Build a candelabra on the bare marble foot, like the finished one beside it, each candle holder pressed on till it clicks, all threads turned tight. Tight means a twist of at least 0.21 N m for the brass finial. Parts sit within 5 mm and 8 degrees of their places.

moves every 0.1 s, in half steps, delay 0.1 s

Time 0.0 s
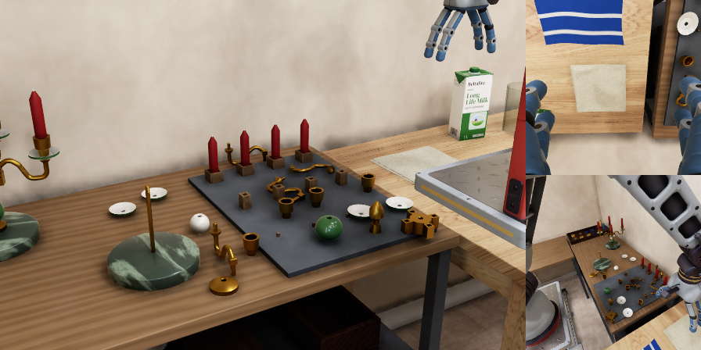C524 R604582595500600501412500452126t518426647i518574647m482574647r482426647e607458522

hold
B500504502
B500516508
B500531516
B500544522
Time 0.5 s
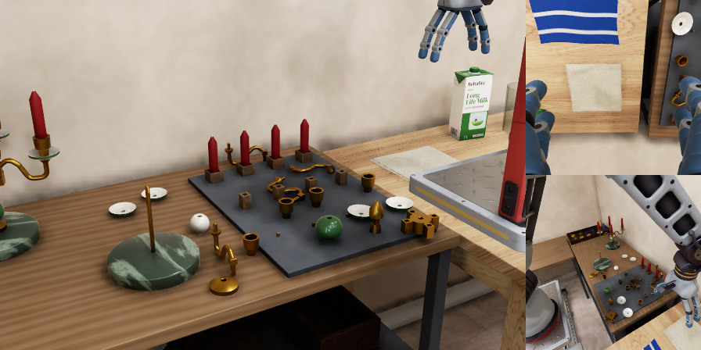C524 R594582591500600501413500450126t518426647i518574647m482574647r482426647e599458519

B501553527
B503558529
B504557529
B504552526
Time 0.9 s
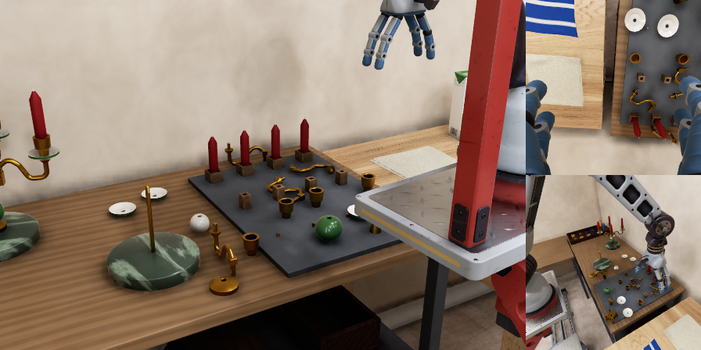C524 R558582576500600501418500443126t518426647i518574647m482574647r482426647e569458505

B505542522
B504529515
B502514507
hold
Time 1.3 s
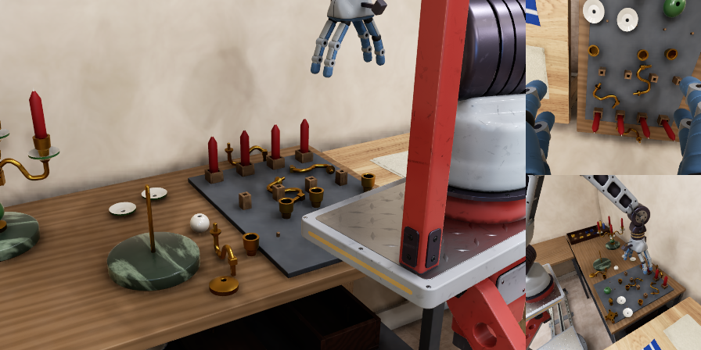C524 R537581567500600501420501439126t518426647i518574647m482574647r482426647e552458496

hold
hold
hold
hold
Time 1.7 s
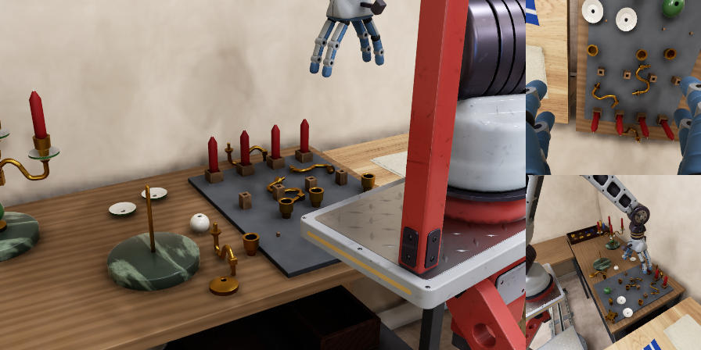C524 R538582567500600501420500439126t518426647i518574647m482574647r482426647e552458497

R484504486t500501500
R464510471502502502500t500504500i500496500m500496500r500504500
R442516454503502505500t500507500i500493500m500493500r500507500
R427520444505502505500t500509500i500490500m500490500r500510500
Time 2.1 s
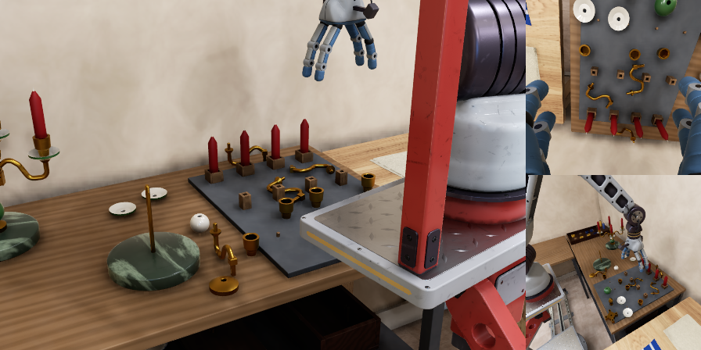C524 R531584562498600502420500440123t518430647i518569647m482569647r482430647e549457494

R420520437505504507500t500510500i500490500m500490500r500510500
R418522434505504509500t500508500i500490500m500490500r500510500
R418522434507504509500t500507500i500489500m500489500r500511500
R418522434507504509500t500505500i500489500m500489500r500511500
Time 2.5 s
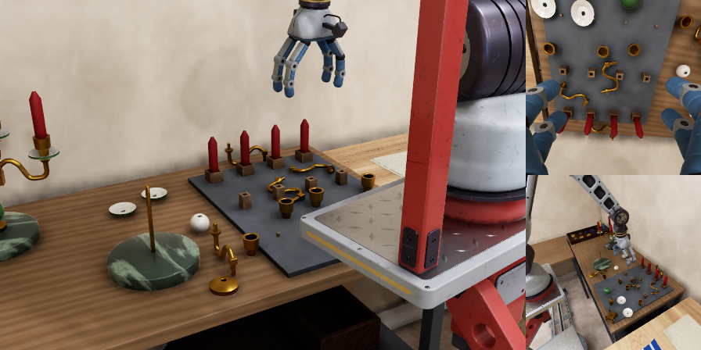C524 R512588548493600507418499442099t518442647i518557647m482557647r482443647e542454488

R420522435507504511500t500506500i500489500m500489500r500511500
R418522436507504511500t500506500i500489500m500489500r500511500
R418522434507506511500t500507500i500489500m500489500r500511500
R418522434507504509500t500508500i500489500m500489500r500511500
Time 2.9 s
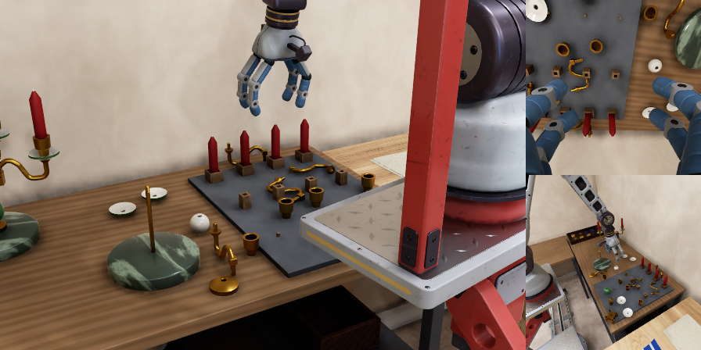C524 R494593534486598513416495445078t518449647i518543647m482543647r482457647e533454482

R420522437505504509500t500509500i500490500m500490500r500510500
R422522439503504508500t500509500i500495500m500495500r500505500
R434518449503502506500t500508500i500496500m500496500r500504500
R451512461503500505500
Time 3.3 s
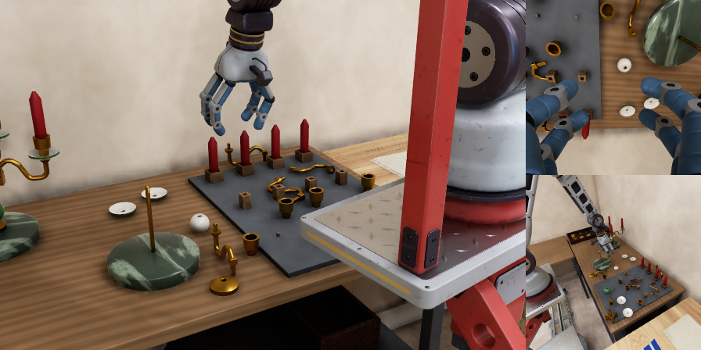C524 R477598521481597517415493447058t518460647i518535647m482535647r482465647e523456477

R467508473t500505500
R478506481500500502500t500501499i500498499m500498499r500502499
R487504490t500508499i500489498m500489498r500511498
Rt500502500i500500499m500500499r500500499
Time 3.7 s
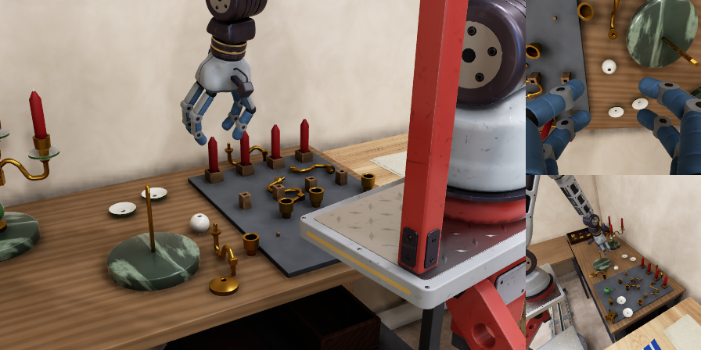C524 R472599517480596517415492447049t518465646i518531646m482531646r482469646e519457476

Rt500502500i500502500m500502500r500498500
Ri500505501m500505501r500495501
hold
hold
R502500500
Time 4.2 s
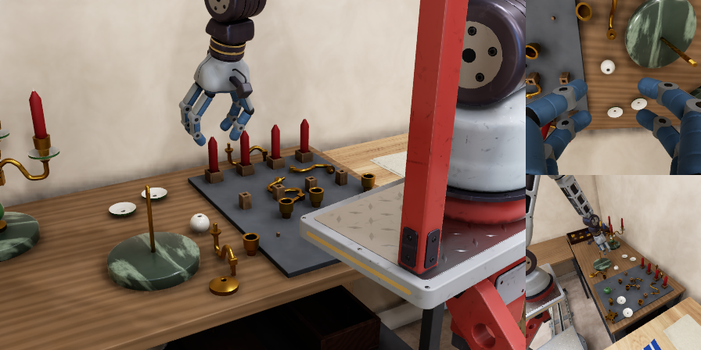C524 R472599517480596517415492447049t518467646i518533647m482533647r482467647e519457476

R502500502
hold
hold
hold
R502516486498504500500
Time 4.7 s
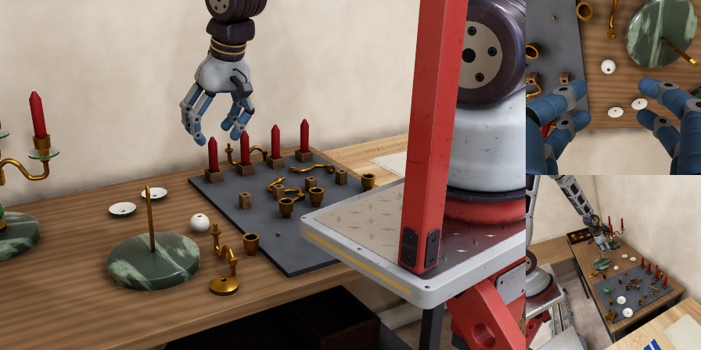C524 R472599517480596517415492447049t518467646i518533647m482533647r482467647e520457476

R504534470496508497500
R504554454492514497500
R508568443489522494500
R509576437487528494500
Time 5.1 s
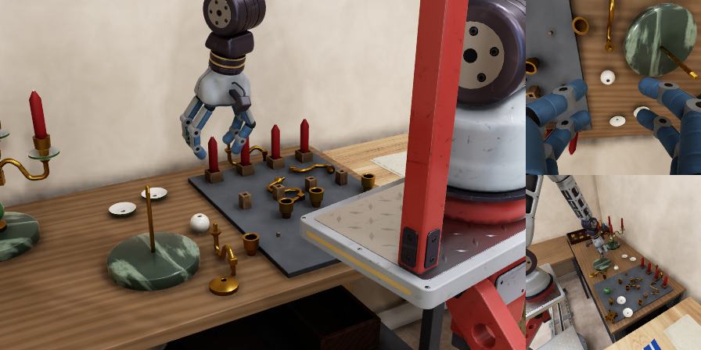C524 R473608509483597514411491455049t518467646i518533647m482533647r482467647e512462477

R507576432487532492500
R507578432487534490500
R507580432487534490500
R507580434489534490500
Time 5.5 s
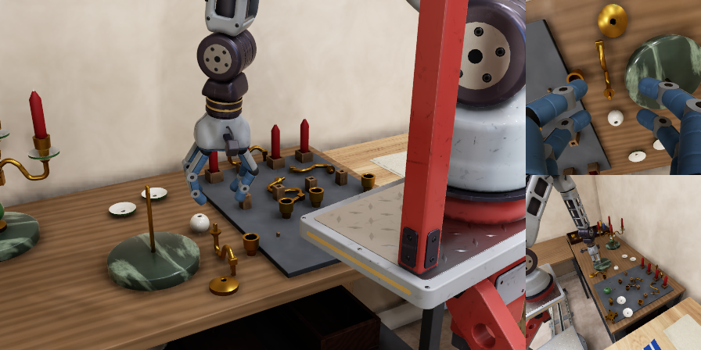C524 R475625495492599507403493478049t518467646i518533647m482533647r482467647e498473478

R506576438491530491500
R506560456493520493500
R506542475496510497500
R504532484498506498500
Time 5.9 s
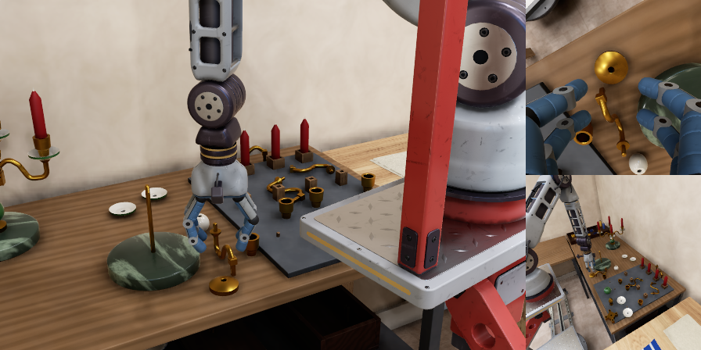C524 R476640484498600501400498497049t518467646i518533647m482533647r482467647e487484478

R504532486498506498500
R503530490500506498500
R501528494
R500518498500500500500
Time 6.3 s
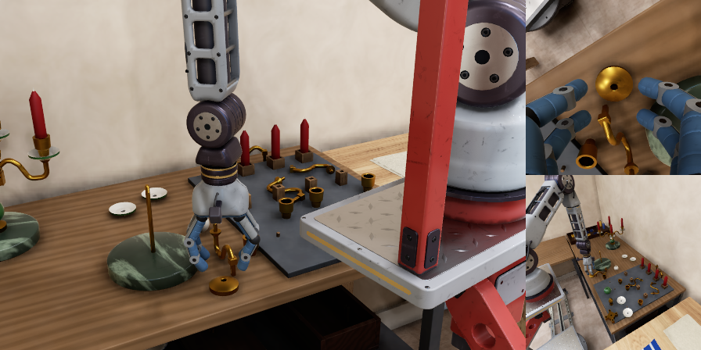C524 R476646481499600500400499501049t518467646i518533647m482533647r482467647e483490478

R500508500500500500500
hold
hold
R500516502
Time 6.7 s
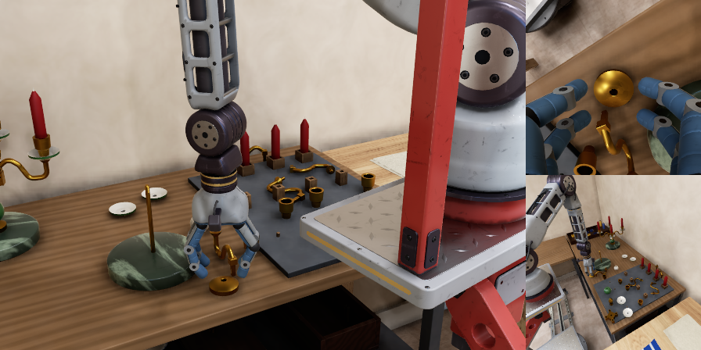C524 R476648481499600500400499501049t518467646i518533647m482533647r482467647e482491478

R500530502
R500534502
R500528500
R500524500
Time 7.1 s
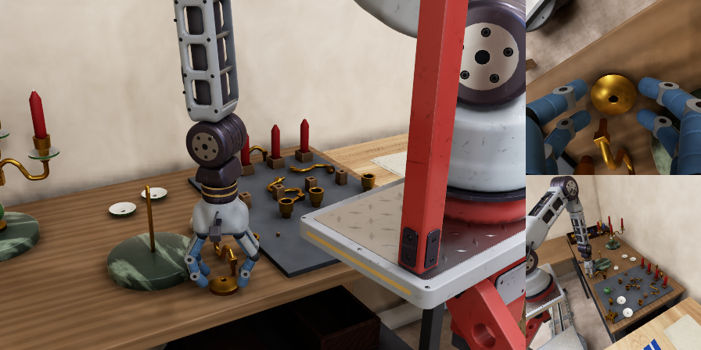C524 R476655481499600500400499501049t518467646i518533647m482533647r482467647e479498480

R500516500
R500508500
R500504500
hold
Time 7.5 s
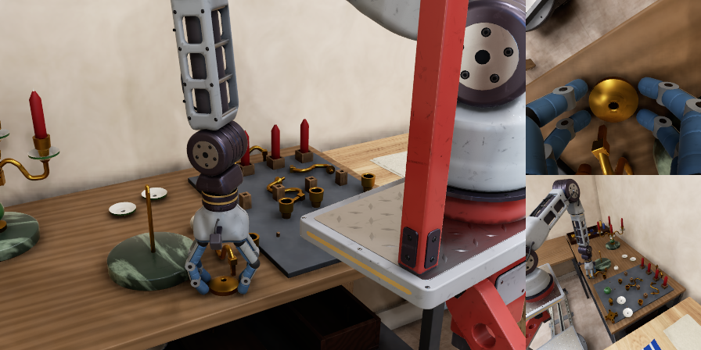C524 R476656481499600500400499501049t518467646i518533647m482533646r482467647e478500480

Rt500501500i500498500m500498500r500502500
Rt500505500i500495500m500495500r500505500
Rt500508500i500491500m500491500r500509500
Rt500510500i500488500m500489500r500512500
Rt500511500i500488500m500488500r500512500
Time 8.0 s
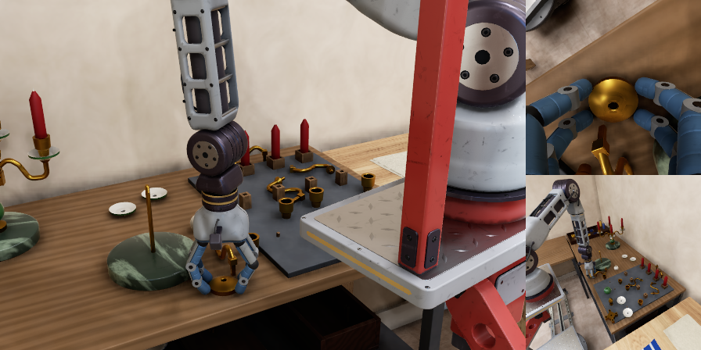C524 R476656481499600500400499501038t518474647i518527647m482527647r482473647e478500480

R500504500500500500500t500504499i500493499m500494499r500505499
Rt500514495i500478492m500479493r500519493
Rt500524489i500465483m500466484r500532485
Rt500527487i500461480m500463481r500536482
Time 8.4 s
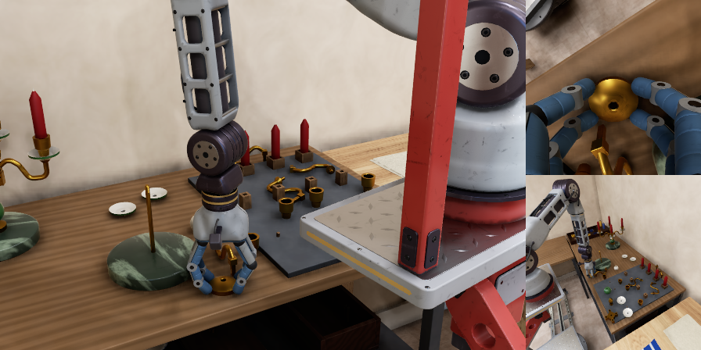C524 R476656481499600500400499501032t519476646i518524646m482524646r482477646e478500480

Rt499526488i500464482r500533484
Rt499525489i500465483m500465483
Rt499519492i500467484m500469485r500532485
Rt499520492i500466484m500468485r500533484
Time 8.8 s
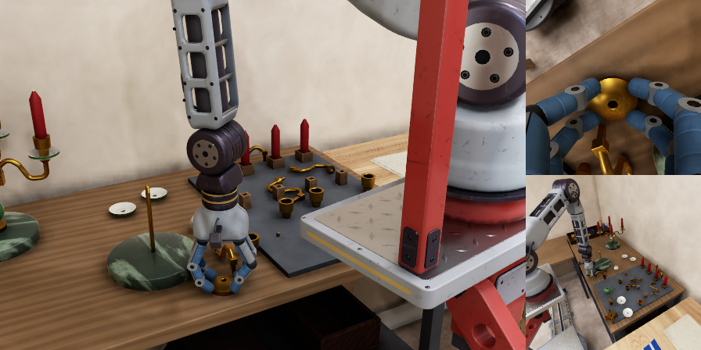C524 R476656481499600500400499501025t520481644i518523645m482521645r482478645e479499480

R502502498
R502480500
R500450500
R500418502
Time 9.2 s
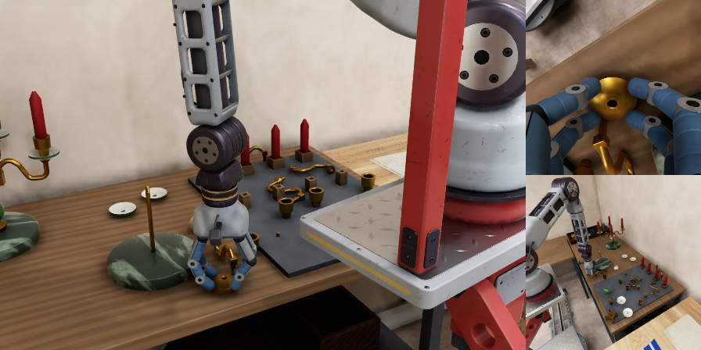C524 R476651481499600500400499501025t520481644i518522646m482520645r482478645e481494479

R495398503
R489390507
R478392511
R463398521
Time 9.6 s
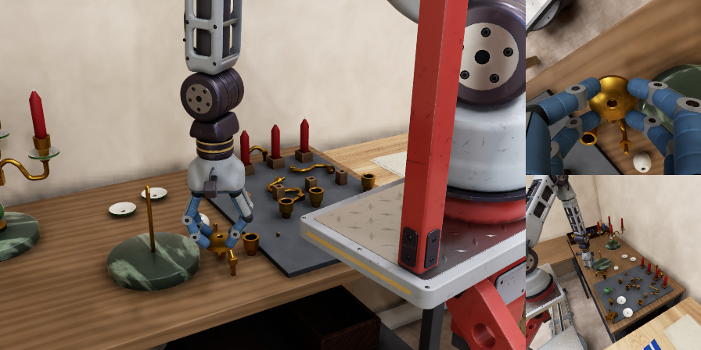C524 R474628483499600500400499502025t520481645i518522646m482520645r482478645e494474473

R448406529
R435420535
R424432542
R415446547
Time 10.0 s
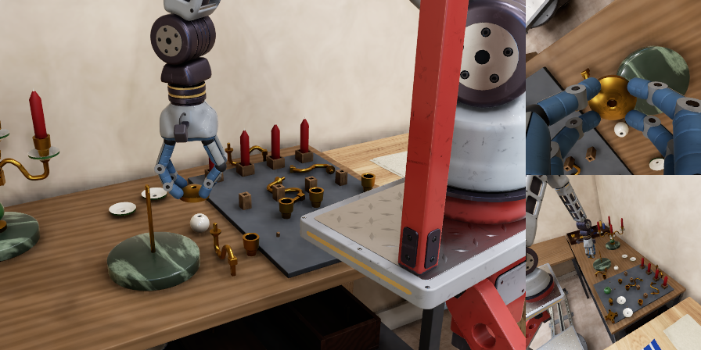C524 R460610490499600500400499501025t520481645i518522646m482520645r482478645e502466469

R415460547
R426492540
R443520531
R467534518
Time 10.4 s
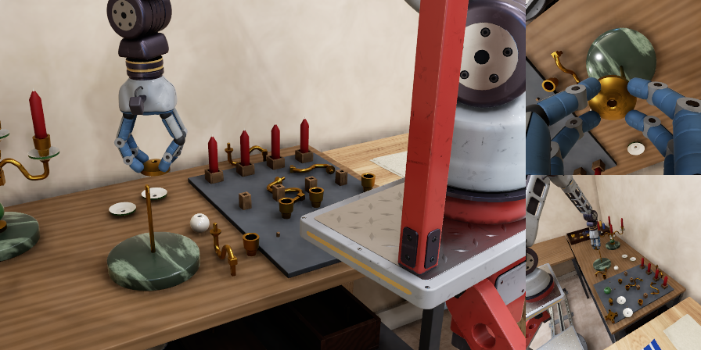C524 R444607499500600500400500501025t520481645i518522646m482520645r482478645e496471472

R489532505
R498518500
hold
hold
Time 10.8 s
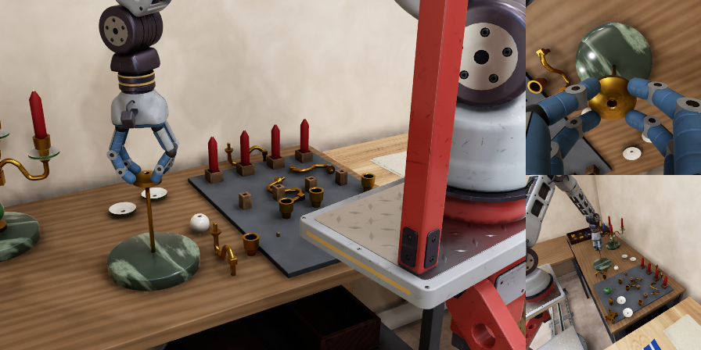C524 R443612500499600500400499501025t520481645i518522646m482520645r482478645e494474474

hold
R500504500
R500508502498500500500
R498510502
R498510502
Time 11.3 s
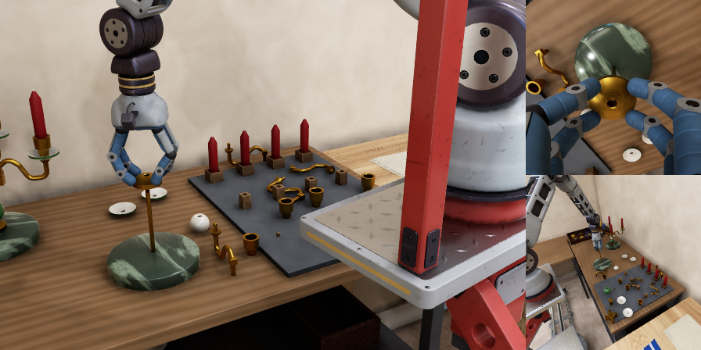C524 R443614500499600499400499501025t520481645i518522646m482520645r482478645e493476474

R498510500
R500510500
R500506500
hold
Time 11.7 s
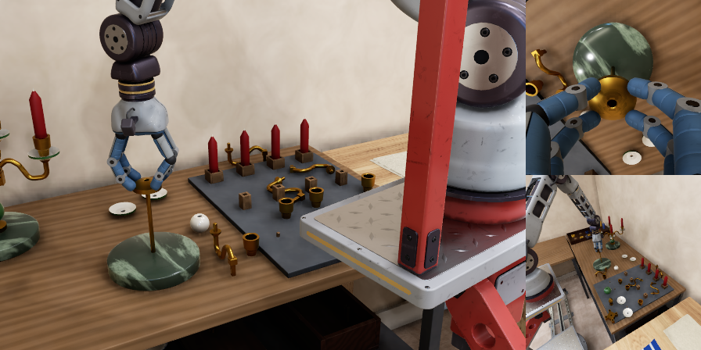C524 R442616500499600499400499501025t520481645i518522646m482520645r482478645e492477475

hold
R500524500
R500550500
R500570500
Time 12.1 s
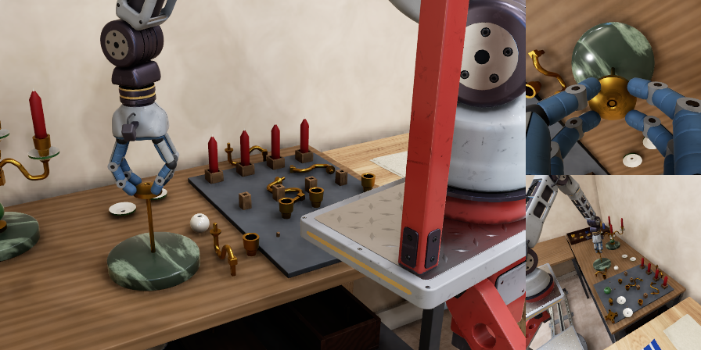C524 R442621500500600499400500501025t520481645i518522646m482520645r482478645e489481476

R500576498
R500572498
R500558500
R500542500
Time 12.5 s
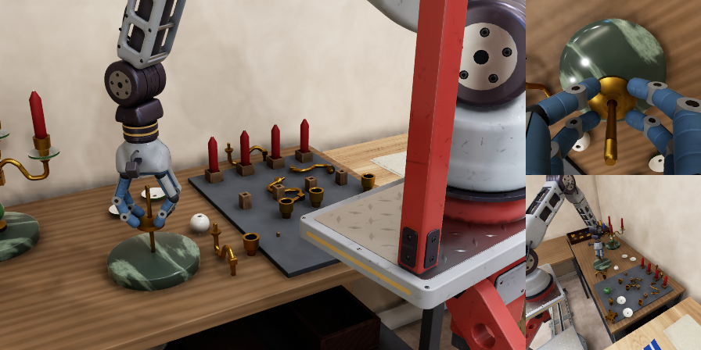C524 R442636500500600499400500501025t520481645i518522646m482520645r482478645e483491480

R500530500
R502514500t499512495i500476490m500478491r500524490
Rt499498500i500495498m500497499r500505498
Rt499487502i500510501m500511501r500491501
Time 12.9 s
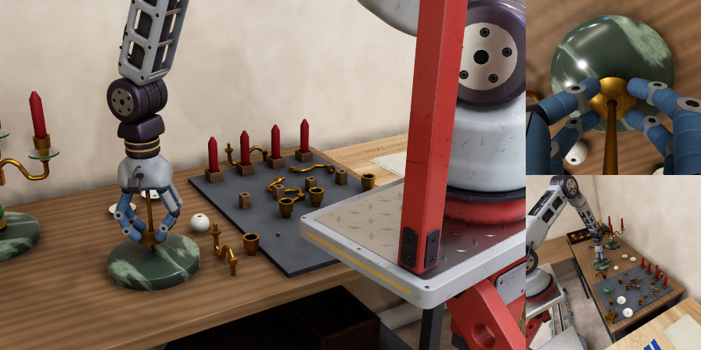C524 R442641500499600499400499501025t520481645i518522646m482520645r482478646e481495480

Rt499485502i500512501m500514502r500488501
Rt499488501i500513501m500514501r500488501
Rt499496500i500506500m500506500r500494500
Rt499500500m500502500r500499500
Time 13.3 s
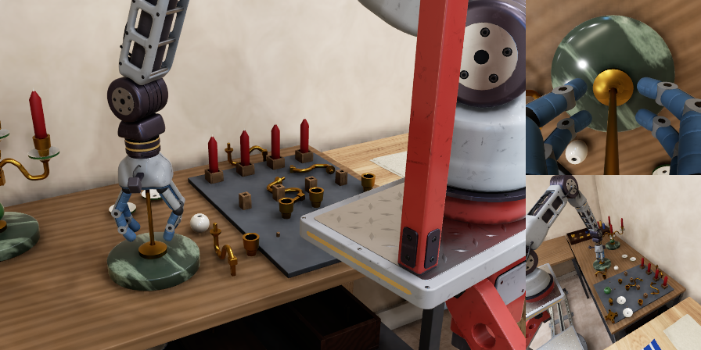C524 R442640500499600499400499501051t519466646i518533647m482533646r482467646e481494480

R500496498t499500500m500501500r500499500
R500476500
R500450500500504500500t500499500
R500420500500508500500
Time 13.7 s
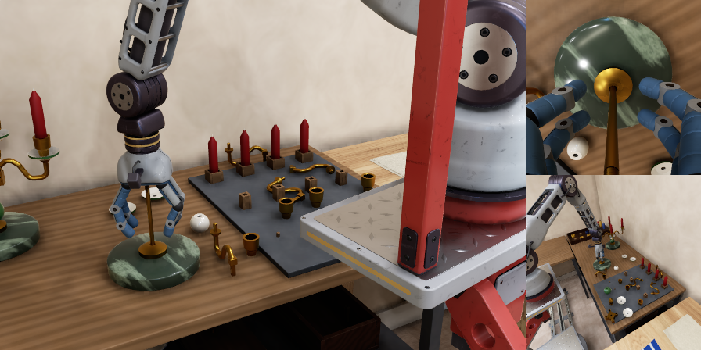C524 R442635500499600499400499503051t518466646i518534646m482534646r482466646e484490479

R506400501500512500500
R525398506500516498500
R547410512500518498500
R574442518500520500500
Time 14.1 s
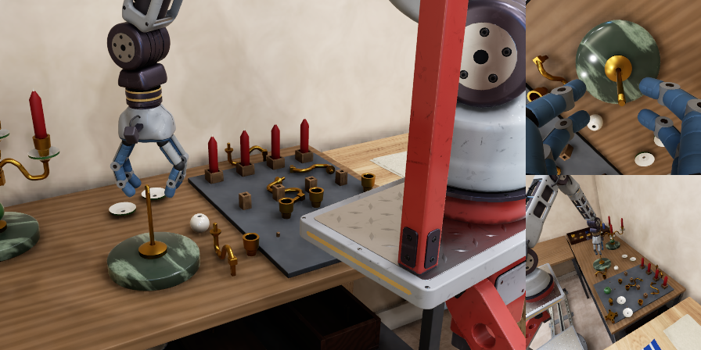C524 R448614501499600500401499514051t518466646i518534646m482534646r482466646e495474475

R598478522500522500500
R606510525500524500500
R606528525500526498500
R606534525500526498500
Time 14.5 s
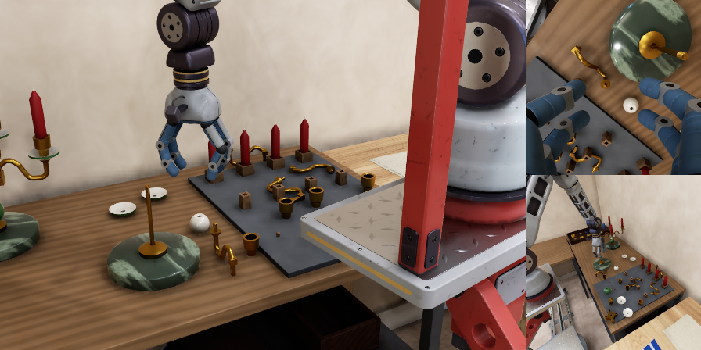C524 R470614506499600500405499532052t518466646i518534646m482534646r482466646e505468481

R606534523500524500500
R606534523500524500500
R604536524500524498500
R606534525500524498500
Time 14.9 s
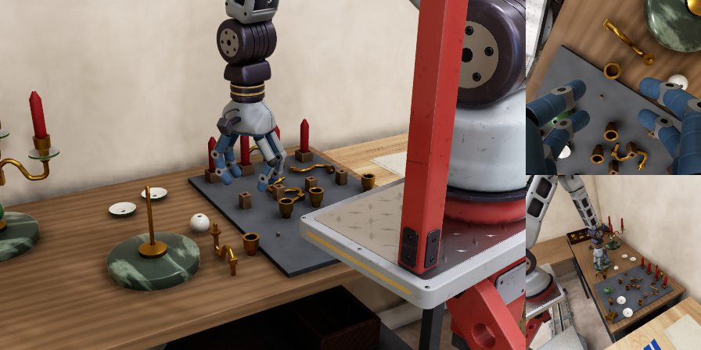C524 R493622511499600500413499549052t518466646i518534646m482534646r482466646e513469491

R606534523500522500500
R604536522502520500500
R600538522502518498500
R580538519500512498500
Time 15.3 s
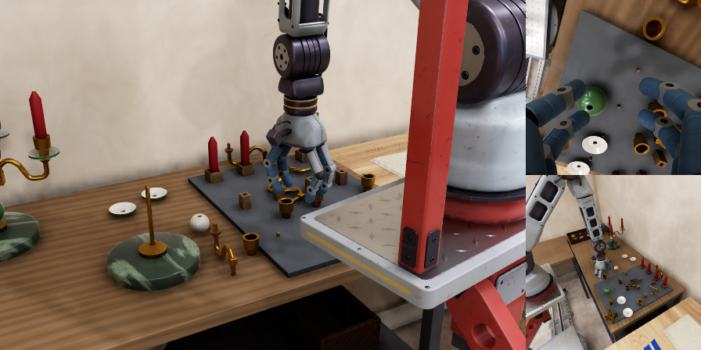C524 R516630517499600501421499562052t518466646i518534646m482534646r482466646e524474505

R559538512500508500500
R539538507500506500500
R522534505500504500500
R506526503
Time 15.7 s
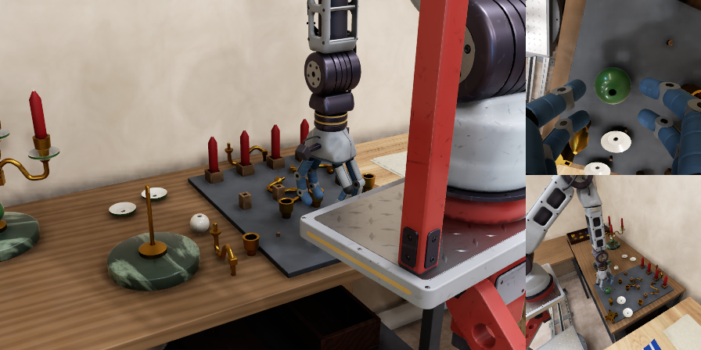C524 R526638519500600500424499565052t518466646i518534646m482534646r482466646e528481514

R502512500
hold
R500500500
hold
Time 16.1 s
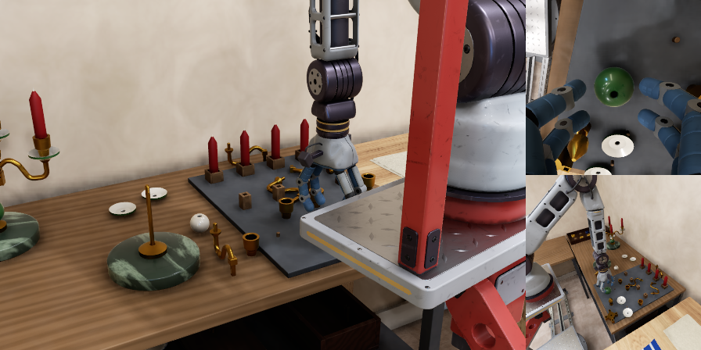C524 R526640519500600501424499565052t518466646i518534646m482534646r482466646e528483515

hold
R500514500
R500530500
R500534500
R500530502
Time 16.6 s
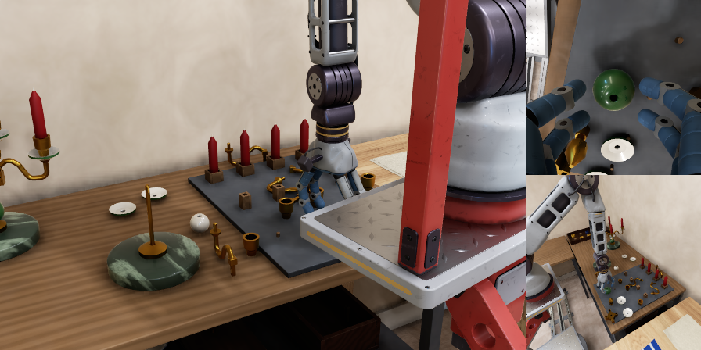C524 R526644519500600501424499565052t518466646i518534646m482534646r482466646e526488518

R500524500
R500516500
R500508500
hold
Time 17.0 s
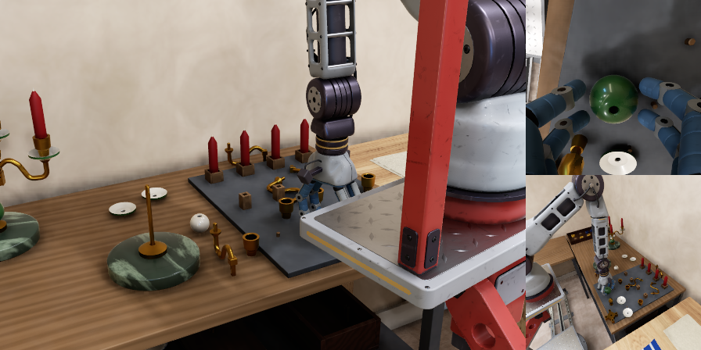C524 R526648519500600501424499565052t518466646i518534646m482534646r482466646e525491520

hold
Rt500501500i500499500m500499500r500501500
Rt500505500i500495500m500495500r500505500
Rt500508500i500492500m500492500r500508500
Rt500510500i500489500m500489500r500511500
Rt500511500i500488500m500488500r500512500
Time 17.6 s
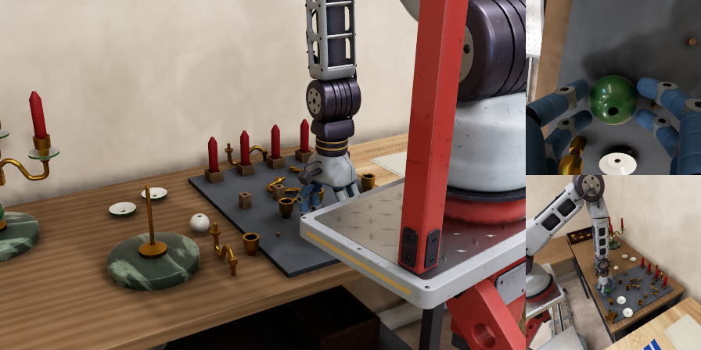C524 R526648519500600501424499565040t518472646i518528646m482529646r482471646e525491520

Rt500504499i500492498m500493498r500507498
Rt500516493i500474489m500475490r500525490
Rt500528486i500459477m500460478r500540478
Rt500531485i500457476m500458476r500542476
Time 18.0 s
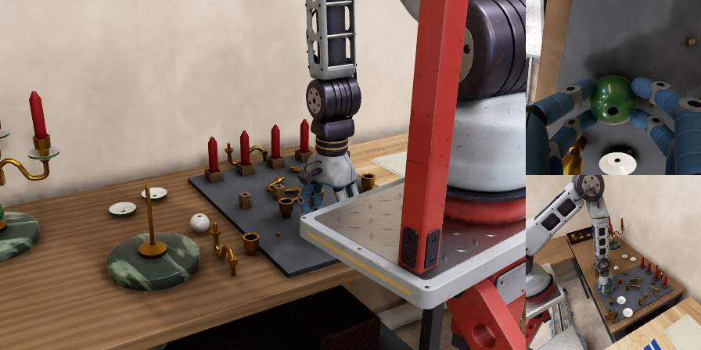C524 R526648519500600501424499565032t519476646i518524646m482524646r482476646e525492520

Rm500459477
Rt499529486m500460478r500541477
hold
hold
R496476499
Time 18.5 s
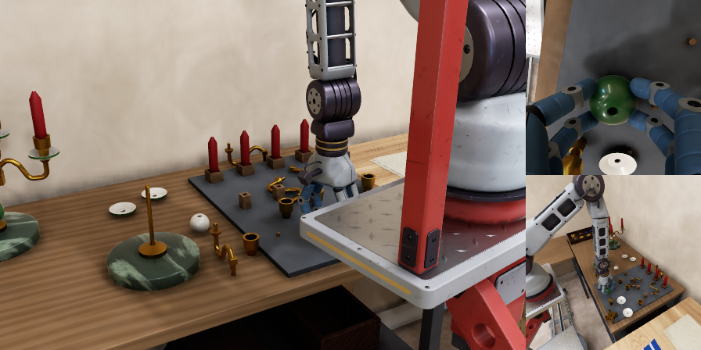C524 R526648519500600501424499565031t520477645i518524646m482523645r482477645e525492520

R488454496500496500500
R461440491500490500500
R429438484500486500500
R412442480500482500500
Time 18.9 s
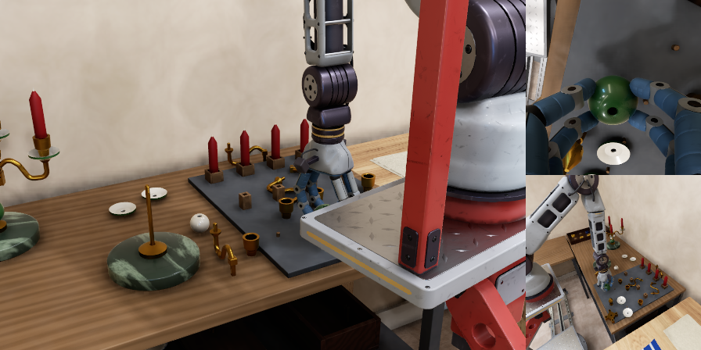C524 R520638517500600501421499562031t520477645i518524646m482523645r482477645e522480510

R406450479500478500500
R402452478500476500500
R402452476500474500500
R402452478500474502500
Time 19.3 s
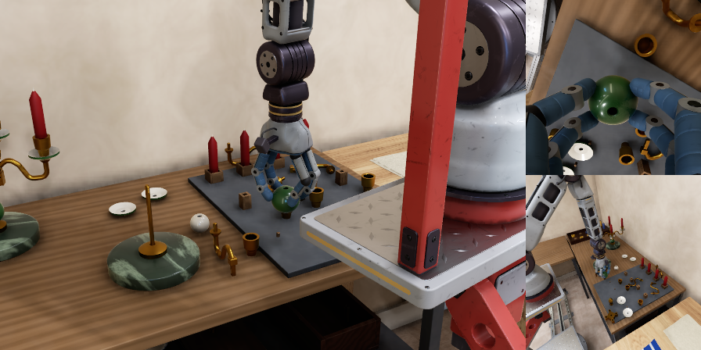C524 R499627513500600501412499548031t520477645i518524646m482523645r482477645e512472494

R402452478500472502500
R402452476500472500500
R402452478500472500500
R404454479498474502500
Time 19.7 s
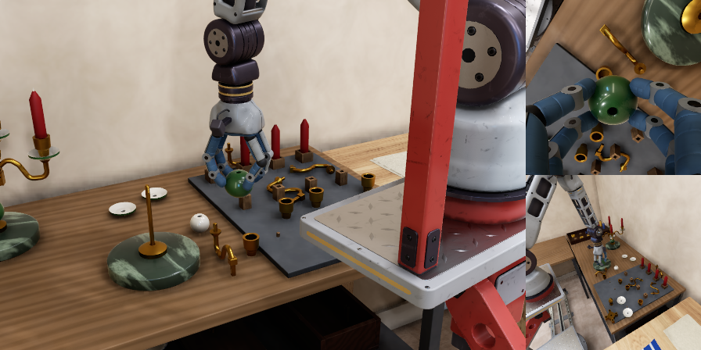C524 R477617508500600501404499528031t520477645i518524646m482522645r482477645e507468482

R404454479498474502500
R402454478500476500500
R404456479500480500500
R414470480500484502500
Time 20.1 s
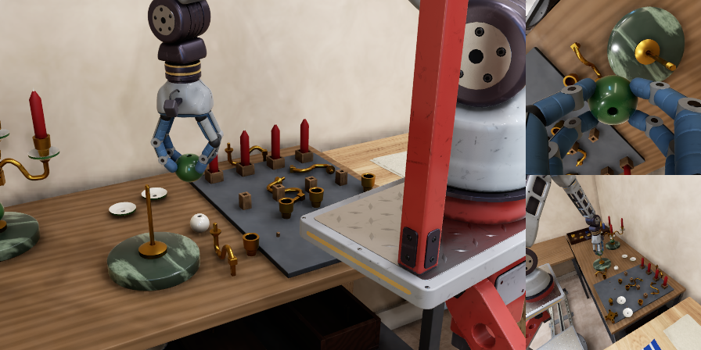C524 R456607503499600501400499510031t520477645i518524646m482522645r482477645e502467474

R428488484500488502500
R455510490i501458476m501461478r501541477
R482522496500498500500i501458476m501461478r501541477
R496516499i501458476m501461478r501541477
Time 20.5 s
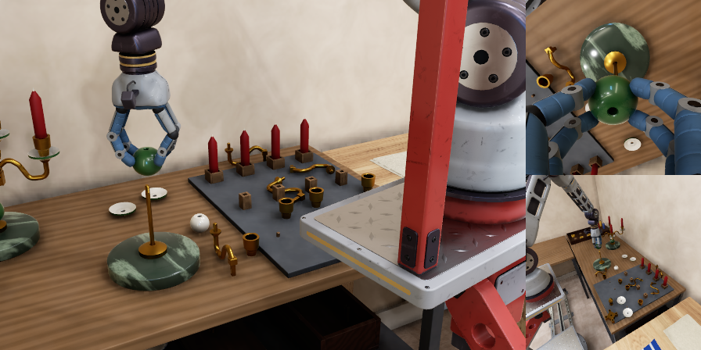C524 R443606500499600500400499503031t520477645i518524646m482523645r482477645e497471472

Ri501458476m501461478r501541477
Ri501458476m501461478r501541477
Ri501458476m501461478r501541477
R500500500i502458476m502461478r502541477
R500504500i502458476m502461478r502541477
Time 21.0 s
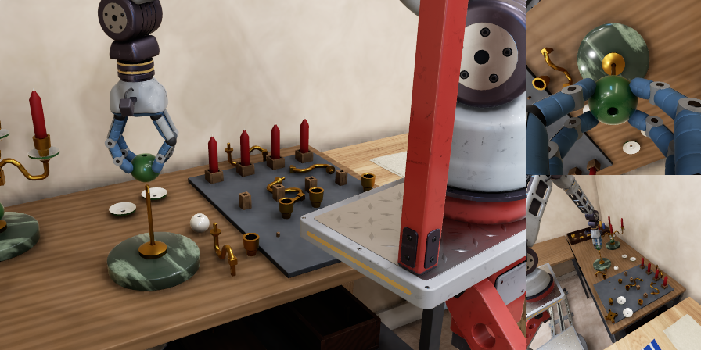C524 R443607500499600500400499502031t520477645i518524646m482523645r482477645e496472472

R500508500i502458476m502461478r502541477
R500510500i502458476m502461478r502541477
R500510500i502458476m502461478r502541477
R500510500i502458476m502461478r502541477
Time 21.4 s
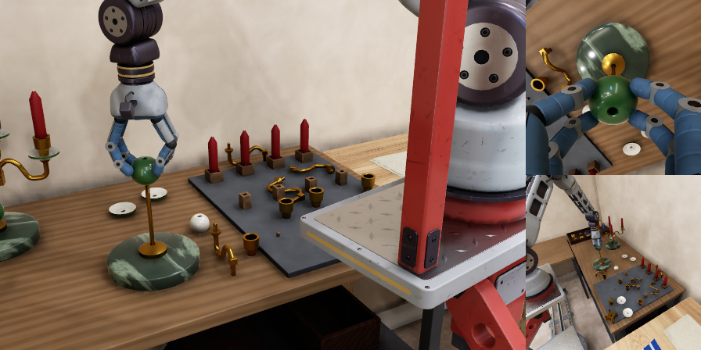C524 R443609500499600500400499502031t520477645i518524646m482523645r482477645e495473473

R500512500i502458476m502461478r502541477
R500510500i502458476m502461479r502541477
Ri502458476m502461479r502541477
Ri502458476m502461479r502541477
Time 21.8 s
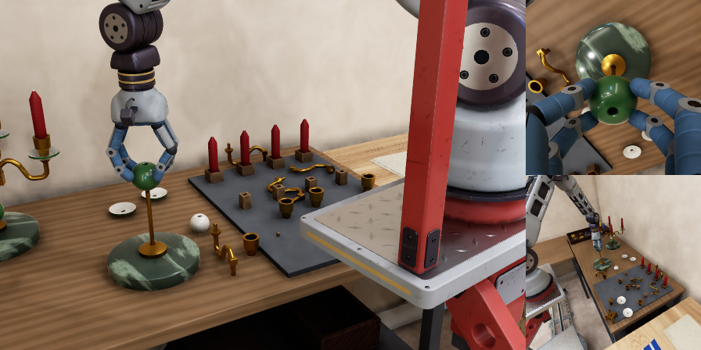C524 R443611500499600500400499502031t520477645i518524646m482523645r482477645e494474473

Ri502458476m502461479r502541477
Ri502458476m502461479r502541477
R500506500i502458476m502461479r502541477
R500524500i502458476m502461479r502541477
R500546500t498529486i502458476m502461479r502541477
R500562500i502458476m502461479r502541477
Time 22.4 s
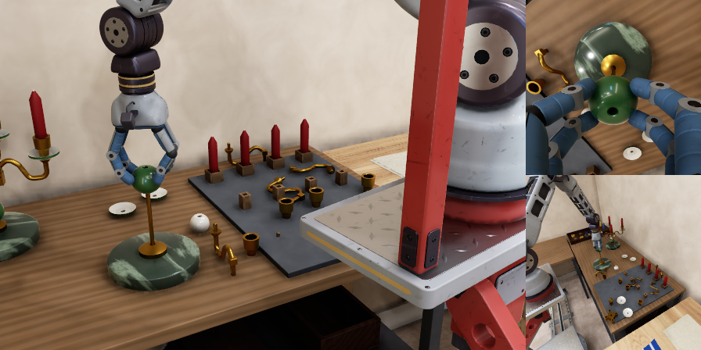C524 R443615500499600500400499502031t519477645i518524646m482523645r482477645e492477475

R500570500i502458476m502461479r502541477
R500572498i502458476m502460479r502541478
R498566498i502458475m503460478r502541477
R500554500i502458476m503460479r503541477
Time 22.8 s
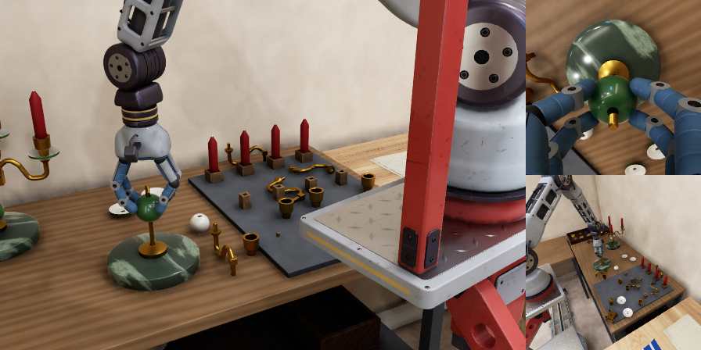C524 R442630500499600500400499502031t519477645i518524646m482523645r482477645e485488478

R500540500i503458476m503461479r503541477
R500528500i503458476m503460479r503541477
R498518500t499518493i502472488m502474490r502527489
R500510500t500503499i500495499m500495499r500505499
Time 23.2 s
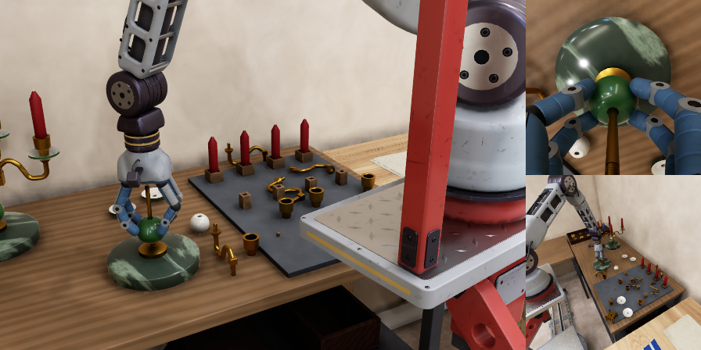C524 R442639500499600500400499502031t519477645i518524646m482523645r482477645e482493480

Rt500499500i500501500m500501500r500499500
hold
Ri500501500
Rt500500499m500500499r500499500
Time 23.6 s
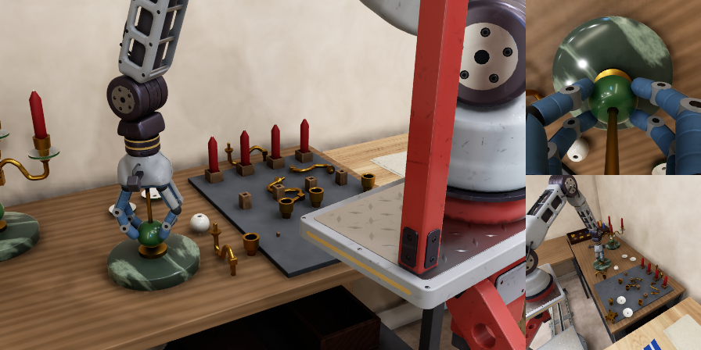C524 R442639500499600500400499502035t519474646i518526646m482525646r482475646e482493480

Rt500496500i500503500m500503500r500497500
Rt499492500i500508500m500509500r500492500
Rt499491501i500509500m500510501r500491500
Rt499495501i500505500m500506501r500494501
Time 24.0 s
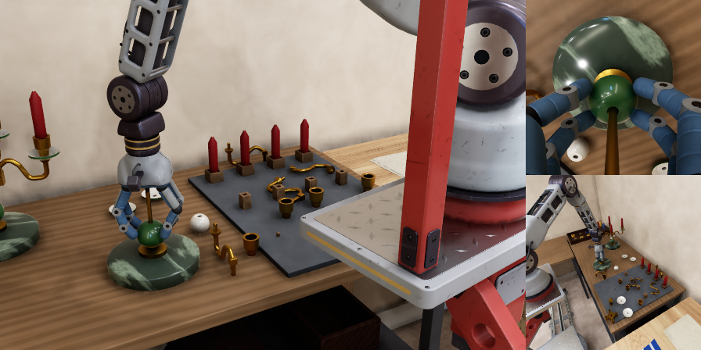C524 R442639500499600500400499502046t519469645i518531646m482530646r482470646e482493480

Rt500499501r500498501
hold
R500492500
R500470500
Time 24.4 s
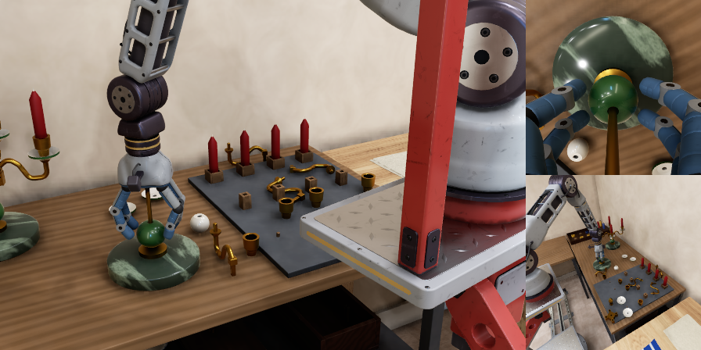C524 R442639500499600500400499502051t519466646i518534646m482534646r482466647e482493480

R505450509500502500500t500502500i500498501m500497500r500503500
R516442530500510500500t500505500i500496501m500495500r500505500
R531456557500518500500i500495500m500495500r500505500
R544490579500524500500t500505500i500495500m500495500r500505500
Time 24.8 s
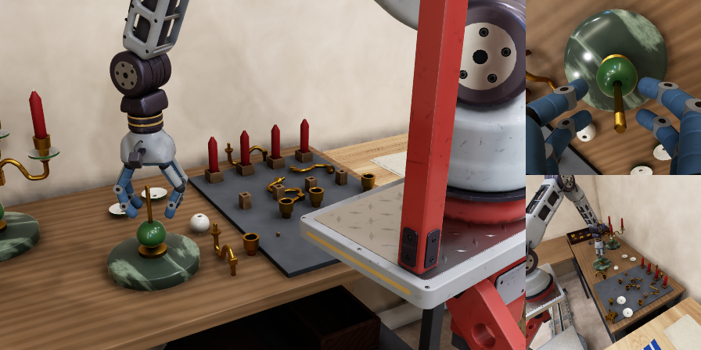C524 R446628506499600501400499509044t519470647i518531647m482530647r482470647e489485482

R550522592500526500500t500502500i500498500m500498500r500502500
R552540594500528500500t500507498i500489497m500489497r500511497
R549548587500526500500t500501500i500499500m500499500r500501500
R539554572500520500500t500503499i500496499m500496499r500505499
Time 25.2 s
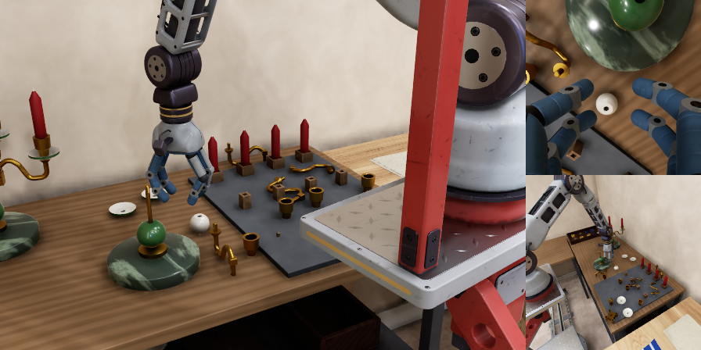C524 R457635526499600500404499529032t519476646i518523645m482523645r482477646e494491496

R527552550500514500500t500499501i500502501m500502501r500497501
R515544526500508498500
R505530509r500498501
R502514502502500500500
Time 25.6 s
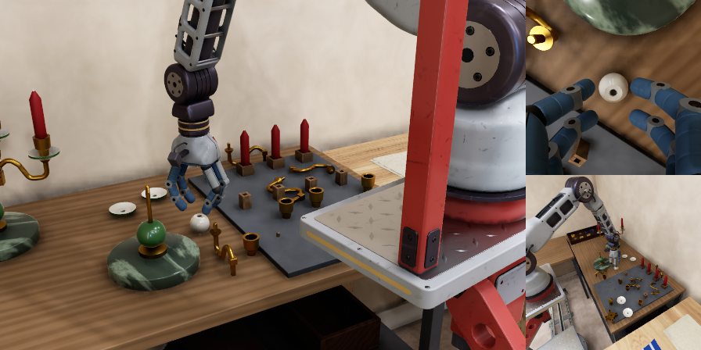C524 R461645533500600500407500536034t519475646i518525646m482525646r482475646e494500503

R500504500
hold
hold
R500514500
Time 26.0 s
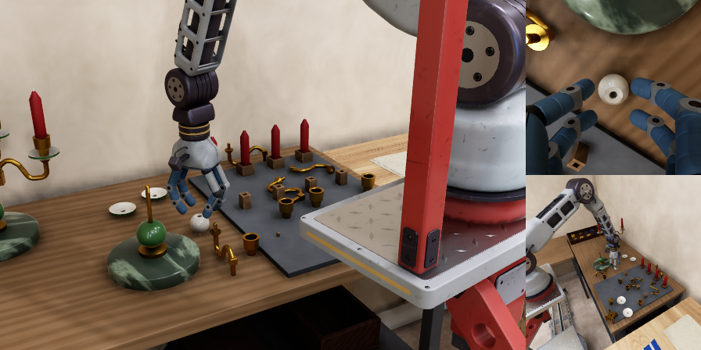C524 R461645533499600500407499536034t519475646i518525646m482525646r482474647e494500503

R500528500
R500534500
R500530500
R498524500
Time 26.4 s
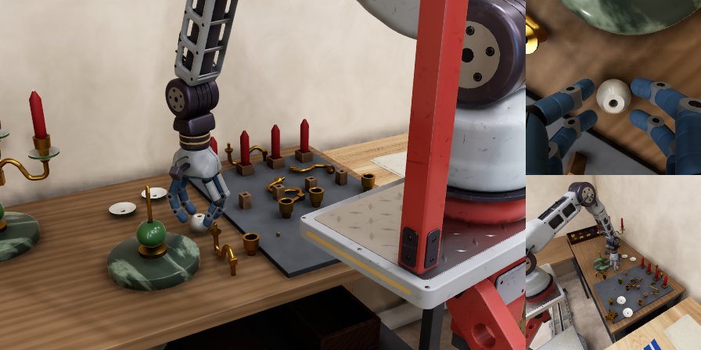C524 R461652533499600500407499536034t519475646i518525646m482525646r482474647e492505504

R500516500
R500508500
hold
hold
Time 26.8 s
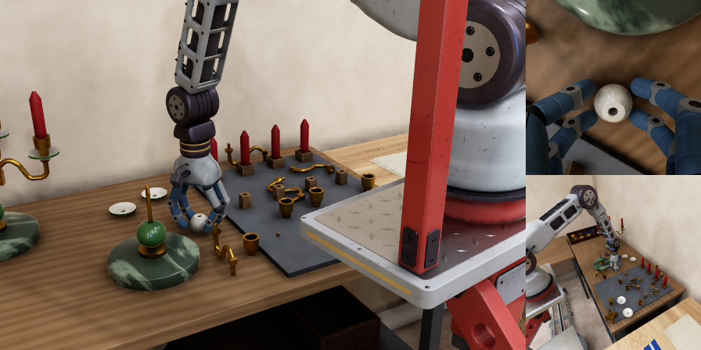C524 R461654533499600501407499536034t519475646i518525646m482525646r482474647e492507505

Rt500501500i500499500m500499500r500502499
Rt500505500i500496500m500496500r500506499
Rr500505500
Rt500505500i500496500m500496500r500504500
Rt500505500i500496500m500496500r500504500
Rt500505500i500496500m500496500r500505500
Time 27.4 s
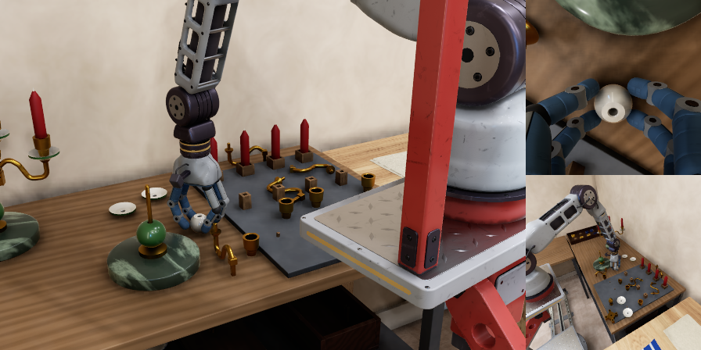C524 R461654533499600501407499536025t519480647i518521646m482521646r482480646e492507505

Rt500499500i500496500m500501500
Rt500499500i500496500m500501500r500501500
Rt500504499i500496499m500495499r500504499
Rt500512496i500487495m500485495r500514495
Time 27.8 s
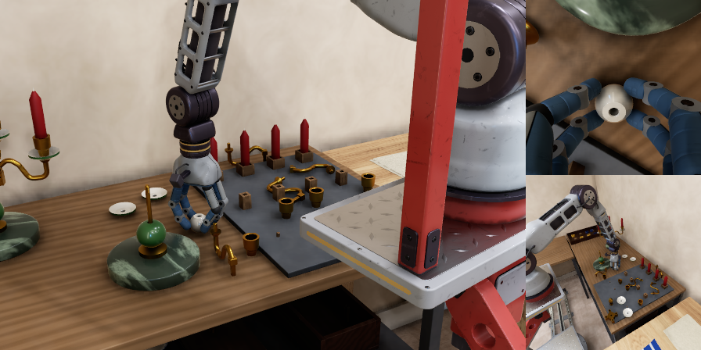C524 R461654533499600501407499536021t519481647i518518647m482521646r482482647e492507505

Rt500518493i500479490m500477491r500523490
Rt500517493i500477490m500476490r500524489
hold
Rm500477490
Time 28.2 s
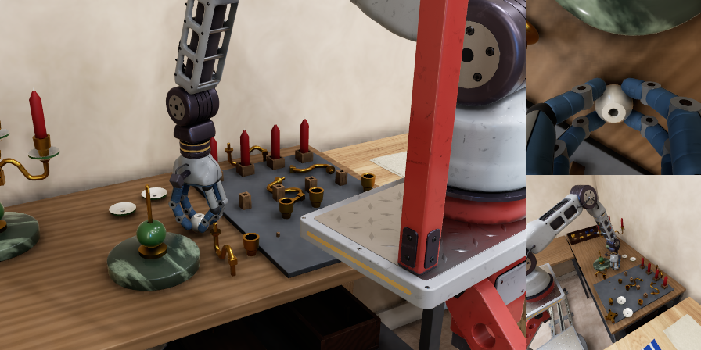C524 R461654533499600501407499536013t520486645i518515645m482517646r482484646e492507505

hold
hold
R500476500
R497450495500498500500
R490424483500492500500
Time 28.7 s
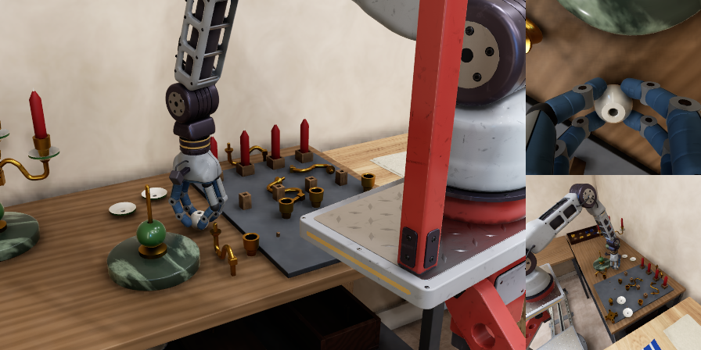C524 R460649533499600501406499535012t520487645i518515645m482517646r482484646e493502503

R482412467500486500500
R476406452500482500500
R469412443500480500500
R464418437500478500500
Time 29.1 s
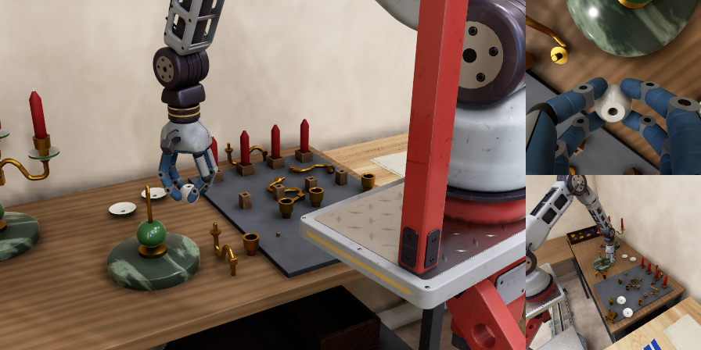C524 R455629523499600501403498523011t520487645i518515645m482515645r482485646e495486492

R463422432498478500500
R463424430498480498500
R463426432500482498500
R465440435500484500500
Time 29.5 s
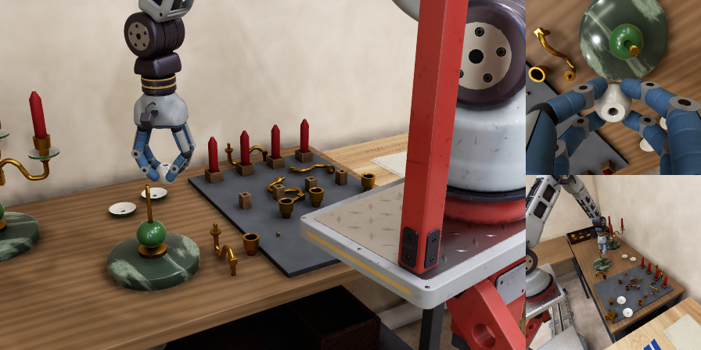C524 R447613508499600501400499508011t520487645i518515645m482515645r482485646e496475478

R469460443498488500500
R481492465498494500500
R492516487
R497518495
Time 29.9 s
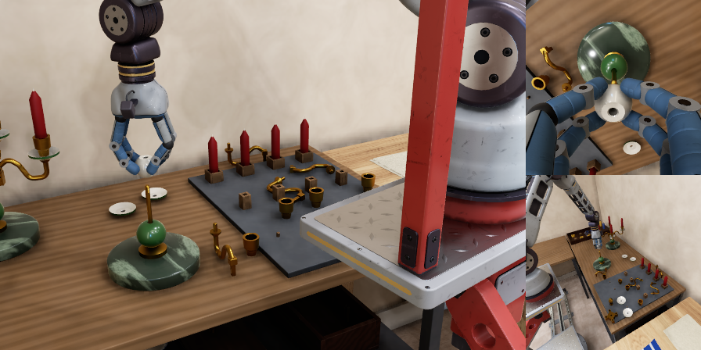C524 R443609500499600500400499502011t520487645i518515645m482515645r482485646e495473473

hold
R500500500
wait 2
R500506500
R500510500
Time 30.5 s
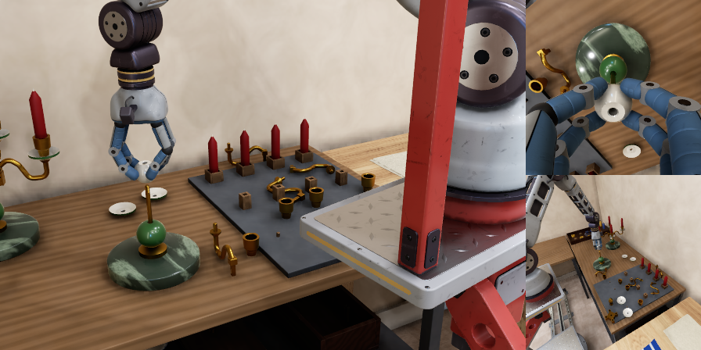C524 R442610500499600500400499502011t520487645i518515645m482515645r482485646e494474473

R500512500
R500510500
R500510500
R500510500
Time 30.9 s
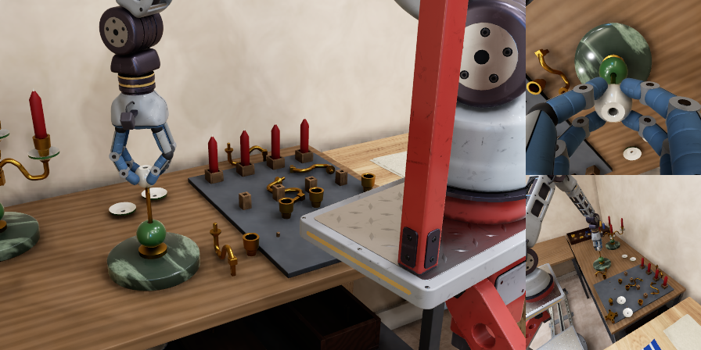C524 R442613500499600500400499502011t520487645i518515645m482515645r482485646e493475474

R500510500
hold
hold
hold
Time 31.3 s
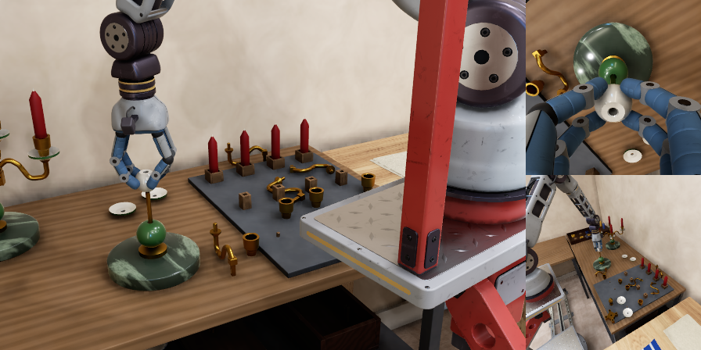C524 R442615500499600500400499502011t520487645i518515645m482515645r482485646e492476474

R500526500
R500552500
R498564500
R500558500
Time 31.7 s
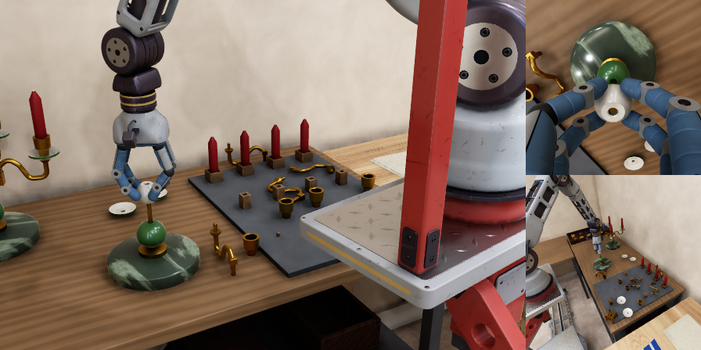C524 R442624500499600500400499502011t520487645i518515645m482515645r482485646e488482476

R500546500
R500530500t499510496i500485494m500485494r500517493
R500516500t499503499i500495498m500495498r500506498
Rt500499500i500501500m500501500r500499500
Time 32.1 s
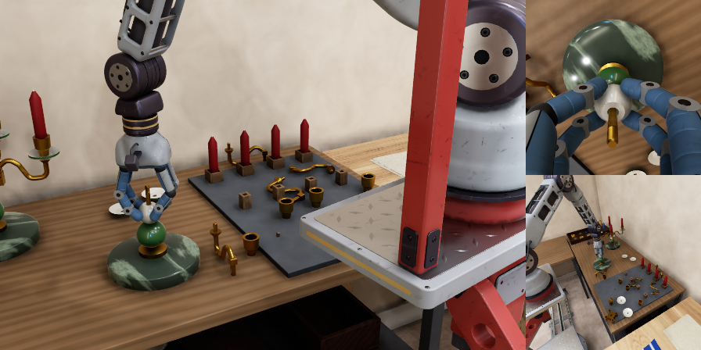C524 R442631500499600500400499502012t520487646i518515645m482516645r482484646e485487478

hold
Rt500499500
Ri500501500m500501500r500499500
Rt499497500i500503500m500503500r500497500
Rt499491500i500508500m500508500r500493500
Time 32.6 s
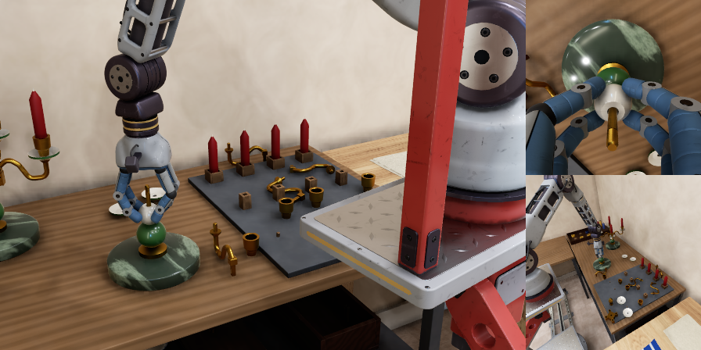C524 R442631500499600500400499502016t521485646i518517646m482517645r482482646e485487478

Rt498488500i500510500m500511500r500491500
Rt498490501i500509501m500510501
Rt499497501i500503501m500503501r500497501
Rm500499501
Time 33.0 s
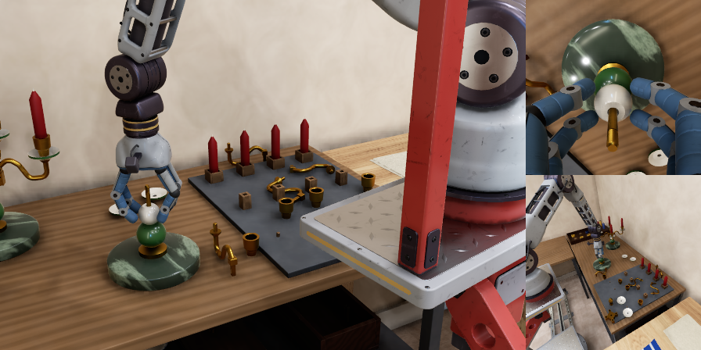C524 R442631500499600500400499502037t519473646i518527646m482528646r482474646e485487478

Rr500501500
Ri500499500m500498500
R500496500
R500478500
R502454500t500499500i500501500m500501500r500498500
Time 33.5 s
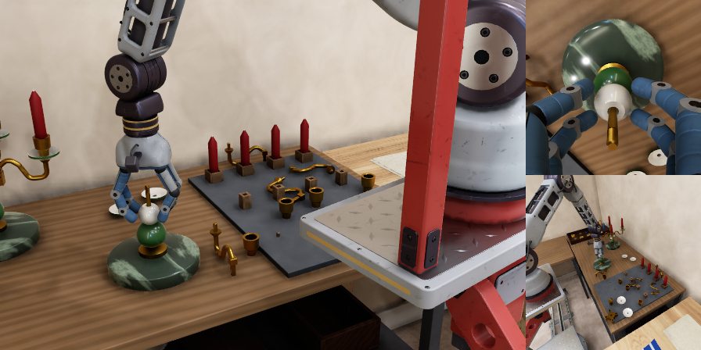C524 R442629500499600500400499502035t519474647i518526647m482526647r482475646e486486478

R508430501500506500500
R520416505500512500500r500499500
R549422511500516500500
R580442517500520500500
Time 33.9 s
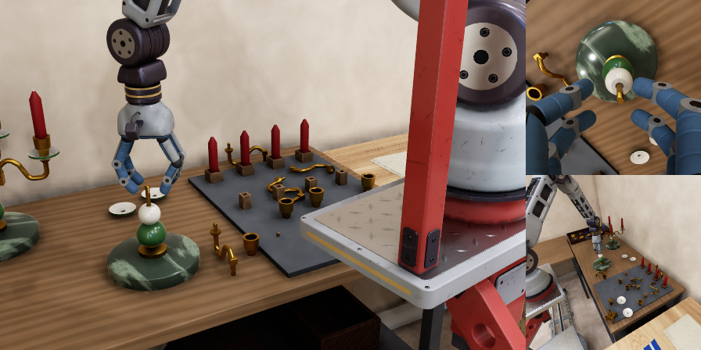C524 R448613501499600500400499510037t519474647i518527647m482527647r482473646e496473475

R600476522500524498500
R608504523500526498500
R610520523500528500500
R610524523500530500500
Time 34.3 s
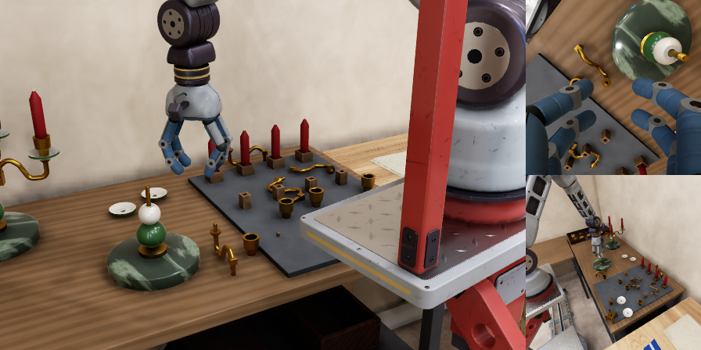C524 R471612506498600501404498529037t519473647i518527647m482527647r482473646e507466479

R610526523500530498500
R610526523500532498500
R610526523500534500500
R610528525500534500500
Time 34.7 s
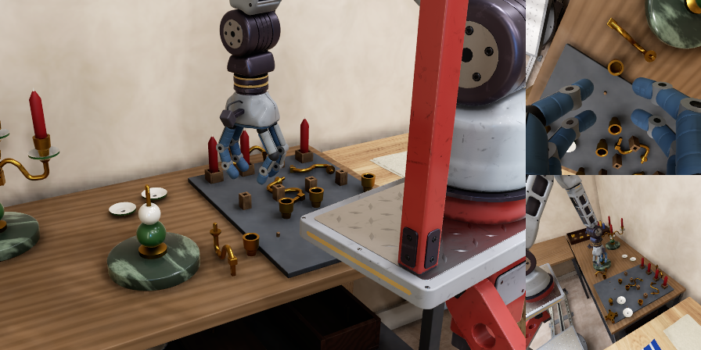C524 R495618511499600501414499551037t519473647i518527647m482527647r482473646e516466489

R610526523500532498500
R610526523500532498500
R610528523500534500500
R610528523500534500500
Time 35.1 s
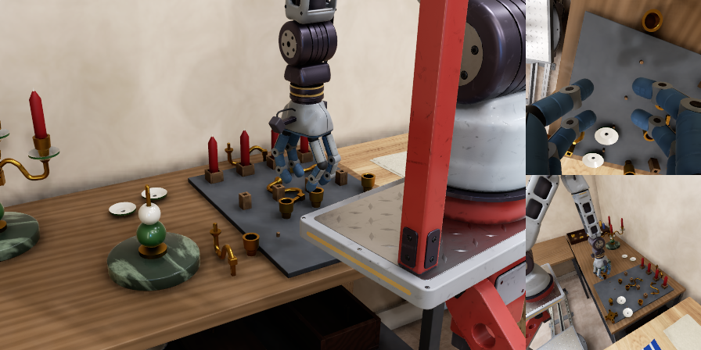C524 R520624516499600501430499571037t519473647i518527647m482527647r482473646e528468501

R610526523500532498500
R610526523500530500500
R610528521500528500500
R610528521500526500500
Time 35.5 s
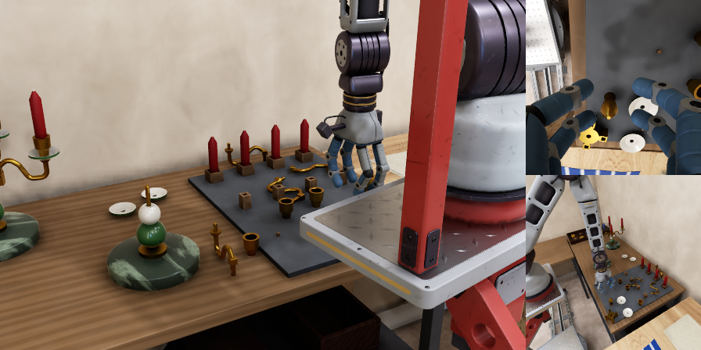C524 R544629521500600501448499586037t519473647i518527647m482527647r482473646e546473513

R608528523500524500500
R606530523500522500500
R592536521500518500500
R572540518502514500500
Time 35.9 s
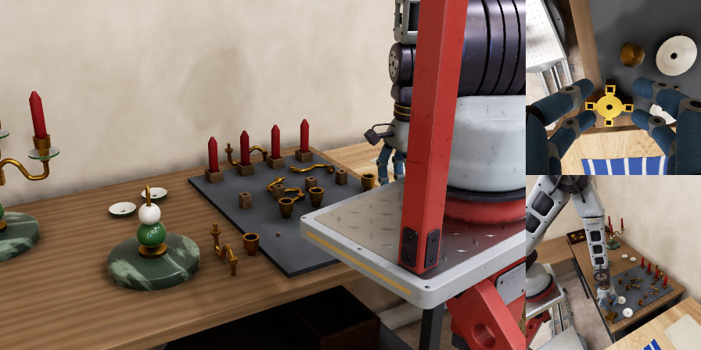C524 R567636526499600501463499593037t519473647i518527647m482527647r482473646e567480521

R541540510502508498500
R516532504500504498500
R502518500
R500506500
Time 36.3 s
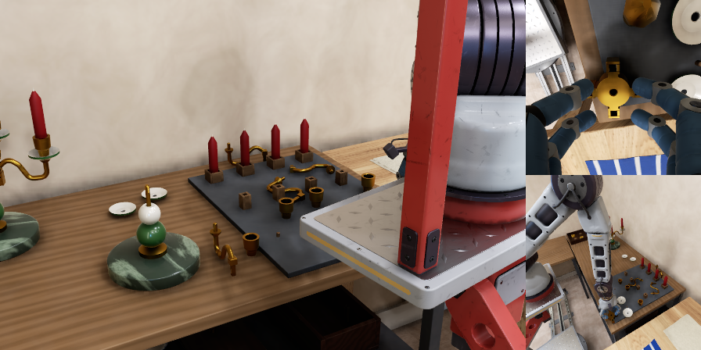C524 R573643527500600501467499594037t519473647i518527647m482527647r482473646e573486525

hold
hold
R500514500
R500530500500502500500
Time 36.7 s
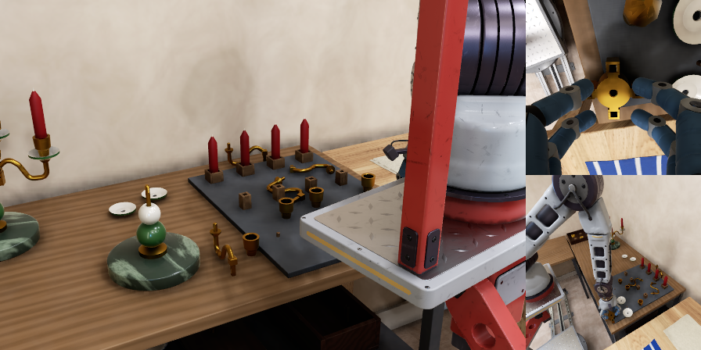C524 R572644527500600501467499594037t519473647i518527647m482527647r482473646e572488526

R500534502
R500528500
R500522500
R500516500
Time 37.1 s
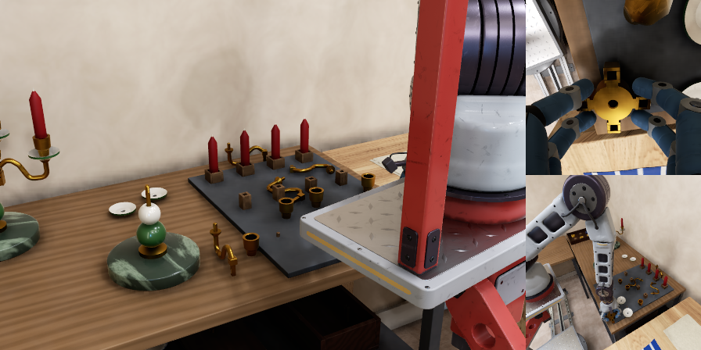C524 R572651527500600501468499595037t519473647i518527647m482527647r482473646e573494530

hold
R500502500
Rt500502500i500498500m500498500r500501500
Rt500505500i500495500m500495500r500505500
Rt500505500
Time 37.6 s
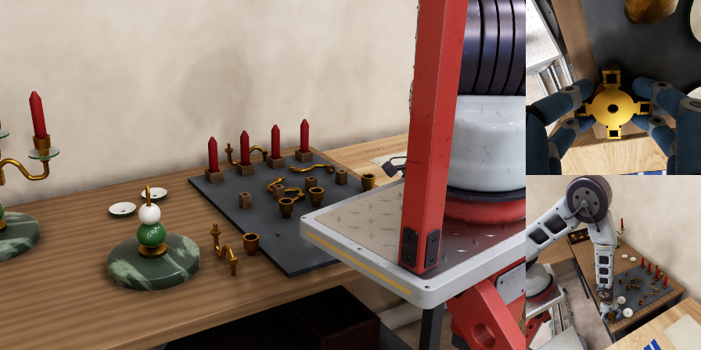C524 R572652527500600501468499595035t519475647i518526647m482526647r482474646e573495531

Rt500505500i500495500m500495500r500505500
Rt500505500i500495500m500495500r500505500
Rt500505500i500495500m500495500r500505500
Rt500500499i500499500m500499500r500501500
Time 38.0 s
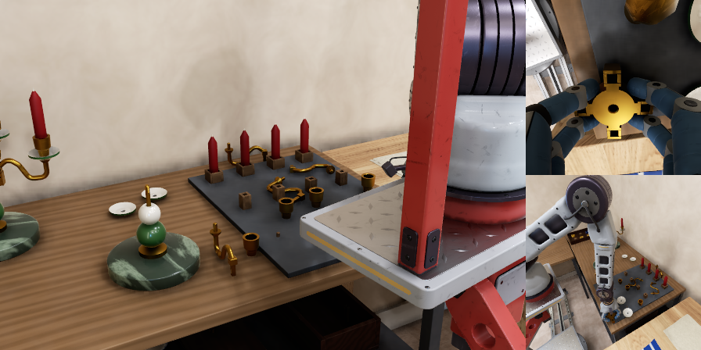C524 R572652527500600501468499595024t519480647i518521647m482521647r482479647e573495531

Rt500513495i500481493m500481493r500518493
Rt500526487i500464480m500464480r500535481
Rt500534481i500454469m500454469r500545470
Ri500457470
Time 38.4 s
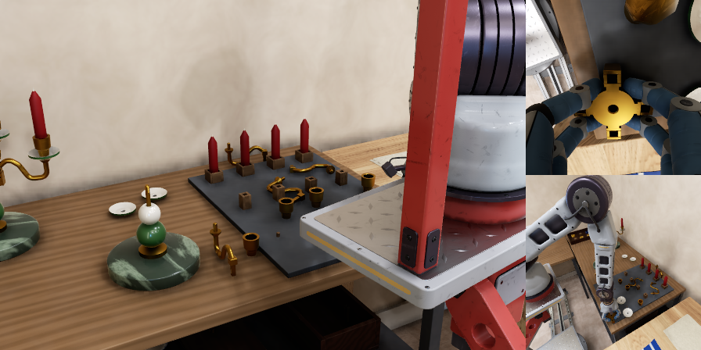C524 R572652527500600501468499595015t520485645i518516645m482516645r482483645e573495531

Rt498530483m500457471
Rt497528483i500457471
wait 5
R500496500
hold
hold
hold
R500474500
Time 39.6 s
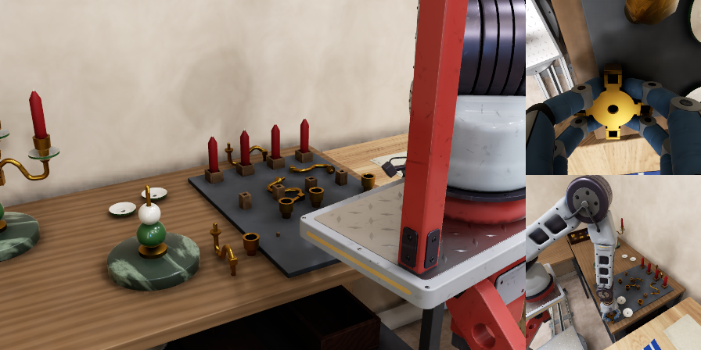C524 R572652527500600501468499595014t521486645i518516645m482516645r482483645e573495531

R496446499500498500500
R484420496500492500500
R467404491500488500500i501457470m501457470r501543471
R443408488500486500500i501457470m501457470r501543471
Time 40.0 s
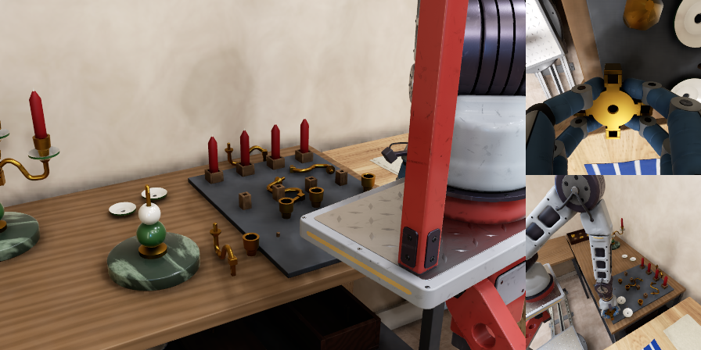C524 R570639527500600501464499593014t520486645i518516645m482516645r482483645e569480521

R421426485500484500500i501457470m501457470r501543471
R406448481500482500500i501457470m501457470r501543471
R398462476500482500500t497528484i501457470m501457470r501543471
R392472477500480500500i501457470m501457470r501543471
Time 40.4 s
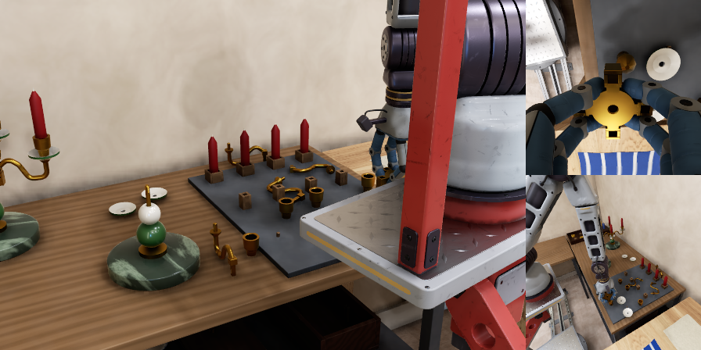C524 R552625523500600501453499588014t521486645i518516645m482516645r482483645e552468509

R390476477500478500500i502457470m502457470r502543471
R390478479498478500500i502457470m502457470r502543471
R390478479498478500500i502457470m502457470r502543471
R390478479500476500500i502457470m502457470r502543471
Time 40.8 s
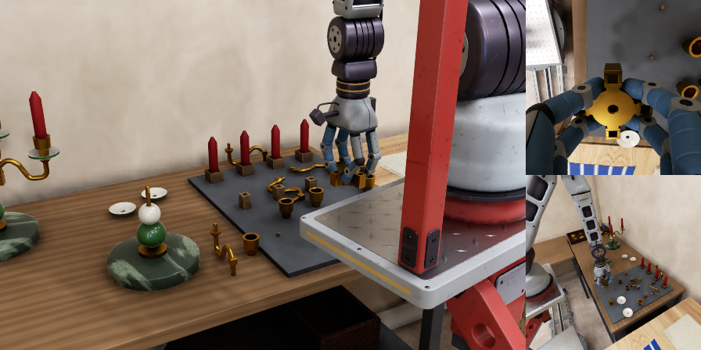C524 R528620518500600501440499580014t520486645i518516645m482516645r482483645e534465500

R390478477500476500500i502457470m502457470r502543471
R390478477500476502500i502457470m502457470r502543471
R390478479500476502500i502457470m502457470r502543471
R390478479500476502500i502457470m502457470r502543471
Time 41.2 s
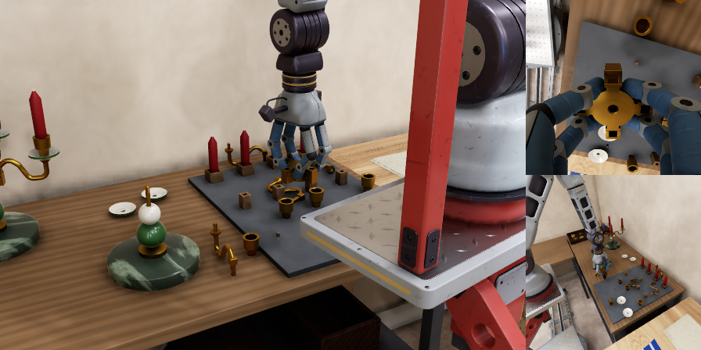C524 R505616513500600501426499567014t520486645i518516645m482516645r482483645e521463489

R388478479500478502500i502457470m502457470r502543471
R390476479500478502500i502457470m502457470r502543471
R390478479500478500500i502457470m502457470r502543471
R390478479500480500500t496527484i502457470m502457470r502543471
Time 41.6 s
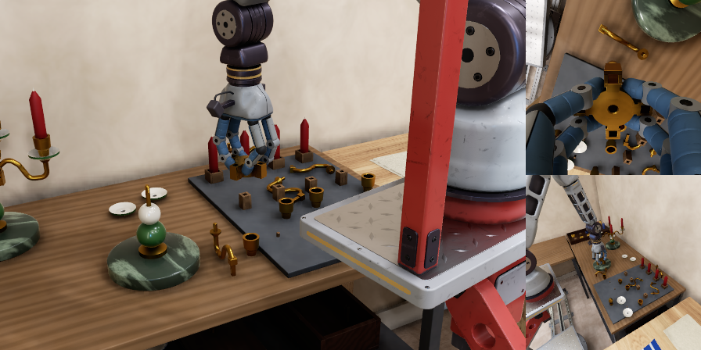C524 R481611508499600501416499554014t520486645i518516645m482516645r482483645e511464480

R390478479500482502500i502457470m502457470r502543471
R392478477500484502500i502457470m502457470r503543471
R394480477500484502500i503457470m503457470r503543471
R406492481500486502500i503457470m503457470r503543471
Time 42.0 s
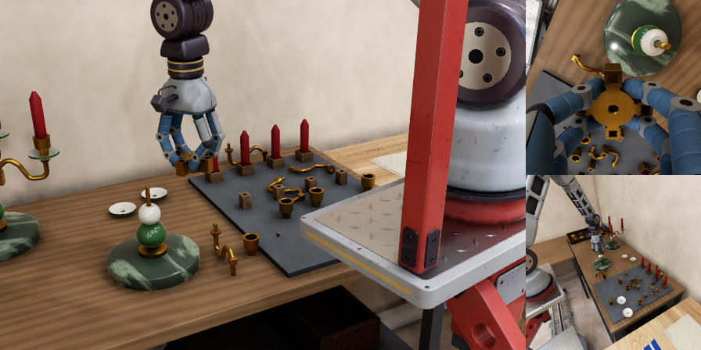C524 R457606503499600501409499542014t520486645i518516645m482516645r482483645e502467474

R423506485500490500500i503457470m503457470r503543471
R453520490i503457470m503457470r503543471
R480524495500498502500i503457470m503457470r503543471
R498516500i503457470m503457470r503543471
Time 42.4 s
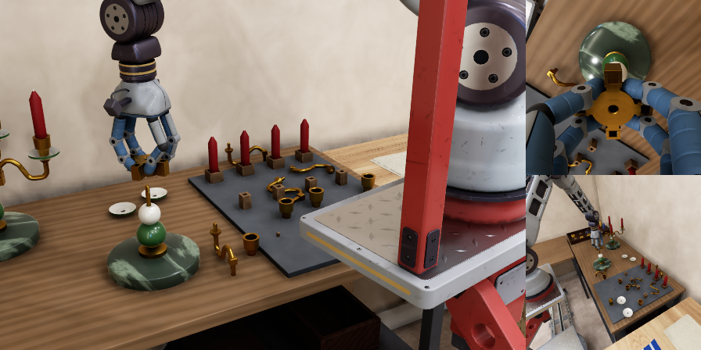C524 R443609500500600500407499536014t520486645i518516645m482516645r482483645e495473473

Ri503457470m503457470r503543471
Ri503457470m503457470r503543471
Ri503457470m503457470r503543471
Ri503457470m503457470r503543471
Ri503457470m503457470r503543471
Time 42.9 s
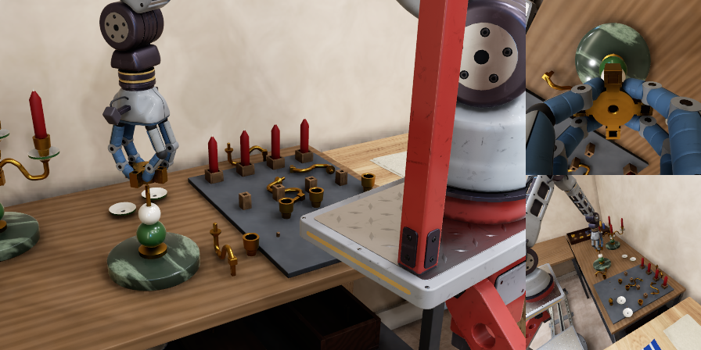C524 R443611500499600500407499536014t520486645i518516645m482516645r482483645e495473473

R500498500i503457470m503457470r503543471
Ri503457470m503457470r503543471
Ri503457470m503457470r503543471
R500498500i503457470m503457470r503543471
Ri503457470m503457470r503543471
Ri503457470m503457470r503543471
R500500500i503457470m503457470r503543471
R500504500i503457470m504457470r504543471
R500508498502500500500t496527485i504457470m504457470r504543471
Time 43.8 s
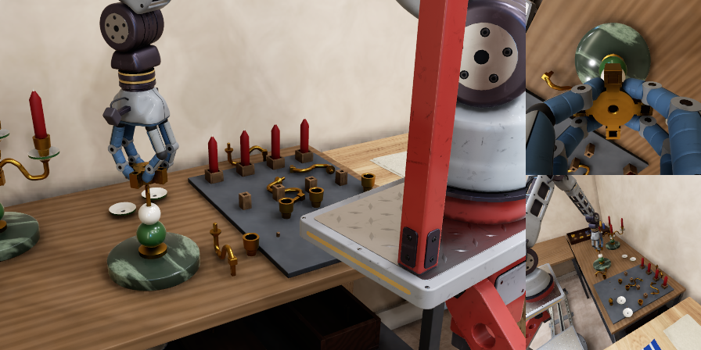C524 R443611500499600500407499536014t520486645i518516645m482516645r482483645e494474474

R498508498i504457470m504457470r504543471
R498508498502500500500i504457470m504457470r504543471
R500508500i504457470m504457470r504543471
R502508500i504457470m504457470r504543471
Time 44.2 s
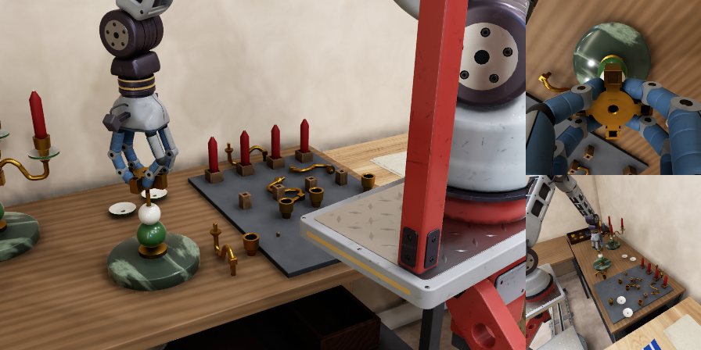C524 R442614500498600502407498536014t520486645i518516645m482516645r482483645e493475473

Ri504457470m504457470r504543471
R500500500i504457470m504457470r504543471
Ri504457470m504457470r504543471
Ri504457470m504457470r504543471
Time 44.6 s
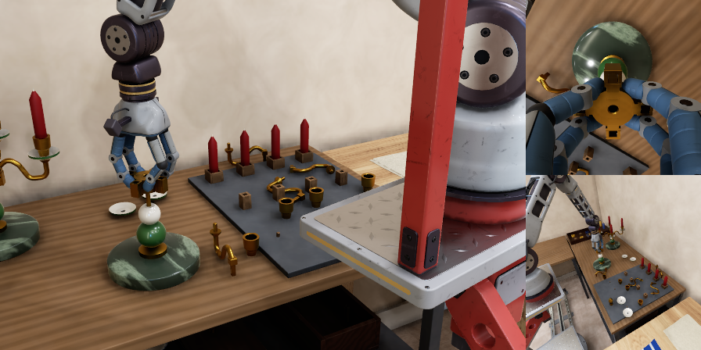C524 R442615500498600502407498536014t520486645i518516645m482516645r482483645e492476474

Ri504457470m504457470r504543471
R500510500i504457470m504457470r504543471
R500528500i504457470m504457470r504543471
R500536500i504457470m504457470r504543471
R500530500t499528484i500459473m500459473r500541474
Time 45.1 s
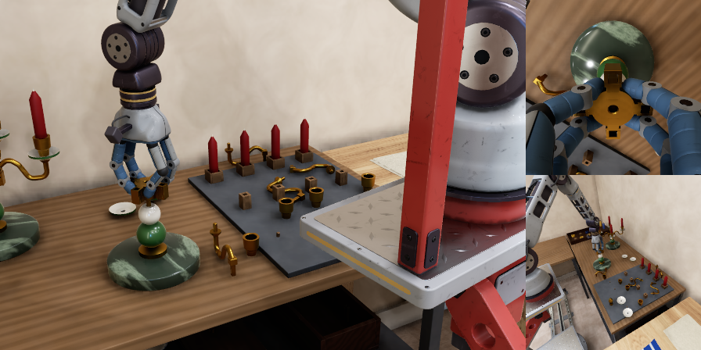C524 R442620500498600502407498536014t520486645i518516645m482516645r482483645e490479475

R500522500t499514493i500478490m500478490r500522490
Rt499500500i500499500m500499500r500501500
Rt499499500i500501500m500501500r500499500
Rt499499500
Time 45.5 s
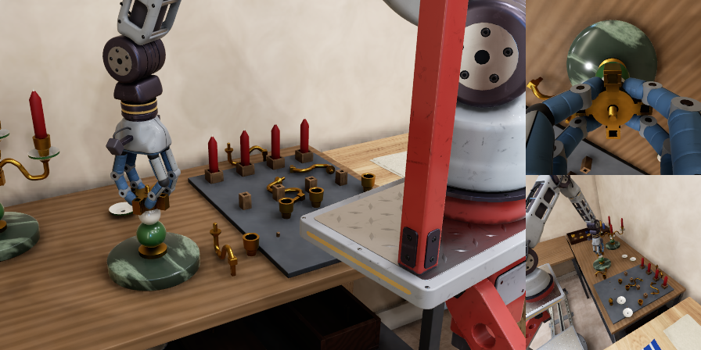C524 R442623500498600502407498536019t520483645i518519646m482519646r482481646e488481476

Ri500500499m500500499
Rt499499500i500501500m500501500r500499500
Rt499495500i500505500m500505500r500495500
Rt499490500i500508500m500508500r500491500
Rt498489500i500509500m500509500r500490500
Rt499493501i500505501m500505501r500495501
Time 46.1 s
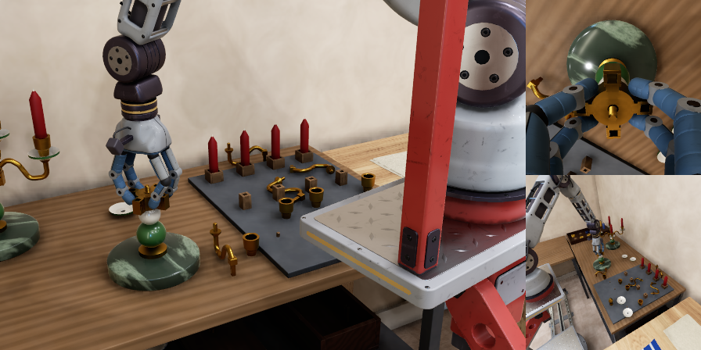C524 R442623500498600502407498536036t519474646i518526646m482526646r482473646e489481476

Rt499499501i500501501r500500501
Rt500501501m500499501
Ri500499500m500499500
hold
R500484500t500503500i500496500m500496500r500504500
R500462500t500501500i500498500m500498500r500502500
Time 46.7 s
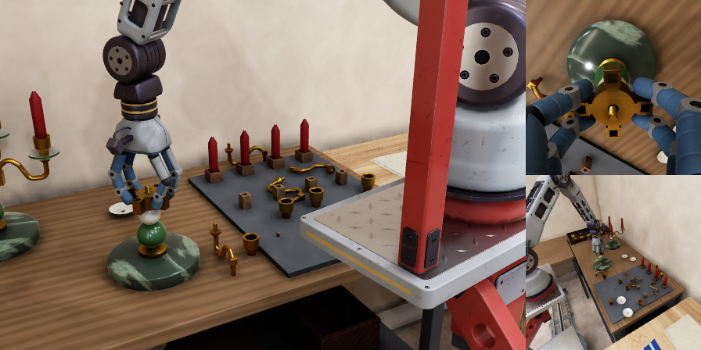C524 R442622500498600502407498536037t518473647i518526647m482526647r482474647e489480475

R521444507496494497500t500511497i500484495m500484495r500516495
R554440518489488494500t500502500i500498500m500498500r500502500
R583456526483484492500t500504499i500494498m500493498r500506498
R603486530479478491500t500498501i500505502m500505502r500495502
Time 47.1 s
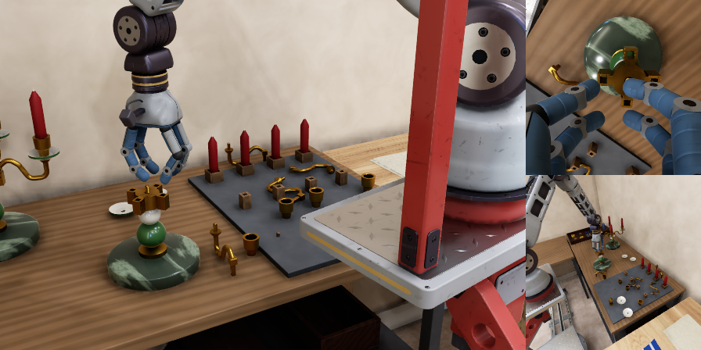C524 R453611503502600495404503528024t518479646i518519645m482519646r482481645e499472477

R610510533477476491500t500499501m500503501
R612520536475474491500
R612522536471472490500
R612522536469470492500
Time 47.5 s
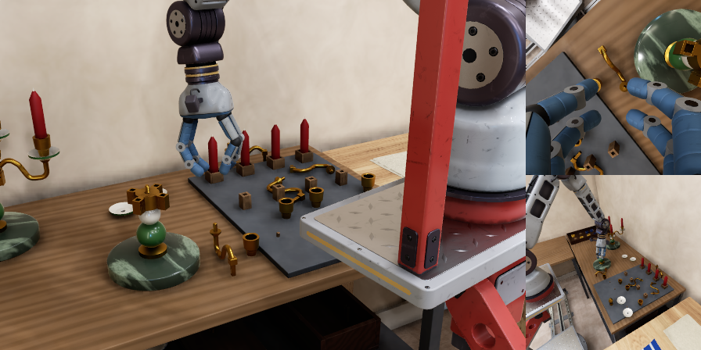C524 R478614510511597477401513507028t518478647i518522646m482521646r482478646e507473491

R610524533469470494500
R610524535467470493500
R612524536466470495500
R612524534466472497500
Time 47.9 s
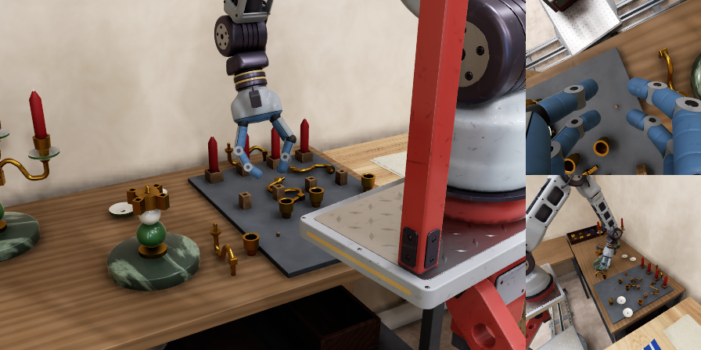C524 R503619517522588458403515481028t518478647i518522646m482522646r482478646e515481507

R612524534466474497500
R610524535468476500500
R610524533469478502500
R610526533472480500500
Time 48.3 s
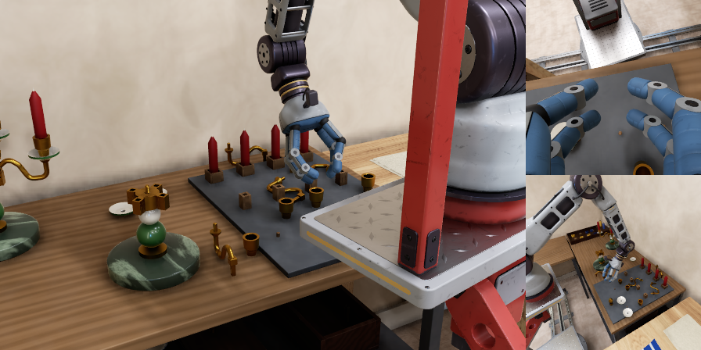C524 R528624523530576442408507461028t518478647i518522646m482522646r482478646e526492521

R603532530476484501500
R587538526480488501500
R560540518488492500500
R527538508494496499500
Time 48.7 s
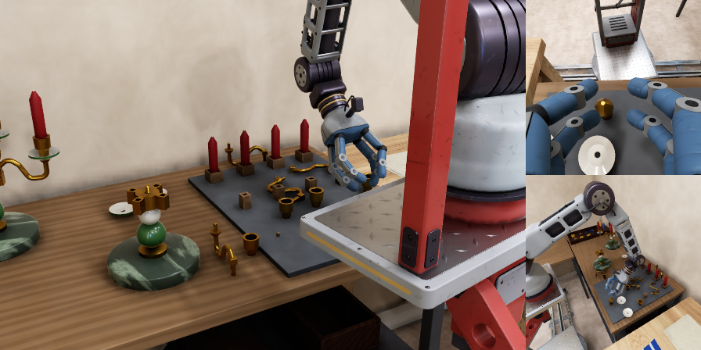C524 R547631529535566434412499452028t518478647i518522646m482522646r482478646e537505532

R506526501
R500512502
R500502500
hold
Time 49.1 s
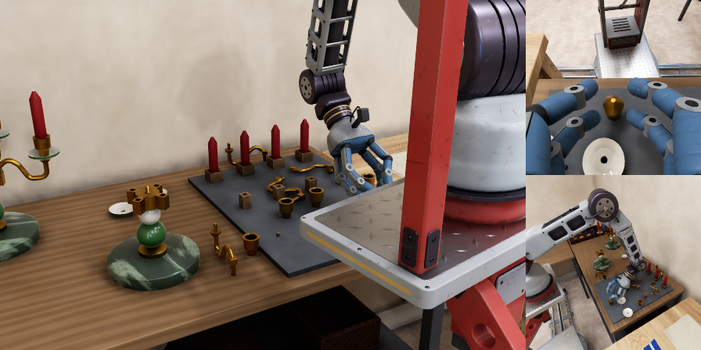C524 R548635529536566434412499452028t518478647i518522646m482522646r482478646e537508533

hold
R498510500498500500500
R498526500496500501500
R498540500
R500544500
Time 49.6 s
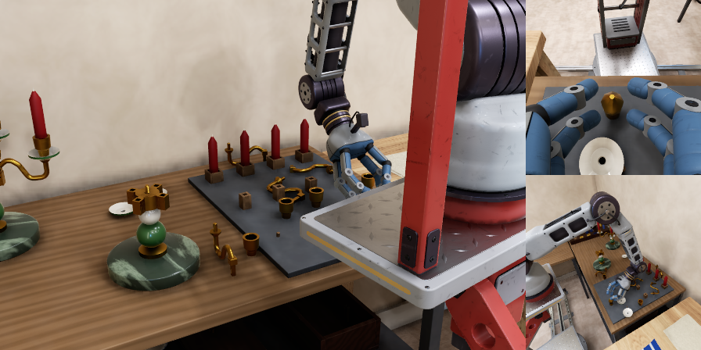C524 R548640529536564432412498452028t518478647i518522646m482522646r482478646e536514535

R500542500
R500536500
R500530500
R500522500
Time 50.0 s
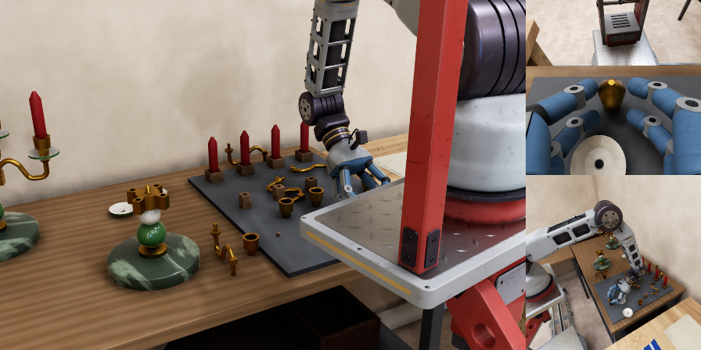C524 R548648529536564432412498452028t518478647i518522646m482522646r482478646e536521537

R500514500
hold
hold
Rt500503500i500498500m500498500r500502500
Rt500505500i500495500m500495500r500505500
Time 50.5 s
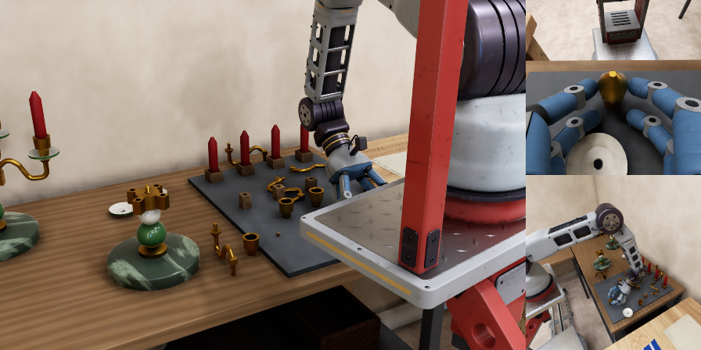C524 R548650529536565432412498452028t518478647i518522647m482521646r482478647e535522537

Rt500503500
Rt500500499i500500499m500495500r500505500
Ri500500499m500495500r500505500
Rm500495500r500505500
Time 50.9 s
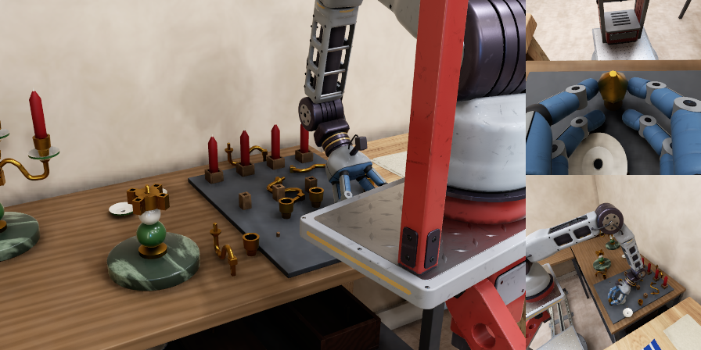C524 R548650529536565432412498452027t518479647i518522647m482515647r482484647e535522537

Rm500495500r500505500
Rm500495500r500505500
Rt500499500m500495500r500505500
Rm500495500r500505500
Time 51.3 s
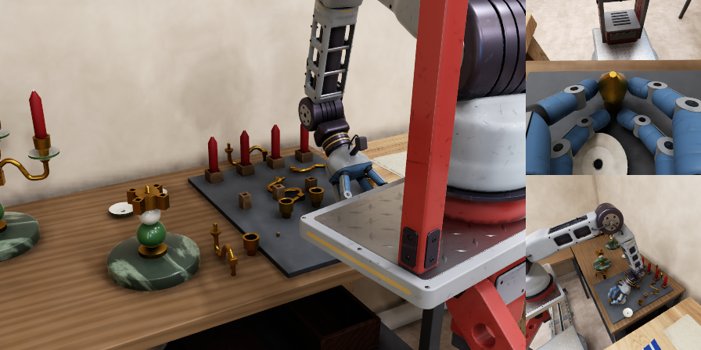C524 R548650529536565432412498452028t518478646i518522646m482510647r482490647e535522537

Rm500495500r500505500
Rt500501500i500499500m500499499r500501499
Rt500511497i500484495m500486493r500514493
Rt500520492i500472488m500474484r500526484
Rt500525489i500465483m500468479r500532479
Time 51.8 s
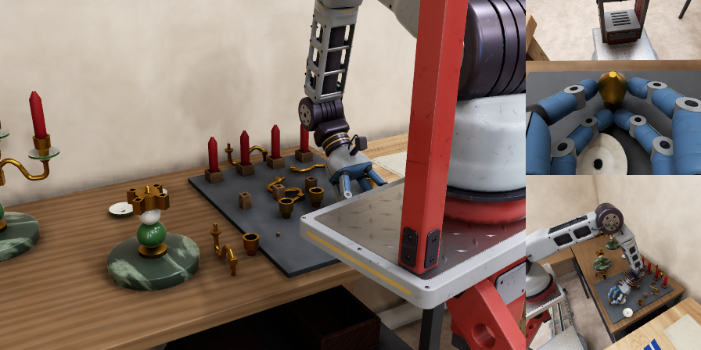C524 R548650529536565432412498452024t518480646i518520646m482505646r482494646e535522537

Ri500467483
Ri500467483
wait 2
R494476499
R482452496500502500500
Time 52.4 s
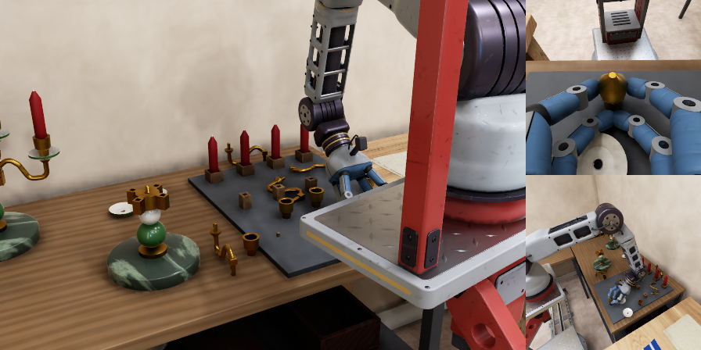C524 R548649529536565432412498452022t518481646i518519646m482505645r482495645e535521536

R451440487502506500500
R420442481502510500500
R400448476500512500500
R394456475500514500500
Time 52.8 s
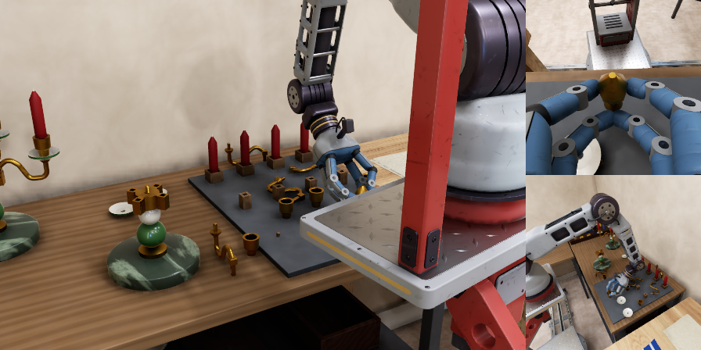C524 R535637526532566432410498456022t518481646i518519646m482505645r482495645e527510530

R392458475500516500500
R394458475500518500500
R394460475500518500500
R393460473500520500500
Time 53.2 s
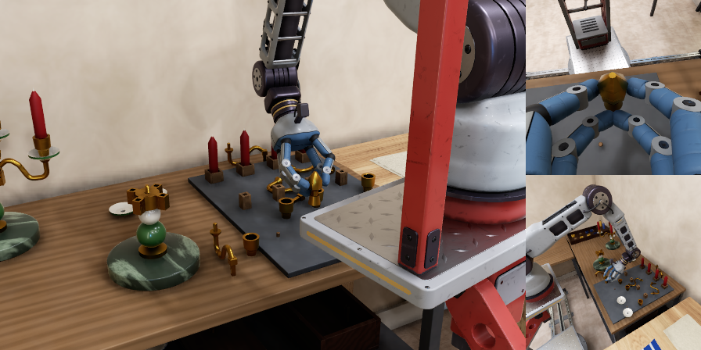C524 R511628520524566429406499467022t518481646i518519646m482505645r482495645e517504523

R393460473500520502500
R394458475500520502500
R394458475498520500500
R392460475498518500500
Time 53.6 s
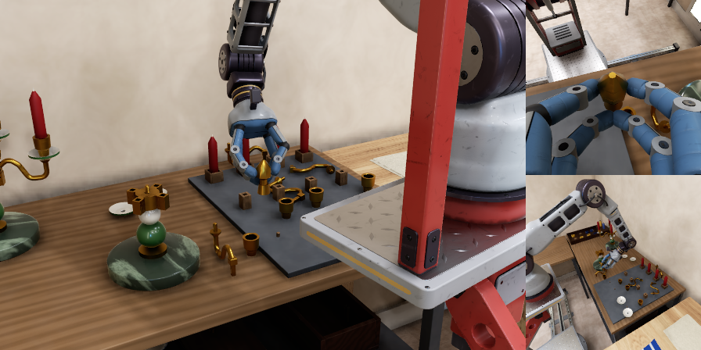C524 R488619515513566426402499481022t518481646i518519646m482505645r482495645e509500516

R392460475498518500500
R395458473498518500500
R394460475498516500500
R394462475498514502500
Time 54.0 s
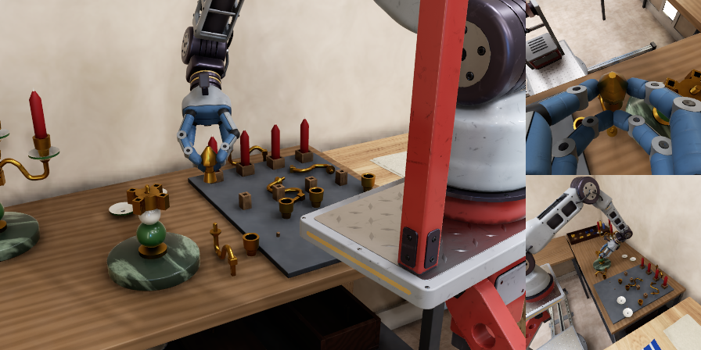C524 R464610509504565425400499494022t518481646i518519646m482505645r482495645e501498508

R404476477500512502500
R418490479500510500500
R449512487498506500500
R480524495
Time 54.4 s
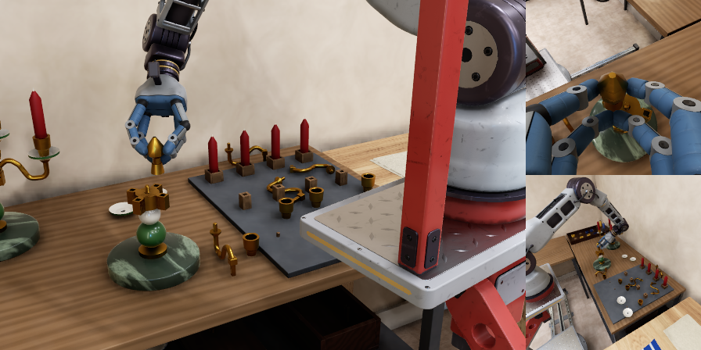C524 R444605504499565424400499501022t518481646i518519646m482505645r482495645e494501504

R496520499
hold
hold
hold
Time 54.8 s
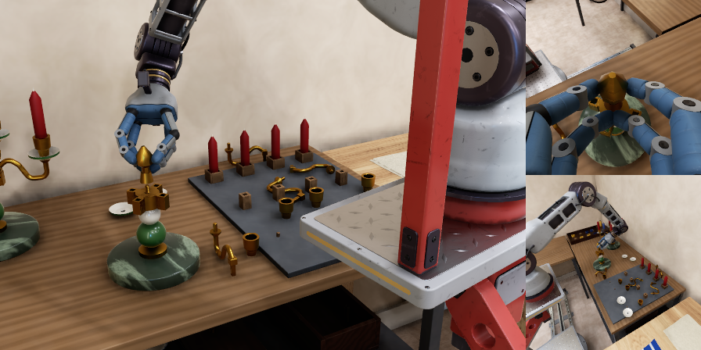C524 R443609504498565424400499502022t518481646i518519646m482505645r482495645e493503505

R500502502
R500506500500500502500
R500510500
R502510500500500502500
R500510500
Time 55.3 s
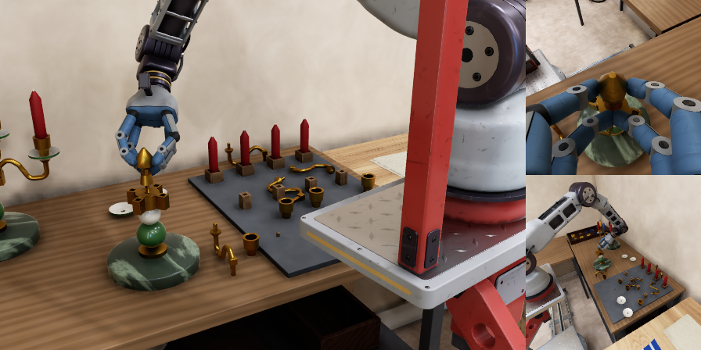C524 R443610504497565424400498502022t518481646i518519646m482505645r482495645e493504505

R500510498
R500512500
R500508500
hold
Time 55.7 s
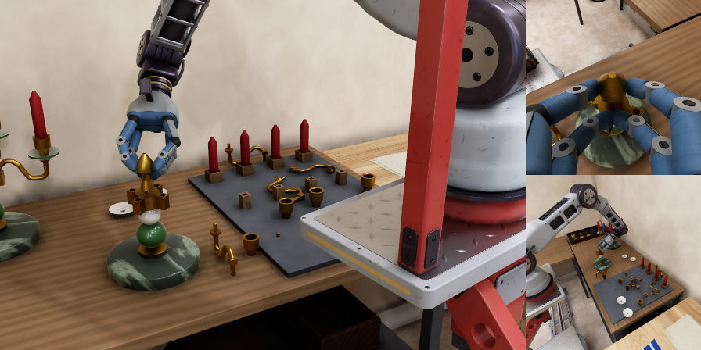C524 R443613504497565424400498502022t518481646i518519646m482505645r482495645e493506506

hold
R500500500t500518493i500474489m500476486r500524486
Rt500506498i500491497m500491496r500509496
Rt500499500i500500501m500500501r500500501
Ri500501500m500501500r500499500
hold
Rt500499500m500500499r500500499
Rt500497499i500502499m500502499r500498499
Rt500496499i500503499m500503499r500497499
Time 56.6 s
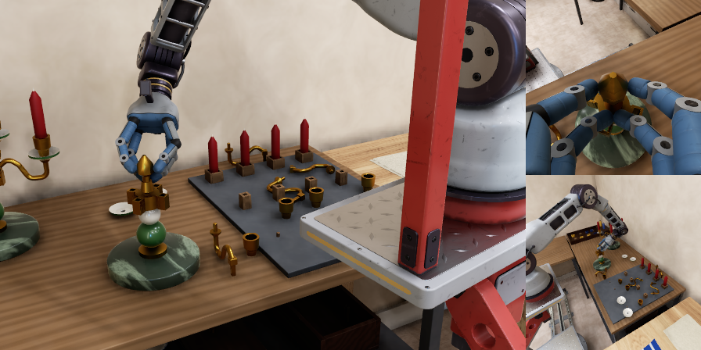C524 R443613504497565424400498502028t518478646i518522646m482507646r482492646e493506506

Rt500498500i500504500
Ri500502501m500505501r500495501
R499498504i500500501m500508501r500492501
R500484516t500501500i500498500m500511501r500489501
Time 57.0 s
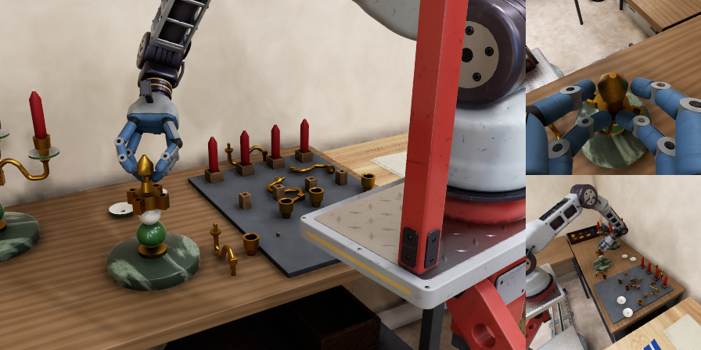C524 R443613504497565424400498502034t518476646i518525646m482511645r482488645e493506506

R504466529502498500500t500500501i500499500m500505501r500496501
R515446520506494499500t500503501i500496500
R530440504514488500500t500504500i500496500
R561474484522478499500t500505500i500495500
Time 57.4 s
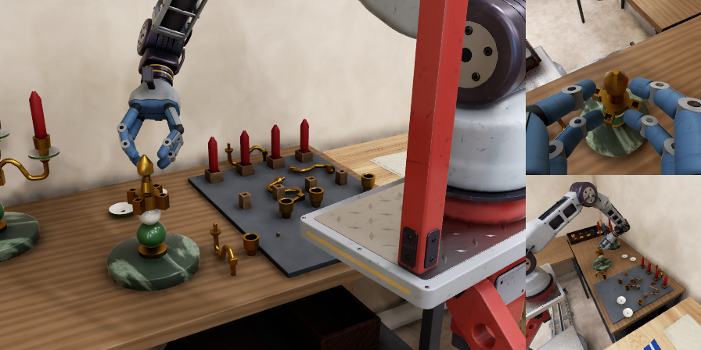C524 R445604508500567426400498499029t518477647i518523646m482518647r482482647e496498504

R589522472527470498500t500501500i500499500m500499500r500501500
R595552467529466494500t500506498i500491497m500490496r500510496
R591564468531464494500t500501500i500499500m500500499r500499500
R579580470529464494500t500503499i500496499m500496499r500503499
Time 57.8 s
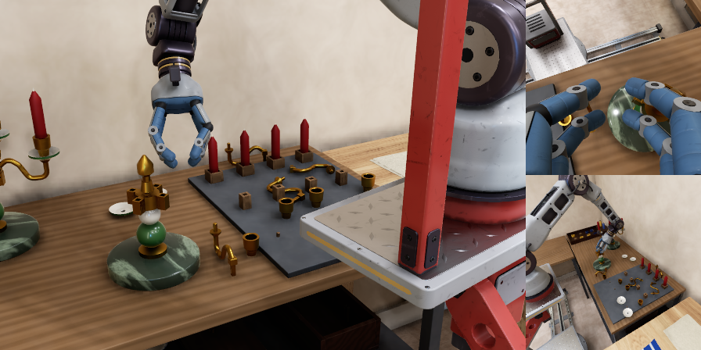C524 R464610502516581443403503477018t518483646i518517645m482513645r482487645e498487497

R562592476527466492500t500509497i500488496m500489496r500511496
R538596485521472493500t500500501i500501501m500504502r500497501
R521586491517478494500
R509566495511486495500m500509503
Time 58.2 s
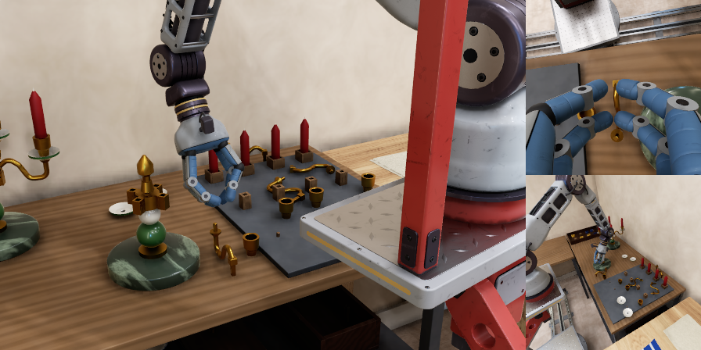C524 R476630499531588463411513457010t518486645i518512645m482511645r482489645e491494494

R503544496
R500522500
R500506500
hold
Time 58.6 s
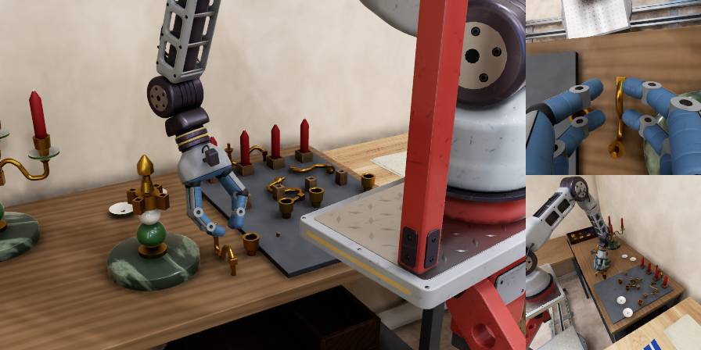C524 R477638498533588467413516453018t518483647i518517646m482517647r482483646e488498494

hold
R500520500
R500542500500500502500
R500550500
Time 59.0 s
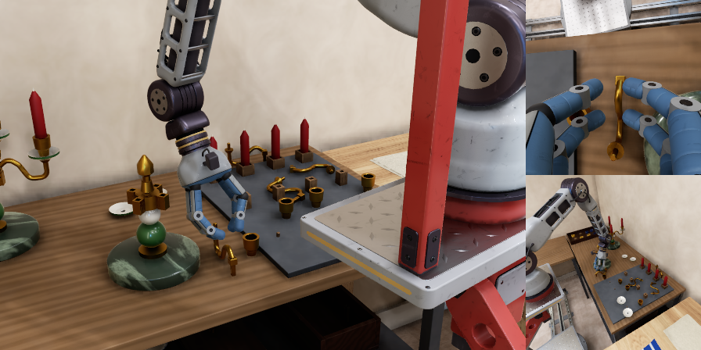C524 R477643498533589467413515453018t518483647i518517646m482517647r482483646e487501495

R500544500
R500536500
R500524498
R500512500
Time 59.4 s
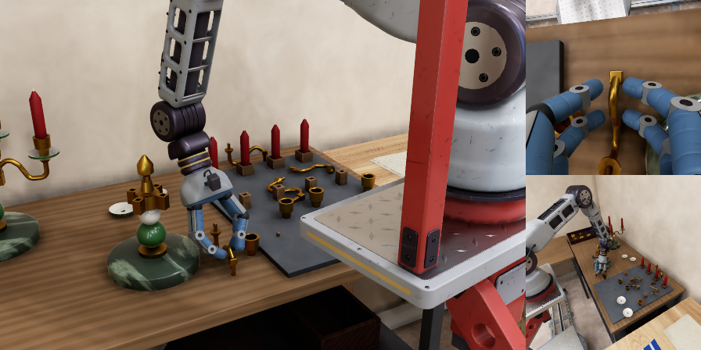C524 R477650498533589467413515453018t518483647i518517646m482517647r482483646e485508497

hold
hold
Rt500502500i500499500m500498500r500501500
Rt500506500i500495500m500495500r500505500
hold
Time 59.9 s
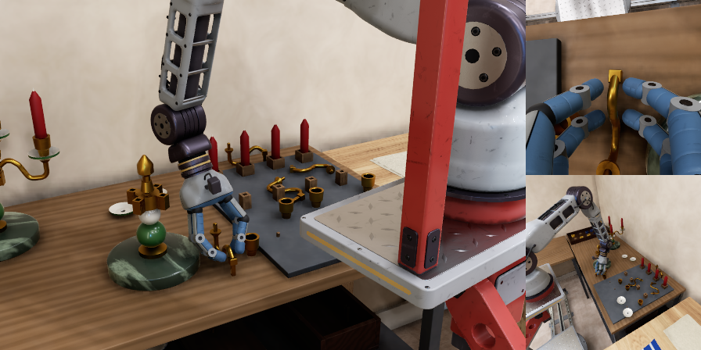C524 R477651498533589467413515453015t518485647i518516646m482515647r482484647e485508497

Rt500506500i500495500m500495500r500505500
Rt500506500i500495500m500495500r500505500
Rt500500499i500500499m500495500r500505500
Rt500504498i500495498m500495498r500504498
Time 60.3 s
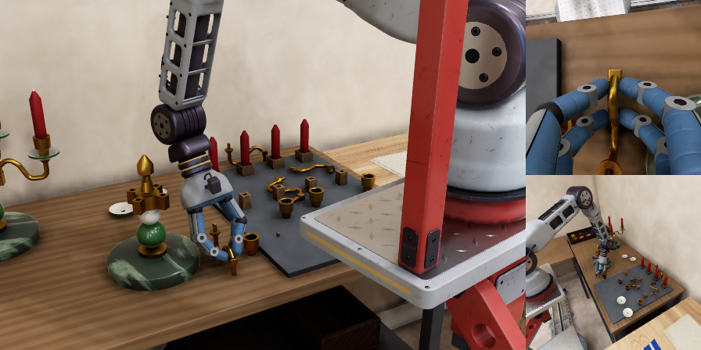C524 R477651498533589467413515453008t518489648i518514647m482512648r482489647e485508497

Rt500510495i500486494m500487493r500512494
Rt500516493i500478491m500479489r500520490
Rt500516492i500477489m500477488r500522489
Rr500521489
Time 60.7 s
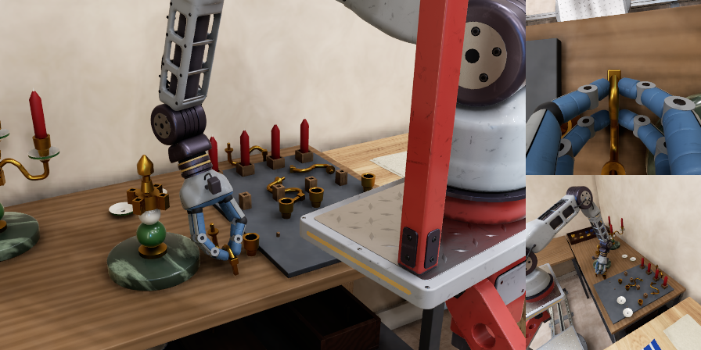C524 R477651498533589467413515453004t518491646i518511646m482511646r482491646e485508497

Rt500513494i500481492m500480491r500517492
Rt500511495i500485493m500484492r500514494
hold
Ri500484493
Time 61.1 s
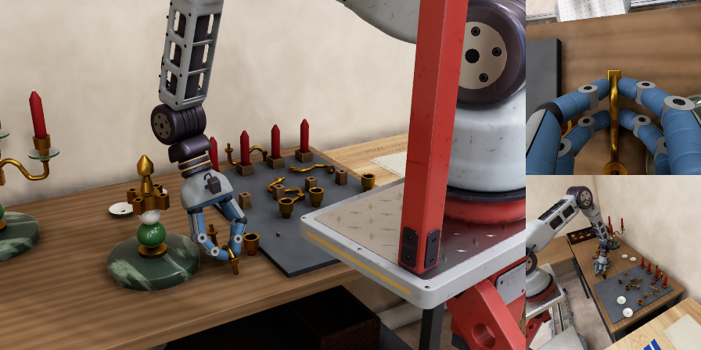C524 R477651498533589467413515453005t518491646i518512646m482511646r482490646e485508497

R500496500
R500478500
R498456502500502500500
R489432507502510502500
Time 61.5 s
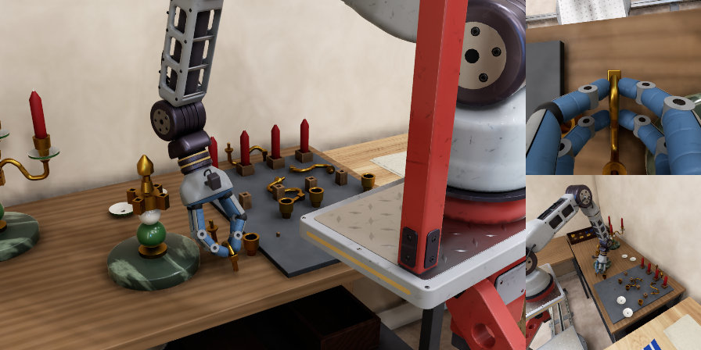C524 R476646498532589467413515454005t518491646i518512646m482511646r482490646e486504496

R478416513503522505500i500483493m500482492r500515493
R465408521505536509500t500513494i500481491m500480490r500517492
R453406530505548511500t500515493i500479489m500478488r500519490
R447406533504554513500i500478489m500477488r500520490
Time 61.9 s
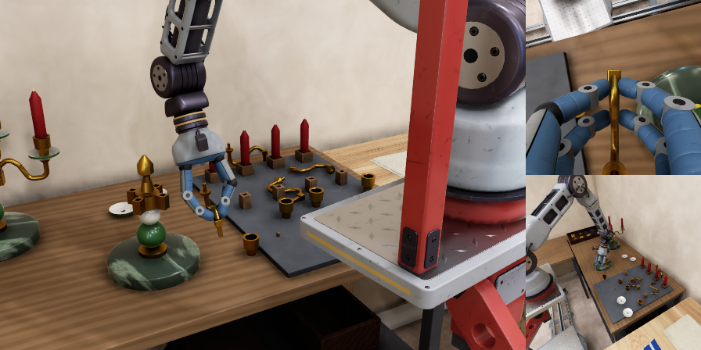C524 R469627503518591464403510478004t518491646i518511646m482511646r482491646e495489495

R443410535502558512500
R443412535498558512500
R441420534494552511500
R443450533495542509500
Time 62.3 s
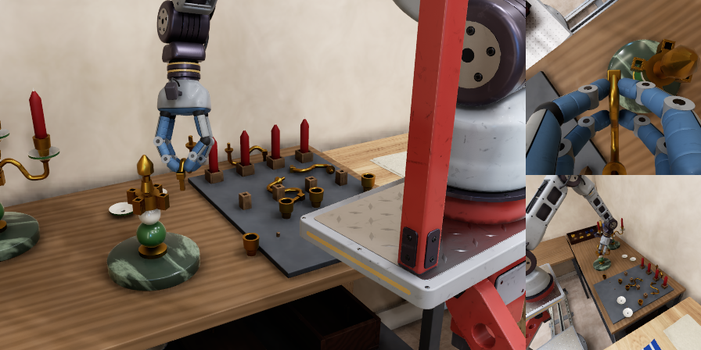C524 R456608510494592461402502520004t518491646i518511646m482511646r482491646e504478493

R452484528495532505500
R471512518495518503500
R489526507498508502500
R498520500
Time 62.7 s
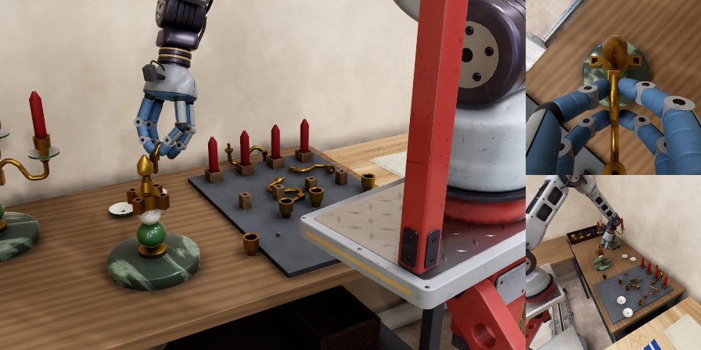C524 R448608514485590460406500535004t518491646i518511646m482511646r482491646e503481496

hold
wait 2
R500502500
R500506500
R500510500
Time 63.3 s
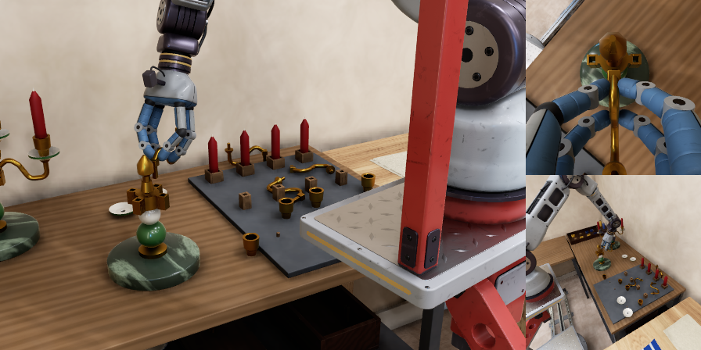C524 R448609514485590460406500535004t518491646i518511646m482511646r482491646e502482496

R500512500
R500512500
R500510500
R502510500
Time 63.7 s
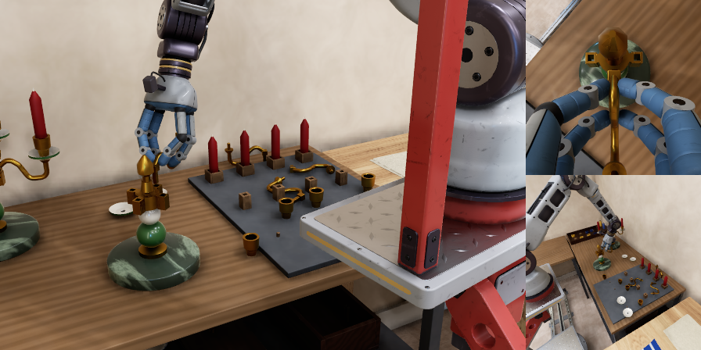C524 R448612514485590460406500535004t518491646i518511646m482511646r482491646e502484497

R502512500
R500512500
R500510500
R500510500
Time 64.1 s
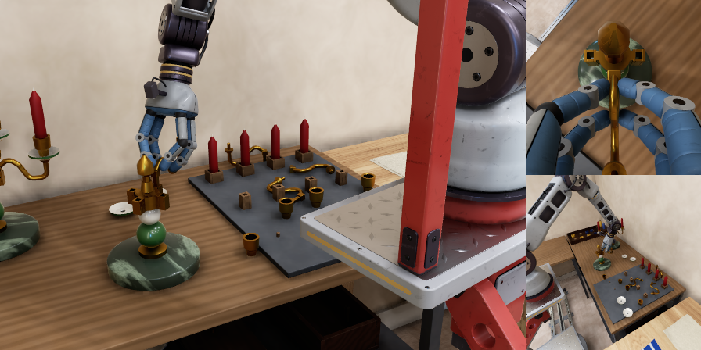C524 R448615514485590460406500535004t518491646i518511646m482511646r482491646e501485498

R500510500
R500510500
R500510500
R500512500
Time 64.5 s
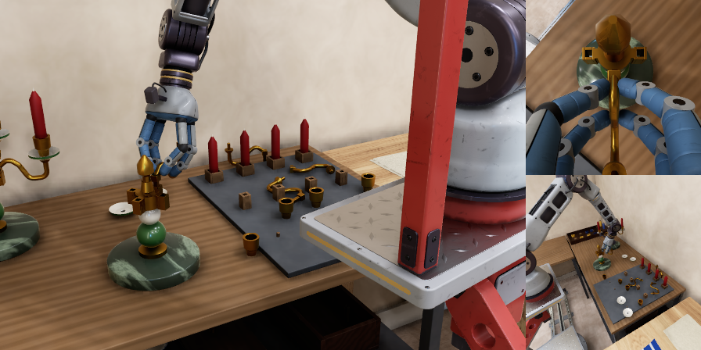C524 R449617514485590460406500535004t518491646i518511646m482511646r482491646e500487499

R500512500
hold
hold
hold
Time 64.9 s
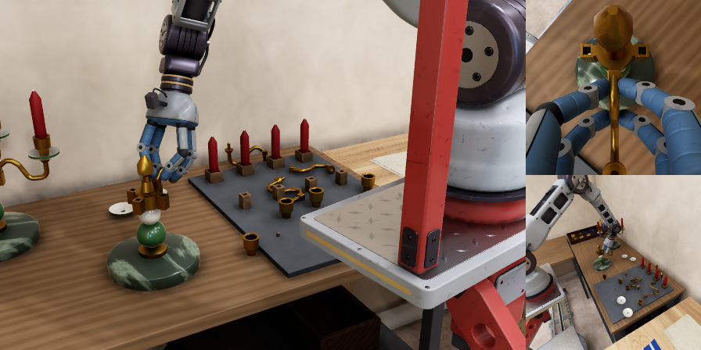C524 R449619514485590460406500535004t518491646i518511646m482511646r482491646e500488499

Rt500512495i500482492m500481491r500516493
Rt500505498i500493497m500493497r500506497
Rt500499500i500501500m500501500r500500501
Rr500499500
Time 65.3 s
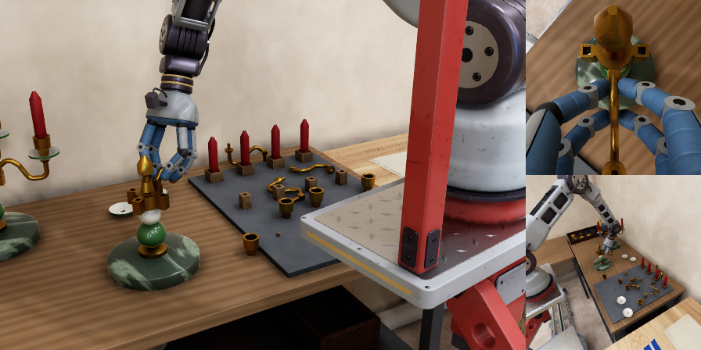C524 R449619514485590460406500535006t518490647i518512646m482512646r482490646e500488499

Rt500499500
Ri500500499m500500499r500500499
Rt500498500i500502500m500502500r500498500
Rt500492500i500507500m500506500r500493500
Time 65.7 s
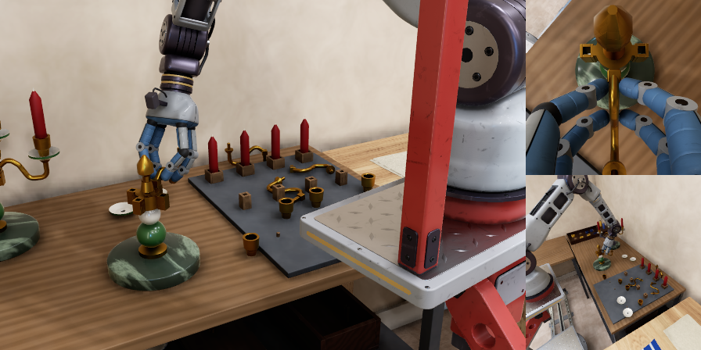C524 R449619514485590460406500535009t518488647i518514646m482513646r482488646e500488499

Rt500490499i500509500m500508500r500492500
Rt500493500i500506500m500505500
Rt500498500i500501500
hold
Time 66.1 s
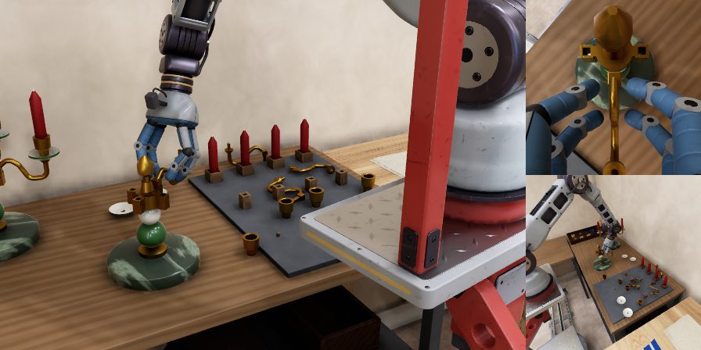C524 R449619514485590460406500535024t518480646i518520646m482520646r482480646e500488499

R500498502
R503482508
R506458515t500501500m500499500
R506428513502502498500t500504500i500496500m500496500r500504500
R507408511505502497500t500503499i500496499m500495499r500504499
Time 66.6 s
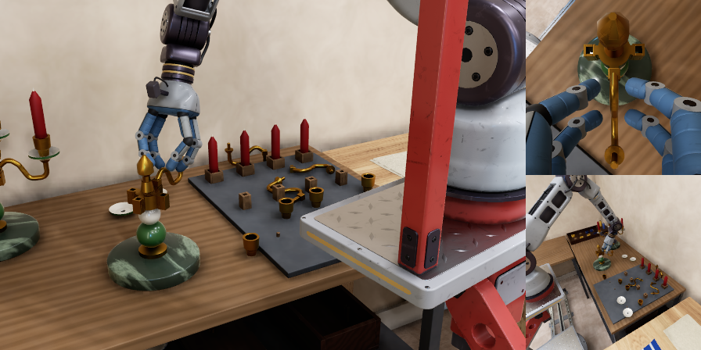C524 R449610516485591461407500536022t518481646i518519646m482519646r482481646e503482497

R528424532506504497500t500501500i500500501m500499500r500500501
R552458562507504495500t500501500i500499500m500499500r500501500
R566496578507504493500t500504499i500494498m500494498r500506498
R570524580509506493500t500500501i500499500m500500501r500501500
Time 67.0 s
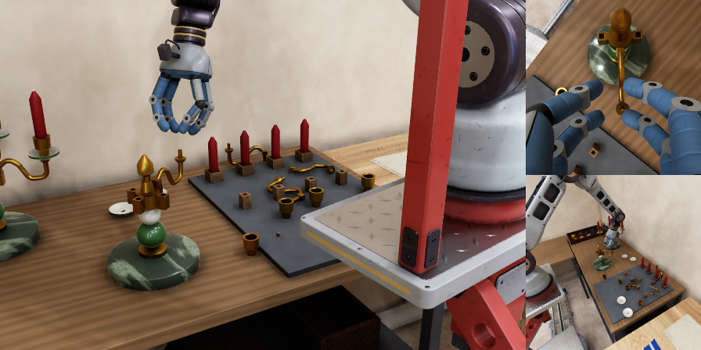C524 R459599528487593466408501539016t518484646i518516646m482515646r482484646e512476498

R571538582511506493500t500502499i500496499m500496499r500504499
R570542580511506493500t500499501i500502501m500503501r500498501
R570542580511508493500i500501501
R570542580513508494500
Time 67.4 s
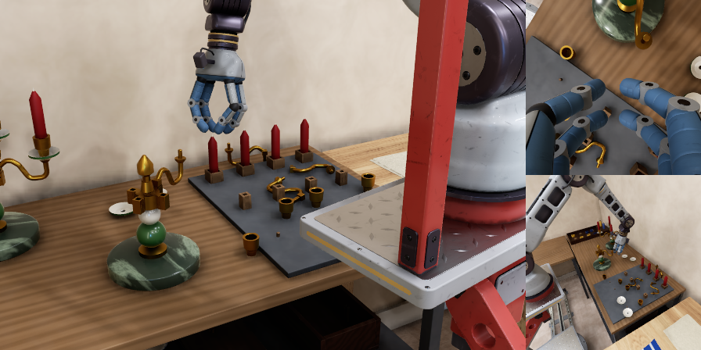C524 R475608546490596474410502544015t518484646i518515646m482515646r482485646e518481508

R569542582513508494500
R570542580513508494500
R570542580513508494500
R568540580513506494500
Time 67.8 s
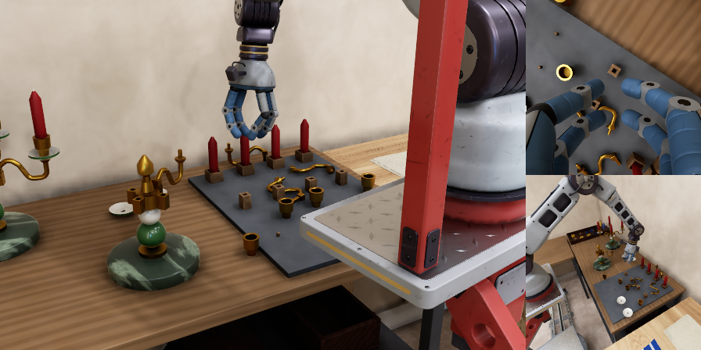C524 R490617564493598483413502549016t518484647i518516647m482516646r482484646e524487517

R570544580513506494500
R570542580513508494500
R569542582513508494500
R568542580513506496500
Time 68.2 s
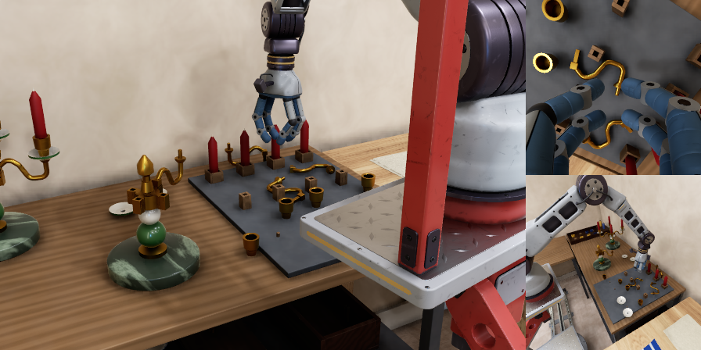C524 R506627582496600492416501554016t518484647i518516647m482516646r482484646e531497526

R568542580511506495500
R568544578509506495500
R559550569508504497500
R547552553506502499500
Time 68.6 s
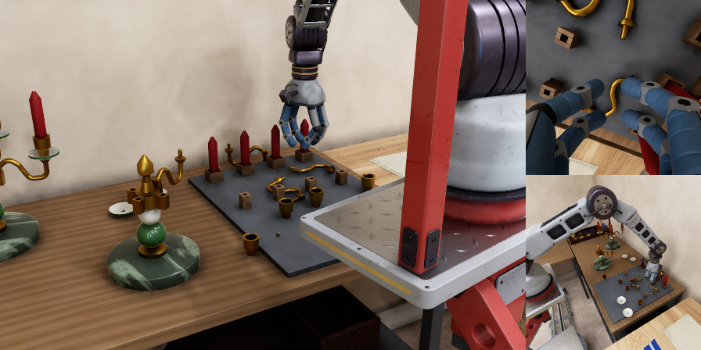C524 R520637599499600499418500557016t518484647i518516647m482516646r482484646e539509534

R528546532504502499500
R510536514
R500520502
R500508500502500500500
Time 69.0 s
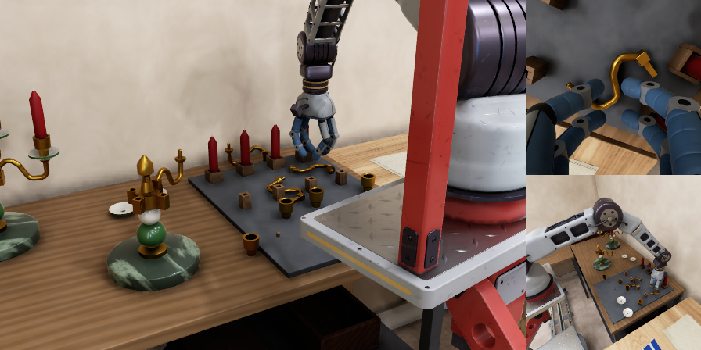C524 R524645603499600500419499558016t518484647i518516647m482516646r482484646e540517537

hold
hold
R500514500
R500530502498500498500
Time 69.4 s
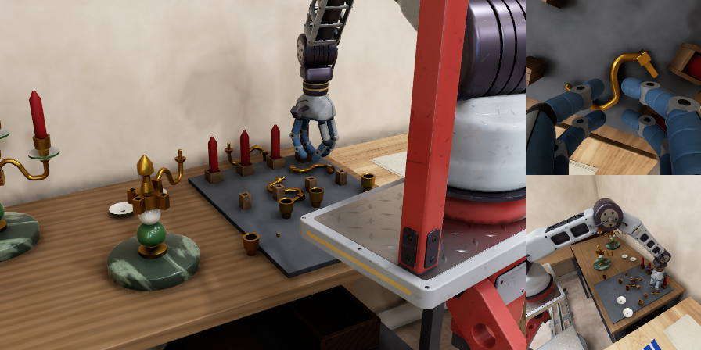C524 R524646603499600501419499558016t518484647i518516647m482516646r482484646e541518537

R500534502
R498528500
R500522500
R500518500
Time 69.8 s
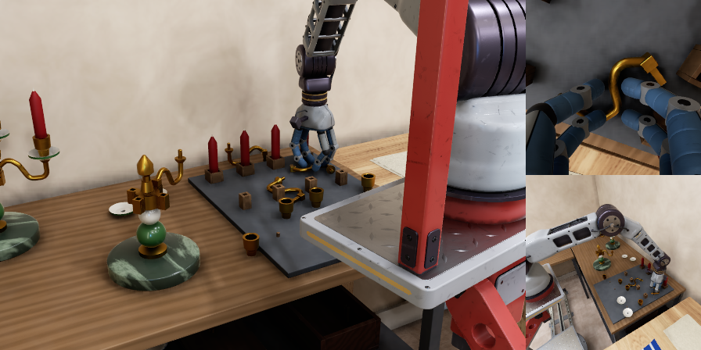C524 R524652603500600500419500558016t518484647i518516647m482516646r482484646e540523538

hold
R500504500
Rt500504499i500497500m500497500r500499500
Rt500505499i500495500m500496500
Rt500505500
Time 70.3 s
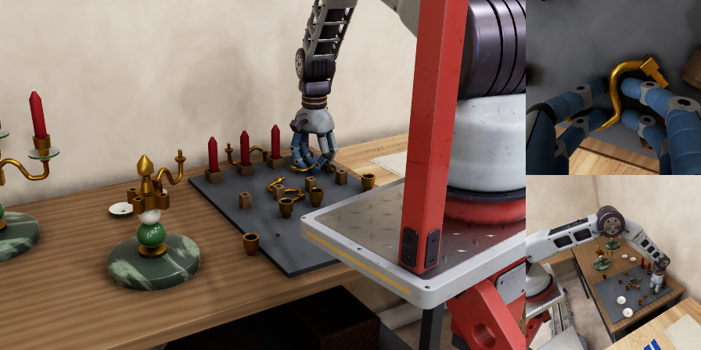C524 R524653603500600500419500558012t518486646i518515646m482515646r482484646e540524538

Rt500502500i500495500m500499500
Rt500499500i500495500m500501500
Rt500504498i500495498m500495498r500504499
Rt500512495i500485493m500484493r500515494
Rt500519491i500477487m500475488r500524489
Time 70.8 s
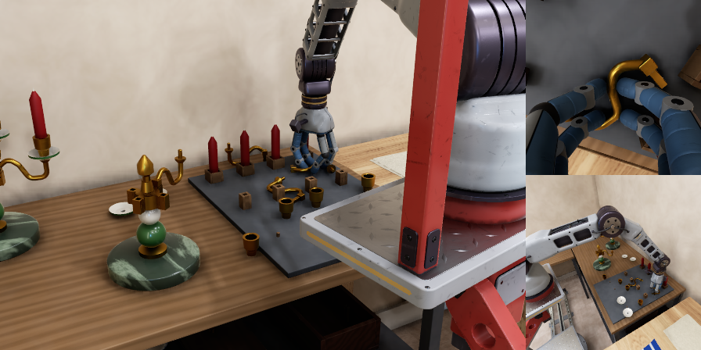C524 R524653604500600500419500558006t518488646i518510646m482513646r482484646e540524538

Rt500520490i500475486m500474487r500523489
Rr500519491
Rt500519491
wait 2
R497478495498500502500
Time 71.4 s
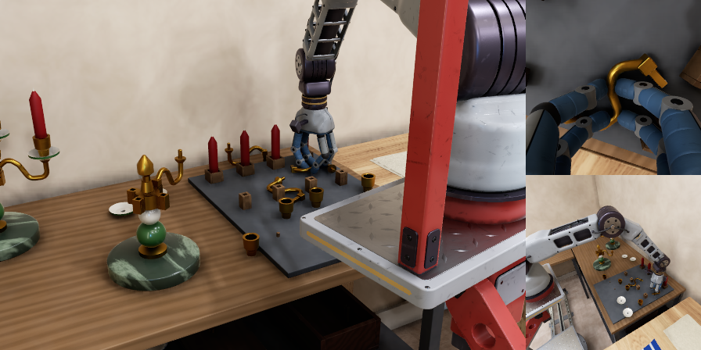C524 R524653603500600500419500558004t518489646i518509645m482512645r482489644e540524538

R492454487496502501500
R477442463489504505500
R463446434481506507500
R453454417475510509500
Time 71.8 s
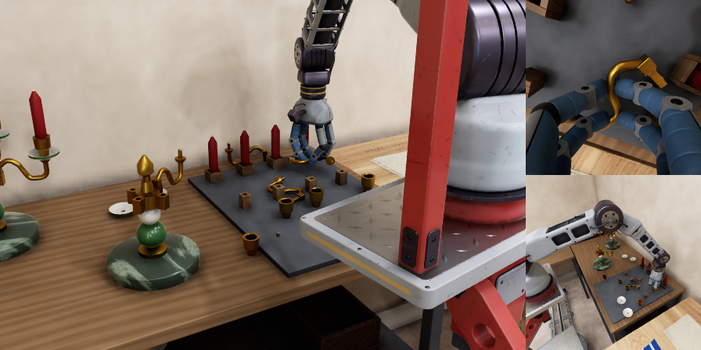C524 R520644597497600494420501560004t518488646i518509645m482511645r482489644e538514535

R449462412471512508500
R448466410466512510500
R450466410464512511500
R450466410462512511500
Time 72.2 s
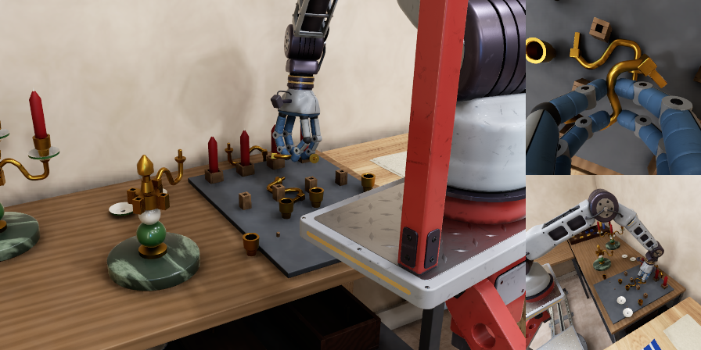C524 R509636577490596473425510565004t518488646i518509645m482511645r482489644e535507532

R448468408458512508500
R448468410456514508500
R448468410456514508500
R448468408455512508500
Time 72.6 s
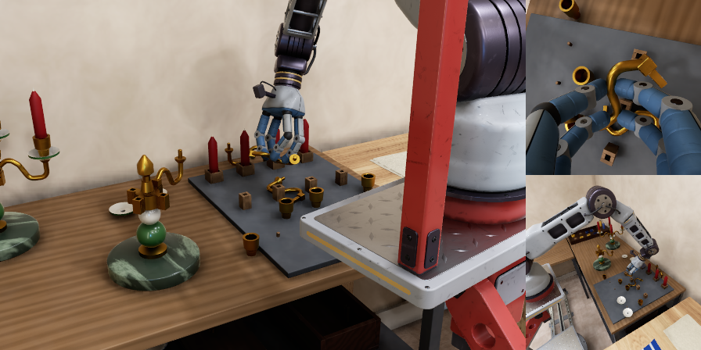C524 R498629557480583448430525567004t518488646i518509645m482511645r482489644e531506530

R448468408453512508500
R450470410455510508500
R450470408455510506500
R448470408455508504500
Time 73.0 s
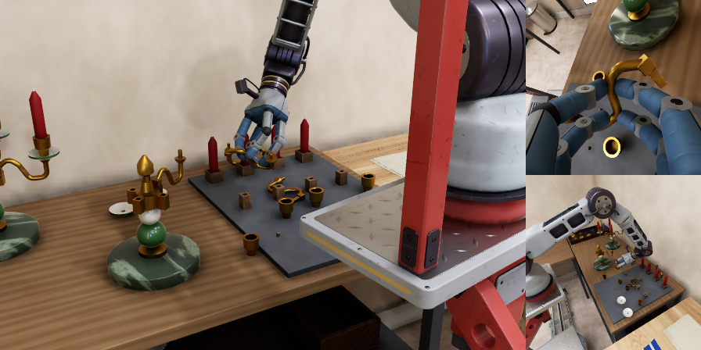C524 R486621536471561426433543561004t518488646i518509645m482511645r482489644e526509529

R448470408457508504500
R448470408459506502500t500520490m500476488r500518492
R448470408461504503500
R448470408465504503500
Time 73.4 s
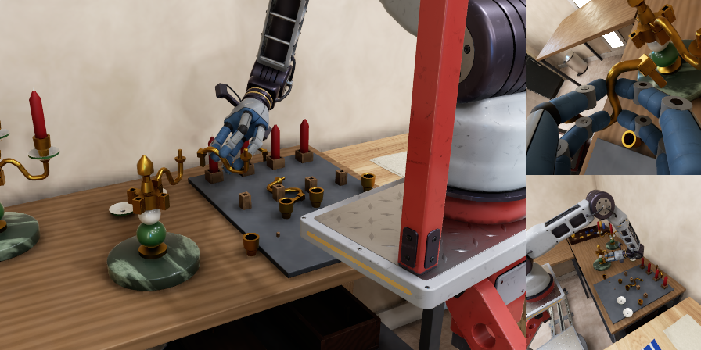C524 R474614516466535413435558549004t518489646i518509645m482511645r482489645e517512526

R450472410467504502500
R456486421474502500500
R466504439482502502500
R482520467488502502500
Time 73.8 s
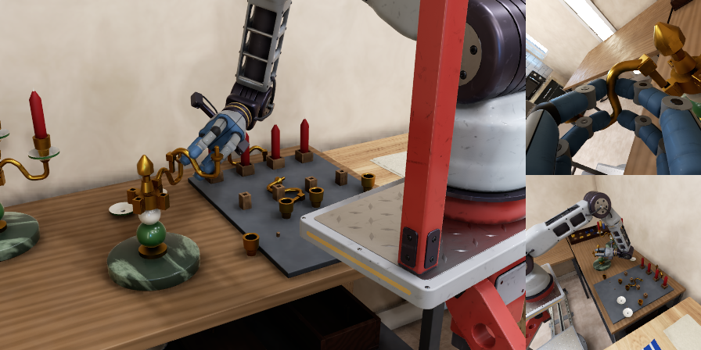C524 R464609497464515408435567537004t518489646i518509645m482511645r482489645e508515522

R493528489
R500520500498500500500
hold
hold
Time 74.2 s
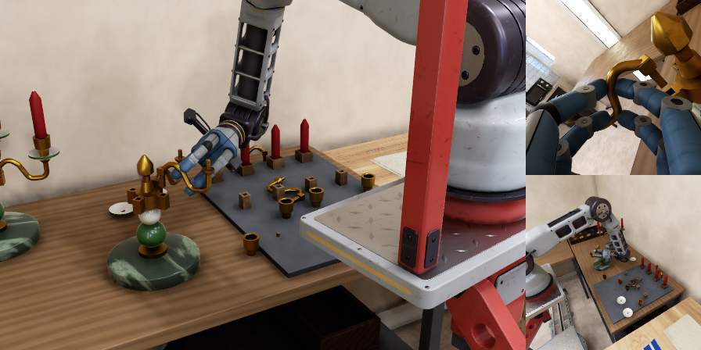C524 R462613495463511408435568534004t518489646i518509645m482511645r482489645e506520522

hold
R500502500
R500506500
R498510500500498500500
R498512498
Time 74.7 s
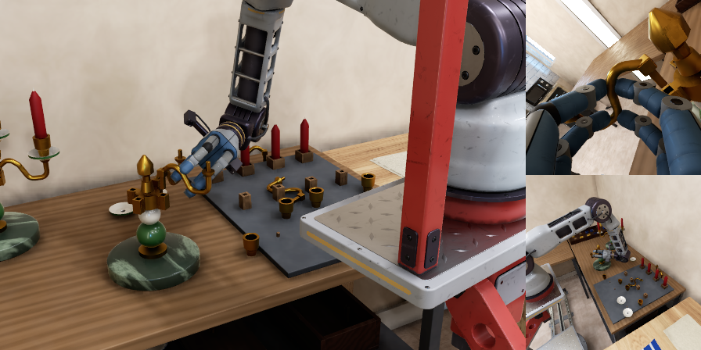C524 R462615495464511407435568534004t518489646i518509645m482511645r482489645e506521523

R500512498
R500510500
R500510500
R500512498500498502500
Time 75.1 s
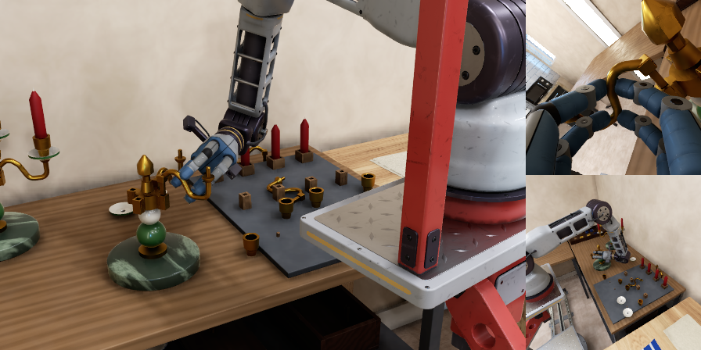C524 R462617494464511407435568533004t518489646i518509645m482511645r482489645e505523523

R500512500
R500512500500500500500
R500510500
R500510500t500521489i500477488
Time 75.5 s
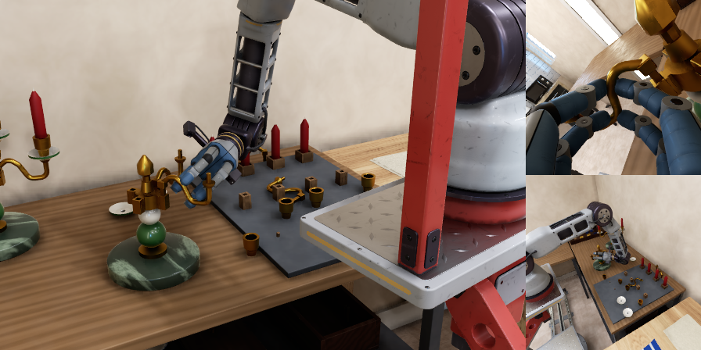C524 R462620494465511407434568533004t518489646i518509645m482511645r482489645e505526523

R500510500
R500512500
R500512500
R500510498
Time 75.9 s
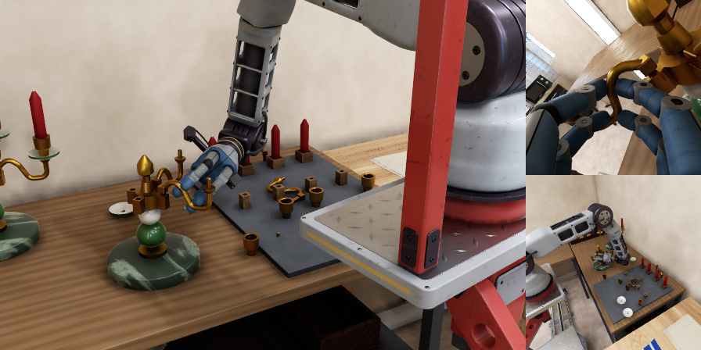C524 R462622494465511407434568533004t518489646i518509646m482511645r482489645e505528524

hold
hold
hold
hold
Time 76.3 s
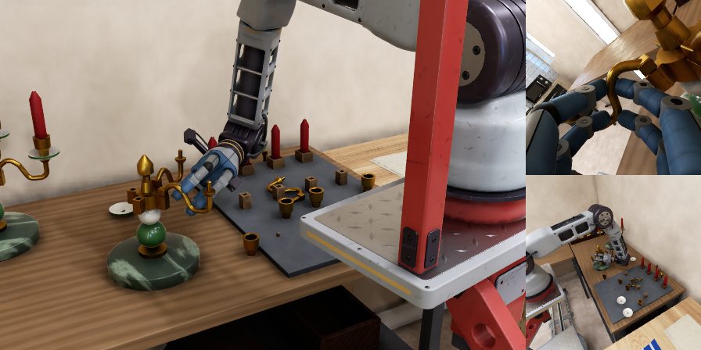C524 R462623494465511407434568533004t518489646i518509646m482511645r482489645e505529524

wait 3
Rt501519490i500479489m500479490r500515493
Rt500509496i500490496m500490496r500507497
Rt499500500i500500501m500499500r500499500
Rt500499500i500501500m500501500
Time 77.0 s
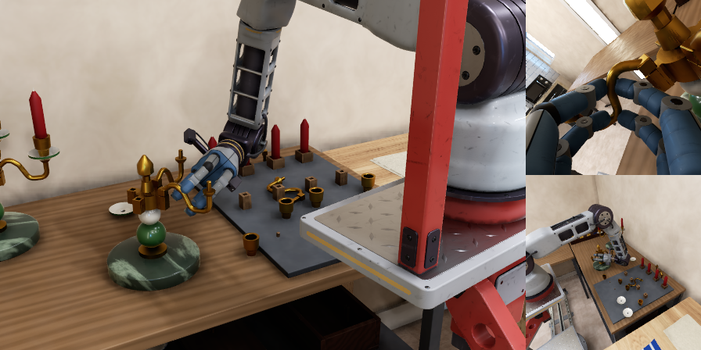C524 R462623494465511407434568533005t518488646i518509646m482512646r482489645e505529524

R500500502r500499500
R504498515500502500500t500500499i500500499m500500499r500499500
R512496534502506500500m500499499
R520494563510508499500t500498500i500503500m500503500r500497500
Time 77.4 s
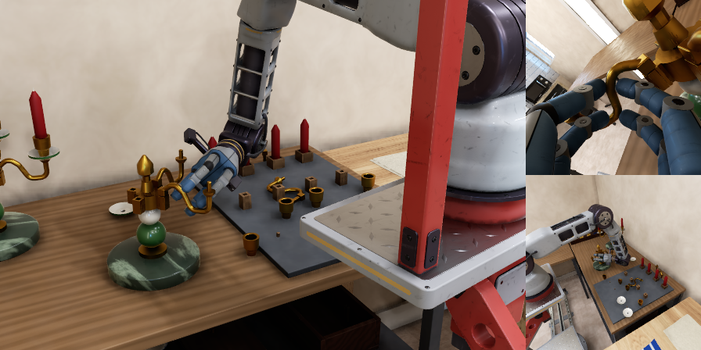C524 R463623496464511408435568534008t518486646i518510646m482513645r482487645e507528525

R522492588521506497500t500497500i500506500
R520492604530504490500t500497501i500506501m500503501r500497501
R520492608534500485500m500502501
R519490610539498481500i500503500r500498501
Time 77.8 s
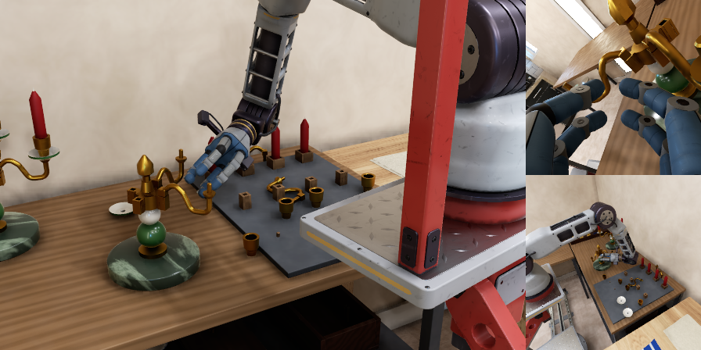C524 R467621516461529412439564548016t518484647i518515646m482516646r482484646e516522529

R519490610543496478500i500502500
R522490608544498474500i500501500m500501500
R520490608546500472500
R518490607547500470500
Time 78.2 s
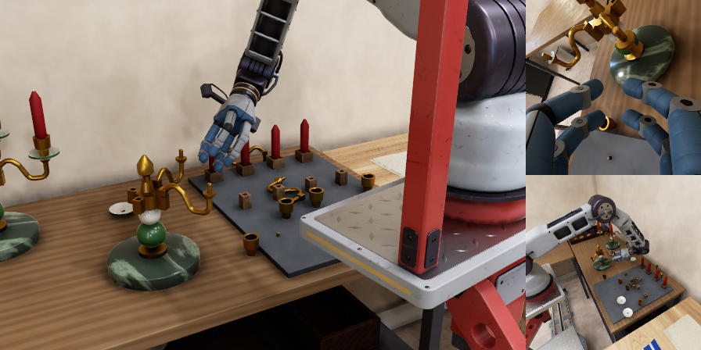C524 R473620541470560426449556566018t518483647i518517646m482517646r482483646e520513528

R518490607547502470500
R518492607546504472500
R520492606546504472500
R518494605548506474500
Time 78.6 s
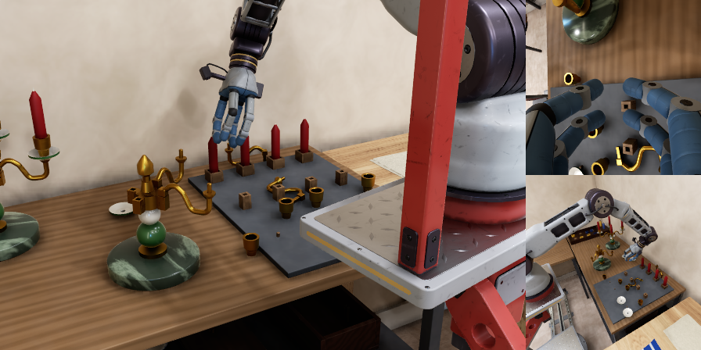C524 R477619565485586452462540583018t518483647i518517646m482518646r482483646e520509527

R518492605548508476500
R518494605545510480500
R518496605543510484500
R520502606540510485500
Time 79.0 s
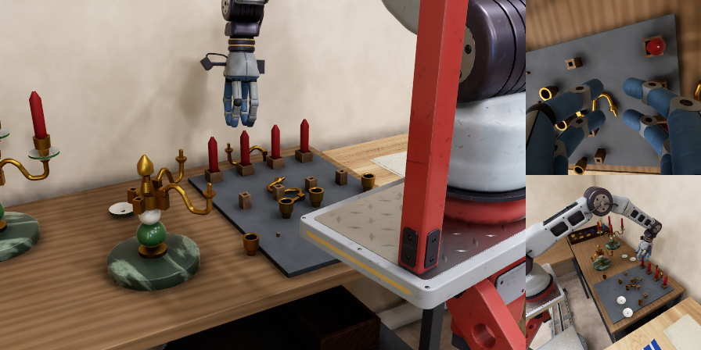C524 R482617590498599484473515595018t518483647i518517646m482518646r482483646e520509527

R520508606540510487500
R519530599536508491500
R516554587531506492500
R512574562523504493500
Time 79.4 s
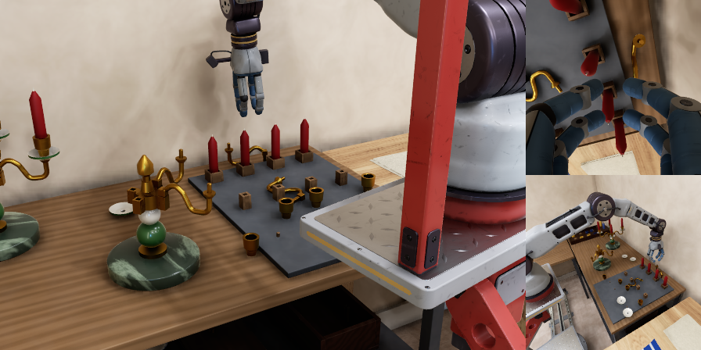C524 R487620613506599511480490597018t518483647i518517646m482518646r482483646e520519530

R505582535515502494500
R502572514507502495500
R500552502505500497500
R500528498502500498500
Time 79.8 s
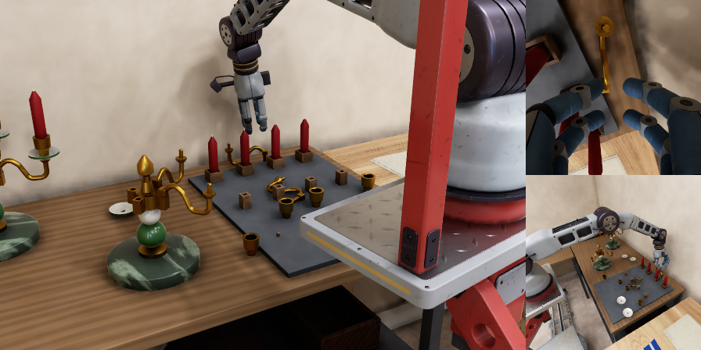C524 R488635621510597520481482597018t518483647i518517646m482518646r482483646e518532532

hold
hold
hold
R500502500
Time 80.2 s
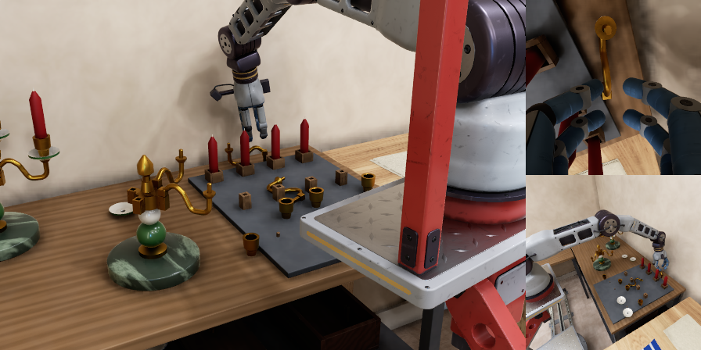C524 R488637621511597521481481596018t518483647i518517646m482518646r482483646e518533532

hold
R500506500
R500524500
R500542500
R500548500
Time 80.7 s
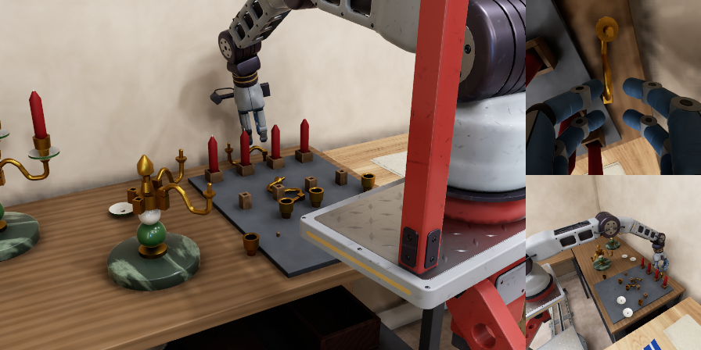C524 R488642621511597521481482596018t518483647i518517646m482518646r482483646e518538533

R500544500
R500534500
R500522500
hold
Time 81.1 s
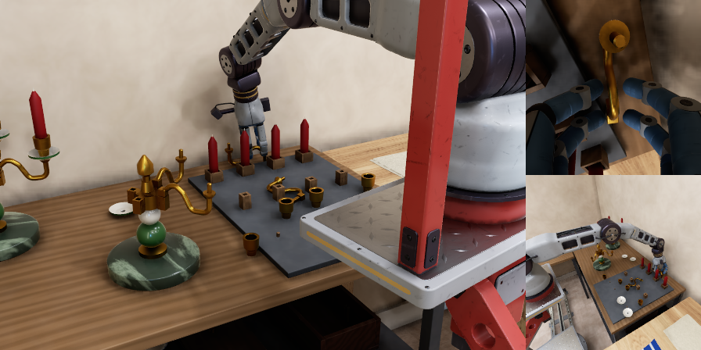C524 R488650621511597521481481596018t518483647i518517646m482518646r482483646e518545533

hold
Rt500502499
Rt500505499i500496500m500496500r500503500
Rt500505500r500504500
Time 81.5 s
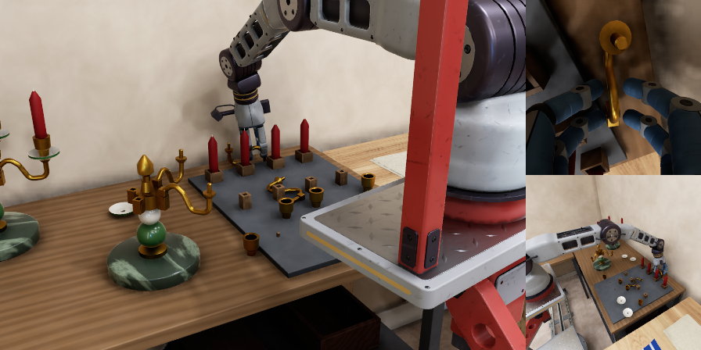C524 R488650621511597521481481596016t518485646i518517646m482517646r482483646e518545533

Rt500504500i500495500m500495500
Rt500504500i500495500m500495500r500504500
Rt500505500i500495500m500501500r500499500
R500500500500500502500t500501499i500498499m500498499r500502499
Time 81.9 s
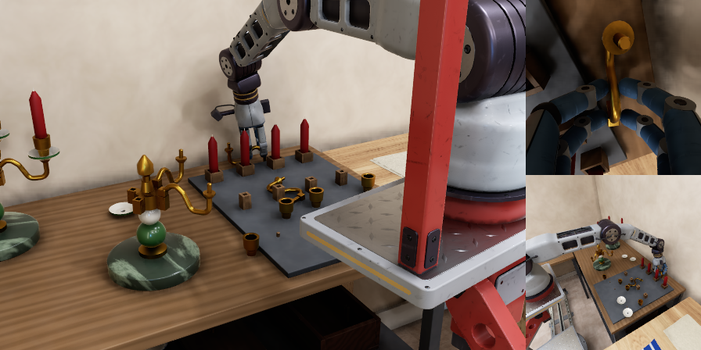C524 R488650621511597521481481596007t518489647i518513647m482514647r482486647e518545533

Rt500506497i500489495m500488495r500511496
Rt501512494i500481491m500479491r500520492
Rt501516492i500478489m500477489r500523489
R500500500
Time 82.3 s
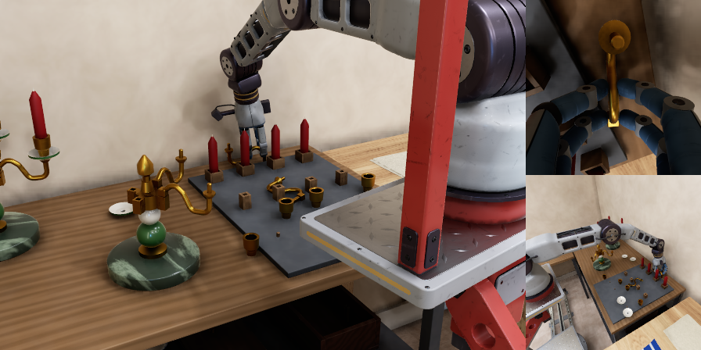C524 R488650621510597521481481596004t518490646i518510646m482512646r482487646e518544533

Ri500480490m500479490
hold
hold
R500478500
R500454500
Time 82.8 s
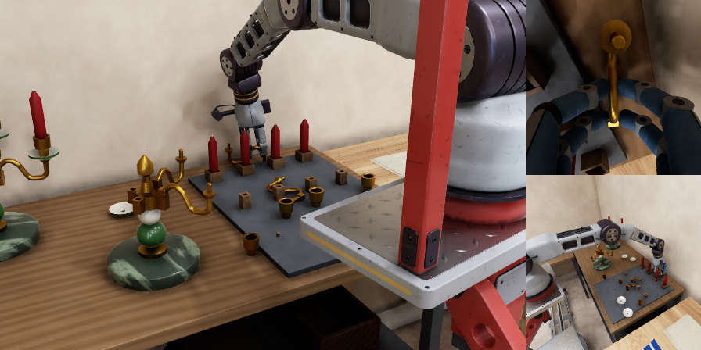C524 R488649621510597521481481596004t519490646i518511646m482512646r482487646e518543533

R500426500500496500500
R500410500498494500500
R499396494498490500500
R494394483498488500500
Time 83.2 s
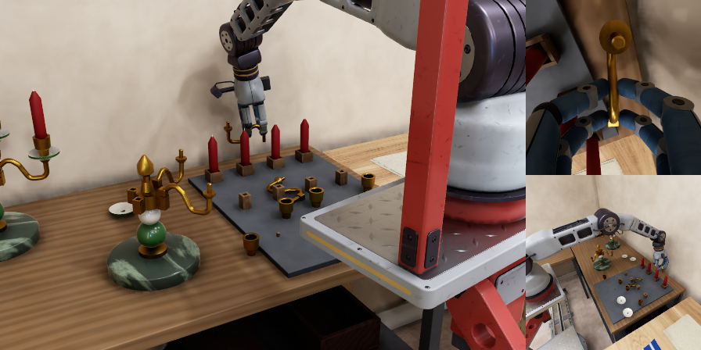C524 R488630620509597521477482595004t519490646i518510646m482512646r482488646e519526531

R487396464496486499500
R480408443496484499500
R470428421496482499500
R466448409496482499500
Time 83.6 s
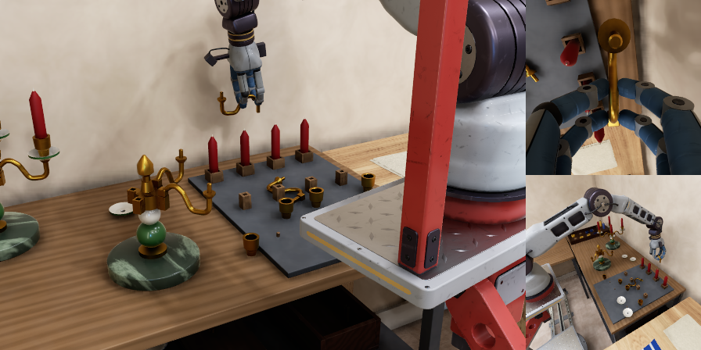C524 R484610608507598520465484592004t519490646i518511646m482512646r482488646e518503523

R463466400496482499500
R462476396496480499500
R460480394496478499500
R462480394496478499500
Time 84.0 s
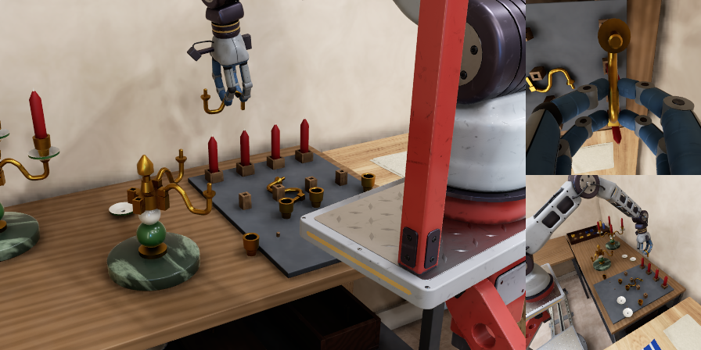C524 R475604585505598519451486586004t519490646i518511646m482512646r482488646e514487511

R462480394496478499500
R462482396496478499500
R462480396496478499500
R462480396496478501500
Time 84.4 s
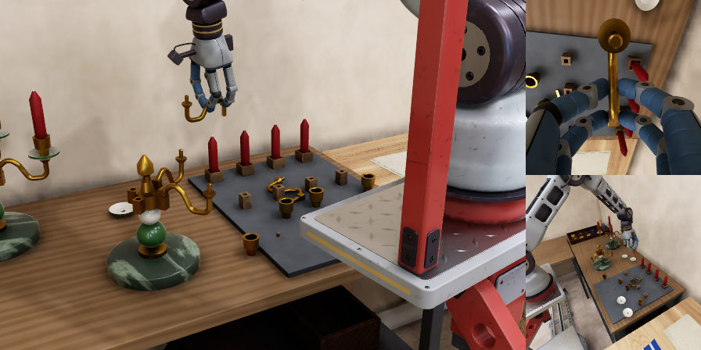C524 R466600562502598518437487577004t519490646i518511646m482512646r482488646e511476498

R460480396496478501500
R462480394496478499500
R462480394498478500500
R462480396498478502500
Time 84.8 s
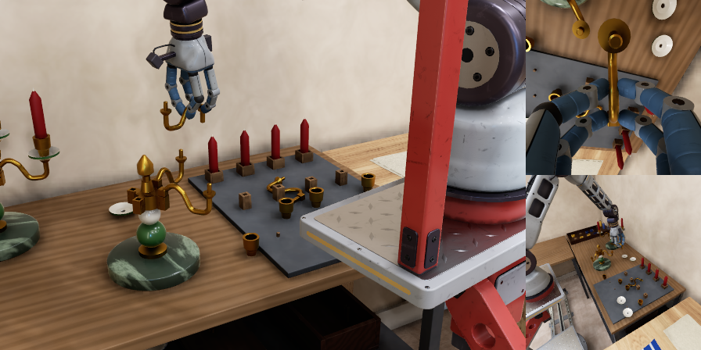C524 R458596539499599516425488565004t519490646i518511646m482512646r482488646e509468485

R462480396496478501500
R462480396498478500500
R460480396498480500500
R460482394498480502500t499514493i501480490m501479490r501522489
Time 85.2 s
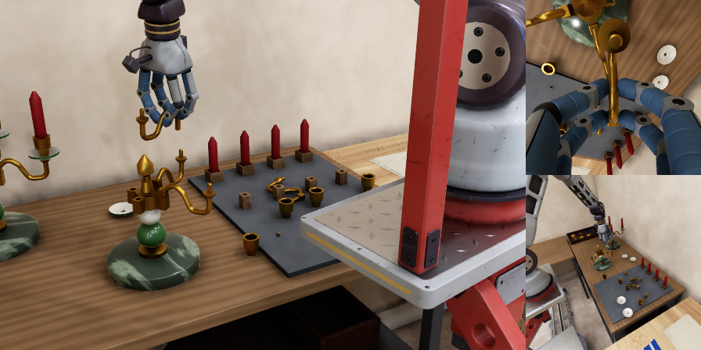C524 R449592516496599515416489552004t519490646i518511646m482512646r482488646e507463472

R462486394498482502500i501480490m501479490r501522489
R462492396498484500500i501480490m501479490r501522489
R465518404498484500500i501480490m501479490r501522489
R471546419498486502500i501480490m501479490r501522489
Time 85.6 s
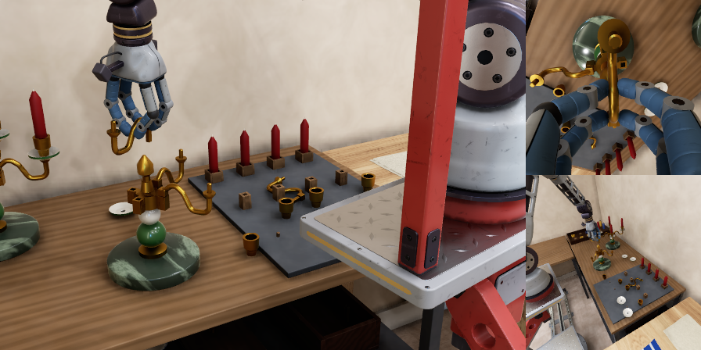C524 R441592493494599514409489541004t518490646i518510646m482512646r482488646e504461461

R482568453498488502500i501480489m501479490r501522489
R494574485498490500500i501480489m501479490r501522489
R500562500i501480490m501479490r501522489
R500542500500498502500
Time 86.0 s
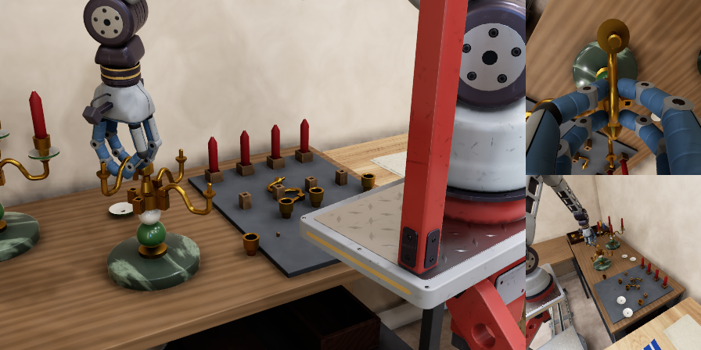C524 R438606487493599512407489535004t518490646i518510646m482512646r482488646e495468461

R500520500
hold
hold
hold
R500504500498502498500
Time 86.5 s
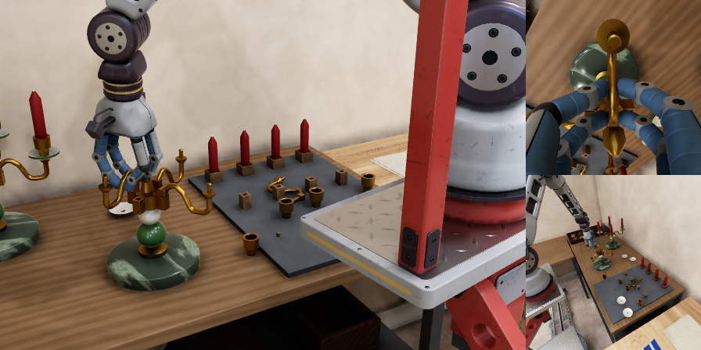C524 R438609487492599512407488534004t518490646i518510646m482512646r482488646e494470462

R500508500499502496500
R500512500499502496500
R500510498498502498500
R498510500
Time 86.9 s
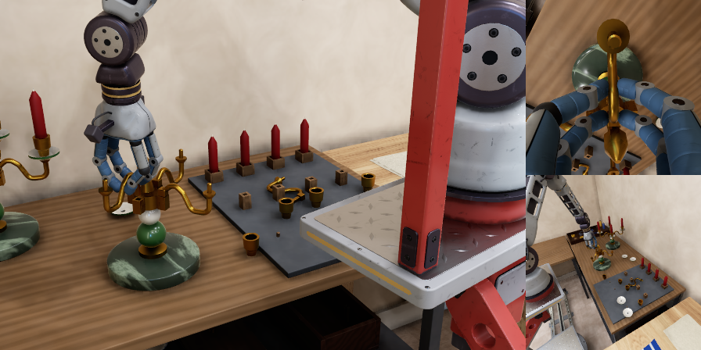C524 R438611487495599511407491536004t518490646i518510646m482512646r482488646e492471462

R500510500498500498500
R500512500
R500512500
R500512500
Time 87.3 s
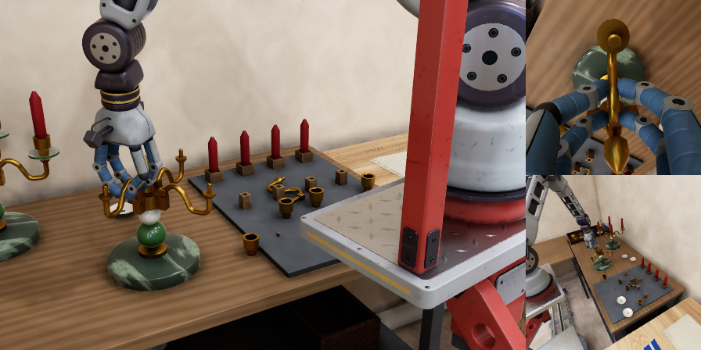C524 R438614487496599510407492536004t518490646i518510646m482512646r482488646e490473463

R500510500
R500510500
R498510498
R498512500
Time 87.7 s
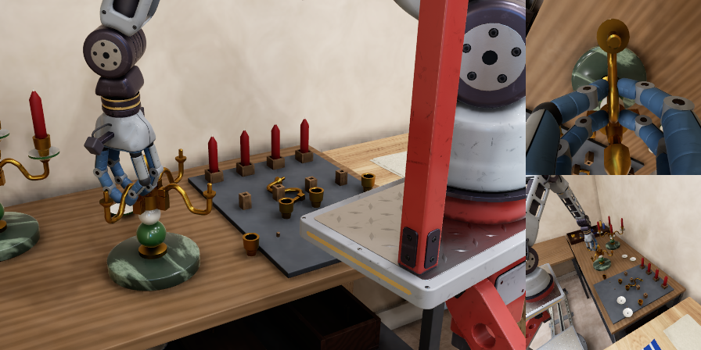C524 R438616487496599510407493536004t518490646i518510646m482512646r482488646e489475463

R500512500
R500510500
hold
hold
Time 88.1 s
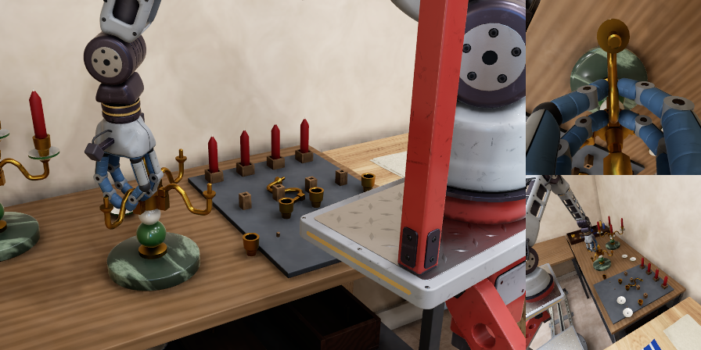C524 R438618487496599510407492536004t518490646i518510646m482512646r482488646e488476464

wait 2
Rt500509496i501488495m501487495r501514494
Rt500502499i500498499m500498499r500503499
Rt500499500i500501500m500501500r500499500
hold
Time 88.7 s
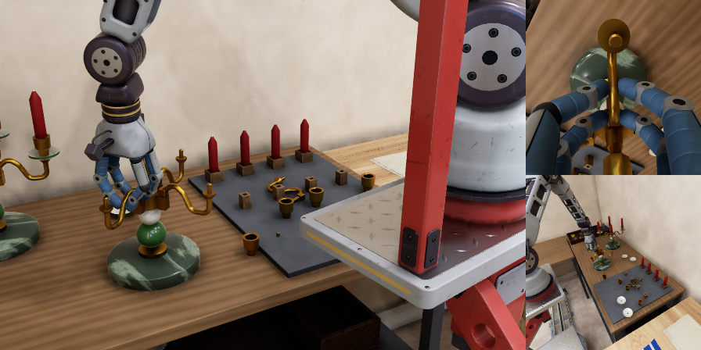C524 R438618487496599510407492536007t518489646i518512646m482514646r482487646e488476464

Rt500499500r500499500
Ri500500499m500500499
Rt500496500i500503500m500504500r500496500
Rt500492500i500508500m500507500r500493500
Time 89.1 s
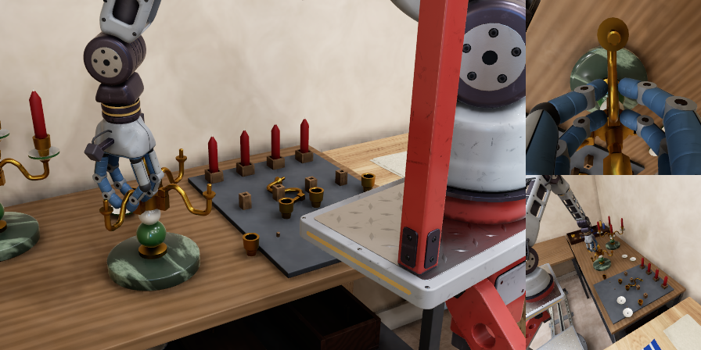C524 R438618487496599510407492536010t518487646i518513646m482515646r482485646e488476464

hold
Ri500504500m500503500r500497500
R500492498
R501472496r500501500
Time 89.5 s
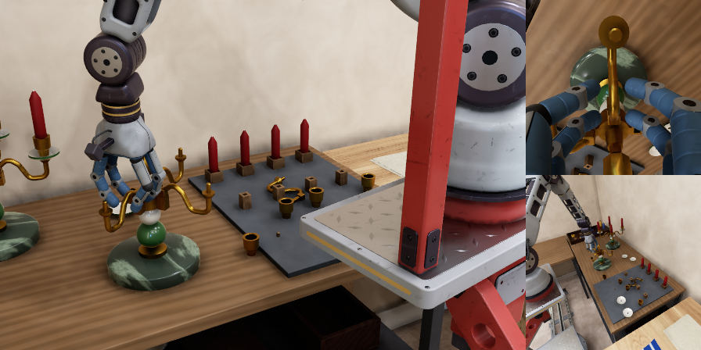C524 R438617487496599510407492536023t518480646i518520646m482520646r482479646e488476464

R503446496t501502500i500498500m500498500r500502500
R502420498500502500500t501504500i500496500m500496500r500504500
R509412511498506500500t500501500i500499500m500499500r500501500
R527426542498508500500t500504499i500495499m500495499r500506499
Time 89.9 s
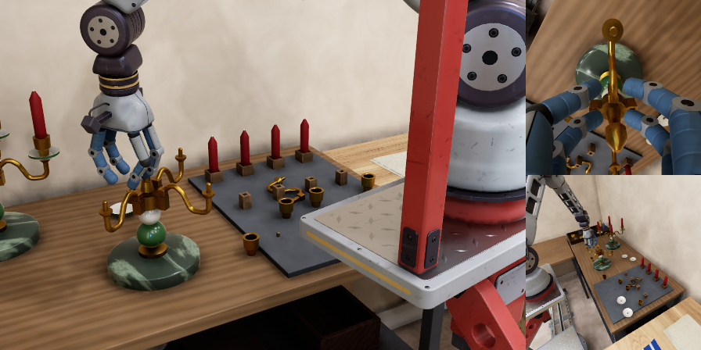C524 R439602487496599510408492538018t519483646i518517646m482518646r482482646e497466461

R545456571498508500500t500500501i500501500m500500501r500500501
R555490582498510500500t500501500i500499500m500499500r500501500
R560514589498510500500t500506498i500491497m500491497r500509497
R562524591498510500500t500501500i500500501m500499500r500501500
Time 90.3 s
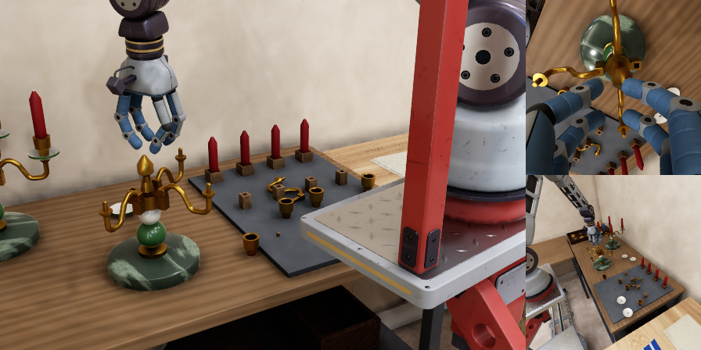C524 R450598504496600509411493545013t519485646i518514645m482515646r482485646e505463470

R560526591498512500500t500499501r500499501
R558528591498512500500
R560530591498512500500
R560528589498514500500
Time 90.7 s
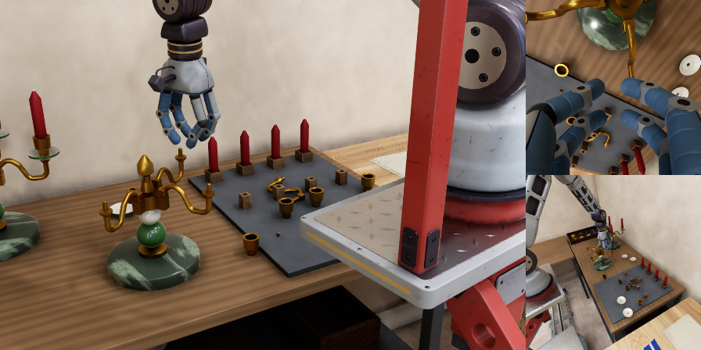C524 R464604524497600507415494552015t519484647i518516647m482515646r482485647e509467483

R560528589498514500500
R558528591498512500500
R560528591498512500500
R560528589498514500500
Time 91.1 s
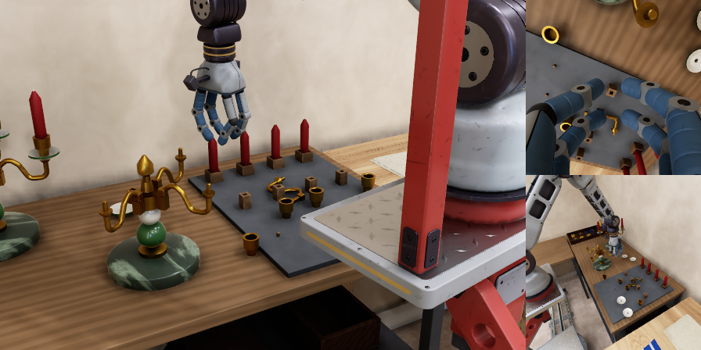C524 R477610544498600505421495561016t519484647i518516647m482516646r482484647e515473497

R560528589498512500500
R558530591498512500500
R558532589498512498500
R557540585498510498500
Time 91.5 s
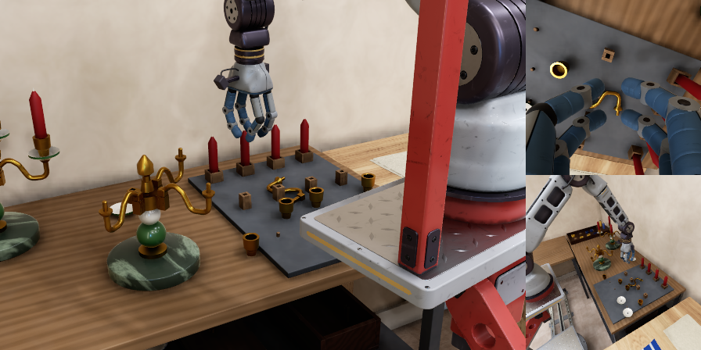C524 R490617564499600503427497568016t519484647i518516647m482516646r482484647e521481510

R552552580498510500500
R545570569498510500500
R535582551500508500500
R522582531500506500500
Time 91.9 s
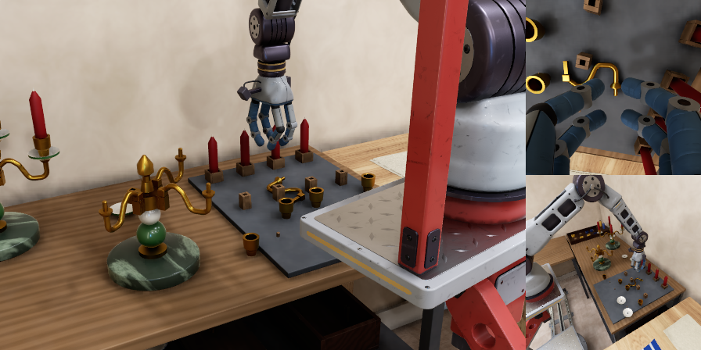C524 R500631578499600501432499573016t519484647i518516647m482516646r482484647e526496523

R510572516
R503554506502502498500
R502532502
R500514500
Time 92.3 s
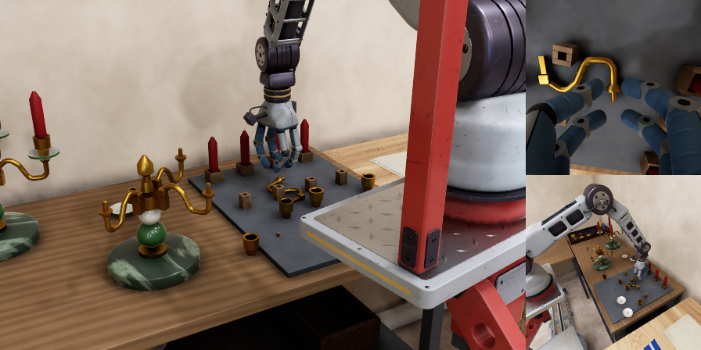C524 R502643581500600501433499574016t519484647i518516647m482516646r482484647e525506528

hold
hold
R498514500498500502500
R498530500
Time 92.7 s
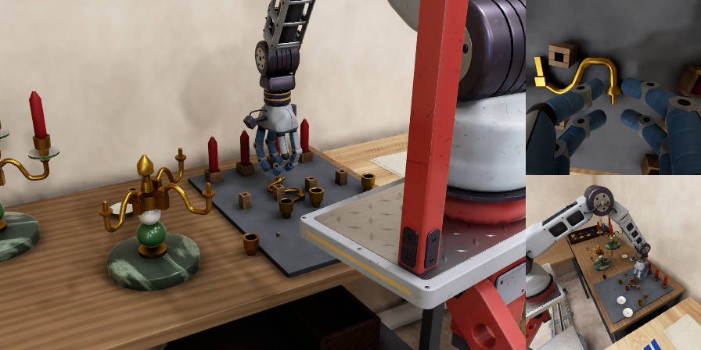C524 R502645581499600501433499574016t519484647i518516647m482516646r482484647e525507528

R500536500
R500530500
R500524500
R500518500
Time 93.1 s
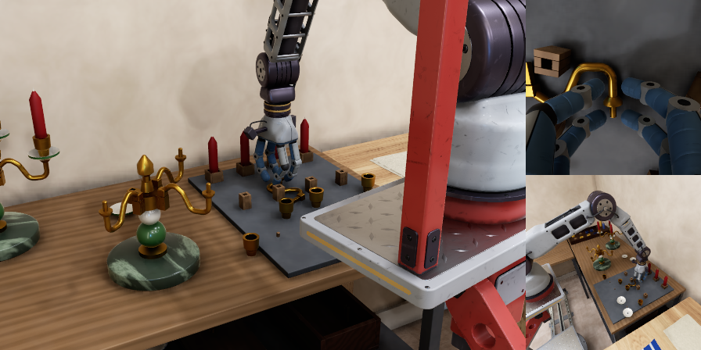C524 R502651581499600500433499574016t519484647i518516647m482516646r482484647e524513530

R500508500
hold
Rt500502500i500498500m500499500r500502500
Rt500506500i500495500m500495500r500505500
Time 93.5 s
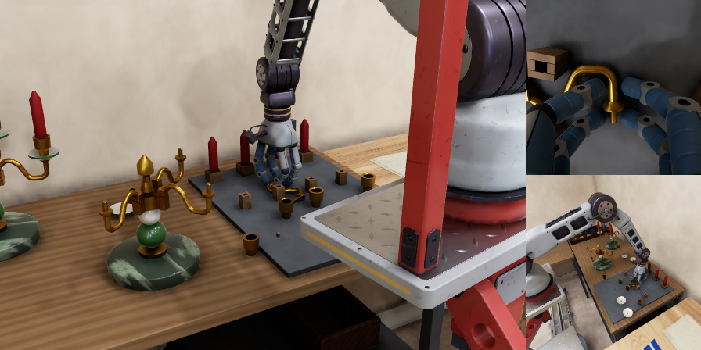C524 R501653581499600500433499574015t519485647i518516647m482515646r482485647e524513530

Ri500495500r500505500
Rt500506500i500495500m500495500r500505500
Ri500494500m500495500r500505500
Rt500501500i500499500m500499500r500505500
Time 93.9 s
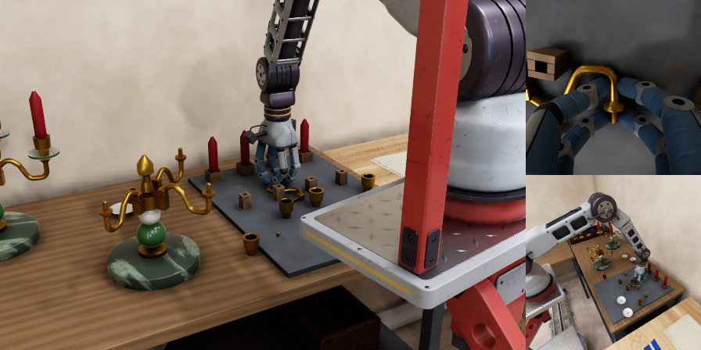C524 R501652581499600500433499574006t519490648i518511648m482511647r482490647e524513530

Rt500504498i500496498m500497498r500504498
Rt500508496i500491495m500492496r500508496
Rt500511495i500485493m500486494r500512494
Ri500485493m500486494r500513494
R500500502
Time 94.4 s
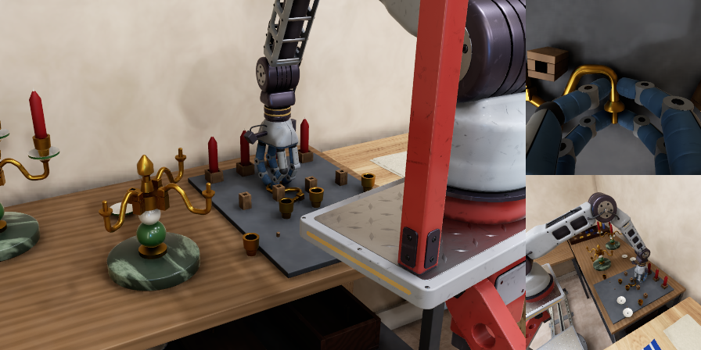C524 R502652581499600500433499574003t519491647i518511646m482510646r482491646e524513530

R498500514i500486494
R496500528
R495500536
R493498537
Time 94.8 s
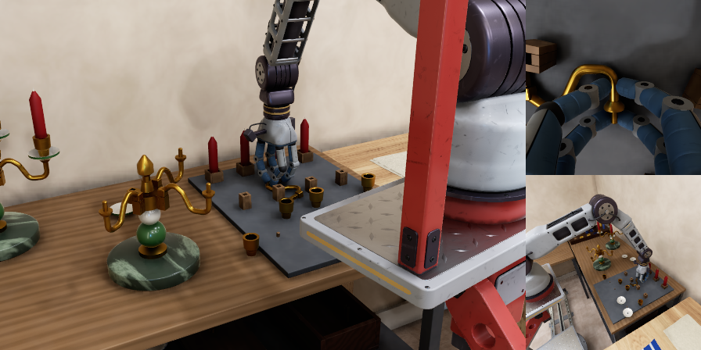C524 R501652586499600500433499574003t519491647i518511646m482510646r482491646e525516531

R494502529
R497504520t500507497i500489496m500490496r500509496
R499502510t500503499i500496499m500497499r500503499
R499502504t500499500i500501500m500501500r500499500
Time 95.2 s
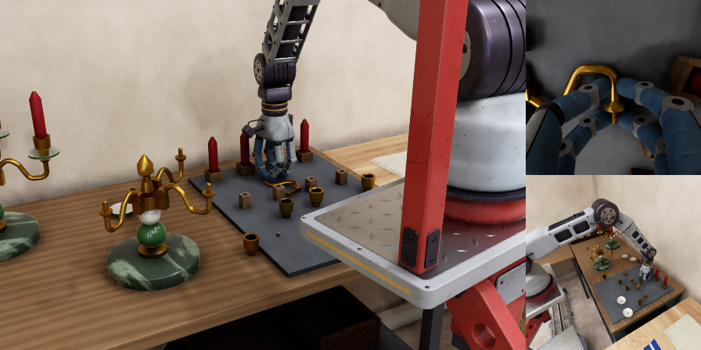C524 R500653591499600500433499574004t519491647i518511647m482510646r482491647e525520533

hold
Rt500499500m500501500r500499500
Ri500501500m500501500
Rt500497500i500503500m500503500r500497500
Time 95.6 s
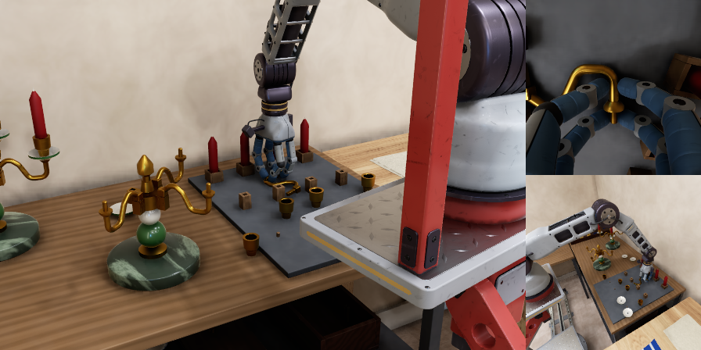C524 R500653591499600500433499574007t519489647i518512647m482512646r482489647e525520533

Rt500494500i500506500m500505500r500495500
Rt500494499i500505500m500504500
Rt500497500i500502500m500502500
R500496500i500499500
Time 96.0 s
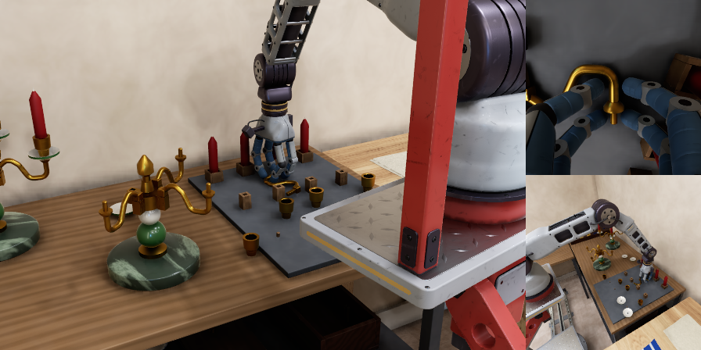C524 R500653591499600500433499574018t519483647i518517647m482516646r482485647e525520533

R500478500t500501500
R500458500
R500452500
R500462500
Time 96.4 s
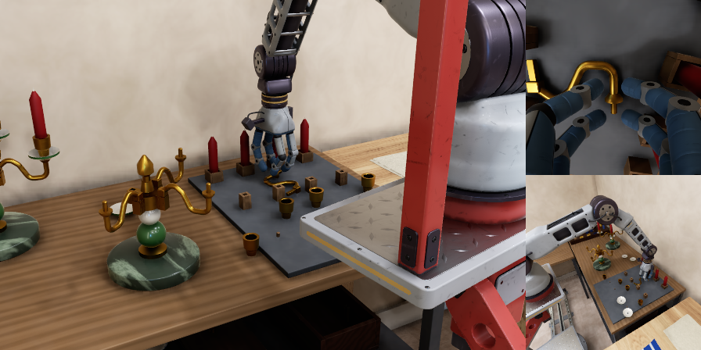C524 R500646591499600501433499574016t519484647i518516647m482516646r482484647e525514531

R500478500
hold
hold
hold
R500488500500490500500
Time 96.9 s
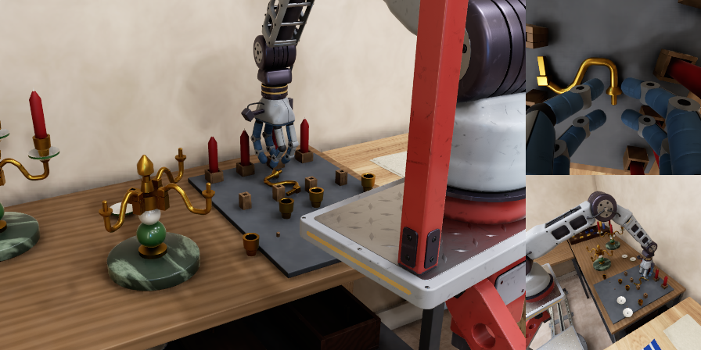C524 R500643591499600500433499574016t519484647i518516647m482516646r482484647e526512530

R500476498500476500500
R501474496500456500500
R501482494500442500500
R501486490500436500500
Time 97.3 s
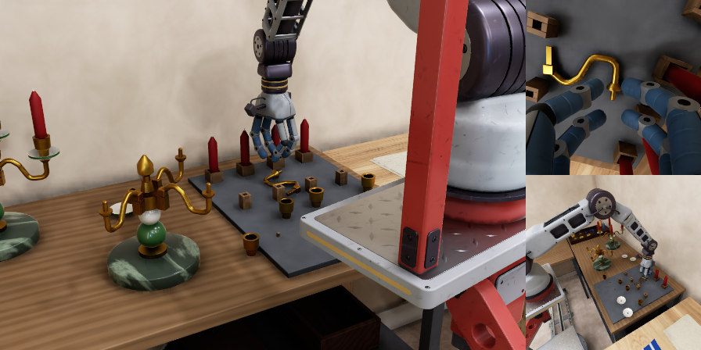C524 R500639590499600500417499556016t519484647i518516647m482516646r482484647e526508529

R502490488500432500500
R502494488500432500500
R502496488500432500500
R502498488502432500500
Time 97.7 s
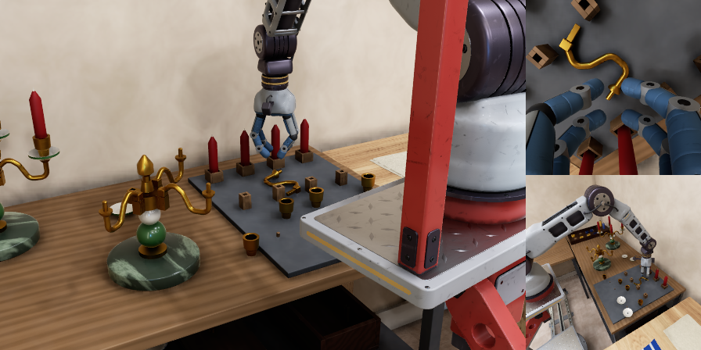C524 R501637587499600500400499509016t519484647i518516647m482516646r482484647e526505528

R502500486502432500500
R504502486500432500500
R504504488500434500500
R502504488500434500500
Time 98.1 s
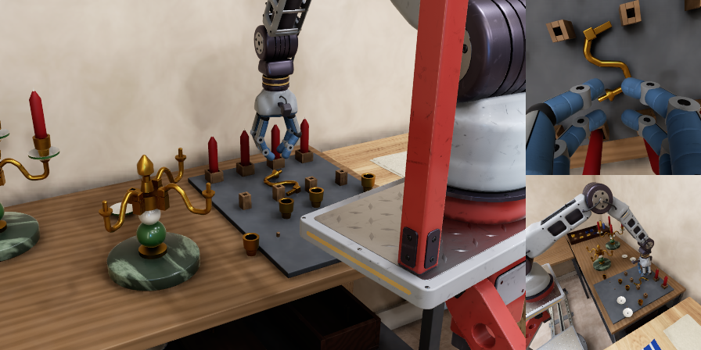C524 R501637585499600501409499458016t519484647i518516647m482516646r482484647e526503527

R502504488500432500500
R502506488500432500500
R502510488500432500500
R501512490500432500500
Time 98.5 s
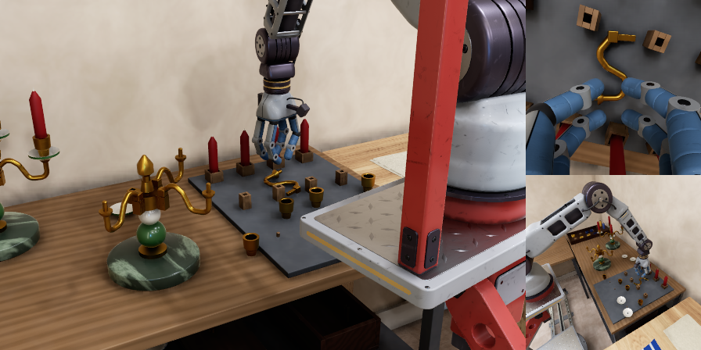C524 R501638582499600501441500419016t519484647i518516647m482516646r482484647e526503527

R501514492500434500500
R501514494502440500500
R501516496502450500500
R502520498500466500500
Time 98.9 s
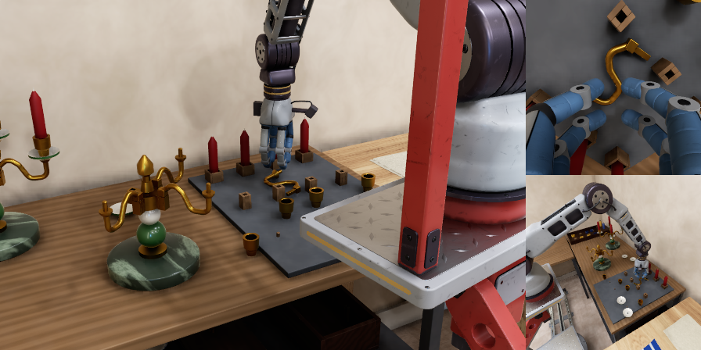C524 R502641580499600501484501401016t519484647i518516647m482516646r482484647e525504527

R500522498500482500500
R500514498500492500500
hold
hold
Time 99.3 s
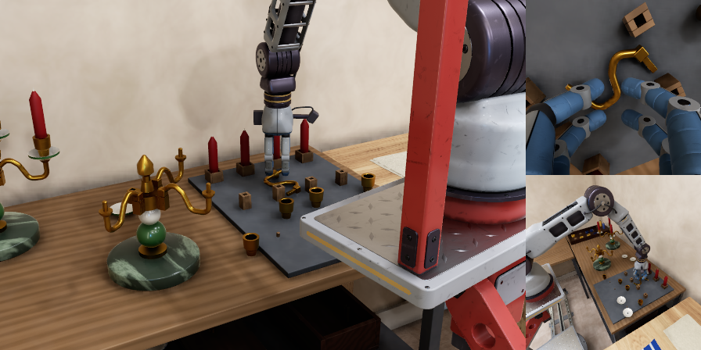C524 R502645580499600501497501400016t519484647i518516647m482516646r482484647e525506528

R500514502500500498500
R500530502
R498536500500500498500
R500530500
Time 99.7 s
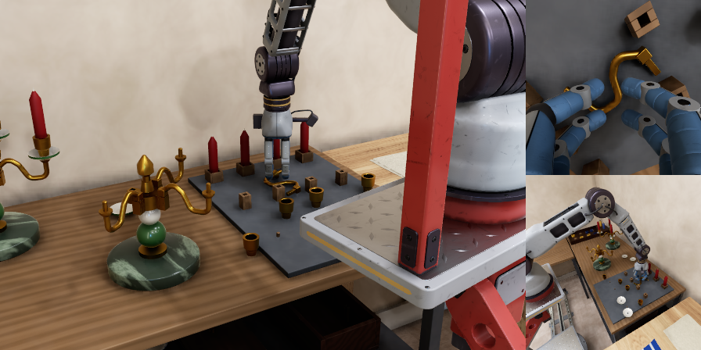C524 R502649580500600501497501400016t519484647i518516647m482516646r482484647e524511529

R500524500
R500516500
R500508500
R500504500
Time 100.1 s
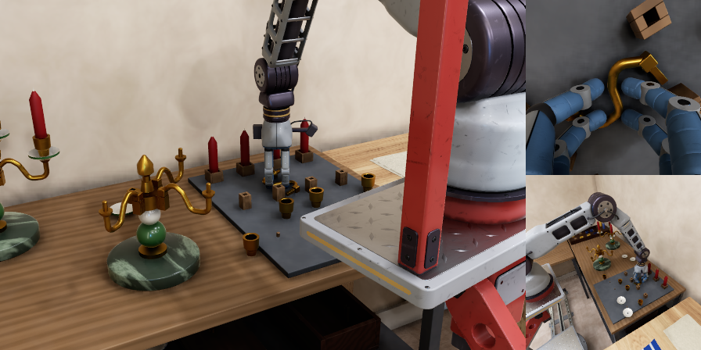C524 R502653580500600501497501400016t519484647i518516647m482516646r482485647e523514530

hold
Rt500502500i500498500m500499500
Rt500505500i500495500m500495500r500499500
Rt500505500i500495500
Rt500505500i500495500m500501500
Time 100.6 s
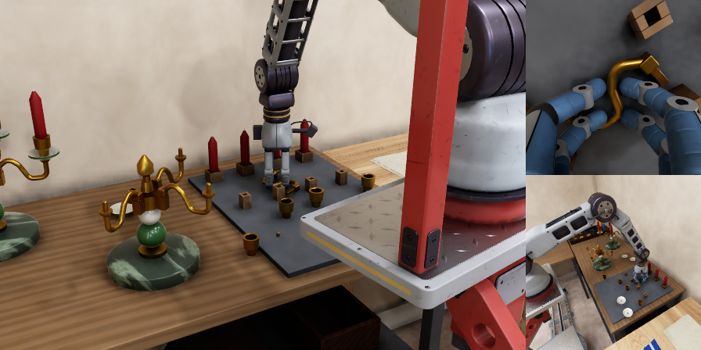C524 R502653580500600501497501400009t519487647i518512647m482514647r482485646e523513530

Rt500500499i500495500m500501500
Rt500502499i500498499m500497499r500501500
Rt500509496i500488495m500486495r500511496
Rt500517493i500479489m500477490r500521491
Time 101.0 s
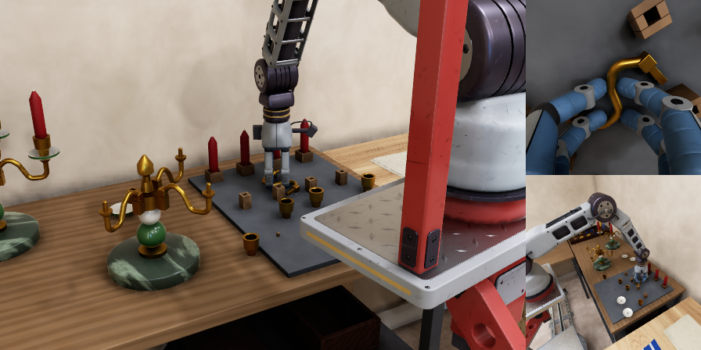C524 R502653580500600501497501400006t519488647i518510647m482514646r482486646e523514530

Rt500521490i500473485m500472486r500526487
Rr500521489
Ri500475486r500520490
Rt500514494i500483492m500481492r500512495
Rt500515493i500482491m500480491r500513494
R500498500t500519491i500478488m500476488r500518492
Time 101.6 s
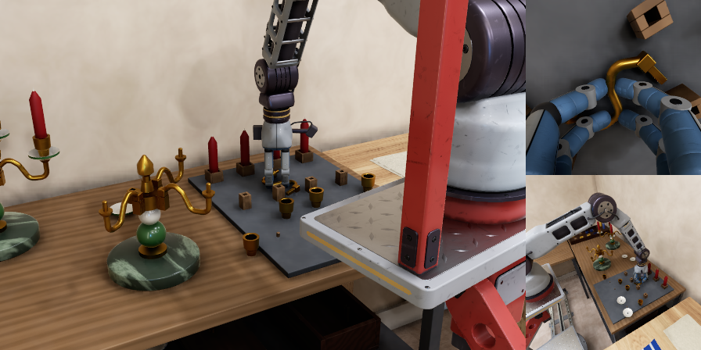C524 R502653580500600501497501400004t518488647i518509646m482512646r482489645e523514530

R498476500t500521489i500476486m500474486r500520490
R496446497504498499500
R489416488511496495500
R477400477517496492500t500520490
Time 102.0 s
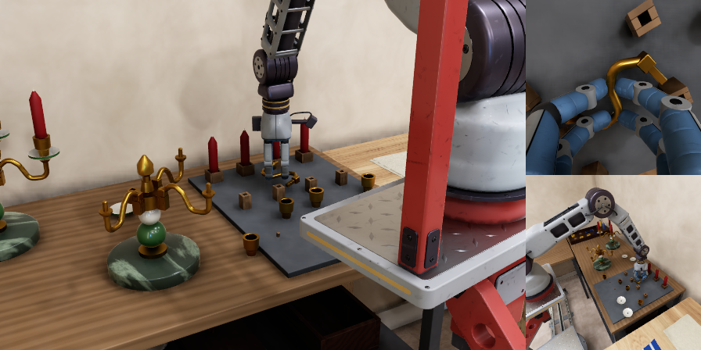C524 R501643579502600505499505400004t518489646i518508646m482512646r482489645e523504526

R461400462521494491500
R448412451522492489500
R438426439524492487500
R431438432526494485500
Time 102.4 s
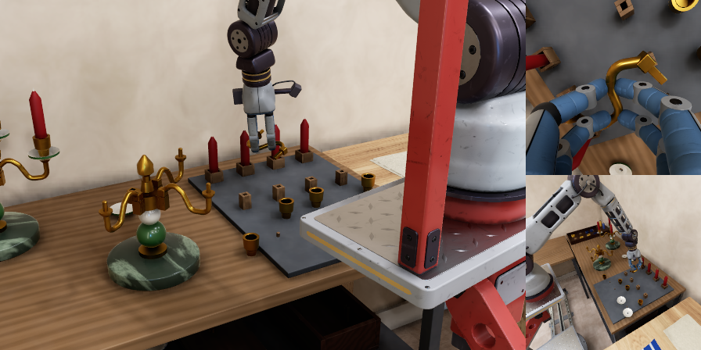C524 R490623569509597522505522403004t518489647i518508646m482512646r482489645e515486510

R425446427528492486500
R424450425530492484500
R424452425531492482500
R421452427533492482500
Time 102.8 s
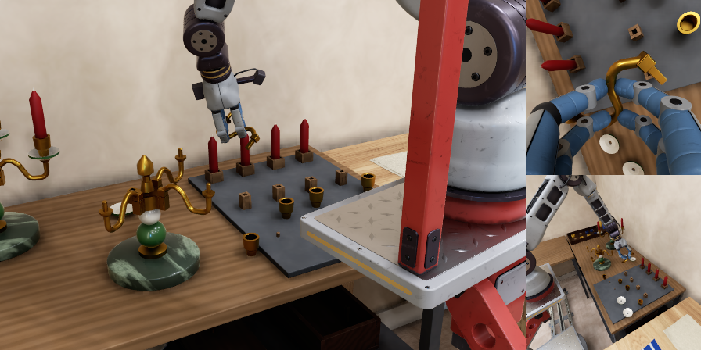C524 R474612553518588543515541410004t518489647i518508646m482512646r482489645e502478492

R424452425533492482500
R424450425533492480500
R424452425531492478500
R424454425531494478500
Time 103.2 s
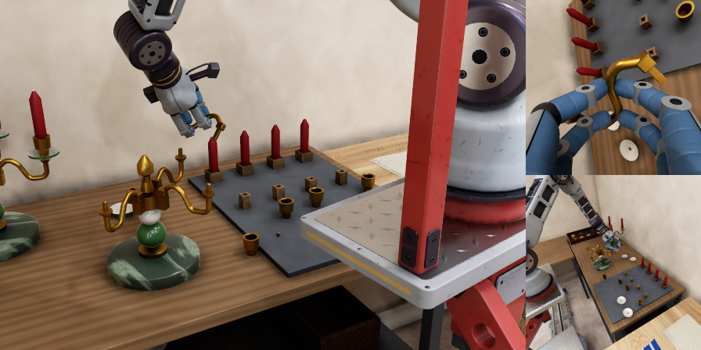C524 R457600537526572564528558424004t518489647i518508646m482512646r482489645e490479473

R424454425531494480500
R424454425531494480500
R424454425529494478500
R421458427529496480500
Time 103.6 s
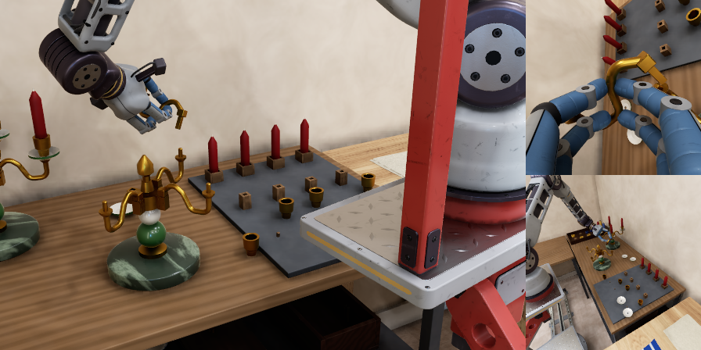C524 R440590521533551580541569440004t518489647i518508646m482512646r482489645e478486458

R422480425527496481500
R425510427525496481500
R445556446523498483500
R466592469522498485500
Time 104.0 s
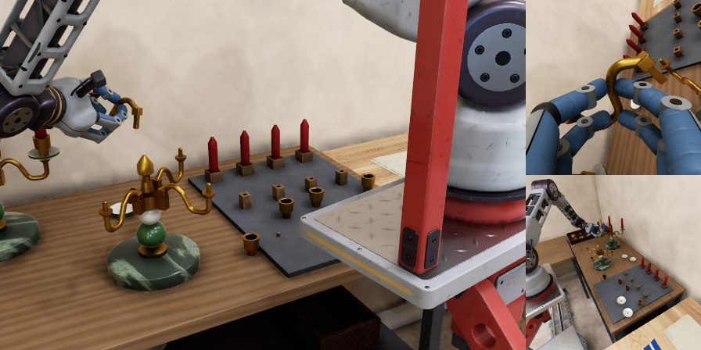C524 R425591507537530588551572454004t518489647i518508646m482512646r482489645e467504446

R486602488518498486500
R497590495514498490500
R500566500
R500544500502500498500
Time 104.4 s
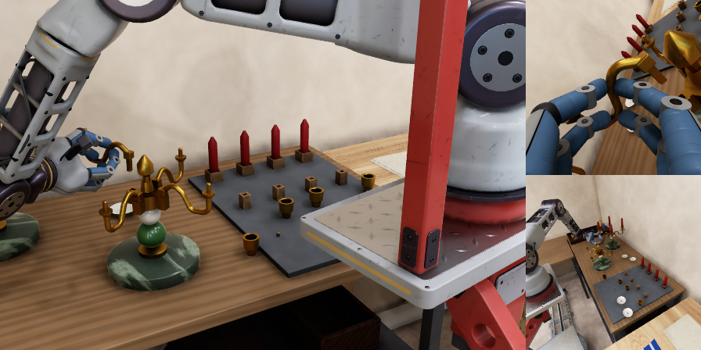C524 R423610505538518591557572462004t518489647i518508646m482512646r482489645e460527444

R502520502
R500508502500498500500
hold
hold
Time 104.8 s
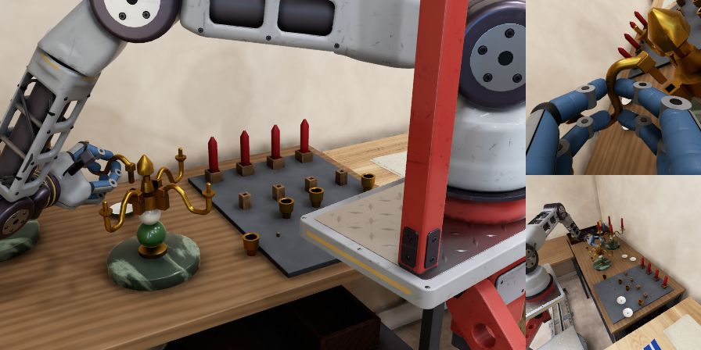C524 R423613505537517591558572462004t518489647i518508646m482512646r482489645e459529444

hold
hold
R500504500
R502508500
R502512500502500498500
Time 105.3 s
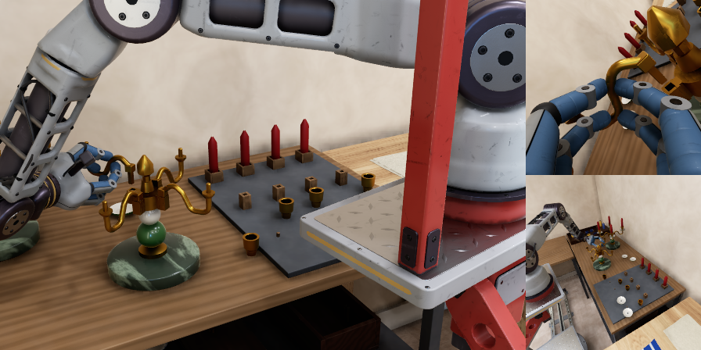C524 R423614505537518591558572462004t518489647i518508646m482512646r482489645e459530444

R500512500502498498500
R500512500
R500510500
R500512500
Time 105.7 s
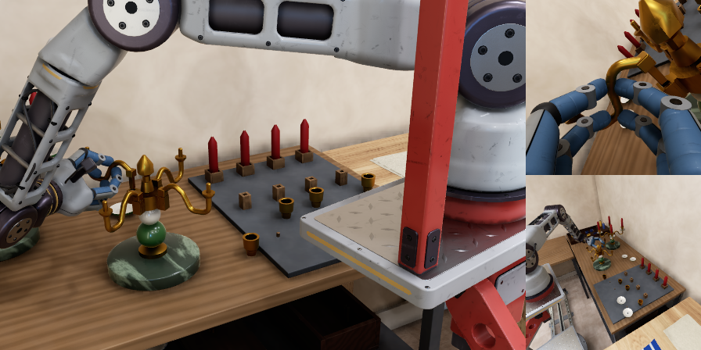C524 R423616505537516592559572464004t518489647i518508646m482512646r482489645e459532444

R500512500
R500510500t500521489m500475487r500519491
R500510500
R500512500
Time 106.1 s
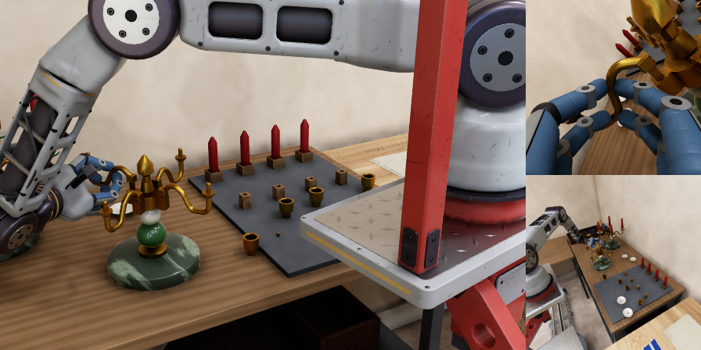C524 R423618505537516592559572464004t518489646i518508646m482512646r482489645e459535444

R500512500
R500510500
R500510500
R500512500
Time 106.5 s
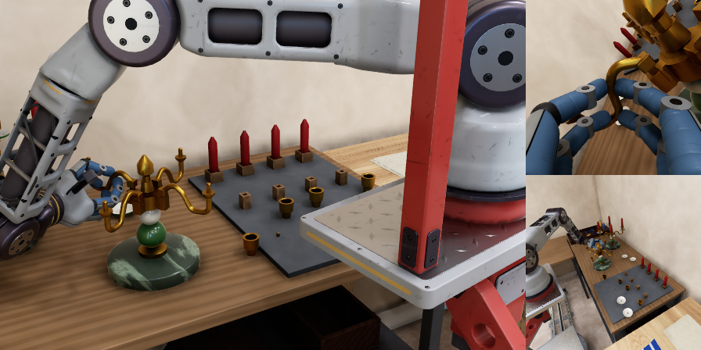C524 R423621505537516592559572464004t518489646i518508646m482512646r482489645e458537444

hold
R500502500
hold
hold
hold
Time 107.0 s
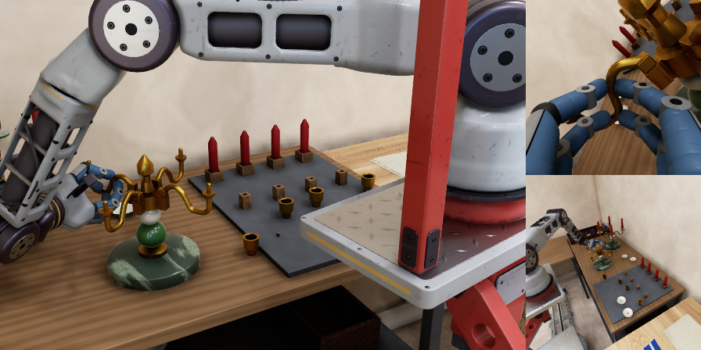C524 R423622505537516592559572464004t518489646i518508646m482512646r482489645e458538444

Rt500513494i500485493m500484493r500512495
Rt500502499i500497499m500497499r500502499
Rt500499500i500501500m500501500r500499500
hold
Rt500500499r500499500
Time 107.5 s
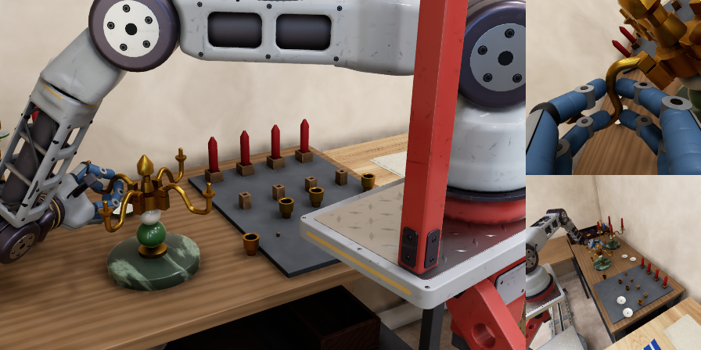C524 R423622505537516592559572464007t518487647i518510646m482514646r482488645e458538444

Rt500499500i500500499m500500499r500499500
R497498494r500498500
R491490477i500501500m500501500
R490470468494500501500t500499500i500501500m500501500r500499500
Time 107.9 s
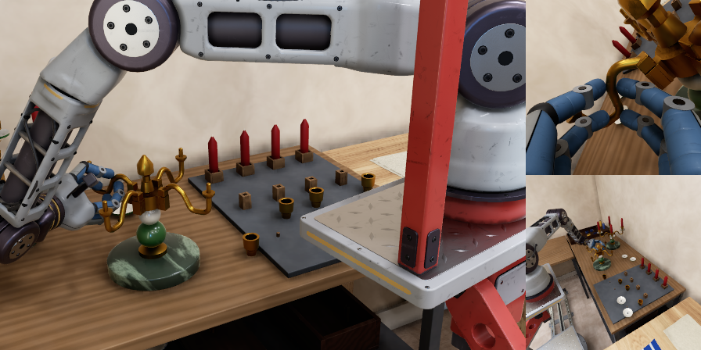C524 R423622504537516592559572464009t518486647i518511646m482514646r482487645e458537443

R497436477478498501500i500504501
R509410491462496501500m500500501r500499501
R523402497449494503500m500500501
R534406501443494504500i500502500r500498501
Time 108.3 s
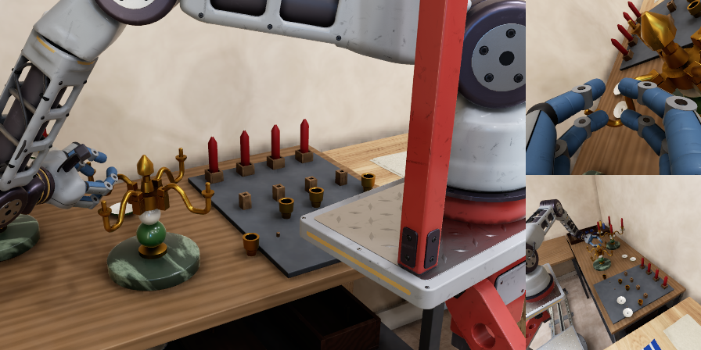C524 R423607500534535587559564451013t518485647i518514647m482515646r482486646e464509443

R540410501441492504500
R540414503439488506500
R540416503438486508500
R542422506438486510500
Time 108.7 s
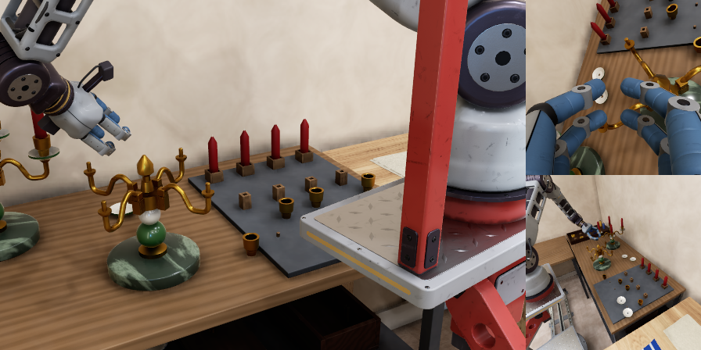C524 R431589500525571566562540433014t518485647i518515646m482515647r482485646e485475450

R550436507438484510500m500501500
R554462505440482512500
R540522503442480514500
R520572505445482515500
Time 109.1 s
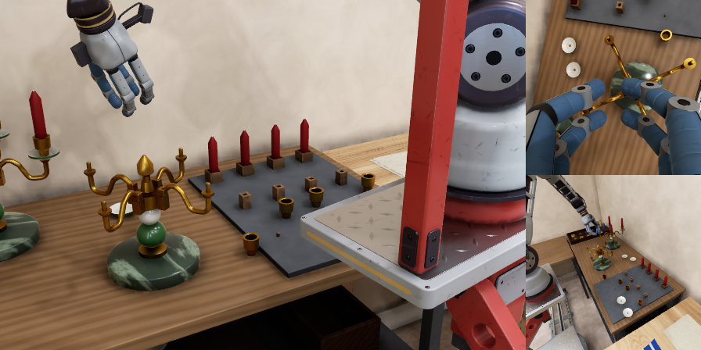C524 R442579499510595530569515429014t518485647i518515646m482516647r482485646e504460459

R507586507458484514500
R503574505468488512500
R502558500481494507500
R500540500492496503500
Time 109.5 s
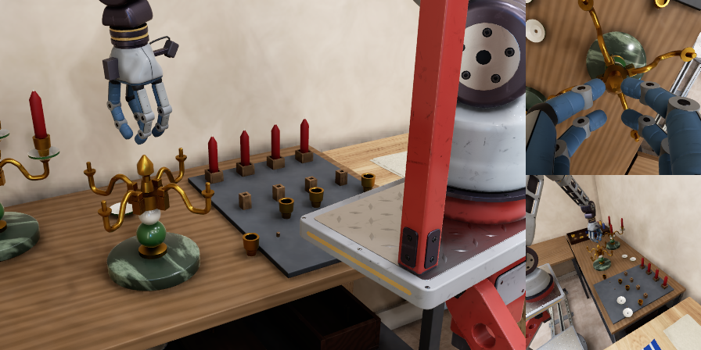C524 R443596500500600502575502434014t518485647i518515646m482516647r482485646e501466470

R500516498
R500506500
R500500500
hold
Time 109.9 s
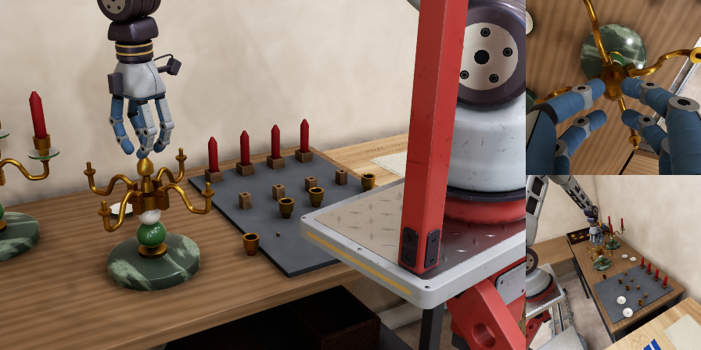C524 R443600500499600501576501435014t518485647i518515646m482516647r482485646e500467470

R500504500
R500518500
R500534500
R498538500
R498532498
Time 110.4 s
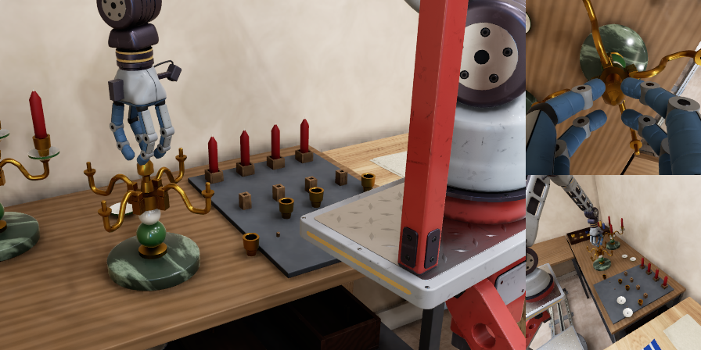C524 R443605500499600501576501435014t518485647i518515646m482516647r482485646e497471472

R500524498
R500518500
R500510502
hold
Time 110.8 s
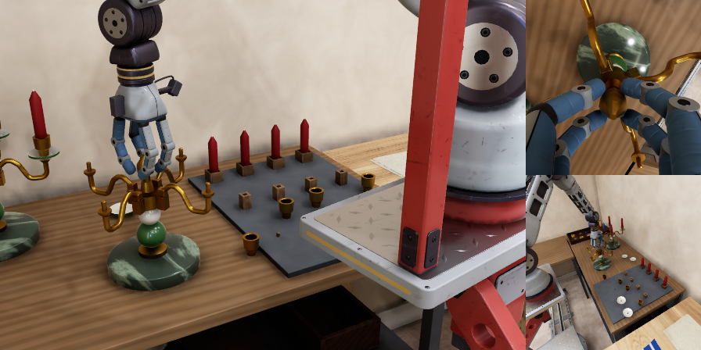C524 R442609500499600501576501435014t518485647i518515646m482516647r482485646e495473473

hold
Rt500502500i500498500m500497500r500502500
Rt500505500i500495500m500495500r500505500
Rt500505500m500495500
Rt500505500i500495500m500494500r500505500
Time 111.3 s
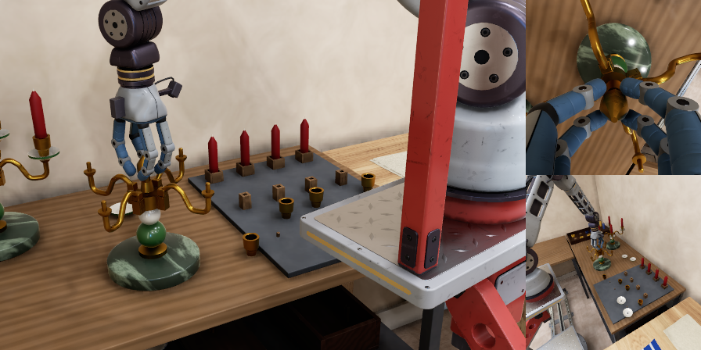C524 R442610500499600501576501435009t518488647i518513647m482513647r482487647e495473473

Rt500505500i500499500m500494500r500505500
Rt500500499m500499500r500505500
Rt500505498i500492497m500492496r500507497
Rt500511494i500482492m500483491r500515492
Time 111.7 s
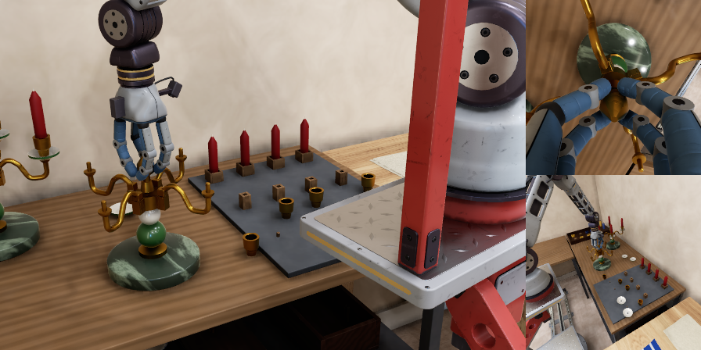C524 R442610500499600501576501435005t518491647i518512647m482511647r482491647e495473473

Rt500515493i500477489m500478488r500519489
Rt500512494i500483492m500482491r500515492
R500498500
R500500500i500484492r500515492
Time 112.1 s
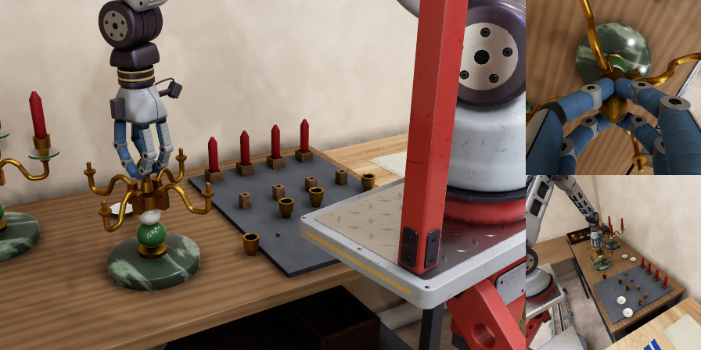C524 R443610500499600501576501435000t519495645i518507646m482507645r482493645e495473473

R500502500500512500500m500483492r500516492
R500500500500552500500t499510495i500483492
R500500500500590500500r500516492
R500500500500606500500t499511494i500482490m500481490r500518490
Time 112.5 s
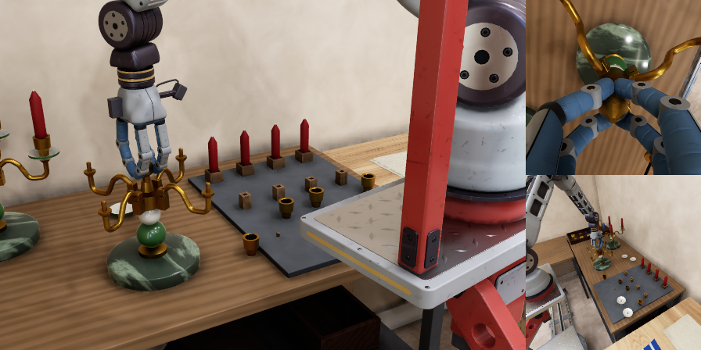C524 R443610500499600501548501412000t519495645i518507645m482507645r482494645e495473473

R500500500500610500500t499513494i500480490m500480490r500519490
R500500500500612500500t499514493i500479488m500478488r500521488
R500500500500612500500
R500500500500612502500
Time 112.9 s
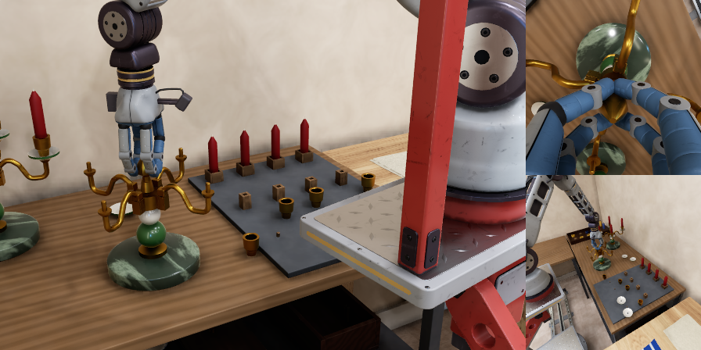C524 R443610500499600501468500405000t519495645i518507645m482506645r482494645e495473473

R500500500500610502500
R500500500498610500500
R500500500498612500500
R500500500500612500500
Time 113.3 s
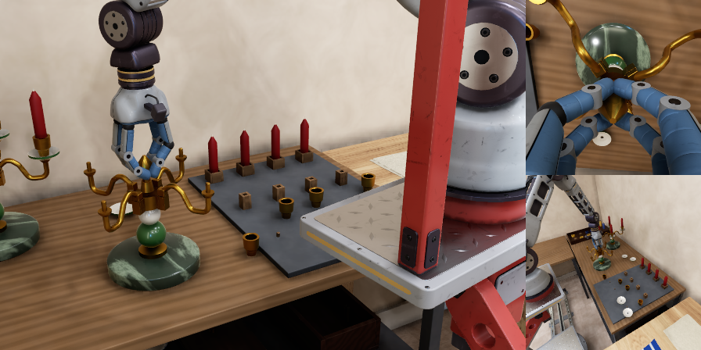C524 R443610500499600500408499461000t519495645i518507645m482506645r482494645e495473473

R500500500500610500500
R500500500500610500500
R500500500500612500500
R500500500500612500500
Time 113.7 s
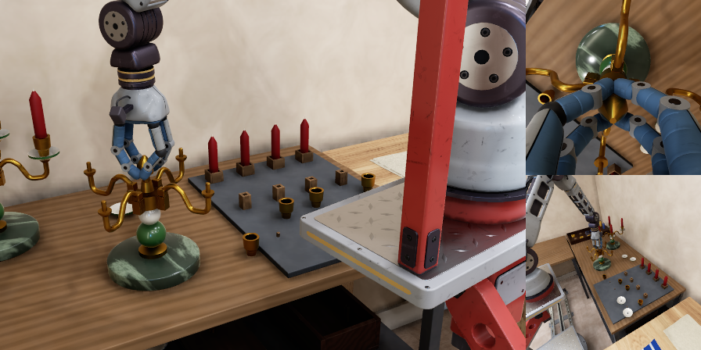C524 R443610500499600500409499542000t519495645i518507645m482506645r482494645e495473473

R500500500500610500500
R500500500500610500500
R500500500500612500500
R500500500500612500500
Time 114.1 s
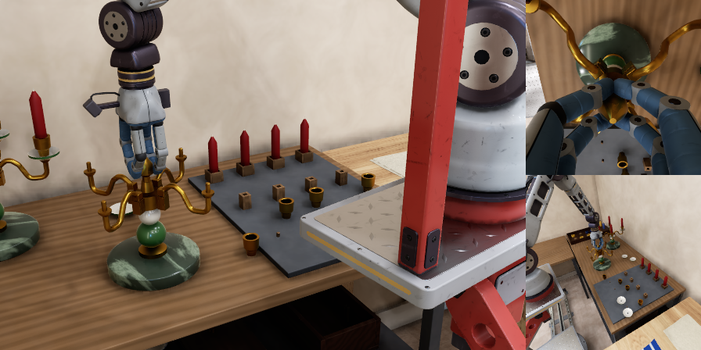C524 R443610500499600500470499595000t519495645i518507645m482506645r482494645e495473473

R498500500500610500500
R498498500500610500500
R498498500500612500500
R500500500500612500500
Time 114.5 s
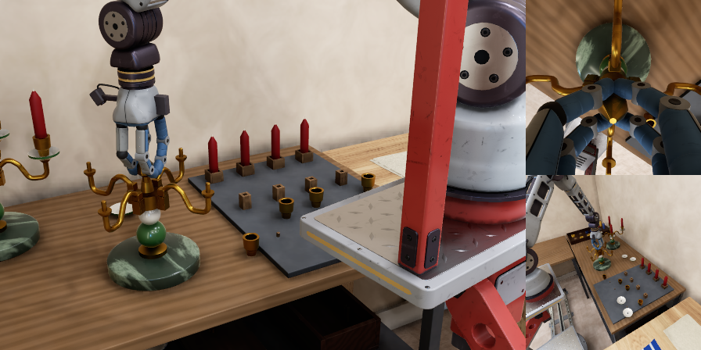C524 R443610500499600500550500586000t519495645i518507645m482506645r482494645e495473473

R500498500500610500500
R498498500500610500500
R498498500500612500500t499513493i500479489m500479489r500520489
R498498500500612500500t499507496i500487493m500487493r500513493
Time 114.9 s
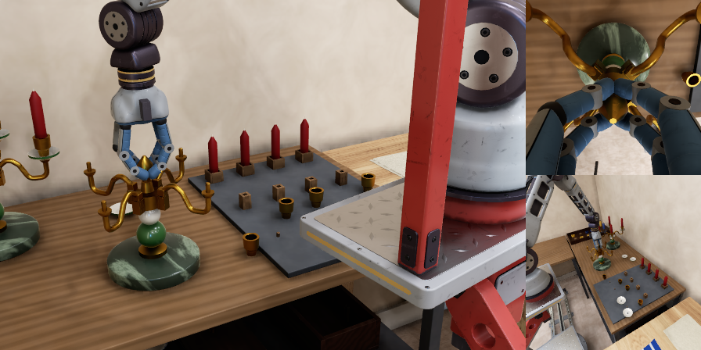C524 R443610500499600500598501520000t519495645i518507645m482506645r482494645e495473473

R500498500500590500500t499496500i500500499m500500499r500500499
R500498500500508500500t499490501i500508501m500509501r500492501
R498498500500430500500t499490501i500509501m500509501r500491501
R498498500500396500500t499490502i500509502m500510502r500491502
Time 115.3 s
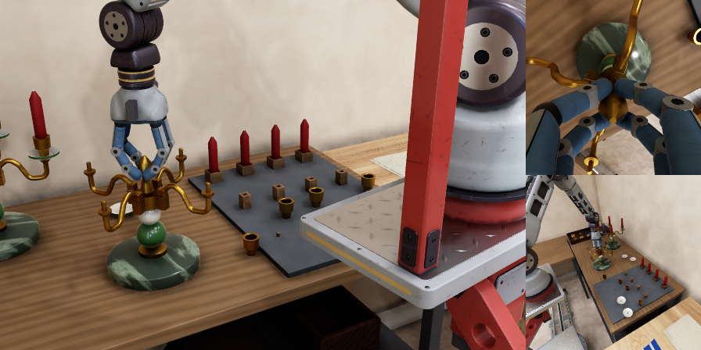C524 R442610500499600500600501509010t519487646i518512646m482512646r482488646e495473473

R500500500500388500500t500496501i500506501m500507501
R502502500500388500500t500500501i500501500m500502500r500499500
R502502500500390500500i500499500m500499500r500501500
R500500500500390500500
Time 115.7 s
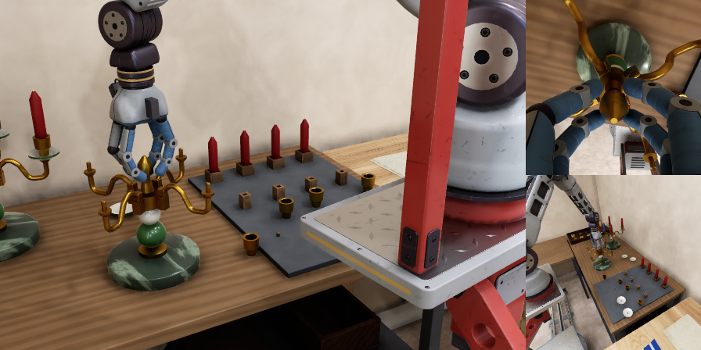C524 R443610500499600500560500580017t518484647i518517647m482517647r482484647e495473473

R500500500500388500500
R500500500500388500500
R500500500500388500500
R500500500500390500500
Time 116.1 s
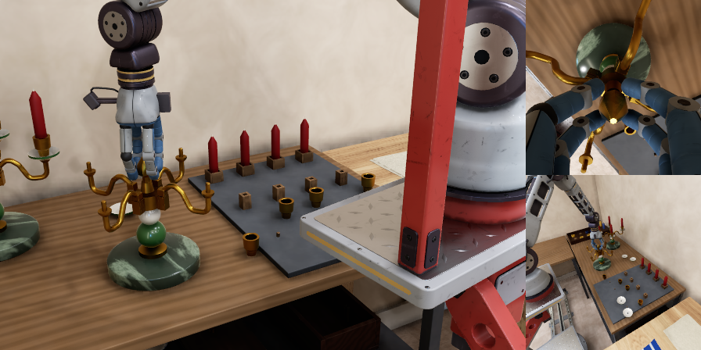C524 R443610500499600500480499598016t518484647i518516647m482516647r482484647e494473473

R500500500500390500500
R500500500500388500500
R500500500500388500500
R500500500500390500500
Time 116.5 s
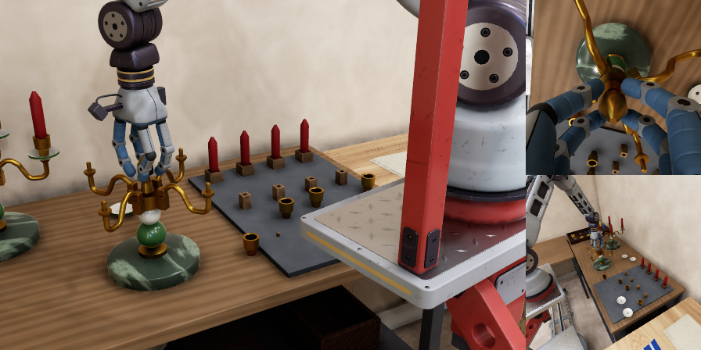C524 R443610500499600501414499551016t518484647i518516647m482516647r482484647e495473473

R500500500500390500500
R500500500500388500500
R500500500500388500500
R500500500500390500500
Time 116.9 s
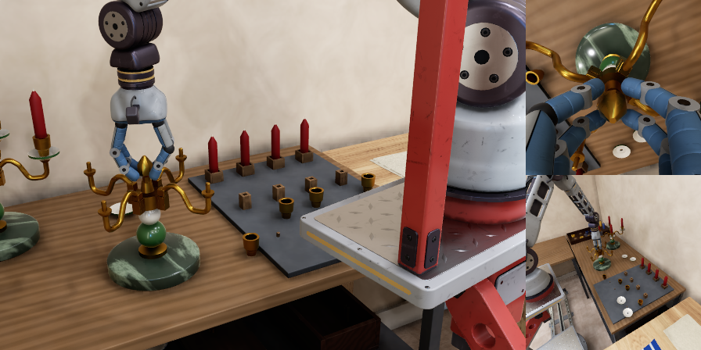C524 R443610500499600501404499470016t518484647i518516647m482516647r482484647e495473473

R500500500500390500500
R500500500500388500500
R500500500500388500500
R500500500500388500500
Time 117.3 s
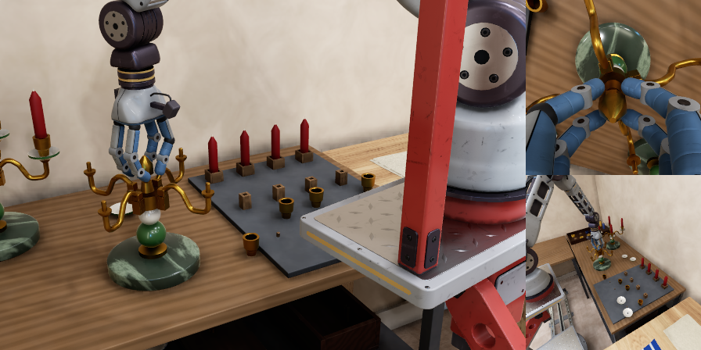C524 R443610500499600500458500409016t518484647i518516647m482516647r482484647e495473473

R500500500500388500500t500503500i500498500m500497500r500502500
R500500500500390500500t500506500i500495500m500495500r500505500
R500500500502390500500t500506500i500495500m500494500r500505500
R500500500502388500500t500506500i500495500m500494500r500505500
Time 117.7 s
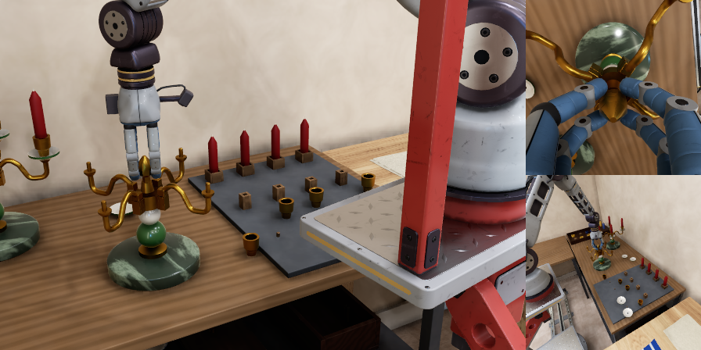C524 R443610500499600500539501408007t519489647i518512647m482512647r482488647e495473473

R500500500500398500500t500500499i500495500m500494500r500506500
R500500500500440500500t500503499i500497499m500497499r500503499
R500500500500480500500t500509496i500487494m500488494r500513494
Rt500514494i500481491m500482490r500519490
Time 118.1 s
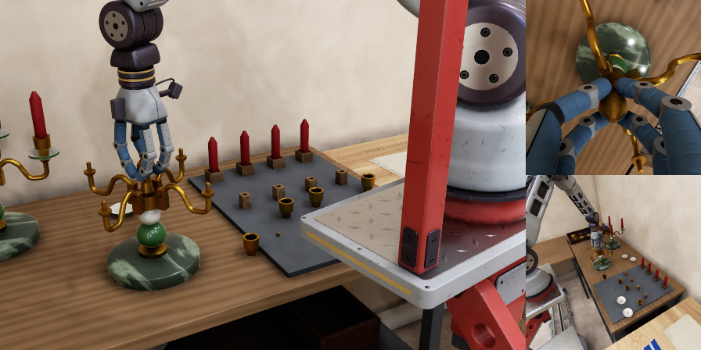C524 R443610500499600500577501437001t519492646i518509647m482508647r482491647e495473473

Rt499513494
R500498500500510500500i500484492r500516492
R498498500500548500500m500484492
R498498502500586500500
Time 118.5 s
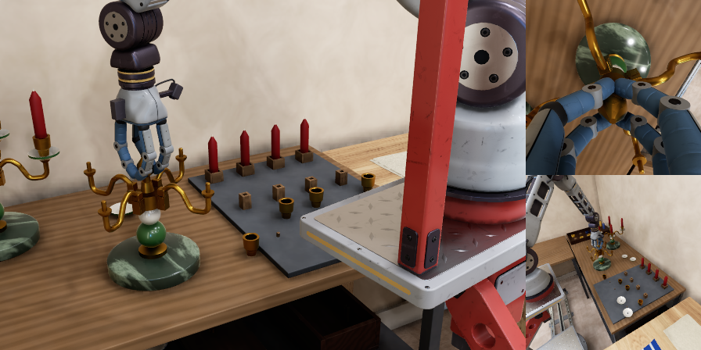C524 R443610500499600500567501425000t519495646i518508646m482507646r482493646e495473473

R500498502500602500500
R500498500500604500500t499512494i500482491m500482491r500518491
R500498500500604500500t499513493i500480489m500479489r500520489
R500498500500604500500t499515492i500478488m500477488r500522488
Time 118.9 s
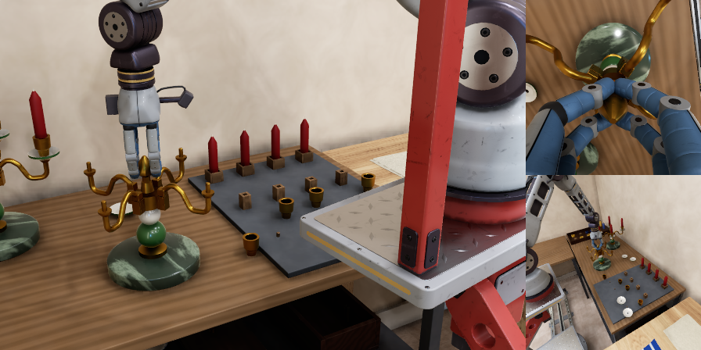C524 R443610500499600500496500400000t519495645i518507646m482507646r482493646e494473473

R500498500500604500500t499512494i500481490m500481490r500519490
R500498500500604500500t499510496i500485493m500485493r500515493
R500498500500604500500t499511495i500484492m500484492r500516492
R500498500500604500500t499513493i500481490m500481490r500519490
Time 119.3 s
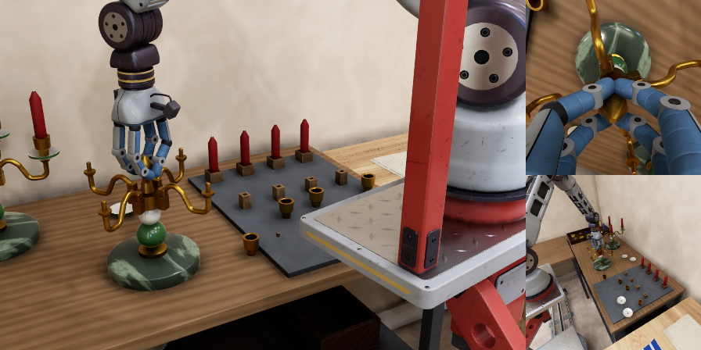C524 R443610500499600501427500432000t520495646i518507646m482506646r482493646e494473473

R500498500500604500500t499511494i500483491m500483491r500517491
R500498500500604500500t499510495i500484492m500484492r500516492
R500498500500604500500
R500498500500604500500t499512494i500482491m500482491r500518491
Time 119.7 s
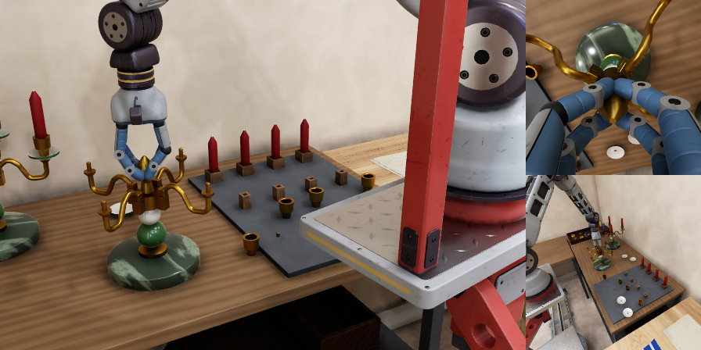C524 R443610500499600501400499504000t520496646i518507646m482506646r482493646e494473473

R500498500500604500500t499510495i500484492m500484492r500516492
R500498500500604502500
R500496500500604502500
R500496500500604500500t499511495i500483492m500483492r500517492
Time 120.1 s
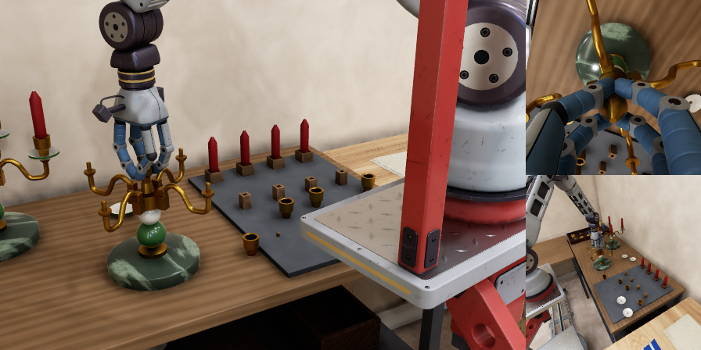C524 R443610500499600500432499573000t520496646i518507646m482506646r482493646e495473473

R498498500500604500500t499510495i500484492m500484492r500516492
R498498500500604500500t499511494i500483491m500483491r500517491
R498496500500604500500
R498496500500604500500t499513493i500480490m500481490r500520490
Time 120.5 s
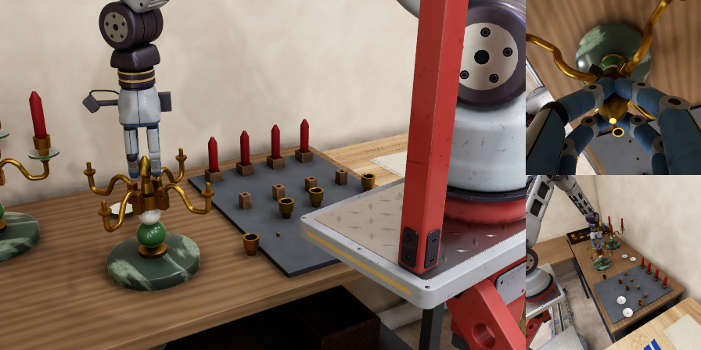C524 R443610500499600500503500600000t520496646i518507646m482506646r482493646e494473473

R498496500500604500500t499514492i500478488m500478488r500522488
R498496500500604500500t499515491i500477487m500477487r500523487
R498496500500604500500t499515492
R498496500500604500500
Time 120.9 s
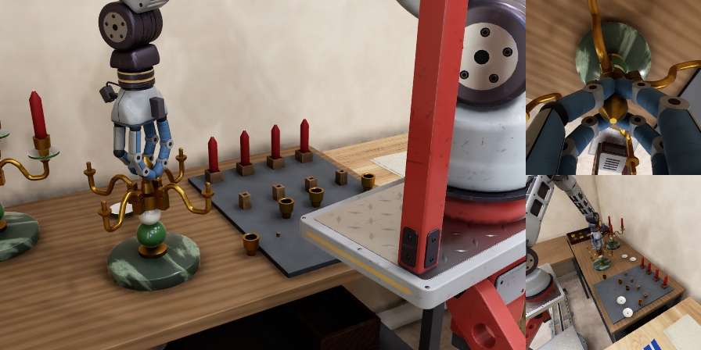C524 R443610500499600500573500569000t520496645i518507646m482506646r482494646e494474473

R500496500500604500500
R500496500500604500500i500478488m500478488r500521488
R498496500500604500500t499508495i500485492m500486492r500514492
R498496500500584500500t499496499i500499498m500500498r500500498
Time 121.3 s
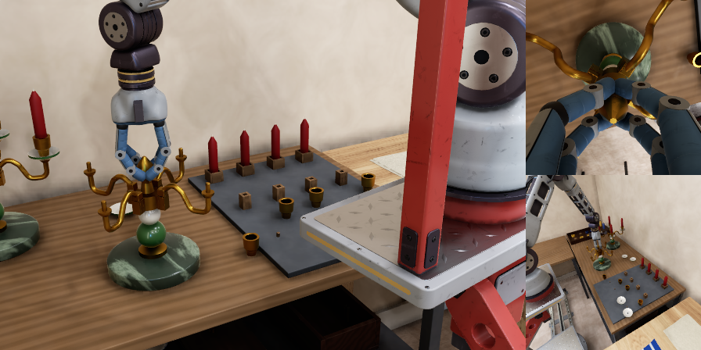C524 R443611500499600500600501497000t520496645i518507646m482506646r482494646e494474473

R500496500502506500500t499489501i500507501m500509501r500491501
R500496500502428500500t499489501i500509501m500509501r500490501
R500496500500394500500t499490502i500509501m500510501r500491501
R500500502500388500500t499496501m500506501r500496501
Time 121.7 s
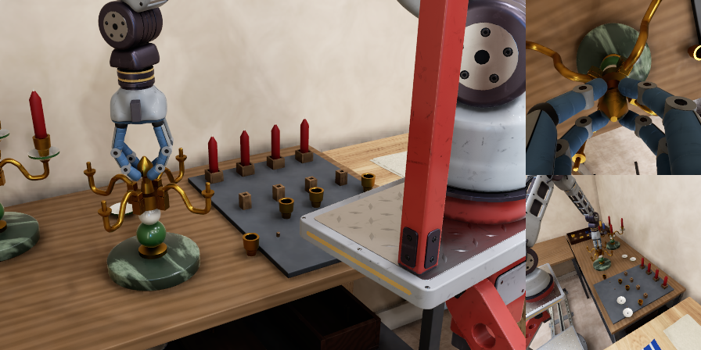C524 R442610500499600501596501529015t519484646i518515647m482515646r482485646e495473473

R500500500500388500500t499500500i500501500m500501500r500499500
R500500500500388500500t500501500i500499500r500501500
R500500500500390500500
R500502500500390500500t500501500m500499500
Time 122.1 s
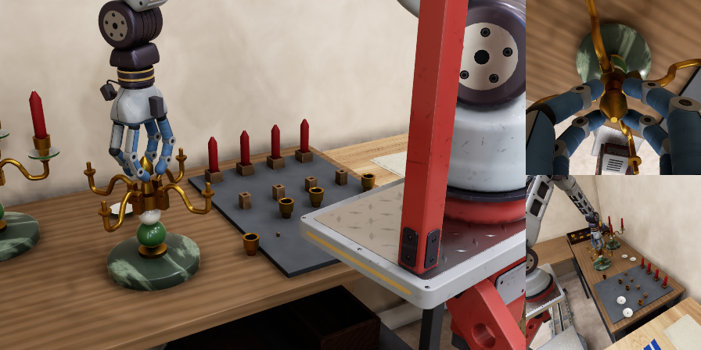C524 R442610500499600501543500590016t518484647i518516647m482516646r482484647e495473473

R500502500500388500500i500499500
R500500500500388500500
R502500500500390500500
R502500500500390500500
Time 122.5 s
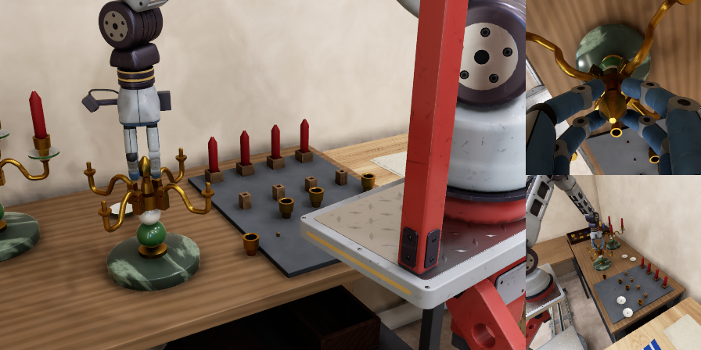C524 R443610500499600500461499592015t518485647i518516646m482516647r482484647e495473473

R500500500500388500500
R500500500500388500500
R500500500500388500500
R500500500500390500500
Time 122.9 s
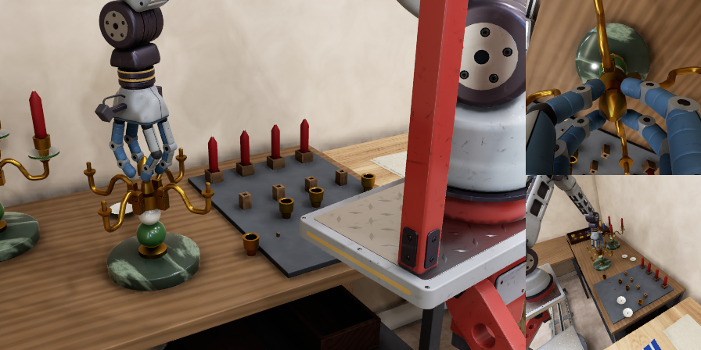C524 R443610500499600500405499533015t518485647i518515646m482516647r482484647e495473473

R500500500500390500500
R500500500500388500500
R500500500502388500500
R500500500502388500500
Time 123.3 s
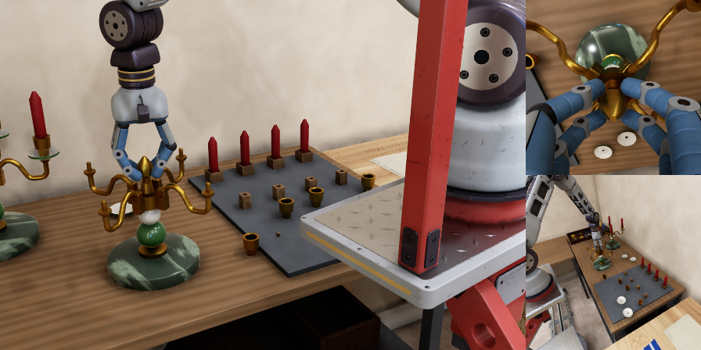C524 R443610500499600500412499452015t518485647i518515646m482516647r482484647e495473473

R500500498500390500500
R500500500500390500500
R500500500500388500500
R500500500500388500500t500502500i500498500m500498500r500502500
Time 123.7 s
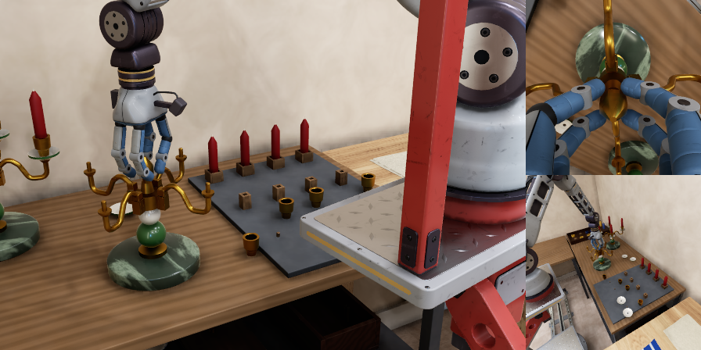C524 R443610500499600500477500403015t518485647i518515646m482516647r482484647e495473473

R500500500500390500500t500505500i500495500m500495500r500505500
R500500500500390500500
R500500500502388500500t500505500i500495500m500495500r500505500
R500500500502398500500t500499500i500495500m500495500r500505500
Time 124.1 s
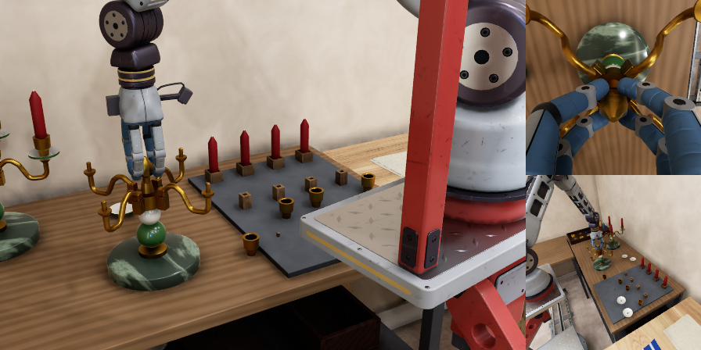C524 R443610500499600500557501418005t518490647i518511647m482511647r482489647e495473473

R500500500500440500500t500498500i500500499m500495500r500505500
R500500500500480500500i500501500m500495500r500500499
Rt500504499i500494498m500495498r500506498
Rt500510496i500484494m500486493r500515493
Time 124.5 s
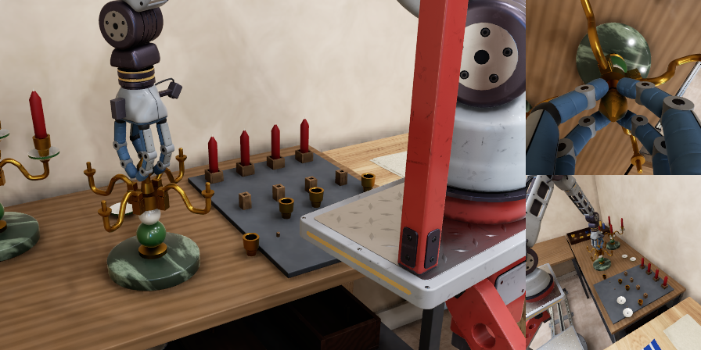C524 R443610500499600501577501436006t518488647i518511647m482509647r482490647e495473473

R500500502500512500500t500513494i500480491m500483490r500520490
R500500502500552500500r500518491
R498498502500590500500t500511495i500482491m500483491r500518491
R498498500500608500500t500512495i500480490m500481490r500519490
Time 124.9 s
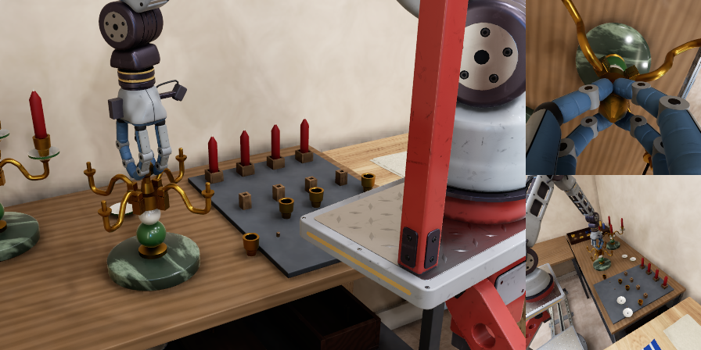C524 R443610500499600500550501413000t519493645i518507646m482507646r482493646e494473473

R500498500500612500500t499513494i500478488m500479489r500521488
R500498502500614500500t499513494i500477488m500478488r500523488
R500498502500612500500m500478488
R500498502500612500500t499512494
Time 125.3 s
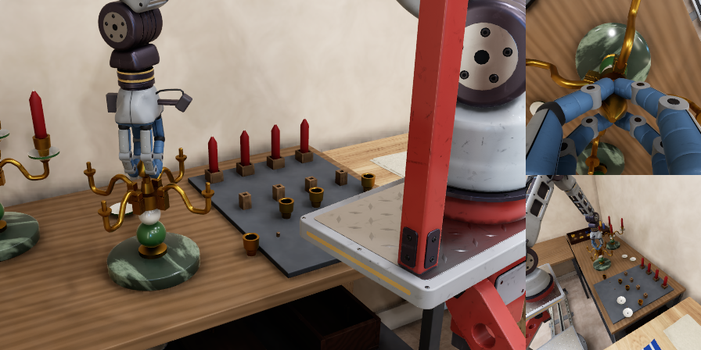C524 R443610500499600501468500405000t520495645i518506646m482506645r482494646e494473473

R500498500500612500500
R500498500500610500500
R500498500500610500500
R500498500500612500500t499513493i500477487m500478488r500523487
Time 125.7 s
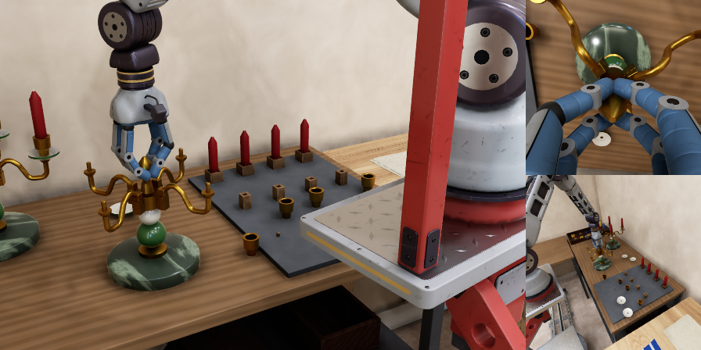C524 R442610500499600501409499460000t520495645i518506646m482506645r482494646e494473473

R500498500500612500500
R500498500500612500500
R500498500500612500500
R500498500500610502500
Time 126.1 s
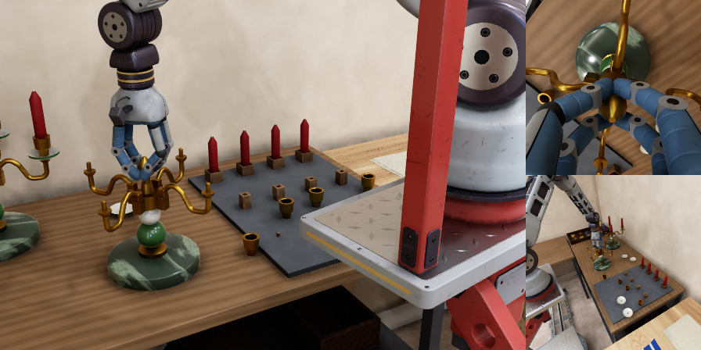C524 R442610500499600500409499541000t520495645i518506646m482506645r482494646e494474473

R500498500500610502500
R500498498500612500500
R500496498500612500500
R500496500500612500500
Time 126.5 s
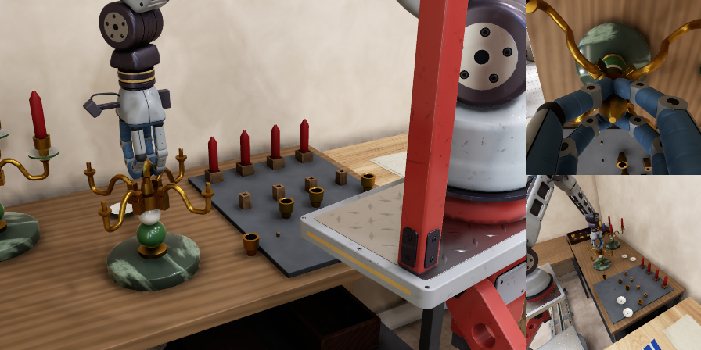C524 R443610500499600501470499595000t520495645i518506646m482506645r482494646e495473473

R498498500500612500500
R498496500500610500500
R498496500500610500500
R498496500500612502500
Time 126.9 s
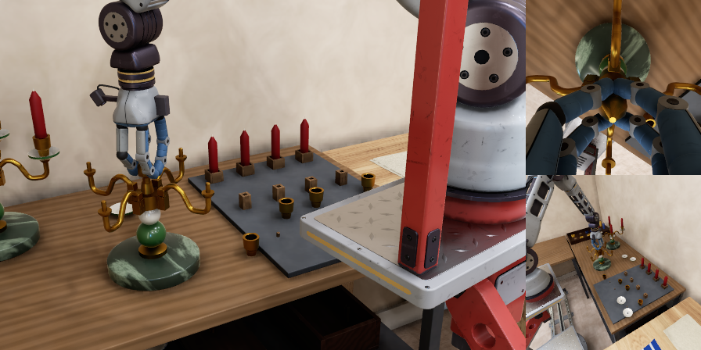C524 R443610500499600500550500586000t520495645i518506646m482506645r482494646e494474473

R498496500500612502500
R498496500500612500500
R498496500500612500500t499512494i500478488r500522488
R498496500500610500500t499507496i500486492m500486492r500514492
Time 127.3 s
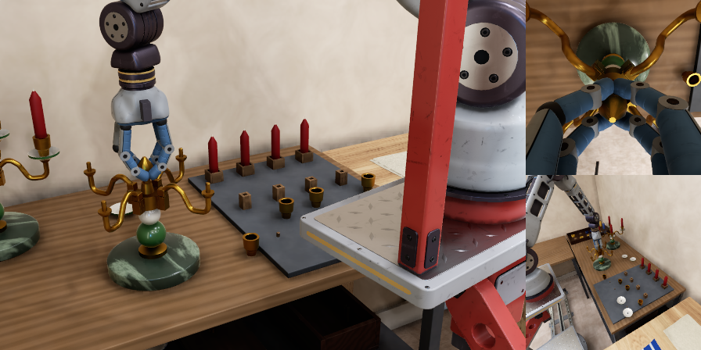C524 R443610500499600500598501520000t520495645i518506646m482506645r482494646e495473473

R498496500500590500500t499497500i500500498m500500498r500500498
R498496502500510500500t499491502i500508501m500509501r500491501
R498496502500430500500t499490502i500509501m500510501r500490501
R500496500500394500500t499490502i500509501m500510502r500490501
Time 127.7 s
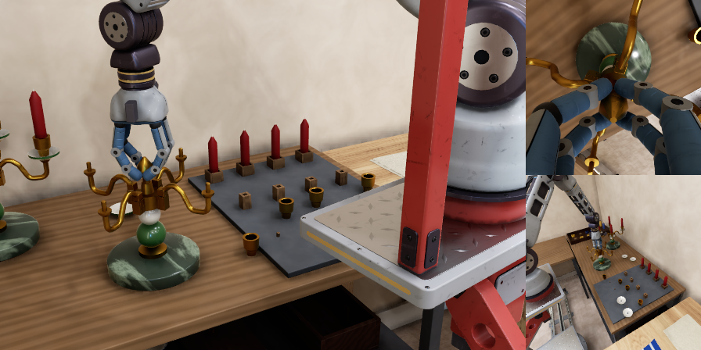C524 R442610500499600500600501508010t519487646i518513646m482512646r482488646e495473473

R500500500500388500500t499496500m500507501r500495500
R500502500500388500500t500499500i500501500m500502500r500499500
R500500500500388500500t500501500i500499500m500499500r500501500
R502500500500390500500t500501500m500498500
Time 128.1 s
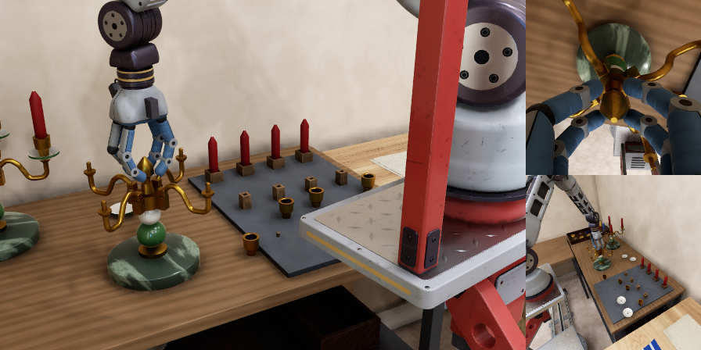C524 R442610500499600500560500580017t518483647i518517647m482518647r482483646e495473473

R502500500500390500500t500501500m500498500r500501500
R500500500500388500500
R500500498500388500500
R500500500500390500500
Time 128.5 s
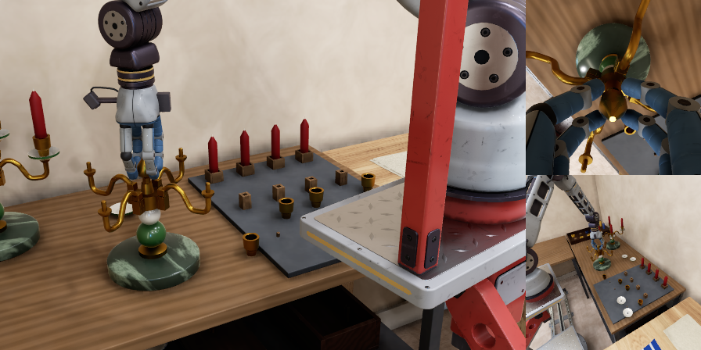C524 R443610500499600500481499598016t518484647i518516647m482516647r482484646e495473473

R500500500500390500500
R500500500500388500500
R500500500500388500500
R500500500500390500500
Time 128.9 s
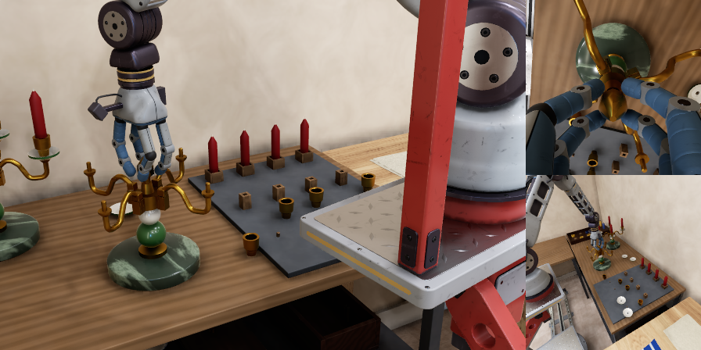C524 R443610500499600501414499551015t518484647i518516647m482516647r482484646e495473473

R500500500500390500500
R500500500500388500500
R500500500500388500500
R500500500500390500500
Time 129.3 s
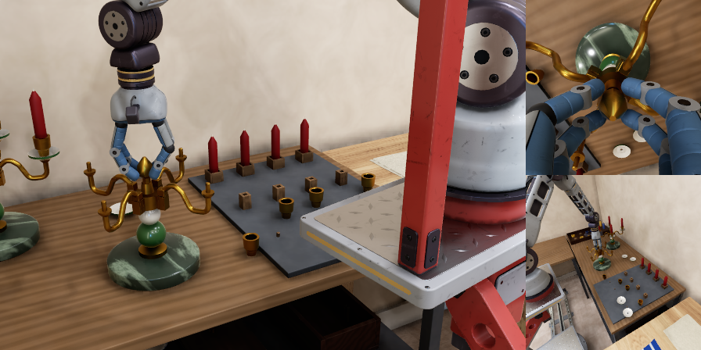C524 R443610500499600501404499471015t518484647i518516647m482516647r482484646e495473473

R500500500500390500500
R500500500500388500500
R500500500500388500500
R500500500500388500500
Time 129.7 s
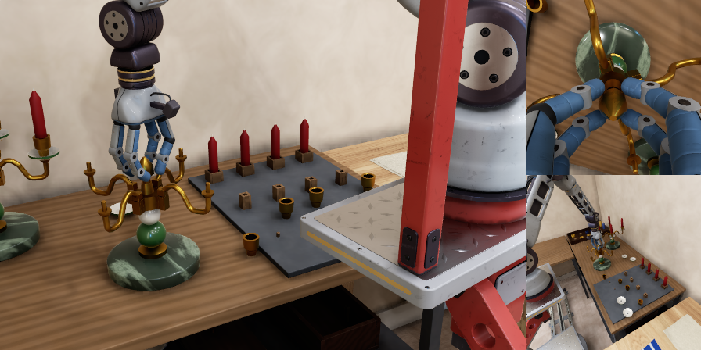C524 R442610500499600500458500409015t518484647i518516647m482516647r482484646e495473473

R500500500500388500500t500502500i500498500m500498500r500502500
R500500500500390500500t500505500i500495500m500495500r500505500
R500500500502390500500i500495500m500495500
R500500500502388500500t500505500i500495500m500495500r500505500
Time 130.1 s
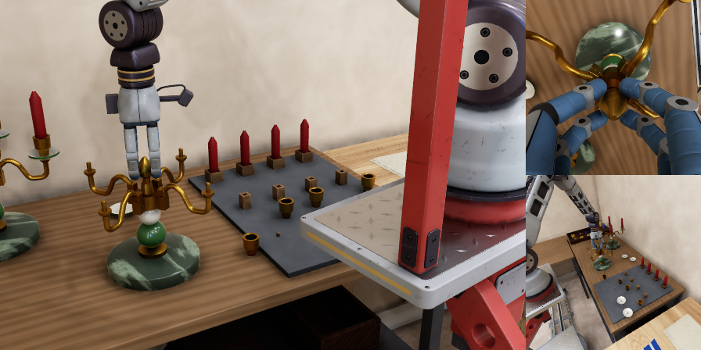C524 R443610500499600500539501408008t518488647i518513647m482512647r482488647e495473473

R500500500500398500500t500505500i500495500m500495500r500505500
R500500500500440500500t500499500i500500499m500498500r500505500
Rt500503498i500493497m500494497r500506497
R500500500500498500500t500509496i500484493m500486493r500513493
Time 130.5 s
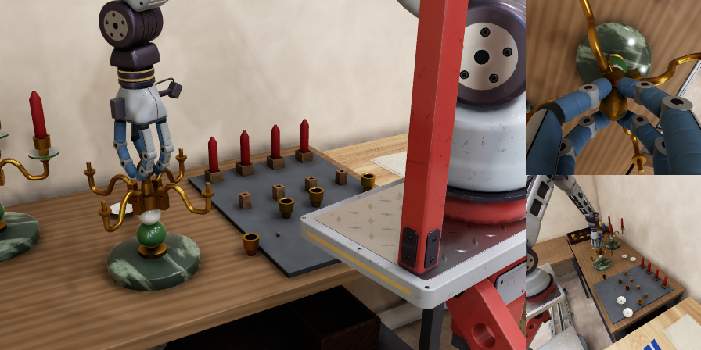C524 R443610500499600501577501436004t519491646i518511647m482509647r482491647e495473473

Rt500512494i500482491m500483491r500516491
Ri500484492m500484492
Ri500484493r500515493
Rt499509496i500484493m500484493
R500498502500528500500t499511495i500481491m500481491r500518491
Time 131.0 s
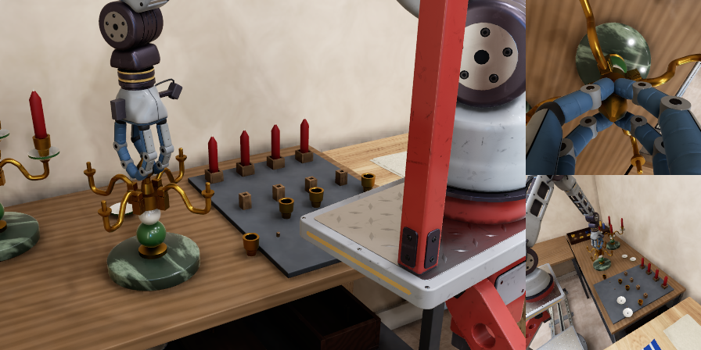C524 R443610500499600500577501436000t519494645i518508646m482507645r482493645e495473473

R500498502500574500500t499512494i500479489m500479489r500520489
R498498500500602500500t499513493i500478488m500478488r500521489
R500498500500610500500t499513493
R500498502500612500500
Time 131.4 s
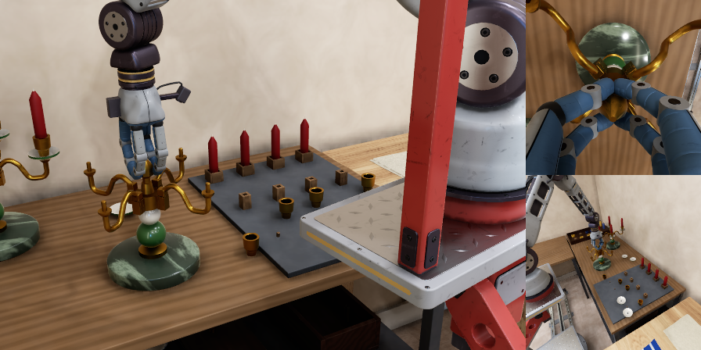C524 R443610500499600500531501405000t519495645i518507645m482506645r482494645e495473473

R500498502500612500500
R500498500500612500500
R500498500500612500500
R500498500500612500500
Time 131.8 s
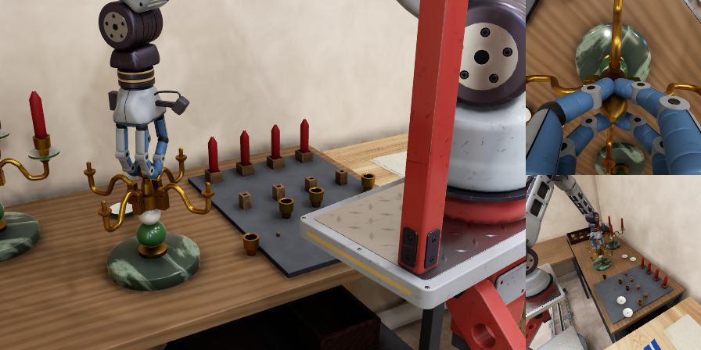C524 R443610500499600501450500414000t519495645i518507645m482506645r482494645e494473473

R500498500500612500500
R500498500500612500500
R500498500500610500500
R500498500500610500500
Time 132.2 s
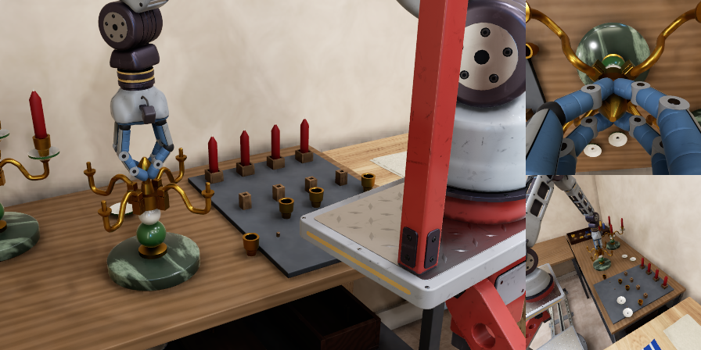C524 R442610500499600501402499480000t519495645i518506645m482506645r482494645e494473473

R500498500500612500500
R500498500500612500500
R500498500500612502500
R500498500500612502500
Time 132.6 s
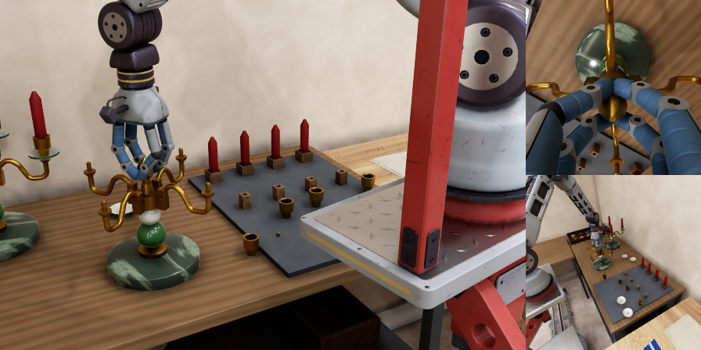C524 R443610500499600501419499559000t519495645i518506645m482506645r482494645e494473473

R500496500500610500500
R500496500500610500500
R500498500500612500500
R498496500500612500500
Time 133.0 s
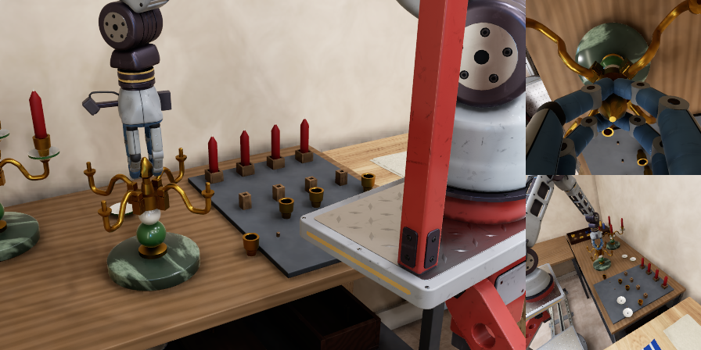C524 R443610500499600501490499599000t519495645i518506645m482506645r482494645e494473473

R498496500500612500500
R498496500500610502500
R498496500500610502500
R498496500500612500500
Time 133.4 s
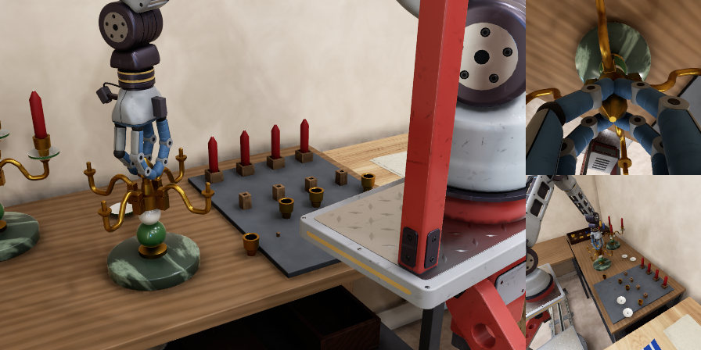C524 R443610500499600500567501574000t519495645i518506645m482506645r482494645e495473473

R498496500500612500500
R498496500500612500500t499511494i500482490m500482490r500518490
R498496500500610500500t499502498i500493496m500494496r500507496
R498496500500552500500t499493501i500505500m500506500r500495500
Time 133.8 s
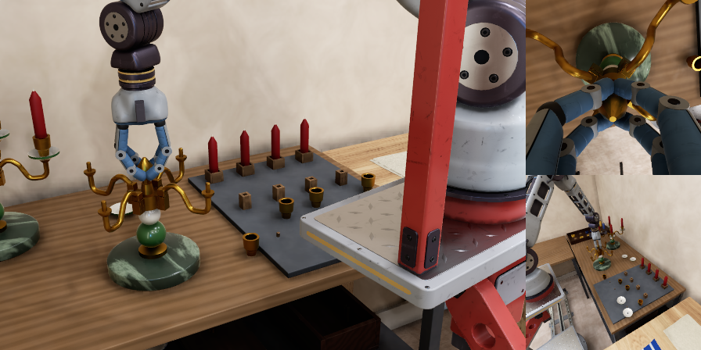C524 R443610500499600500600501500000t519495645i518507645m482506645r482494645e494473473

R498496500500464500500t499490502i500509501m500509501r500491501
R500496500500408500500t499489502i500509501m500510501r500490501
R500498500500390500500i500507501m500509502r500491502
R502500500500388500500t500498501i500503501m500504501r500497501
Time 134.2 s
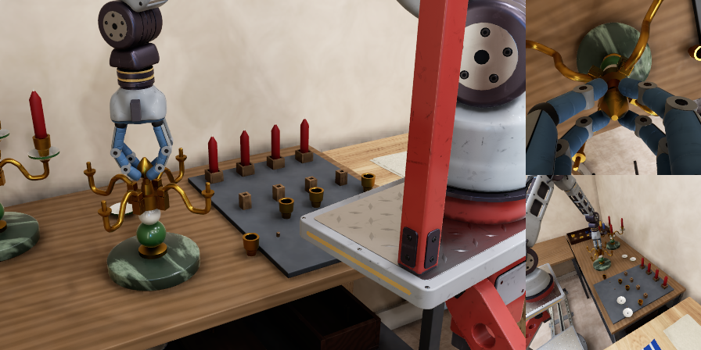C524 R442610500499600500596501529015t519484647i518515646m482515646r482485646e495473473

R502502500500388500500t500501500i500499500m500500501r500500501
R500500500500388500500m500498500r500502500
R500500500500390500500
R500500500500390500500
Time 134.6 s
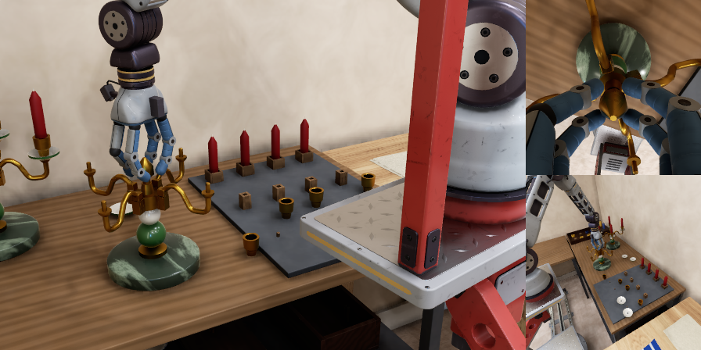C524 R442610500499600500542500591016t518484647i518516647m482516647r482484647e495473473

R500502500500388500500
R500500500500388500500
R500500500500390500500
R500500500500390500500
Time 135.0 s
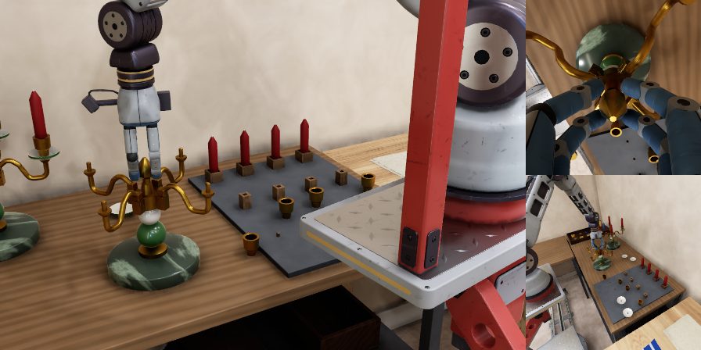C524 R442610500499600500460499592015t518484647i518516647m482516647r482484647e495473473

R500500500500388500500
R500500500500388500500
R500500500500390500500
R500500500500390500500
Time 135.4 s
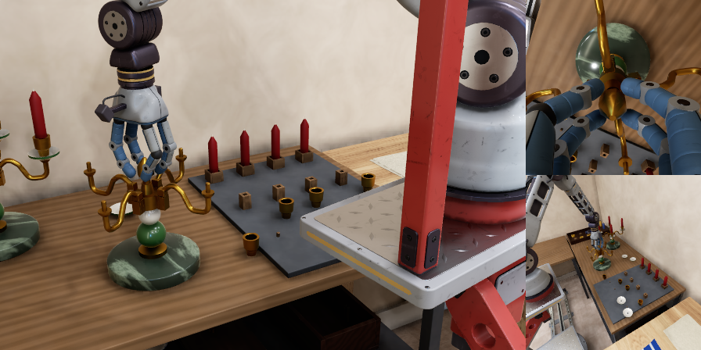C524 R442610500499600501405499532015t518484647i518515647m482516647r482484647e495473473

R500500500500388500500
R500500500500388500500
R500500500500390500500
R500500500500390500500
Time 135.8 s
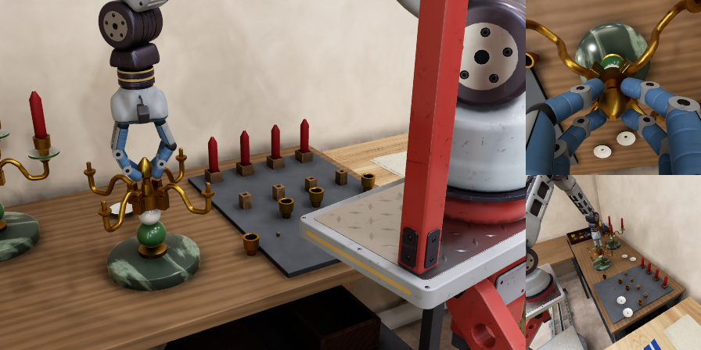C524 R442610500499600500413499451015t518484647i518515647m482516647r482484647e495473473

R500500500500388500500
R500500500500388500500
R500500500500388500500m500499500r500501500
R500500500500388500500t500504500i500496500m500495500r500505500
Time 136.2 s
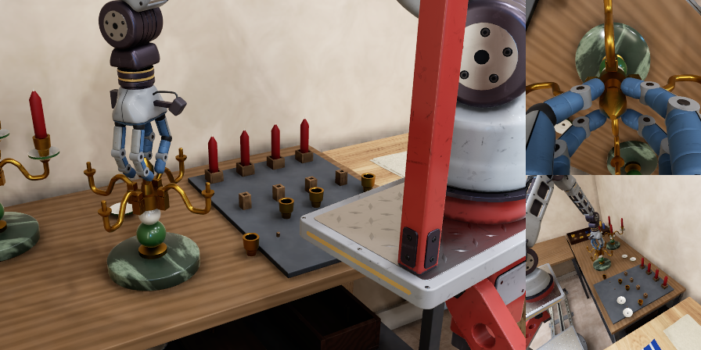C524 R442610500499600500478500402015t518484647i518515647m482516647r482484647e495473473

R500500500500390500500t500505500i500495500m500494500r500506500
R500500500502390500500t500505500i500495500m500494500r500506500
R500500500502390500500t500505500i500495500m500494500r500506500
R500500500500418500500t500503500i500500499m500499500r500506500
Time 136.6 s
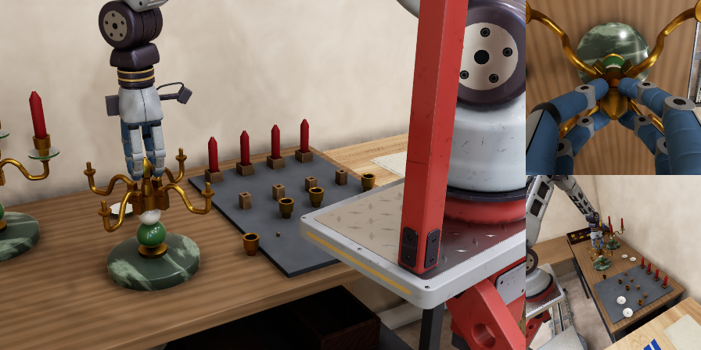C524 R442610500499600501557501418007t519489647i518512647m482510647r482490647e495473473

R500500500500462500500t500504498i500493497m500493497r500507497
Rt500510495i500483493m500484492r500516492
Rt500512494i500480491m500481490r500518490
Rm500482491
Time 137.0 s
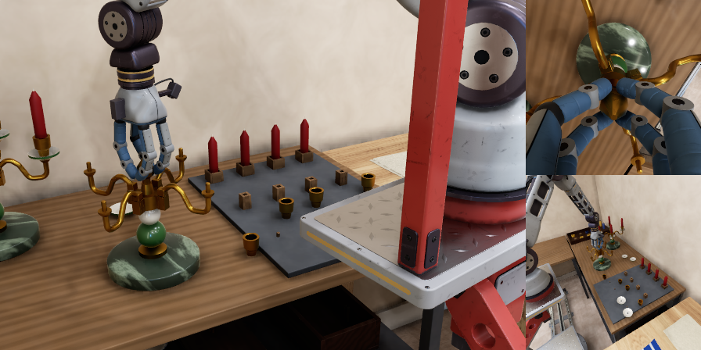C524 R443610500499600501577501437001t519492646i518509646m482507646r482493646e495473473

R500498502500530500500i500483492
R500498502500574500500
R500498502500602500500t499510495i500482491m500482491r500517491
R500498502500610500500t499512494i500480490m500480489r500520489
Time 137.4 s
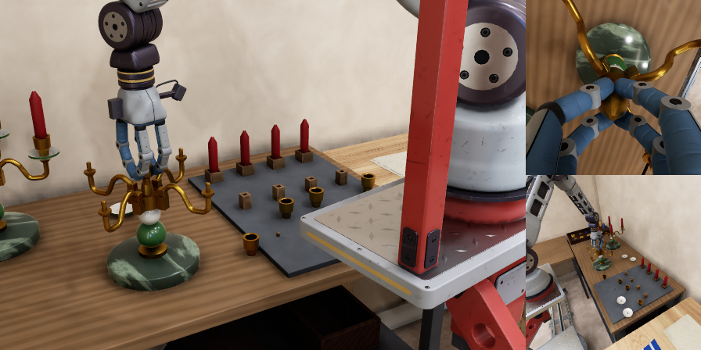C524 R443610500499600501550501414000t520494645i518508646m482506646r482494646e494473473

R500498502500612500500t499513493i500478488m500478488r500522488
R500498500500614500500t499514493i500477488m500477487r500523487
R500498500500614500500
R500498502500612500500
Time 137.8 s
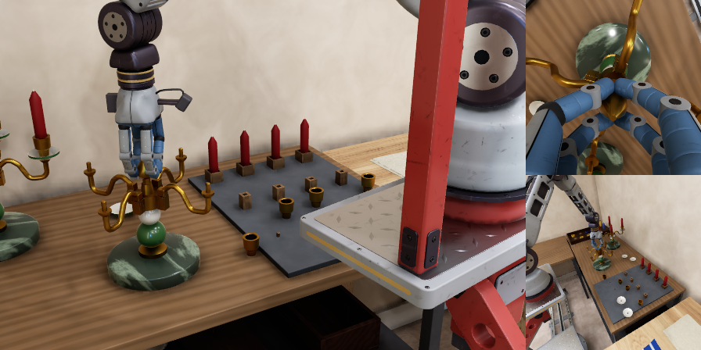C524 R442610500499600500469500405000t520495645i518507646m482506646r482494646e494473473

R500498502500612500500
R500498500500612500500
R502498500500610500500
R502498500500610500500
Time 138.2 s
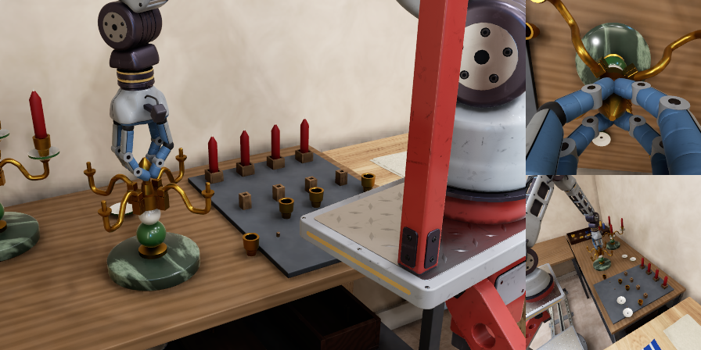C524 R442610500499600500409499459000t520495645i518507646m482506646r482494646e494473473

R502498500500612500500
R500496500500612500500
R500496500500612500500
R500498498500612500500
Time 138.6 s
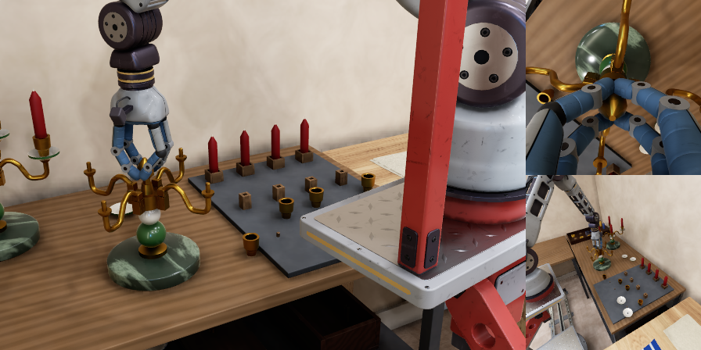C524 R442610500499600501409499541000t520495645i518507646m482506646r482494646e494474473

R500496498500610500500
R500496498500610500500
R500496500500612502500
R500496500500612502500
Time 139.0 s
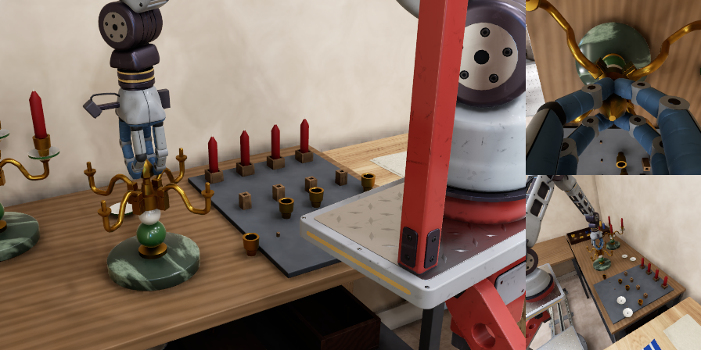C524 R443610500499600500469499595000t520495645i518507646m482506646r482495646e495473473

R498496498500612500500
R498496498500612500500t499512494i500480490m500479489r500520489
R498496500500612500500t499513493i500478488m500477487r500522487
R498496500500612500500
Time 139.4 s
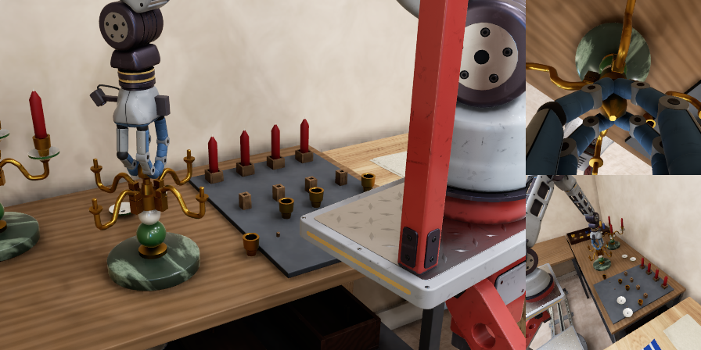C524 R443610500499600500550500587000t520495645i518506646m482506646r482495646e494473473

R498496500500612500500m500476487r500522487
R498496500500612500500
R500500500500486500500
hold
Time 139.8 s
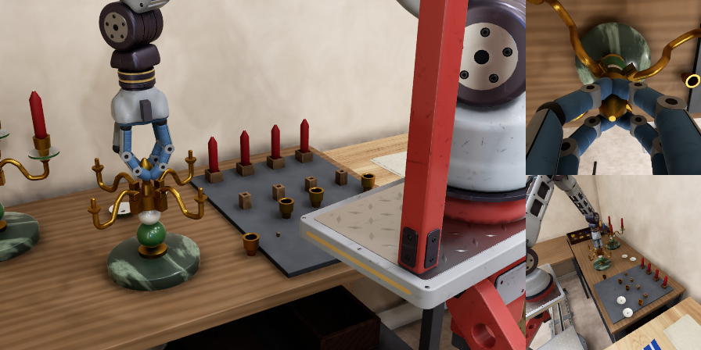C524 R443611500499600500595501532000t520494645i518504645m482507646r482497645e494473473

hold
hold
Rt498513493r500524487
hold
R498500500500512500500
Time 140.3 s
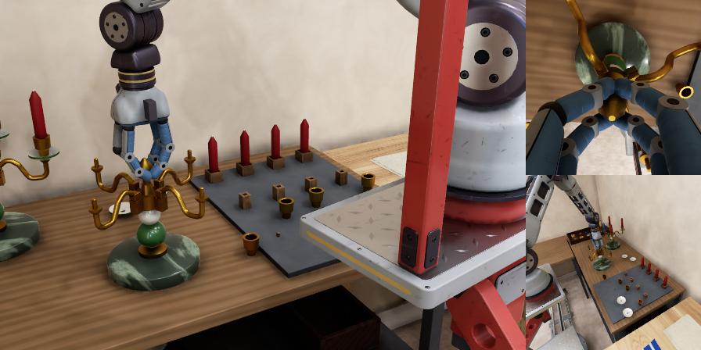C524 R443611500499600500583500556000t520496645i518506646m482504646r482494646e494473473

R500500500500526500500
R500500500500530500500
R500500500500532500500i500478488
R498500500500534500500
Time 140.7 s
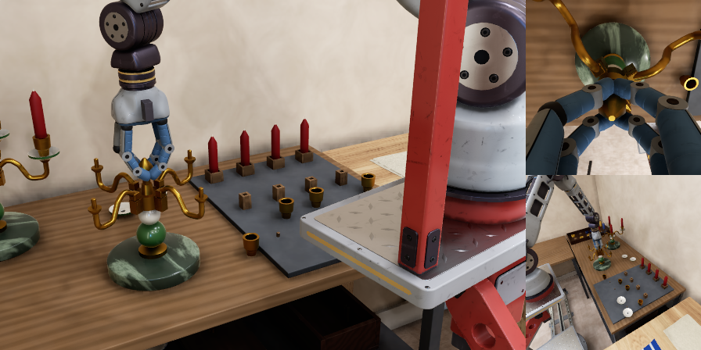C524 R443611500499600500592501540000t519495645i518505645m482506646r482496646e494473473

R500500500500532500500
R500500500500526500500m500475486
R500500500500518500500
R498500500500514500500
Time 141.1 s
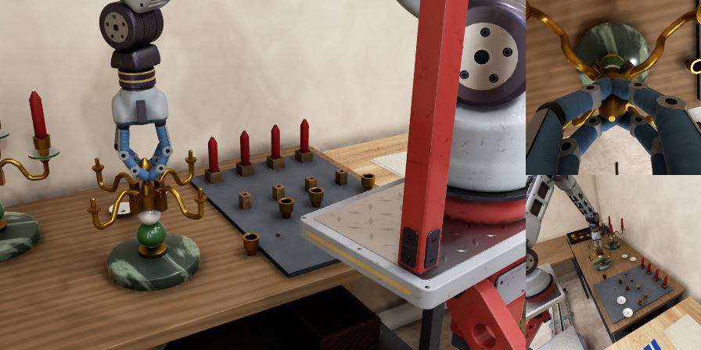C524 R443611500499600500598501521000t519493646i518504645m482507647r482498645e494474473

R498500500500512500500
R500498500500512500500
R500500500500496500500
hold
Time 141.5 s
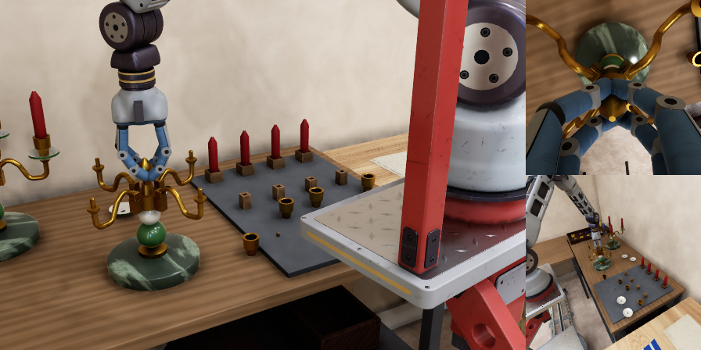C524 R443611500499600500599501515000t519493646i518503645m482508647r482498645e494474473

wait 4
Rt499514493i500483490m500477488r500517489
Rt499505497i500494496m500488494r500505496
Rt499495500i500507500m500502499r500492500
Rt499492501i500512501m500507500r500487501
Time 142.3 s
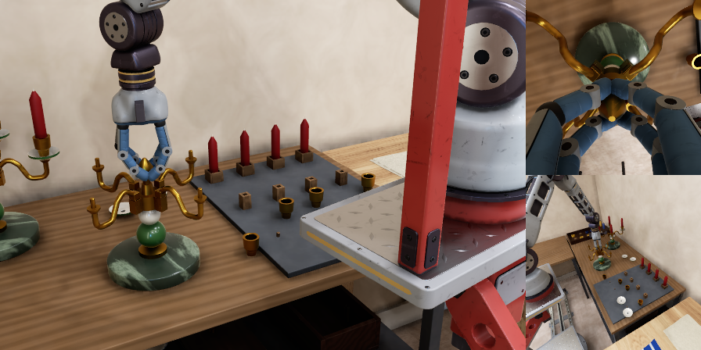C524 R443611500499600500598501519000t519492645i518504645m482508647r482497645e494474473

Rt499492501i500514502r500485502
Rt499493501i500516503r500483503
Rt499496501i500513503m500502500r500482504
Rt500499501i500503501r500491502
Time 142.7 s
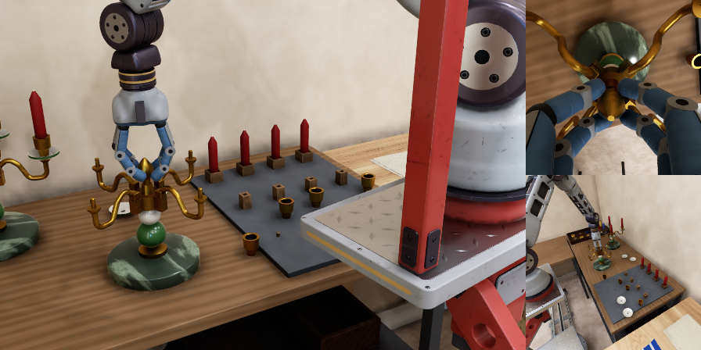C524 R443611500499600500598501519017t518483646i518517646m482515647r482484646e494474473

Rt500501500i500498500r500501500
Rt500502500i500496500r500505500
hold
hold
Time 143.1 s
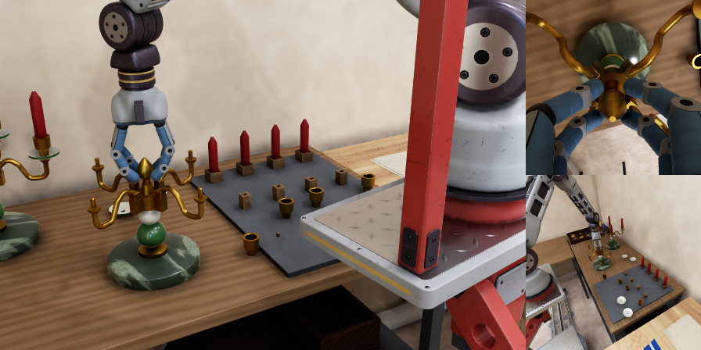C524 R443611500499600500598501518017t518484647i518517647m482515647r482483647e494474473

hold
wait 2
R498500500
hold
hold
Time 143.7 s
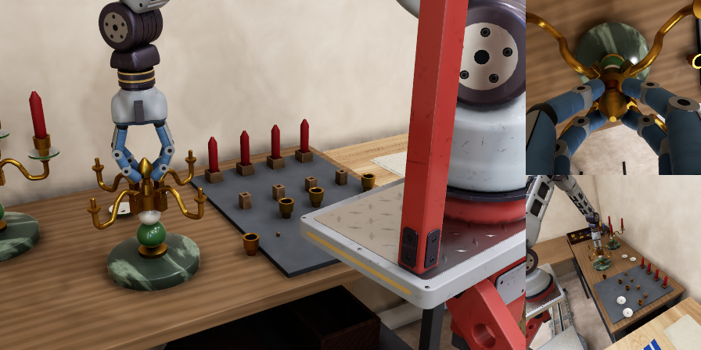C524 R443611500499600500598501518016t518484647i518516647m482515647r482484647e494474473

hold
R500480500500502500500
R498458502t500499500i500501500m500502500r500499500
R492446513t500495500i500504500m500505500r500495500
R484452530t500492500i500508500m500508500r500492500
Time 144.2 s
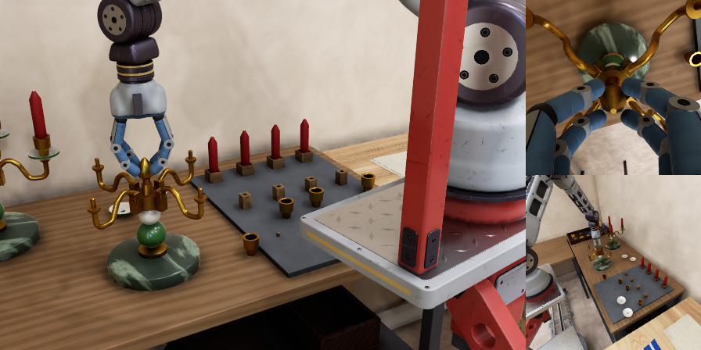C524 R442605500499600500598501517017t518484647i518516647m482516647r482484647e497470472

R471476561t500490500i500510500m500510500r500490500
R458504587500502500500t500490500i500511500m500511500r500489500
R454524601t500489500i500512500m500512500r500488500
R454528599m500509500
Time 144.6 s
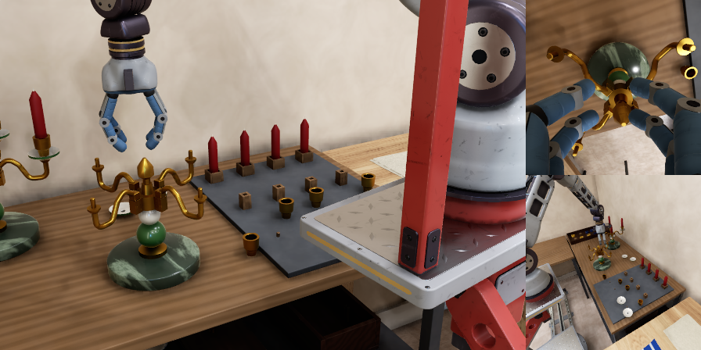C524 R435601515500600500599500516040t518472647i518528647m482527647r482473647e495478480

R454528597
R454530597502502500500
R457538595
R457550589m500501500
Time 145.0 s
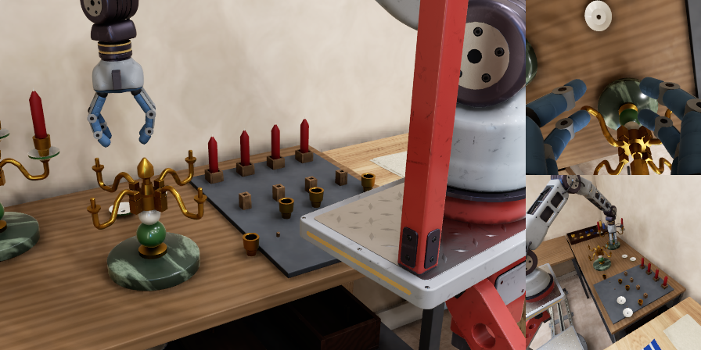C524 R425608536500600500599500516052t518466647i518534647m482534647r482466647e488495492

R463568578
R471584563
R480598542502502502500
R489604525
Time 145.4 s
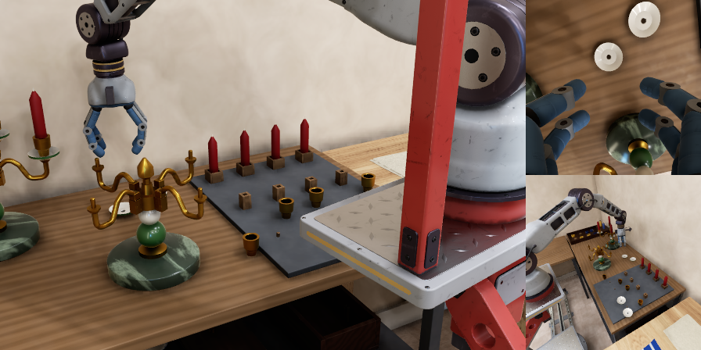C524 R418624552500600500599500515053t518466647i518534647m482535647r482466647e483519501

R493596509
R498582502
R498560500
R500542500
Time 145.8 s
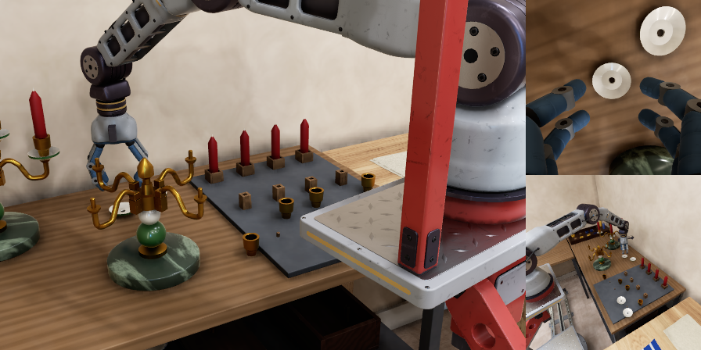C524 R417643554500600500599500515053t518466647i518534647m482535647r482466647e481535503

R500520500
hold
hold
hold
R498516498
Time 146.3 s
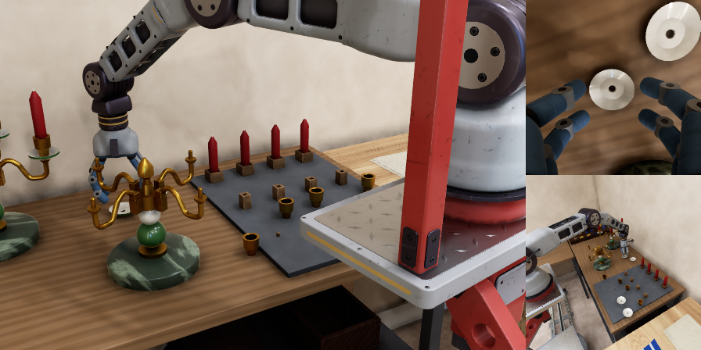C524 R417647554499600501599501515053t518466647i518534647m482535647r482466647e481537503

R498530498
R498534498
R498526498500498500500
R498522500
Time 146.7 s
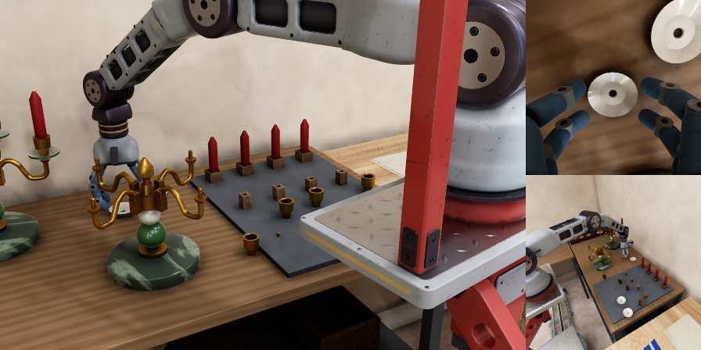C524 R417653554499600501599500515053t518466647i518534647m482535647r482466647e481543503

R498516500
R500510500
hold
hold
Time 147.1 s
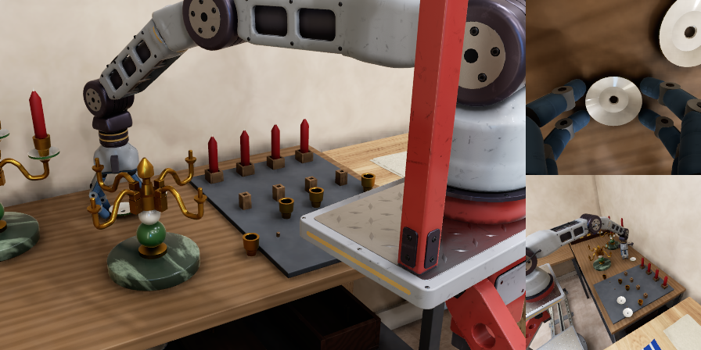C524 R416656554499600501599500516053t518466647i518534647m482535647r482466647e481545503

Rt500503500i500498500m500498500r500502500
Rt500506500i500494500m500495500r500506500
Rt500509500i500491500m500491500r500509500
Rt500510500i500489500m500489500r500511500
Rt500505499i500495499m500495499r500505499
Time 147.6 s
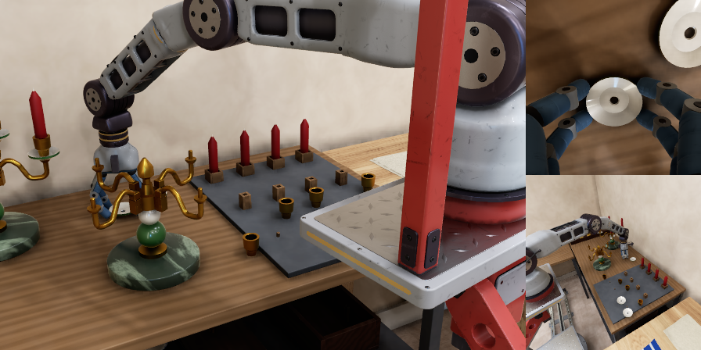C524 R417656554499600501599501516043t518471647i518530647m482531647r482471647e481545503

Rt500512496i500483495m500484495r500515495
Rt500519492i500473489m500473490r500525490
Rt500515494i500478492m500479493r500520493
Rt500513495i500479493m500480494
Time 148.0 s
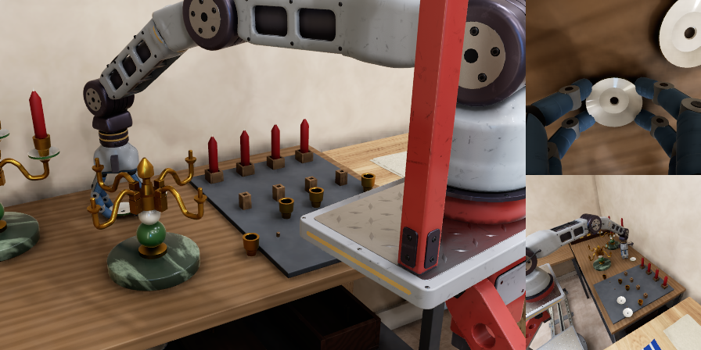C524 R417656554499600501599500516037t519474646i518528646m482528646r482473646e481545503

Ri500480494
Rt499515495i500477492m500478493r500523492
Rt499517495i500474491m500475492r500526491
Rt499519494i500471489m500472490r500528489
R500496500
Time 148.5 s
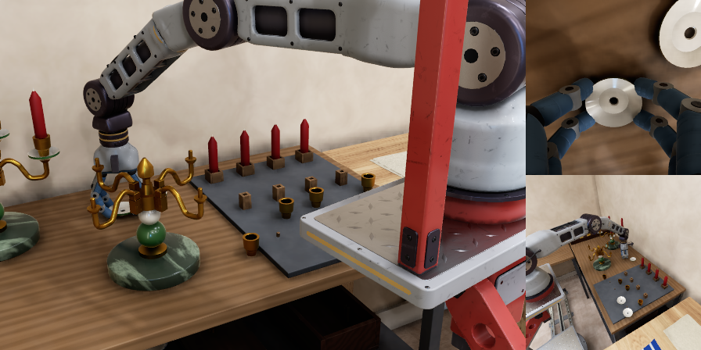C524 R417656554499600501599500516037t520474646i518527646m482528646r482473646e481545503

R500476500t499512496i500480493m500481494r500520493
R500450500i501481494m501482495r501519494
R500420500500498500500i501480494m501481495
R500400500500494500500t498513496i501479493m501480494r501521493
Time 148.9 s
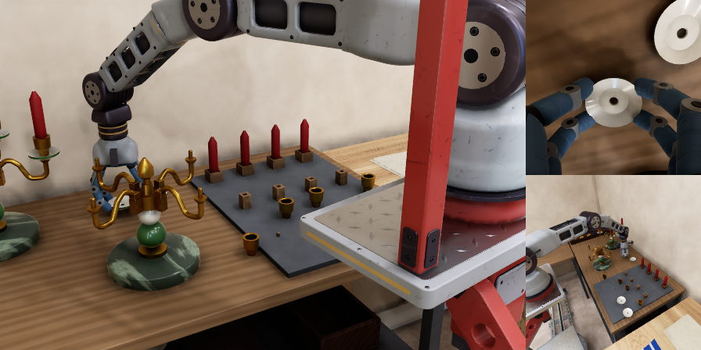C524 R417648554499600501599501516037t520474646i518527646m482528646r482473646e481536503

R500390500500492498500t498516495i501476491m501477492r501524491
R502388498498490498500t499518494i501473490m501474491r501527490
R501388494498488498500i501472489m501472490r501528489
R502388488498488500500i501472489m501473490r501528489
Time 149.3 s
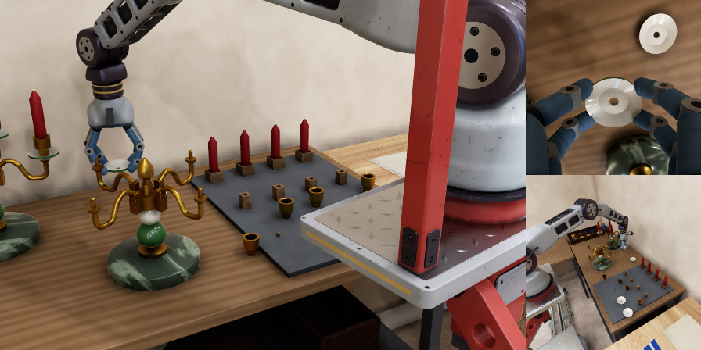C524 R417624554500600501597500522037t519474646i518527646m482528646r482473646e484517501

R500394472498488500500t498518494i501472490m501473491r501528490
R500400456500488498500
R499412435500488498500i501472490m501473491r501528490
R501424419498488498500i501472490m501473491r501528490
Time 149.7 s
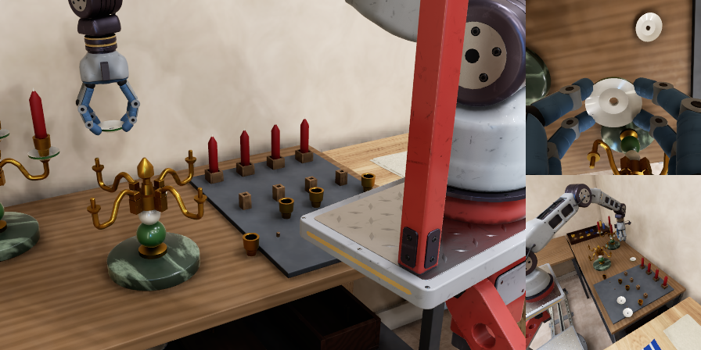C524 R417602546500600501595500531037t519474646i518527646m482528646r482473646e487499493

R501438407498488498500i501472490m501473491r501528490
R499456401498488500500i501472490m501473491r501528490
R501490405498490500500i501472490m501473490r501528489
R501524417498492498500i501472490m501473490r501528489
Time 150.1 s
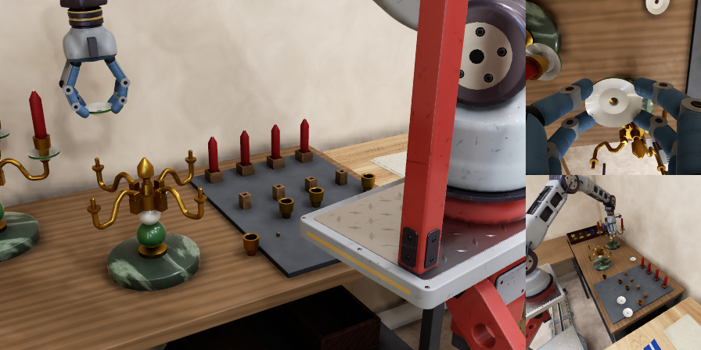C524 R417590525500600500592500540037t519474646i518527646m482528646r482473646e489484481

R499554449500492498500i502472490m502473490r502528489
R500570482500494500500i502472490m502473491r502528490
R500562500i502472490m502473491r502528490
R500540500498498500500i502472490m502473490r502528489
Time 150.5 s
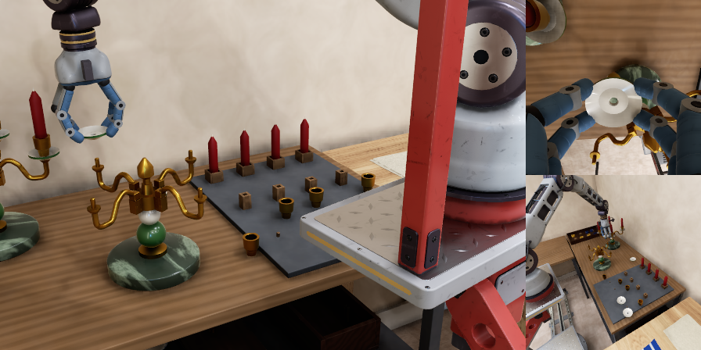C524 R417602516501600500590499544037t519474646i518527646m482528646r482473646e485488480

R500518500i502472490m502473490r502528489
Ri502472490m502473490r502528489
Ri502472490m502473490r502528489
Ri502472490m502473490r502528489
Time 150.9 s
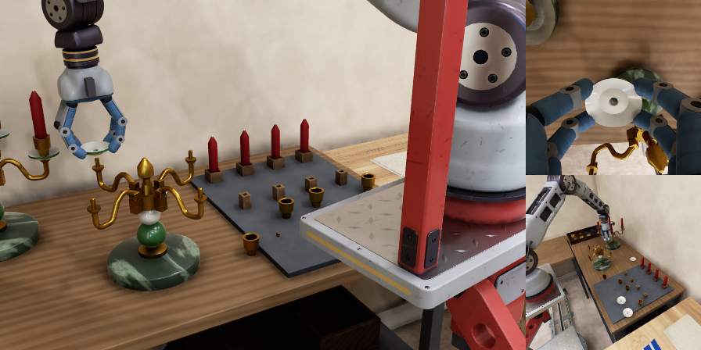C524 R417606516501600499589499545037t519474646i518527646m482528646r482473646e484490480

R500502500i502472490m502473490r502528489
R500506500i502472490m502473490r502528489
R500510500i502472490m502473490r502528489
R500510500i502472490m502473490r502528489
R500510500i502472490m502473490r502528489
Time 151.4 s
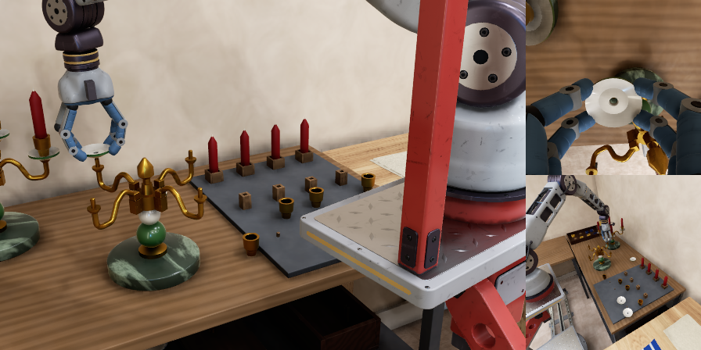C524 R417607516501600499589499545037t519474646i518527646m482528646r482473646e484491480

R500510500i502472490m502473490r502528489
R500512500i502472490m502473490r502528489
R500512500i502472490m502473490r502528489
R500512500i502472490m502473490r502528489
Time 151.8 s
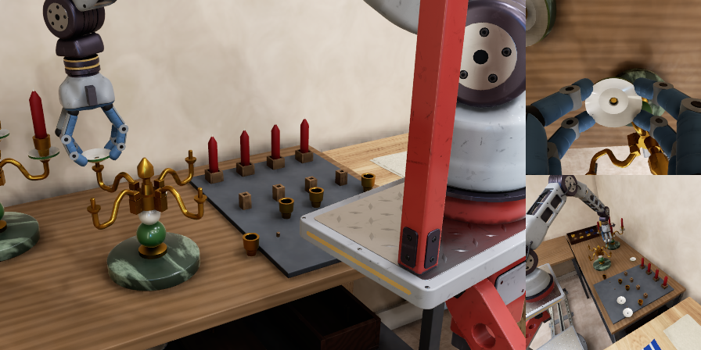C524 R417610516501600499589499545037t519474646i518527646m482528646r482473646e483492481

R500510500i502472490m502473490r502528489
R500512500i502472490m502473490r502528489
R500512500t498512497i503480494m503481494r503520494
R500508500i503481495m503481495r503519494
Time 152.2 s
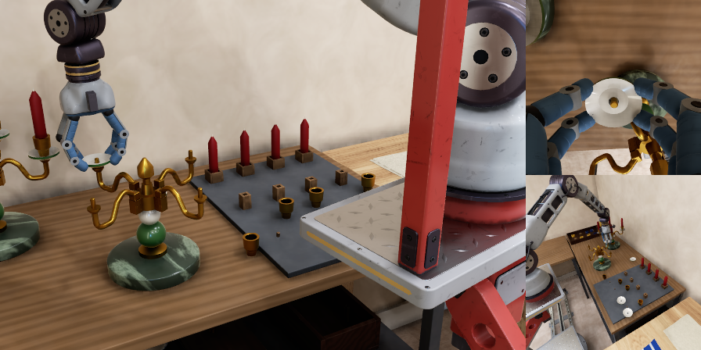C524 R417612516501600499589499545037t519474646i518527646m482528646r482473646e482494481

Ri503481494m503481494r503519493
Ri503481494m503481494r503520493
Ri503481494m503481494r503520493
Rt499512497i503483495m503483495r503518495
Rt500505499i501492498m501492498r501508498
Rt500499500i500500501m500500501r500500501
Ri500501500m500501500r500499500
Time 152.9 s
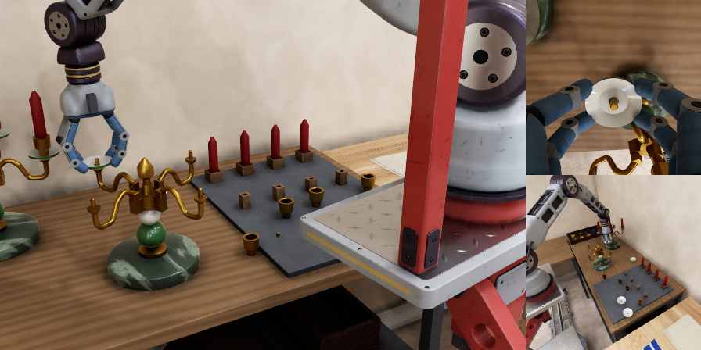C524 R417613516501600499589499545039t519473646i518528646m482529646r482472646e482494481

hold
Rt500499499i500500499m500500499r500500499
Rt500498500i500501500m500501500r500499500
Rt500494500i500506500m500505500r500495500
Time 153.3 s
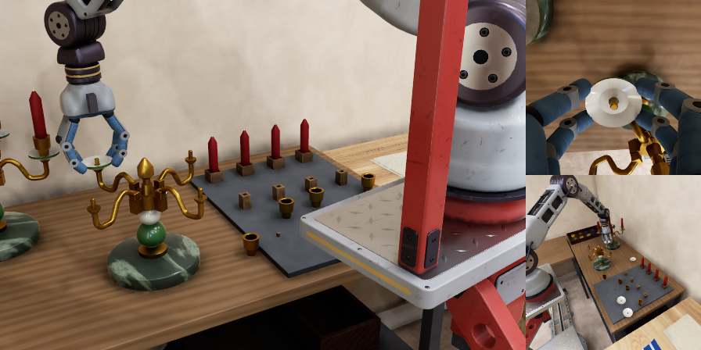C524 R417613516501600499589499545042t519471646i518529646m482530646r482471646e482494481

Rt499493500i500507500m500506500r500494500
Rt500496500i500505500m500505500
Ri500502500m500501500r500498500
R500484500
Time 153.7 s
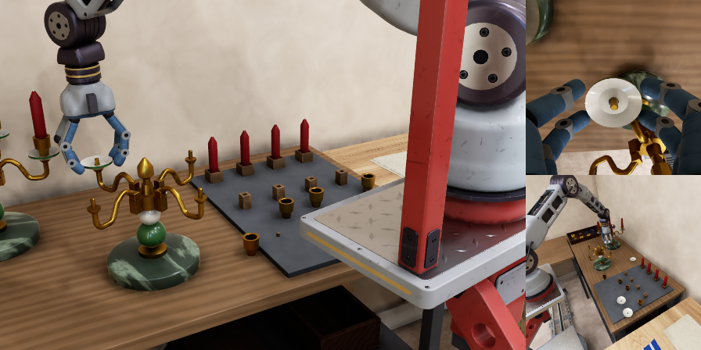C524 R417613516501600499589499545054t519465646i518535646m482536646r482465646e482494481

R500460502500502500500
R505448521500504500500
R512454546500506500500
R518482573500510500500
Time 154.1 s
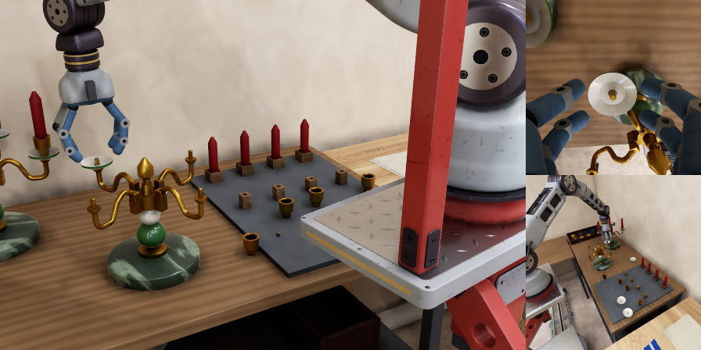C524 R418604520501600499590499543054t519465646i518535646m482535646r482465646e486489482

R522518590502512500500
R525544598502512500500
R525546596502512502500
R523548598502514502500
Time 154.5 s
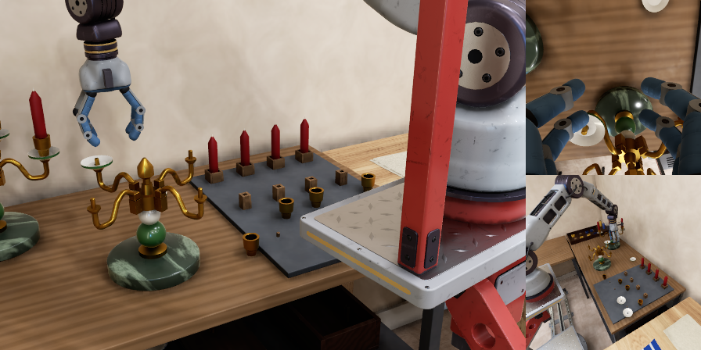C524 R423609539501600500594499535054t519465646i518535646m482535646r482465646e488498494

R523548598502514500500
R523556594500514500500
R524562588502514502500
R520576575502512502500
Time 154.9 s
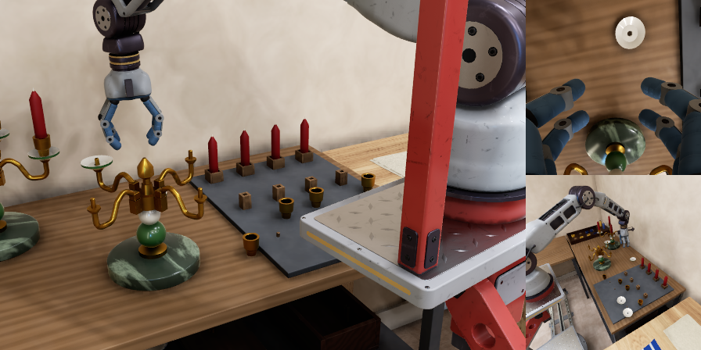C524 R428620560500600500597500525054t519465646i518535646m482535646r482465646e489514506

R514586560502512500500
R510590542502510500500
R507582525502506500500
R502564512502504500500
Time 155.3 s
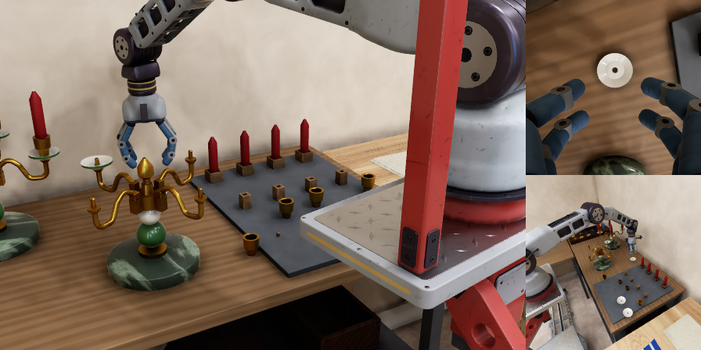C524 R431638572500600500599500517054t519465646i518535646m482535646r482465646e490534512

R499546504
R498524500
hold
hold
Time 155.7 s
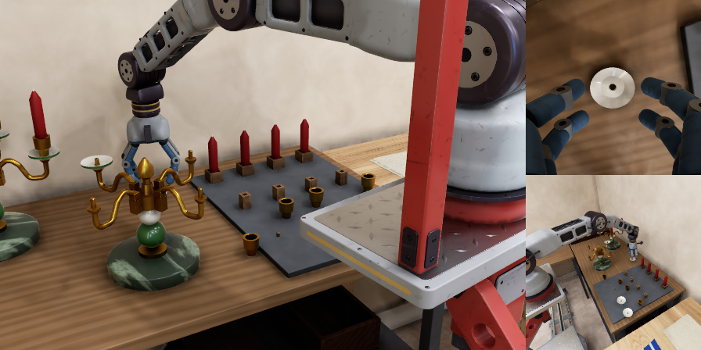C524 R431647573500600501599500515054t519465646i518535646m482535646r482465646e490540513

hold
R500516500
R500530500
R502536498
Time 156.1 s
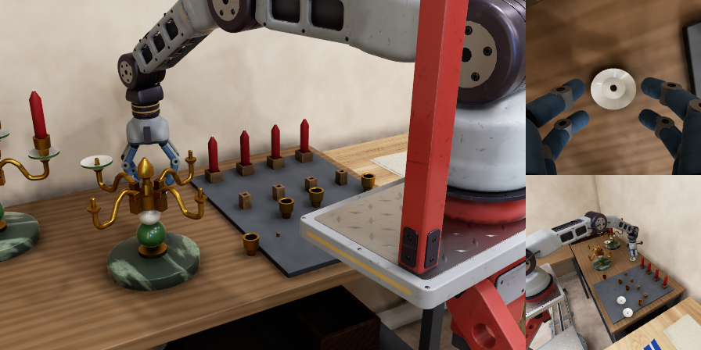C524 R431649573500600501599500516054t519465646i518535646m482535646r482465646e490544513

R500528500500500502500
R500522500
R500516500
hold
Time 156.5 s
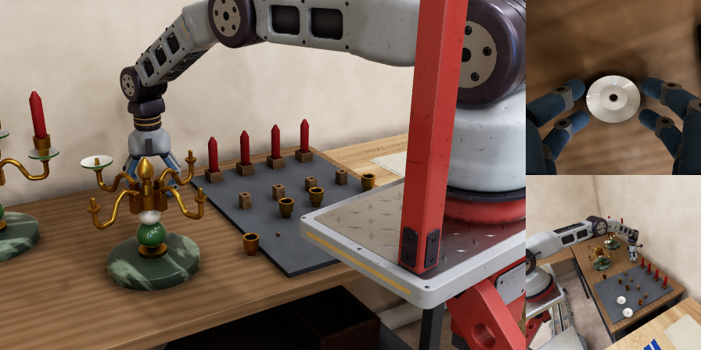C524 R431655573499600501599500516054t519465646i518535646m482535646r482465646e490548513

hold
hold
R500500500t500503500i500497500m500497500r500503500
Rt500506500i500493500m500494500r500507500
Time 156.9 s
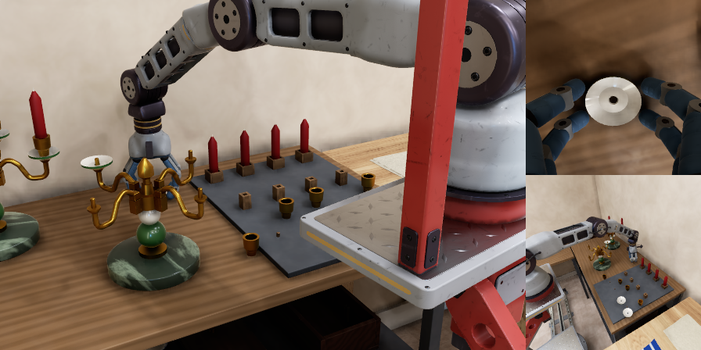C524 R431655573499600501599501516053t519466646i518535646m482535646r482466646e490548513

Rt500509500i500490500m500491500r500510500
Rt500511500i500489500m500489500r500511500
Rt500502499i500496499m500496499r500504499
Rt500509497i500485495m500485496r500515495
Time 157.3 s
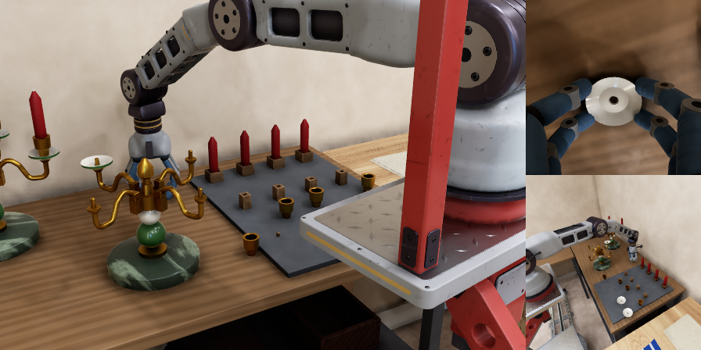C524 R431655573499600501599501516041t519472647i518529647m482529647r482472647e490548513

Rt499517494i500474490m500474491r500525490
Rt499519493i500472489m500472489r500528489
Ri500473490m500473490
hold
Rr500527490
hold
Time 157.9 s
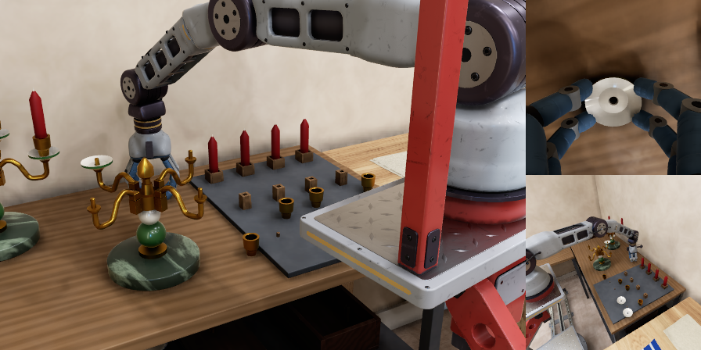C524 R431655573499600501599501516037t519473645i518527646m482527646r482473646e490548513

hold
R502476498
R505450493
R516426472500498500500
R529420449498496500500
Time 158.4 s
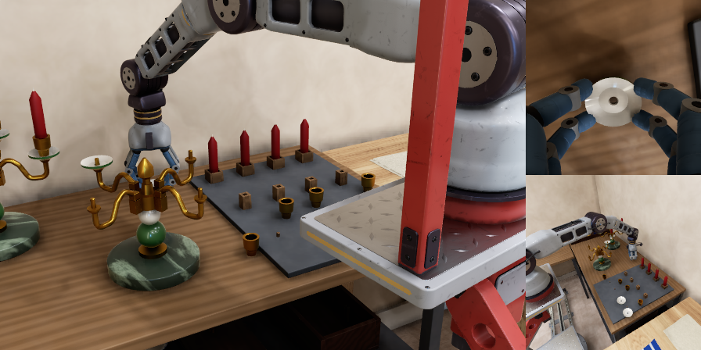C524 R433646570499600501599501516037t519473645i518527646m482527646r482473646e490534512

R539416435498494500500
R544422429498494500500
R547422426498494500500
R547424426498494500500
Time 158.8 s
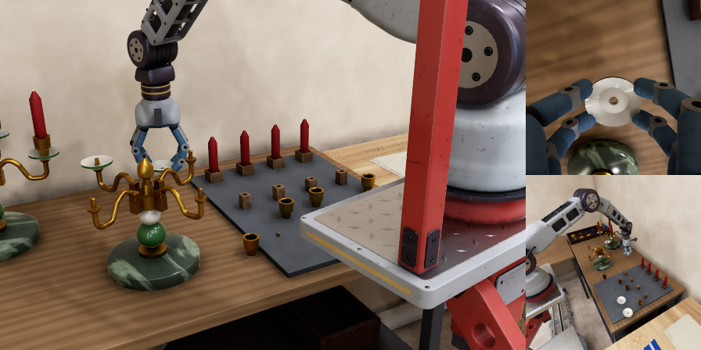C524 R442628555498600501598502520037t519473645i518527646m482527646r482473646e494504505

R547426426498492500500
R545426425498492500500
R545424425498494500500
R544428427498494498500
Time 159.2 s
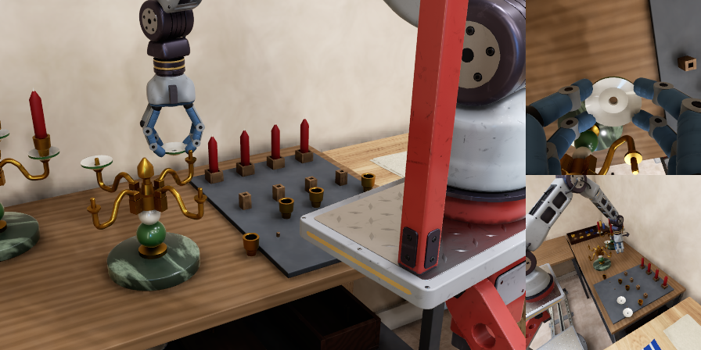C524 R452612538497600500597502525037t519473645i518527646m482527646r482473646e501482495

R542440431
R536460440498496500500
R523490463
R510516483
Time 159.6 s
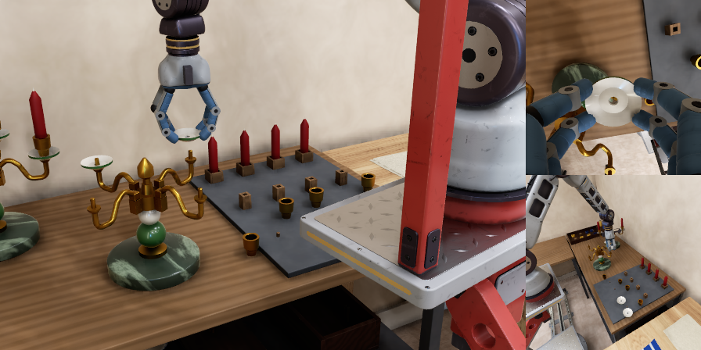C524 R459603526498600500596502528037t519473645i518527646m482527646r482473646e507470486

R503518494
R500506498
hold
hold
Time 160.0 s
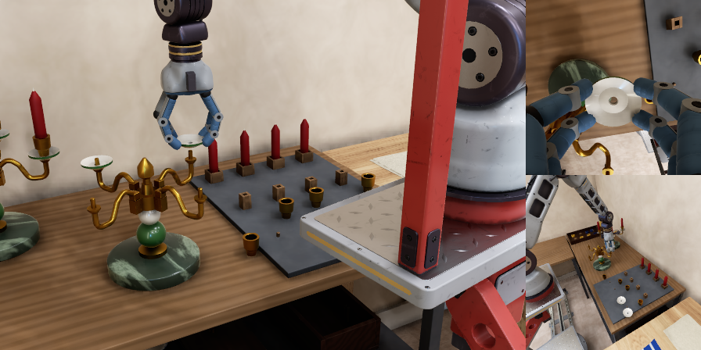C524 R459606525498600499596502528037t519473645i518527646m482527646r482473646e506471487

R500502500
R500506500498500500500
R500508500
R500510500
R500512500
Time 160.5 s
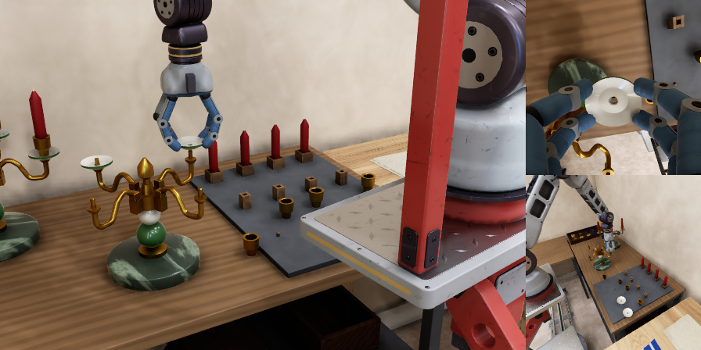C524 R459607525498600498596502528037t519473645i518527646m482527646r482473646e506472488

R500512500
R500510500
R500510500
R500512500
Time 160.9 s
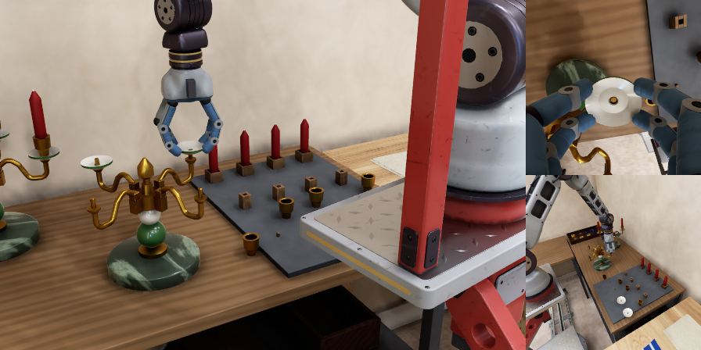C524 R459610525498600498596502528037t519473645i518527646m482527646r482473646e505473488

R500512500
R500512500
R500510500
hold
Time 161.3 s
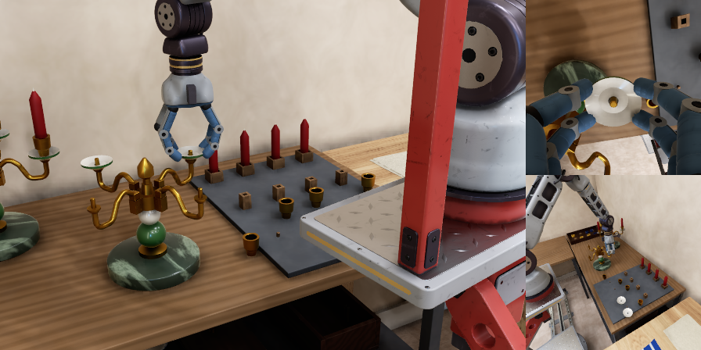C524 R459612525498600498596502528037t519473645i518527646m482527646r482473646e504475489

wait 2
Rt500513496i500479494m500480493r500521493
Rt500505499i500493499m500493499r500507499
Rt500499500i500501500m500500501r500500501
Rm500501500r500499500
R500502500
Rt500499500i500500499m500500499r500500499
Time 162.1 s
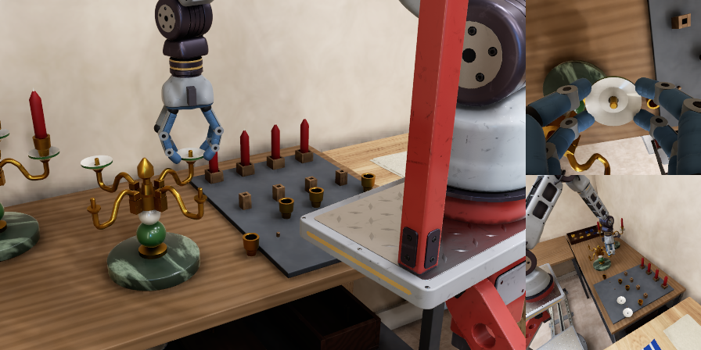C524 R459613525498600498596502528042t519471646i518529646m482529646r482471646e504475489

Rt500497500i500502500m500502500r500498500
Rt499494500i500505500m500505500r500494500
Rt499494501i500506501m500506501r500493501
Rt499497501i500504501r500495501
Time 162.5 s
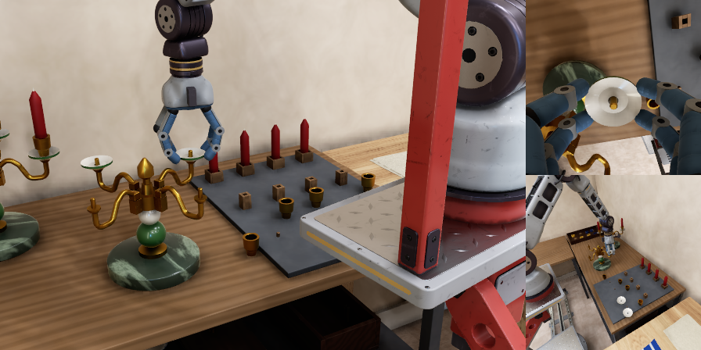C524 R459613525498600498596502528049t519467646i518532646m482532646r482468646e504475489

R500496500m500502500r500498500
R502476500500502500500
R510456501500506500500
R541452510500512500500
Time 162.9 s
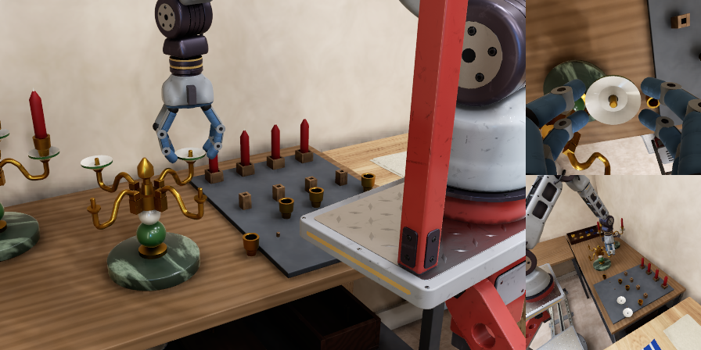C524 R460609525498600499596502527054t518465647i518535647m482535646r482465646e506472488

R574466518500520498500
R595492525500528498500
R601518526500532498500
R603532526500534498500
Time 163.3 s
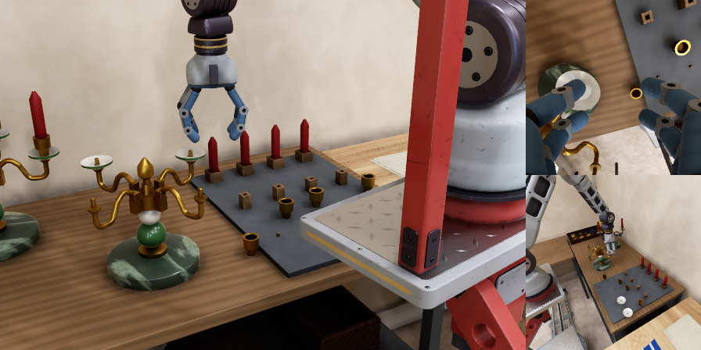C524 R476605529498600499599502510054t518465647i518535647m482535646r482465646e517466490

R604536524500536498500
R604538524500540498500
R602538524500542498500
R602538524500542498500
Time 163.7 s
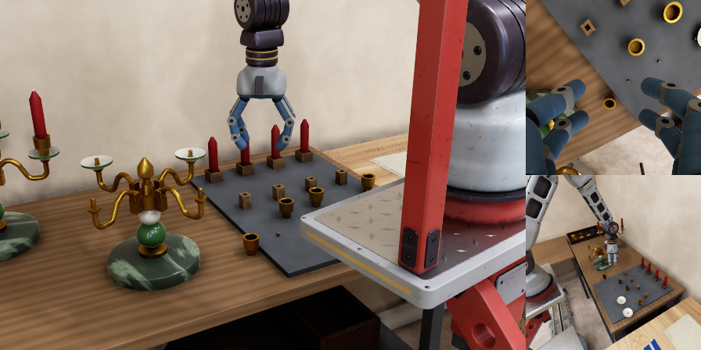C524 R499613535499600499598501482054t518465647i518535647m482535646r482465646e526468499

R601538526500544498500
R601538526500544498500
R604538524502542498500
R604536524502542498500
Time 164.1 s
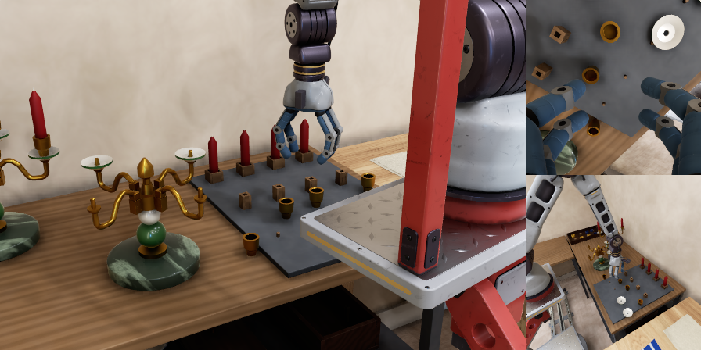C524 R522621540499600499587501451054t518465647i518535647m482535646r482465646e537472509

R601536526500542498500
R601538526500540498500
R602538524502536498500
R602538524502532498500
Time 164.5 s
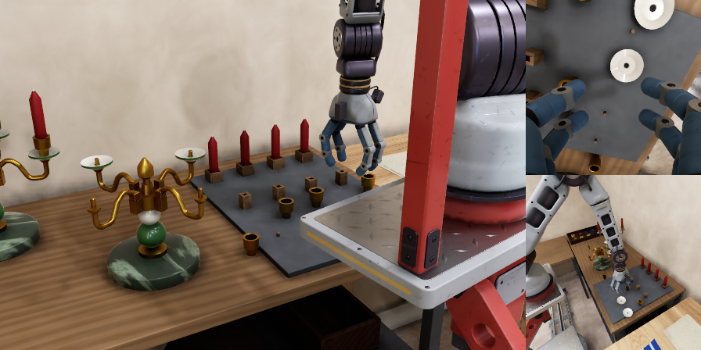C524 R544629546499600500568500426054t518465647i518535647m482535646r482465646e552478518

R597540525500530498500
R582544521500524500500
R563546515500518500500
R535542507500510498500
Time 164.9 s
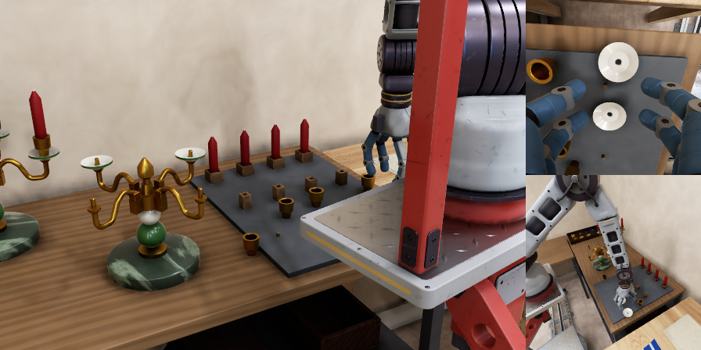C524 R564638551499600500551501414054t518465647i518535647m482535646r482465646e566486526

R514534504502504498500
R502520500
hold
hold
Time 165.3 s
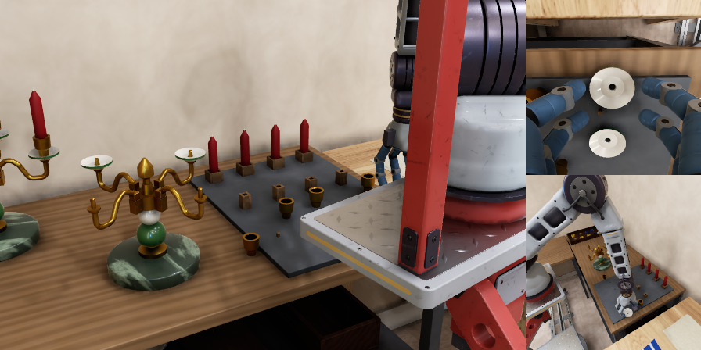C524 R567645551500600501548501413054t518465647i518535647m482535646r482465646e567491528

hold
R500514502
R500530502
R500532502
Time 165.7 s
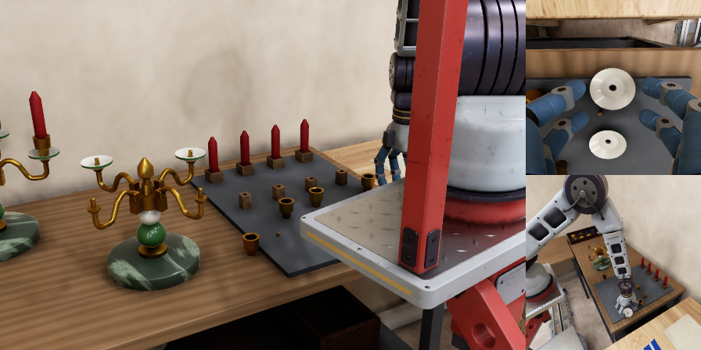C524 R567647552500600501549501413054t518465647i518535647m482535646r482465646e567493530

R500526500
R500522500
R500516500
R500508502
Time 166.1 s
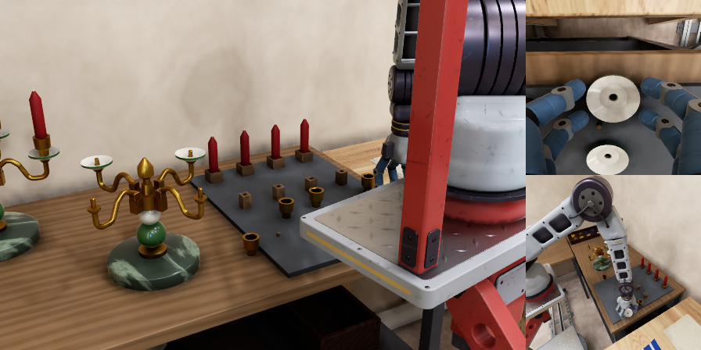C524 R567652552500600501549501413054t518465647i518535647m482535646r482465646e567498532

hold
hold
Rt500502500i500498500m500499500r500501500
Rt500505500i500495500m500495500r500505500
Rt500509500i500492500m500492500r500508500
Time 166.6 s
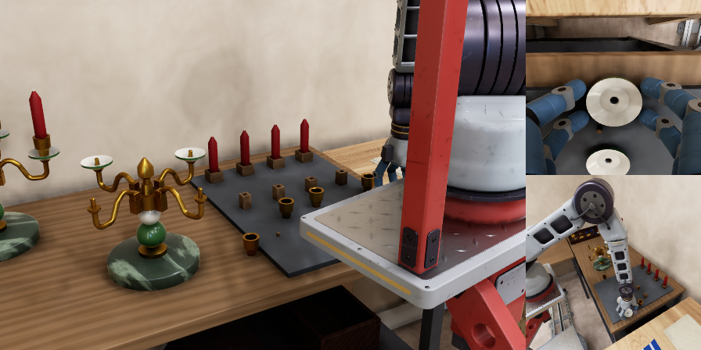C524 R567653552500600501549501413050t518467647i518534647m482534646r482466646e567498532

Rt500510500i500489500m500489500r500511500
Rt500501500i500492500m500499500
Rt500508497i500490497m500489497r500509497
Rt500516495i500479493m500477493r500519494
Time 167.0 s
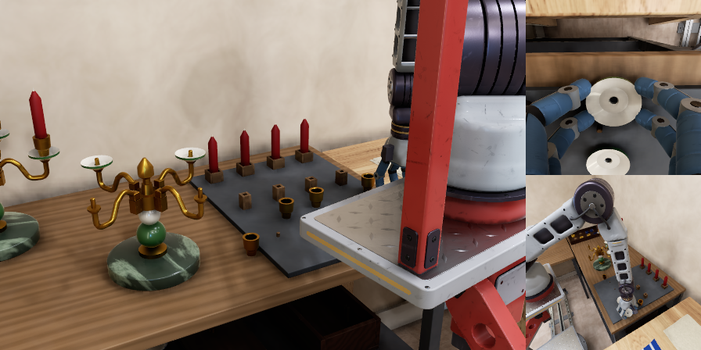C524 R567653552500600501549501413041t518471647i518528647m482530647r482472647e567498532

Rt500522492i500471488m500469489r500528489
Rt500520493i500472489m500471490
hold
Ri500474490
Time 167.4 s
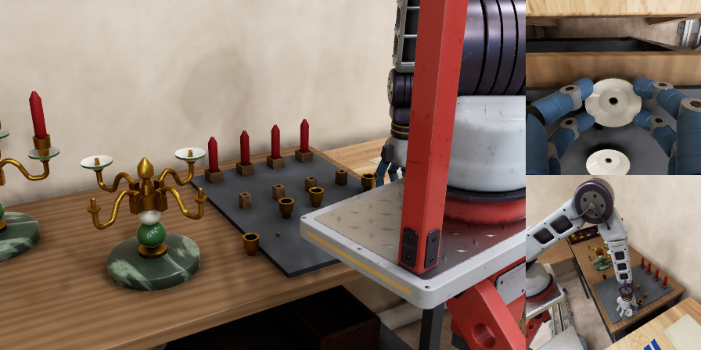C524 R567653552500600501549501413036t520474646i518526646m482527646r482473646e567498532

hold
hold
R496474497
R489450492500496500500
R461442478500490500500
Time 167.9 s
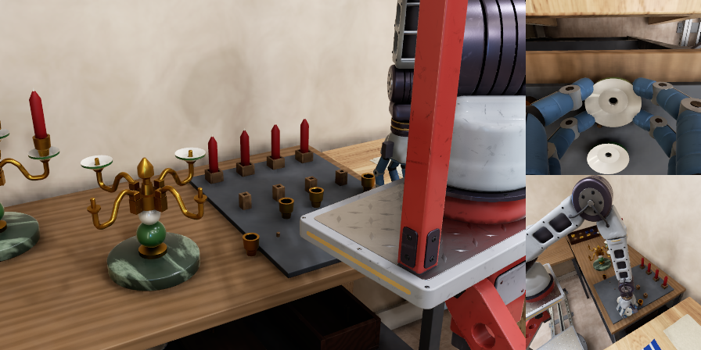C524 R566647551500600501549501413036t520474646i518526646m482527646r482473646e566493530

R429446462500484500500
R410452449500480500500
R406460449500478500500
R404466448500476500500
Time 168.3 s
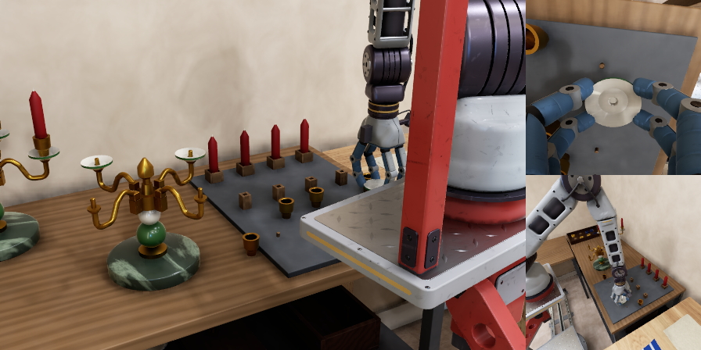C524 R548637542500600502561501421036t520474646i518526646m482527646r482473646e551482522

R404466447500474500500
R404466447500470500500
R404466447500470500500
R402466446498468500500
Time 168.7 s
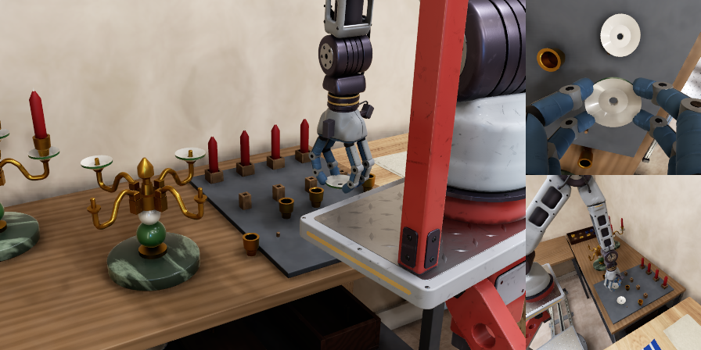C524 R527630530500600502577501436036t520474646i518526646m482527646r482473646e534475511

R402464446498468500500
R404466447500466500500i501474491m501473490r501527490
R404466447500466500500i501474491m501473490r501527490
R404466447500466500500t498518494i501474491m501473490r501527490
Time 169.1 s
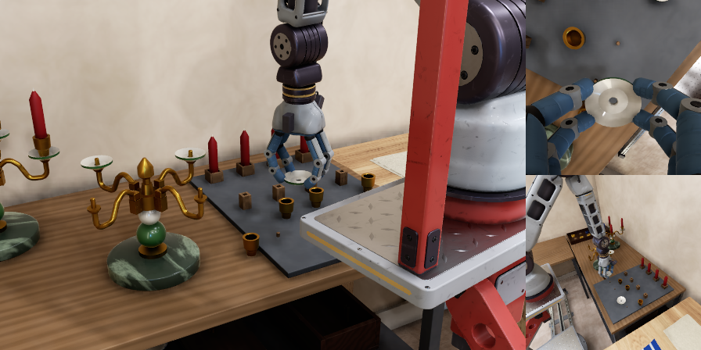C524 R505622518501600502591500458036t520474646i518526646m482527646r482473646e520469497

R404464447500464500500i501474491m501473490r501527490
R404464447500464500500i502474491m502473490r502527490
R404466447498466500500i502474491m502473490r502527490
R404466447498466500500i502474491m502473490r502527490
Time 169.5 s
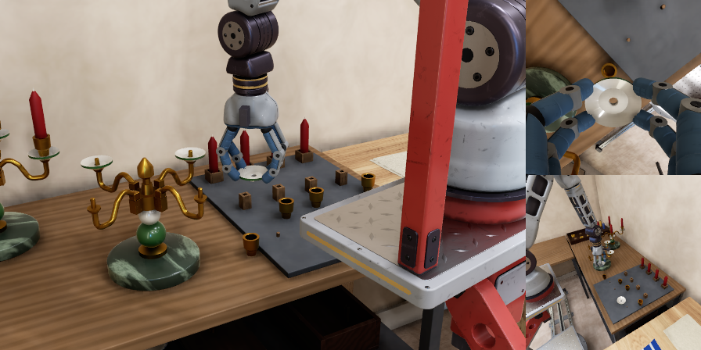C524 R484614506501600502599500483036t519474646i518526646m482528646r482473646e511464482

R402466448500466500500i502474491m502473490r502527490
R404466447500466500500i502474491m502473490r502527490
R404466447498468500500i502474491m502473490r502527490
R404464448498468500500i502474491m502473490r502527490
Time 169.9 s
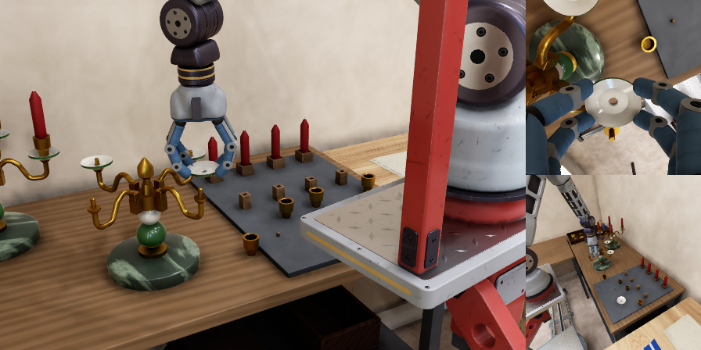C524 R463607495501600503600499509036t519474646i518526646m482528646r482473646e505463470

R402464448500470500500i502474491m502473490r502527490
R404466447500472502500i502474491m502473490r502527490
R404466447498474502500i502474491m502473490r502527490
R404470448498476500500i502474491m502473490r502527490
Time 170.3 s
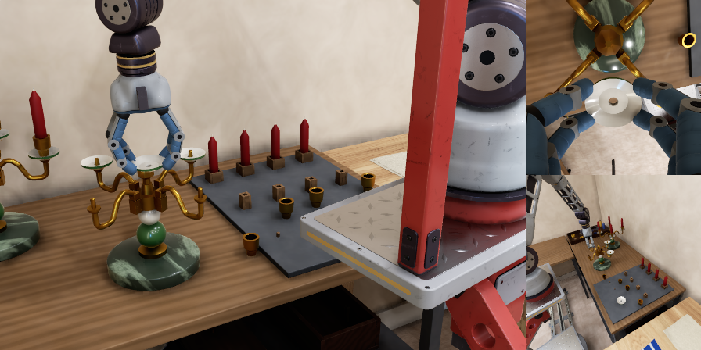C524 R442599483500600502595499530036t519474646i518526646m482527646r482473646e499464461

R406482449500478500500i502474491m502473490r502527490
R429514460500482500500i502474491m502473490r502527490
R457544476500486500500i502474491m502473490r502527490
R481550491500492500500i502474491m502473490r502527490
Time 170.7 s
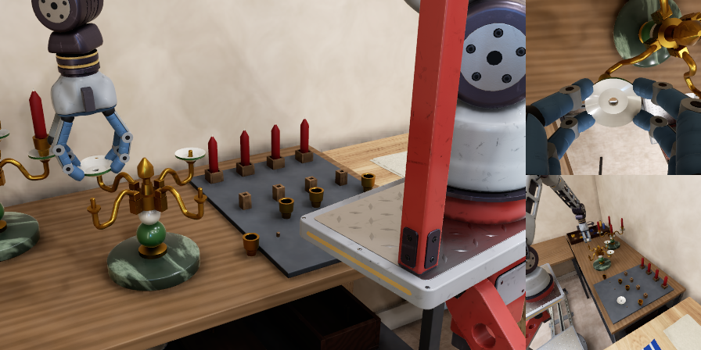C524 R426601474501600503590498543036t519474646i518526646m482527646r482473646e490472456

R496538497i502474491m502473490r502527490
R500520502500498502500i502474491m502473490r502527490
Ri502474491m502473490r502527490
Ri503474491m503473490r503527490
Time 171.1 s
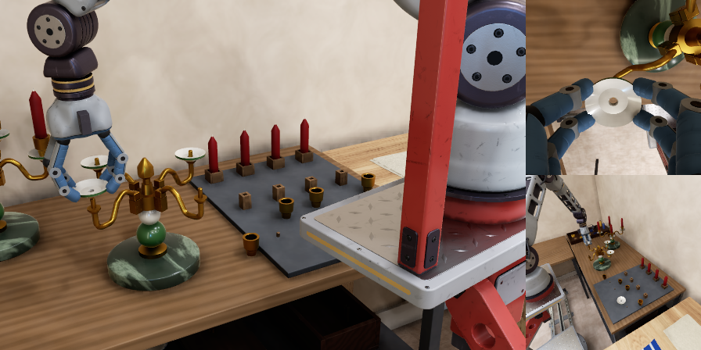C524 R426606474501600503589498545036t519474646i518526646m482527646r482473646e487475457

Ri503474491m503473490r503527490
R500500500i503474491m503473490r503527490
R500504500i503474491m503473490r503527490
R500508500i503474491m503473490r503527490
R500512500i503474491m503473490r503527490
R500512500498500500500i503474491m503473490r503527490
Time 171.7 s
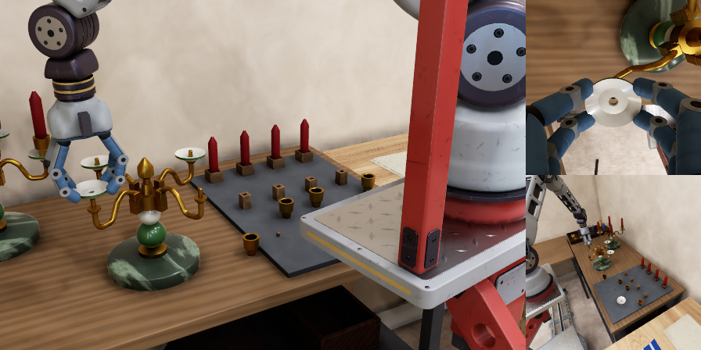C524 R425607474501600503589498545036t519474646i518526646m482527646r482473646e486475457

R500512502i503474491m503473490r503527490
R500510502i503474491m503473490r503527490
R500512500i503474491m503473490r503527490
R500512500i503474491m503473490r503527490
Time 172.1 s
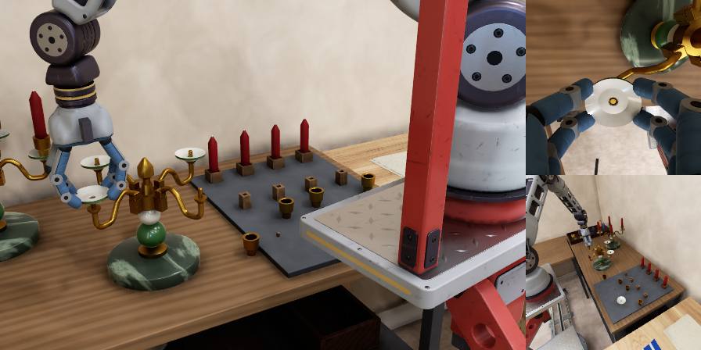C524 R425610474501600502589499545036t519474646i518526646m482528646r482473646e485477458

R500512500i503474491m503473490r503527490
R502510500i503474491m503473490r503527490
R500508500i503474491m503473490r503527490
R500504500i503474491m503473490r503527490
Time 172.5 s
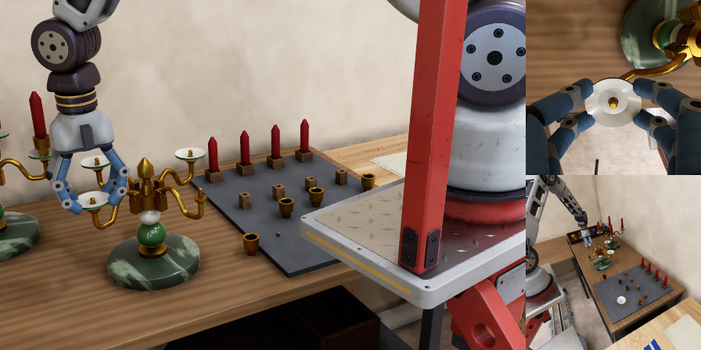C524 R426612474501600502589499545036t519474646i518526646m482528646r482473646e484478458

Ri503474491m503473490r503527490
Ri503474491m503473490r503527490
Rt498513496i504481494m504479493r504521493
Rt499507498i502489497m502488497r502512497
Rt500501500i500498500m500498500r500502500
Rt501500500i500500501m500499500r500500501
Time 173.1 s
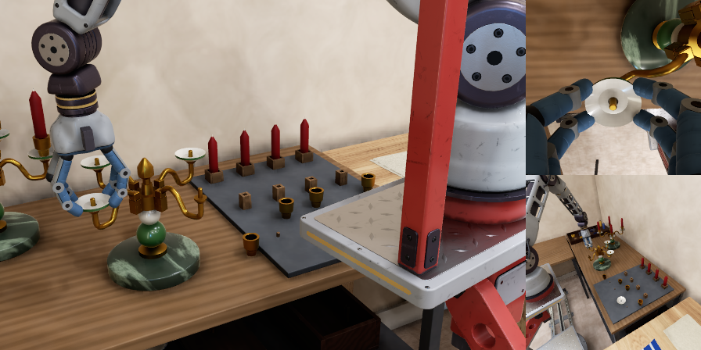C524 R426613474501600502589499545038t519473646i518527646m482529646r482472646e484478458

Ri500501500m500500499r500500499
Rt500500499m500500499r500500499
Rt499499500m500501500
Rt499496499i500503499m500503500r500496500
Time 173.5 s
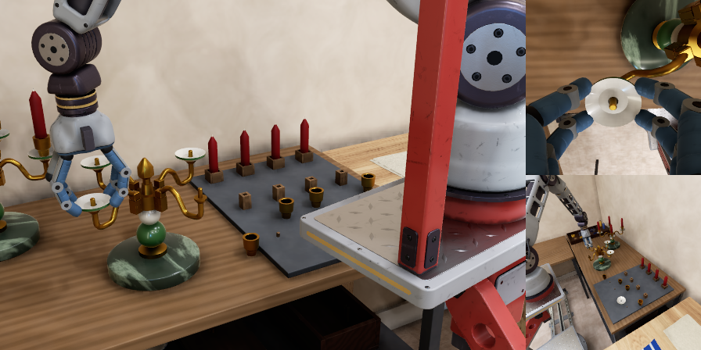C524 R426613474501600502589499545041t520472646i518529646m482530646r482470646e484478458

Rt499493501i500506500m500506501r500494501
Rt499493500i500507500r500494500
Rt500497501i500504501m500503501r500497501
R500492500
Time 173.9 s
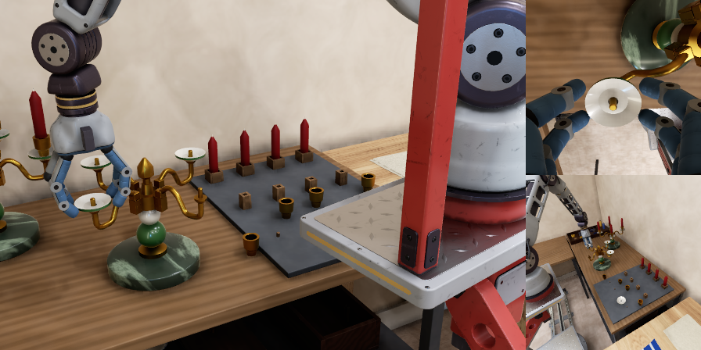C524 R426613474501600502589499545054t518464646i518535646m482536647r482464646e484478458

R500470500m500499500
R502442500500502500500m500499500r500501500
R508416503
R524418513500504500500
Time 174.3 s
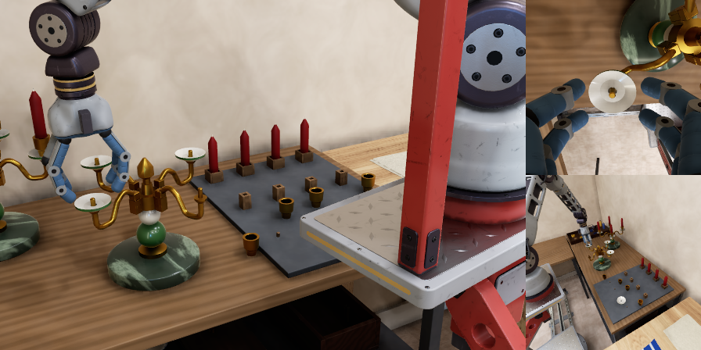C524 R426601475500600502590499544054t519465647i518535647m482535647r482465647e490471457

R558450534500506500500
R584490550500506500500
R593516555498506500500
R594530553498506500500
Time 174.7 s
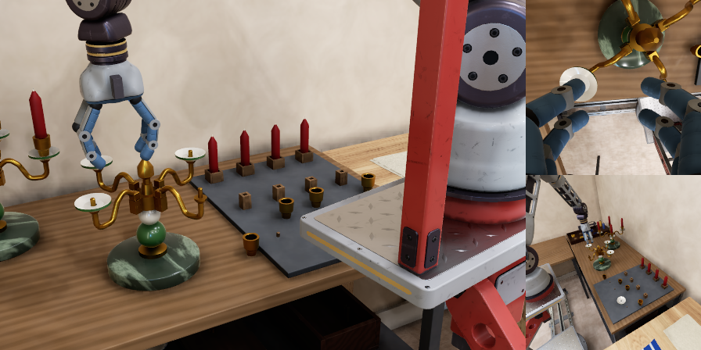C524 R442596484500600501592500540054t519465647i518535647m482535647r482465647e501463461

R594536553500506500500
R592536551502506500500
R592536553500506498500
R592536553500508498500
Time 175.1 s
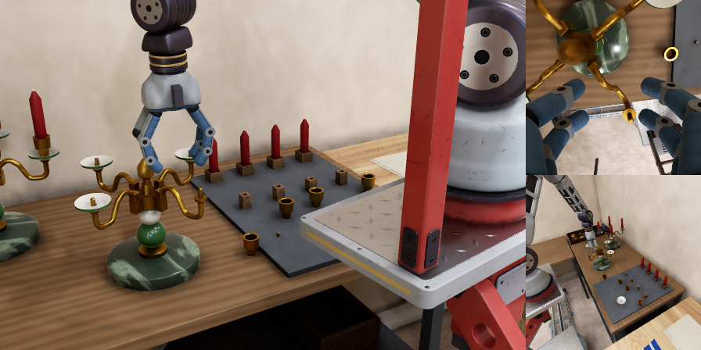C524 R463604495500600501593500536054t519465647i518535647m482535647r482465647e506462470

R592538553500508500500
R592538551500508500500
R592536553500508500500
R592536553502508500500
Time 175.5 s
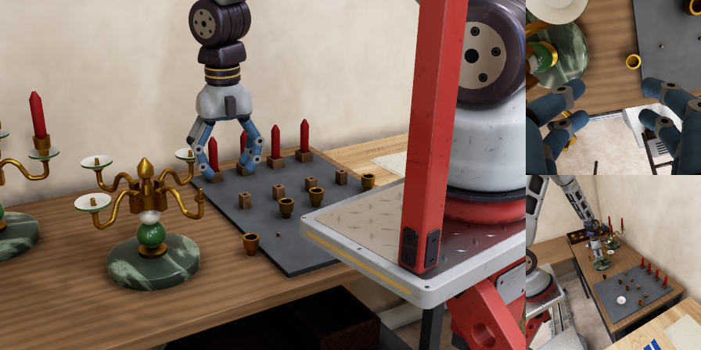C524 R483612507500600501595500530054t519465647i518535647m482535647r482465647e512464482

R592536553502508500500
R592536551500506500500
R592536553500506500500
R592538553500508500500
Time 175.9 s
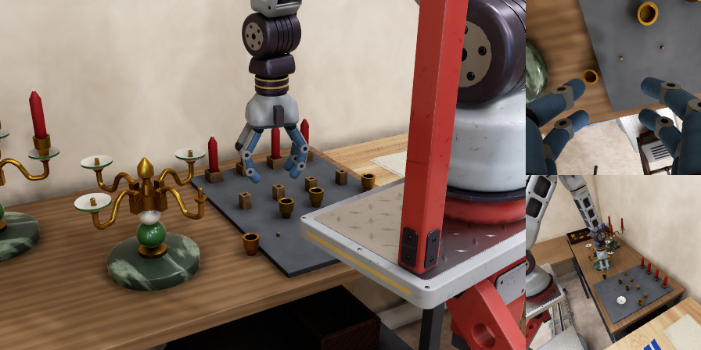C524 R503621519499600501597501525054t519465647i518535647m482535647r482465647e521468496

R592536553500508500500
R592536553500506498500
R592536553500506498500
R590538553500506500500
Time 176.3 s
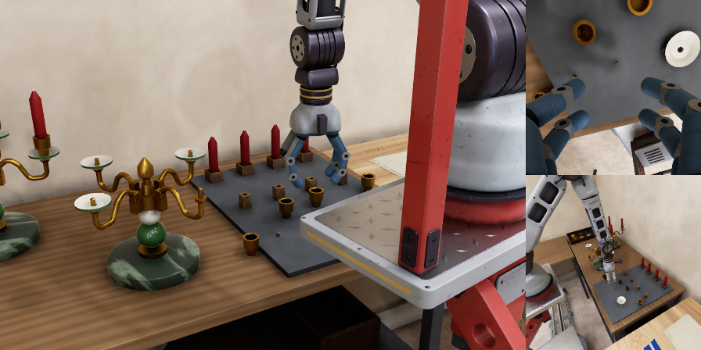C524 R524629530500600500598500520054t519465647i518535647m482535647r482465647e533474510

R590538551502506500500
R584540548502504500500
R571544540500504500500
R551546529
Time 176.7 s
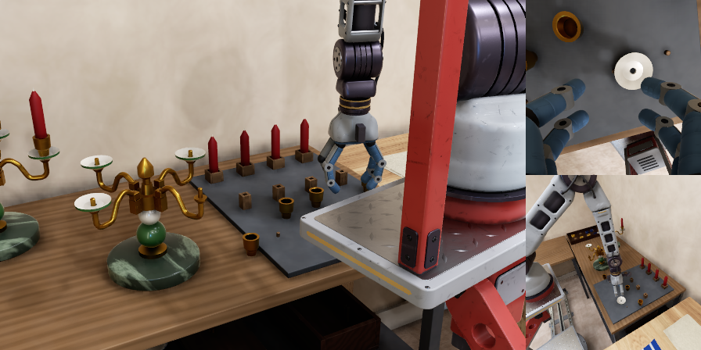C524 R542638540499600501599501516054t519465647i518535647m482535647r482465647e546483521

R526542514
R507530505
R500514500
hold
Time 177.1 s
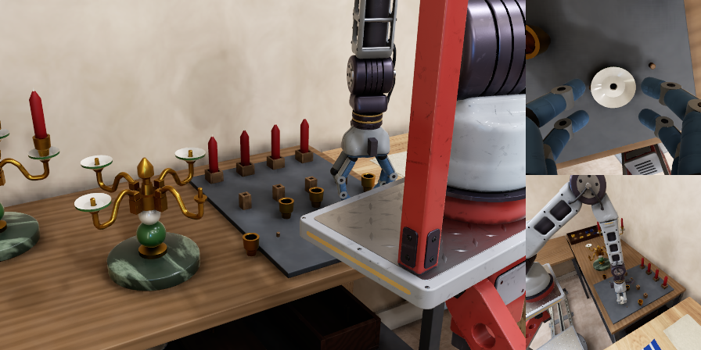C524 R545644542499600501599500516054t519465647i518535647m482535647r482465647e549489526

hold
hold
R500516500
R500530500
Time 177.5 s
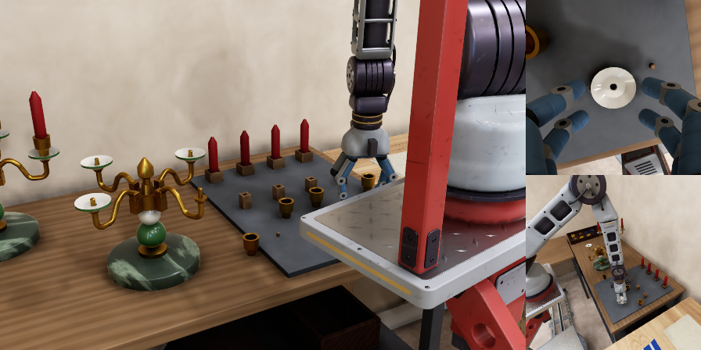C524 R545645542499600501599500516054t519465647i518535647m482535647r482465647e548490527

R500534500
R500528500
R498524500
R498516500
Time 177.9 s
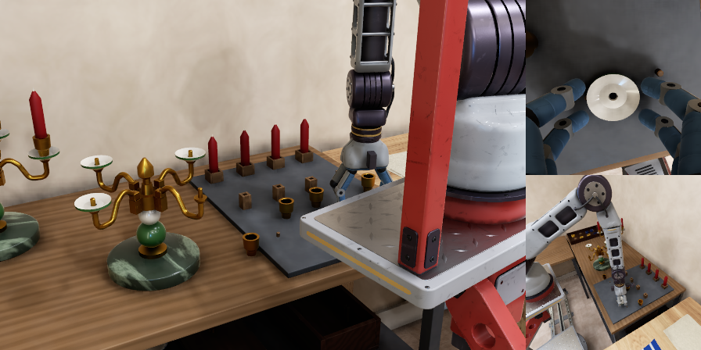C524 R545652542500600501599500516054t519465647i518535647m482535647r482465647e548496530

R500508500
hold
hold
Rt500502500i500498500m500498500r500502500
Rt500506500i500495500m500495500r500506500
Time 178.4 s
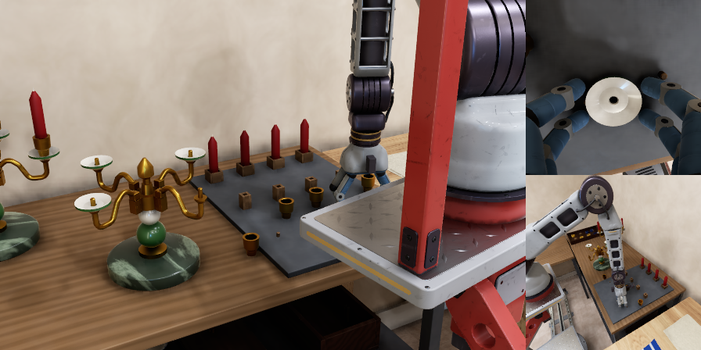C524 R545653542500600501599500516053t519465647i518535647m482535647r482465647e548497530

Rt500509500i500491500m500491500r500509500
Rt500510500i500489500m500489500r500511500
Rt500506500i500489500m500493500r500506500
Rt500505498i500493498m500493498r500507498
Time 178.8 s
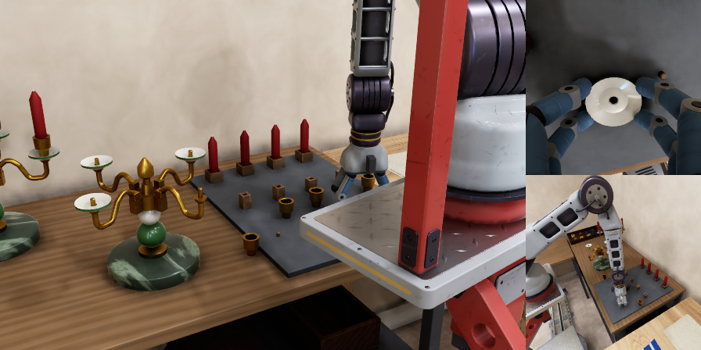C524 R545653543500600501599500516040t519472648i518529648m482529648r482471648e548497530

Rt499513496i500482494m500481494r500519494
Rt499521492i500471488m500471488r500529488
Rt499522492i500470488m500470488r500530488
hold
hold
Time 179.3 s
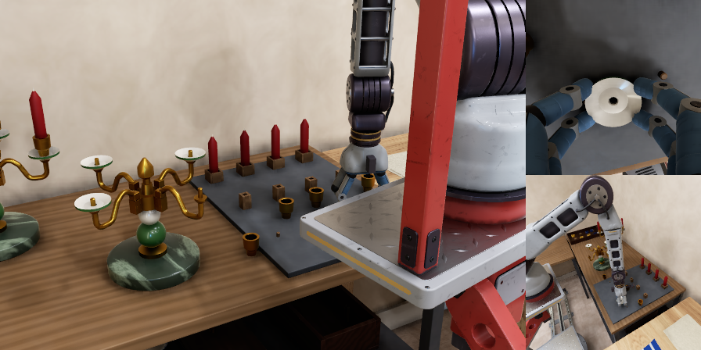C524 R545653542500600501599500516037t519474646i518527646m482527646r482473646e547497530

R498476498
R491452493500496500500
R467438473500488500500
R443436456500482500500
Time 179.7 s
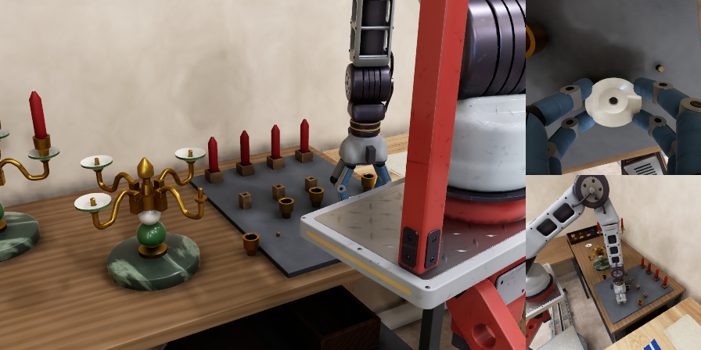C524 R542644540499600501598500520037t519474646i518527646m482527646r482473646e545489525

R427440444500476500500
R422448439500474500500
R418452436500470500500
R420452437500468500500
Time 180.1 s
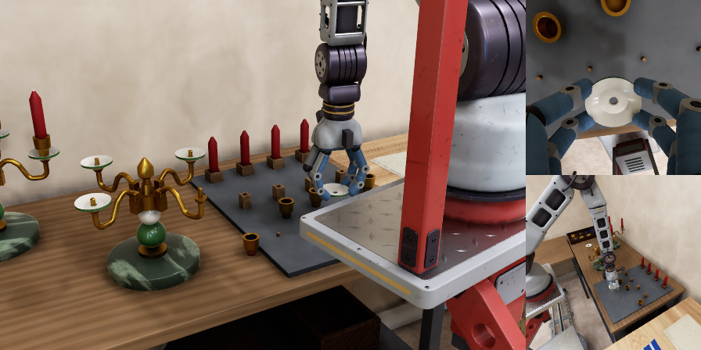C524 R525632527499600501592500539037t519474646i518527646m482527646r482473646e532477512

R420452438500466500500
R420452438500464500500
R420452438500464500500
R422454439500464502500
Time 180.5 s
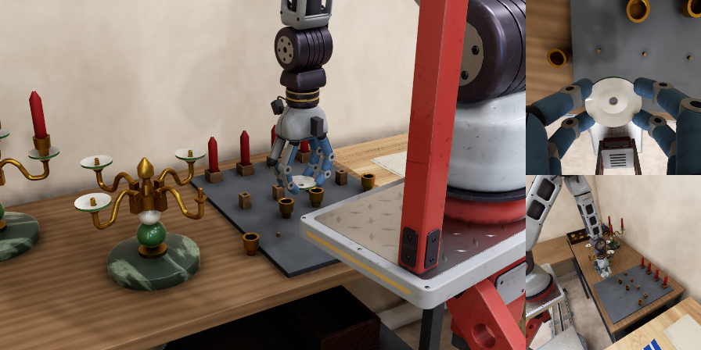C524 R507622513499600502578500562037t519474646i518527646m482527646r482473646e521467495

R425456441500466502500
R427458444500468500500
R423456441500470500500
R420454438500470500500
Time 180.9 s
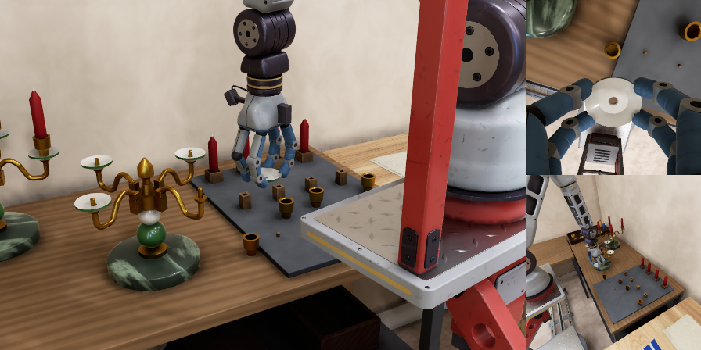C524 R490612500498600502561499579037t519474646i518527646m482527646r482473646e515461479

R420454437500470502500
R420456438500472502500
R427468444498478500500
R438486453498484500500
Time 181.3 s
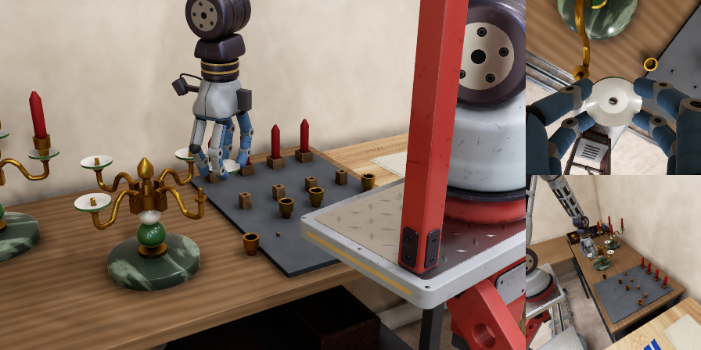C524 R473603487498600502543499590037t519474646i518527646m482527646r482473646e512457465

R462510471
R486522488500496502500
R496518497
R500506500
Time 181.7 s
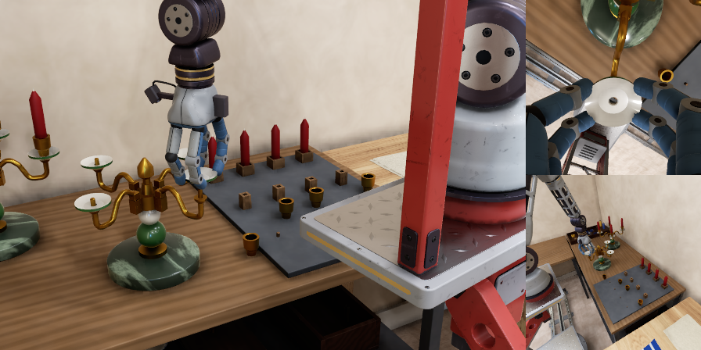C524 R468606483497600502539500592037t519474646i518527646m482527646r482473646e508459464

hold
hold
R500500500
R500506500502500498500
R500510500
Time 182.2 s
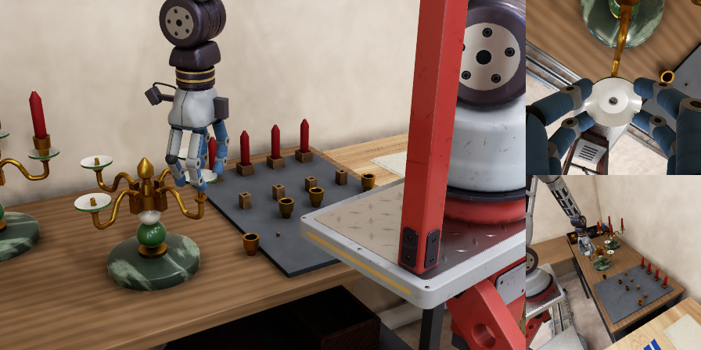C524 R468606483497600502539499592037t519474646i518527646m482527646r482473646e507459464

R498512500502500500500
R500510500502500500500
R500512500502500498500
R500512500
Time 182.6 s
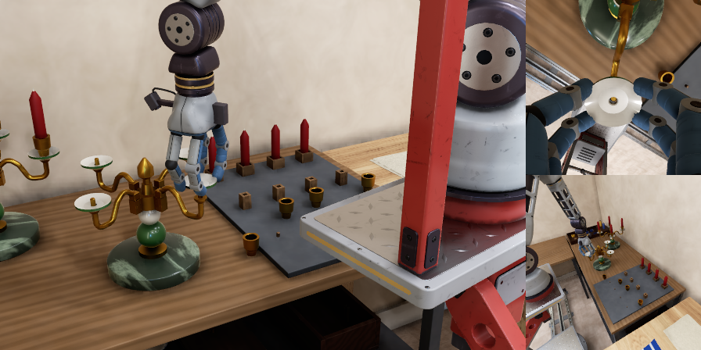C524 R468608483498600503539498592037t519474646i518527646m482527646r482473646e505461464

R500512500
R500510500
R500510500
R500510500
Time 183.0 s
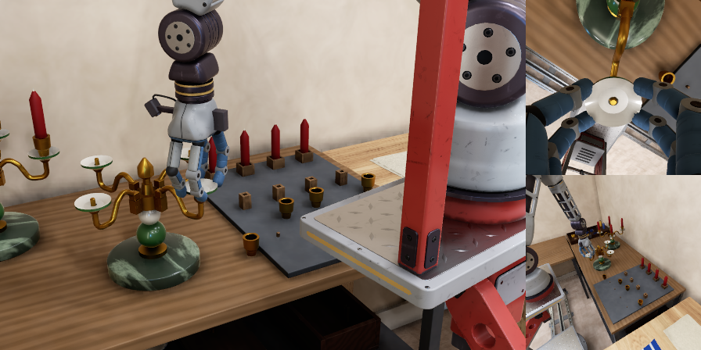C524 R468611483498600504539497592037t519474646i518527646m482527646r482473646e503463465

R500510500
hold
hold
R500500500t499519494i500474491m500474491r500526491
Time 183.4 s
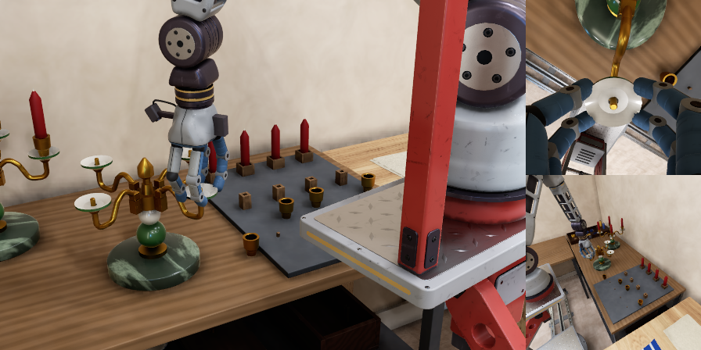C524 R468613483498600504539497592037t519474646i518527646m482527646r482473646e502463465

Rt500509498i500488497m500488497r500512497
Rt500499500i500500501m500500501r500500501
Ri500501500m500501500r500499500
hold
Rt500500499i500500499m500500499r500500499
Rt500499500i500501500m500501500r500499500
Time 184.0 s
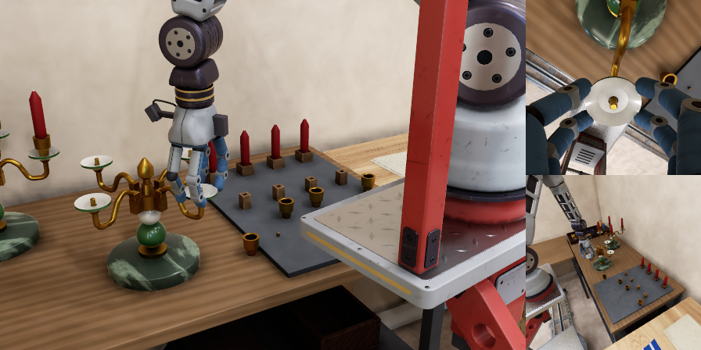C524 R468613483498600504539497592042t519472647i518530647m482529647r482471647e502463465

Rt500494500i500505500m500505500r500495500
Rt499492500i500507500m500507500r500493500
Rt499494500i500505500m500505500r500495500
Rt499501500i500499500m500499500r500501500
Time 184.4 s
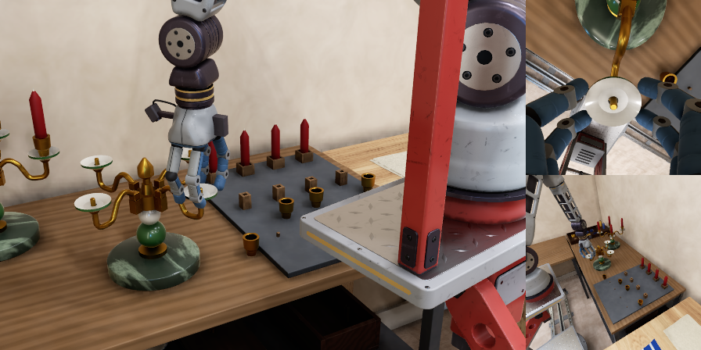C524 R468613483498600504539497592053t519465647i518535647m482534647r482466647e502463465

R502482502500502500500t500506500i500495500m500495500r500505500
R503458505500504500500t500505500
R525450524500514500500t500505500i500495500m500495500r500505500
R551458553500524500500t500505500i500495500m500495500r500505500
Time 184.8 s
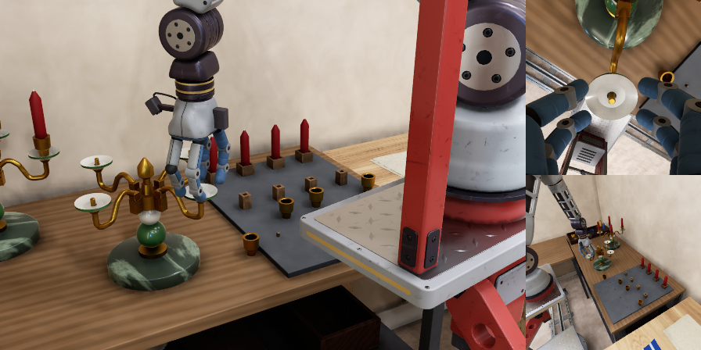C524 R469607484498600504542497591046t518469647i518531647m482531647r482469647e509459464

R569482574498532502500t500501500i500499500m500499500r500501500
R576510579498538502500t500507499i500490498m500490498r500510498
R578526581500542500500t500502500i500498500m500498500r500502500
R578530581500546500500t500506499i500491498m500491498r500509498
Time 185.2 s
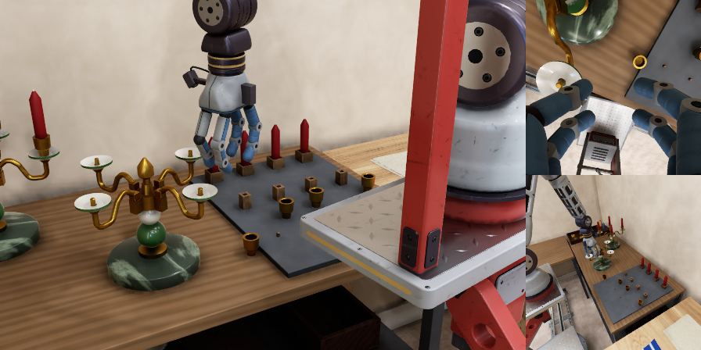C524 R484605500498600503564499577033t518475646i518525646m482524646r482475646e518458475

R578532581500550500500t500499501i500502501m500502501r500498501
R578534581500552500500
R576534581500552500500
R578534581500554500500t500499500
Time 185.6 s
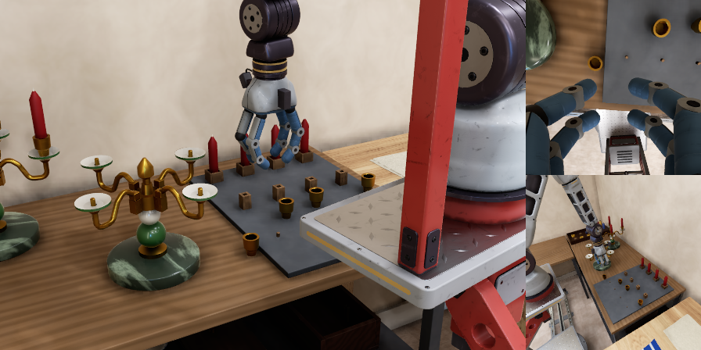C524 R501612517498600503588500548033t518476647i518525647m482524646r482476647e524463491

R578532581500554500500
R578532581500554500500
R578532581500554500500
R578532581500552500500
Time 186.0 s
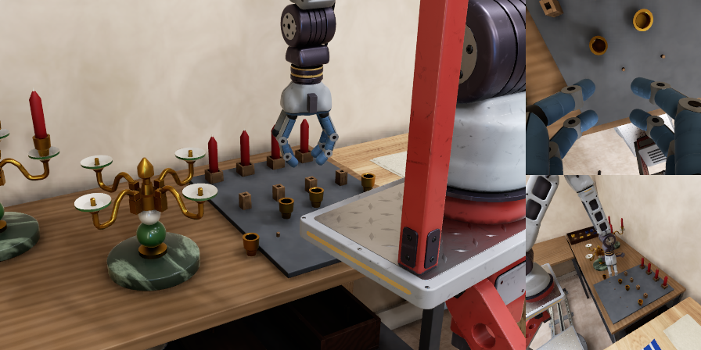C524 R519619535499600502600501509034t518475647i518525647m482525647r482475647e535470506

R576532581500550500500
R576534579500548498500
R578534579500544498500
R578534581500538500500
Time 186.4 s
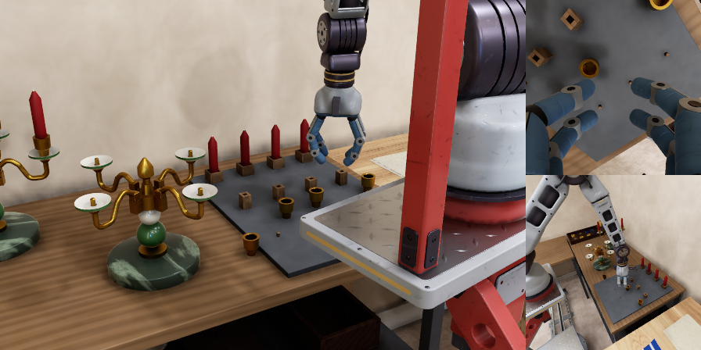C524 R536627553499600502596501471034t518475647i518525647m482525647r482475647e546479518

R569538572500532500500
R557544558500526500500
R535544539500516498500
R516538518500508498500
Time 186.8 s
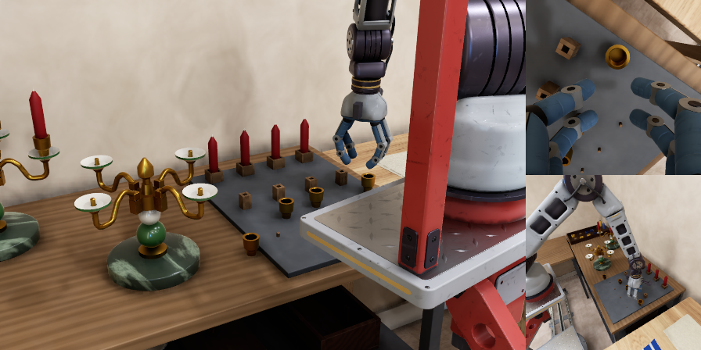C524 R550635568499600501587501450034t518475647i518525647m482525647r482475647e555489527

R501524504
R500510500
hold
hold
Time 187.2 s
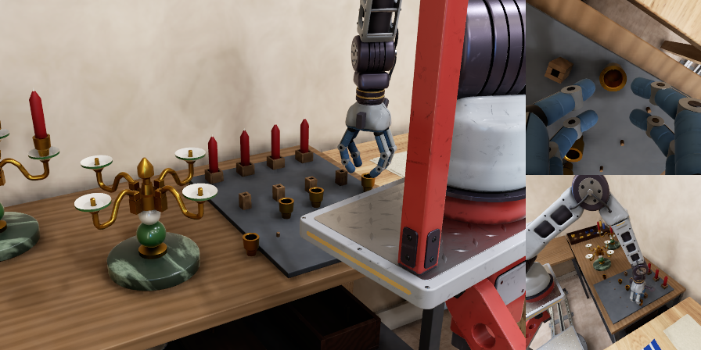C524 R551640569500600501586501449034t518475647i518525647m482525647r482475647e555492529

R500516500
R500530500
R500534498
R500528498
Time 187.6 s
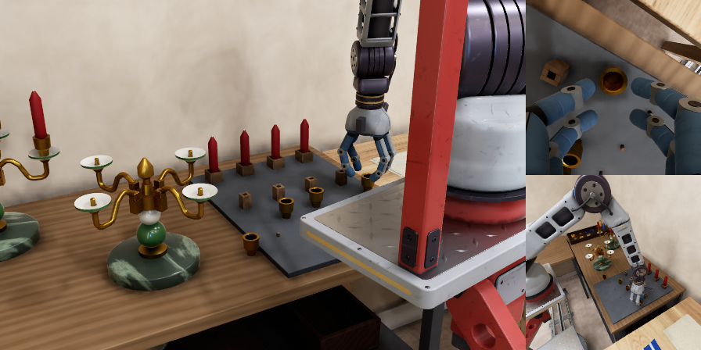C524 R551644569500600501586500449034t518475647i518525647m482525647r482475647e555496531

R500522500
R500514502
R500508500
R500504500
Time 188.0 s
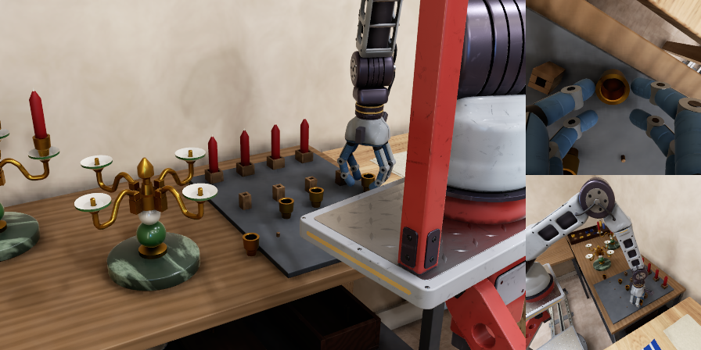C524 R551648569500600501586501449034t518475647i518525647m482525647r482475647e555499532

hold
Rt500502500i500498500m500498500r500502500
Rt500506500i500494500m500495500r500506500
Rt500509500i500491500m500491500r500509500
Rt500506500i500495500m500495500r500505500
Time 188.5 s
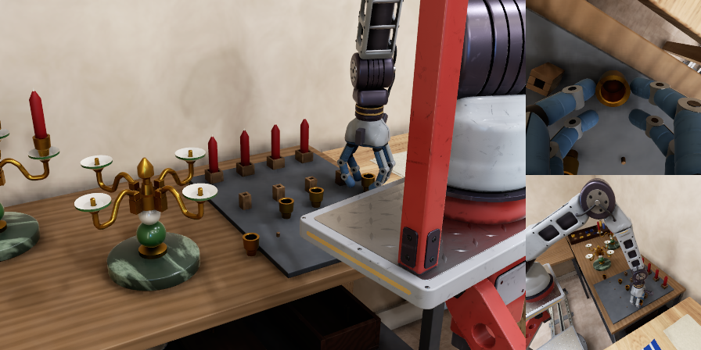C524 R551649569500600501586501449028t518478647i518522647m482522647r482478647e555499532

Rt500500499i500500499m500495500r500506500
Rt500504498i500495498m500498499r500502499
Rt500513495i500482493m500486494r500514494
Rt500522491i500470487m500474487r500525487
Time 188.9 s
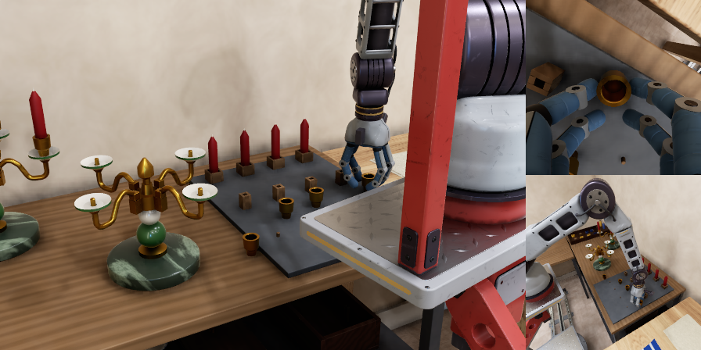C524 R551649569500600501586501449026t518480647i518522647m482516646r482484646e555499532

Rt500527488i500462481m500469483r500530483
Rm500479488r500521488
hold
hold
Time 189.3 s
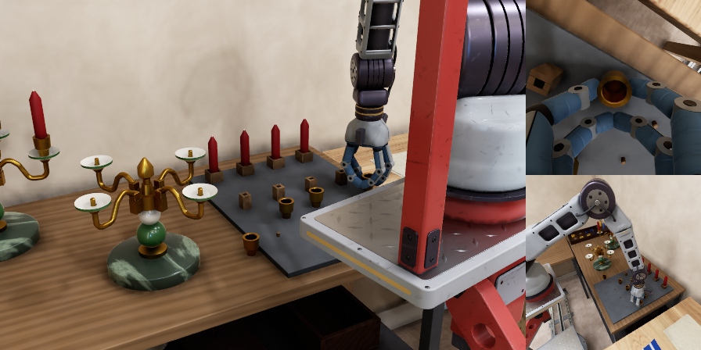C524 R551649569500600501586501449023t518482646i518521646m482505641r482495641e555499532

R494476497
R485450492500498500500
R457438478500494500500
R428438464500492500500
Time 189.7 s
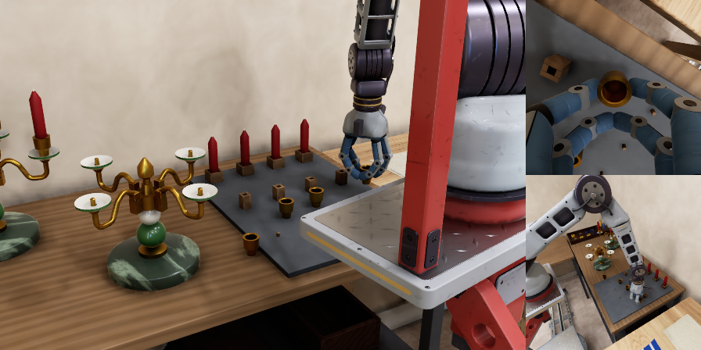C524 R546640566500600501587501450023t518482646i518521646m482505641r482495641e552491528

R413442454500488500500
R408448451498486502500
R404452450498486502500
R406452451498486500500
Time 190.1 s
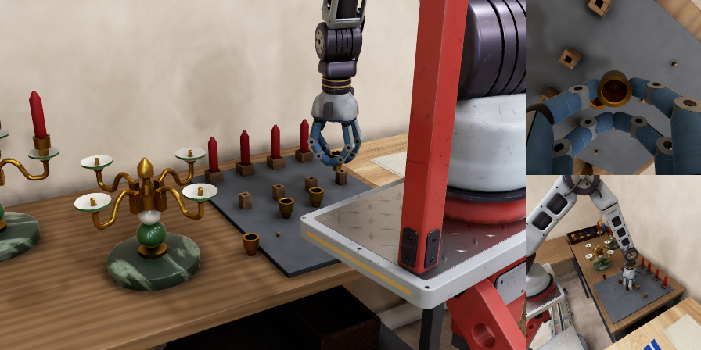C524 R526628556499600501591501459023t518482646i518521646m482505641r482495641e539480517

R406452451498484500500
R406452451500484502500
R404450450500484502500
R406450451498482502500
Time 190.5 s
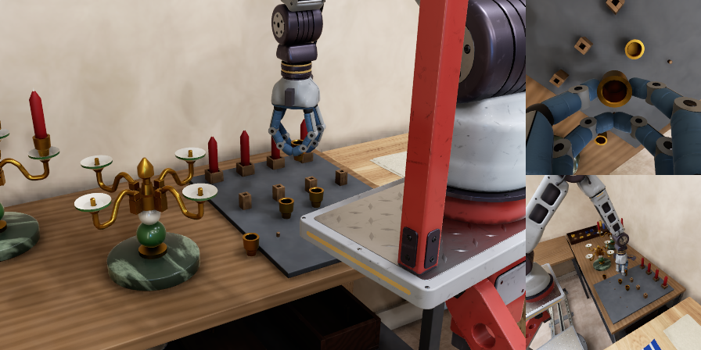C524 R505617545499600500595501470023t518482646i518521646m482505641r482495641e527472505

R406452453498482502500
R406452451498484502500
R404452450498484502500
R406452451500486500500
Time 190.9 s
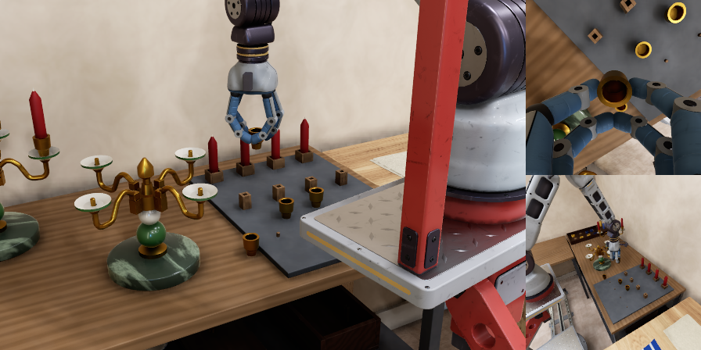C524 R484607534499600499599501483023t518482646i518521646m482505641r482495641e519467493

R406452451500486500500
R408456451498488502500
R417470458498490502500
R432488464500492502500
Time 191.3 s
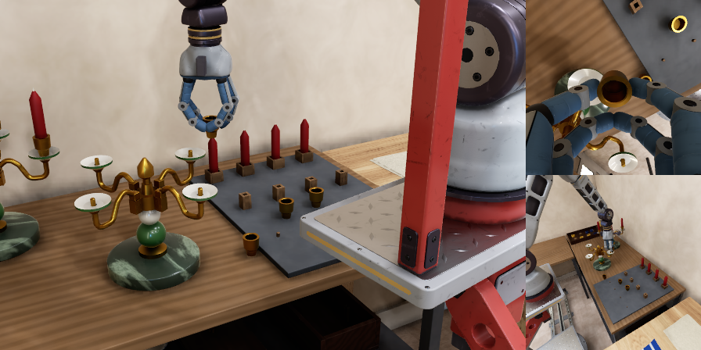C524 R464598524498600499600501492023t518482646i518521646m482505641r482495641e512465483

R461510478
R487524492500498500500
R500522502
hold
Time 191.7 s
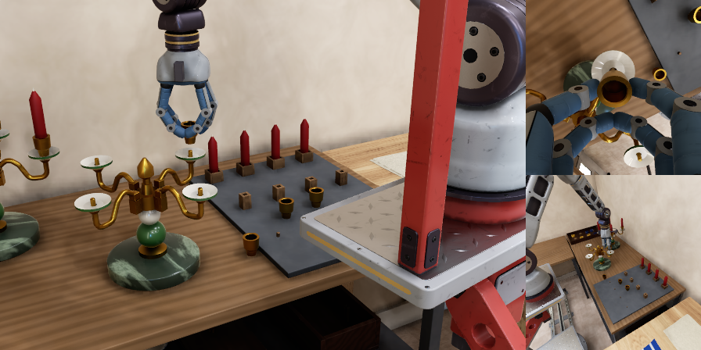C524 R459601521499600499600501494023t518482646i518521646m482505641r482495641e508468483

R500500500500500502500
R500498500
hold
hold
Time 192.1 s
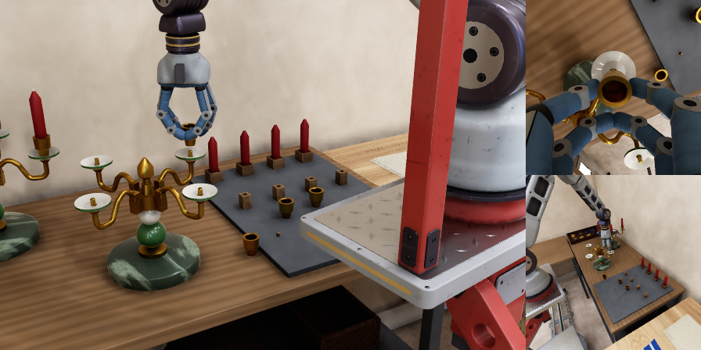C524 R459601521498600499600502494023t518482646i518521646m482505641r482495641e508467483

hold
R500502500
R498508500498500500500
R498512500
R498512502
R500510502
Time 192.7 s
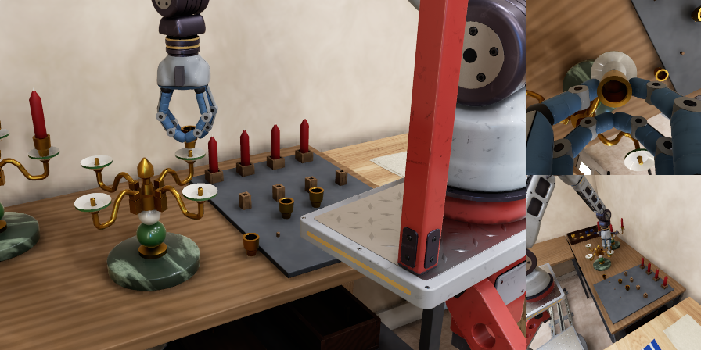C524 R459603521498600498600502494023t518482646i518521646m482505641r482495641e507469484

R500510500
R500510498
R500512500
R500514500
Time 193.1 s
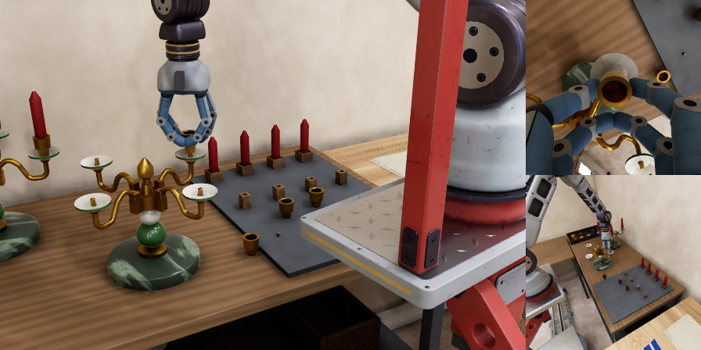C524 R459605521498600498600502494023t518482646i518521646m482505641r482495641e506470485

R500512500
hold
R500506500
hold
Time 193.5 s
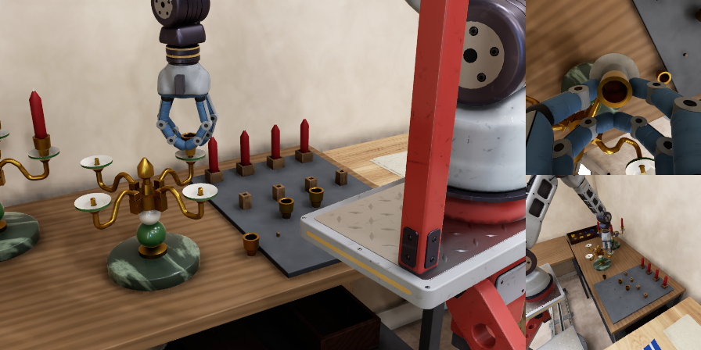C524 R459606521498600498600502494023t518482646i518521646m482505641r482495641e506470485

R500506498498500500500
hold
hold
R500500500500500500500
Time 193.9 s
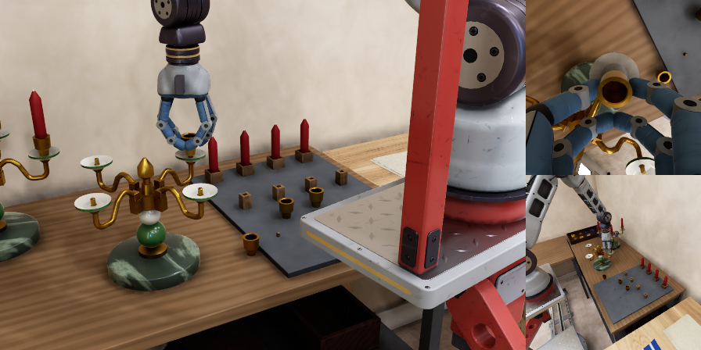C524 R459606521498600498600502494023t518482646i518521646m482505641r482495641e506471485

hold
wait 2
R500500500
hold
hold
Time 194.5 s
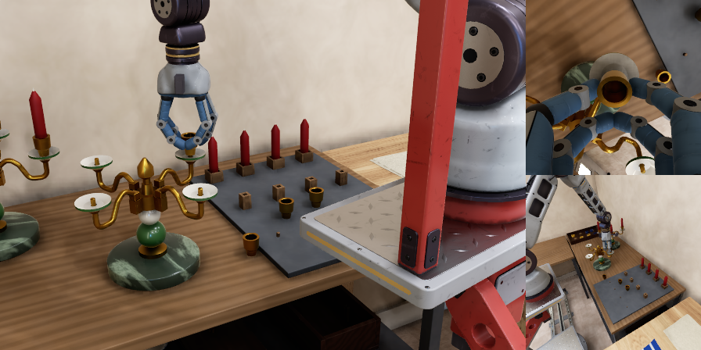C524 R459606521498600498600502494023t518482646i518521646m482505641r482495641e506470485

Rm500481488r500519488
R500500500m500482489
Rr500518489
Rm500483489
Rr500517489
Rt500524489i500464483m500485490r500515490
Rt500512496i500482494m500495496r500505496
Rt500499500i500499500m500505500r500495500
Ri500501500m500506501r500494501
hold
Rt500500499
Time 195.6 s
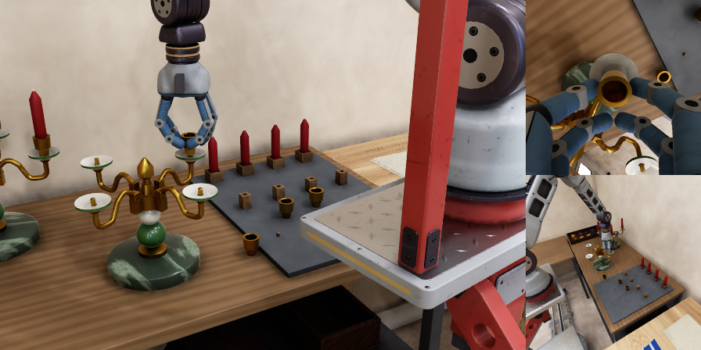C524 R459606521498600498600502494027t518480647i518523647m482510641r482490641e506470485

Rt500499500i500501500
Rt500495500i500504500m500505502r500495502
Rt500490500i500509500m500514504r500486504
Rt500489500i500511500m500518504r500482504
Rt500489500i500511500m500519503r500481503
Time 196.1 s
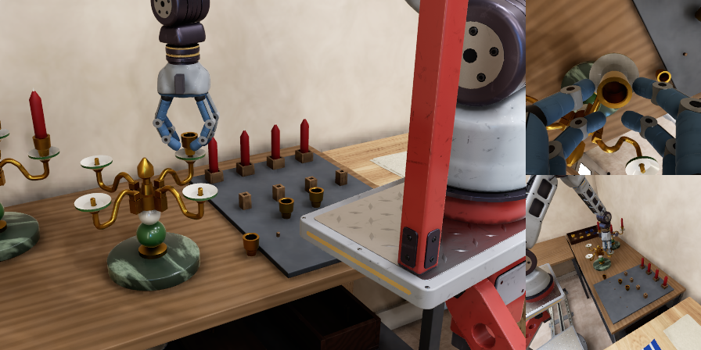C524 R459606521498600498600502494044t518471647i518531647m482522645r482478645e506470485

Rt500490500i500511500m500517502r500484502
Ri500507500r500489501
Ri500503500
Rt500499500r500497500
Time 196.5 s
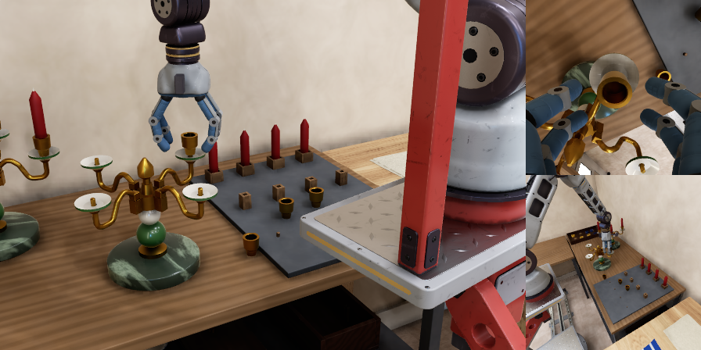C524 R459606521498600498600502494063t518461647i518540647m482538647r482462647e506470485

R501508510502500498500i500499500r500499500
R502520527504500499500
R502544527504500499500
R502570512
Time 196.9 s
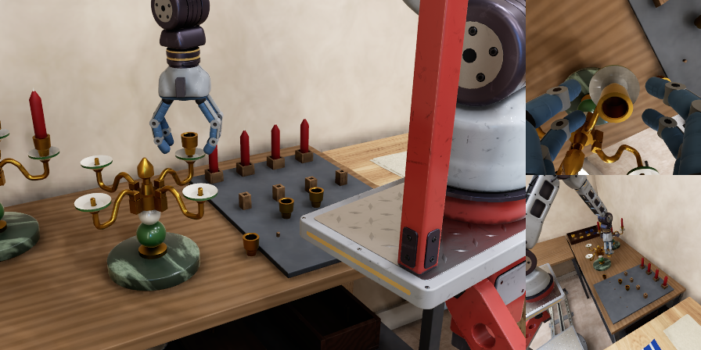C524 R459611525499600500600501494063t518461647i518540647m482539647r482461647e504474488

R500578502
R500566500
R500546498
R500532498
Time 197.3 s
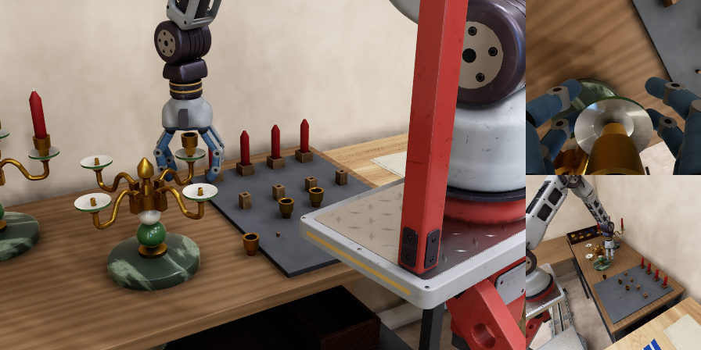C524 R459625526499600500600501494063t518461647i518540647m482539647r482461647e498483493

R502522498
R502522500
R502522498
R502524498
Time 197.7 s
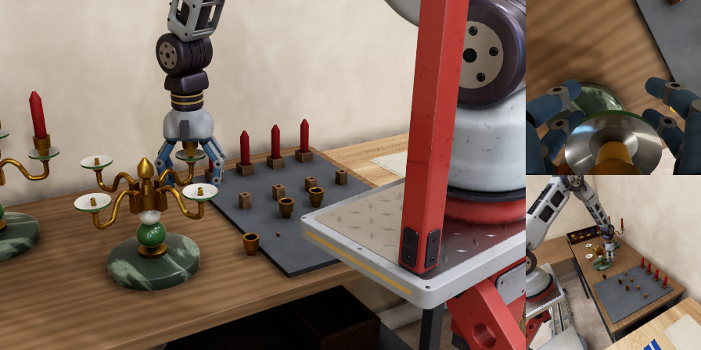C524 R459629526499600500600501494063t518461647i518540647m482539647r482461647e497486494

R502522498
hold
hold
R505514497
R502486498
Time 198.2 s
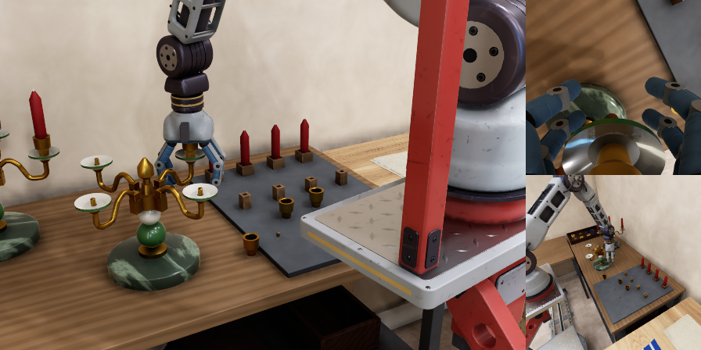C524 R459629526499600500600502494063t518461647i518540647m482539647r482461647e497486494

R500450500500500500500
R498414502
R500394502t500502500i500498500m500498500r500502500
R504388503t500505500i500495500m500495500r500505500
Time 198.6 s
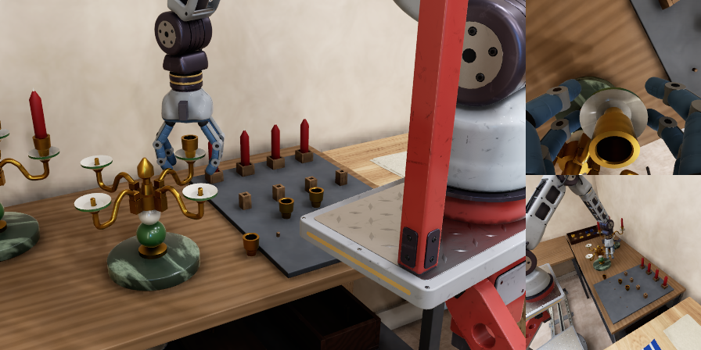C524 R459613526498600501600502494062t518461647i518539647m482539647r482461647e503475489

R514394504500504500500t500508500i500491500m500491500r500509500
R544428518500508500500t500510500i500489500m500489500r500511500
R578468533498512498500t500502499i500496499m500496499r500504499
R595504541498516498500t500511498i500484496m500484496r500516496
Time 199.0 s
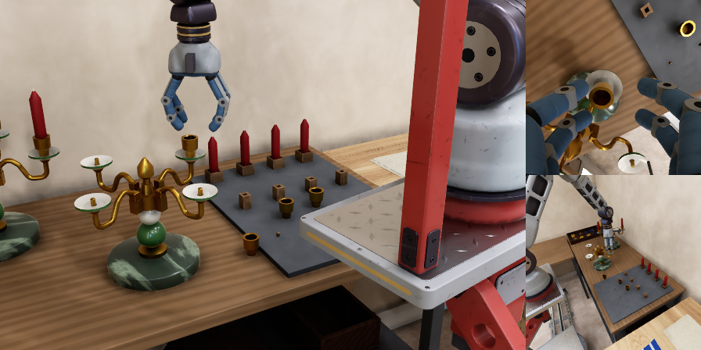C524 R469597530498600501599502489043t518470646i518530647m482529647r482471647e515464485

R598528540500518500500t500502500i500498500m500497500r500502500
R598540540500520500500t500503501i500498501m500499501r500501501
R598544540500522498500t500506499i500491498m500491498r500509498
R596544539500522498500t500501500i500501500m500501500r500499500
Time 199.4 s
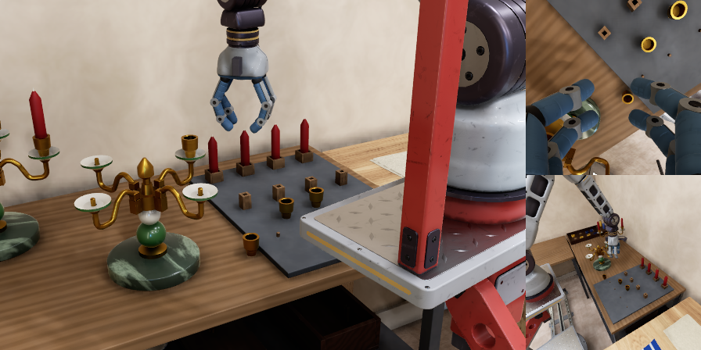C524 R490604538499600500597501474031t518476646i518523646m482523646r482477646e523465494

R594544539500522500500
R592552537500520500500m500506502r500494502
R586562536500520498500
R573576530502520498500
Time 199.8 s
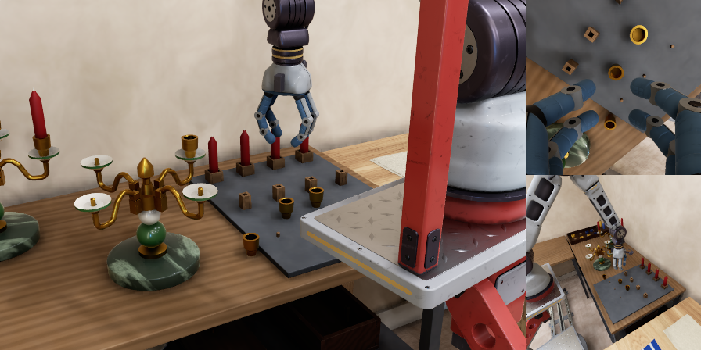C524 R510616547499600500591501459034t518475646i518525646m482525647r482475647e531471506

R557586524502518498500
R538586515500512500500
R521578509500508500500
R508560503502506498500
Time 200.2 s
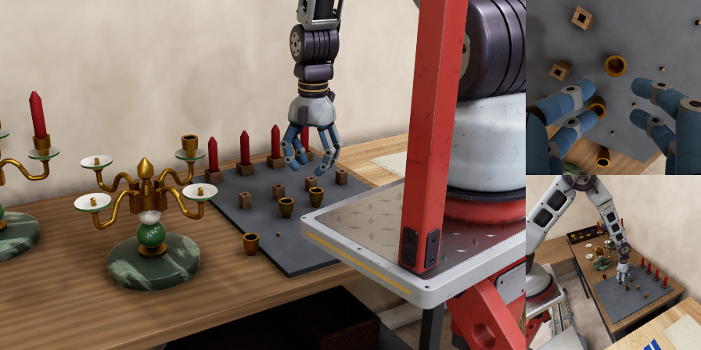C524 R520634550499600500587501450034t518475646i518526646m482525647r482475647e533484518

R502540500
R500518500
R500506502
hold
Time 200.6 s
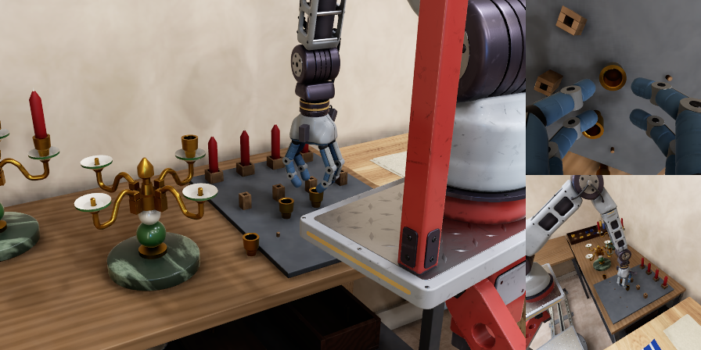C524 R520640551500600501586501449034t518475646i518526646m482525647r482475647e532488521

R500500500
R500502500
R500516500
R500530500
R500534500
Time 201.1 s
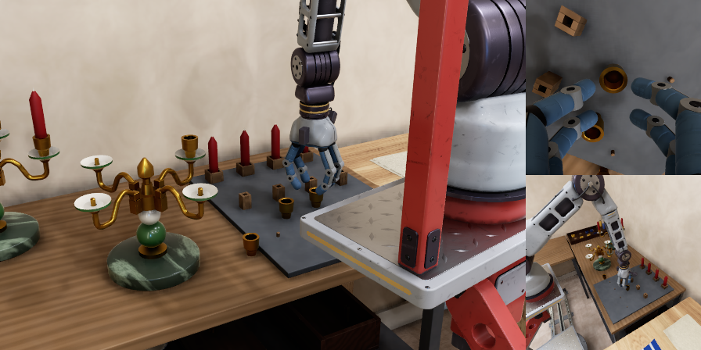C524 R520643551500600501586501449034t518475646i518526646m482525647r482475647e531491522

R500528500
R500522500
R500516500
R500508500
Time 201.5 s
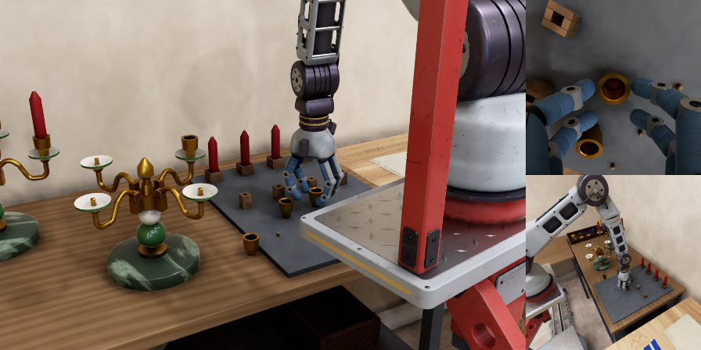C524 R520648551500600501586501449034t518475646i518526646m482525647r482475647e530495525

hold
Rt500501501i500499501m500498500r500502500
Rt500504501i500496501m500494500r500506500
Rt500508500i500492500m500491500r500509500
Rt500506500i500490500m500494500r500505500
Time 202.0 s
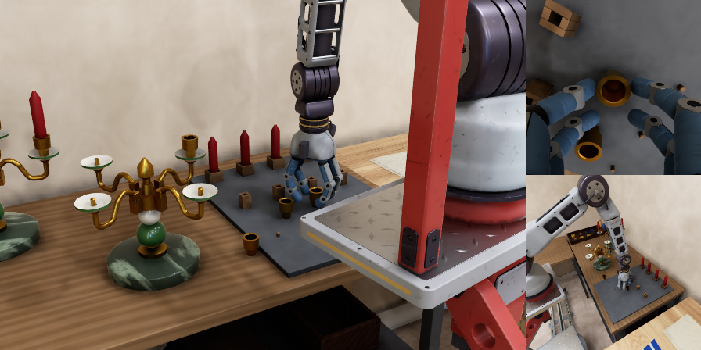C524 R520648551500600501586501449028t518479647i518523647m482520647r482479647e530496525

Rt500501500i500499500m500494500r500506500
Rt500506498i500493498m500494498r500506498
R500502500t500516494i500479492m500481492r500519492
Rt500524489i500467484m500472485r500528485
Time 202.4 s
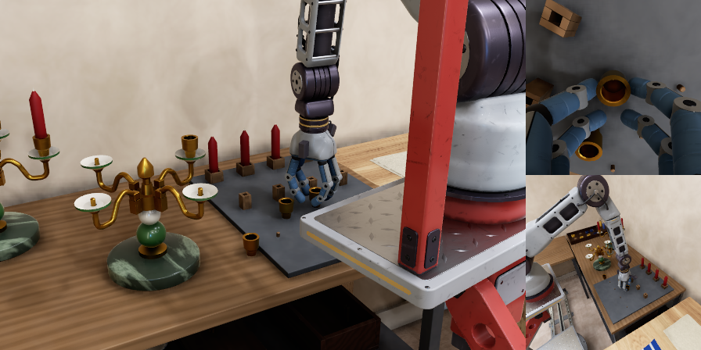C524 R520648551500600501586501449025t518480647i518521647m482510645r482489644e530496525

Rt500526487i500463480m500473484r500527484
Rt500526488i500462480r500522487
Rm500478487
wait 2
R500474500
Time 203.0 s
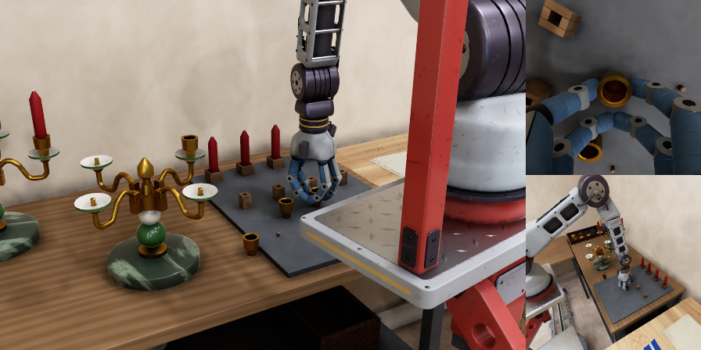C524 R520649551500600501586501449023t518482646i518521647m482505642r482495642e530496525

R500446500500496500500
R500418498500492500500
R496400497500488500500
R483390494500484500500
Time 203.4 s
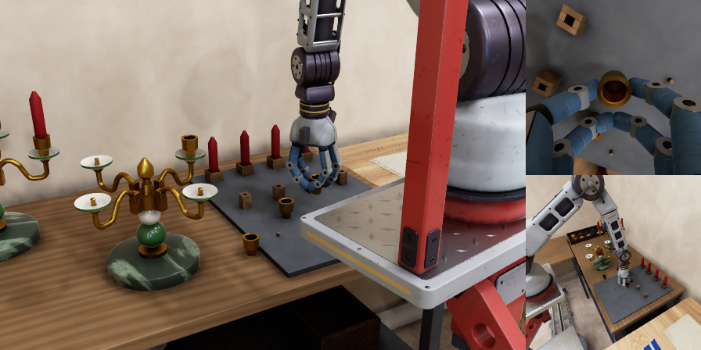C524 R520635551500600501588501452023t518482646i518521647m482505642r482495642e533482517

R467394489498482500500
R446406480498480498500
R429420472498478498500
R412438468500476500500
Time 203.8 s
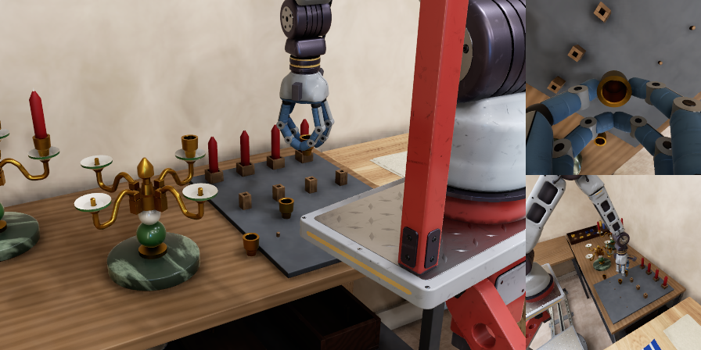C524 R511613547500600501594500465023t518482646i518521647m482505642r482495642e531468502

R404452465500476500500
R398462462498474500500
R398466462498474500500
R398466462498474500500
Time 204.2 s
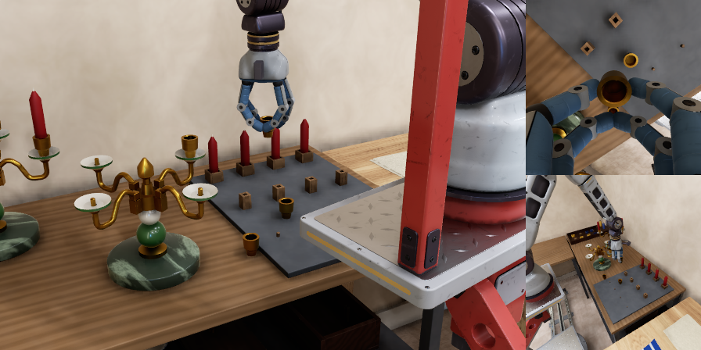C524 R490603539501600501599500484023t518482646i518521647m482505642r482495642e522465492

R398466462498472500500
R398466462500472500500
R398466462500474500500
R398466462498474502500
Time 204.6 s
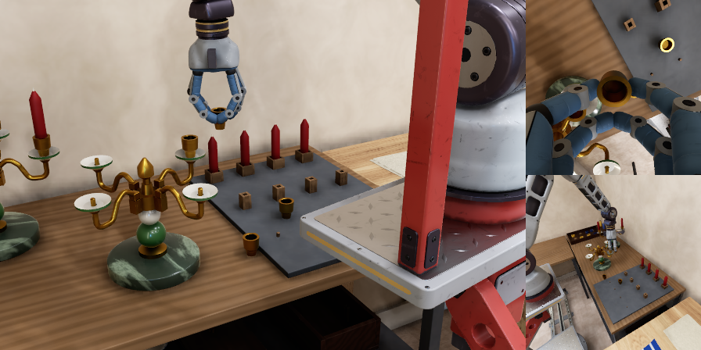C524 R467595531501600501600499505023t518482646i518521647m482505642r482495642e512465484

R398466462498474502500
R398466462498474500500
R396466462498476500500
R396470462500478500500
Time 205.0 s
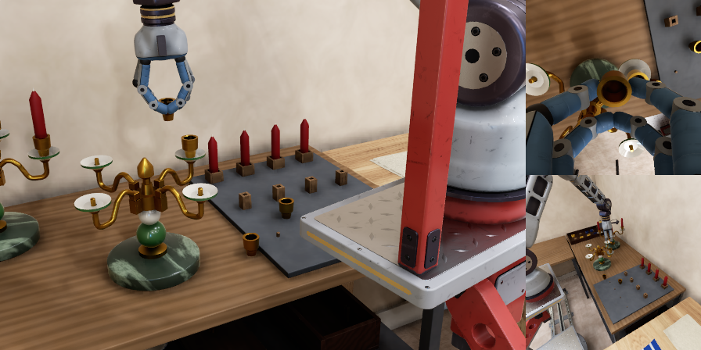C524 R445588522502600500597498524023t518482646i518521647m482505642r482495642e503469479

R398478462500480500500
R404504465498480502500
R415534470498482502500
R450560481500486500500
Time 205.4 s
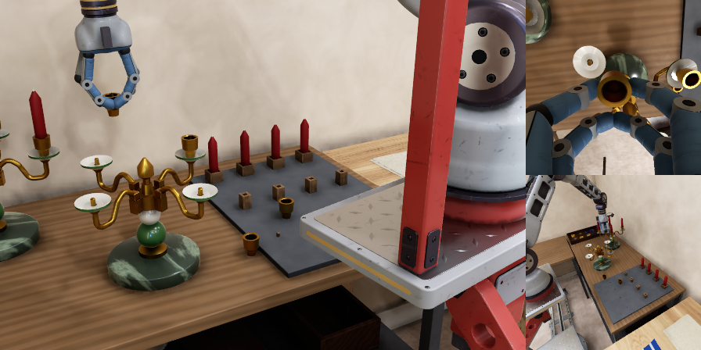C524 R423586514502600499592499539023t518482646i518521647m482505642r482495642e492478476

R483574494500490500500
R500562500500494502500
R502544500
R502520500
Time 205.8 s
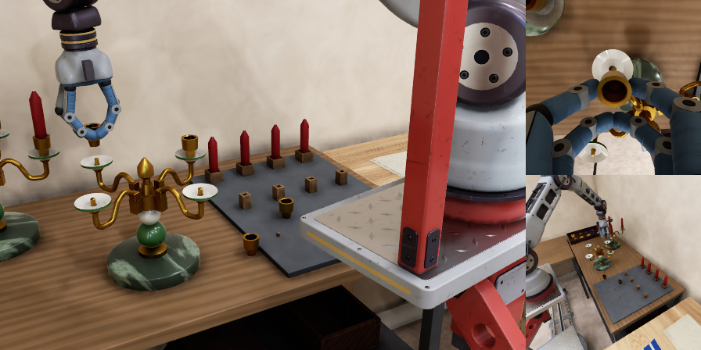C524 R419600513502600499589499545023t518482646i518521647m482505642r482495642e487485477

hold
hold
R500498500
hold
R500504500
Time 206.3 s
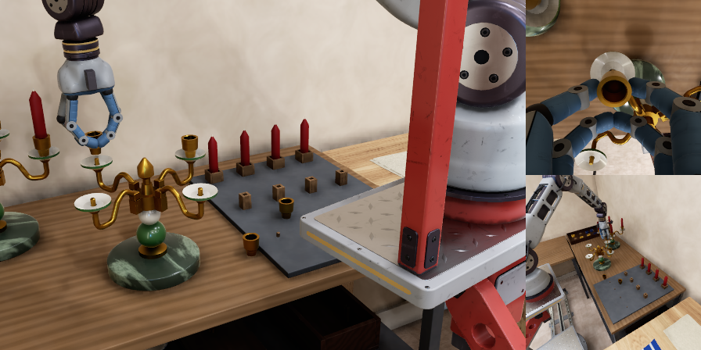C524 R419601513502600499589499545023t518482646i518521647m482505642r482495642e486485478

R498508500
R498512498500500498500
R498512498
R500512500
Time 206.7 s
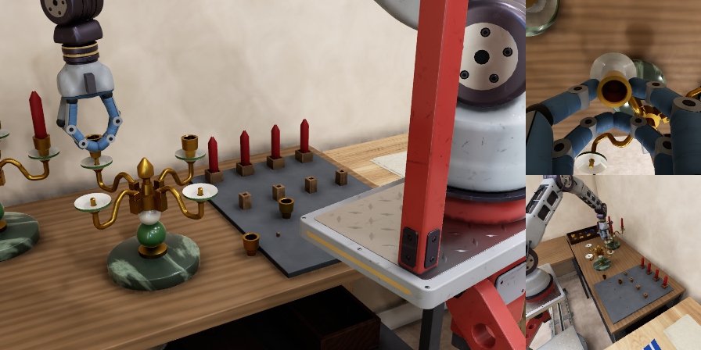C524 R418603512502600499589498545023t518482646i518521647m482505642r482495642e485487478

R500510502
R500510500
R500512500
R502514500
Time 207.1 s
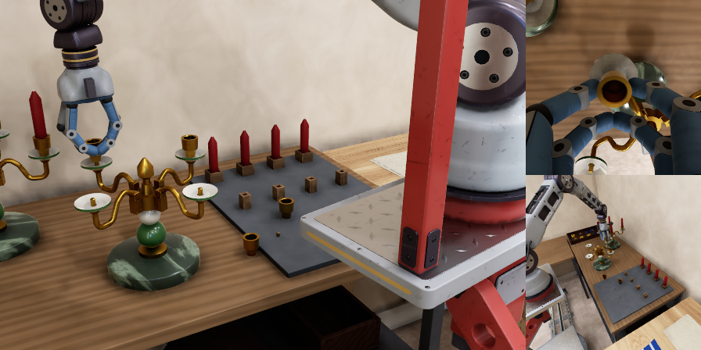C524 R418605513502600500589498545023t518482646i518521647m482505642r482495642e485488478

R502512500
hold
hold
R500500500500500500500
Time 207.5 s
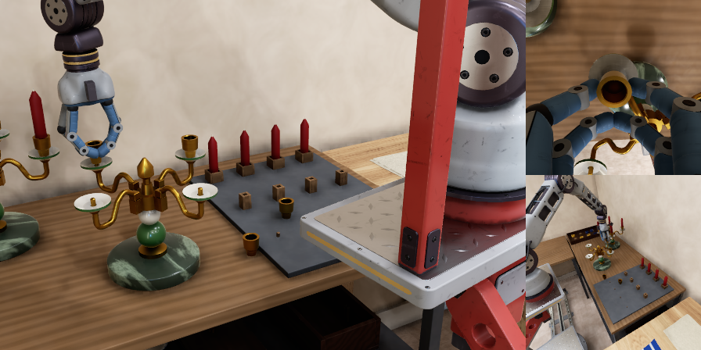C524 R418606513502600500589498545023t518482646i518521647m482505642r482495642e485488478

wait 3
R500500500
hold
Rm500479487r500521487
Rm500480487r500520487
R500500500
Rm500481487
Rr500519488
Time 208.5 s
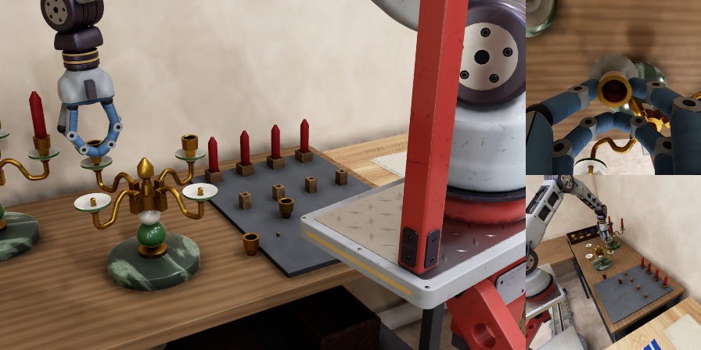C524 R418605513502600500589498545023t518482646i518521647m482505641r482495641e485488478

Rm500482487r500518488
Rt500522491i500467484m500485490r500514490
Rt500509497i500485495m500496497r500503497
Rt500499500i500500501m500505501r500495501
Ri500501500m500506501r500495501
Rr500495501
Rt500500499i500500499
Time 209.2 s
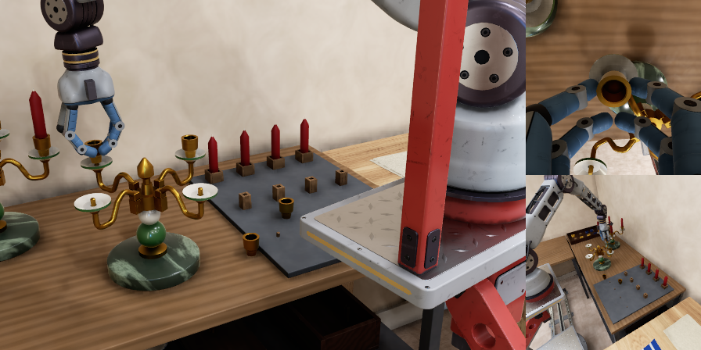C524 R418605513502600500589498545027t518480647i518523647m482510641r482490641e485488478

Rt500498499i500501499m500502500
Rt500494500i500505500m500507502r500493502
Rt500490501i500509500m500515504r500485504
Rt500489501i500511500m500519504r500481504
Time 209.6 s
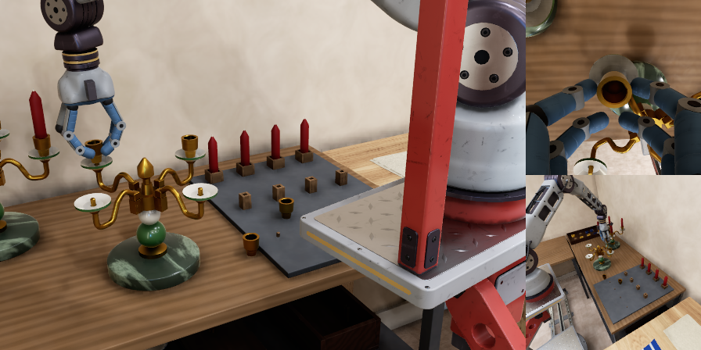C524 R418606513502600500589498545037t518474646i518527647m482517644r482482644e485488478

Rt500489500i500511500m500519503r500482503
Rt500490500i500510500m500516501r500485501
Rt500494500i500506500
Ri500502500r500494500
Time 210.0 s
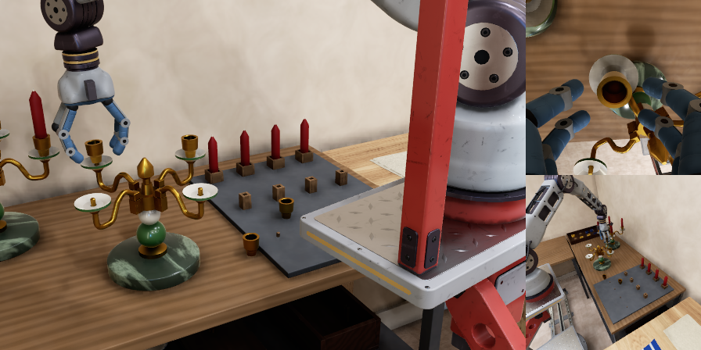C524 R418606513502600500589498545062t518461647i518539647m482537646r482463646e485488478

hold
R496512512500500502500m500500501r500499501
R491526525501500506500
R493552523501500506500
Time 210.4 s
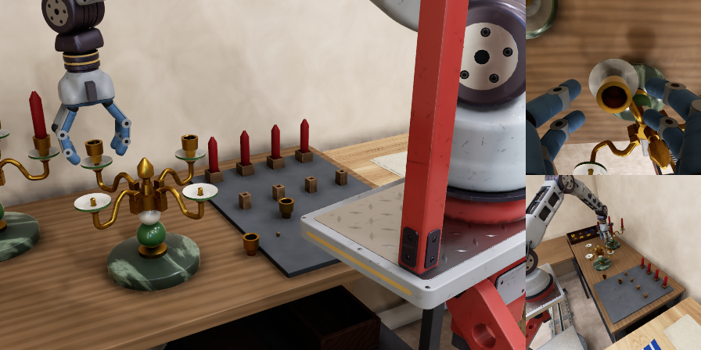C524 R417608515500600500589500545062t518461647i518539647m482539647r482460647e484490480

R497574508r500501500
R500576502
R500560500
R500542500
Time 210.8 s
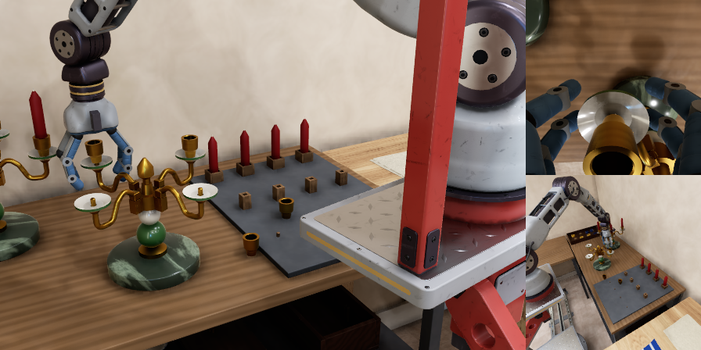C524 R417623517499600500589501545062t518461647i518539647m482539647r482461647e480499483

R500530498
R500522500
R502522500
R502524500
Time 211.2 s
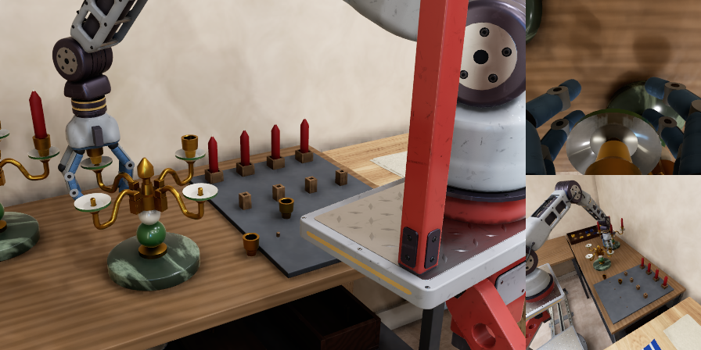C524 R417628517499600501589501545062t518461647i518539647m482539647r482461647e479502483

R502526498
R504524499
R504518499
hold
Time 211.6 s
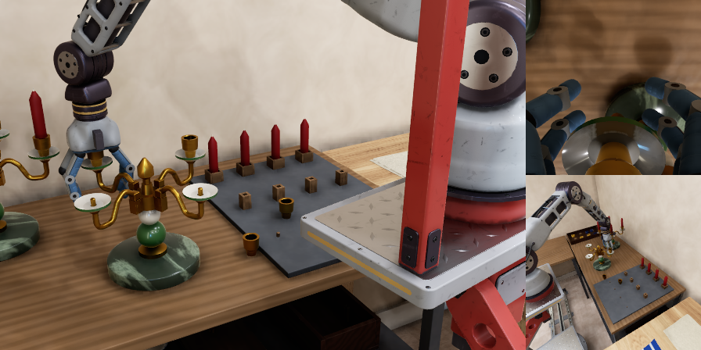C524 R417629517498600501589501545062t518461647i518539647m482539647r482461647e479503483

hold
hold
R502486500
R502448500500500500500
R500412500
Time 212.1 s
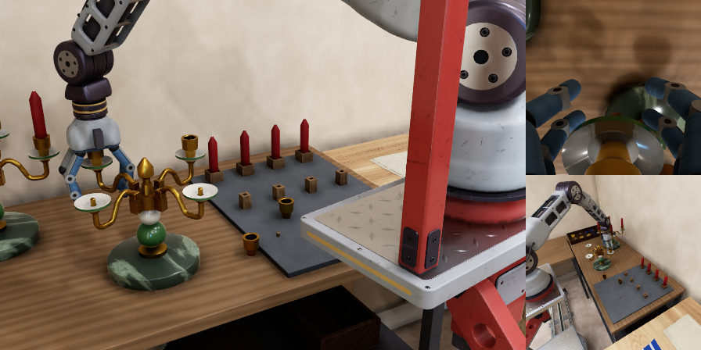C524 R417626517499600501589501545062t518461647i518539647m482539647r482461647e480499483

R500392500t500502500i500498500m500498500r500502500
R508390503t500505500i500495500m500495500r500505500
R524398505t500509500i500491500m500491500r500509500
R559432514t500510500i500489500m500489500r500511500
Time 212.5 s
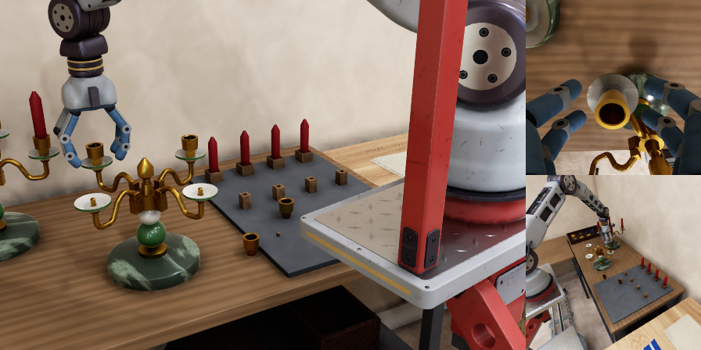C524 R418603517498600501589502545056t518464647i518536647m482536647r482464647e488484479

R592468523t500503499i500496499m500495499r500505499
R607490527t500512497i500484496m500483496r500517496
R610498525t500503500i500498500m500497500r500503500
R612500525500498498500t500502500i500496500m500496500r500504500
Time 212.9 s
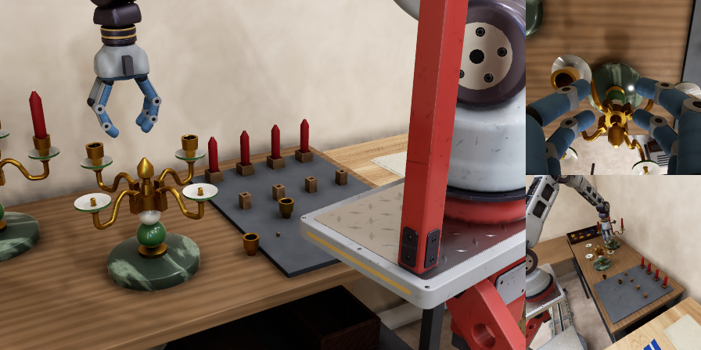C524 R438597522498600501589502545032t518475645i518524645m482522645r482477645e501472481

R612500525t500498501i500503501m500504501r500496501
R611500527i500501501
R611502527
R610502525500498500500
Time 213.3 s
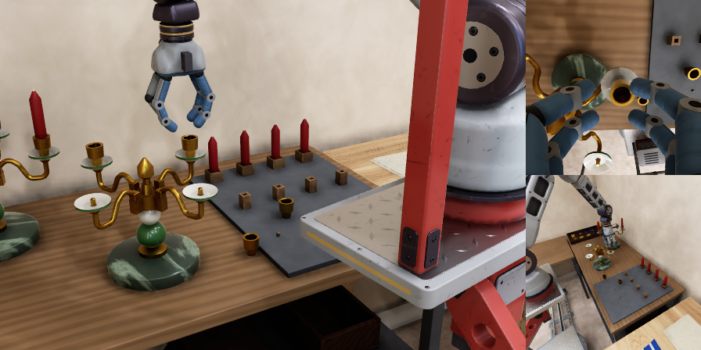C524 R463597527498600501589501546035t518474646i518525646m482524646r482475646e513465484

R610500525
R611502527498498498500
R609508527
R604524524500498498500
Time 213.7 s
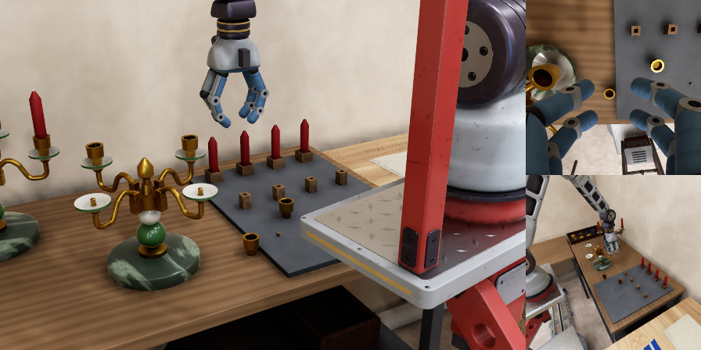C524 R487598533498600500588501547035t518474646i518525647m482525646r482475646e525460488

R596544521
R574572518
R551594513
R525608506
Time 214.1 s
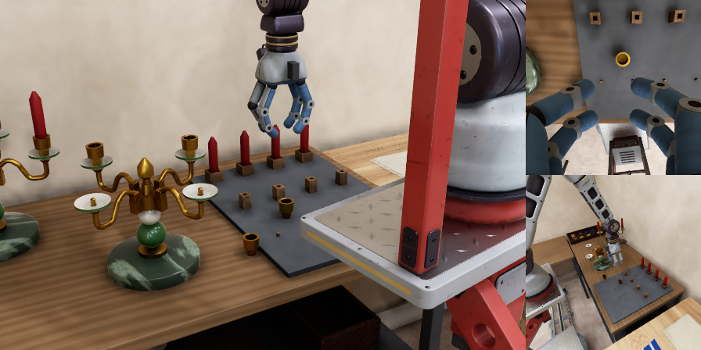C524 R506610537499600501588501548035t518474646i518525647m482525646r482475646e529467499

R510608501
R502600500500498500500
R500586500
R500562500
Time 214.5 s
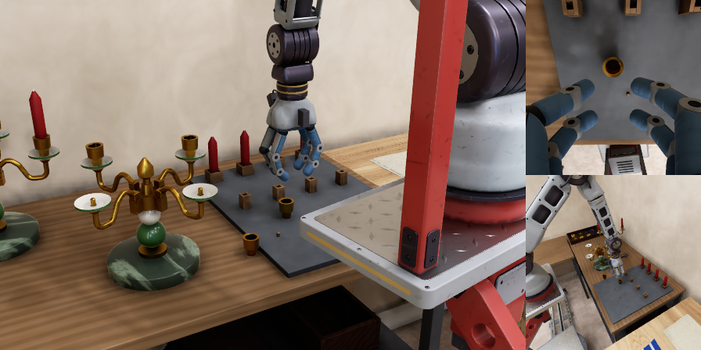C524 R508632538499600500587501548035t518474646i518525647m482525646r482475646e523482512

R500540500502500500500
R500520500
hold
hold
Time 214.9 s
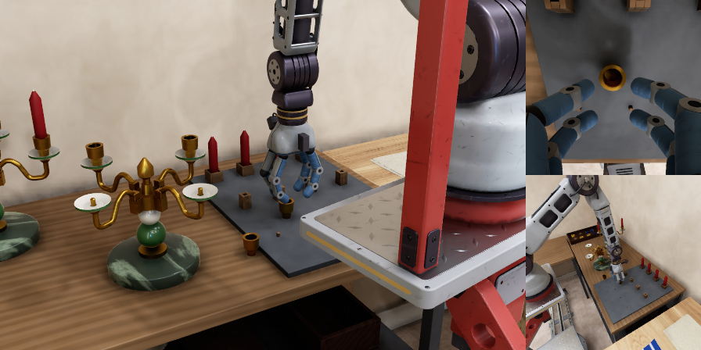C524 R508640538499600501587500549035t518474646i518525647m482525646r482475646e521487515

R500514500
R500530500
R500534500
R500528500
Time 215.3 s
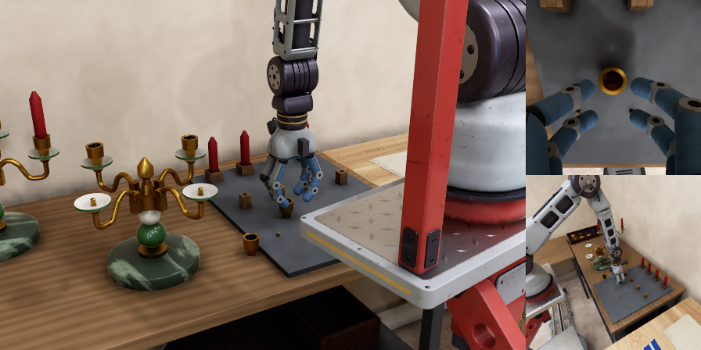C524 R508644538499600501587500549035t518474646i518525647m482525646r482475646e520491517

R500522500
R500516500
hold
R500502500
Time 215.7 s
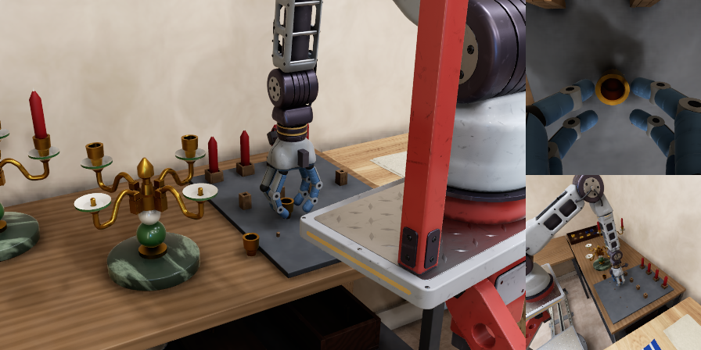C524 R508648538499600501587500549035t518474646i518525647m482525646r482475646e519494519

Rt500501500i500498500m500499500r500501500
Rt500504500i500494500m500496500r500504500
Rt500508500i500491500m500492500r500508500
Rt500510500i500495499m500490500r500510500
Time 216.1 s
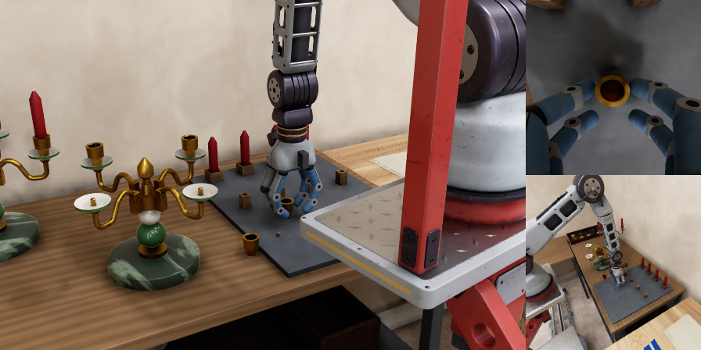C524 R508649538499600501587500549027t518478646i518521647m482522646r482478646e519494519

Rt500503499i500494498m500496499r500504499
Rt500511495i500480491m500485493r500515493
Rt500519491i500466484m500475487r500525487
Rt500523489i500465482m500474486r500526486
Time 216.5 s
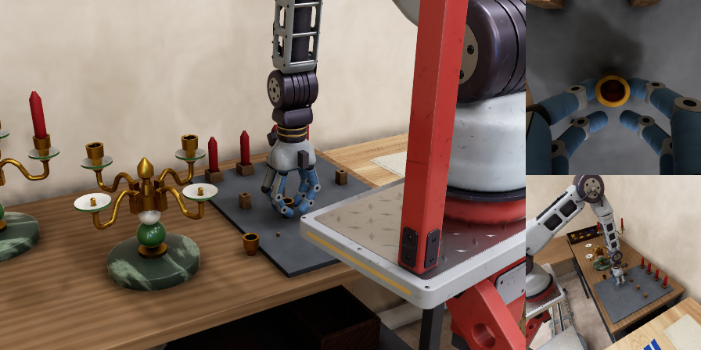C524 R508649538499600501587500549024t518479646i518519646m482506641r482494641e519494519

Rt500526488i500464482m500481490r500519490
hold
hold
R496474497500498500500
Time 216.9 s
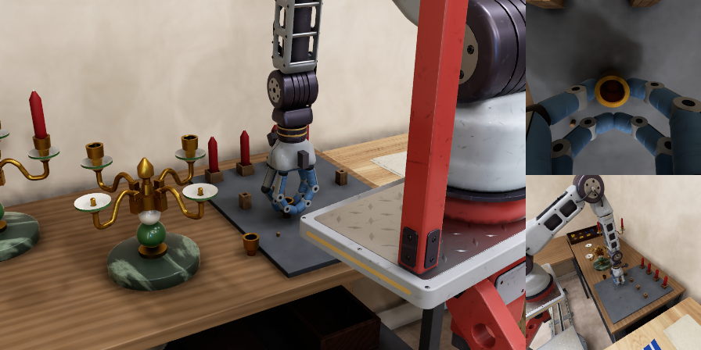C524 R508649538499600501587500549023t518480646i518519646m482505641r482495641e519494519

R489448490500494500500
R466432471500484500500
R441430456500476500500
R429432444500470498500
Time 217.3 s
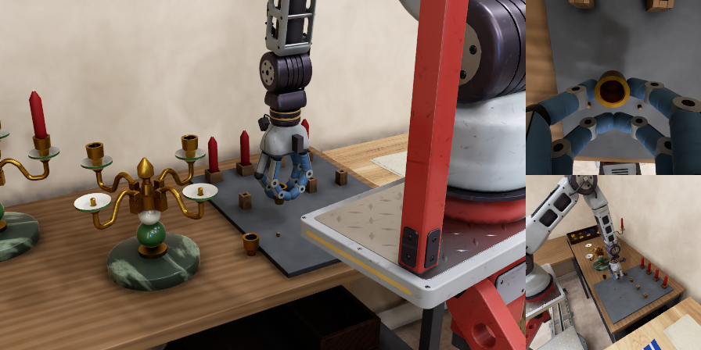C524 R501635532499600501582500558023t518480646i518519646m482505641r482495641e517483509

R424436439500464498500
R420438437500460500500
R422438437500458500500
R422438439500456500500
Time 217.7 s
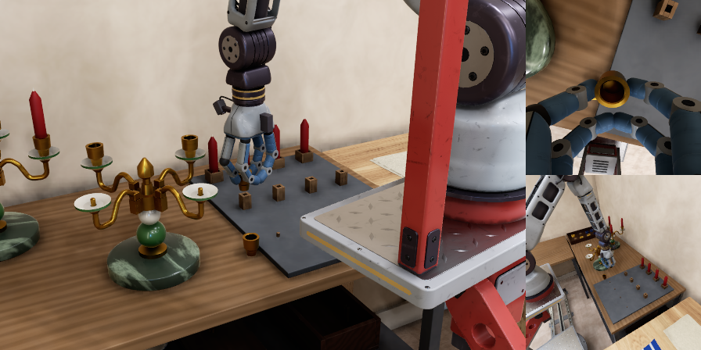C524 R484621519500600502561499579023t518480646i518519646m482505641r482495641e510472492

R422438439498454500500
R422440439498452498500
R420440437500452498500
R422438437500452500500
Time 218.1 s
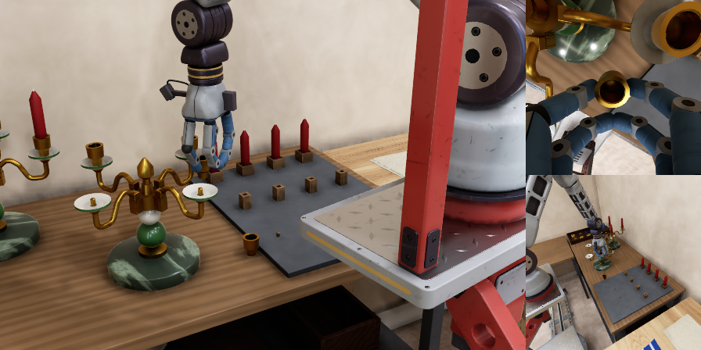C524 R466608505500600502530498596023t518480646i518519646m482505641r482495641e506465476

R422438439498452500500
R422440439498452500500
R420440438500454500500
R422440437500456498500
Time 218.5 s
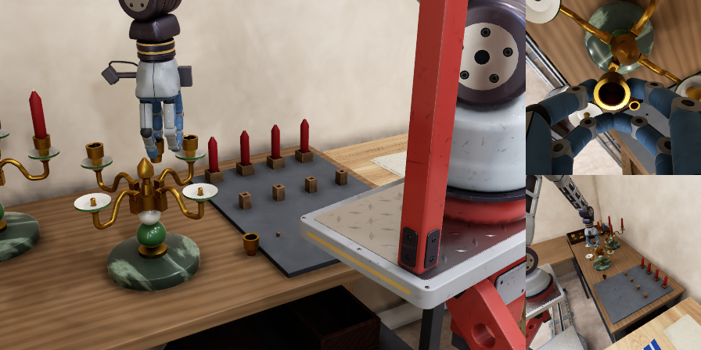C524 R449594491500600502494498600022t518480646i518519646m482505641r482495641e505461464

R420444437498458498500
R420468437498462500500
R425502441498466500500
R453542463498474500500
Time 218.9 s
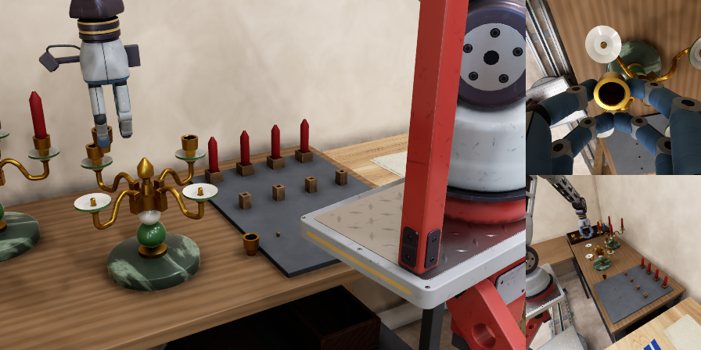C524 R432588477501600502465499594022t518480646i518519646m482505641r482495641e499463456

R484570488500480500500
R498566500500488500500
R500544500500494500500
R502522502500498502500
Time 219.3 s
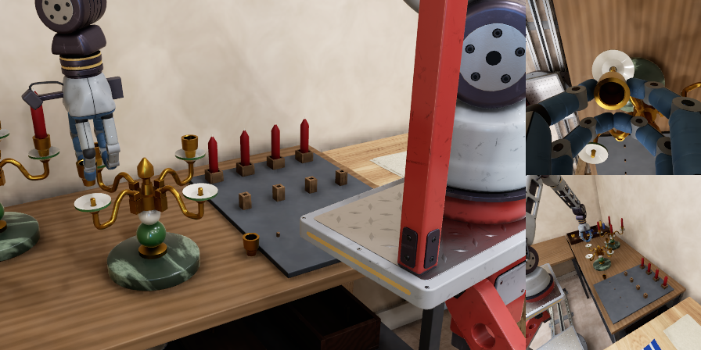C524 R429600476502600502455499589022t518480646i518518646m482505641r482495641e491470457

hold
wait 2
R500500500
R498504500500500498500
R496508499501500494500
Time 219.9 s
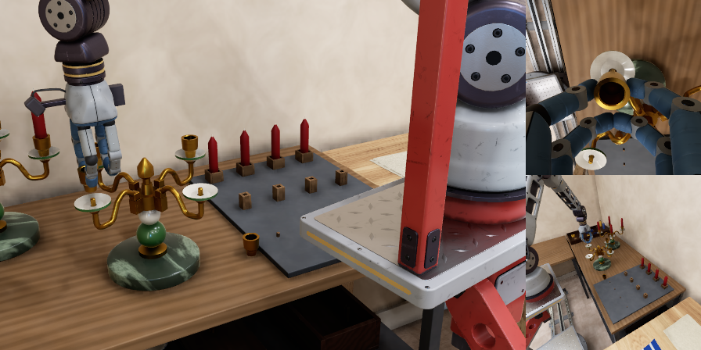C524 R429601476501600502455499589022t518480646i518518646m482505641r482495641e491471457

R496510499501500494500
R498512500503500496500
R500512500
R500510500500500500500
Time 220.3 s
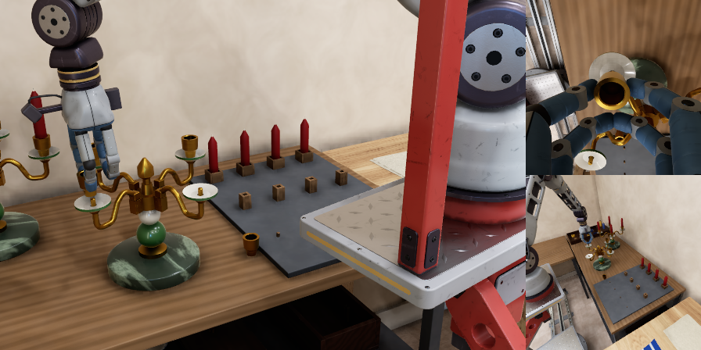C524 R429604476505600503455499589022t518480646i518518646m482505641r482495641e489473457

R500510500
R500512500
R500510500
hold
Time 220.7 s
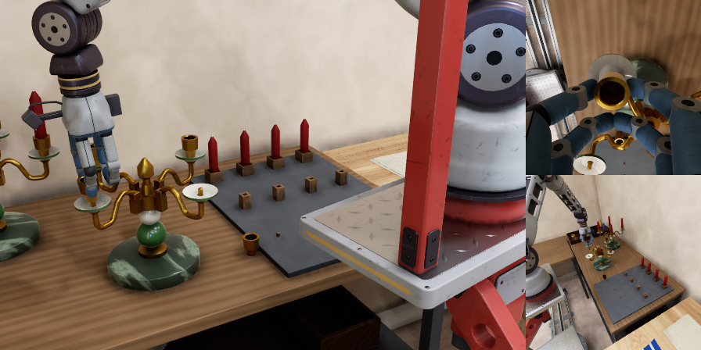C524 R429606476504600503455499589022t518480646i518519646m482505641r482495641e488474458

R502506500
hold
hold
R500506500i500465483
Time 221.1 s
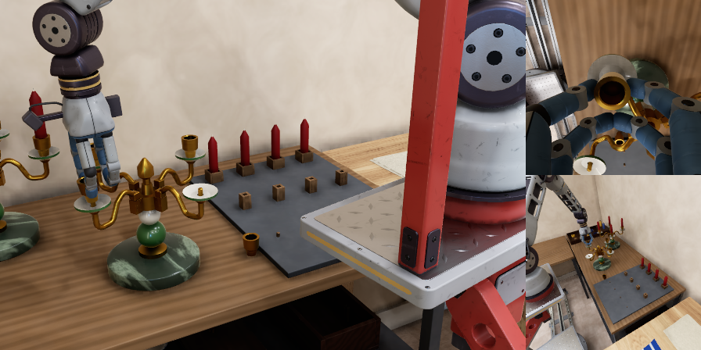C524 R429606476504600503455499589022t518480646i518519646m482505641r482495641e488474458

R500512500
R500516500
R502514500500500500500
hold
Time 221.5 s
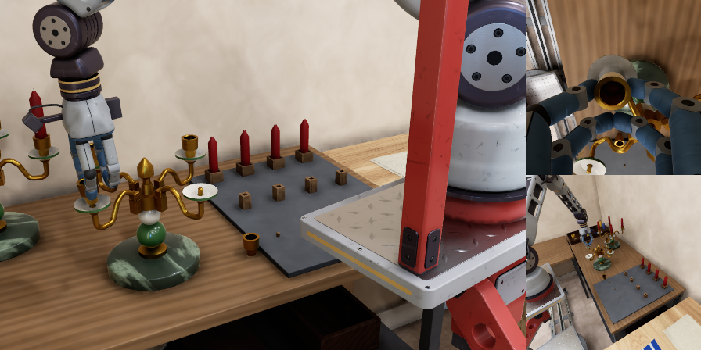C524 R429607476504600503455499589022t518481646i518519646m482505641r482495641e487475458

hold
R500500500500500500500
hold
hold
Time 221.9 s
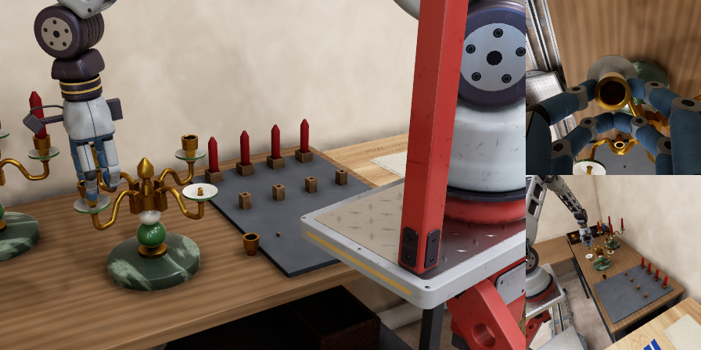C524 R429607476503600503455499589022t518481646i518519646m482505641r482495641e488474458

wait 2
R500500500
hold
Rm500483490r500517490
Rm500485490r500515490
R500500500m500484490r500516490
hold
Rm500485491r500515491
Rm500486491r500514491
Rt500519492i500472488m500490493r500510493
Rt500507498i500490497m500500498r500500498
Rt500499500i500500501m500505501r500495501
Ri500501500m500506501r500494501
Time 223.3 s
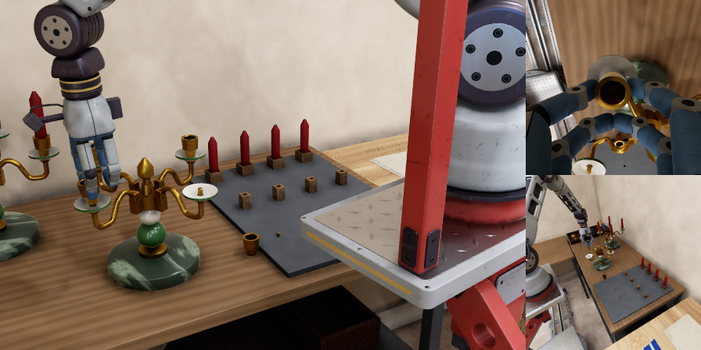C524 R429607476504600503455499589024t518480646i518520647m482506640r482493640e488474458

hold
Rt500500499i500500499
Rt500497500i500502500m500502501r500498501
Rt500492500i500507500m500510503r500490503
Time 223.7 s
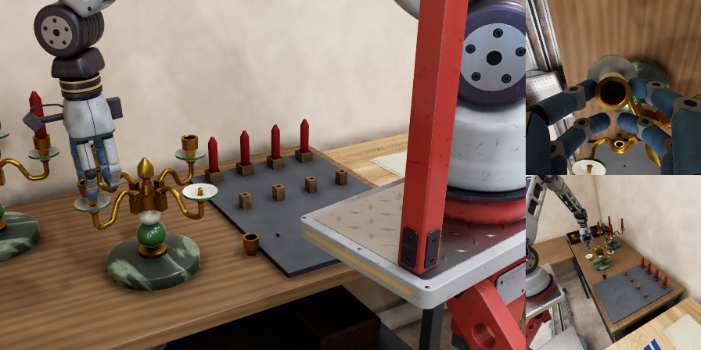C524 R429607476504600503455499589027t518478646i518522647m482511641r482488641e488474458

Rt500488501i500511500m500517505r500483505
Rt500488501i500512500m500520505r500480505
Rt500489501i500511500m500519503r500482503
Ri500508500m500513501r500487501
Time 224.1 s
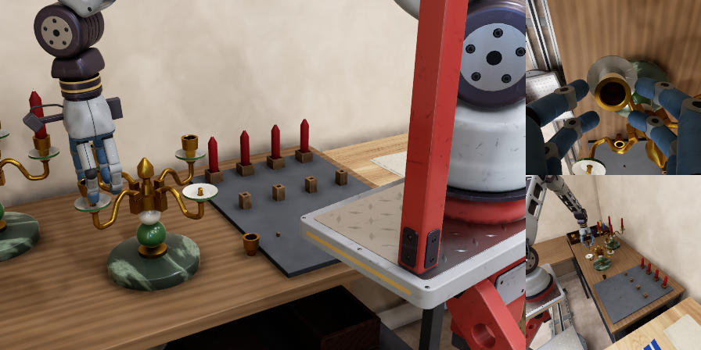C524 R429607476504600503455499589051t518465647i518533647m482529646r482471646e487474458

hold
Rt501500500
R498502500t500501500
R489512492497500506500
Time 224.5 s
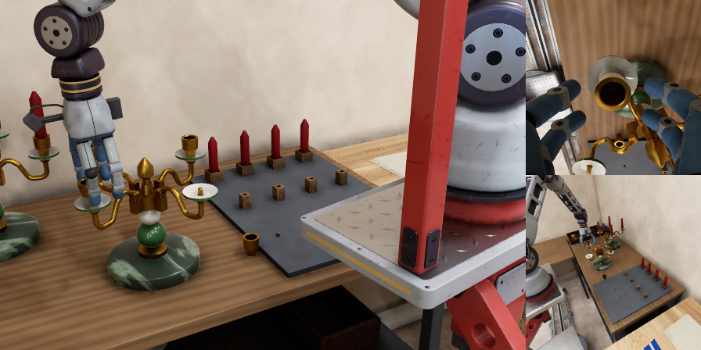C524 R429607476504600503455499589062t519461647i518539647m482539646r482461646e487475458

R480528487495500509500
R485554492
R494576497
R500572500500500502500
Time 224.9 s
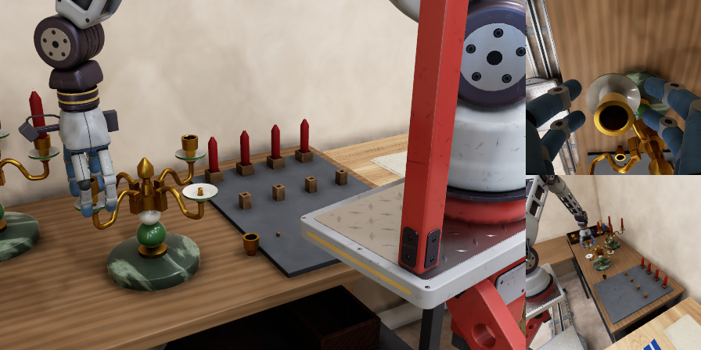C524 R426615474500600500455499589061t518461647i518539647m482539646r482461646e482481459

R500554500
R500536500
R500526498
R502520498
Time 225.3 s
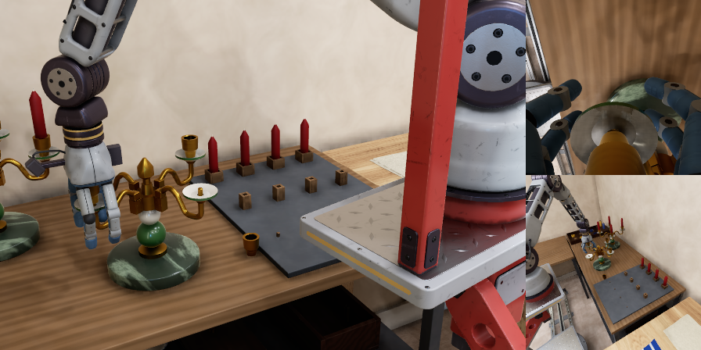C524 R426626474499600500455499589061t518461647i518539647m482539646r482461646e478487460

R502522500
R502524500
R502526498
R502524498
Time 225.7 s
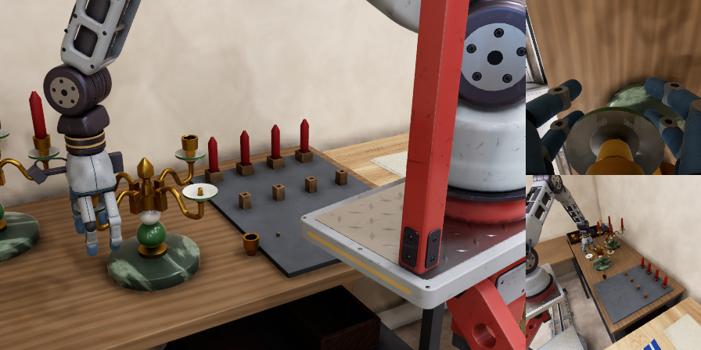C524 R426629474498600501455499589061t518461647i518539647m482539646r482461646e477488460

hold
R504518499
hold
hold
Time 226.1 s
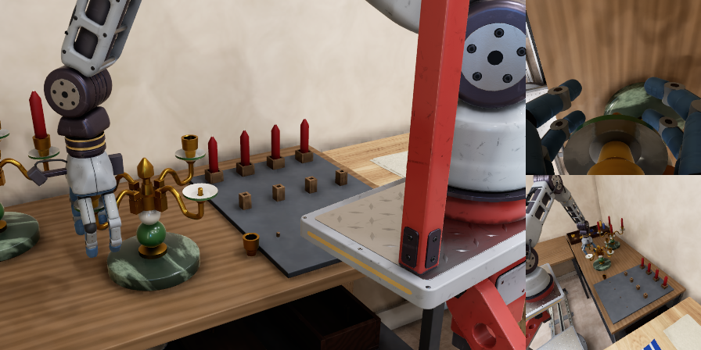C524 R426629474498600501455499589061t518461647i518539647m482539646r482461646e477488460

R502486500
R500450500500500500500
R498414500
R500394500t500502500i500498500m500498500r500502500
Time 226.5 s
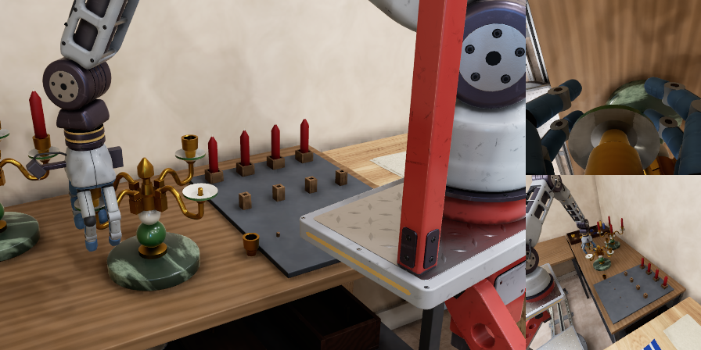C524 R426622474498600501455498589061t518461647i518539647m482539646r482461646e482481459

R509390505500502500500t500505500i500495500m500495500r500505500
R523400511500504498500t500509500i500491500m500491500r500509500
R555440528500510498500t500510500i500489500m500489500r500511500
R585482546500514498500t500506500i500495500m500495500r500505500
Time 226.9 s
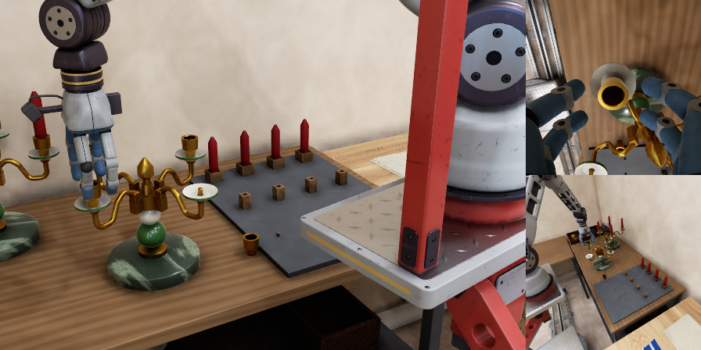C524 R429600476498600501457498590049t518468647i518533647m482533646r482467646e494468458

R600506554500518500500t500505500i500495500m500495500r500505500
R600514552500520500500t500504499i500495499m500496499r500504499
R600518552498522498500t500512496i500483495m500484496r500516496
R600518554498524498500t500501500i500499500m500498500r500502500
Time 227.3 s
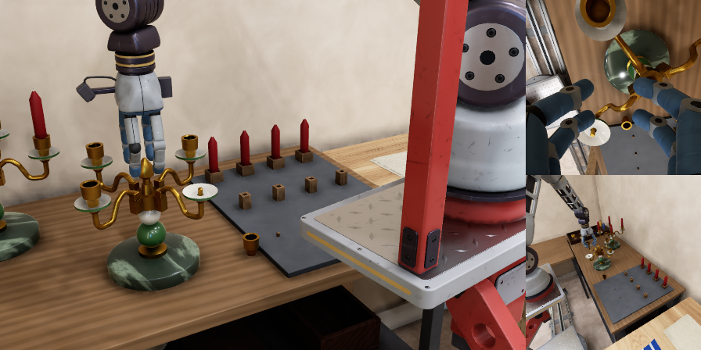C524 R451601487498600501470499595034t518475646i518525646m482526646r482474646e504462465

R600518552500526498500t500497501i500503501
R600518552500526500500m500506502r500494502
R596524552500526500500
R594536549500526498500
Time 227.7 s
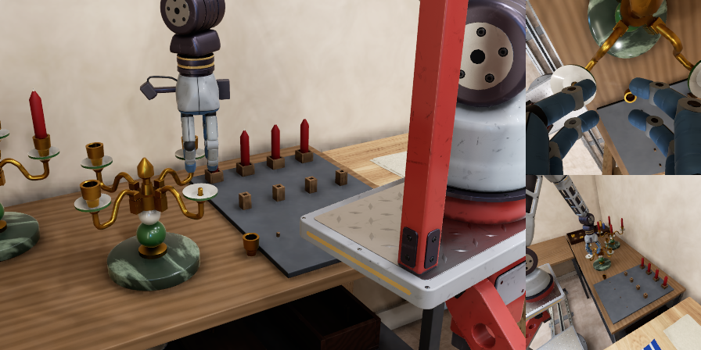C524 R473605499498600500489500599034t518475647i518525646m482525646r482475646e512460474

R583556544500524498500
R570574536500524498500
R547594525500522498500
R528604514502518498500
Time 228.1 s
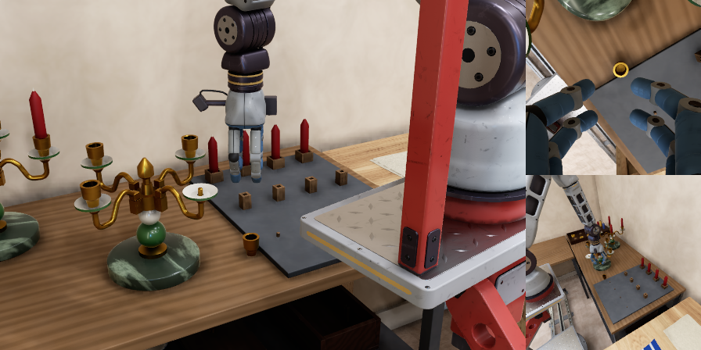C524 R490619507499600500508500600035t518475647i518525646m482525646r482475646e511469489

R511598508502516500500
R504584501500512500500
R500562500500506500500
R498542500
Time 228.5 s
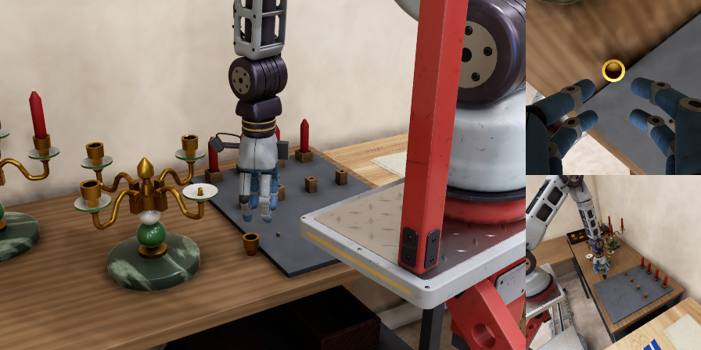C524 R492639509500600500518500598035t518475647i518525646m482525646r482475646e502485499

R500520500
hold
hold
hold
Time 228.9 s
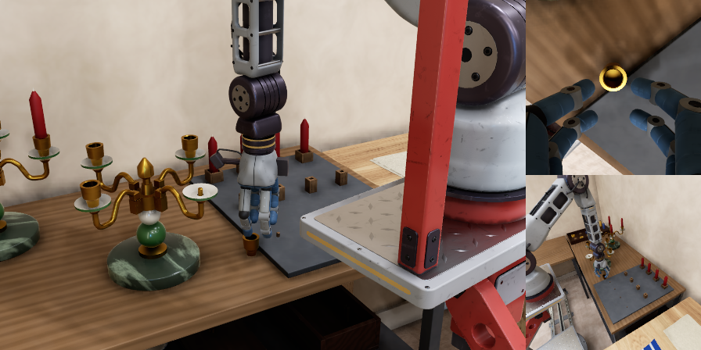C524 R492643509499600501519500598035t518475647i518525646m482525646r482475646e501487500

R500516500
R500530500
R500534502
R500528500
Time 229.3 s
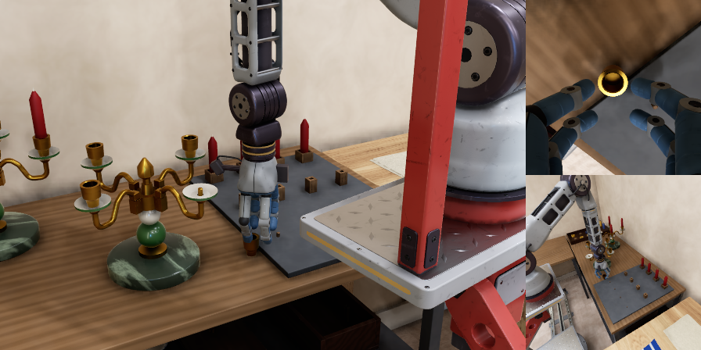C524 R492648509499600501519499598035t518475647i518525646m482525646r482475646e499492502

R500522500
R500516500
R500508500
hold
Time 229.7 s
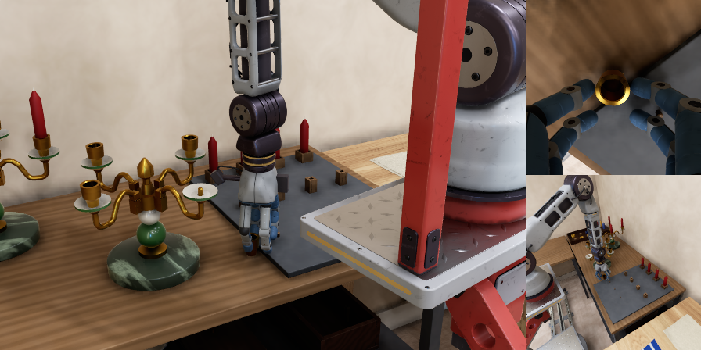C524 R492652509499600501519499598035t518475647i518525646m482525646r482475646e498495503

R500500500500502500500
Rt500502500i500499500m500499500r500501500
Rt500505500i500495500m500495500r500505500
Rt500508500i500492500m500492500r500508500
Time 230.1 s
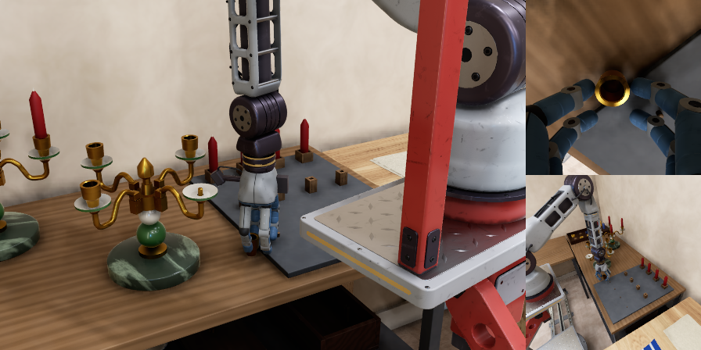C524 R492652509499600501519499598031t518477647i518524646m482524646r482476646e498495503

Rt500507500i500489500m500490500r500511500
Rt501500500i500501500m500495500r500505500
Rt500499499m500495500r500505500
Rt500512496i500485495m500489496r500510496
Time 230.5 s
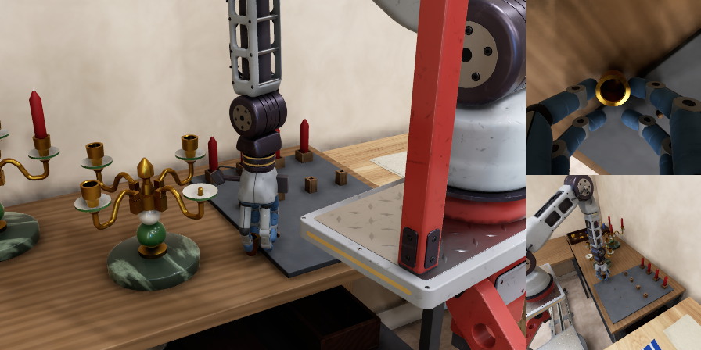C524 R492651509499600501519499598029t519478647i518523647m482516646r482485646e498495503

Rt500522492i500471488m500477489r500523489
Rt500528488i500462481m500470482r500530482
Rt500526488m500478486r500522486
Rt500526488i500462480r500522487
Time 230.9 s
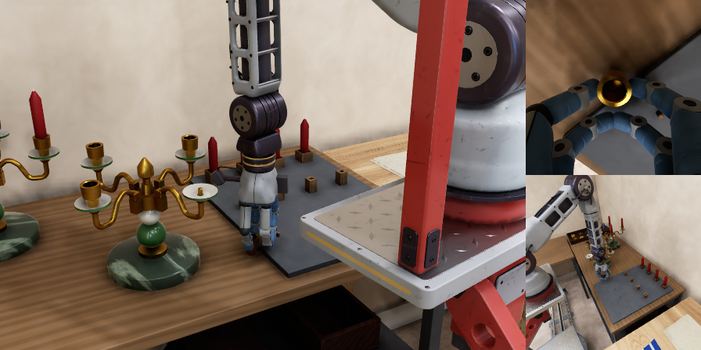C524 R492652509499600501519500598023t518482646i518521646m482505642r482495642e498495503

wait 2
R500478500
R500452500
R500424500500498500500
R498406498500496500500
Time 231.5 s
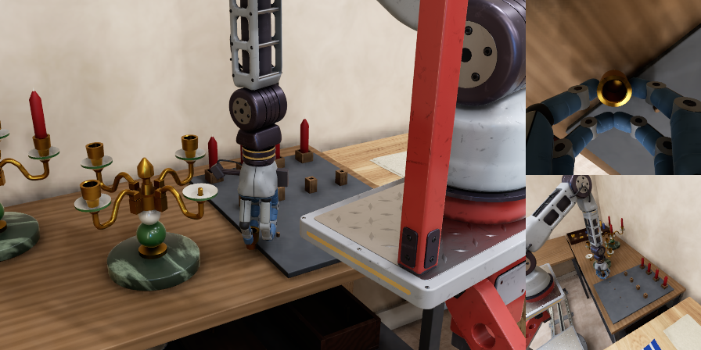C524 R492645509499600501519499598023t519482646i518521646m482505642r482495642e502486500

R495396493500494500500
R490396484500494500500
R481400473500492502500
R471406462502492502500
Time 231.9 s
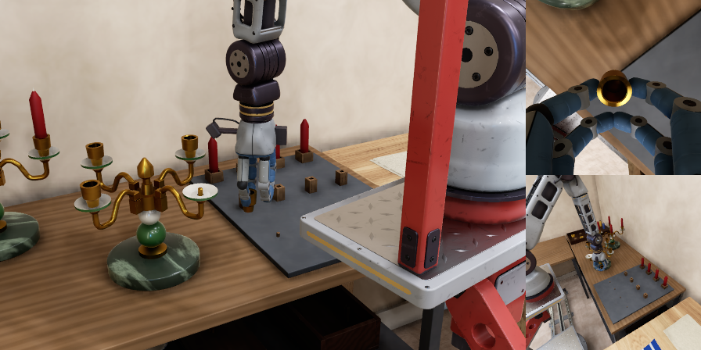C524 R490622506499600501515499599023t519482646i518521646m482505642r482495642e511467486

R463418448500492500500
R456428439500494500500
R450436435500494500500
R449444430500494500500
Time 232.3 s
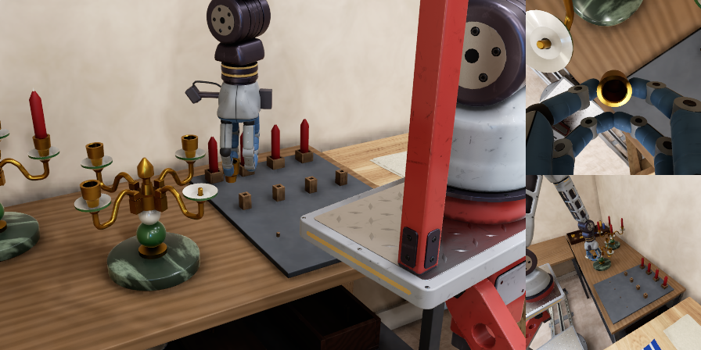C524 R482605495498600502510498600023t519482646i518521646m482505642r482495642e516456469

R456464439500494500500
R466488453
R479510475
R493522493500500502500
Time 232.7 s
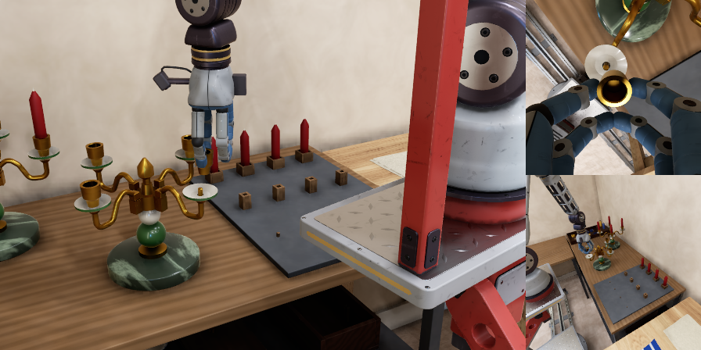C524 R473599483498600502506498600023t519482646i518521646m482505642r482495642e515454461

R500518500
hold
hold
hold
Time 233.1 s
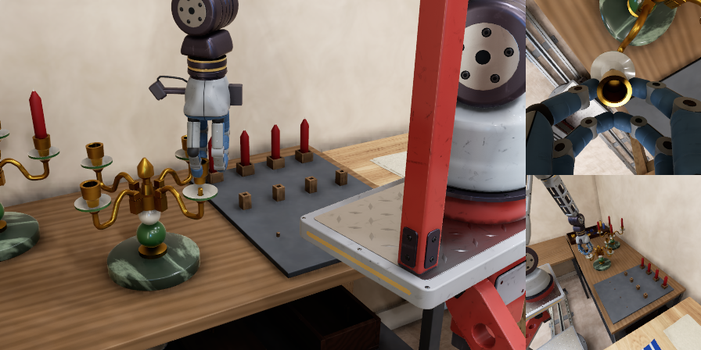C524 R473602482497600502506498600023t519482646i518521646m482505642r482495642e513455462

R500502500
R500508500
R500510498500500498500
R500510498
R498512498
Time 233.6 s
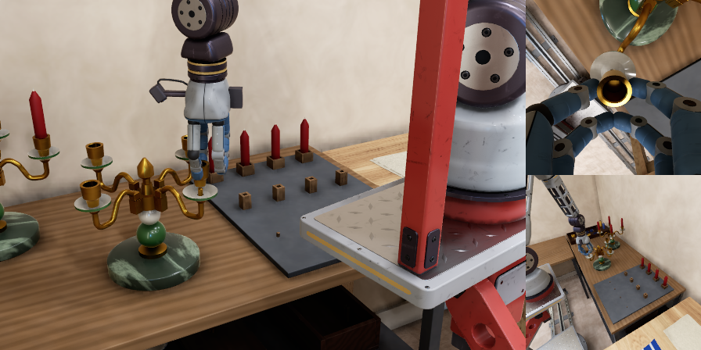C524 R473603482498600502506498600023t519482646i518521646m482505642r482495642e512456463

R500512500
R500510500
R500512500
R500514500
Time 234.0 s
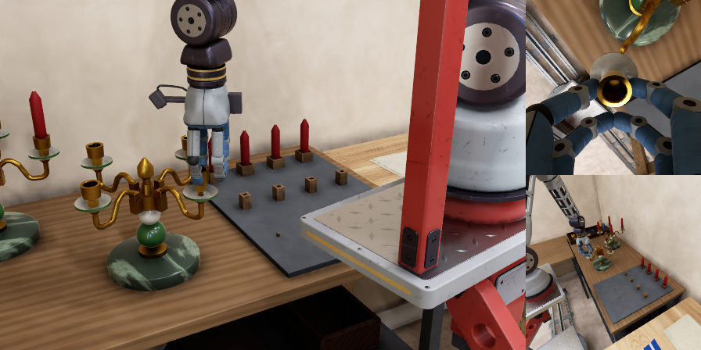C524 R473605482498600502506498600023t519482646i518521646m482505642r482495642e510458463

R500512500
R500510500
hold
R502506500500500498500
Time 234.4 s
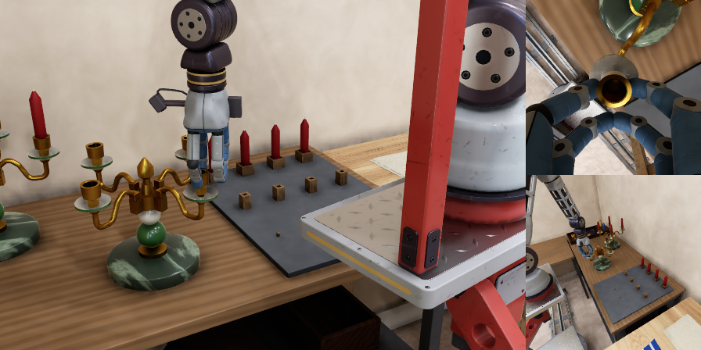C524 R472606482497600502506498600023t519482646i518521646m482505642r482495642e509458464

hold
hold
R500500500500500500500
hold
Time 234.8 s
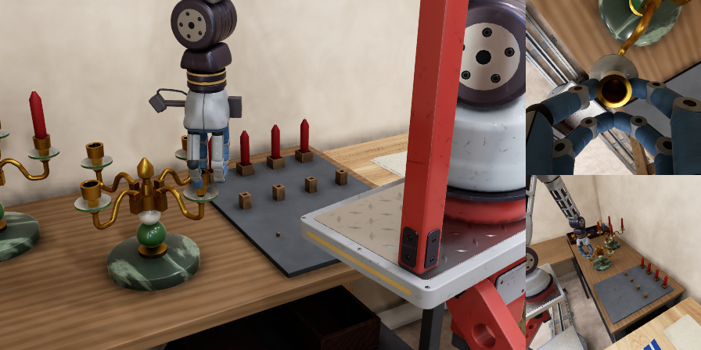C524 R473606482498600503506498600023t519482646i518521646m482505642r482495642e509458464

hold
hold
R500500500500500500500
hold
Rm500480487r500521487
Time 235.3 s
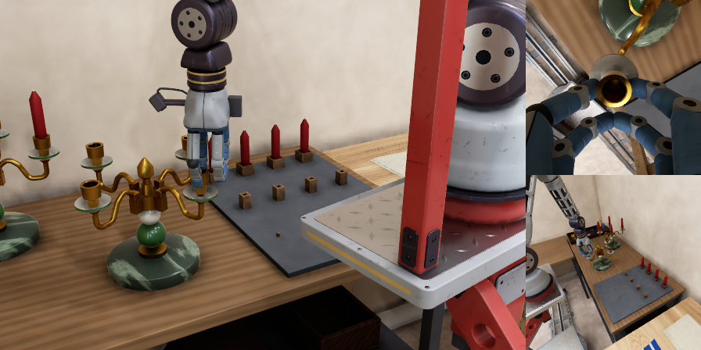C524 R473606482497600503506498600023t519482646i518521646m482505642r482495642e510458463

Ri500463482r500520488
R500500500
Rm500481488r500519488
Rm500482488
Rr500518488
Rt500523489i500466484m500485489r500515489
Rt500511496i500483495m500495496r500504496
Rt500499500i500500501m500505501r500495501
Ri500501500m500506501r500494501
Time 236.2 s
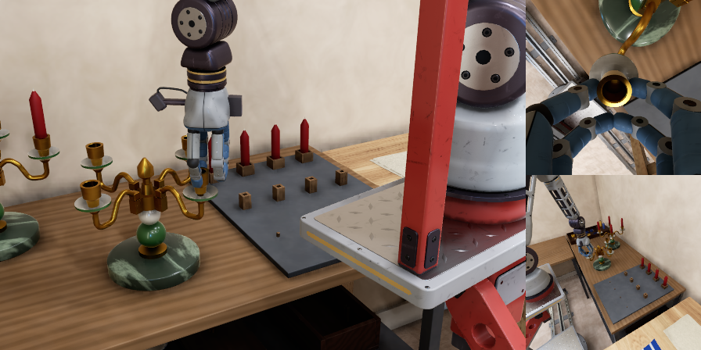C524 R473606482497600503506497600025t519481647i518522647m482507641r482493641e510458463

Rr500495501
Rt500500499i500500499m500503501r500497501
Rt500498500i500501500
Rt500494500i500505500m500506502r500494502
Rt500491500i500509499m500514503r500485503
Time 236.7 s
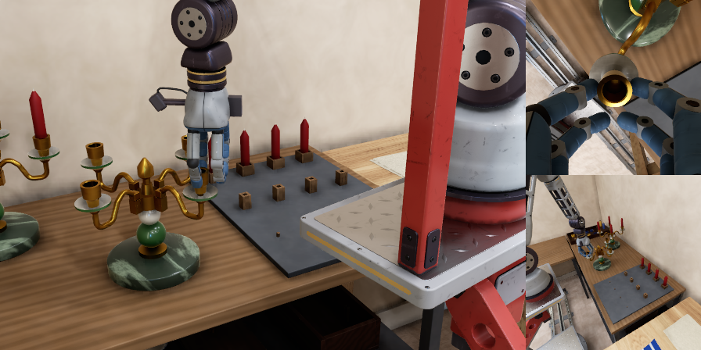C524 R473606482497600503506498600029t519478646i518524647m482512642r482488642e510458463

Rt500490500i500511500m500518504r500481504
Rt500490500i500511500m500519503r500482503
Rt500490500i500511500m500516501r500484501
Ri500507500m500511500
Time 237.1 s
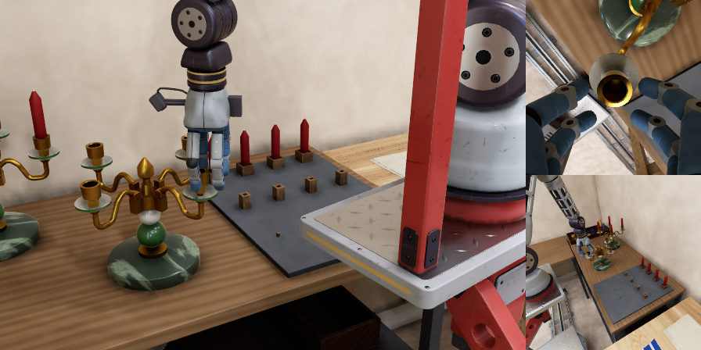C524 R473606482497600503506498600054t519466647i518536647m482531646r482469646e510458463

Ri500503500m500506500r500494500
Rt500499500i500499500
R488508502498500498500
R471520506496500497500
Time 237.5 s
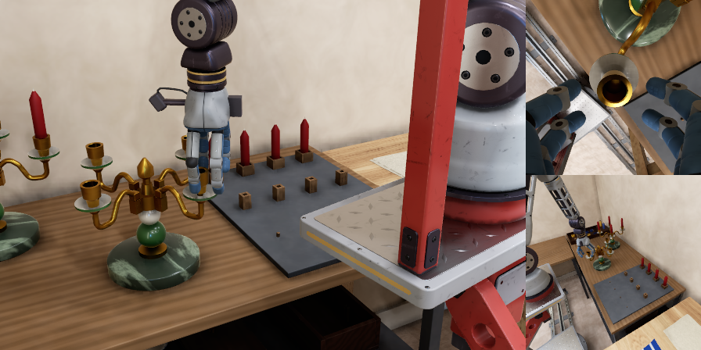C524 R472606482498600503506498600063t519461646i518540647m482539646r482461646e509459464

R471546504496500497500
R488572502
R498578502
R502564500
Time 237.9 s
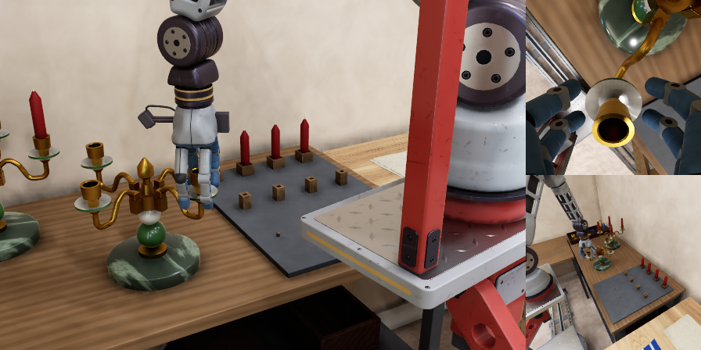C524 R468618483500600500506500600062t519461646i518539647m482539646r482461646e497469469

R500544498
R500530498
R502524500
R502522500
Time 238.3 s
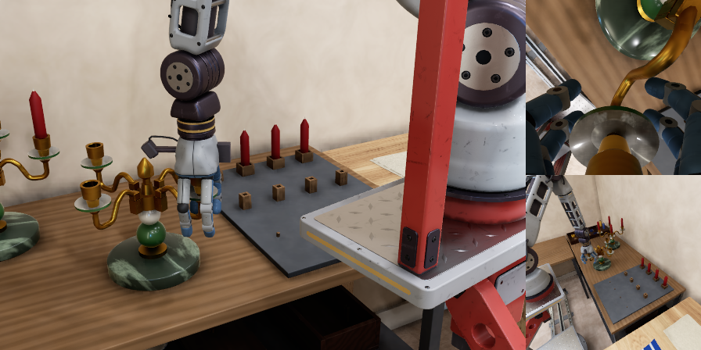C524 R468627483499600501506499600062t519461646i518539647m482539646r482461646e492475471

R502522500
R502524498
R502524498
hold
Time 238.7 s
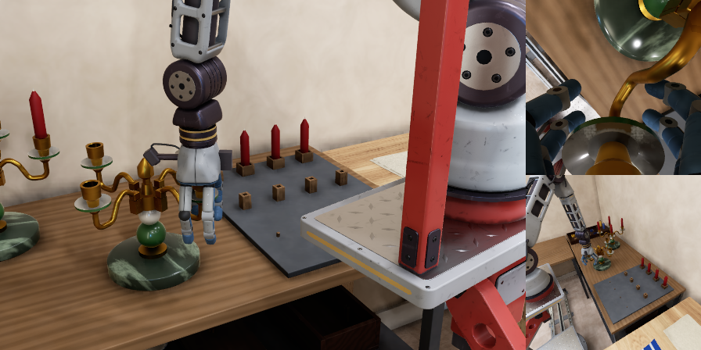C524 R468629483498600501506499600062t519461646i518539647m482539646r482461646e491476472

hold
hold
R502486500
R500448500500500500500
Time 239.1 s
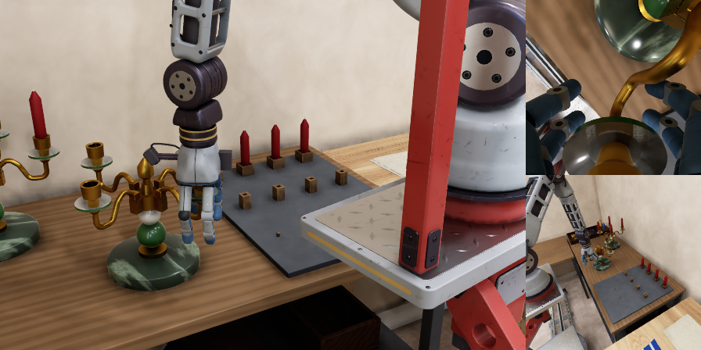C524 R468629483498600501506499600062t519461646i518539647m482539646r482461646e492475471

R500412500
R500392502t500502500i500498500m500498500r500502500
R500390512t500505500i500495500m500495500r500505500
R500400528500504500500t500508500i500492500m500491500r500509500
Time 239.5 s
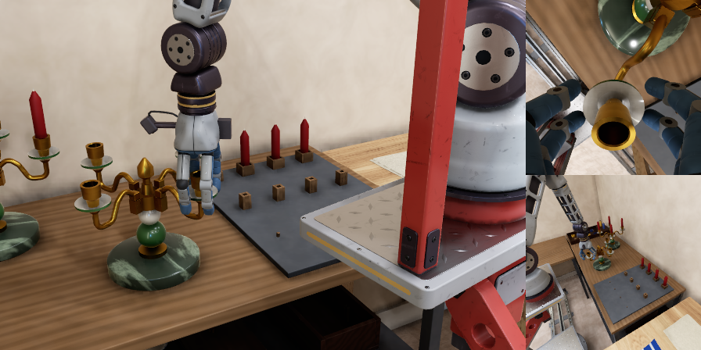C524 R468610483498600501506499600060t519462646i518538647m482538646r482462646e507460465

R499436564500506500500t500510500i500489500m500489500r500511500
R499472599498508498500t500511500i500488500m500489500r500511500
R498496615498512498500t500511500i500488500m500489500r500512500
R498500615500514498500t500504499i500494499m500495499r500505499
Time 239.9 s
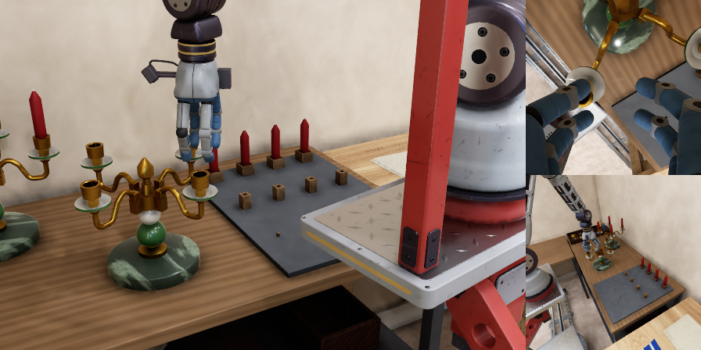C524 R468598499498600500511500599036t519474647i518526647m482526646r482474646e514458472

R498504617502514500500t500511497i500483495m500483495r500517495
R498504617502514500500t500502500i500498500m500499500r500501500
R500504617502516500500t500501500i500497500m500498500r500502500
R498504617500518498500t500509497i500487496m500488496r500513496
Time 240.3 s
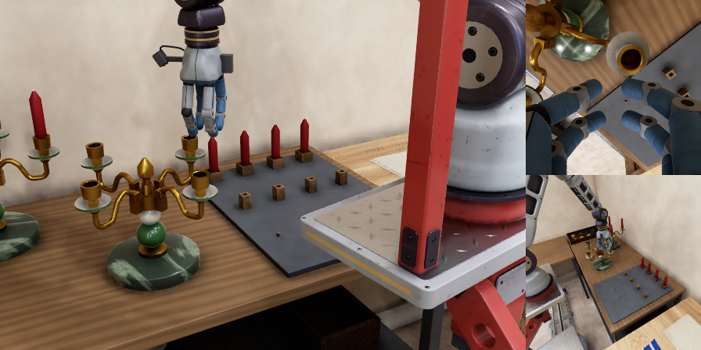C524 R468598525499600501522500598018t519482645i518516645m482517645r482484645e514465485

R498504615500518498500t500501500i500498500m500498500r500502500
R498504615502516500500t500507498i500490497m500490497r500510497
R500502615502516500500t500494503i500510504m500509504r500490504
R500504617502516500500i500510503r500491503
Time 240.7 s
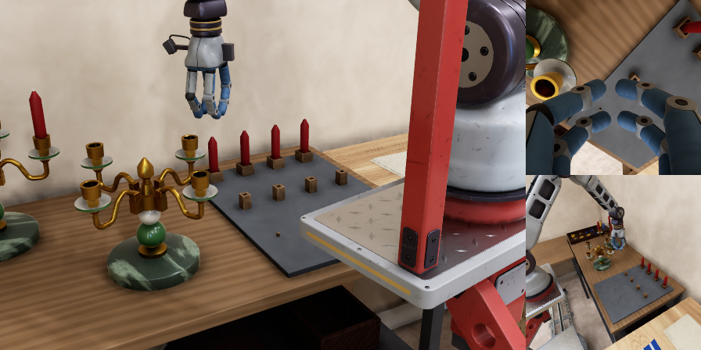C524 R468599551499600501534500594006t519487644i518509643m482510643r482490643e514474498

R498510615502516500500t500494502i500510503m500509503
R499518613500514500500
R498540603500514498500
R500564589502512500500
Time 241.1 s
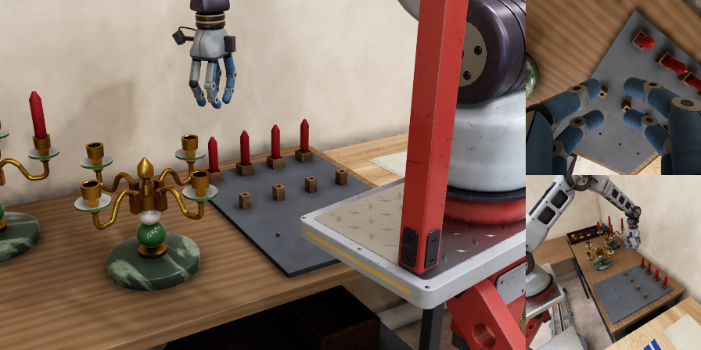C524 R468602576500600500545500589022t519481646i518519647m482519647r482481646e513490512

R498578558502510500500
R500578532502508500500
R498564512
R499542504
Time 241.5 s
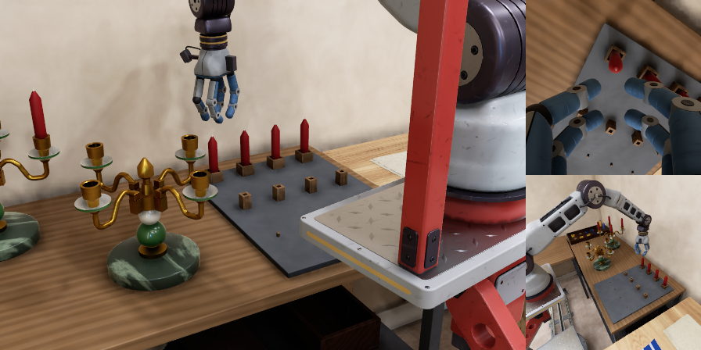C524 R468618587500600501551499586022t519481646i518519647m482519647r482481646e511505520

R500520500
R500506500
hold
hold
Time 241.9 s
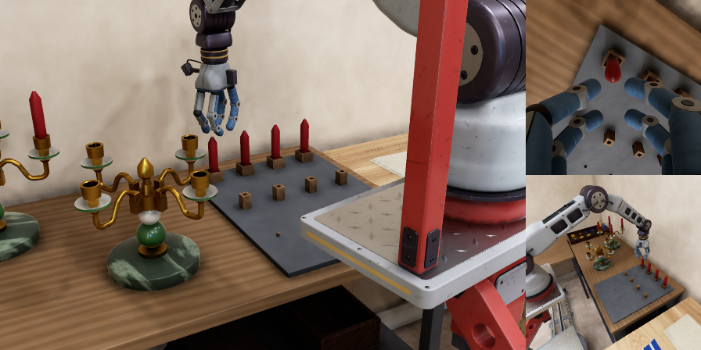C524 R468622587500600501551499586022t519481646i518519647m482519647r482481646e511507521

R500520500502500502500
R500542500501500504500
R500550500
R500544500
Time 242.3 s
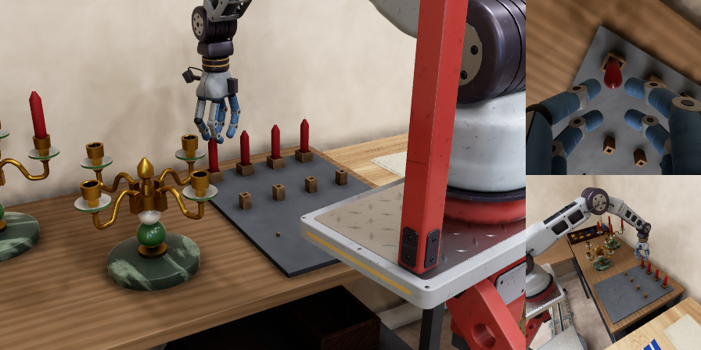C524 R468629587498600502551499586022t519481646i518519647m482519647r482481646e510511522

R500536500
R500526500
R500512500
hold
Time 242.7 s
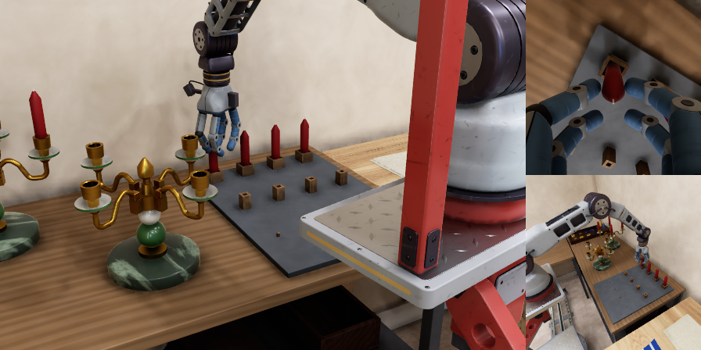C524 R468635587498600502551499586022t519481646i518519647m482519647r482481646e509515523

hold
Rt500503500i500496500m500496500r500503500
Rt500505500i500494500m500495500r500505500
Rm500495500
Rt500499500i500499499m500495500r500505500
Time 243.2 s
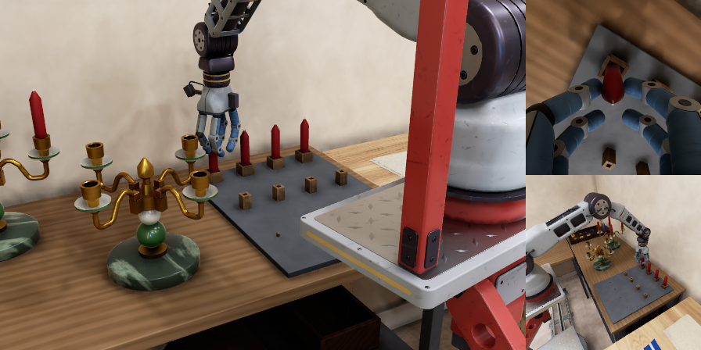C524 R468634587498600502551499586018t519483647i518517648m482515647r482484647e509515523

Rm500495500r500505500
Rm500495500r500505500
Rm500495500r500505500
Rt500501500m500495500r500505500
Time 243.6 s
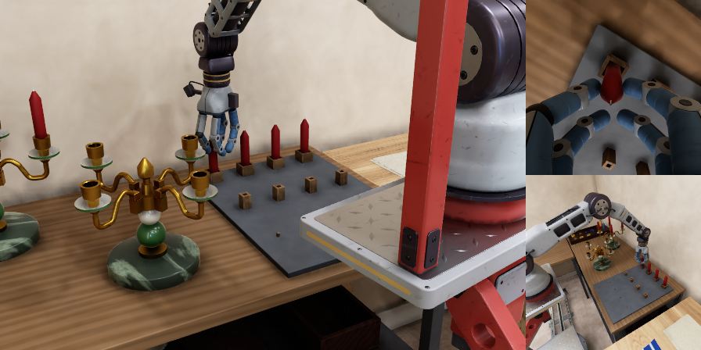C524 R468634587498600502551499586020t519481647i518517647m482510647r482490647e509515523

Rm500495500r500505500
Rt500502499m500498499r500501499
Rt500507498i500491497m500492496r500507496
Rt500511496i500484494m500485492r500514492
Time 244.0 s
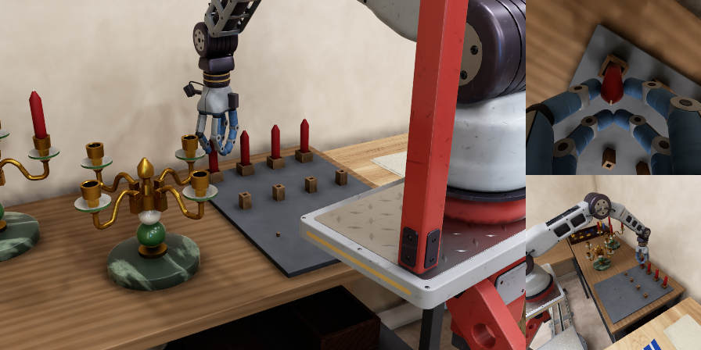C524 R468634587498600502551499586018t519483646i518517646m482506646r482493646e509515523

Rt500513494i500479491m500482490r500518490
Rt500513495
Rm500483491
hold
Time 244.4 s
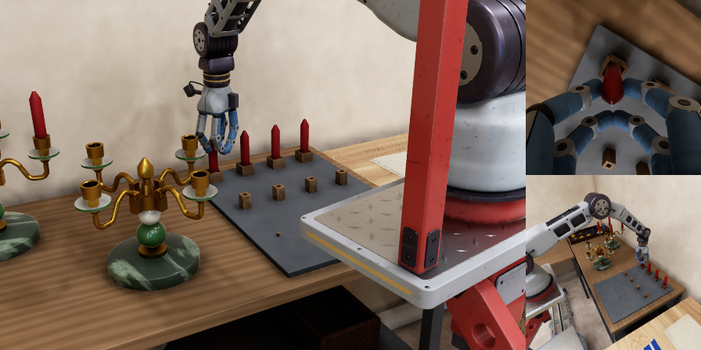C524 R468634587498600502551499586015t519484646i518515646m482505645r482494645e509515523

hold
R500478500
R499452496
R491434475500496500500
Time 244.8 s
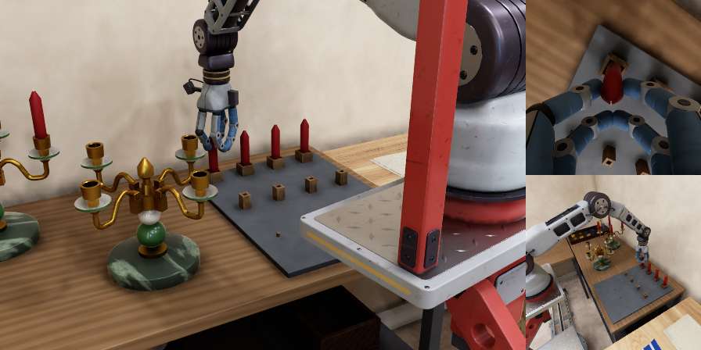C524 R468629587498600502551499586015t519484646i518515646m482505645r482494645e510511522

R483430449500490500500
R474434424500486500500
R468442409500484498500
R465446400500482498500
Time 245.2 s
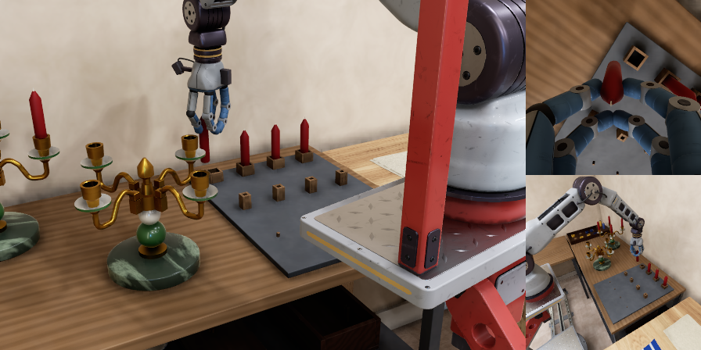C524 R463616572498600502543499590015t519484646i518515646m482505645r482494645e508494512

R465448398498482500500
R466450396498480498500
R465450398500478498500
R465448398500476500500
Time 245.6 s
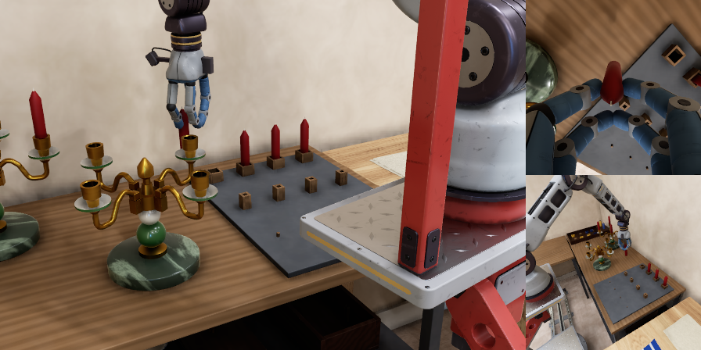C524 R455604549499600503528498596015t519484646i518515646m482505645r482494645e505480497

R467450399498474498500
R466450396498474498500
R465450398498476498500
R465448398498476500500
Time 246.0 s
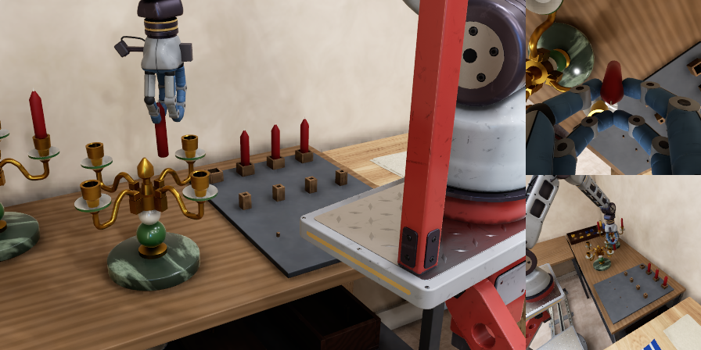C524 R447593527499600503510498600015t519484646i518515646m482505645r482494645e505469482

R465450398498476500500
R465450398500476498500
R465450398500476498500
R465450398498478500500
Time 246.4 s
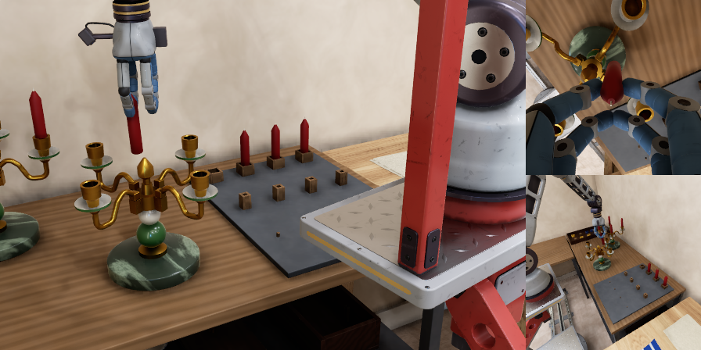C524 R440582504500600503491497600015t519484646i518515646m482505645r482494645e506462468

R465450398498480500500
R464452396498480498500
R465462400498482498500
R472498422498486500500
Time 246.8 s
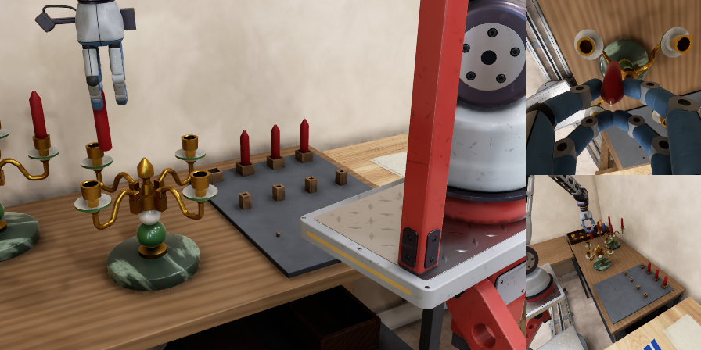C524 R432572482501600502476498597015t519484646i518515646m482505645r482494645e506458456

R483534449500490500500
R491546475500494500500
R497538492
R500522500
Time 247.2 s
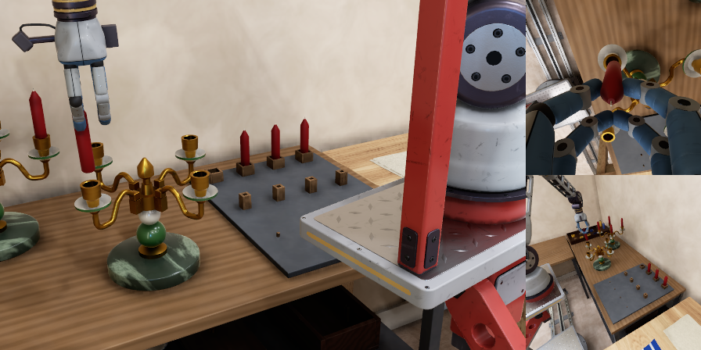C524 R430580475501600502471498596015t519484646i518515646m482505645r482494645e502461454

hold
hold
hold
R500504502498500500500
R500510502496500499500
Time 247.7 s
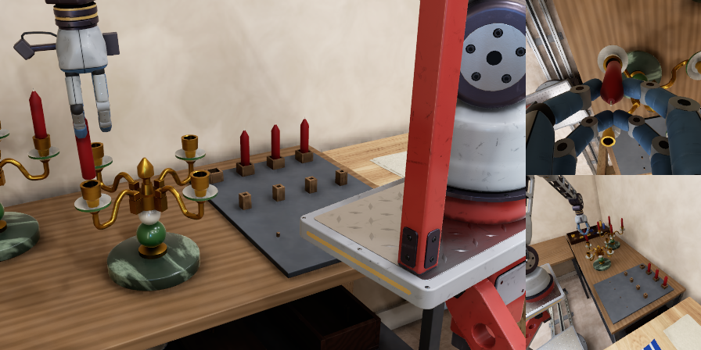C524 R430581475500600502471498596015t519484646i518515646m482505645r482494645e501461454

R500512502496500499500
R500510500496500499500
R500512500
R500512500
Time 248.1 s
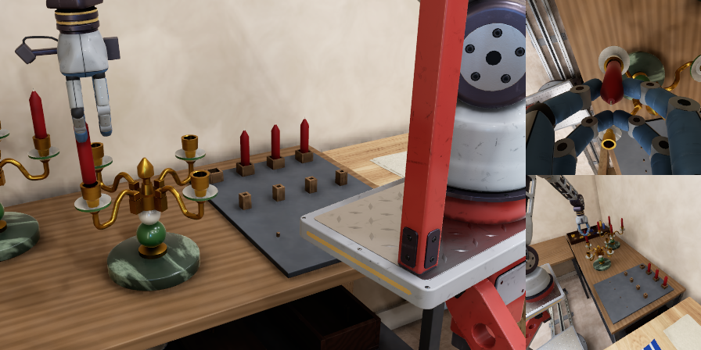C524 R429583475501600499471501596015t519484646i518515646m482505645r482494645e500463455

R500512500
R500510500
R500510500
R500510500
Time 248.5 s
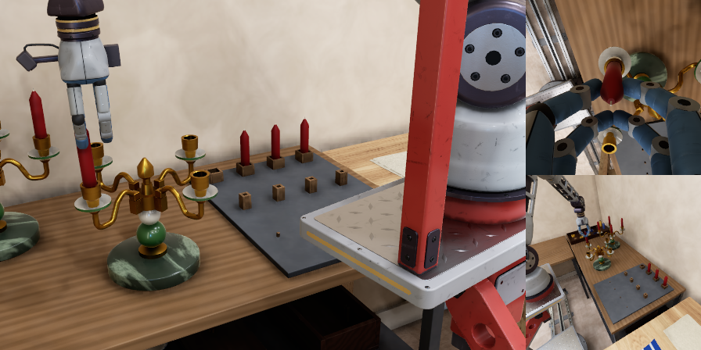C524 R429586475501600499471501596015t519484646i518515646m482505645r482494645e499464456

R500512500
R502512500
R502508502
R500504502
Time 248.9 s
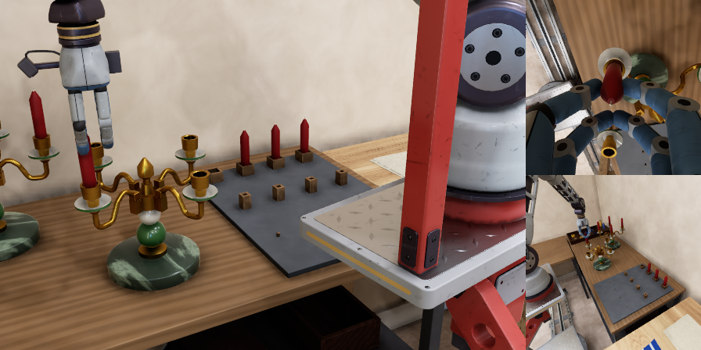C524 R430588475501600499471501596015t519484646i518515646m482505645r482494645e498464456

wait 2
Rt500512495i500481492m500484492r500517492
Rt500506498i500491497m500492497r500508497
Rt500499500i500500501m500499500r500500501
Ri500501500m500501500r500499500
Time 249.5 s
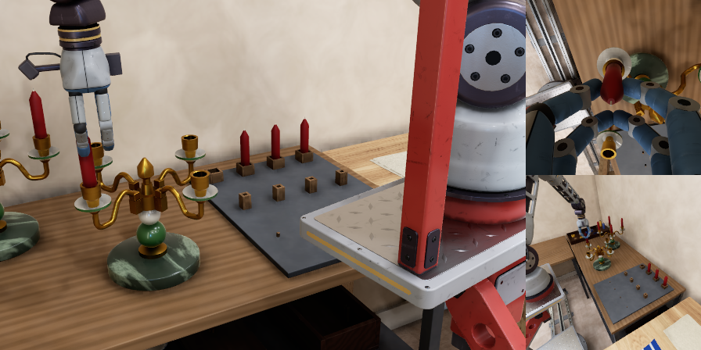C524 R430589475501600499471501596016t519483646i518516646m482505646r482494645e497465456

hold
Rt500500499i500501499m500501499r500500499
Rt500499499i500501499m500501499r500499499
Rt500496500i500503500m500503500r500497500
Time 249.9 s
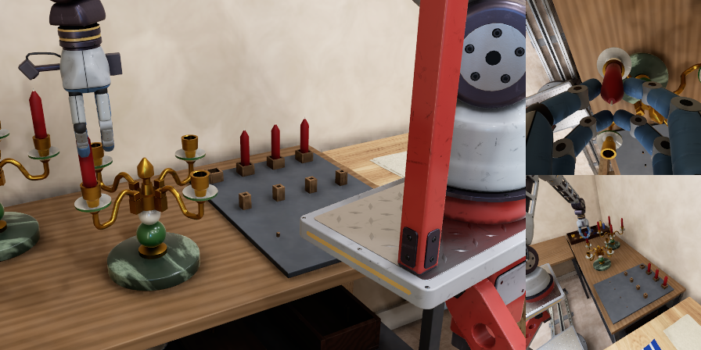C524 R430589475501600499471501596020t519481646i518518646m482507645r482492645e498465456

Ri500503500r500497500
Rt500498500i500502500m500505500r500494500
Rt500501500m500508500r500492500
R500486500i500499500m500509501r500492501
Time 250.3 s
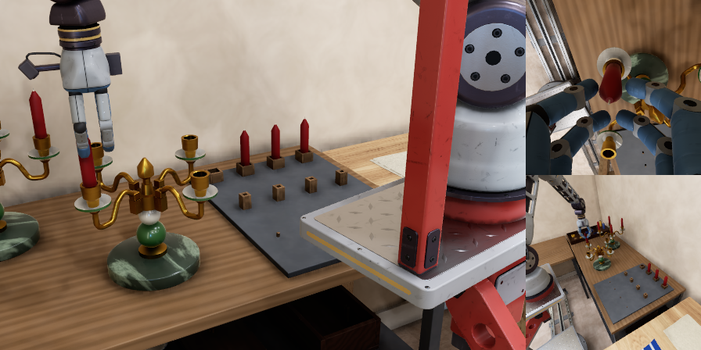C524 R430589475501600499471501596026t519478646i518520646m482512645r482486645e498465456

R500464500t500502500
R506452513500502500500m500504501
R516450532500506500500
R528472560500510500500
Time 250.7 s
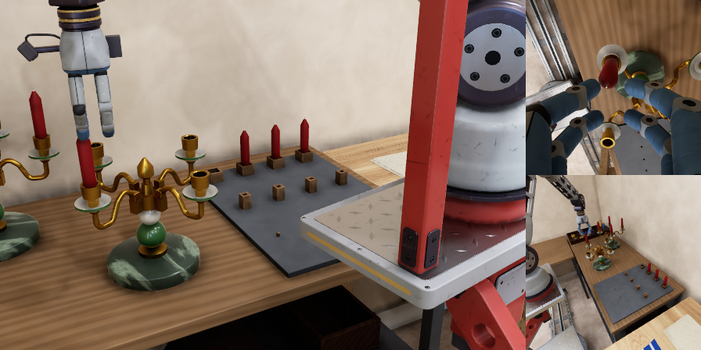C524 R431580478501600499473501596023t519480646i518519646m482519647r482481646e503461456

R539502584500512500500
R547524601500514500500
R548528604500516500500
R547528601500518500500
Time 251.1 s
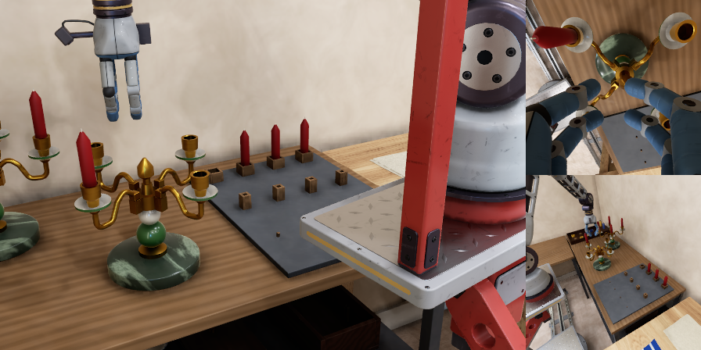C524 R441582499500600499484501599023t519480646i518519646m482519647r482481646e506461467

R547528601500520500500
R546528603502522500500
R546528603502522500500
R547526601500522500500
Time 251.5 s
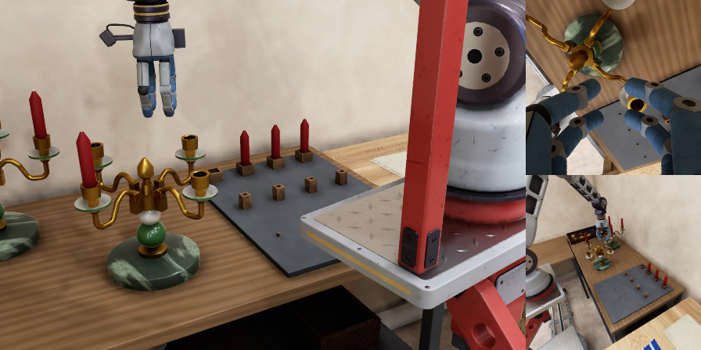C524 R451588521500600499500501600023t519480646i518519646m482519647r482481646e509465479

R549528602500522500500
R546528603502524500500
R546528603502524500500
R547528601500522500500
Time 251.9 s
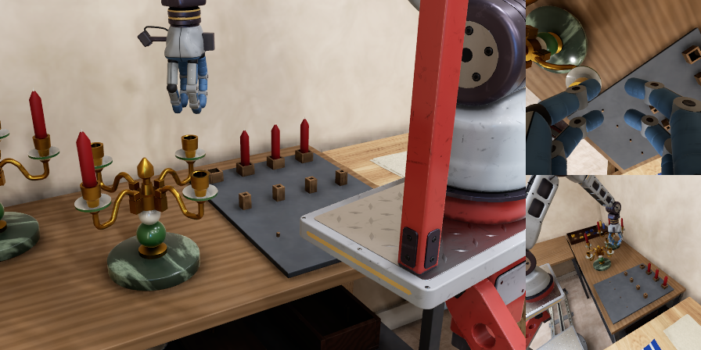C524 R461595544499600498517502598023t519480646i518519646m482519647r482481646e512471493

R549526602500522500500
R546526603502522500500
R546528603502522500500
R547528601500520500500
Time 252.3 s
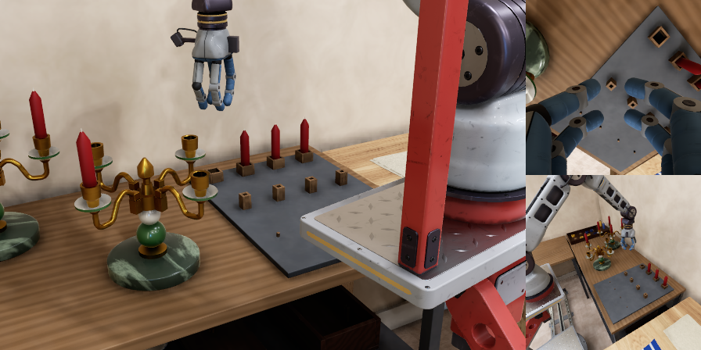C524 R472600566499600498534502594023t519480646i518519646m482519647r482481646e516481506

R547528601500520500500
R545534599500518500500
R545544597502516500500
R537556582502514500500
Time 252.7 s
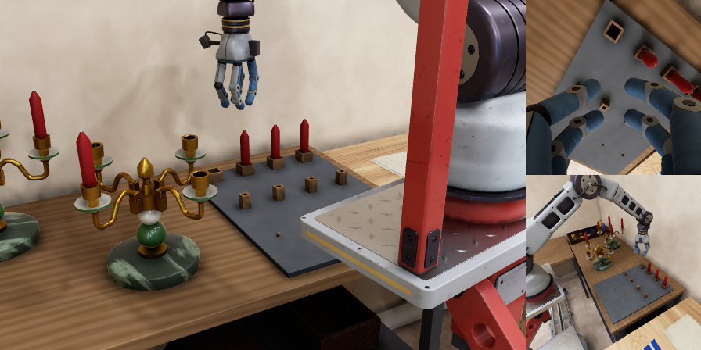C524 R482608588498600498546503589023t519480646i518519646m482519647r482481646e521495520

R526564558500510500500
R515560534502506500500
R506546515502504500500
R502528502t500500501
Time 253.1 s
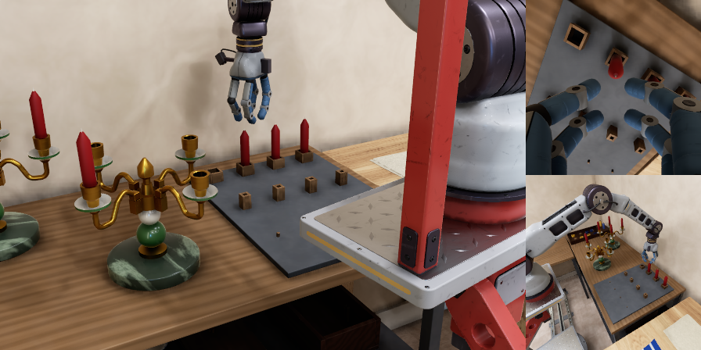C524 R486620597498600498551503586023t519480646i518519646m482519647r482481646e522507527

R500512500
hold
hold
R500520500504500501500
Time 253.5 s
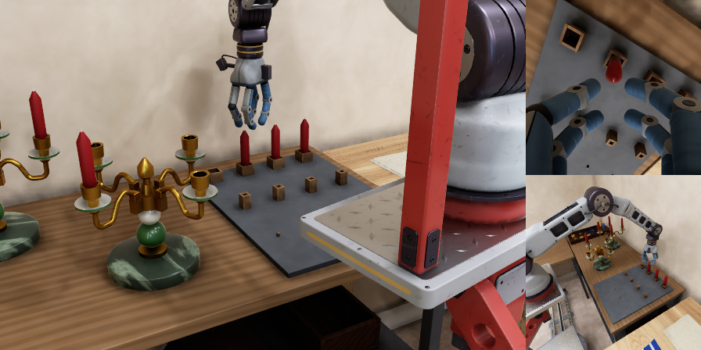C524 R486622597498600498551502586023t519480647i518519646m482519647r482481646e522508527

R500540498508500501500
R498548498
R500544500
R500536500
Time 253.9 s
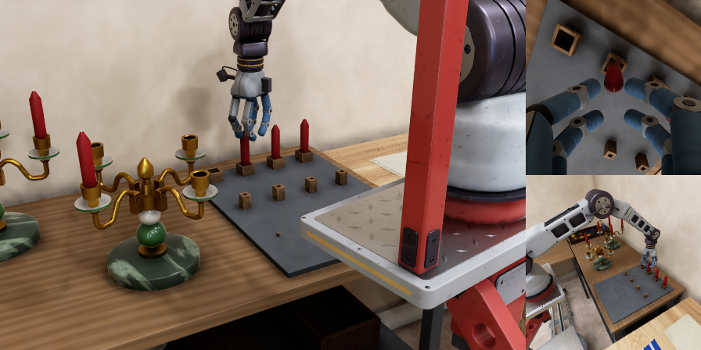C524 R486631597498600502552500586023t519480647i518519646m482519647r482481646e520512528

R500524498
R500512500
hold
R500500500
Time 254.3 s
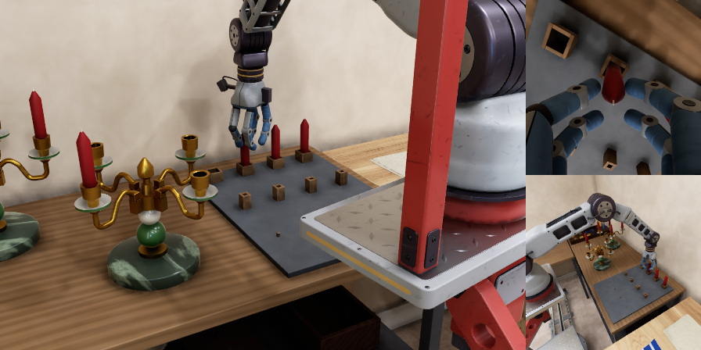C524 R486634597498600502551500586023t519480647i518519646m482519647r482481646e520514529

Rt500503500m500498500r500501501
Rt500506500i500496501m500495500r500504501
Rt500506500m500495500r500505500
Ri500499500m500495500r500506500
Rt500500499i500501499m500495500r500506499
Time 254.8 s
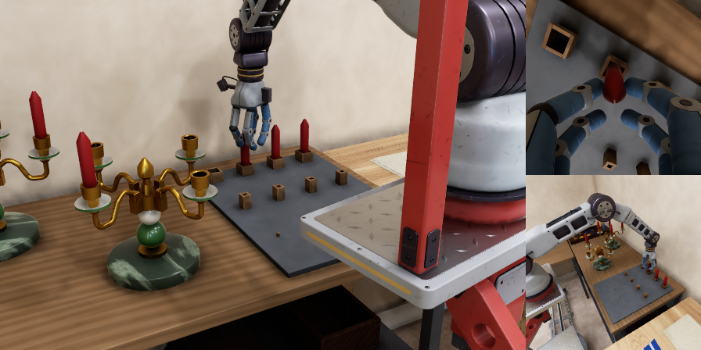C524 R486634597498600502551500586018t519485648i518519647m482514647r482486647e520514529

Rm500495500r500506500
Rm500495500r500505500
Rm500495500r500505500
Rm500495500r500505500
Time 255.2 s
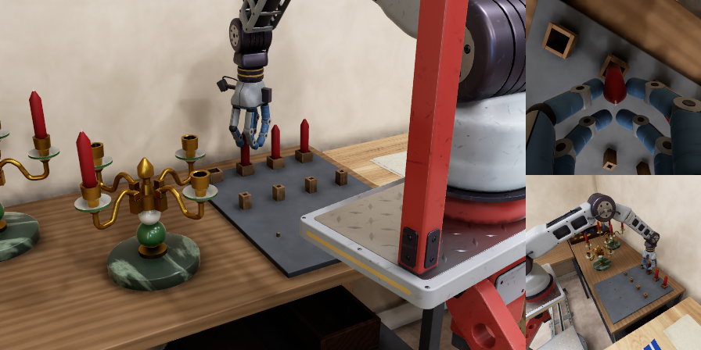C524 R486634597498600502551500586020t519484647i518520646m482509647r482492647e520514529

Rt500503499i500496499m500496498r500504498
Rt500509497i500488496m500489494r500511494
Rt500514495i500481493m500482490r500518490
Rt500514494i500480492m500482490r500518490
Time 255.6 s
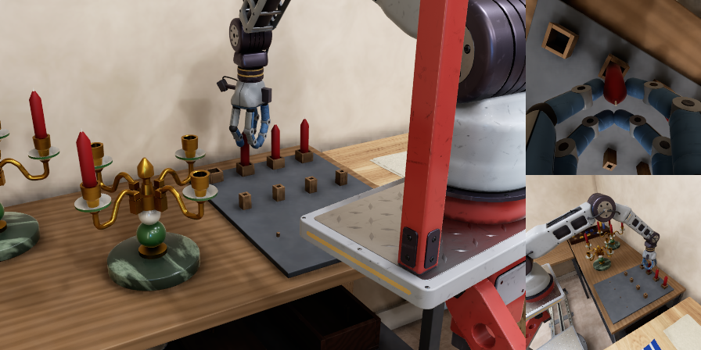C524 R486634597498600502551500586016t519486646i518518646m482506646r482495646e520514529

hold
hold
R500478500
R496454497
R486438482500496500500
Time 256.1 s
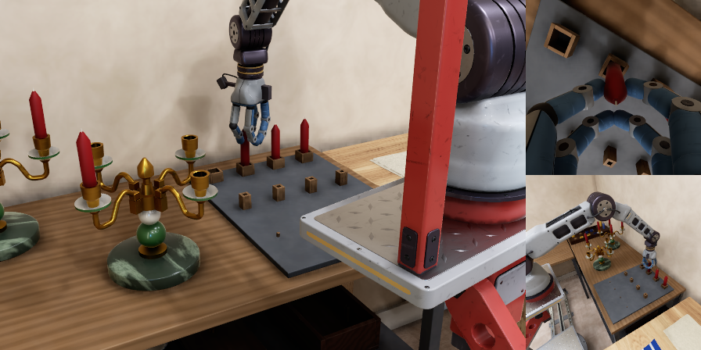C524 R486630597498600502551500586015t519486646i518518646m482506645r482495645e521511528

R470432466500492500500
R453434445500490500500
R443442430498486498500
R438448421498482498500
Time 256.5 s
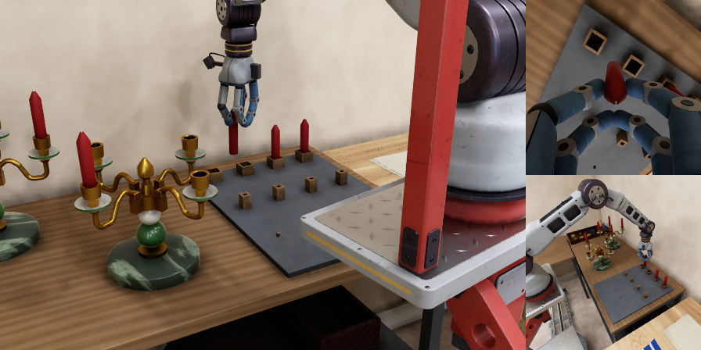C524 R477616586498600502544499590015t519486646i518518646m482506645r482495645e516497519

R436450421498482500500
R434452420498482500500
R434452420498480498500
R436450421500478498500
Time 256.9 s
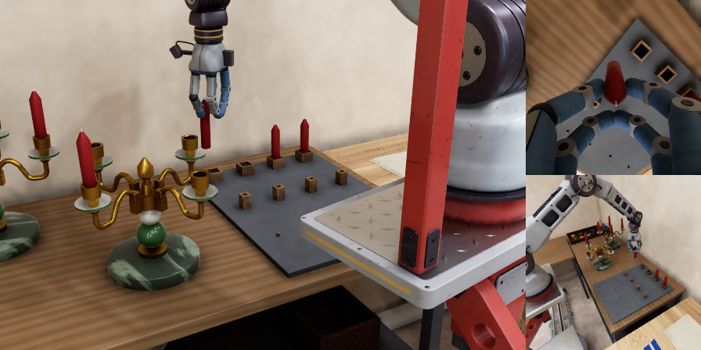C524 R463605568499600501531499595015t519486646i518518646m482506645r482495645e510487507

R436450423500478500500
R434450422498478500500
R434452420498478498500
R436452421498478498500
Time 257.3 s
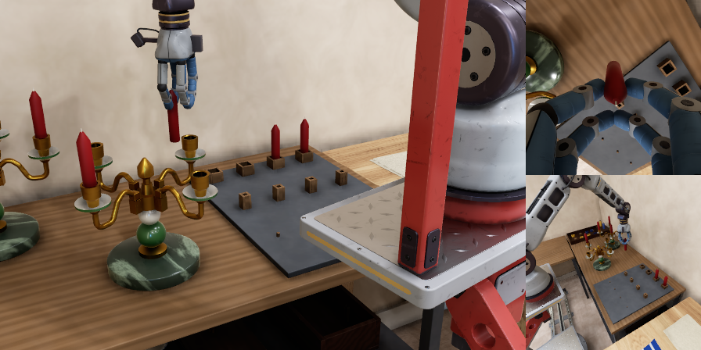C524 R448594551500600501514499599015t519486646i518518646m482506645r482495645e504479496

R436450423498478500500
R434450422498480500500
R434450420498482500500
R436452421498482500500
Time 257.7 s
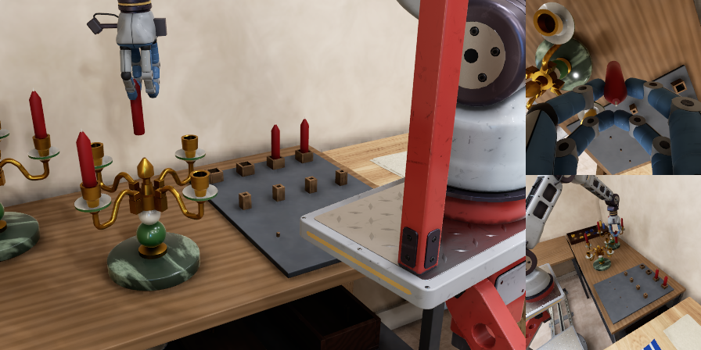C524 R434584533500600500499500600015t519486646i518518646m482506645r482495645e500475485

R438454423498484500500
R445470432498488500500
R455492445498490500500
R474514470
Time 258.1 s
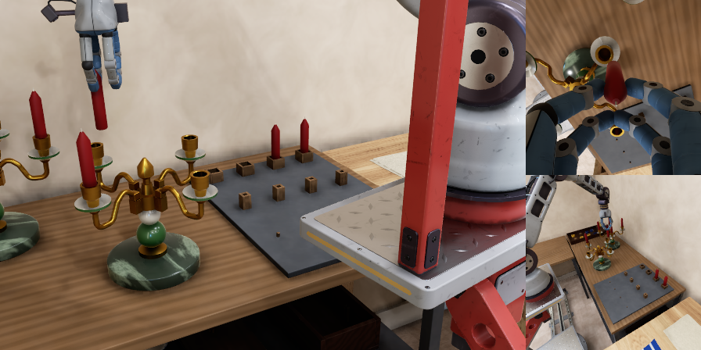C524 R422577518501600499489501599015t519486646i518518646m482506645r482495645e495474477

R491524491500498500500
R500518500
hold
hold
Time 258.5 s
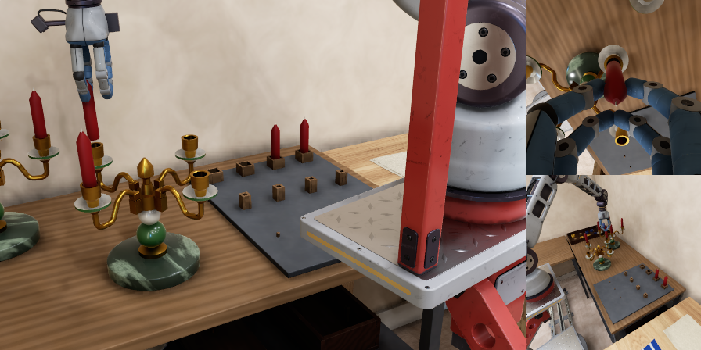C524 R421580517501600499488501599015t519486646i518518646m482506645r482495645e494476476

hold
R500504500
R500508498
R500510498502500500500
R500510498
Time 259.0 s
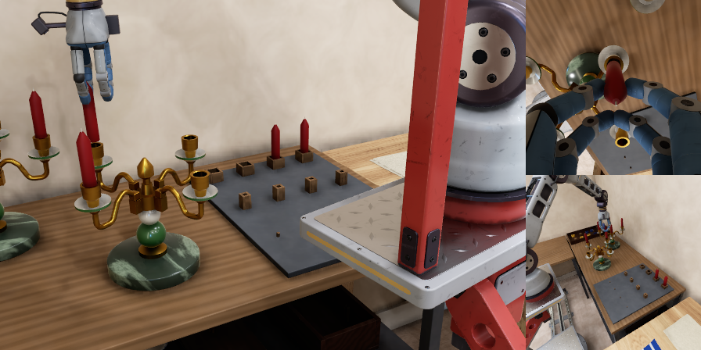C524 R421582517501600500488500599015t519486646i518518646m482506645r482495645e493476476

R500512498502500502500
R500512498
R500510500
R502512500
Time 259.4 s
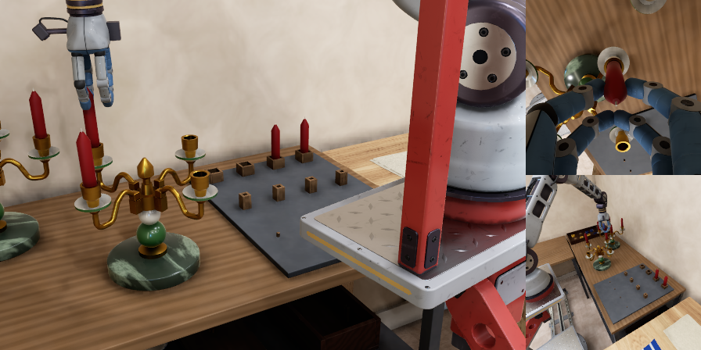C524 R421584517500600501488499599015t519486646i518518646m482506645r482495645e493476476

R502512500
R500510500
R500510500
R500510500
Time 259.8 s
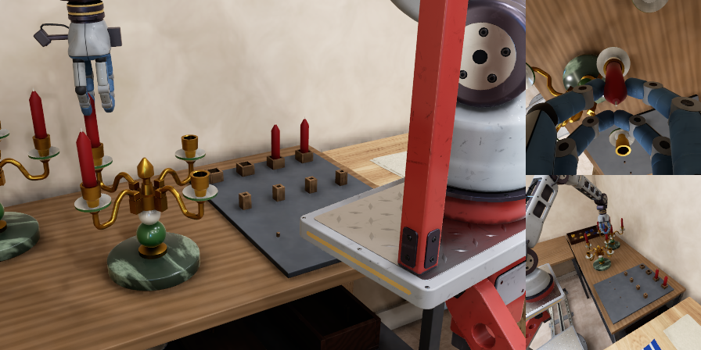C524 R421587517500600501488499599015t519486646i518518646m482506645r482495645e493477477

R500512500
R500510500
hold
hold
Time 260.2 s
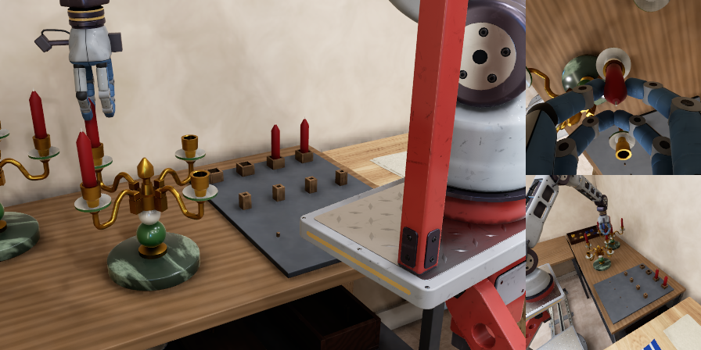C524 R421589517500600501488499599015t519486646i518518646m482506645r482495645e492478477

Rt500510496i500484494m500486493r500514493
Rt500504499i500494498m500494498r500506498
Rt500499500i500501500m500501500r500499500
hold
hold
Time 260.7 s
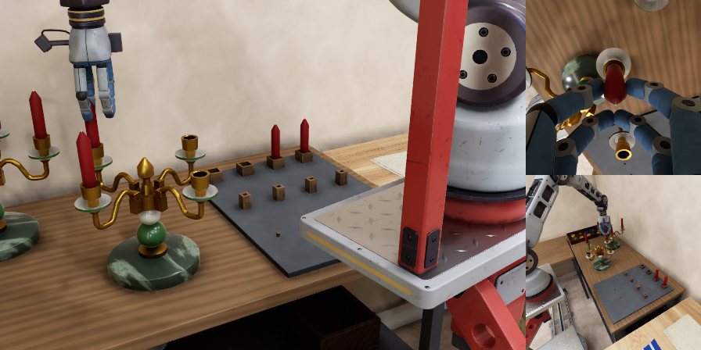C524 R421589517500600501488499599019t519485647i518520646m482507646r482493646e492478477

Rt500499500i500501500m500500499r500500499
Rt500498500i500502500m500502500r500498500
Rt500495500i500505500m500506500r500494500
Ri500504500m500510501r500490501
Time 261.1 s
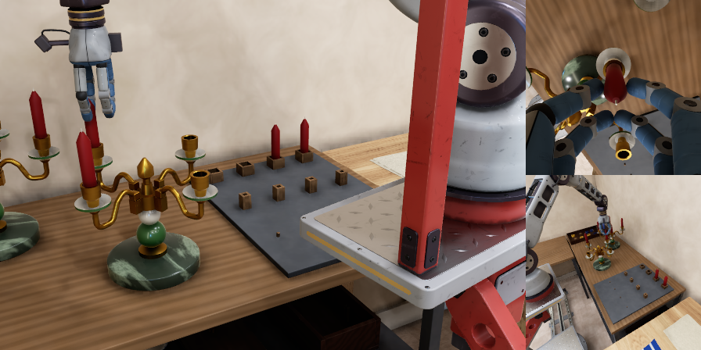C524 R421589517500600501488499599024t519482646i518522646m482509646r482491646e492478477

Rt500498500i500502500m500509501r500490501
R500498500t500501500i500499500m500507501
R500480500t500501500r500496500
R502460502i500498500
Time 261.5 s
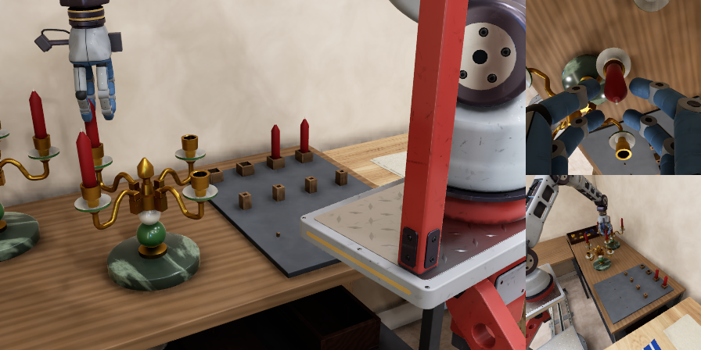C524 R421587517500600501488499599026t519481646i518523646m482519647r482482647e492477477

R514452516500504500500i500497500r500499500
R528458532500508500500i500497500
R549486553500512500500
R567516572500514500500
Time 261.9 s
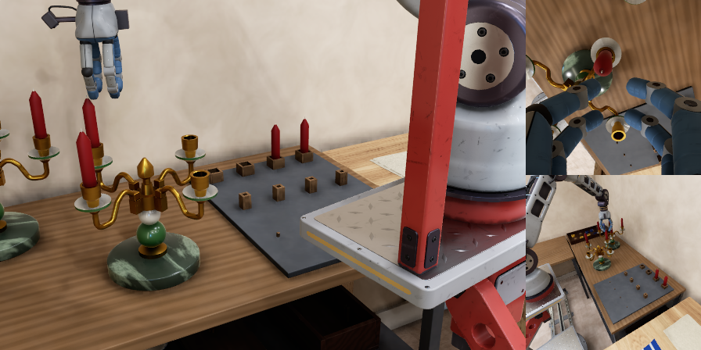C524 R427579523500600501493499600023t519481646i518520646m482519647r482481646e498473479

R573534583498518500500
R574534581498520500500
R574534581500522500500
R576536579500522500500
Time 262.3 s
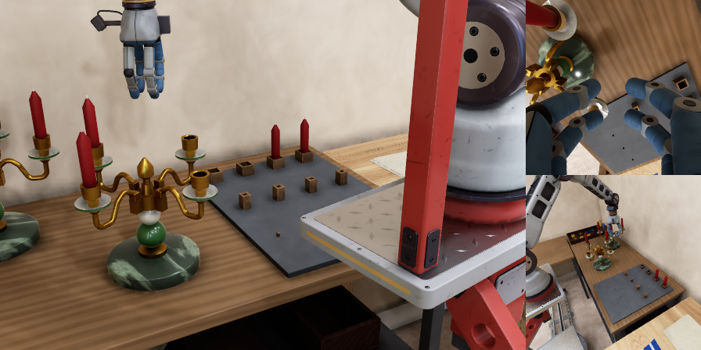C524 R443587541499600500508500600023t519481646i518520646m482519647r482481646e504474489

R576536581500524500500
R576534581500524502500
R574534581500524502500
R574534581500526500500
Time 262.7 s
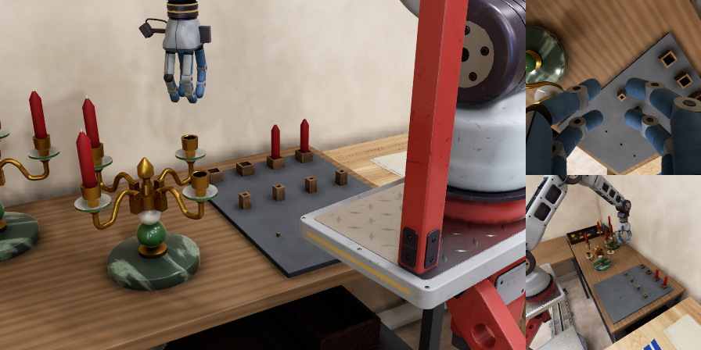C524 R460594559498600499526502597023t519481646i518520646m482519647r482481646e511478500

R574534581500526500500
R576534581498526500500
R576534581498524500500
R574536581500524500500
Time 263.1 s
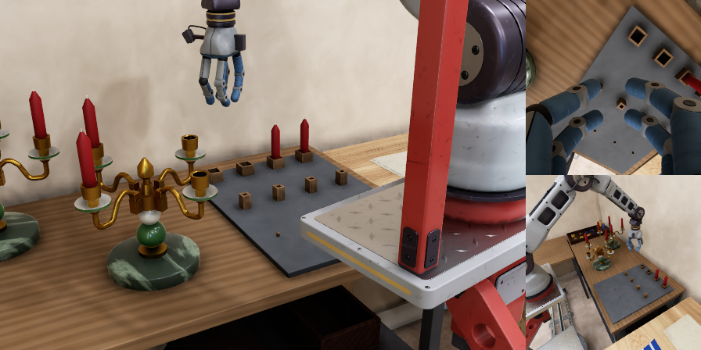C524 R477602577498600498544503590023t519481646i518520646m482519647r482481646e518486512

R574534581500522500500
R574536581500522498500
R576536579500520498500
R572538579500518500500
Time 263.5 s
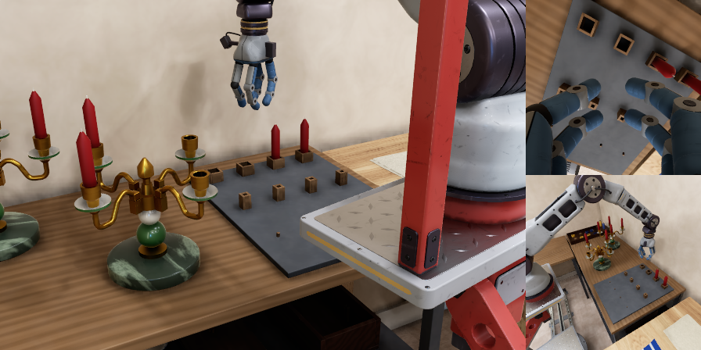C524 R493610594498600498558503581023t519481646i518520646m482519647r482481646e526496523

R563542567500514500500
R549546553500510500500
R530542532500506500500
R512536514
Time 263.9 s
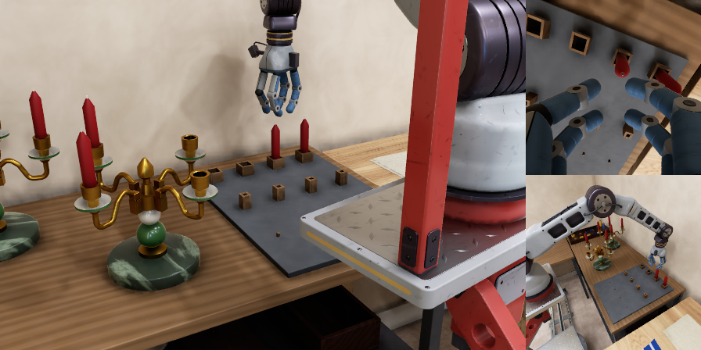C524 R504619606497600497565504576023t519481646i518520646m482519647r482481646e532508532

R502522502
hold
hold
hold
R498520500505502497500
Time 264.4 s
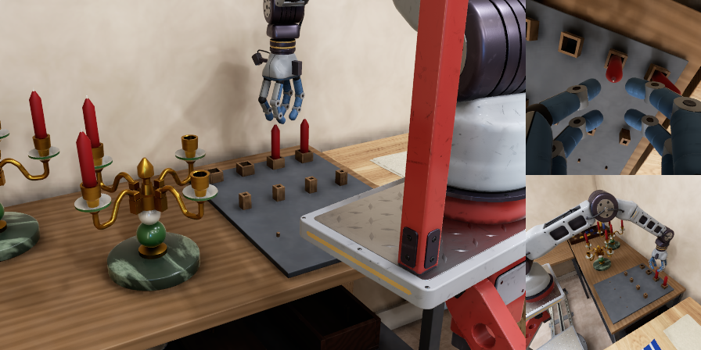C524 R505622607498600497565504576023t519481646i518520646m482519647r482481646e532510532

R498540500507502495500
R498550498505500497500
R502544498
R500534500
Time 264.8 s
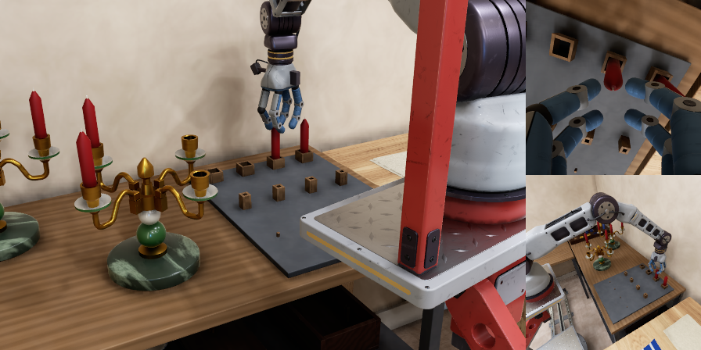C524 R504630606500600500566500576023t519481646i518520646m482519647r482481646e530515533

R500524502
R500512500
hold
R500500500
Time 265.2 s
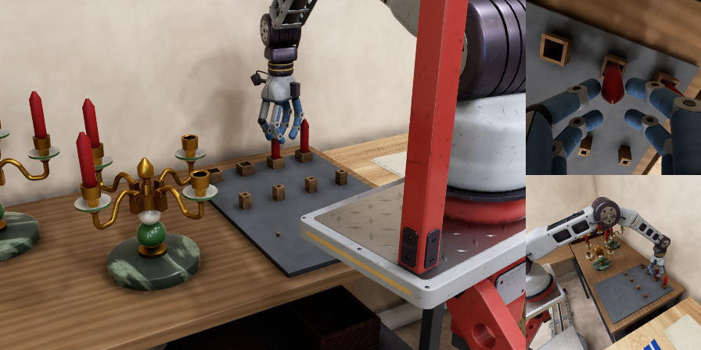C524 R505634606500600500566500576023t519481646i518520646m482519647r482481646e530517534

Rt500501500i500499500m500498500r500501500
Rt500505500i500496500m500495500r500505500
Rm500495500
Rt500505500i500496500m500494500r500505500
Rt500499500i500501500m500494500r500505500
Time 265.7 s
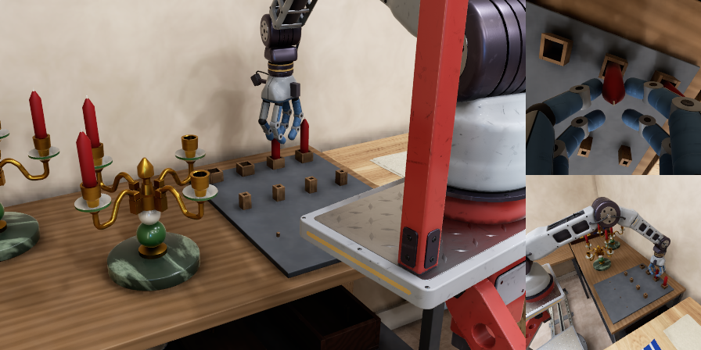C524 R504634607500600501566500575019t519484647i518518647m482515647r482485647e530517534

Rm500494500r500505500
Rm500494500r500505500
Rm500494500r500505500
Rm500495500r500505500
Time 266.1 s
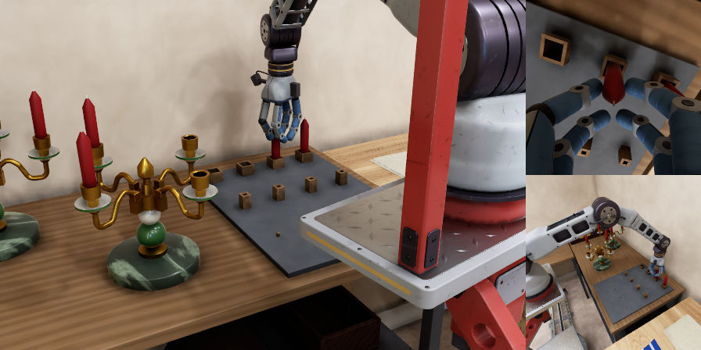C524 R504634607500600501566500575021t519482647i518519647m482508647r482490647e530517534

Rr500505500
Rt500506498i500492498m500493496r500507497
Rt500502500i500498500m500498499r500502499
Rt500501500m500497499r500503499
Rt500506498i500492497m500489496r500510496
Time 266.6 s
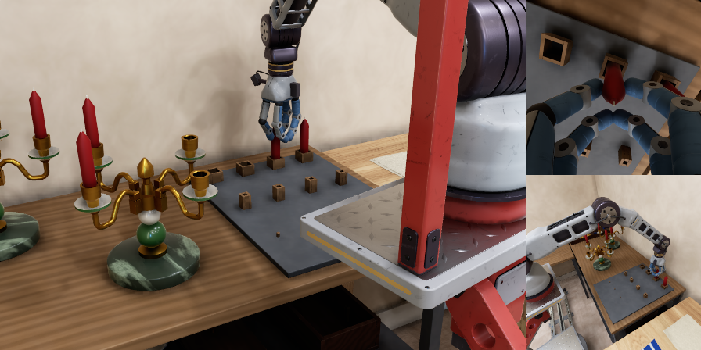C524 R504634607500600501566500575019t519483647i518518647m482506647r482493647e530517534

Rt500511495i500484493m500482491r500518491
Rt500514494i500480492m500478488r500521489
hold
Rr500521489
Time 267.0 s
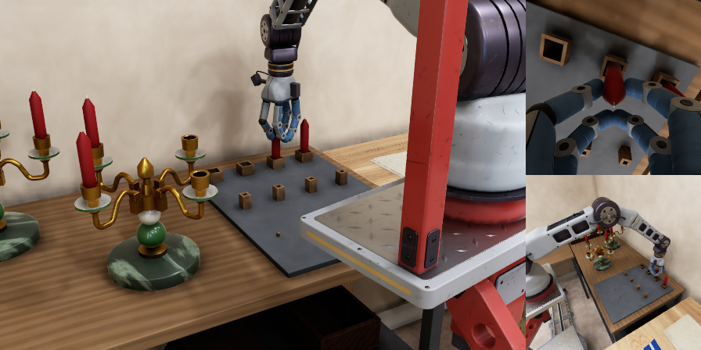C524 R505634607500600500566500575015t519485646i518517646m482504647r482494647e530517534

hold
hold
R500478500
R499456496
R495440479500496500500
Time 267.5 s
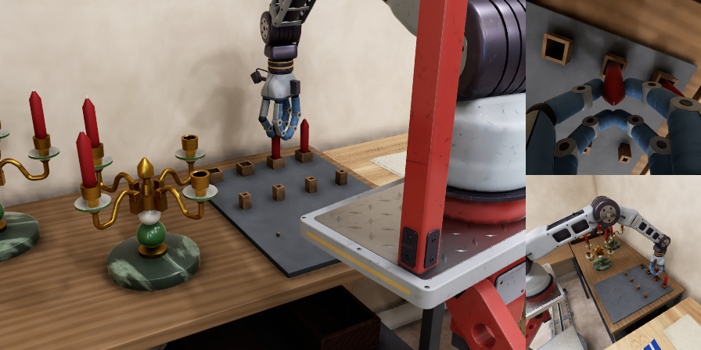C524 R504630606500600501566500575015t519485646i518517646m482504647r482494646e530513533

R490436456500492500500
R483440429500490500500
R478450410500486500500
R475456402500484500500
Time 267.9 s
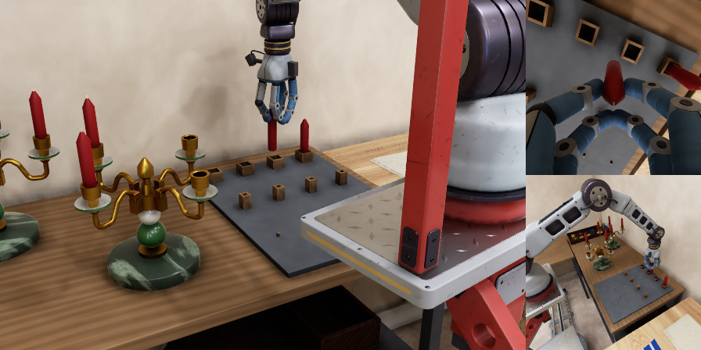C524 R501617592500600501559499580015t519485646i518517646m482504647r482494646e529495524

R476458398500482502500
R476460398498480502500
R475460400498480500500
R475460400500480500500
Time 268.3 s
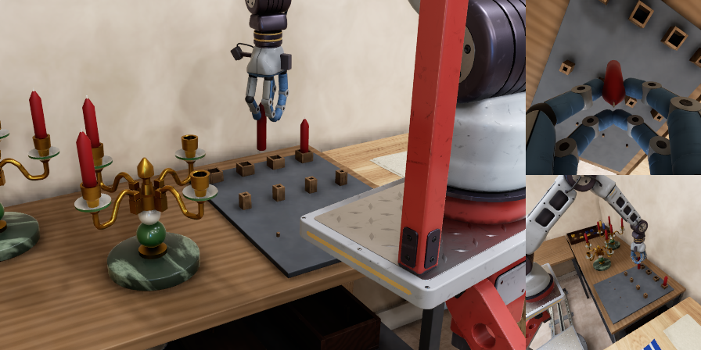C524 R495608570499600501547499588015t519485646i518517646m482504647r482494646e526478511

R476460398500478500500
R475460400500478500500
R473460399500476502500
R475458400498476502500
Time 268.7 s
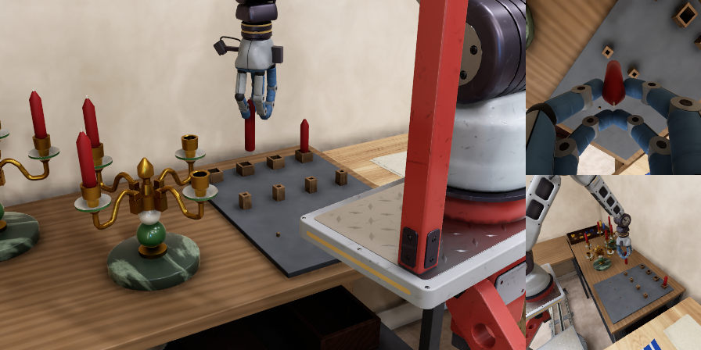C524 R490600547498600502531498595015t519485646i518517646m482504647r482494646e525465495

R475460400498478500500
R475460400500478500500
R476460398500476500500
R475460400500478500500
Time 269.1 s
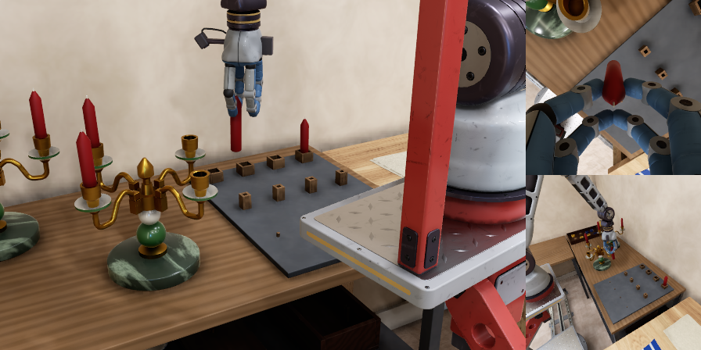C524 R484591525498600502514498599015t519485646i518517646m482504647r482494646e526456479

R473460399500480500500
R476460398498480502500
R476460398498482502500
R475460400500484500500
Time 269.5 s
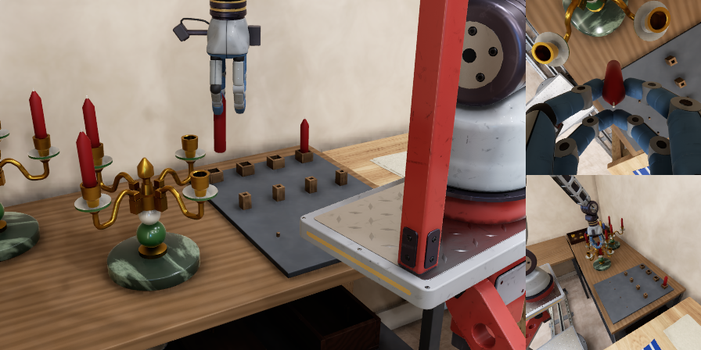C524 R479582503497600502499498600015t519485646i518517646m482504647r482494646e529448464

R475464404500484500500
R479480416500488500500
R485498433498490500500
R491516462
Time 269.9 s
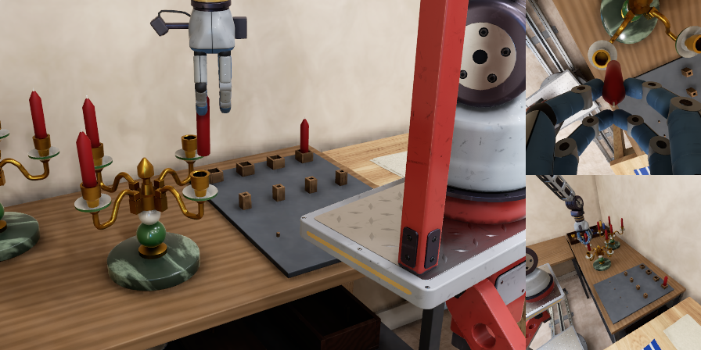C524 R474578484497600503489497599015t519485646i518517646m482504647r482494646e532445454

R495526489
R500520500
hold
hold
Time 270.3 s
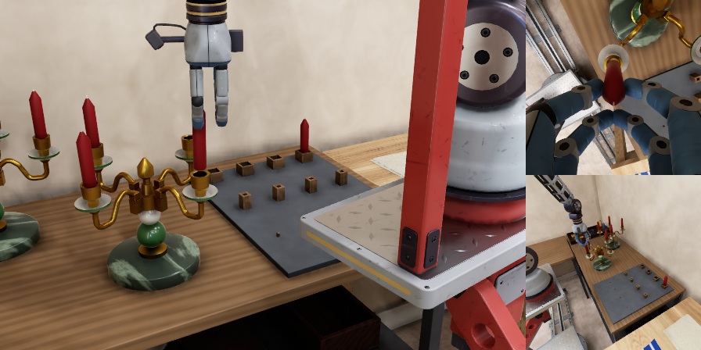C524 R474581483497600502489498599015t519485646i518517646m482504647r482494646e529446455

hold
R498500502
R498504502
R498508500
R498510500500500498500
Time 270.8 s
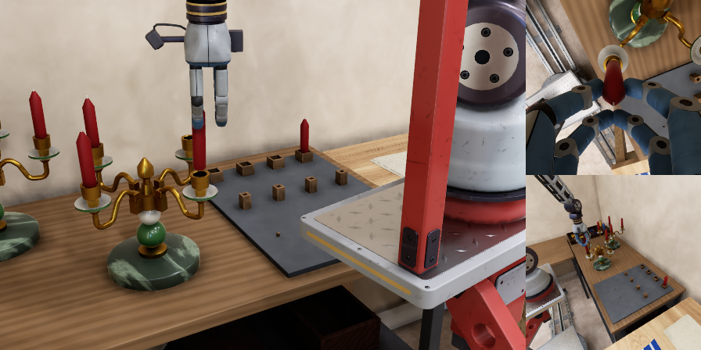C524 R473582483497600502489498599015t519485646i518517646m482504647r482494646e528447455

R498512500
R500512500
R500512500
R500510500
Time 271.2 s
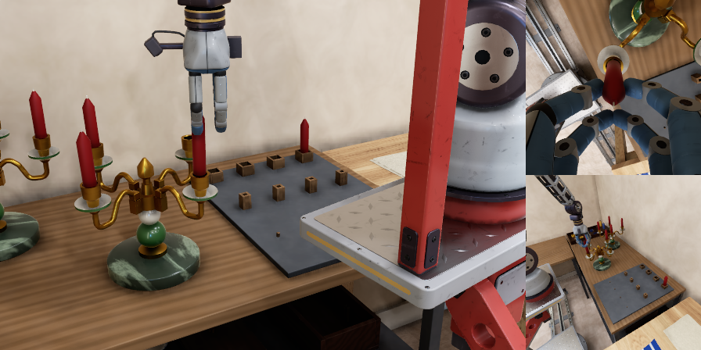C524 R473584483498600502489498599015t519485646i518517646m482504647r482494646e526448456

R500510500
R500510500
R498512500
R500512500
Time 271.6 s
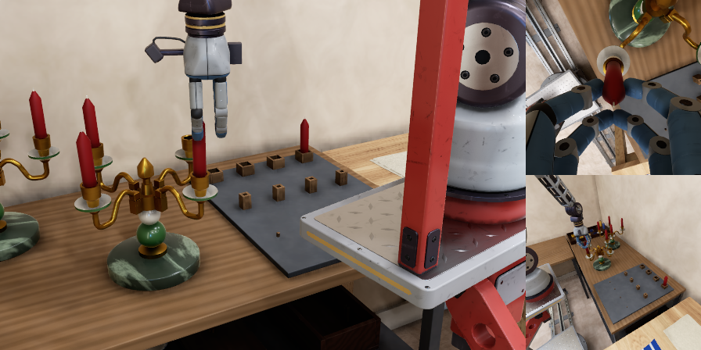C524 R473587483498600502489498599015t519485646i518517646m482504647r482494646e524449457

R500512500
R500508500
R500504500
hold
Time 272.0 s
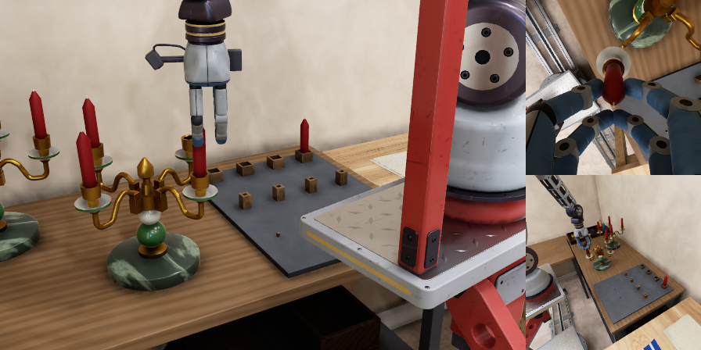C524 R473589483498600502489498599015t519485646i518517646m482504647r482494646e523449458

hold
Rt500512495i500483493m500481490r500519490
Rt500505498i500492497m500491496r500509496
Rt500499500i500500501m500500501r500500501
Ri500501500m500501500r500499500
hold
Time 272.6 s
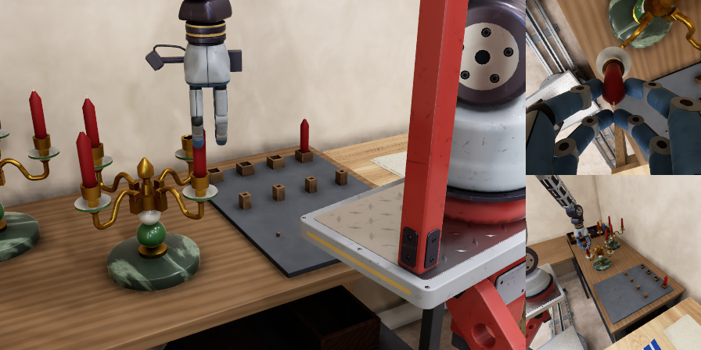C524 R473589483498600502489498599019t519483646i518518647m482506648r482492648e523449458

Rt500499500i500501499m500500499r500500499
Ri500501499m500501499r500499499
Rt500494500i500505500m500505500r500494500
Rt500495500m500508500r500491500
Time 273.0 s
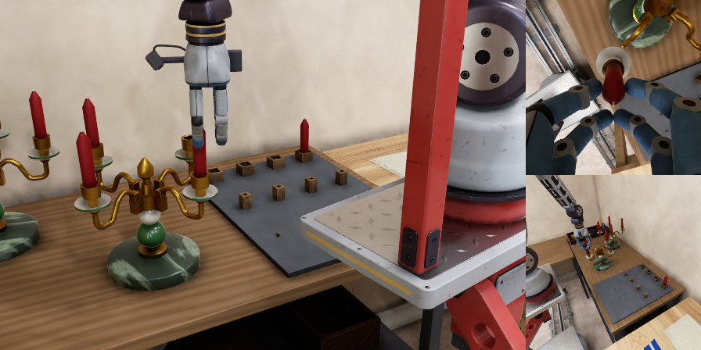C524 R473589483498600502489498599023t519481646i518520646m482508647r482491647e523449458

Rt500497500m500511500r500490500
Rt500501500i500501501m500509500
R500484500i500499501
R500462500t500502500i500498500
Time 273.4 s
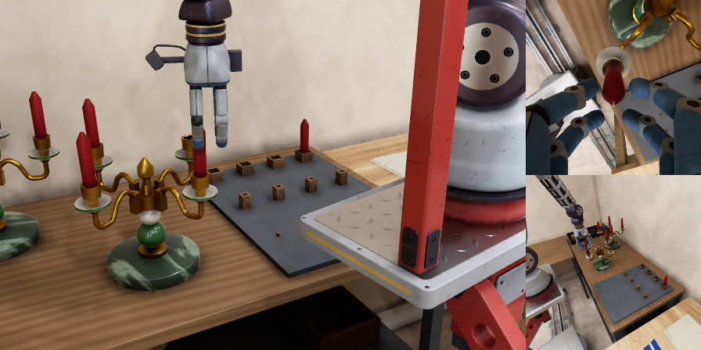C524 R473588483498600502489498599028t519479646i518523647m482518647r482481647e524449457

R504438503500502500500i500497500
R505424511500506500500i500497500
R517444541500510500500
R530484579498514500500
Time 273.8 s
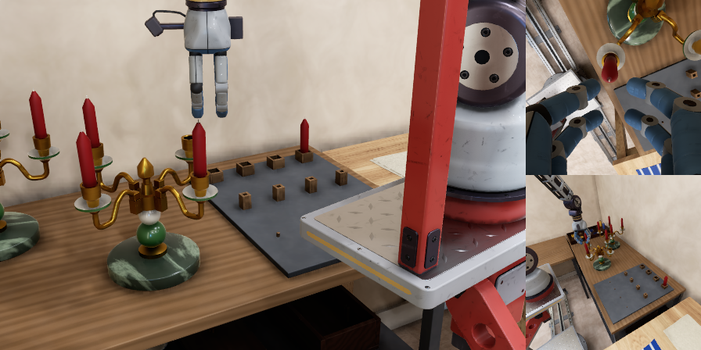C524 R475574487497600502493498600024t519480646i518520647m482519647r482481647e534444454

R536514602498518500500
R538528604500518500500
R536534604500520500500
R536536604500522500500
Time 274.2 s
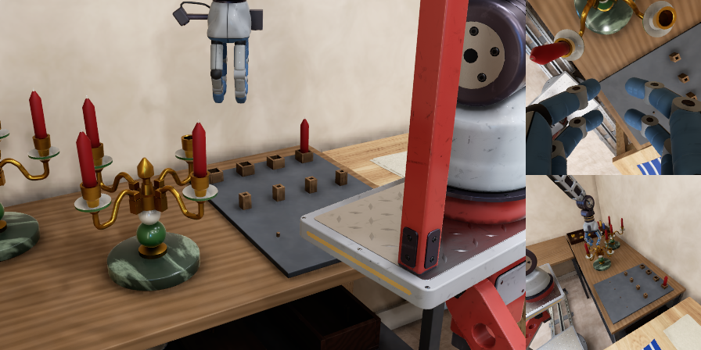C524 R483579509497600501507499600023t519480646i518520647m482519647r482481647e532448466

R538534602500522500500
R538534602500524500500
R536536602500526500500
R536536602500526500500
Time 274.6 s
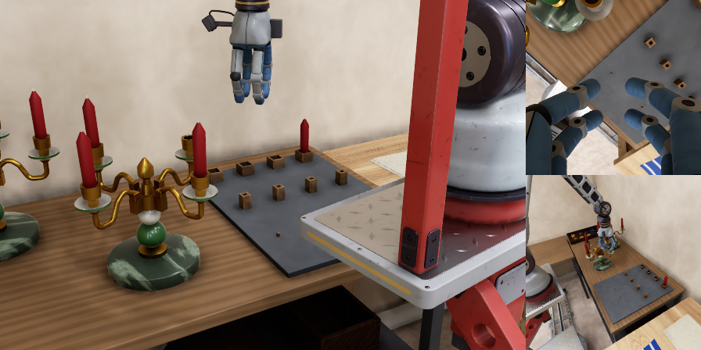C524 R491587532497600500525501597023t519480646i518520647m482519647r482481647e531454481

R536534602500524498500
R536534602500524498500
R536534602500526500500
R538534602500526500500
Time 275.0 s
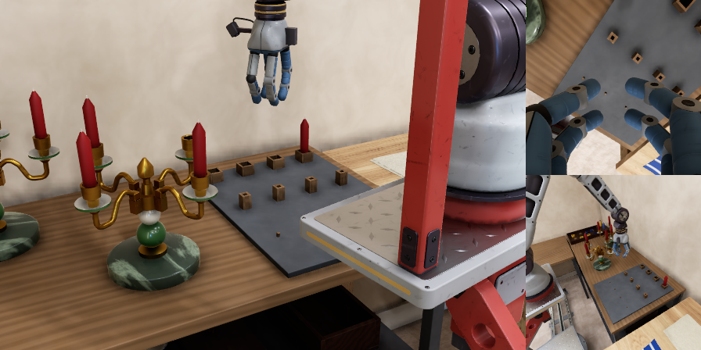C524 R500594554497600500543501590023t519480646i518520647m482519647r482481647e532464497

R538534602500526500500
R536536604500526500500
R536536602500524500500
R536534602500522500500
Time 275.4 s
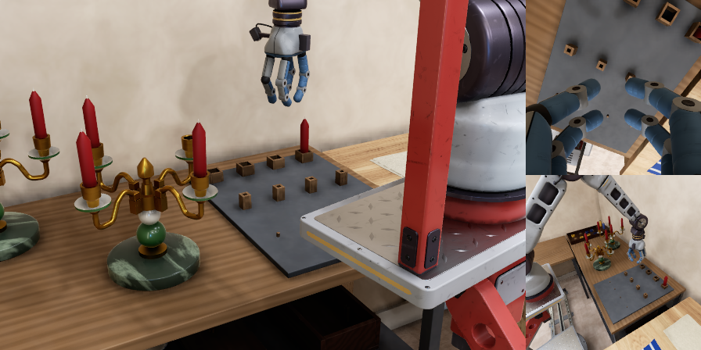C524 R508602577497600499560503580023t519480646i518520647m482519647r482481647e535476513

R538534602500522500500
R536536604500520500500
R536536602500518498500
R537536600500518498500
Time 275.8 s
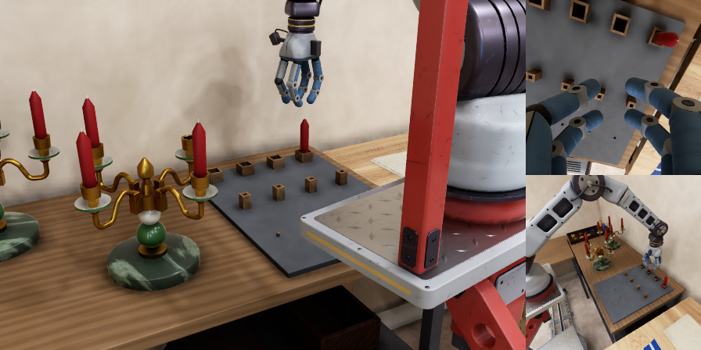C524 R516609599497600498571503570023t519480646i518520647m482519647r482481647e539493526

R532540589502516500500
R526546574502512500500
R516544547500506500500
R507538521
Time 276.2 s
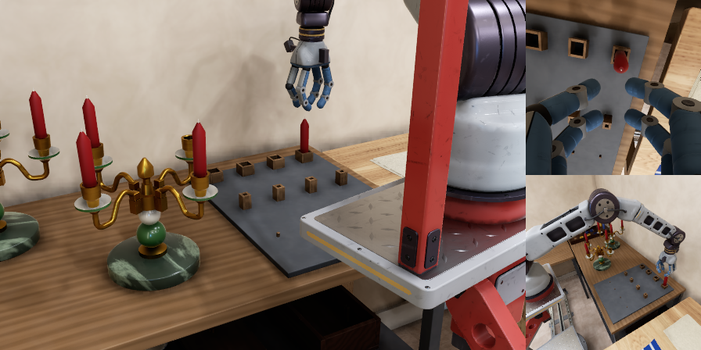C524 R522619615497600498577504563023t519480646i518520647m482519647r482481647e542512536

R501522506502502500500
R500510500
hold
hold
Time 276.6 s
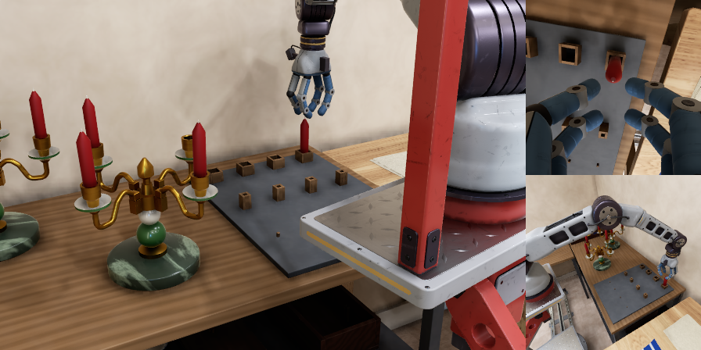C524 R522622616497600498578503563023t519480646i518520647m482519647r482481647e542514536

R500520500502500500500
R498540500
R498550498
R500546500502500500500
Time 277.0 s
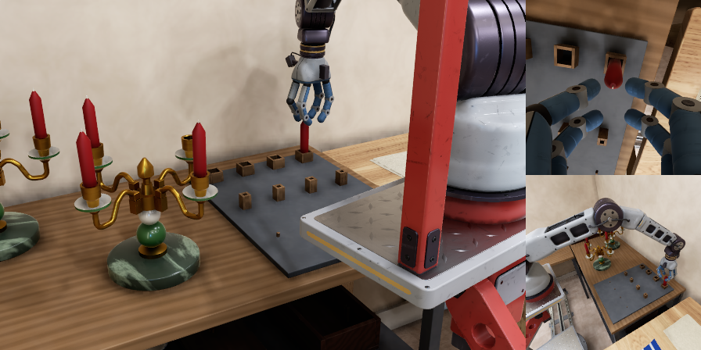C524 R522629616497600499578503563023t519480646i518520647m482519647r482481647e542518537

R500536500
R500524500
R500512500
hold
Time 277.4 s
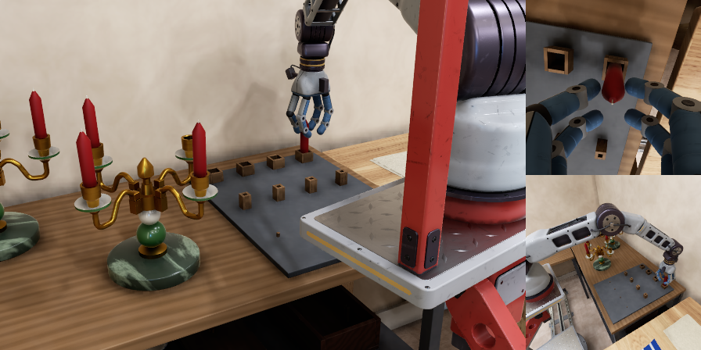C524 R522635616497600500578502563023t519480646i518520647m482519647r482481647e542522538

hold
Rt500501500i500498500m500497500r500502500
Rt500505500i500494500m500494500r500505500
hold
Rt500505500i500494499m500494499r500505500
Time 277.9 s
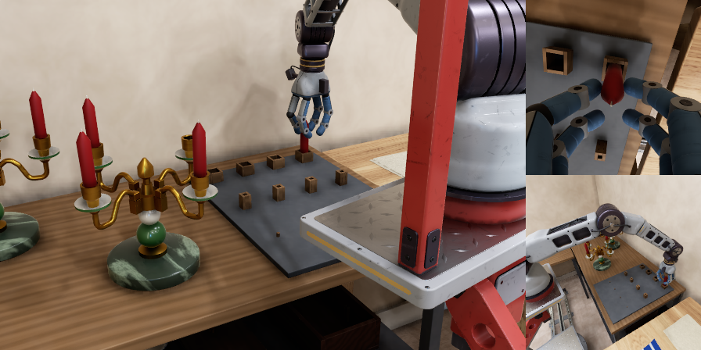C524 R522634616497600500578502563018t519483647i518517647m482515647r482484647e542522538

Rt500499500i500499499m500494499r500505500
Rm500494500r500505500
Rm500495500r500505500
Rm500495500r500505500
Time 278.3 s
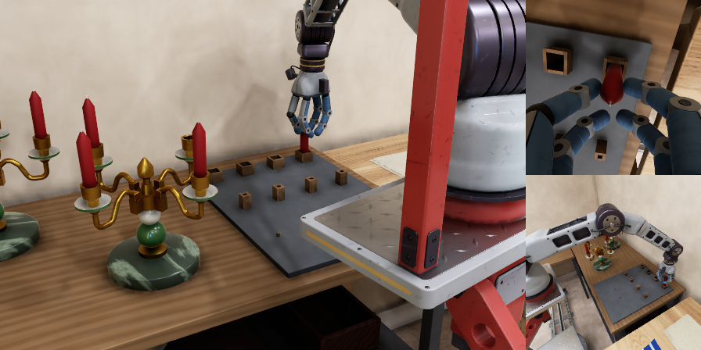C524 R522634616497600500578502563020t519481647i518517647m482509647r482490647e542522538

Rm500495500r500505500
Rt500502499i500498499m500499499r500501499
Rt500507498i500491497m500492496r500508496
Rt500512496i500483494m500485492r500515492
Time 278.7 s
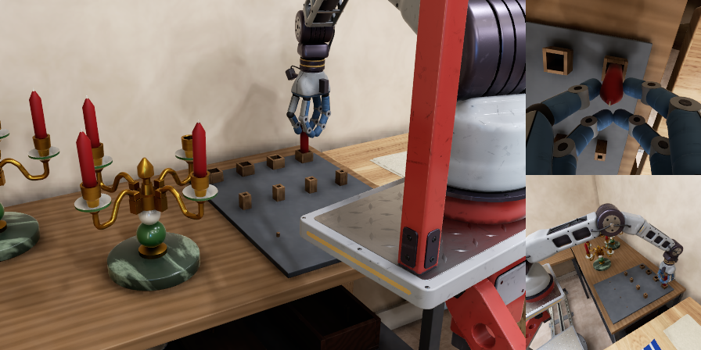C524 R522634616497600500578502563018t519482647i518516646m482506646r482493646e542522538

Rt500514494i500480491m500482490r500519490
Rr500518491
Rt500514495i500480492m500482491
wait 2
R500478500
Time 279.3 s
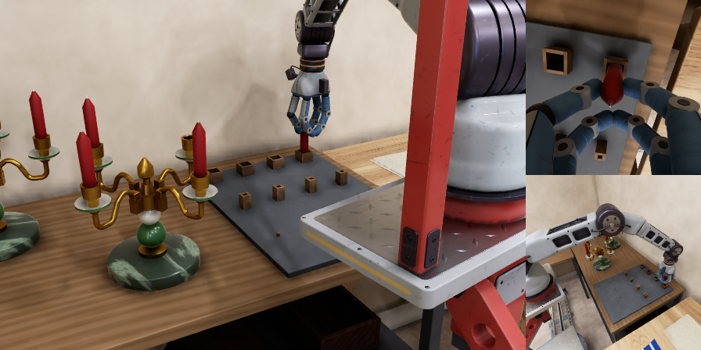C524 R522634616497600500578502563015t519484647i518515646m482504646r482494646e542522538

R499454496
R487436478500496500500
R473432458500492500500
R458434436500488500500
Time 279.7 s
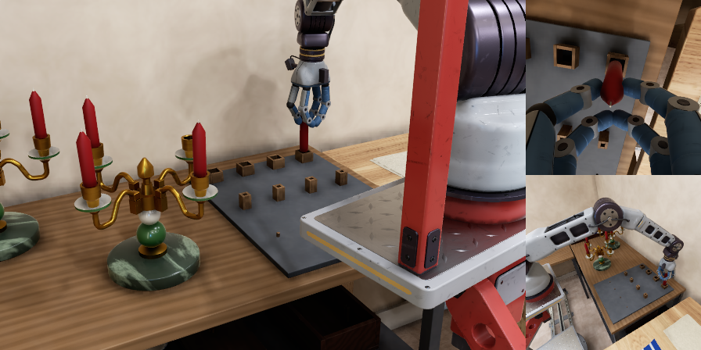C524 R520624613497600500577502564015t519484647i518515646m482504646r482494646e540509534

R448444420500486500500
R444448411498484500500
R444450410498482500500
R442452409498480500500
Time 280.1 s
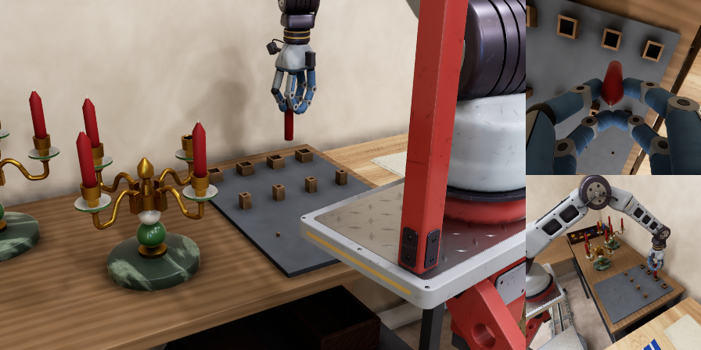C524 R509612595497600500569502572015t519484647i518515646m482504646r482494646e534490523

R442452409500480500500
R444450411500478500500
R444450411498478500500
R444452411498478500500
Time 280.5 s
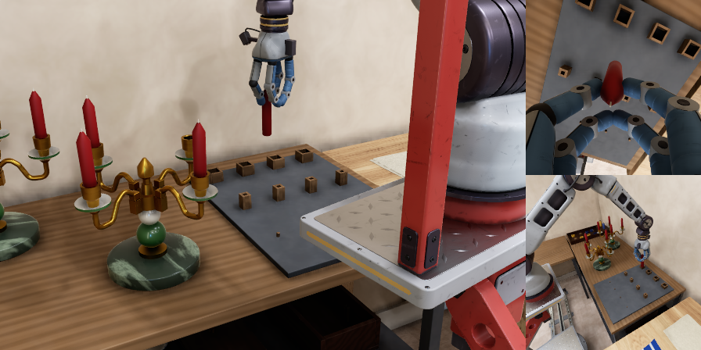C524 R496601576497600500556501583015t519484647i518515646m482504646r482494646e528476509

R444452410498478500500
R444450410498478500500
R444452411498480500500
R444452411500480500500
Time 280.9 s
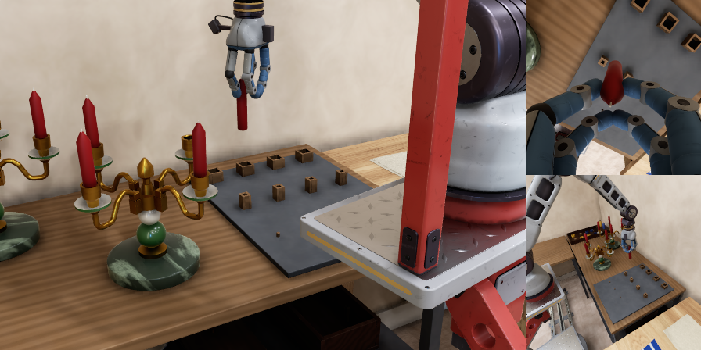C524 R484591556498600499542502591015t519484647i518515646m482504646r482494646e524465495

R444452411500480500500
R444450411498482500500
R445454414498486502500
R450470422498488502500
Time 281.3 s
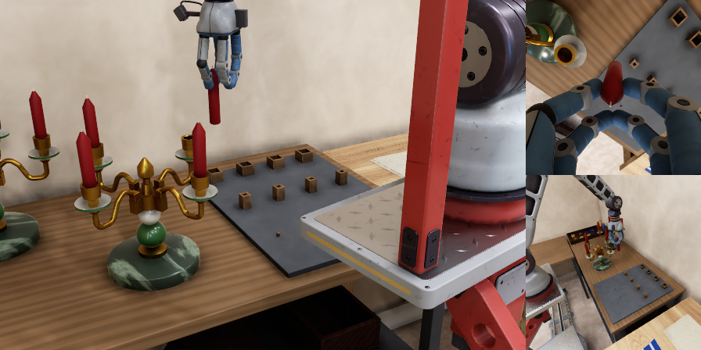C524 R471580536498600499529501596015t519484647i518515646m482504646r482494646e522458481

R460490436498490500500
R477512464500494500500
R491524489
R500520500
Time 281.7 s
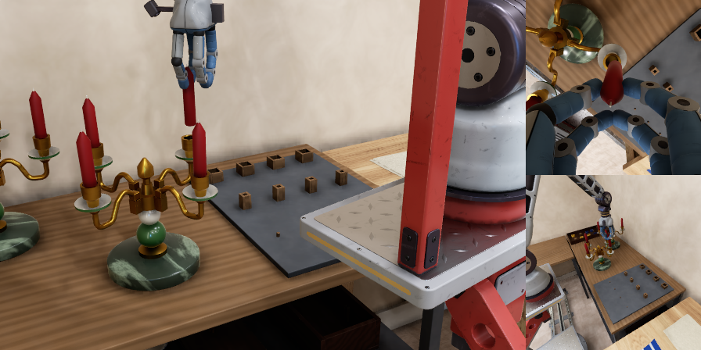C524 R464579525498600499523501597015t519484647i518515646m482504646r482494646e519458477

hold
R500500500
hold
hold
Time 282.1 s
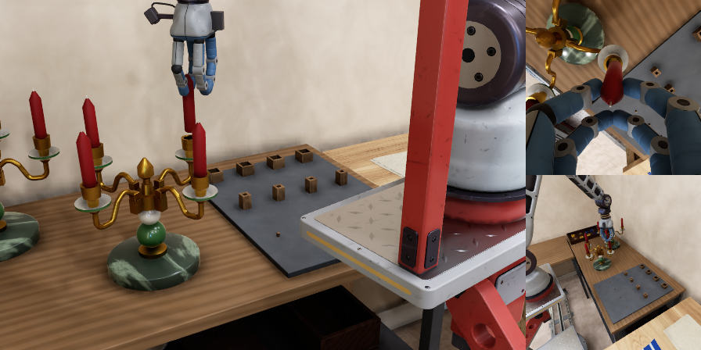C524 R464581525498600499523502597015t519484647i518515646m482504646r482494646e519458478

hold
R500502500498500500500
R500508502496500501500
R500512502494500501500
R500512502494500501500
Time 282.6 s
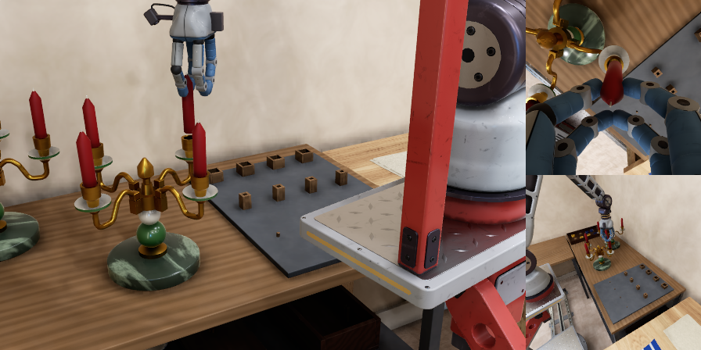C524 R464582525497600497523504597015t519484647i518515646m482504646r482494646e518459479

R500510500
R502510500
R500510500
R500512500
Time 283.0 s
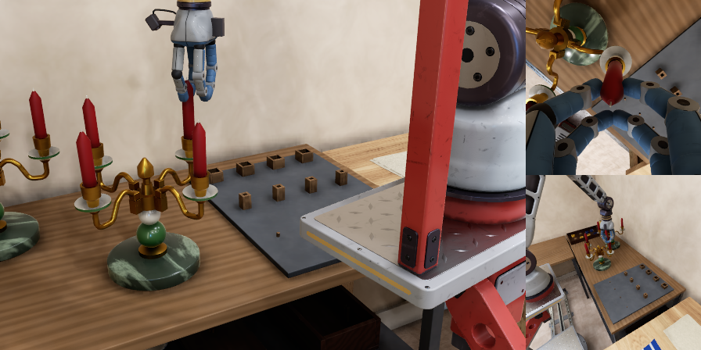C524 R464584525497600495523506597015t519484647i518515646m482504646r482494646e518460481

R500512500
R500512500
R500510500
R500510500
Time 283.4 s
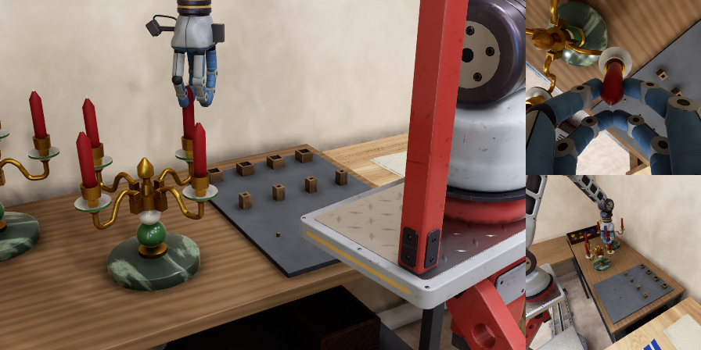C524 R464587525497600495523506597015t519484647i518515646m482504646r482494646e517461481

R500510500
R500508500
hold
hold
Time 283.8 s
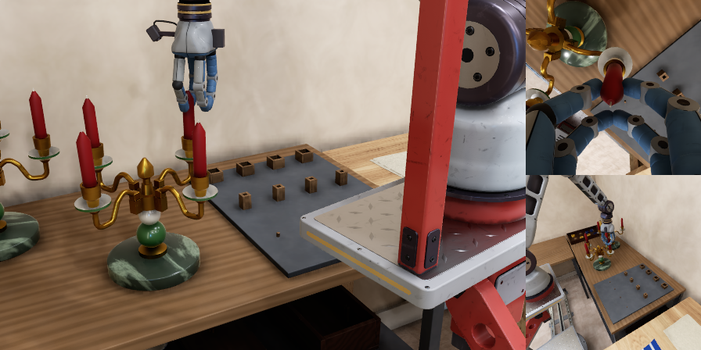C524 R464589525497600495523506597015t519484647i518515646m482504646r482494646e516462482

Rt500513495m500483491
Rt500506497i500490496m500492496r500508496
Rt500499500i500500501m500499500r500500501
Ri500501500m500501500r500499500
hold
Rt500500499i500501499m500501499r500500499
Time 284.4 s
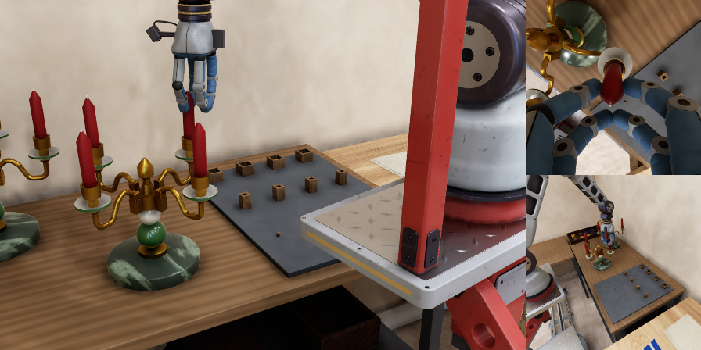C524 R464589525497600495523506597019t519482647i518517647m482506646r482492646e516462482

Rt500499500i500501500m500501500r500499500
Rt500495500i500505500m500505500r500495500
Rm500509500r500491500
Rt500497500i500503500m500511501r500491501
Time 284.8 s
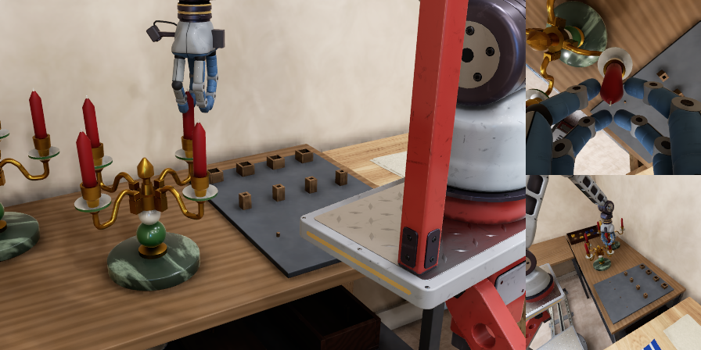C524 R464589525497600495523506597027t519478647i518521647m482510646r482488646e516462482

Rt500501500i500499500r500493501
R500488500t500502500
R500470500i500499500m500504500r500497500
R506450503t500497500i500503500m500506500r500494500
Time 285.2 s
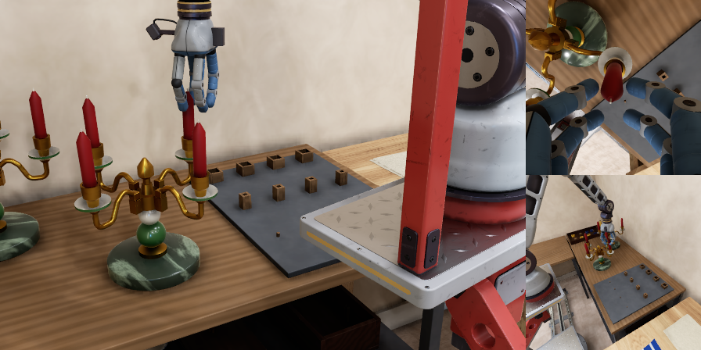C524 R464586525497600495523506597025t519479647i518520647m482519647r482481647e517460481

R513438506t500493500i500507500m500509500r500491500
R537438513502500498500t500490500i500510500m500511500r500489500
R565446523504500499500t500490500i500511500m500511500r500489500
R583454530504500499500t500489500i500512500m500512500r500489500
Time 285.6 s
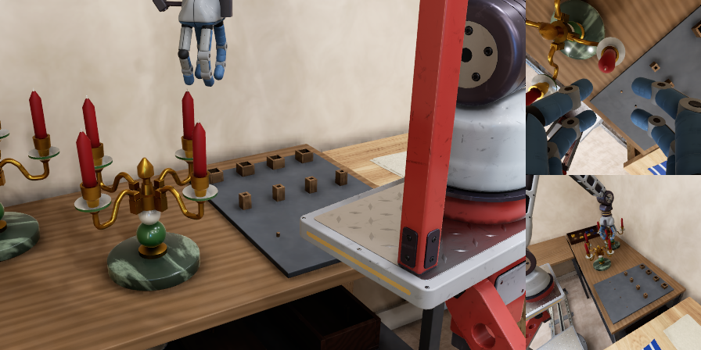C524 R472573528497600496523504597044t519469647i518530647m482530647r482470647e526454476

R588460532505500497500t500493500
R581466529505500497500
R569468526504500499500
R552476519504500499500
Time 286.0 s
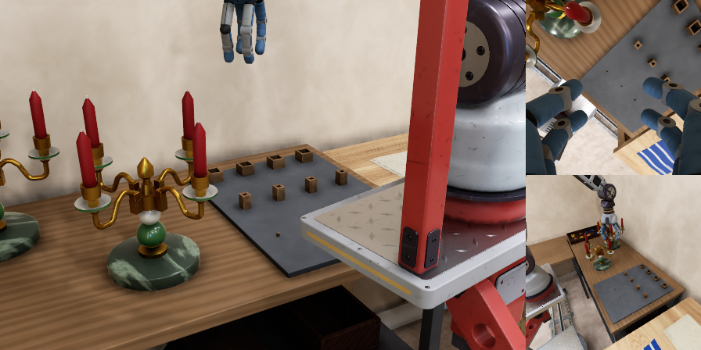C524 R490565534498600500523501597059t519462647i518538647m482538647r482463647e537449473

R537484513
R521492507
hold
hold
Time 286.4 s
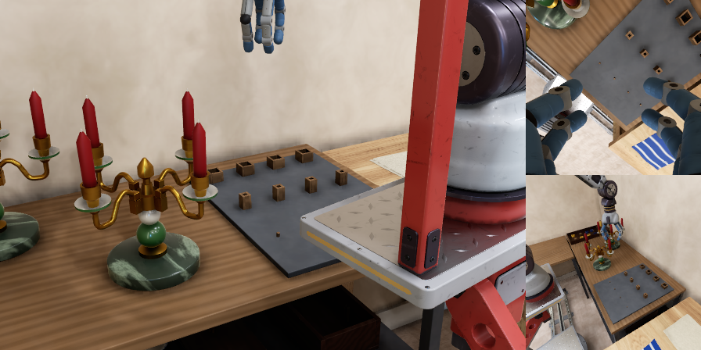C524 R495563536499600501523500597059t519462647i518538647m482538647r482463647e540448472

hold
hold
hold
hold
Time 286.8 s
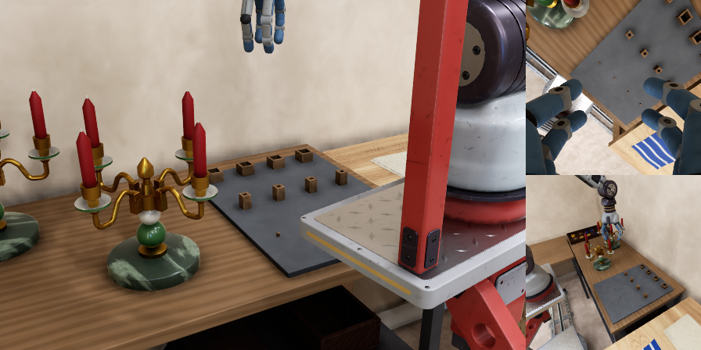C524 R495563536499600501523499597059t519462647i518538647m482538647r482463647e540448472

hold
hold
hold
hold
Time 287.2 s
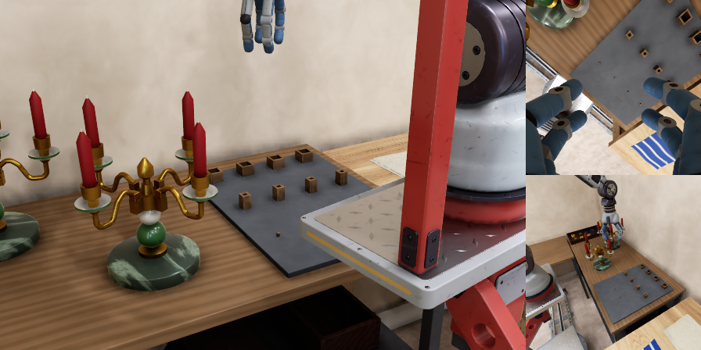C524 R495563536499600501523499597059t519462647i518538647m482538647r482463647e540448472

done
